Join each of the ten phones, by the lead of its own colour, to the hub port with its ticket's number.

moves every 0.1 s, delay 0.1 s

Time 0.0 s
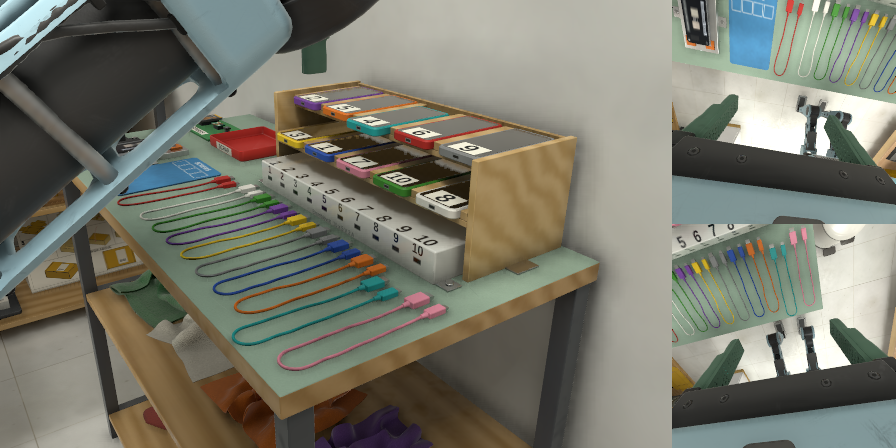C523 R487525402500600500552499414110e492496331 L416522488500600499552499415110e345485466

hold
B501502500
B503505501
B505511501
B508517501
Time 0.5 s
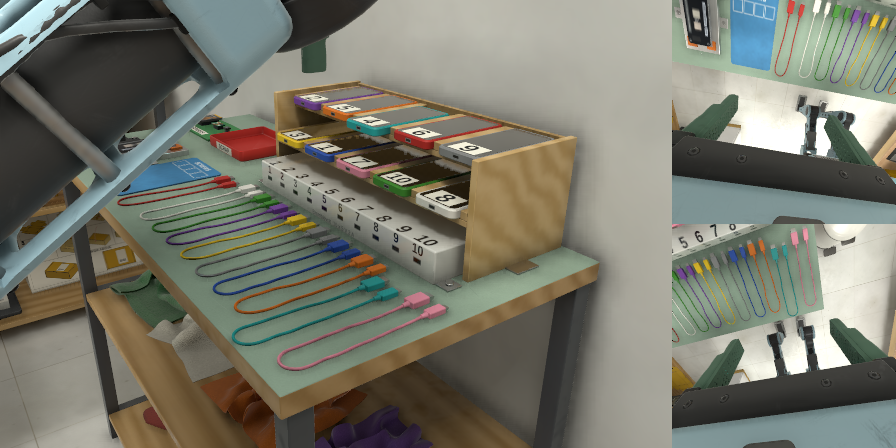C523 R486525403500600500552500415110e492496332 L416522489500600499552499415110e345485467

B510522502
B513526503
B514529503
B516532503
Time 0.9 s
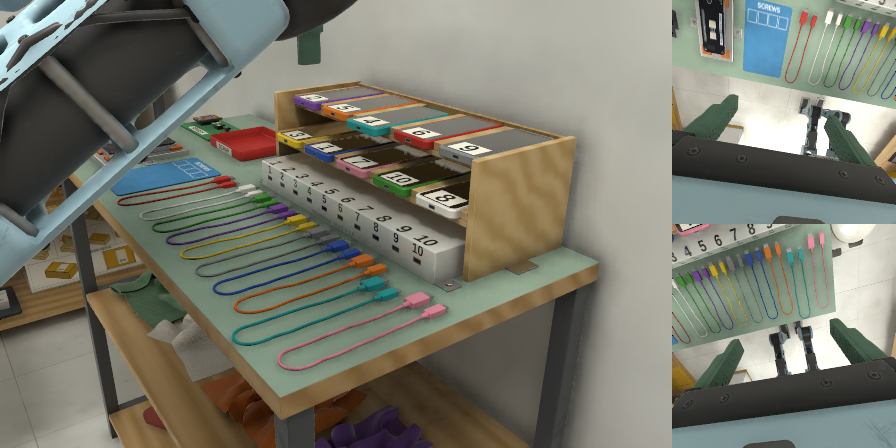C523 R485525416500600500553500415110e491496342 L414522501500600499553499415110e343485477

B517535503
B517536503
B517536503
B517536503
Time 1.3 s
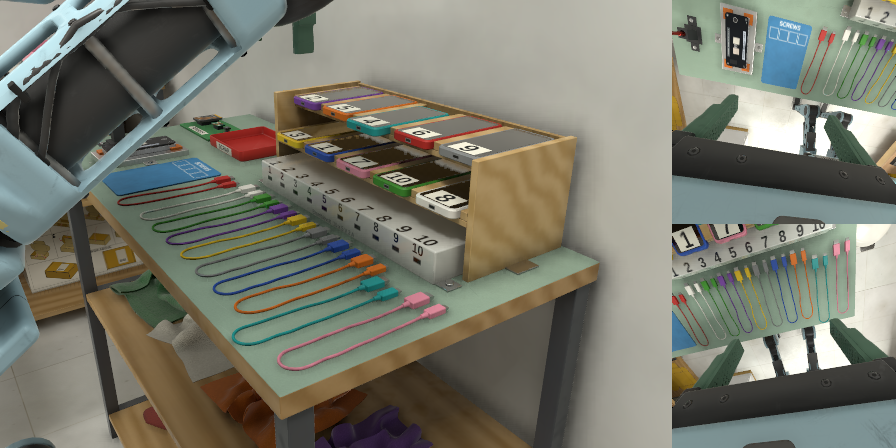C523 R482525434500600500553499415110e489496360 L411522519500600499554499416110e340485493

B516534503
B515532503
B514529503
B513525503
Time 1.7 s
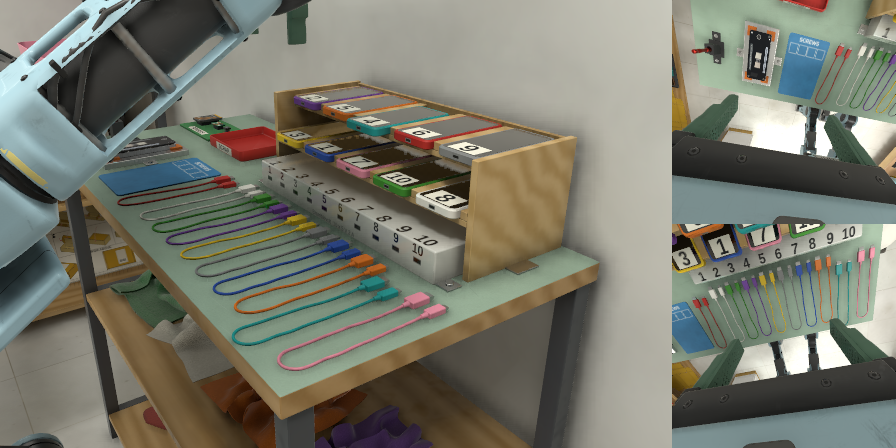C523 R480525451500600499554499416110e487496377 L407522535500600499555499416110e337485509

B510520502
B507516501
B505511501
hold
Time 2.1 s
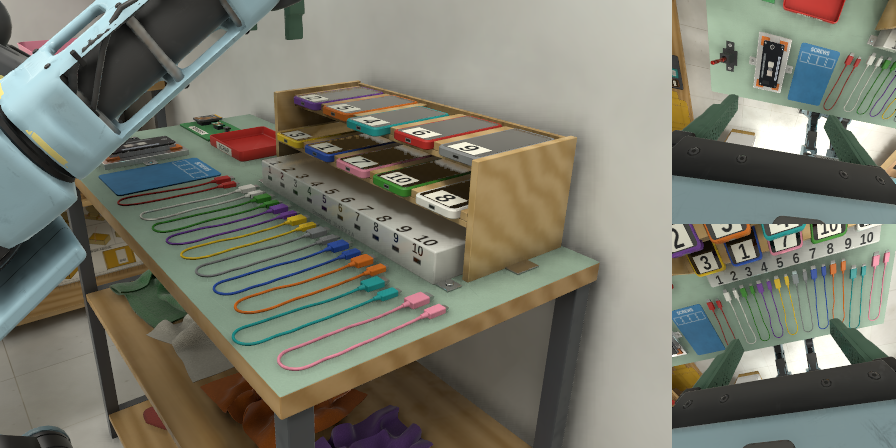C523 R478525461500600499555499416110e486496389 L405522545500600499555499417110e335485519

hold
hold
hold
hold
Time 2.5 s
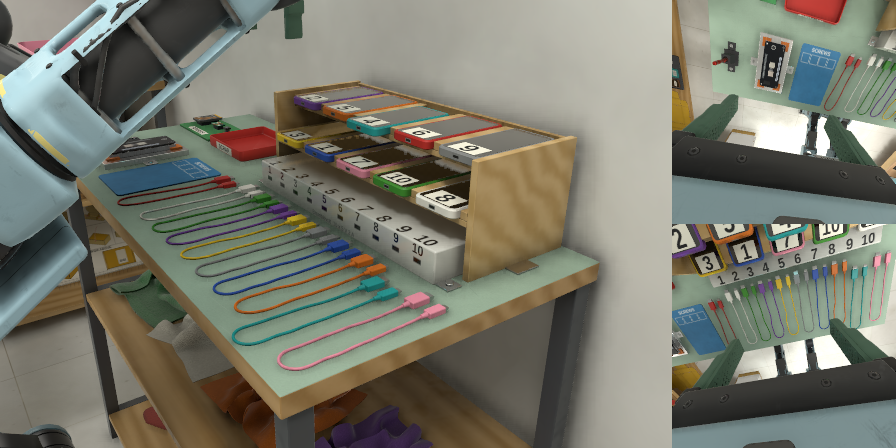C523 R478525461500600500555500416110e486496390 L405522545500600499555499417110e335485520

hold
hold
hold
R500501500 L500501500
Re501498499 Le499497501
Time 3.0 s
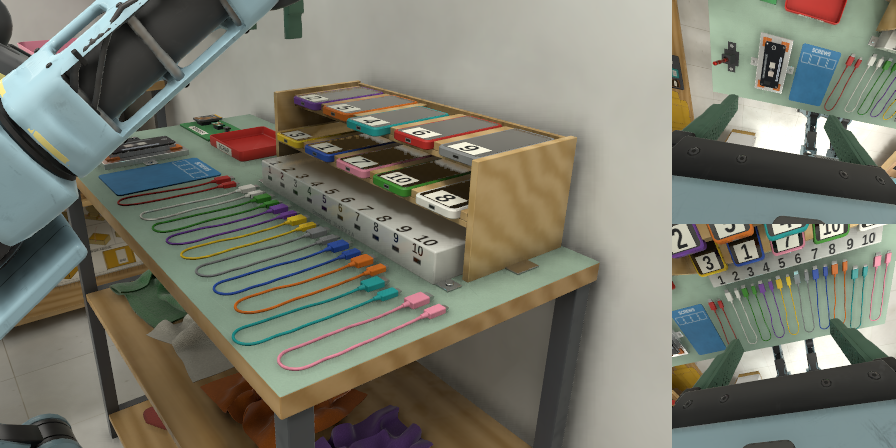C523 R478525461500600500555499416110e486496390 L405522545500600499555499417110e335485520

Re502495498 Le498493502
Re502492498 Le497490502
Re502491497 Le497489502
Re503490497 Le497488503
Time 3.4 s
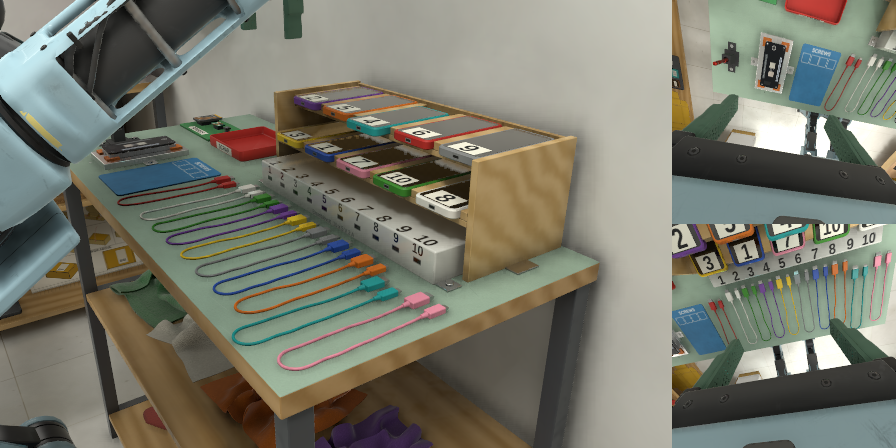C523 R478525461500600500555500416110e486494389 L405522545500600499555499417110e334482521

Re503489497 Le497487503
Re503489497 L500501501e497486503
Re503489498 Le497487503
Re502490498 Le498487503
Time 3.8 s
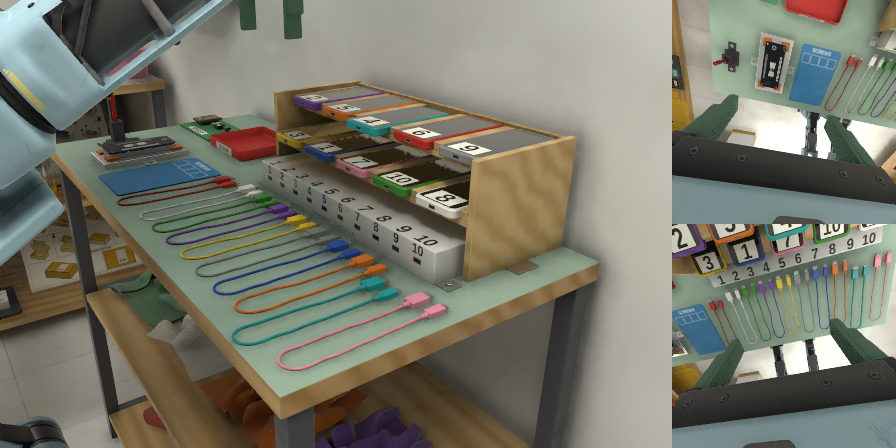C523 R478525461500600500555499416110e487490388 L405522545500600499555499417110e333477522

Re502491498 L500500500e498489502
R500499500e501492499 Le498491502
Re501494499 L500499500e499493501
Le499496501
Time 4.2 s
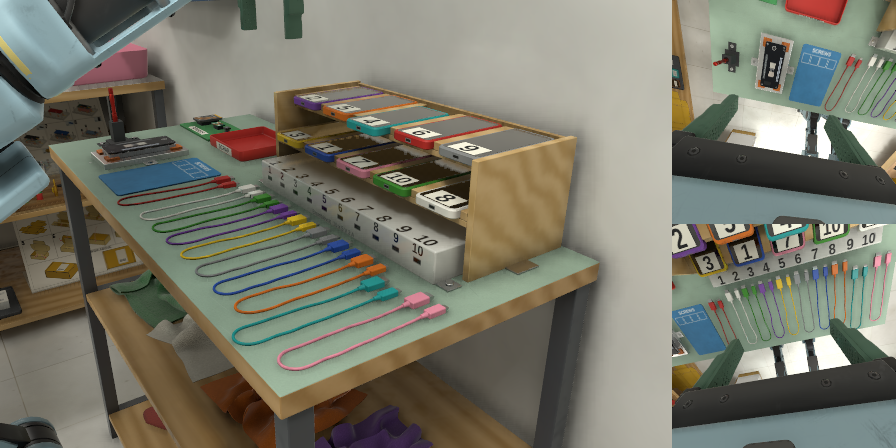C523 R478525462500600500555499416110e488486387 L405522545500600499555499417110e332472523

hold
hold
hold
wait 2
L499499500
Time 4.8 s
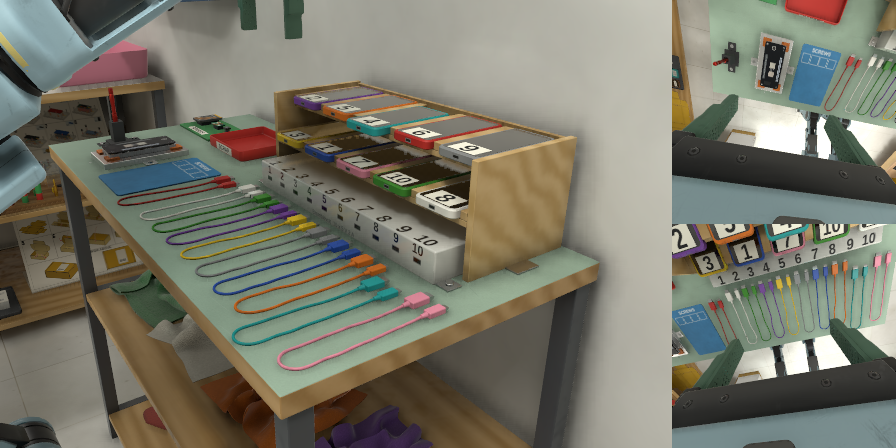C523 R478525461500600500555499416110e488485387 L405522545500600499555499417110e332471523

L497499501500499500500
L494500503500498499500
L492500504500497499500
L490500505501497499500
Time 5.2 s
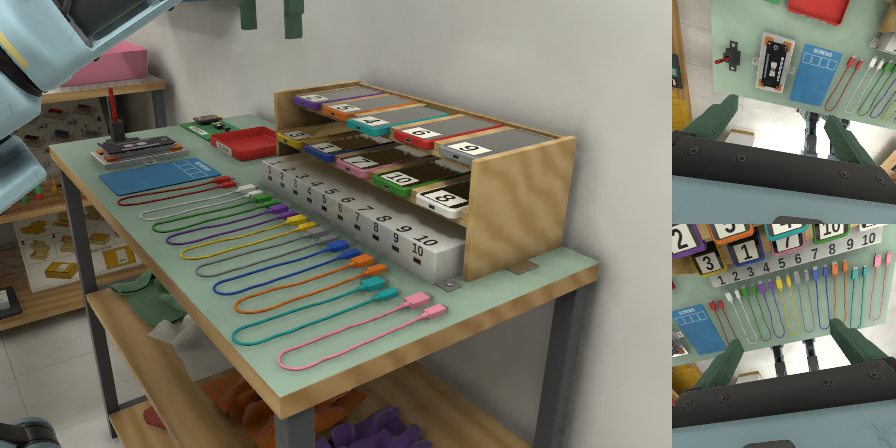C523 R478525461500600500555499416110e488485387 L403522546501600499557499418110e330471523

L489500505501496498500
L487500505500495498500e486504497
L485500506500494498500e485504496
L483501507500494498500e482508498
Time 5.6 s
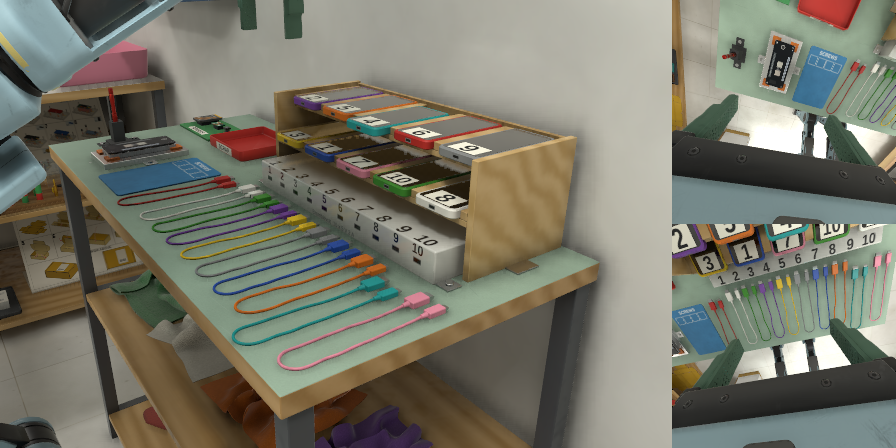C523 R478525462500600500555499416110e488485387 L398522548503600500562498422110e325473523

L482503507500494497500e480511499
L482505506500493497500
L482506505499493497500
L483507504499493497500
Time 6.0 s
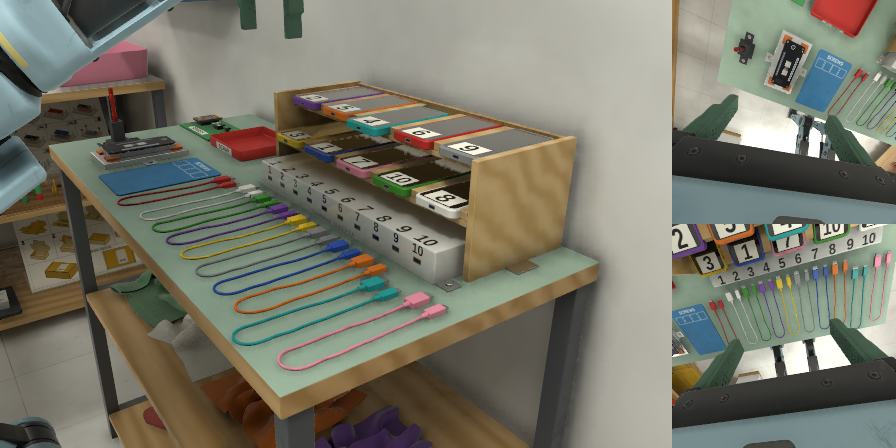C523 R478525462500600500555499416110e488485387 L390524551508600500570495428110e316478522

L484509503499494496500
L485510503498494496500
L487512502498494496500
L490514500498495496500e484523502
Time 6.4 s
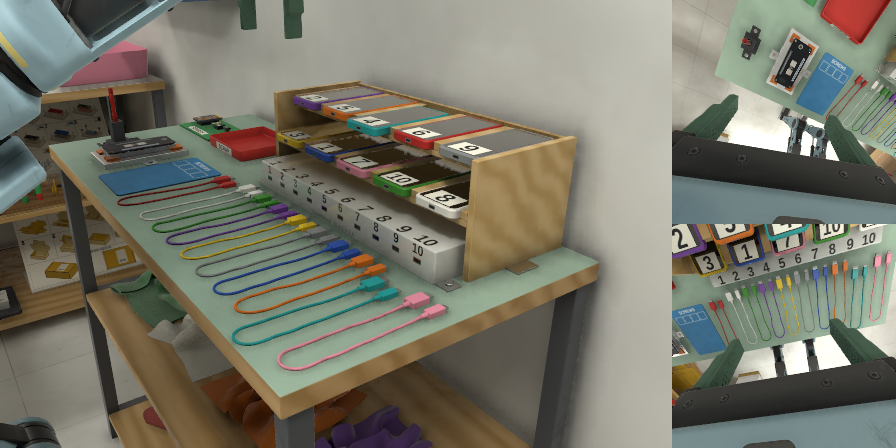C523 R478525461500600500555499416110e488485387 L384528552514599498575488435110e308486523

L494515498498496496500e487525504
L497515497497496496500e490527506
L500515496497497496500e492529507
L504515494498498496500e494529507
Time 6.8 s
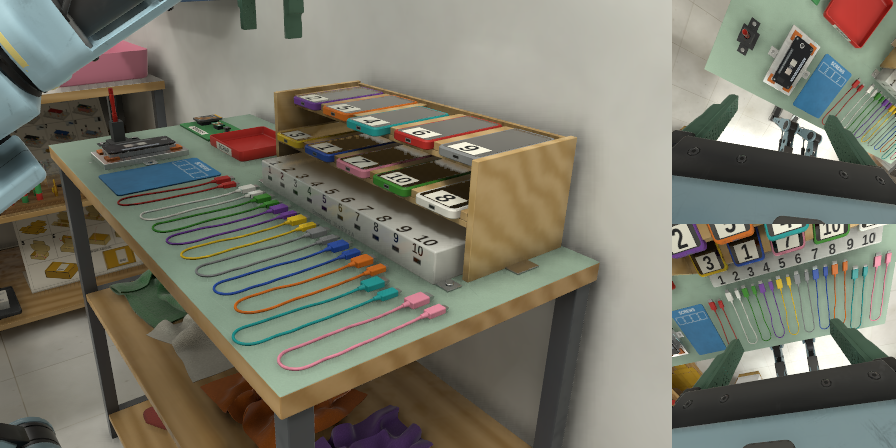C523 R478525461500600500555499416110e488485387 L382533551520598496578482440110e302497524

L508515492498499496500e498528508
L512513491498500496500e502527510
L515512490499501496500e505527511
L518510489499502496500e508523511
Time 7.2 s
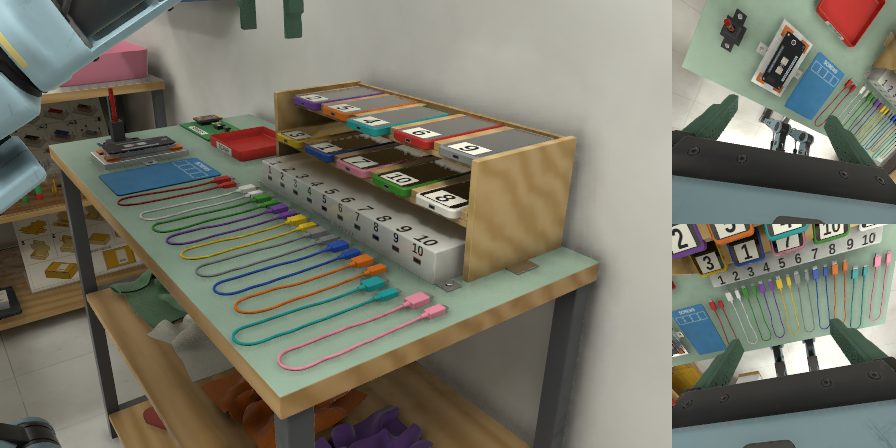C523 R478525461500600500555499416110e488485387 L385540548526596494578475442110e301509528

L520508487500502497500e511521512
L521506486501503497500e514519513
L523503485502504497500e516516512
L523501484503504497500
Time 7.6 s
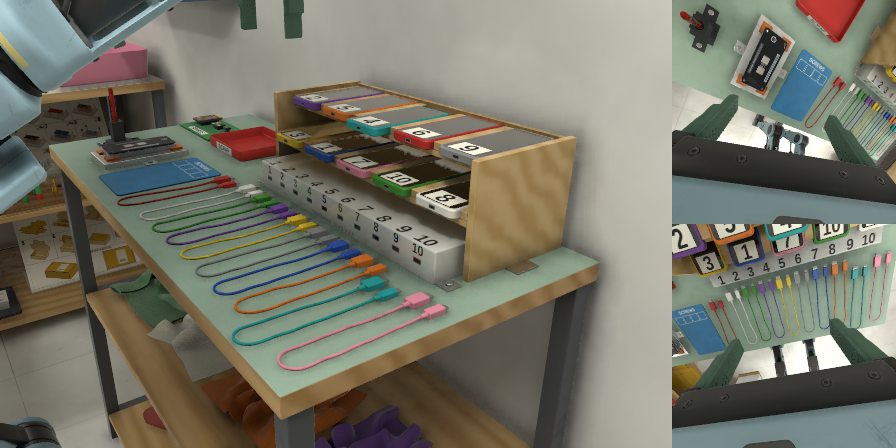C523 R478525461500600500555499416110e488485387 L395543542531595493574471439110e306519533

L523500483503504497500
Re500500499 L523497483504505498500e521506512
L523495483505505498500e523502511
Re500500501 L524493481507505498500e525498511
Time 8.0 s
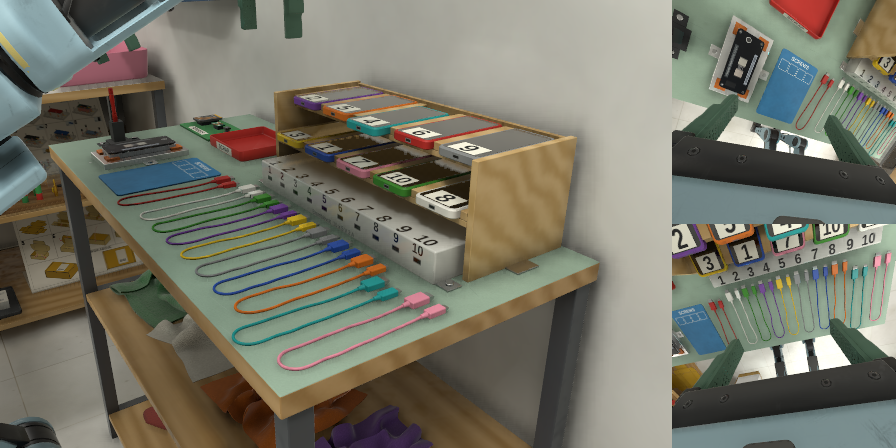C523 R478525462500600500555499416110e488485387 L404543535534594496569472433110e314523538

L522493482507505498500e523496511
Re500500500 L518492485507504498500e520493507
L516492485507504499500e520492506
L515492485507504499500e519490505
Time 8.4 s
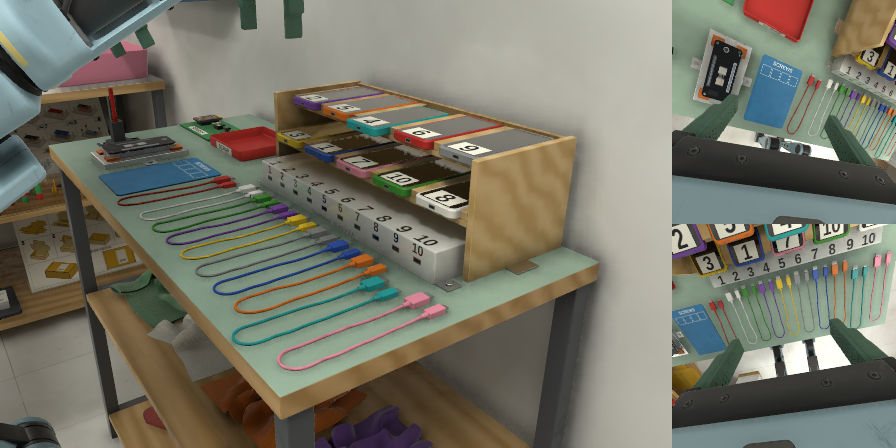C523 R478525462500600500555499416110e488485387 L412540528536593503564478426110e324522542

L513492486507503499500e515488504
L511492488508503498500e515487502
L510492488508503499500e514486502
L509492490507502499500e514486501
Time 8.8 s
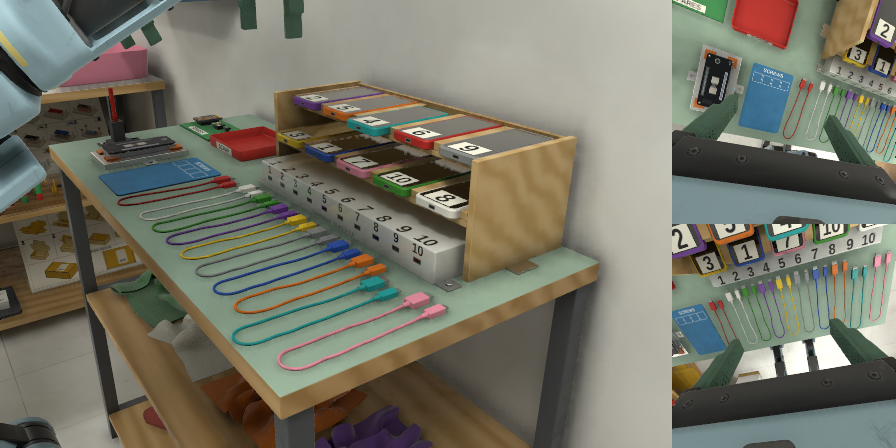C523 R478525461500600499555499416110e488485387 L419536522538591513559487420110e332517544

L507492491506502499500e511489501
L506494492506502499500e510489500
L505495494506501499500e508488499
L504495494505501499500e505489499
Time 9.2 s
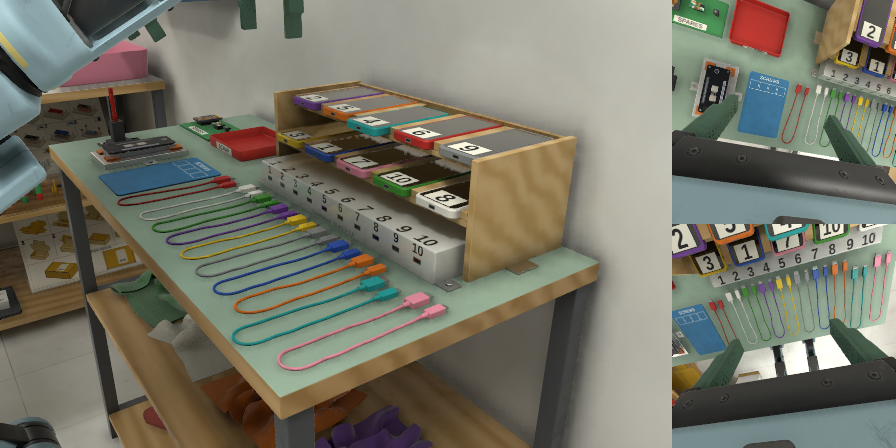C523 R478525462500600499555499416110e488485387 L422533518540589521557494418110e337511545

L503495495504501499500e504491499
L502496497504501499500
L502497498503500500500
L501498498502500500500
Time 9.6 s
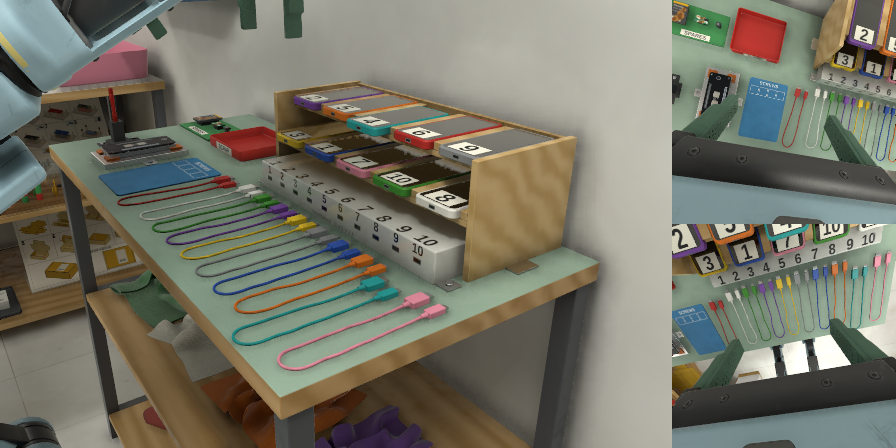C523 R478525461500600500555499416110e488485387 L423531516542587526556499417110e339507544

hold
hold
hold
R504513493503500496460 L510509491500500500460
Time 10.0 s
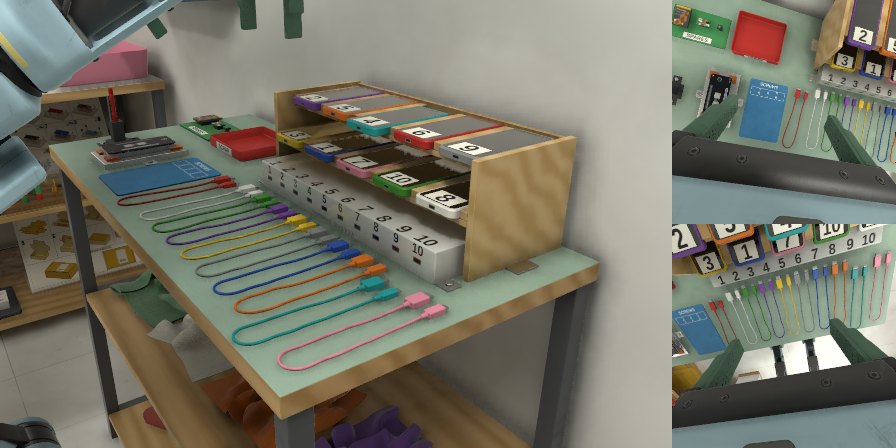C523 R478525461500600500555499416110e488485387 L423531516542587528556500417110e340507544

R508526486506500491460 L520519482500500500460e525493501
R512534481508500489460 L527525475500500500460
R512536480509500488460 L530526473500500500460
R511538479509500487460 L530528472500500500473
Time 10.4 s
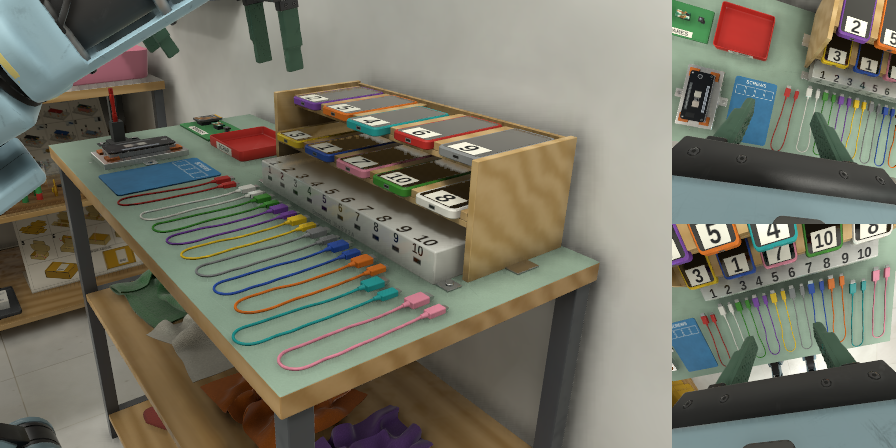C523 R482537455514599509555500416064e493487378 L432539508541587528556500417064e350504544

R512539479509500487467e510510470 L530528472
R512539479509500487500e508510473 L530528472
R512536479509499487500 L530528473
R509530482507499489500 L530528473
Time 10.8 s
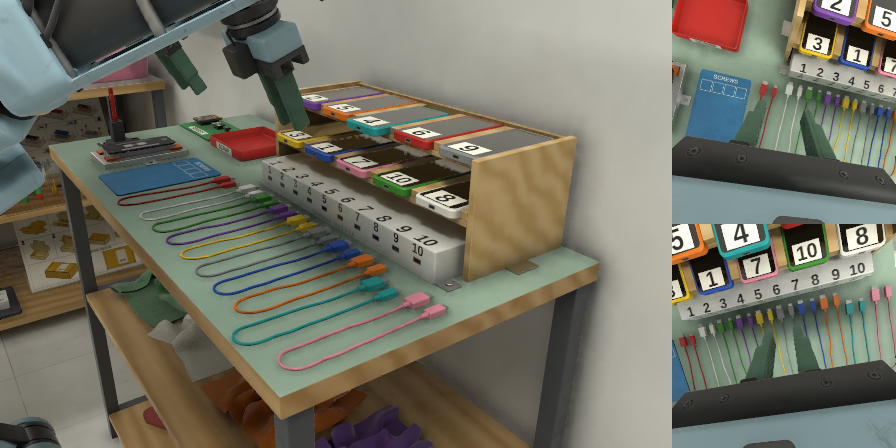C523 R487554446533592522555500416024e497492365 L445552495541587528556500417044e372505542

R507522487505500492500 L530528472e544508485
R504512494503500496500 L530528472e543510482
R501504498 L530528473e541513480
L530528473499500500500e539513477
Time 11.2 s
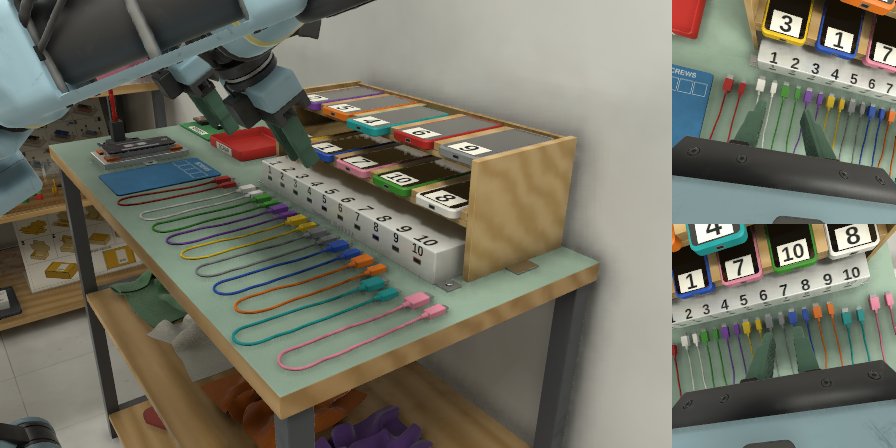C523 R489562442542586528555501417024e500497359 L458564483541587528556500417044e392509535

L529528474
L527528478
L524528484
L518524492
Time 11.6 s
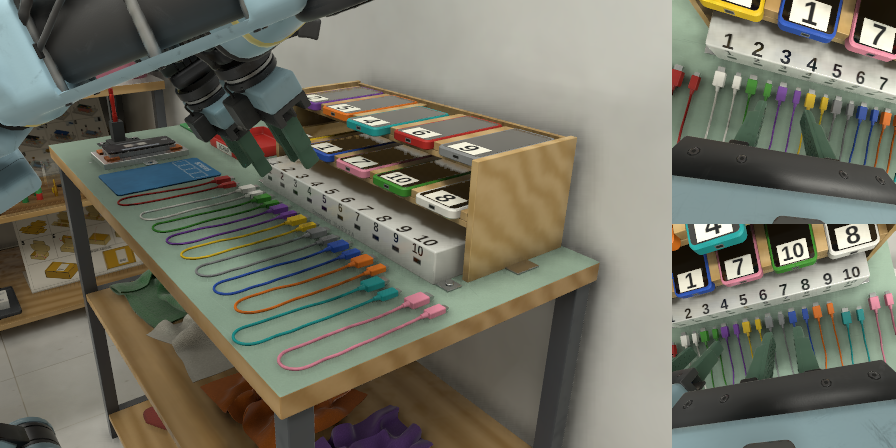C523 R489562441542587528555500417024e500497359 L470576473541587528556500417044e407516525

L510520500
L504511503
hold
hold
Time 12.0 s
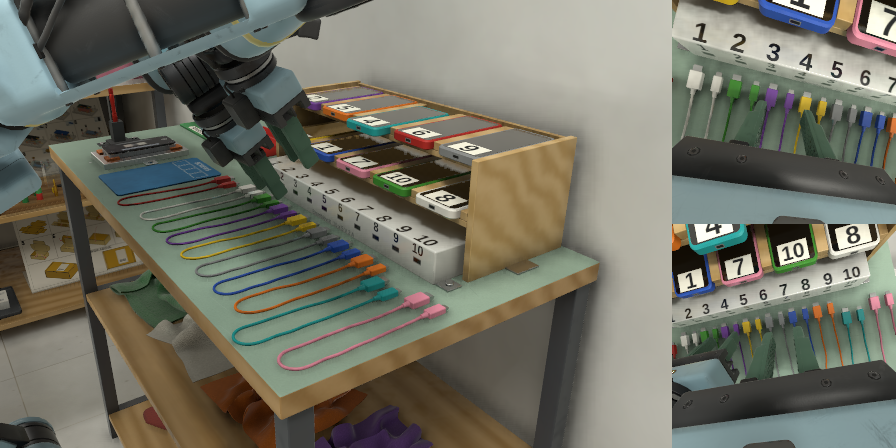C523 R489562442542587528555500417024e500497359 L474583472541587527556500417044e411521522

hold
L499506500501501501500
L499513499501502501500e501503500
L498517499501503501500e502505498
L498516500
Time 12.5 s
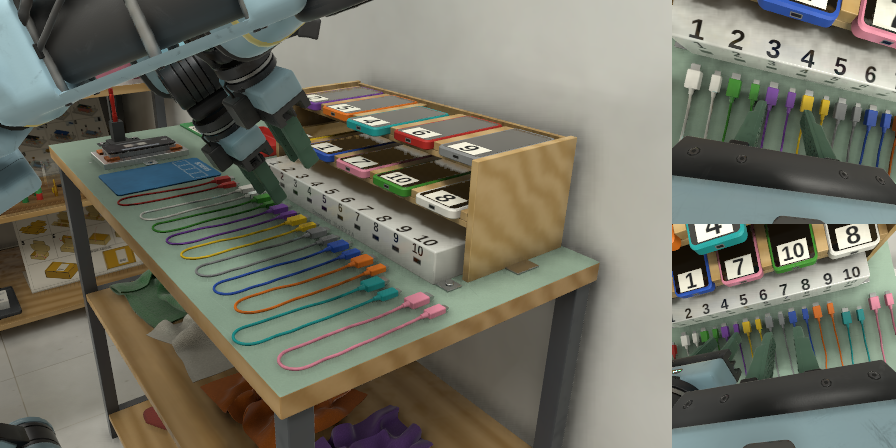C523 R489562442541587528555500417024e500497359 L474586472541587527555501416044e411522522

L499515500500502500500
L500513499500501500500
L503507496
L505502492
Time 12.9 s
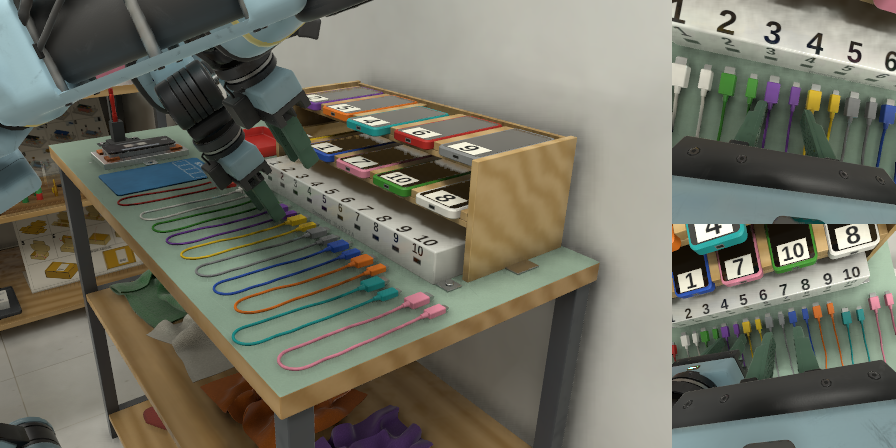C523 R489562442542587528555500417024e500497359 L473593472541587527552501415044e412526522

L504500494
L501500498
L498500503
L496500506
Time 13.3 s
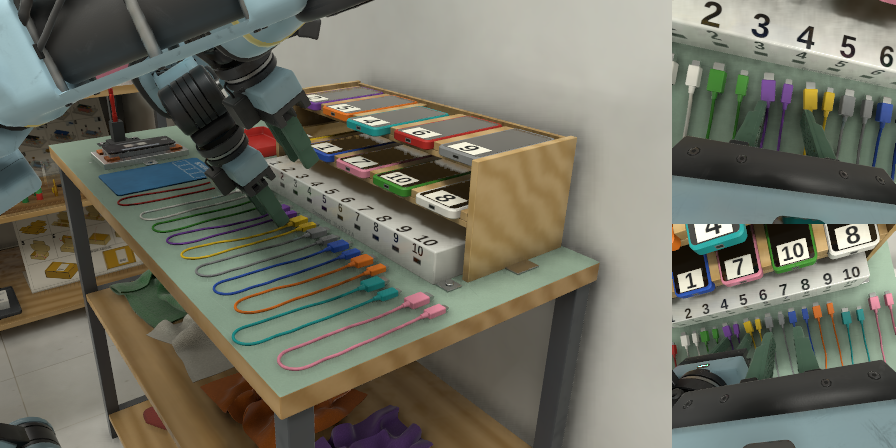C523 R489562441541587528555500417024e500497359 L475593470541587527552502415044e414526520

L496500507
L497500506
L502500507
L507500507
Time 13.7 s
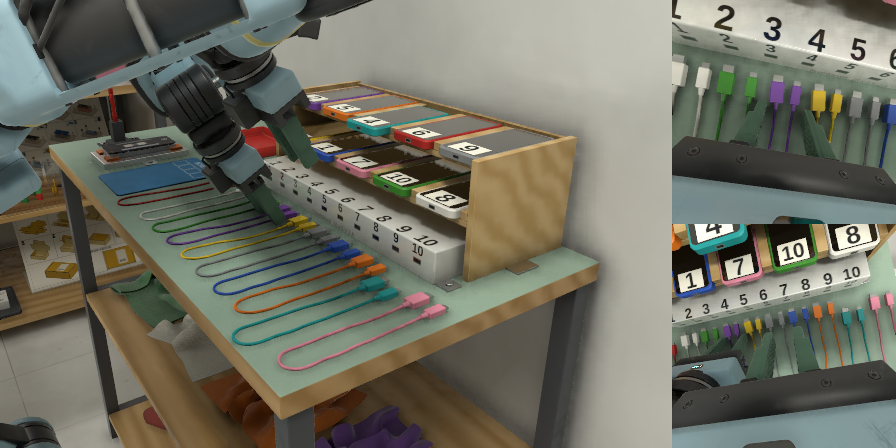C523 R489562442541587528555500417024e500497359 L473593472541587527552502415044e411526522

L510500507e501496499
L510500506
hold
hold
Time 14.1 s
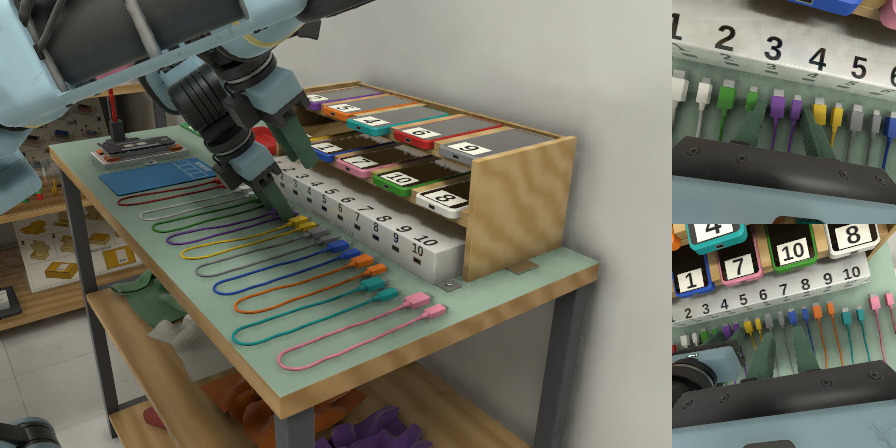C523 R489562441541587528555500417024e500497359 L477593476541587527553502415044e411525522

L500500500
hold
L500500500500500500482
hold
hold
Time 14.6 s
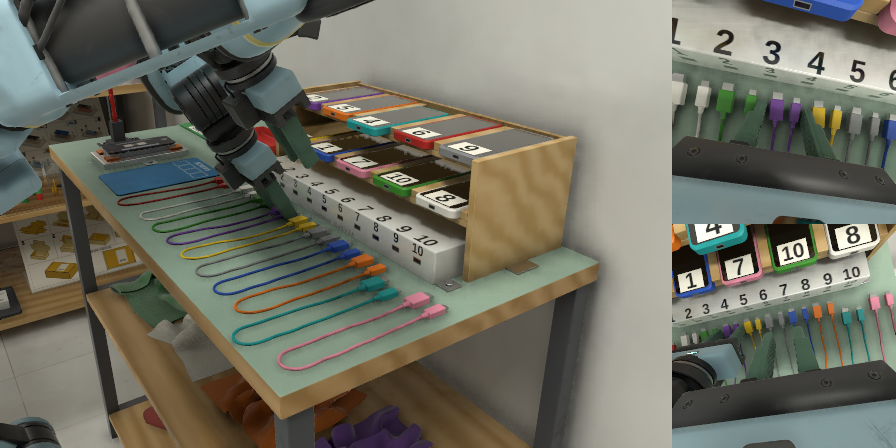C523 R489562441541587528555500417024e500497359 L477593476541587527552502415040e411525522

hold
hold
hold
L497484498500500500471
L494467495
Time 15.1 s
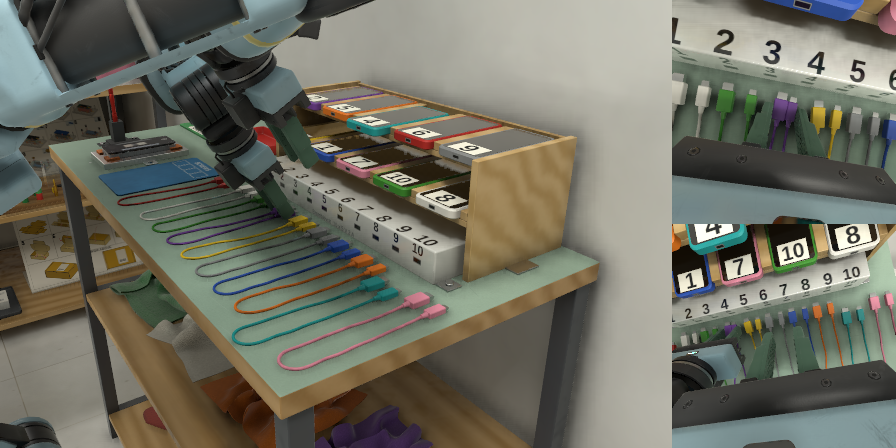C523 R489562441541587528555500417024e500497359 L477593476541587527552502415029e411525522

L491456493
L490453493e497471499
Re500500500 L489451494e495469500
L487452497500499500500e492472501
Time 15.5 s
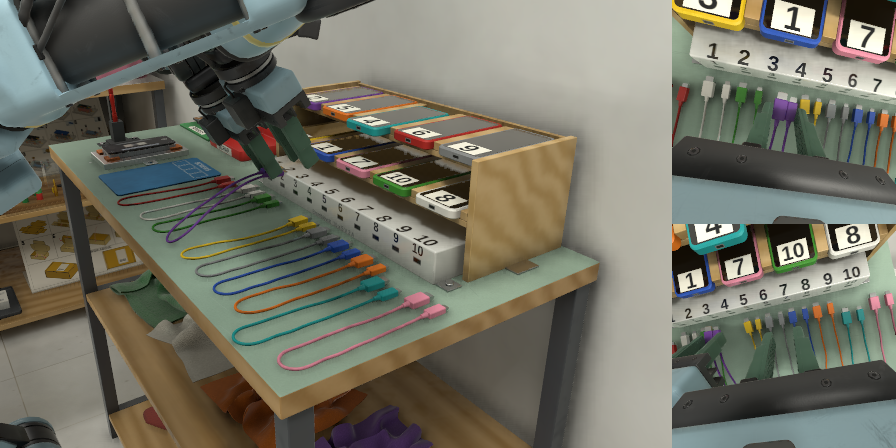C523 R489562441541587528555500417024e500497359 L474576473542587527552502415028e410516523

L482458507e483475509
L476465518
L472478530
L470491538500499501500
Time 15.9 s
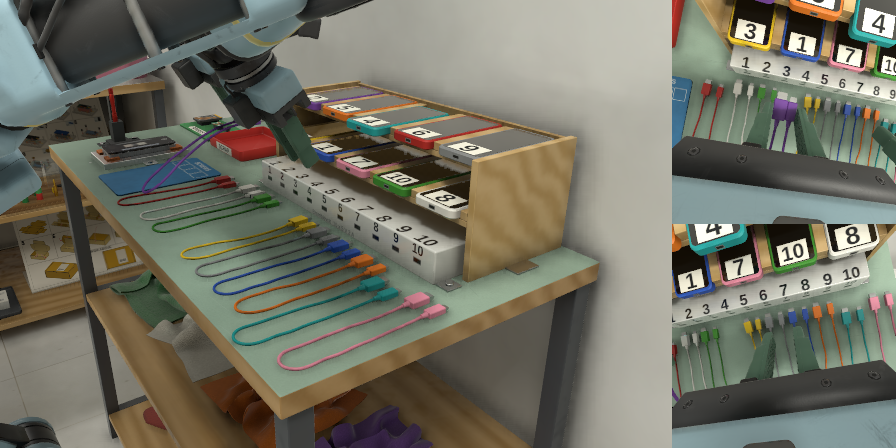C523 R489562441541587528555500417024e500497359 L464556477542587527553501415028e402505527

L470496541
L470497541e450503525
L470498540e449505521
L470498540501499500500e448507518
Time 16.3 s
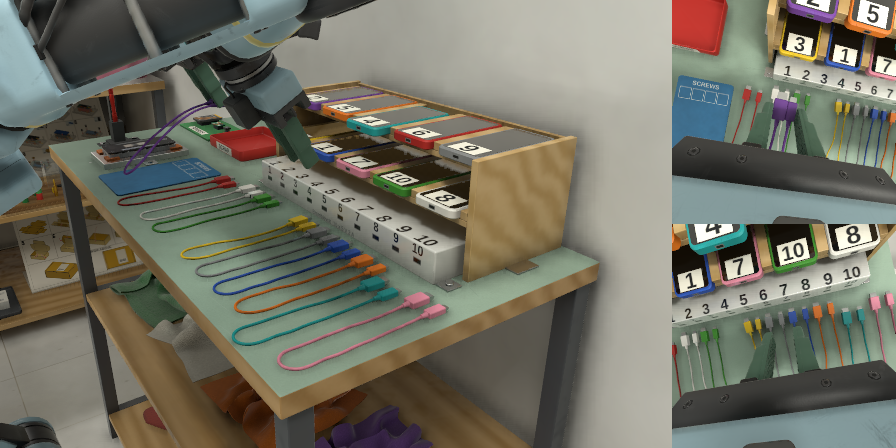C523 R489562441541587528556500417024e500497359 L451554495541587527554501416028e382506539

L473499536e452507513
L477501531500499500500
L482507531
L487516533
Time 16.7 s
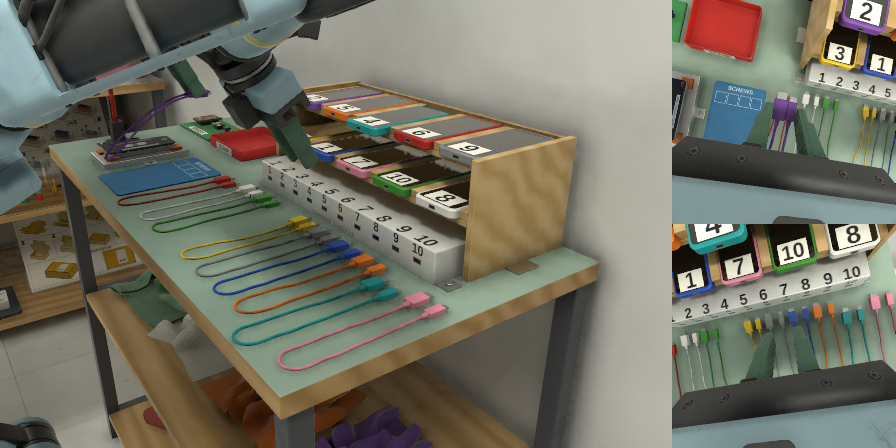C523 R489562441541587528555500417024e500497359 L440554510541587528554501416028e361510545

L497528528
L508537520
L516541515e508514501
L519541513
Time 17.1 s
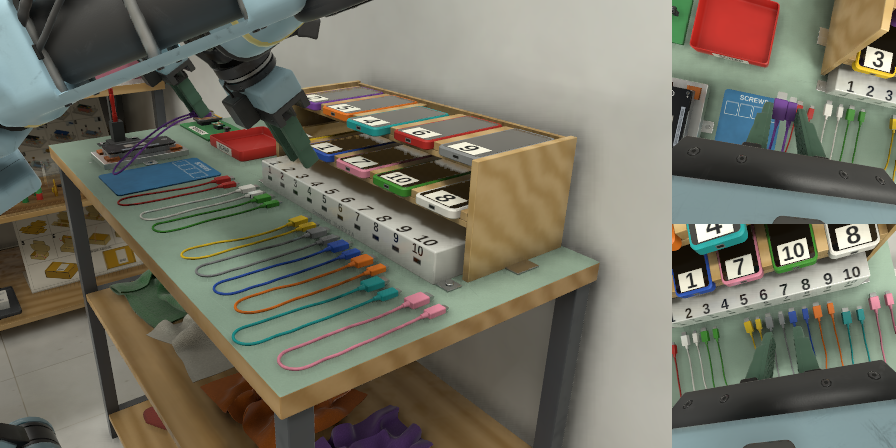C523 R489562442542587528555500417024e500497359 L441568521540587528555501416028e352518547

L521538514
L522535514
L521527514
L518518511
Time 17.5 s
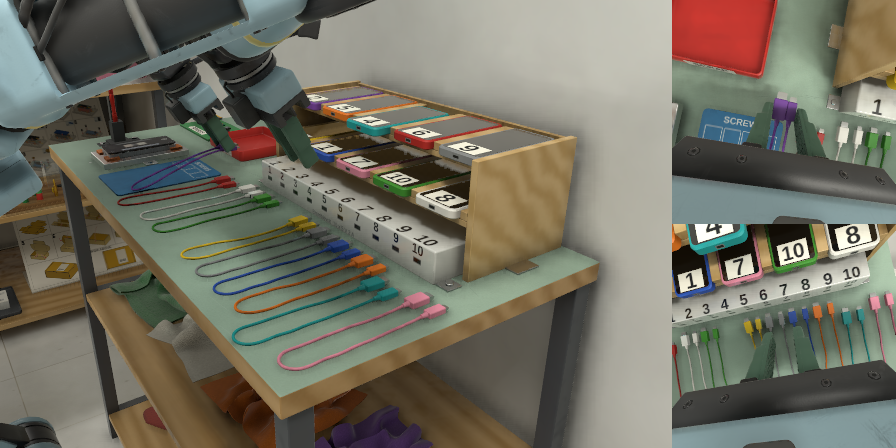C523 R489562442542587528555500417024e500497359 L450584527540587528555501416028e358524547

L510509506
hold
L500499501
hold
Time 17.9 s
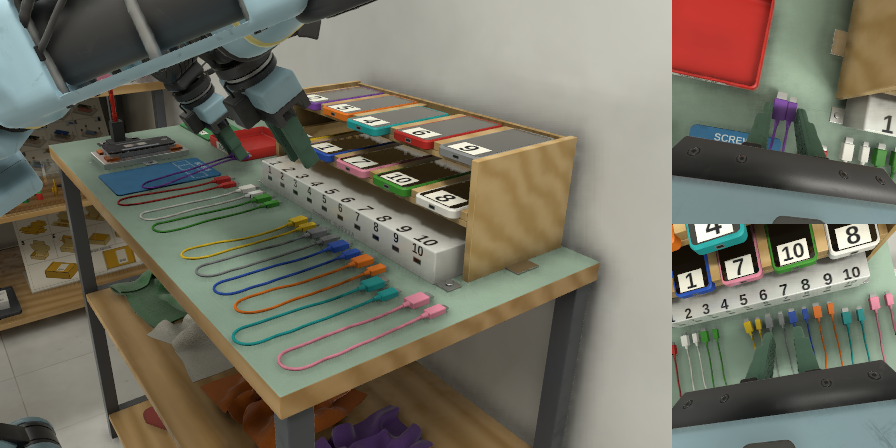C523 R489562442542587528555500417024e500497359 L453587529541587528555501416028e362527547

hold
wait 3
L503506501
L505512502500499501500e508502499
L505513502e508501499
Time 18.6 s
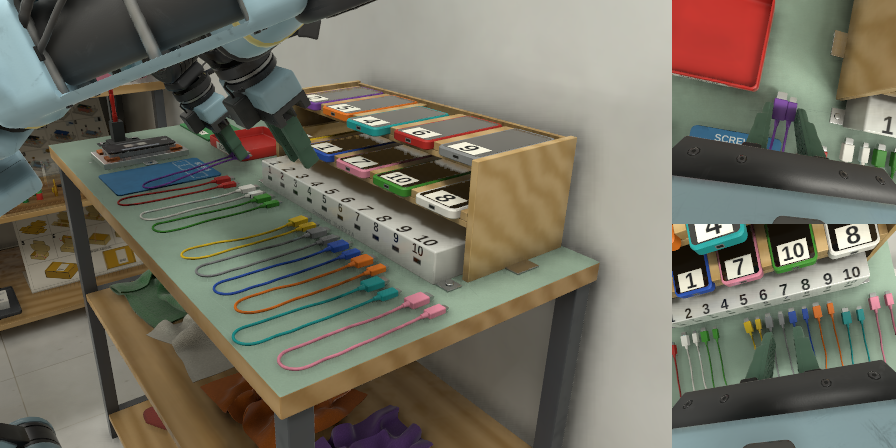C523 R489562441542587528555500417024e500497359 L454588530541587528555501416028e362527547

L505510501
L503507501
L501505501
hold
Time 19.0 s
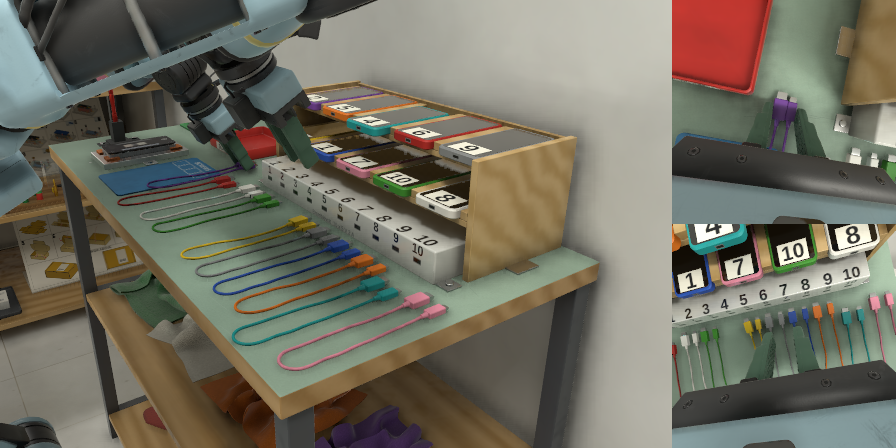C523 R489562441542587528555500417024e500497359 L456592531540587528555502417028e365528546

hold
hold
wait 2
L500500500500500500510
L500500500500500500506
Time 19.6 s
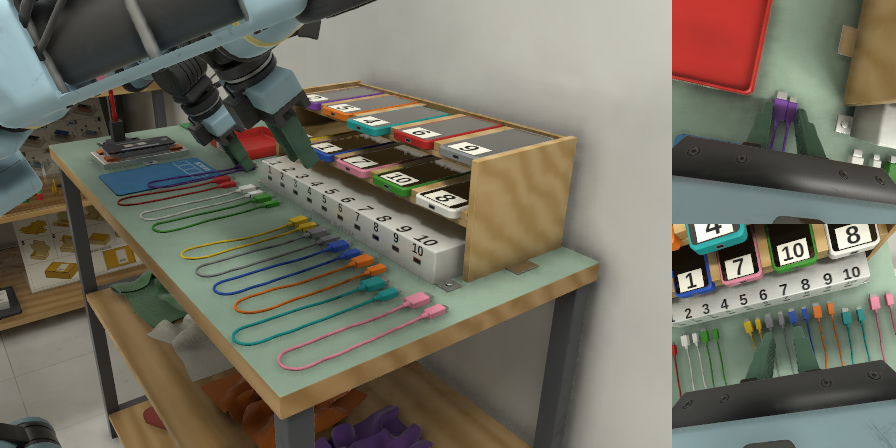C523 R489562441541587528555500417024e500497359 L456593531540587528555502417028e365528546

hold
hold
L499497500
L497487498
L495477496
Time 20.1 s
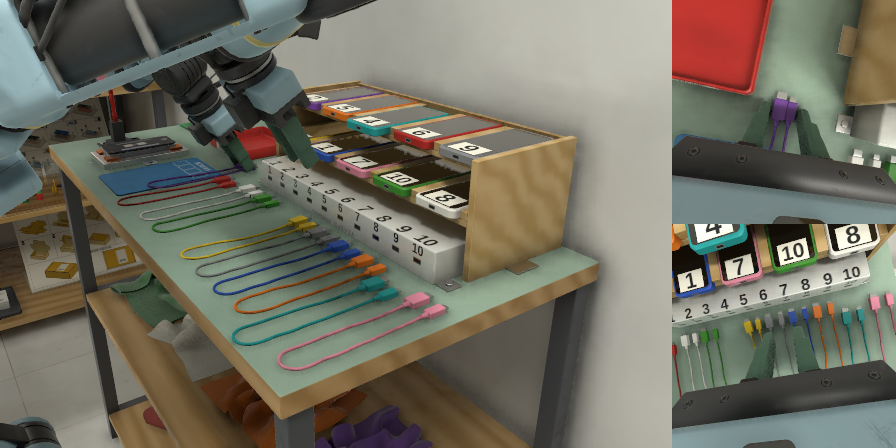C523 R489562441541587528555500417024e500497359 L456593531540587528555502417034e365528546

L494474496
L495477497
L497488498
hold
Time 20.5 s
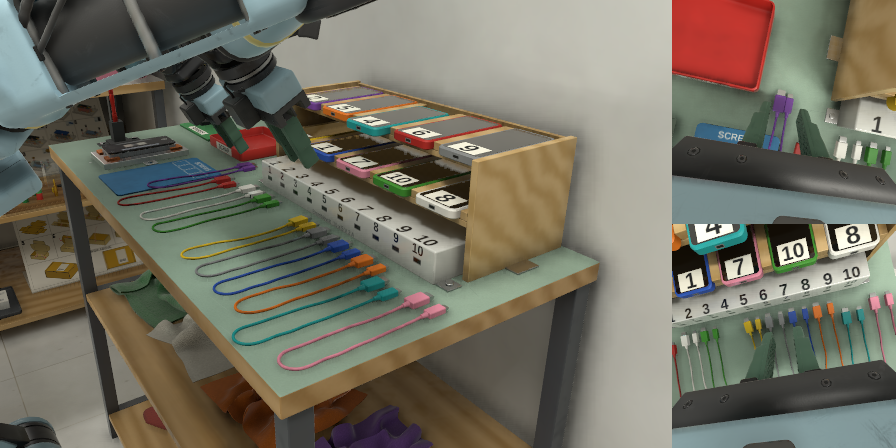C523 R489562441542587528555500417024e500497359 L453583529540587528555502417034e362524547

hold
L489497492500500500517
L478493482e485495502
L479491471e494493501
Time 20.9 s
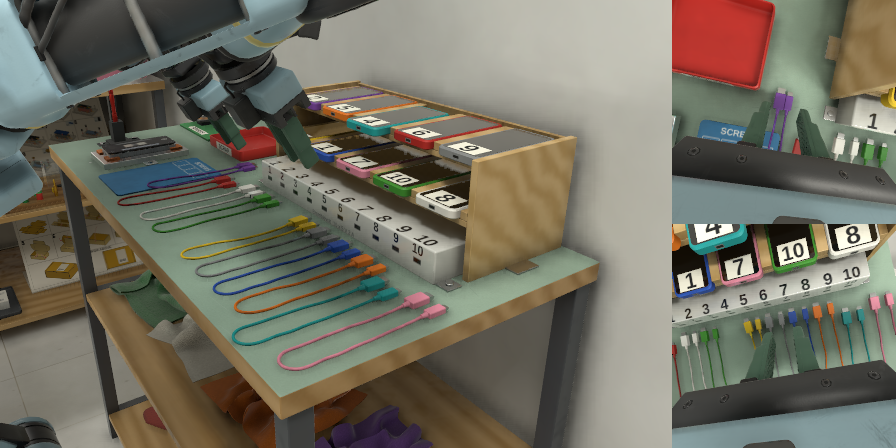C523 R489562442541587528555500417024e500497359 L451581528540587528555502417041e361524547

L489492462e511494499
L504495458e529496497
L517497457499500500500e544497492
L523499458e550499488
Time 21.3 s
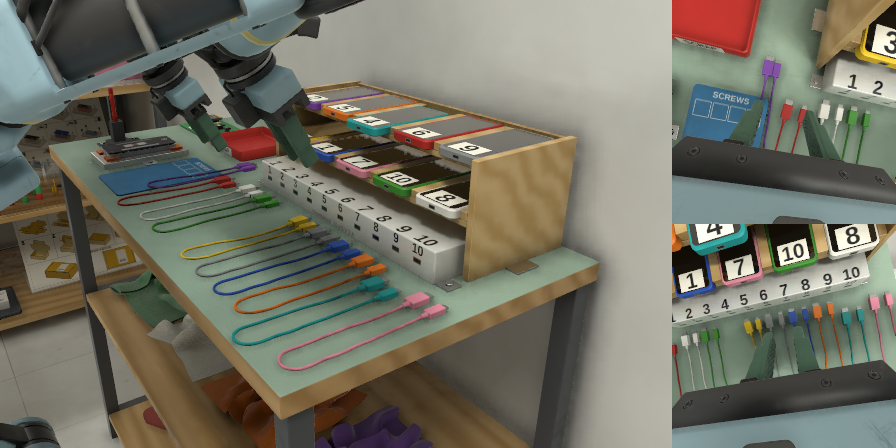C523 R489561441542586528555500417024e500497359 L446578515540587528555502417051e365521546

L524498459e549496485
L523499459
R500500500 L524500460
L524504464
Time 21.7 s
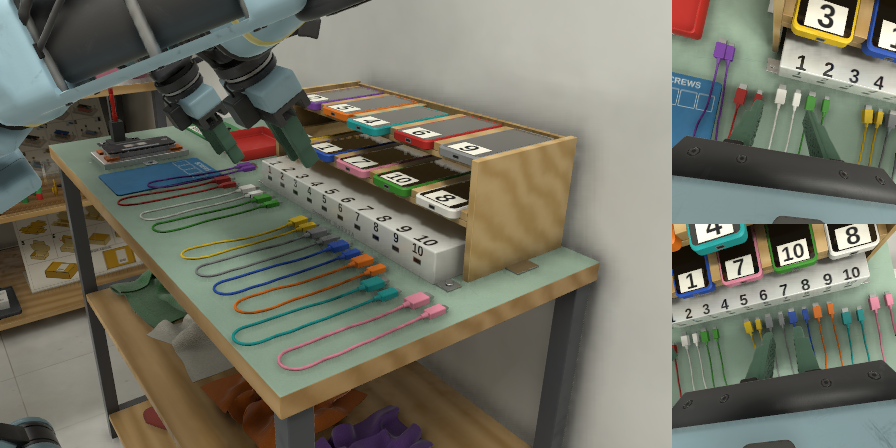C523 R489561442542587528555500417024e500497359 L456577495540587528555501417051e386520539

L522507470
L516512484e521505486
L510515498
L505510503
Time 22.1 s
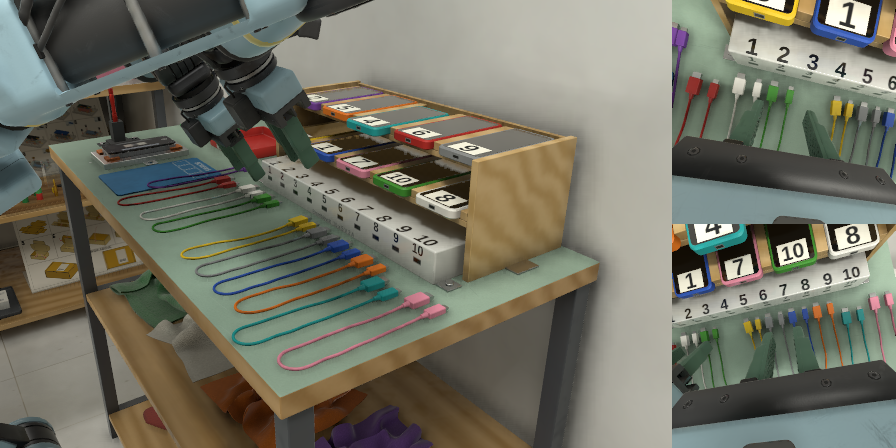C523 R489562441541587528555500417024e500497359 L465580482540587528555502417051e401523531

hold
hold
L499500500
L499502500
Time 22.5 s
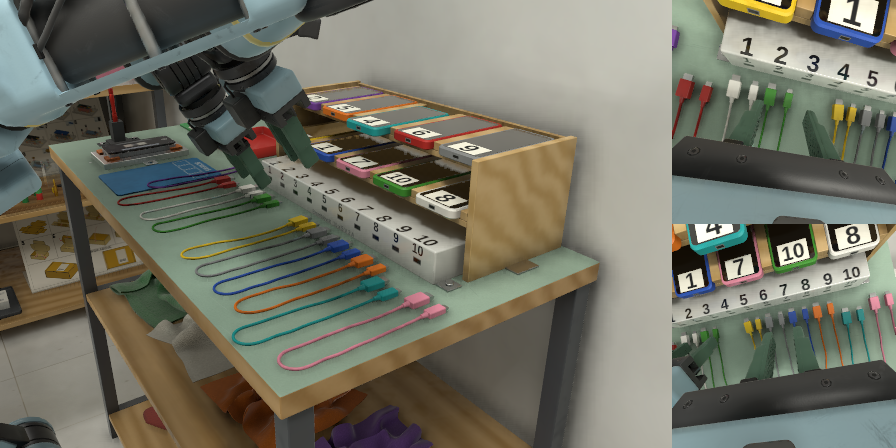C523 R489562441542587528555500417024e500497359 L467583483540587528555501417051e401524531

L499508500
L499514500
L499516500
L500516499
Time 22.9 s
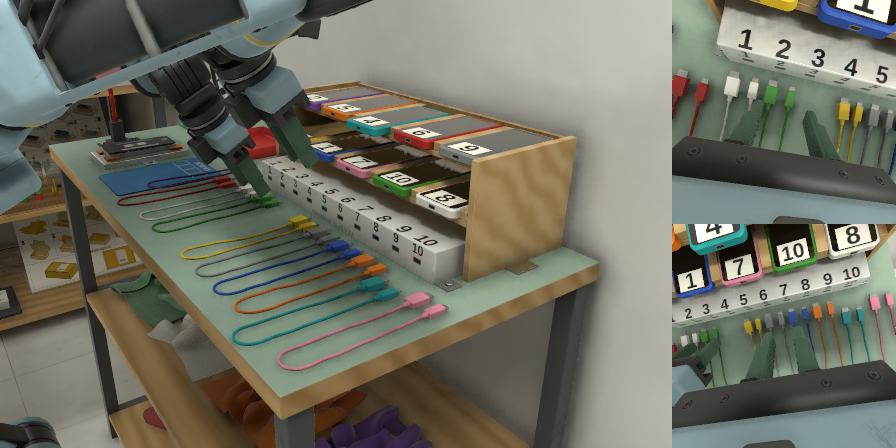C523 R489562441541587528555500417024e500497359 L466587483540587528555501417051e401526531

L500515499500501500500
L500513499
L502508496
L505502493e508499494
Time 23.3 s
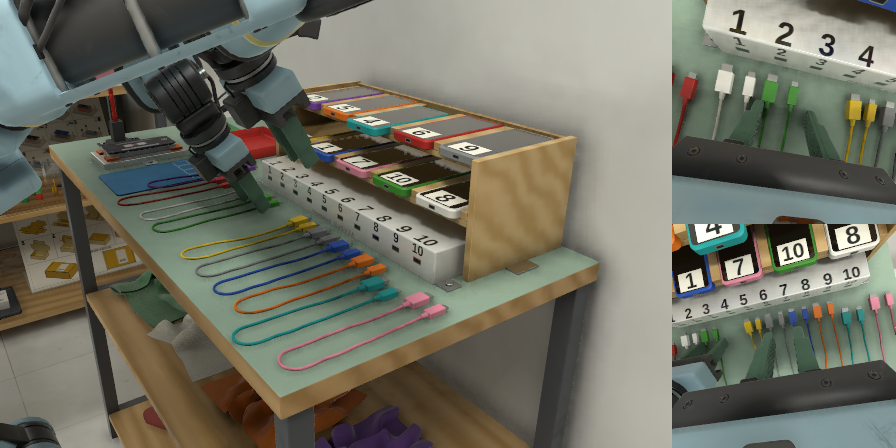C523 R489562442541587528555500417024e500497359 L466593483540587528555501416051e401530531

L504499495
hold
L498500502
L497500505
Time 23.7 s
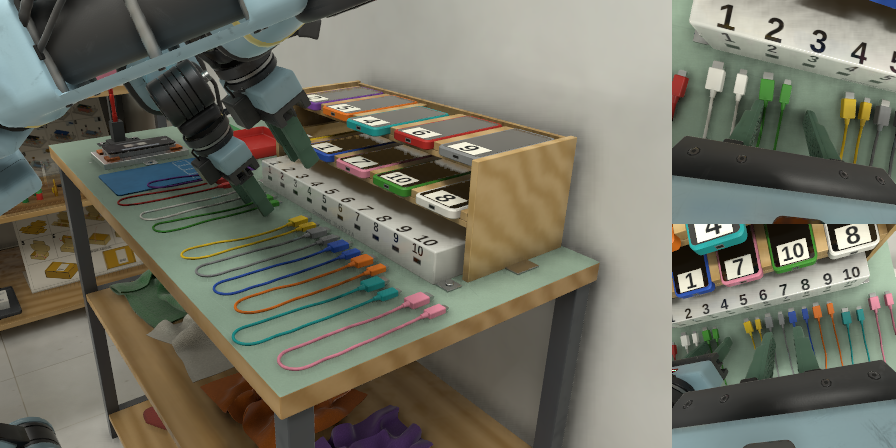C523 R489562441541587528555500417024e500497359 L468593481540587528555501416051e403530529

L496500507
L497500507
L501500506
L507500506
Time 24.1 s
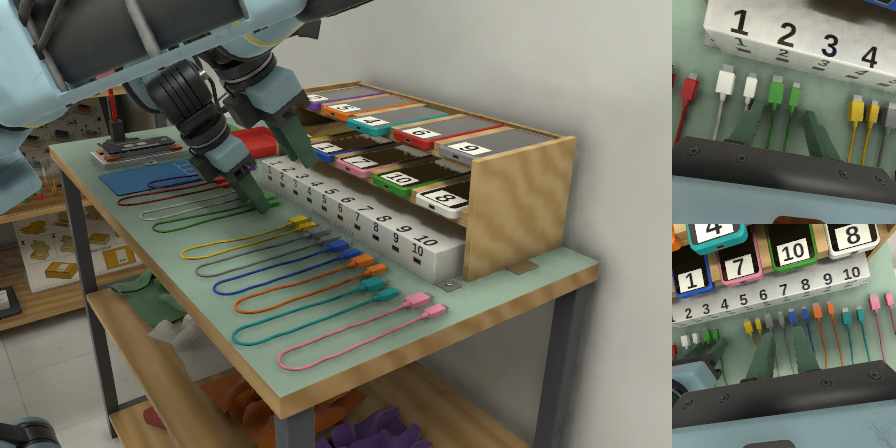C523 R489562442542587528555500417024e500497359 L466593484540587528555501416051e401530531

L510500506
L509500506
L505500504
hold
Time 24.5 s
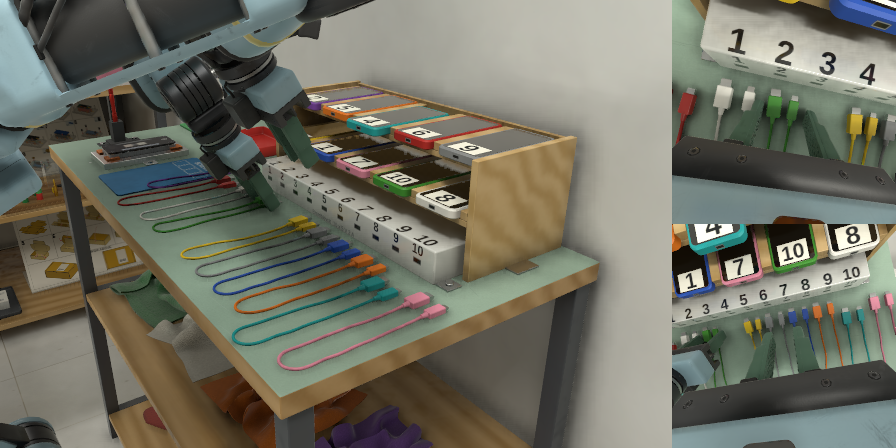C523 R489562441541587528555500417024e500497359 L470593486540587528555501416051e401530531

hold
L500500500500500500475
hold
hold
hold
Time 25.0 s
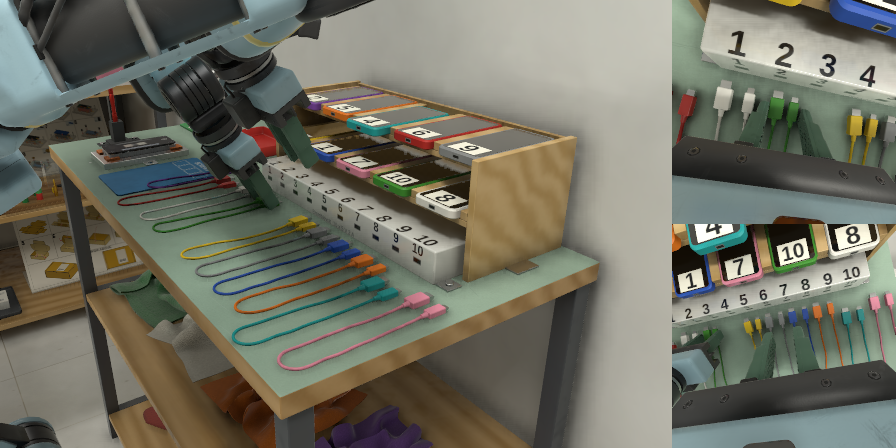C523 R489562442541587528555500417024e500497359 L470593486540587528555501416031e401530531

hold
hold
L497484498500500500471e500489500
L494467495e499479501
L491456493e498474501
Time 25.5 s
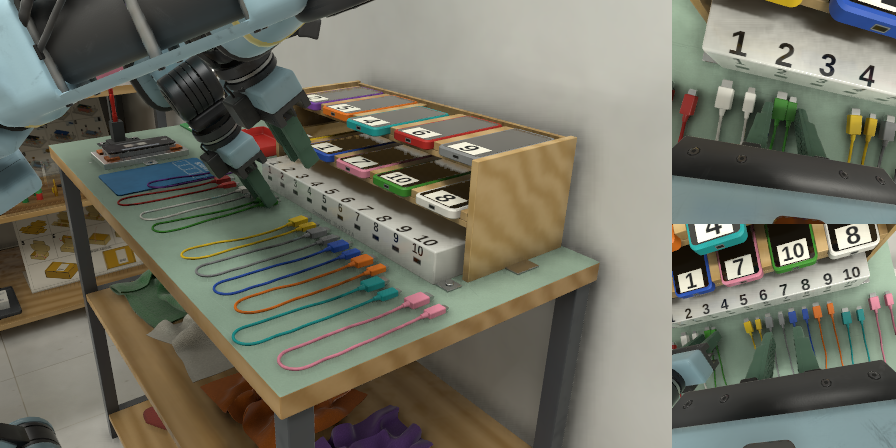C523 R489562442541587528555500417024e500497359 L470591486540587528555501416029e401528531

L489453493e496474502
L489451494e496473500
L487452497e493473502
L482457506e482477508
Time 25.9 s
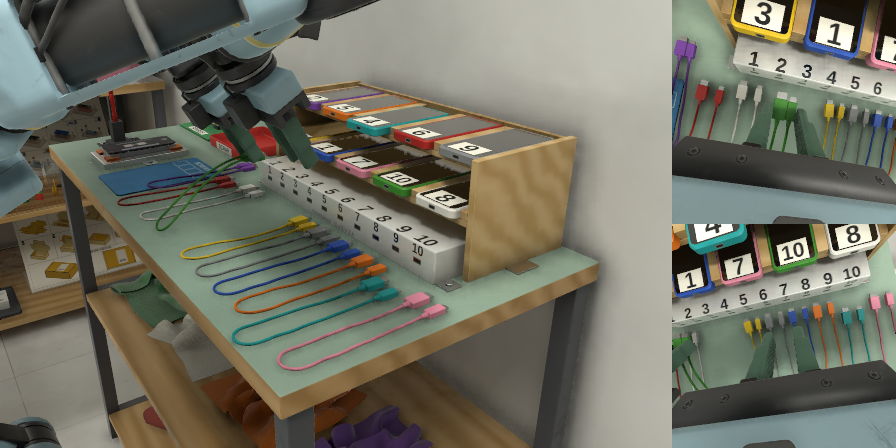C523 R489562441541587528555500417024e500497359 L465570483540587528555501416028e399517532

L475467517e471482514
L470479529
L468489537
L468497540500499500500
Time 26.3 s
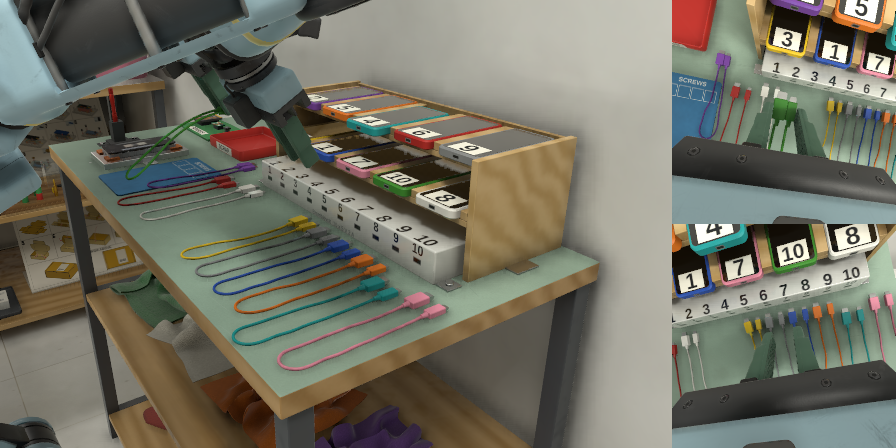C523 R489561441542586528556500417024e500497359 L455555490540587528555501416028e387509537

L468498540
L468498540e442507513
L469498539e442505508
L472498534
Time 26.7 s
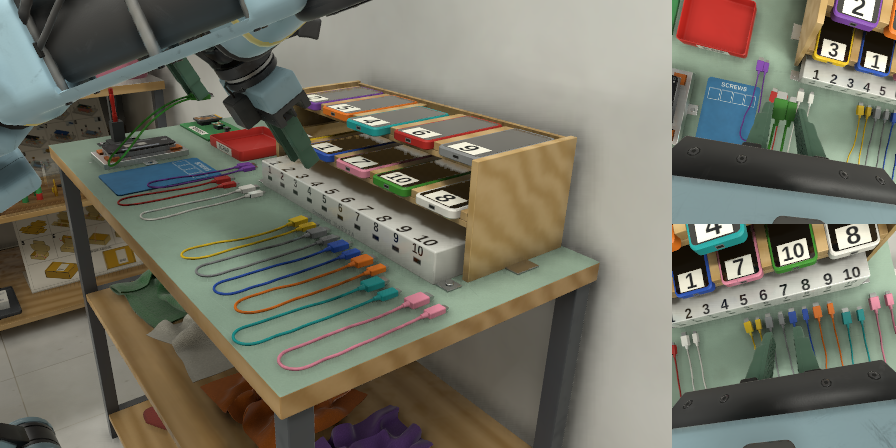C523 R489562442541587528556500417024e500497359 L441554507540587528555501416028e363513545

L476500530
L480508531
L485516532
L496527526
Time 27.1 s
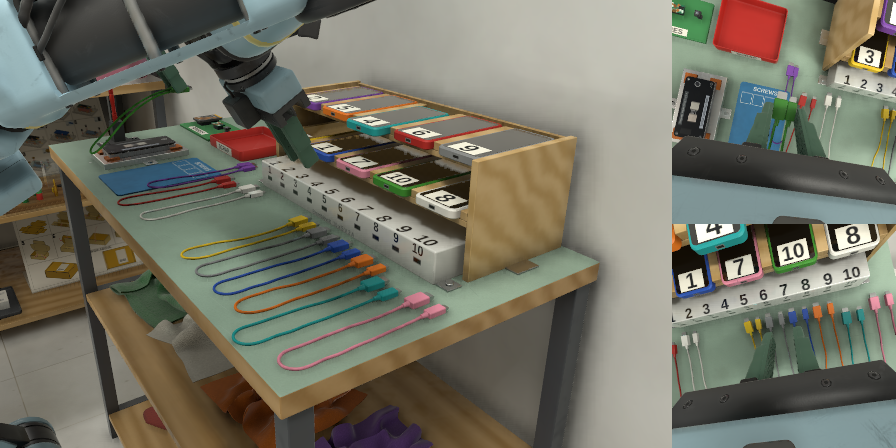C523 R489562441541587528556500417024e500497359 L430555522540587527555501416028e342517546

L507537519
L513542514
L516541512e511510502
L519539512e517508502
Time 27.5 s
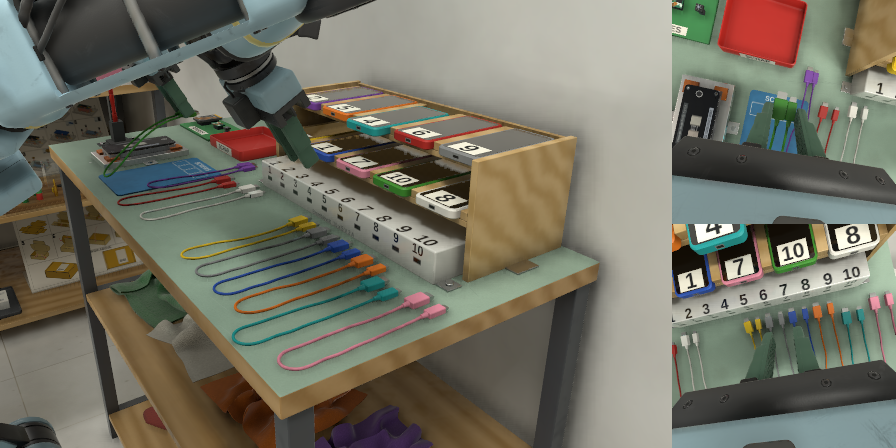C523 R489562441541587528555500417024e500497359 L431567530540587527555501417028e338523546

L522535513
L521527513
L517518512
L510508507
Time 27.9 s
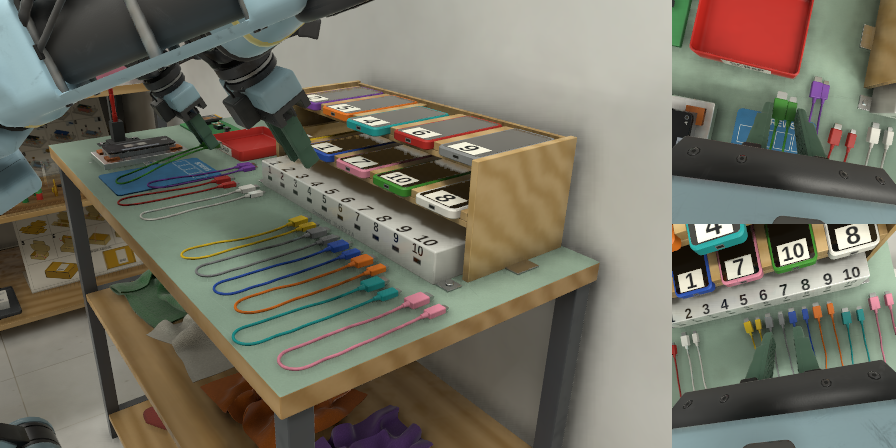C523 R489562442542587528555500417024e500497359 L440585536540587527555501417028e346527547

hold
hold
hold
L500500500
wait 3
L503507502
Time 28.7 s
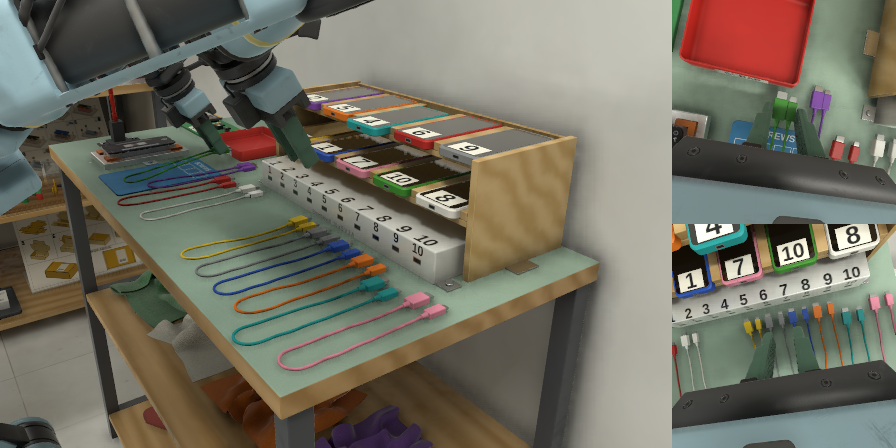C523 R489562442541587528555500417024e500497359 L443587538540587527555501417028e348528547

L505512503
L505513504
L504510503
L503507501
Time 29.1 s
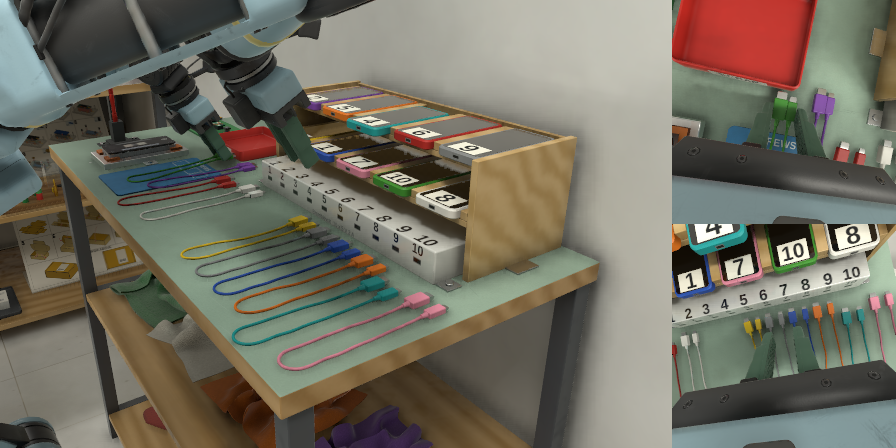C523 R489562442541587528555500417024e500497359 L445591539540587527555501417028e349530547

L502504501
hold
hold
hold
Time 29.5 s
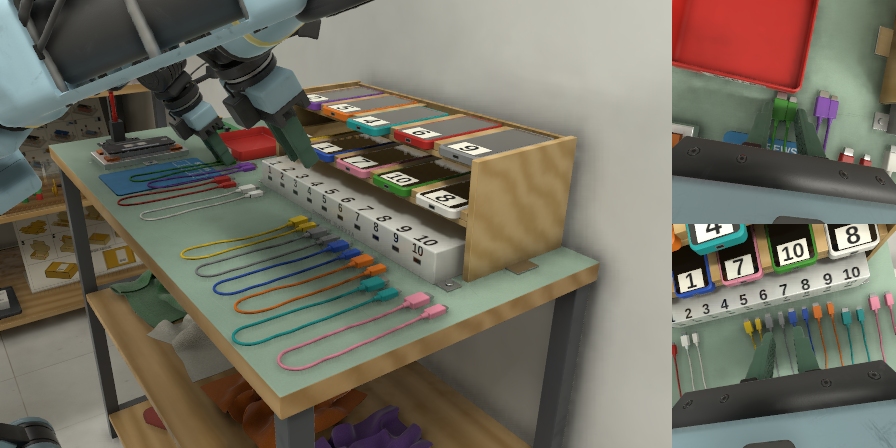C523 R489562441542587528555500417024e500497359 L446593540540587527555501417028e350531547

hold
hold
L500500500500500500510
L500500500500500500506
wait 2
L499498500
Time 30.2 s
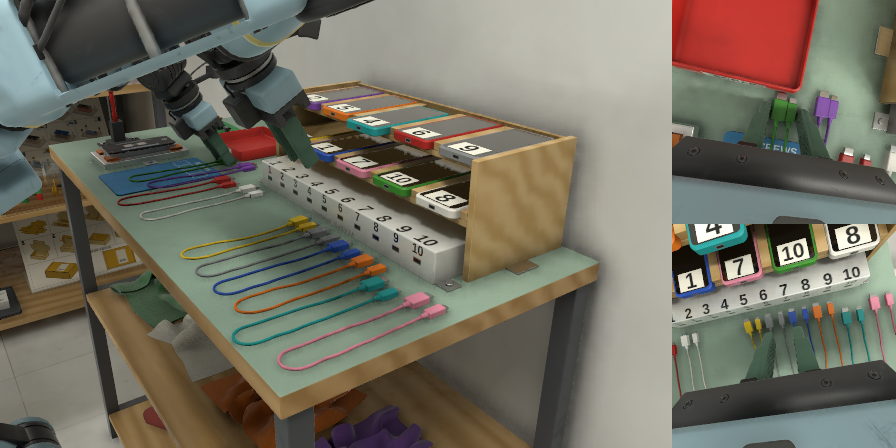C523 R489562442541587528555500417024e500497359 L446593540540587527555501417034e350531547

L497489498
L495479497
L495475496
L495476496e495489500
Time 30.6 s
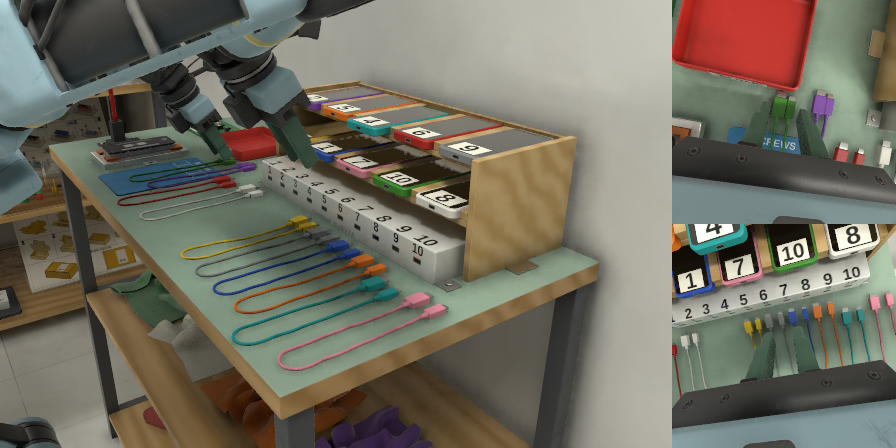C523 R489562442541587528555500417024e500497359 L444588539540587527555501417034e349529547

L497485498
hold
hold
L489495490500500500517
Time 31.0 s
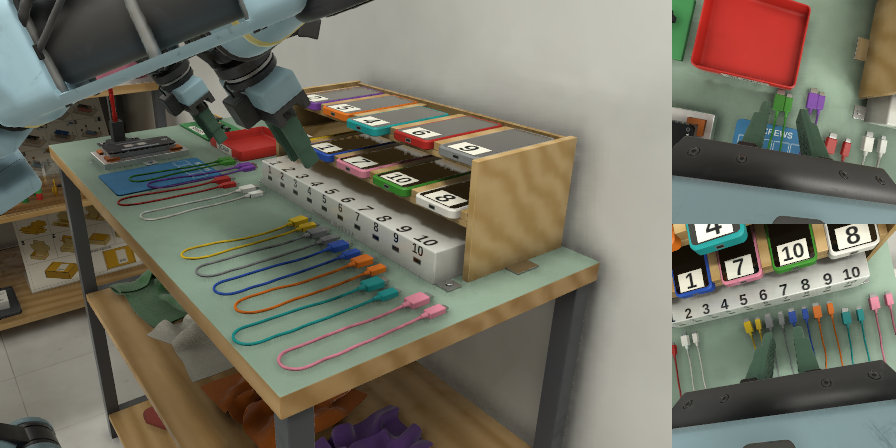C523 R489562441542587528555500417024e500497359 L443582538540587527555501417034e347526547

L479491478
L488490466
L506493457e526496502
L519496453e544495501
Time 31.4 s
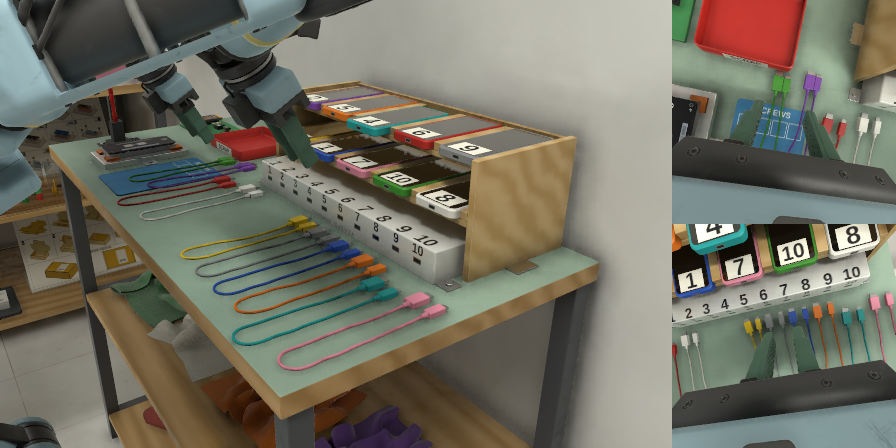C523 R489561442542587528555500417024e500497359 L437579530540587527555501417051e345526547

L524498454e552497498
L526499455e557499493
L526499457e557499488
L526502459e552501486
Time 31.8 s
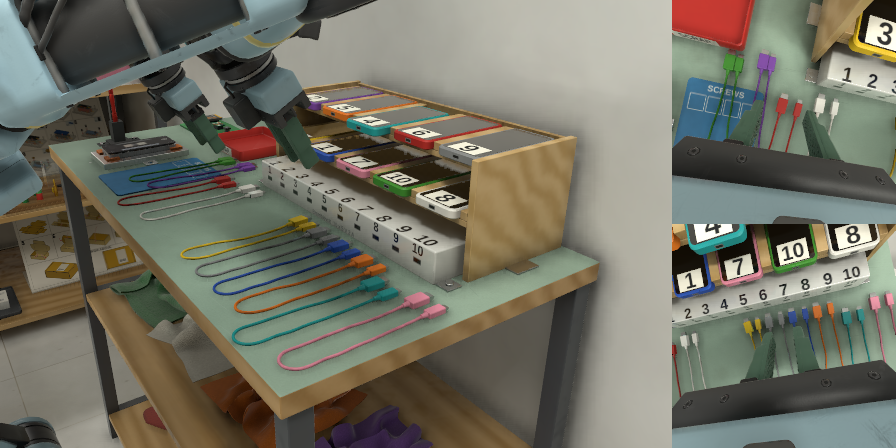C523 R489562441541587528555500417024e500497359 L447577510540587528555501417051e367524546

L525507466e544505485
L518513481e528507489
L511516496
L505511502500501500500
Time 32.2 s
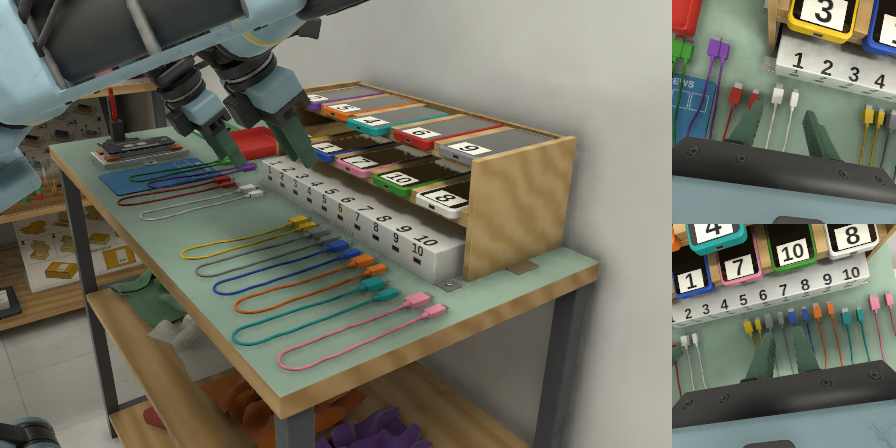C523 R489562441542587528555500417024e500497359 L456579496540587528555501417051e385526540

hold
L500500500
hold
L500501501
L503506502
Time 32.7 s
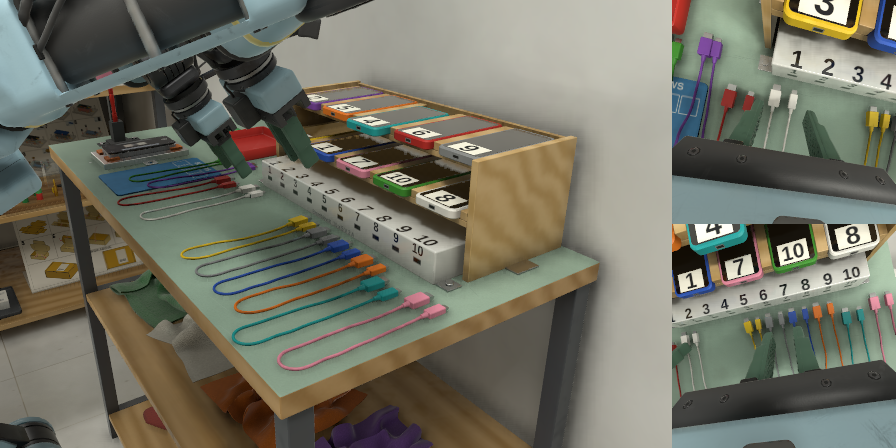C523 R489562441542587528555500417024e500497359 L458583496540587528555501416051e386527540

L505512504
L507515504
L506515504500501499500
L505514504
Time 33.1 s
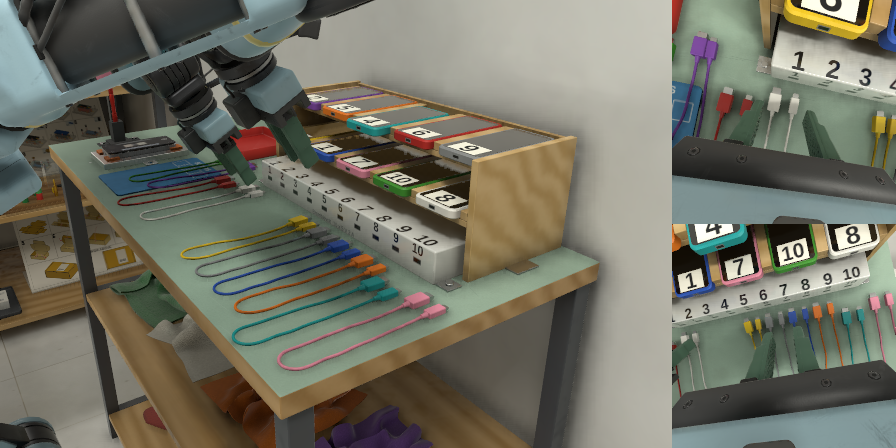C523 R489562441541587528555500417024e500497359 L460587497540587528555501416051e386530539

L503512503
L503508502
L502505501
L501503500
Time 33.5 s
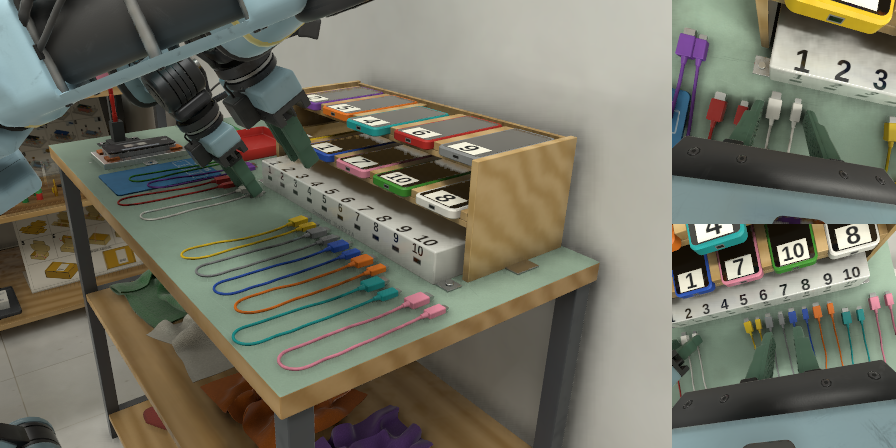C523 R489562442541587528555500417024e500497359 L462592499541587527554501416051e386533539

hold
hold
L500500500500500500475
hold
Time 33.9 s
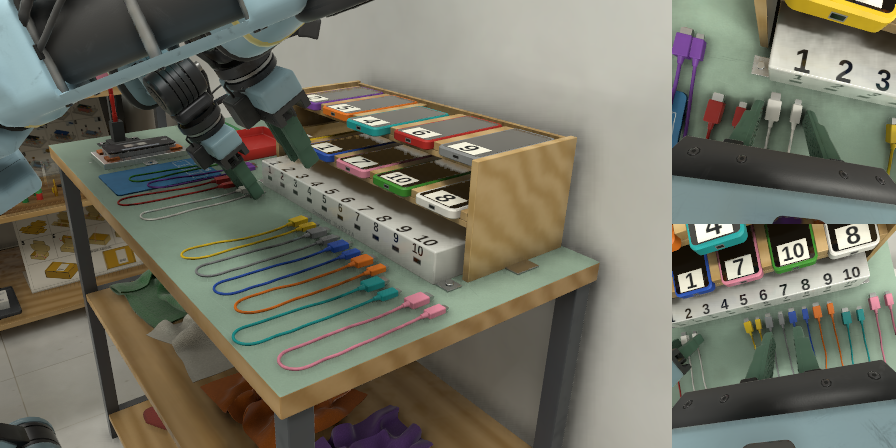C523 R489562442541587528555500417024e500497359 L462593499541587527554501416051e386534539

hold
hold
hold
hold
L496484497500500500471e500488501
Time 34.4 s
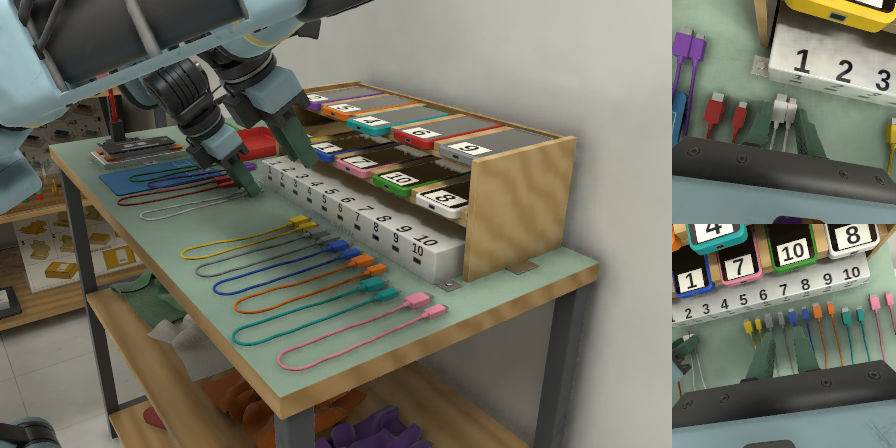C523 R489562442541587528555500417024e500497359 L462593499541587527554501416029e386534539

L493468495
L491457494
L490454493
L489452493e497471500
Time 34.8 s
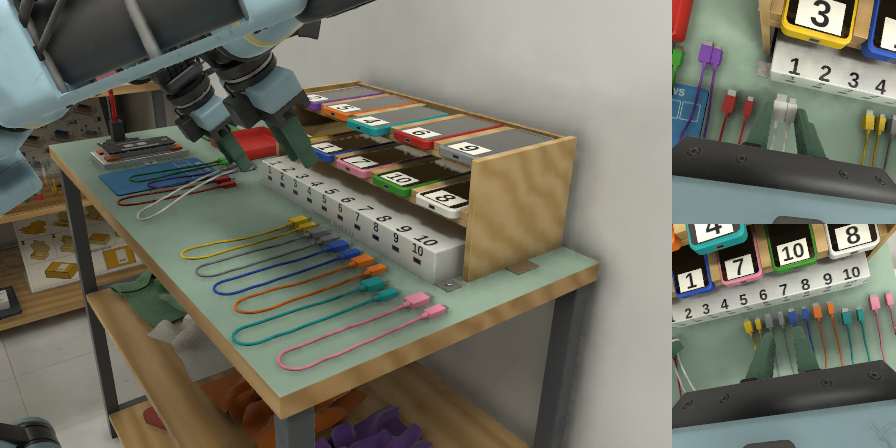C523 R489562441541587528555500417024e500497359 L459579497541587527554501416028e386527540

L488452496
L482457505
L475465515
L471477527500499500500
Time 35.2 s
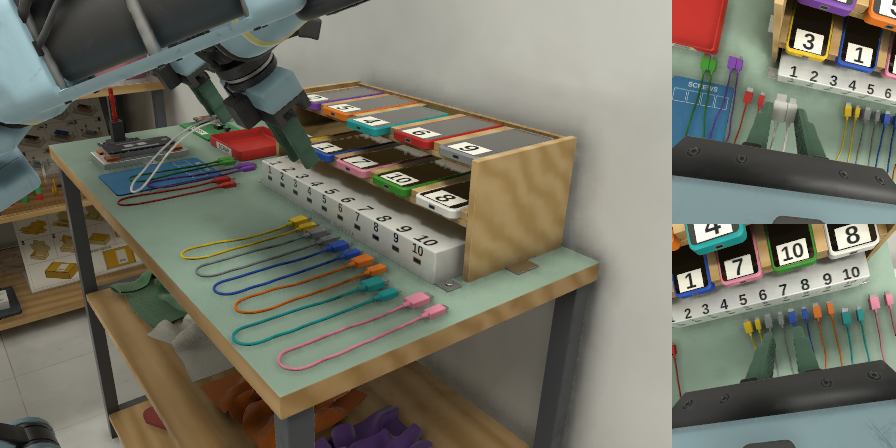C523 R489562441541587528555500417024e500497359 L452559497541587527554501416028e381516541

L469489535
L469496538
L469498539e442506506
L468499540e442506501
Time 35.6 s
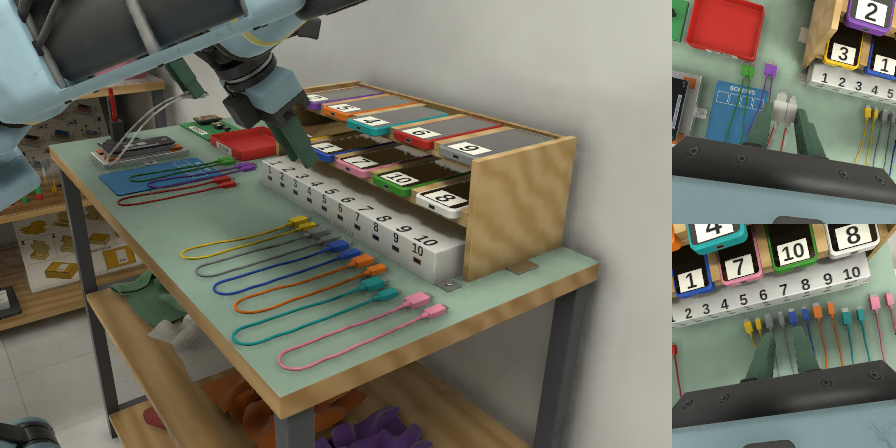C523 R489562442541587528556500417024e500497359 L439555512541587527555501416028e360516546

L468498539e444508497
L472498534e452506494
L477500529
L481507530501499500500
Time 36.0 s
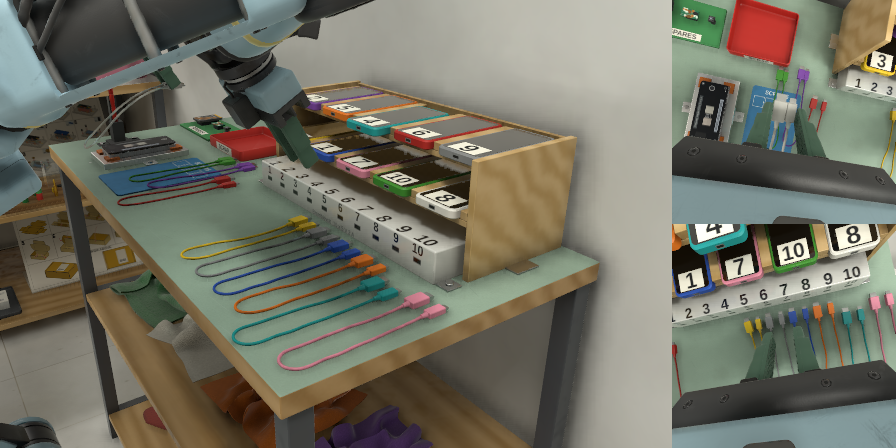C523 R489562442541587528556500417024e500497359 L426554528541587527555500416028e336519545

L485516532
L495528527
L507538519
L514542513
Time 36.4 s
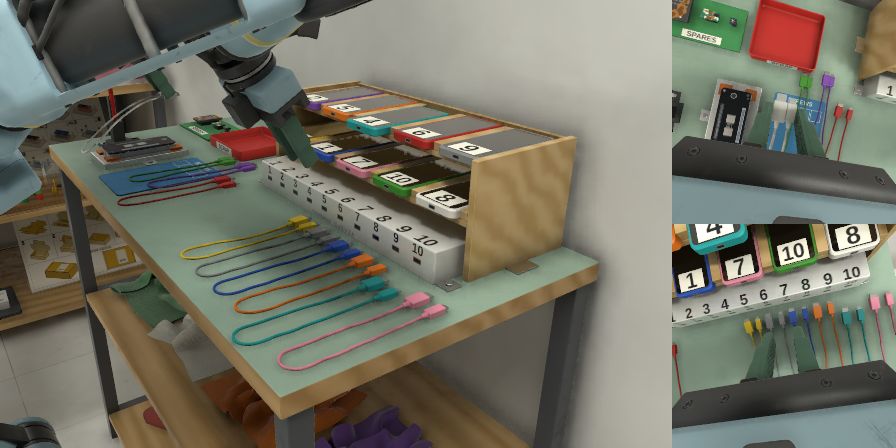C523 R489561442542587528555500417024e500497359 L421561539541587528555501417028e324523543

L517541512
L520539513
L522535514500500500500e521505506
L520527513e520503505
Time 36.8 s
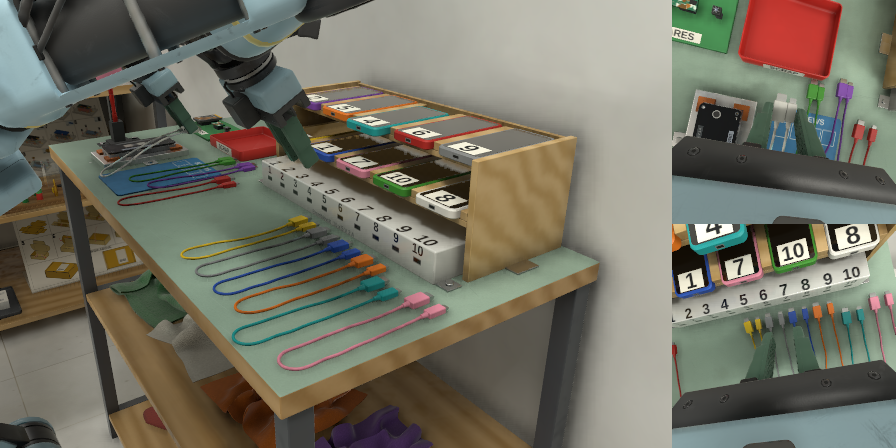C523 R489562441542587528555500417024e500497359 L430581545541587528555501417028e330527544

L517517511e518505503
L510509506
hold
hold
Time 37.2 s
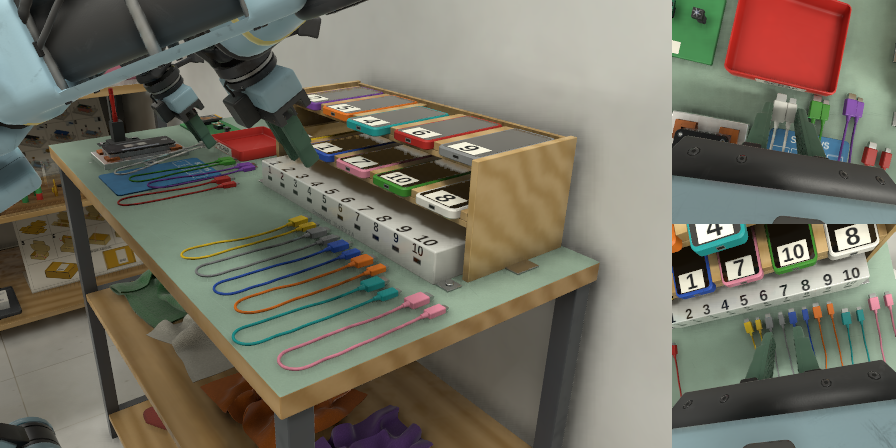C523 R489562442542587528555500417024e500497359 L436587549541587528555501417028e337529546

hold
hold
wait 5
L503506502
L506512504
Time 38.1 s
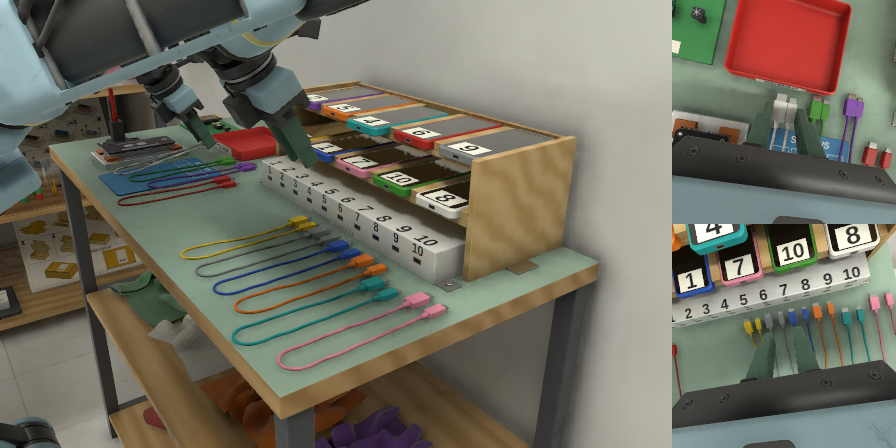C523 R489562442541587528555500417024e500497359 L436587549541587528555501417028e337529546

L506513504
L505509503
L502506502
L501504501
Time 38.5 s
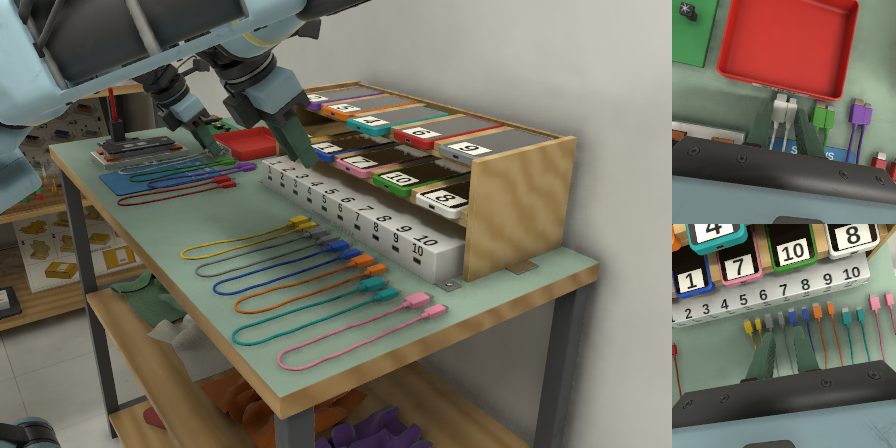C523 R489562442541587528555500417024e500497359 L438592551541587528555501417028e340531546

L501502500
hold
L500500500
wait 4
L500500500500500500510
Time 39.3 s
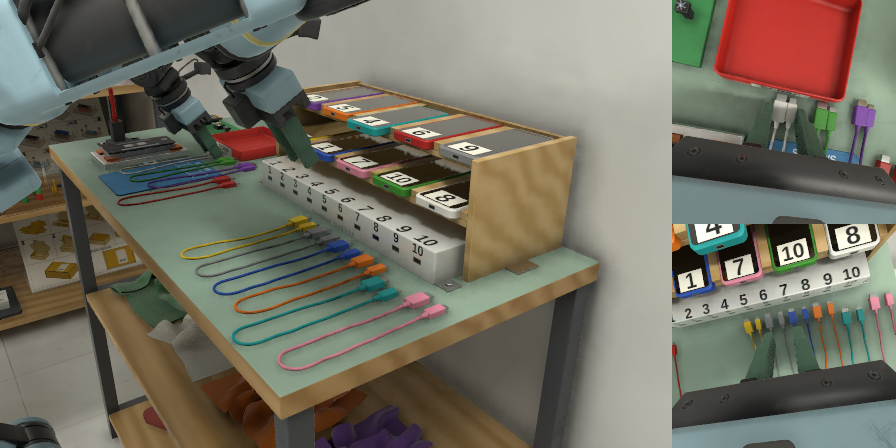C523 R489562441541587528555500417024e500497359 L438593551541587528555501417028e340531546

L500500500500500500506
hold
hold
L499496499
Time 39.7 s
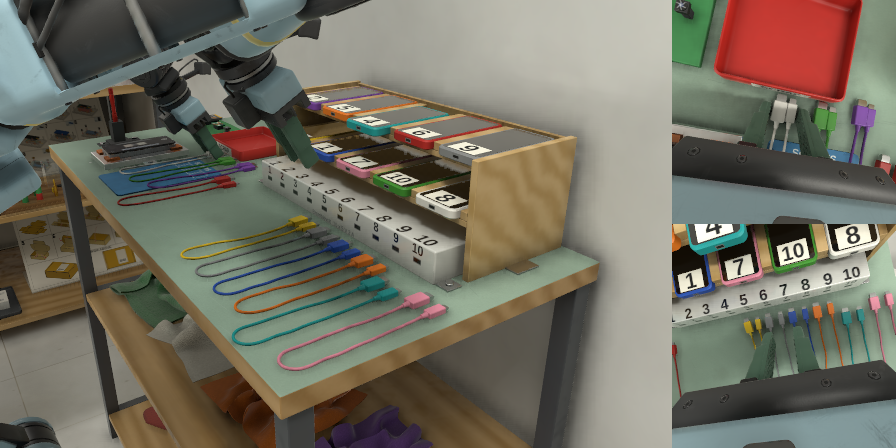C523 R489562442541587528555500417024e500497359 L438593551541587528555501417034e340531546

L497486498
L495477497
L494475496
L495479496
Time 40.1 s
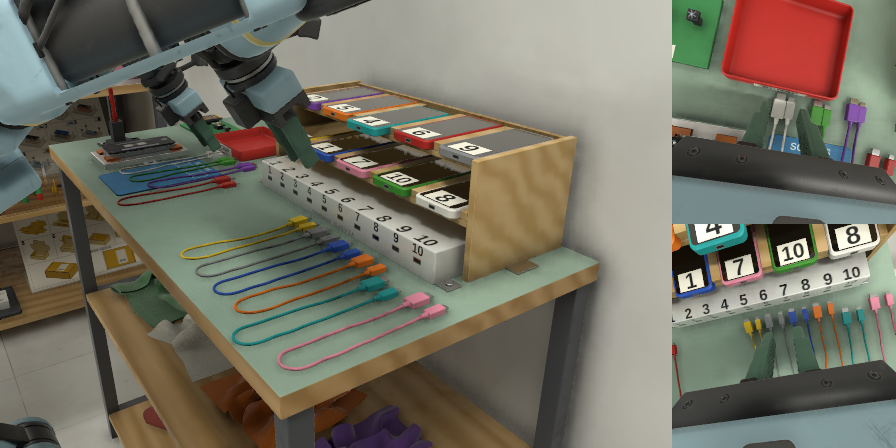C523 R489562442541587528555500417024e500497359 L437588550541587528555501417034e338530546

L498488498
L499497500
hold
hold
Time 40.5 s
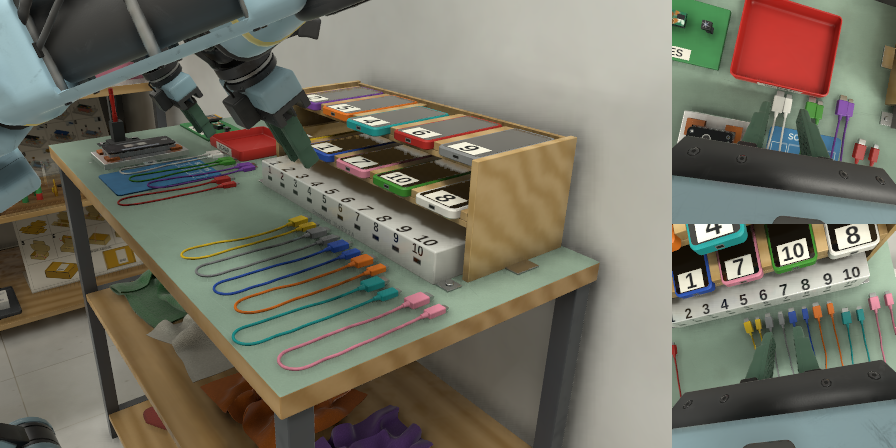C523 R489562441541587528555500417024e500497359 L436582549541587528555501417034e337528546

R509504486500500500497 L489495490500500500490
R519508472 L480490479
R525510462 L490490466e496493500
R528511459e495515447 L507494457e519495505
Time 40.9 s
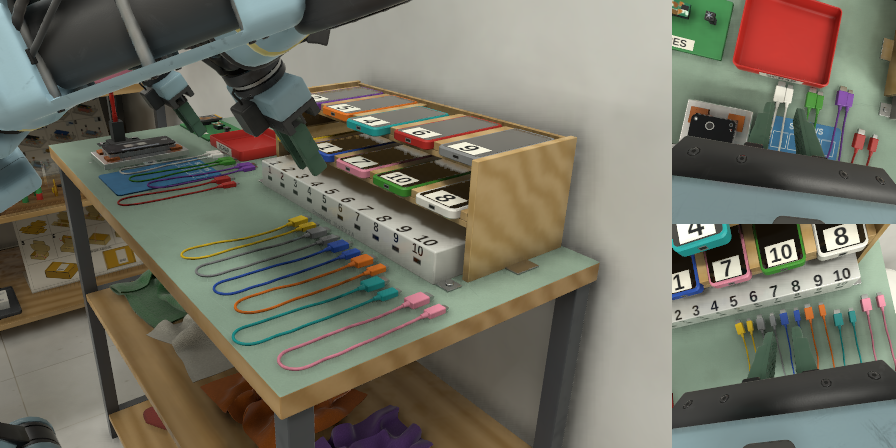C523 R493563436541587528556500417021e500500351 L431580545541587528555501417024e333528545

R531512458e491518444 L520497454
R529512459e488520447 L526499455
R524510465e487518458 L528500456
R517507474e488511470 L528500456
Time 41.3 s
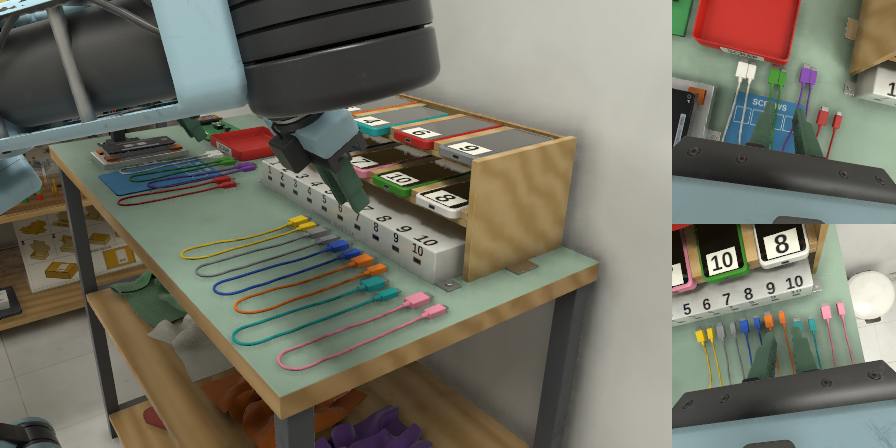C523 R505568418541587528556501417021e497508328 L438578526541587528555501417024e347526547

R509503487e493505484 L528500457
R503501496e498502496 L528499457
L528499457
R500500500 L528499456
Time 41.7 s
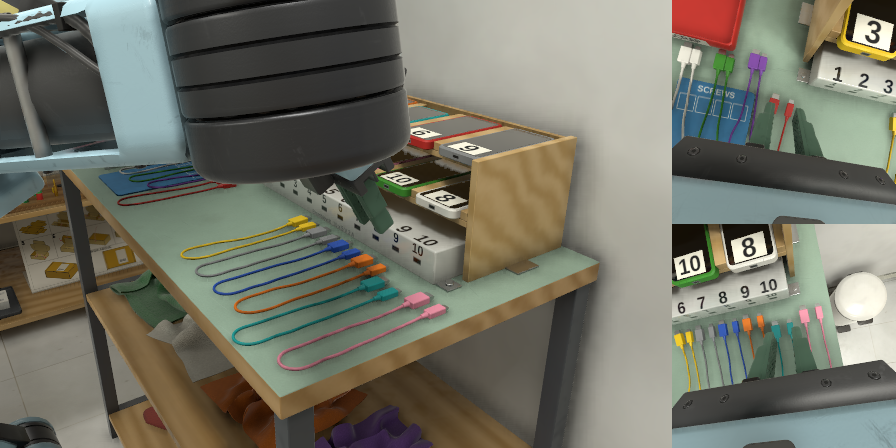C523 R510570411541587528556501417021e493511319 L448578509541587528555502417024e371526545

L528500456
L528500457e550499474
L528499457e548497470
L527499457e544499469
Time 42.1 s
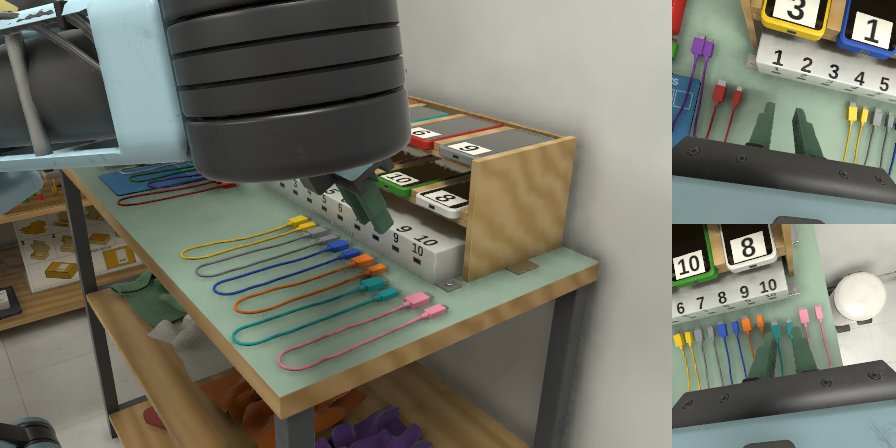C523 R510570411541587528555500417021e493511319 L462578488540587529555502417024e395527535

L527499456499500500500e541501466
L528499457e538501464
L528499457e535501462
L528499457e532501460
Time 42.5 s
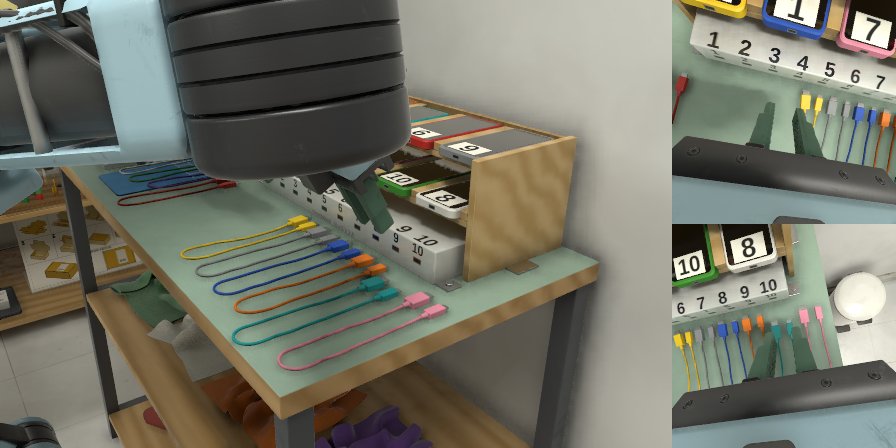C523 R510570411541587528555500417021e493511319 L474577469540587529556502417024e413527520

L528499457e529500458
L527500457500500500500e526500456
L527504461e522502457
L526508467
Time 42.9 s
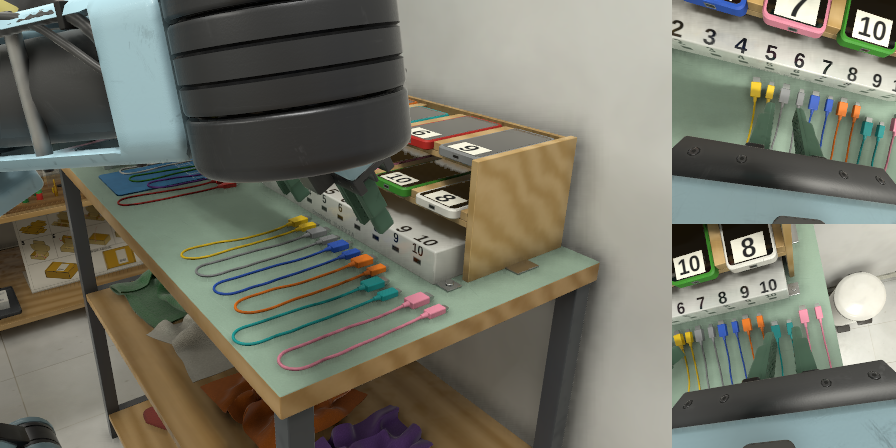C523 R510570411541587528555500417021e493511319 L484577452540587529556502417024e426527502

L519513483
L511516497
L505512503
hold
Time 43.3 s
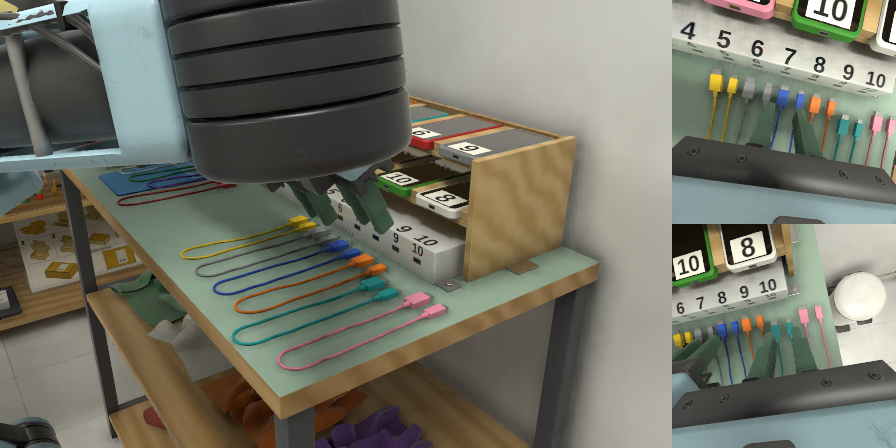C523 R510570410541587528555500417021e493511319 L494582441540587529556502417024e430530491

hold
hold
L499507500500501500500
L499514500
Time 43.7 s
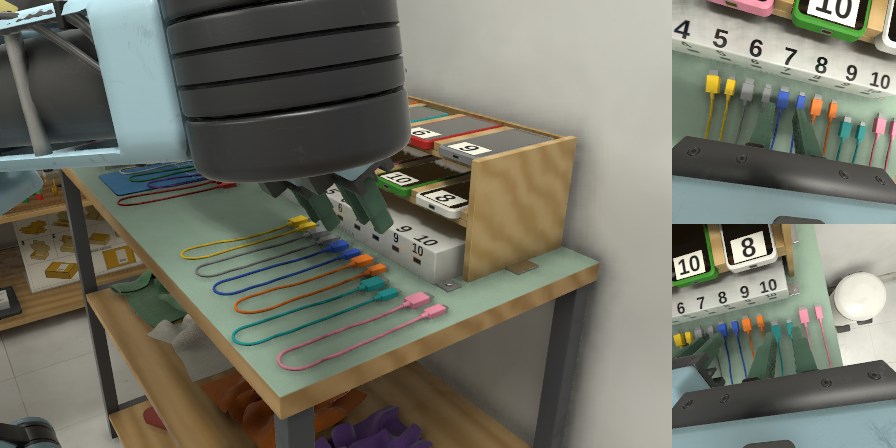C523 R510570411541587528556500417021e493511319 L495583441540587529555502417024e430531491

L499517500500502500500
L499516500
L499515500
L499513500e500503499
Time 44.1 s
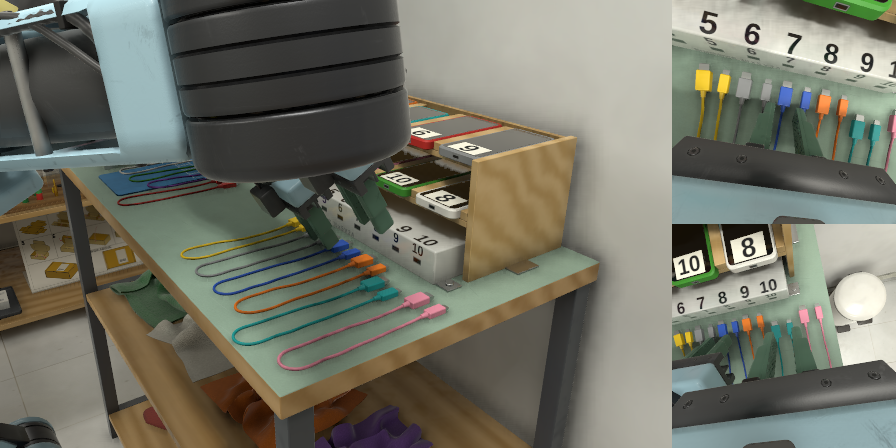C523 R510570411541587528556500417021e493511319 L494590441541587528554502416024e430535491

L498507503
L496501506
L495500507
L496500507
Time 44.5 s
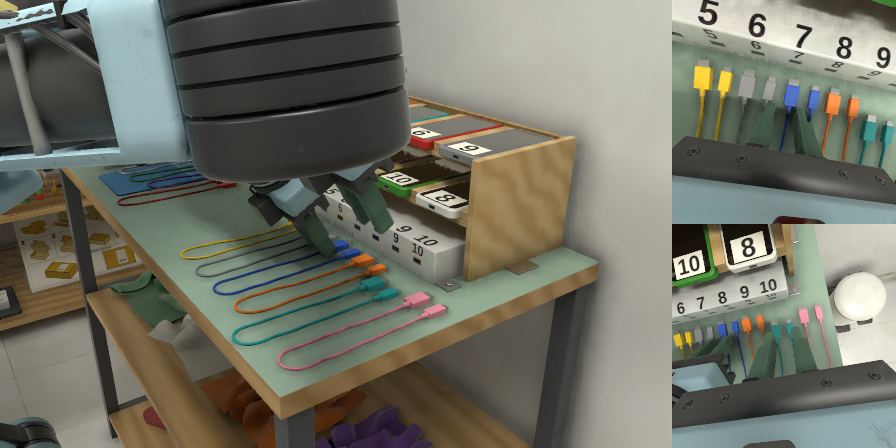C523 R510570411541587528556500417021e493511319 L493593443541587528554502416024e429536493

hold
L500500500500501500500
L503500495
L506500492
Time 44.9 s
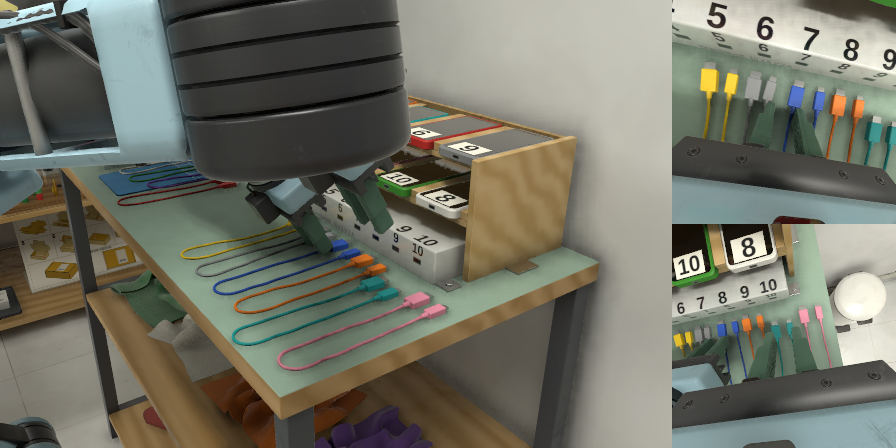C523 R510570411541587528556500417021e493511319 L492593444541587527553502415024e429536495

L508500496
L509500503
L509500506
L509500506
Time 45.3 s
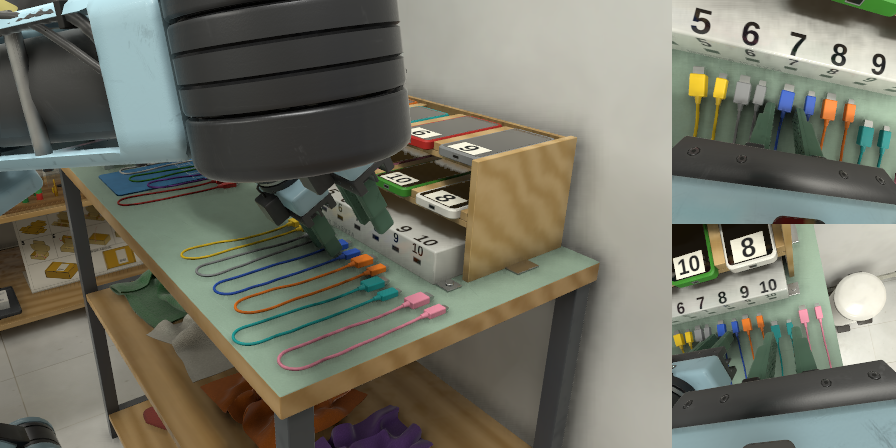C523 R510570411541587528556500417021e493511319 L496593443541587527553502415024e429536492

L506500504
hold
L500500500
hold
L500500500500500500476
hold
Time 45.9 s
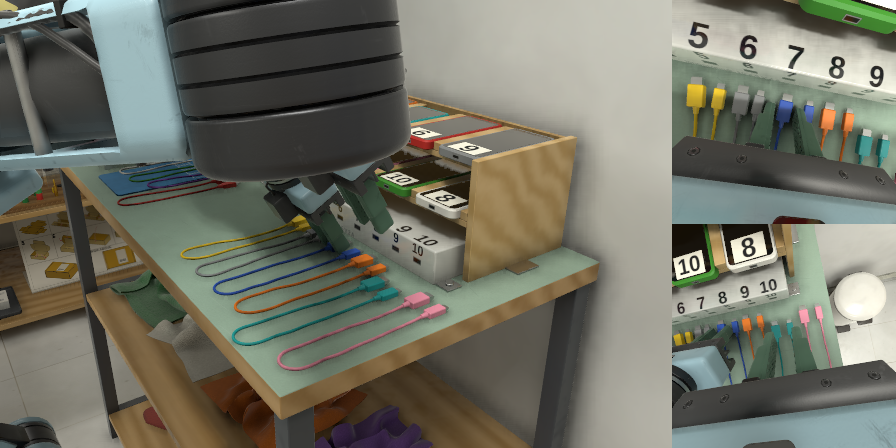C523 R510570411541587528556500417021e493511319 L498593445541587527553502415024e430536492

hold
hold
hold
hold
hold
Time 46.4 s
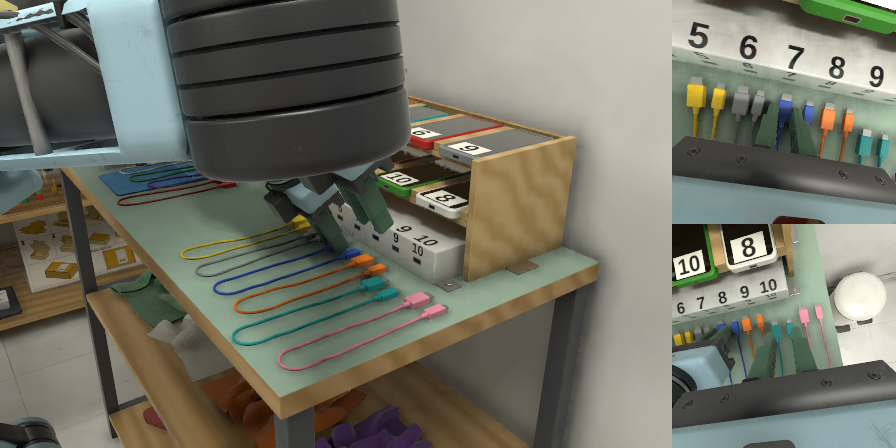C523 R510570411541587528556500417021e493511319 L498593445541587527553502415016e430536492

hold
L495487499499500499500
L491476500496499497500e496488514
L491480504492499494500e490492525
R499500503 L493490507488499492500
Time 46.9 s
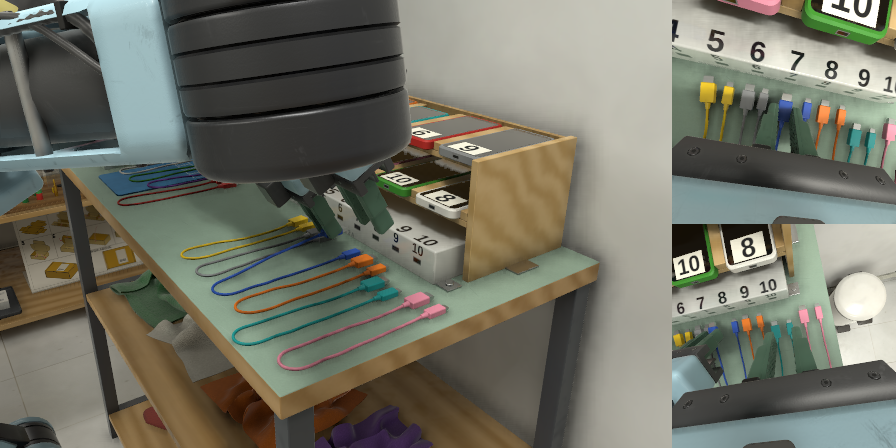C523 R510570410541587528556500417021e493511319 L495587445544587524553496416016e429534495

R493504514 L494495509486499491500
R486508527 L494496510486499491500
R481511536 L494496510486499491500
R480513540 L494495510486499491500
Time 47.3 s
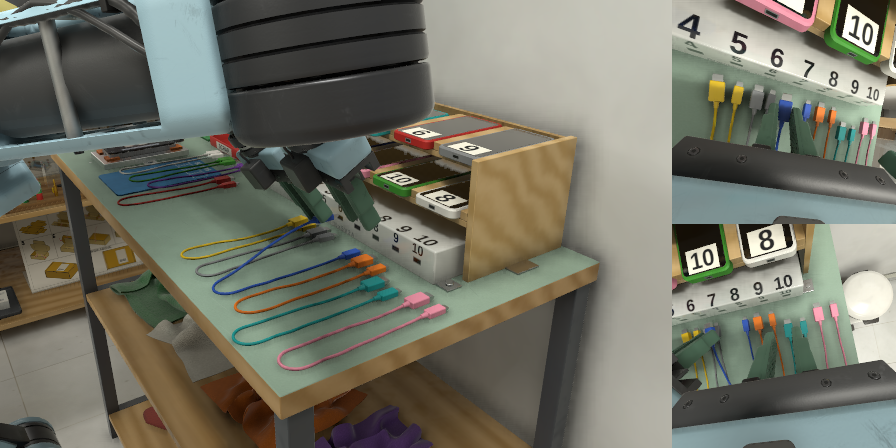C523 R506572418541587528556500417021e497509327 L493584449555583507553472420016e421537508

R481515539500499500500e512497552 L494495510487500490500e475512527
R483517535e509500547 L494495509487500491500e475511525
R490517525 L494496508489499493500
R496515515 L496497506492499494500
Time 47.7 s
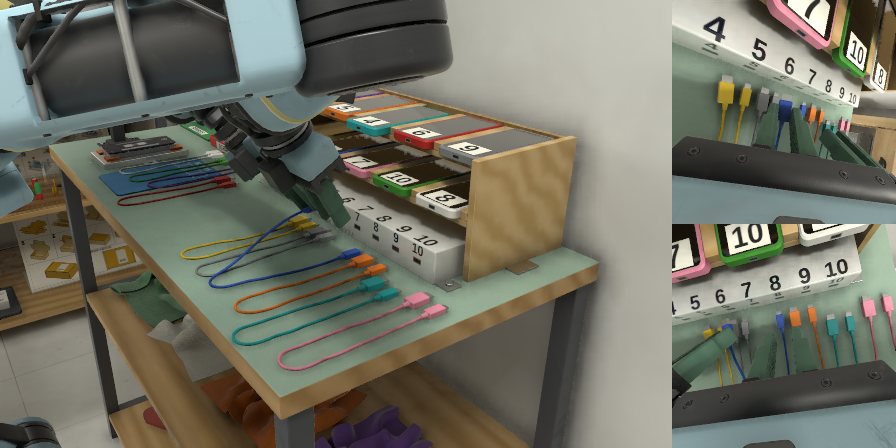C523 R498579435541587528556500417021e502508349 L490582453565575492548450428016e411542520

R500509506 L498498502495500497500
hold
R500500500 L500500500500500500500
hold
R500501500
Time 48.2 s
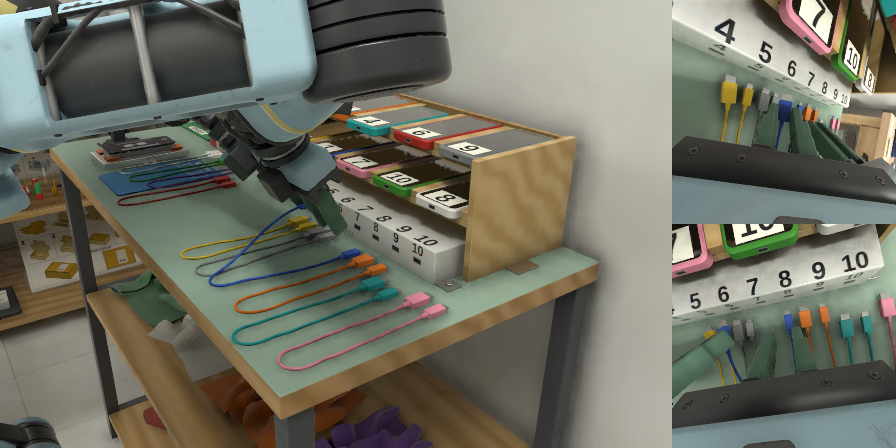C523 R498583437541587528556500417021e503511354 L489581454569572487546444432016e406545524

R500507500 L497500505
R500514500500501500500 L494500509
R500517500500502500500 L495500507
R500516500
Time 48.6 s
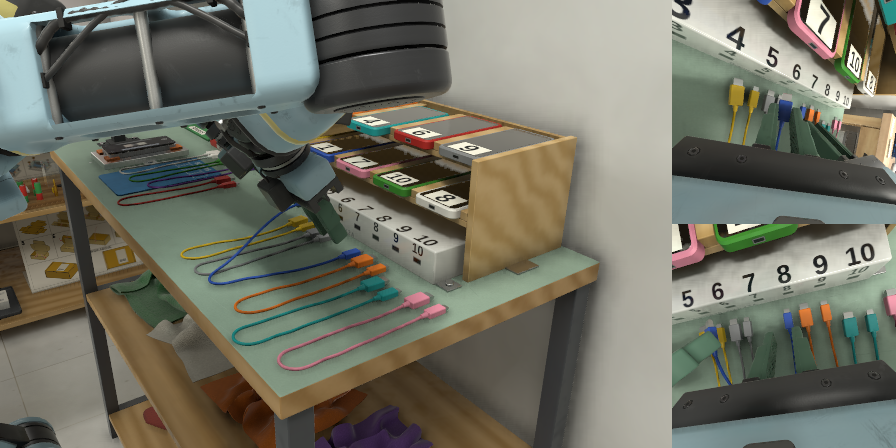C523 R498586437541587528556500417021e504513355 L488581456568572488546444431016e404545525

R500515499
R500513500
R497507504
R495502507
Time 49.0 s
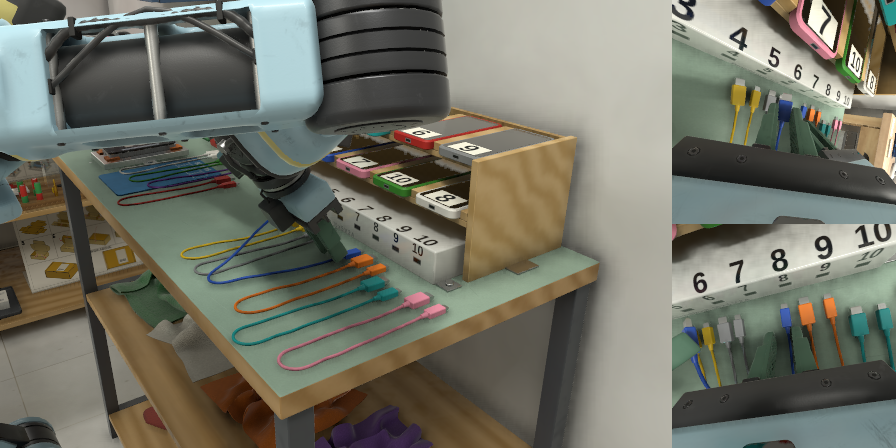C523 R498593437542587527555500416021e504517357 L487581456568572487546444431016e404545526

R496500505
R499500501
R503500496
R506500493
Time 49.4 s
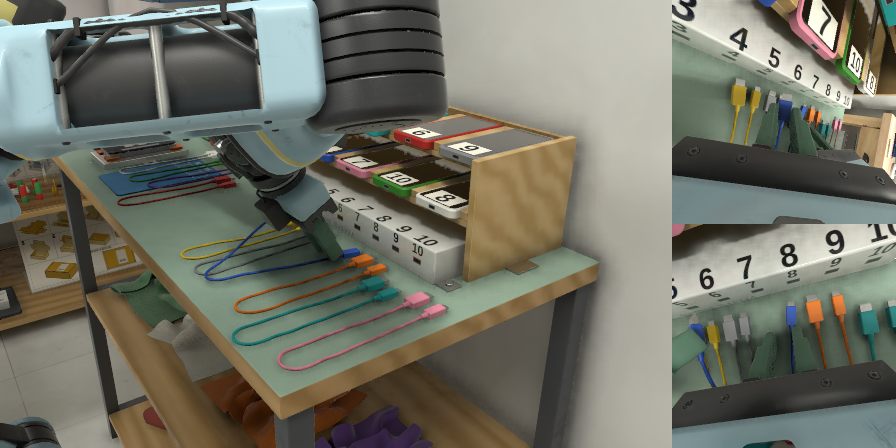C523 R497593439542587527555500416021e504517359 L487581456568572487546444431016e404545526

R508500497e500495494
R510499503
R510499507
R509500507
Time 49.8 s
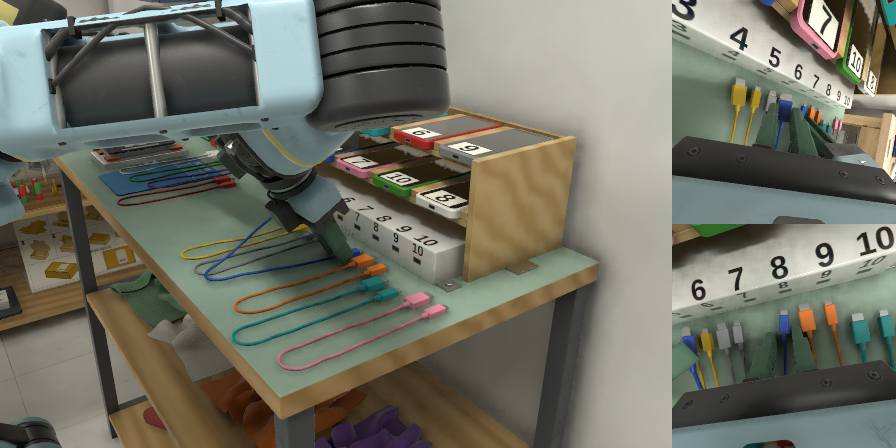C523 R500593438542587527555500416021e504516357 L487581456568572488546444431016e404546526

R506501503
hold
R500500500
hold
R500500500500500500479
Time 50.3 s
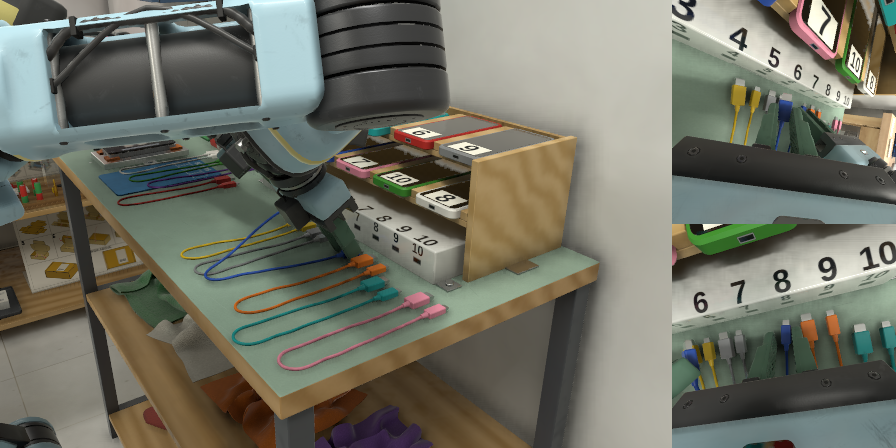C523 R503593440542587527555500416021e504516358 L487581456568572488546444431016e404546526

hold
hold
hold
hold
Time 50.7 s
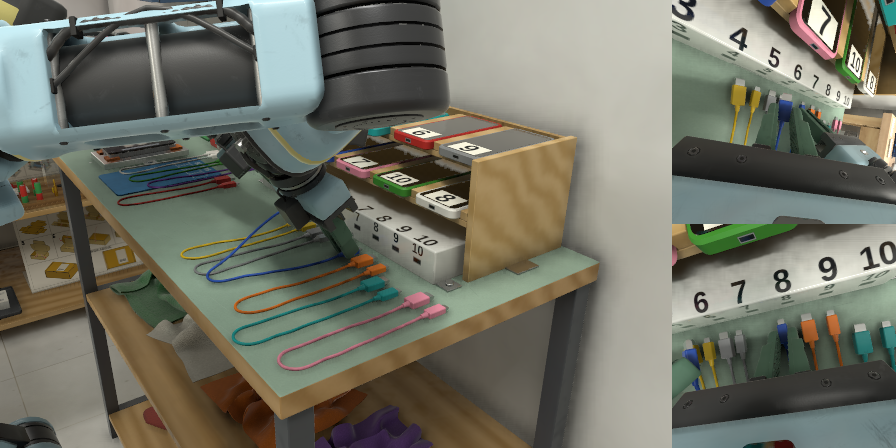C523 R502593440542587527555500416011e504516358 L487581456568572488546444431016e404546526

hold
R496485498 L494488501505501503500e504483501
R491469496 L488475503509502506500e508469500
R487459498 L483469506512502508500e509463499
R485457501 L480470511514501510500
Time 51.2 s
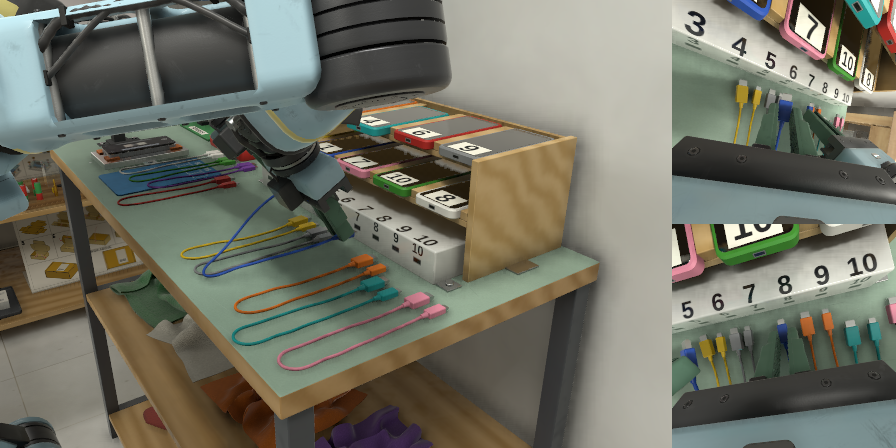C523 R500584439542587528555500416011e504512356 L484574457564576493548453426016e406539526

R483456505 L480471515515500510500
R482457508 L479472518514499510500
R480460513500499500500 L477474523514499510500
R478464519e491475521 L475477530514500509500e489470505
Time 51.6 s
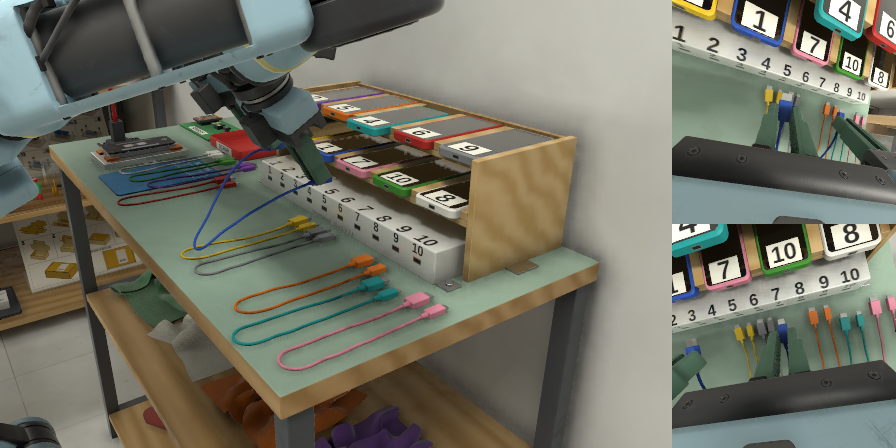C523 R494567441542587528555500416011e501502357 L476563463554584508553474419016e408524526

R476475528e491480533 L474484537511500508500
R475485536e490486543 L472491542508499506500
R476495540e489492546 L474501544506500505500
R479498539 L477510543505500504500
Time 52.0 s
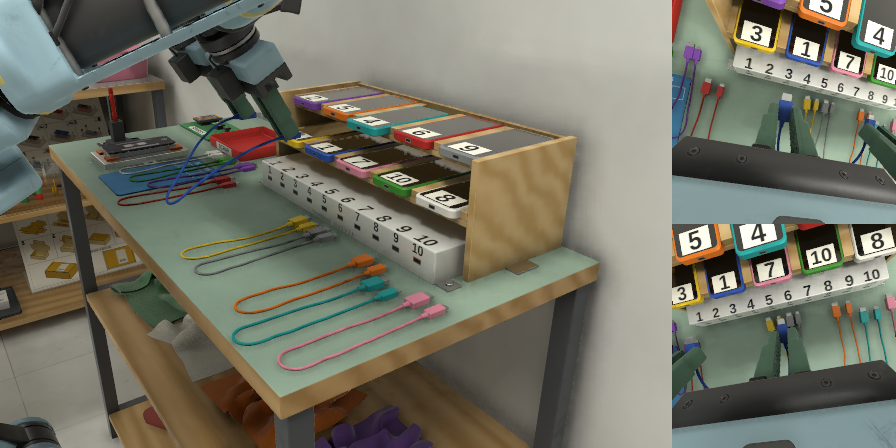C523 R482555454542587528555500417011e497493371 L463556481544587524555496416016e399515531

R484500530 L485525534503500503500
R489500520 L493538524502500501500
R495501510 L500546514
L505548507501500500500e499523501
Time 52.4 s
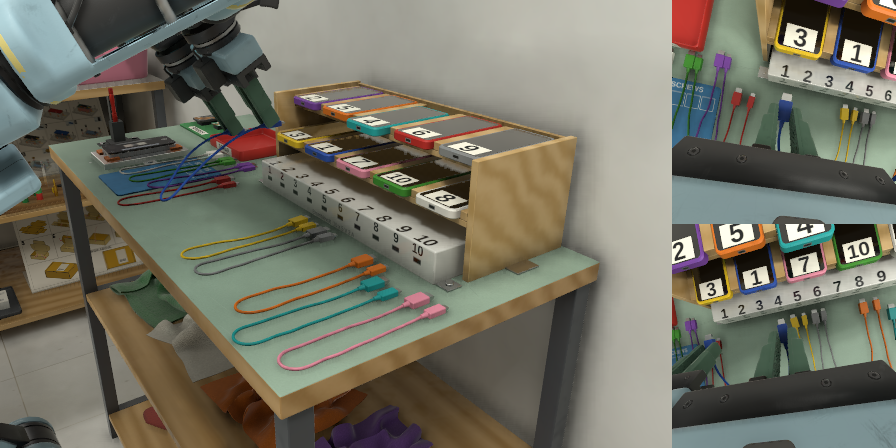C523 R476555466542587528555500417011e493493386 L458569495541587527555501416016e387521539

L507543504
L507535502
L506525501
L505516501
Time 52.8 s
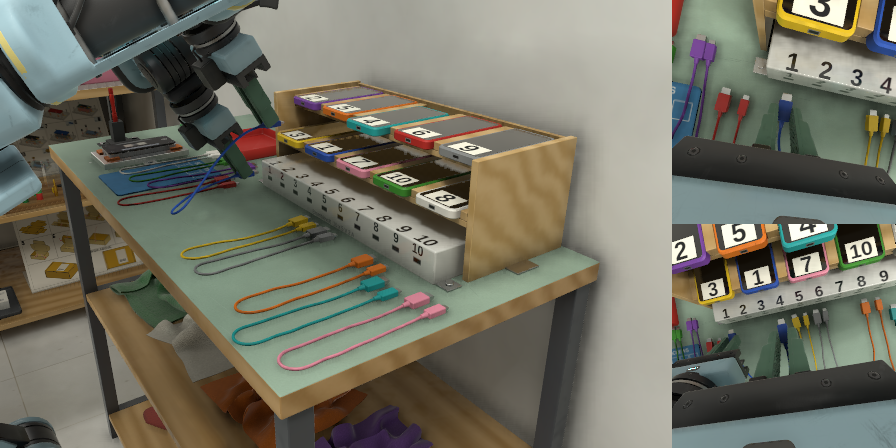C523 R476555466542586528555500417011e493493387 L461586496540587528555502416016e387531539

L503507501
hold
hold
L505500505
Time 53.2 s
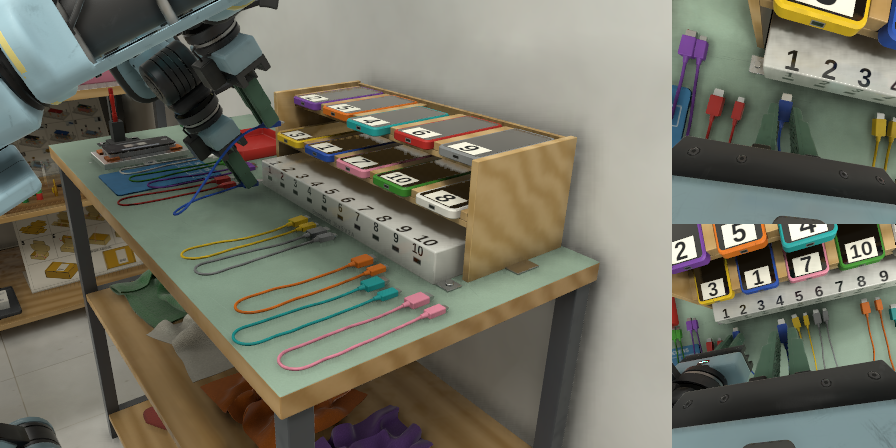C523 R476555466542586528555500417011e493493387 L462589496541587528554501416016e388533539

L510500510
L510500509
L506499505
L505499502
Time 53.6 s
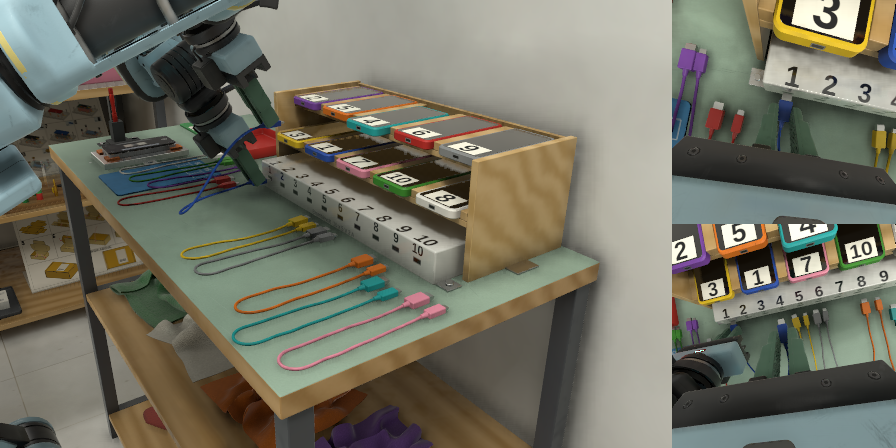C523 R476555466542586528555500417011e493493387 L465589499541587528555501416016e388533539

L505500503e501496500
L507500505
L509500507
L509500507
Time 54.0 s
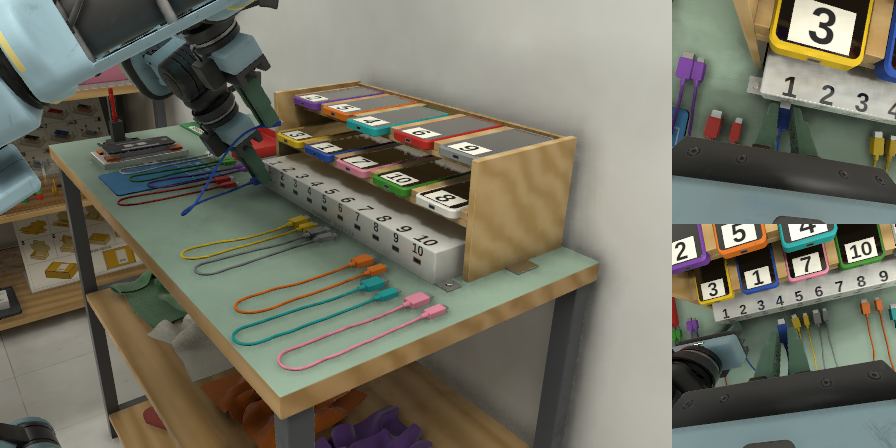C523 R476555466542586528555500417011e493493387 L468589501540587528554501416016e389532538

L510498507
L509498506
L507498505501499498500
L502498501
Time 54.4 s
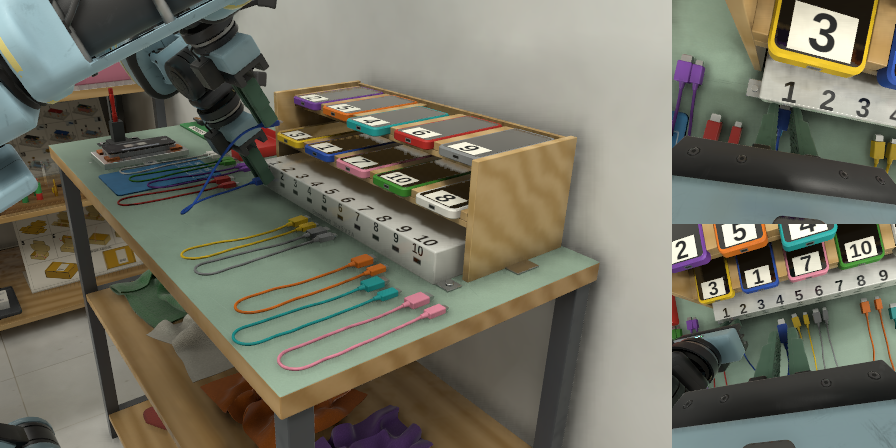C523 R475555466542586528555500417011e493493387 L468589502538588527555501416016e389532538

L496498497
L495498496
hold
hold
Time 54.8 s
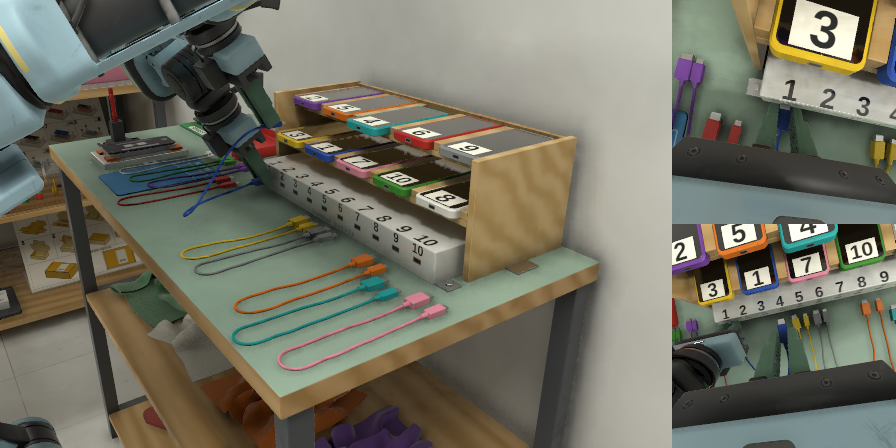C523 R476556466542587528555500417011e493493387 L468589501540587528555501417016e389533538

hold
hold
L496500498
L491500494
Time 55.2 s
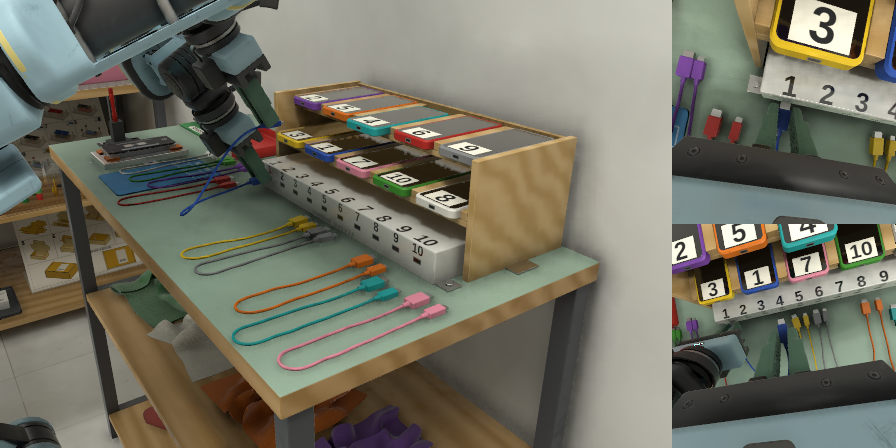C523 R476555466542586528555500417011e493493387 L467589501540587528555501417016e389533538

L488500490
L487501488e499498501
L492501492
hold
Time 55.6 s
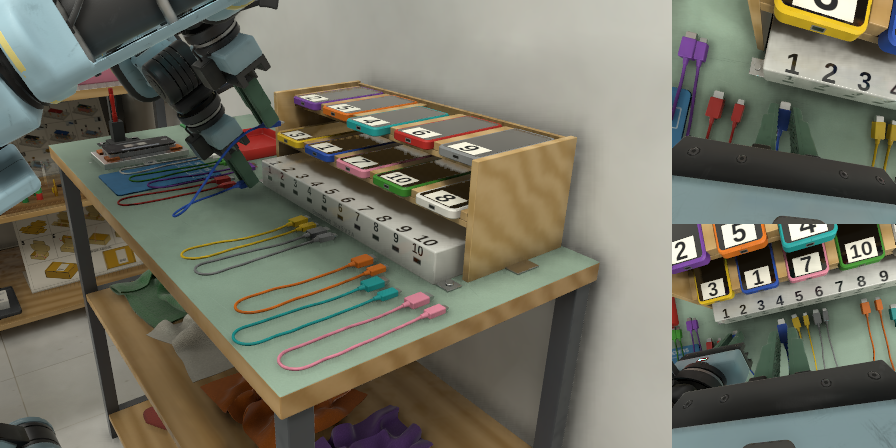C523 R476555466542586528555500417011e493493387 L462589496540587528555501417016e388533538

L500500500
hold
L500500500
L501504501
L501508501
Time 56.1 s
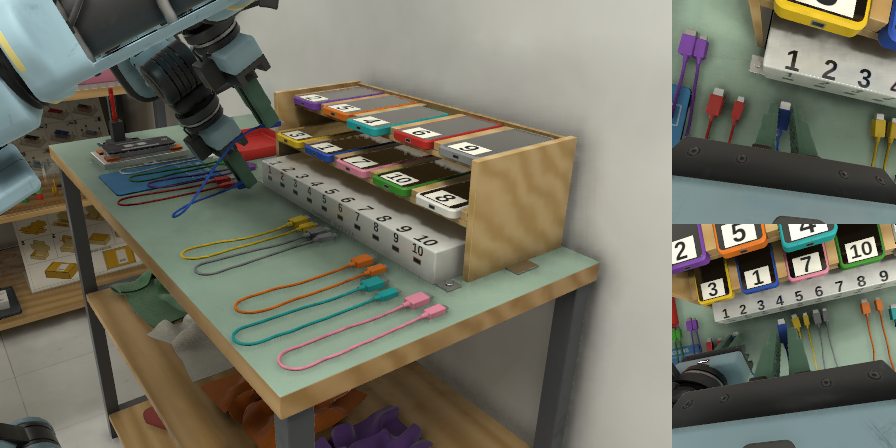C523 R476555466542586528555500417011e493493387 L462589496540587528555501417016e388532538

L501509501
L501508500
L500505500
L500503500
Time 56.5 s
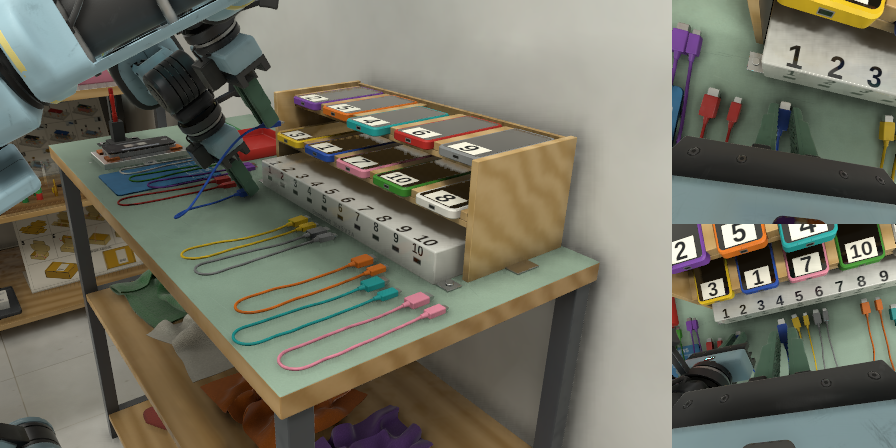C523 R476555466542586528555500417011e493493387 L462593497540587528555501417016e388535538

hold
hold
hold
L500500500500500500510
L500500500500500500506
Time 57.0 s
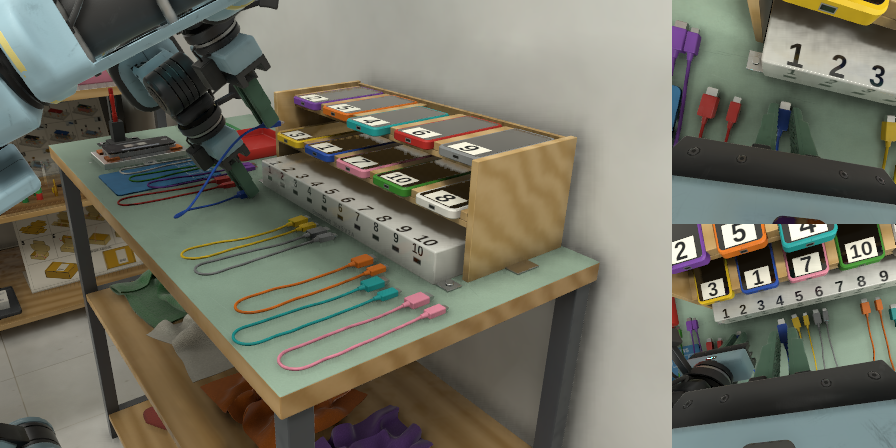C523 R476555466542586528555500417011e493493387 L462593497540587528555501417016e388535538

hold
hold
hold
hold
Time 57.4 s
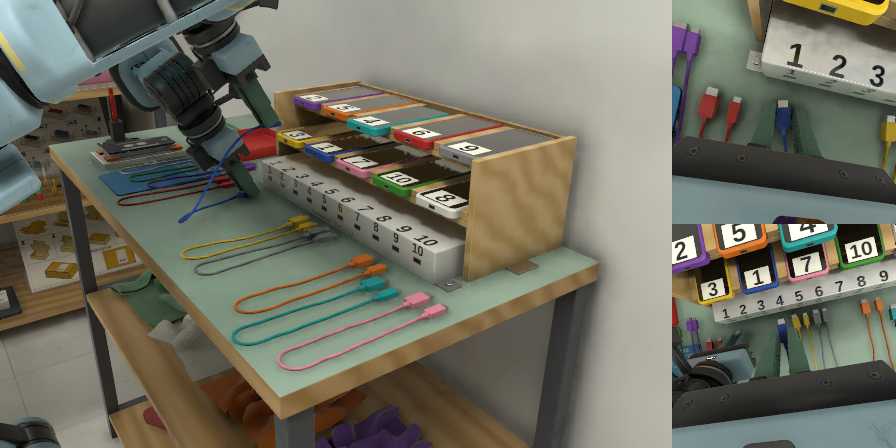C523 R476555466542586528555500417011e493493387 L462593497540587528555501417022e388535538

L498500499
L495500496
L494500496
hold
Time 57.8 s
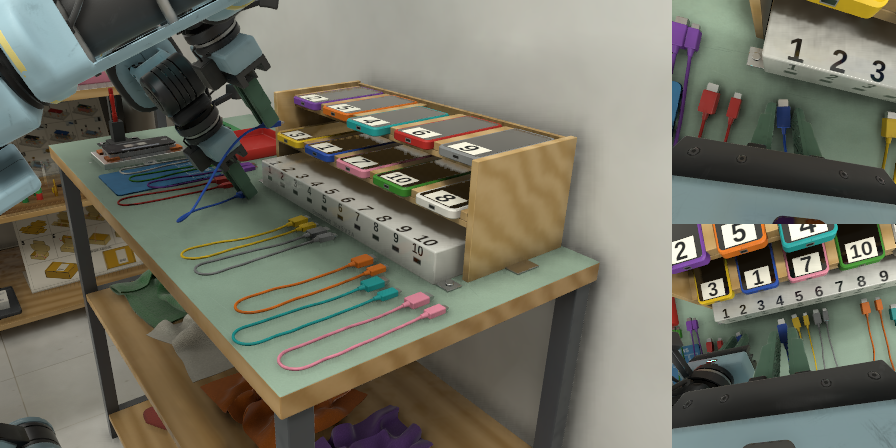C523 R476555466542586528555500417011e493493387 L461593495540587528555501416022e388535538

hold
L500500500
hold
L500500500500500500490
L500500500500500500490
L500500500500500500492
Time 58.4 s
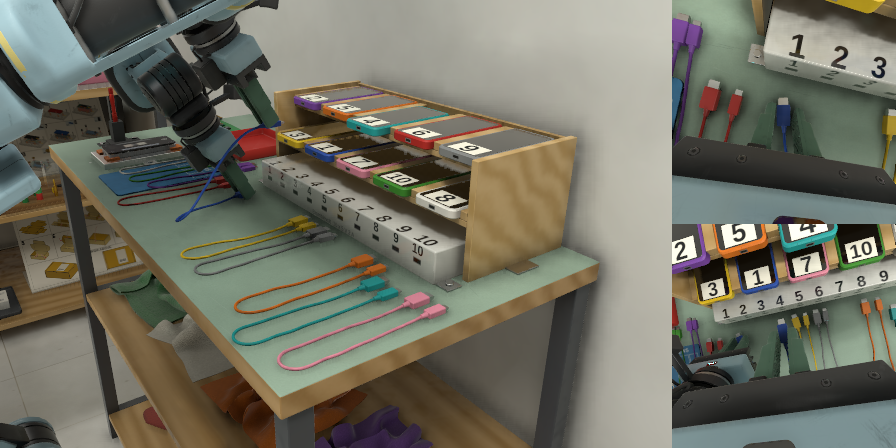C523 R476555466542586528555500417011e493493387 L460593495540587528555501417017e388535538

L500500500500500500492
L500500500500500500492
hold
hold
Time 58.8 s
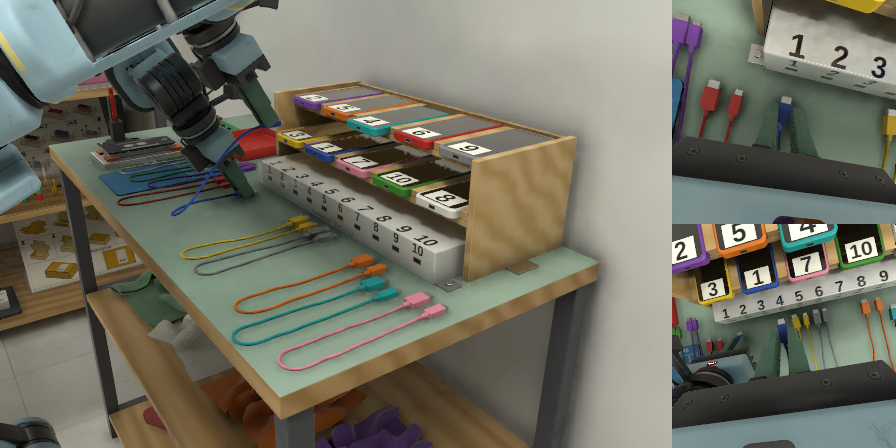C523 R476555466542586528555500417011e493493387 L460593495540587528555501417016e388535538

hold
hold
L502495501502501497500
L504490503503501494500
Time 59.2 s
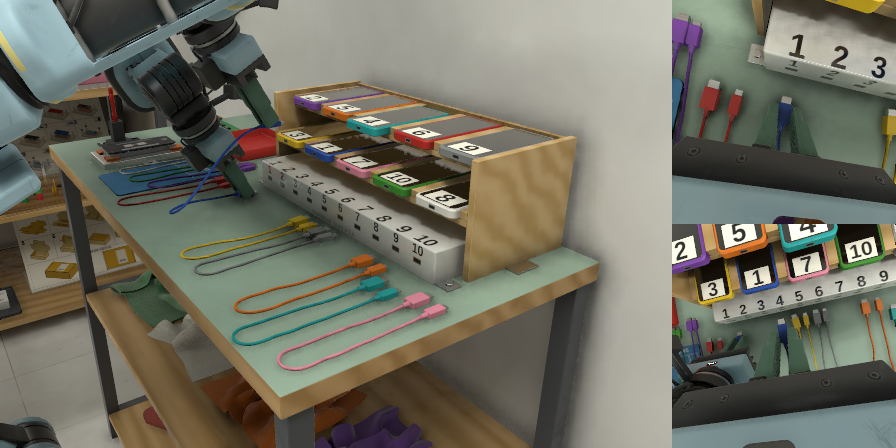C523 R476555466542586528555500417011e493493387 L460593495540587528555501417016e388535538

L506490505505500492500
L507493506506500491500
L505497503504500494500
hold
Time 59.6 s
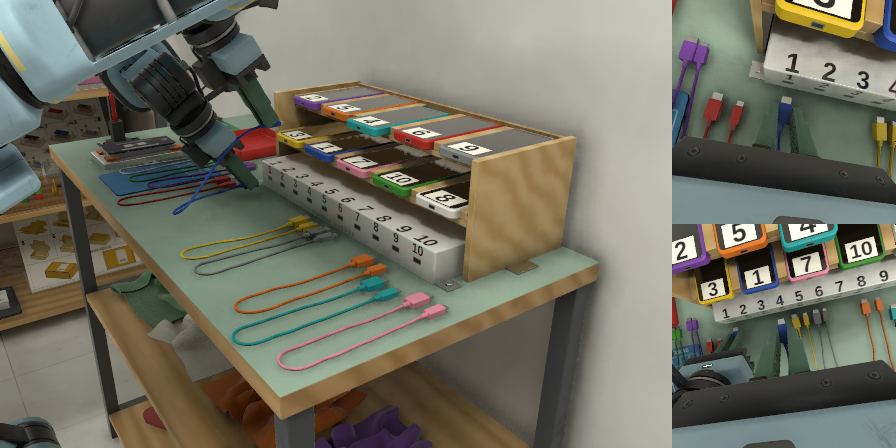C523 R476555466542586528555500417011e493493387 L463589497550580533555501416016e387535539

hold
hold
L502500503
L505500506e500495501
L505500506
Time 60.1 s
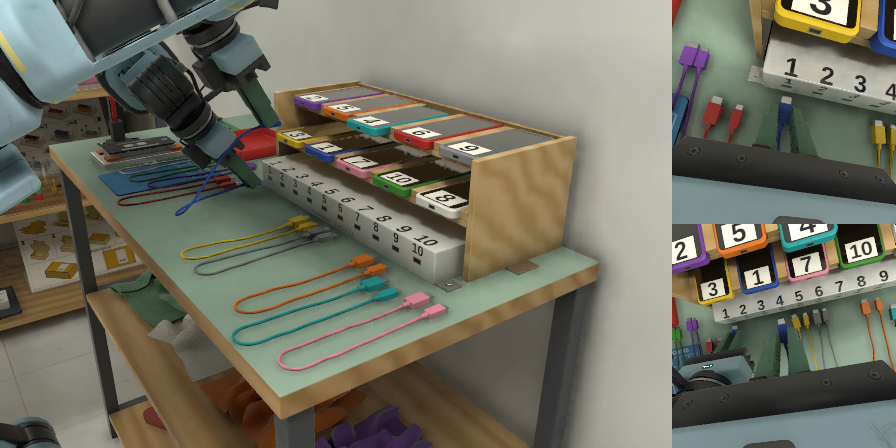C523 R476555466542586528555500417011e493493387 L463589498551579534555501416016e387535539

L504499504501500500500
L504499502
L503500502
L503500502
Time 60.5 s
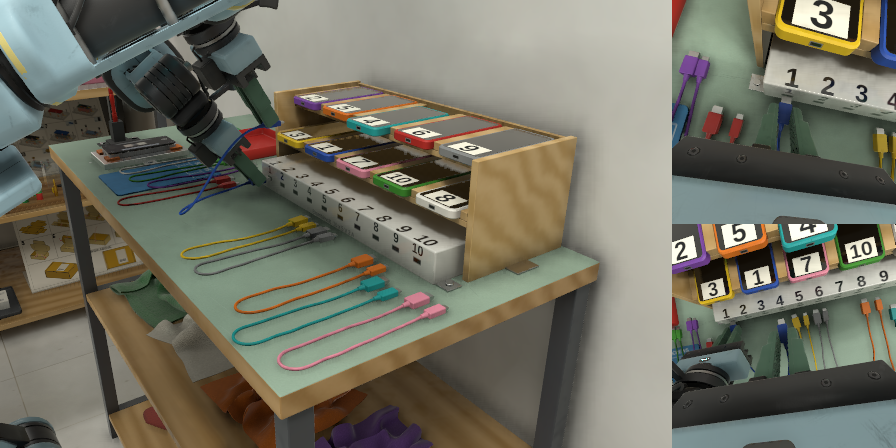C523 R476555466542586528555500417011e493493387 L466589500551579535555502416016e387534539

L503500502
hold
R500500500
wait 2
L503500502
L505500503
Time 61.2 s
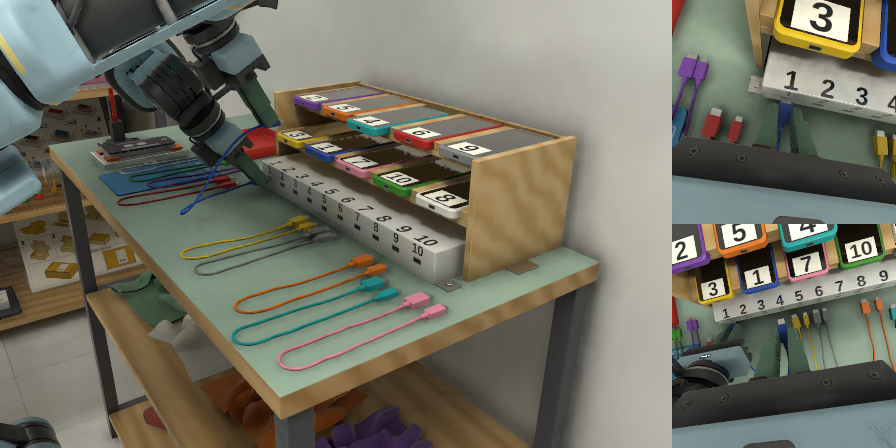C523 R476555466542586528555500417011e493493387 L466589500551579535555502416016e388534539

L506500504
L507500505
hold
L506500504
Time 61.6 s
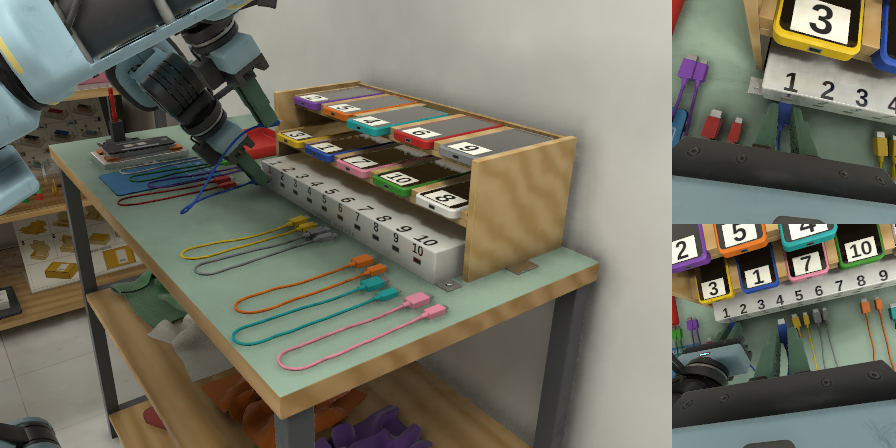C523 R476555466542586528555500417011e493493387 L467589501550579534555502416016e388534539

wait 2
L508500505
L509500506
L510500507
L511500507
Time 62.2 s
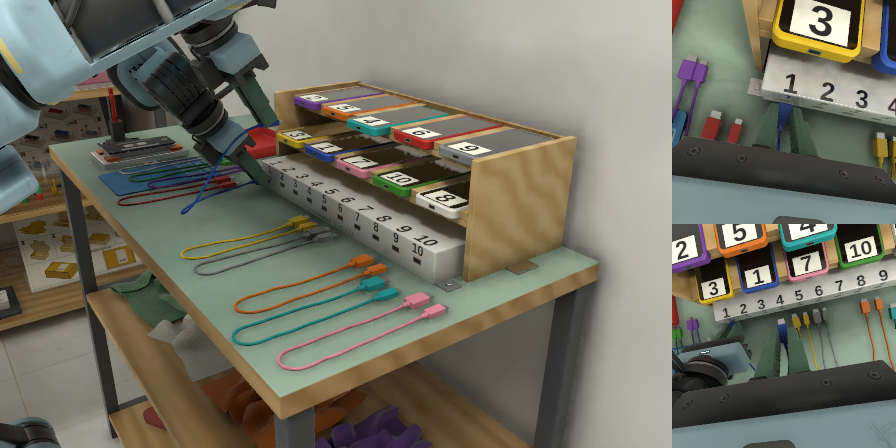C523 R475555466542586528555500417011e493493387 L467589501550580534555502416016e388534538

L511500507
hold
hold
L505500503
L502500502
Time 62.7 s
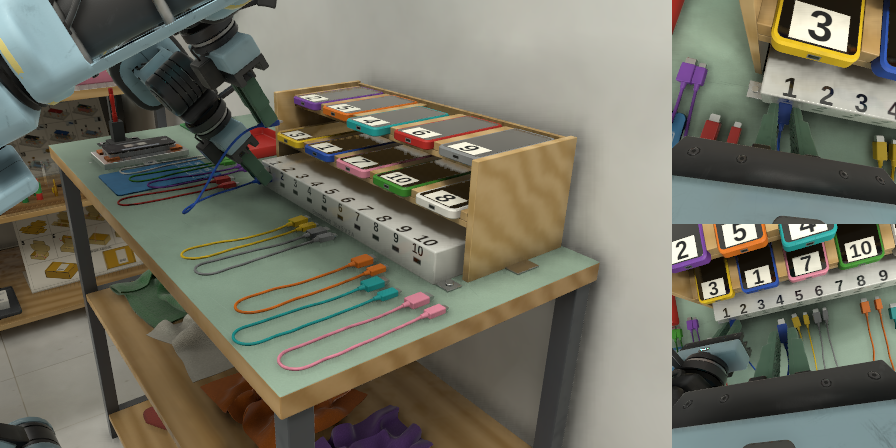C523 R475555466542586528555500417011e493493387 L468589501549580534555502416016e388534538

L500500500
L499500499
hold
hold
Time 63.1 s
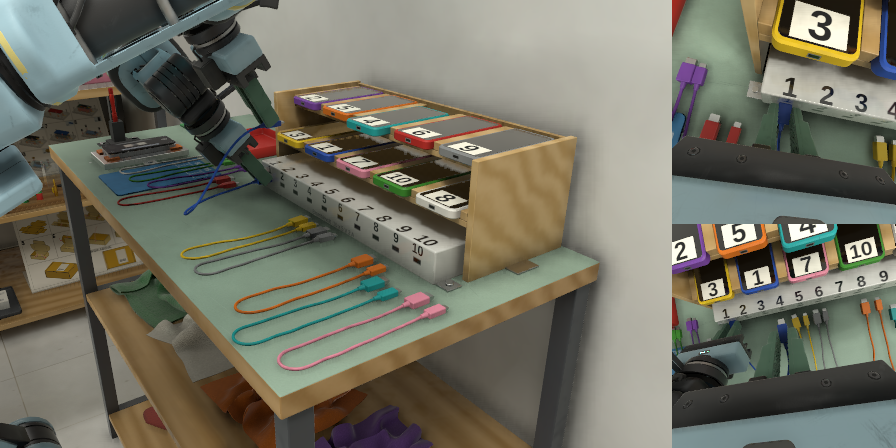C523 R476555466542586528555500417011e493493387 L468589501551579535555502417016e388535539

L499500499500501500510
L499500499500501500505
hold
hold
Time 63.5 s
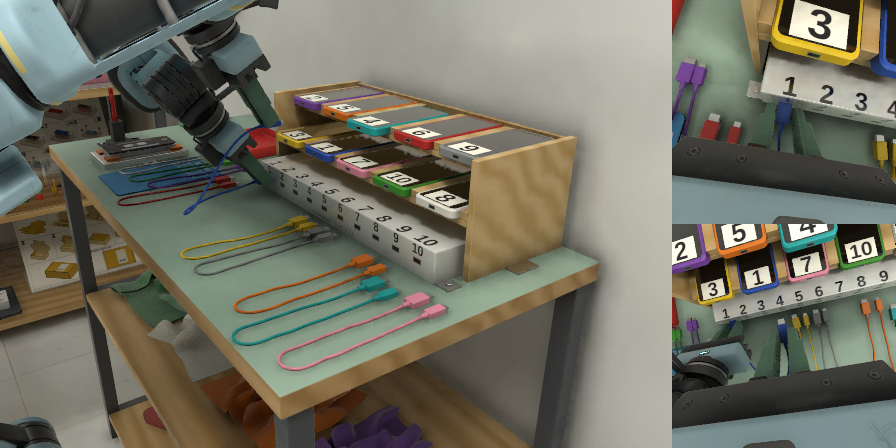C523 R476555466542586528555500417011e493493387 L468589501551579535554502416021e388535539

L497492498499500501500
L491479494e498487502
R499505504 L486467491498500502500e497478503
R499515512 L482461490498500503500
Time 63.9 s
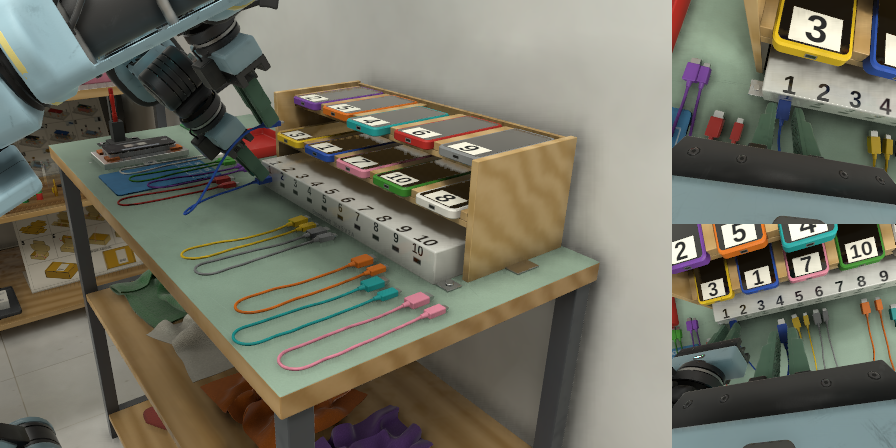C523 R476555466542586528555500417011e493493387 L466585500551579534554501416021e387532539

R499524519 L477460495497500504500
R500527523 L472463502496500506500
R504526523 L471470508496500506500
R510522521 L475479510497500505500
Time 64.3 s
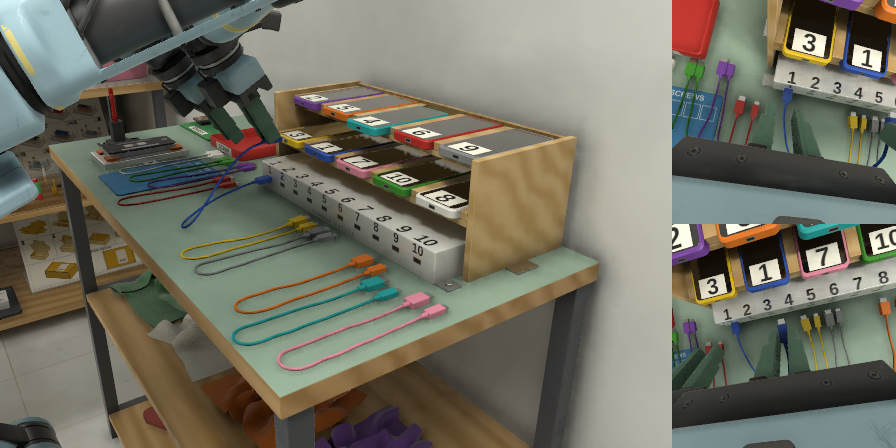C523 R476564473542587528555500417011e492498394 L456568498546584530554501416021e382523541

R514517517 L483488508498499504500
R514511512 L493495504
R510506507
R505502503
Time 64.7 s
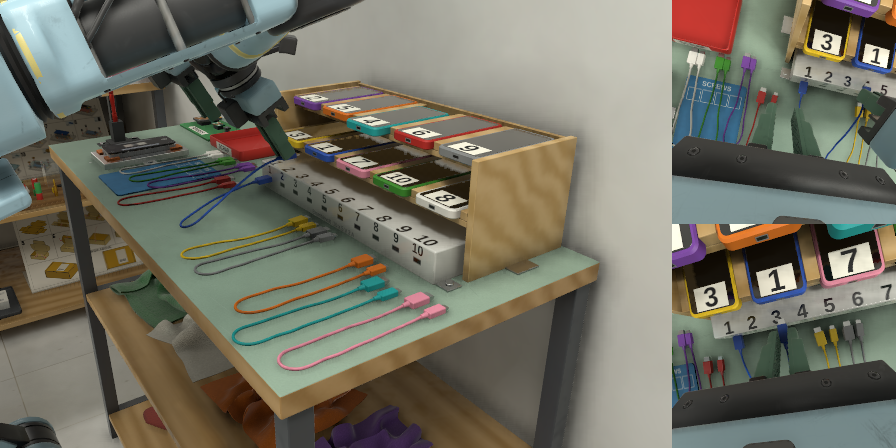C523 R481572481542587528555500417011e491504399 L448562501541587528555501416021e375519544

Re499498501
L500500500
hold
hold
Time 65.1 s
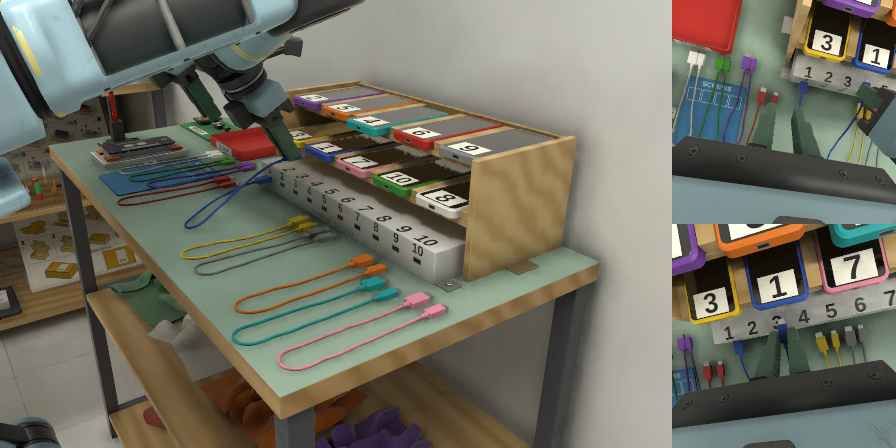C523 R482572482542586528556500417011e491504399 L448562501541587528555501416021e375519544

R507500502
R514500505
R513500505
R507500504
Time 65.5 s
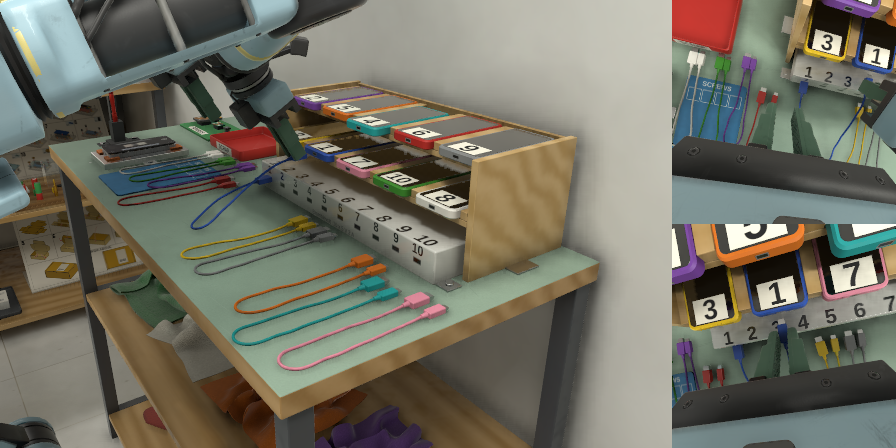C523 R484573482542586528555500417011e491505399 L448562501541587528555501416021e375519544

R504499503
R506500504
R509500506
R511500507
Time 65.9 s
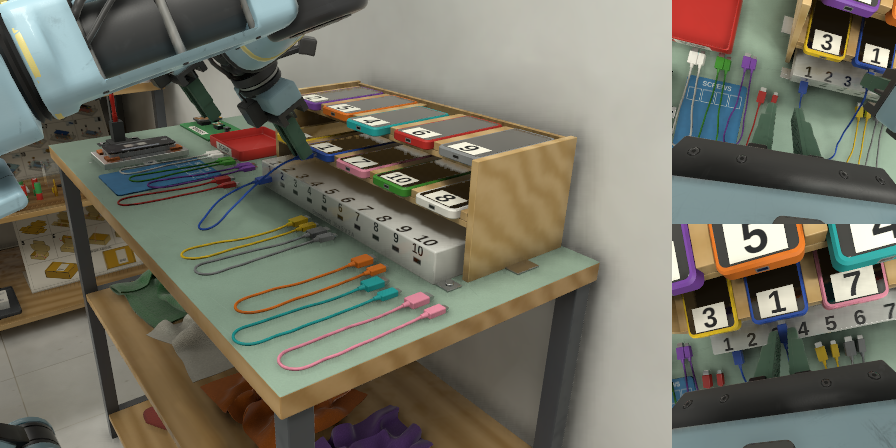C523 R487573483541587527556500417011e491506399 L448562501541587528555501416021e375519544

R513500508
R514500509
hold
hold
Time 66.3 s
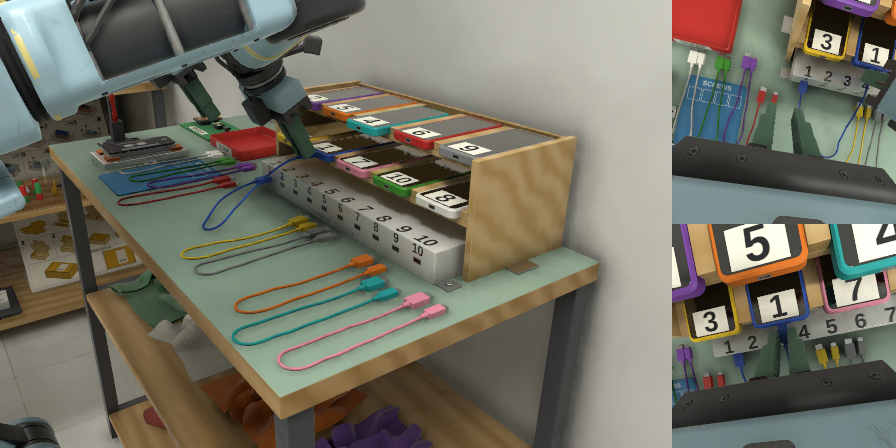C523 R488573484540588526556500417011e491506400 L448562501541587528555501416021e375519544

R508500504
R504500502
R503500501
hold
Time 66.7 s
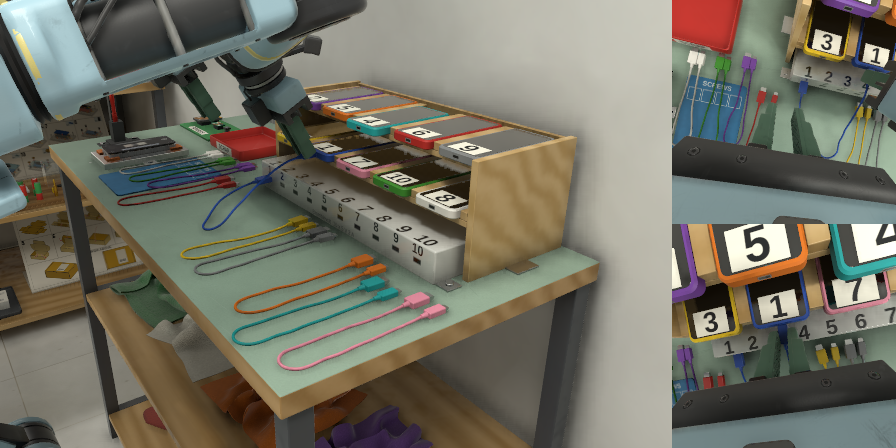C523 R488573484540587527556500417011e491506400 L448562501541587528555501416021e375519544

hold
R500500500500500500500
hold
hold
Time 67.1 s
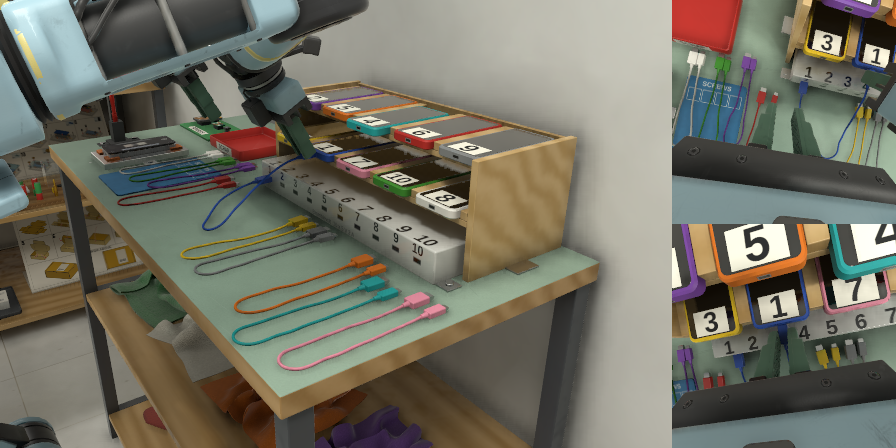C523 R488573484541587527556500417011e492506399 L448562501541587528555501416021e375519544

hold
R500500500500500500512 L500500500500500500503
hold
hold
hold
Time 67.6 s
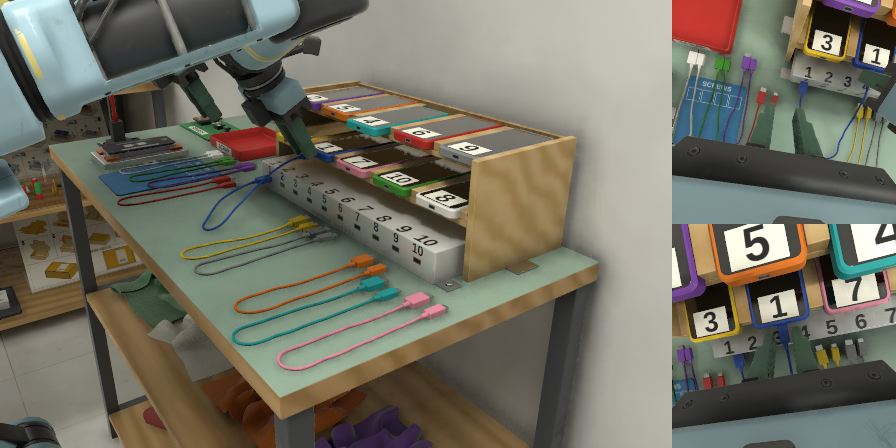C523 R488573484541587527556500417023e492506399 L448562501541587528555501416024e375519544

hold
R491498493500500499500
R478494484
R471492474
R471493465 L500500499
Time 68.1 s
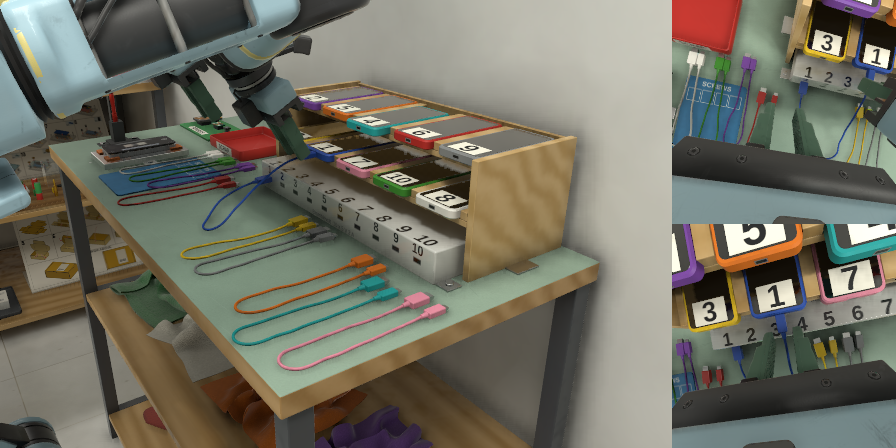C523 R483571481541587528556500417023e492504398 L449562501541587528555501416024e375519544

R485497458 L509506486
R502503454500500500500 L521513470
R516516462 L528517461
R521528476e512513476 L527517460e547506477
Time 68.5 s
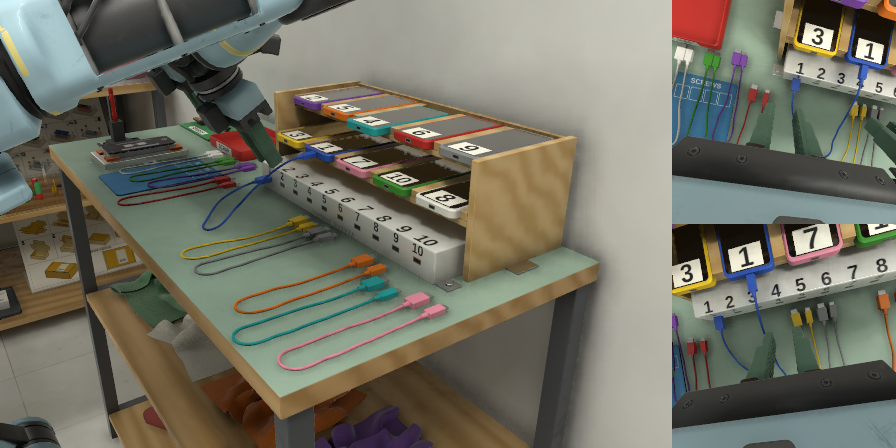C523 R476570464542586528556500417023e496501388 L452565495541587528555501416024e383521541

R518530491e508515489 L517512473e531502483
R511523500e504512498 L506504490
R505513503
R501505502 L500499501
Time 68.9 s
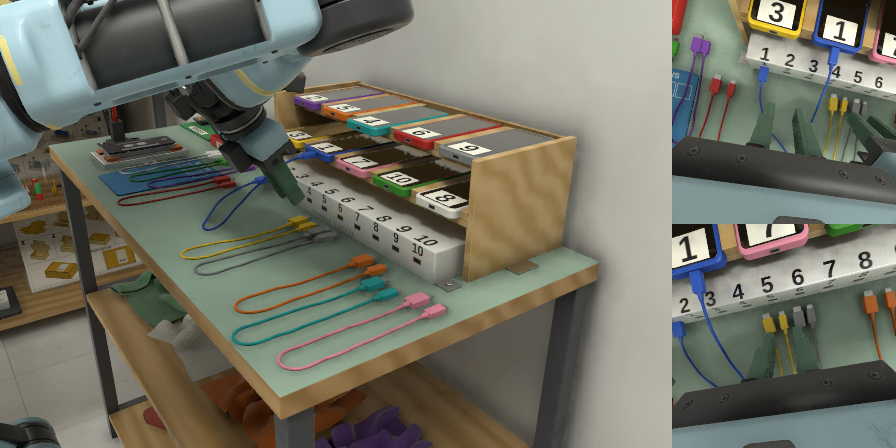C523 R484581458541587528556500417023e499507382 L460570483541587528555502416024e397522534

hold
hold
R500507499500500500496
R500514499
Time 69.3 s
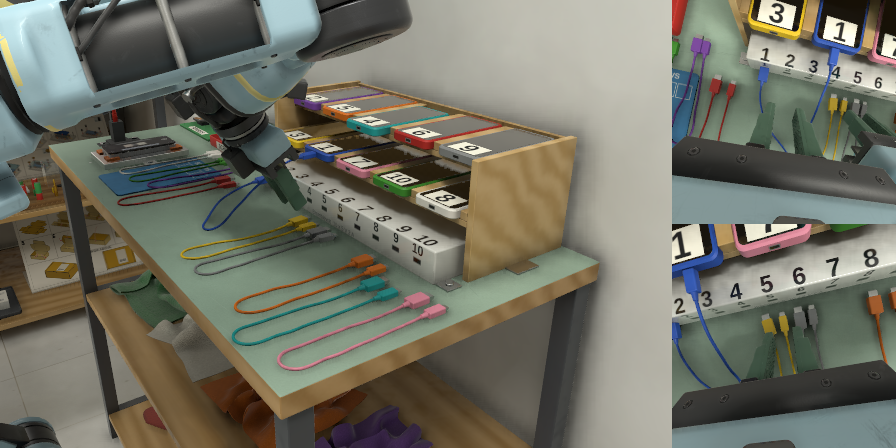C523 R484583458542587528556500417023e499507382 L460569484541587528555501416024e397522534

R499517498
R499516498
R499515499
R499513501
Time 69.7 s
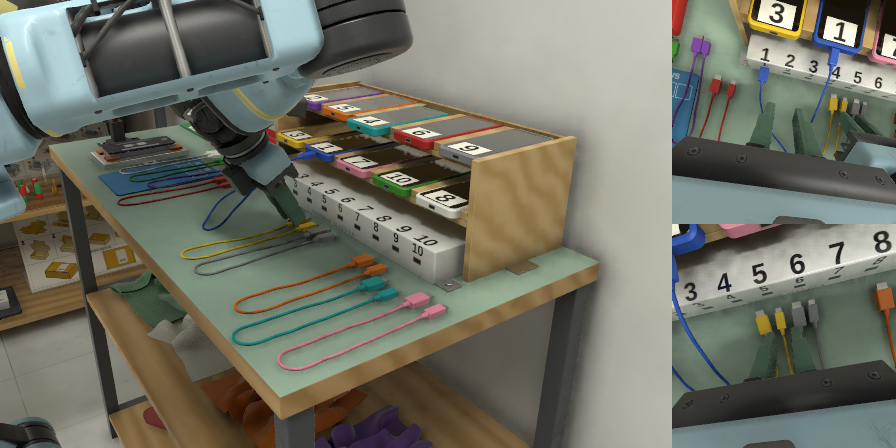C523 R484589458542587528556500417019e500512383 L460569484541587528555501416024e397522534

R498507504
R496502506
R494500508
R494500508
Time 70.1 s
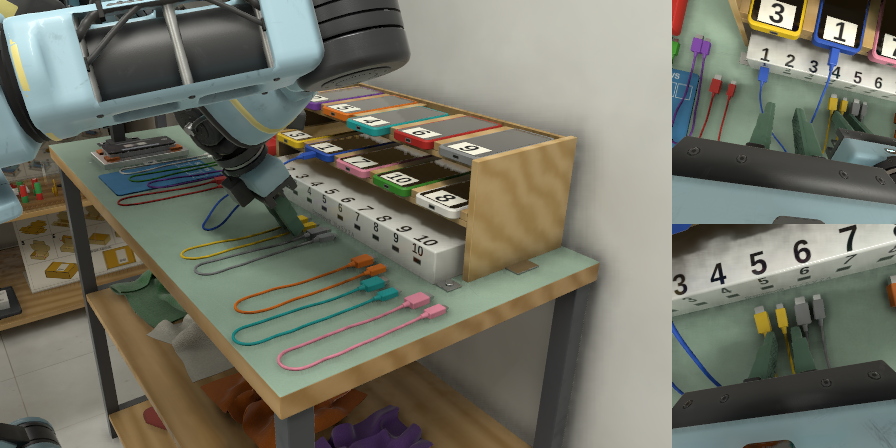C523 R483593459542587528556500417019e500514385 L460569484541587528555501416024e397522534

R497500505
R499500501
R503500496
R506500492
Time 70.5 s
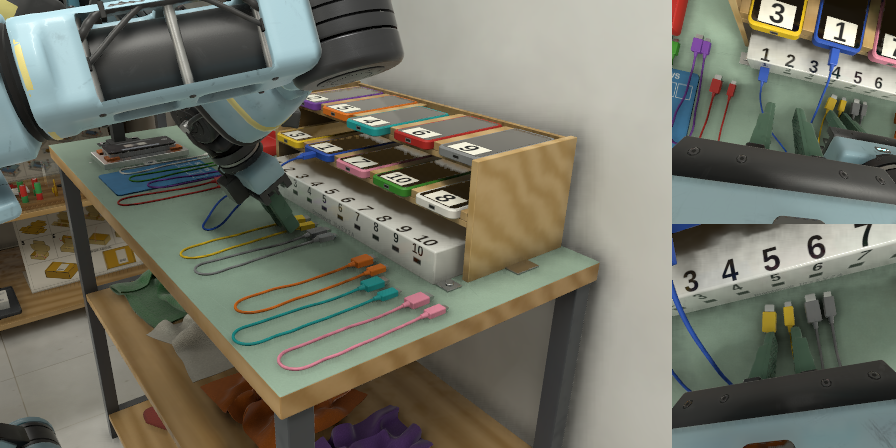C523 R481593461542587528556500417019e499514388 L460569484541587528555501416024e397522534

R504500494
hold
R500500500
hold
hold
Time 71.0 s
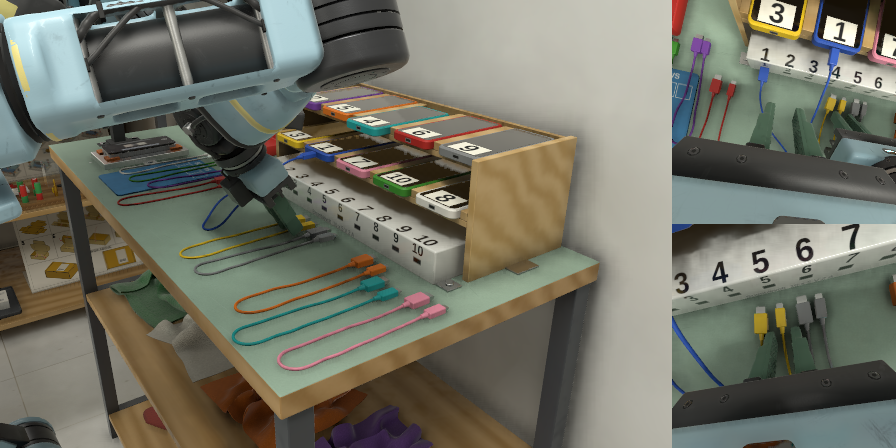C523 R483593459542587528556500417019e500514385 L460569484541587528555501416024e397522534

hold
R500490500
R500481500
R500477500
R500479500
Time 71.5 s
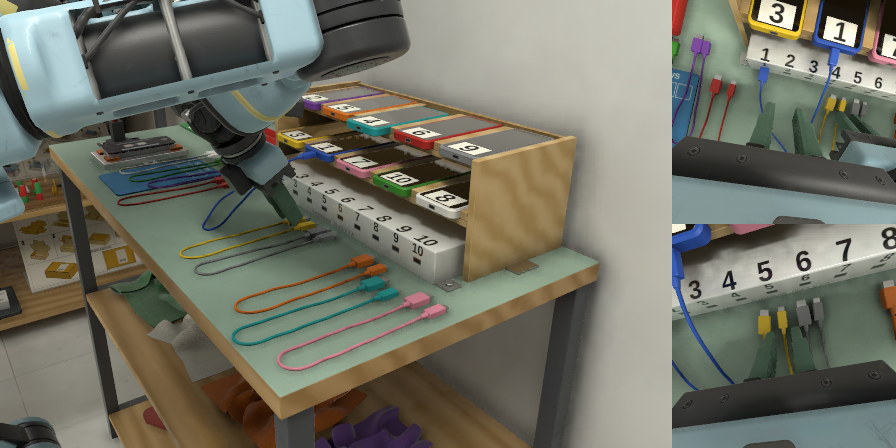C523 R483587459541587528556500417019e500512384 L460569484541587528555501416024e397522534

R500487500e499489497
R500495500
hold
hold
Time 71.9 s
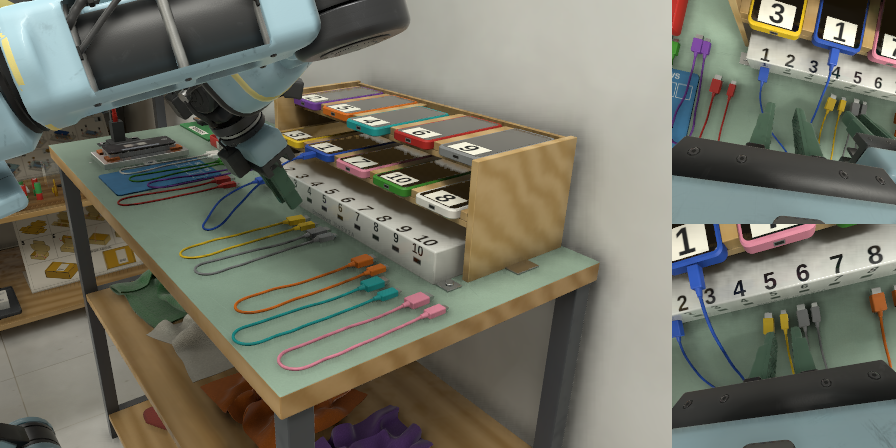C523 R483583459541587528556500417019e499508383 L460569484541587528555501416024e397522534

R499507501500502500500 L497500505
R498514502500505500500 L494500509
R496518502500506500500 L495500507
R497516502500505500500
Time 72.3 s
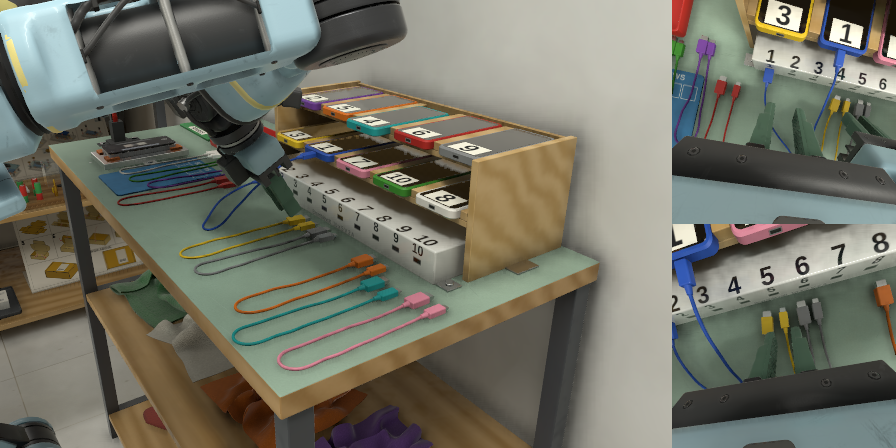C523 R482587459543587526552500415019e499510385 L459569486541587528555501416024e394522535

R499515501500503500500
R499512501
R497507505
R495503509
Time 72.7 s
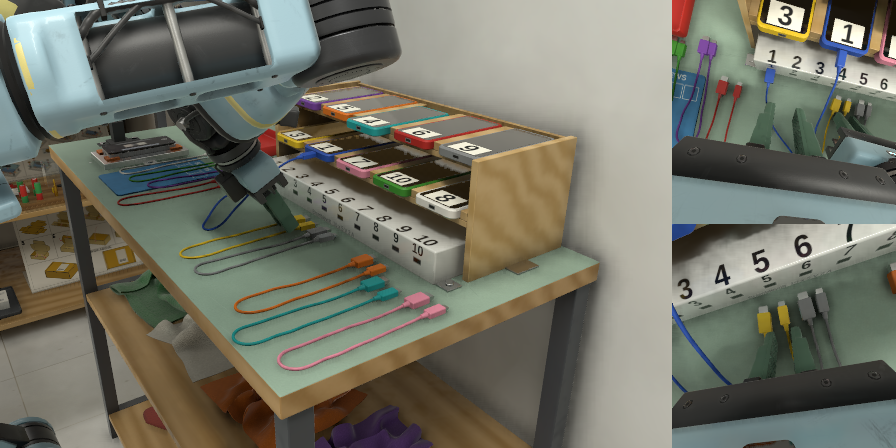C523 R481592460544587524549500413019e498514389 L459569486541587528555501416024e394522536

R496500507
hold
R502500497
R504500493
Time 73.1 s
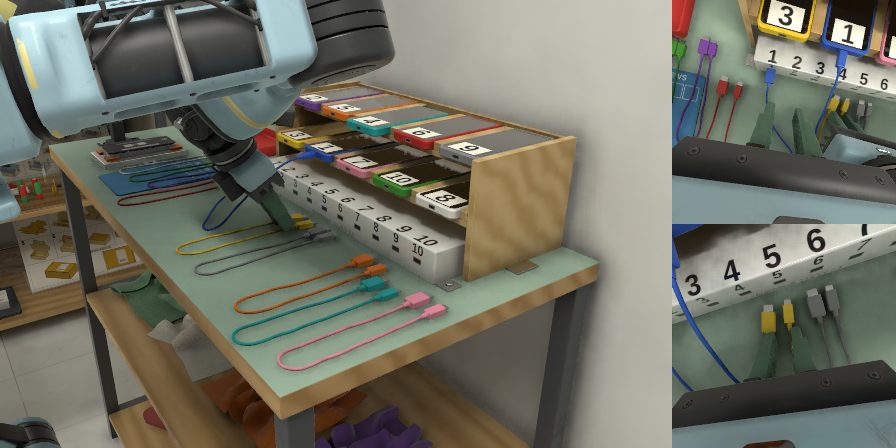C523 R480593462544587524549500413019e497515392 L459569486541587528555501416024e394522536

R505500491
R504500492
R504500492
R504500493
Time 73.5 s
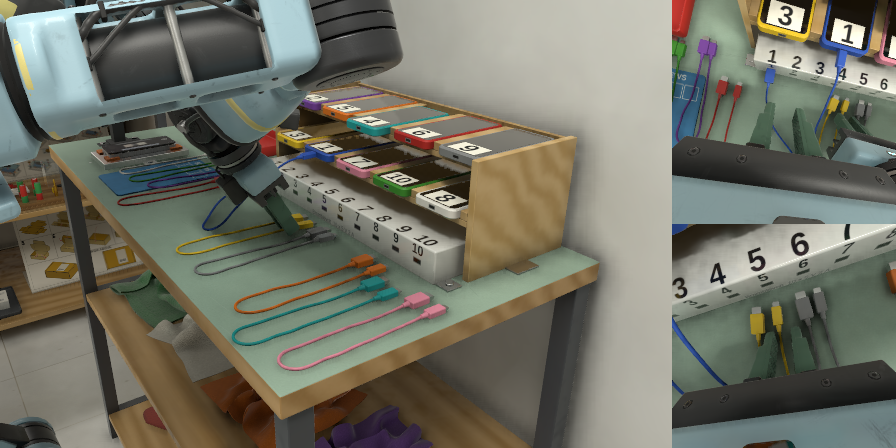C523 R482593459544587524549500413019e499515388 L459569486541587528555501416024e394522536

R503500495
R501500499
R498500504
R497500507
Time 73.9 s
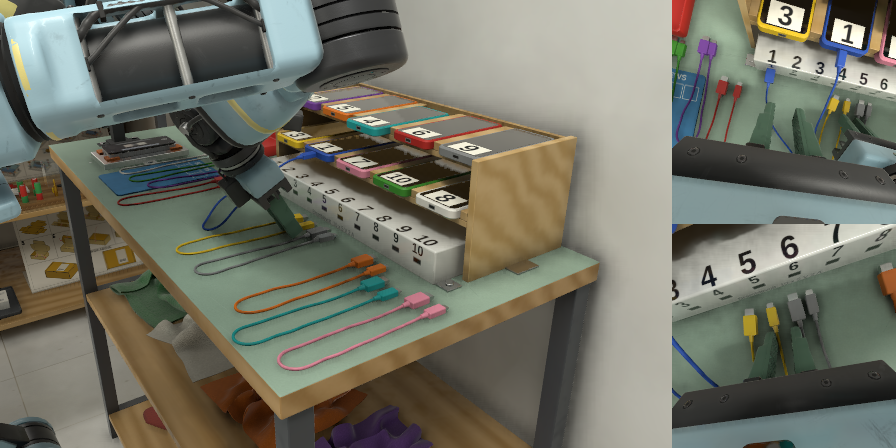C523 R483593457544587524549500413019e499514386 L459569486541587528555501416024e394522536

R503500508
R509500508
R513500507
R512500506e500496499
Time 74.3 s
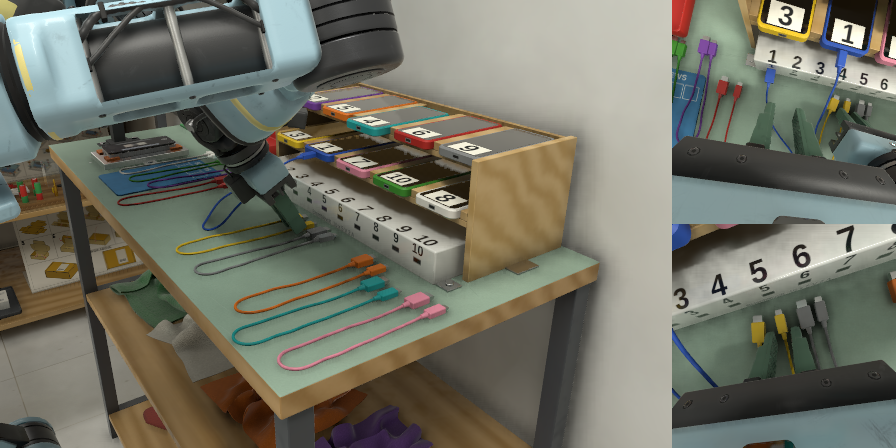C523 R484593460544587524549500413019e499515388 L459569486541587528555501416024e394522536

R507500504e499497501
hold
R500500500
hold
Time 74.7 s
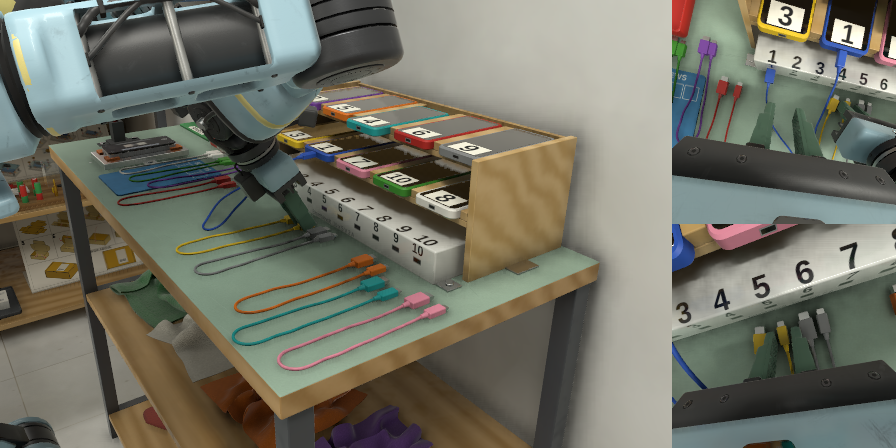C523 R488593462544587524549500413019e499514388 L459569486541587528555501416024e394522536

R500500500500500500481
hold
hold
hold
hold
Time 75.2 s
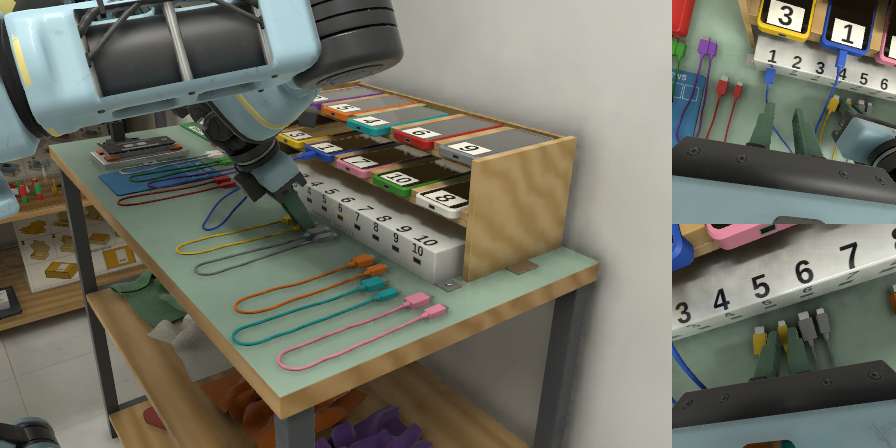C523 R488593462544587524549500413011e499514388 L459569486541587528555501416024e394522536

hold
R498487496502501501500
R496476491505501502500
R498480489509501504500
R501490489513502507500 L502500498500501500500
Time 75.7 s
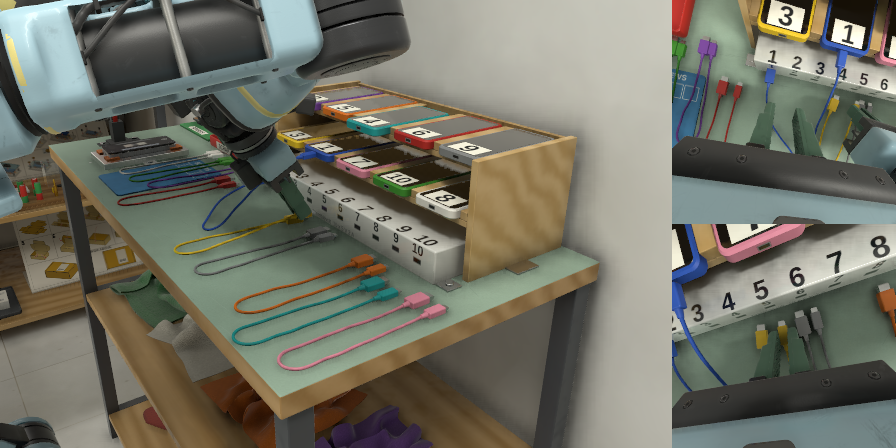C523 R486586460542586528548505412011e500512384 L459569486541587528555501416024e394522536

R502494490515502508500 L512501487500503500500
R503495489515502508500 L522501473500505500500
R503496489515503507500 L530501463500506500500
R503495489515503507500 L533504462500507500500e536500471
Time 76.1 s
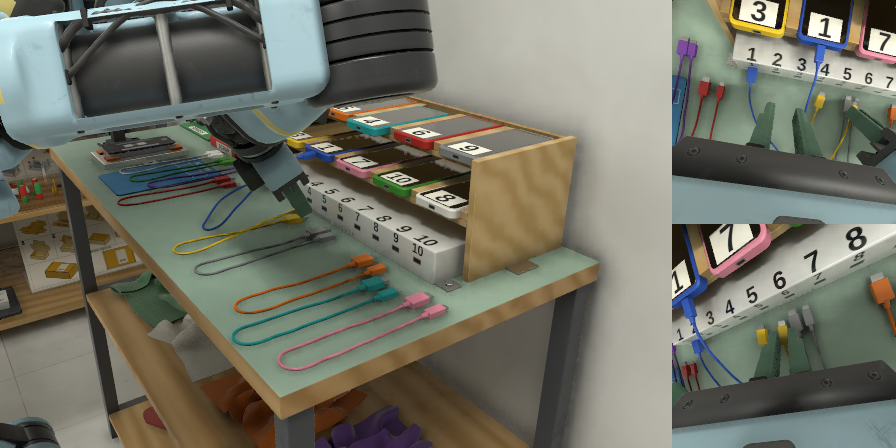C523 R487584455534582546543530415011e504515368 L465570478542587526550501414024e399523532

R503495489514502508500e501512461 L526518472500508500500
R503494490514502507500e499511463 L517530484500508500500
R502495492512502506500 L511531493500506500500
R501497494509501505500 L509523496
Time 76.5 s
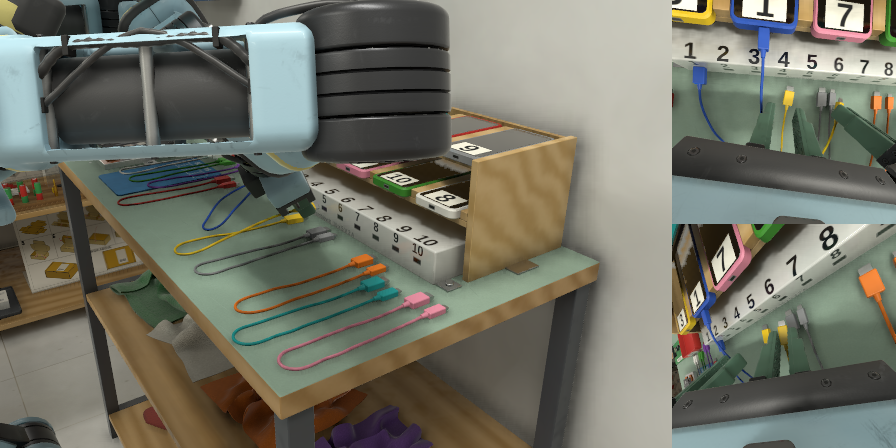C523 R488581451528574561536551422011e504520351 L475579468544587521541502409024e411526523

R501498496505501502500 L506511497
L502504499
R500500500500500500500
hold
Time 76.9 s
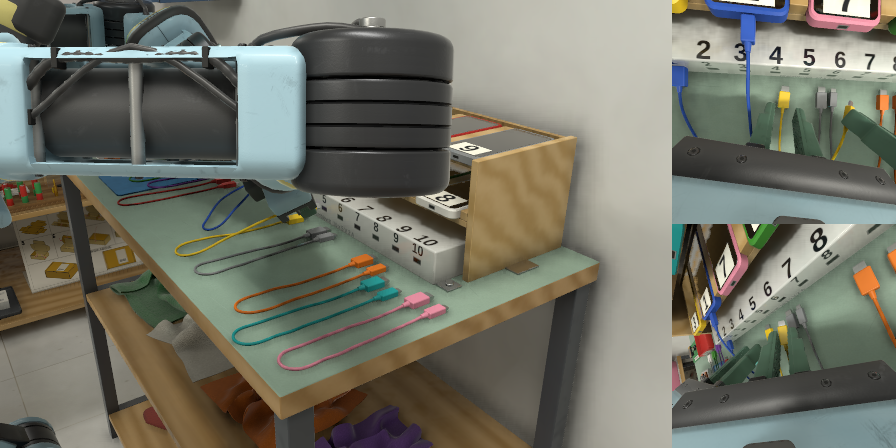C523 R489581449526571566533557425011e503523344 L477583467545587521539502408024e412530521

hold
L504506501500498500500
L507513503500497500500
L508516503500496500500
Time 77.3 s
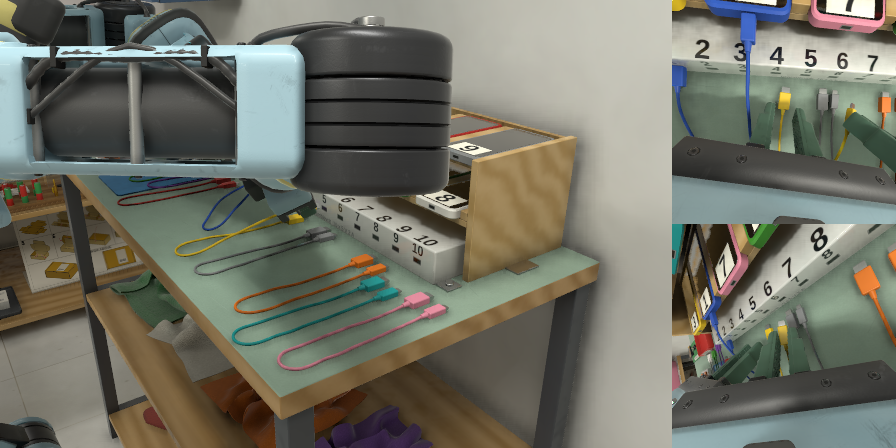C523 R489581449526571566533557425011e503523344 L478585467544587521541502409024e412530521

L508515502500496500500
L506513502
L504511502500499500500
L503508502
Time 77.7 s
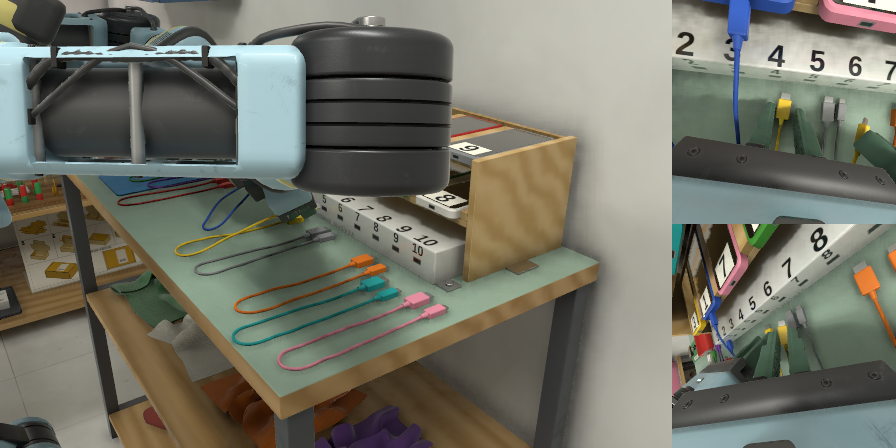C523 R489581449526571566533557425011e504523344 L481590468543587523545502411024e414535519

L502506501
hold
hold
hold
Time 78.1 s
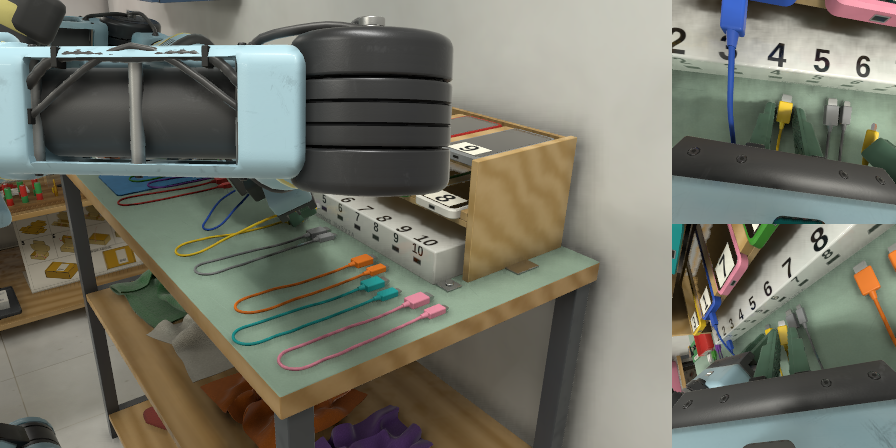C523 R489581449526571566533557425011e504523344 L482593468543587523545501411024e414536519

L500500500500500500476
hold
hold
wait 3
R498489496496497498500 L497486498e501489501
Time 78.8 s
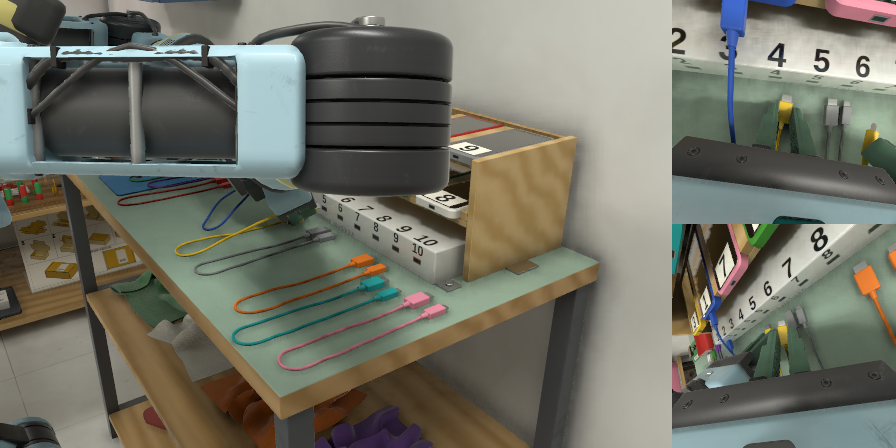C523 R489581449526571566533557425011e504523344 L482593468543587523545501411016e414536519

R496478491491494496500 L493472496e500482503
R497471488488493494500 L490461495500499500500e499478504
R499470489486493492500 L488458497500497500500e500477501
R502471492485494491500 L487456499500495500500e498476503
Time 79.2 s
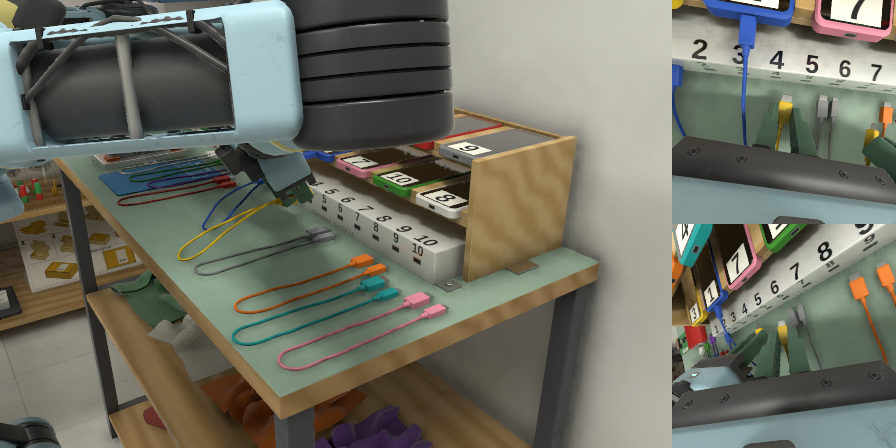C523 R488573446525576559541547422011e503514344 L479583467544587523546501411016e414530519

R504473494484496491500 L487457501500495500500e497476503
R503474496484497491500 L486459504500495500500
R502475499485497490500 L485462509500495500500
R499483508486497491500 L483476521
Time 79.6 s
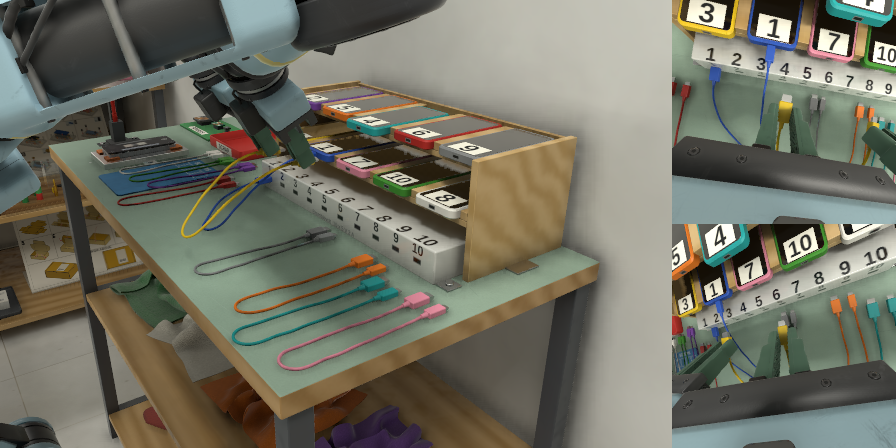C523 R489561443532584543552522417011e500499350 L473564468542587527552501414016e412520521

R497490516488498493500 L483495532500498500500
R496496516492500495500 L489521530e477511521
R498499510497500497500 L498541519e487520512
R500500503 L504550509e495527505
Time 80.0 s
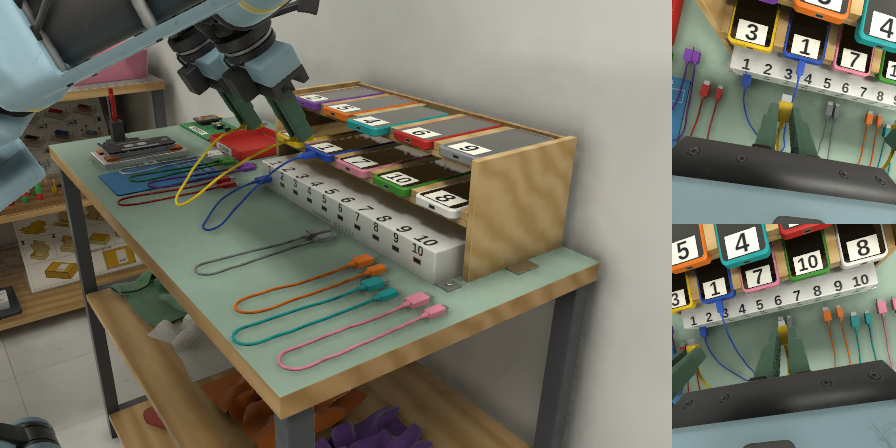C523 R488555448541587528555501417011e497491364 L467562479541587528555501416016e403519529

R500500500500500500500 L507550504e500528500
Re498497501 L509542500e504523496
L511532496
L511521494
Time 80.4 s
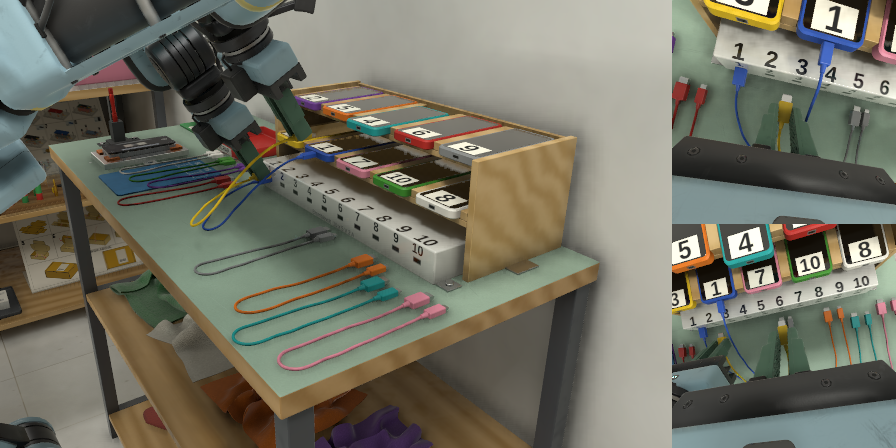C523 R488555449542587528556500417011e496490366 L470582481541587528555501416016e403530529

L509513495
L505506497
hold
hold
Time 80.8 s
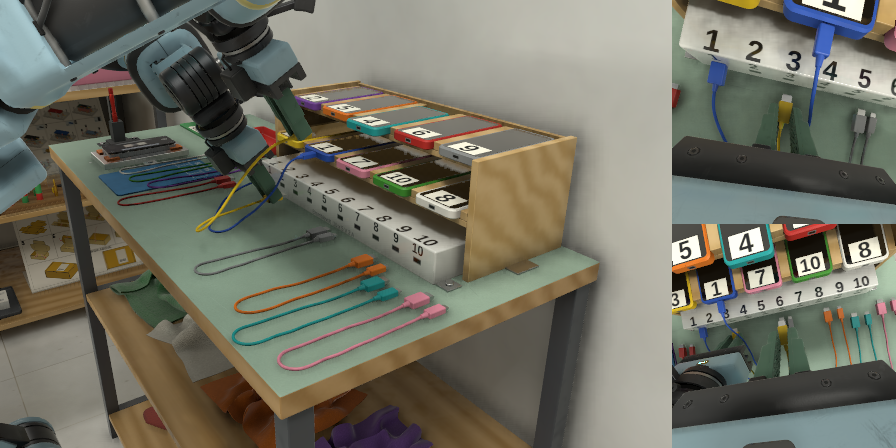C523 R488555449542587528556500417011e496490366 L473589479541587528555501416016e406534527

hold
hold
L506500505
L510500509
L509500509
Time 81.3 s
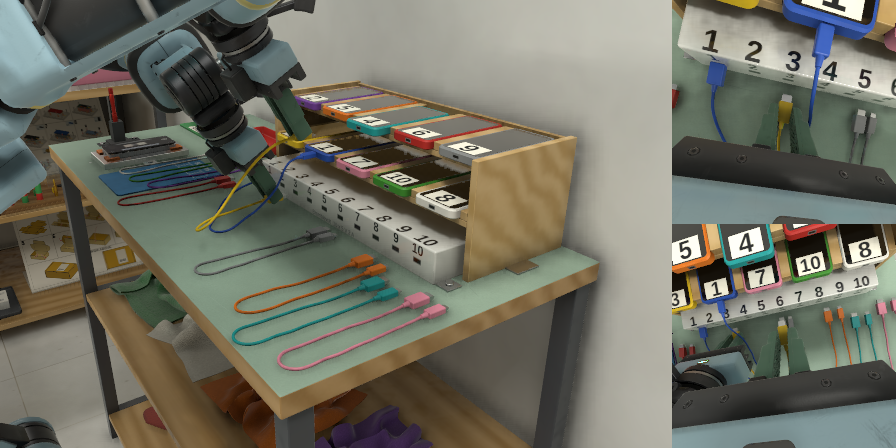C523 R488555449542587528556500417011e496490366 L474589480541587528555501416016e406534527

L506500505
L505500503
L505500503
L507499505
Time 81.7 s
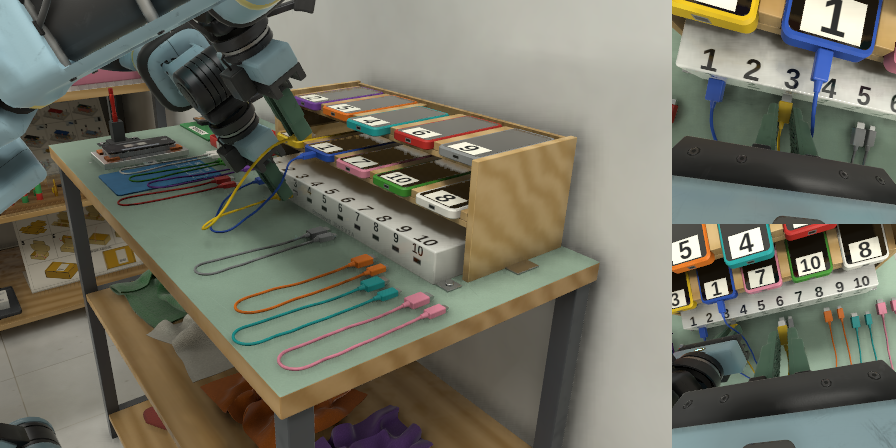C523 R488555449542587528556500417011e496490366 L477589482541587528555501416016e406534527

L510499507
L512500507501500499500
L512500508e502495499
Le501497499
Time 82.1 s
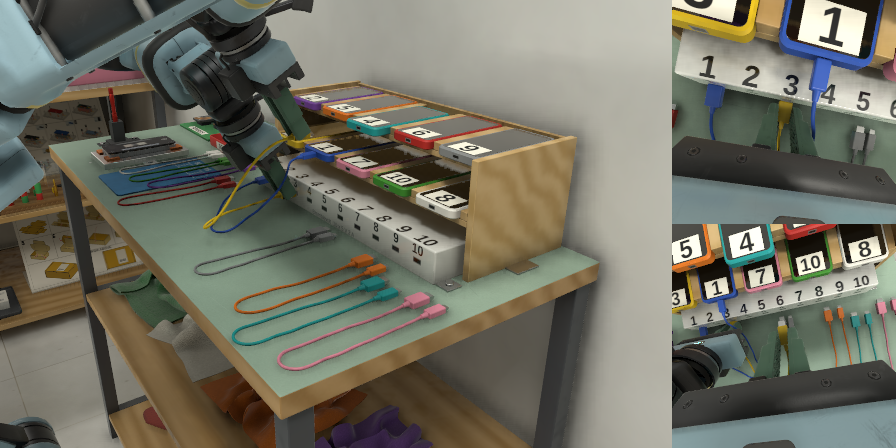C523 R487555449542586528556500417011e496490366 L478589483540588527555501416016e406534526

L508500505
L504500502
L500500500
L499500499
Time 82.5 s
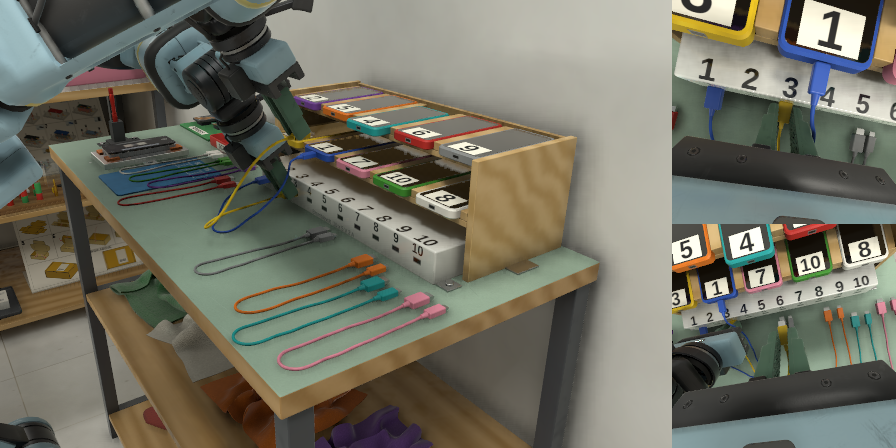C523 R487555449542586528556500417011e496489366 L479589484540588528555502416016e406534526

hold
hold
hold
L499499499500500500510
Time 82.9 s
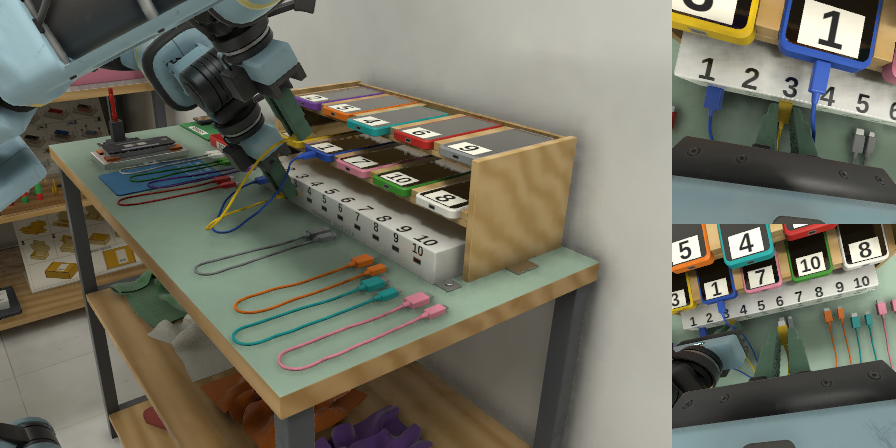C523 R488555449542587528556500417011e496489366 L479589484541587528555501416016e406534526

L499499499500500500505
hold
hold
L497492498
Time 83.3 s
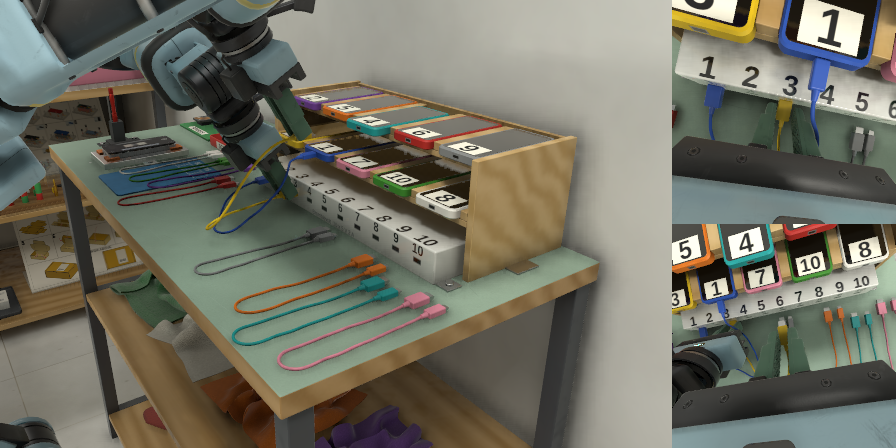C523 R488555449542587528556500417011e496489366 L479589483541587528555501416021e406534526

L490478494
L483466492e496480506
L477459495e493475507
R496501507 L472462506e482478515
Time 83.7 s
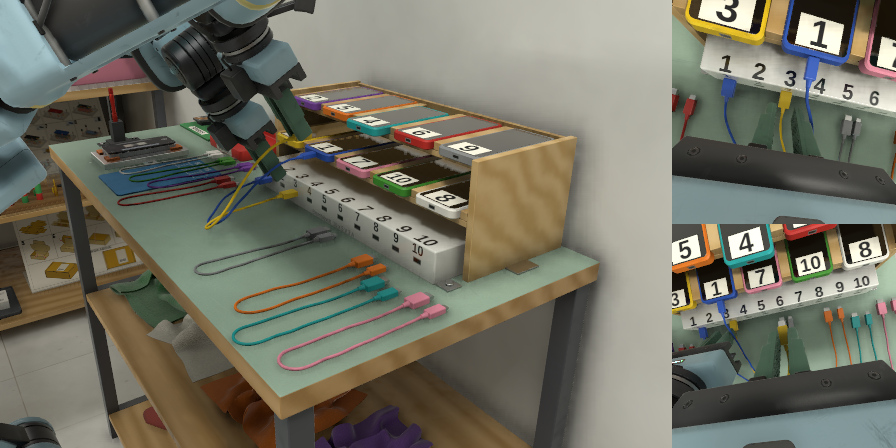C523 R488555449541587528556500417011e496490366 L473578481541587528555501416021e405529528

R488504520 L468472521e470485521
R480508533 L465484534e458493527
R476508540 L465489540e451496527
R474509541 L466493541e447497524
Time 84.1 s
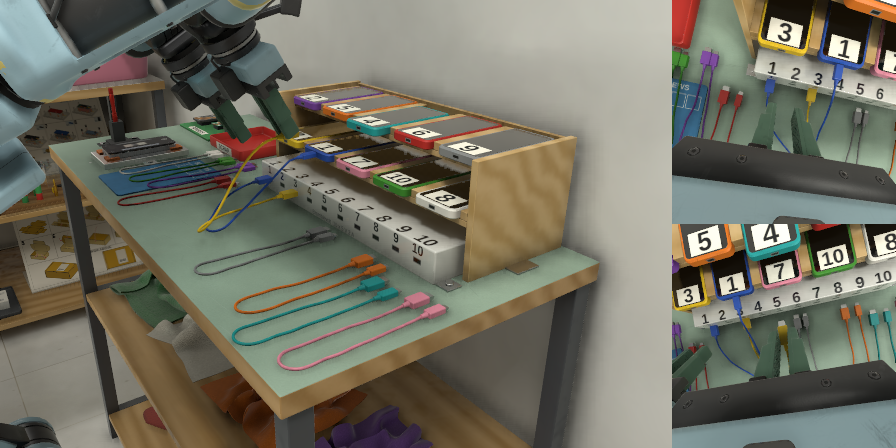C523 R482558459542587528556500417011e495489375 L459567491541587528555501416021e393522536

R474507542 L467492540e443497521
R474509542 L467493540e441499517
R474510542 L466493541e440500512
R475510542 L470493537e447500506
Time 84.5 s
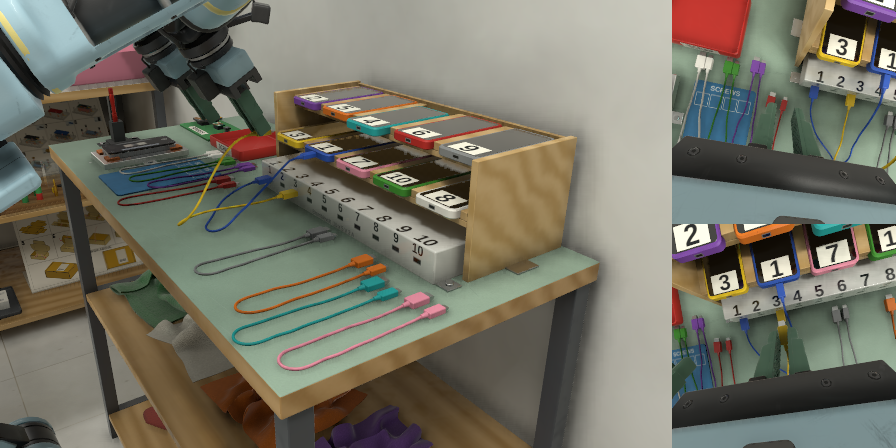C523 R471561477542587528555500417011e487491397 L445564509541587528555501416021e368522545

R476510542 L476495529e458501502
R486514538 L485497519e473500500
R504522530
R517521521 L500500501
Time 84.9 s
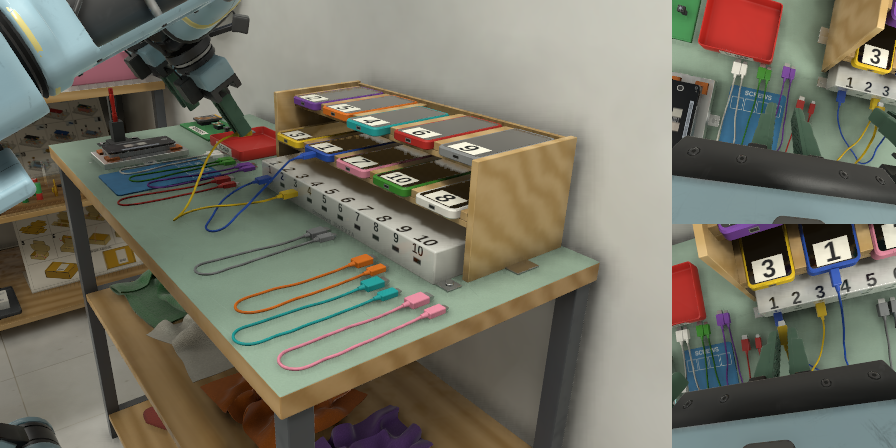C523 R463567495542587528555500417011e477497414 L436562520541587528555501416021e349522547

R520514514
R513507508
R505503504500500500500
hold
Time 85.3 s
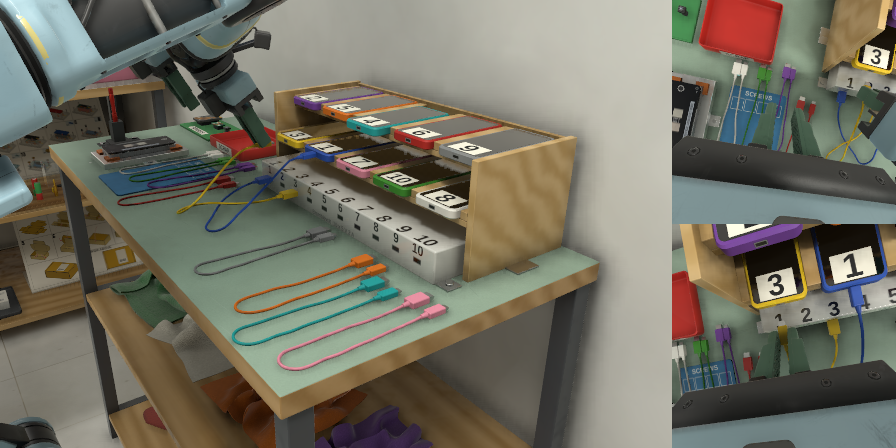C523 R470573500542586528556500417011e477503417 L436562520541587528555501416021e349522547

L500500500
R501500499
hold
hold
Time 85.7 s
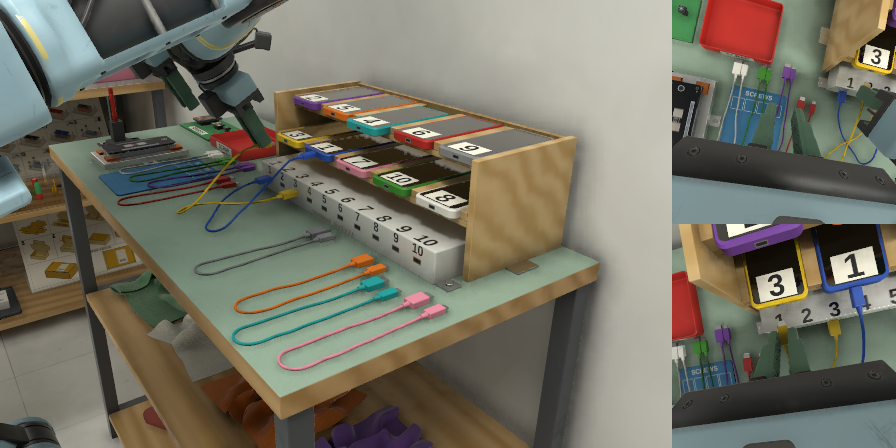C523 R470573500542587528556500417011e477504417 L436562520541587528555501416021e349522547

R501499500
hold
hold
hold
R507500503
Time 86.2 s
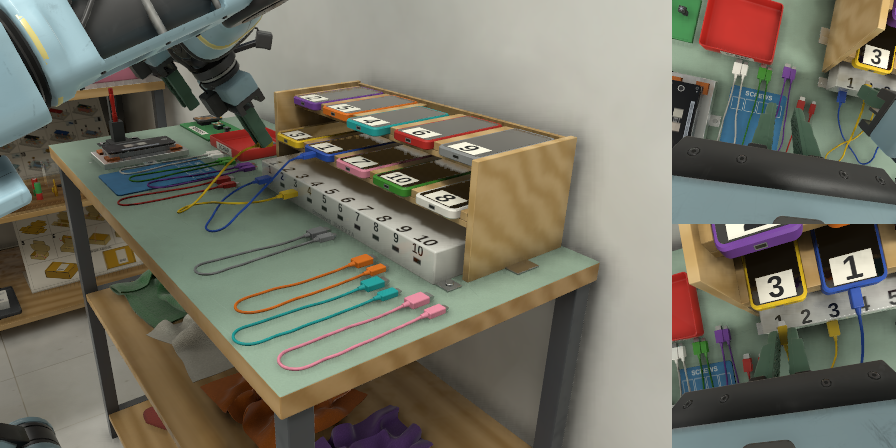C523 R470573500542587528556500417011e477504417 L436562520541587528555501416021e349522547

R513499505
R512500505
R507500504
R505500504
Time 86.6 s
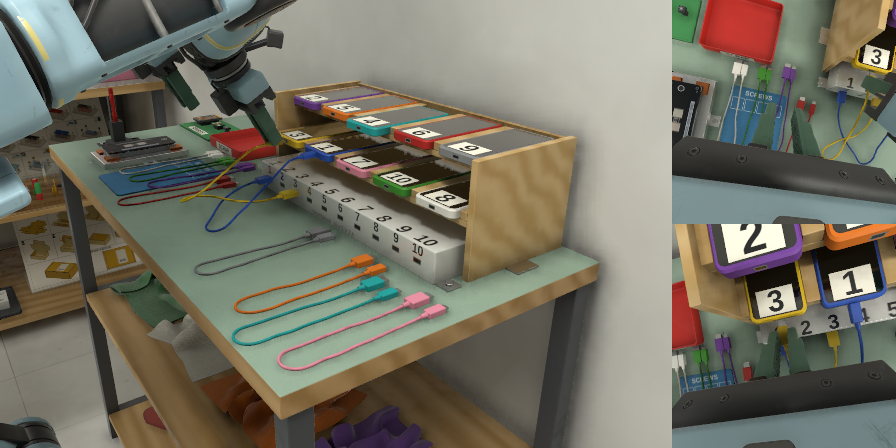C523 R474572502542587528555500417011e477504417 L436562520541587528555501416021e349522547

R505500504
R507500505
R510500506
R512500507
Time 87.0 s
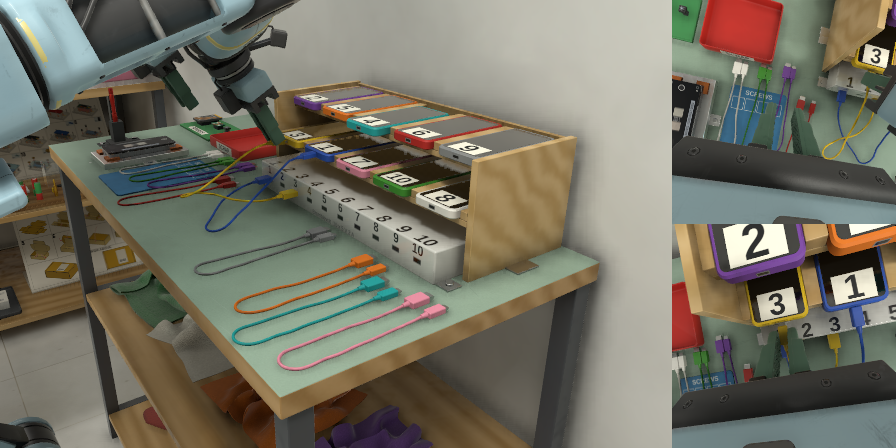C523 R475572503541587527556500417011e477505418 L436562520541587528555501416021e349522547

R514500508
hold
hold
R507500503
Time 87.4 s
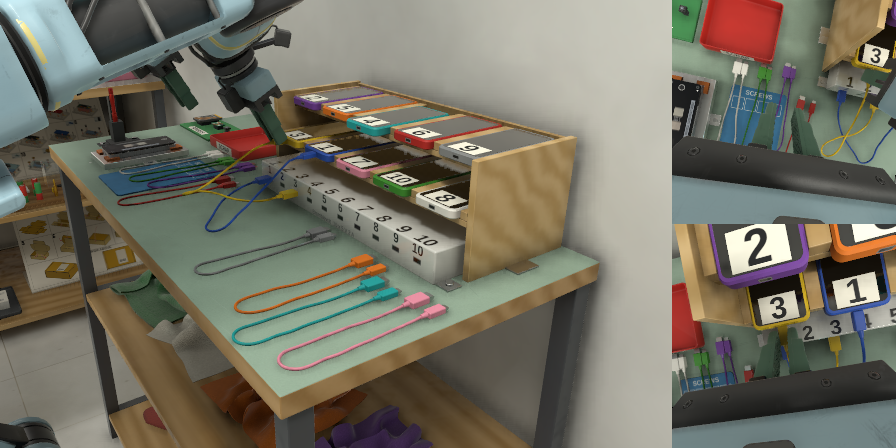C523 R476572503540588526556500417011e477506418 L436562520541587528555501416021e349522547

R504500501
R503500500
hold
hold
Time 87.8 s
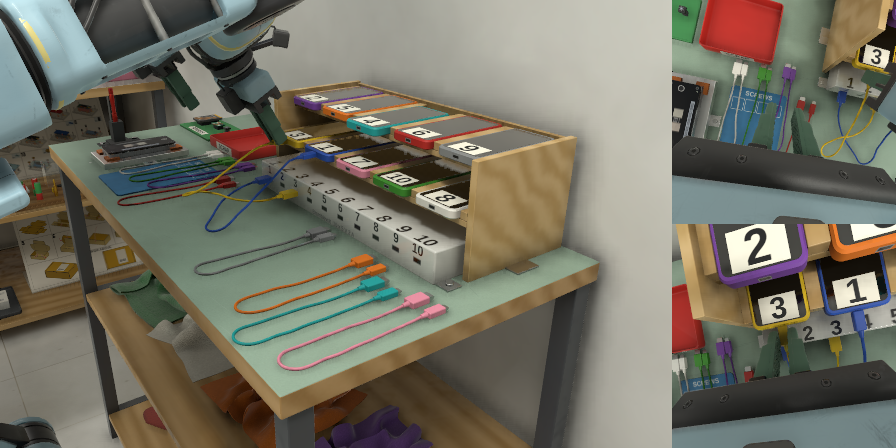C523 R476572503541587528556500417011e477506418 L436562520541587528555501416021e349522547

R500500500500500500500
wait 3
R500500500500500500510 L500500500500500500503
hold
hold
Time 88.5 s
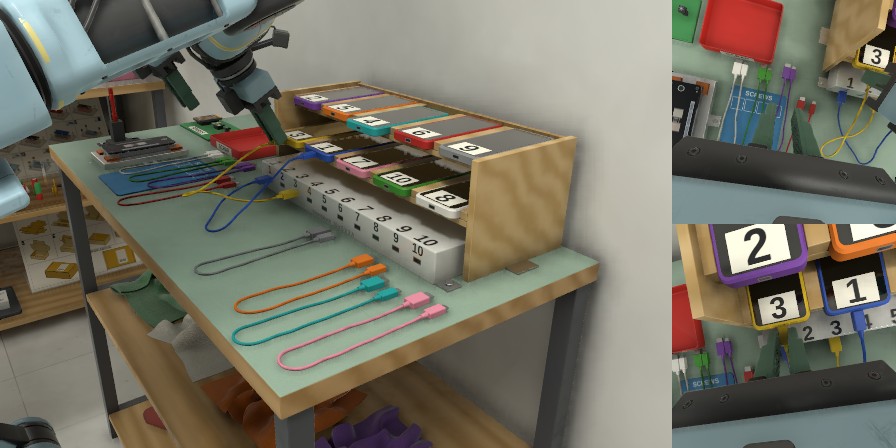C523 R476573503541587528556500417018e477506417 L436562520541587528555501416022e349522547

hold
R499500499
R490497492
R477493483500501499500
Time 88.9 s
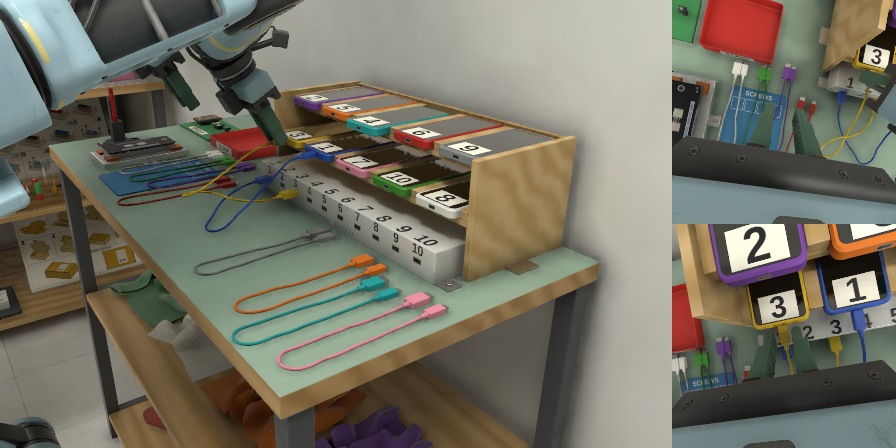C523 R475572503541587528556500417021e477506417 L436562520541587528555501416024e349522547

R468492478
R467492478
R479495485
R492498494
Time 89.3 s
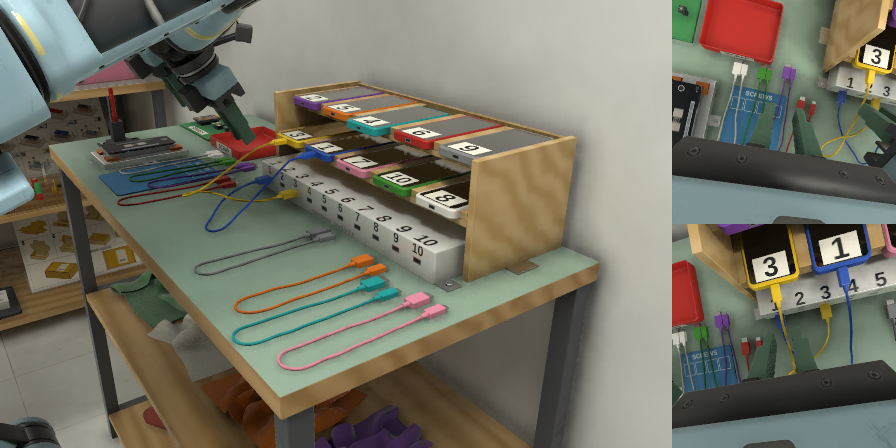C523 R462569494542586528555500417021e477500416 L436562520541587528555501416024e349522547

hold
hold
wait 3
R499501501
hold
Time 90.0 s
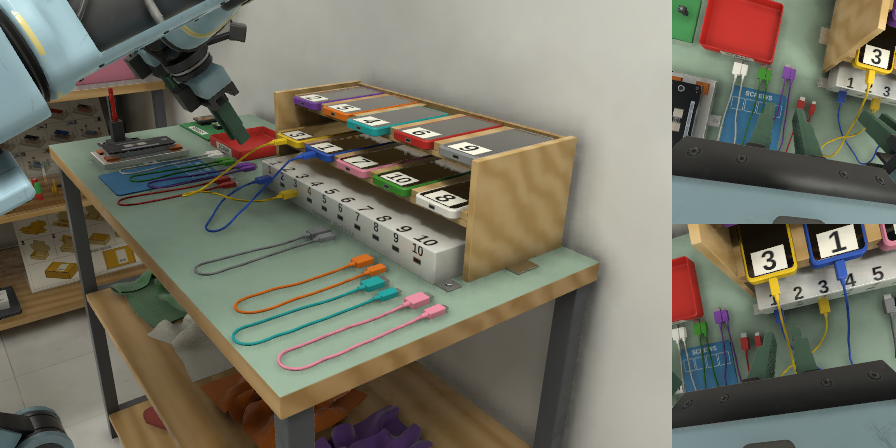C523 R461569493542587527555500417021e477499415 L436562520541587528555501416024e349522547

hold
hold
B500501500
B500506500
B500514500
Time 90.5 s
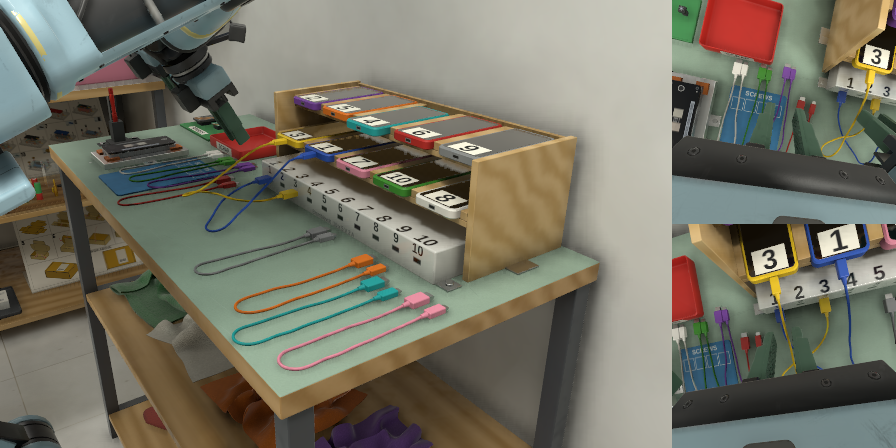C523 R461569494542587527555500417021e476499416 L436562520541587528555501416024e349522547

B500522500
B500527501
B500530501
B500531501
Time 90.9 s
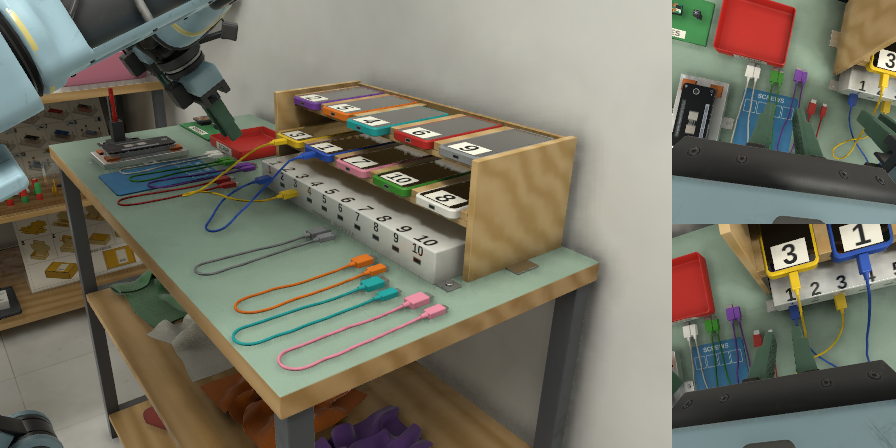C523 R456569501542587528555500417021e472499423 L431562527541587528555501416024e344522554

B500530500
B500525500
B500519500
B500511500
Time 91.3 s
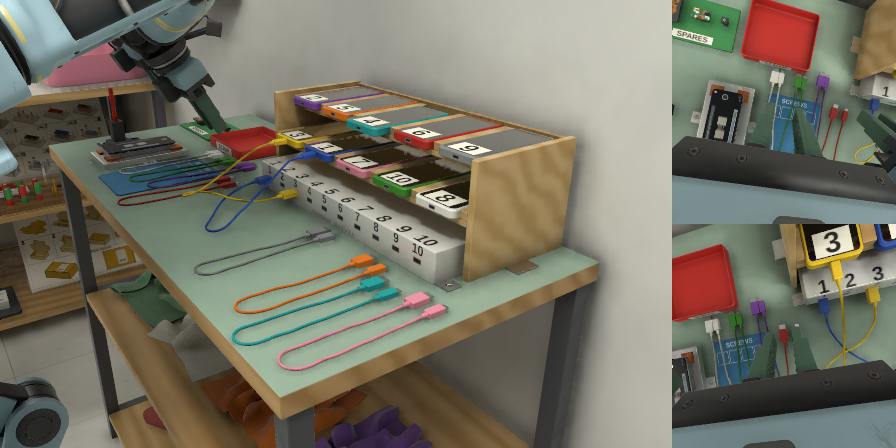C523 R449569512542587527555499417021e465499434 L424562538541587528555501416024e337522565

hold
hold
R499513507 L497517504 B500500500
R499524518500499500500 L494531509
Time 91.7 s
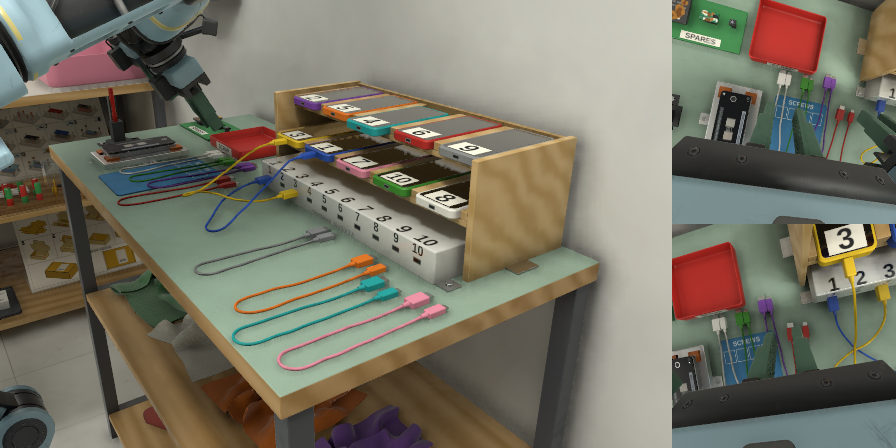C523 R448569514542587527555500417021e463499436 L422562540541587528555501416024e335522567

R510524525500498500500 L494524509
R524517524501498500500 L498508503
R524516515
R514516509500499500500
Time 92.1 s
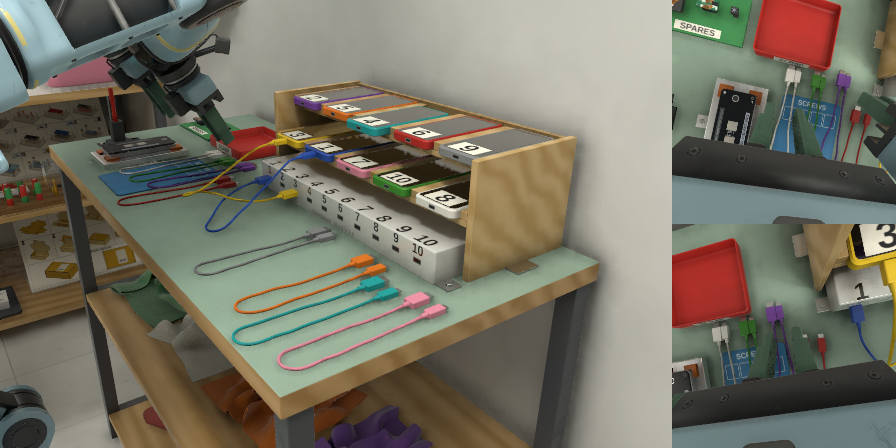C523 R452578523541587528557500418021e461508441 L421571543541587528555501416024e331526567

R504510505
R501503501
hold
hold
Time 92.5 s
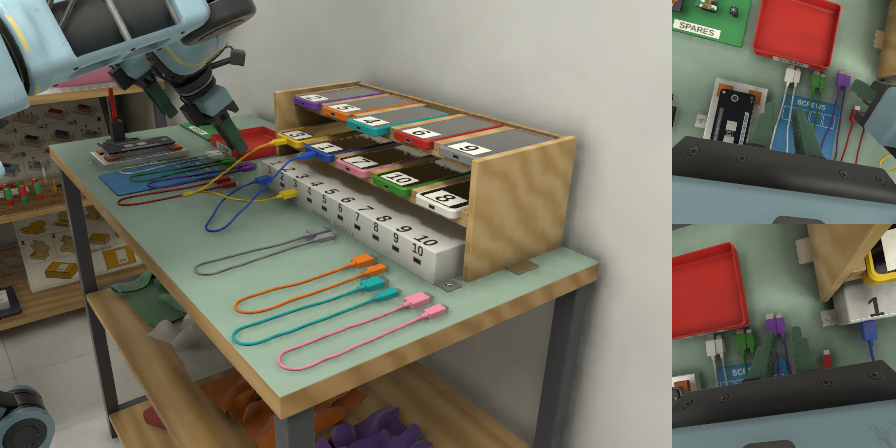C523 R456583525541587528558500418021e461511442 L421571543541587528555501416024e331526567

R500500500
hold
R500504500
R500511499
R500516499500501500500
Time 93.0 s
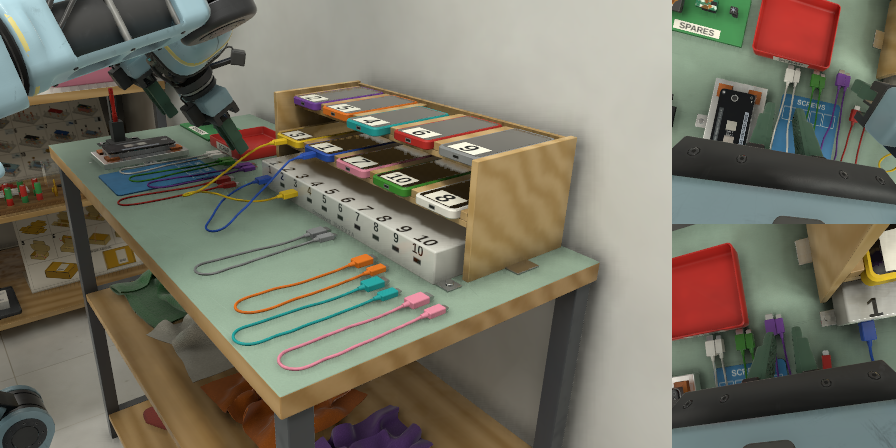C523 R456583525541587529558500418021e461512442 L421571543541587528555501416024e331526567

R500516499
R500515498
R500511499
R500508500
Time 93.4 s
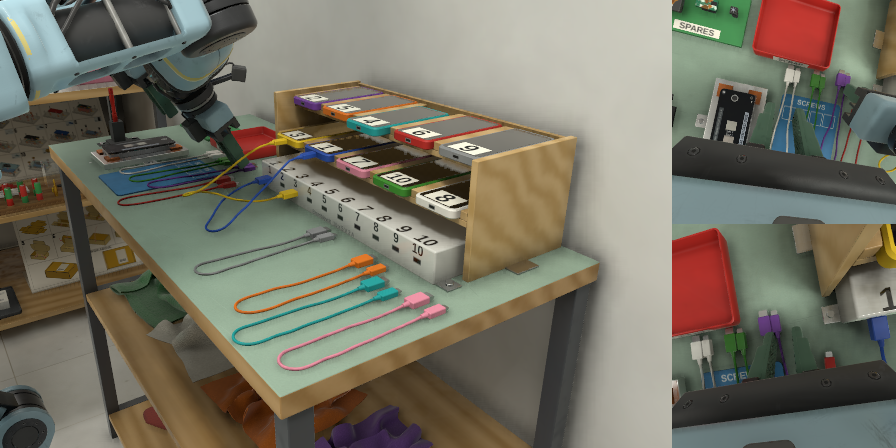C523 R456590525541587528557500418021e461515443 L421571543541587528555501416024e331526567

R500506500
R500504500
hold
hold
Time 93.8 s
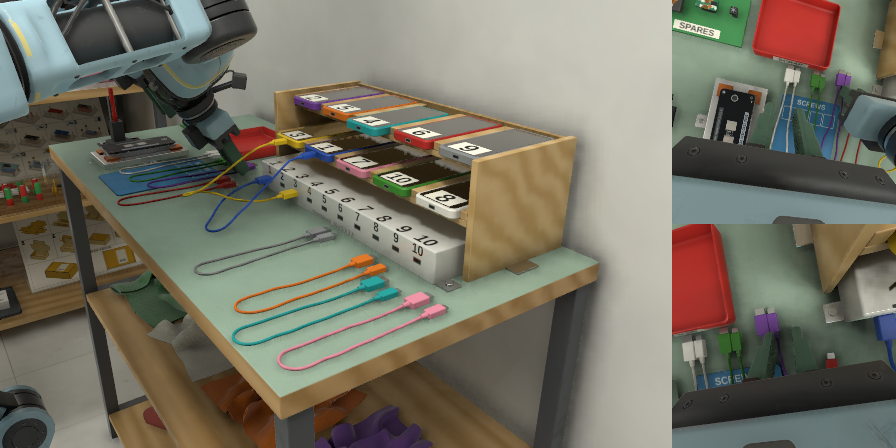C523 R456592525541587528557500418021e461517443 L421571543541587528555501416024e331526567

hold
R500492500
R500482500
R501476500
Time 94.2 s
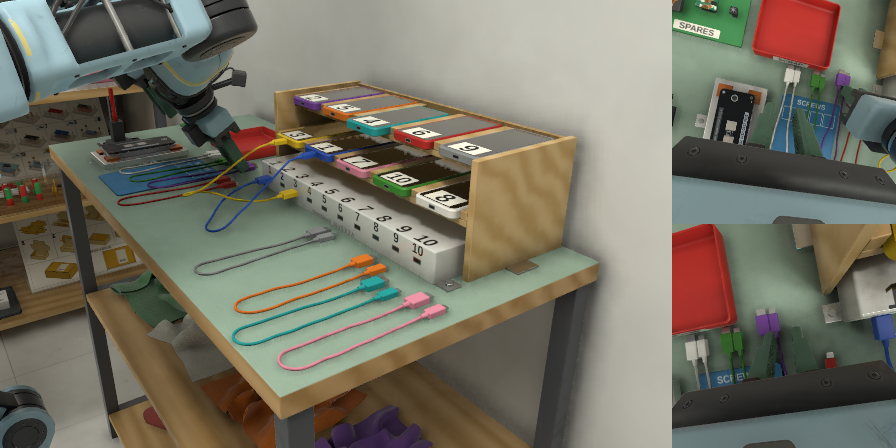C523 R456590525541587528557500418021e461516443 L421571543541587528555501416024e331526567

R501478500
R500487500
hold
R500499500
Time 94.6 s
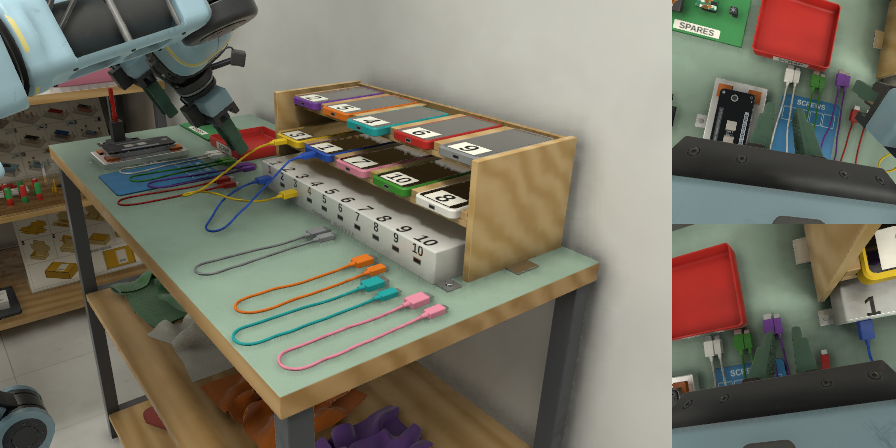C523 R456583525541587528557500418021e461511442 L421571543541587528555501416024e331526567

hold
hold
hold
R500508500
R500515500
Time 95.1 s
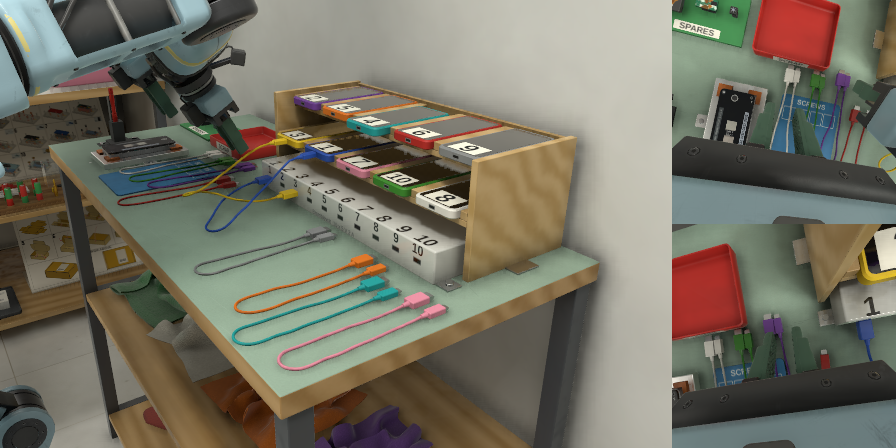C523 R456583525541587528557500418021e461511442 L421571543541587528555501416024e331526567

R500517500
R499516500500499500500
R499514500
R500510500
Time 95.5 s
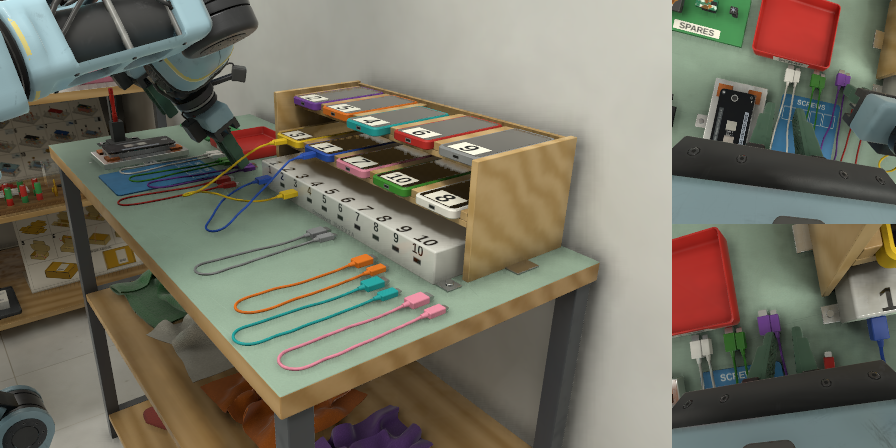C523 R456590525541587528558500418021e461515442 L421571543541587528555501416024e331526567

R500506500
R500505500
hold
hold
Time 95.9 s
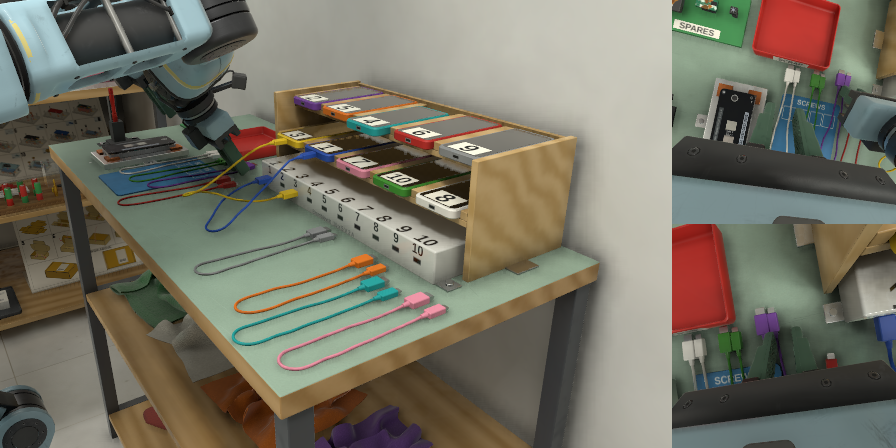C523 R456593525541587529558500418021e461517443 L421571543541587528555501416024e331526567

hold
R500492500
R501482500
R501476500
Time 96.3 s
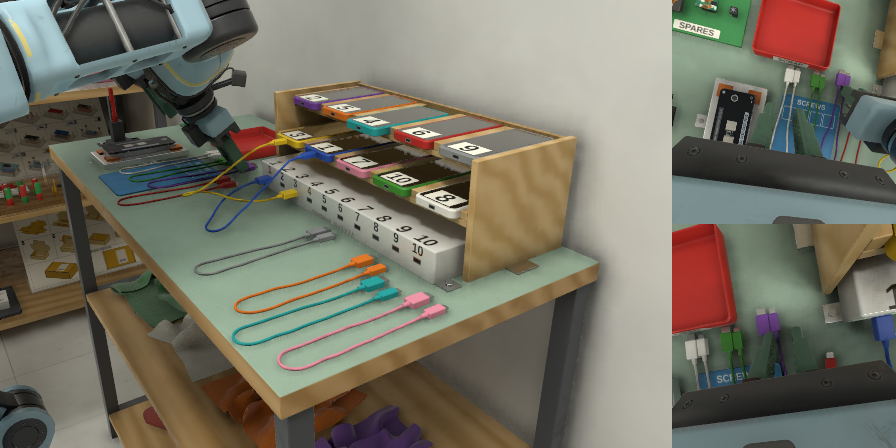C523 R456590525541587529558500418021e461516443 L421571543541587528555501416024e331526567

R500478500
R500487500
R500496500
hold
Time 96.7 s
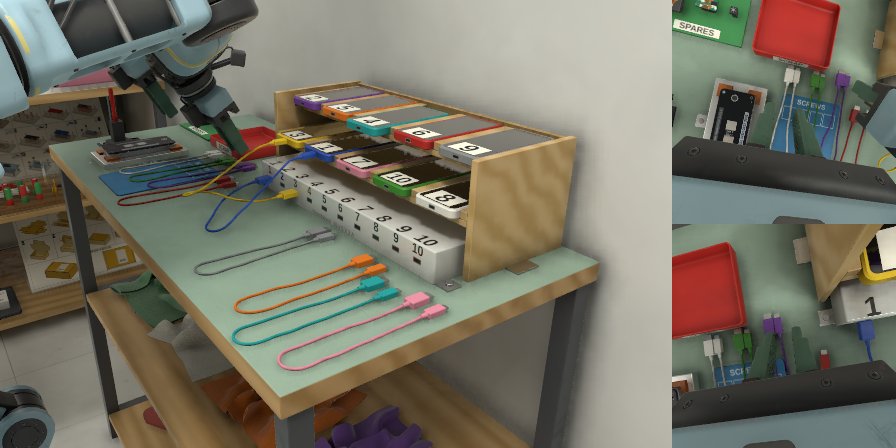C523 R456583525541587529558500418021e462512441 L421571543541587528555501416024e331526567

hold
R500507500
R500514500
R499517500500501500500
R499516500
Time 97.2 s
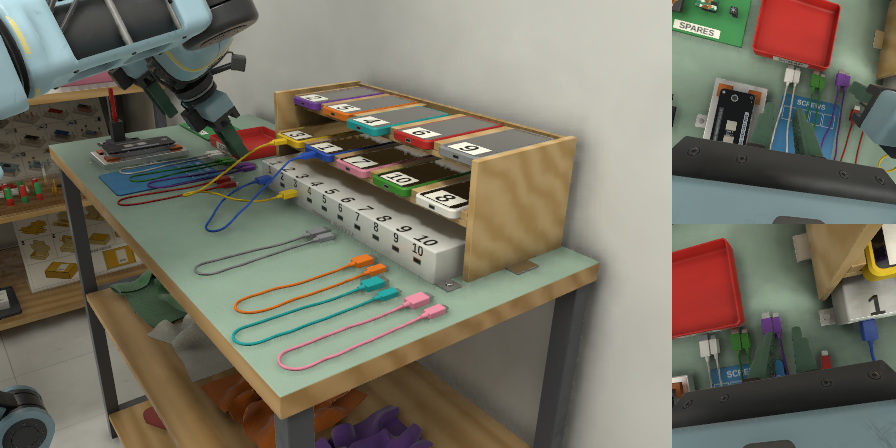C523 R456585525541587528558499418021e462513442 L421571543541587528555501416024e331526567

R499513500
R500510500
R500507500
R500505500
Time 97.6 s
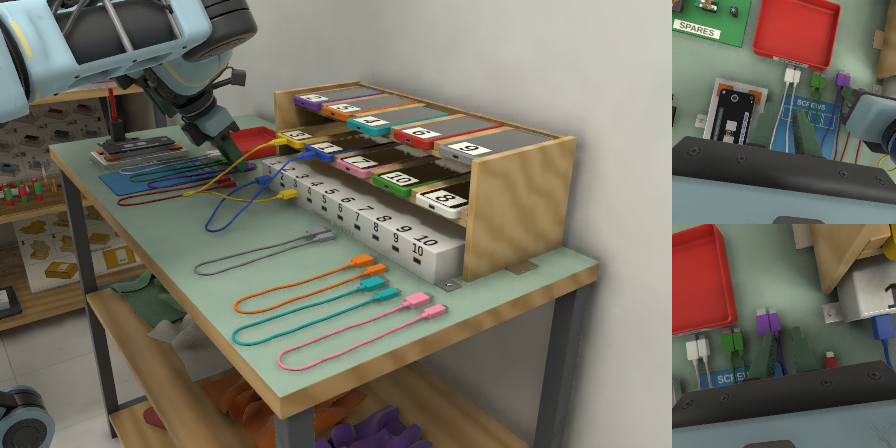C523 R456592525541587528557500418021e461517443 L421571543541587528555501416024e331526567

hold
hold
R500492500e500491498
R500482500
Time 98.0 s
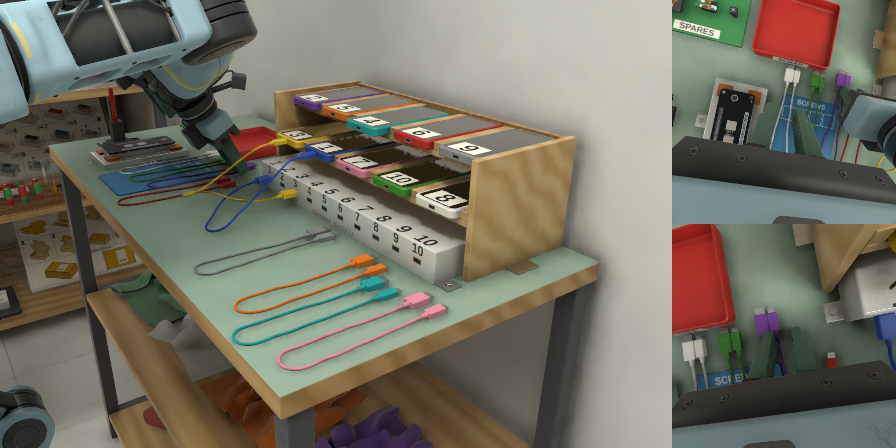C523 R456592525541586528557500418021e461517443 L421571543541587528555501416024e331526567

R501476500
R501478500
R501487500
hold
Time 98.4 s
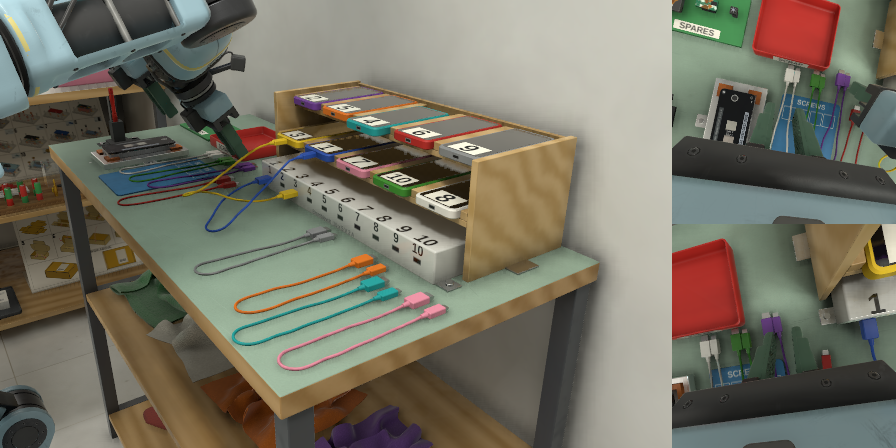C523 R456584525541587528557500418021e461511442 L421571543541587528555501416024e331526567

hold
hold
R499507501
R499514501
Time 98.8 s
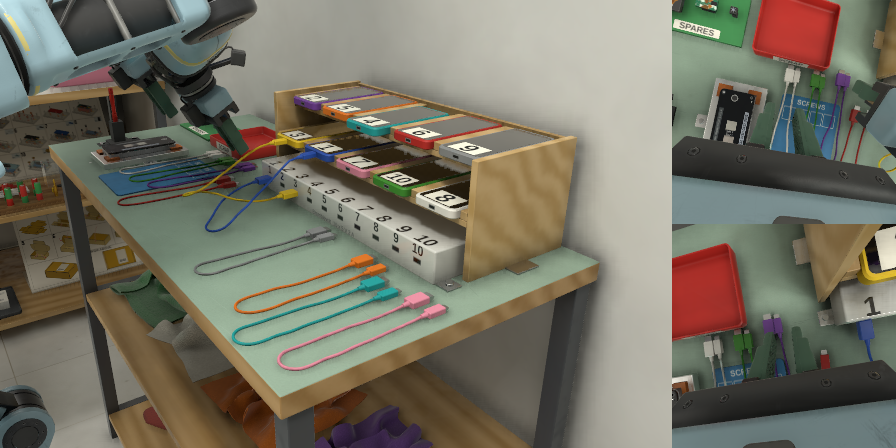C523 R456583525541587528557500418021e461511442 L421571543541587528555501416024e331526567

R499517501500499501500
R500516501
R500514500
R500510500
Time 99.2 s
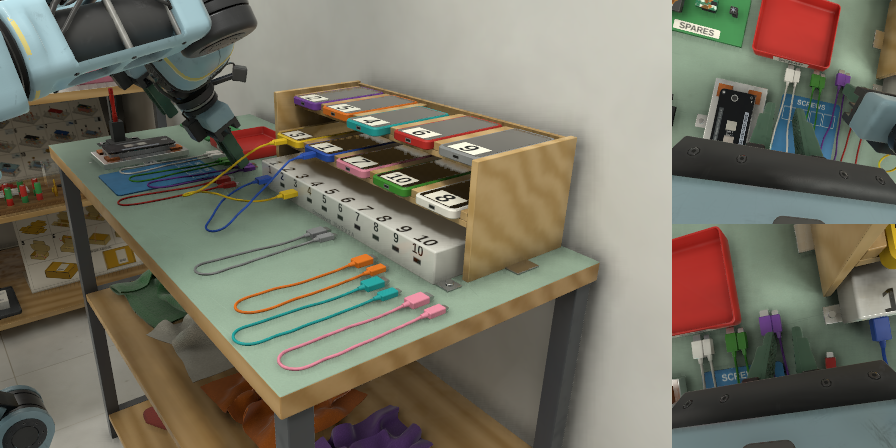C523 R456589525540587528558500418021e461515443 L421571543541587528555501416024e331526567

R500507500
R500505500
hold
hold
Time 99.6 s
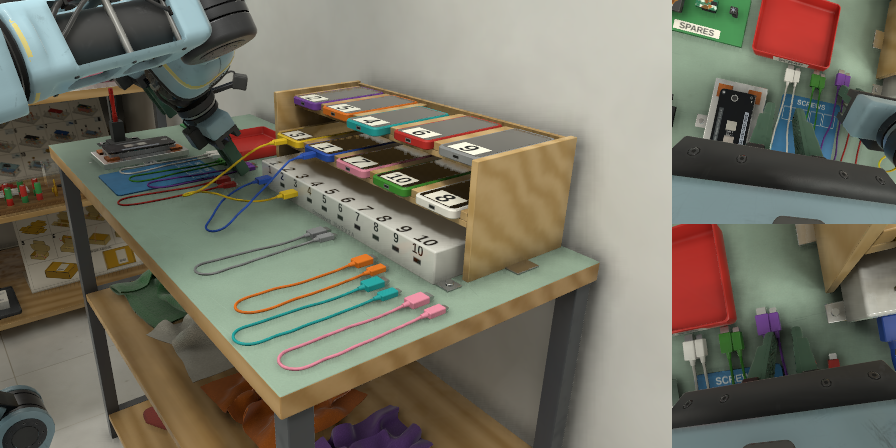C523 R456593525540587528558500418021e461517443 L421571543541587528555501416024e331526567

hold
R503500496
R506500492500500499500
R507500490
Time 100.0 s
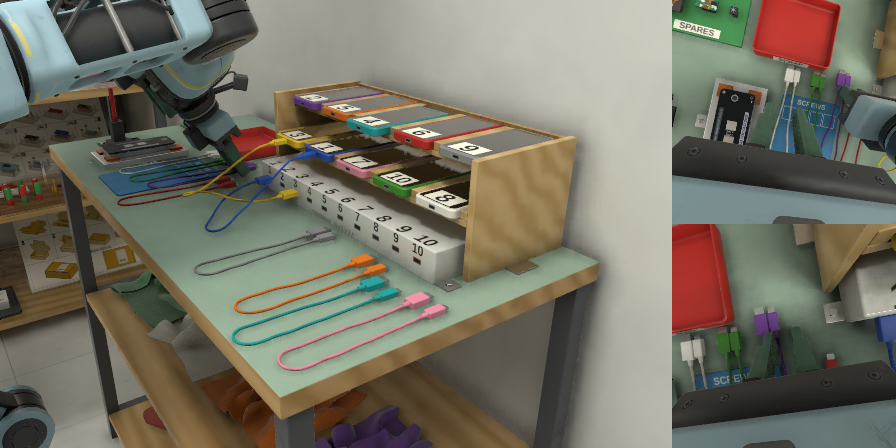C523 R456593524540587529558500418021e461517443 L421571543541587528555501416024e331526567

R506500491
R504500495
R501500499
R497500504
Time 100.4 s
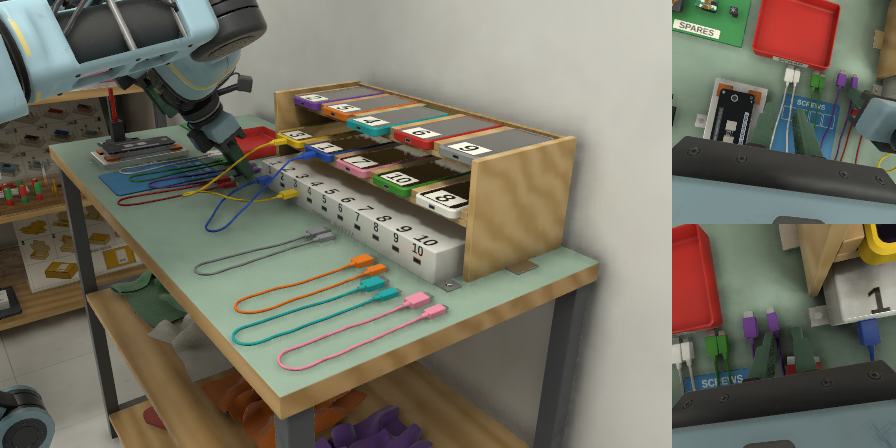C523 R459593521541587529558500418021e464516440 L421571543541587528555501416024e331526567

R494500508
R495500506
hold
hold
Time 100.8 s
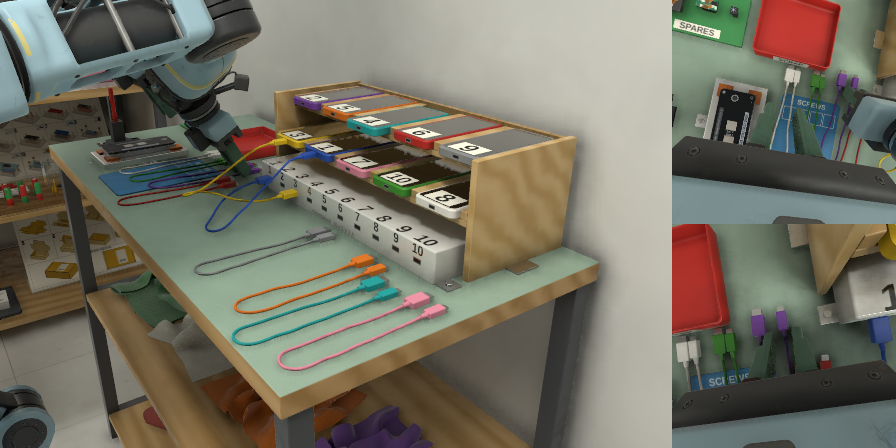C523 R457593523541587528558499418021e462516442 L421571543541587528555501416024e331526567

R504500502
R509500505
R510501506
R509500506
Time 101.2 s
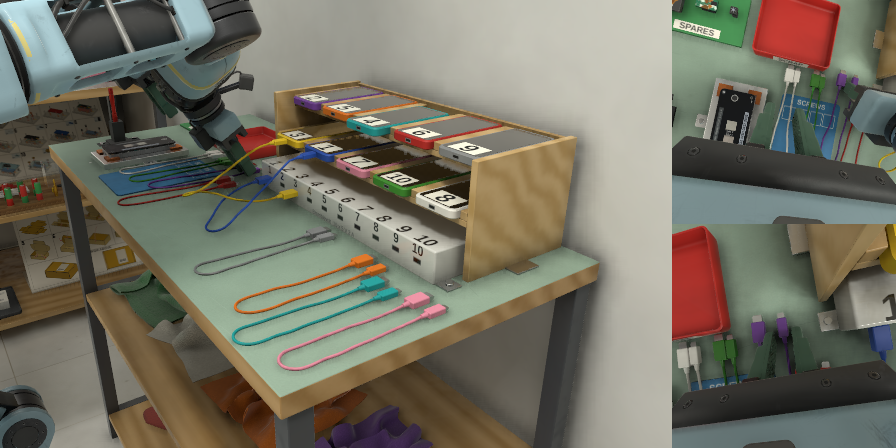C523 R459593525541587528558500418021e462517442 L421571543541587528555501416024e331526567

R506500504
hold
R500500500
hold
R500500500500500500479
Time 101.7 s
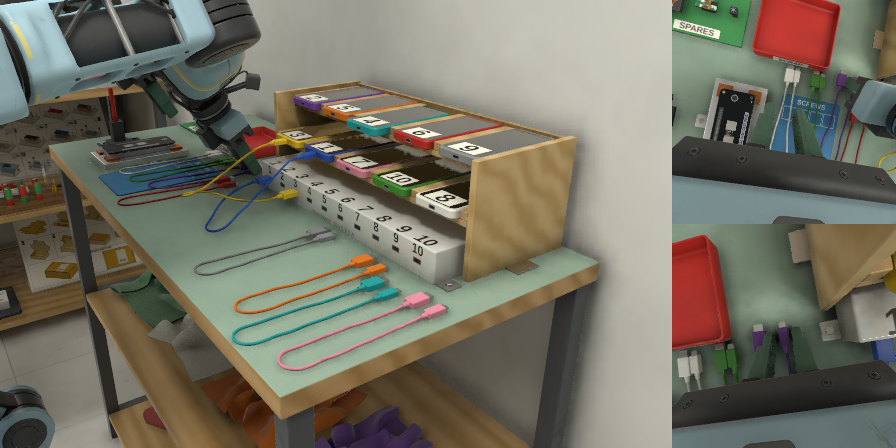C523 R461593526541587528558500418021e462518442 L421571543541587528555501416024e331526567

hold
hold
hold
hold
hold
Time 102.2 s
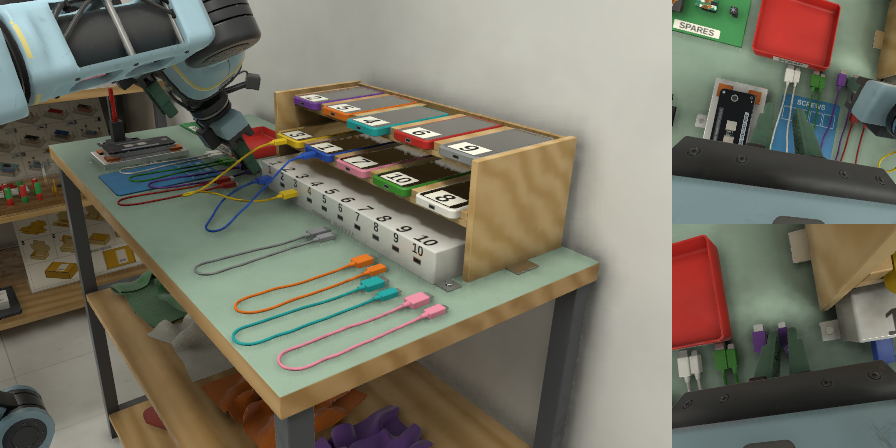C523 R461593526541587528558500418011e462518442 L421571543541587528555501416024e331526567

R497487496502500501500
R495476491504500503500
R496479487508500506500
R497490486512500509500 L502500498
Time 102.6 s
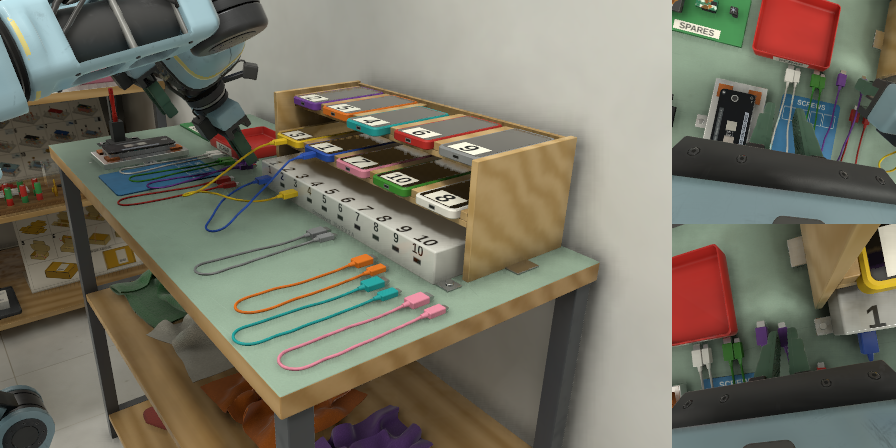C523 R460587523538586533558505418011e465514439 L421571543541587528555501416024e331526567

R498495486513500510500 L511504490
R498495487513500510500 L521507480
R499495486514501510500e521502470 L528510472e548503498
R499495486514501510500e521505468 L532511469500499500500e553503495
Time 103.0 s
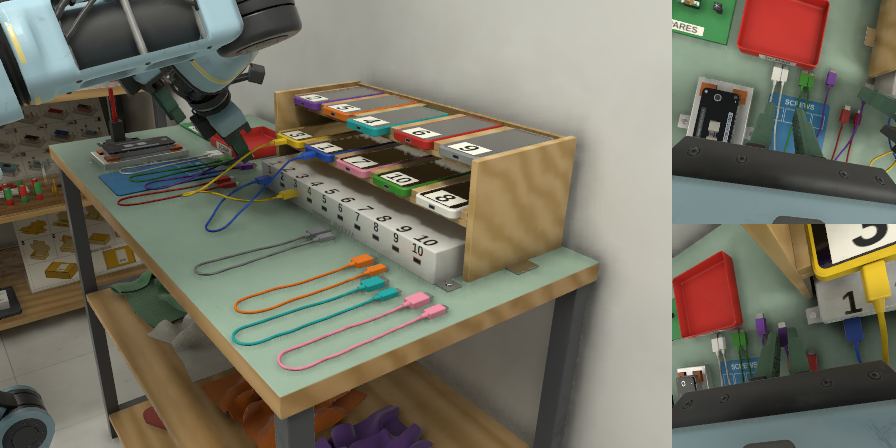C523 R459584517526583549555529422011e475513427 L427573537541587528555501416024e339527567

R499495486513500509500 L536510472e555505490
R499495486513500509500 L538511479500499500500e548506489
R499496489511500508500 L537511497e532505491
R499496492508500506500 L533510513
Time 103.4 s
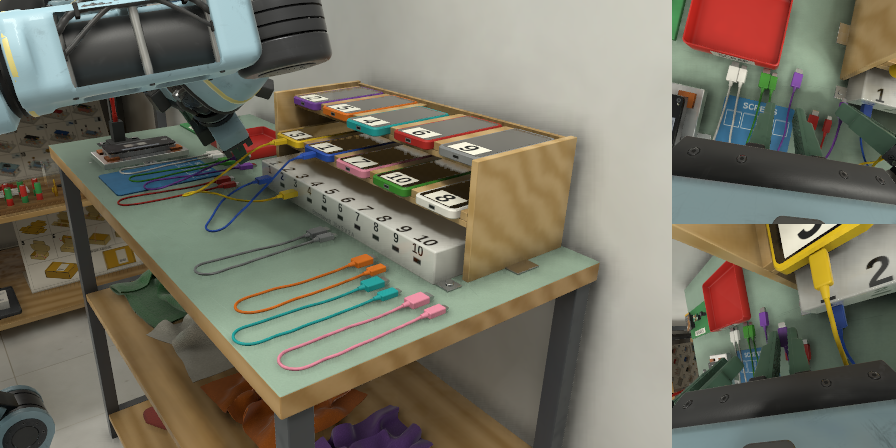C523 R458582511516574565549552429011e484517413 L442578526540587529556501417024e361529564

R499499496504500503500 L522513512500500500500
R499499499 L513514503
L506509499
hold
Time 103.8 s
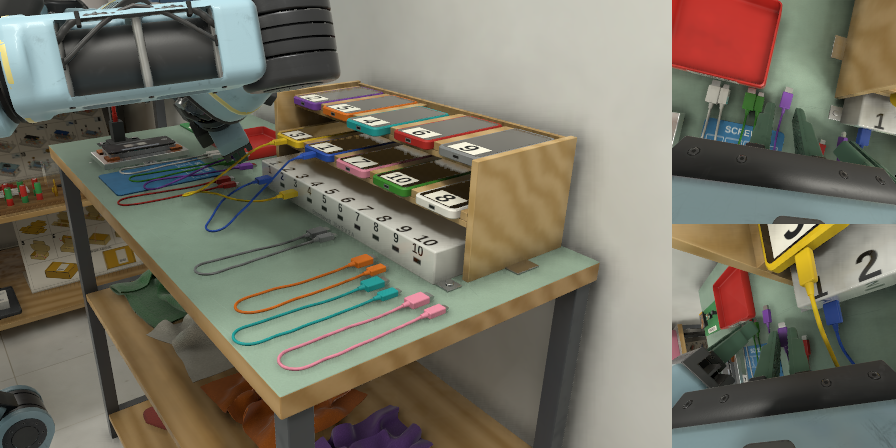C523 R458581510513571569547557432011e486520407 L451583530540587529556502417024e368531562

L500500500
hold
L501501500
L503506501500502500500
L505512503500504500500
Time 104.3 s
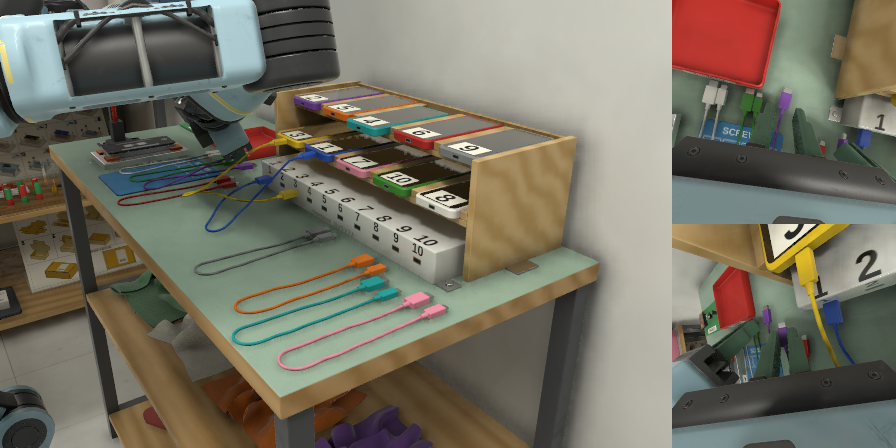C523 R458581510513571569547557432011e486520407 L452583530540587529556501417024e368532561

L506515504500504500500
L506515503500504500500
L505513503
L504511502
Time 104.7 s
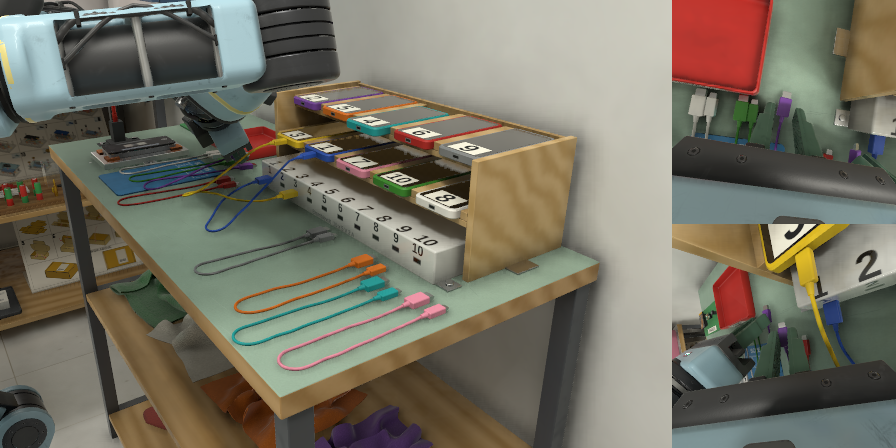C523 R458581510513571569547557432011e486520407 L454590531542587526551501414024e368535561

L503508501
L502506501
hold
L500501500
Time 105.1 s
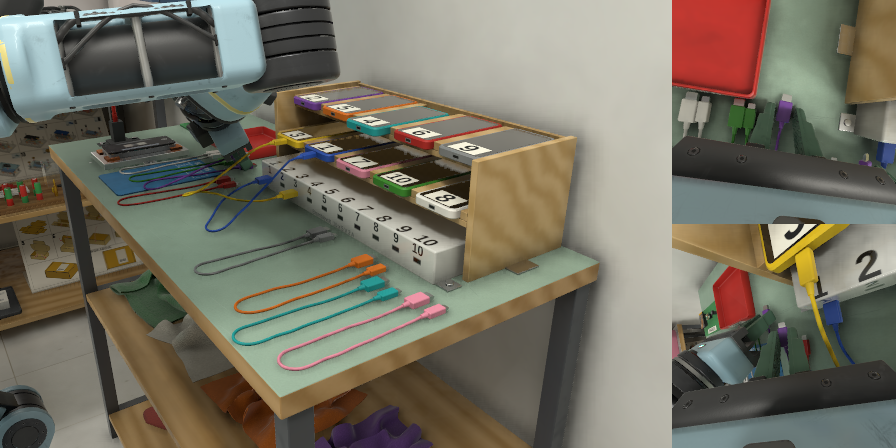C523 R458581510513571569547557432011e486520407 L455593532542587526551501414024e368537561

hold
hold
L500500500500500500476
hold
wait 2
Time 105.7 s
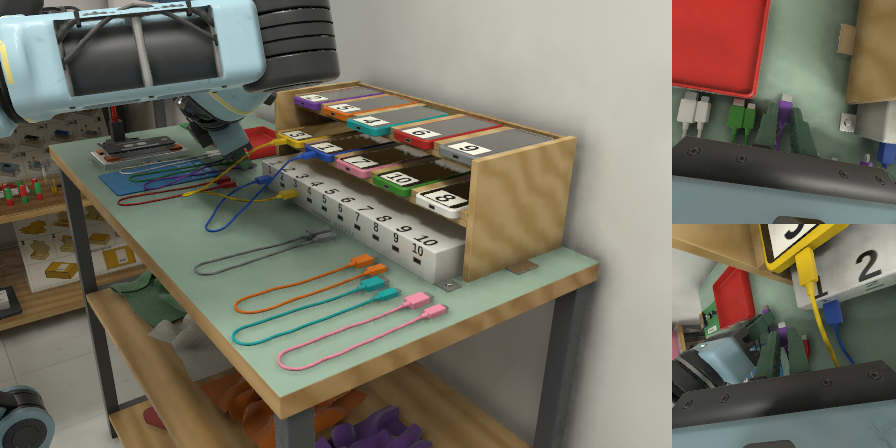C523 R458581510513571569547557432011e486520407 L455593532542587526551501414016e368537561

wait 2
R499489494496502498500 L496486497e499490502
R499477487492504495500 L492471494e496483504
R499471481489503492500 L488461487e499481502
R500472476487501491500 L486460480500499500500e503481500
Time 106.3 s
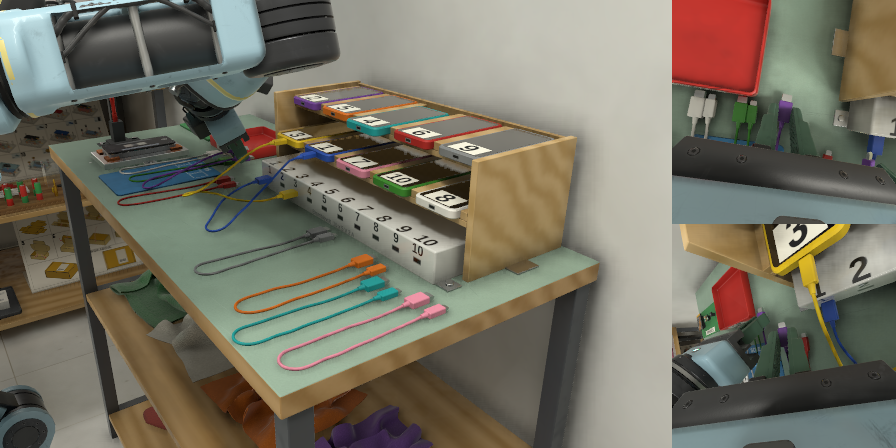C523 R458576507517574565546552428011e485514408 L454587531542587526551501414016e368533561

R503473473486500491500 L486460476500498500500e506480499
R505475471486499491500 L486461473500498500500e508480498
R506477469486499491500 L487461471500498500500e514480494
R509477467487499492500 L491464469500498500500e519480491
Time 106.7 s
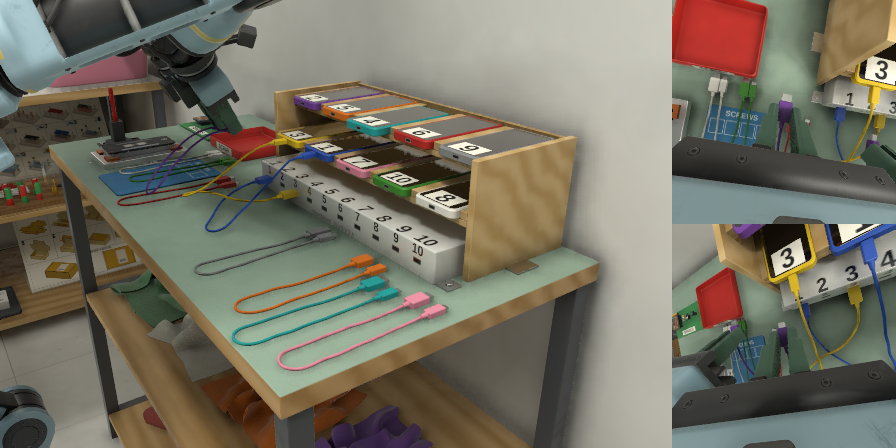C523 R458566497527582551551533420011e482498406 L448572522542587527553501415016e370525561

R516482463489499493500 L501471464e528482486
R524487459490499494500 L512479461500499499500e536485479
R529494458493500495500e509500461 L521489460501499499500e541489474
R531497460495500496500e512511458 L527497461501500499500e540494470
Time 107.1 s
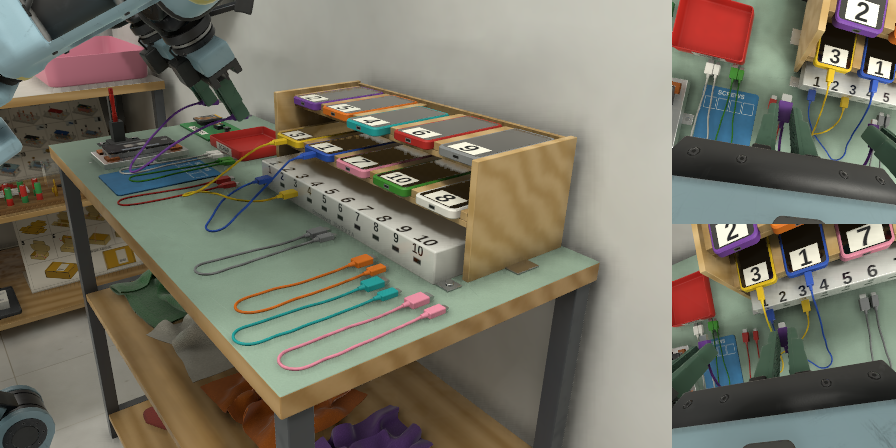C523 R465556480537586535555510417011e481489395 L447557506542586528555501416016e382517555

R531500461496500497500 L530504463501500498500e537500470
R529501463496500498500 L529512466501500498500e533505470
R522500472 L524525476e524513477
R514499483499501499500 L518539486e514519487
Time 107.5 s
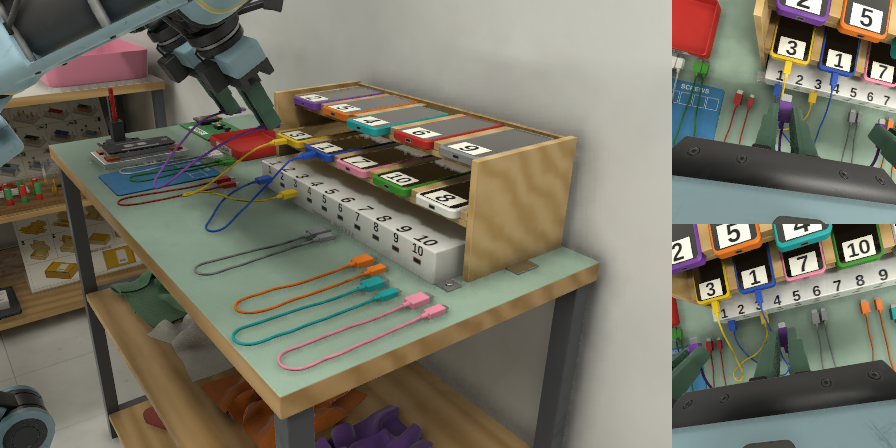C523 R478556462540587529556502417011e485493377 L459558490543585530555502417016e398516541

R506500493 L511548497500501499500
R502500499499500499500 L507548503
R500500500 L506543504
L506535503e500518499
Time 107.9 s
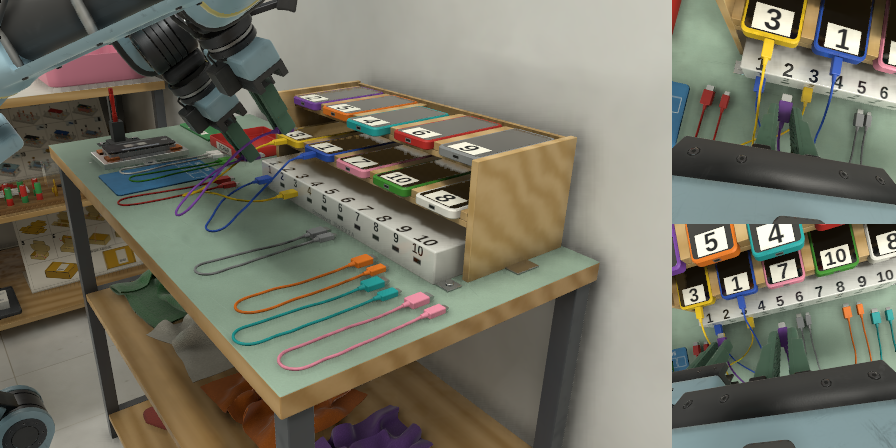C523 R482556458541587528555500417011e485494371 L465577487544584530555501416016e402527537

L505525502e501511498
L504515502
L502507501
L501502501
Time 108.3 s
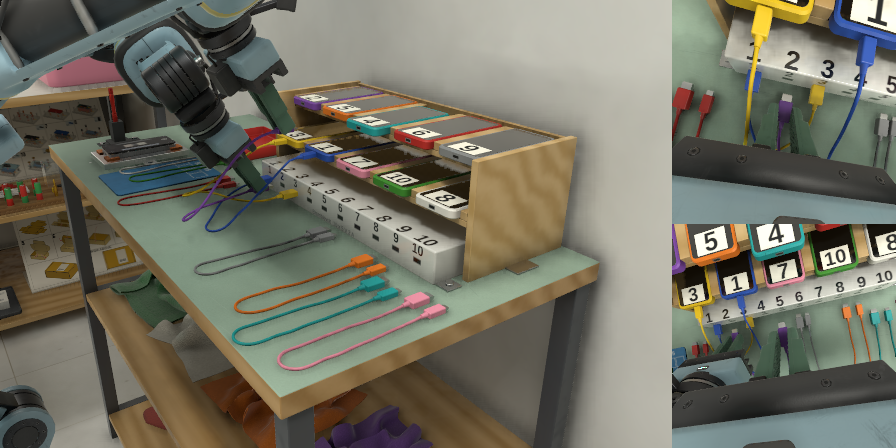C523 R482556458542587528556500417011e485494371 L467588488544584530554501416016e402533537

hold
hold
hold
L505500505
L510499510
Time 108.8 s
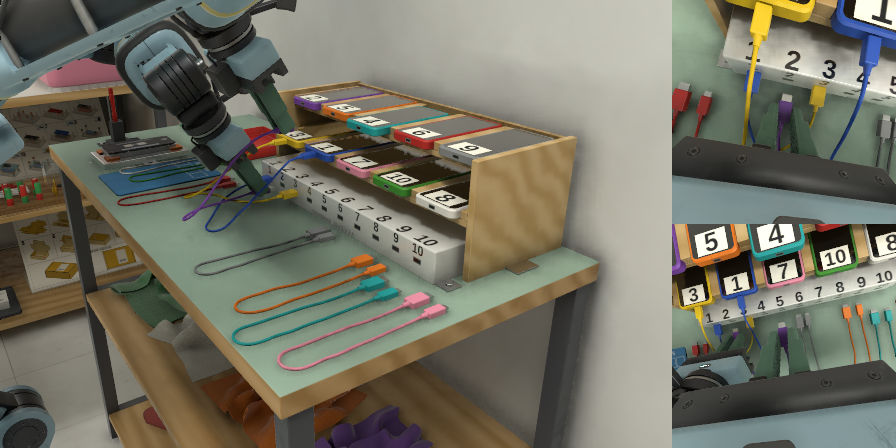C523 R482556458542587528555500417011e485494371 L468589488545584530554501416016e402533537

L509499509
L506500505
L505500503
L505500503
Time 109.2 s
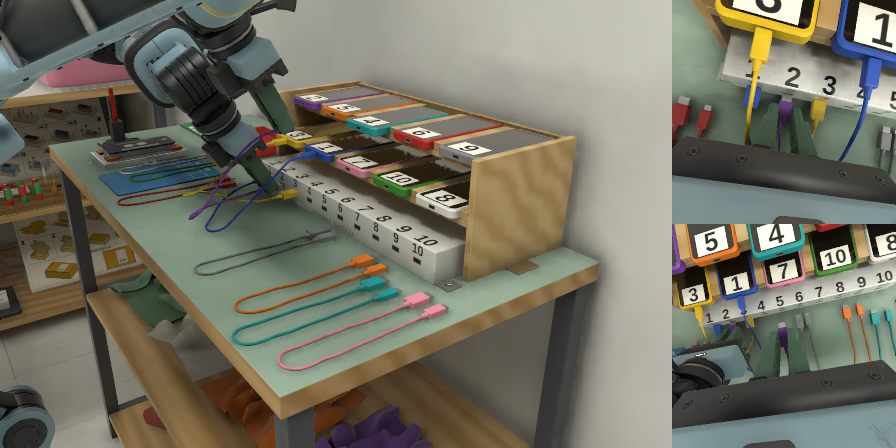C523 R482556458542587528555500417011e485494371 L471589491544584530554501416016e402533537

L507500505
L510500507
L511500507
L510500507
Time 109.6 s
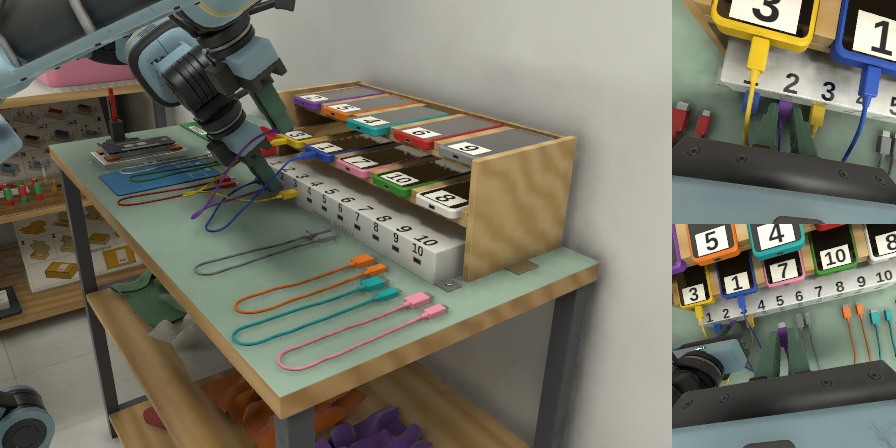C523 R481555457542586528555500417011e485494371 L473589492544585530554501416016e402533537

hold
hold
L504500503
L500500500e500497500
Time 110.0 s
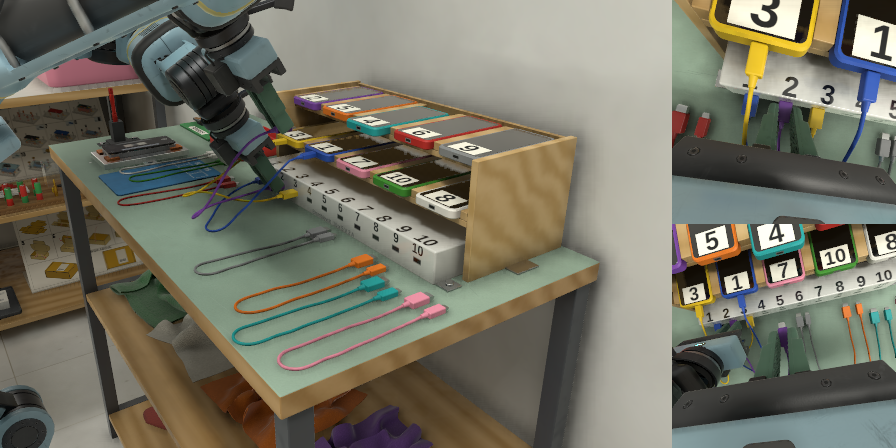C523 R481555457542586528556500417011e485494371 L473589492543586529554501416016e402533537

L499500500
hold
hold
hold
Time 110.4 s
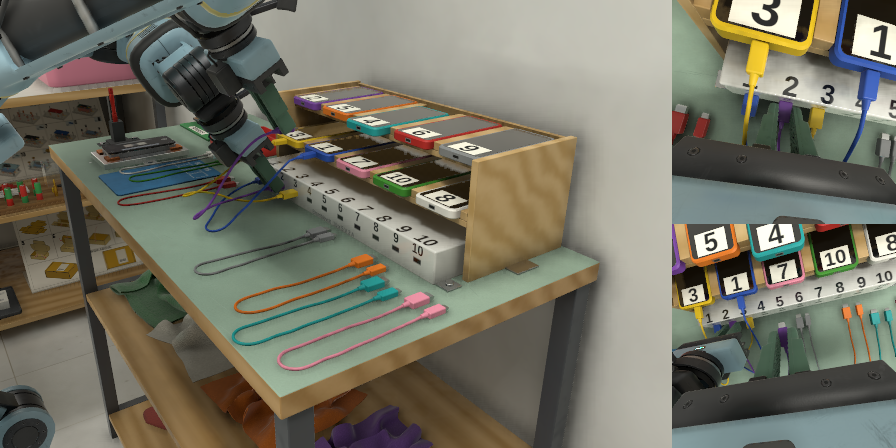C523 R482556458542587528555500417011e485494371 L473589492544584530554501416016e402533537

L500500500500500500510
L500500500500499500505
L498497499
L493484495500500500500
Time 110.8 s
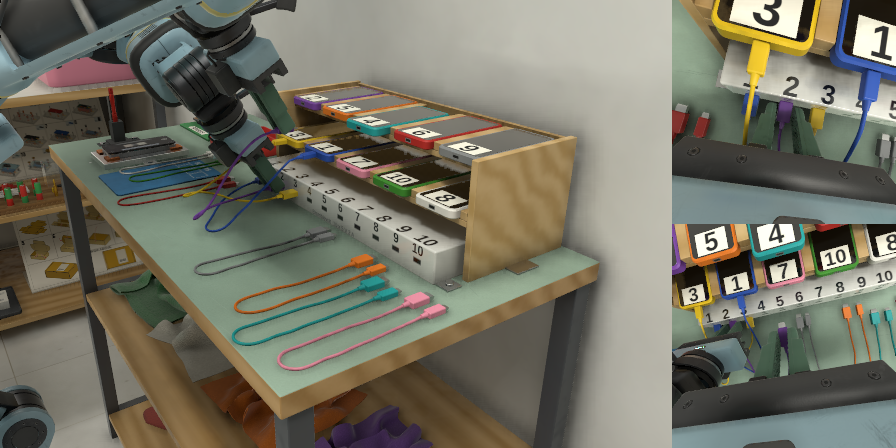C523 R482556458542587528555500417011e485494371 L473589492544584530555501417021e402533537

L487470492
L480460493e496477506
R498500503 L474458500499500501500e490475512
R491500515 L468467514e479482522
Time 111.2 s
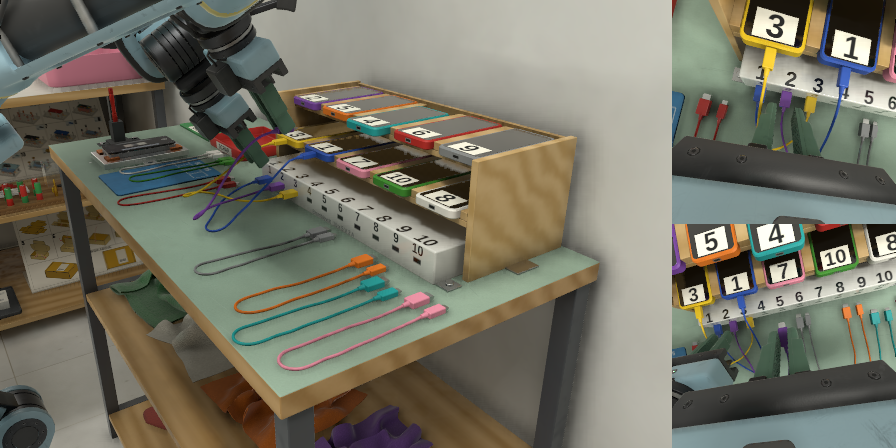C523 R482556458542587528555500417011e485494371 L466575490544584530555501416021e401527538

R483499529 L464478528499500502500e468487530
R476499541 L463485538
R473499546 L464489541
R472500547 L465492541500500502500
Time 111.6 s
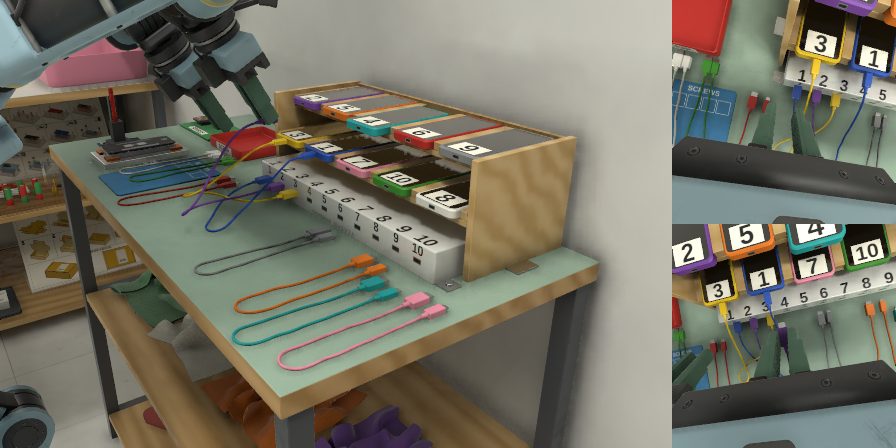C523 R475555469542586528555500417011e484491385 L453566500543585529555501416021e388520550

R474499547 L466492539499500502500e450497526
R482499548e483499548 L471493533e455495520
R494500548e485503540 L479495525500500501500
R515503540e492510527 L489497513
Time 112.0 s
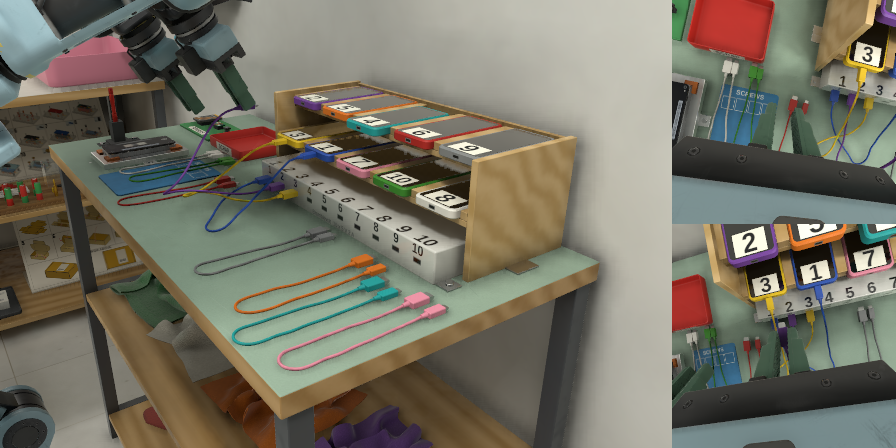C523 R465555492542587528555500417011e478491408 L437562518542587528555501416021e367520562

R530507529e499513514
R531508519
R523508513 L501500500
R511506507500500500500
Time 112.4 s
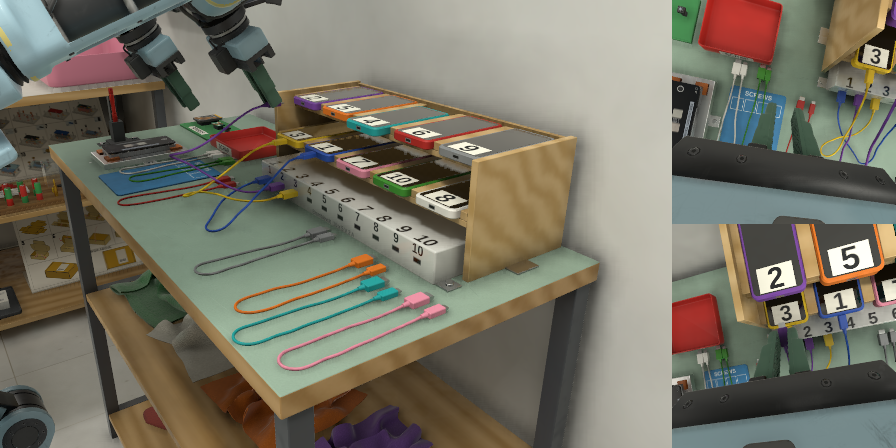C523 R475558504542587528555500417011e476495417 L436562520541587528555501416021e363519563

hold
hold
R501499499
hold
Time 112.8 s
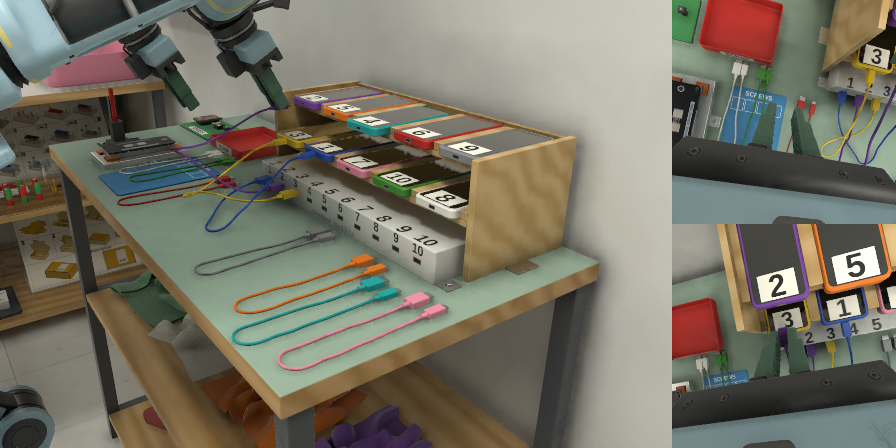C523 R477559505542587528555500417011e476497418 L436562520541587528555501416021e363519563

hold
hold
hold
R507500503
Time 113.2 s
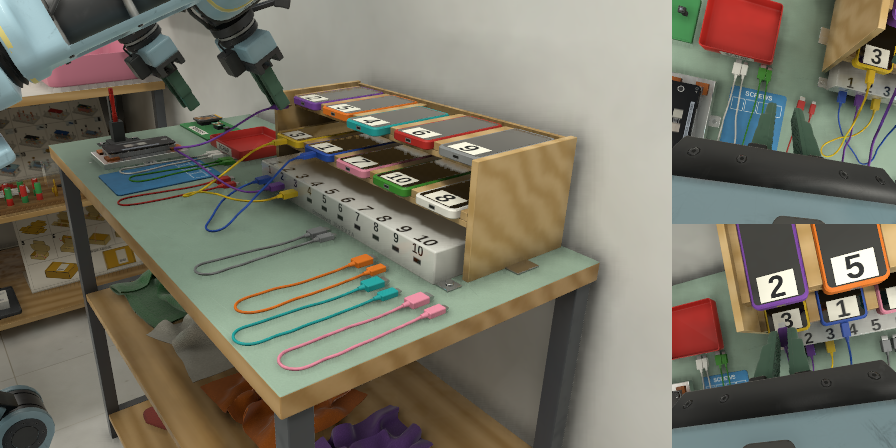C523 R477558505542587528555500417011e476497418 L436562520541587528555501416021e363519563

R513500505
R512500505
R507500504
R504500504
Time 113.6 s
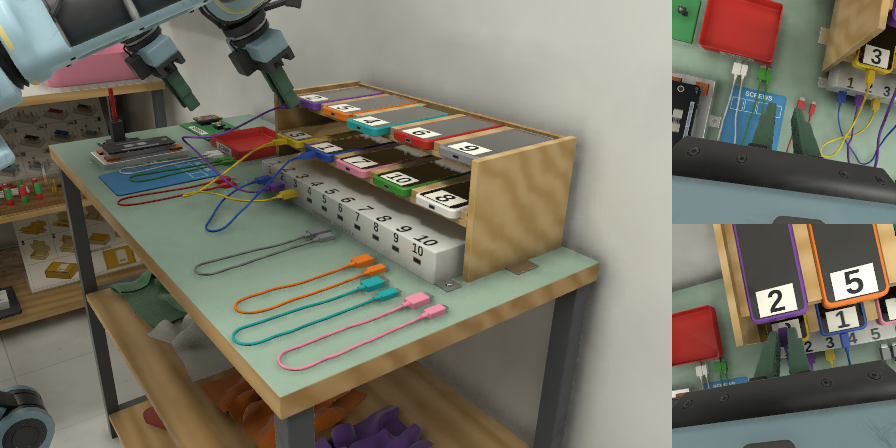C523 R481558507542587527555500417011e476498418 L436562520541587528555501416021e363519563

R505500503
R507500504
R509500505
R511500507
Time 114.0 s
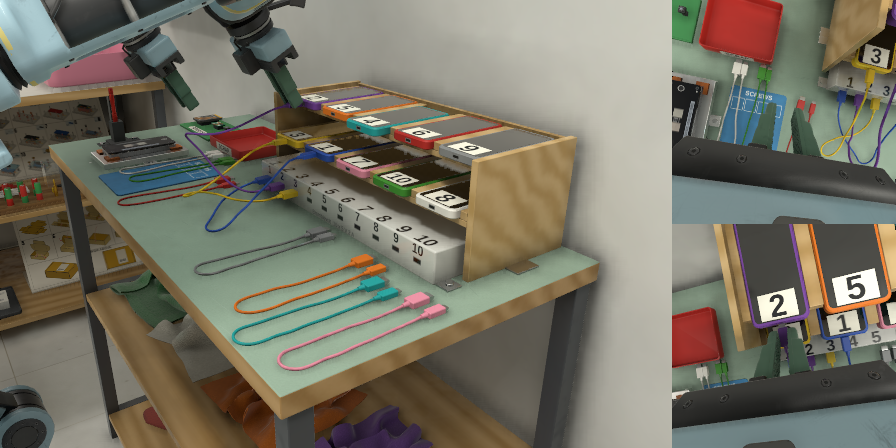C523 R482558508541587527555500417011e476499419 L436562520541587528555501416021e363519563

R512500508
hold
hold
R505500503
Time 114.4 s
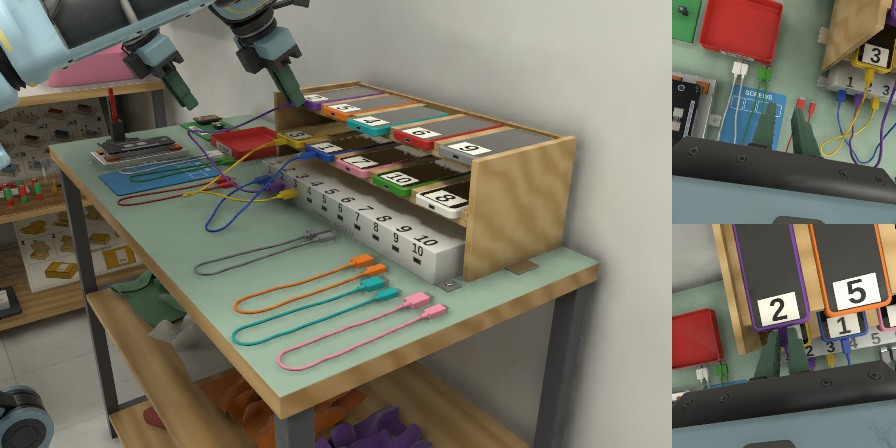C523 R483558508540588526555499417011e476499420 L436562520541587528555501416021e363519563

R501500501
R501500500
R501500500
hold
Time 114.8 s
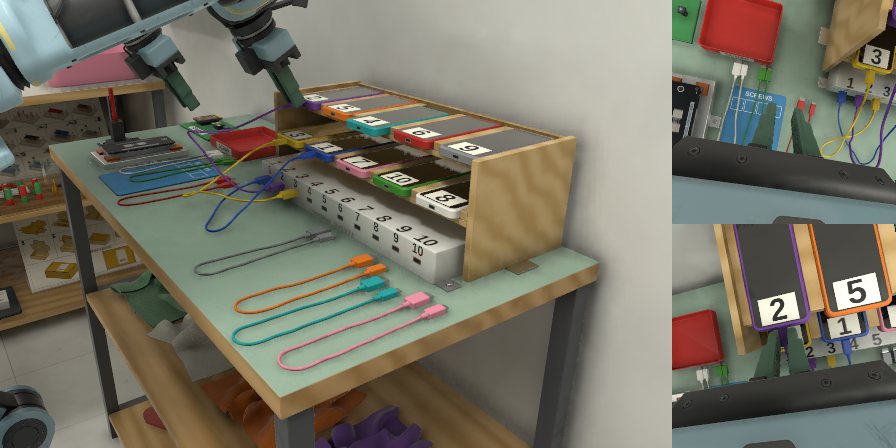C523 R483558508541587527555500417011e476499419 L436562520541587528555501416021e363519563

hold
R501500500501500500510 L500500500500500500503
R501500500501500500509
R500500500
hold
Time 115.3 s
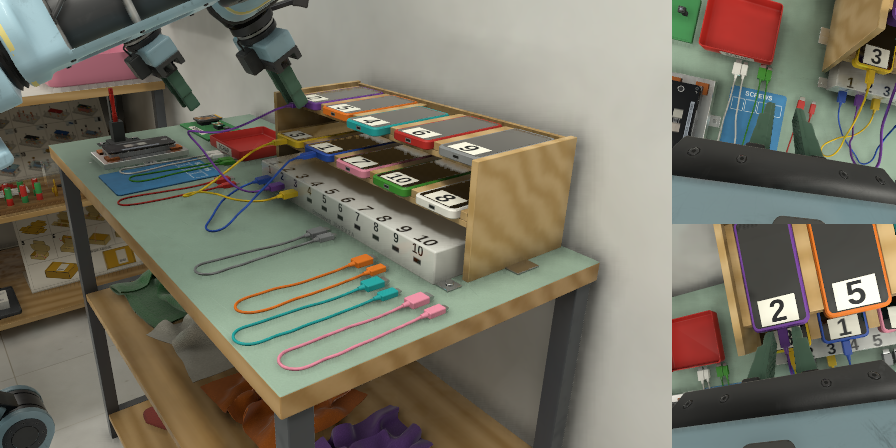C523 R484558508541587528555501417020e477499419 L436562520541587528555501416024e363519563

R497500499 L500499500
R486498491 L500492500
R473496481 L500485500
R462494474 L500488499
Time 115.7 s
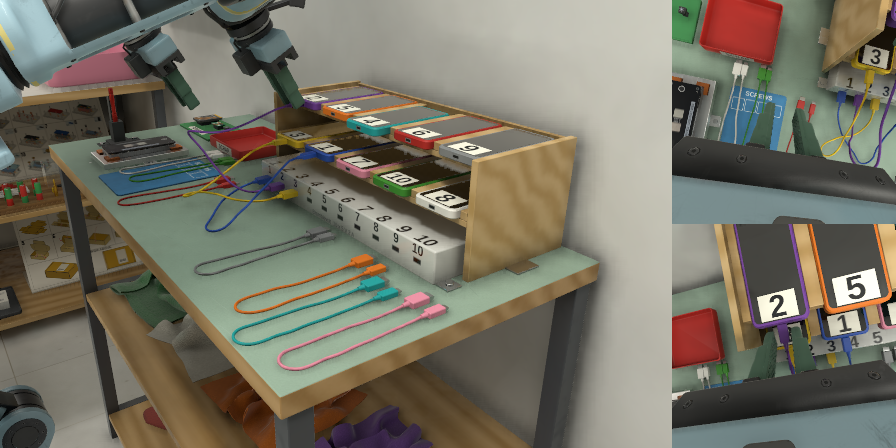C523 R481558507541587528555501417020e477498418 L436561520541587528555501416024e363518563

R459494472e497483491
R464496476e496484493
R474497482
R486498490
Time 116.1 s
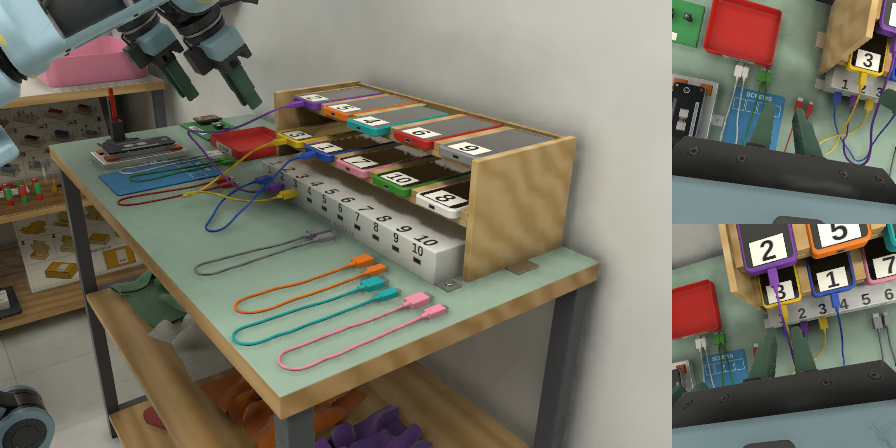C523 R465556496542586529555501417020e476492414 L436558520541587528555501416024e363517563

hold
hold
R500501500
hold
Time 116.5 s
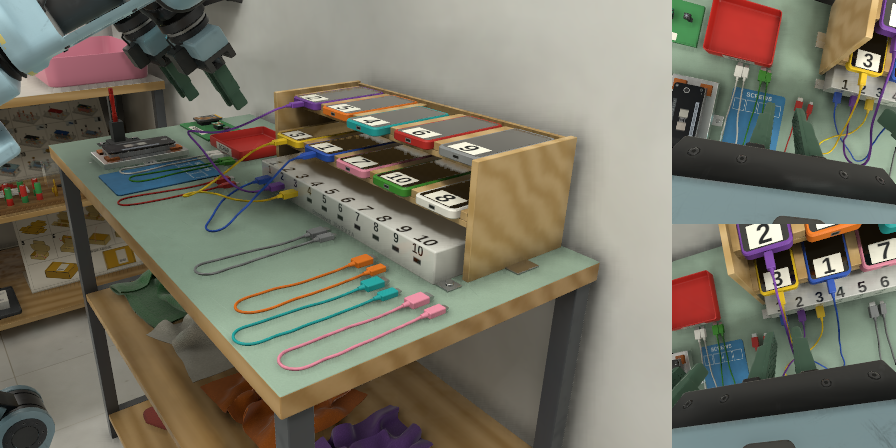C523 R461555494541586528555501417020e476490413 L436558520541587528555501416024e363517563

R500500500 B500497500
B500491500
B500484500
L501500499 B500479500
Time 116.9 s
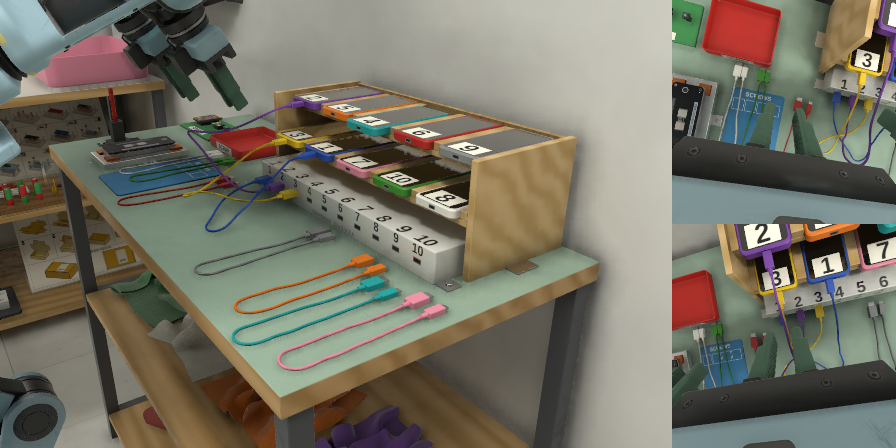C523 R462555493541587528555500417020e477491412 L437558519541587528555501416024e364517562

B500474500
B500470500
B500467499
B500465499
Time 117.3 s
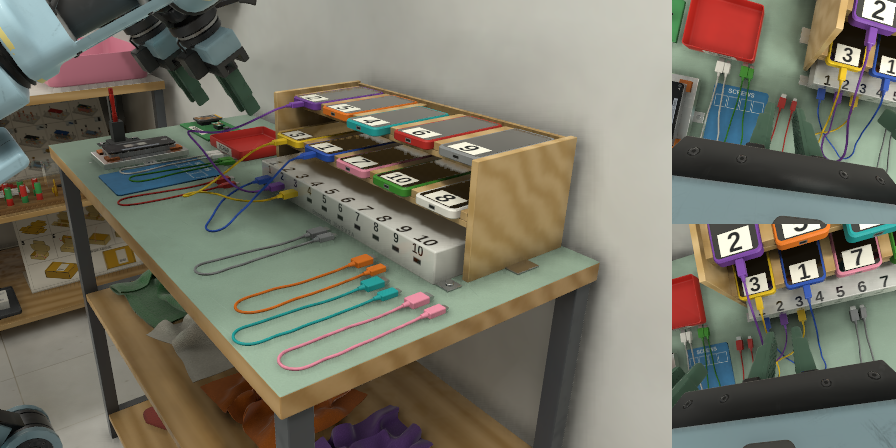C523 R468555483541587528555501417020e483491403 L443558510541587528555501416024e370517553

B500465500
B500466500
B500469500
B500472500
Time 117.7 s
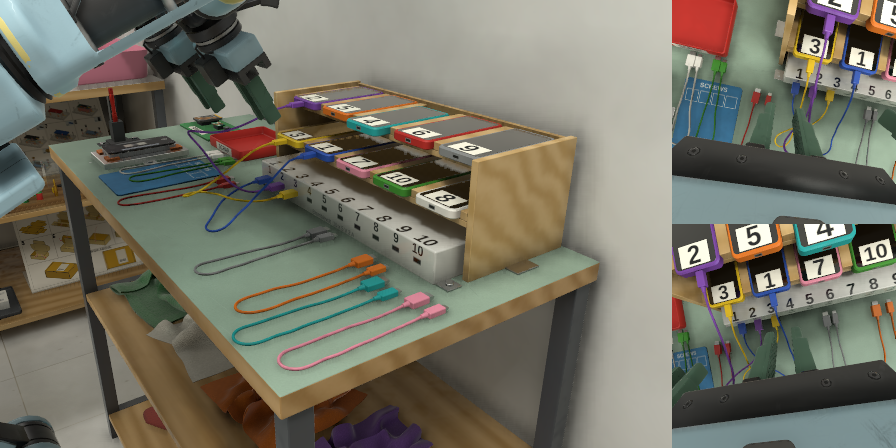C523 R477555470541587528555501417020e491491390 L452558497541587528554501416024e378517540

B500476500
B500482500
B500488500
B500494500
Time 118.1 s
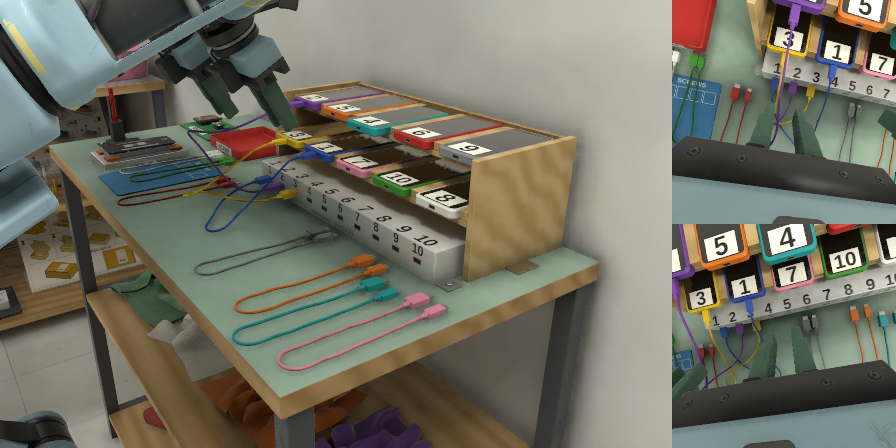C523 R483555461541587528555501417020e497491381 L458558488541587528554501416024e384517531

L499500501
hold
hold
hold
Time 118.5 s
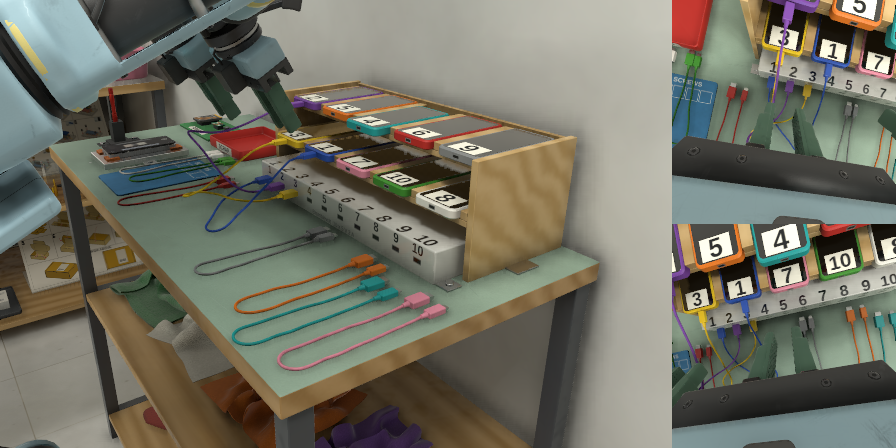C523 R483555460541587528555501417020e498491380 L458558487541587528554501416024e385517530

R502501497 L502500497
R508503486 L509500486
R516507473 L519500473
R522509462 L526500462
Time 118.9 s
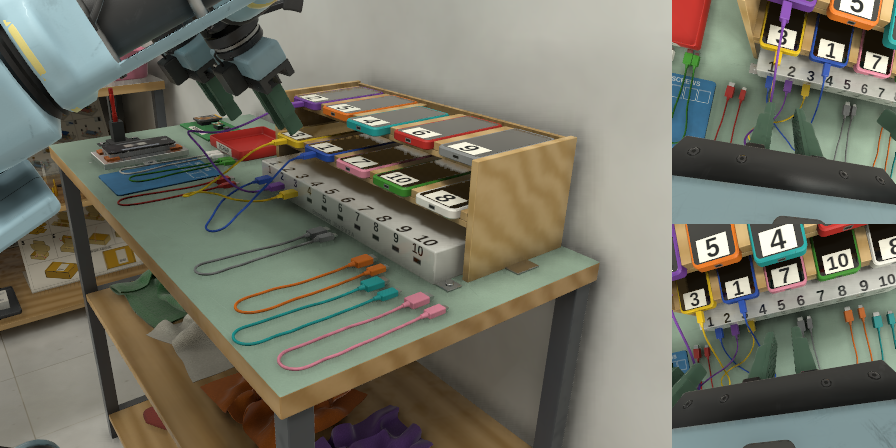C523 R485556458542586528555501417020e499491377 L459558485541587528554501416024e388517529

R525511457 L529500457e550493472
R525511455 L530502455
R525511456 L530505456
R525512456e507510449 L530511458
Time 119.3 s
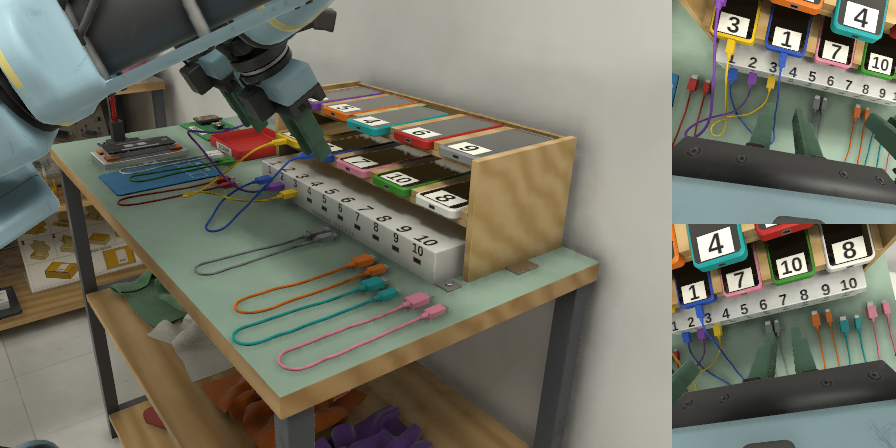C523 R495560440541586529555501417020e506493358 L472558467541587528555502416024e409515518

R526511456e503510448 L530515459e536505465
R525510456e501513446 L529519460e533506465
R525510456e498516446 L528521461e530509465
R526511455e493517446 L528524462499501500500e527513464
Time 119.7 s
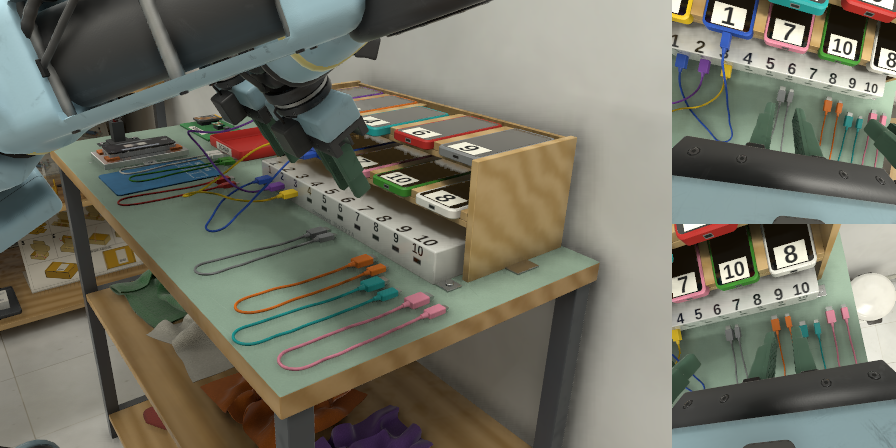C523 R506565421541587528555501417020e508499335 L485564449541587528555502416024e426517502

R525510457499500499500e491525447 L528523463
R520509465e491527456 L527525467
R515507474 L525525474
R508503486 L518524487
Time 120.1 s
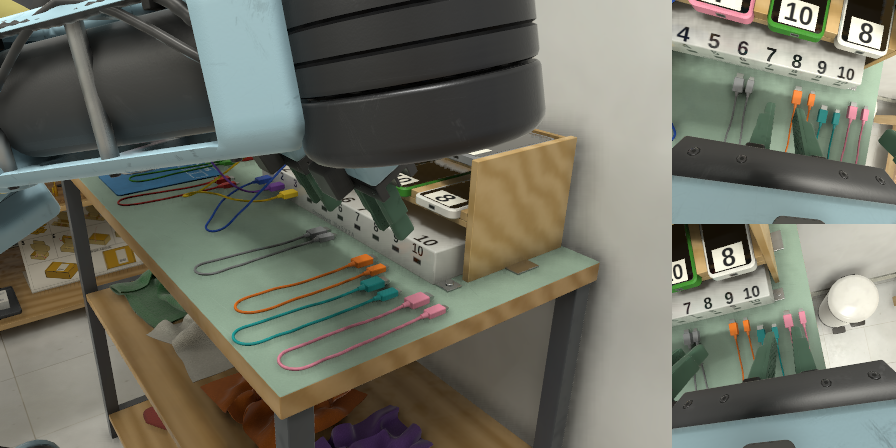C523 R516570403542587528556500417020e505509313 L497575432541587528554501416024e436523485

R503501496 L510520499500500500500
L505512503
hold
hold
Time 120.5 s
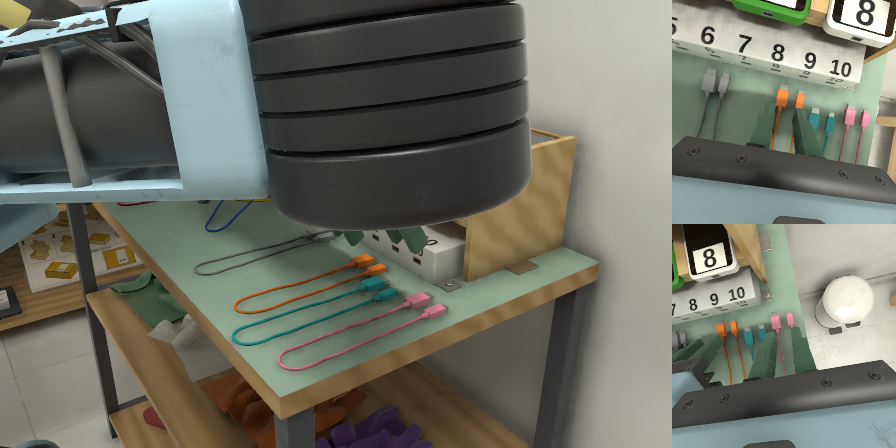C523 R518571399542587528556500417020e503511308 L502583430541587528554501416024e438528480

hold
hold
hold
L500500501
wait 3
L502506503
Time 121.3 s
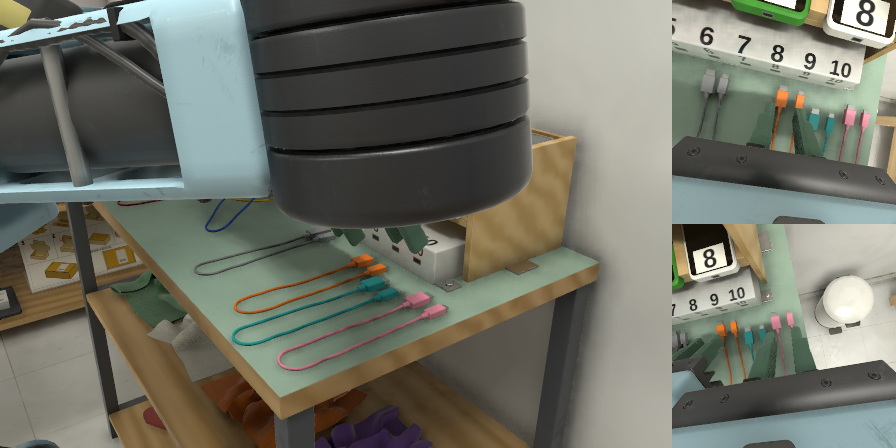C523 R518571399542587528555500417020e503511308 L502583430541587528554501416024e438528480

L504513506500501500500
L505516507
L506515507
L505513505
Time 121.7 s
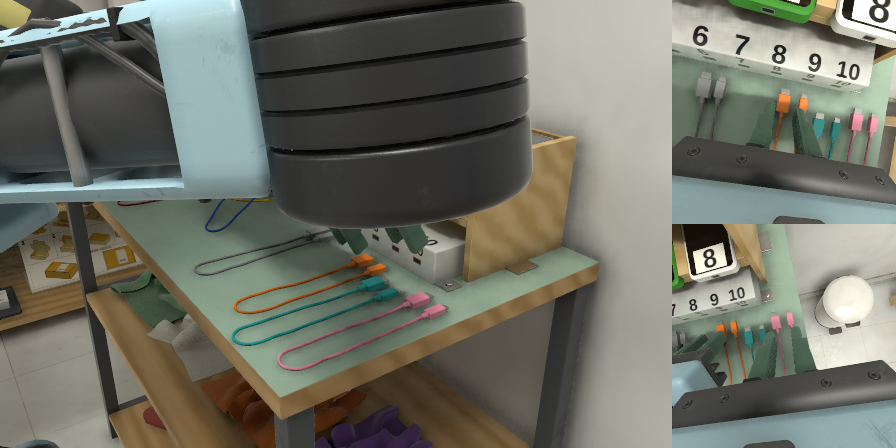C523 R518571399542587528555500417020e503511308 L504587432541587527553501415024e438531481

L504511503
L502509502
L501506500
L501503500
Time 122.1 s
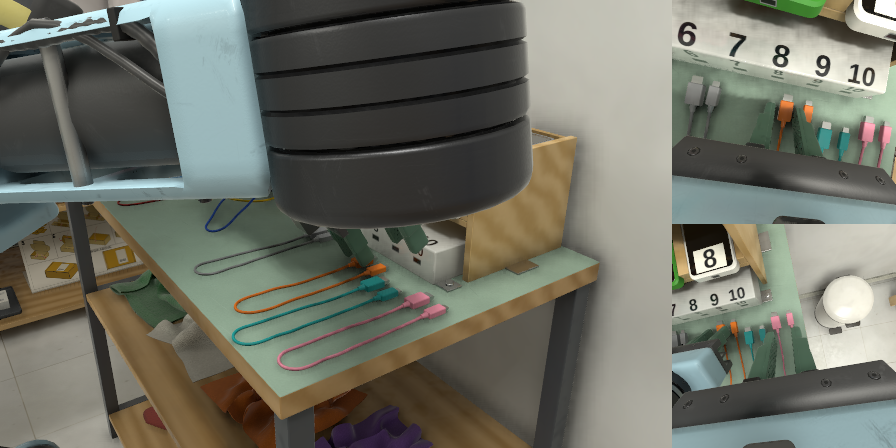C523 R518571399542587528555500417020e503511308 L505592433541587527553501415024e438534481

hold
hold
hold
L500500500500500500476
hold
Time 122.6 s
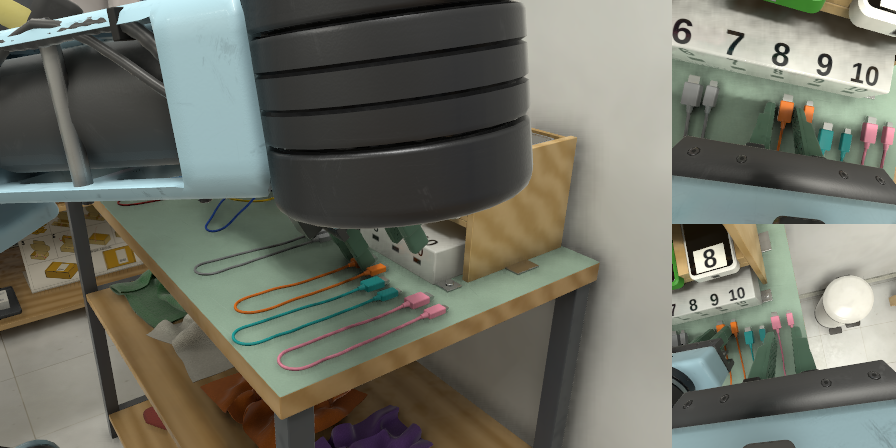C523 R518571399542587528555500417020e503511308 L506593433541587527553501415024e438534481

hold
hold
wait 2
L496487500498500499500e499489506
L492476500496500497500
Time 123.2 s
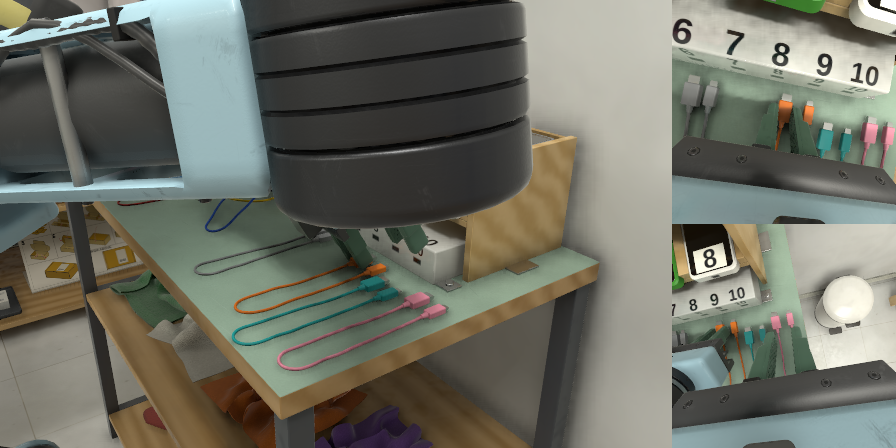C523 R518571399542587528555500417020e503511308 L506593433541587527553501415016e438534480

L491480504492501495500
R498500502 L493490508488501493500
R493504514500501500500 L495495511486501491500
R487508526500502500500 L495496511486501491500
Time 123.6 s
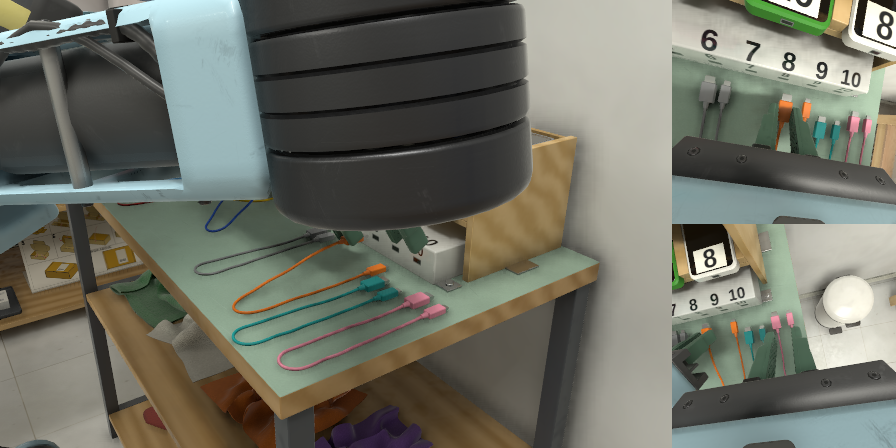C523 R517571399542587528555500417020e503511309 L502585435548586517552488416016e433531490

R483511535500502500500 L495495511486501491500
R481513539500503500500e515493554 L495495510486501491500
R482515538 L494495510486501491500e474511527
R485516534500502500500 L494495510486501492500
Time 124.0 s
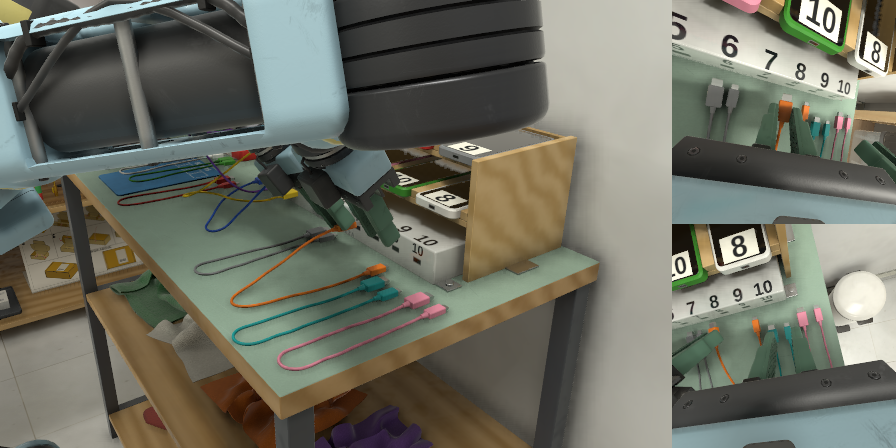C523 R511575413543586526552500415020e510509327 L500583439559581498548463420016e423537504

R491516525 L496495508489501493500
R497515515 L497497506492500495500
R500509506 L498498503495500497500
hold
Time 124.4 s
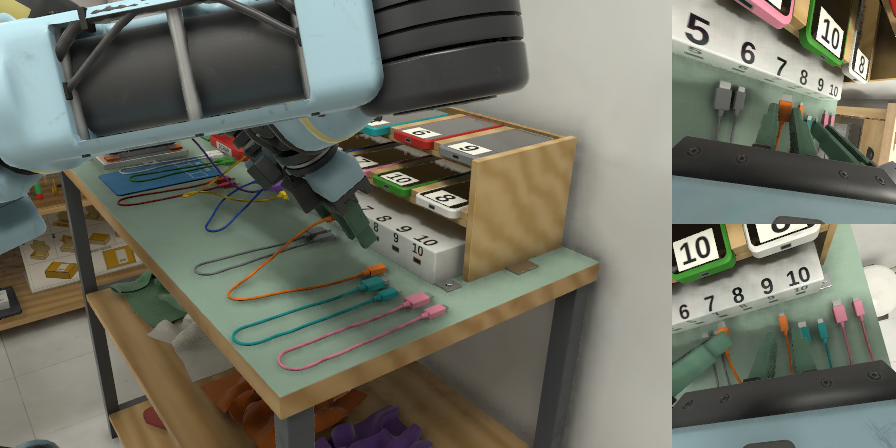C523 R507581424543586525551500414020e512511343 L498582443566573485543447427016e414542513

hold
hold
hold
R503507502500502501500
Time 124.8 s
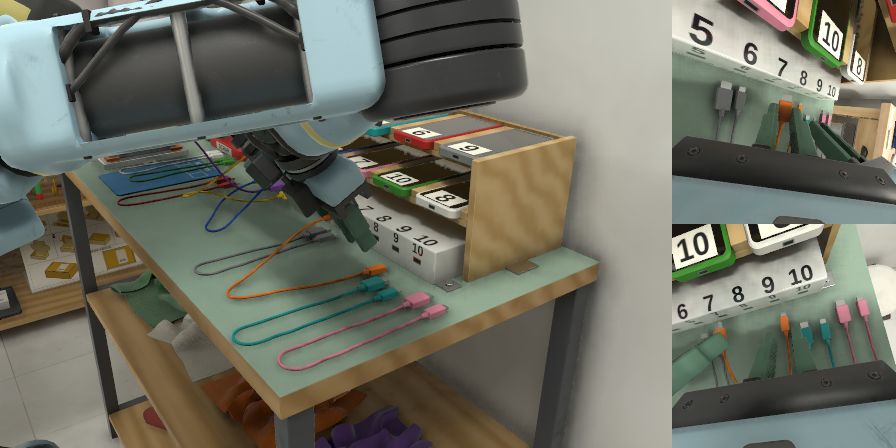C523 R507583425543586526551500414020e512511344 L498581443568572483542444429016e412543513

R506514504500503501500
R507516505500504500500
R507515505500503500500
R505513504500502500500
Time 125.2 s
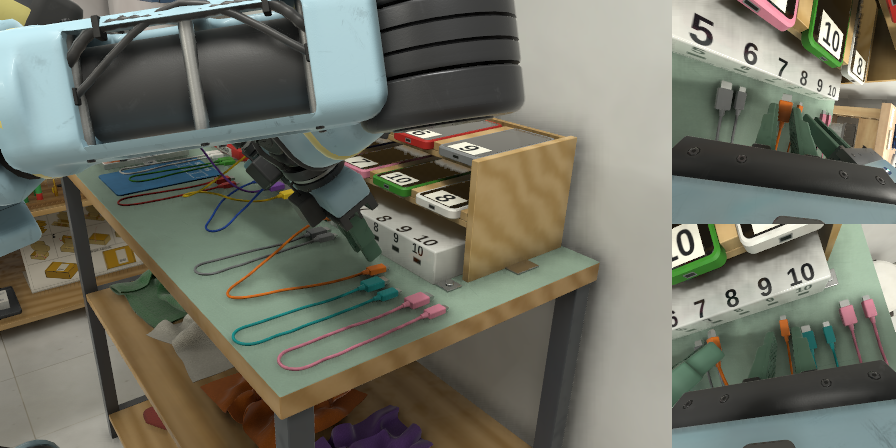C523 R509587426544587524547500412020e513514346 L498581443568572483542444429016e412543513

R504511502
R503509501
R502506501
hold
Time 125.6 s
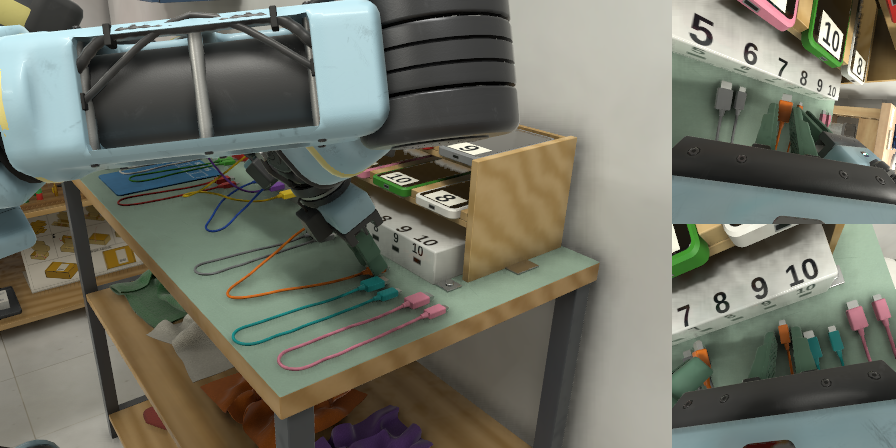C523 R511592427544587523546500411020e513517348 L498581443568572483542444429016e412542513

hold
R500500500
hold
R500500500500500500480
hold
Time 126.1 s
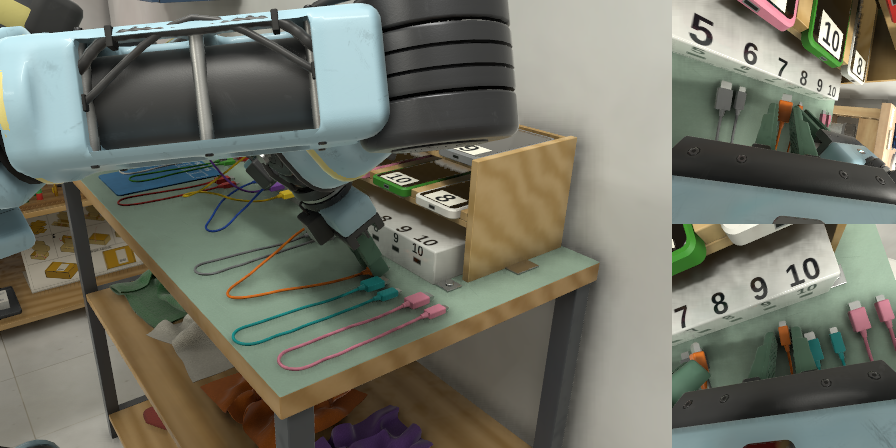C523 R511593427544587523546500411019e513517348 L498581443568572483542444429016e412542513

hold
hold
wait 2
R496485498 L494488500505501503500
R493469495e498480493 L488476501510503506500e506487499
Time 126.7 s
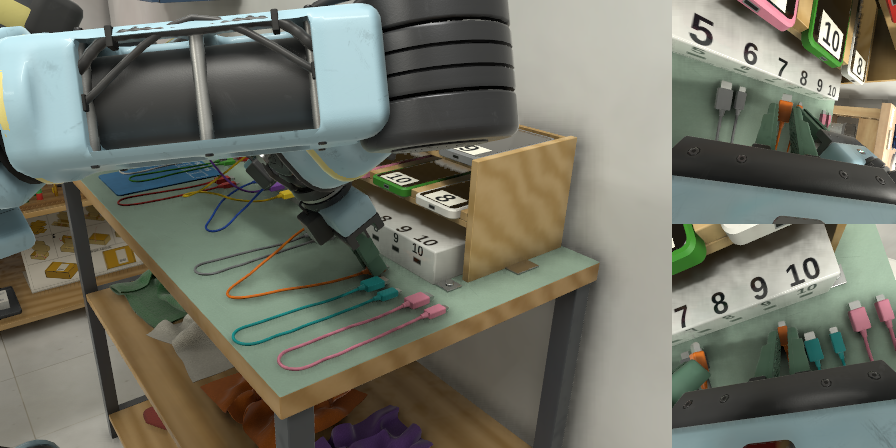C523 R511593427544587523546500411011e513517348 L498581443567572484542445428016e412543513

R490459495500498500500e496474490 L484473504513502508500e509464499
R488457496500496500500e495474490 L482479507514499509500e511456496
R488456497500496500500 L482481509515497509500
R489457498500496500500 L482485510515496509500
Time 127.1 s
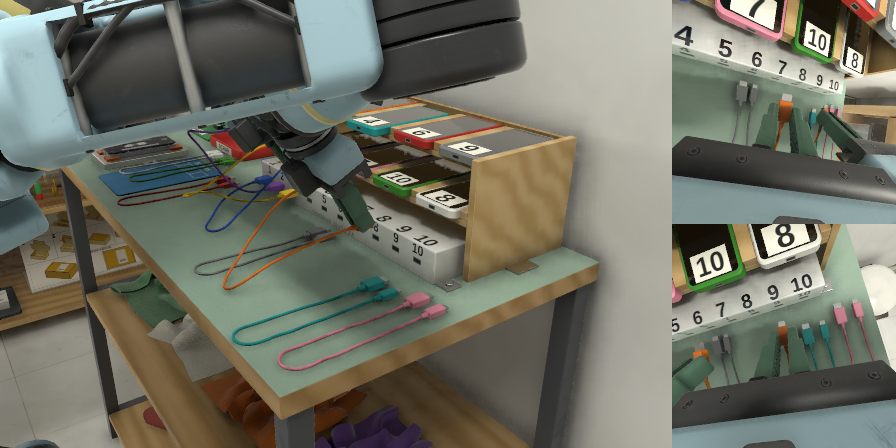C523 R507577426544587525549500413011e512508344 L492571445560580496545462419016e416529512

R489460500499495500500 L483487513515496509500
R489464504499495500500 L483489515514497509500
R490474512500497500500 L485498523513498509500
R492486518 L488511528512498508500e497493502
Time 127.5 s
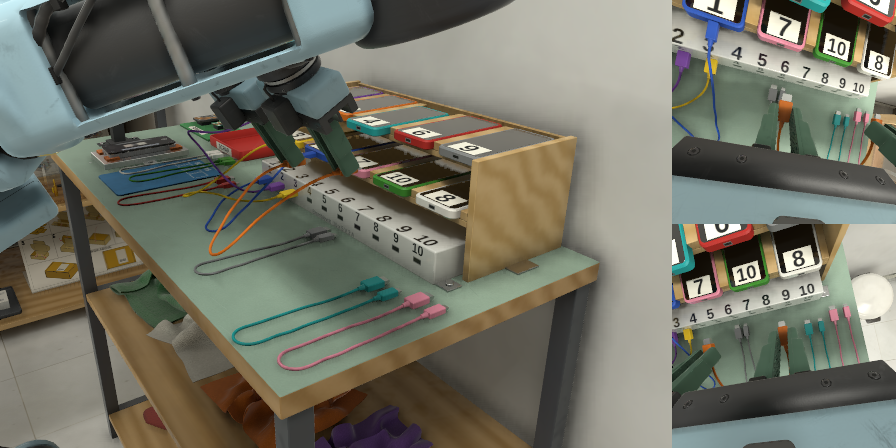C523 R501558426542587527555500416011e509499341 L483565452547586519553490416016e419519509

R495495515e497493515 L496529523508499505500e497505502
R498498507 L504542514e501518500
L508543507501500501500
R501500500 L509536504
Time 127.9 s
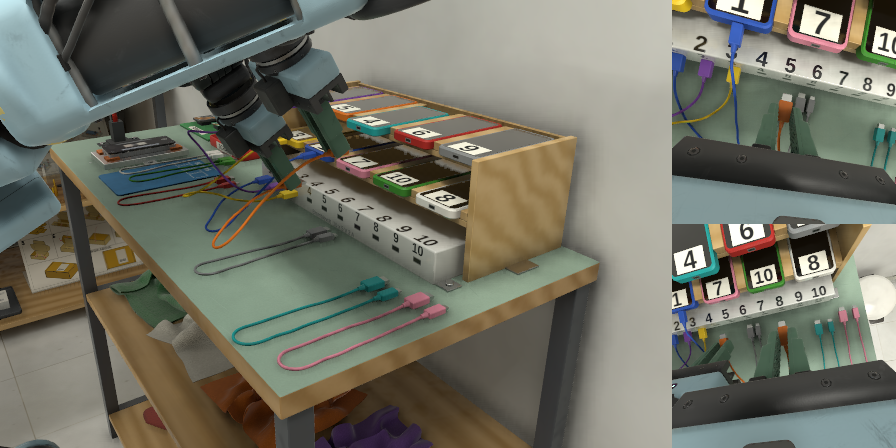C523 R499555431542587528555500417011e508496347 L482579461541587529555502416016e419521510

L507526502
L505516501
hold
L501502500
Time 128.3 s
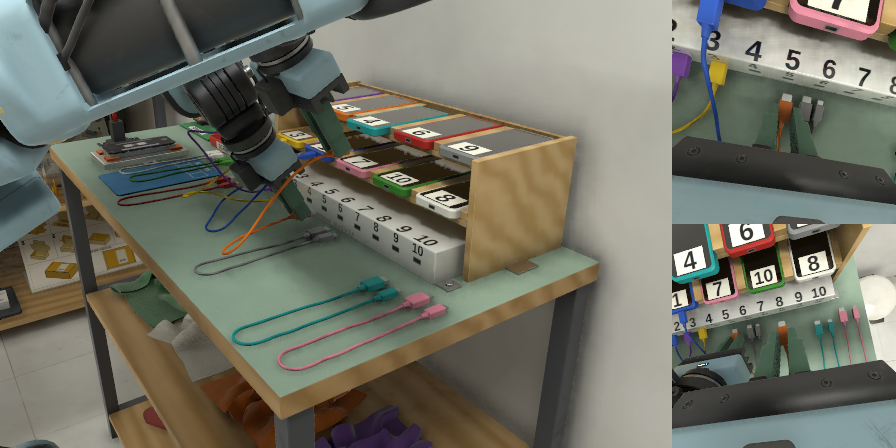C523 R500556431542587528555500417011e508496347 L485589461541587529555502416016e420528509

L500500500
hold
L501500501
L505500505
L509500510
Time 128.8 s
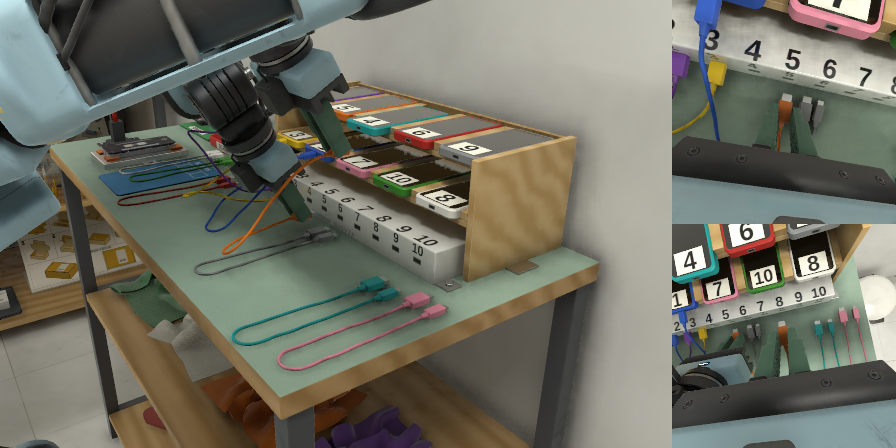C523 R500555431542587528555500417011e508496347 L485589462541587528555502416016e420528509

L509500509
L506500505
L505500503
L505500503
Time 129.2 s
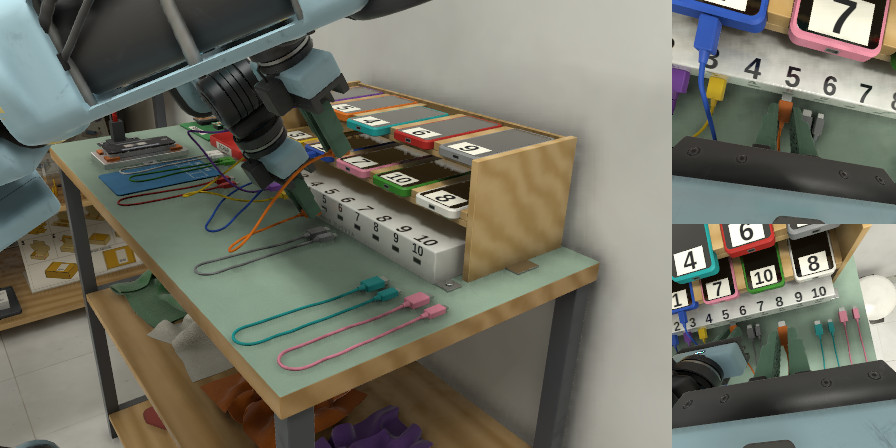C523 R500556431542587528555500417011e508496347 L489589465541587528555502416016e419529510

L507500505e501498499
L510500507e501498499
L511500507e501499499
L510500507e500500500
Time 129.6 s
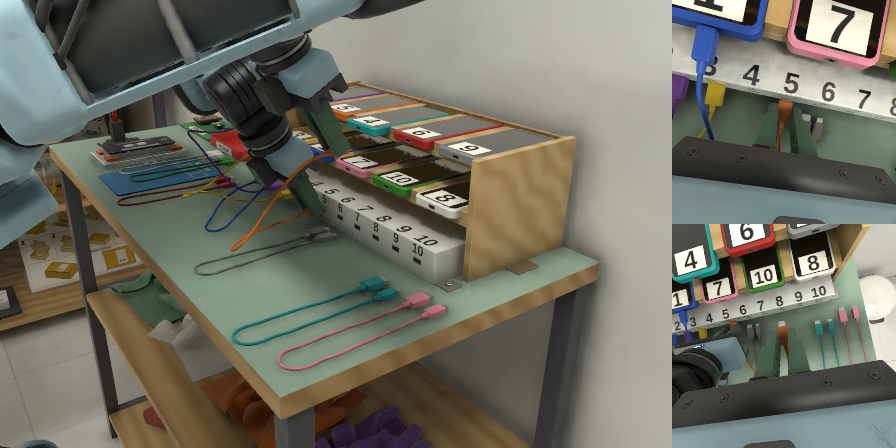C523 R499555431542587528555500417011e508495347 L490589466540587528555502416016e419528509

L509500506e500499501
L508500506
L504500503
L500500500
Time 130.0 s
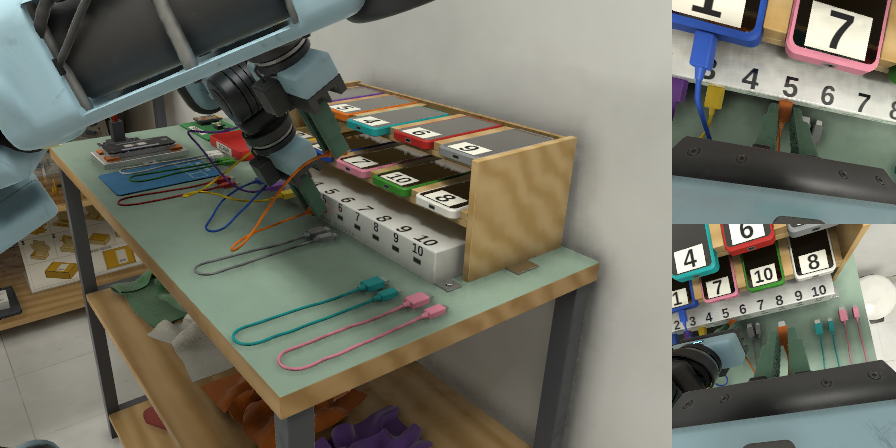C523 R499555431542587528555500417011e508496347 L491589466539588528555502416016e420528509

L499500500
hold
hold
L499500500500500500510
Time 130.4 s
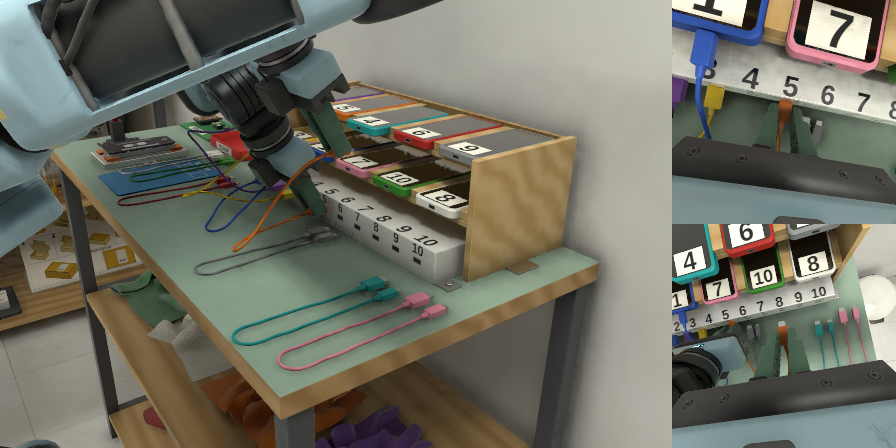C523 R500555431542587528555500416011e508496347 L491589466541587528555502416016e420528510

L499500499500500500505
hold
hold
L498492499
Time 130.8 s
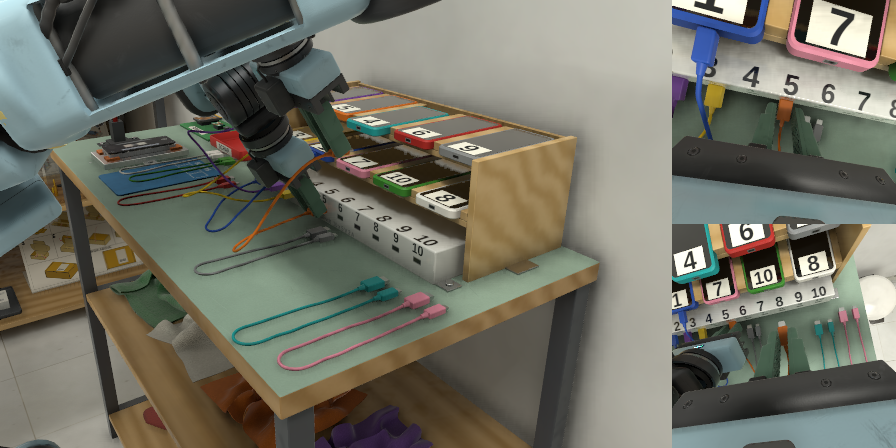C523 R500555431542587528555500417011e508496347 L490589466541587528555502416021e419528510

L494477496
L490464493e498478501
L487456491e498473500
L484453493e495473502
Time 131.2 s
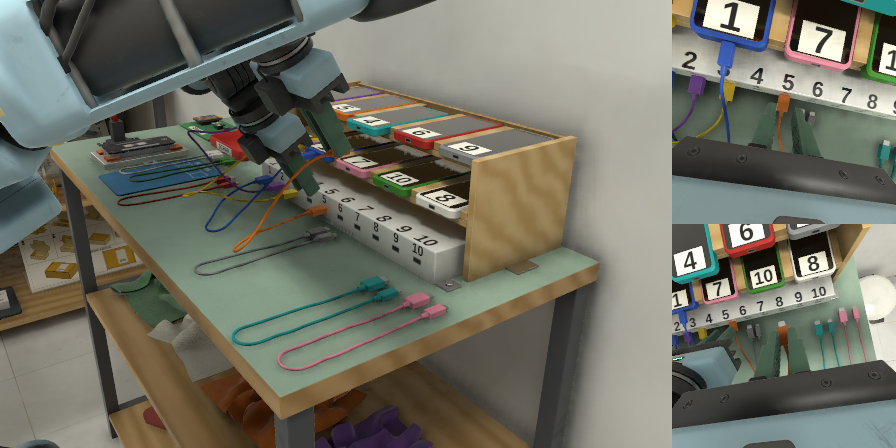C523 R500555431542587528555500416011e508496347 L487577464541587528555502416021e419523510

L480455498e490475506
R495500508 L476463509
R486499521 L471476523
R479498534 L468488534
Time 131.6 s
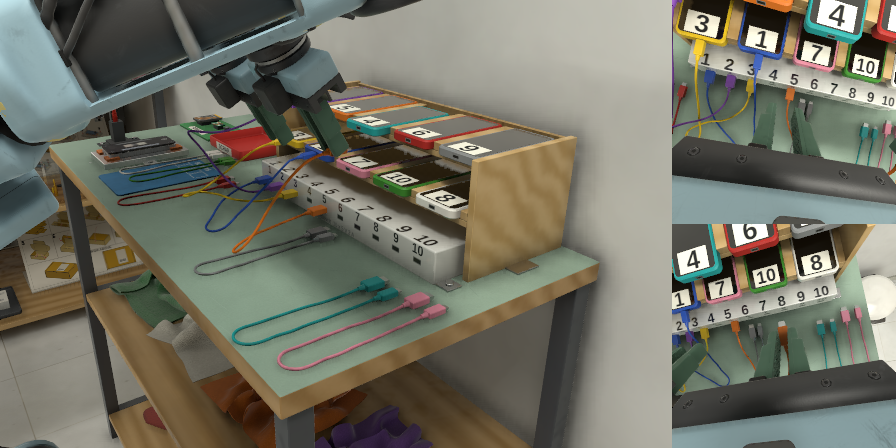C523 R499555432541587528555500417011e508495348 L479561464541587529555502416021e414513513

R475498542 L468495539e454499530
R473498545 L468499539e452500526
R472497545e482496549 L468500539500500500500e450504525
R472497545e479495548 L469500539e446507519
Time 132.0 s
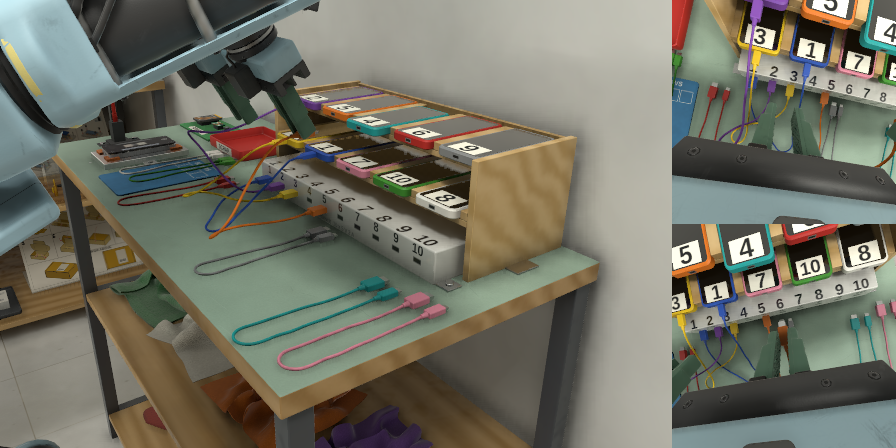C523 R487555452541587527555500416011e504494369 L464558482541587528555501416021e395512525

R473496546 L469500540e445505516
R480500546 L471501536
R492501546500499500500 L477500528
R508504541 L486500518
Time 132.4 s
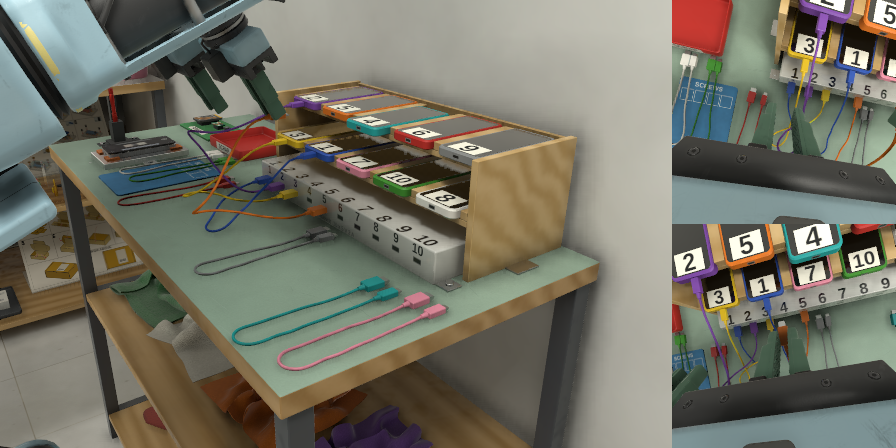C523 R478554472542587527555500416011e494493389 L451558498541587528555501416021e372515533

R525508532
R531510523 L500500501
R526510516
R516507509 L500500500
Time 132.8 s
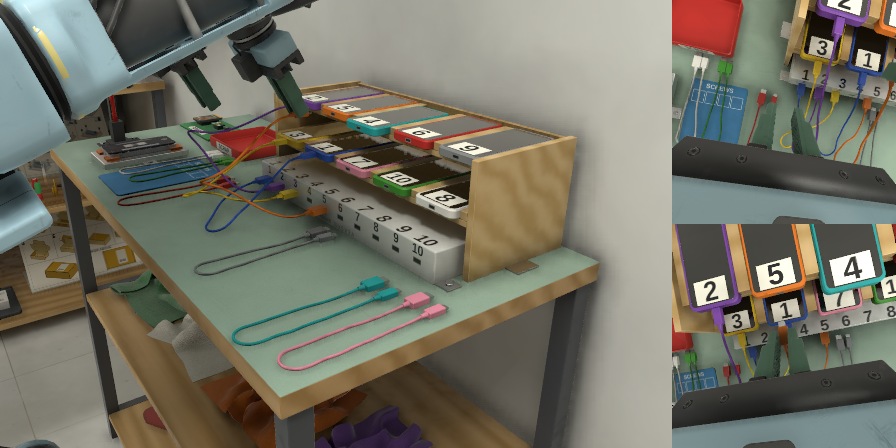C523 R487557485541587527555500417011e490499398 L449558501541587528555501416021e365516534

hold
R502501500
hold
hold
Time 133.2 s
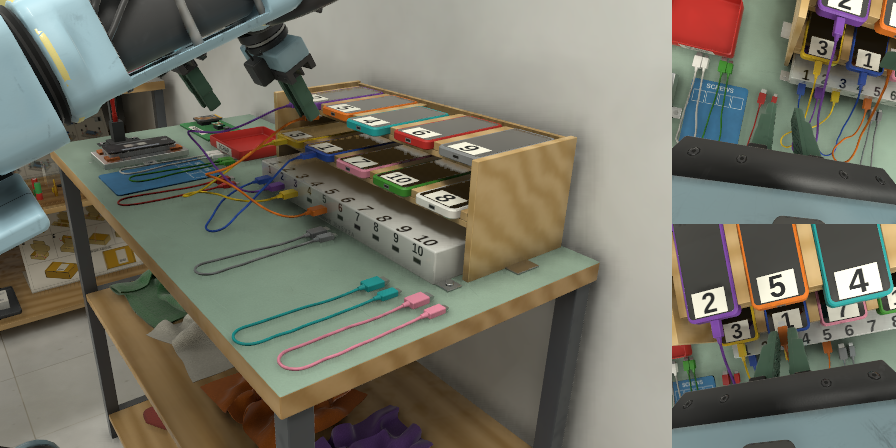C523 R490559487542587528556500417011e490501399 L449558501541587528555501416021e365516534

hold
hold
R507499502
R513499505
R512500505500501500500 L500500500
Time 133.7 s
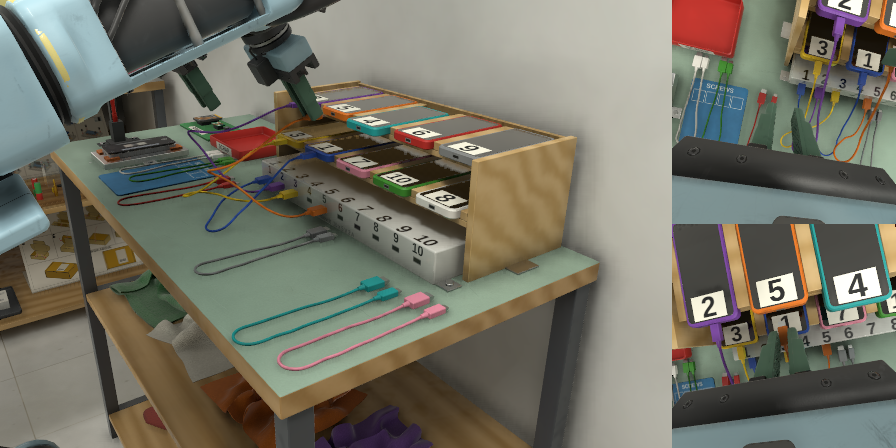C523 R492558487542587527556500417011e490502399 L448558501541587528555501416021e365516534

R507500504
R505500504
R505500504
R507500504
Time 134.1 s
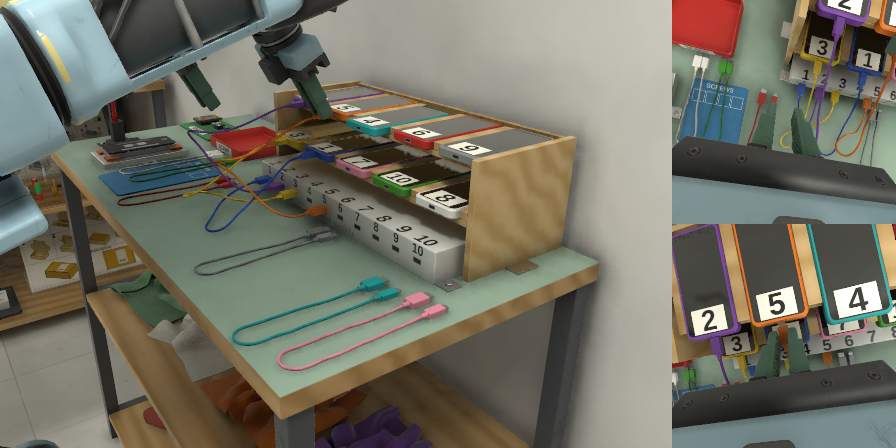C523 R495558489542587527555500416011e490503400 L448558501541587528555501416021e365516534

R509500506
R511500507
R510500506
R511500506
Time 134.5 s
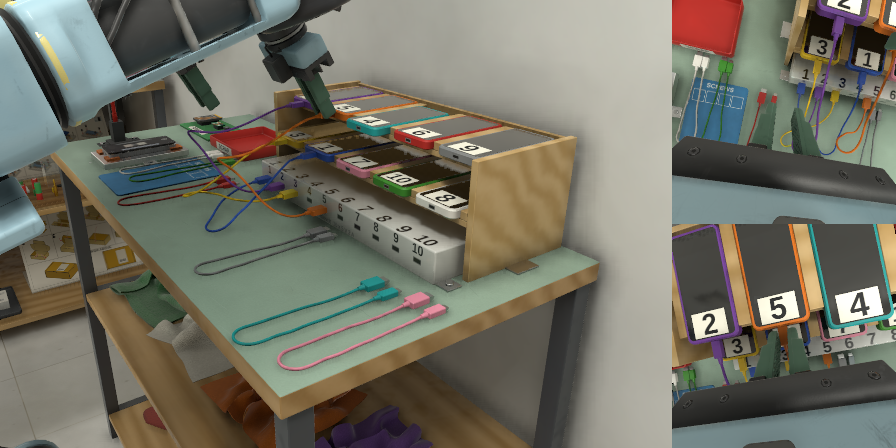C523 R496558490540588526555499417011e489504401 L448557501541587528555501416021e365516533

R510500506
R507500504
R503500501
R502500501
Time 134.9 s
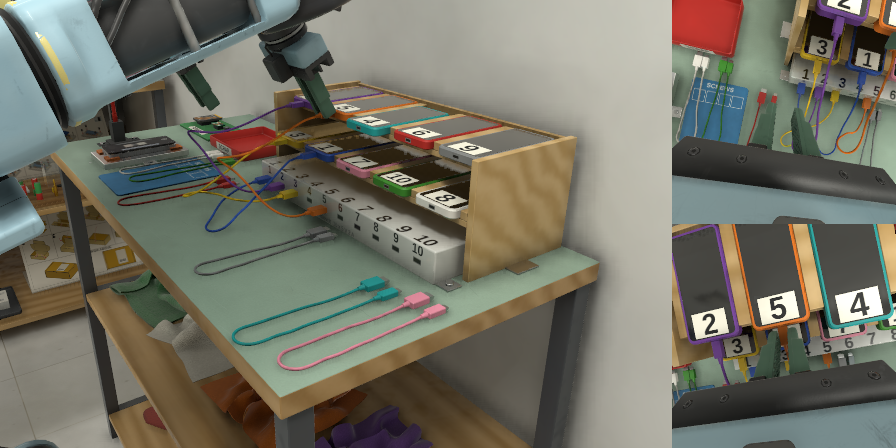C523 R496558490541588526555499417011e489504401 L448557501541587528555501416021e365516533

hold
hold
R500500500500500500500
hold
hold
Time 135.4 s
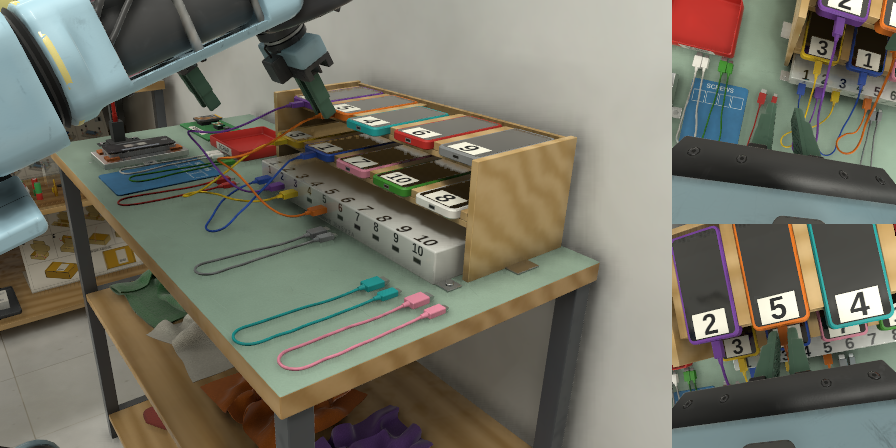C523 R496558490541587527555499417011e489503400 L449558501541587528555501416021e365516534

hold
R500500500500500500510 L500500500500500500521
R500500500500500500505
hold
hold
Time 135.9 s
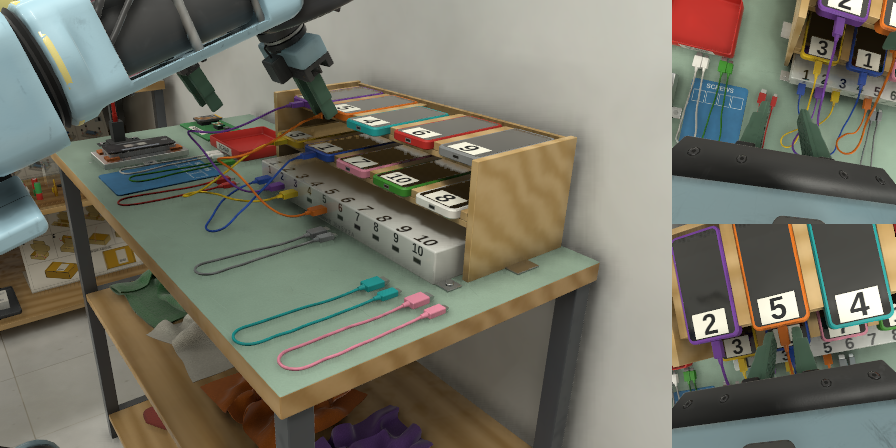C523 R496558489541587527555499417021e489503400 L449558501541587528555501416036e365516534

R499500500
R489499493501500500500
R476497484
R467494475
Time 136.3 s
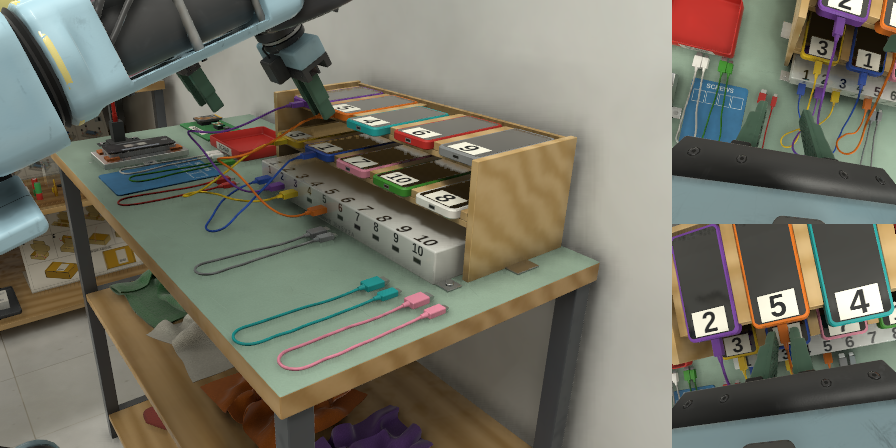C523 R494558488541587527555500417016e490503399 L449558501541587528555501416042e365516534

R462494469 L500500499
R470496461 L507500490
R484499453 L516500478
R502501449 L524500468
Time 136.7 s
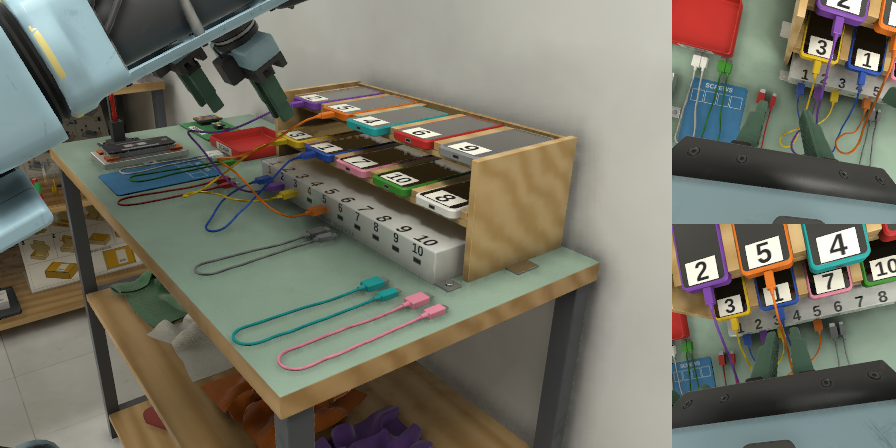C523 R479556475542587528555500417016e493497393 L449558500541587528555501416042e367516533

R515503450499500500500 L528500462e551492488
R522504451e521497454 L529500461e552491484
R525505452e519499451 L528499461e551493481
R526505453e518503448 L528500460e548495477
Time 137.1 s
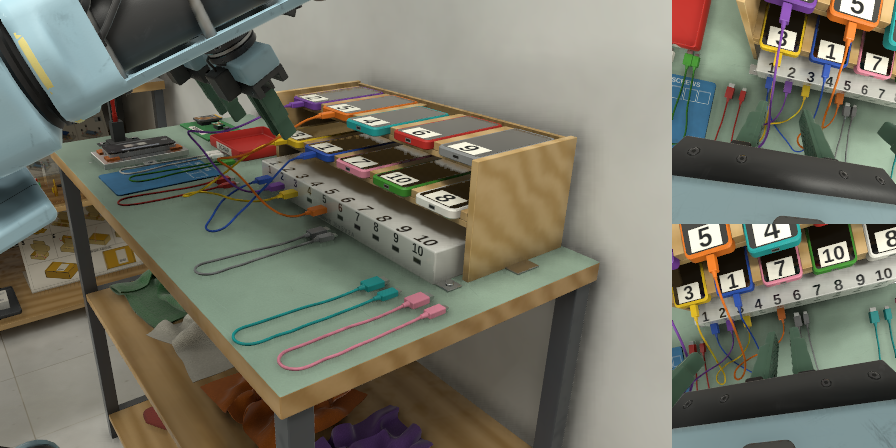C523 R483557454542587528555500417016e502495375 L461558484541587528555501416042e388513528

R528507454500500500500e515506447 L528500460e545495474
R529507455 L529500460500501500500e543496472
R529507457 L528500461e540498470
R525506463 L527504462e537501469
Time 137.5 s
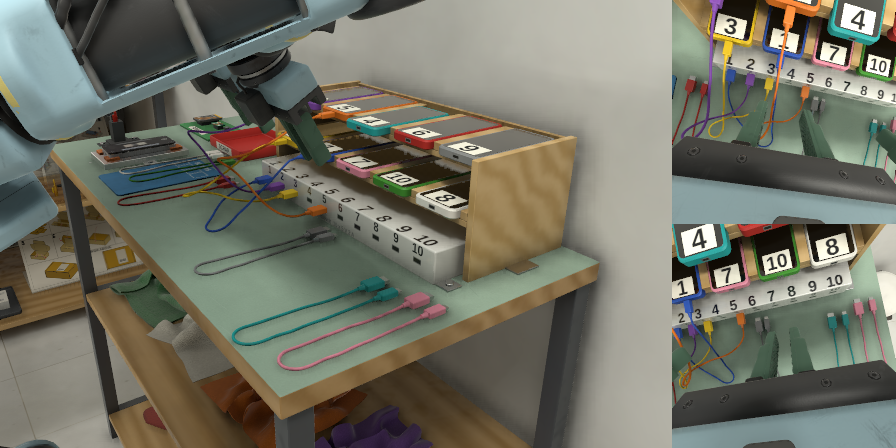C523 R495560434542586528556501417016e508497352 L473558467541587528554502416042e409511517

R519505472 L527509463e534503468
R511503484 L521523472e524512477
L512537484e515519487
R500499500 L507542495
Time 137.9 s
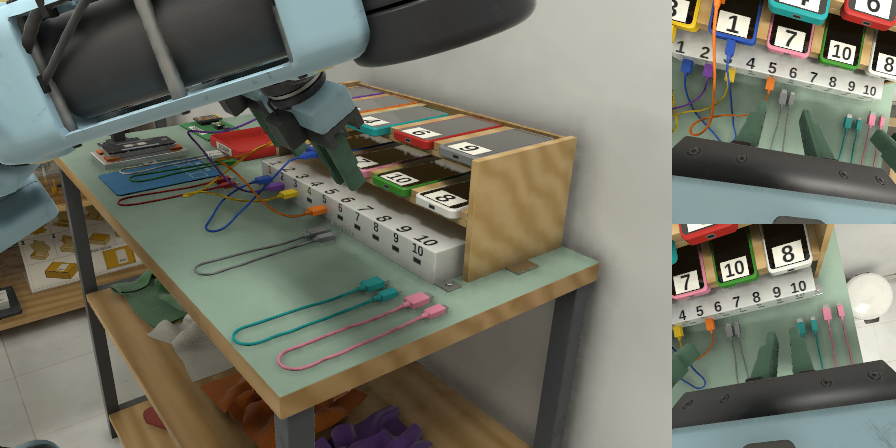C523 R503562421541587528556501417016e509501335 L484563451541587528554502416042e423513504

L505541500
L504534503500501500500
L506524504
L504512504
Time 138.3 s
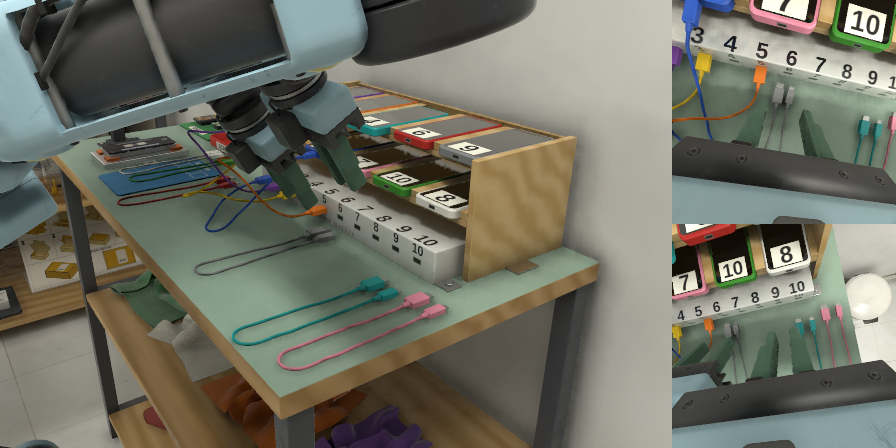C523 R503562421541587528556500417016e509500335 L486580451541587528554502416042e426522502

L501504502
hold
L500500500
hold
L503505501
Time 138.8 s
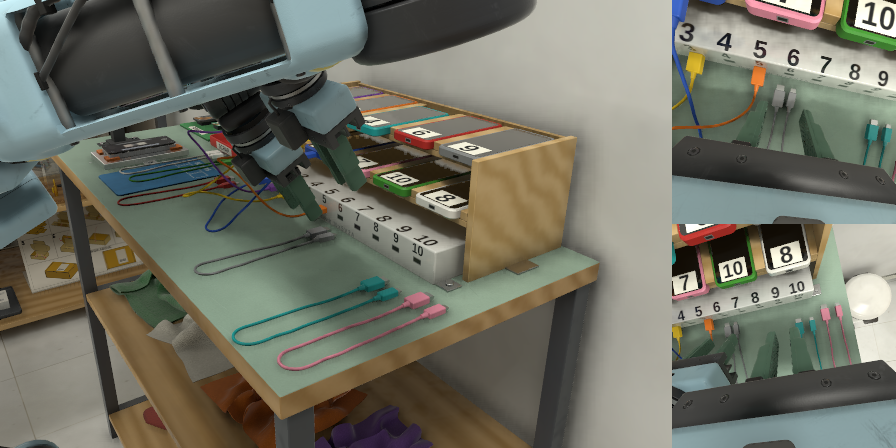C523 R503562421541587528555500417016e509500335 L488583452541587528553502416042e426525502

L505511503500501500500
L506515505500502500500e499505502
L506516505500502500500
L506514504500502500500
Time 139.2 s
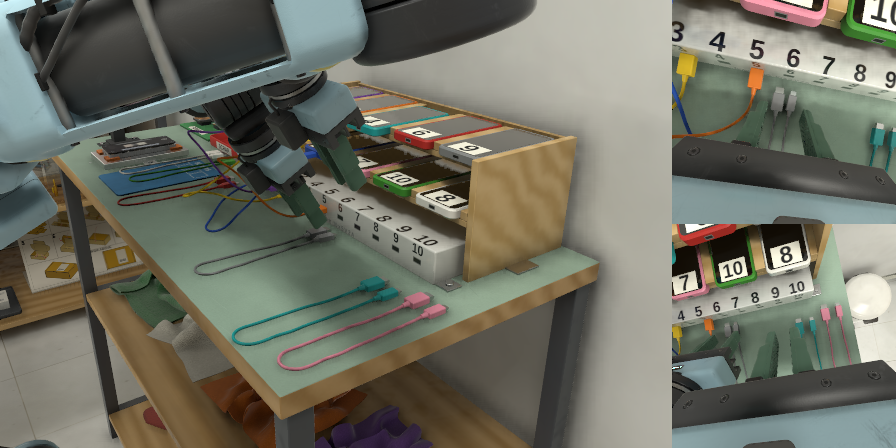C523 R503562421541587528555500417016e509501335 L489587453542587527552502415042e426526502

L505511502
L503509502
L501506501
L501504501
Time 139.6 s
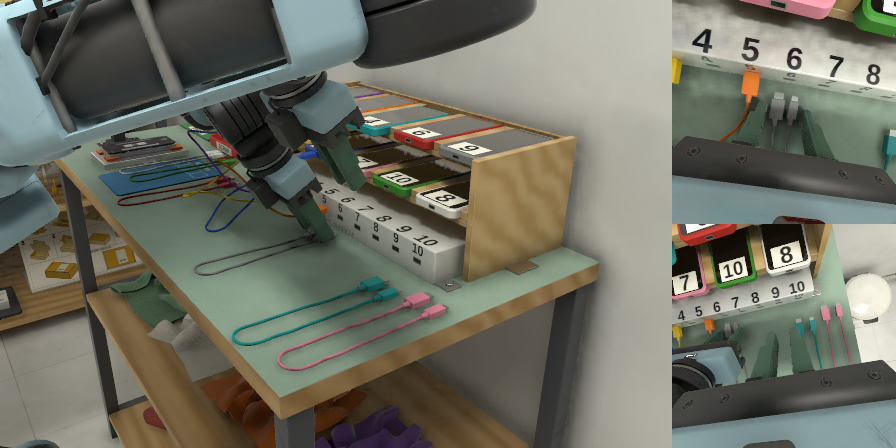C523 R503562421541587528555500417016e509501335 L491592454542587526551502414042e426529502

hold
L500500500
hold
L500499500500500500485
L500500500
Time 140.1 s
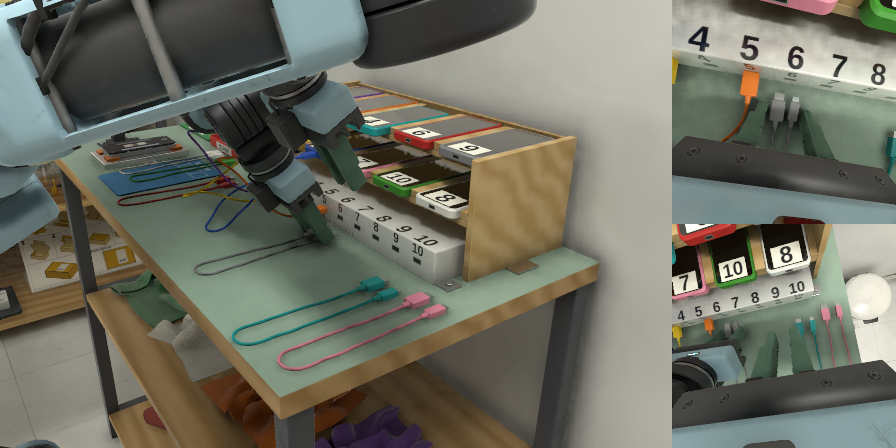C523 R503562421541587528555500417016e509501335 L492593454542587526551502414042e426530502

hold
hold
hold
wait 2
L497484498500499500471
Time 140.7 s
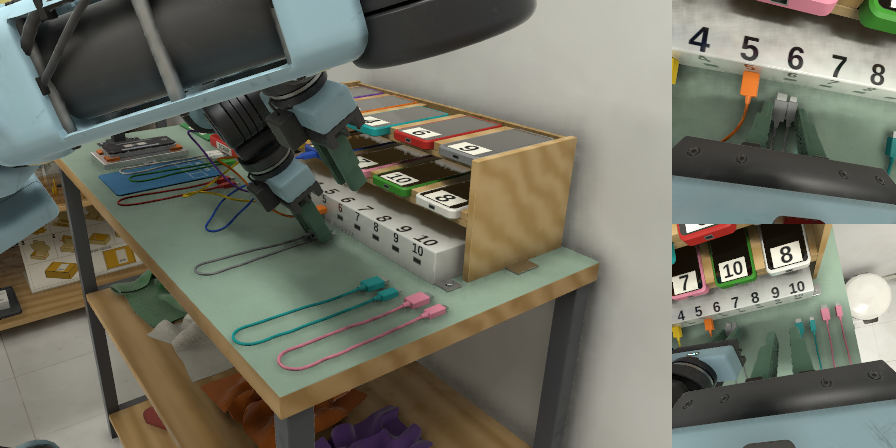C523 R503562421541587528555500417016e509501335 L492593454542587526551502414029e426530502

L493466495e499479502
L491454493e499472501
L490450493e497471502
L489449494e497471500
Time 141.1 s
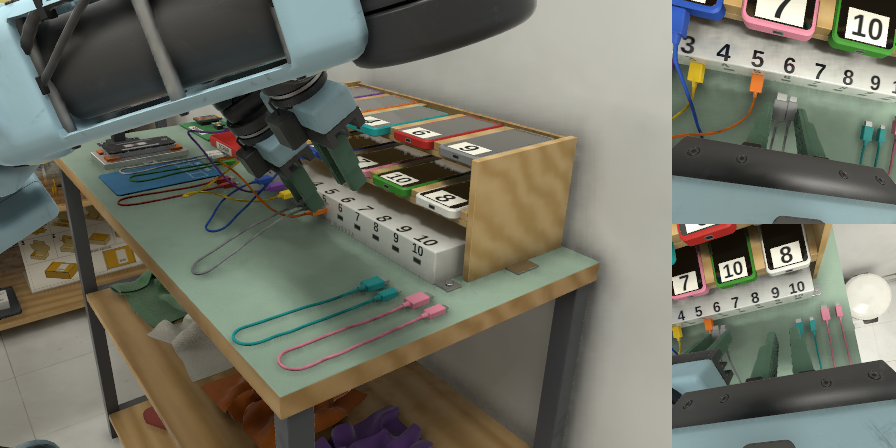C523 R503562421541587528555500417016e509501335 L489578452542587527551501414028e425523503

L488449496e495472502
L482455505e487476510
L476463518500499500500e478480519
L472478531e469488528
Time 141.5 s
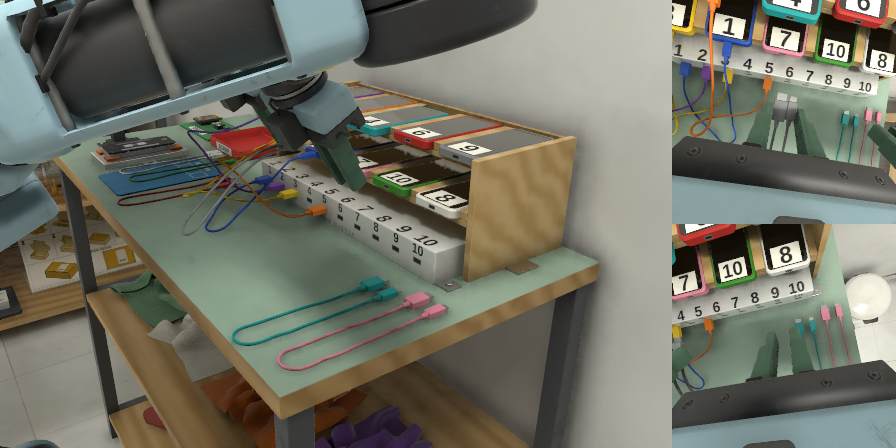C523 R503562421541587528555500417016e509501335 L482557453542587527551501414028e422511505

L469491539e462497533
L469497543500499500500e457503534
L468500544e454506531
L469501543500499501500e451507529
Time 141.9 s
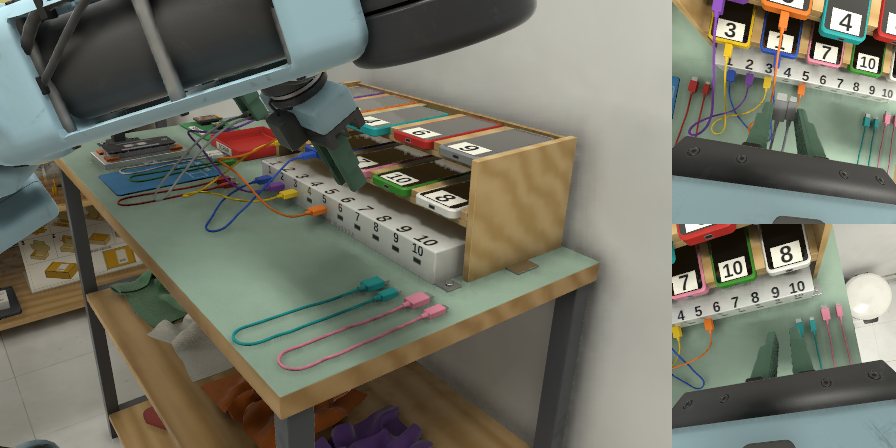C523 R503562421541587528556500417016e509501335 L469553470542587527553501415028e406508518

L469501543e448506525
L469501543500499500500e444507522
L468500544e443509516
L468500544500499500500e441510512
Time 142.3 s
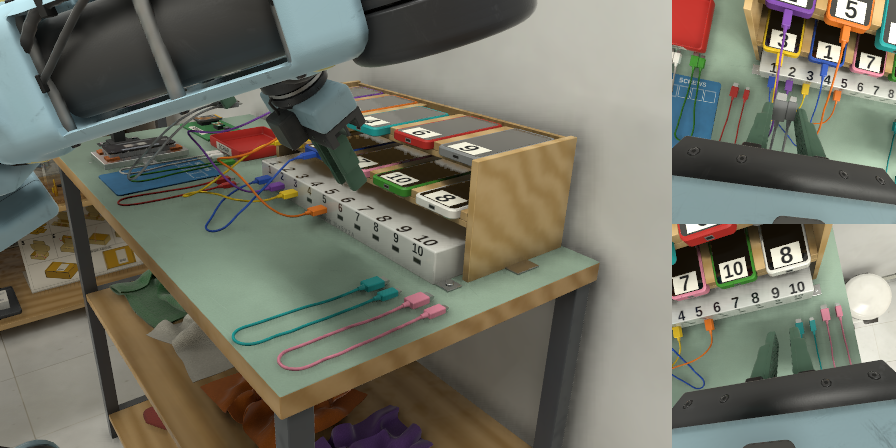C523 R503562421541587528556500417016e509501335 L455553489542587527553500415028e383511530

L470500542e443509507
L473499537501499500500
L477501532
L481508533500499501500
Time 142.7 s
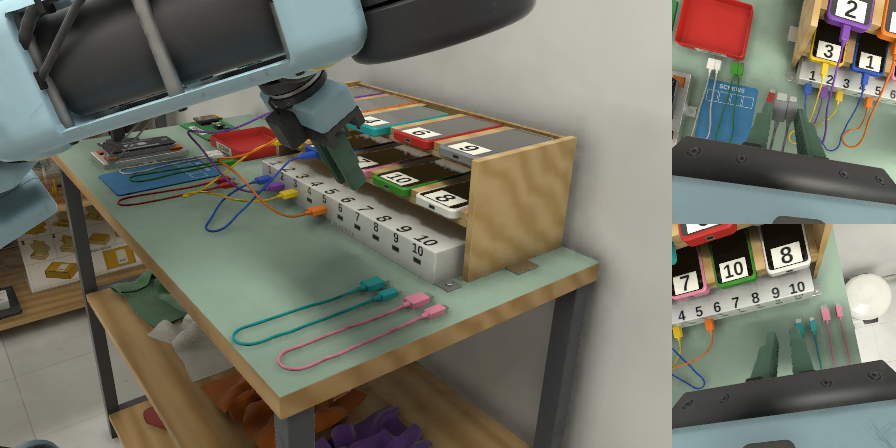C523 R503562421541587528556500417016e509500335 L442553506542587527554501416028e358516534

L486516534
L496528529
L507537521
L515541515
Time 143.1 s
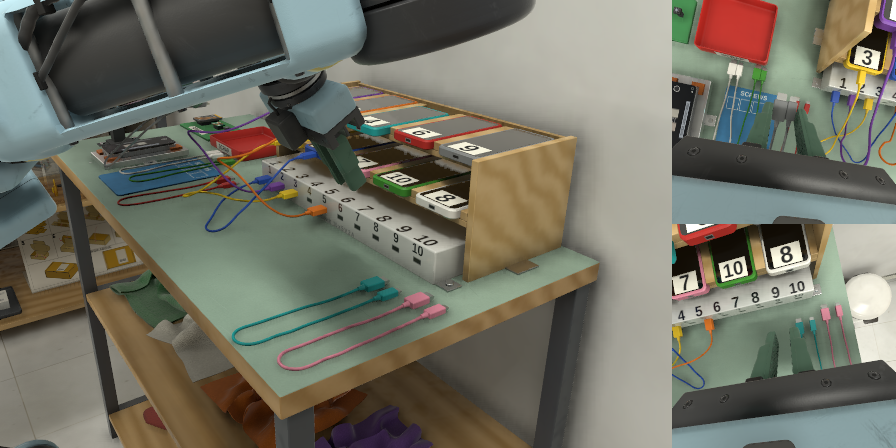C523 R503562421541587528555500417016e509500335 L439562519541587527555501416028e345521533

L519542513e513509503
L521540514
L523535515
L521527514
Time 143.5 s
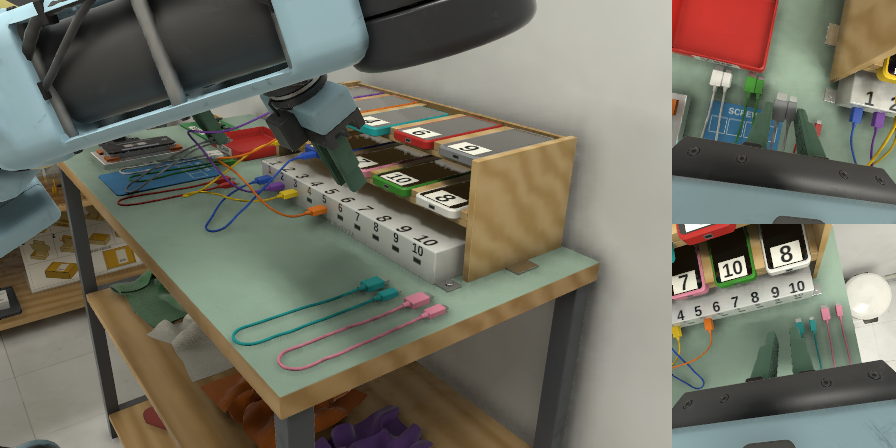C523 R503562421541587528555500417016e509501335 L447580525541587527555501416028e350526534

L518519512
L510509506
hold
L500499500
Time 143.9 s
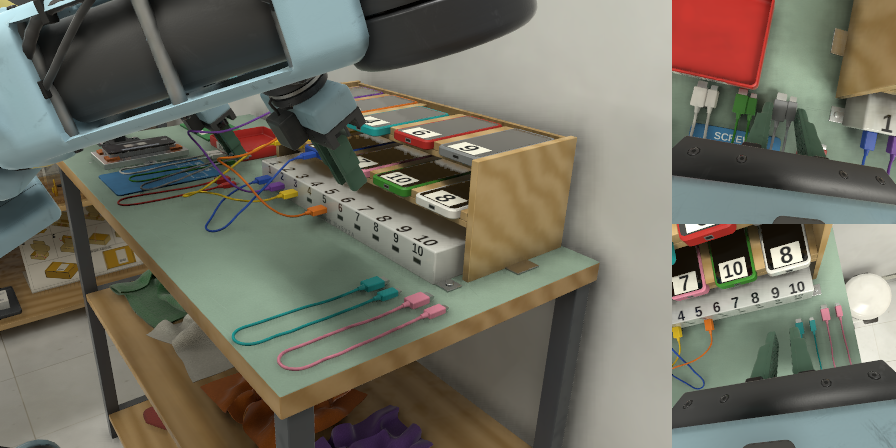C523 R503562421541587528555500417016e509501335 L453587529541587527555501416028e356529534

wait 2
L500500500
hold
L501500499
hold
L500500500
hold
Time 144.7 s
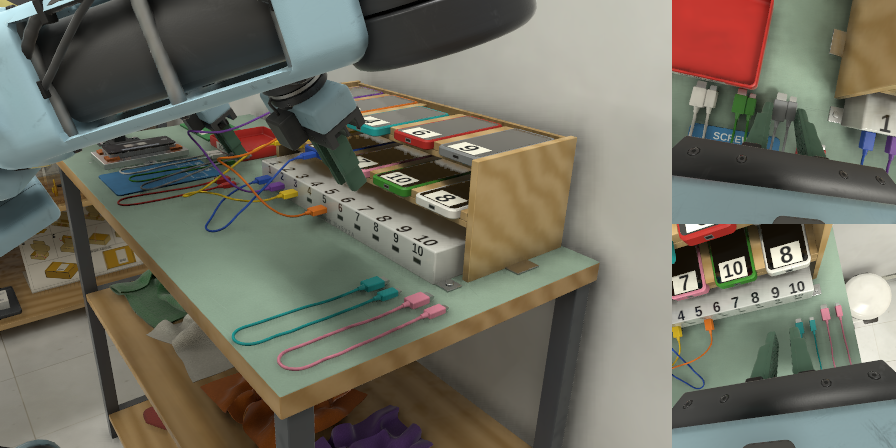C523 R503562421541587528555500417016e509501335 L453587529541587527555501416028e357529534

hold
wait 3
L503506502
L506512504
L506513504
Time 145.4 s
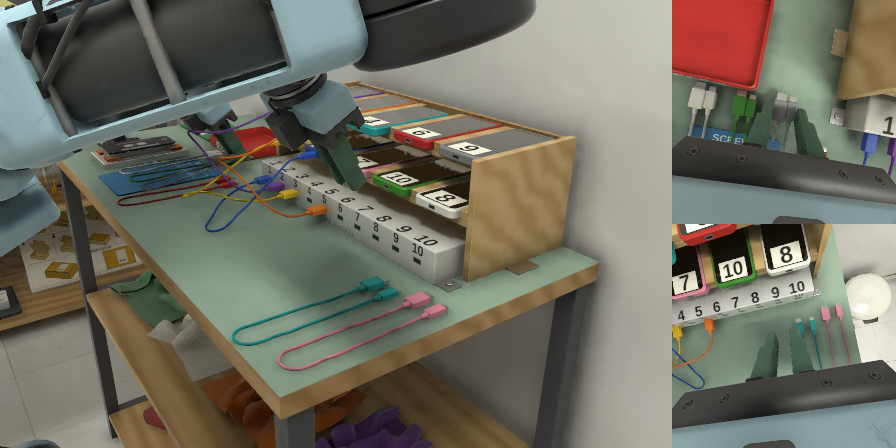C523 R503562421541587528555500417016e509501335 L454589530541587527555501416028e357529534

L504510503
L502507501
L501504501
hold
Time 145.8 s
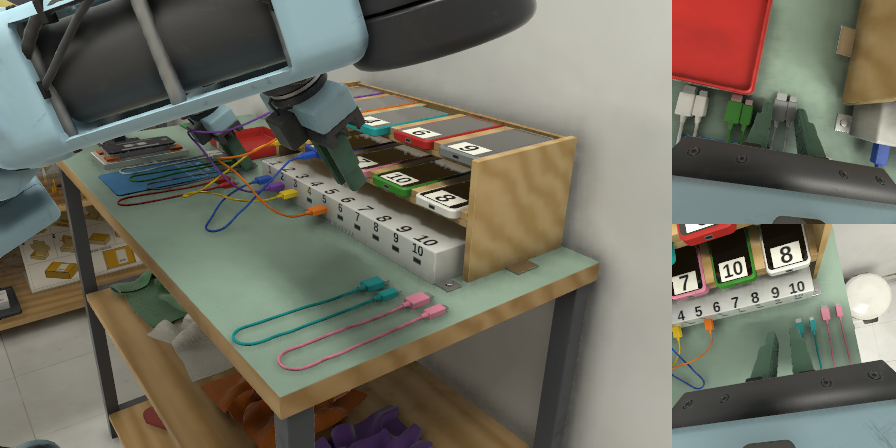C523 R503562421541587528555500417016e509501335 L456593531541587527555501416028e359531534

hold
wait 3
L500500500500499500510
L500500500500499500506
hold
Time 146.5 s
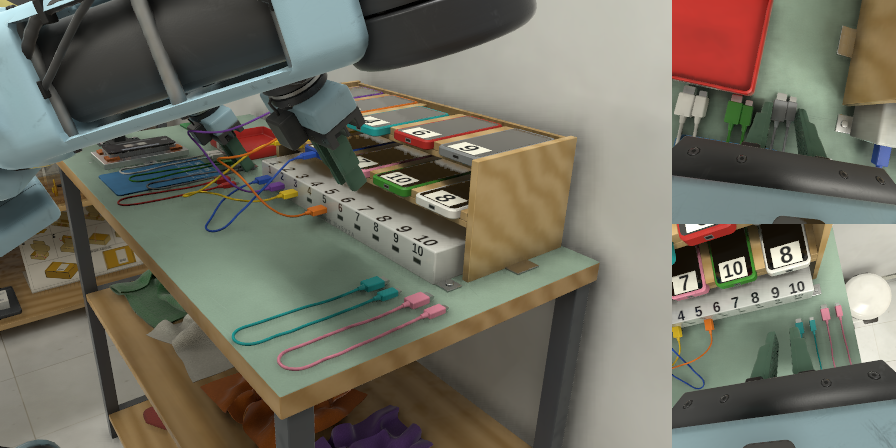C523 R503562421541587528555500417016e509501335 L456593531541587528555501417036e359532534

hold
L500498499
L498488498
L495478497
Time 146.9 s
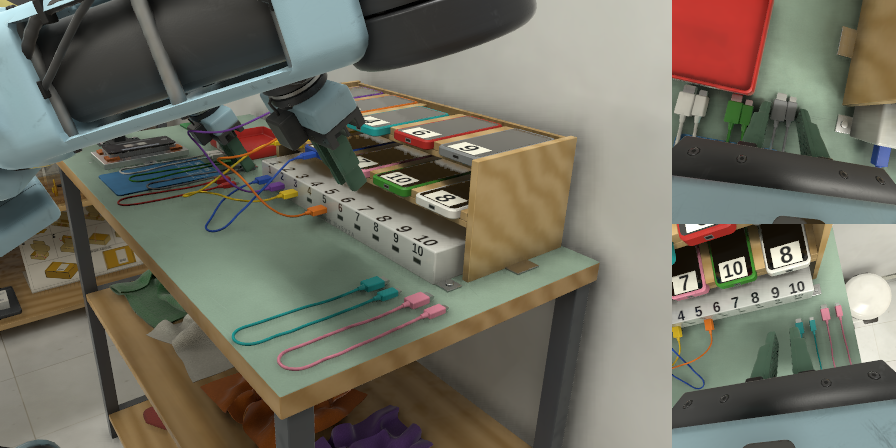C523 R503562421541587528555500417016e509501335 L456593531541587528555501417034e359531534

R500500500 L494475496
L495477496e494490500
L497487498e496493500
L499496500e499496500
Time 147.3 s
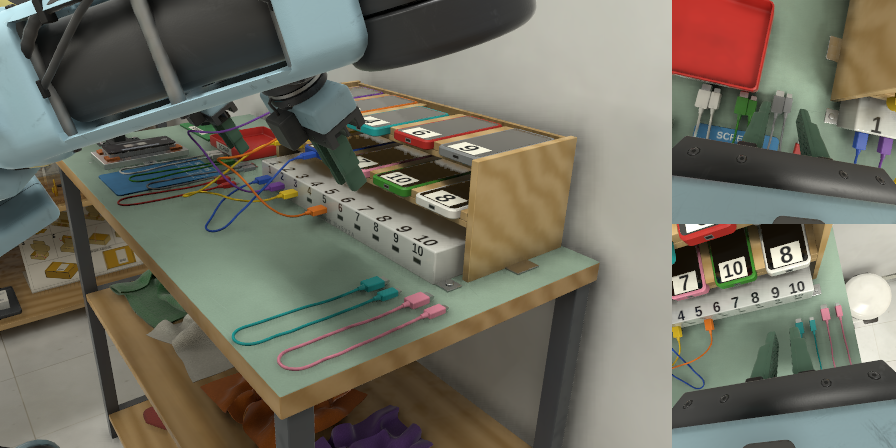C523 R503562421541587528555500417016e509501335 L454583529541587528555501417034e357528534

hold
hold
R500499500500500500503 L495489496500500500490
R500500500 L489478493
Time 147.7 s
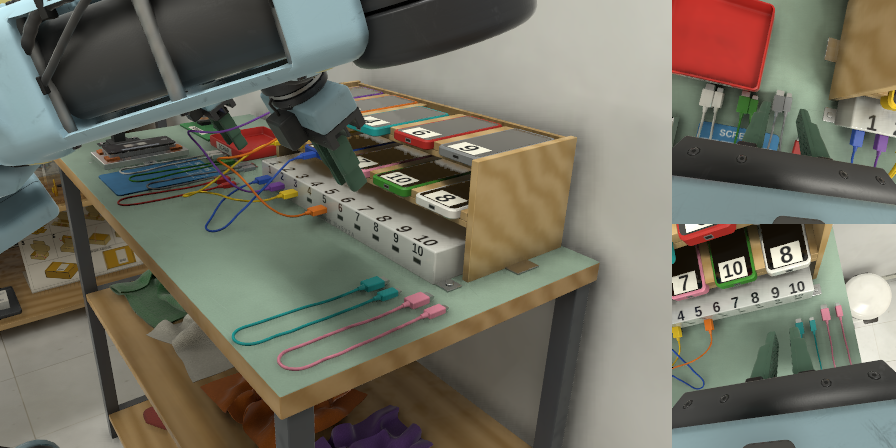C523 R503562421541587528555500417016e509501335 L453582529541587528555501417034e356527534

L486471491
L484469489
L484467489
L484468489
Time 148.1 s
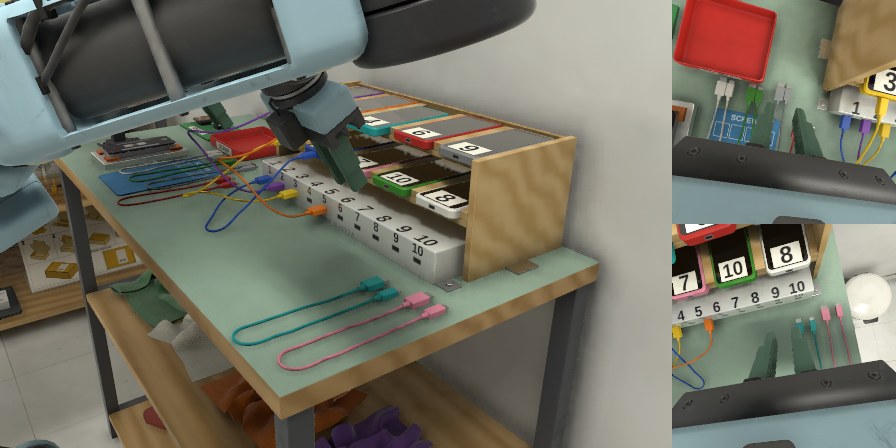C523 R503562421541587528555500417019e509501335 L448570525541587528555501417024e351524534

L487473491
L490480494
L495490497
L499497499
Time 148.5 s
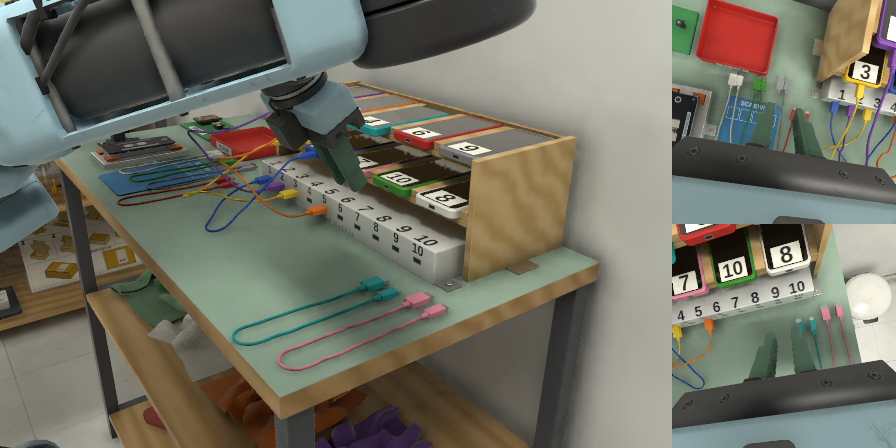C523 R503562421541587528555500417019e509501335 L442558521541587528555501417024e347521533

hold
hold
hold
B500496500
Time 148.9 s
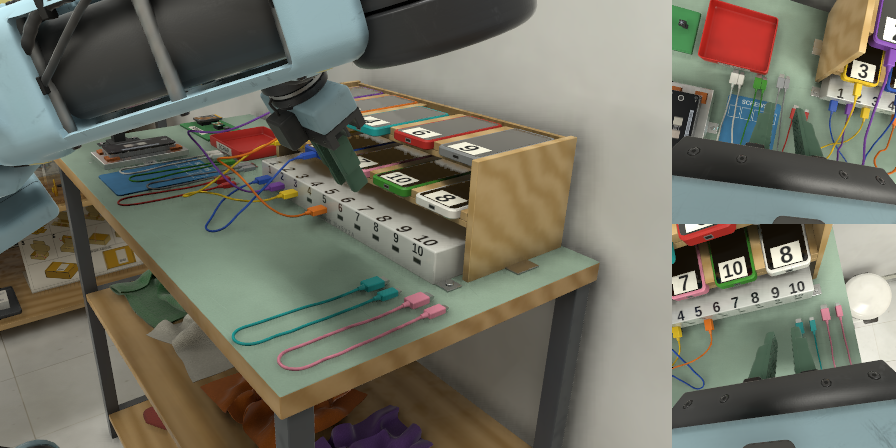C523 R503562421541587528555500417019e509501335 L441558521541587528555501417024e347520533

B500489500
B500482500
B500476500
B500471501
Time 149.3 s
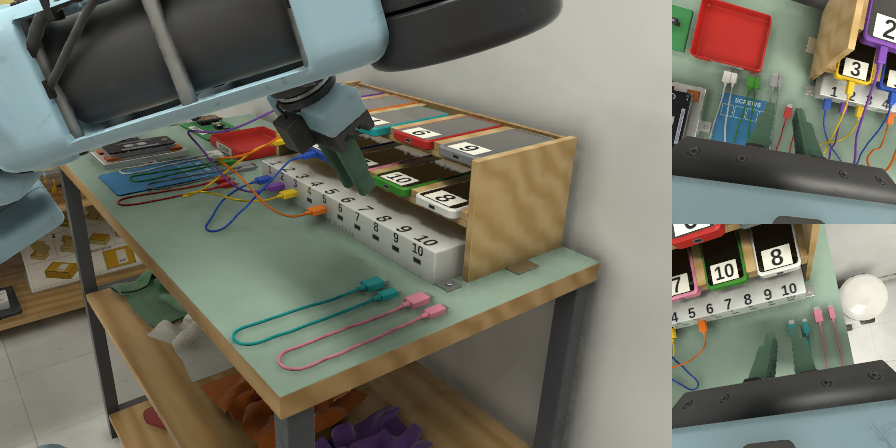C523 R506562416541587528555500417019e511501332 L444558517541587528555501417024e350520530

B500468501
B500468501
B500469500
B500472500
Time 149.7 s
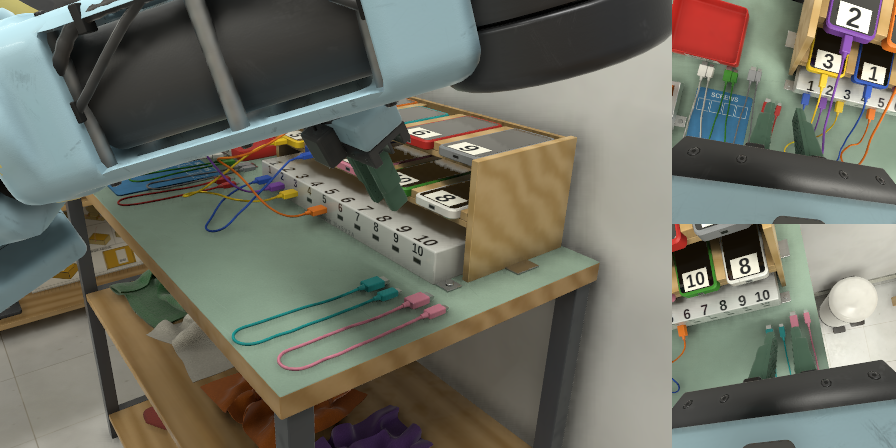C523 R514562405541587528556500417019e519501321 L452558505540587528556501417024e357520518

B500477500
B500483500
B500490500
hold
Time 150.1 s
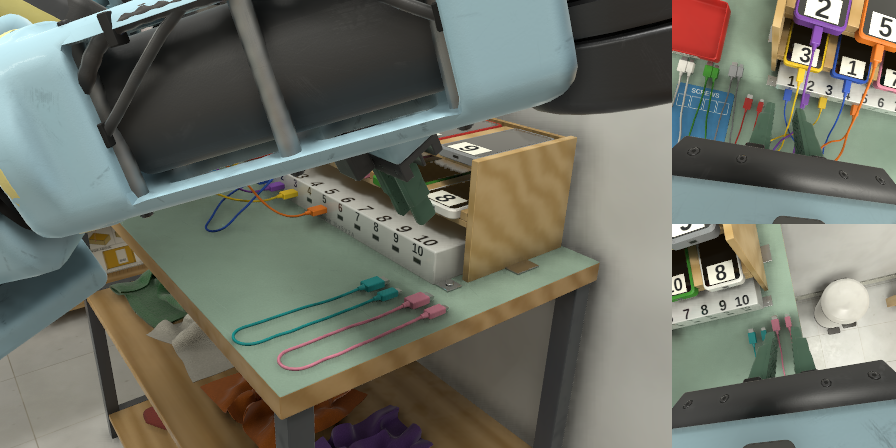C523 R519562397541587528556500417019e525501312 L457558497540587528556501417024e363520510

hold
R500523501500501500500 L508500486 B500500500
R501545500 L517500469
R506550501500501500500 L525500458
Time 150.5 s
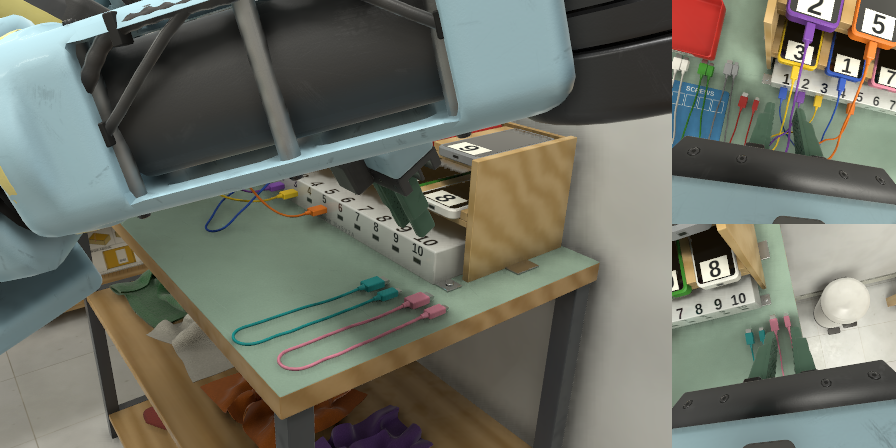C523 R519568397542587527555500416019e526503312 L459558493541587528556501417024e365520509

R508541505e505520512 L526501454e551492501
R505524505 L526501453e556491495
L526500453e557492491
L527499452e557492487
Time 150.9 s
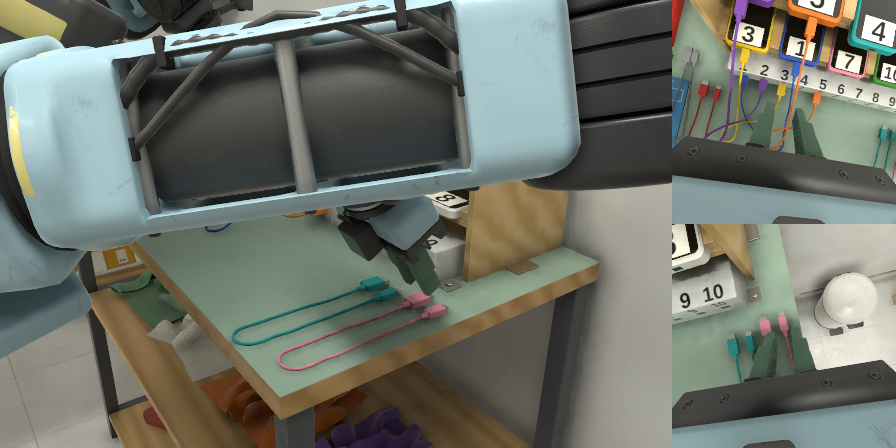C523 R522583399542587527554500416019e528512317 L471558473540587528556501417024e387517509

R500500499 L527500452500501500500e555493483
L526502453e554495478
L527505453e552498475
L527510454e550502471
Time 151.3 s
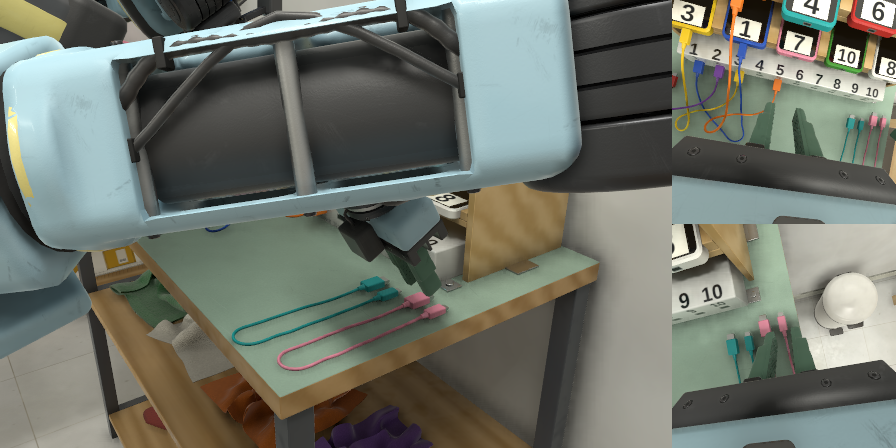C523 R522583398542587527554500416019e528512316 L482558453540587529555502417024e412514501

L527515456e545504470
R500500500500501500500 L527520458
L526523461
R500500500500500500500 L522520468
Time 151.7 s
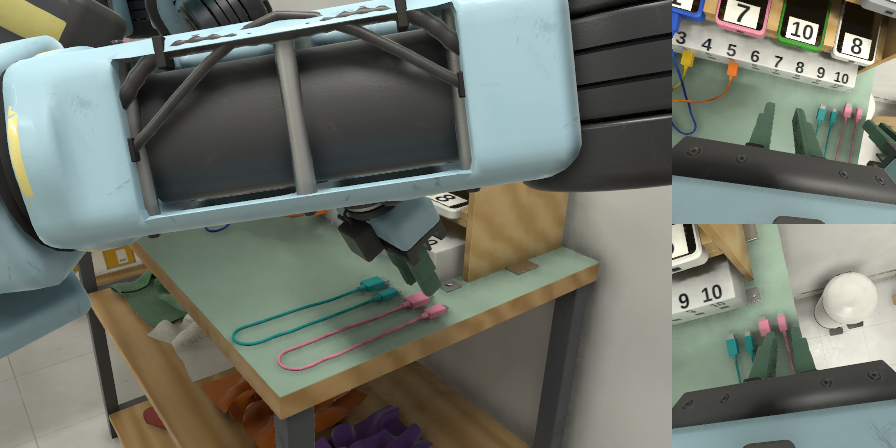C523 R522583398542587527554500416019e528512316 L494566433540587529555502417024e432516488

L516515476
L508507487
L503502496
hold
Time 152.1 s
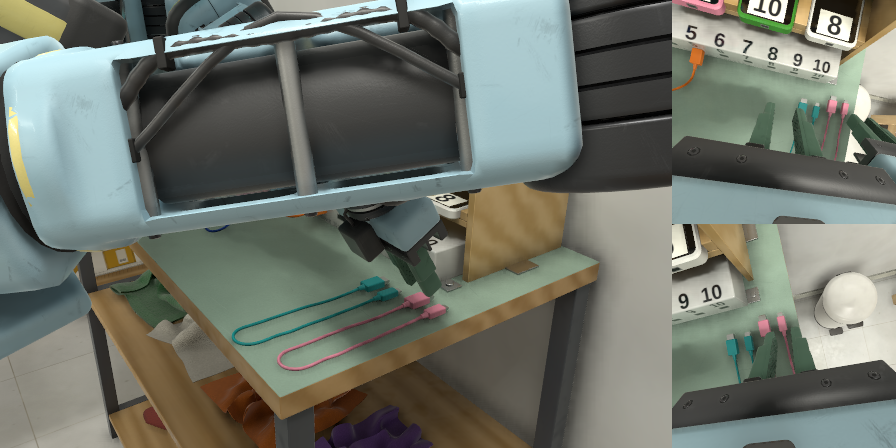C523 R522583398542587527554500416019e528512316 L499571425540587529555502417024e442520478

hold
R506513505500499500500
R511525510500498500500
R510523508500498500500
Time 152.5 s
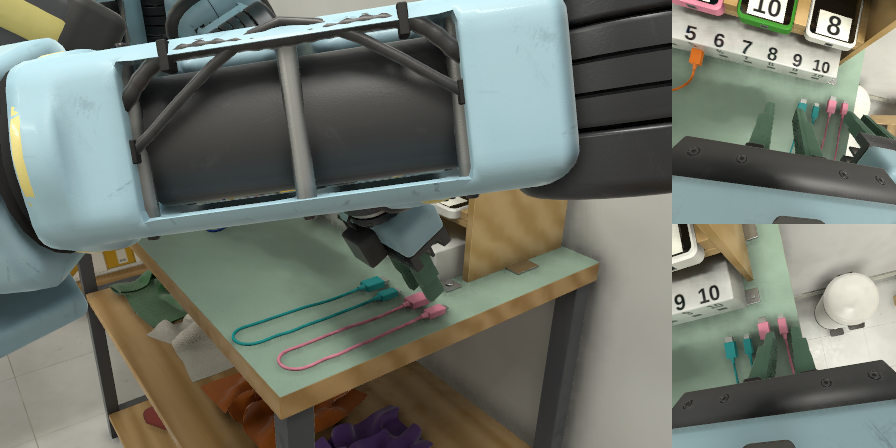C523 R524587400542587527555500416019e528513317 L499571425541587528555502417024e442521478

R506514504
R503508502
R501506501
hold
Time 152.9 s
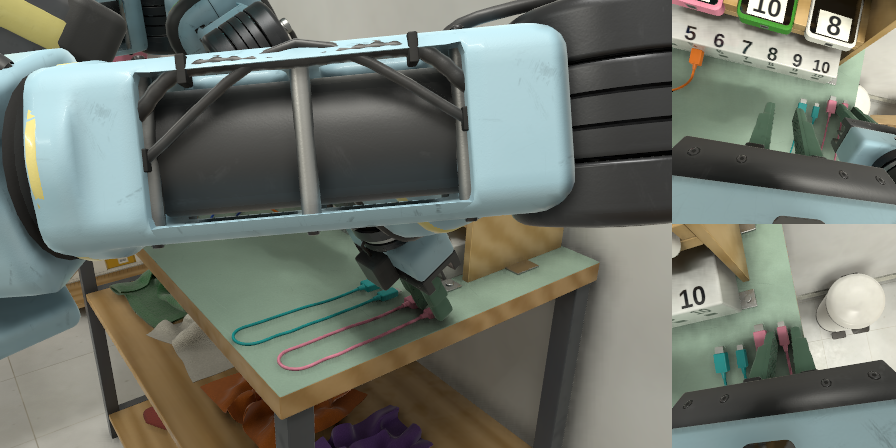C523 R526592401542587528556500417019e529517319 L500571425541587528555502417024e442521478

R500501500
hold
hold
R500500500500500500481
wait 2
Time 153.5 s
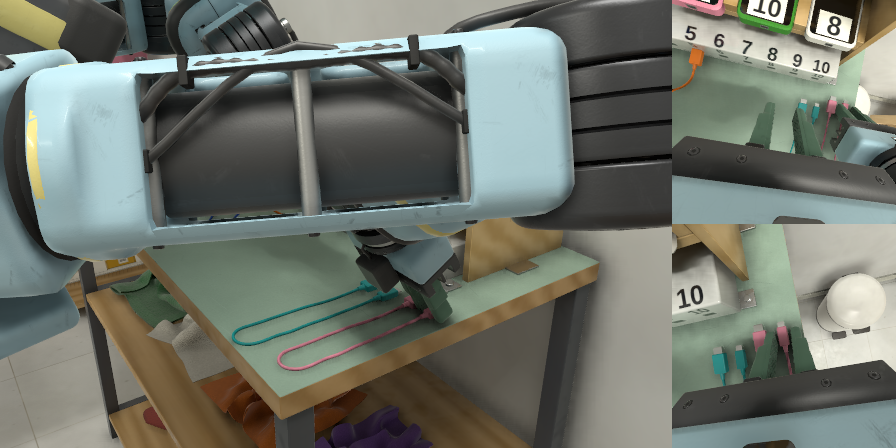C523 R526593402542587528556500417015e529518319 L500571425541587528555502417024e442521478

hold
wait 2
R498487496502500501500
R497476492504500503500
R500479490508500506500
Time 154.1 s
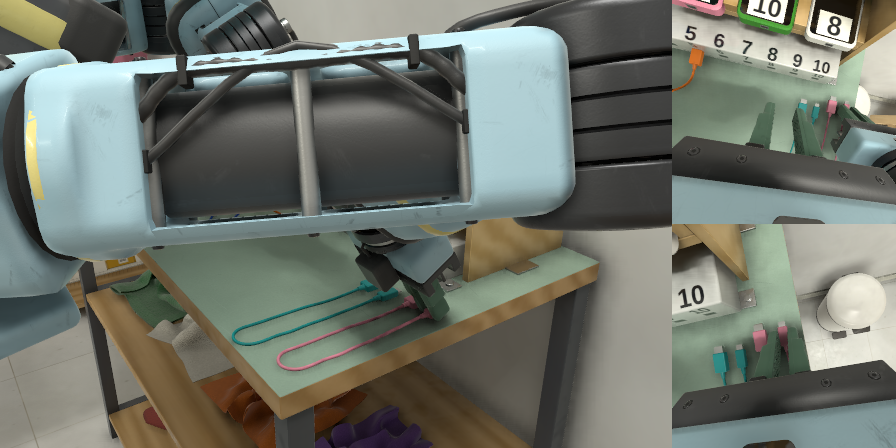C523 R526591401541586529556501417011e529517318 L500571425541587528555502417024e442521478

R504490490512500508500 L501500498
R506495491514500509500e493505457 L509504489
R506495491514500510500e490506460 L517508478500501500500e515502480
R507495490514501510500 L522511470e519504472
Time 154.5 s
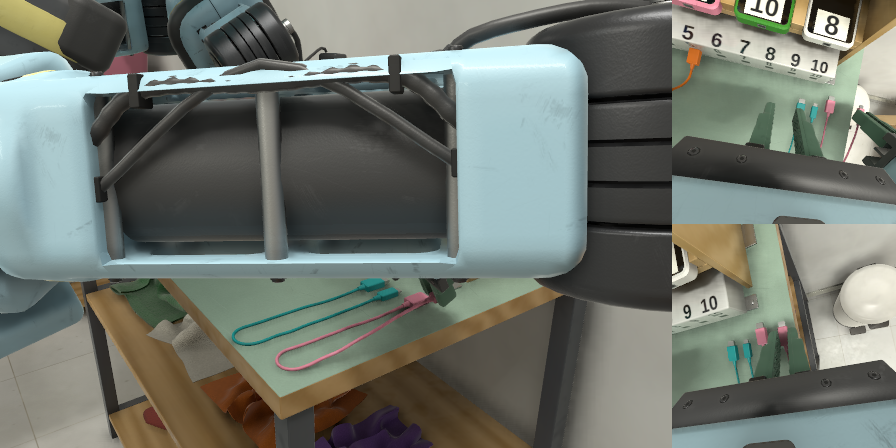C523 R527585397532585542555520419011e527517302 L501571423541587528555501417024e443521476

R507495490514500509500 L525512468e520505467
R506495490514500509500 L525515470
R506495491513500509500 L523517474
R505495493511500508500 L517517483
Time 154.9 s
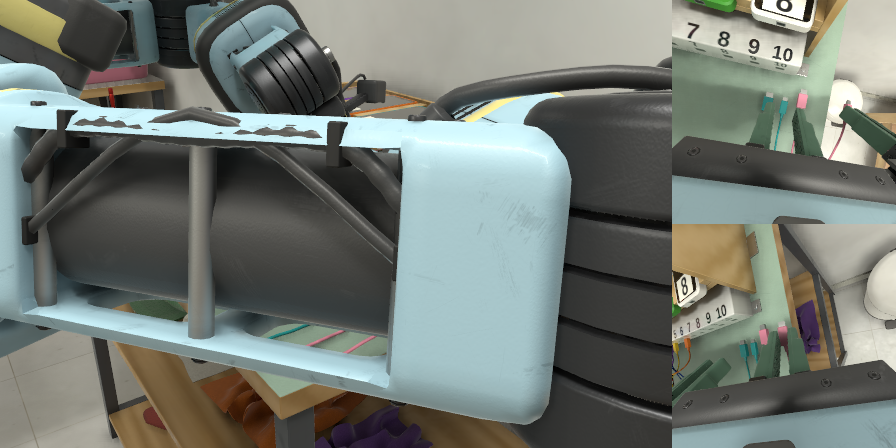C523 R529583393522579558551541424011e521521285 L510576411541587528554502416024e451523462

R504496494508500506500 L512514492
R502498497505500503500 L506509498
hold
R500500500
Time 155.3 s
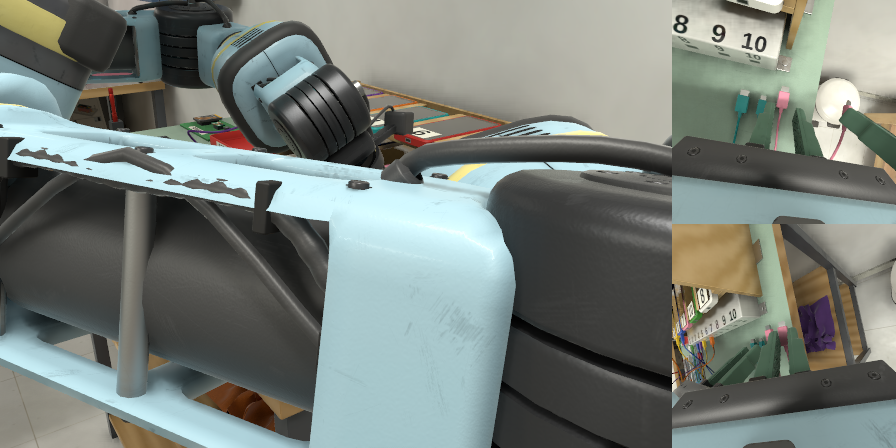C523 R531581390514571569545558432011e517523278 L517583405541587528554502416024e454528456

hold
L501501501
L503506502
L505512504
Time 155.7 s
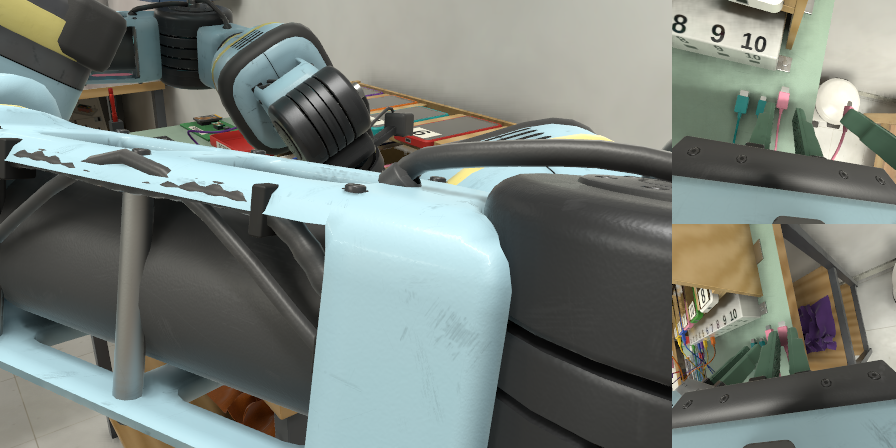C523 R531581390514571569545558432011e517523278 L517583405541587528554501416024e454528456

L507515504
L507515504
L505513504
L503511503e500503500
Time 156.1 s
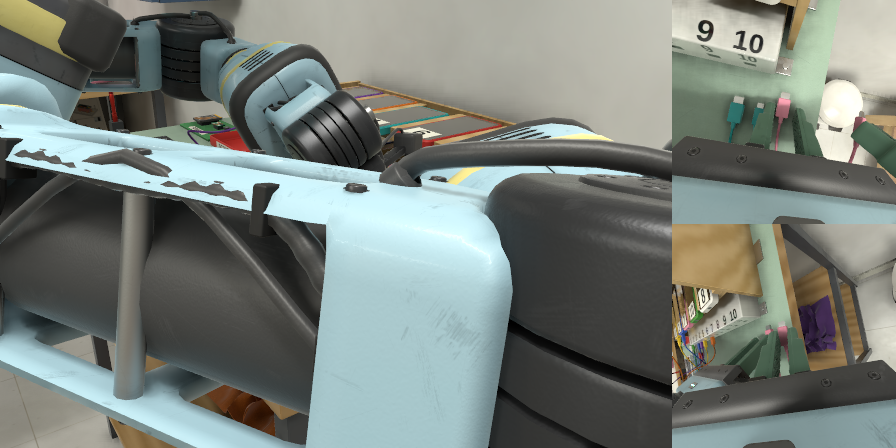C523 R531581390514571569545558432011e517523278 L520589407541587528554501416024e454531455

L503508502
L502505501
L501503500
L500501500
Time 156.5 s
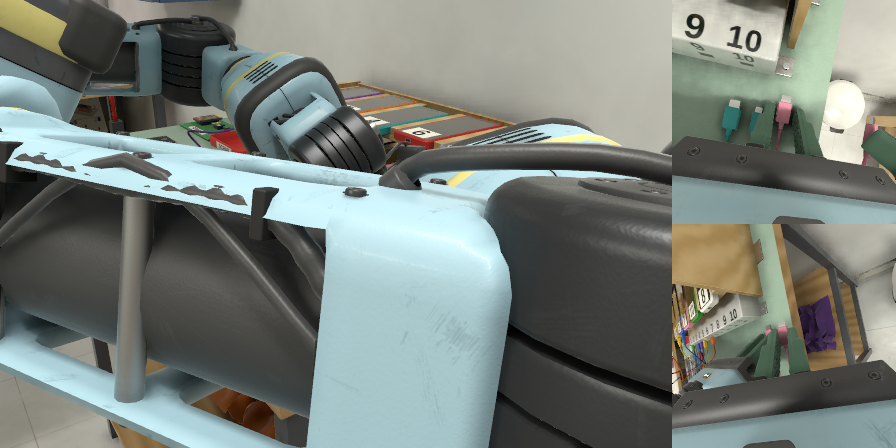C523 R531581390514571569545558432011e517523278 L521593408541587528554501416024e454533455

hold
hold
L500500500499500500476
hold
hold
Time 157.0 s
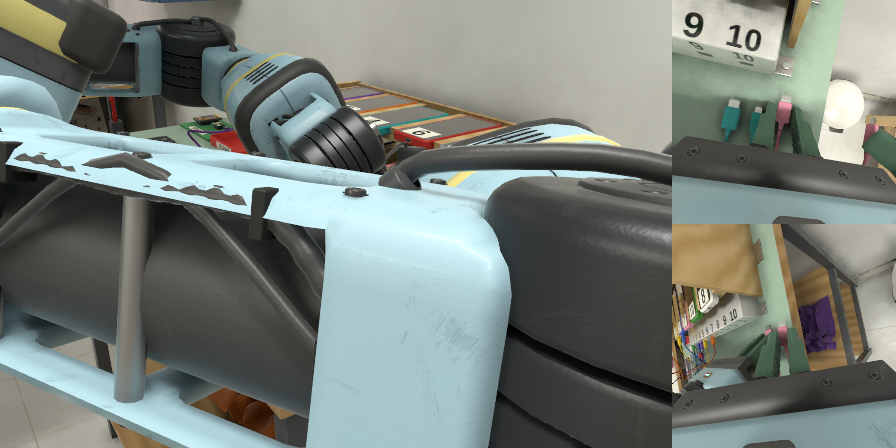C523 R531581390514571569545558432011e517523278 L521593408541587527554501416016e454533455

hold
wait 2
R498487494495500497500 L496484498
R497474489490500493500 L491467496
R495468490487500491500 L487456499e499475506
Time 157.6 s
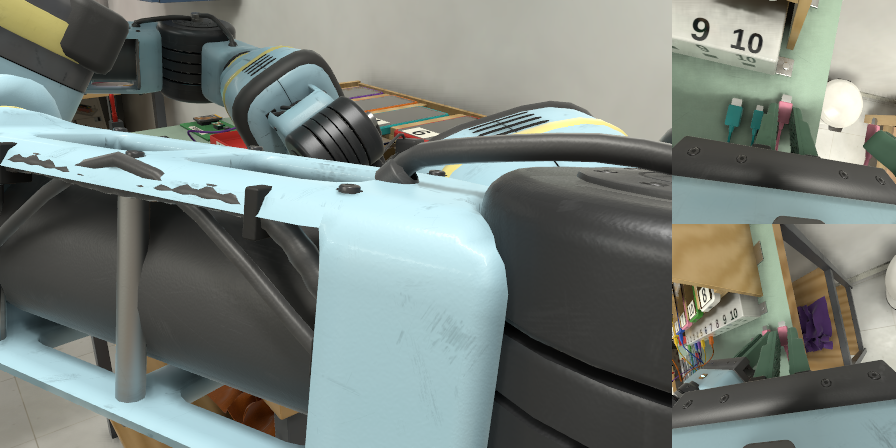C523 R531577388516573566547553429011e517522277 L520588407541587527554500416016e454532456

R494469494485500490500 L485455504e497472509
R494470498484500490500 L484454507
R494472502484500490500e510471527 L483456511
R490474509485500490500e511467537 L480459518
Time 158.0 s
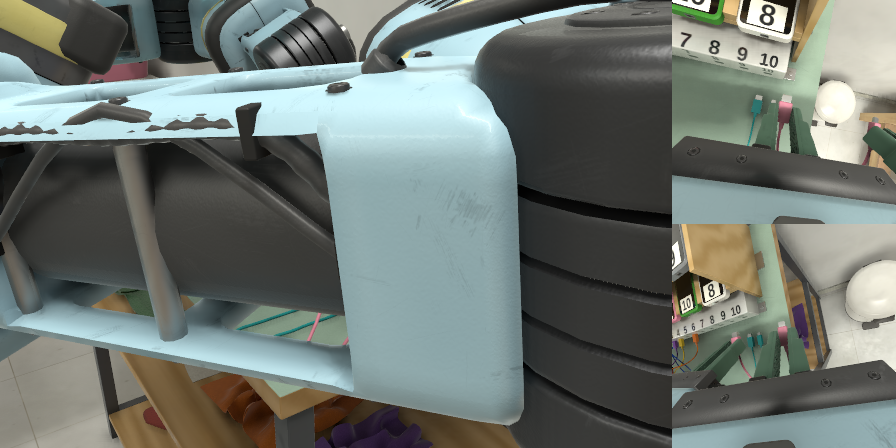C523 R528564386528583549553529420011e518514281 L513569409541587527554500416016e452521461

R486478518487500491500e511467546 L477466526
R481486530490500493500e510470557 L474478535
R477494538493500496500e507475563 L473490542
R476498542495500497500e503480565 L473499546501499500500
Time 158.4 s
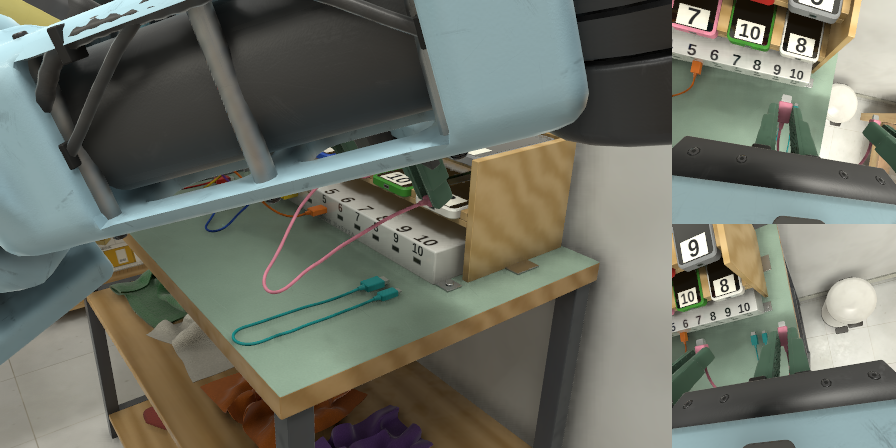C523 R522556396538586533555508417011e523500301 L503556422541587527554501416016e445513473

R476500542496500497500e499484562 L475506545
R480501535497500498500 L481522538
R485500525498500499500 L489536529500500501500
R493500513 L498546517
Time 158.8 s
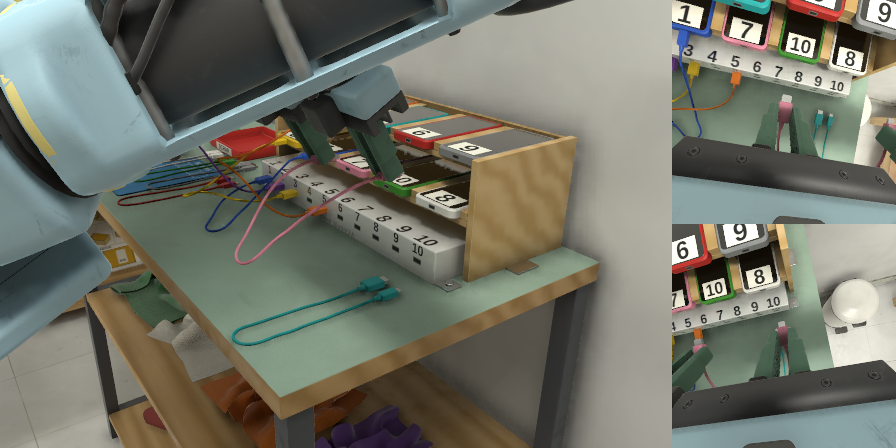C523 R513556411541587528555501417011e523493327 L494560438541587528555501416016e431516489

L504550509e496526505
R501500500 L507546504e501524499
L508538503e502520498
L507527502
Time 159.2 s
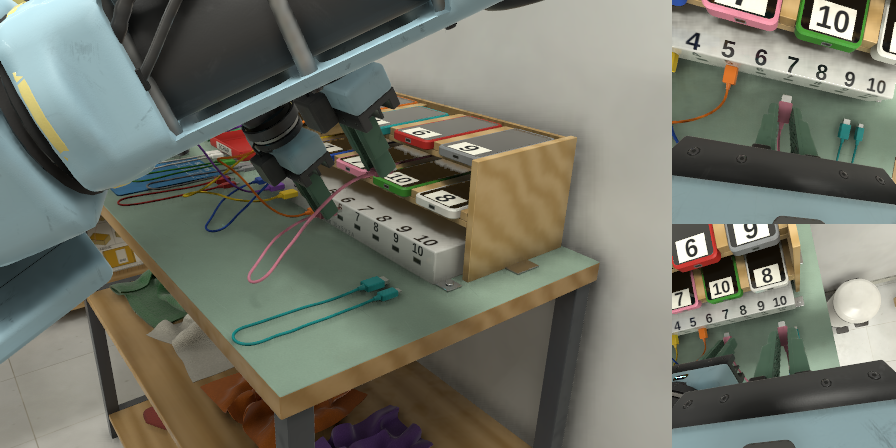C523 R511556414541587528555500417011e522493332 L495580444540587528555502416016e428527492

L505518502
L503507501
hold
L500500499
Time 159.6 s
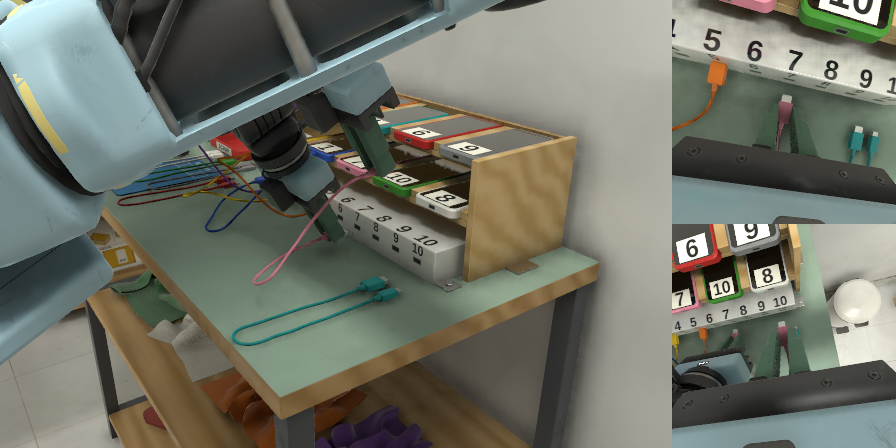C523 R511556414541587528555500417011e522493331 L497589444541587528555501416016e429532491

hold
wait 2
L506499505
L510499510
L509499509
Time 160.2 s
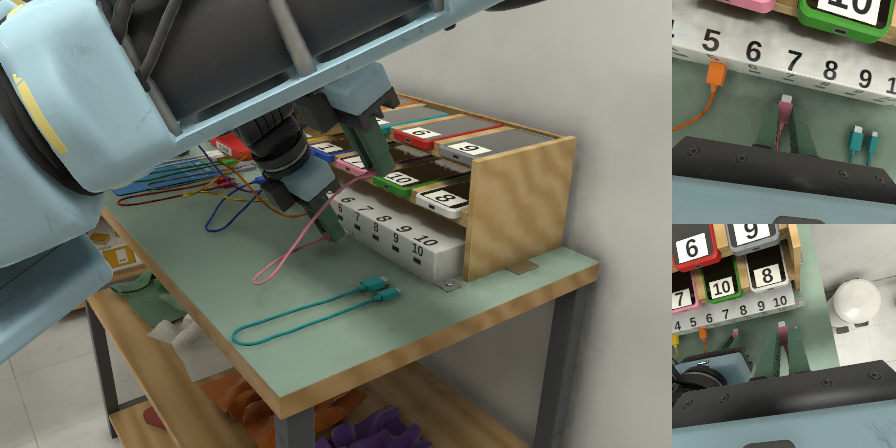C523 R511556414541587528555500417011e522493331 L498589445541587528555501416016e429532491

L506500505
L505500503
L505500503
L507500505
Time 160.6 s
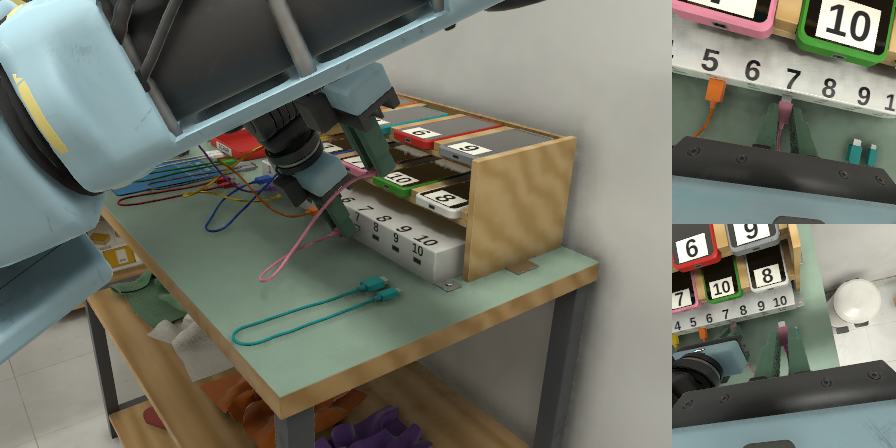C523 R511556414541587528555500417011e522493331 L501589448540587528555501416016e429532491

L509500507
L511500508
L511500508
L509500506
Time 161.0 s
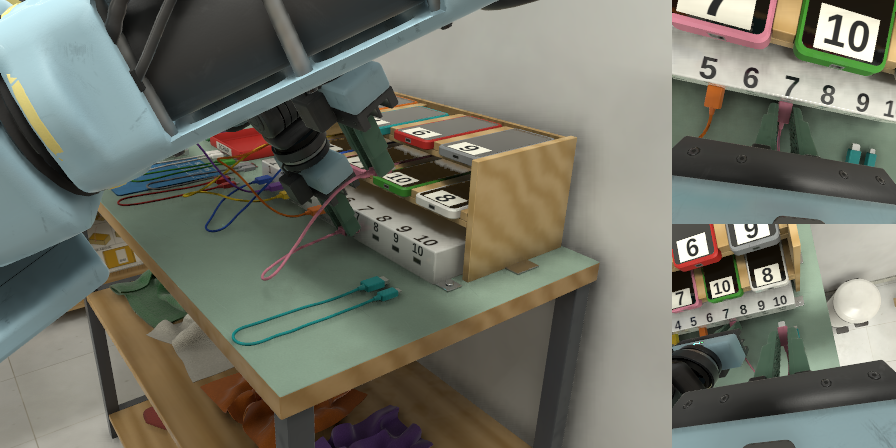C523 R511555414542587528555500417011e522493331 L503589449539588527555501416016e429532491

L508500506
L504500503e499497501
L499500500e499497501
L499500499
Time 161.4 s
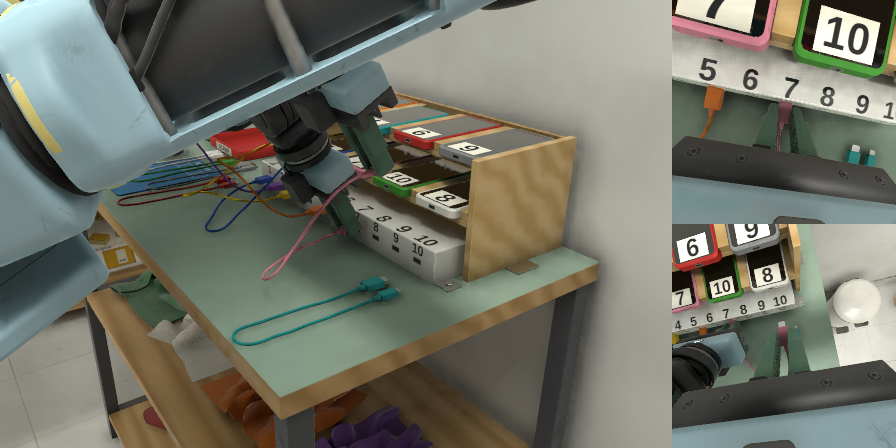C523 R511555414542587528555500417011e522493331 L503589449539588527555501416016e429532491

hold
hold
hold
L499500499500500500510
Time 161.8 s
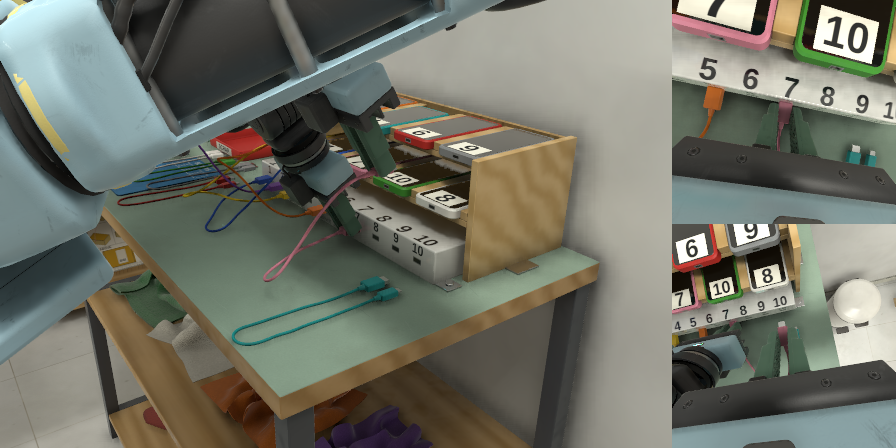C523 R511556414541587528555500417011e522493331 L503589449541587528555501416016e429532491

L499500499500500500505
hold
hold
L499497500
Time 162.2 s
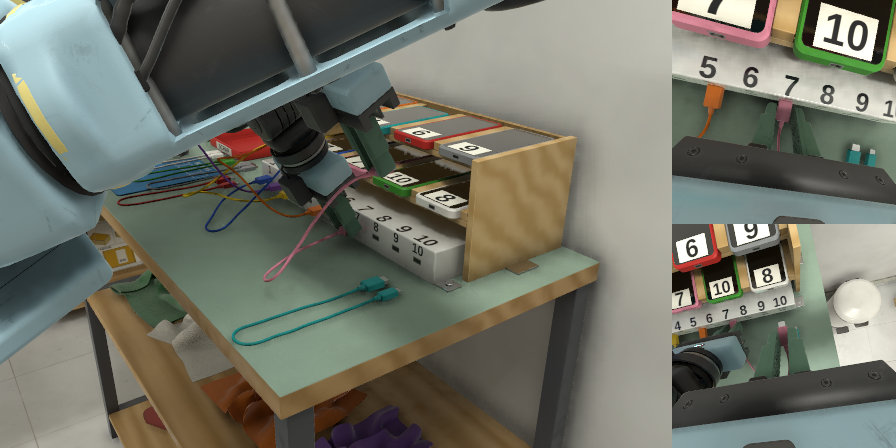C523 R511556414541587528555500417011e522493331 L502589448541587528555501416021e429532491

L495485498
L491470495
L489460492e499477501
L487455492e498472501
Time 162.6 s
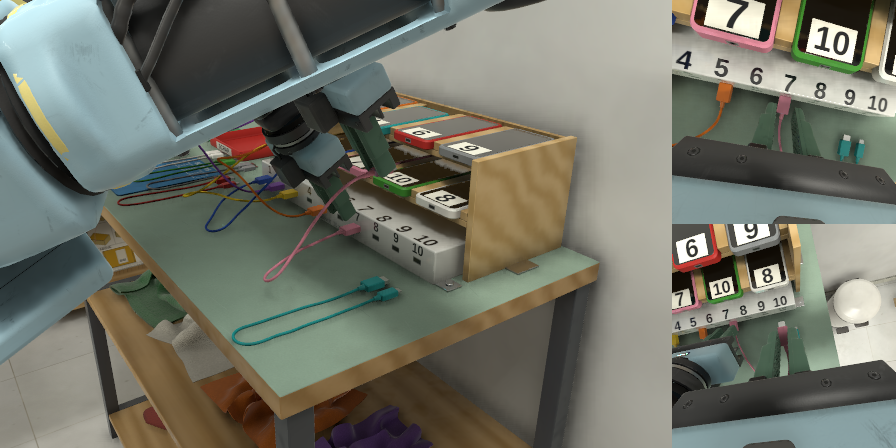C523 R511556414541587528555500417011e522493331 L500580447541587528555501416021e428529492

L484454495
R498500502 L479458501
R491499515 L474469514
R482498529 L469481527
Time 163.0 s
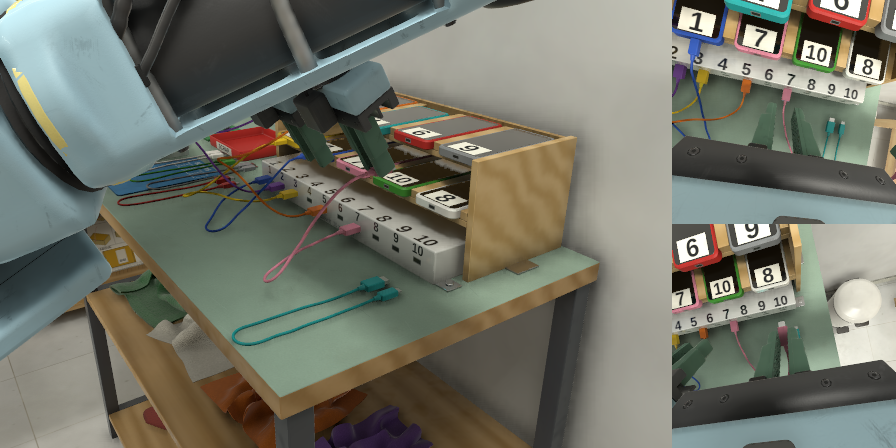C523 R511556414541587528555501417011e522493332 L493563445541587528555501416021e426518493

R476498540 L468492536e456497525
R473497545e481495549 L468497539e451500524
R472497545 L469500539e448502521
R472496546 L469500538
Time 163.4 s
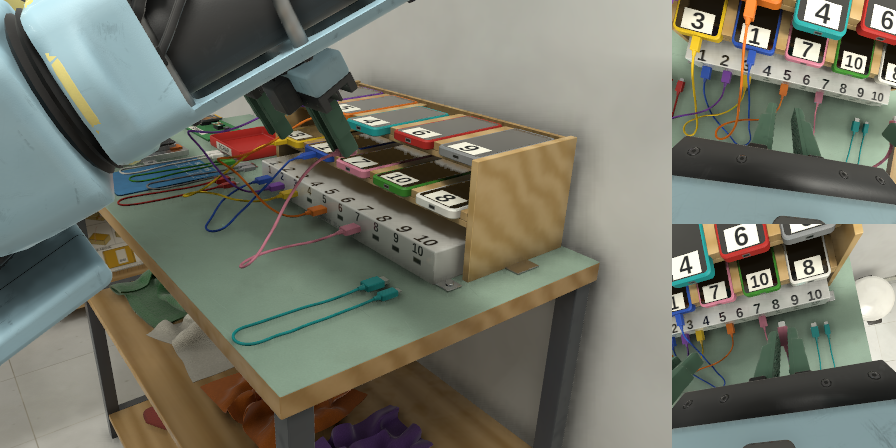C523 R500554433542587527555500417011e517491350 L478557462541587528555501416021e407516503

R472500546 L468501539
R473504545 L469500538
R480518538 L475500531
R490531529 L482500523
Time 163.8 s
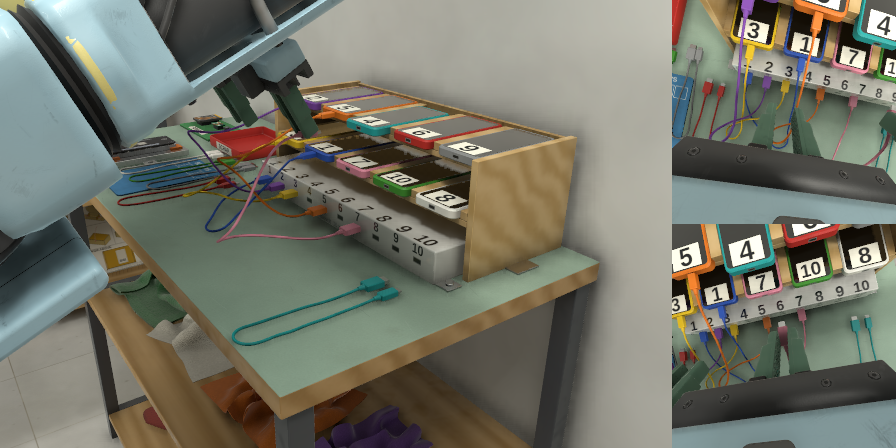C523 R489556452542587527555500417011e506493370 L465558478541587527555501416021e384519509

R504538520 L491500512
R515536514 L497500504
R519525512500500500500
R517514510
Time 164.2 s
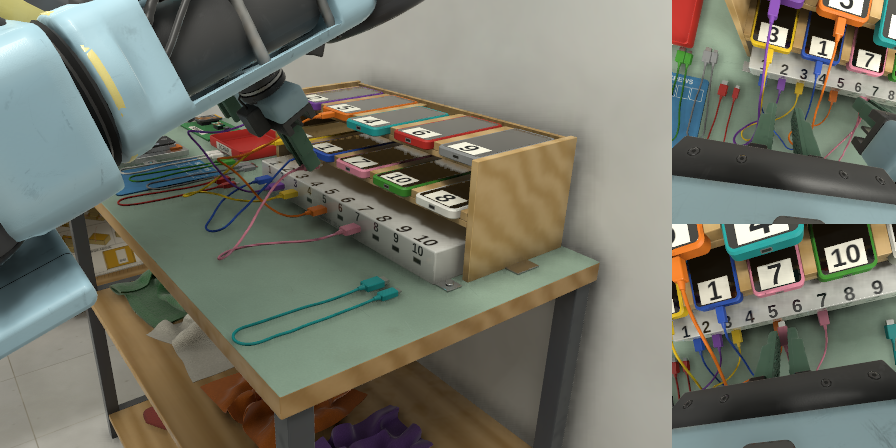C523 R491571461542587527555500417011e502503379 L461558483541587527555501416021e375520510

R510505506
hold
hold
hold
hold
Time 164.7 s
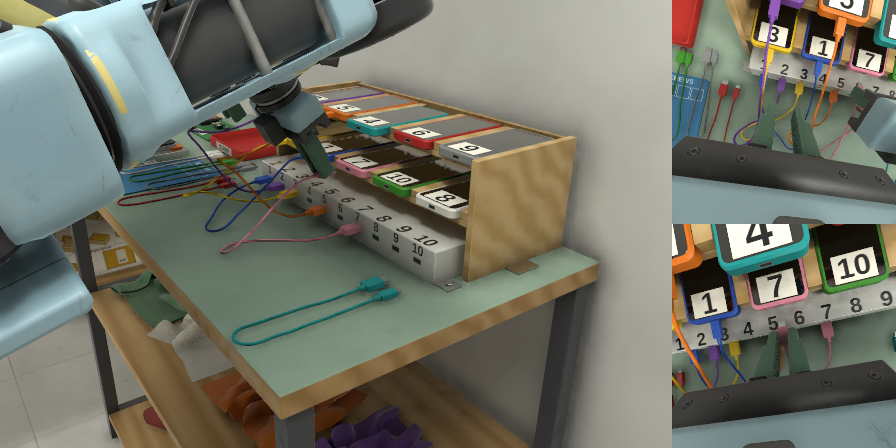C523 R495573463542587527555500417011e503506380 L461558483540587528555501416021e375520510

R507500503
R513500505
R512500505
R507500504
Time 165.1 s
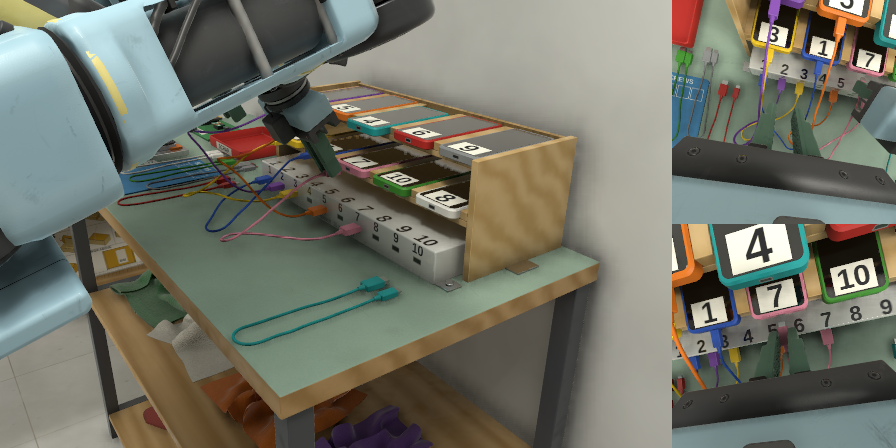C523 R498573464542587527555500417011e503507380 L461558483540587528555501416021e375520510

R505500503
R505500503
R507500504
R509500506
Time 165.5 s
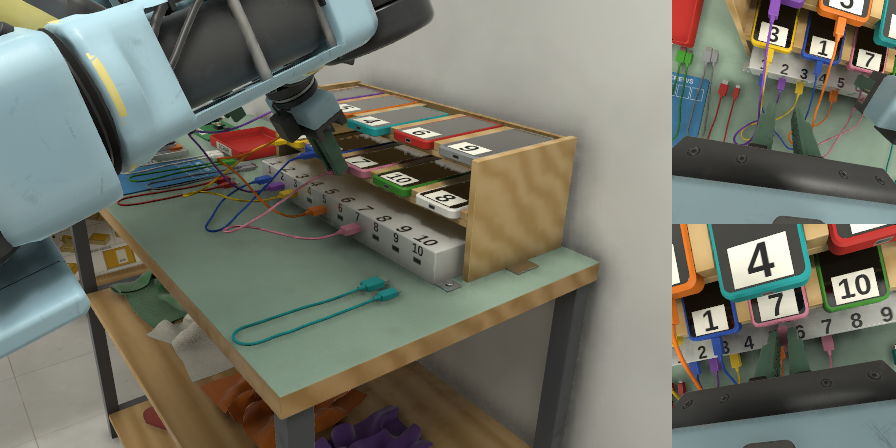C523 R500573466541587527555500417011e503507380 L461558483541587528555501416021e375520510

R510500506
R510500506
hold
R509500506502500498500
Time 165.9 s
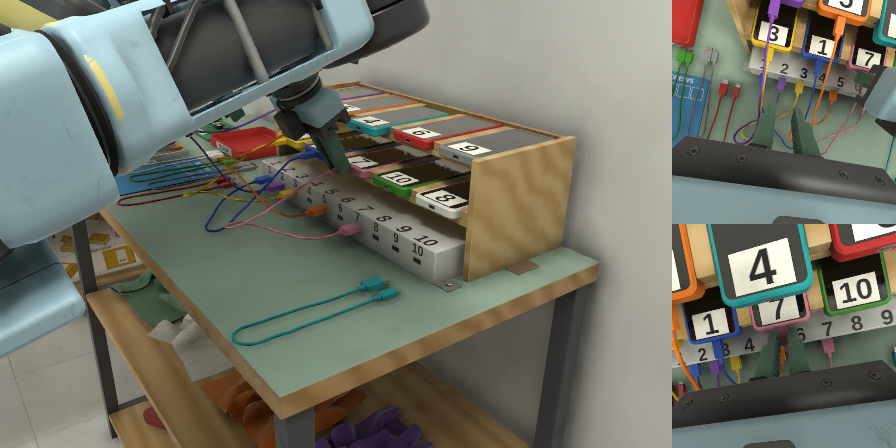C523 R501573466540588526555499417011e503508381 L461557482541587528555501416021e375520510

R506500504
R502500501
hold
R502500501
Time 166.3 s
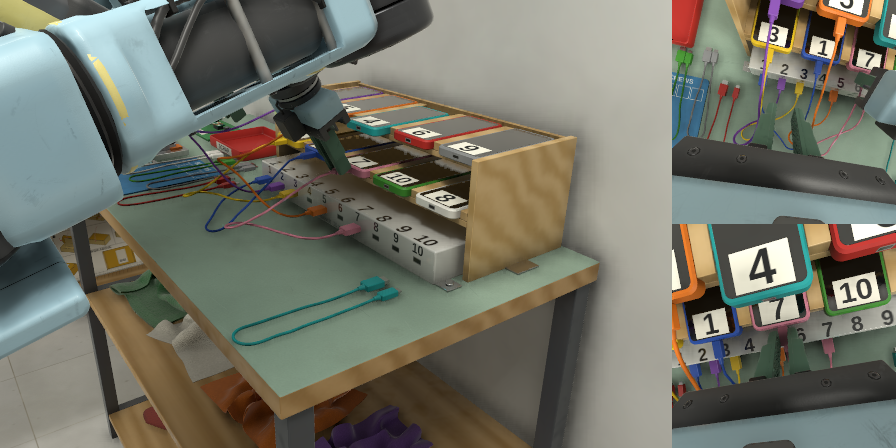C523 R501573466541587527555500417011e503508380 L461558483541587528555501416021e375520510

R502500501
hold
R500500500500500500500
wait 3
R500500500500500500510 L500500500500500500503
R500500500500500500508
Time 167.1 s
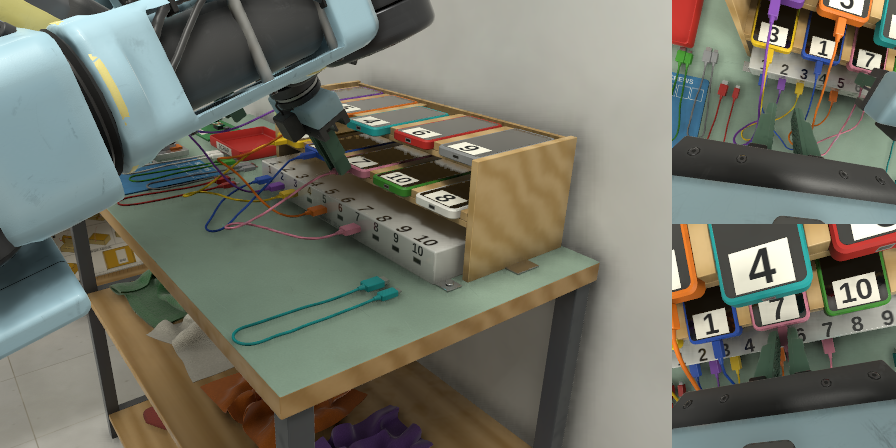C523 R501573466541587527555500417011e503508380 L461558483540587528555501416021e375520510

hold
hold
hold
R493492495
R483482488
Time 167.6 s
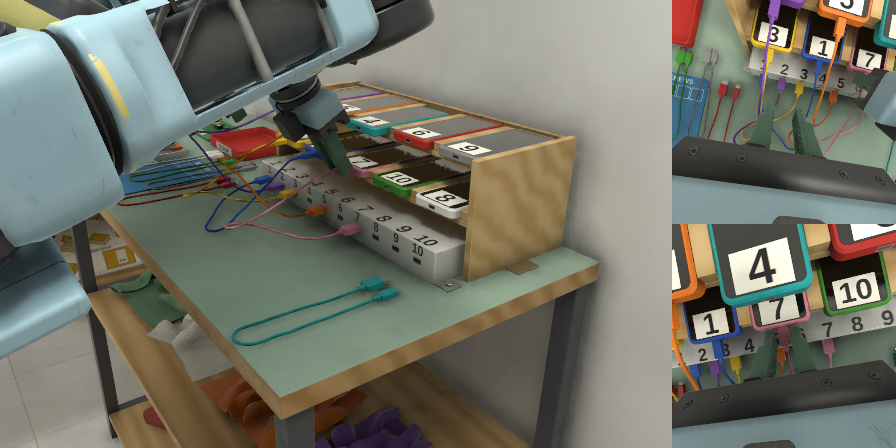C523 R501573466541587527555500417019e503508380 L461558483540587528555501416024e375520510

R476474481
R475471476 L500500499
R483475468 L508500488
R495481459 L518500474
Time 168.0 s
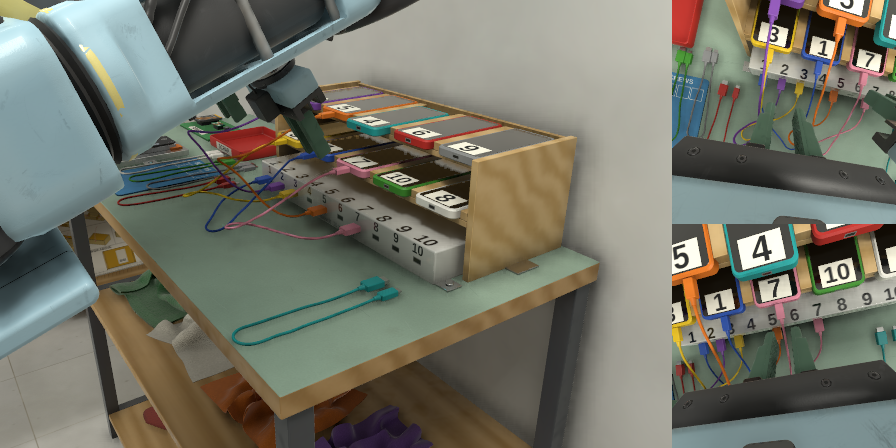C523 R492563459542587528556500417019e504500376 L461558483541587528555501416024e375520510

R508489455500500500500 L526500463
R516497454 L529500458e556493491
R521502455 L530500456e557492487
R523504456 L530500455e558493481
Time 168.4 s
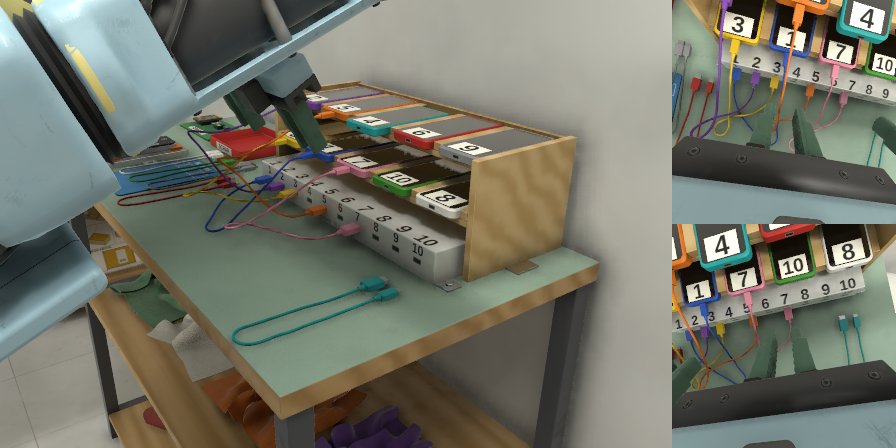C523 R493557440542586528556500417019e512494362 L471558468540587528555501416024e394518508

R524506457e518499457 L531499455e555495477
R525509458e516501456 L530500455e551495472
R526511460 L530500455
R526513461 L530501456
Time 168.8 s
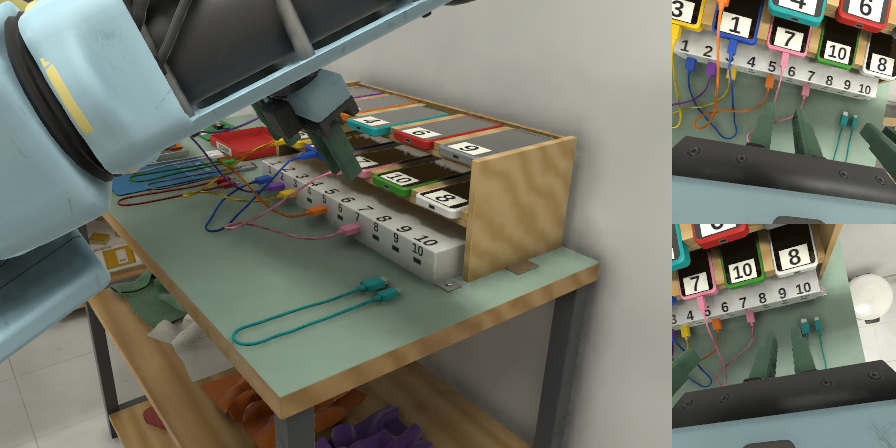C523 R502559424542586528556500417019e520493343 L482558451540587528555501416024e419516498

R527513461 L528507456
R527512460 L525514456e537503465
R526512461e504511449 L520524459
R526512461e500512451 L515532463
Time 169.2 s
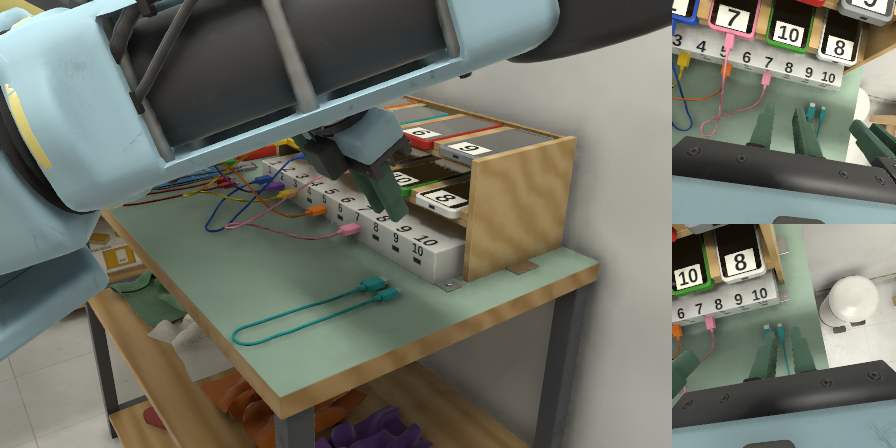C523 R515566404541587528556500417019e525499322 L496561429540587528555502417024e438516482

R522510467e498512457 L513537470
R517509475e497511468 L512539477
R510505486 L510533488
L508524498
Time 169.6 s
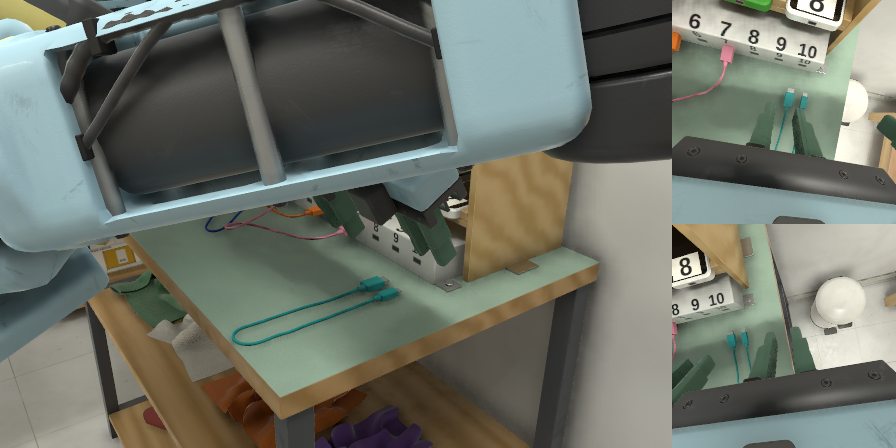C523 R524570389541587528556500417019e525504303 L502576416540587529555502417024e447524470

L504514502
L501505501
hold
hold
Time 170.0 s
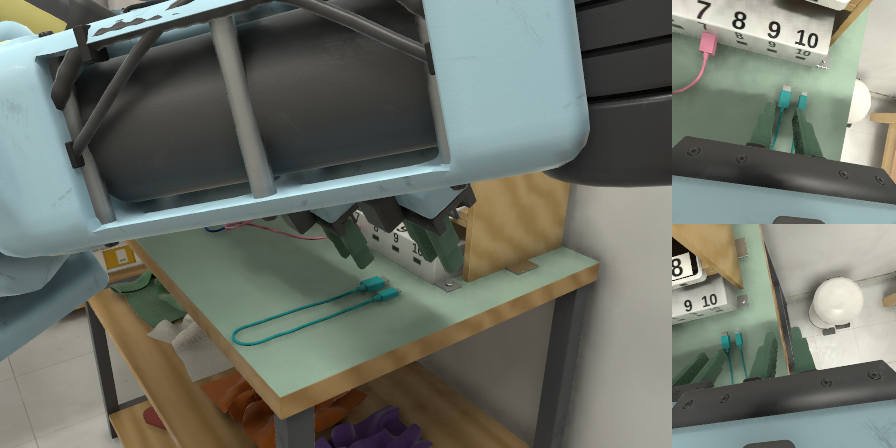C523 R525571388541587528556500417019e524505302 L504583415541587528555501416024e448528469

L503506502500499500500
L506513504500497500500
L506516505500497500500
L506515505500498500500
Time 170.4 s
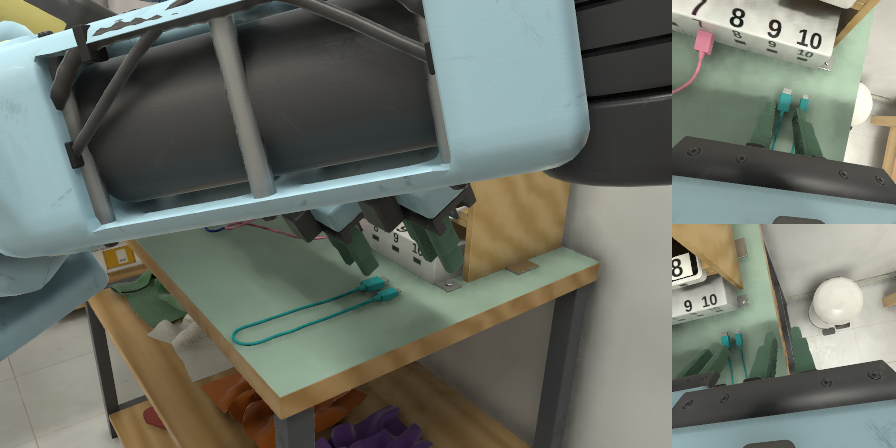C523 R525571388541587528556500417019e524505302 L506587416540587529557502418024e448530469

L505513504
L504511503500499500500
L503508502
L502505501
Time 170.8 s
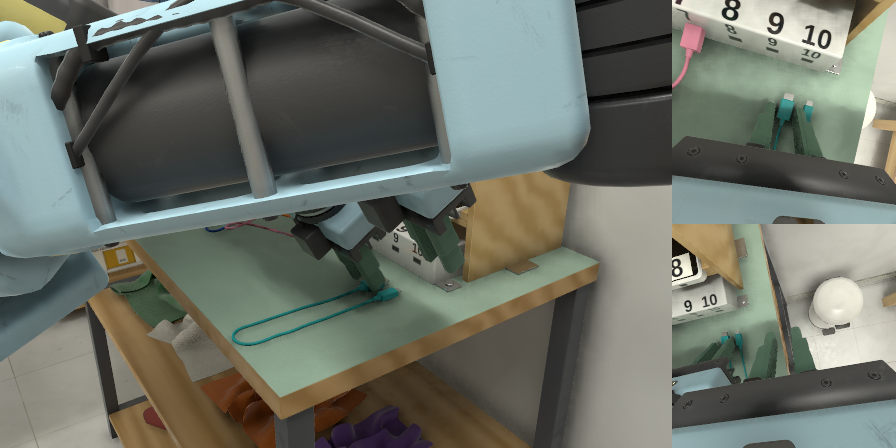C523 R525571388541587528556500417019e524505302 L508592418539587530559502419024e448533468

L500503500
hold
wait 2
L500500500500500500476
hold
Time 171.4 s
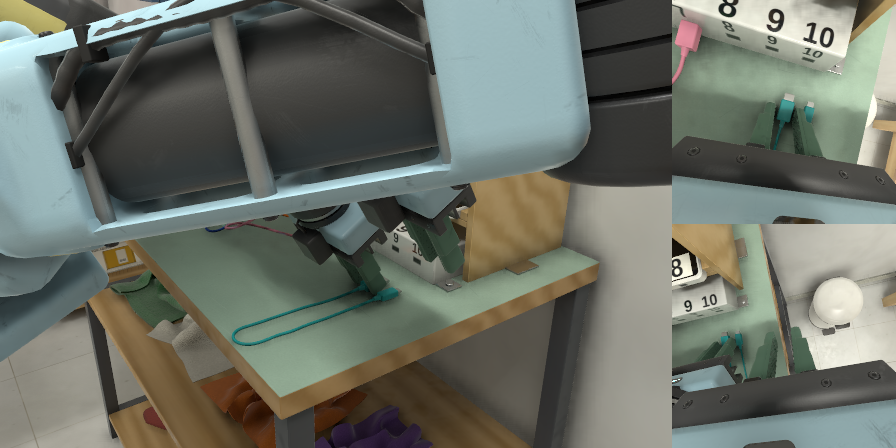C523 R525571388541587528556500417019e524505302 L508593418539587530559501419024e448534468

hold
hold
hold
hold
L496487500498500499500e498491505
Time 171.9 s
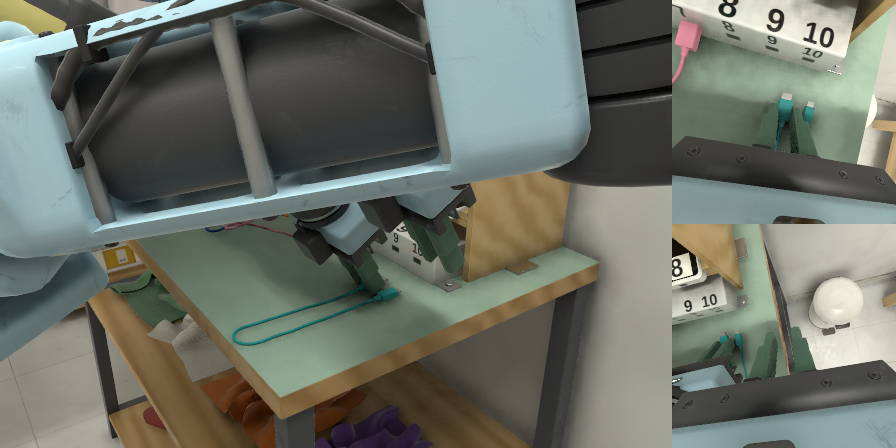C523 R525571388541587528556500417019e524505302 L508593418539587530559501419016e448534468

L492476501496501497500e494487512
L492480504492501494500e485494524
R499500502 L493491508488502492500e478505530
R491504511500501500500 L495495510486502491500e474508532
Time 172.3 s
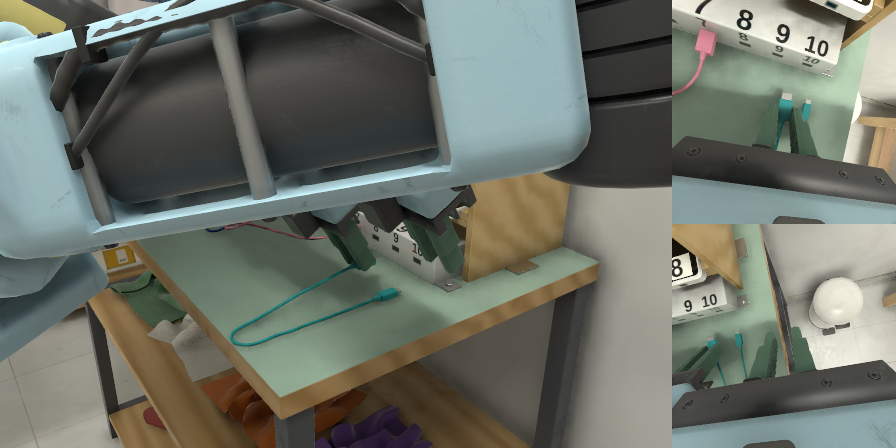C523 R525571388541587528556500417019e524505302 L505586419545586522557490419016e445531474

R481508520 L494495510486502491500
R475511527500501500500 L494495510486502491500
R473513530500502500500 L494495510486502490500
R474516530e501502552 L495495510487502490500
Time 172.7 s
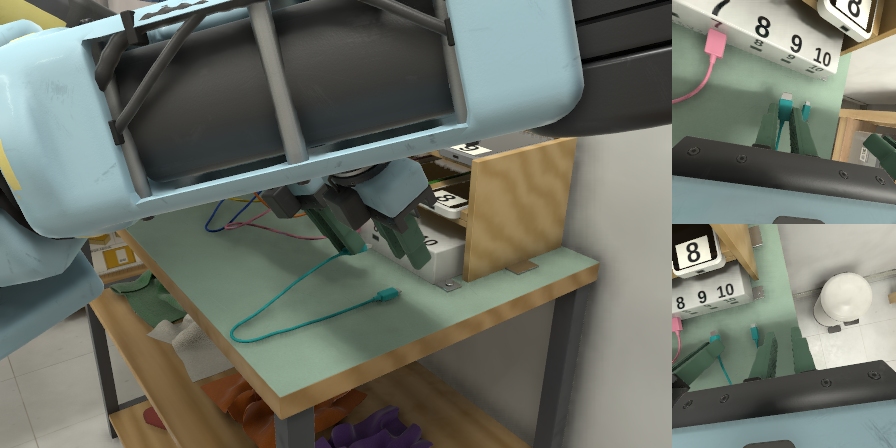C523 R517574397542587527554500416019e526504314 L503584423557582502552466422016e433535487

R478517528500501500500 L494495510487502491500
R488516521 L495495508489502492500
R496515513 L496496506492501494500
R500509506 L499498503496501497500
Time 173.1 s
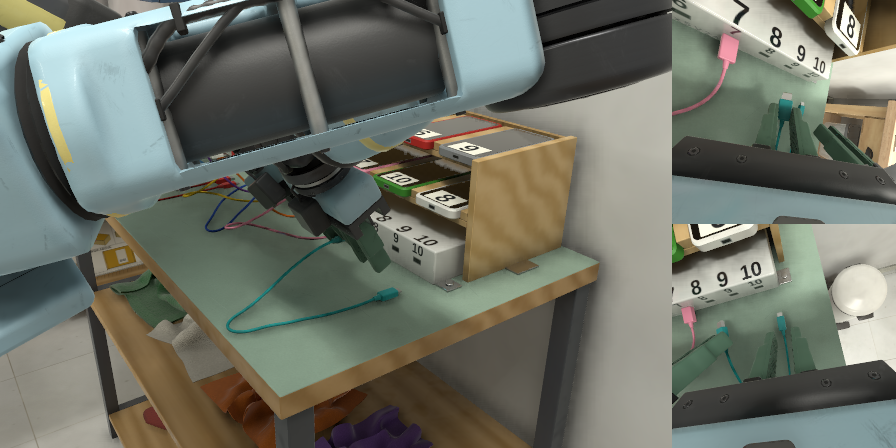C523 R510581408542587526553500415019e527507333 L500582427567573486544446428016e419541496

hold
L500500500500500500500
hold
hold
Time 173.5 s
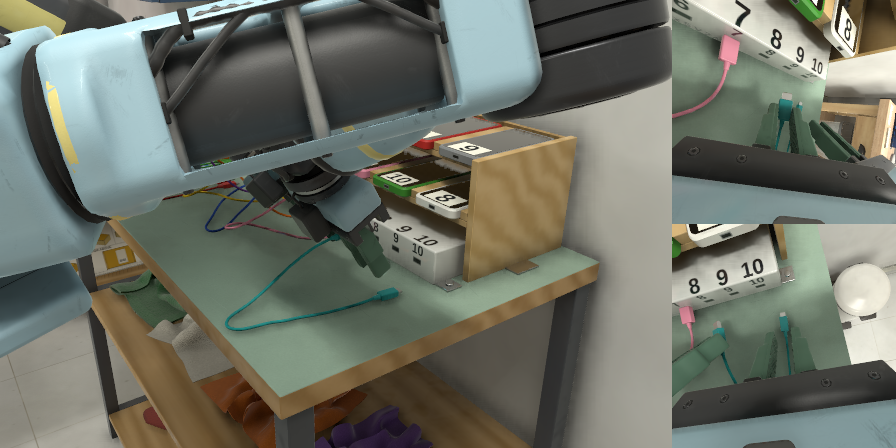C523 R510583409542587526553500415019e527508335 L500581427568572484543444430016e416542498

hold
R503507502500502500500
R505513504500503500500
R506516505500503500500
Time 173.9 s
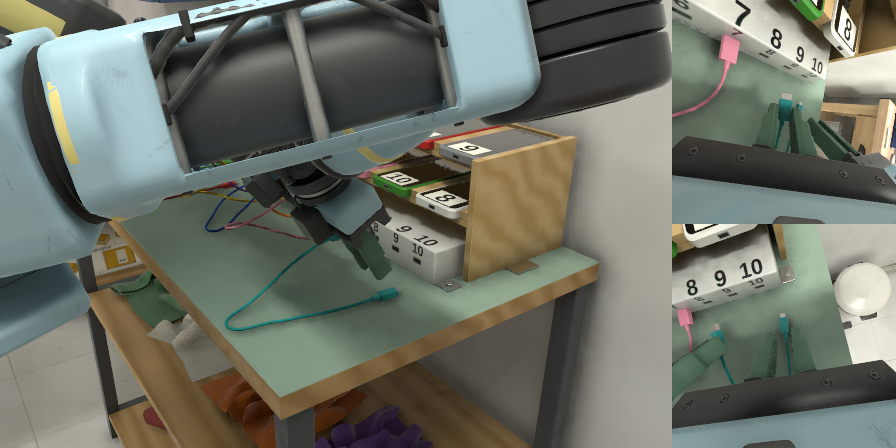C523 R510585410543587526551500414019e527509335 L500581427568572484543444429016e416542498

R507515504500503500500
R506513503
R504511502
R503508502
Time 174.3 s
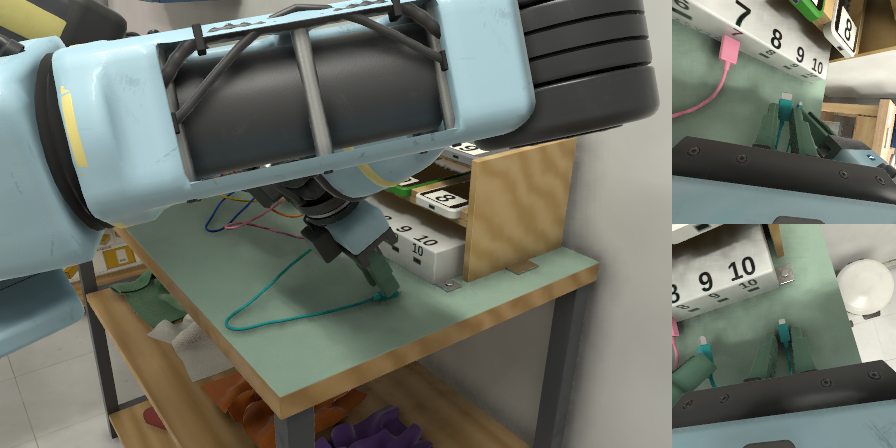C523 R513591411544587524548500413019e527513338 L500581427568572484543444429016e416542498

R501506501
R500503501
hold
hold
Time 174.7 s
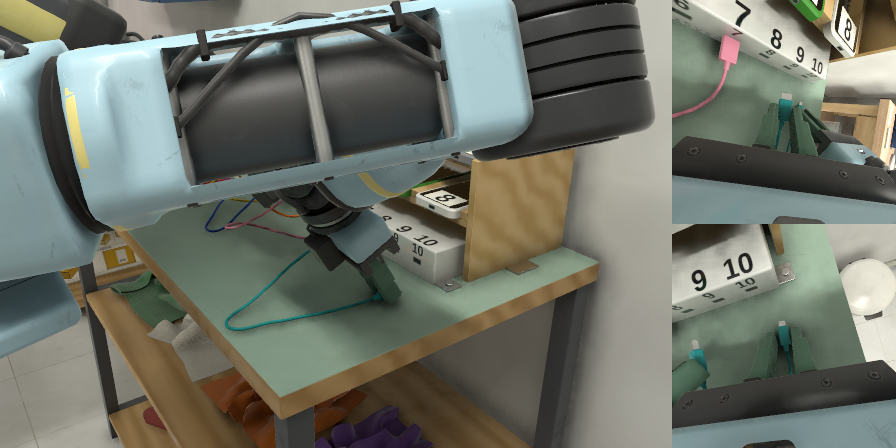C523 R513593412544587524549500413019e527515339 L500581427568572484543444429016e416542498

hold
R500500499500501500481
hold
R500500500
hold
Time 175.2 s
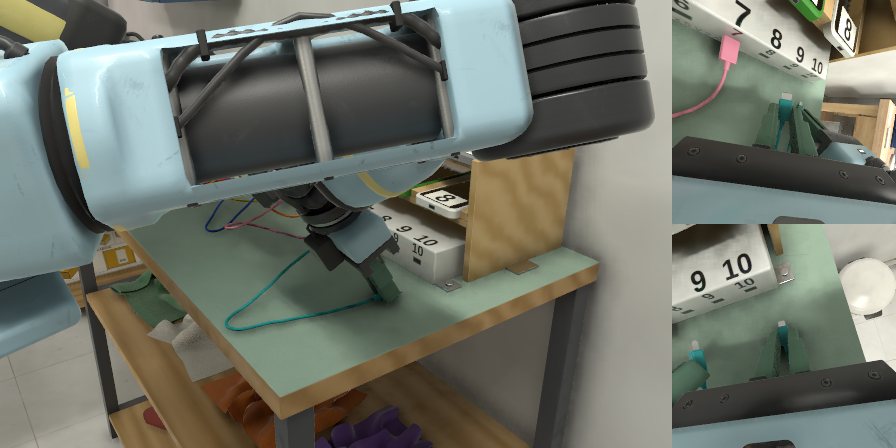C523 R514593412544587524548500412011e527515339 L500581427568572484543444429016e416542498

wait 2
R497485498 L494488501504501503500e505483501
R493470496500499500500e498479495 L489476503509502506500e509469501
R491461499e496473495 L486470508512502507500e507463501
R491458504500498500500e495474497 L485470514514500508500
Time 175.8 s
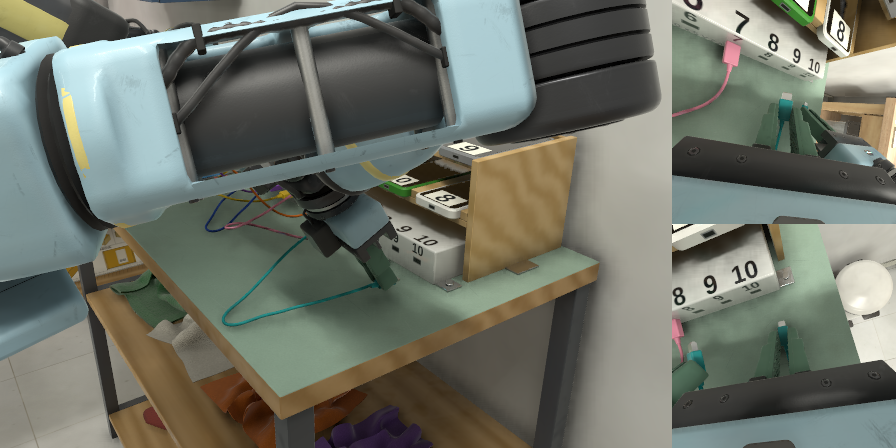C523 R513589411544587524548500412011e527511337 L498578428566574487544448427016e418536498

R491457509500497500500e494475499 L486472520514498509500
R491459511500496500500e492475502 L486474522514497510500
R490461515500496500500 L485475526514497510500
R488463521500497500500 L483476531514498509500
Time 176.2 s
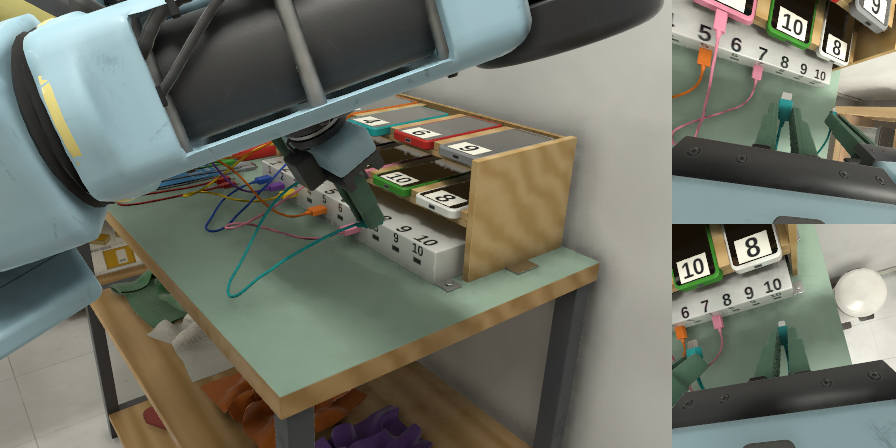C523 R508568414543587526552500415011e524500337 L491564436555584506550473418016e419520498

R484473529500498500500 L479483538512498507500
R480484536 L476491543510498506500
R478492540500499499500 L476501544507499505500e465496515
R479497538 L479511541505500504500
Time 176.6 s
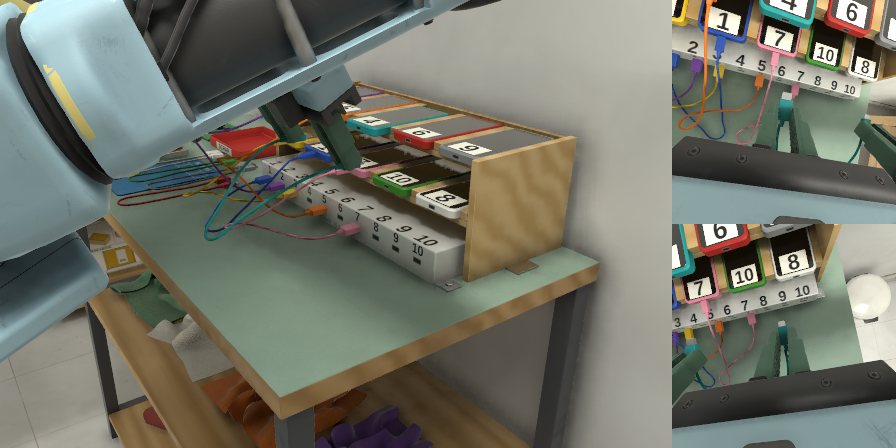C523 R503557424542587527555500416011e519494347 L484557449546586521554492416016e411513501

R485500528 L486526532504500502500
R491500518 L494539522502500501500
R496500508 L501546512501500501500
R499501502 L505547506e503522500
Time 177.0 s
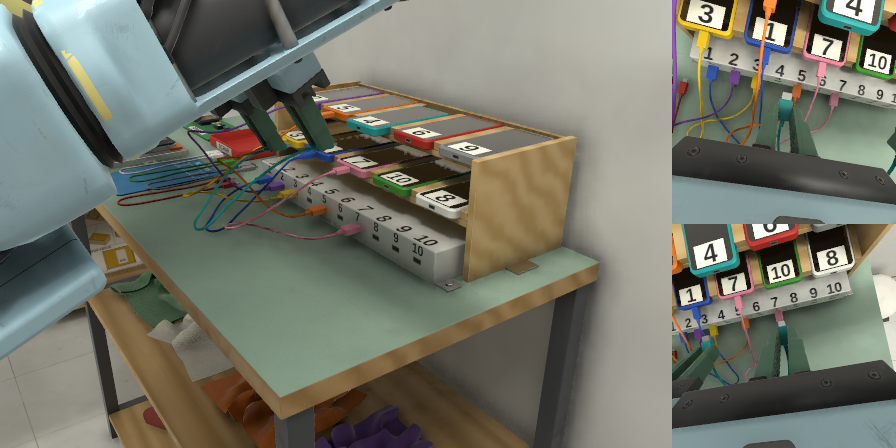C523 R495555438542586527555499417011e513494360 L476564465542587527555500416016e399518506

L506541504
L505533505
L503524505
L503516504
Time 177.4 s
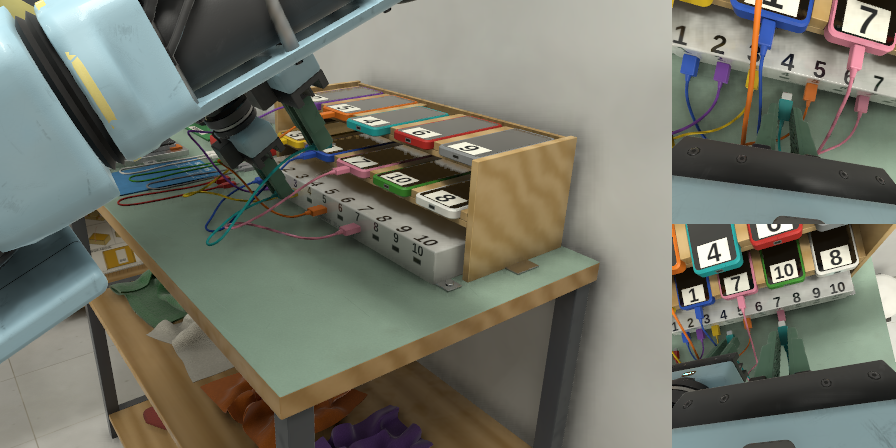C523 R495556439542586528555500417011e513494361 L479584469541587528555501416016e400527507

L502507503
hold
hold
hold
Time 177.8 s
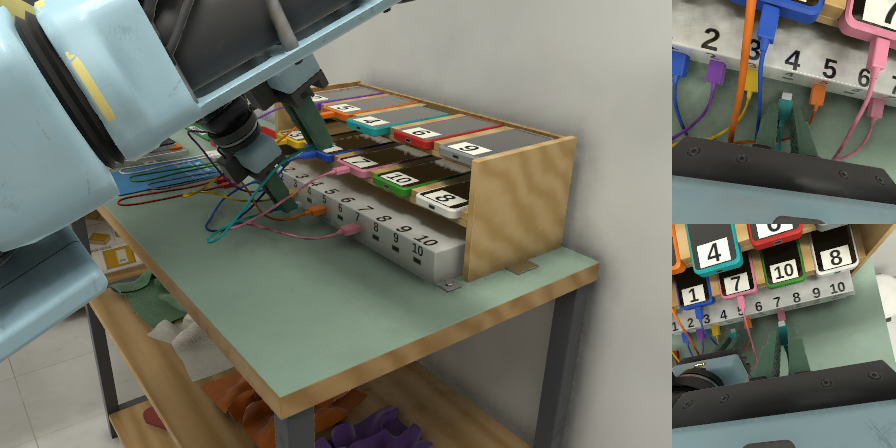C523 R495556439542586528555500417011e513494361 L479589470541587528555501416016e400530506

hold
L505500505
L510500510
L509501508
L506500505
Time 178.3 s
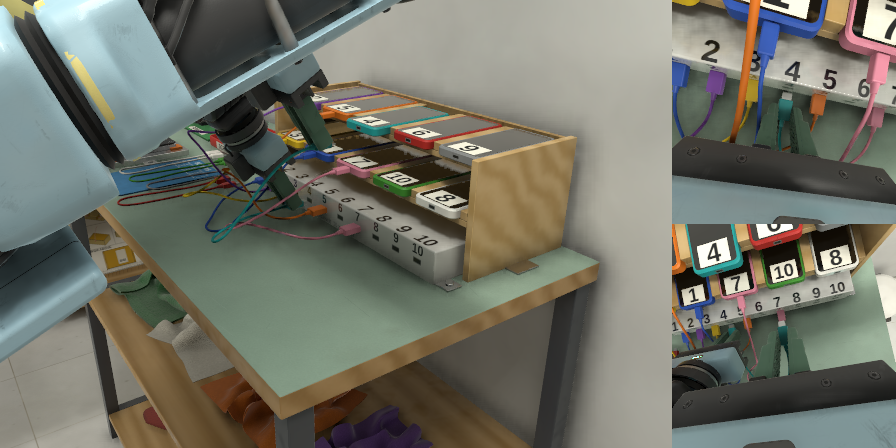C523 R495556439542586528555500417011e513494361 L482589473541587528555501416016e400530506

L505500503
L505500504
L508500505e505496498
L511500507
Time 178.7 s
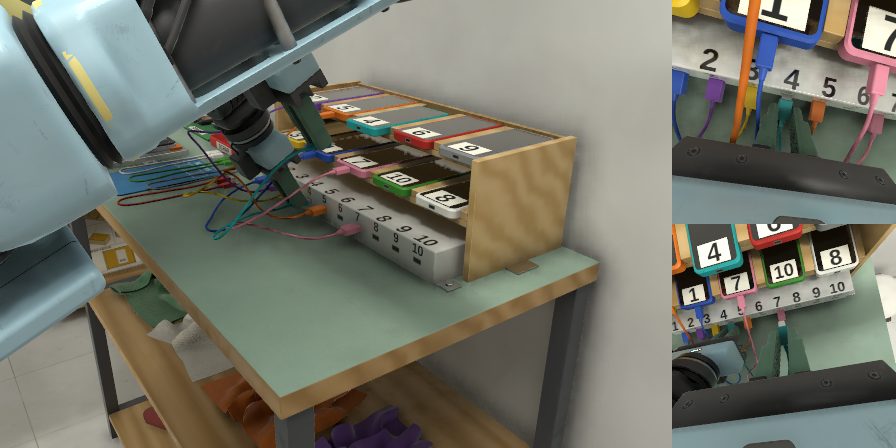C523 R494555439542586528555500417011e513494361 L483589474540587527555501416016e401530506

R501500501500500501500 L512500508
L512500508
L510500507
L509500506
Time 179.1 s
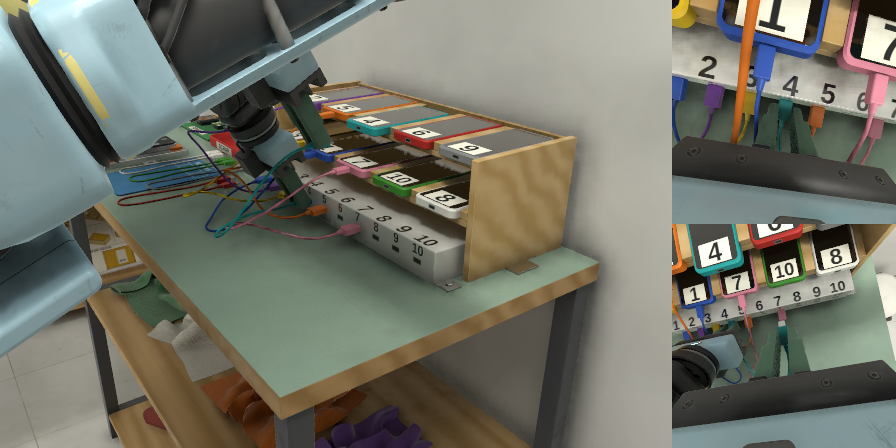C523 R494555439542586528555500417011e513494361 L485589474539588527555501416016e402529506

L505500503
L501500501
L500500500
hold
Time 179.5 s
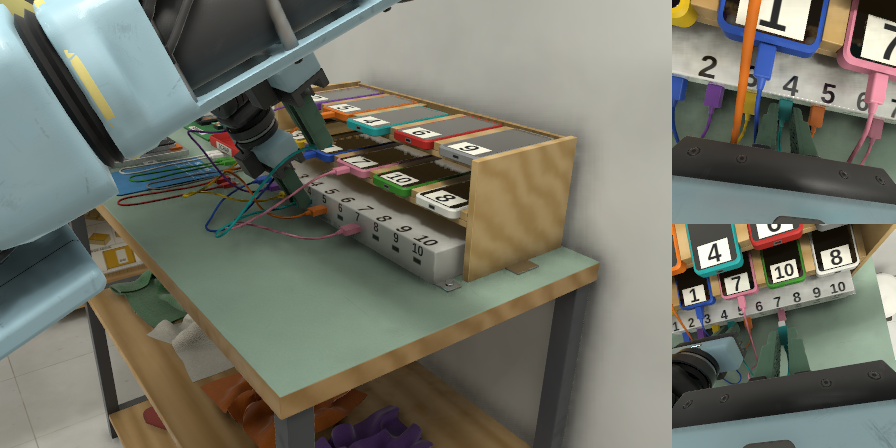C523 R495555439542587528555500417011e513494361 L485589474540588527555501416016e402529506

hold
L501500500500500500510
L501500500500500500505
hold
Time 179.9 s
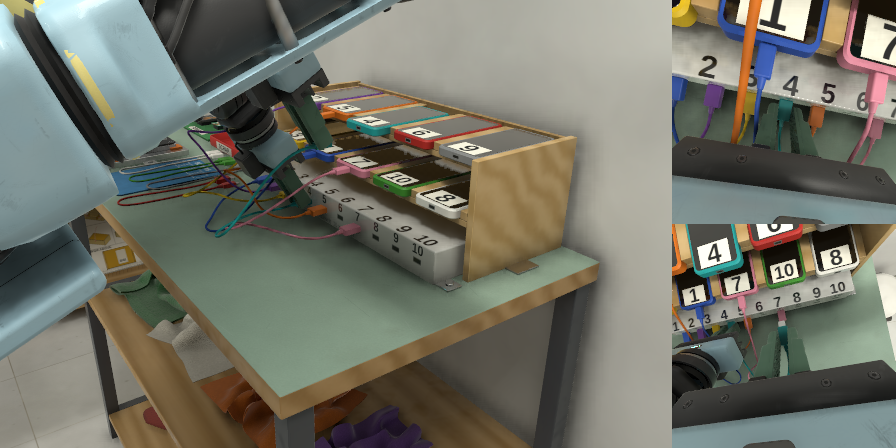C523 R495555439542587528555500417011e513494361 L485589475541587527555501416023e401529506

hold
L497492498
L492477495
L489462493e494480502
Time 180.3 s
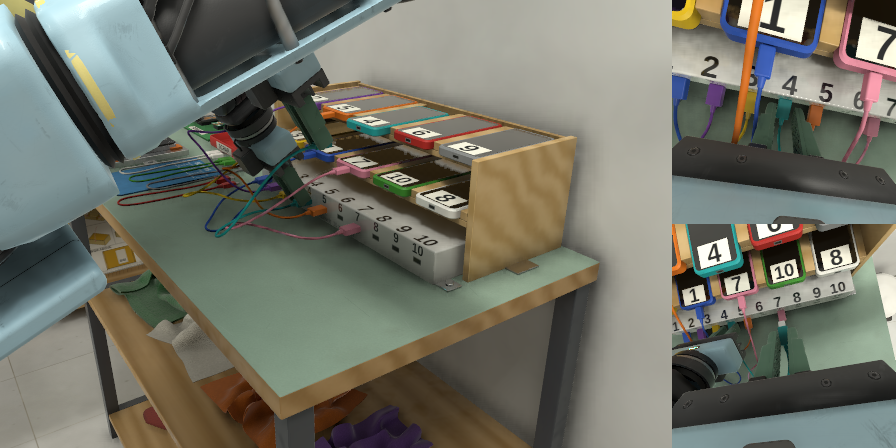C523 R495555440542587528555500417011e513494361 L484586474541587527555501416021e401529506

L487455491e493475502
R496499508 L484453493e489475502
R489497522 L480453497
R484496535 L474463508
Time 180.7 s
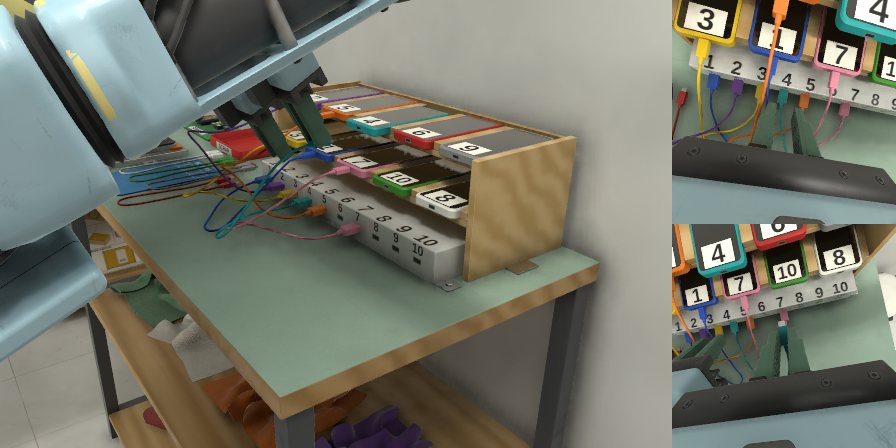C523 R494555442542587528555500417011e512494362 L478567471541587527555501416021e398519507

R484496544 L467478522
R496500543 L467489528
R515507535 L473496525
R527511524 L483499516
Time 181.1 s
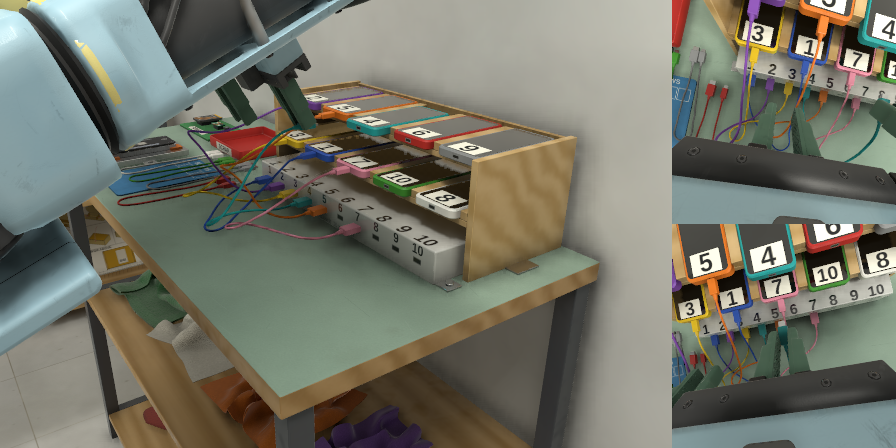C523 R490555460542587527555500416011e503496376 L464558480541587527555500416021e381516509

R525510515
R516507509 L499501501
hold
R501501501
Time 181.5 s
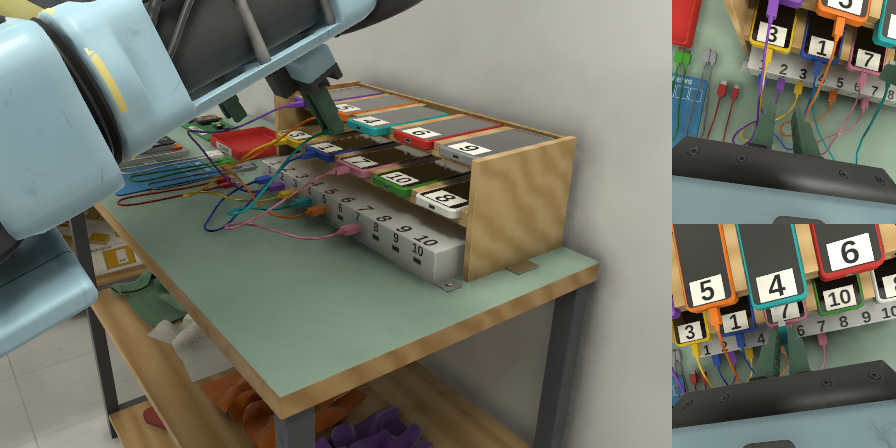C523 R499558466542587528555500417011e502501379 L461558483541587527554501416021e374517510

R500500500
hold
hold
R507500502
R513500505
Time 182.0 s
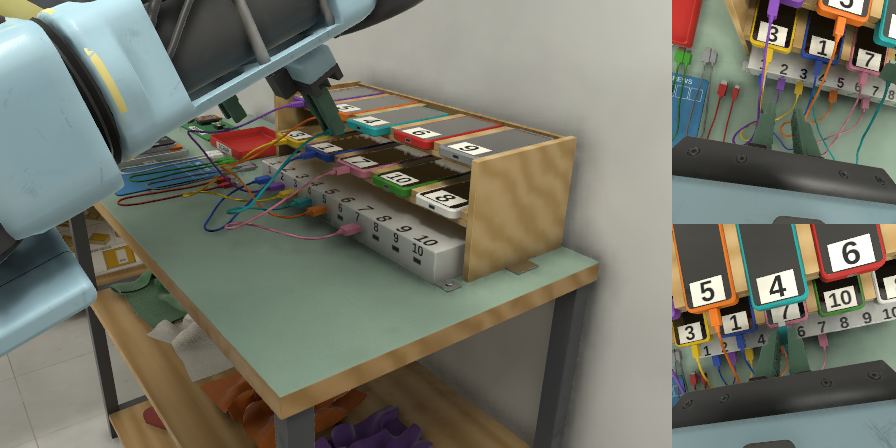C523 R499558466542586528555500417011e502502379 L461558483541587527555501416021e374517510

R513500505
R507500504
R505500503
R506500504
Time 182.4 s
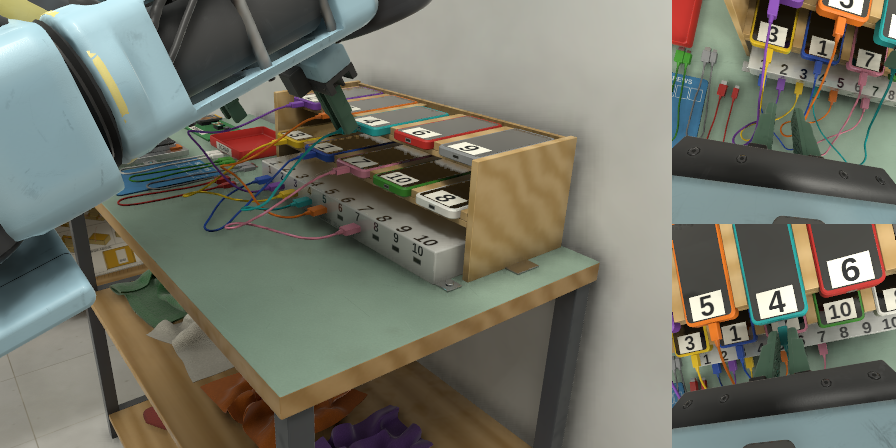C523 R503558468542587528555500417011e503503379 L461558483541587527555501416021e374517510

R513500508
R518500512
R516500511
R513500508
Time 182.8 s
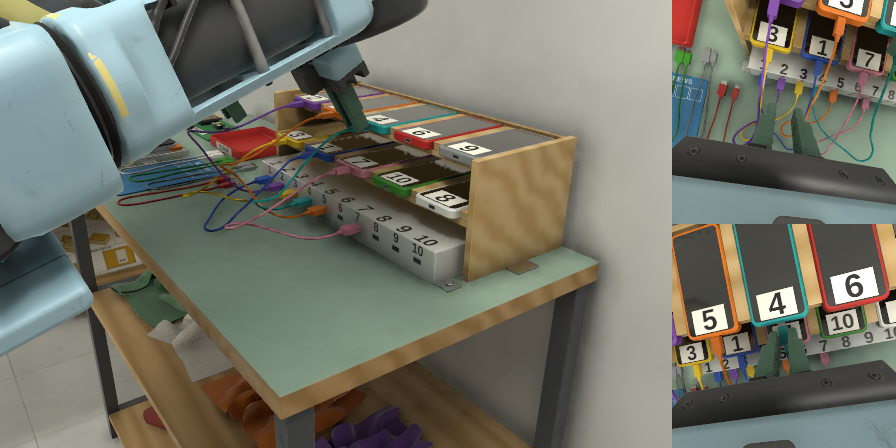C523 R508558470541587527555500417011e502505381 L461558483541587527555501416021e374517510

hold
L502501502
R507500503
R503500501
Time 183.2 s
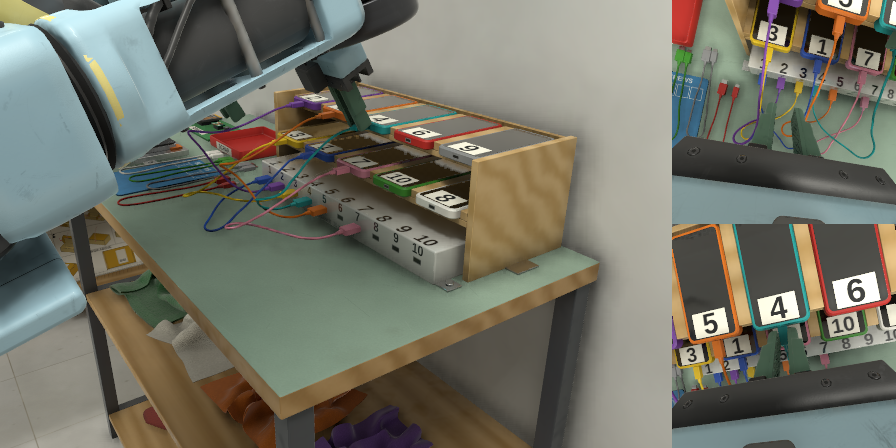C523 R508558471540588526555499417011e501505382 L461557482541587527555501416021e374517510

R502500500
hold
hold
R500500500500500500500
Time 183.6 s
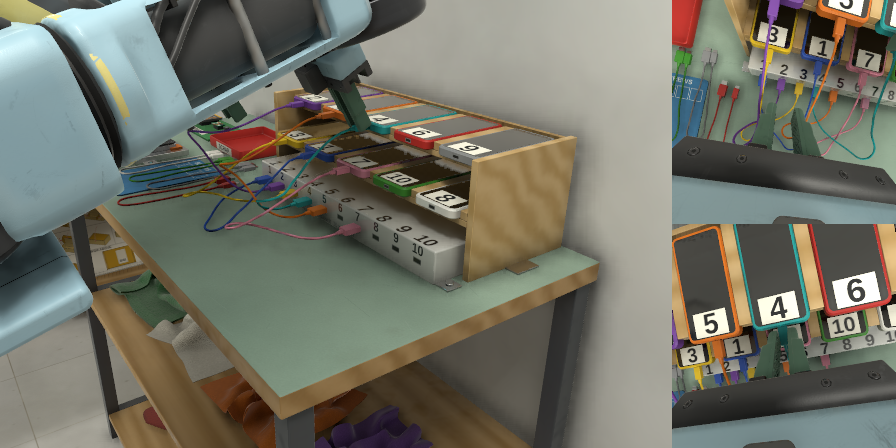C523 R508558471541587528555500417011e502505381 L461558483541587527555501416021e374517510

hold
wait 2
R500500500500500500510 L500500500500500500503
R500500500500500500508
hold
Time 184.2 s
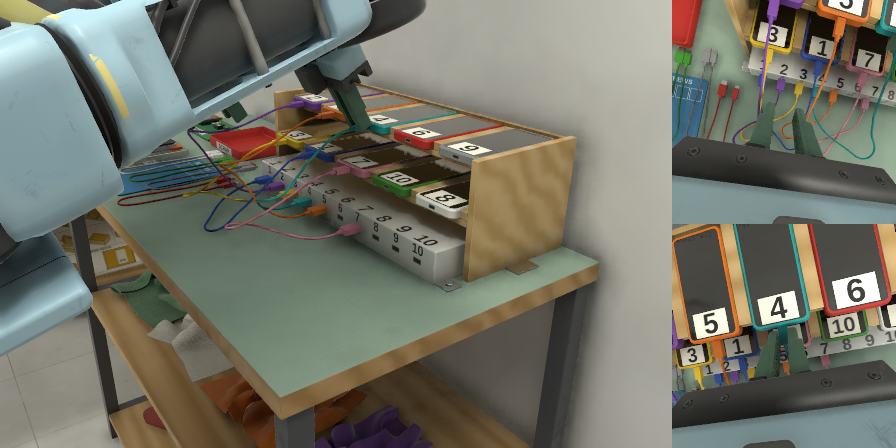C523 R508558471541587528556500417011e502505381 L461558483541587527555501416024e374517510

hold
hold
hold
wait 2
R499500499
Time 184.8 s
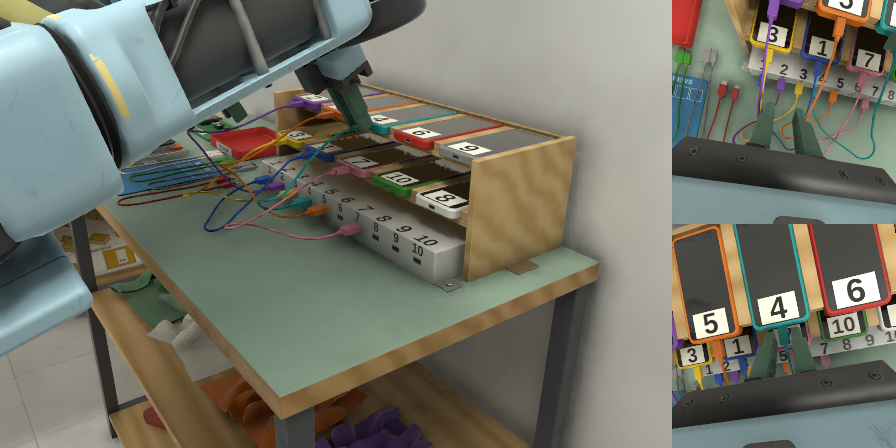C523 R508558471541587528555500417019e502505381 L461558483541587527555501416024e374517510

R490498493
R477496484
R465495476
R460495472
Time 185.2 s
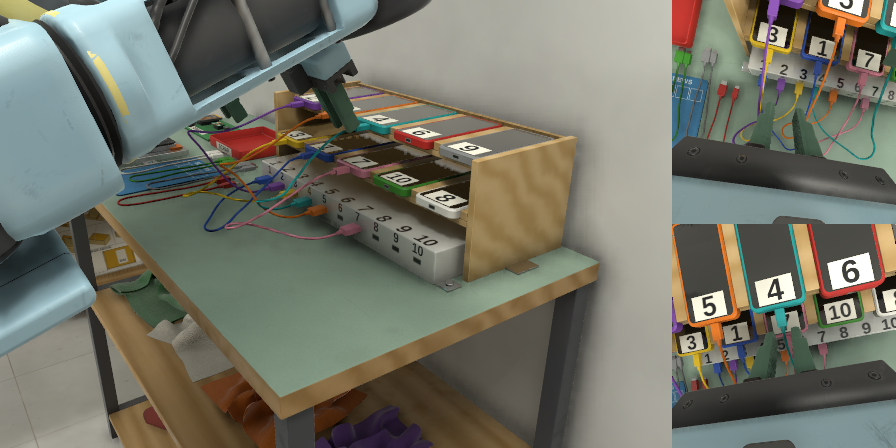C523 R501557466541587528556500417019e503503379 L461558483541587527555501416024e374517510

R463495475
R471496480
R483498489
R494500496
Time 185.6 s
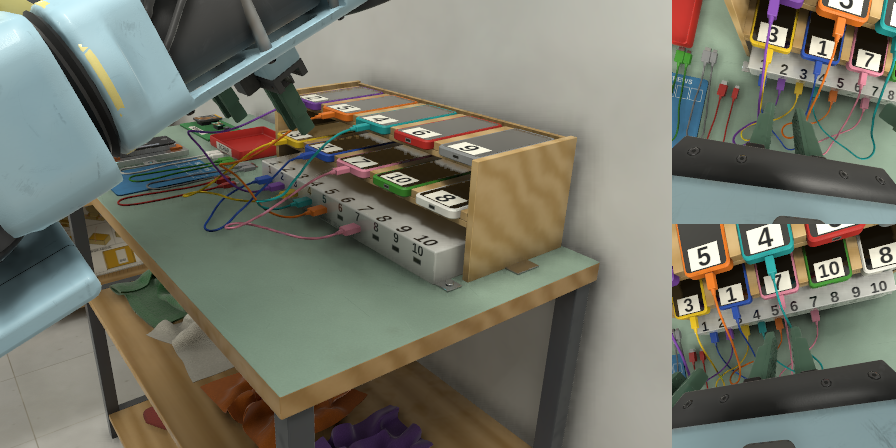C523 R488555457541587528556500417019e503497376 L461558483541587527555501416024e374517510

hold
hold
hold
B500502500
B500505500
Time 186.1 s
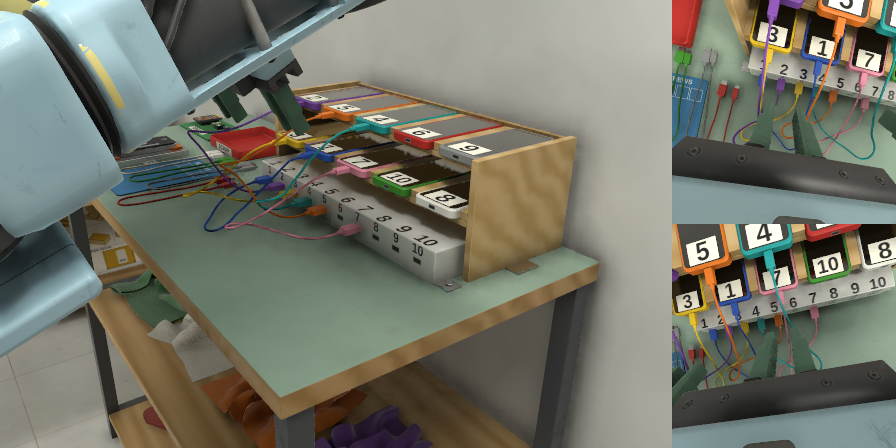C523 R486555456541587528555500417019e503497376 L461558483541587527555501416024e374517510

B500508500
B500512500
B500516500
B500519500
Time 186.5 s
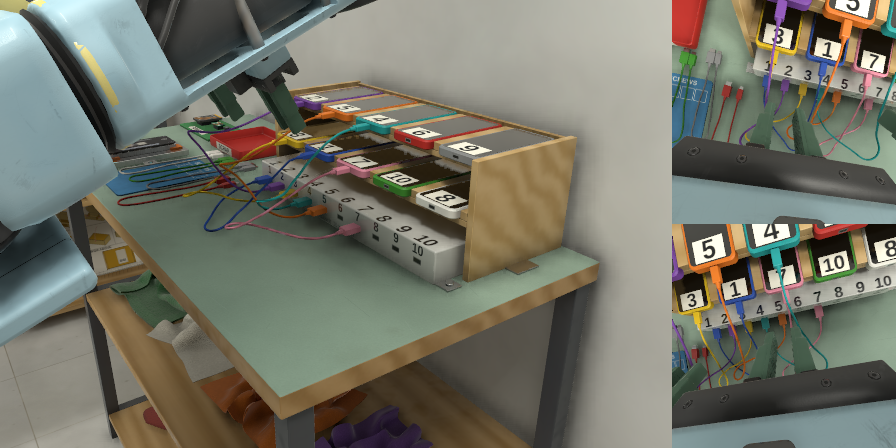C523 R485555459541587528555500417019e501497379 L460558485541587527555501416024e372517512

B500523501
B500526501
B500528500
B500530500
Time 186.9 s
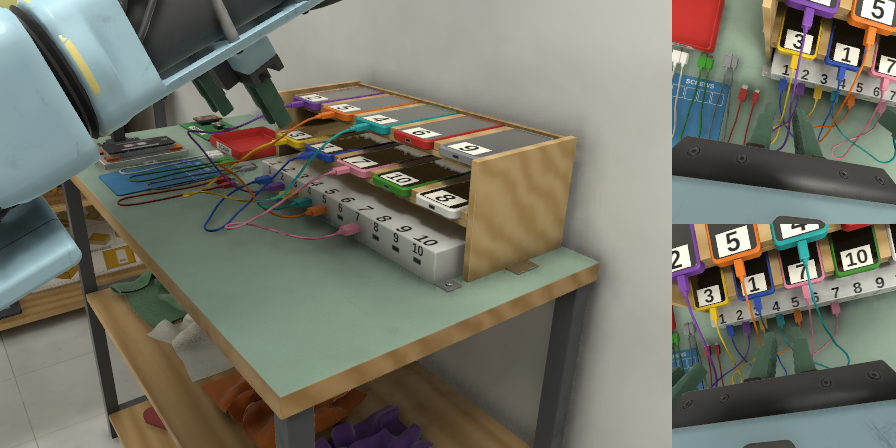C523 R479555467541587528556500417019e496497387 L454558493540587527555501416024e367517520

B500533500
B500535501
B500536501
B500537501
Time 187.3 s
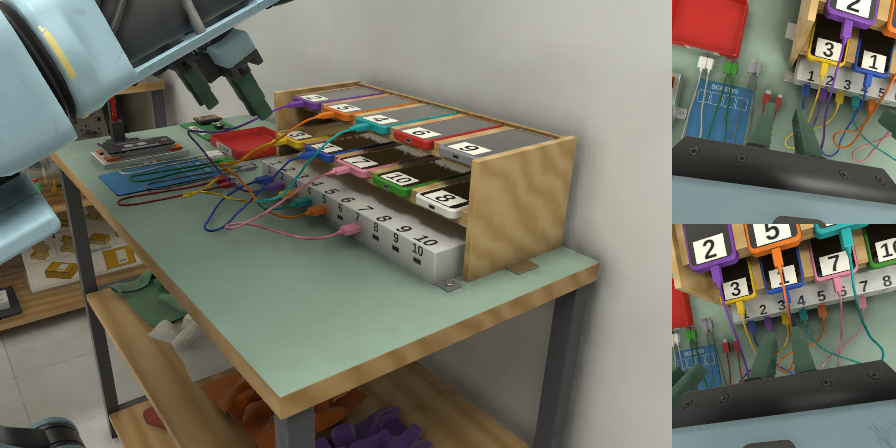C523 R471555479541587528556500417019e488497399 L446558505540587527555501416024e359517532

B500538500
B500539500
B500539500
B500538501
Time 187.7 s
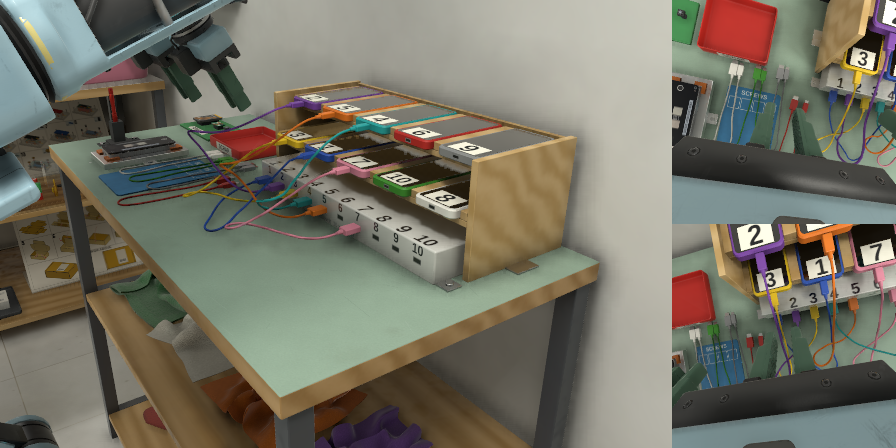C523 R462555493541587528556500417019e479497413 L436558519540587527555501416024e349517546

B500537501
B500536500
B500534500
B500532501
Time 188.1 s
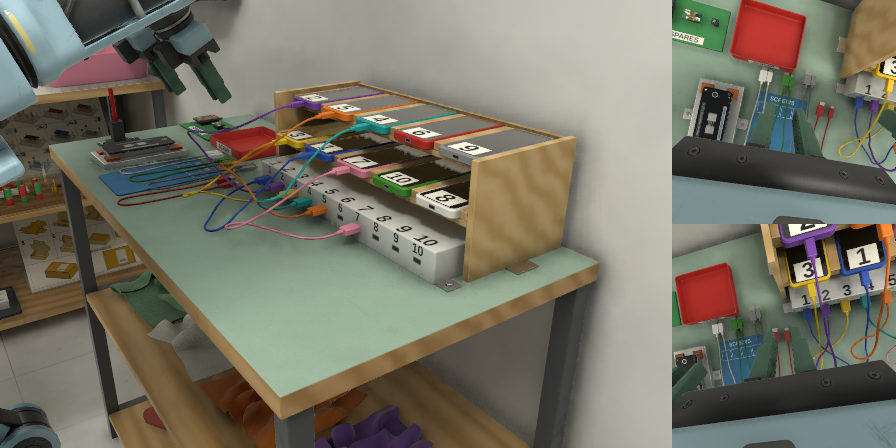C523 R452555507541587528556500417019e470497426 L427558533540587527555501417024e340517559

B500530501
B500528500
B500525500
B500522500
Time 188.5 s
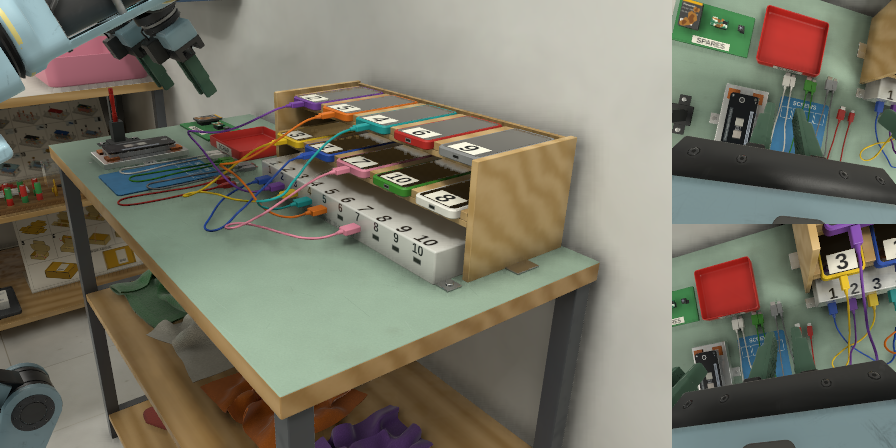C523 R445555518541587528556500417019e462497438 L419558544540587527555501417024e332517570

B500518500
B500515500
B500511500
B500507500
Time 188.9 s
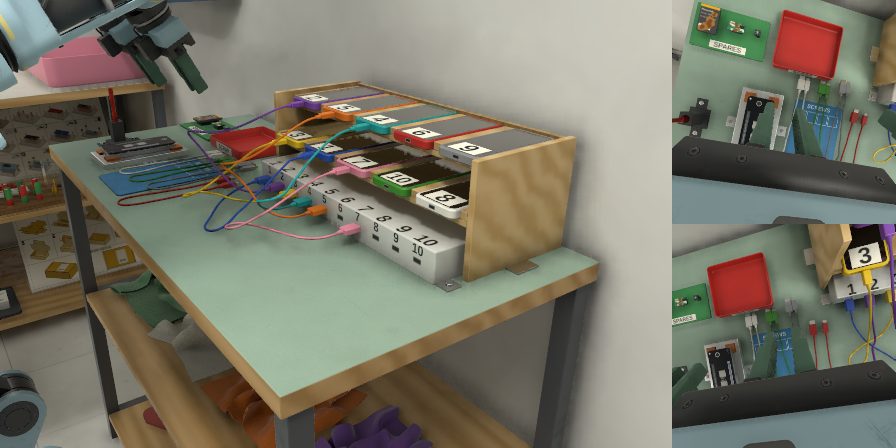C523 R440555525541587528556500417019e457497444 L415558551540587527555501417024e327517577

B500504500
hold
hold
R501502498 L502501499
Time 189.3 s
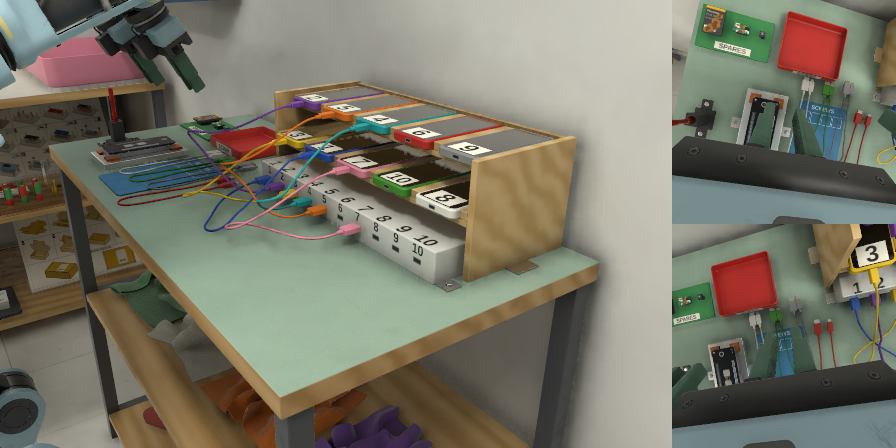C523 R439555527541587528556500417019e456497446 L414558553540587527555501417024e326517579

R505510487 L509509492
R511519475 L517519485
R516525466 L524525479
R516528462500501500500 L527527476
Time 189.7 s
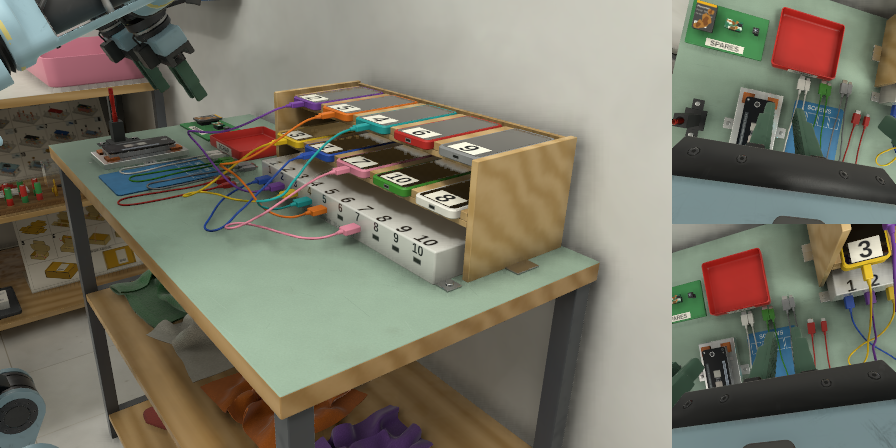C523 R441559521541587528556500417019e460498442 L417562550540587528555501417024e332518579

R513524467 L528528476
R510518475 L529528480500501500500e538510493
R505510487 L530525492e531508492
R502503496 L530521503
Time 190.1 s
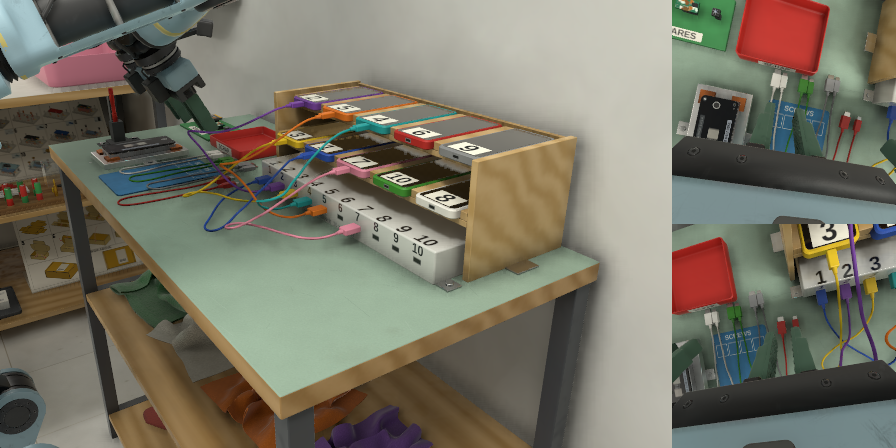C523 R447570507541587528556500417019e469502432 L429574540540587528555501416024e350523577

L521519507
L511516506
L504509503
L501503501
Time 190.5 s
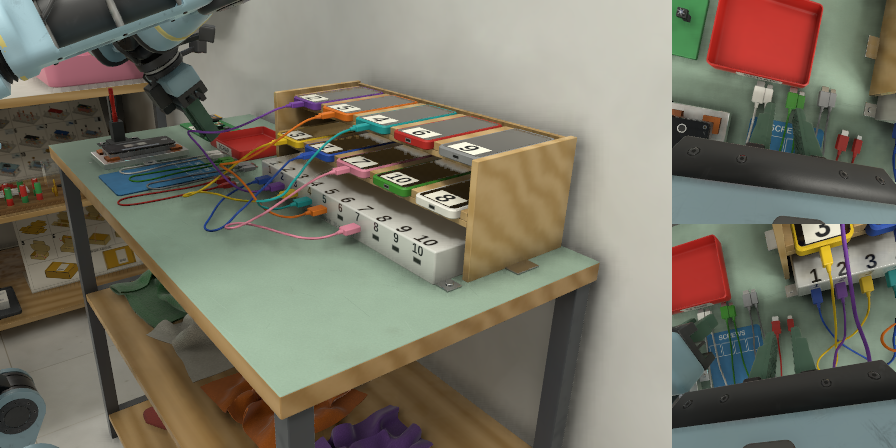C523 R447571506541587528555500417019e469502432 L439582541540587527555501416024e356527575

hold
hold
hold
hold
L500506499
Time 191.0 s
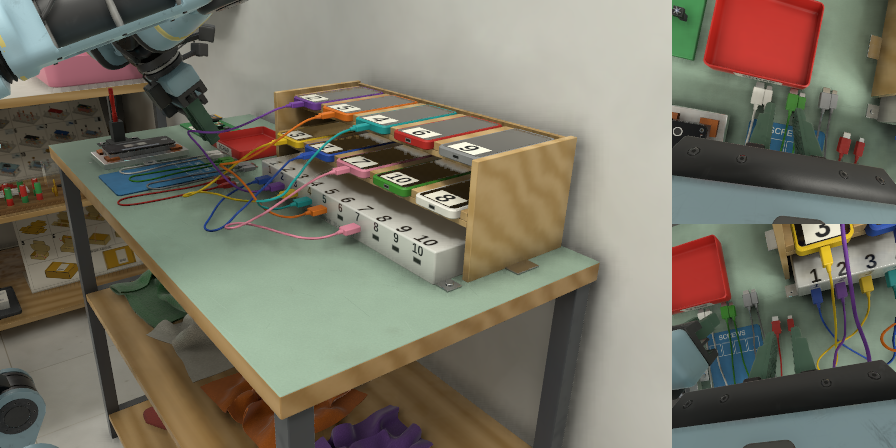C523 R447570506541587528555500417019e469502432 L439583542541587527555501416024e356528575

L500514498501501500500
L500517497
L500516497
L500513498
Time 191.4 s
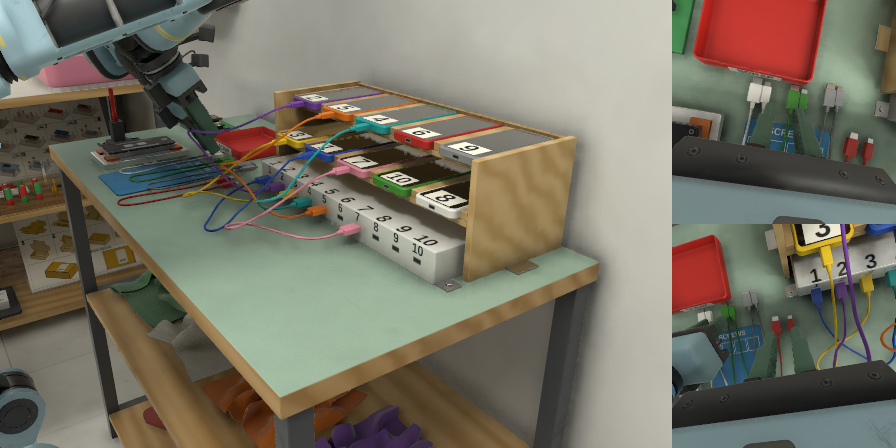C523 R447570506541587528555500417019e469502432 L439589541541587528554502416024e357530574

L500509500
L500506500e499500501
L500505500e501498500
hold
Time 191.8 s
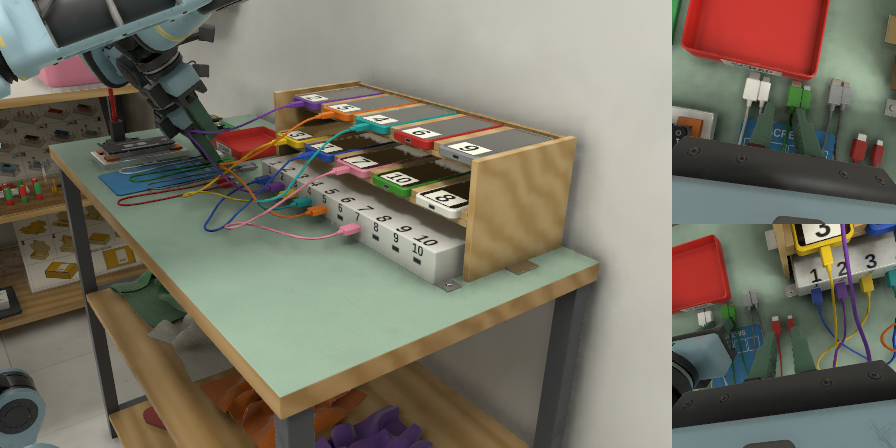C523 R447571506541587528555500417019e469502432 L439593540541587528554502416024e357533574

L500501500
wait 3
L503500496
L505500492
L507500490
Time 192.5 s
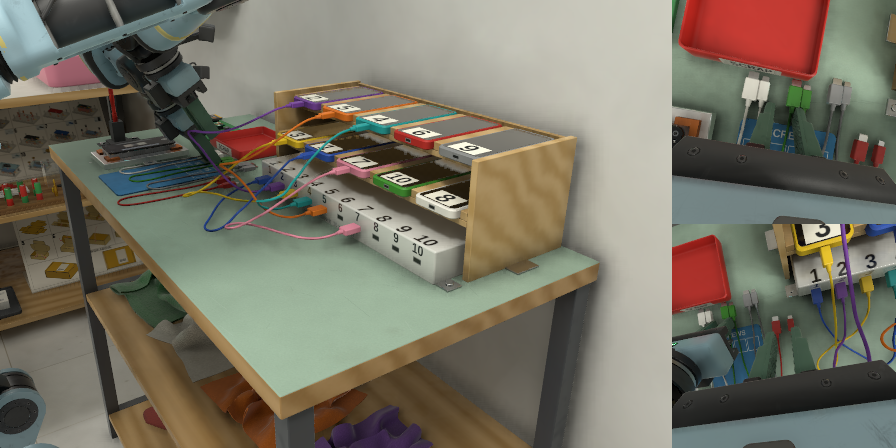C523 R447570506541587528555500417019e469502432 L439593540541587528554502416024e358532574

L506500491
L503500494
L501500499
L497500505
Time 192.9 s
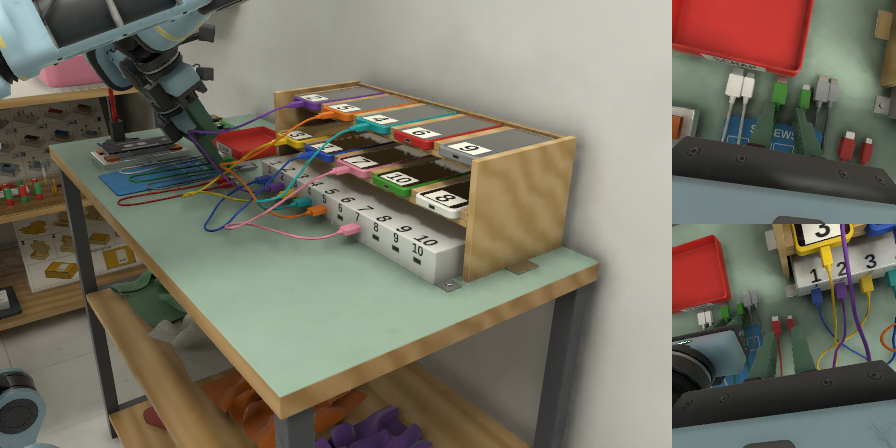C523 R447570506541587528555500417019e469502432 L442593536541587528554502416024e362533572

L494500509
hold
L499500502
hold
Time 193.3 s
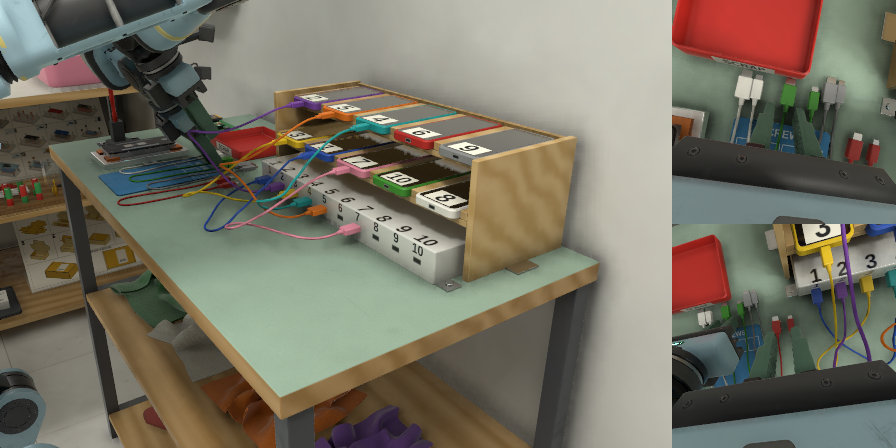C523 R447570506541587528555500417019e469502432 L440593539541587528554502416024e360533573

hold
L504500502499500499500
L509500505
L511500506
L509500506
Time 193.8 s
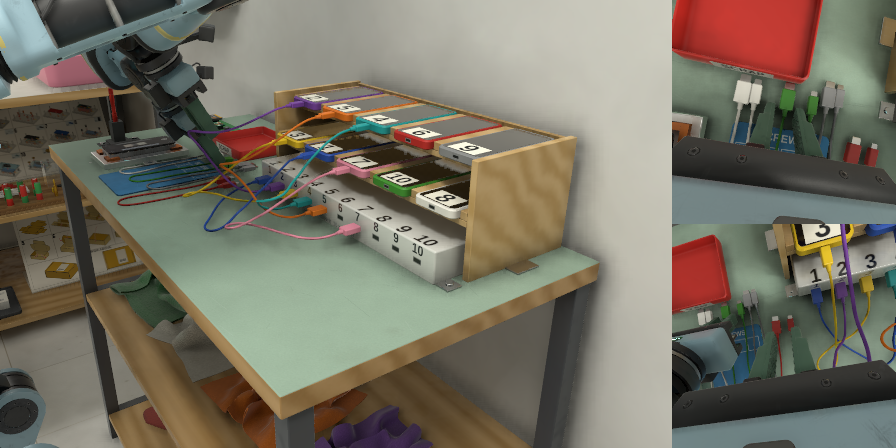C523 R447570506541587528555500417019e469502432 L442593540542587527554500416024e360533573

L505500504
L502500501
hold
hold
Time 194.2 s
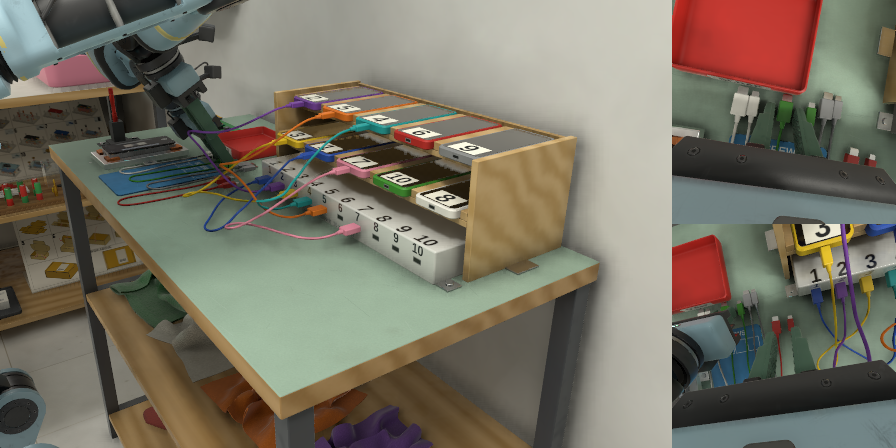C523 R447570506541587528555500417019e469502432 L445593541542587527554500416024e361533573

L500500500500500500476
hold
hold
hold
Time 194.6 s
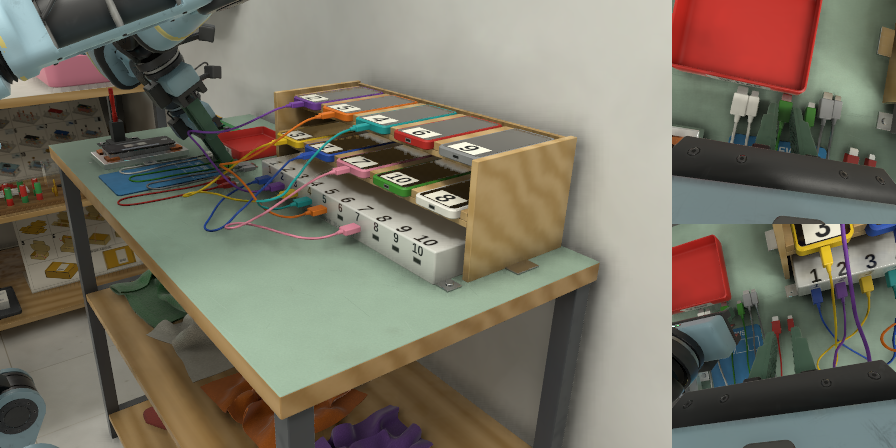C523 R447570506541587528555500417019e469502432 L445593541542587527554500416016e361533573

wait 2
R500500500500500499504 L495487499499500499500
L490476499496500498500e485487507
R499500500500500500500 L488479502492499495500e476491509
R498501503 L489490504488499492500e467500510
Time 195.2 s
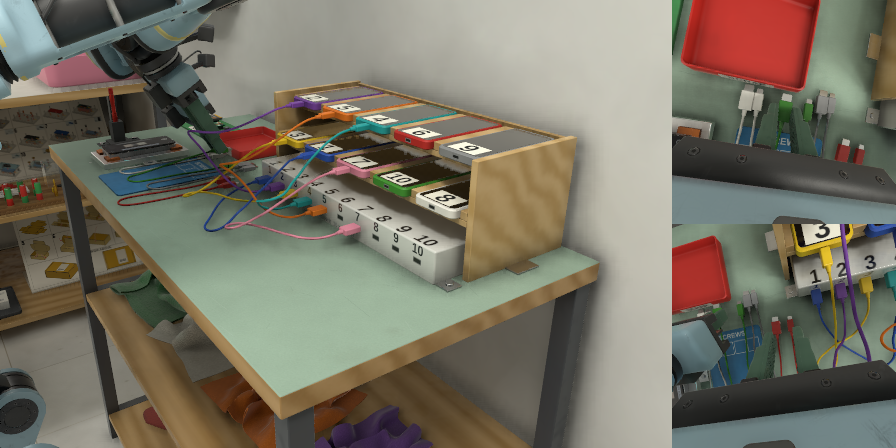C523 R447570506542586528555500417023e469502432 L442587541544587523554496416016e358531574

R494505515 L489496505487499491500
R488509529500499500500 L489495505487498490500
R485512540500498500500 L488496506486498490500
R486514545500498500500 L489495506486499490500
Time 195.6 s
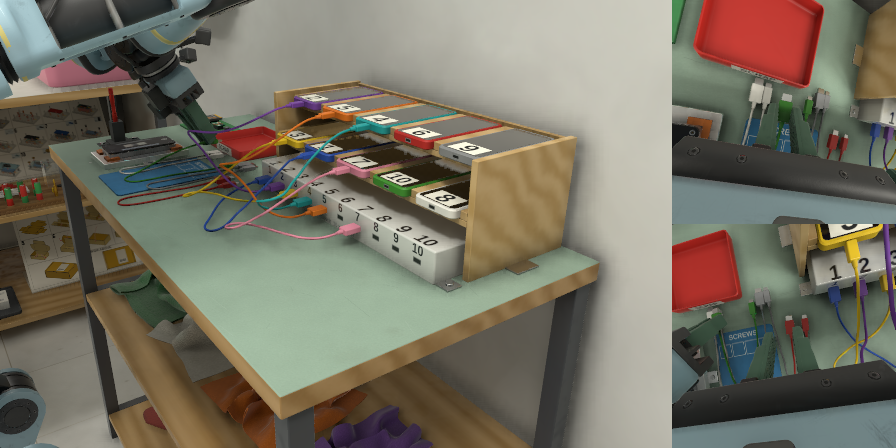C523 R444573515541587528556500417023e466504438 L437584543555583508554472421016e343532578

R501514541500498499500 L489495505486499491500
R515514534500498499500 L490495505487499491500
R515515524 L492495504489499492500
R507515515501499500500 L493496503492499494500
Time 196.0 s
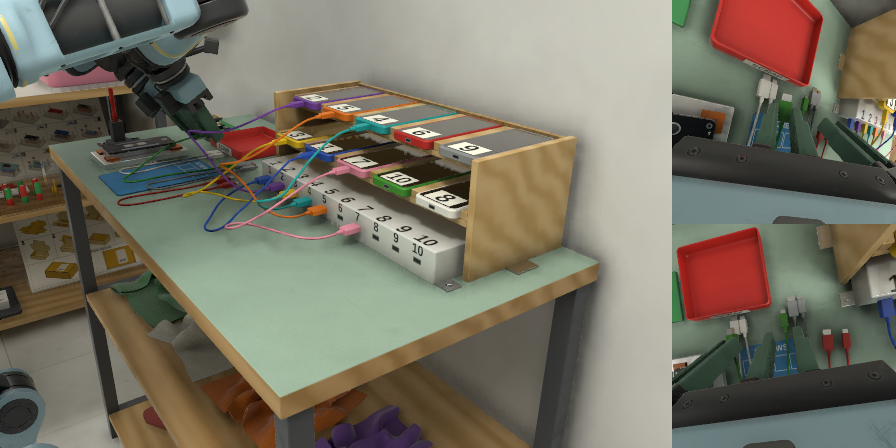C523 R444579530541587528558499419023e458511449 L433582545565576494550452428016e327534579

R502510507 L496498502496500497500
hold
L501500500500500500500
L500500500
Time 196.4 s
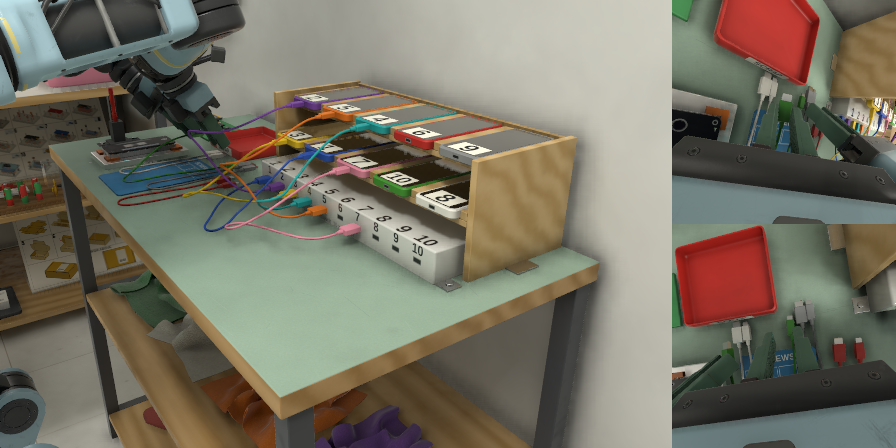C523 R446583534541586529559499419023e457514452 L431581546569572489548444433016e321534579

R500501500 L498500502
R499507499500502500500 L492500511
R497514498500504500500 L487500520
R497516498500505500500 L490500515
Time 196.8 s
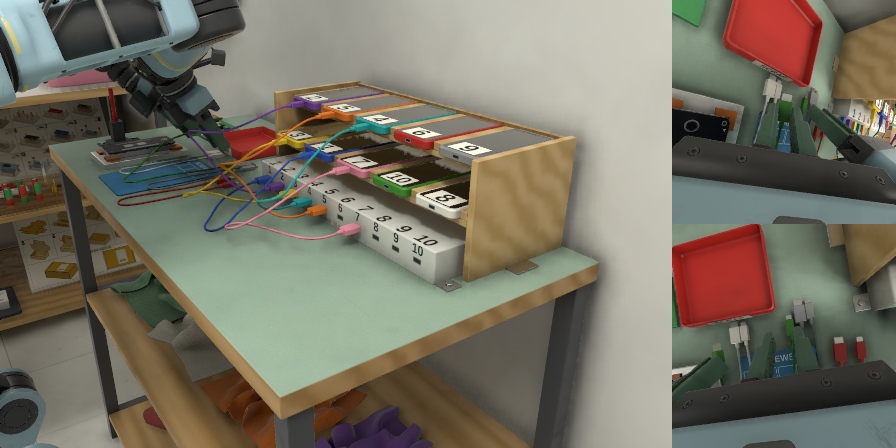C523 R446585533542586528557500418023e457515452 L429581549569572489548444433016e319534579

R497516498500504500500 L496500505
R499515499
R499513500500501501500 L501500500
R497507504
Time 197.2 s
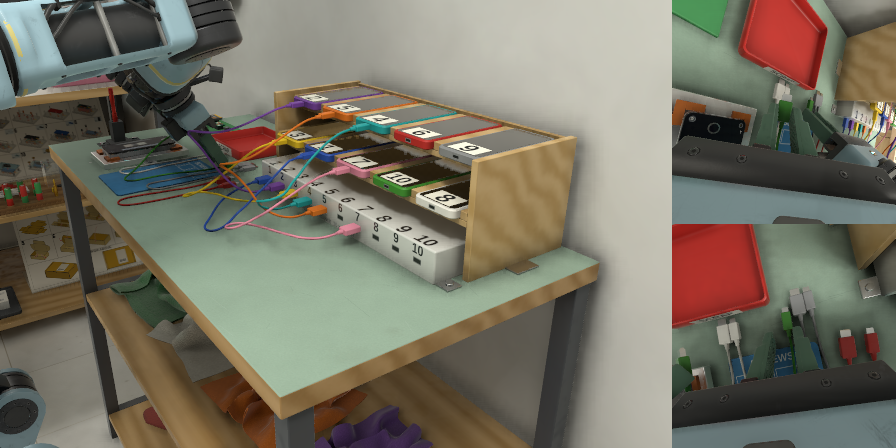C523 R445591533543586527553499415023e455519454 L427581552569572489548444433016e315533578

R495502507500500500500
R494500509
R494500509
hold
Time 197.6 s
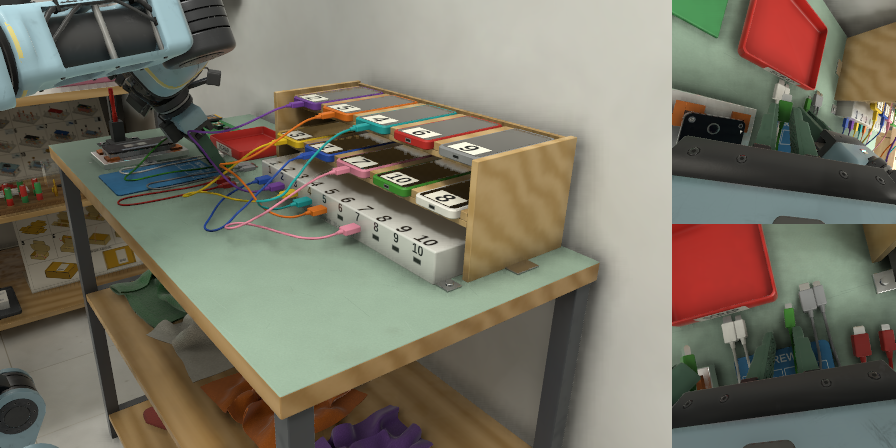C523 R443593536543587526553500415023e453521456 L427581552569572489548444433016e315533578

hold
R503500496
R506500492
R505500493
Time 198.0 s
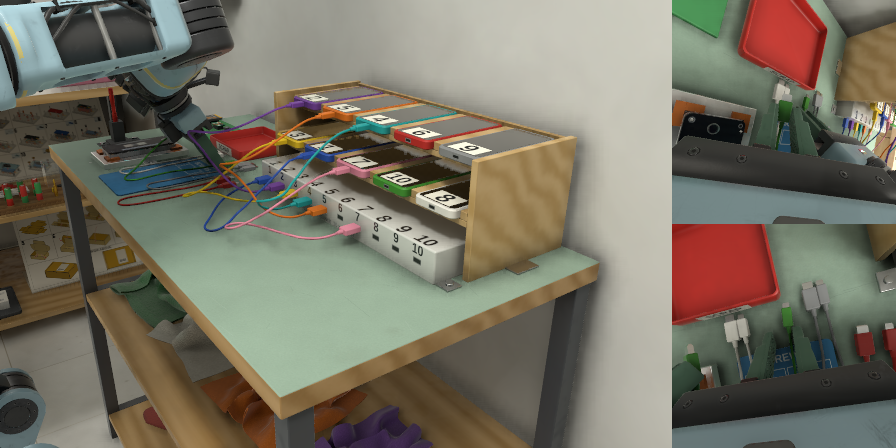C523 R443593536543587526553500415023e452521456 L427581552569572489548444433016e315533578

hold
hold
hold
R504499503
R509499506
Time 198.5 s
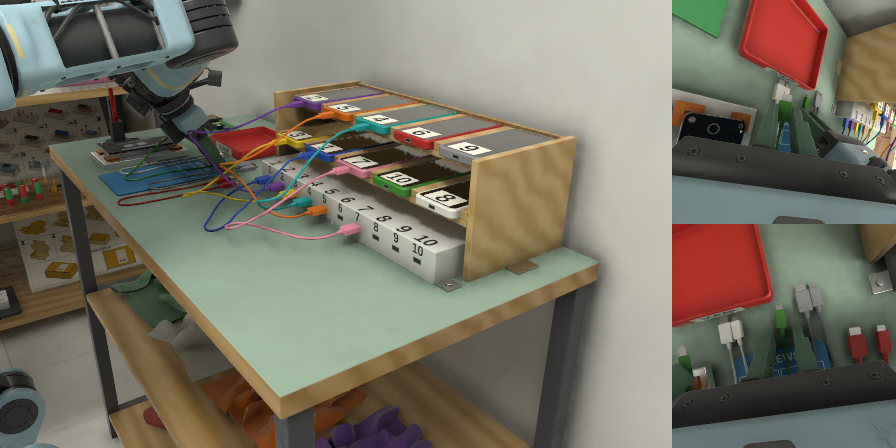C523 R444593534543587526553500415023e454521455 L427581552569572489548444433016e315533578

R510500507
R509500506
R506500504
hold
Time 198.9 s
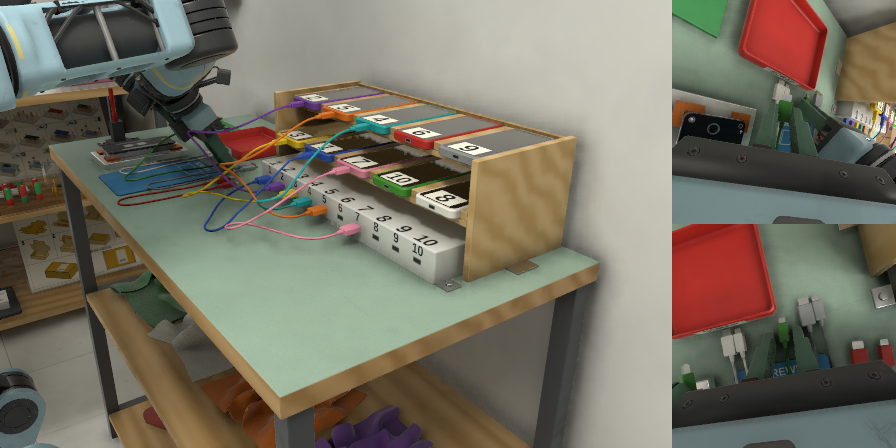C523 R448593537543587526553500415023e454522455 L427581552569572489548444433016e315533578

hold
hold
R500500500500500500477
hold
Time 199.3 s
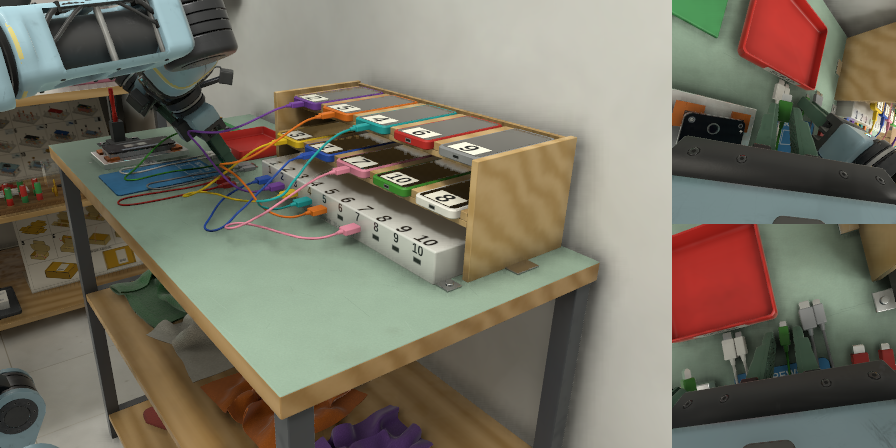C523 R448593537542587526553500415022e454522455 L427581552569572489548444433016e315533578

hold
hold
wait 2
R497487498 L495489500504502503500
R493473496 L490478500508504505500e497486501
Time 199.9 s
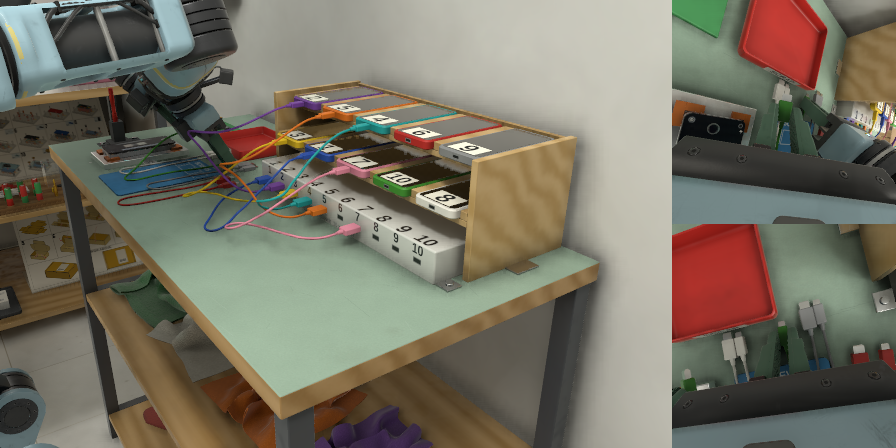C523 R448593537542587526553500415011e453522455 L427581552568572489548444432016e315533578

R488464492e501473496 L486473499510504507500
R485462490 L485473500511502509500
R483460489500499500500 L486474500513501510500
R482461488 L487475500513500509500
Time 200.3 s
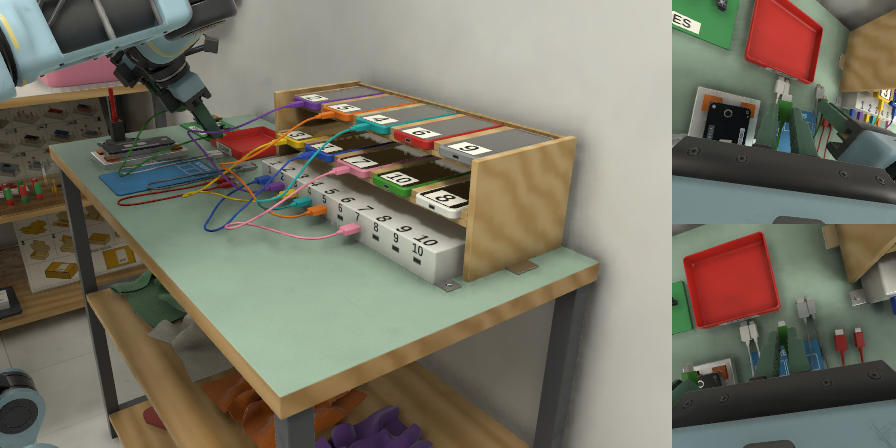C523 R443577534542586527553500415011e454512453 L421569552560580499550461422016e315527578

R482461487499499500500 L487475501513499509500
R482463487 L487476502513499509500
R485469490500499500500 L490480501511499507500
R489477493 L492485501508500505500
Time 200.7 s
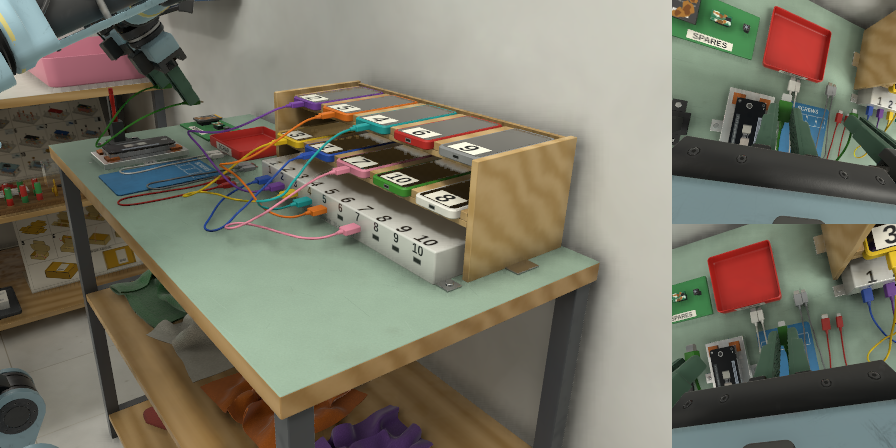C523 R435560529542587527555500416011e454501451 L416559553549586516554484417016e319521579

R494488496 L496492501504500503500
hold
hold
hold
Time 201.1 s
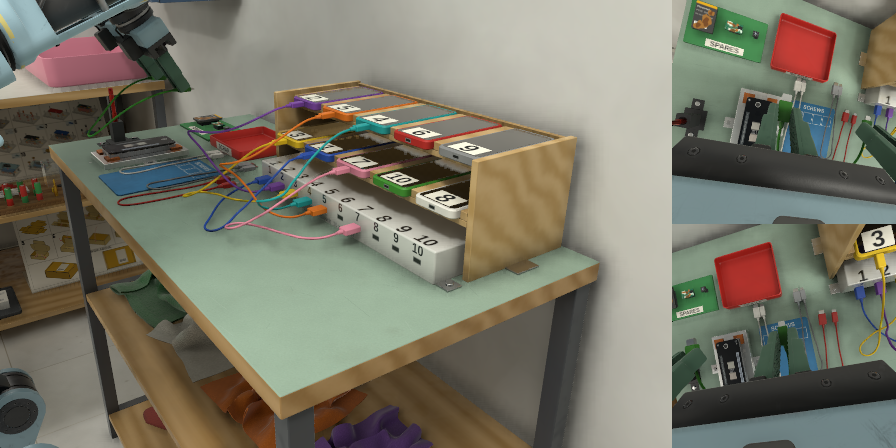C523 R433556527542587528555500416011e453498449 L414556553546587520555491417016e322519579

hold
hold
B500498500
B500495500
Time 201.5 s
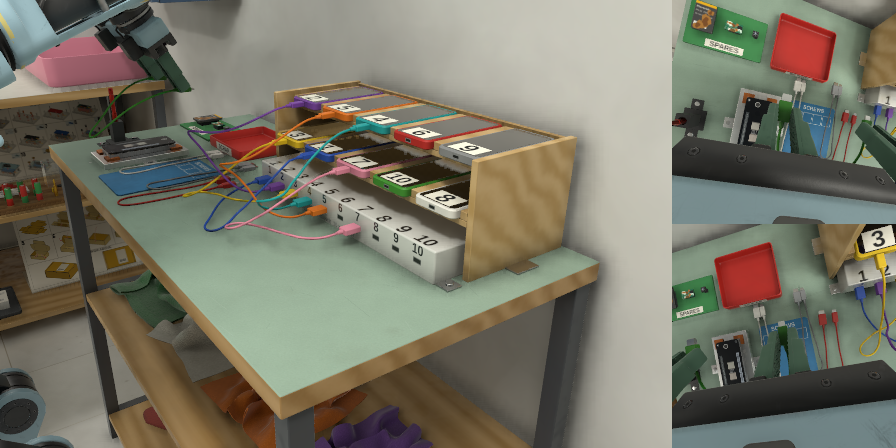C523 R433556527542587528555500416011e453498449 L414556553546587520555491417016e322519579

B500490500
B500486500
R501499499 B500482500
B500478500
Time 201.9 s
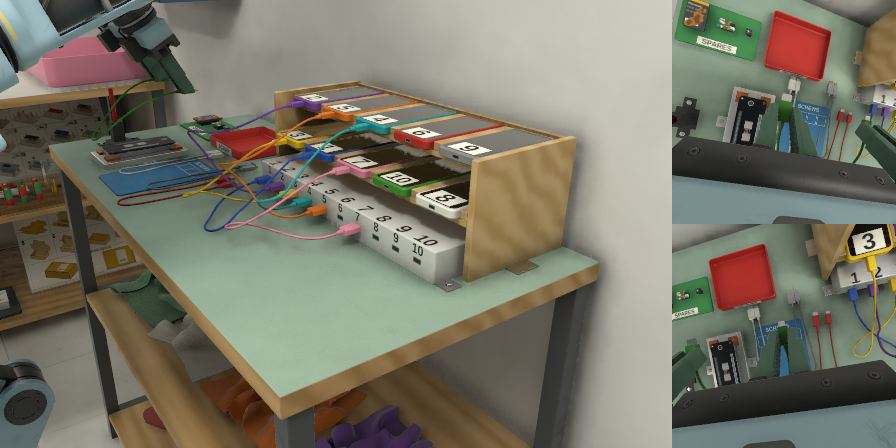C523 R435556523542587527555500416011e455498446 L417556549546587520555490417016e324519576

B500475501
B500472501
B500469500
R500500500 B500467500
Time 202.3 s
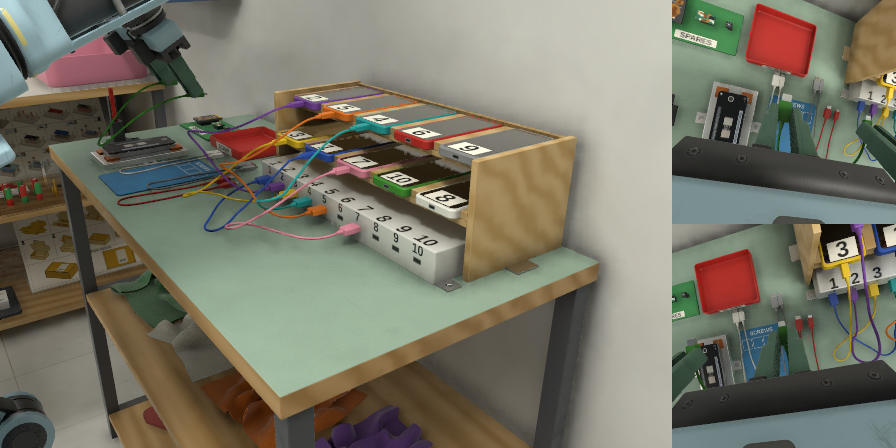C523 R442555514542587528555500417011e461498438 L423556540546587520555490417016e330519567

B500465500
B500464501
B500463501
B500462500
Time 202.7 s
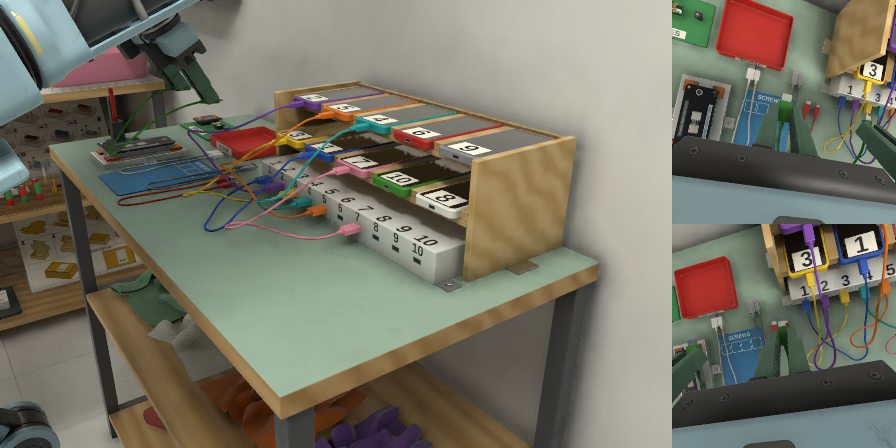C523 R450555501542587528555500417011e470498425 L431556527546587520555491417016e338519554

B500462500
B500463501
B500464501
B500465500
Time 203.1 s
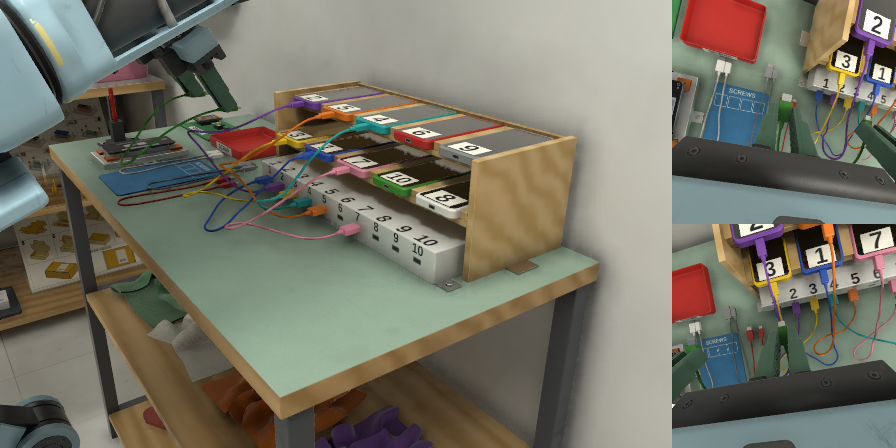C523 R459555488542587528555500417011e479498412 L441556513546587520555491417016e347519541

B500467500
B500469500
B500472500
B500476500
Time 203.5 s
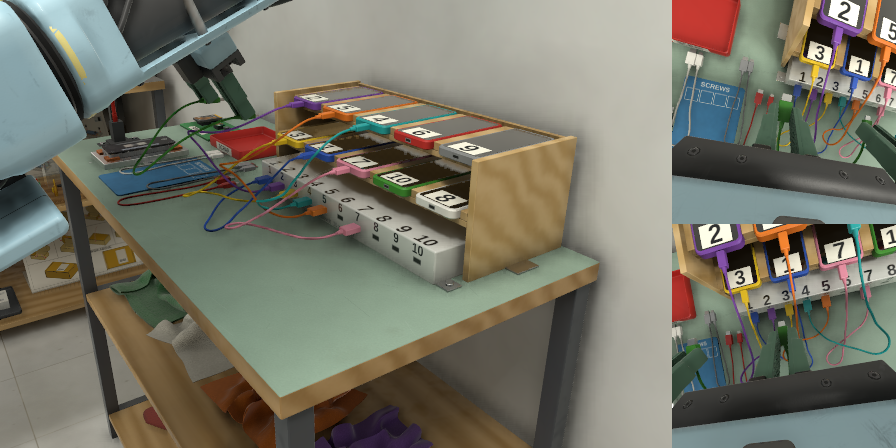C523 R468555476542587528555500417011e487498400 L449556502546587520555491417016e355519529

B500479501
B500483501
B500487500
B500491500
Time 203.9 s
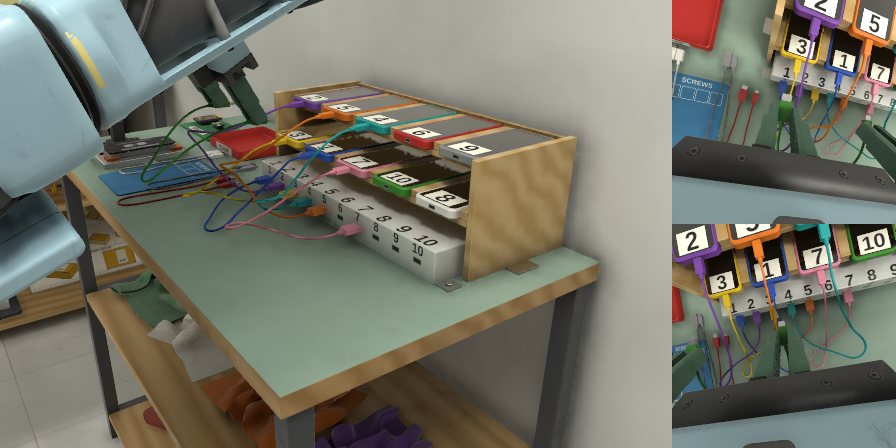C523 R472555469542587528556500417011e493498392 L453556494546587521555491417016e360519521

B500495500
hold
hold
R509500486 L509500487
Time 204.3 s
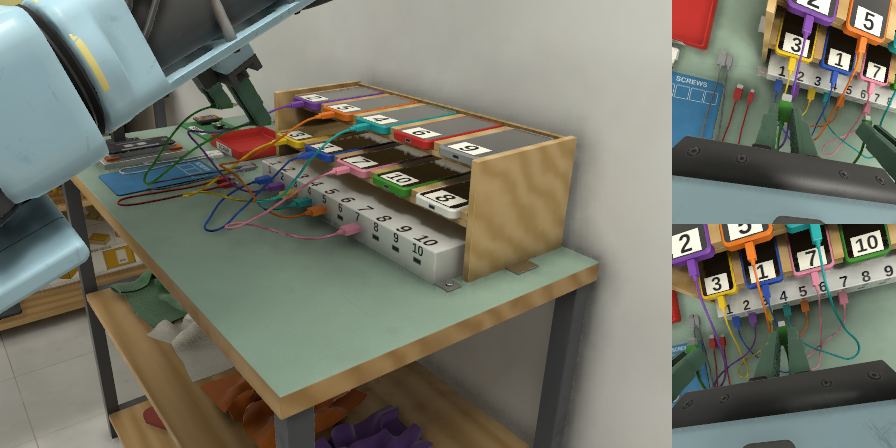C523 R473555468542587528555500417011e494498390 L454556493546587521555491417016e362519519

R520500471 L520500471501500500500
R529500461 L528500461502500501500
R531500457 L530500457502500501500e560490494
R531500456 L530500457502500500500e560489489
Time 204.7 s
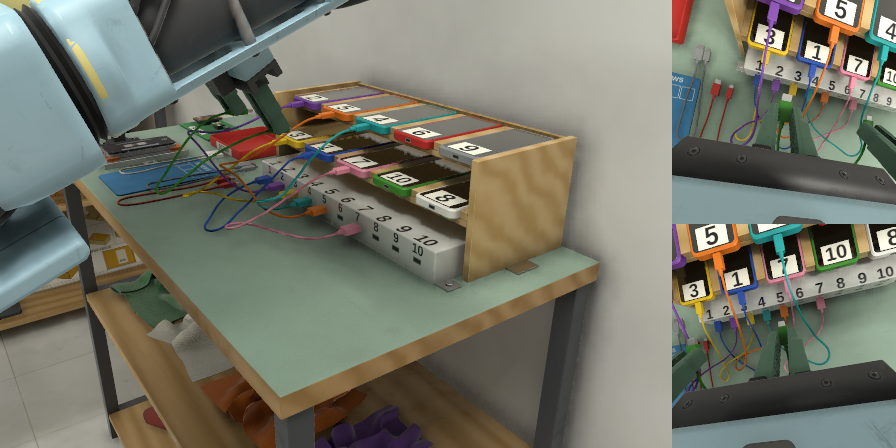C523 R482556455541586528556501417011e502497380 L463556481545587522555492417016e376518519

R531500456 L530499457e559491484
R531500455 L531499456501501500500e558494479
R531500456 L531500456502501500500e556493474
R531500456 L530500456e553492469
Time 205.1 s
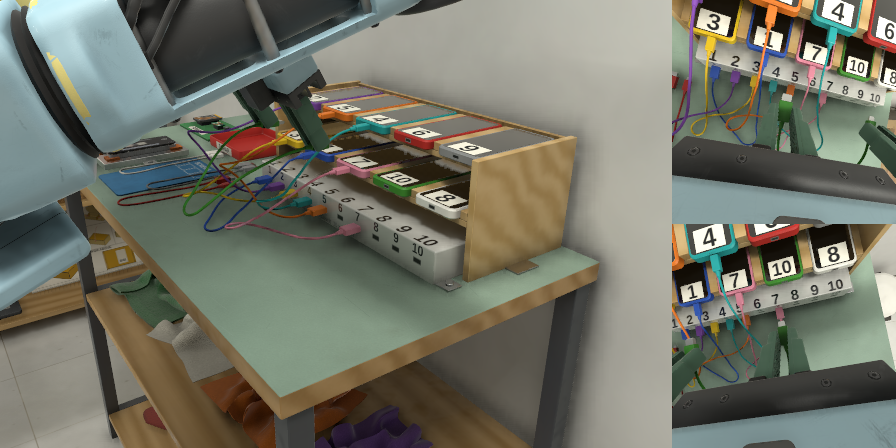C523 R494555438541587528556500417011e514496360 L475556464545586524555494417016e402514512

R531500456 L530499457502500500500
R531500456 L530500457
R531500456e504507443 L530500457501500500500
R531500456e500509441 L530500456502500500500
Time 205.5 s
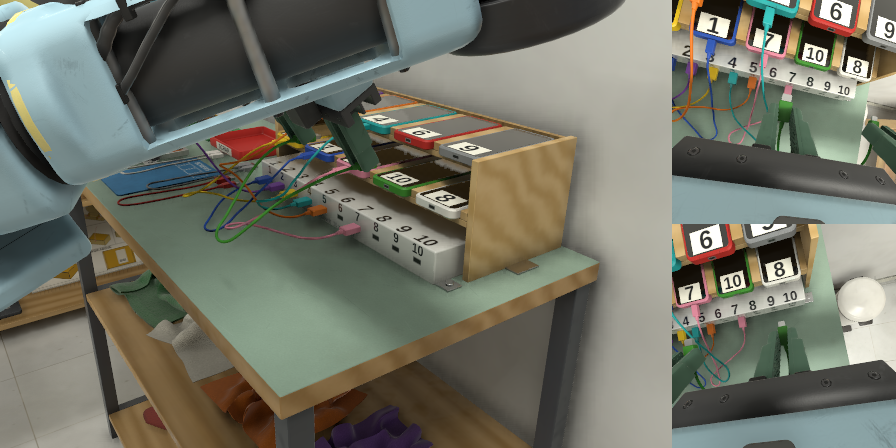C523 R507556418541587528556500417011e520499335 L488556445545585527555497417016e424511497

R530500456500500499500e496512442 L530500457
R531500456e492514443 L530501457502501500500
R530500458e488514447 L530506459
R524500465 L526521467501501500500
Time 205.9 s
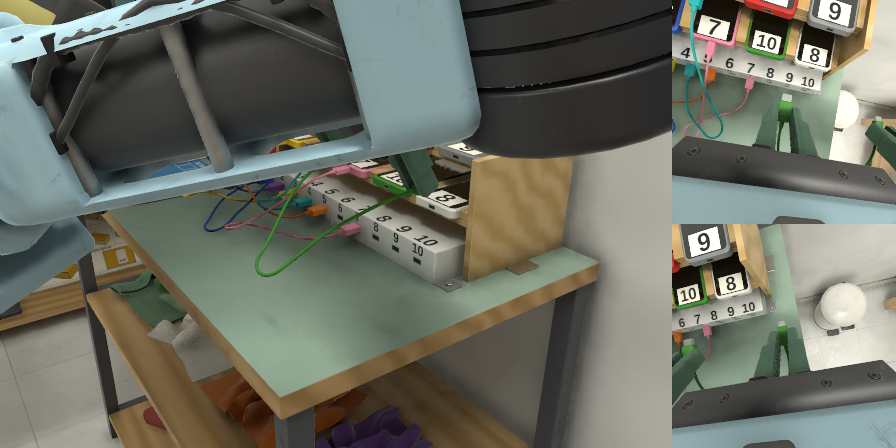C523 R522556397542586528556500417011e518504309 L503556424544585529555500416016e440510478

R517500474 L521536478501500500500
R510500487 L515547492e509524486
L509551501e505524494
L506547504
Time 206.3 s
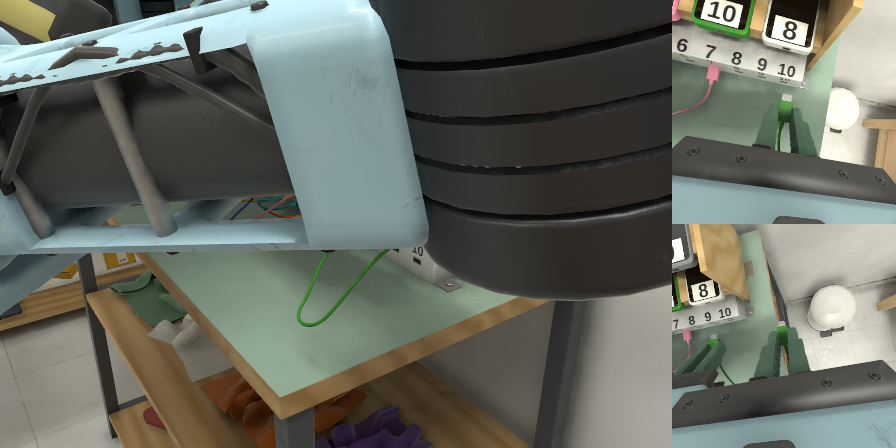C523 R528556387542587528556500417011e514509295 L511572416544584531555502416016e447518466

L506539504
L506528503
L505518501
L503508500
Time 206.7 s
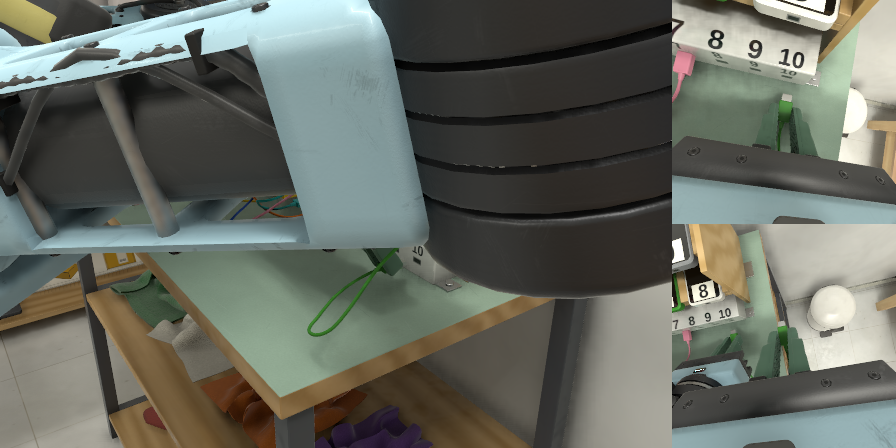C523 R528556387542587528556500417011e514509295 L513588417544584530555501416016e448527465

hold
hold
hold
hold
L505500508
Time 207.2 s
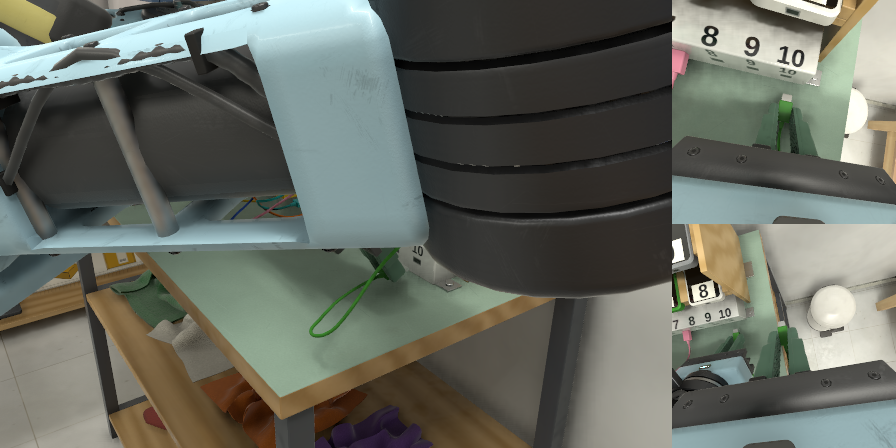C523 R528556387542587528556500417011e514509295 L514589417544584530555501416016e448528464

L510500515
R500500500 L510500513e499497503
L507500506
L505500503501500500500
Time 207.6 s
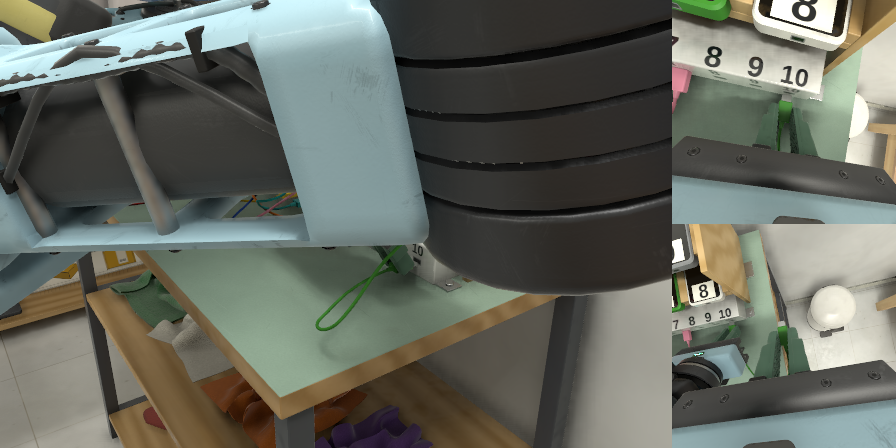C523 R528556387542587528556500417011e514509295 L518589422544584530555501416016e447528466

L505501503
L508501505
L510501507
L510501508
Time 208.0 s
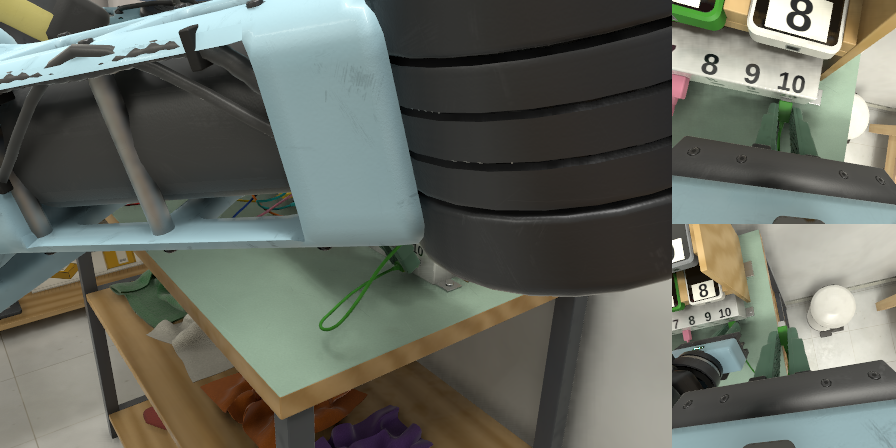C523 R528556387542586528556500417011e514509295 L519588422544585530555502416016e447528465

L510501508
hold
hold
L504501504
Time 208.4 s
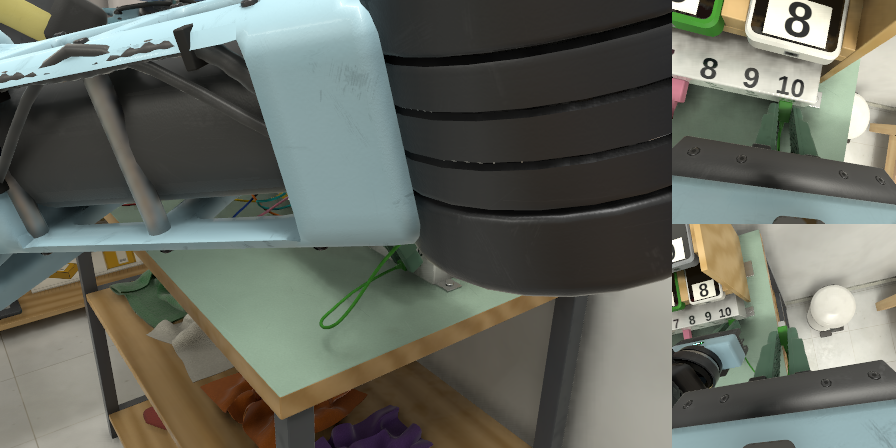C523 R528555387542586528556500417011e514509295 L520588423543585530555502416016e448528465

L500501501
L499501500
hold
hold
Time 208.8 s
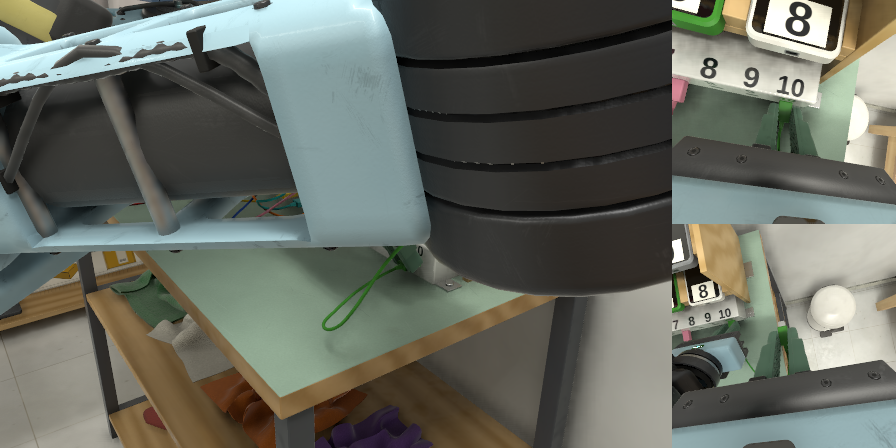C523 R528556387542587528556500417011e514509295 L520589423544584530555502416016e448528465

L499501501500500501510
L499501501500500501505
hold
hold
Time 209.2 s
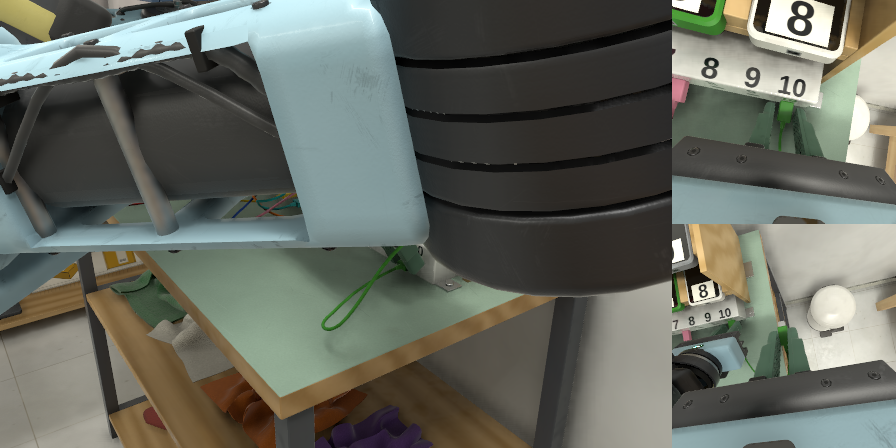C523 R528556387542587528556500417011e514509295 L520589423544585531555502416021e447528465

L497492497
L493478495
L490464493e498478504
L488457492e499473501
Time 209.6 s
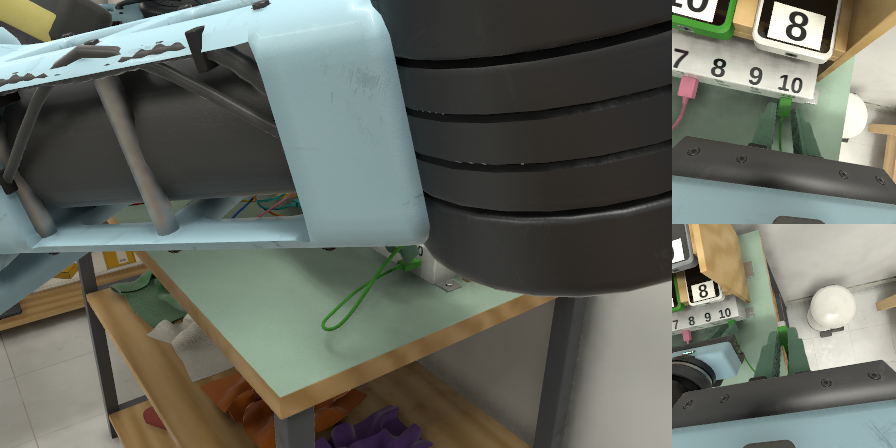C523 R528556387542587528556500417011e514509295 L518583421544585530555502416021e447526466

L486455493e497473503
L483456496499500501500e495475506
R495501508 L478462506e491479516
R487504522 L473473519e485484526
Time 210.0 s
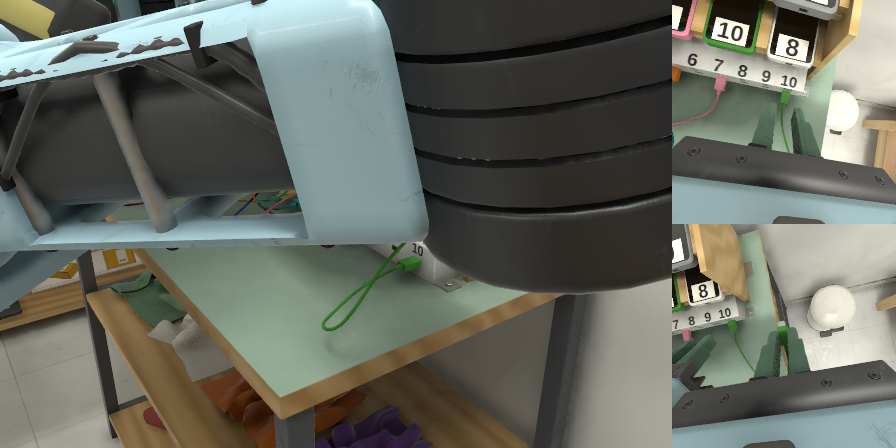C523 R528556387542587528556500417011e514508295 L511563419544585530554502416021e446515468

R479507536500500499500 L470485531e480492535
R474507544 L470493537499500501500e475496540
R472508547501500499500 L470499539e472499540
R472508547 L470501539e470502538
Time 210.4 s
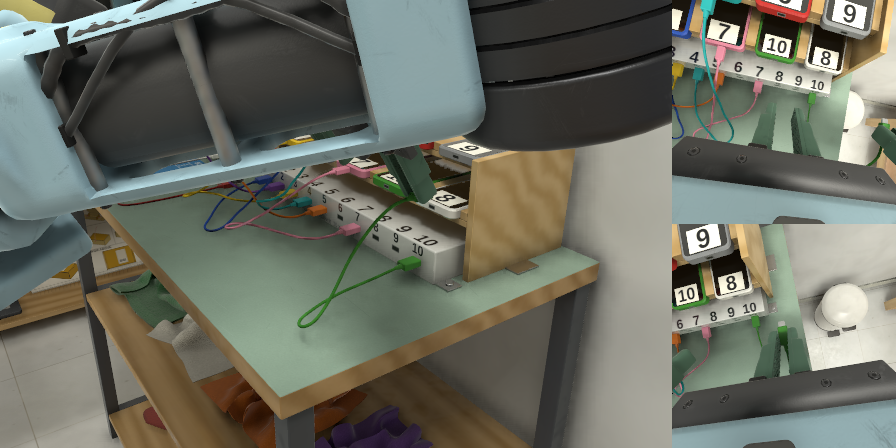C523 R519558403543586528555499417011e519504312 L498557433543586529554501416021e437510482

R472509546 L470501539500499501500e467502537
R472508546501500499500 L470500539e464501535
R472508547 L470500538500500502500e462502533
R472510547 L470501538e460503530
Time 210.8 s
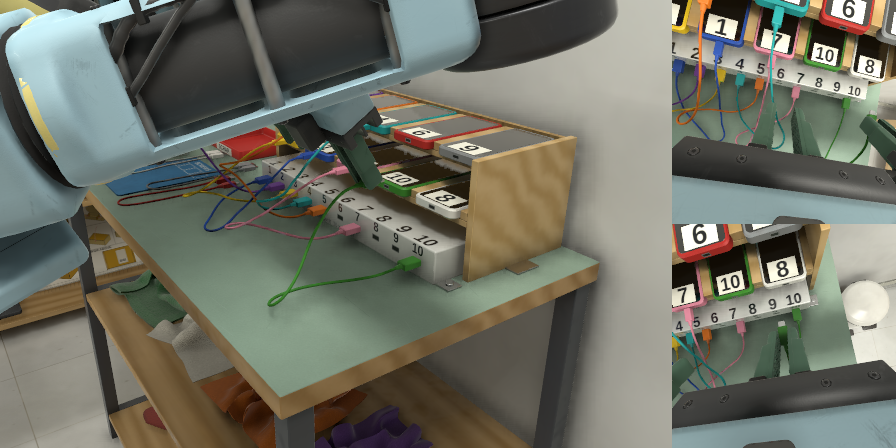C523 R507562424544585529555499417011e521502339 L485558450542586529555501416021e423511498

R483514542501500499500 L473500535e461501525
R501523534 L478501528
R514522525 L487500517
R518516516 L495500507499500501500
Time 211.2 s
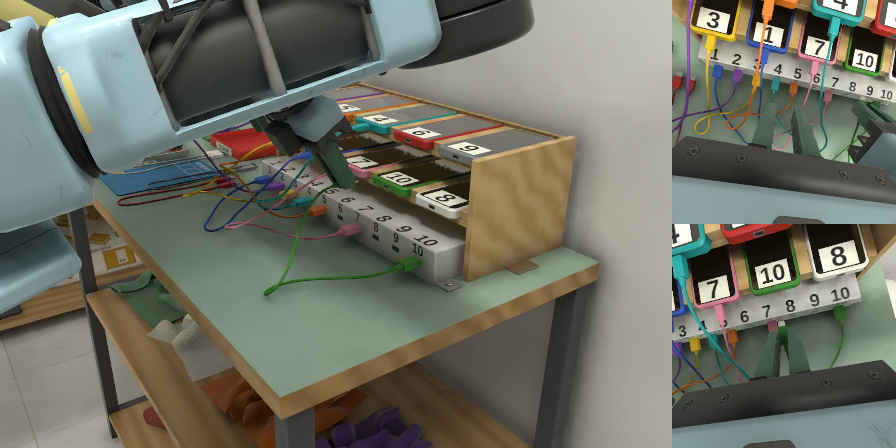C523 R502568440545584529555499416011e517505360 L475558463541587529555502416021e406512509

R514508509
R507503504
hold
hold
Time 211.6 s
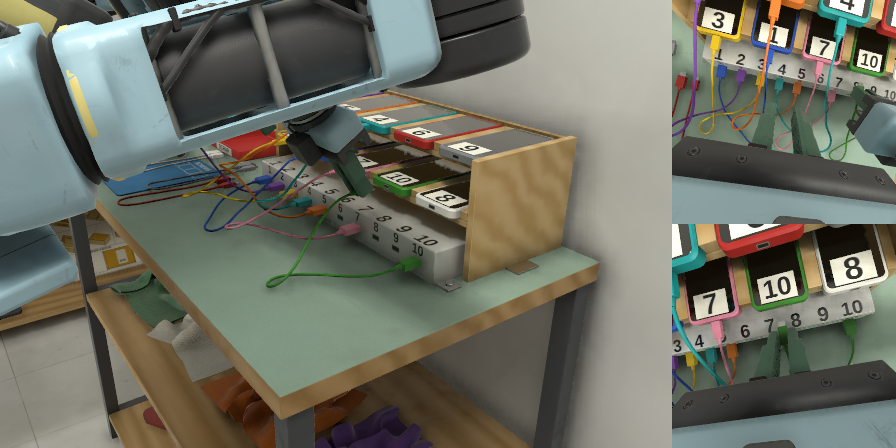C523 R507573444545584529555500417011e517509362 L473558464540587528555501416021e404512511

hold
hold
hold
R500500499
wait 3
R507500502
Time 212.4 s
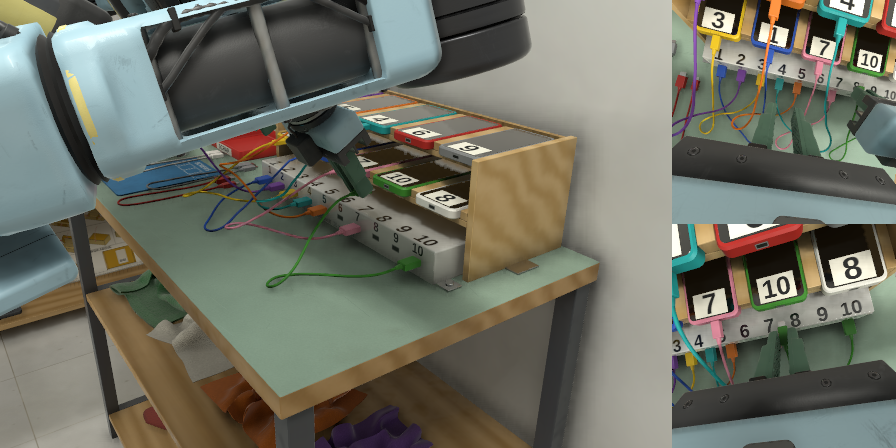C523 R507573444545584529555500417011e517509362 L473558464540587528555501416021e404512511

R513500505
R512500505
R507500504
R505500503501500500500
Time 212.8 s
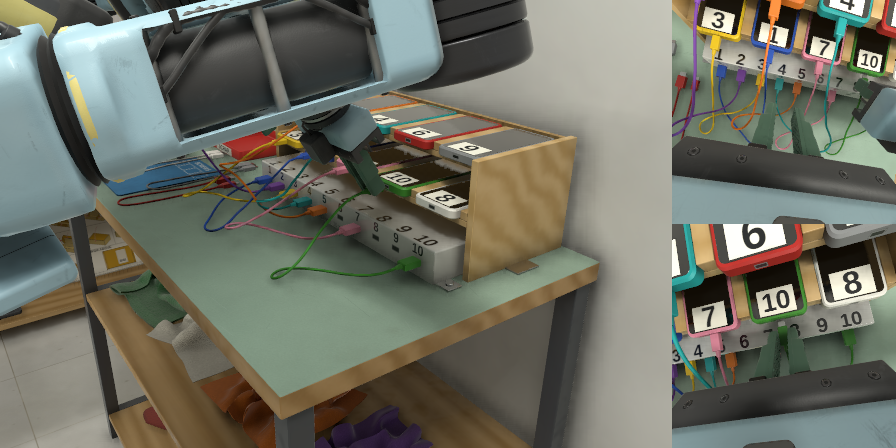C523 R512573446545584529555500417011e517509361 L474558464540587528555501416021e404512511

R505499504
R507499505
R509499506
R511500507
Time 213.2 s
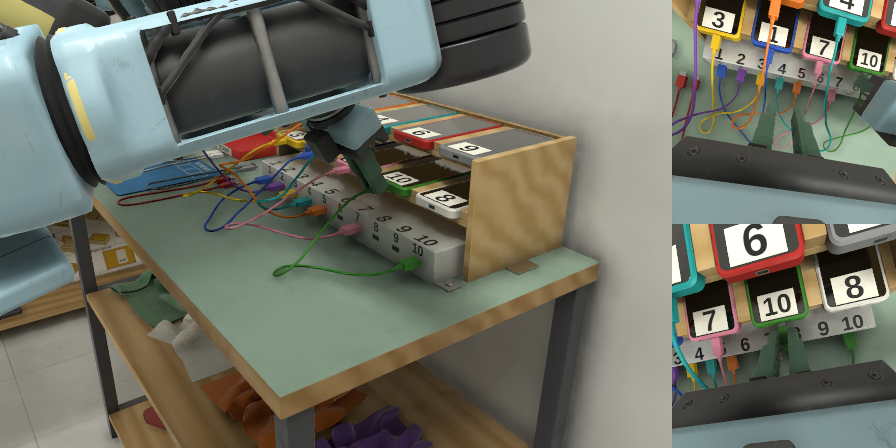C523 R513573447544585529555500417011e517510361 L473558464540587528555501416021e404512511

R513500508
hold
R510499506
R506499503
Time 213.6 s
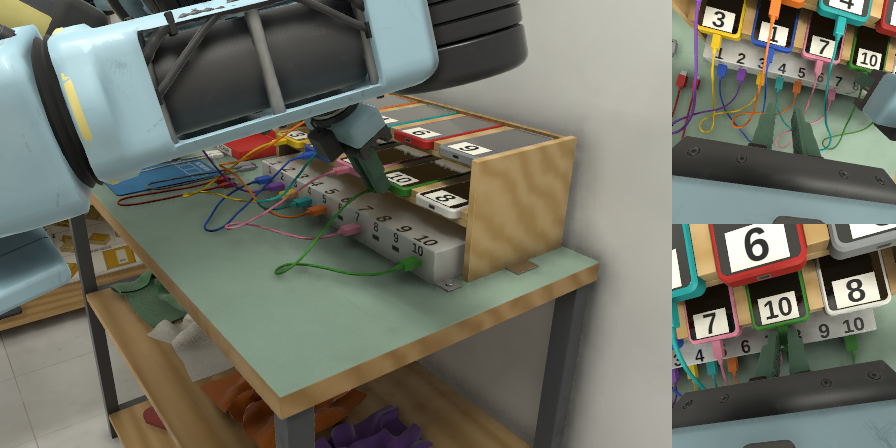C523 R513573447543586529555500417011e517510362 L473557464541587528555501416021e404512511

R503499501
R502500500
Re499497501
hold
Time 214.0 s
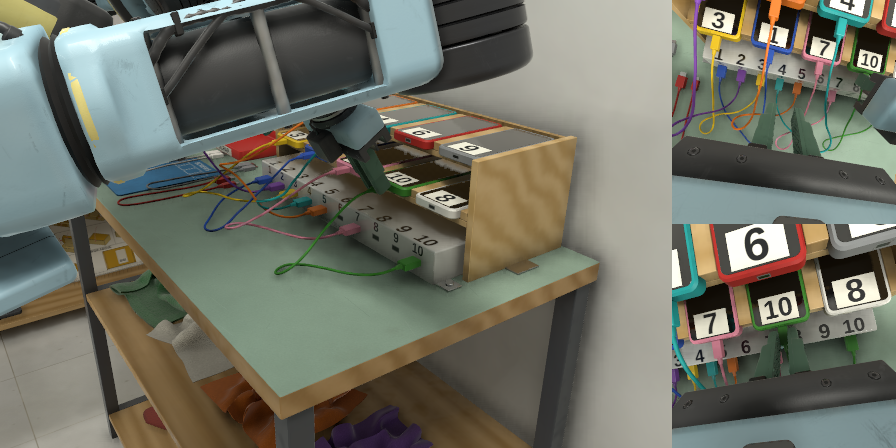C523 R513573447544585530555500417011e517510361 L473558465540587528555501416021e404512511

hold
R500500500500500500500 L500501500
hold
R500500500
hold
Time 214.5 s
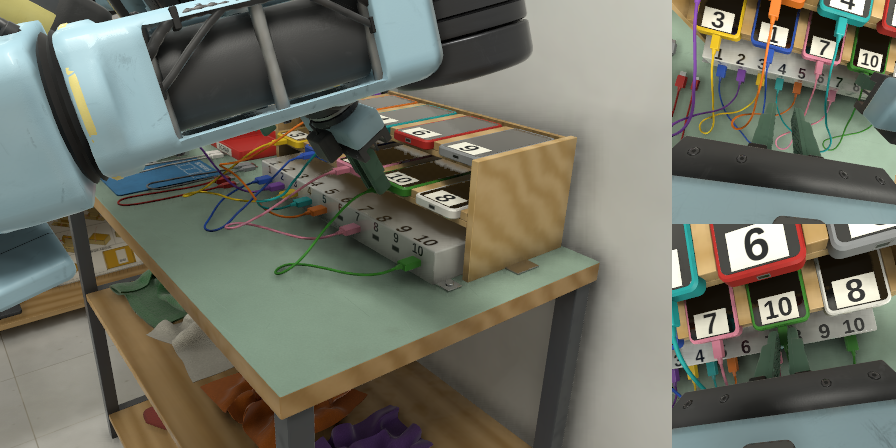C523 R513573447544585530555500417011e517509361 L473558464540587528555501416021e404512511

R500500500500500500510 L500500500500500500503
hold
R499499499
R489487492500501499500
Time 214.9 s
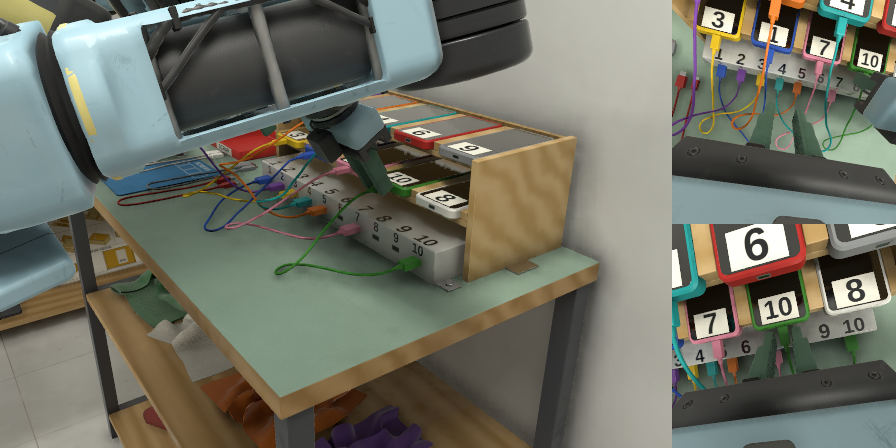C523 R513573447544585530555500417021e517509361 L473558464540587528555501416024e404512511

R477473483
R469465478
R467465478
R478477485500500500500
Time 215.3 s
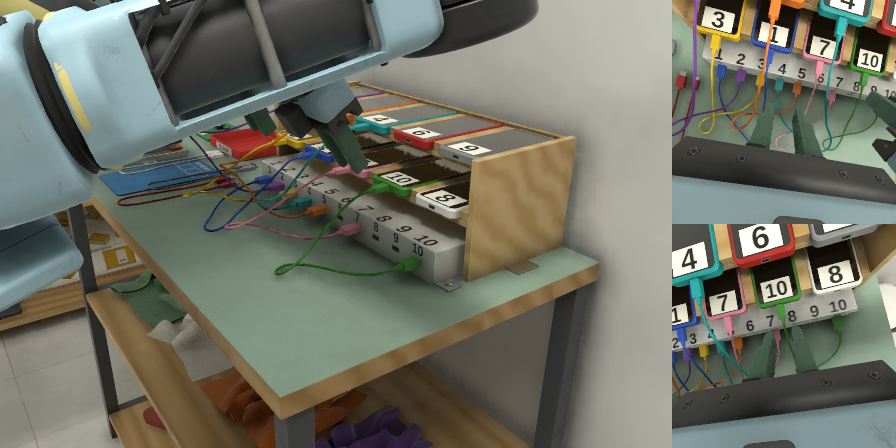C523 R503561440545584530555500416021e517503359 L473558464540587528555501416024e404512511

R492491494
R499499499
hold
hold
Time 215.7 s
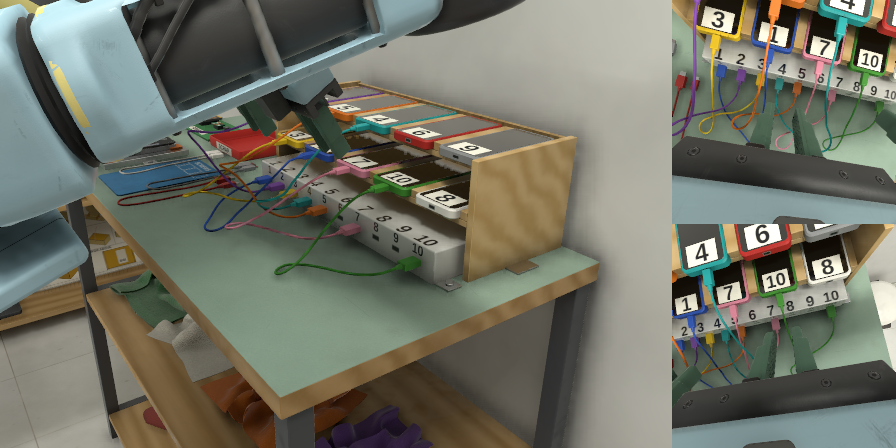C523 R499557437545584530555500416021e516499357 L473558464540587528555501416024e404512511

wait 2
R499501501
hold
R500500501
hold
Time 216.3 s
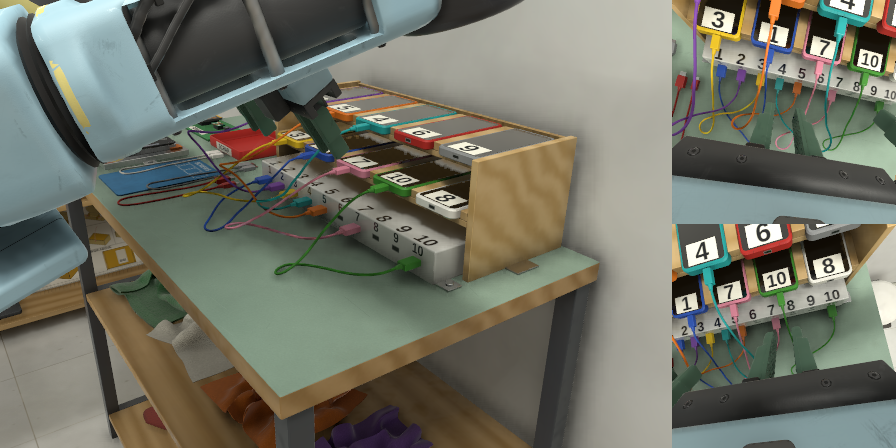C523 R499557438545584530555500416021e516499358 L473558464540587528555501416024e404512511

R500500500
hold
B500503500
B500507500
B500511500
B500515500
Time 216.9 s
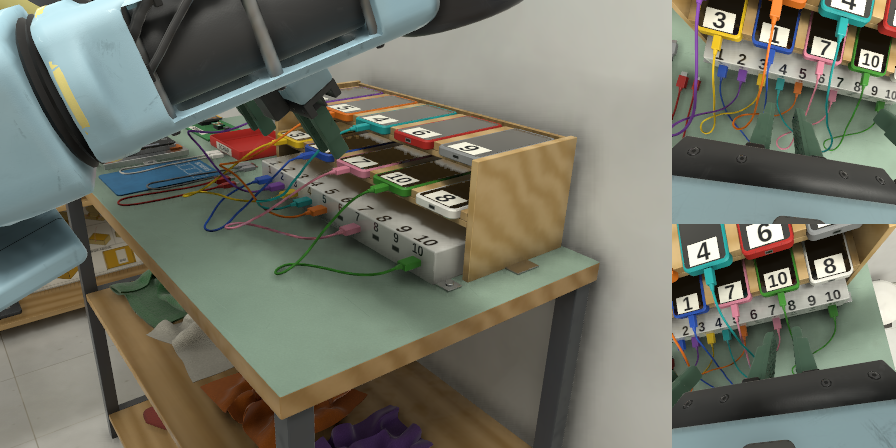C523 R498557438545584530555500416021e515499359 L473558465540587528555502416024e403512512

B500518500
B500521500
B500525500
B500528500
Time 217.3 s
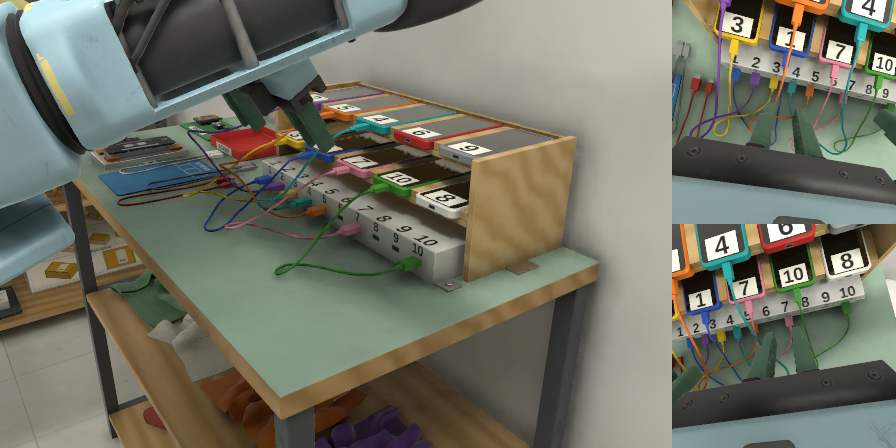C523 R494557445545584530555500416021e511499365 L468558472540587528555501416024e399512518

B500530500
B500532500
B500534500
B500536500
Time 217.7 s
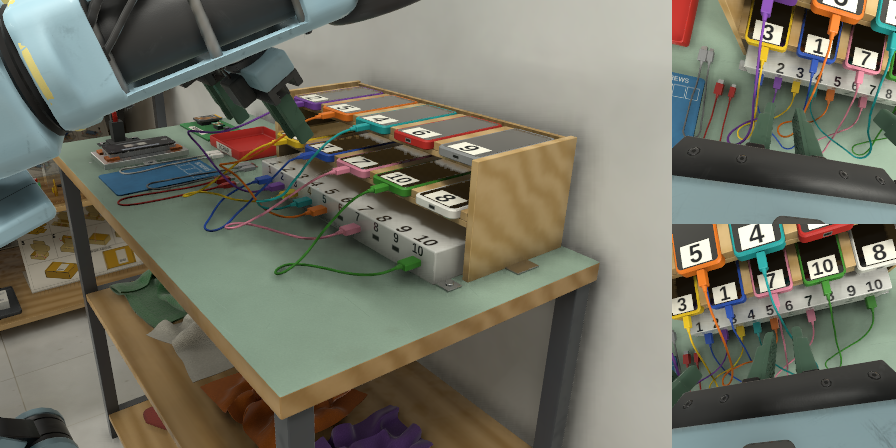C523 R487557454545584530555500416021e503499376 L462558481540587528555501416024e392512529

B500537500
B500538500
B500539499
B500538499
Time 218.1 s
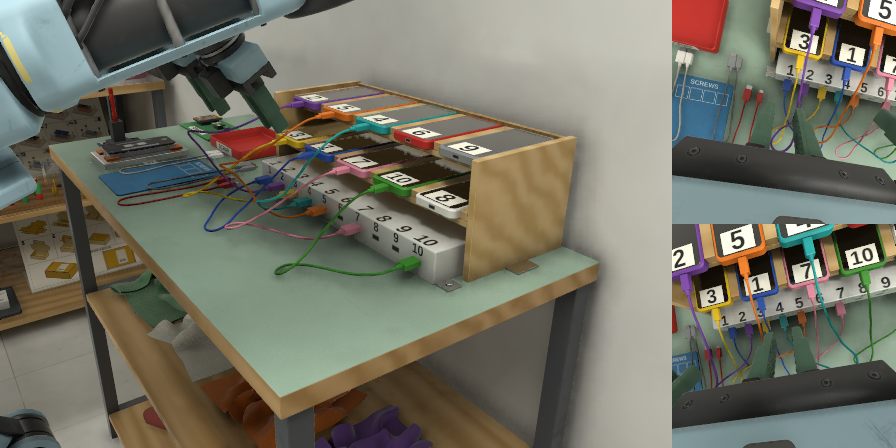C523 R477557469545584530555500416021e494499389 L452558496540587528555501416024e382512542

B500538500
B500537500
B500536500
B500534500
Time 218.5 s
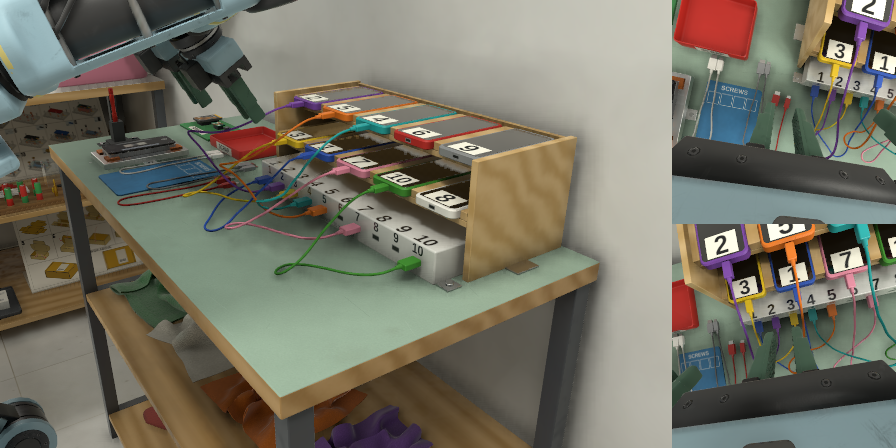C523 R468557483545584530555500416021e485499403 L443558509540587528554501416024e373512556

B500532500
B500530500
B500527500
B500524500
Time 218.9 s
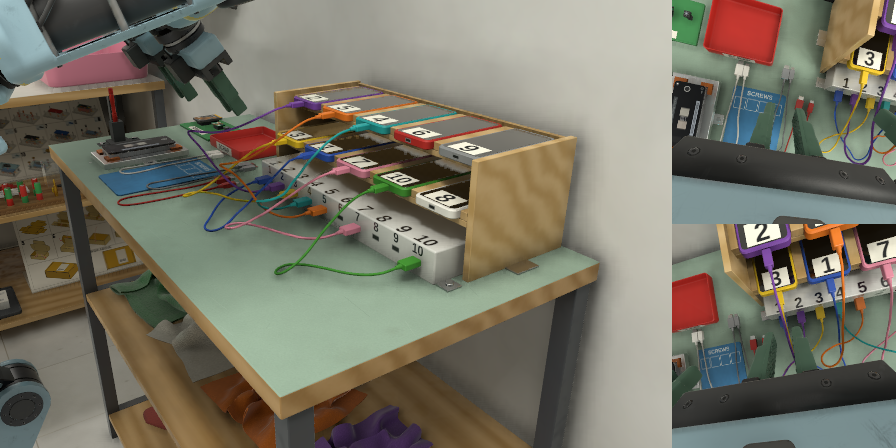C523 R460557494545584530555500416021e477499415 L434558521540587528554501416024e365512568

B500521500
B500518500
B500514500
B500510500
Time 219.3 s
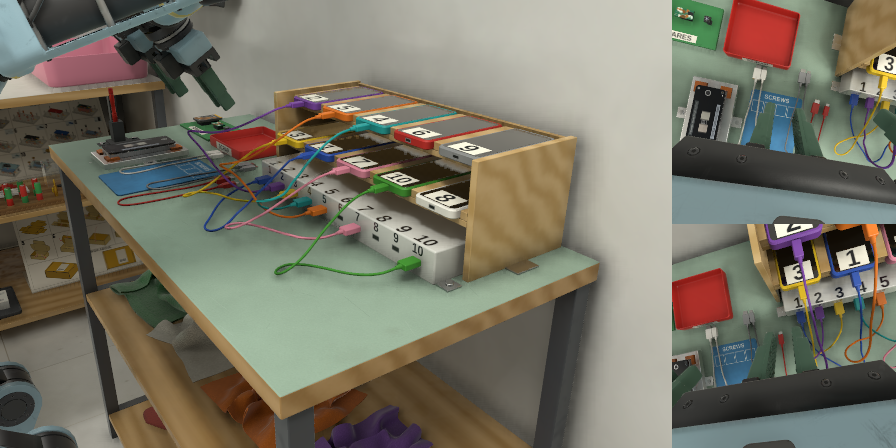C523 R455557502545584530555500416021e471499422 L430558528540587528554501416024e360512575

B500506500
hold
hold
hold
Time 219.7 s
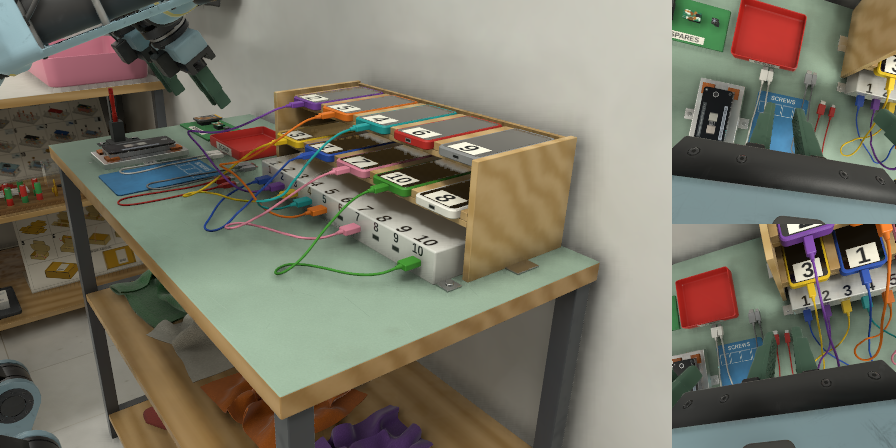C523 R453557505545584530555500416021e470499425 L427558532540587528554501416024e358512578

R491500513 L493504511
R482500528 L485509524
R476500538499500501500 L479513533
R474500540 L477514536
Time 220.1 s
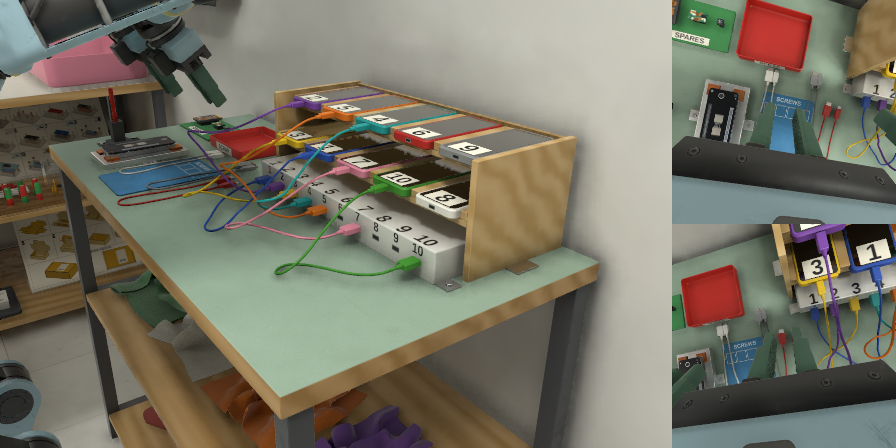C523 R449557510545584530555500416021e467499431 L425560536540587528555501416024e352514580

R473500541499500501500 L476514536e453509511
R473501541 L476514536
R475505541500499501500 L477513536
R479513540500499501500 L477513535500499500500
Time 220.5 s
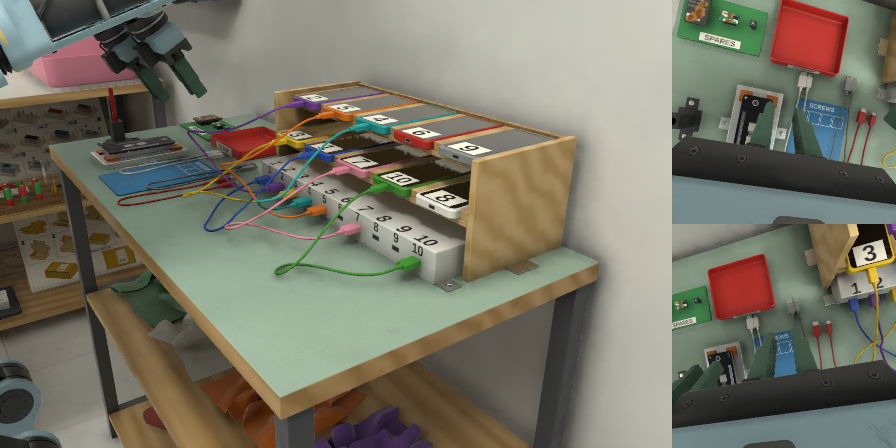C523 R438558528544585528554499416021e456501450 L415566552540587527554501416024e332519586

R489526531500500501500 L481511529
R500538521500500501500 L486508522
R509542513500499501500 L493504512
R511540509500499501500
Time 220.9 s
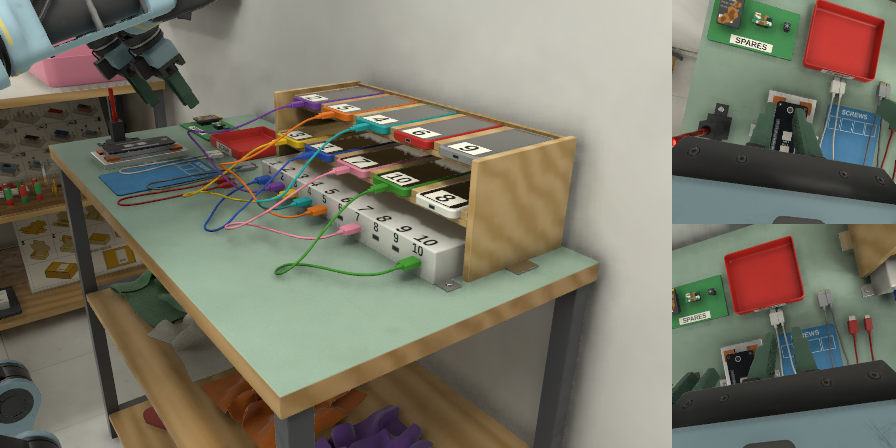C523 R433568542543586527555500416021e448509461 L406570565540587527555501417024e316523586

R510531507
R507521505
R504510503500500500500
R501503501
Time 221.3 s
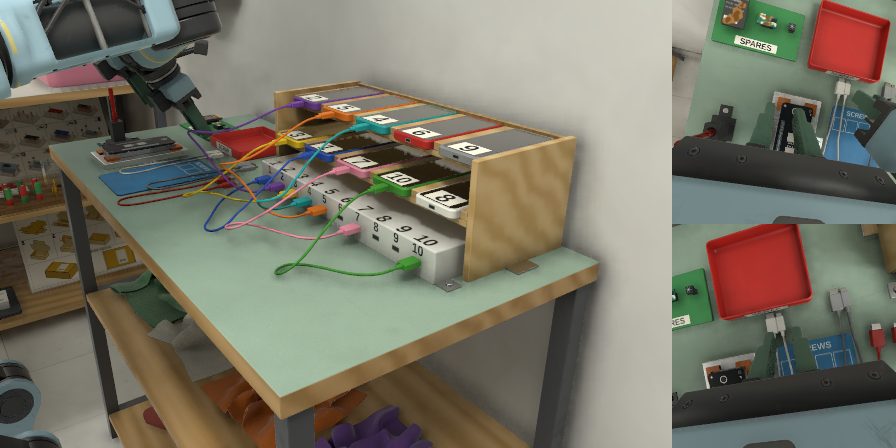C523 R437582545542587527555500417021e448517463 L406571566540587528555501417024e315523586

hold
hold
R501507499
R500514498500499500500
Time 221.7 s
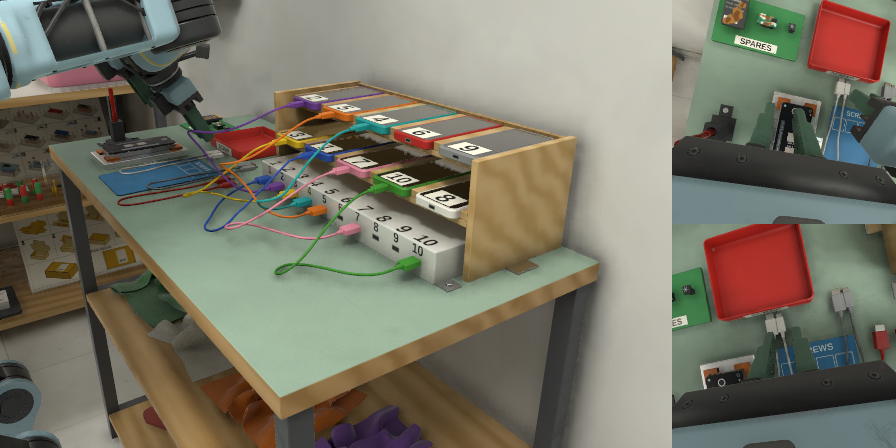C523 R437583546542587527555500417021e447518463 L406571566540587528555501417024e315523586

R500517498
R500516498500499500500
R500513499
R500509500
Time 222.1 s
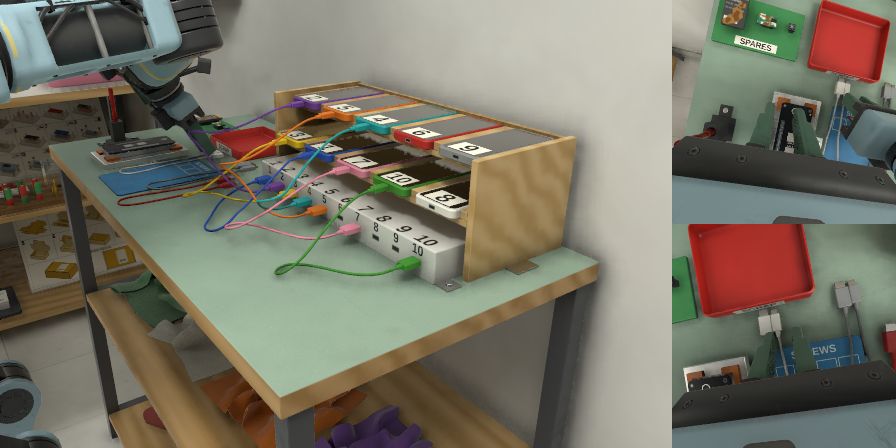C523 R437590545541587528556500417021e448521463 L406571566540587528555501417024e315523586

R499507500
R499505500
R500503500
hold
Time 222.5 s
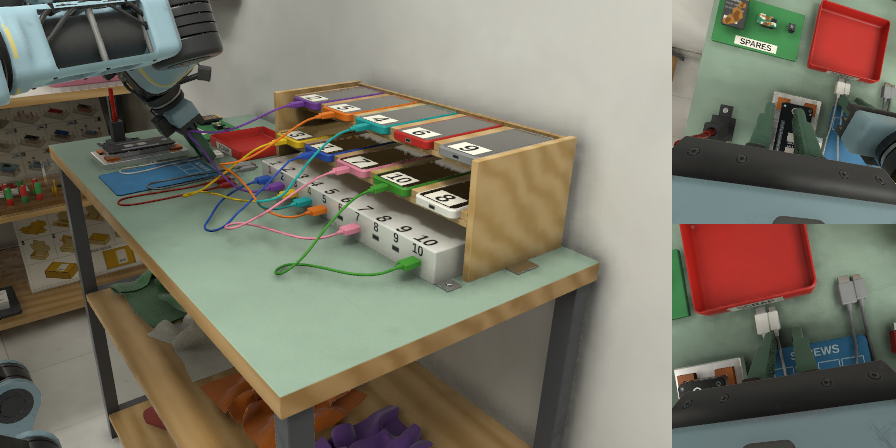C523 R437593545541587528556500417021e448523463 L406571566540587528555501417024e315523586

hold
hold
R503499496
R505499492
R507500491
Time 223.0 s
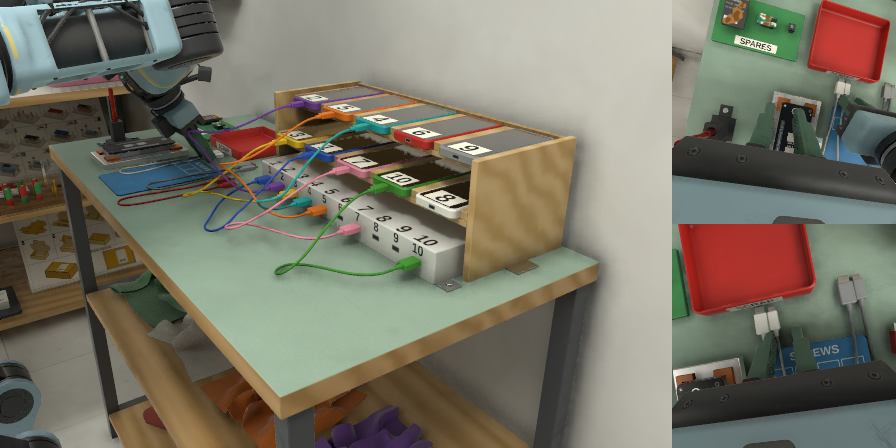C523 R438593544541587528556500417021e448523463 L406571566540587528555501417024e315523586

R507500492
R503500495
hold
R497500504
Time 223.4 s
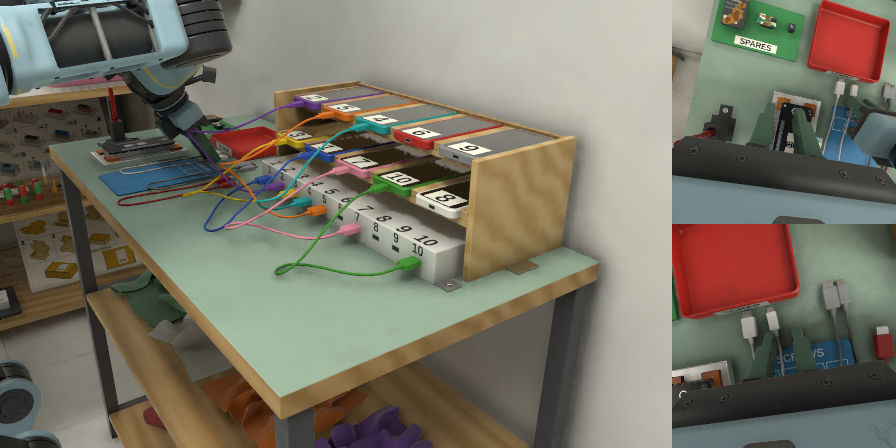C523 R440593541541587528557500418021e451522460 L406571566540587528555501417024e315523586

R495500508
R495500506
hold
R500500500
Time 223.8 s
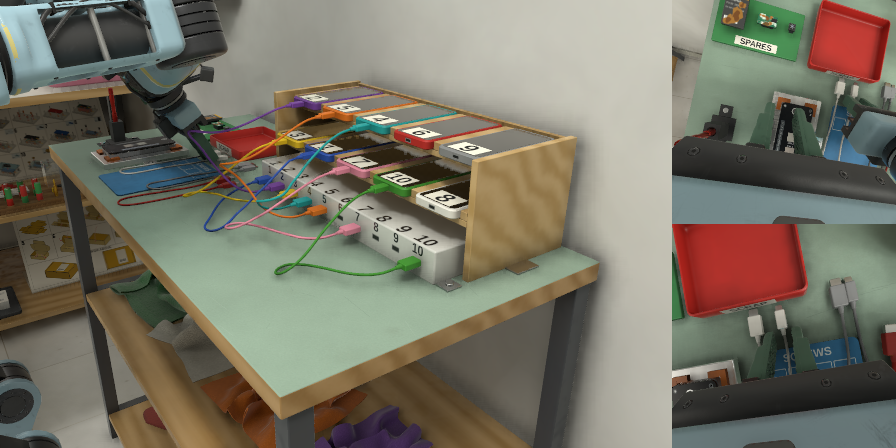C523 R438593543541587528556500417021e449523462 L406571566540587528555501417024e315523586

hold
R501500500
R505500502
R510500505
R512500507
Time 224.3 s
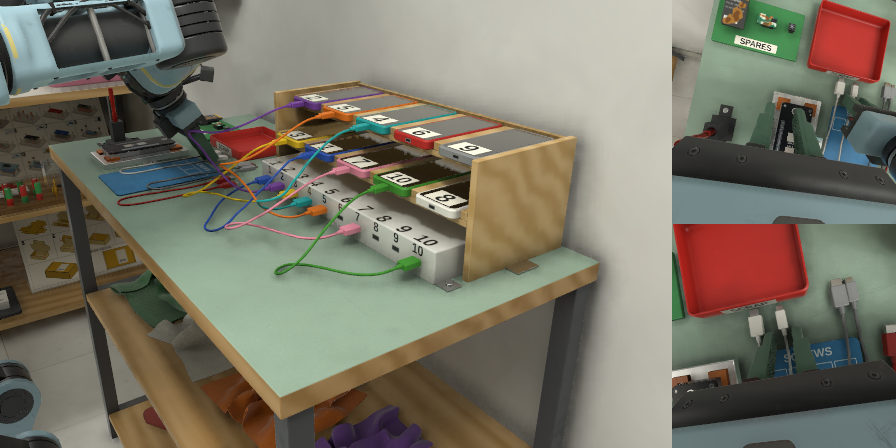C523 R439593543541587528557500418021e449523462 L406571566540587528555501417024e315523586

R510500507
R505500504
R502500501
hold
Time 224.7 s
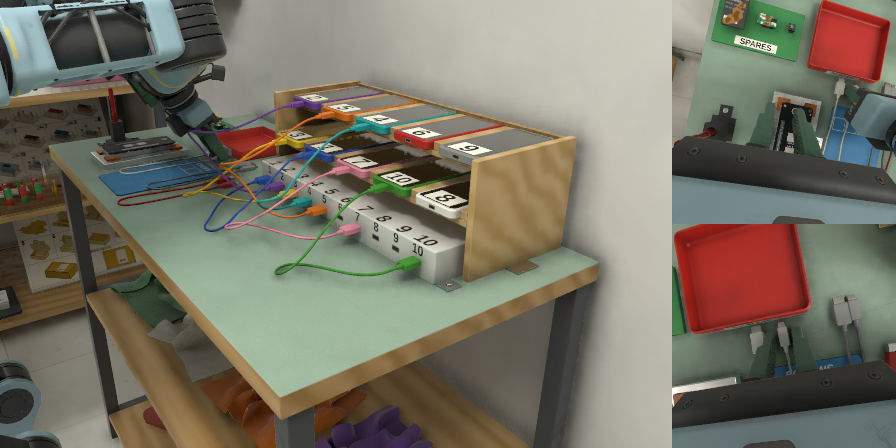C523 R443593546541587528556500417021e449524462 L406571566540587528555501417024e315523586

hold
R500500500500500500479
hold
hold
hold
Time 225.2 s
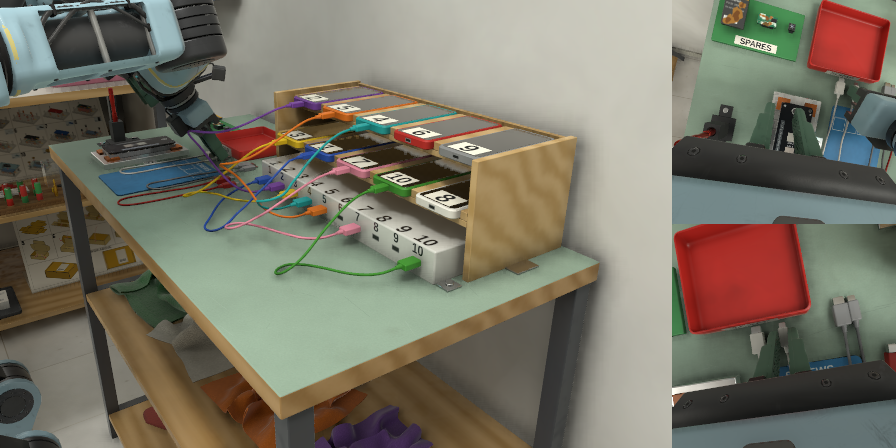C523 R443593546541587528556500417011e449524462 L406571566540587528555501417024e315523586

hold
hold
R497487496502500501500
R495476491504500502500 L501501498
R497480488508500505500 L509503489e516498501
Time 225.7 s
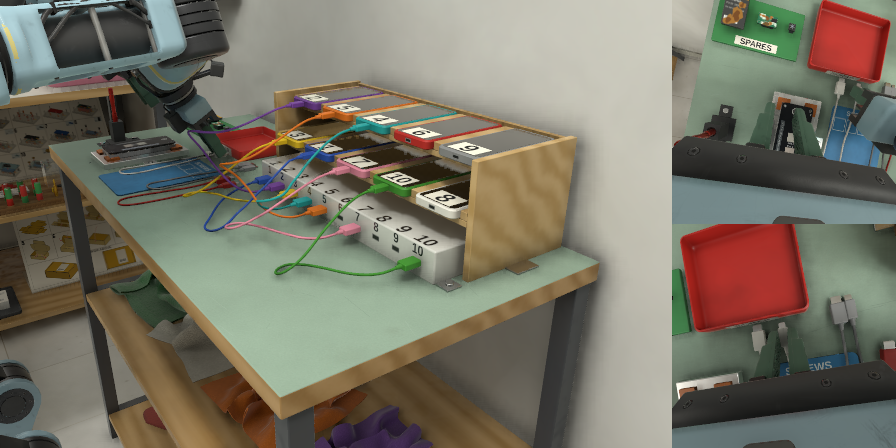C523 R443589545541586530557502418011e450522461 L406571566540587528555501417024e315523586

R500491488511501508500 L519507480e530497502
R502495488513501510500 L527509474
R501496488514501510500 L530510470500501500500
R500496488514501509500 L531511470
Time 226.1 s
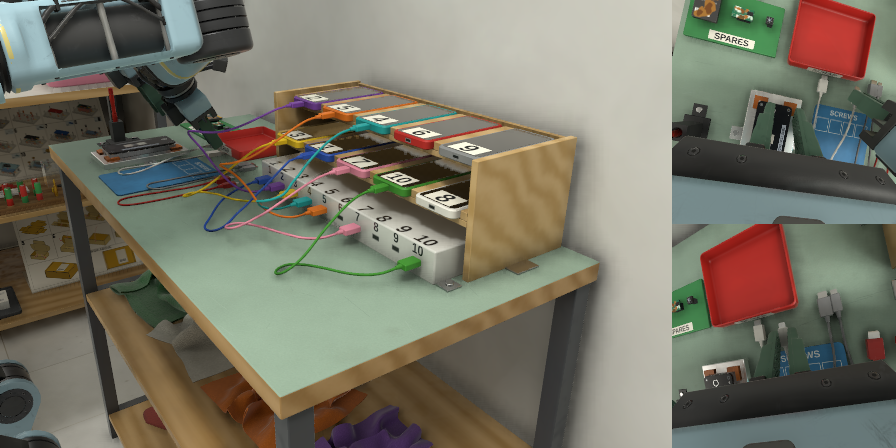C523 R442585540532585542555519418011e460519451 L413573558540587528555501417024e327523586

R500494488514500509500 L532510475
R501495488514500510500 L531511490e532503494
R501495488513501509500e516511470 L529512504
R500495490511501508500e513509473 L520513506501501499500
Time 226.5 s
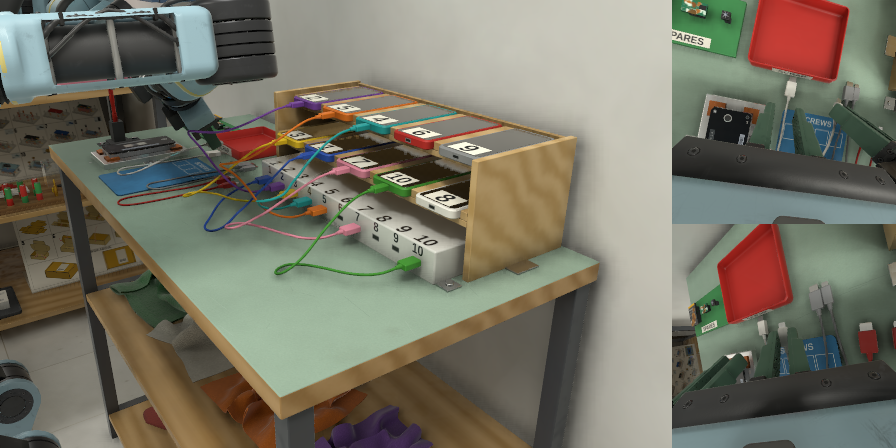C523 R443583534520577561548547426011e469524437 L428579549540587528554501416024e345525583

R500496493509500506500 L512513500
R500498496 L505509498500500500500
hold
hold
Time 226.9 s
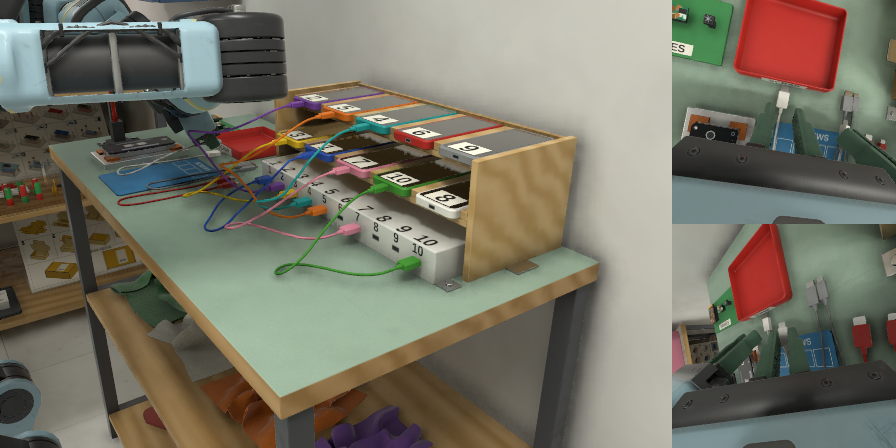C523 R442581531515571569545557431011e473528428 L433583549541587528554501416024e350528582

hold
hold
hold
L503506502500501500500
L506513504
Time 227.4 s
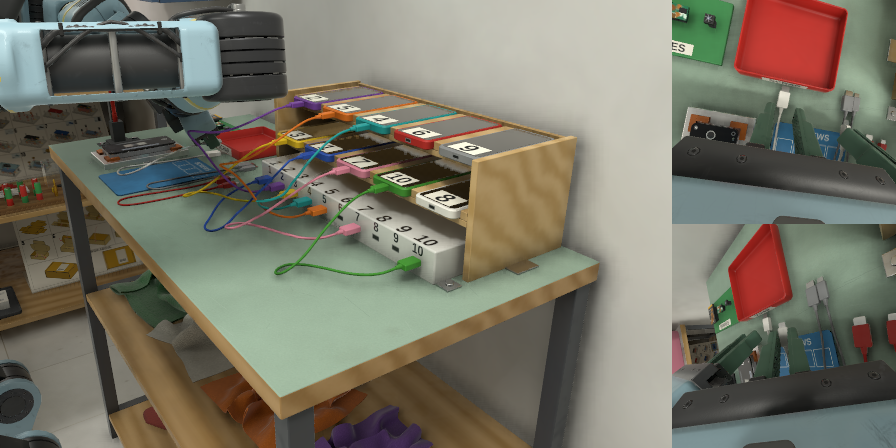C523 R442581531515571568545557431011e473528429 L433583549541587528554501416024e350528582

L507516505500501500500
L507515505
L506513503500501500500
L504511502
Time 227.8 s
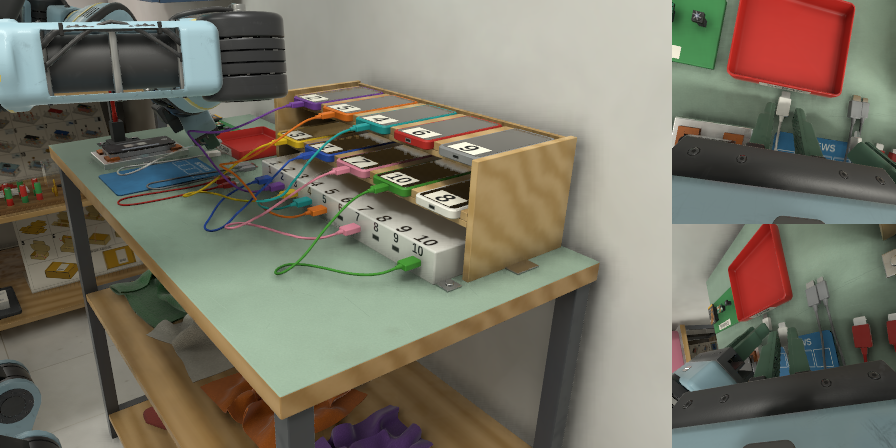C523 R442581531515571568545557431011e473527429 L436589551541587527553501415024e351531582

L503508502
L501506501
hold
hold
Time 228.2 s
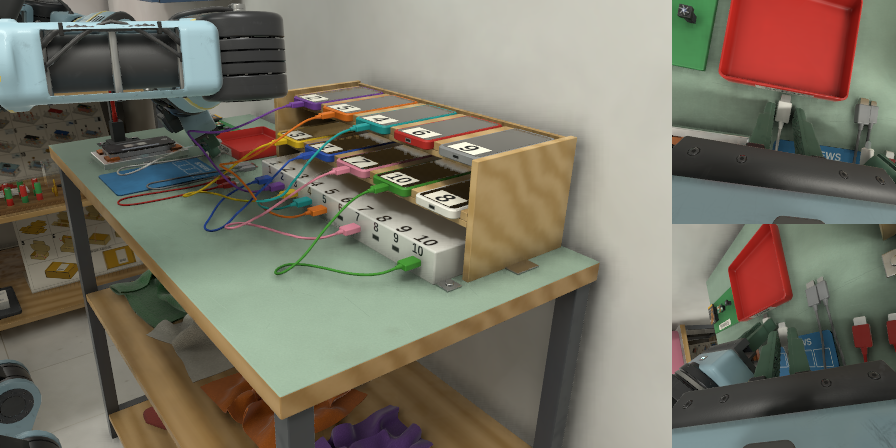C523 R442581531515571568545557431011e473527429 L437593552541587527552501415024e351533581

hold
hold
hold
L500500501
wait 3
L500500500500500500476
hold
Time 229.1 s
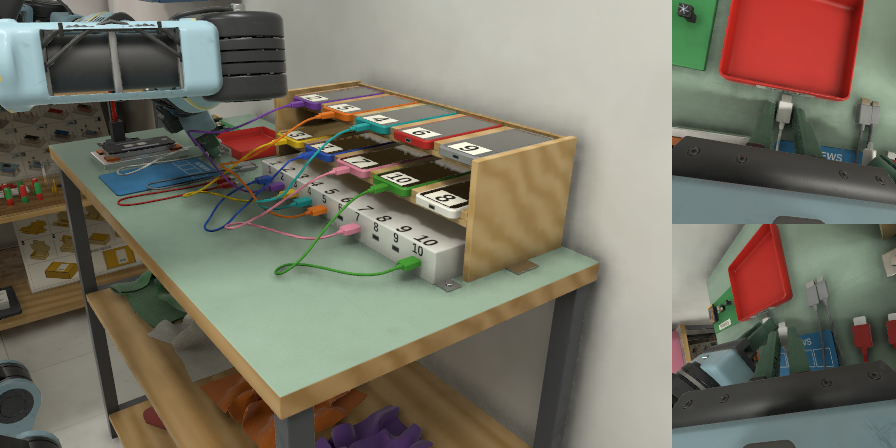C523 R442581531515571568545557431011e473527429 L437593552542587527552501415024e351533581

hold
hold
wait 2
R499489495496501497500 L496486498e497490502
R498478489492501495500 L492472495e495483503
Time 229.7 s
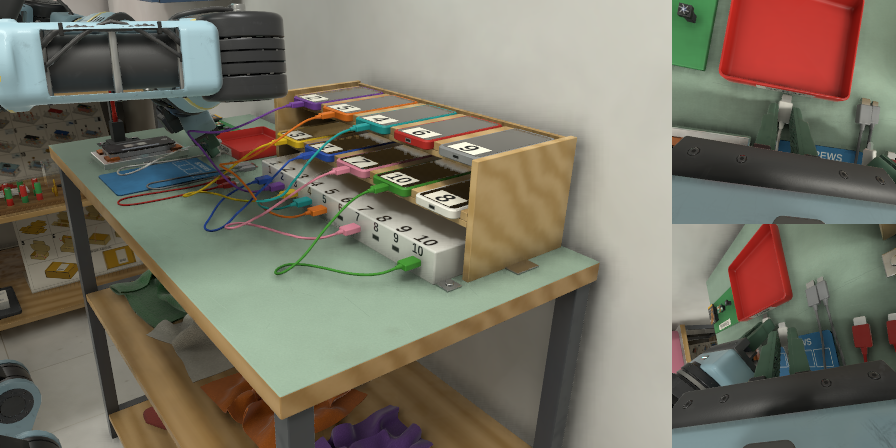C523 R442581531515571568545557431011e473527429 L437593552542587527552501415016e351533581

R496472485489500493500 L488463491e494480503
R495473484487500492500 L485461489500499500500e493481503
R496474484487500491500 L483460489e493479502
R497475484487499491500 L482462488
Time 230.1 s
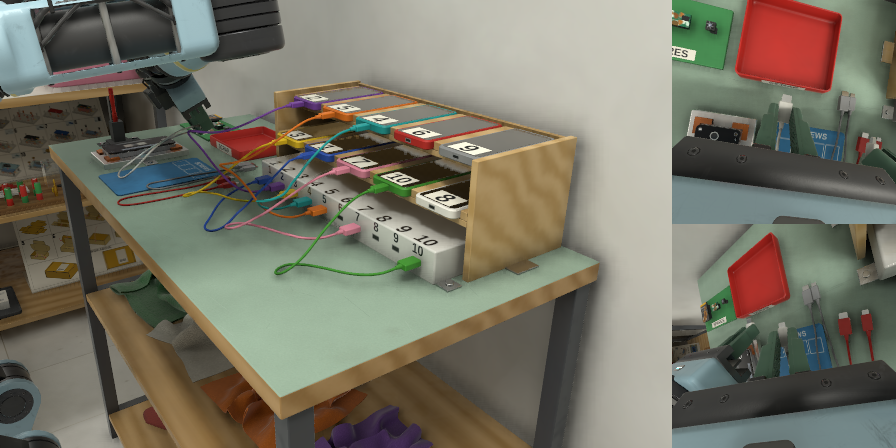C523 R441570525523579557549541423011e471514431 L432579549542587527553501415016e349525582

R498476484487499492500 L481462487499499501500
R498477485487500492500 L482463488
R498480488489500493500 L485469490500499500500
R499485491492500495500 L489477493
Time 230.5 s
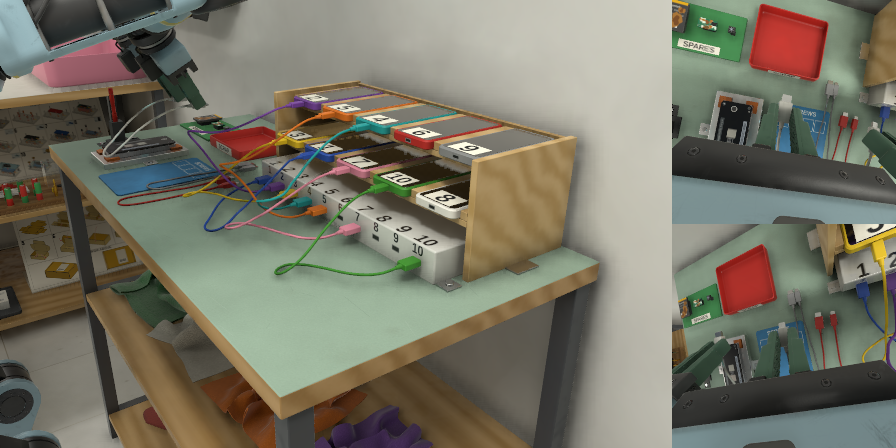C523 R440560519533585542554520418011e466501434 L424562544541587527554501416016e346517583

R499493495496499497500 L494488496
hold
R500500500500500500500
hold
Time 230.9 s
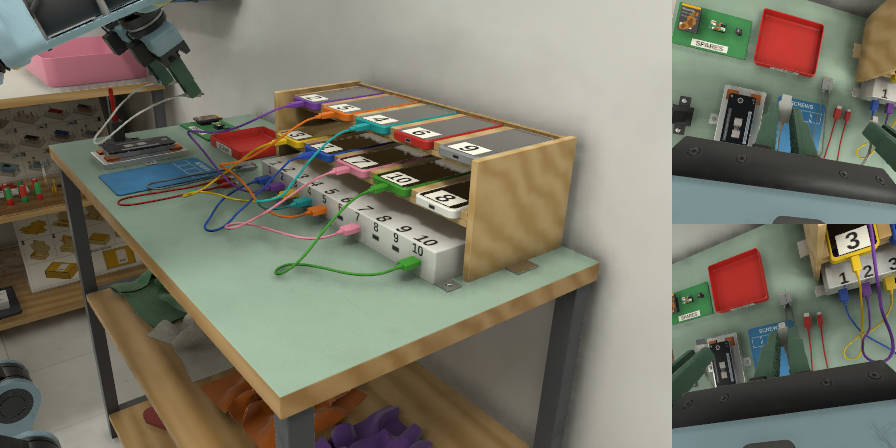C523 R439555516537586535555510417011e464497435 L421556542541587528554501416016e345514583

hold
hold
B500499500
B500496500
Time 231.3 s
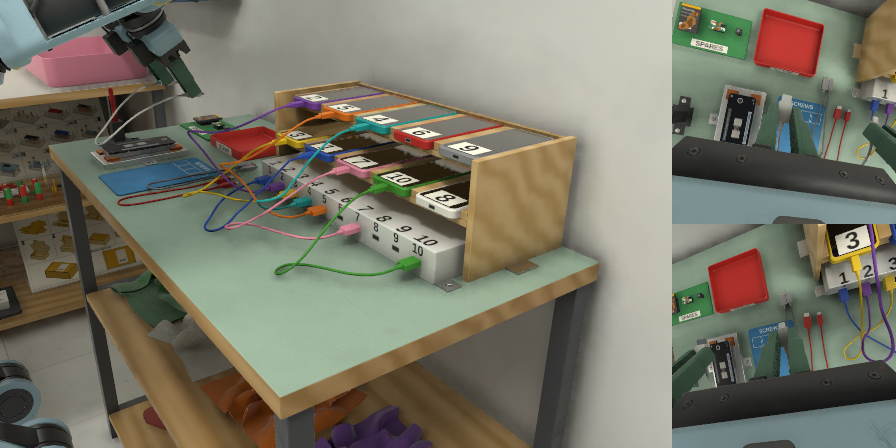C523 R439555516537586535555511417011e464497435 L421556542541587528554501416016e345514583

B500491500
B500486500
B500481500
B500476500
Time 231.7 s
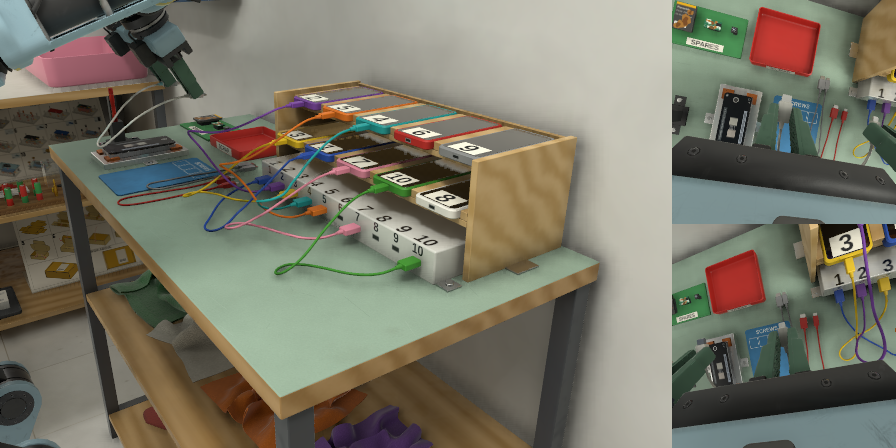C523 R441555513537586535555511417011e466497433 L423556539541587527554501416016e347514580

B500473501
B500470501
B500467500
B500465500
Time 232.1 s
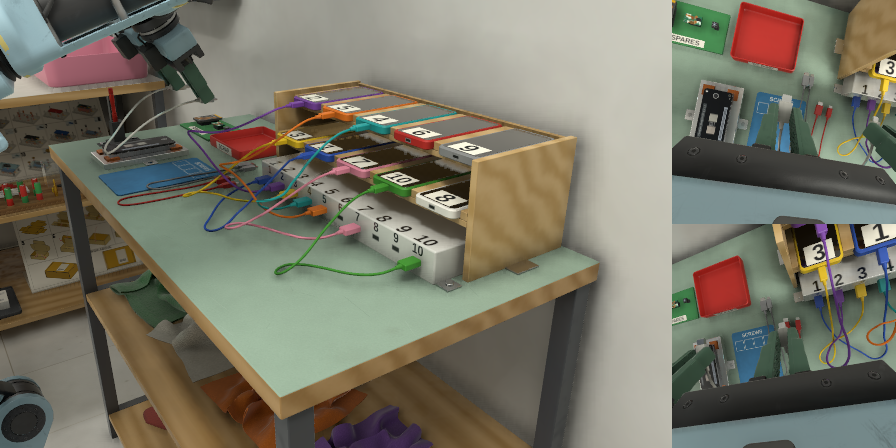C523 R448555504537586535555511417011e473497423 L429556530541587528554501416016e353514570

B500464500
B500464501
B500463501
B500464500
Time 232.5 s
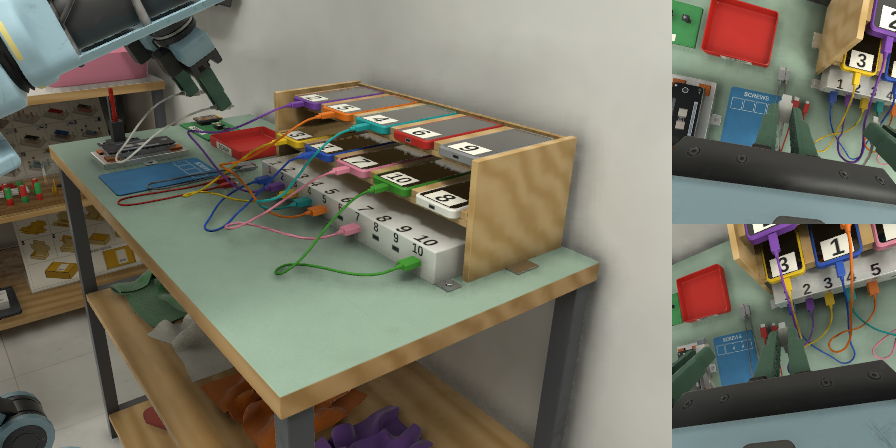C523 R457555491537586536555511417011e482497410 L438556517541587528554501416016e362514558

B500465500
B500467500
L500500501 B500470501
B500473501
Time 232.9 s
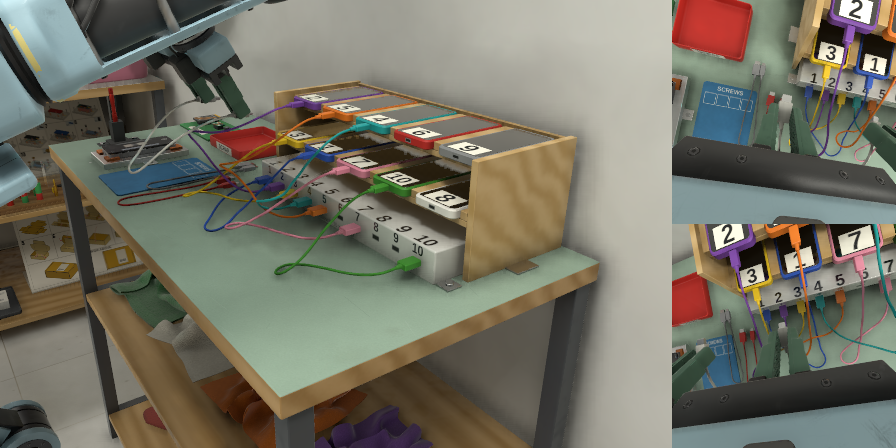C523 R465555478537586536555511417011e490497398 L447556504541587528554501416016e371514545

B500476500
B500480500
B500485500
R500500501 B500490500
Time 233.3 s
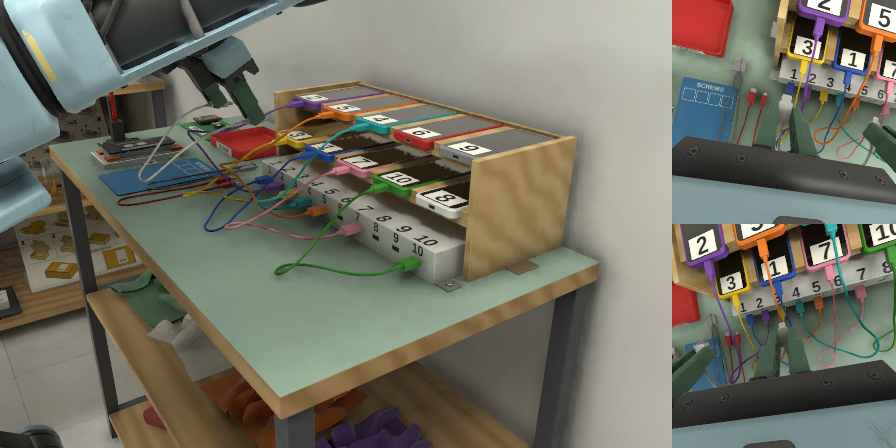C523 R471555470537586536555511417011e496497389 L453556495541587528555501416016e377514536

B500495500
hold
hold
R509500487 L509500487
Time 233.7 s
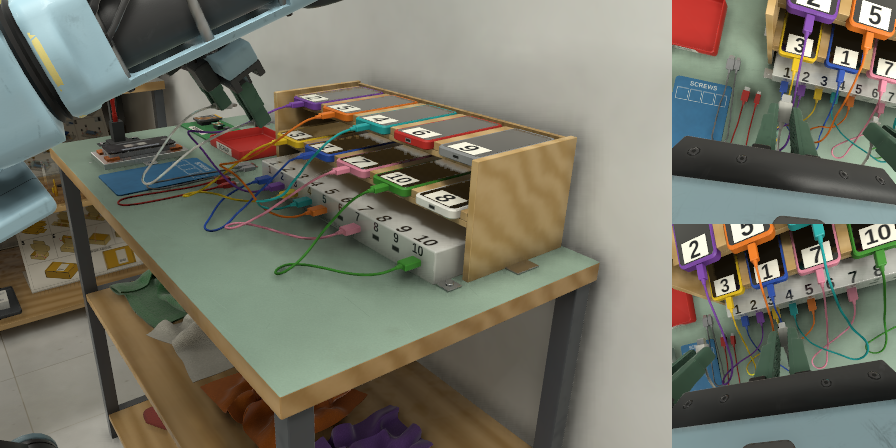C523 R473555468537586536555511417011e498497387 L454556493541587528555501416016e378514534

R520500472499500499500 L519500473
R528500462498500499500 L527499462501500499500
R529500459498500499500 L529499459e548494477
R529500458498500499500 L529500459e548494472
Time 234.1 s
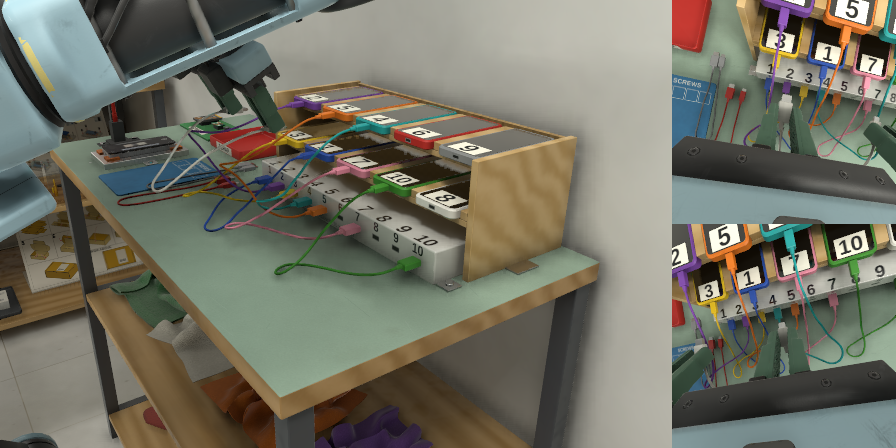C523 R480555458537586535555509417011e503497376 L461556484541587528555501416016e391513529

R529500458498500499500 L529500458500500499500e545493469
R530501457498500499500 L530500458
R530500457498501499500e504505447 L530499459
R530500458498501499500e500506448 L529499458501500499500
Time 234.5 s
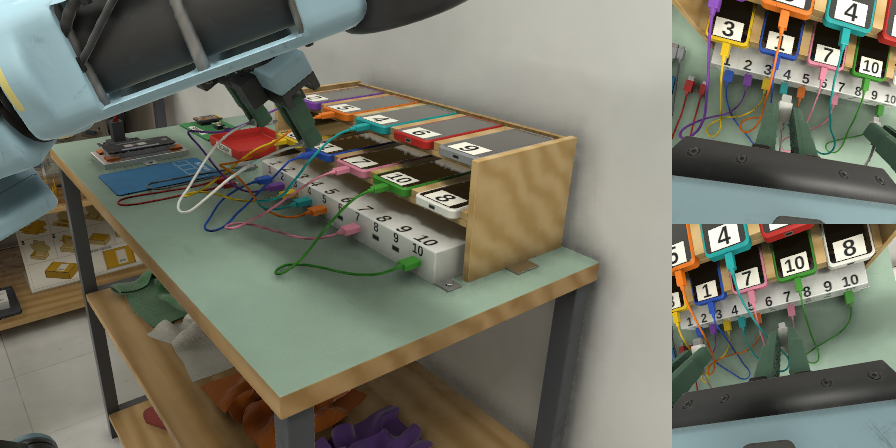C523 R493555439539586533556506417011e508499354 L474556465542586529555501416016e411511516

R529500458498500498500e497509448 L529499458
R530500457498500498500e494512447 L529499458500501498500
R530500458498500499500e490512449 L529501459
R529500459498500499500 L529506460500500499500
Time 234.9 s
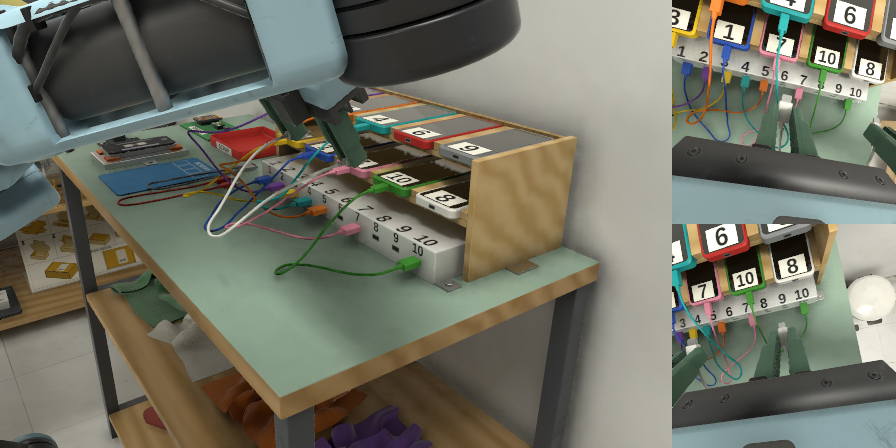C523 R506556420540586530556503417011e507503330 L487555447543585530555501416016e425510499

R527500462498501499500 L528512463501500499500
R520500471 L523526474
R513500483499500499500 L517541487e509520483
R506500494 L511549498e505524493
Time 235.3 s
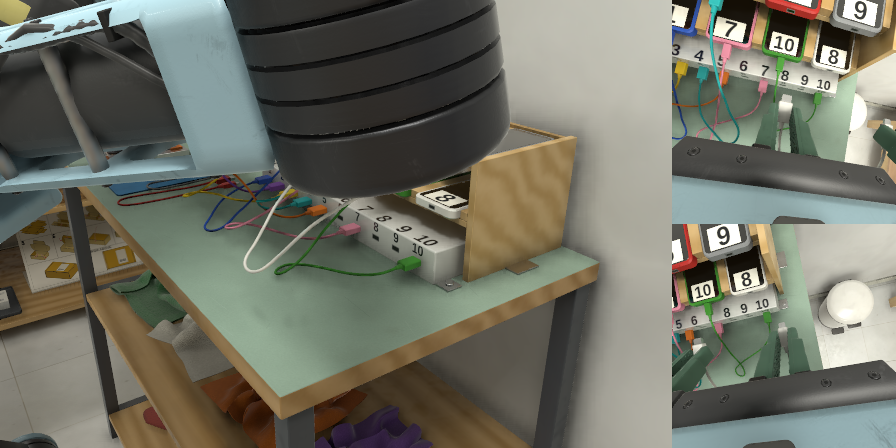C523 R516556404541587528555501417011e501509312 L498561431544584531555502416016e435514482

L506549503e502524499
R500500500 L503543507
L501533509
L500523510
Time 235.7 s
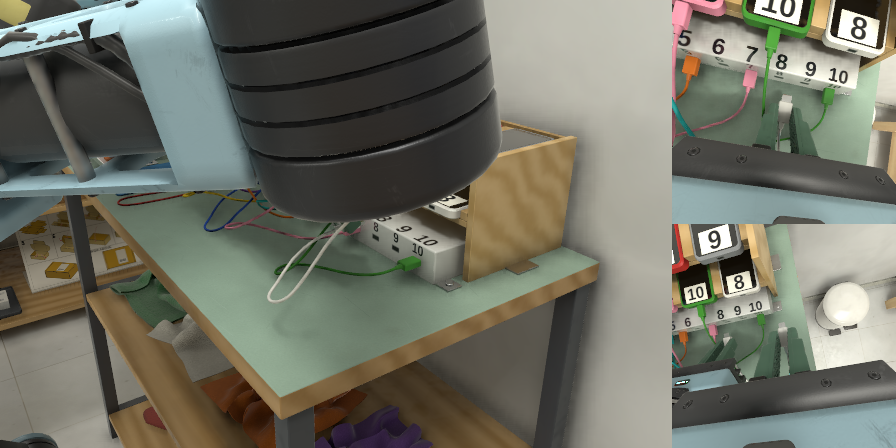C523 R518556402542587528556500417011e500510310 L502581432545584530555501416016e436524480

L500514508
L499507504
hold
L500500501
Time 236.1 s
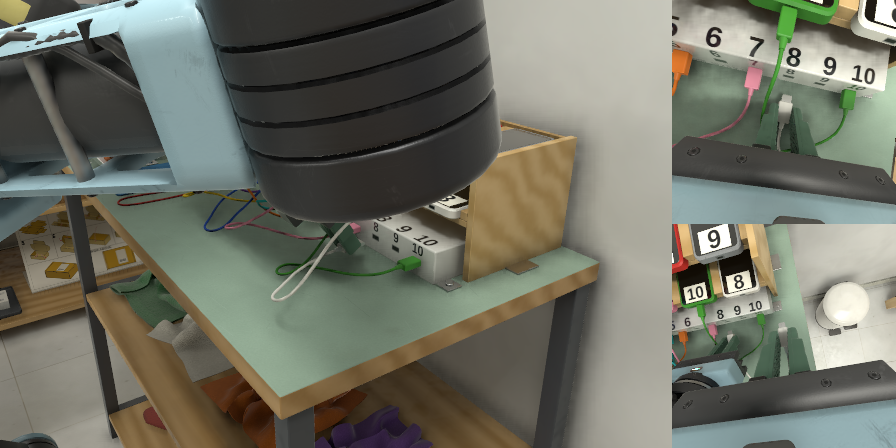C523 R518556402542587528555500417011e500510310 L502589435545584530555501416016e435528482

hold
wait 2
L500500499
R500499499 L501500499
hold
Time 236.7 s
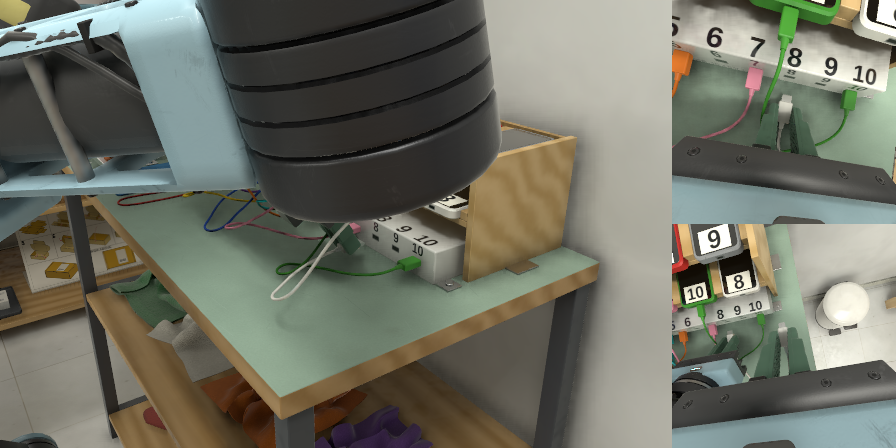C523 R518556402542587528555500417011e500510310 L502589435544584530555501416016e435528482

hold
hold
L506500506
L512501511
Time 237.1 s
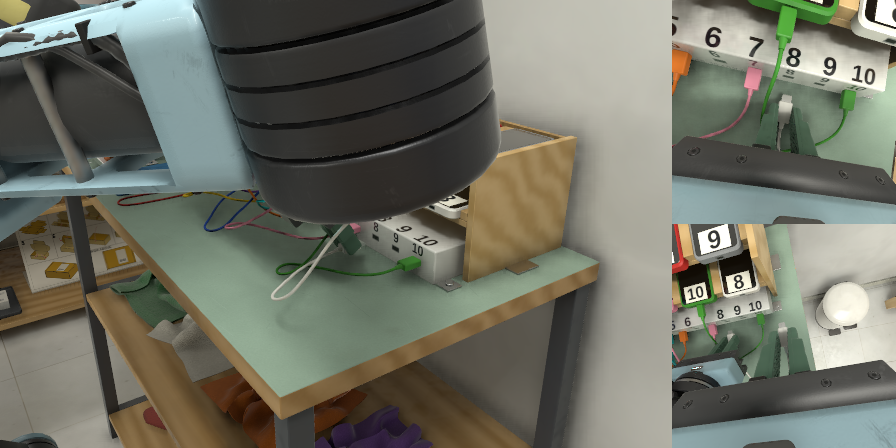C523 R518555402542587528556500417011e500510310 L502589435545584530555501416016e435528482

L511501510
L507500506
L505499504
L505500503
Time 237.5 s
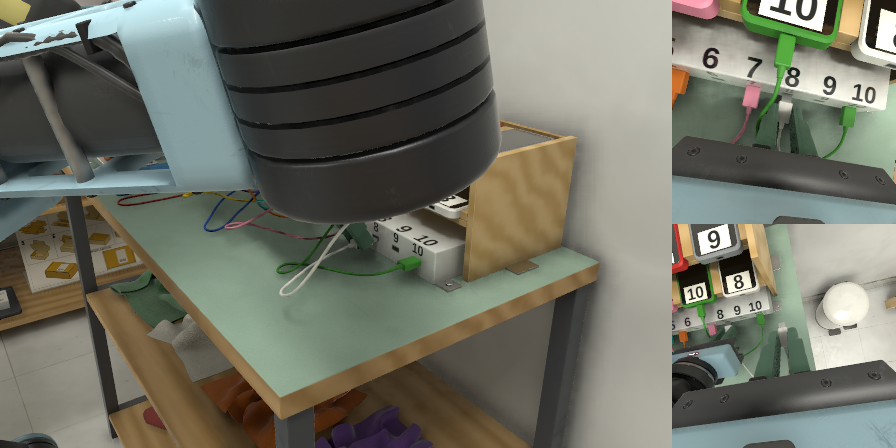C523 R518555402542587528555500417011e500510310 L506589439544584530555501416016e435529483

L507500505e501497498
L509500506
L511501507
L511501508
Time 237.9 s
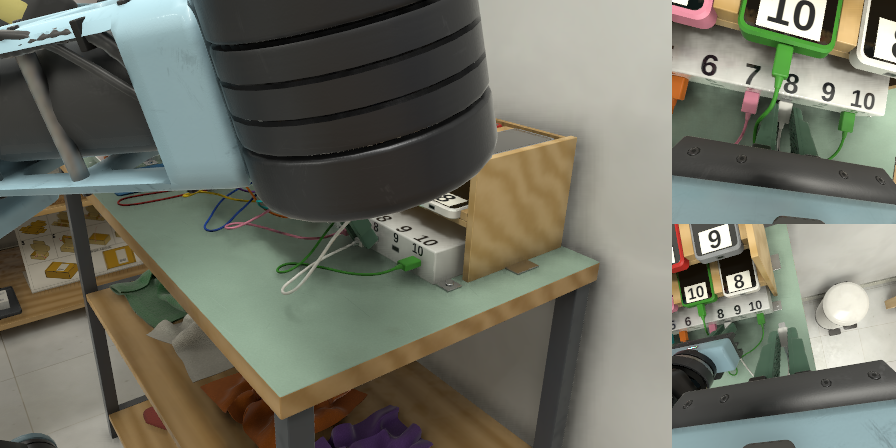C523 R518555402542586528555500417011e500510310 L508589440543585530555501416016e435528482

hold
hold
L503501503
L499501500
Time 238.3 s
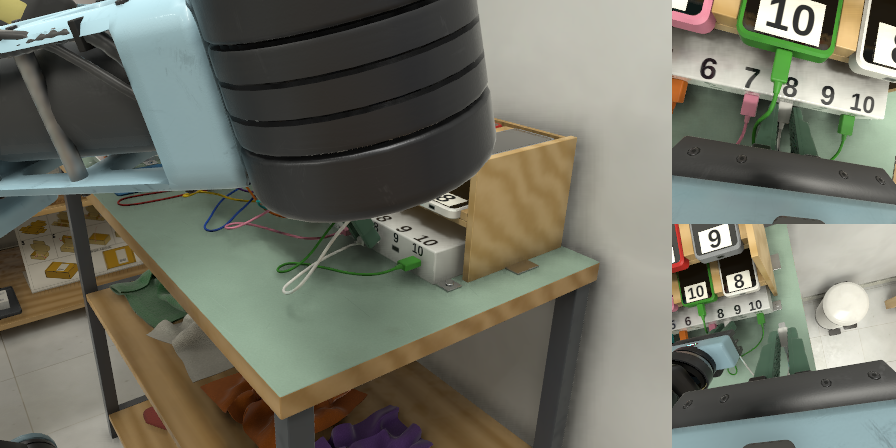C523 R518555402542586528555500417011e500510310 L508589440543585530555501416016e435528482

L498501499
hold
R500500500
hold
L500500500500500500500
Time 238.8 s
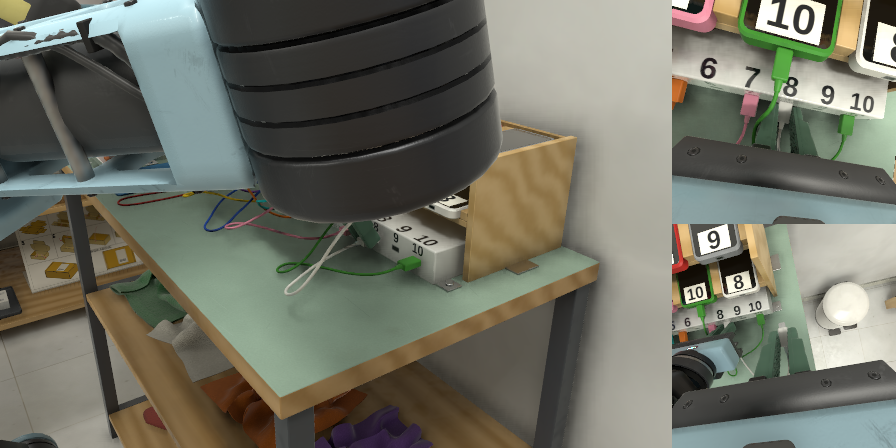C523 R518556402542587528555500417011e500510310 L508589440545584530555501416016e435528482

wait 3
L499500500500500500510
L499500500500500500505
L499499500
L496488497500500501500
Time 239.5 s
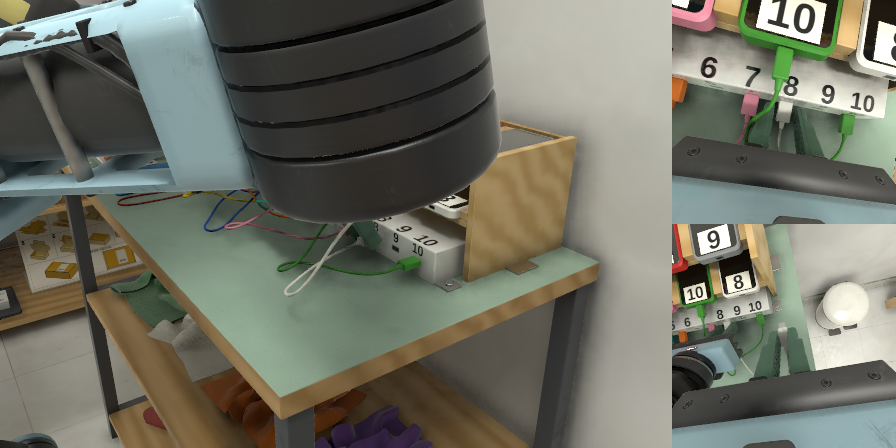C523 R518556402542587528556500417011e500510310 L508589440545584530555501416021e435528482

L492473494
L488462491
R499500501 L486456491499500501500e498473503
R495506511 L484454493
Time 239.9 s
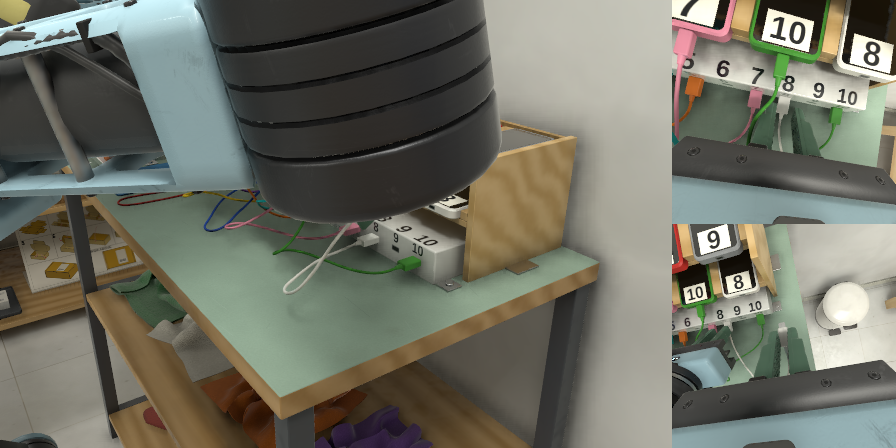C523 R518556402542587528556500417011e500510310 L505579438544584530555501416021e435523483

R489513524501500499500 L482455496
R485520534501500498500 L475465507499500502500
R484524539501500498500 L469477519
R496527536e513502541 L470489523499499502500e485492531
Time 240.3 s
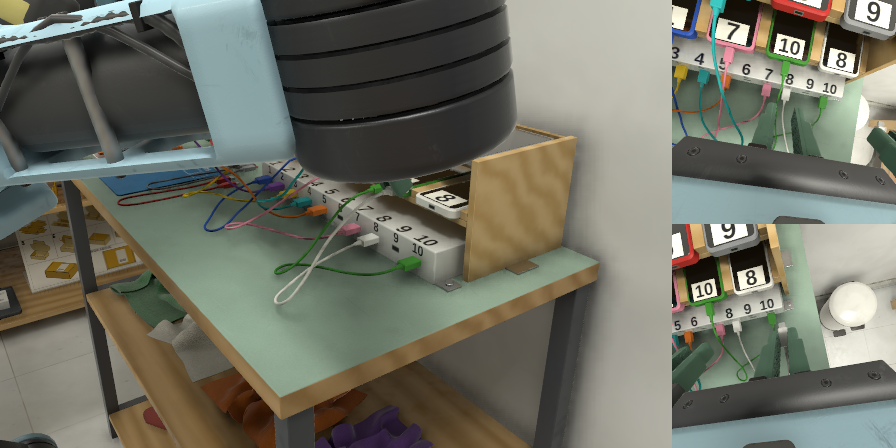C523 R514561411543586528555500417011e505509320 L496560437543586529554501416021e432513487

R512528527501500499500 L476497521e486496524
R519521518502500499500 L486501512e491499515
R518513513 L496501504500500501500
R512506507
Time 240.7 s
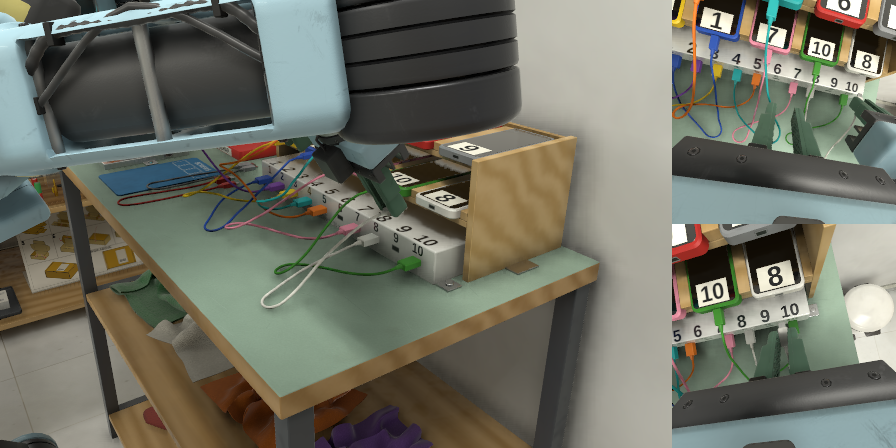C523 R517572424545585529555500417011e509511334 L486558445541586529555501417021e426511498

hold
R501500500
hold
hold
R505500502
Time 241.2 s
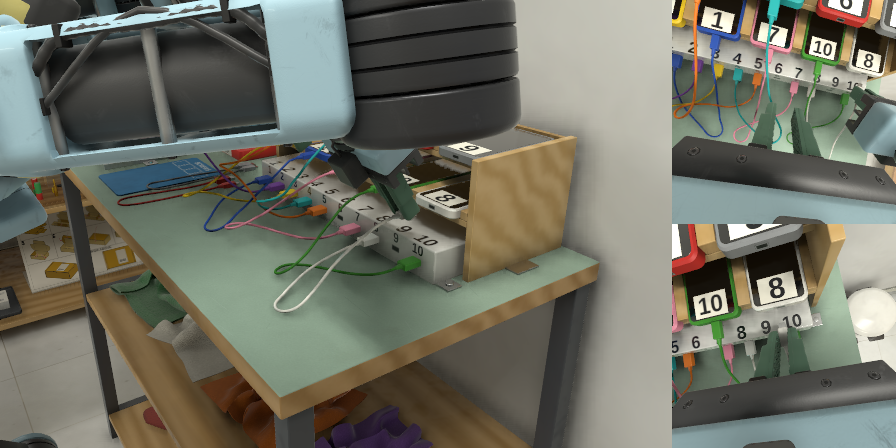C523 R520573426545584530555500417011e510512335 L486558445541587529555502416021e426511498

R512499505
R512500505
R508500504
R505500503
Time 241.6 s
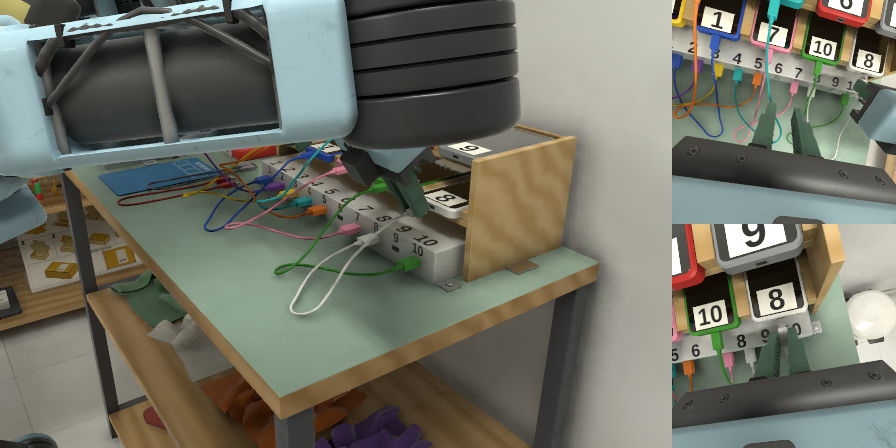C523 R524573427545584530555500417011e510513336 L486558445541587529555502417021e426511498

R505499504
R506500504
R508500506
R510500507
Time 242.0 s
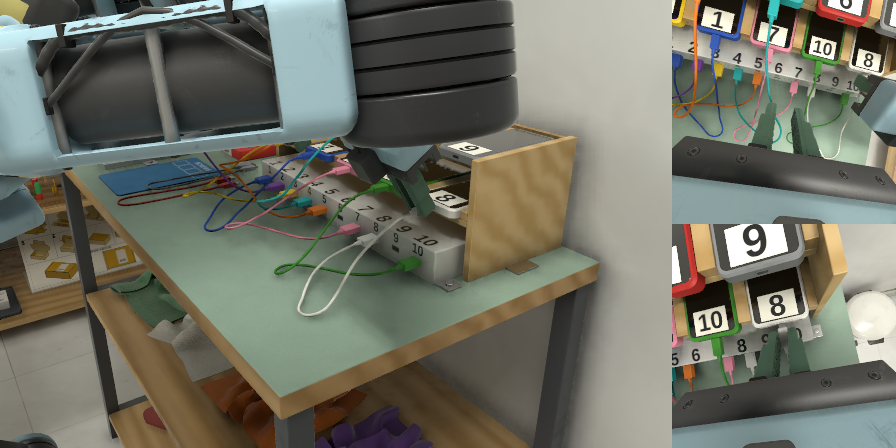C523 R525573428544585529555500417011e510513337 L486558445541587529555502417021e426511498

R511500507
R510500506
L501501501
R506500504
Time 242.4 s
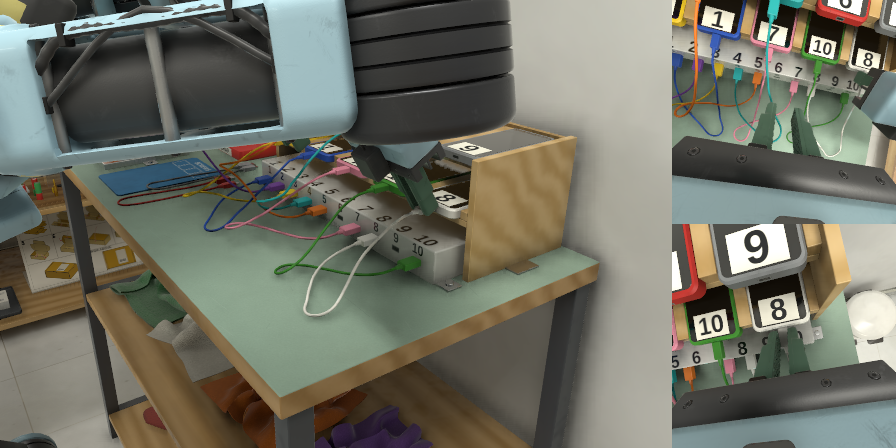C523 R526573429543586528555500417011e510513338 L486557445541587529555502416021e426511498

R502500501
R501500500
hold
hold
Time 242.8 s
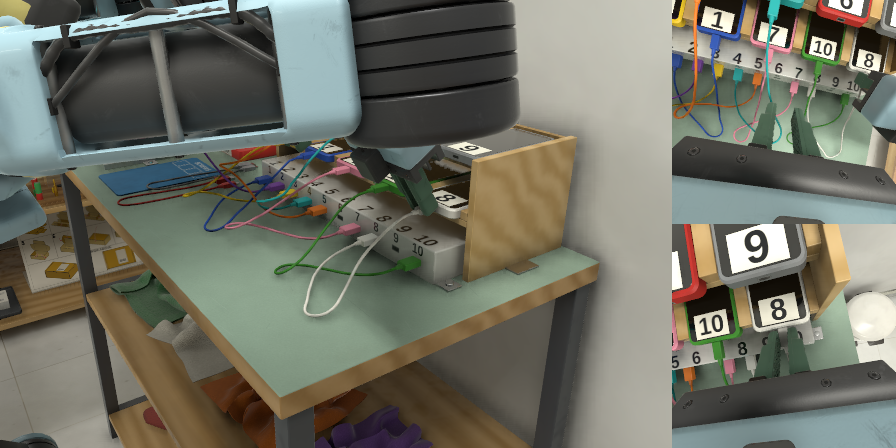C523 R526573429544585529555500417011e510513337 L486558445541587529555502417021e426511498

R502500501500500500510 L500500500500500500503
R502500501500500500508
R501500501
hold
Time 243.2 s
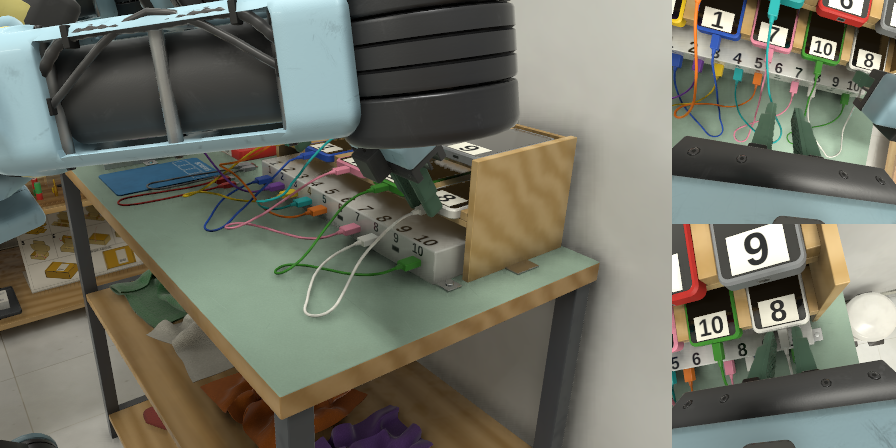C523 R526573429544585529555500417021e510513337 L486558445541587529555502417021e426511498

R494498496 L500500500
R481495487
R470492479e496495483
R466491477e495492484
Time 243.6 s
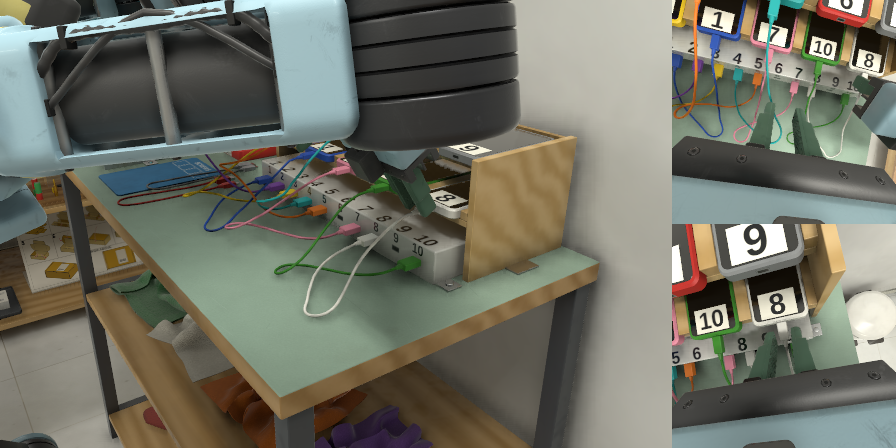C523 R523572426544585530555500417019e510513335 L486558445541587529555502417024e426511498

R471493480
R485497489
R497499498500500500500
hold
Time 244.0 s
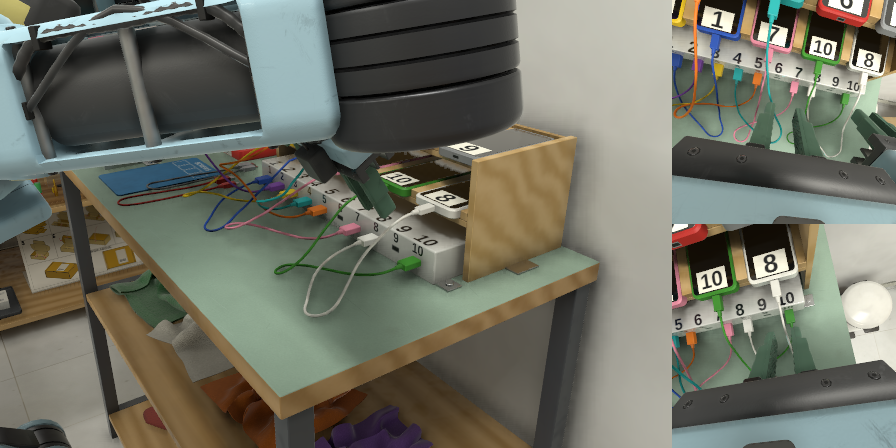C523 R511569419545584530555500417019e508511329 L486558445541587529555502416024e426511498

R500500500
B500501500
B500506500
B500515500
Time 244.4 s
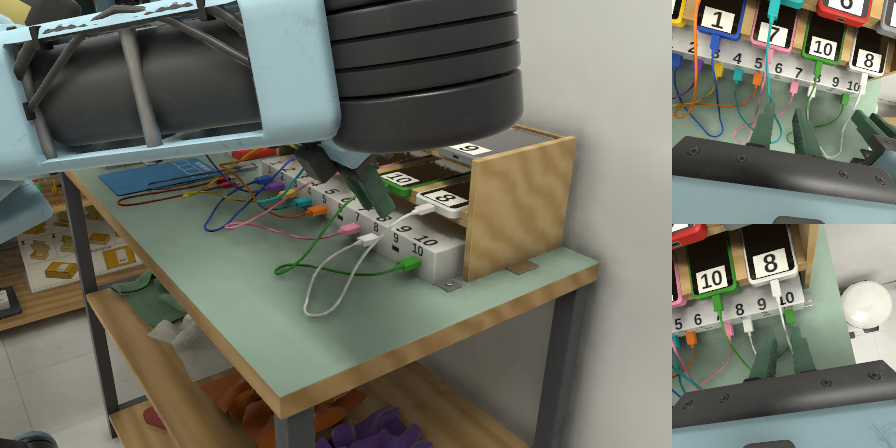C523 R511569419545584530555500417019e508511329 L486558445541587529555502417024e426511498

B500523500
B500528500
B500530500
B500529500
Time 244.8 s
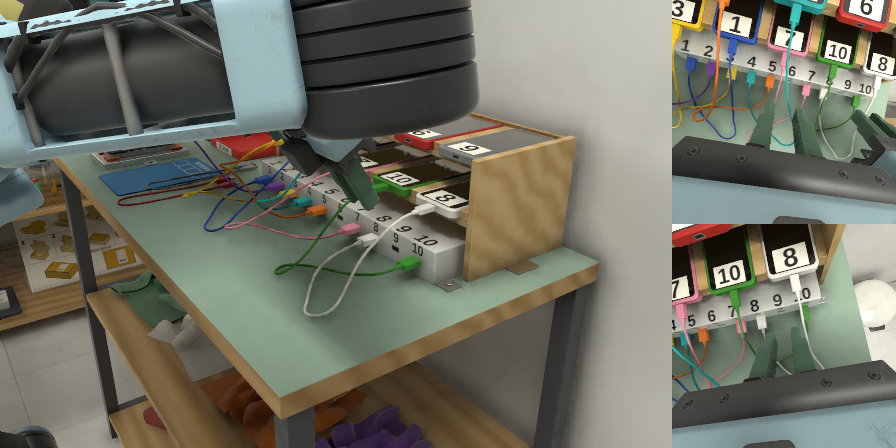C523 R506569426545584530555500417019e503511337 L481558453541587529555502417024e421511505

B500525500
B500519500
B500512500
hold
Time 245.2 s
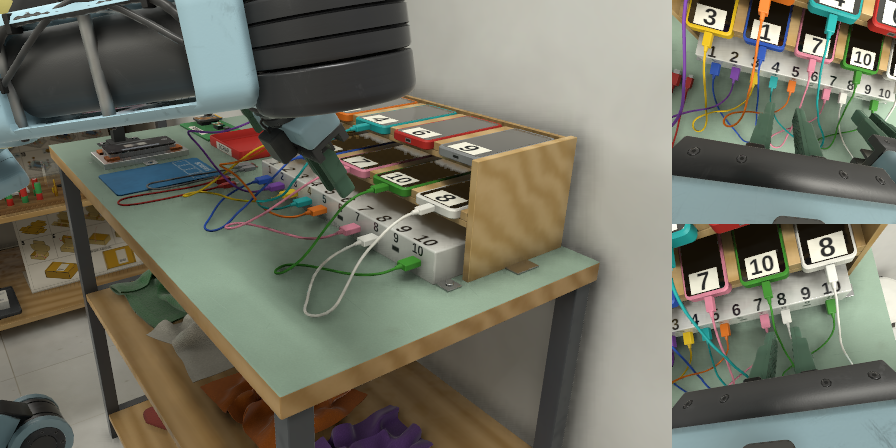C523 R500569435545584530555500417019e497511346 L474558462541587528555502417024e415511514

hold
hold
hold
hold
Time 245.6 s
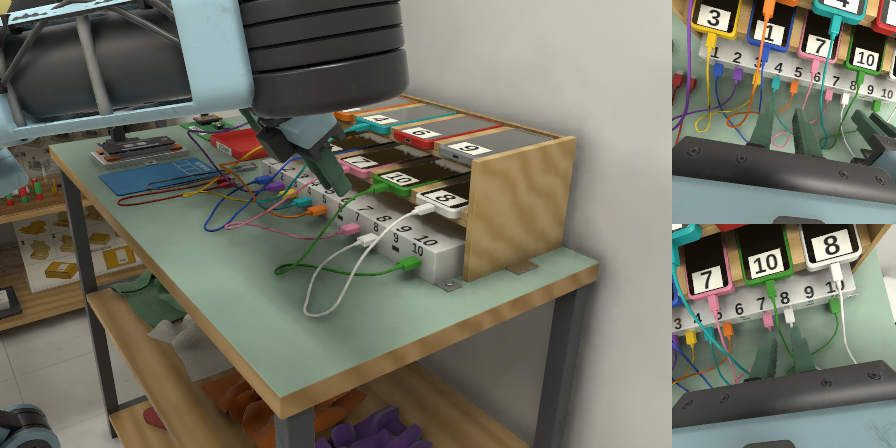C523 R499569436545584530555500417019e496511347 L474558462541587529555502416024e414511515

hold
hold
R496485498 L492500513
R489472498 L482500526
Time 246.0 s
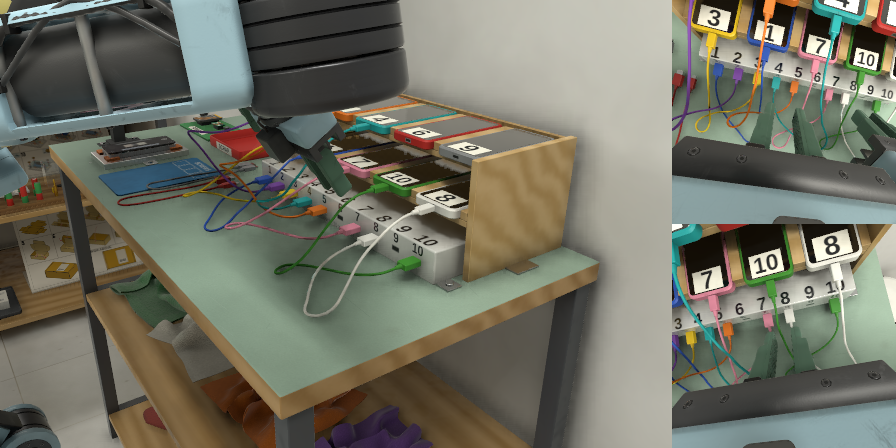C523 R499569436545584530555500417019e496511347 L474558463541587529555502417024e414511515

R480472511 L476500535500499500500
R473480525499500501500 L474500539
R472489535e502481551 L473500541500499500500e465499535
R471497540499500501500e501484554 L473500541e463499534
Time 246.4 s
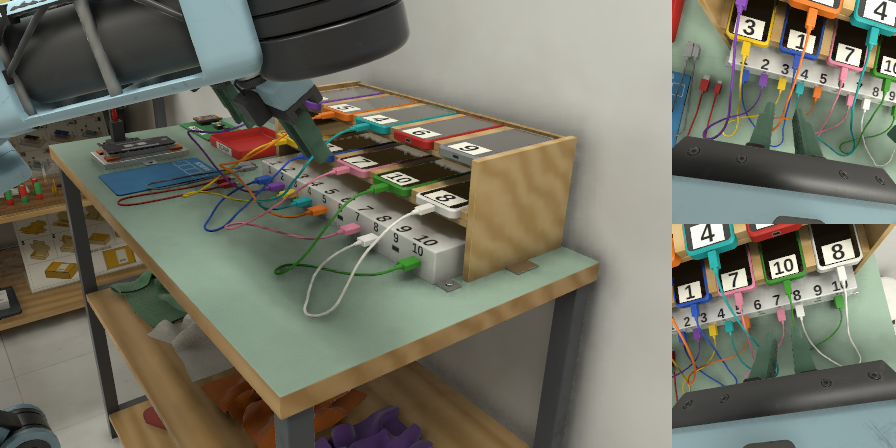C523 R493559439544584530555500417019e496504353 L466558474541587529556502417024e404512528

R471500541e498490556 L473500540500499500500e460502531
R471500540500500501500e494492554 L473502540e458504529
R472501540499500501500 L473508539e457506526
R472500541 L475515536500499500500
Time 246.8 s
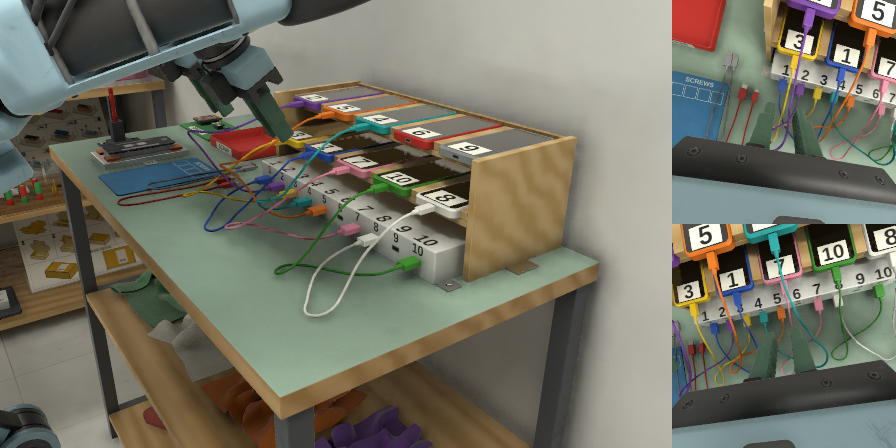C523 R479558458543585529555500417019e495499377 L453558494541587529557501418024e387513542

R471500541500500501500 L479527528
R472500539500500501500 L483536521500499501500
R478500532 L488540515
R484500524500500501500 L494538511500499500500
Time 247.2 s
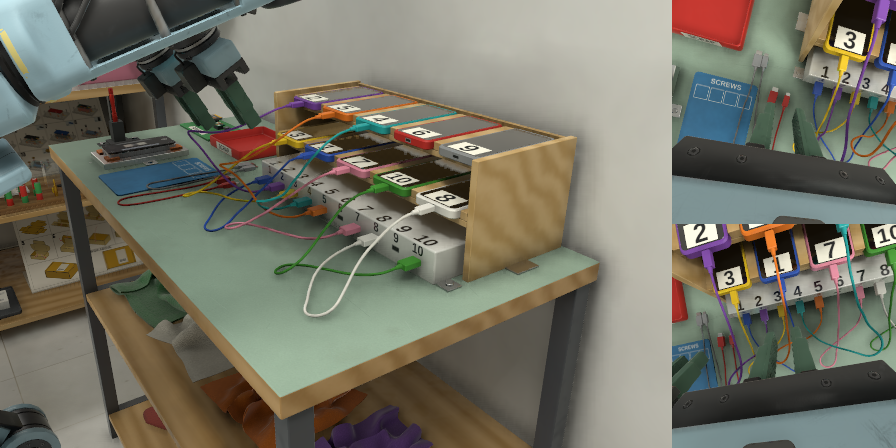C523 R467558476543586528555500416019e489498399 L444569507540587529557501418024e372520550

R491500513 L500531508e495515501
L505521505e501507499
L505510502
hold
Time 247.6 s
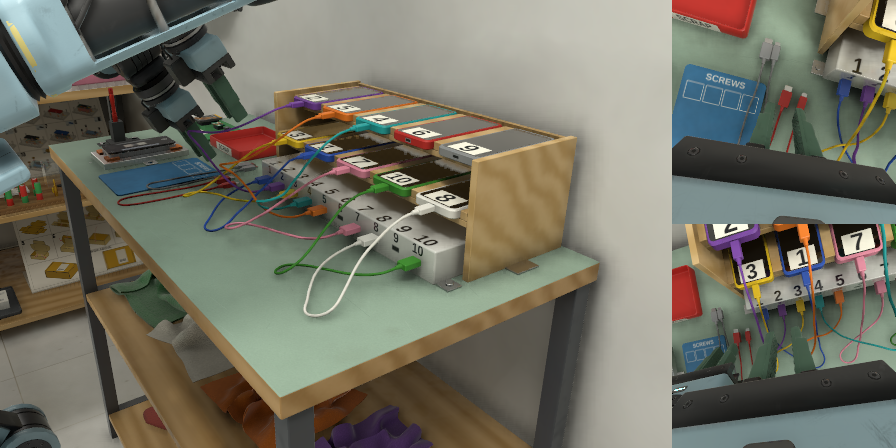C523 R463557483542587527555500416019e485498407 L443582511540587529558501419024e369527551

L500500500
hold
L500501500
L503506502500503500500
L505512504500507500500
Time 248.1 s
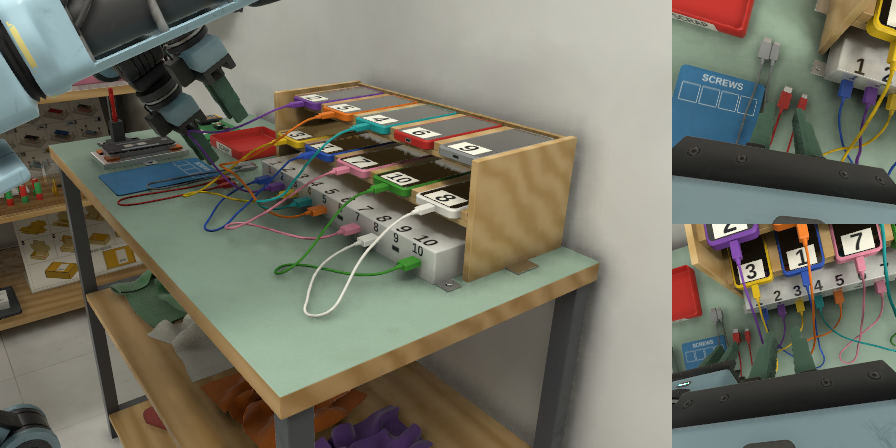C523 R463558482542587528555500416019e485498406 L444583511540587529558501419024e369528551

L505515506500508500500
L505515506500507500500
L505513504500504500500
L504511502
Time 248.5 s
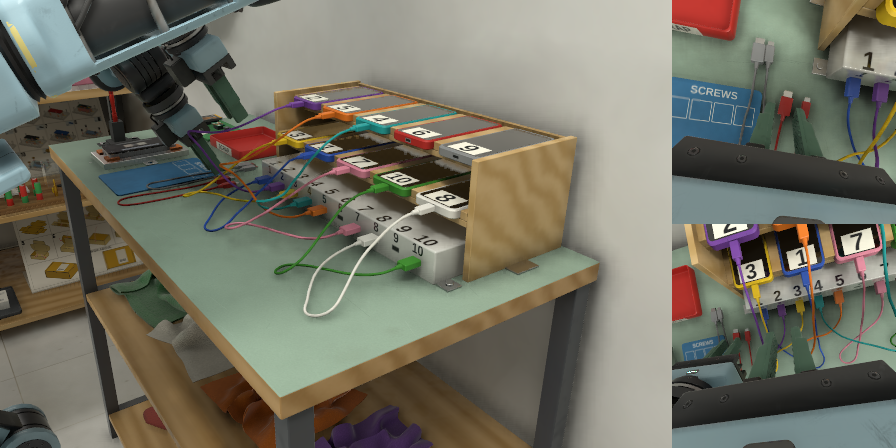C523 R463558482542587528555500416019e485498406 L446589513542587525549501413024e366530552

L503508501
L502506501
hold
L500501500
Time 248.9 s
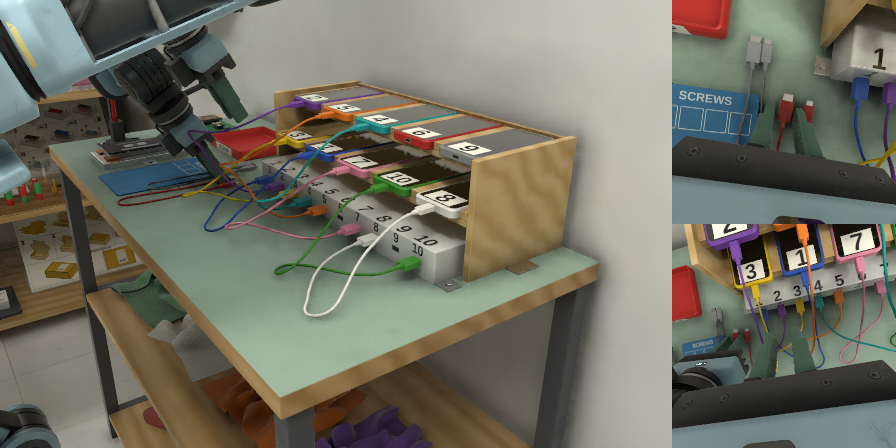C523 R463557482542587528555500416019e485498406 L447593514543587524548501412024e367533551

hold
hold
L500500500500501500476
hold
hold
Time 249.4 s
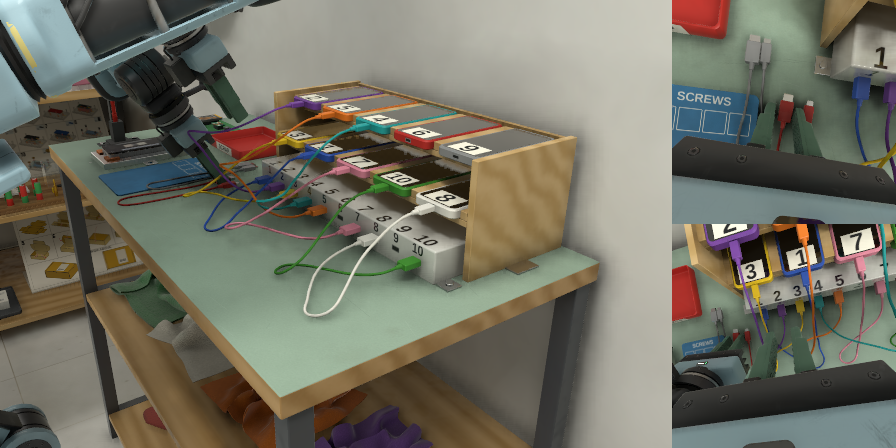C523 R463557482542587528555500416019e485498406 L447593514543587524548501412017e367533551

hold
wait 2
L496487500499499499500
R498500502 L492476500496499498500
R489500514 L491480504491500495500e474490505
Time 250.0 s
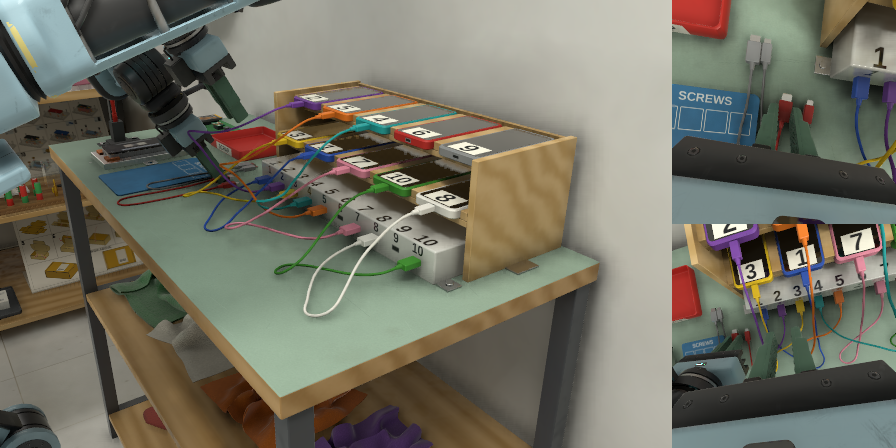C523 R463558482542587528555500416019e485498406 L447591514543587524548500412016e366532552

R480501527500501500500 L493490508488500493500
R472502537500502500500 L494495511486500492500
R470506540500502500500 L494496510485500492500
R476520532500502500500 L494495510485500491500
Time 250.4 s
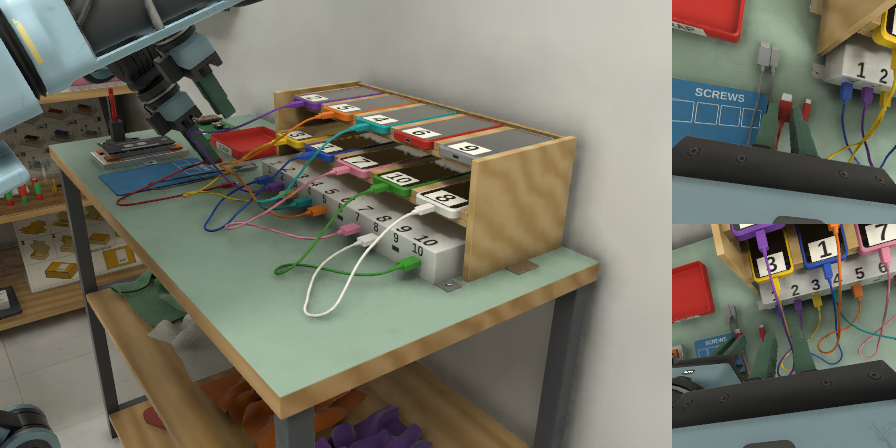C523 R455558493542587527554500416019e478499417 L443585516551586510548481414016e352530554

R484536521500503500500 L495495510486500491500
R494545510 L495495510486500492500
R501546504501502500500 L495495510486500492500
R503536504 L495495508488500493500
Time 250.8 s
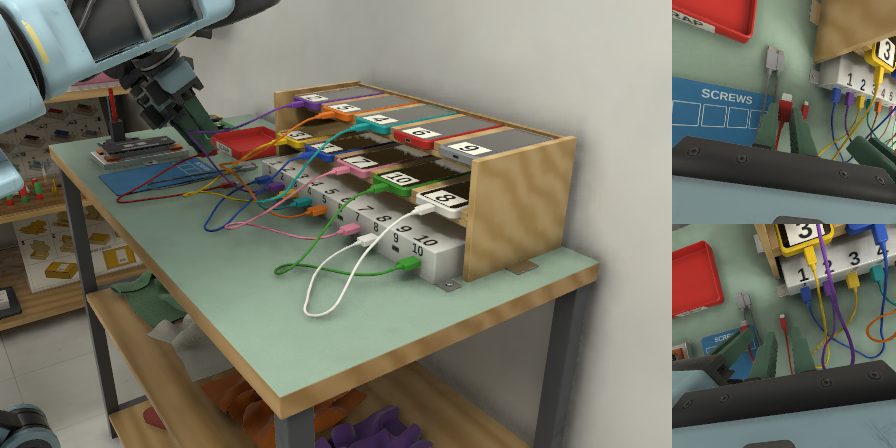C523 R448571503543587525550499414019e470507429 L441583521561579492544457421016e336531554

R501524507 L496496506492500495500
R500511506 L498498504496500497500
hold
R500500500 L500500500
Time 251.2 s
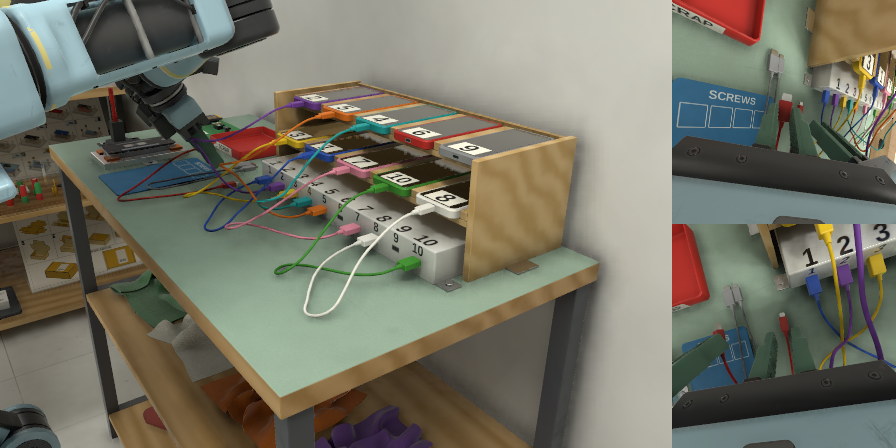C523 R449583505544587525549500413019e469514432 L440581523567572482540444428016e328531553

hold
R501501500
R503506502
R506512503500501500500
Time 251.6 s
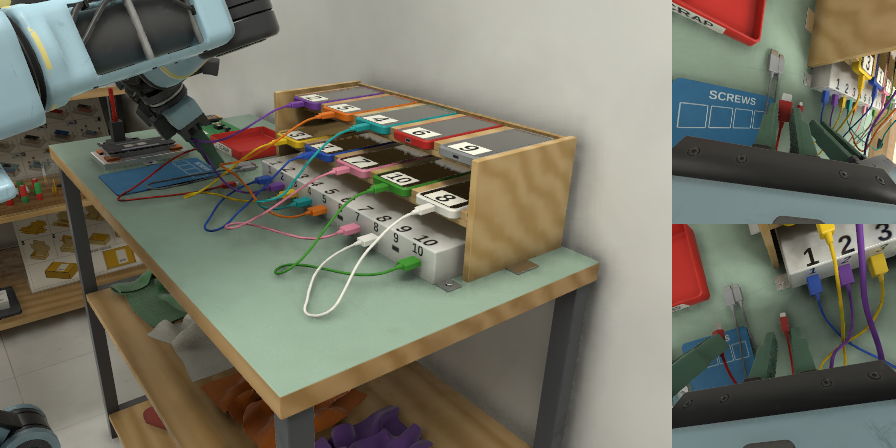C523 R449583505543587525550500413019e469514432 L440581523567572482540444428016e328531553

R507515504
R507515504500501499500
R505514503
R503511502
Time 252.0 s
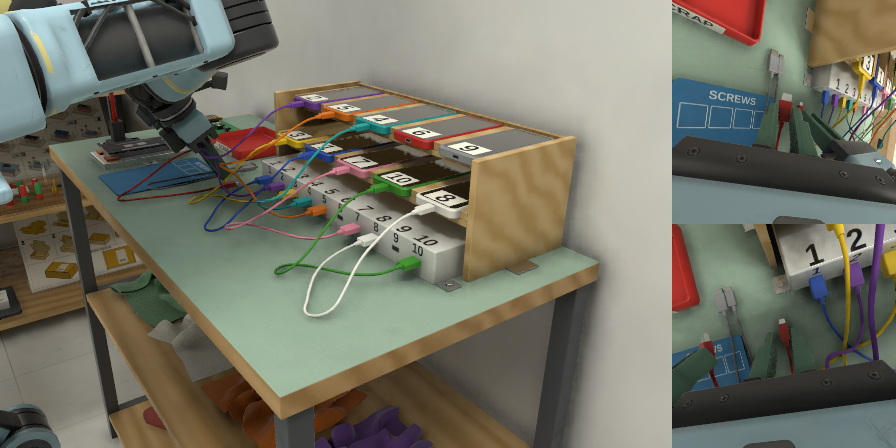C523 R452590507544586524548500412019e468518433 L440581523567572482540444428016e328531553

R503508502
R502506501
R501503500
hold
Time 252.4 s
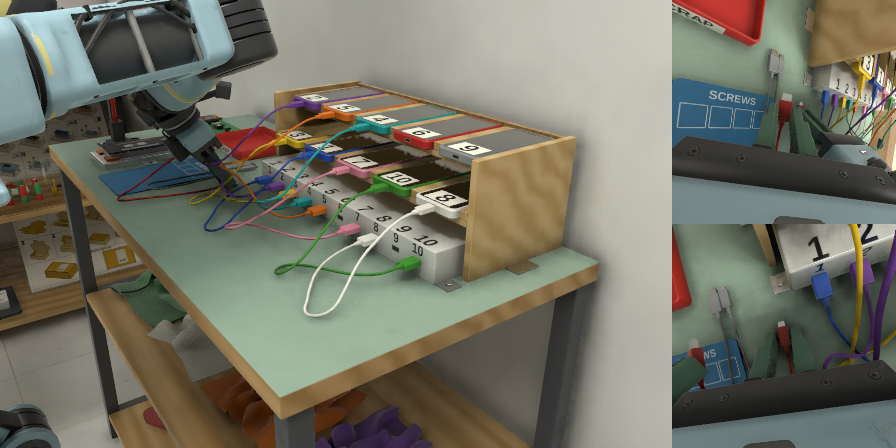C523 R453593507545586524548500412019e468520433 L440581523567572482540444428016e328531553

hold
hold
R500500500500500501481
hold
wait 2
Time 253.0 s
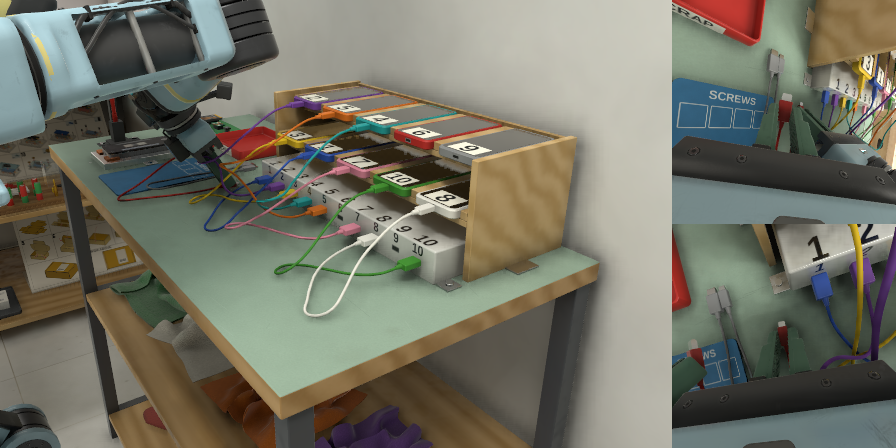C523 R453593507544587524548500412012e468520433 L440581523567572482540444428016e328531553

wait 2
R496484497 L494487501505500503500
R493467494 L489474501510499506500
R496457489500499499500 L490467499513498508500
R500455486500497500500e509469486 L494468497514498510500e518482504
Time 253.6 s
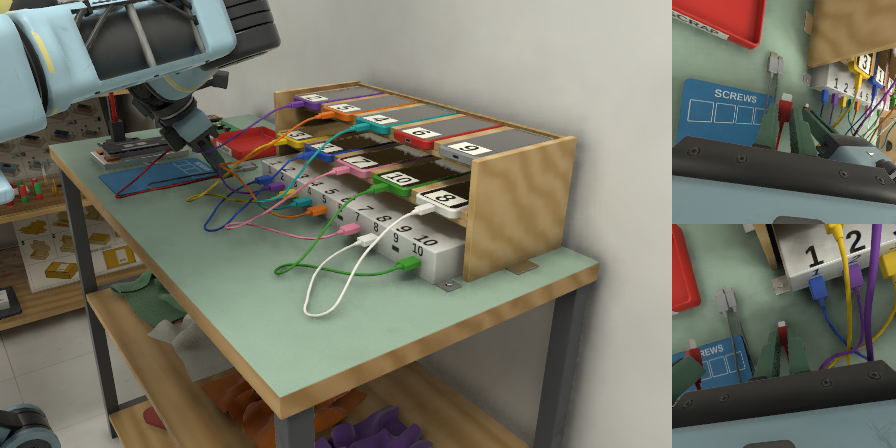C523 R451586506544587524548500412011e469516432 L437576524564576487543451424016e328529553

R504455485500496500500 L497470496515497510500e527480504
R506456483499497500500 L500472494516497510500e533480504
R511459477499497500500 L505474487515497509500e545479502
R517464471500497500500 L512477479513497508500e554478498
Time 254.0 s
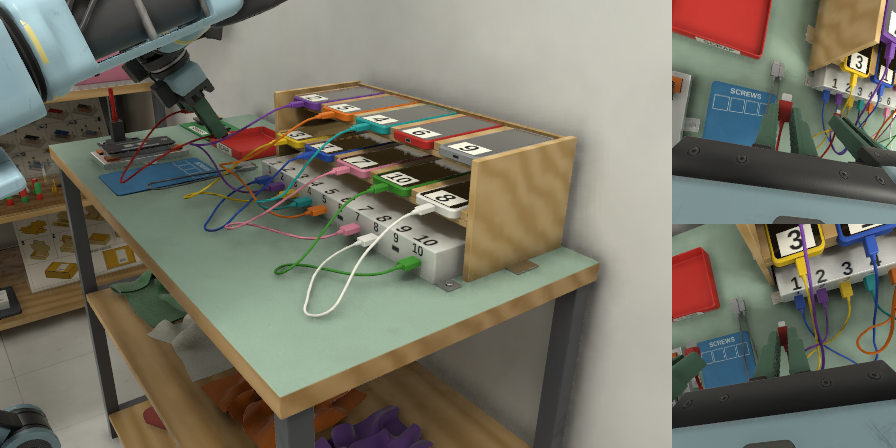C523 R452566499543586526552500415011e474503424 L435563522553584508551476417016e338521554

R524478463500498500500 L521486469509498506500e560480494
R529489459 L527493462505499503500e561483489
R531497457 L530498458502500502500
R531499457 L531499457501501501500
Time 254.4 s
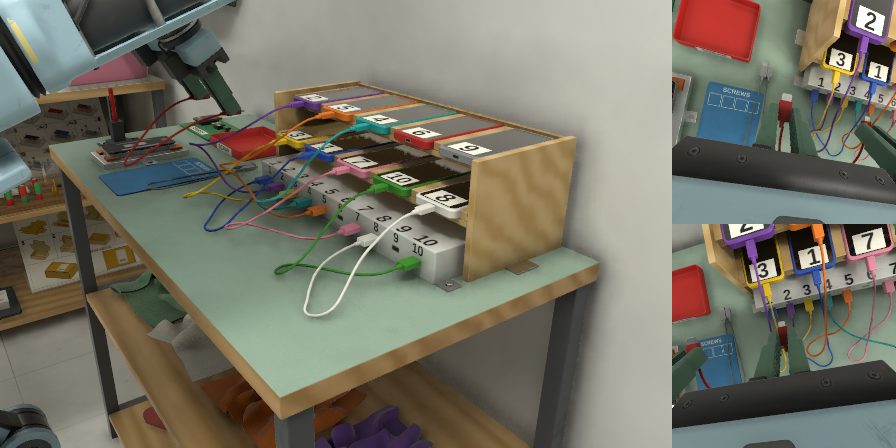C523 R462556484542586528555500417011e484497408 L443556510545586522555493417016e363513552

R531501456 L530501456501501501500
R532500456 L530500456501500501500e553492471
R532500456 L531500457501500501500e549490467
R531500457e510504443 L531500457
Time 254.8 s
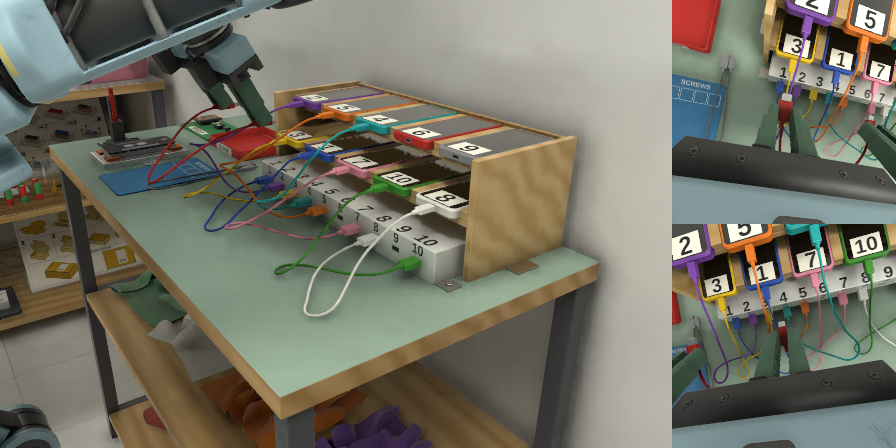C523 R475555465542586528555500417011e493498385 L456556491543587524555495417016e388509541

R531500457 L530500457501500500500
R532499457500500500500 L530500457502500501500
R532500456 L530501457
R531500456 L531500457501501501500
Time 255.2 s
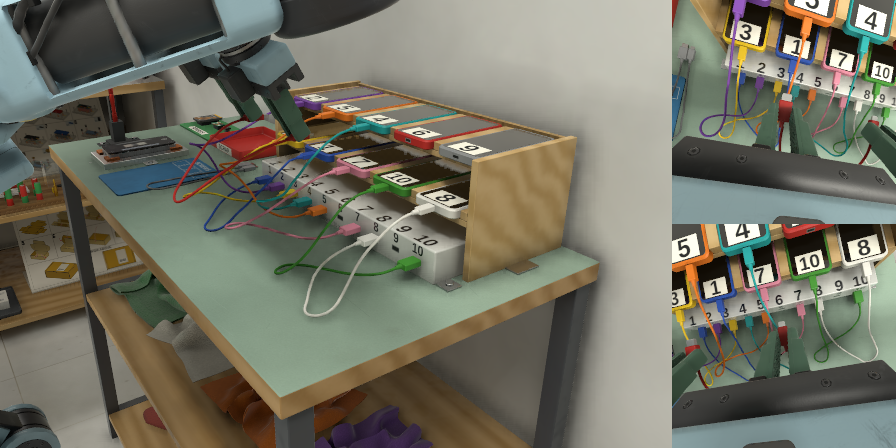C523 R489555446542587528555500417011e496501360 L470556472542587526555498417016e407507524

R531500457e489513445 L531502458501501500500e528499453
R530500459e485511449 L530507460501500500500
R524500467 L526521469501500500500
R517500477 L521537480
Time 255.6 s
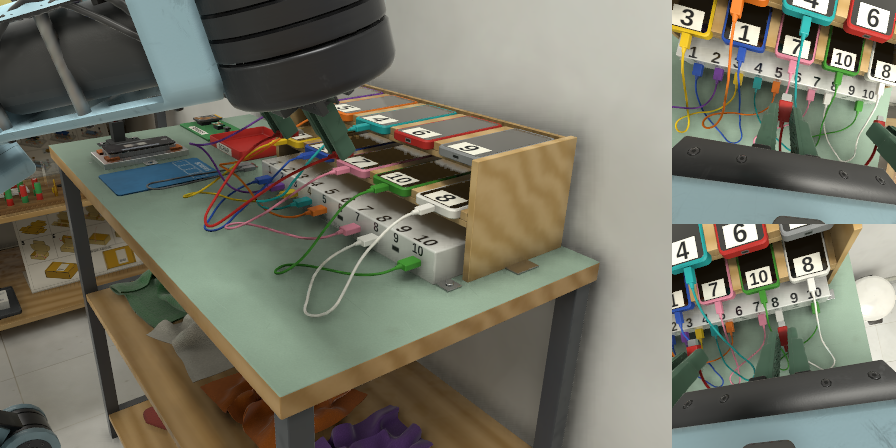C523 R502556427541587528555501417011e492507336 L483557454541587528555501417016e419508504

R509500489 L514548493
L509551503e505527496
R500500500 L505546508500501500500e502523501
L503537509e501519502
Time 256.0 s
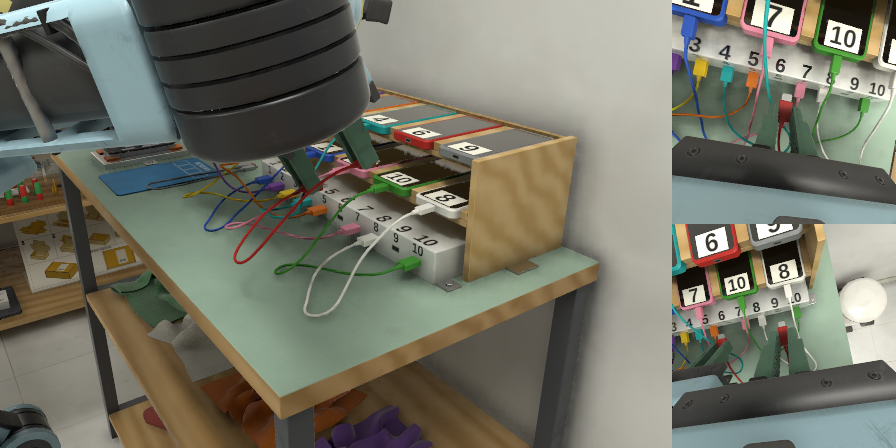C523 R507556421541587528555500417011e489510328 L490576449541587528555501417016e424518497

L502526509500500500500e499513504
L501516508
L500508505
L499503501
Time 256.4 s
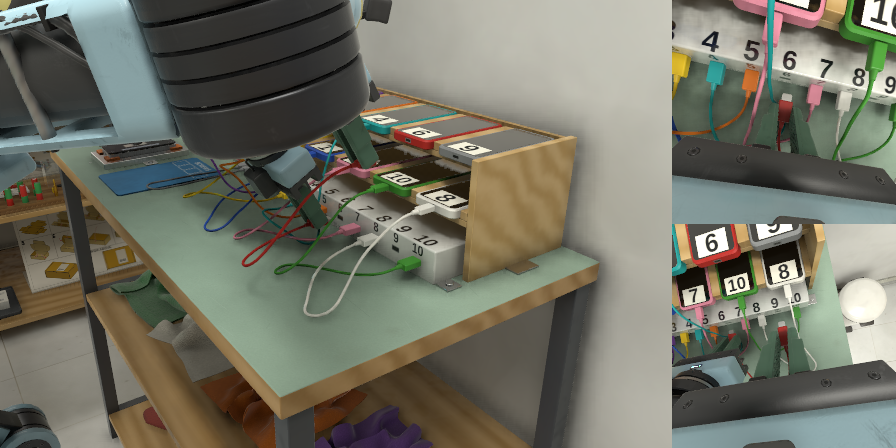C523 R507556420541587528555500417011e489510328 L491588452541587528555502416016e424524498

hold
hold
L506500506
L511500511
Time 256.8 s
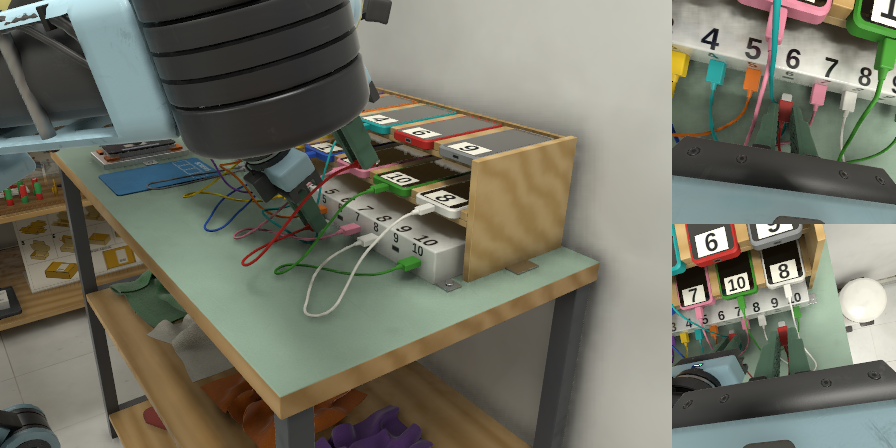C523 R507556420541587528555500417011e489510328 L491589453541587528555501416016e424525499

L509500509
L506499505
L505499503
L505500504
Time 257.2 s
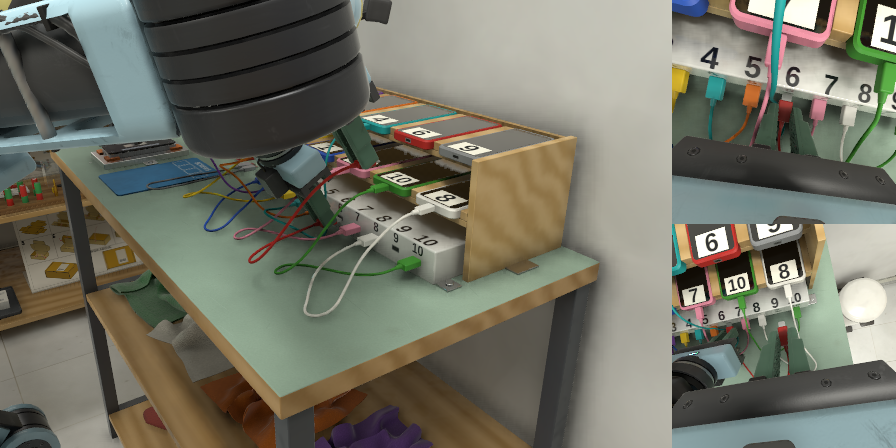C523 R507556421541587528555500417011e489510328 L494589456541587528555501416016e423526499

L507500506
L510500507
L512501508
L512501509
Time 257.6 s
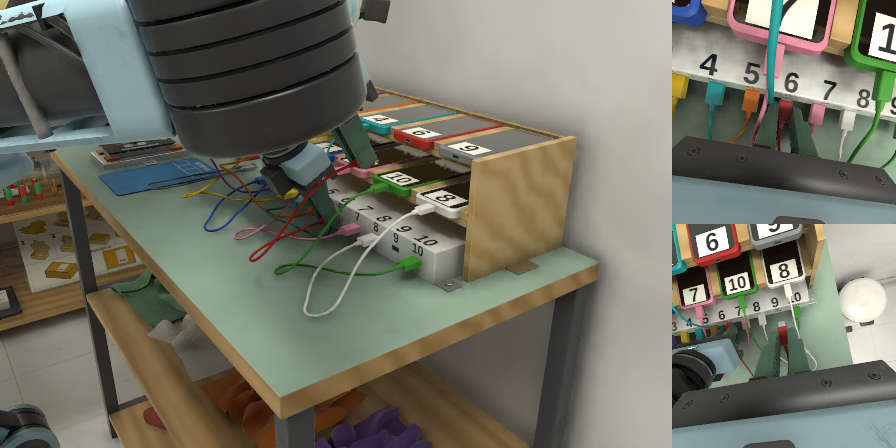C523 R506555420542587528555500417011e489510328 L495589457539588527554502416016e423526499

L510501507
L509501506
L504501503
L500501501
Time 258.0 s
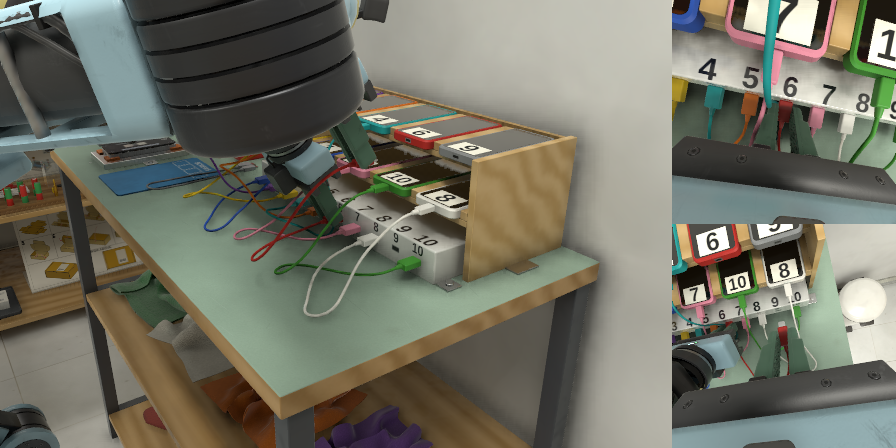C523 R506555420542587528555500417011e489510328 L496589457539588527555502416016e424526498

L499500500
hold
L500500500
hold
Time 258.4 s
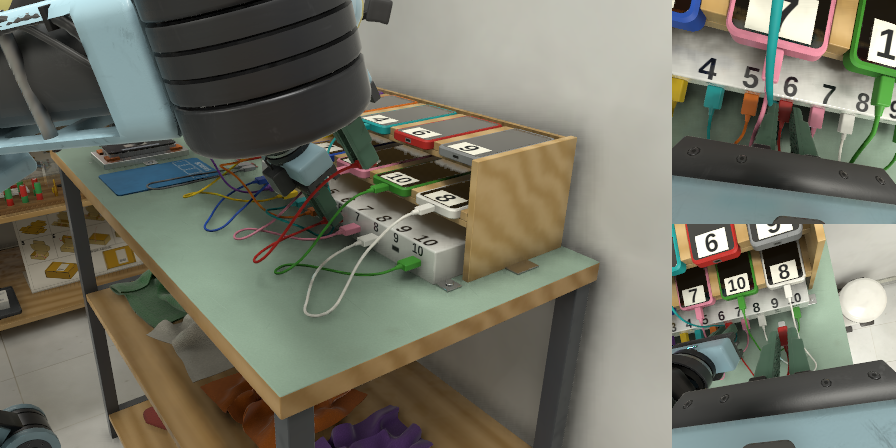C523 R507556421541587528555500417011e489510329 L496589457541587528554501416016e424526499

L500500500500499500510
L500500500500500500505
L499498499e501496499
L495485497e500487501
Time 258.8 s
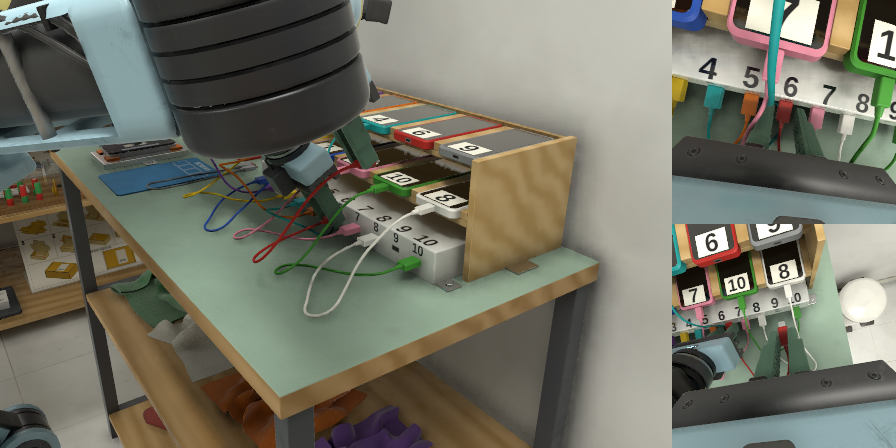C523 R507556420541587528555500417011e489510328 L496589457541587528555501416021e423526499

L491470494e499479502
L488458492
R499500502 L486454492
R493500512 L483453494
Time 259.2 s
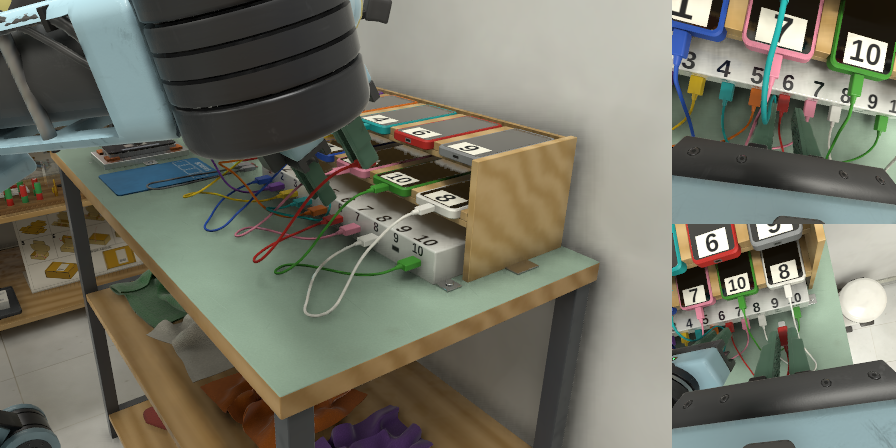C523 R507555420541587528555500417011e489510328 L493577455541587528554501416021e423519500

R488499524 L479457499
R485498534 L472469512e487480521
R487498539 L467482523e482484530
R500499538 L470493525
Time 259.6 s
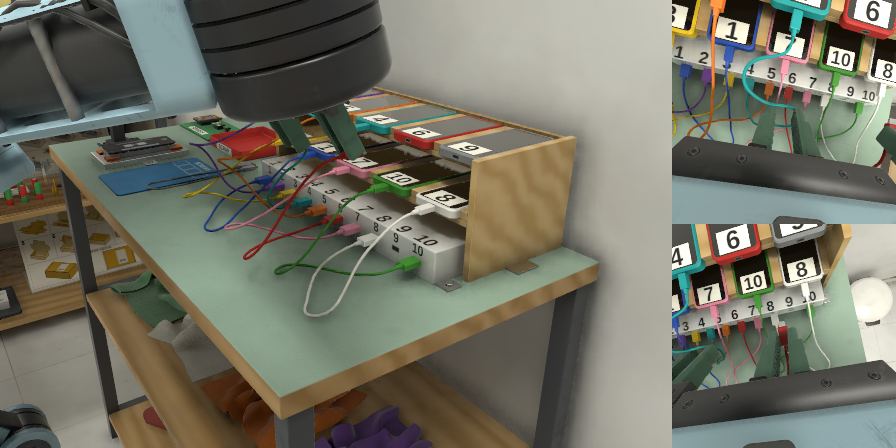C523 R503555427541587528555500417011e493507339 L485561454541587528554501416021e419509506

R515500534 L477498520
R525504527 L488501511
R527508520e503501518
R522509514 L500501500
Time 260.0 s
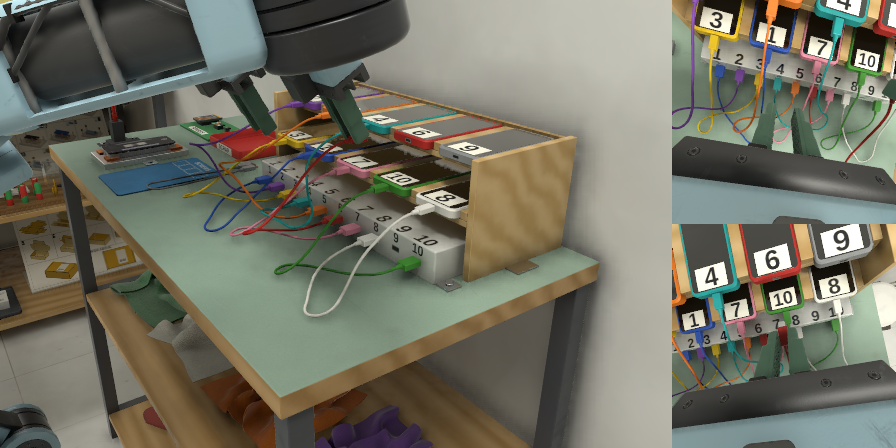C523 R507555444541587527555500417011e496505353 L473558464541587528555501416021e413507516

R516506510
R508503505
R503501502
hold
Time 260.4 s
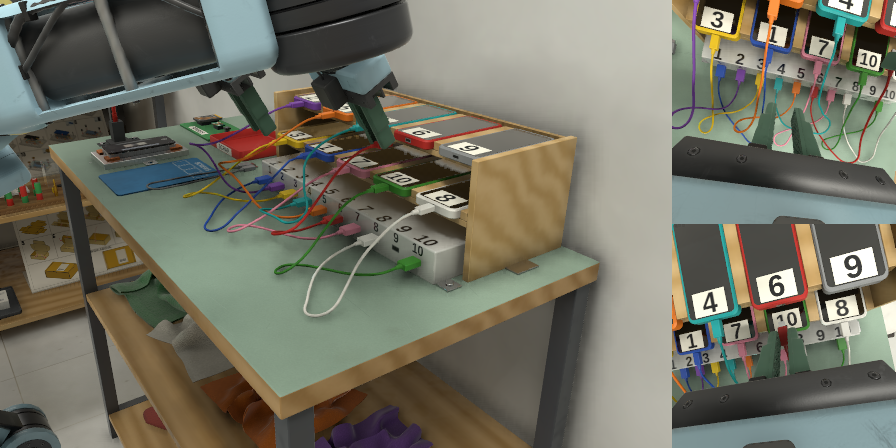C523 R514558449541587528555500417011e497506357 L473558464541587528555502416021e413507516

hold
hold
R507500502
R513500504
R511500505
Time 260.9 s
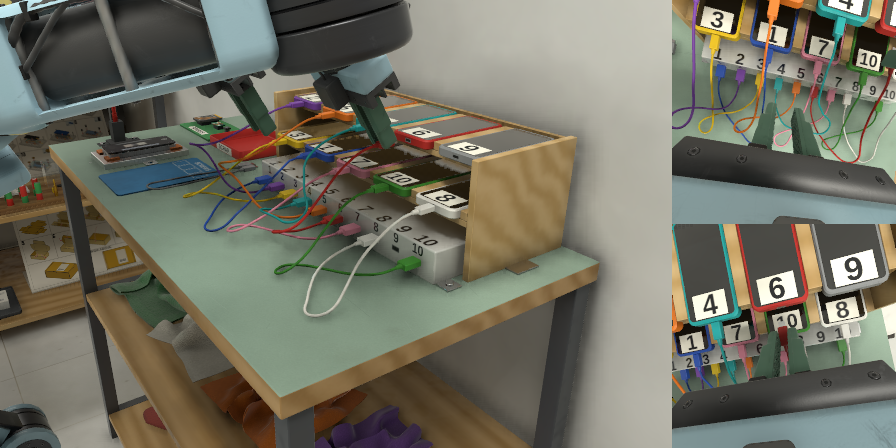C523 R516558449542587528555500417011e497506358 L473558464541587528555502416021e413507516

R507500504
R505500504
R505499504
R507500504500500500500
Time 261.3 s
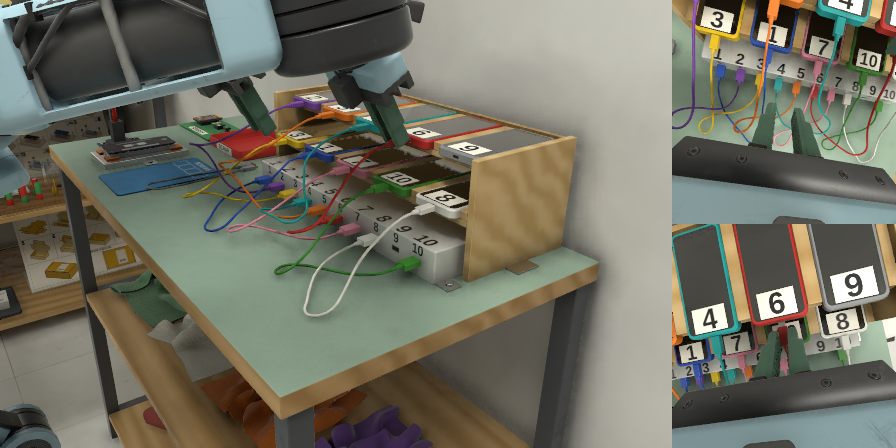C523 R519559451541587527555500417011e497507359 L473558464541587528555502416021e413507516

R509500506
R510500507
R511500507
R510500506
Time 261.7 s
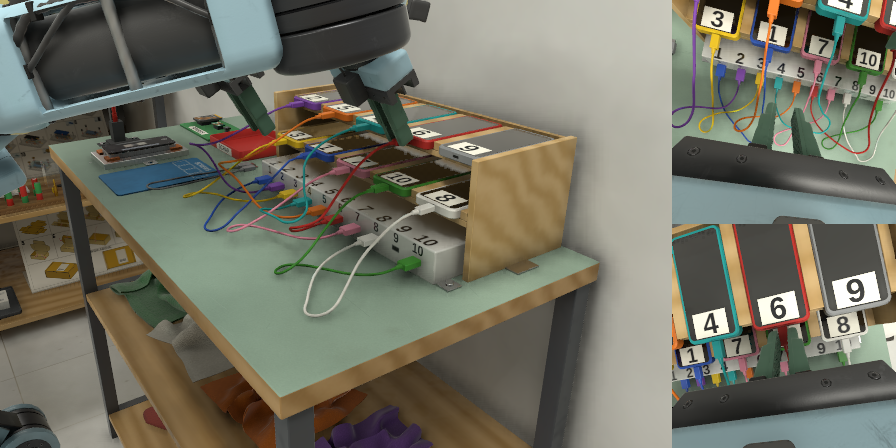C523 R520559452540588526555500417011e498507361 L473558464541587528555502416021e413507516

hold
R506500503
R502500501
R502500501
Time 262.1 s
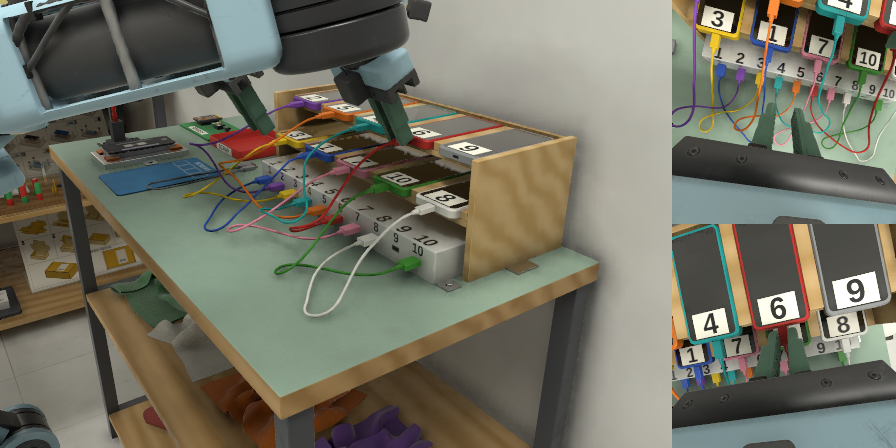C523 R520558452540588526555500417011e498507361 L473558464541587528555502416021e413507516

hold
R502500501
hold
R500500500500500500500
hold
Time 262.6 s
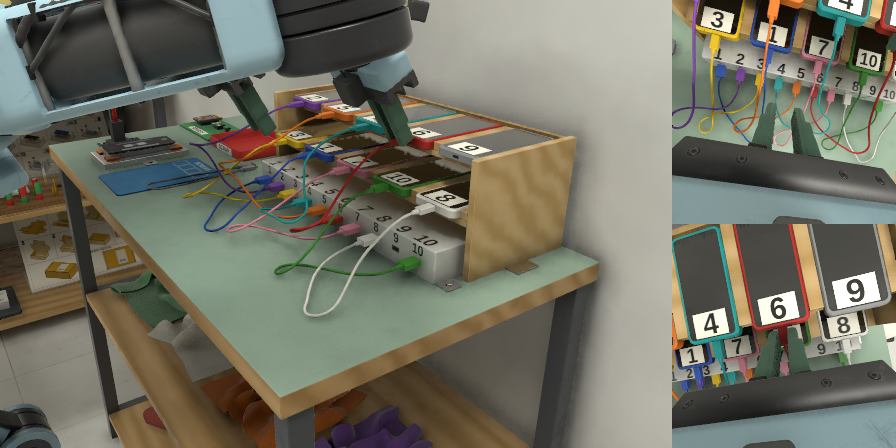C523 R520559452541587527555500417011e498507360 L473558464541587528555502416021e413507516

hold
hold
R500500500500500500510 L500500500500499500503
hold
hold
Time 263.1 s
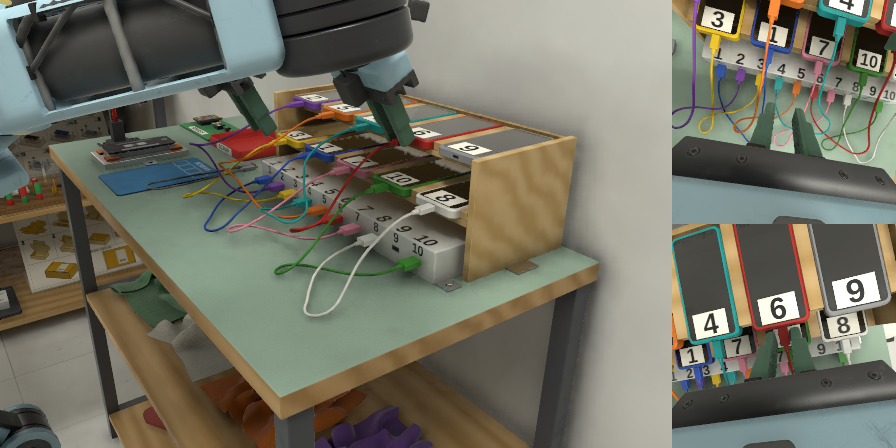C523 R520559452541587527555500417021e498507360 L473558464540587528555502417024e413507516

hold
hold
R489499493
R476496483501500499500
R465494475
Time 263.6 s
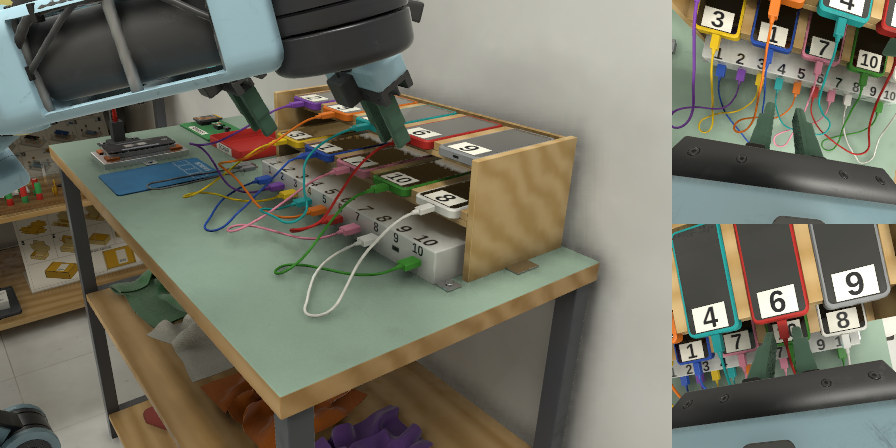C523 R519559451541587527555500417021e498507359 L474558464540587528555502417024e413507516

R460494472500500500500
R463495475e495494481
R471496480e495493486
R483498488
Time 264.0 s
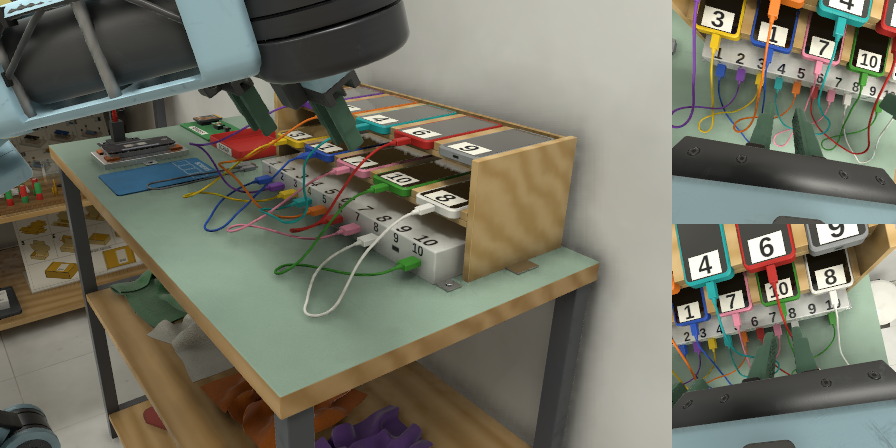C523 R501556439542587528555500417021e496505350 L473558464540587528555502417024e413507516

hold
hold
hold
hold
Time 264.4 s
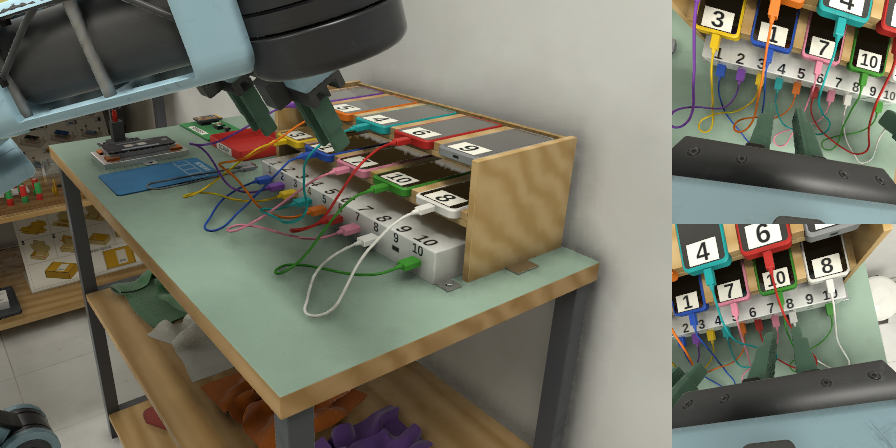C523 R499555437541587527555500417021e495504347 L474558464540587528555502417024e413507516

hold
B500501500
B500507500
B500516500
B500523500
B500527500
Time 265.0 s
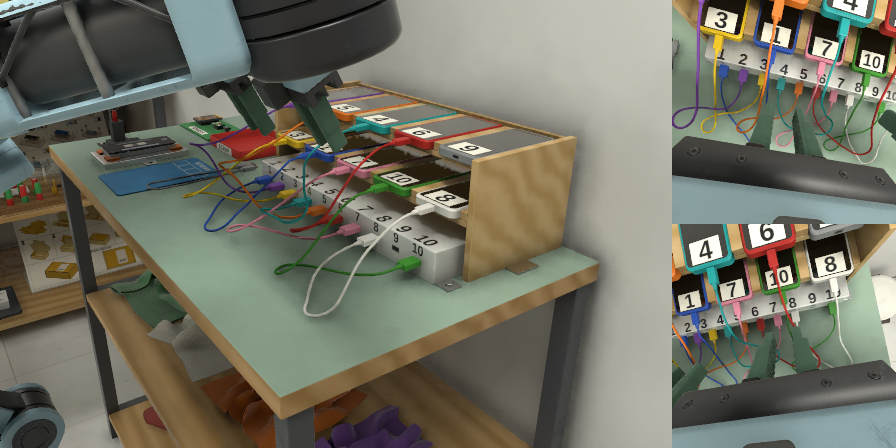C523 R497556439541587528555500417021e493504350 L472558466540587529555502417024e411507518

B500527500
B500522500
B500514500
hold
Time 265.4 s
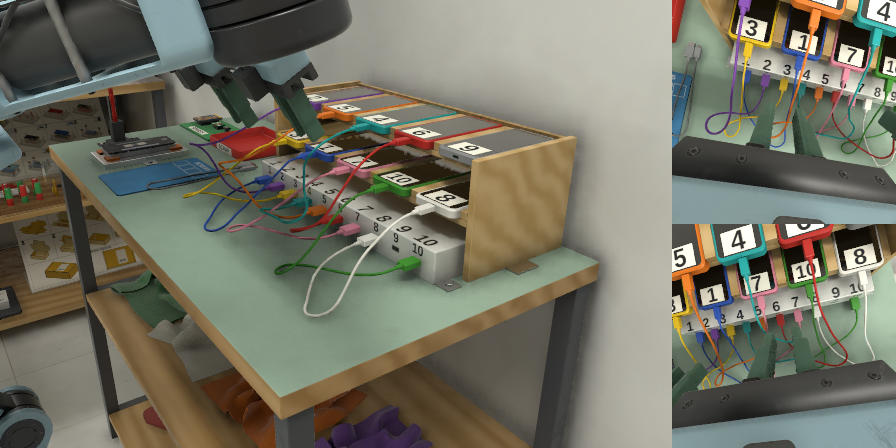C523 R490555449541587527555500417021e487504359 L465558476540587528555501417024e405507528

hold
R499501501 L500500501 B500500500
R491501514 L491500513
R481500529 L481500528
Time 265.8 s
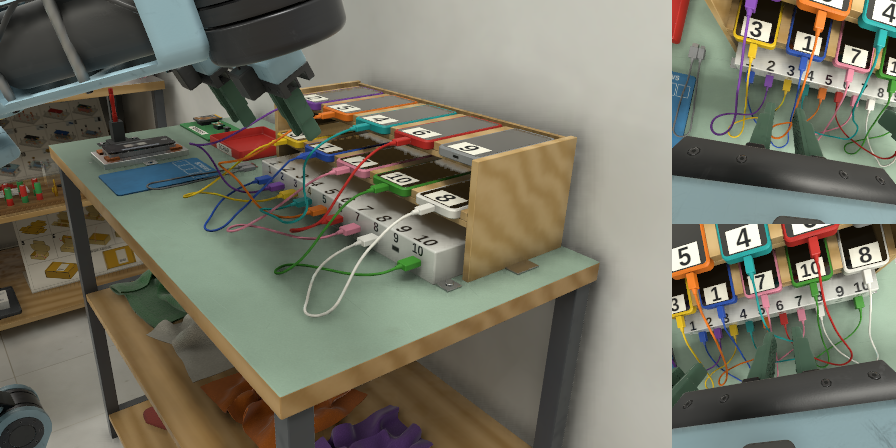C523 R490556450541587528555500417021e486504361 L465558477540587529555502417024e404507529

R474501539500499500500 L476500537
R471502542e500489554 L474500540e467500536
R470502543 L472501542e462500536
R470501544500499500500 L472503542e460503534
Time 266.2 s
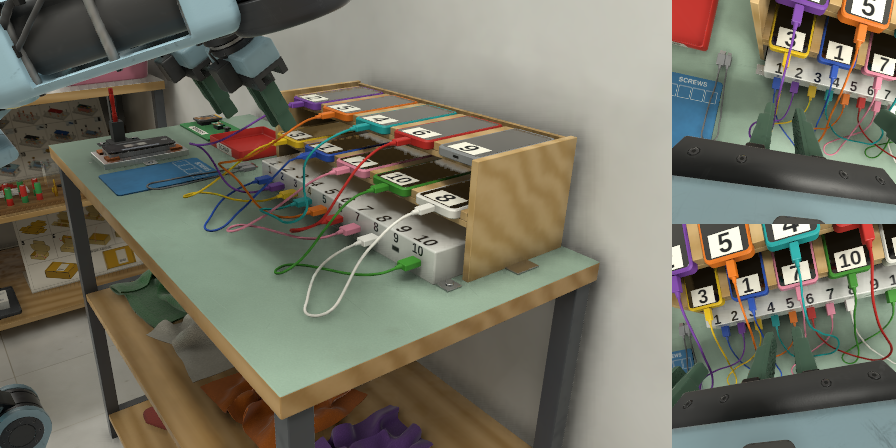C523 R480556466541587528556500417021e487501380 L455558491541587528555501417024e393508543

R470501544 L472506542e458505531
R470501544 L472508541
R470502544500499500500 L472511540
R470501544 L473513541
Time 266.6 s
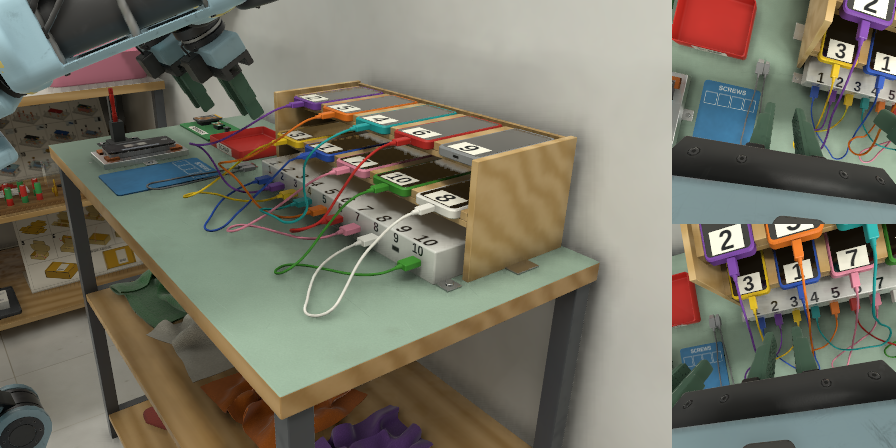C523 R467557485541587528556500417021e483498404 L443560510541587528555501417024e374510557

R470501544 L473513541e450511519
R471503544501499500500 L473513540e448510516
R473507544 L473514540e447510512
R478513543500499500500 L474514539
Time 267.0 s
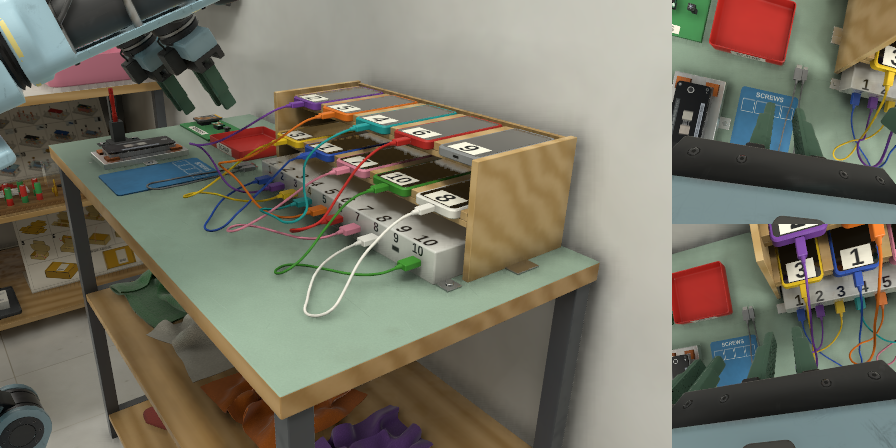C523 R454557504541587528557500418021e473499425 L431566528540587528555501417024e352515565

R492526536500498500500 L478511532
R506537527 L484507524
R515542518 L492504513501500500500
R517540513
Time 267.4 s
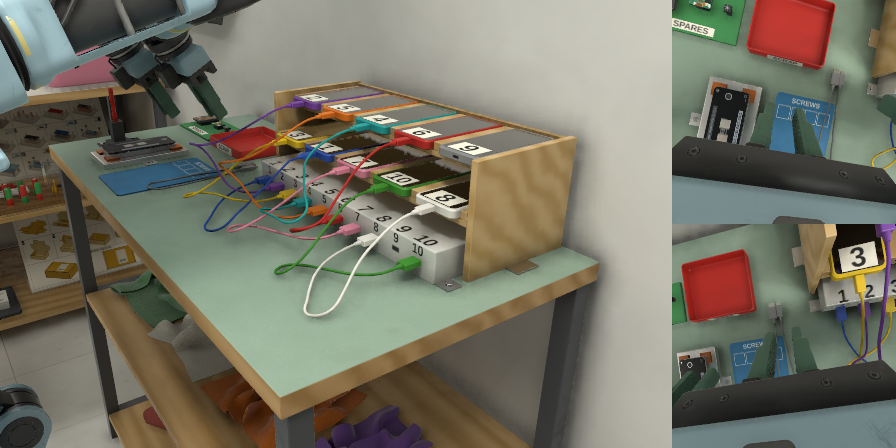C523 R449568520540587529559499419021e465507439 L421570542540587528555501417024e334520568

R514532509
R510523506
R505512503
hold
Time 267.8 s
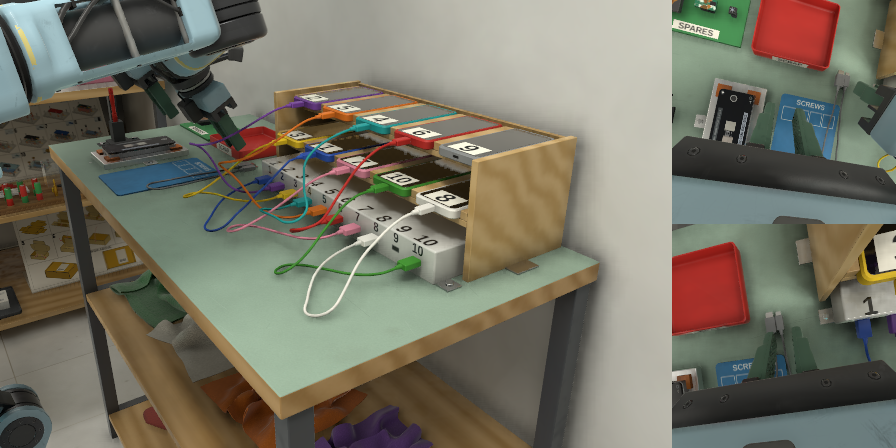C523 R455582525540587529559500419021e464516441 L421571543541587528555501417024e332520567

hold
R500507499500501500500
R499514499500503500500
R499517500500503500500
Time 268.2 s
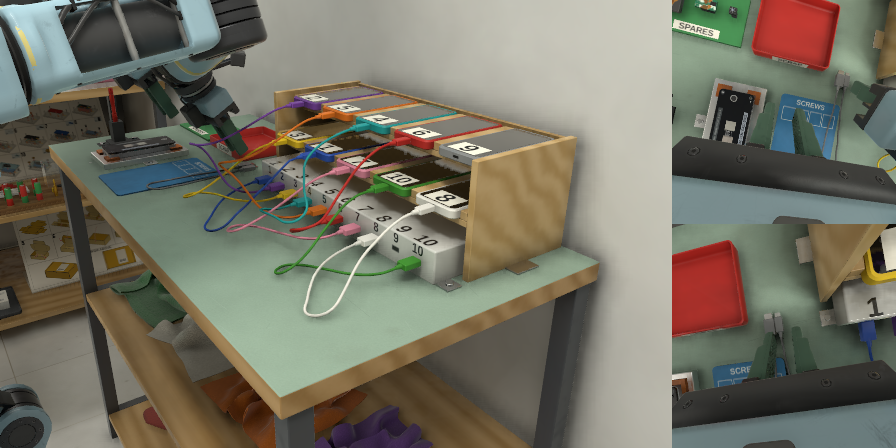C523 R456583525540587529559500419021e464517441 L421571543541587528555501417024e332520567

R499515500500503499500
R500512500
R500509500
R500507500
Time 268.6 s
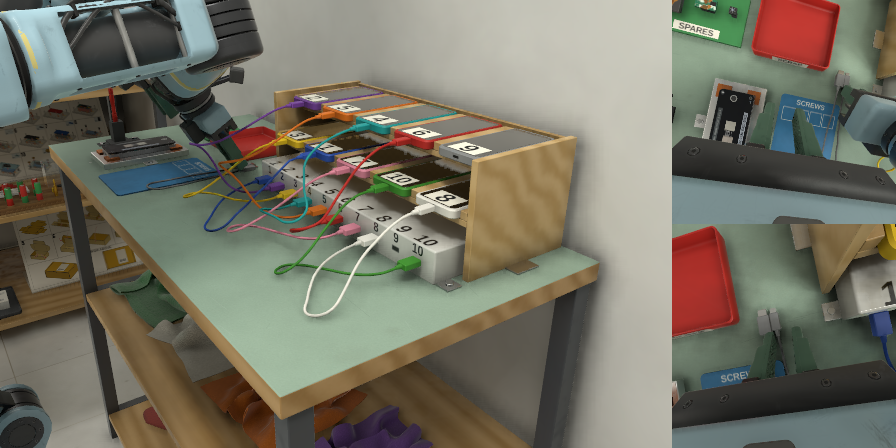C523 R455591525542586527555499417021e463521443 L421571543541587528555501417024e333520567

R499505500
R499503500
hold
hold
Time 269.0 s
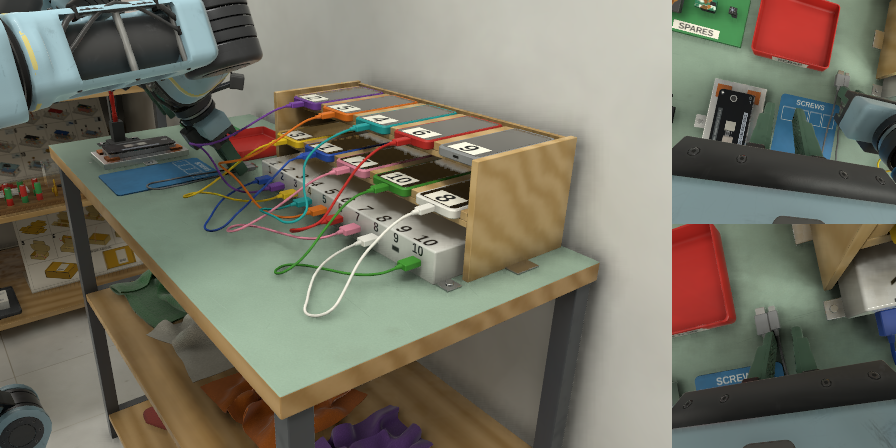C523 R455593525542586527555499417021e463522443 L421571543541587528555501417024e333520567

hold
R503500496
R506500491501501501500
R507500490
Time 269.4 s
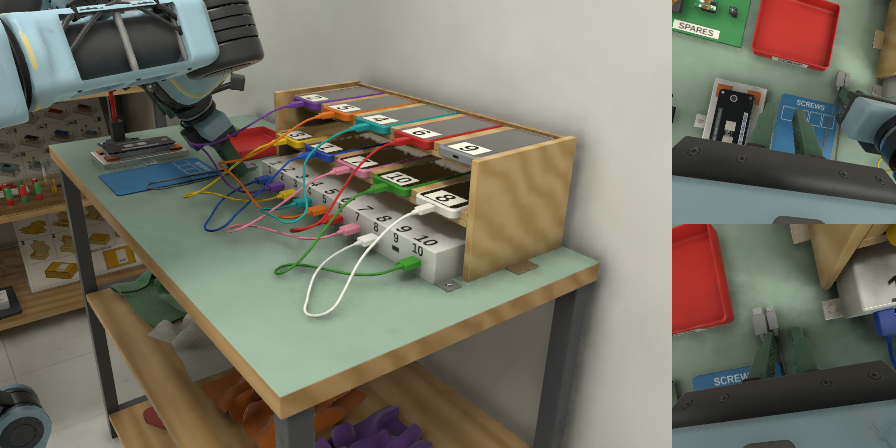C523 R455593524542586527555499417021e463522443 L421571543541587528555501417024e333520567

R506499491500500500500
R504500495
R501500499
R497500504
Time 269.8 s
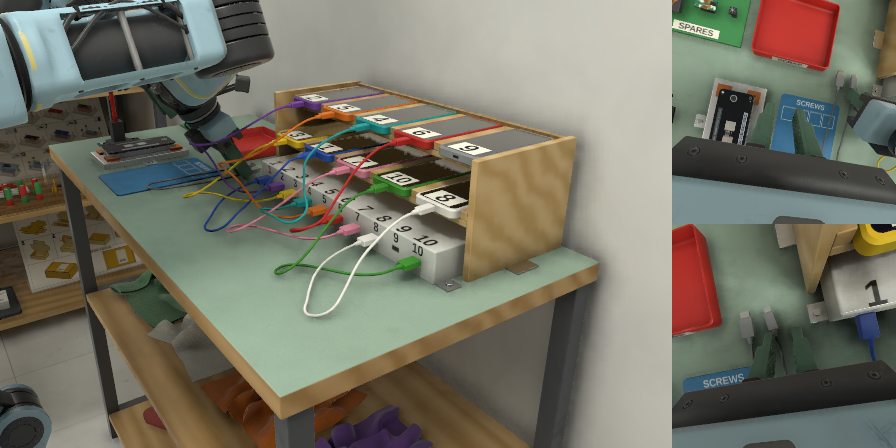C523 R458593520542586528555500416021e467521439 L421571543541587528555501417024e332520567

R494500508
R495500506
hold
hold
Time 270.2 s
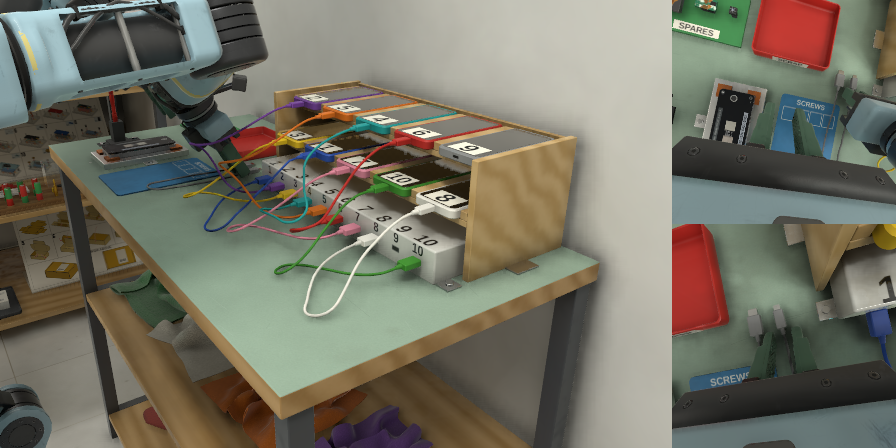C523 R456593523542587527555500416021e465522441 L421571543541587528555501417024e333520568

R505500503
R509500507
R511500508
R510500507
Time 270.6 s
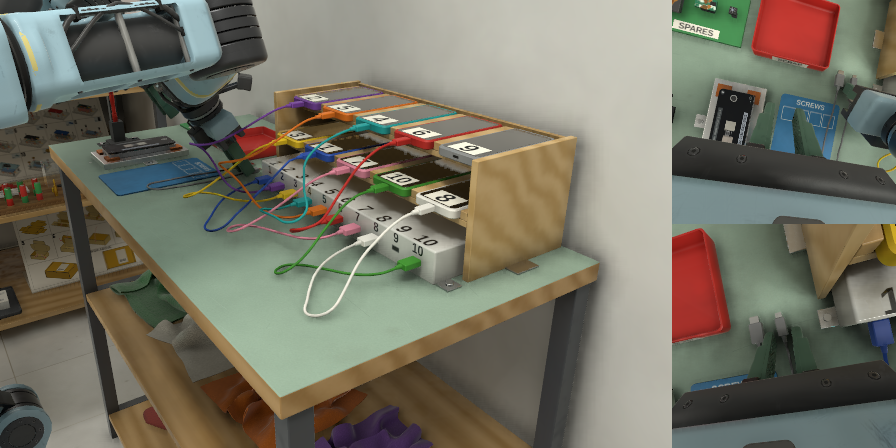C523 R459593525542586527555500416021e464522442 L421571543541587528555501417024e333520567

R506500504
hold
hold
R500500499500500500479
hold
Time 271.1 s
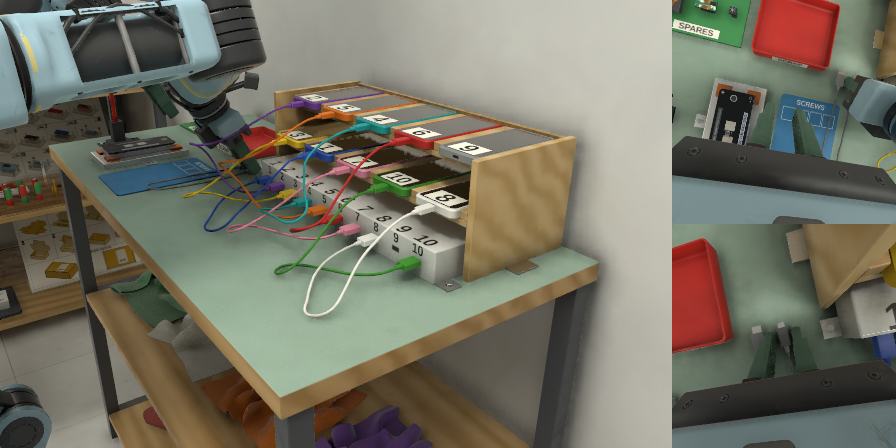C523 R461593526542587528555500416021e464523442 L421571543541587528555501417024e333520567

hold
hold
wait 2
R497488496501500501500
R495477491504500503500
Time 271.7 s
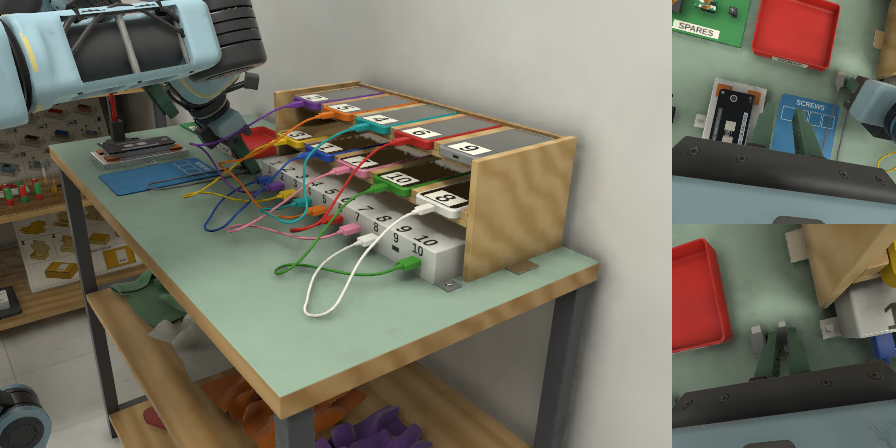C523 R461593526542587527555500416011e464523442 L421571543541587528555501417024e333520567

R496480488508500505500
R498490487512500508500 L502500498
R498495486513500509500 L510504490
R498495486514499510500 L520507480
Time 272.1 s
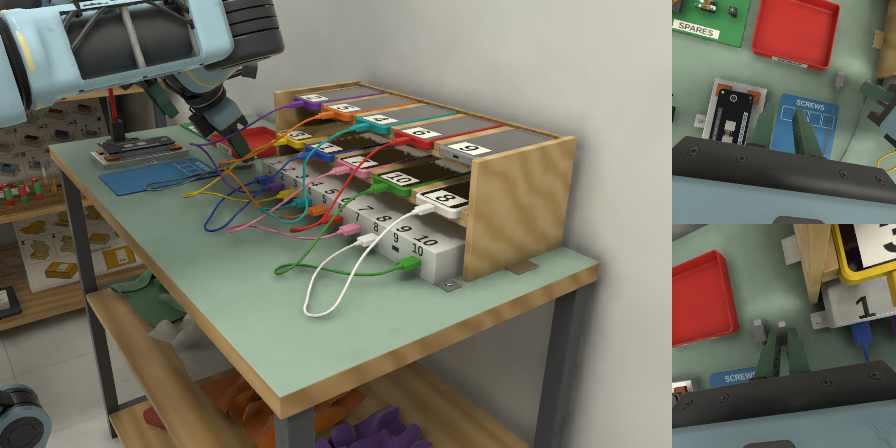C523 R459585521536586537554514417011e472519434 L421571542541587528555501417024e333520567

R499495486514499510500e522504467 L528509472e546498497
R499495486514500510500 L532510469
R499495486513500509500 L535511472
R499495486513499509500 L537511479499500500500
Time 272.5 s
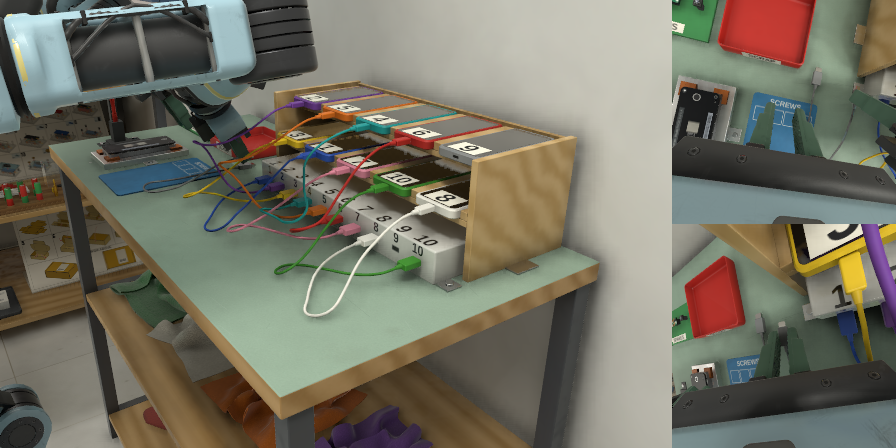C523 R458583515523580555551538423011e481521419 L432574532540587529555502417024e351520566

R499495489511499508500 L535510498
R499497492508500506500 L531510513e517503494
R499498496505500503500 L522513512
L513514502
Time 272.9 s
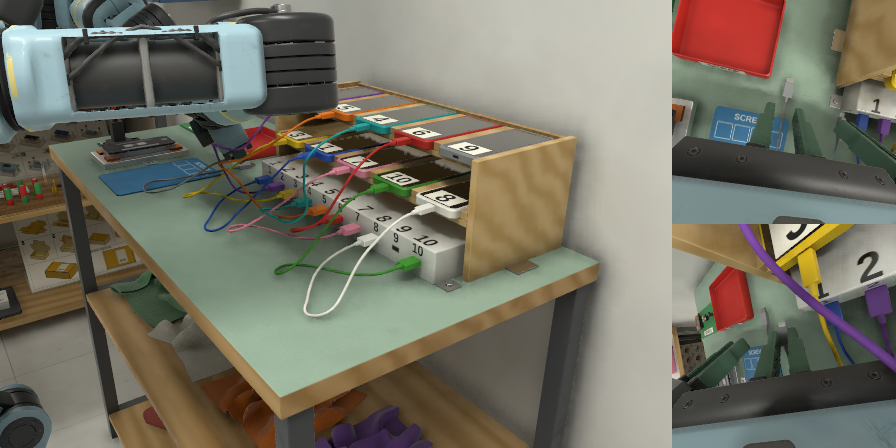C523 R458581510514572568546556431011e487527407 L447579529540587528555501417024e365522562

L506509498
hold
hold
hold
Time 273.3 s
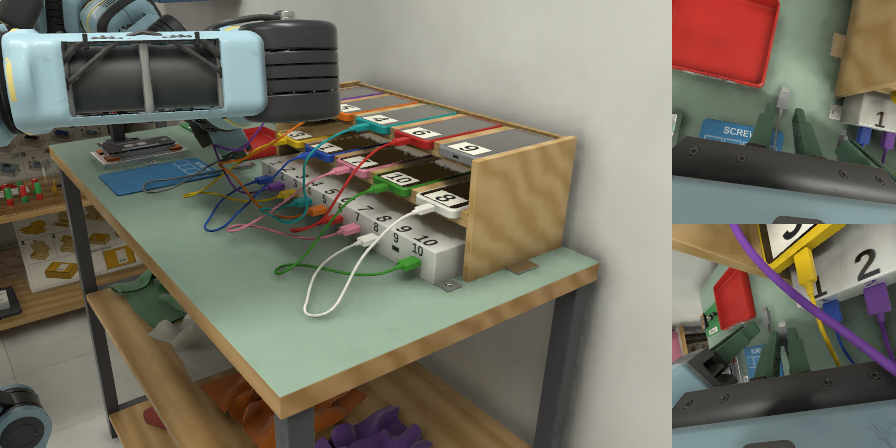C523 R458581510513571569546558432011e487528406 L451583530540587528555501417024e368524561

hold
L503507502
L505513504
L506516504500501500500
L506515504
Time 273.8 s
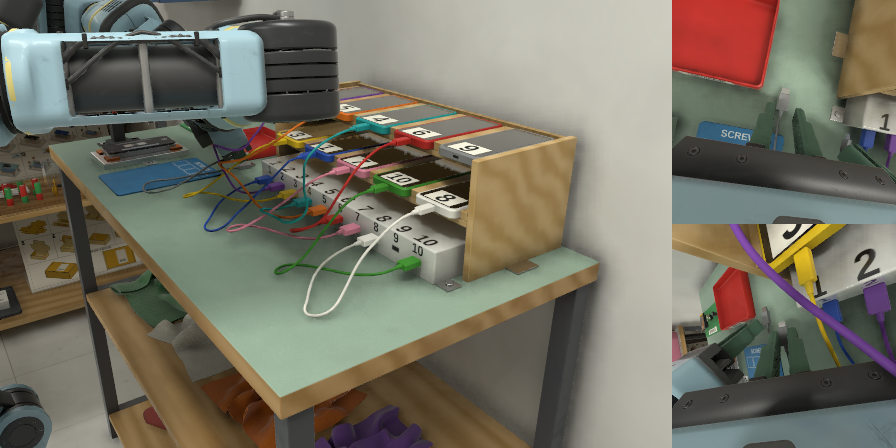C523 R458581510514571569546557432011e487528406 L452586530540587528555501417024e368526561

L505514503
L504511503
L503508502
L501506501
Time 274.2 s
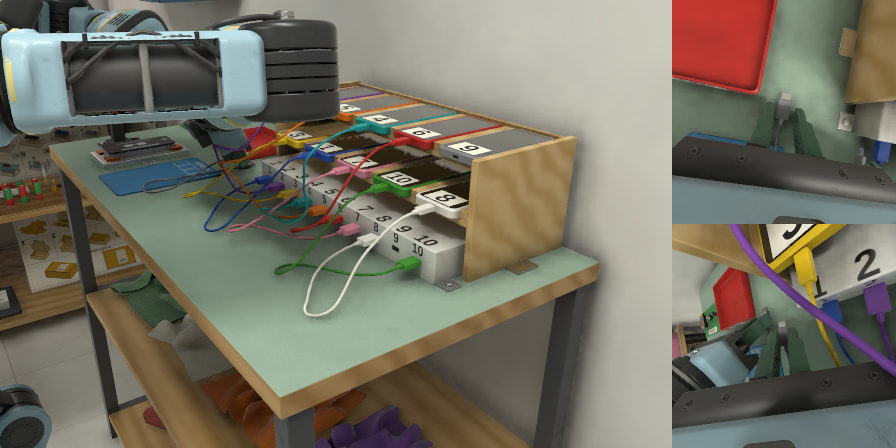C523 R458581510514571569546557432011e487527406 L454592532541587528554501416024e369530561

hold
hold
hold
L501500501500500500476
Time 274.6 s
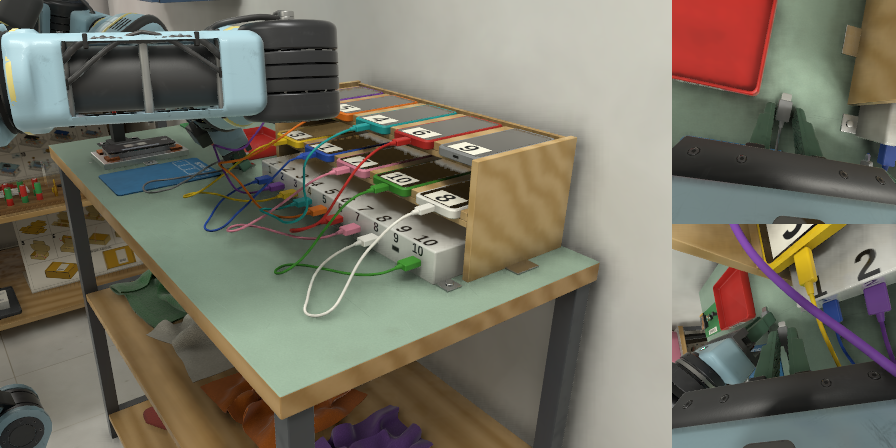C523 R458581510514571569546557432011e487527406 L454593532541587527554501416024e370530560

hold
L500500500
hold
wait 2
R498489494496500497500 L496486497e498490501
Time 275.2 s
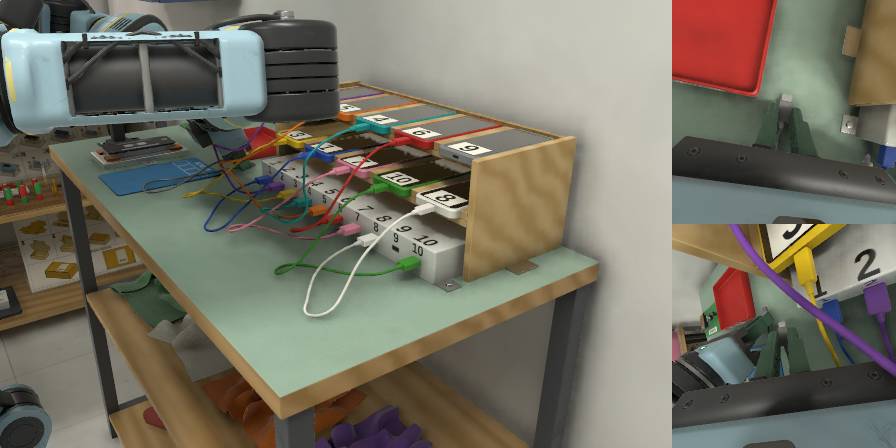C523 R458581510514571569546557432011e487528406 L455593532541587527554501416016e370530560

R497477489491501494500 L492471494e496482502
R496471486488501492500 L487462491e493478503
R495473484487501492500 L482461489e490479504
R497474484487500491500 L480460487e490478503
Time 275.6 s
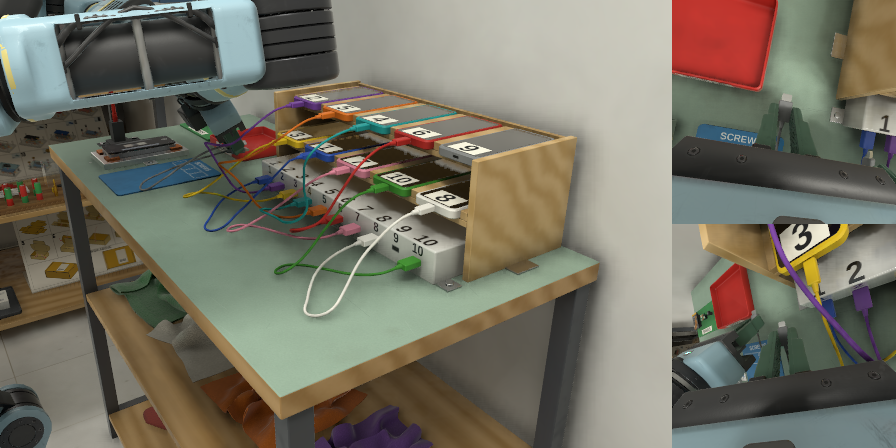C523 R457573506520577561549546426011e486517408 L451583530541587528554501416016e368524561

R497476484487500491500 L478462485
R497476484487500492500 L478462485
R497477484487500492500 L478464486
R498480487490500493500 L482469488
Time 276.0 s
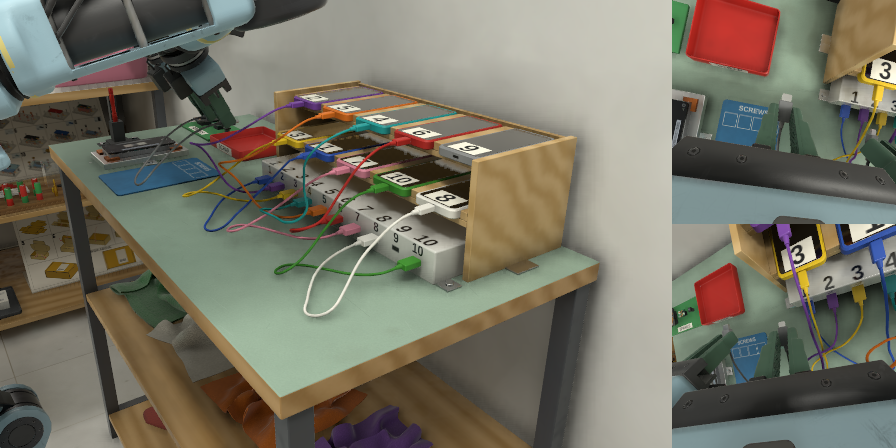C523 R455562499530584545553525419011e482503411 L442566524541587528554501416016e363515562

R498486491492500495500 L487477491
R499493495 L493488495
R500497499499500499500
hold
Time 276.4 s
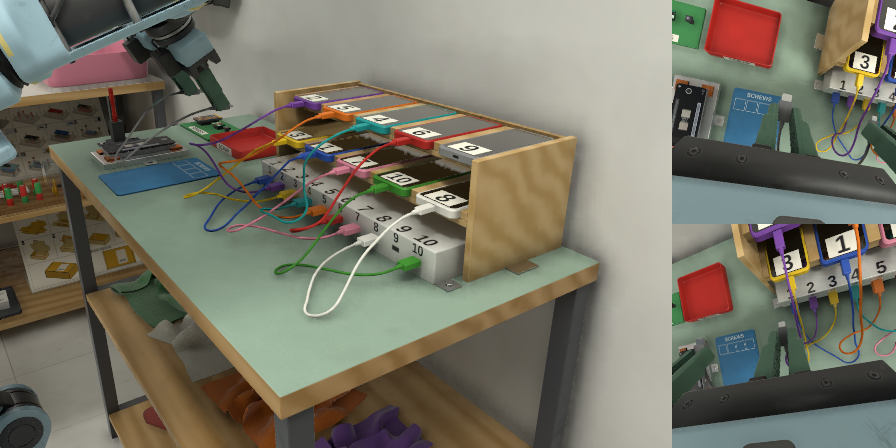C523 R455556494536586535555511417011e479496413 L436556520541587528554501416016e361510562

hold
hold
hold
B500498500
B500494500
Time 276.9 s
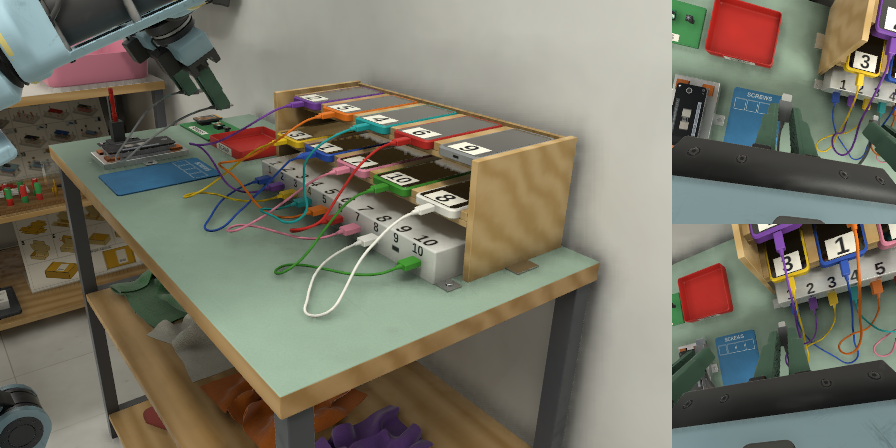C523 R455555494537586535555510417011e479496413 L436556520541587528554501416016e361510562

B500488500
B500482500
B500477500
B500473500
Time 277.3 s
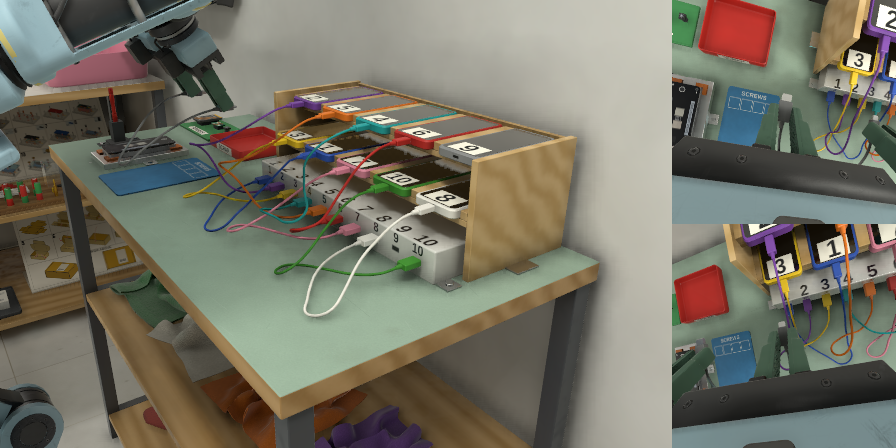C523 R457556491537586535555510417011e481496409 L438556516541587527554501416016e364510558

B500469500
B500466500
B500465500
B500464499
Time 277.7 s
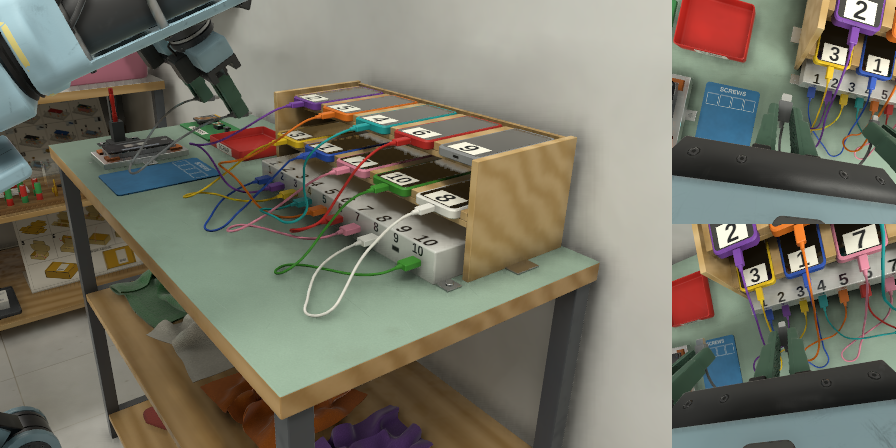C523 R465556480537586535555510417011e489496399 L446556505541587528554501416016e372510548

B500465499
B500466500
B500468500
B500471500
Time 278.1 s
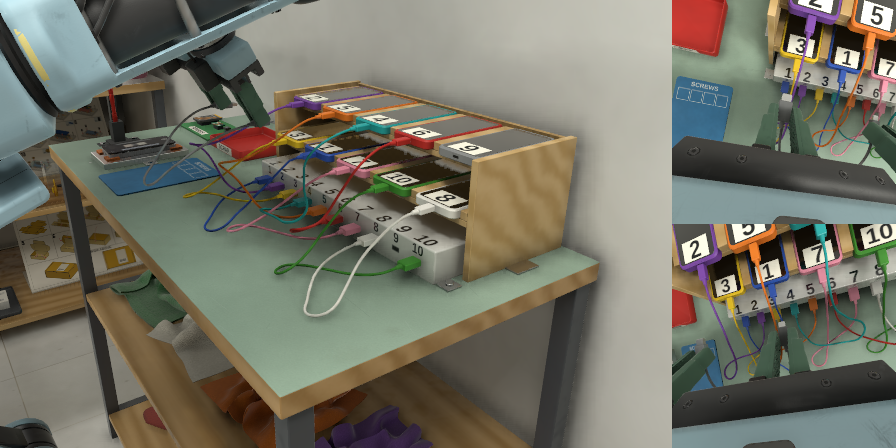C523 R474556467537586535555511417011e498496386 L455556492541587528554501416016e381510535

B500475500
B500479500
B500484500
B500490500
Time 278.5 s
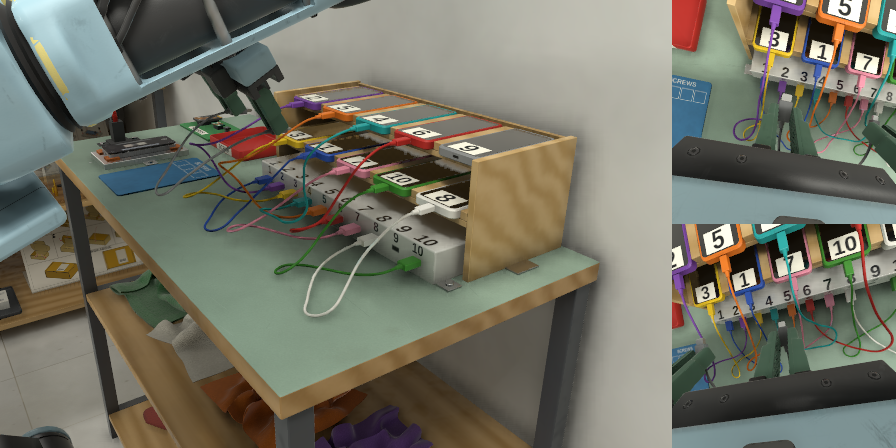C523 R480556457537586535555511417011e504496376 L462556483541587528554501416016e387510526

hold
hold
hold
hold
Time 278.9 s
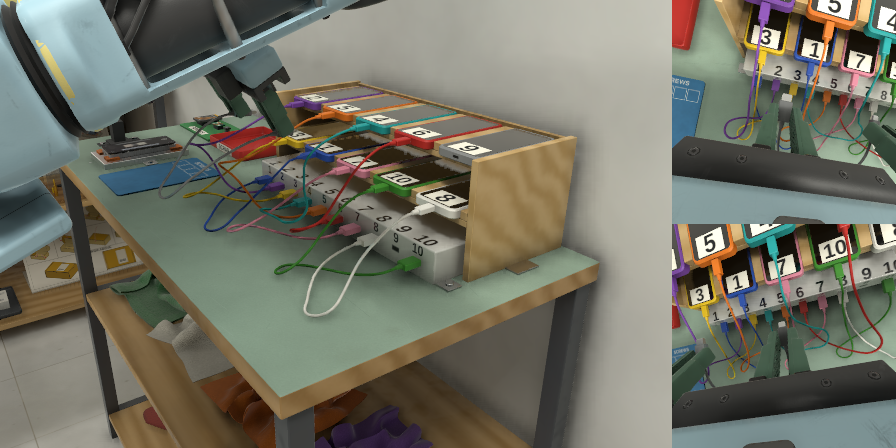C523 R482556455537586535555511417011e506496374 L463556481541587528554501416016e389510523

hold
hold
hold
R510500486 L509500487
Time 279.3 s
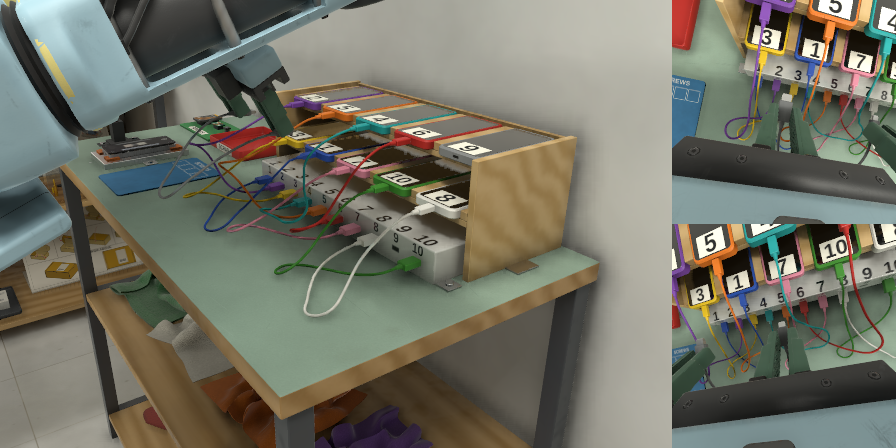C523 R482556455537586535555511417011e505496374 L463556481541587528554501416016e388510524

R520500472499500499500 L520500472
R528500461498500499500 L528500462501500499500
R530500458498500499500 L530499459e546493474
R531500457498500499500 L529499459e544491470
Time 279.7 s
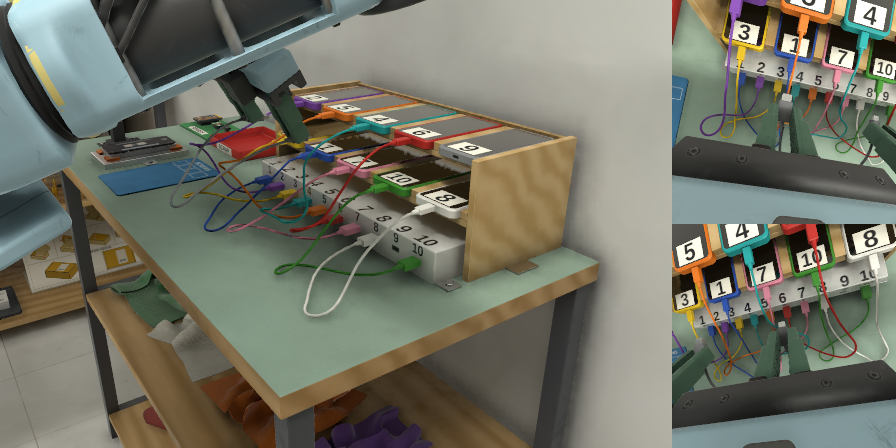C523 R489555445538586534555509417011e510497363 L470556471541587528554501416016e401510518

R531500457498500499500e507503447 L529499458500500499500
R531500456497500499500 L530500457
R531499457498500498500 L530500458501500499500
R531501457498500498500 L530501458501500499500
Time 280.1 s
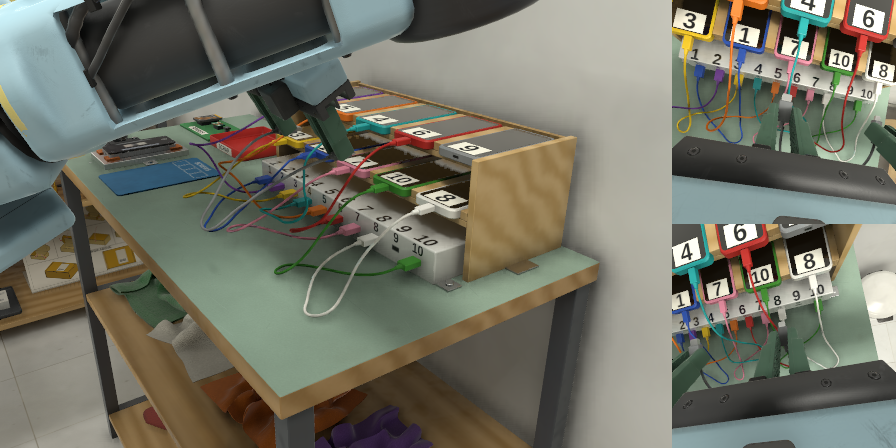C523 R500555429539586532555506417011e513499340 L481556455542586529555501416016e420507504

R531500457498500499500e494512446 L530500459
R531500457498500499500e490512448 L530502459500500498500
R529500459498500499500e487511453 L529508461
R523500467498500499500 L525523470
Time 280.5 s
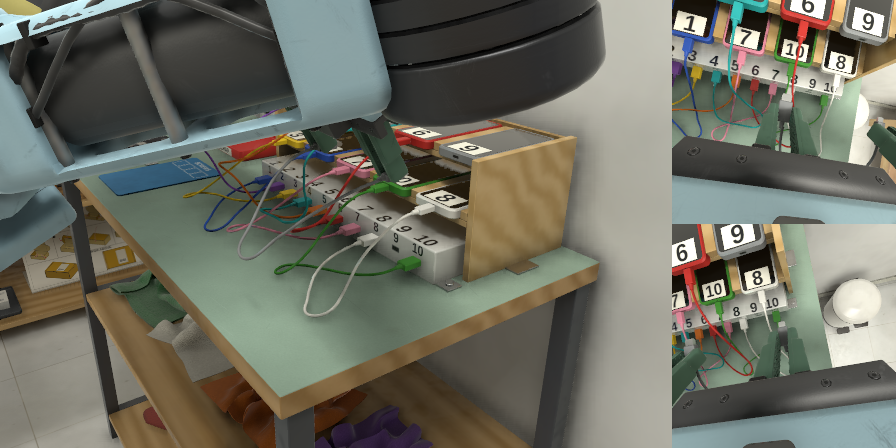C523 R515556407540587530556503417011e511504316 L496556435543585530555502417016e434507486

R516500478 L520538482
R509500490 L514547493500500499500e509524487
R503500497 L508550501e504524496
L506545504e503524498
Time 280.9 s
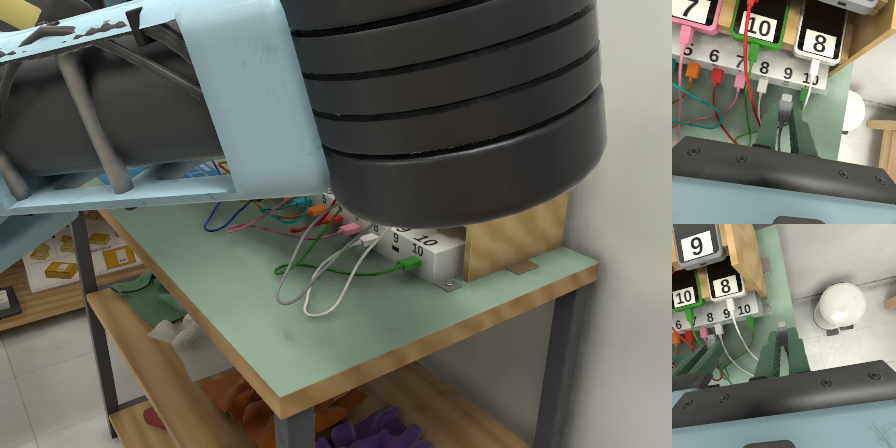C523 R523556397541587528556501417011e507508304 L505570425544585530555501417016e440516474

L506538503e502522498
L506527502e502514496
L506516502e501508497
R500500500 L503508501
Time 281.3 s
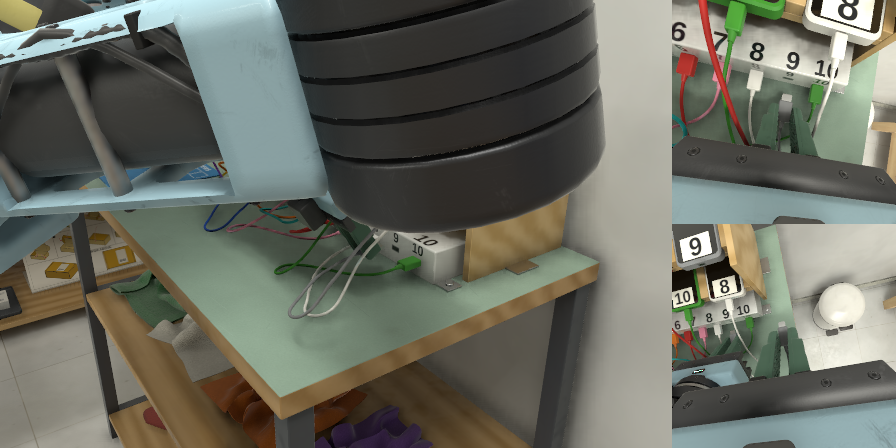C523 R523556396541587528556501417011e507508304 L508587427544585530555501417016e442524473

hold
hold
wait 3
L499500500
hold
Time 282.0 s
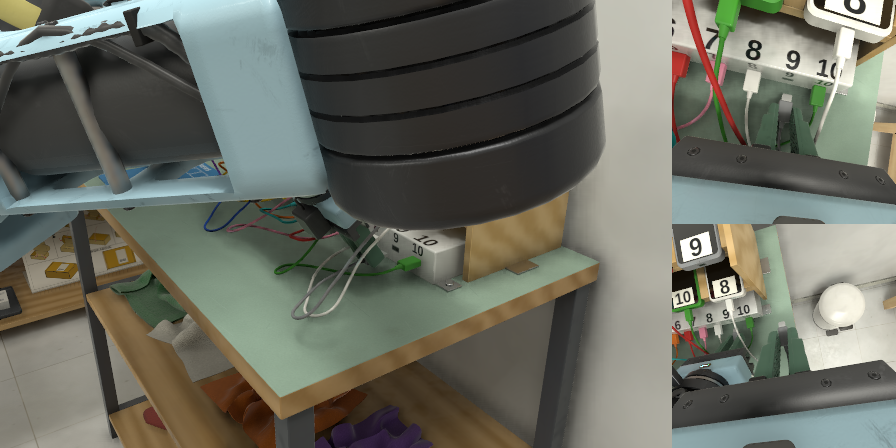C523 R523556396541587528556501417011e507508304 L509589427544585530555501417016e442526473

hold
hold
L506500506
L511500511
L510500509
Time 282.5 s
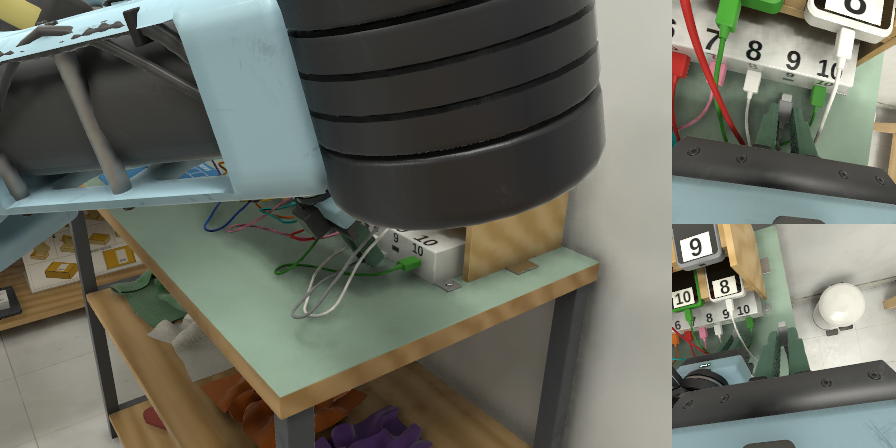C523 R523556396541587528556501417011e507508304 L509589428544585530555501417016e441526473

L506500505501501500500
L505500503
L505500504500500500500
L507500506
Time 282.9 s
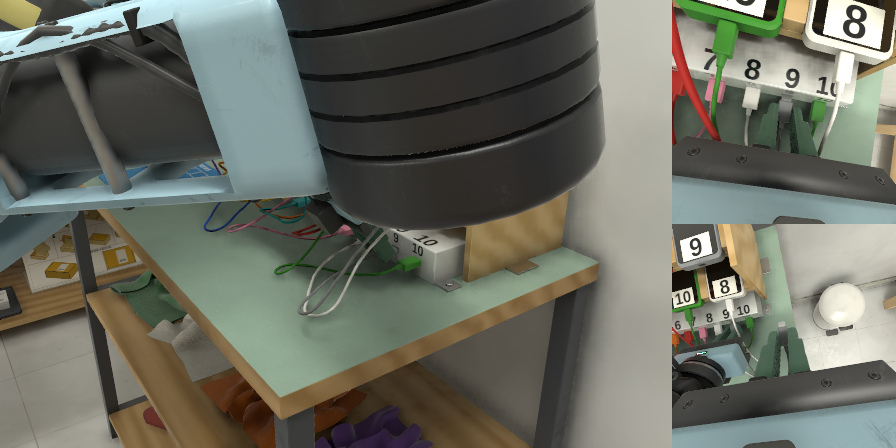C523 R523556396541587528556501417011e507508304 L512589430544585530554502416016e441526473

L510500508
L512500509
L513500509
L513500509
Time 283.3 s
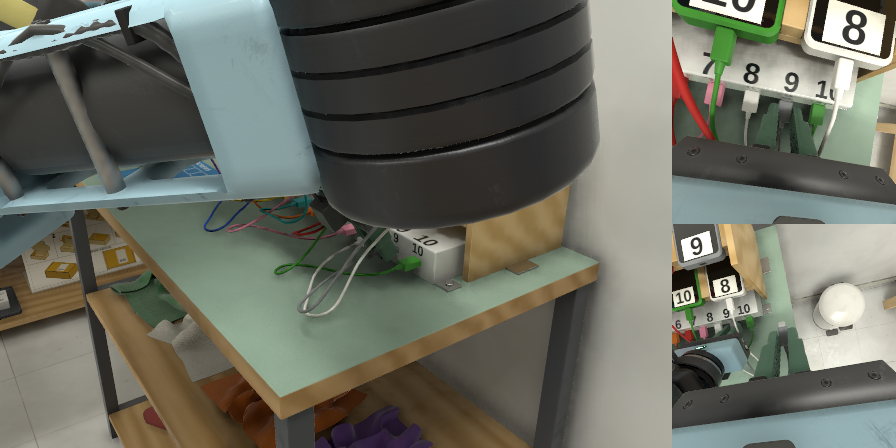C523 R522555396541587528556501417011e507508304 L513589431542586529554502416016e441527473

R502501501 L509500507
L505500504
L501500501
L500500500
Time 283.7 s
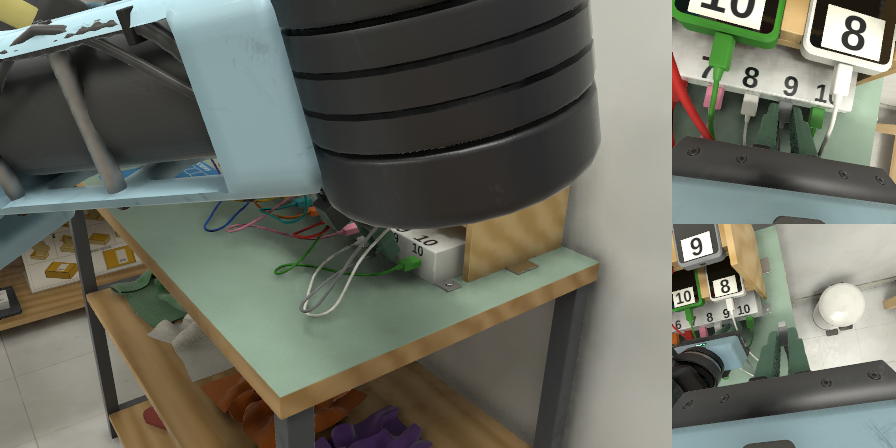C523 R523555396541587528556501417011e507508304 L514589431542586530555502416016e441527473

hold
hold
L500500500500500500510
L500500500500500500505
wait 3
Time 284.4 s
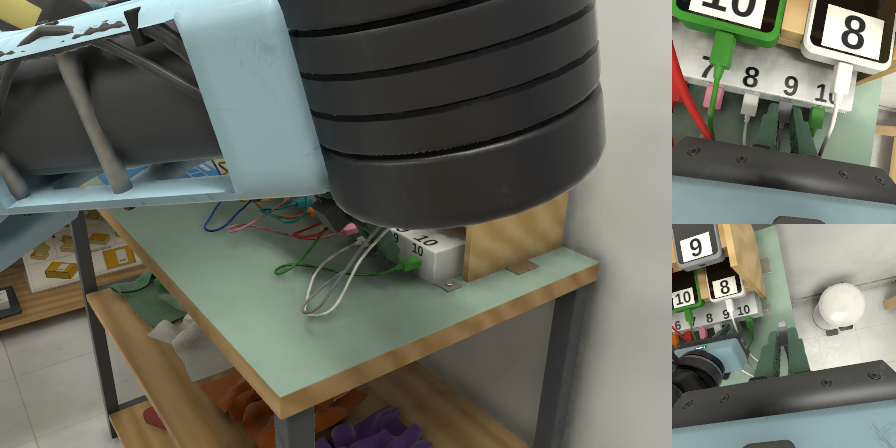C523 R523556397541587528556501417011e507508304 L514589431544585530555502416016e441527473

hold
L499497500
L496485497e499488502
L492471494e499480502
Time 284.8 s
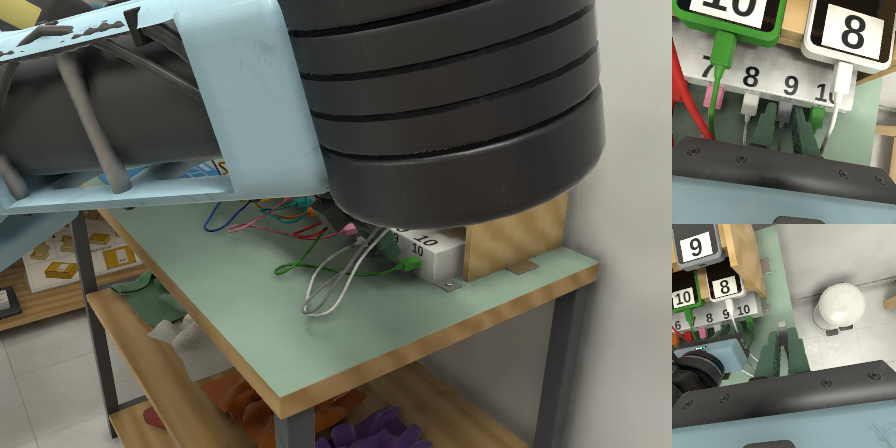C523 R523556397541587528556501417011e507508304 L514589431544585530555502416021e441527473

L488461492e498477503
L486457492e497475503
L484455494499500501500e496474504
R499500502e501499500 L481458499e493476508
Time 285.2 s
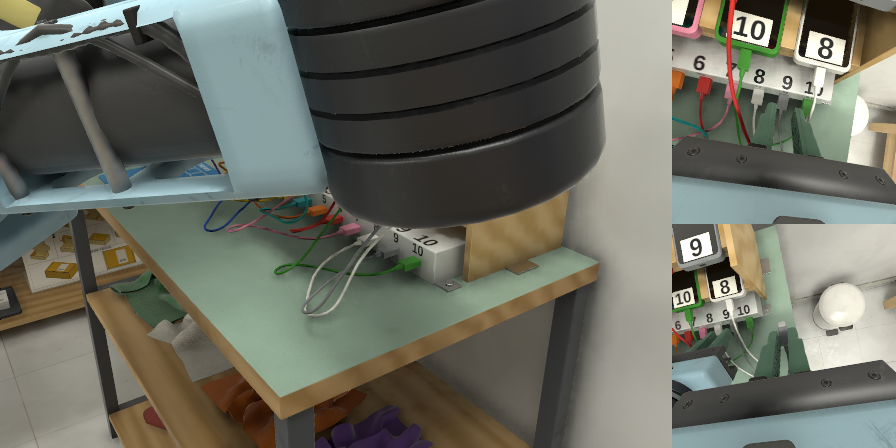C523 R523556397541587528556501417011e507508304 L510576429544585530555502416021e440517475

R492500514 L475467510e488481520
R485499528499500499500 L470478522499499501500e484486528
R480498538 L467489531499499502500e479493536
R480498543 L467497534499500502500e476496538
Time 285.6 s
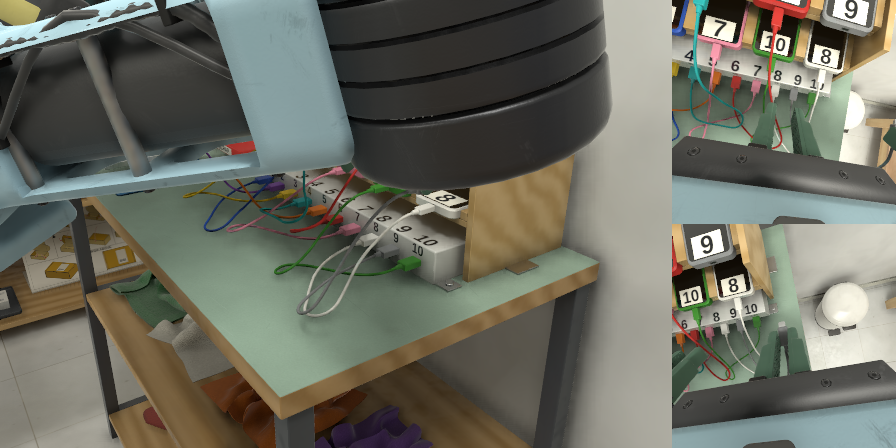C523 R520555402541587528556500417011e510505311 L499559432543585529555501416021e435508483

R490499544 L473500529
R504499543 L480500522
R519504535 L490502511
R528506526 L497500503
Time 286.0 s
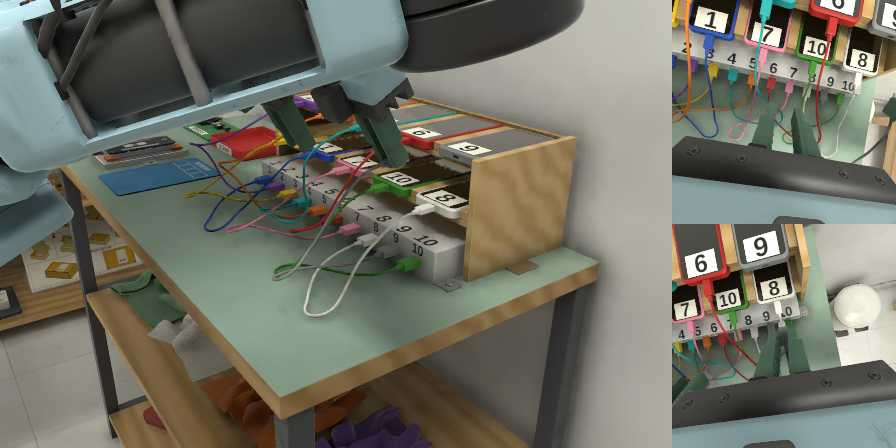C523 R515555419542587527556499417011e514500332 L487558444542586528555501416021e426507497

R526508517 L500500500500499501500
R519508512
R510504506
hold
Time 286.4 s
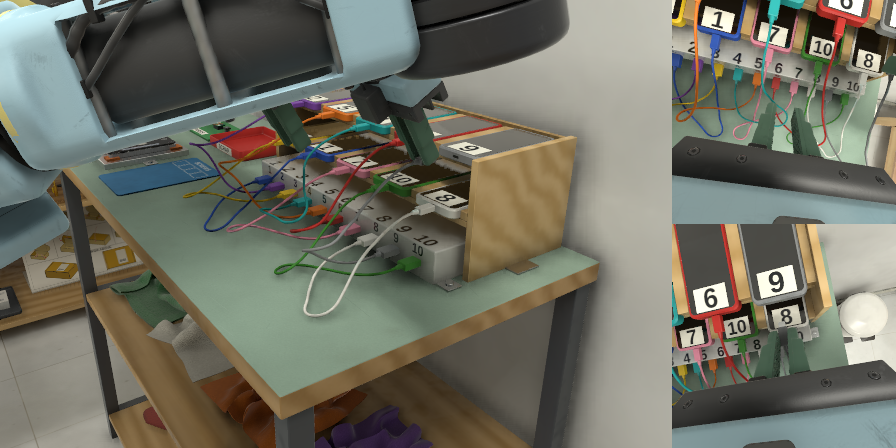C523 R526558430541587527556500417011e515503339 L486558445541587528555501417021e426508497

hold
R500500500
hold
hold
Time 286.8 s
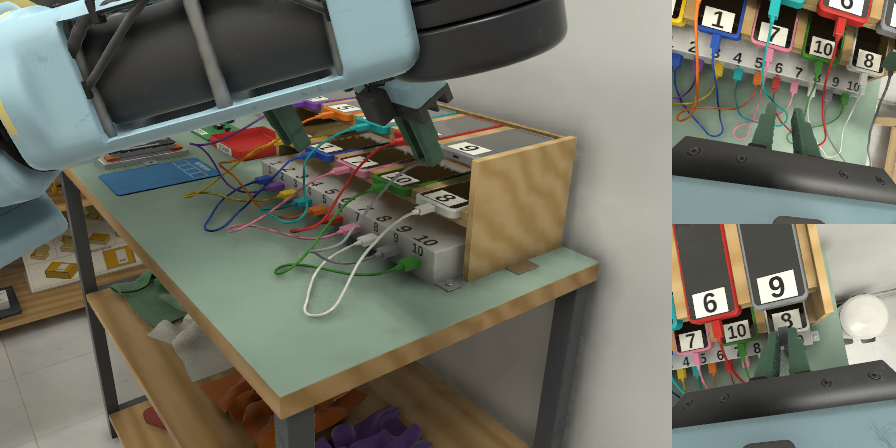C523 R527558430542587528556499417011e515504340 L486558445541587529555501417021e426508497

R507500502
R513500505
R512500505
R508500504
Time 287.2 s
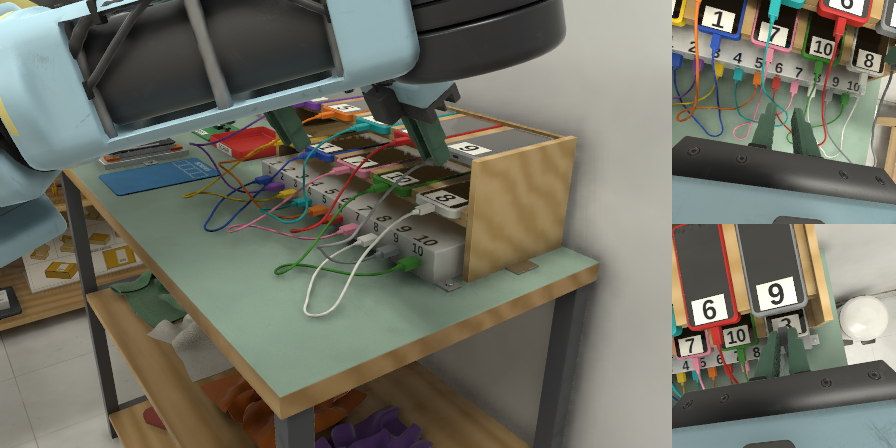C523 R530558431542587527556500417011e515504340 L486558445541587529555501417021e426508497

R505500503e499497502
R505499503
R507499505
R510500506501501499500
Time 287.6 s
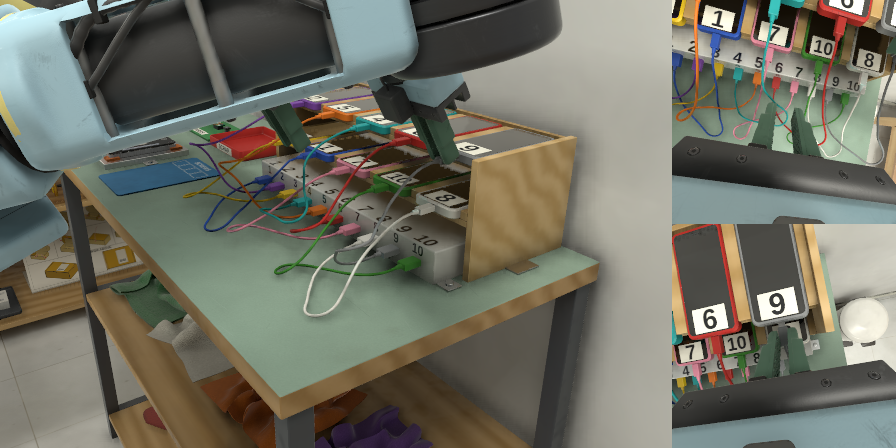C523 R532558433541587527556499417011e515504341 L486558445541587529555502417021e426508497

R511500507
R513500508
R512500507502500498500
R509500506
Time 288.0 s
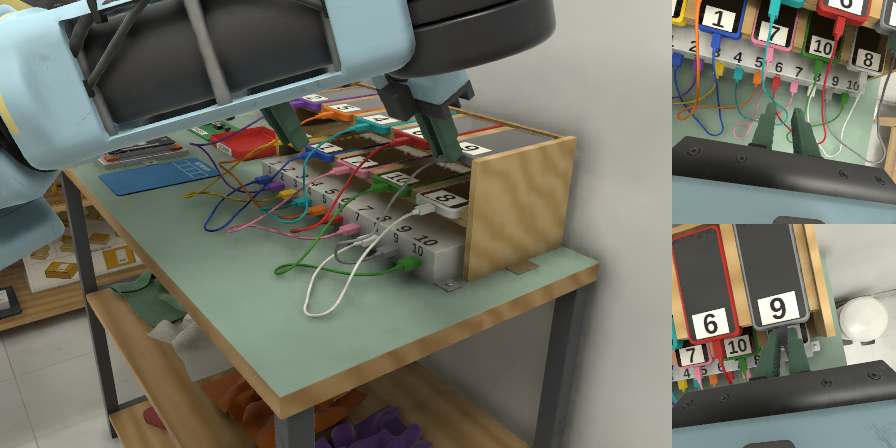C523 R533558433540588526555499417011e515504343 L485557445541587529555502417021e426508497

R506500503
R502500501
hold
R502499501
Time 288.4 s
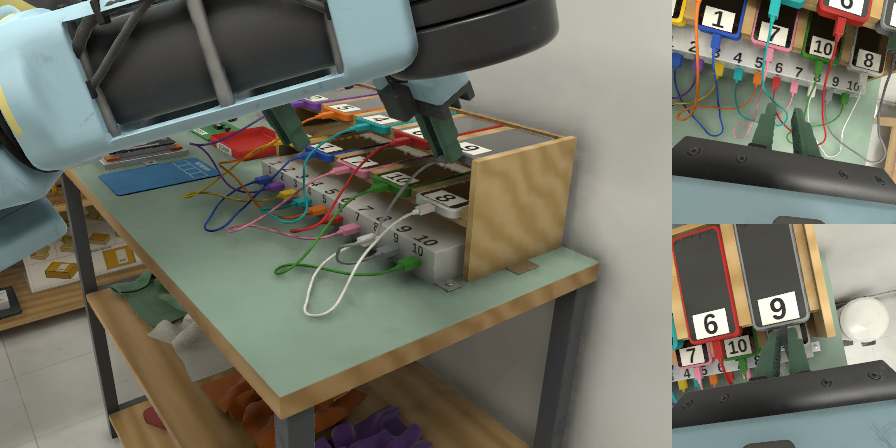C523 R533558433541587527555500417011e515504342 L486558445541587529555501417021e426508497

hold
hold
R500500500500500500500
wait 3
R500500500500500500529 L500500500500500500519
hold
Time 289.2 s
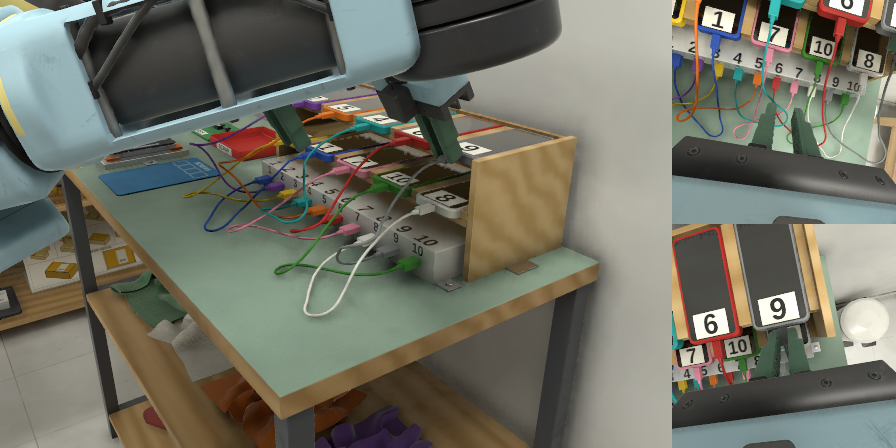C523 R533558433541587527556500417011e515504342 L486558445541587529555501417021e426508497

hold
hold
hold
hold
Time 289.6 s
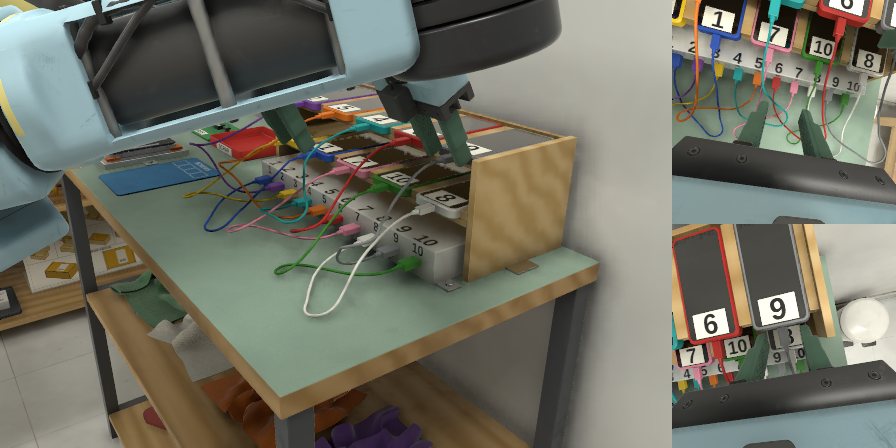C523 R533558433541587527556500417040e515504342 L486558445541587529555501417040e426508497

R496499497 L495494496
R486498490501500499500 L482479488
R476496483 L476472483500501500500
R468495478 L485483489
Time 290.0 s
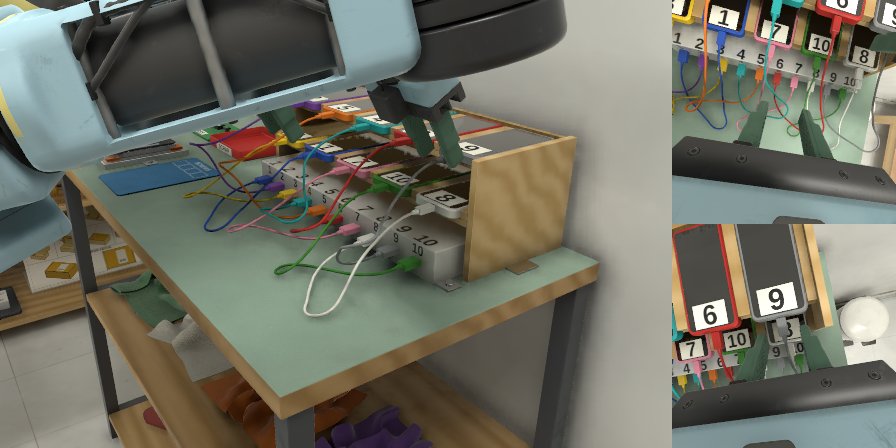C523 R529558431542586528556500417040e515504340 L481552442541587528555501417040e425506497

R465494476 L496496497
R464494476e496491484
R464492475e495490486
R465489475e494489488
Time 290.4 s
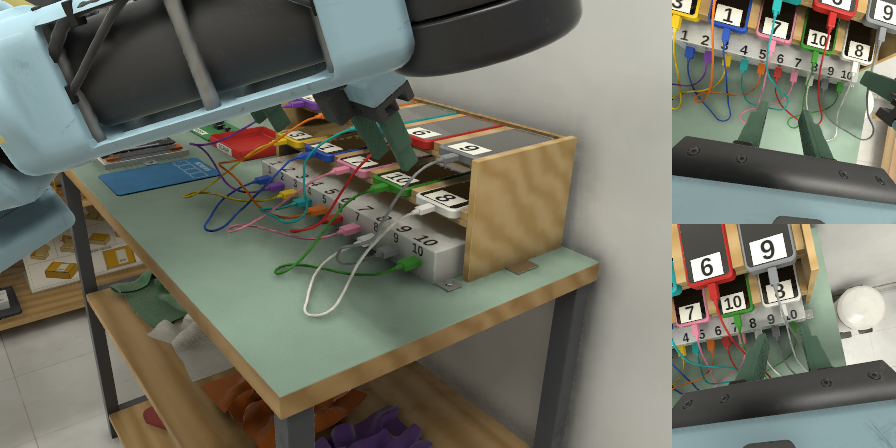C523 R514555421542586528556500417040e514501333 L479549441541587528555502416040e425503496

R468487477
R474488482
R482492488
R492496495
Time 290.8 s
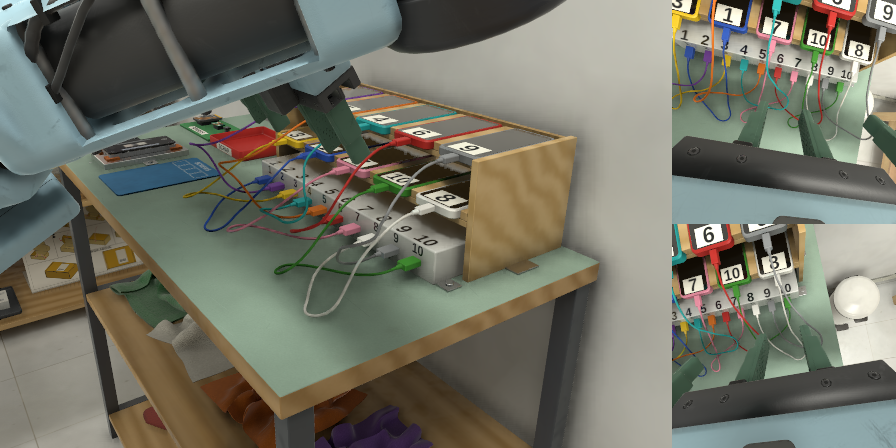C523 R502550412542586528556500417040e512497327 L479549440541587528555502416040e425503496

hold
hold
hold
hold
hold
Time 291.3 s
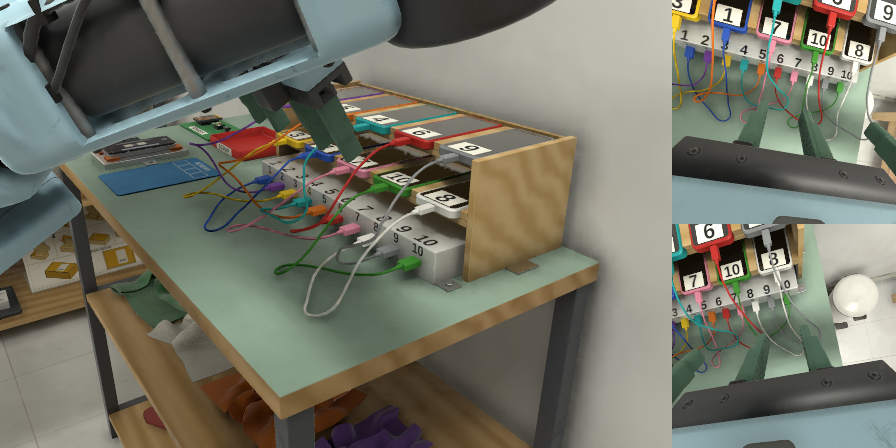C523 R500549411542586528555500417040e511496327 L479549441541587528555502416040e425503496

hold
R499500501
hold
hold
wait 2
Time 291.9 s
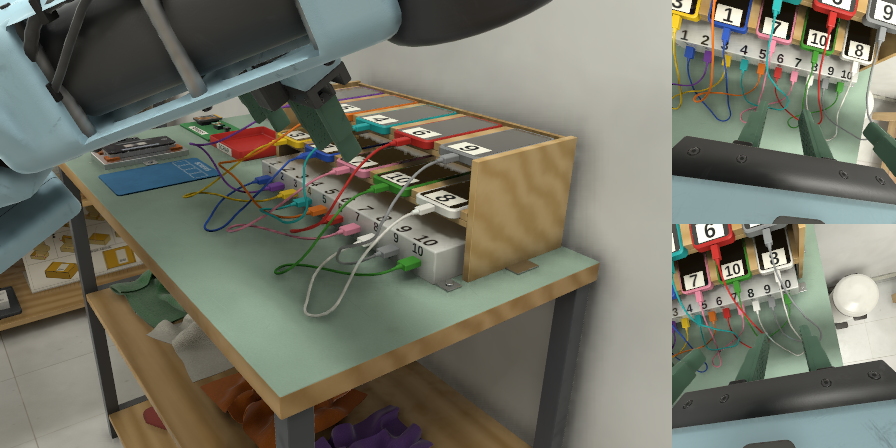C523 R500549411542586528555500417040e511496327 L479549441541587528555502416040e425503496

hold
hold
hold
hold
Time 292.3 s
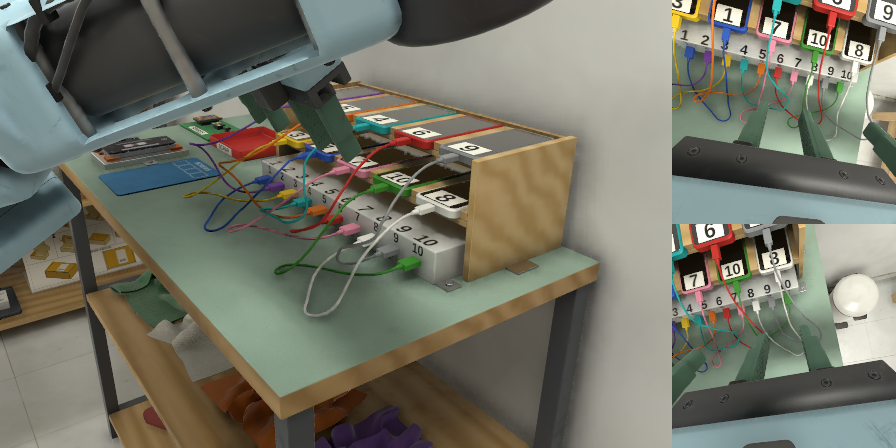C523 R500549411542586528556500417040e511496327 L479549441541587528555502416040e425503496

hold
hold
hold
hold
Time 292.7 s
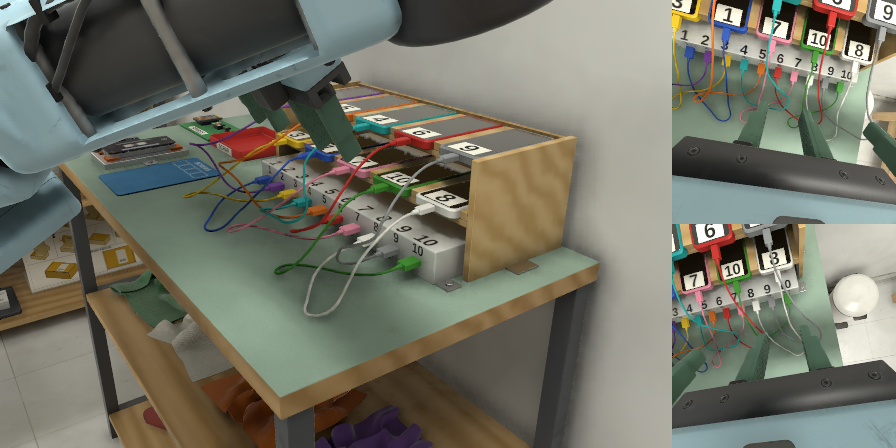C523 R500549411542586528556500417040e511496327 L479549441541587528555502416040e425503496

done
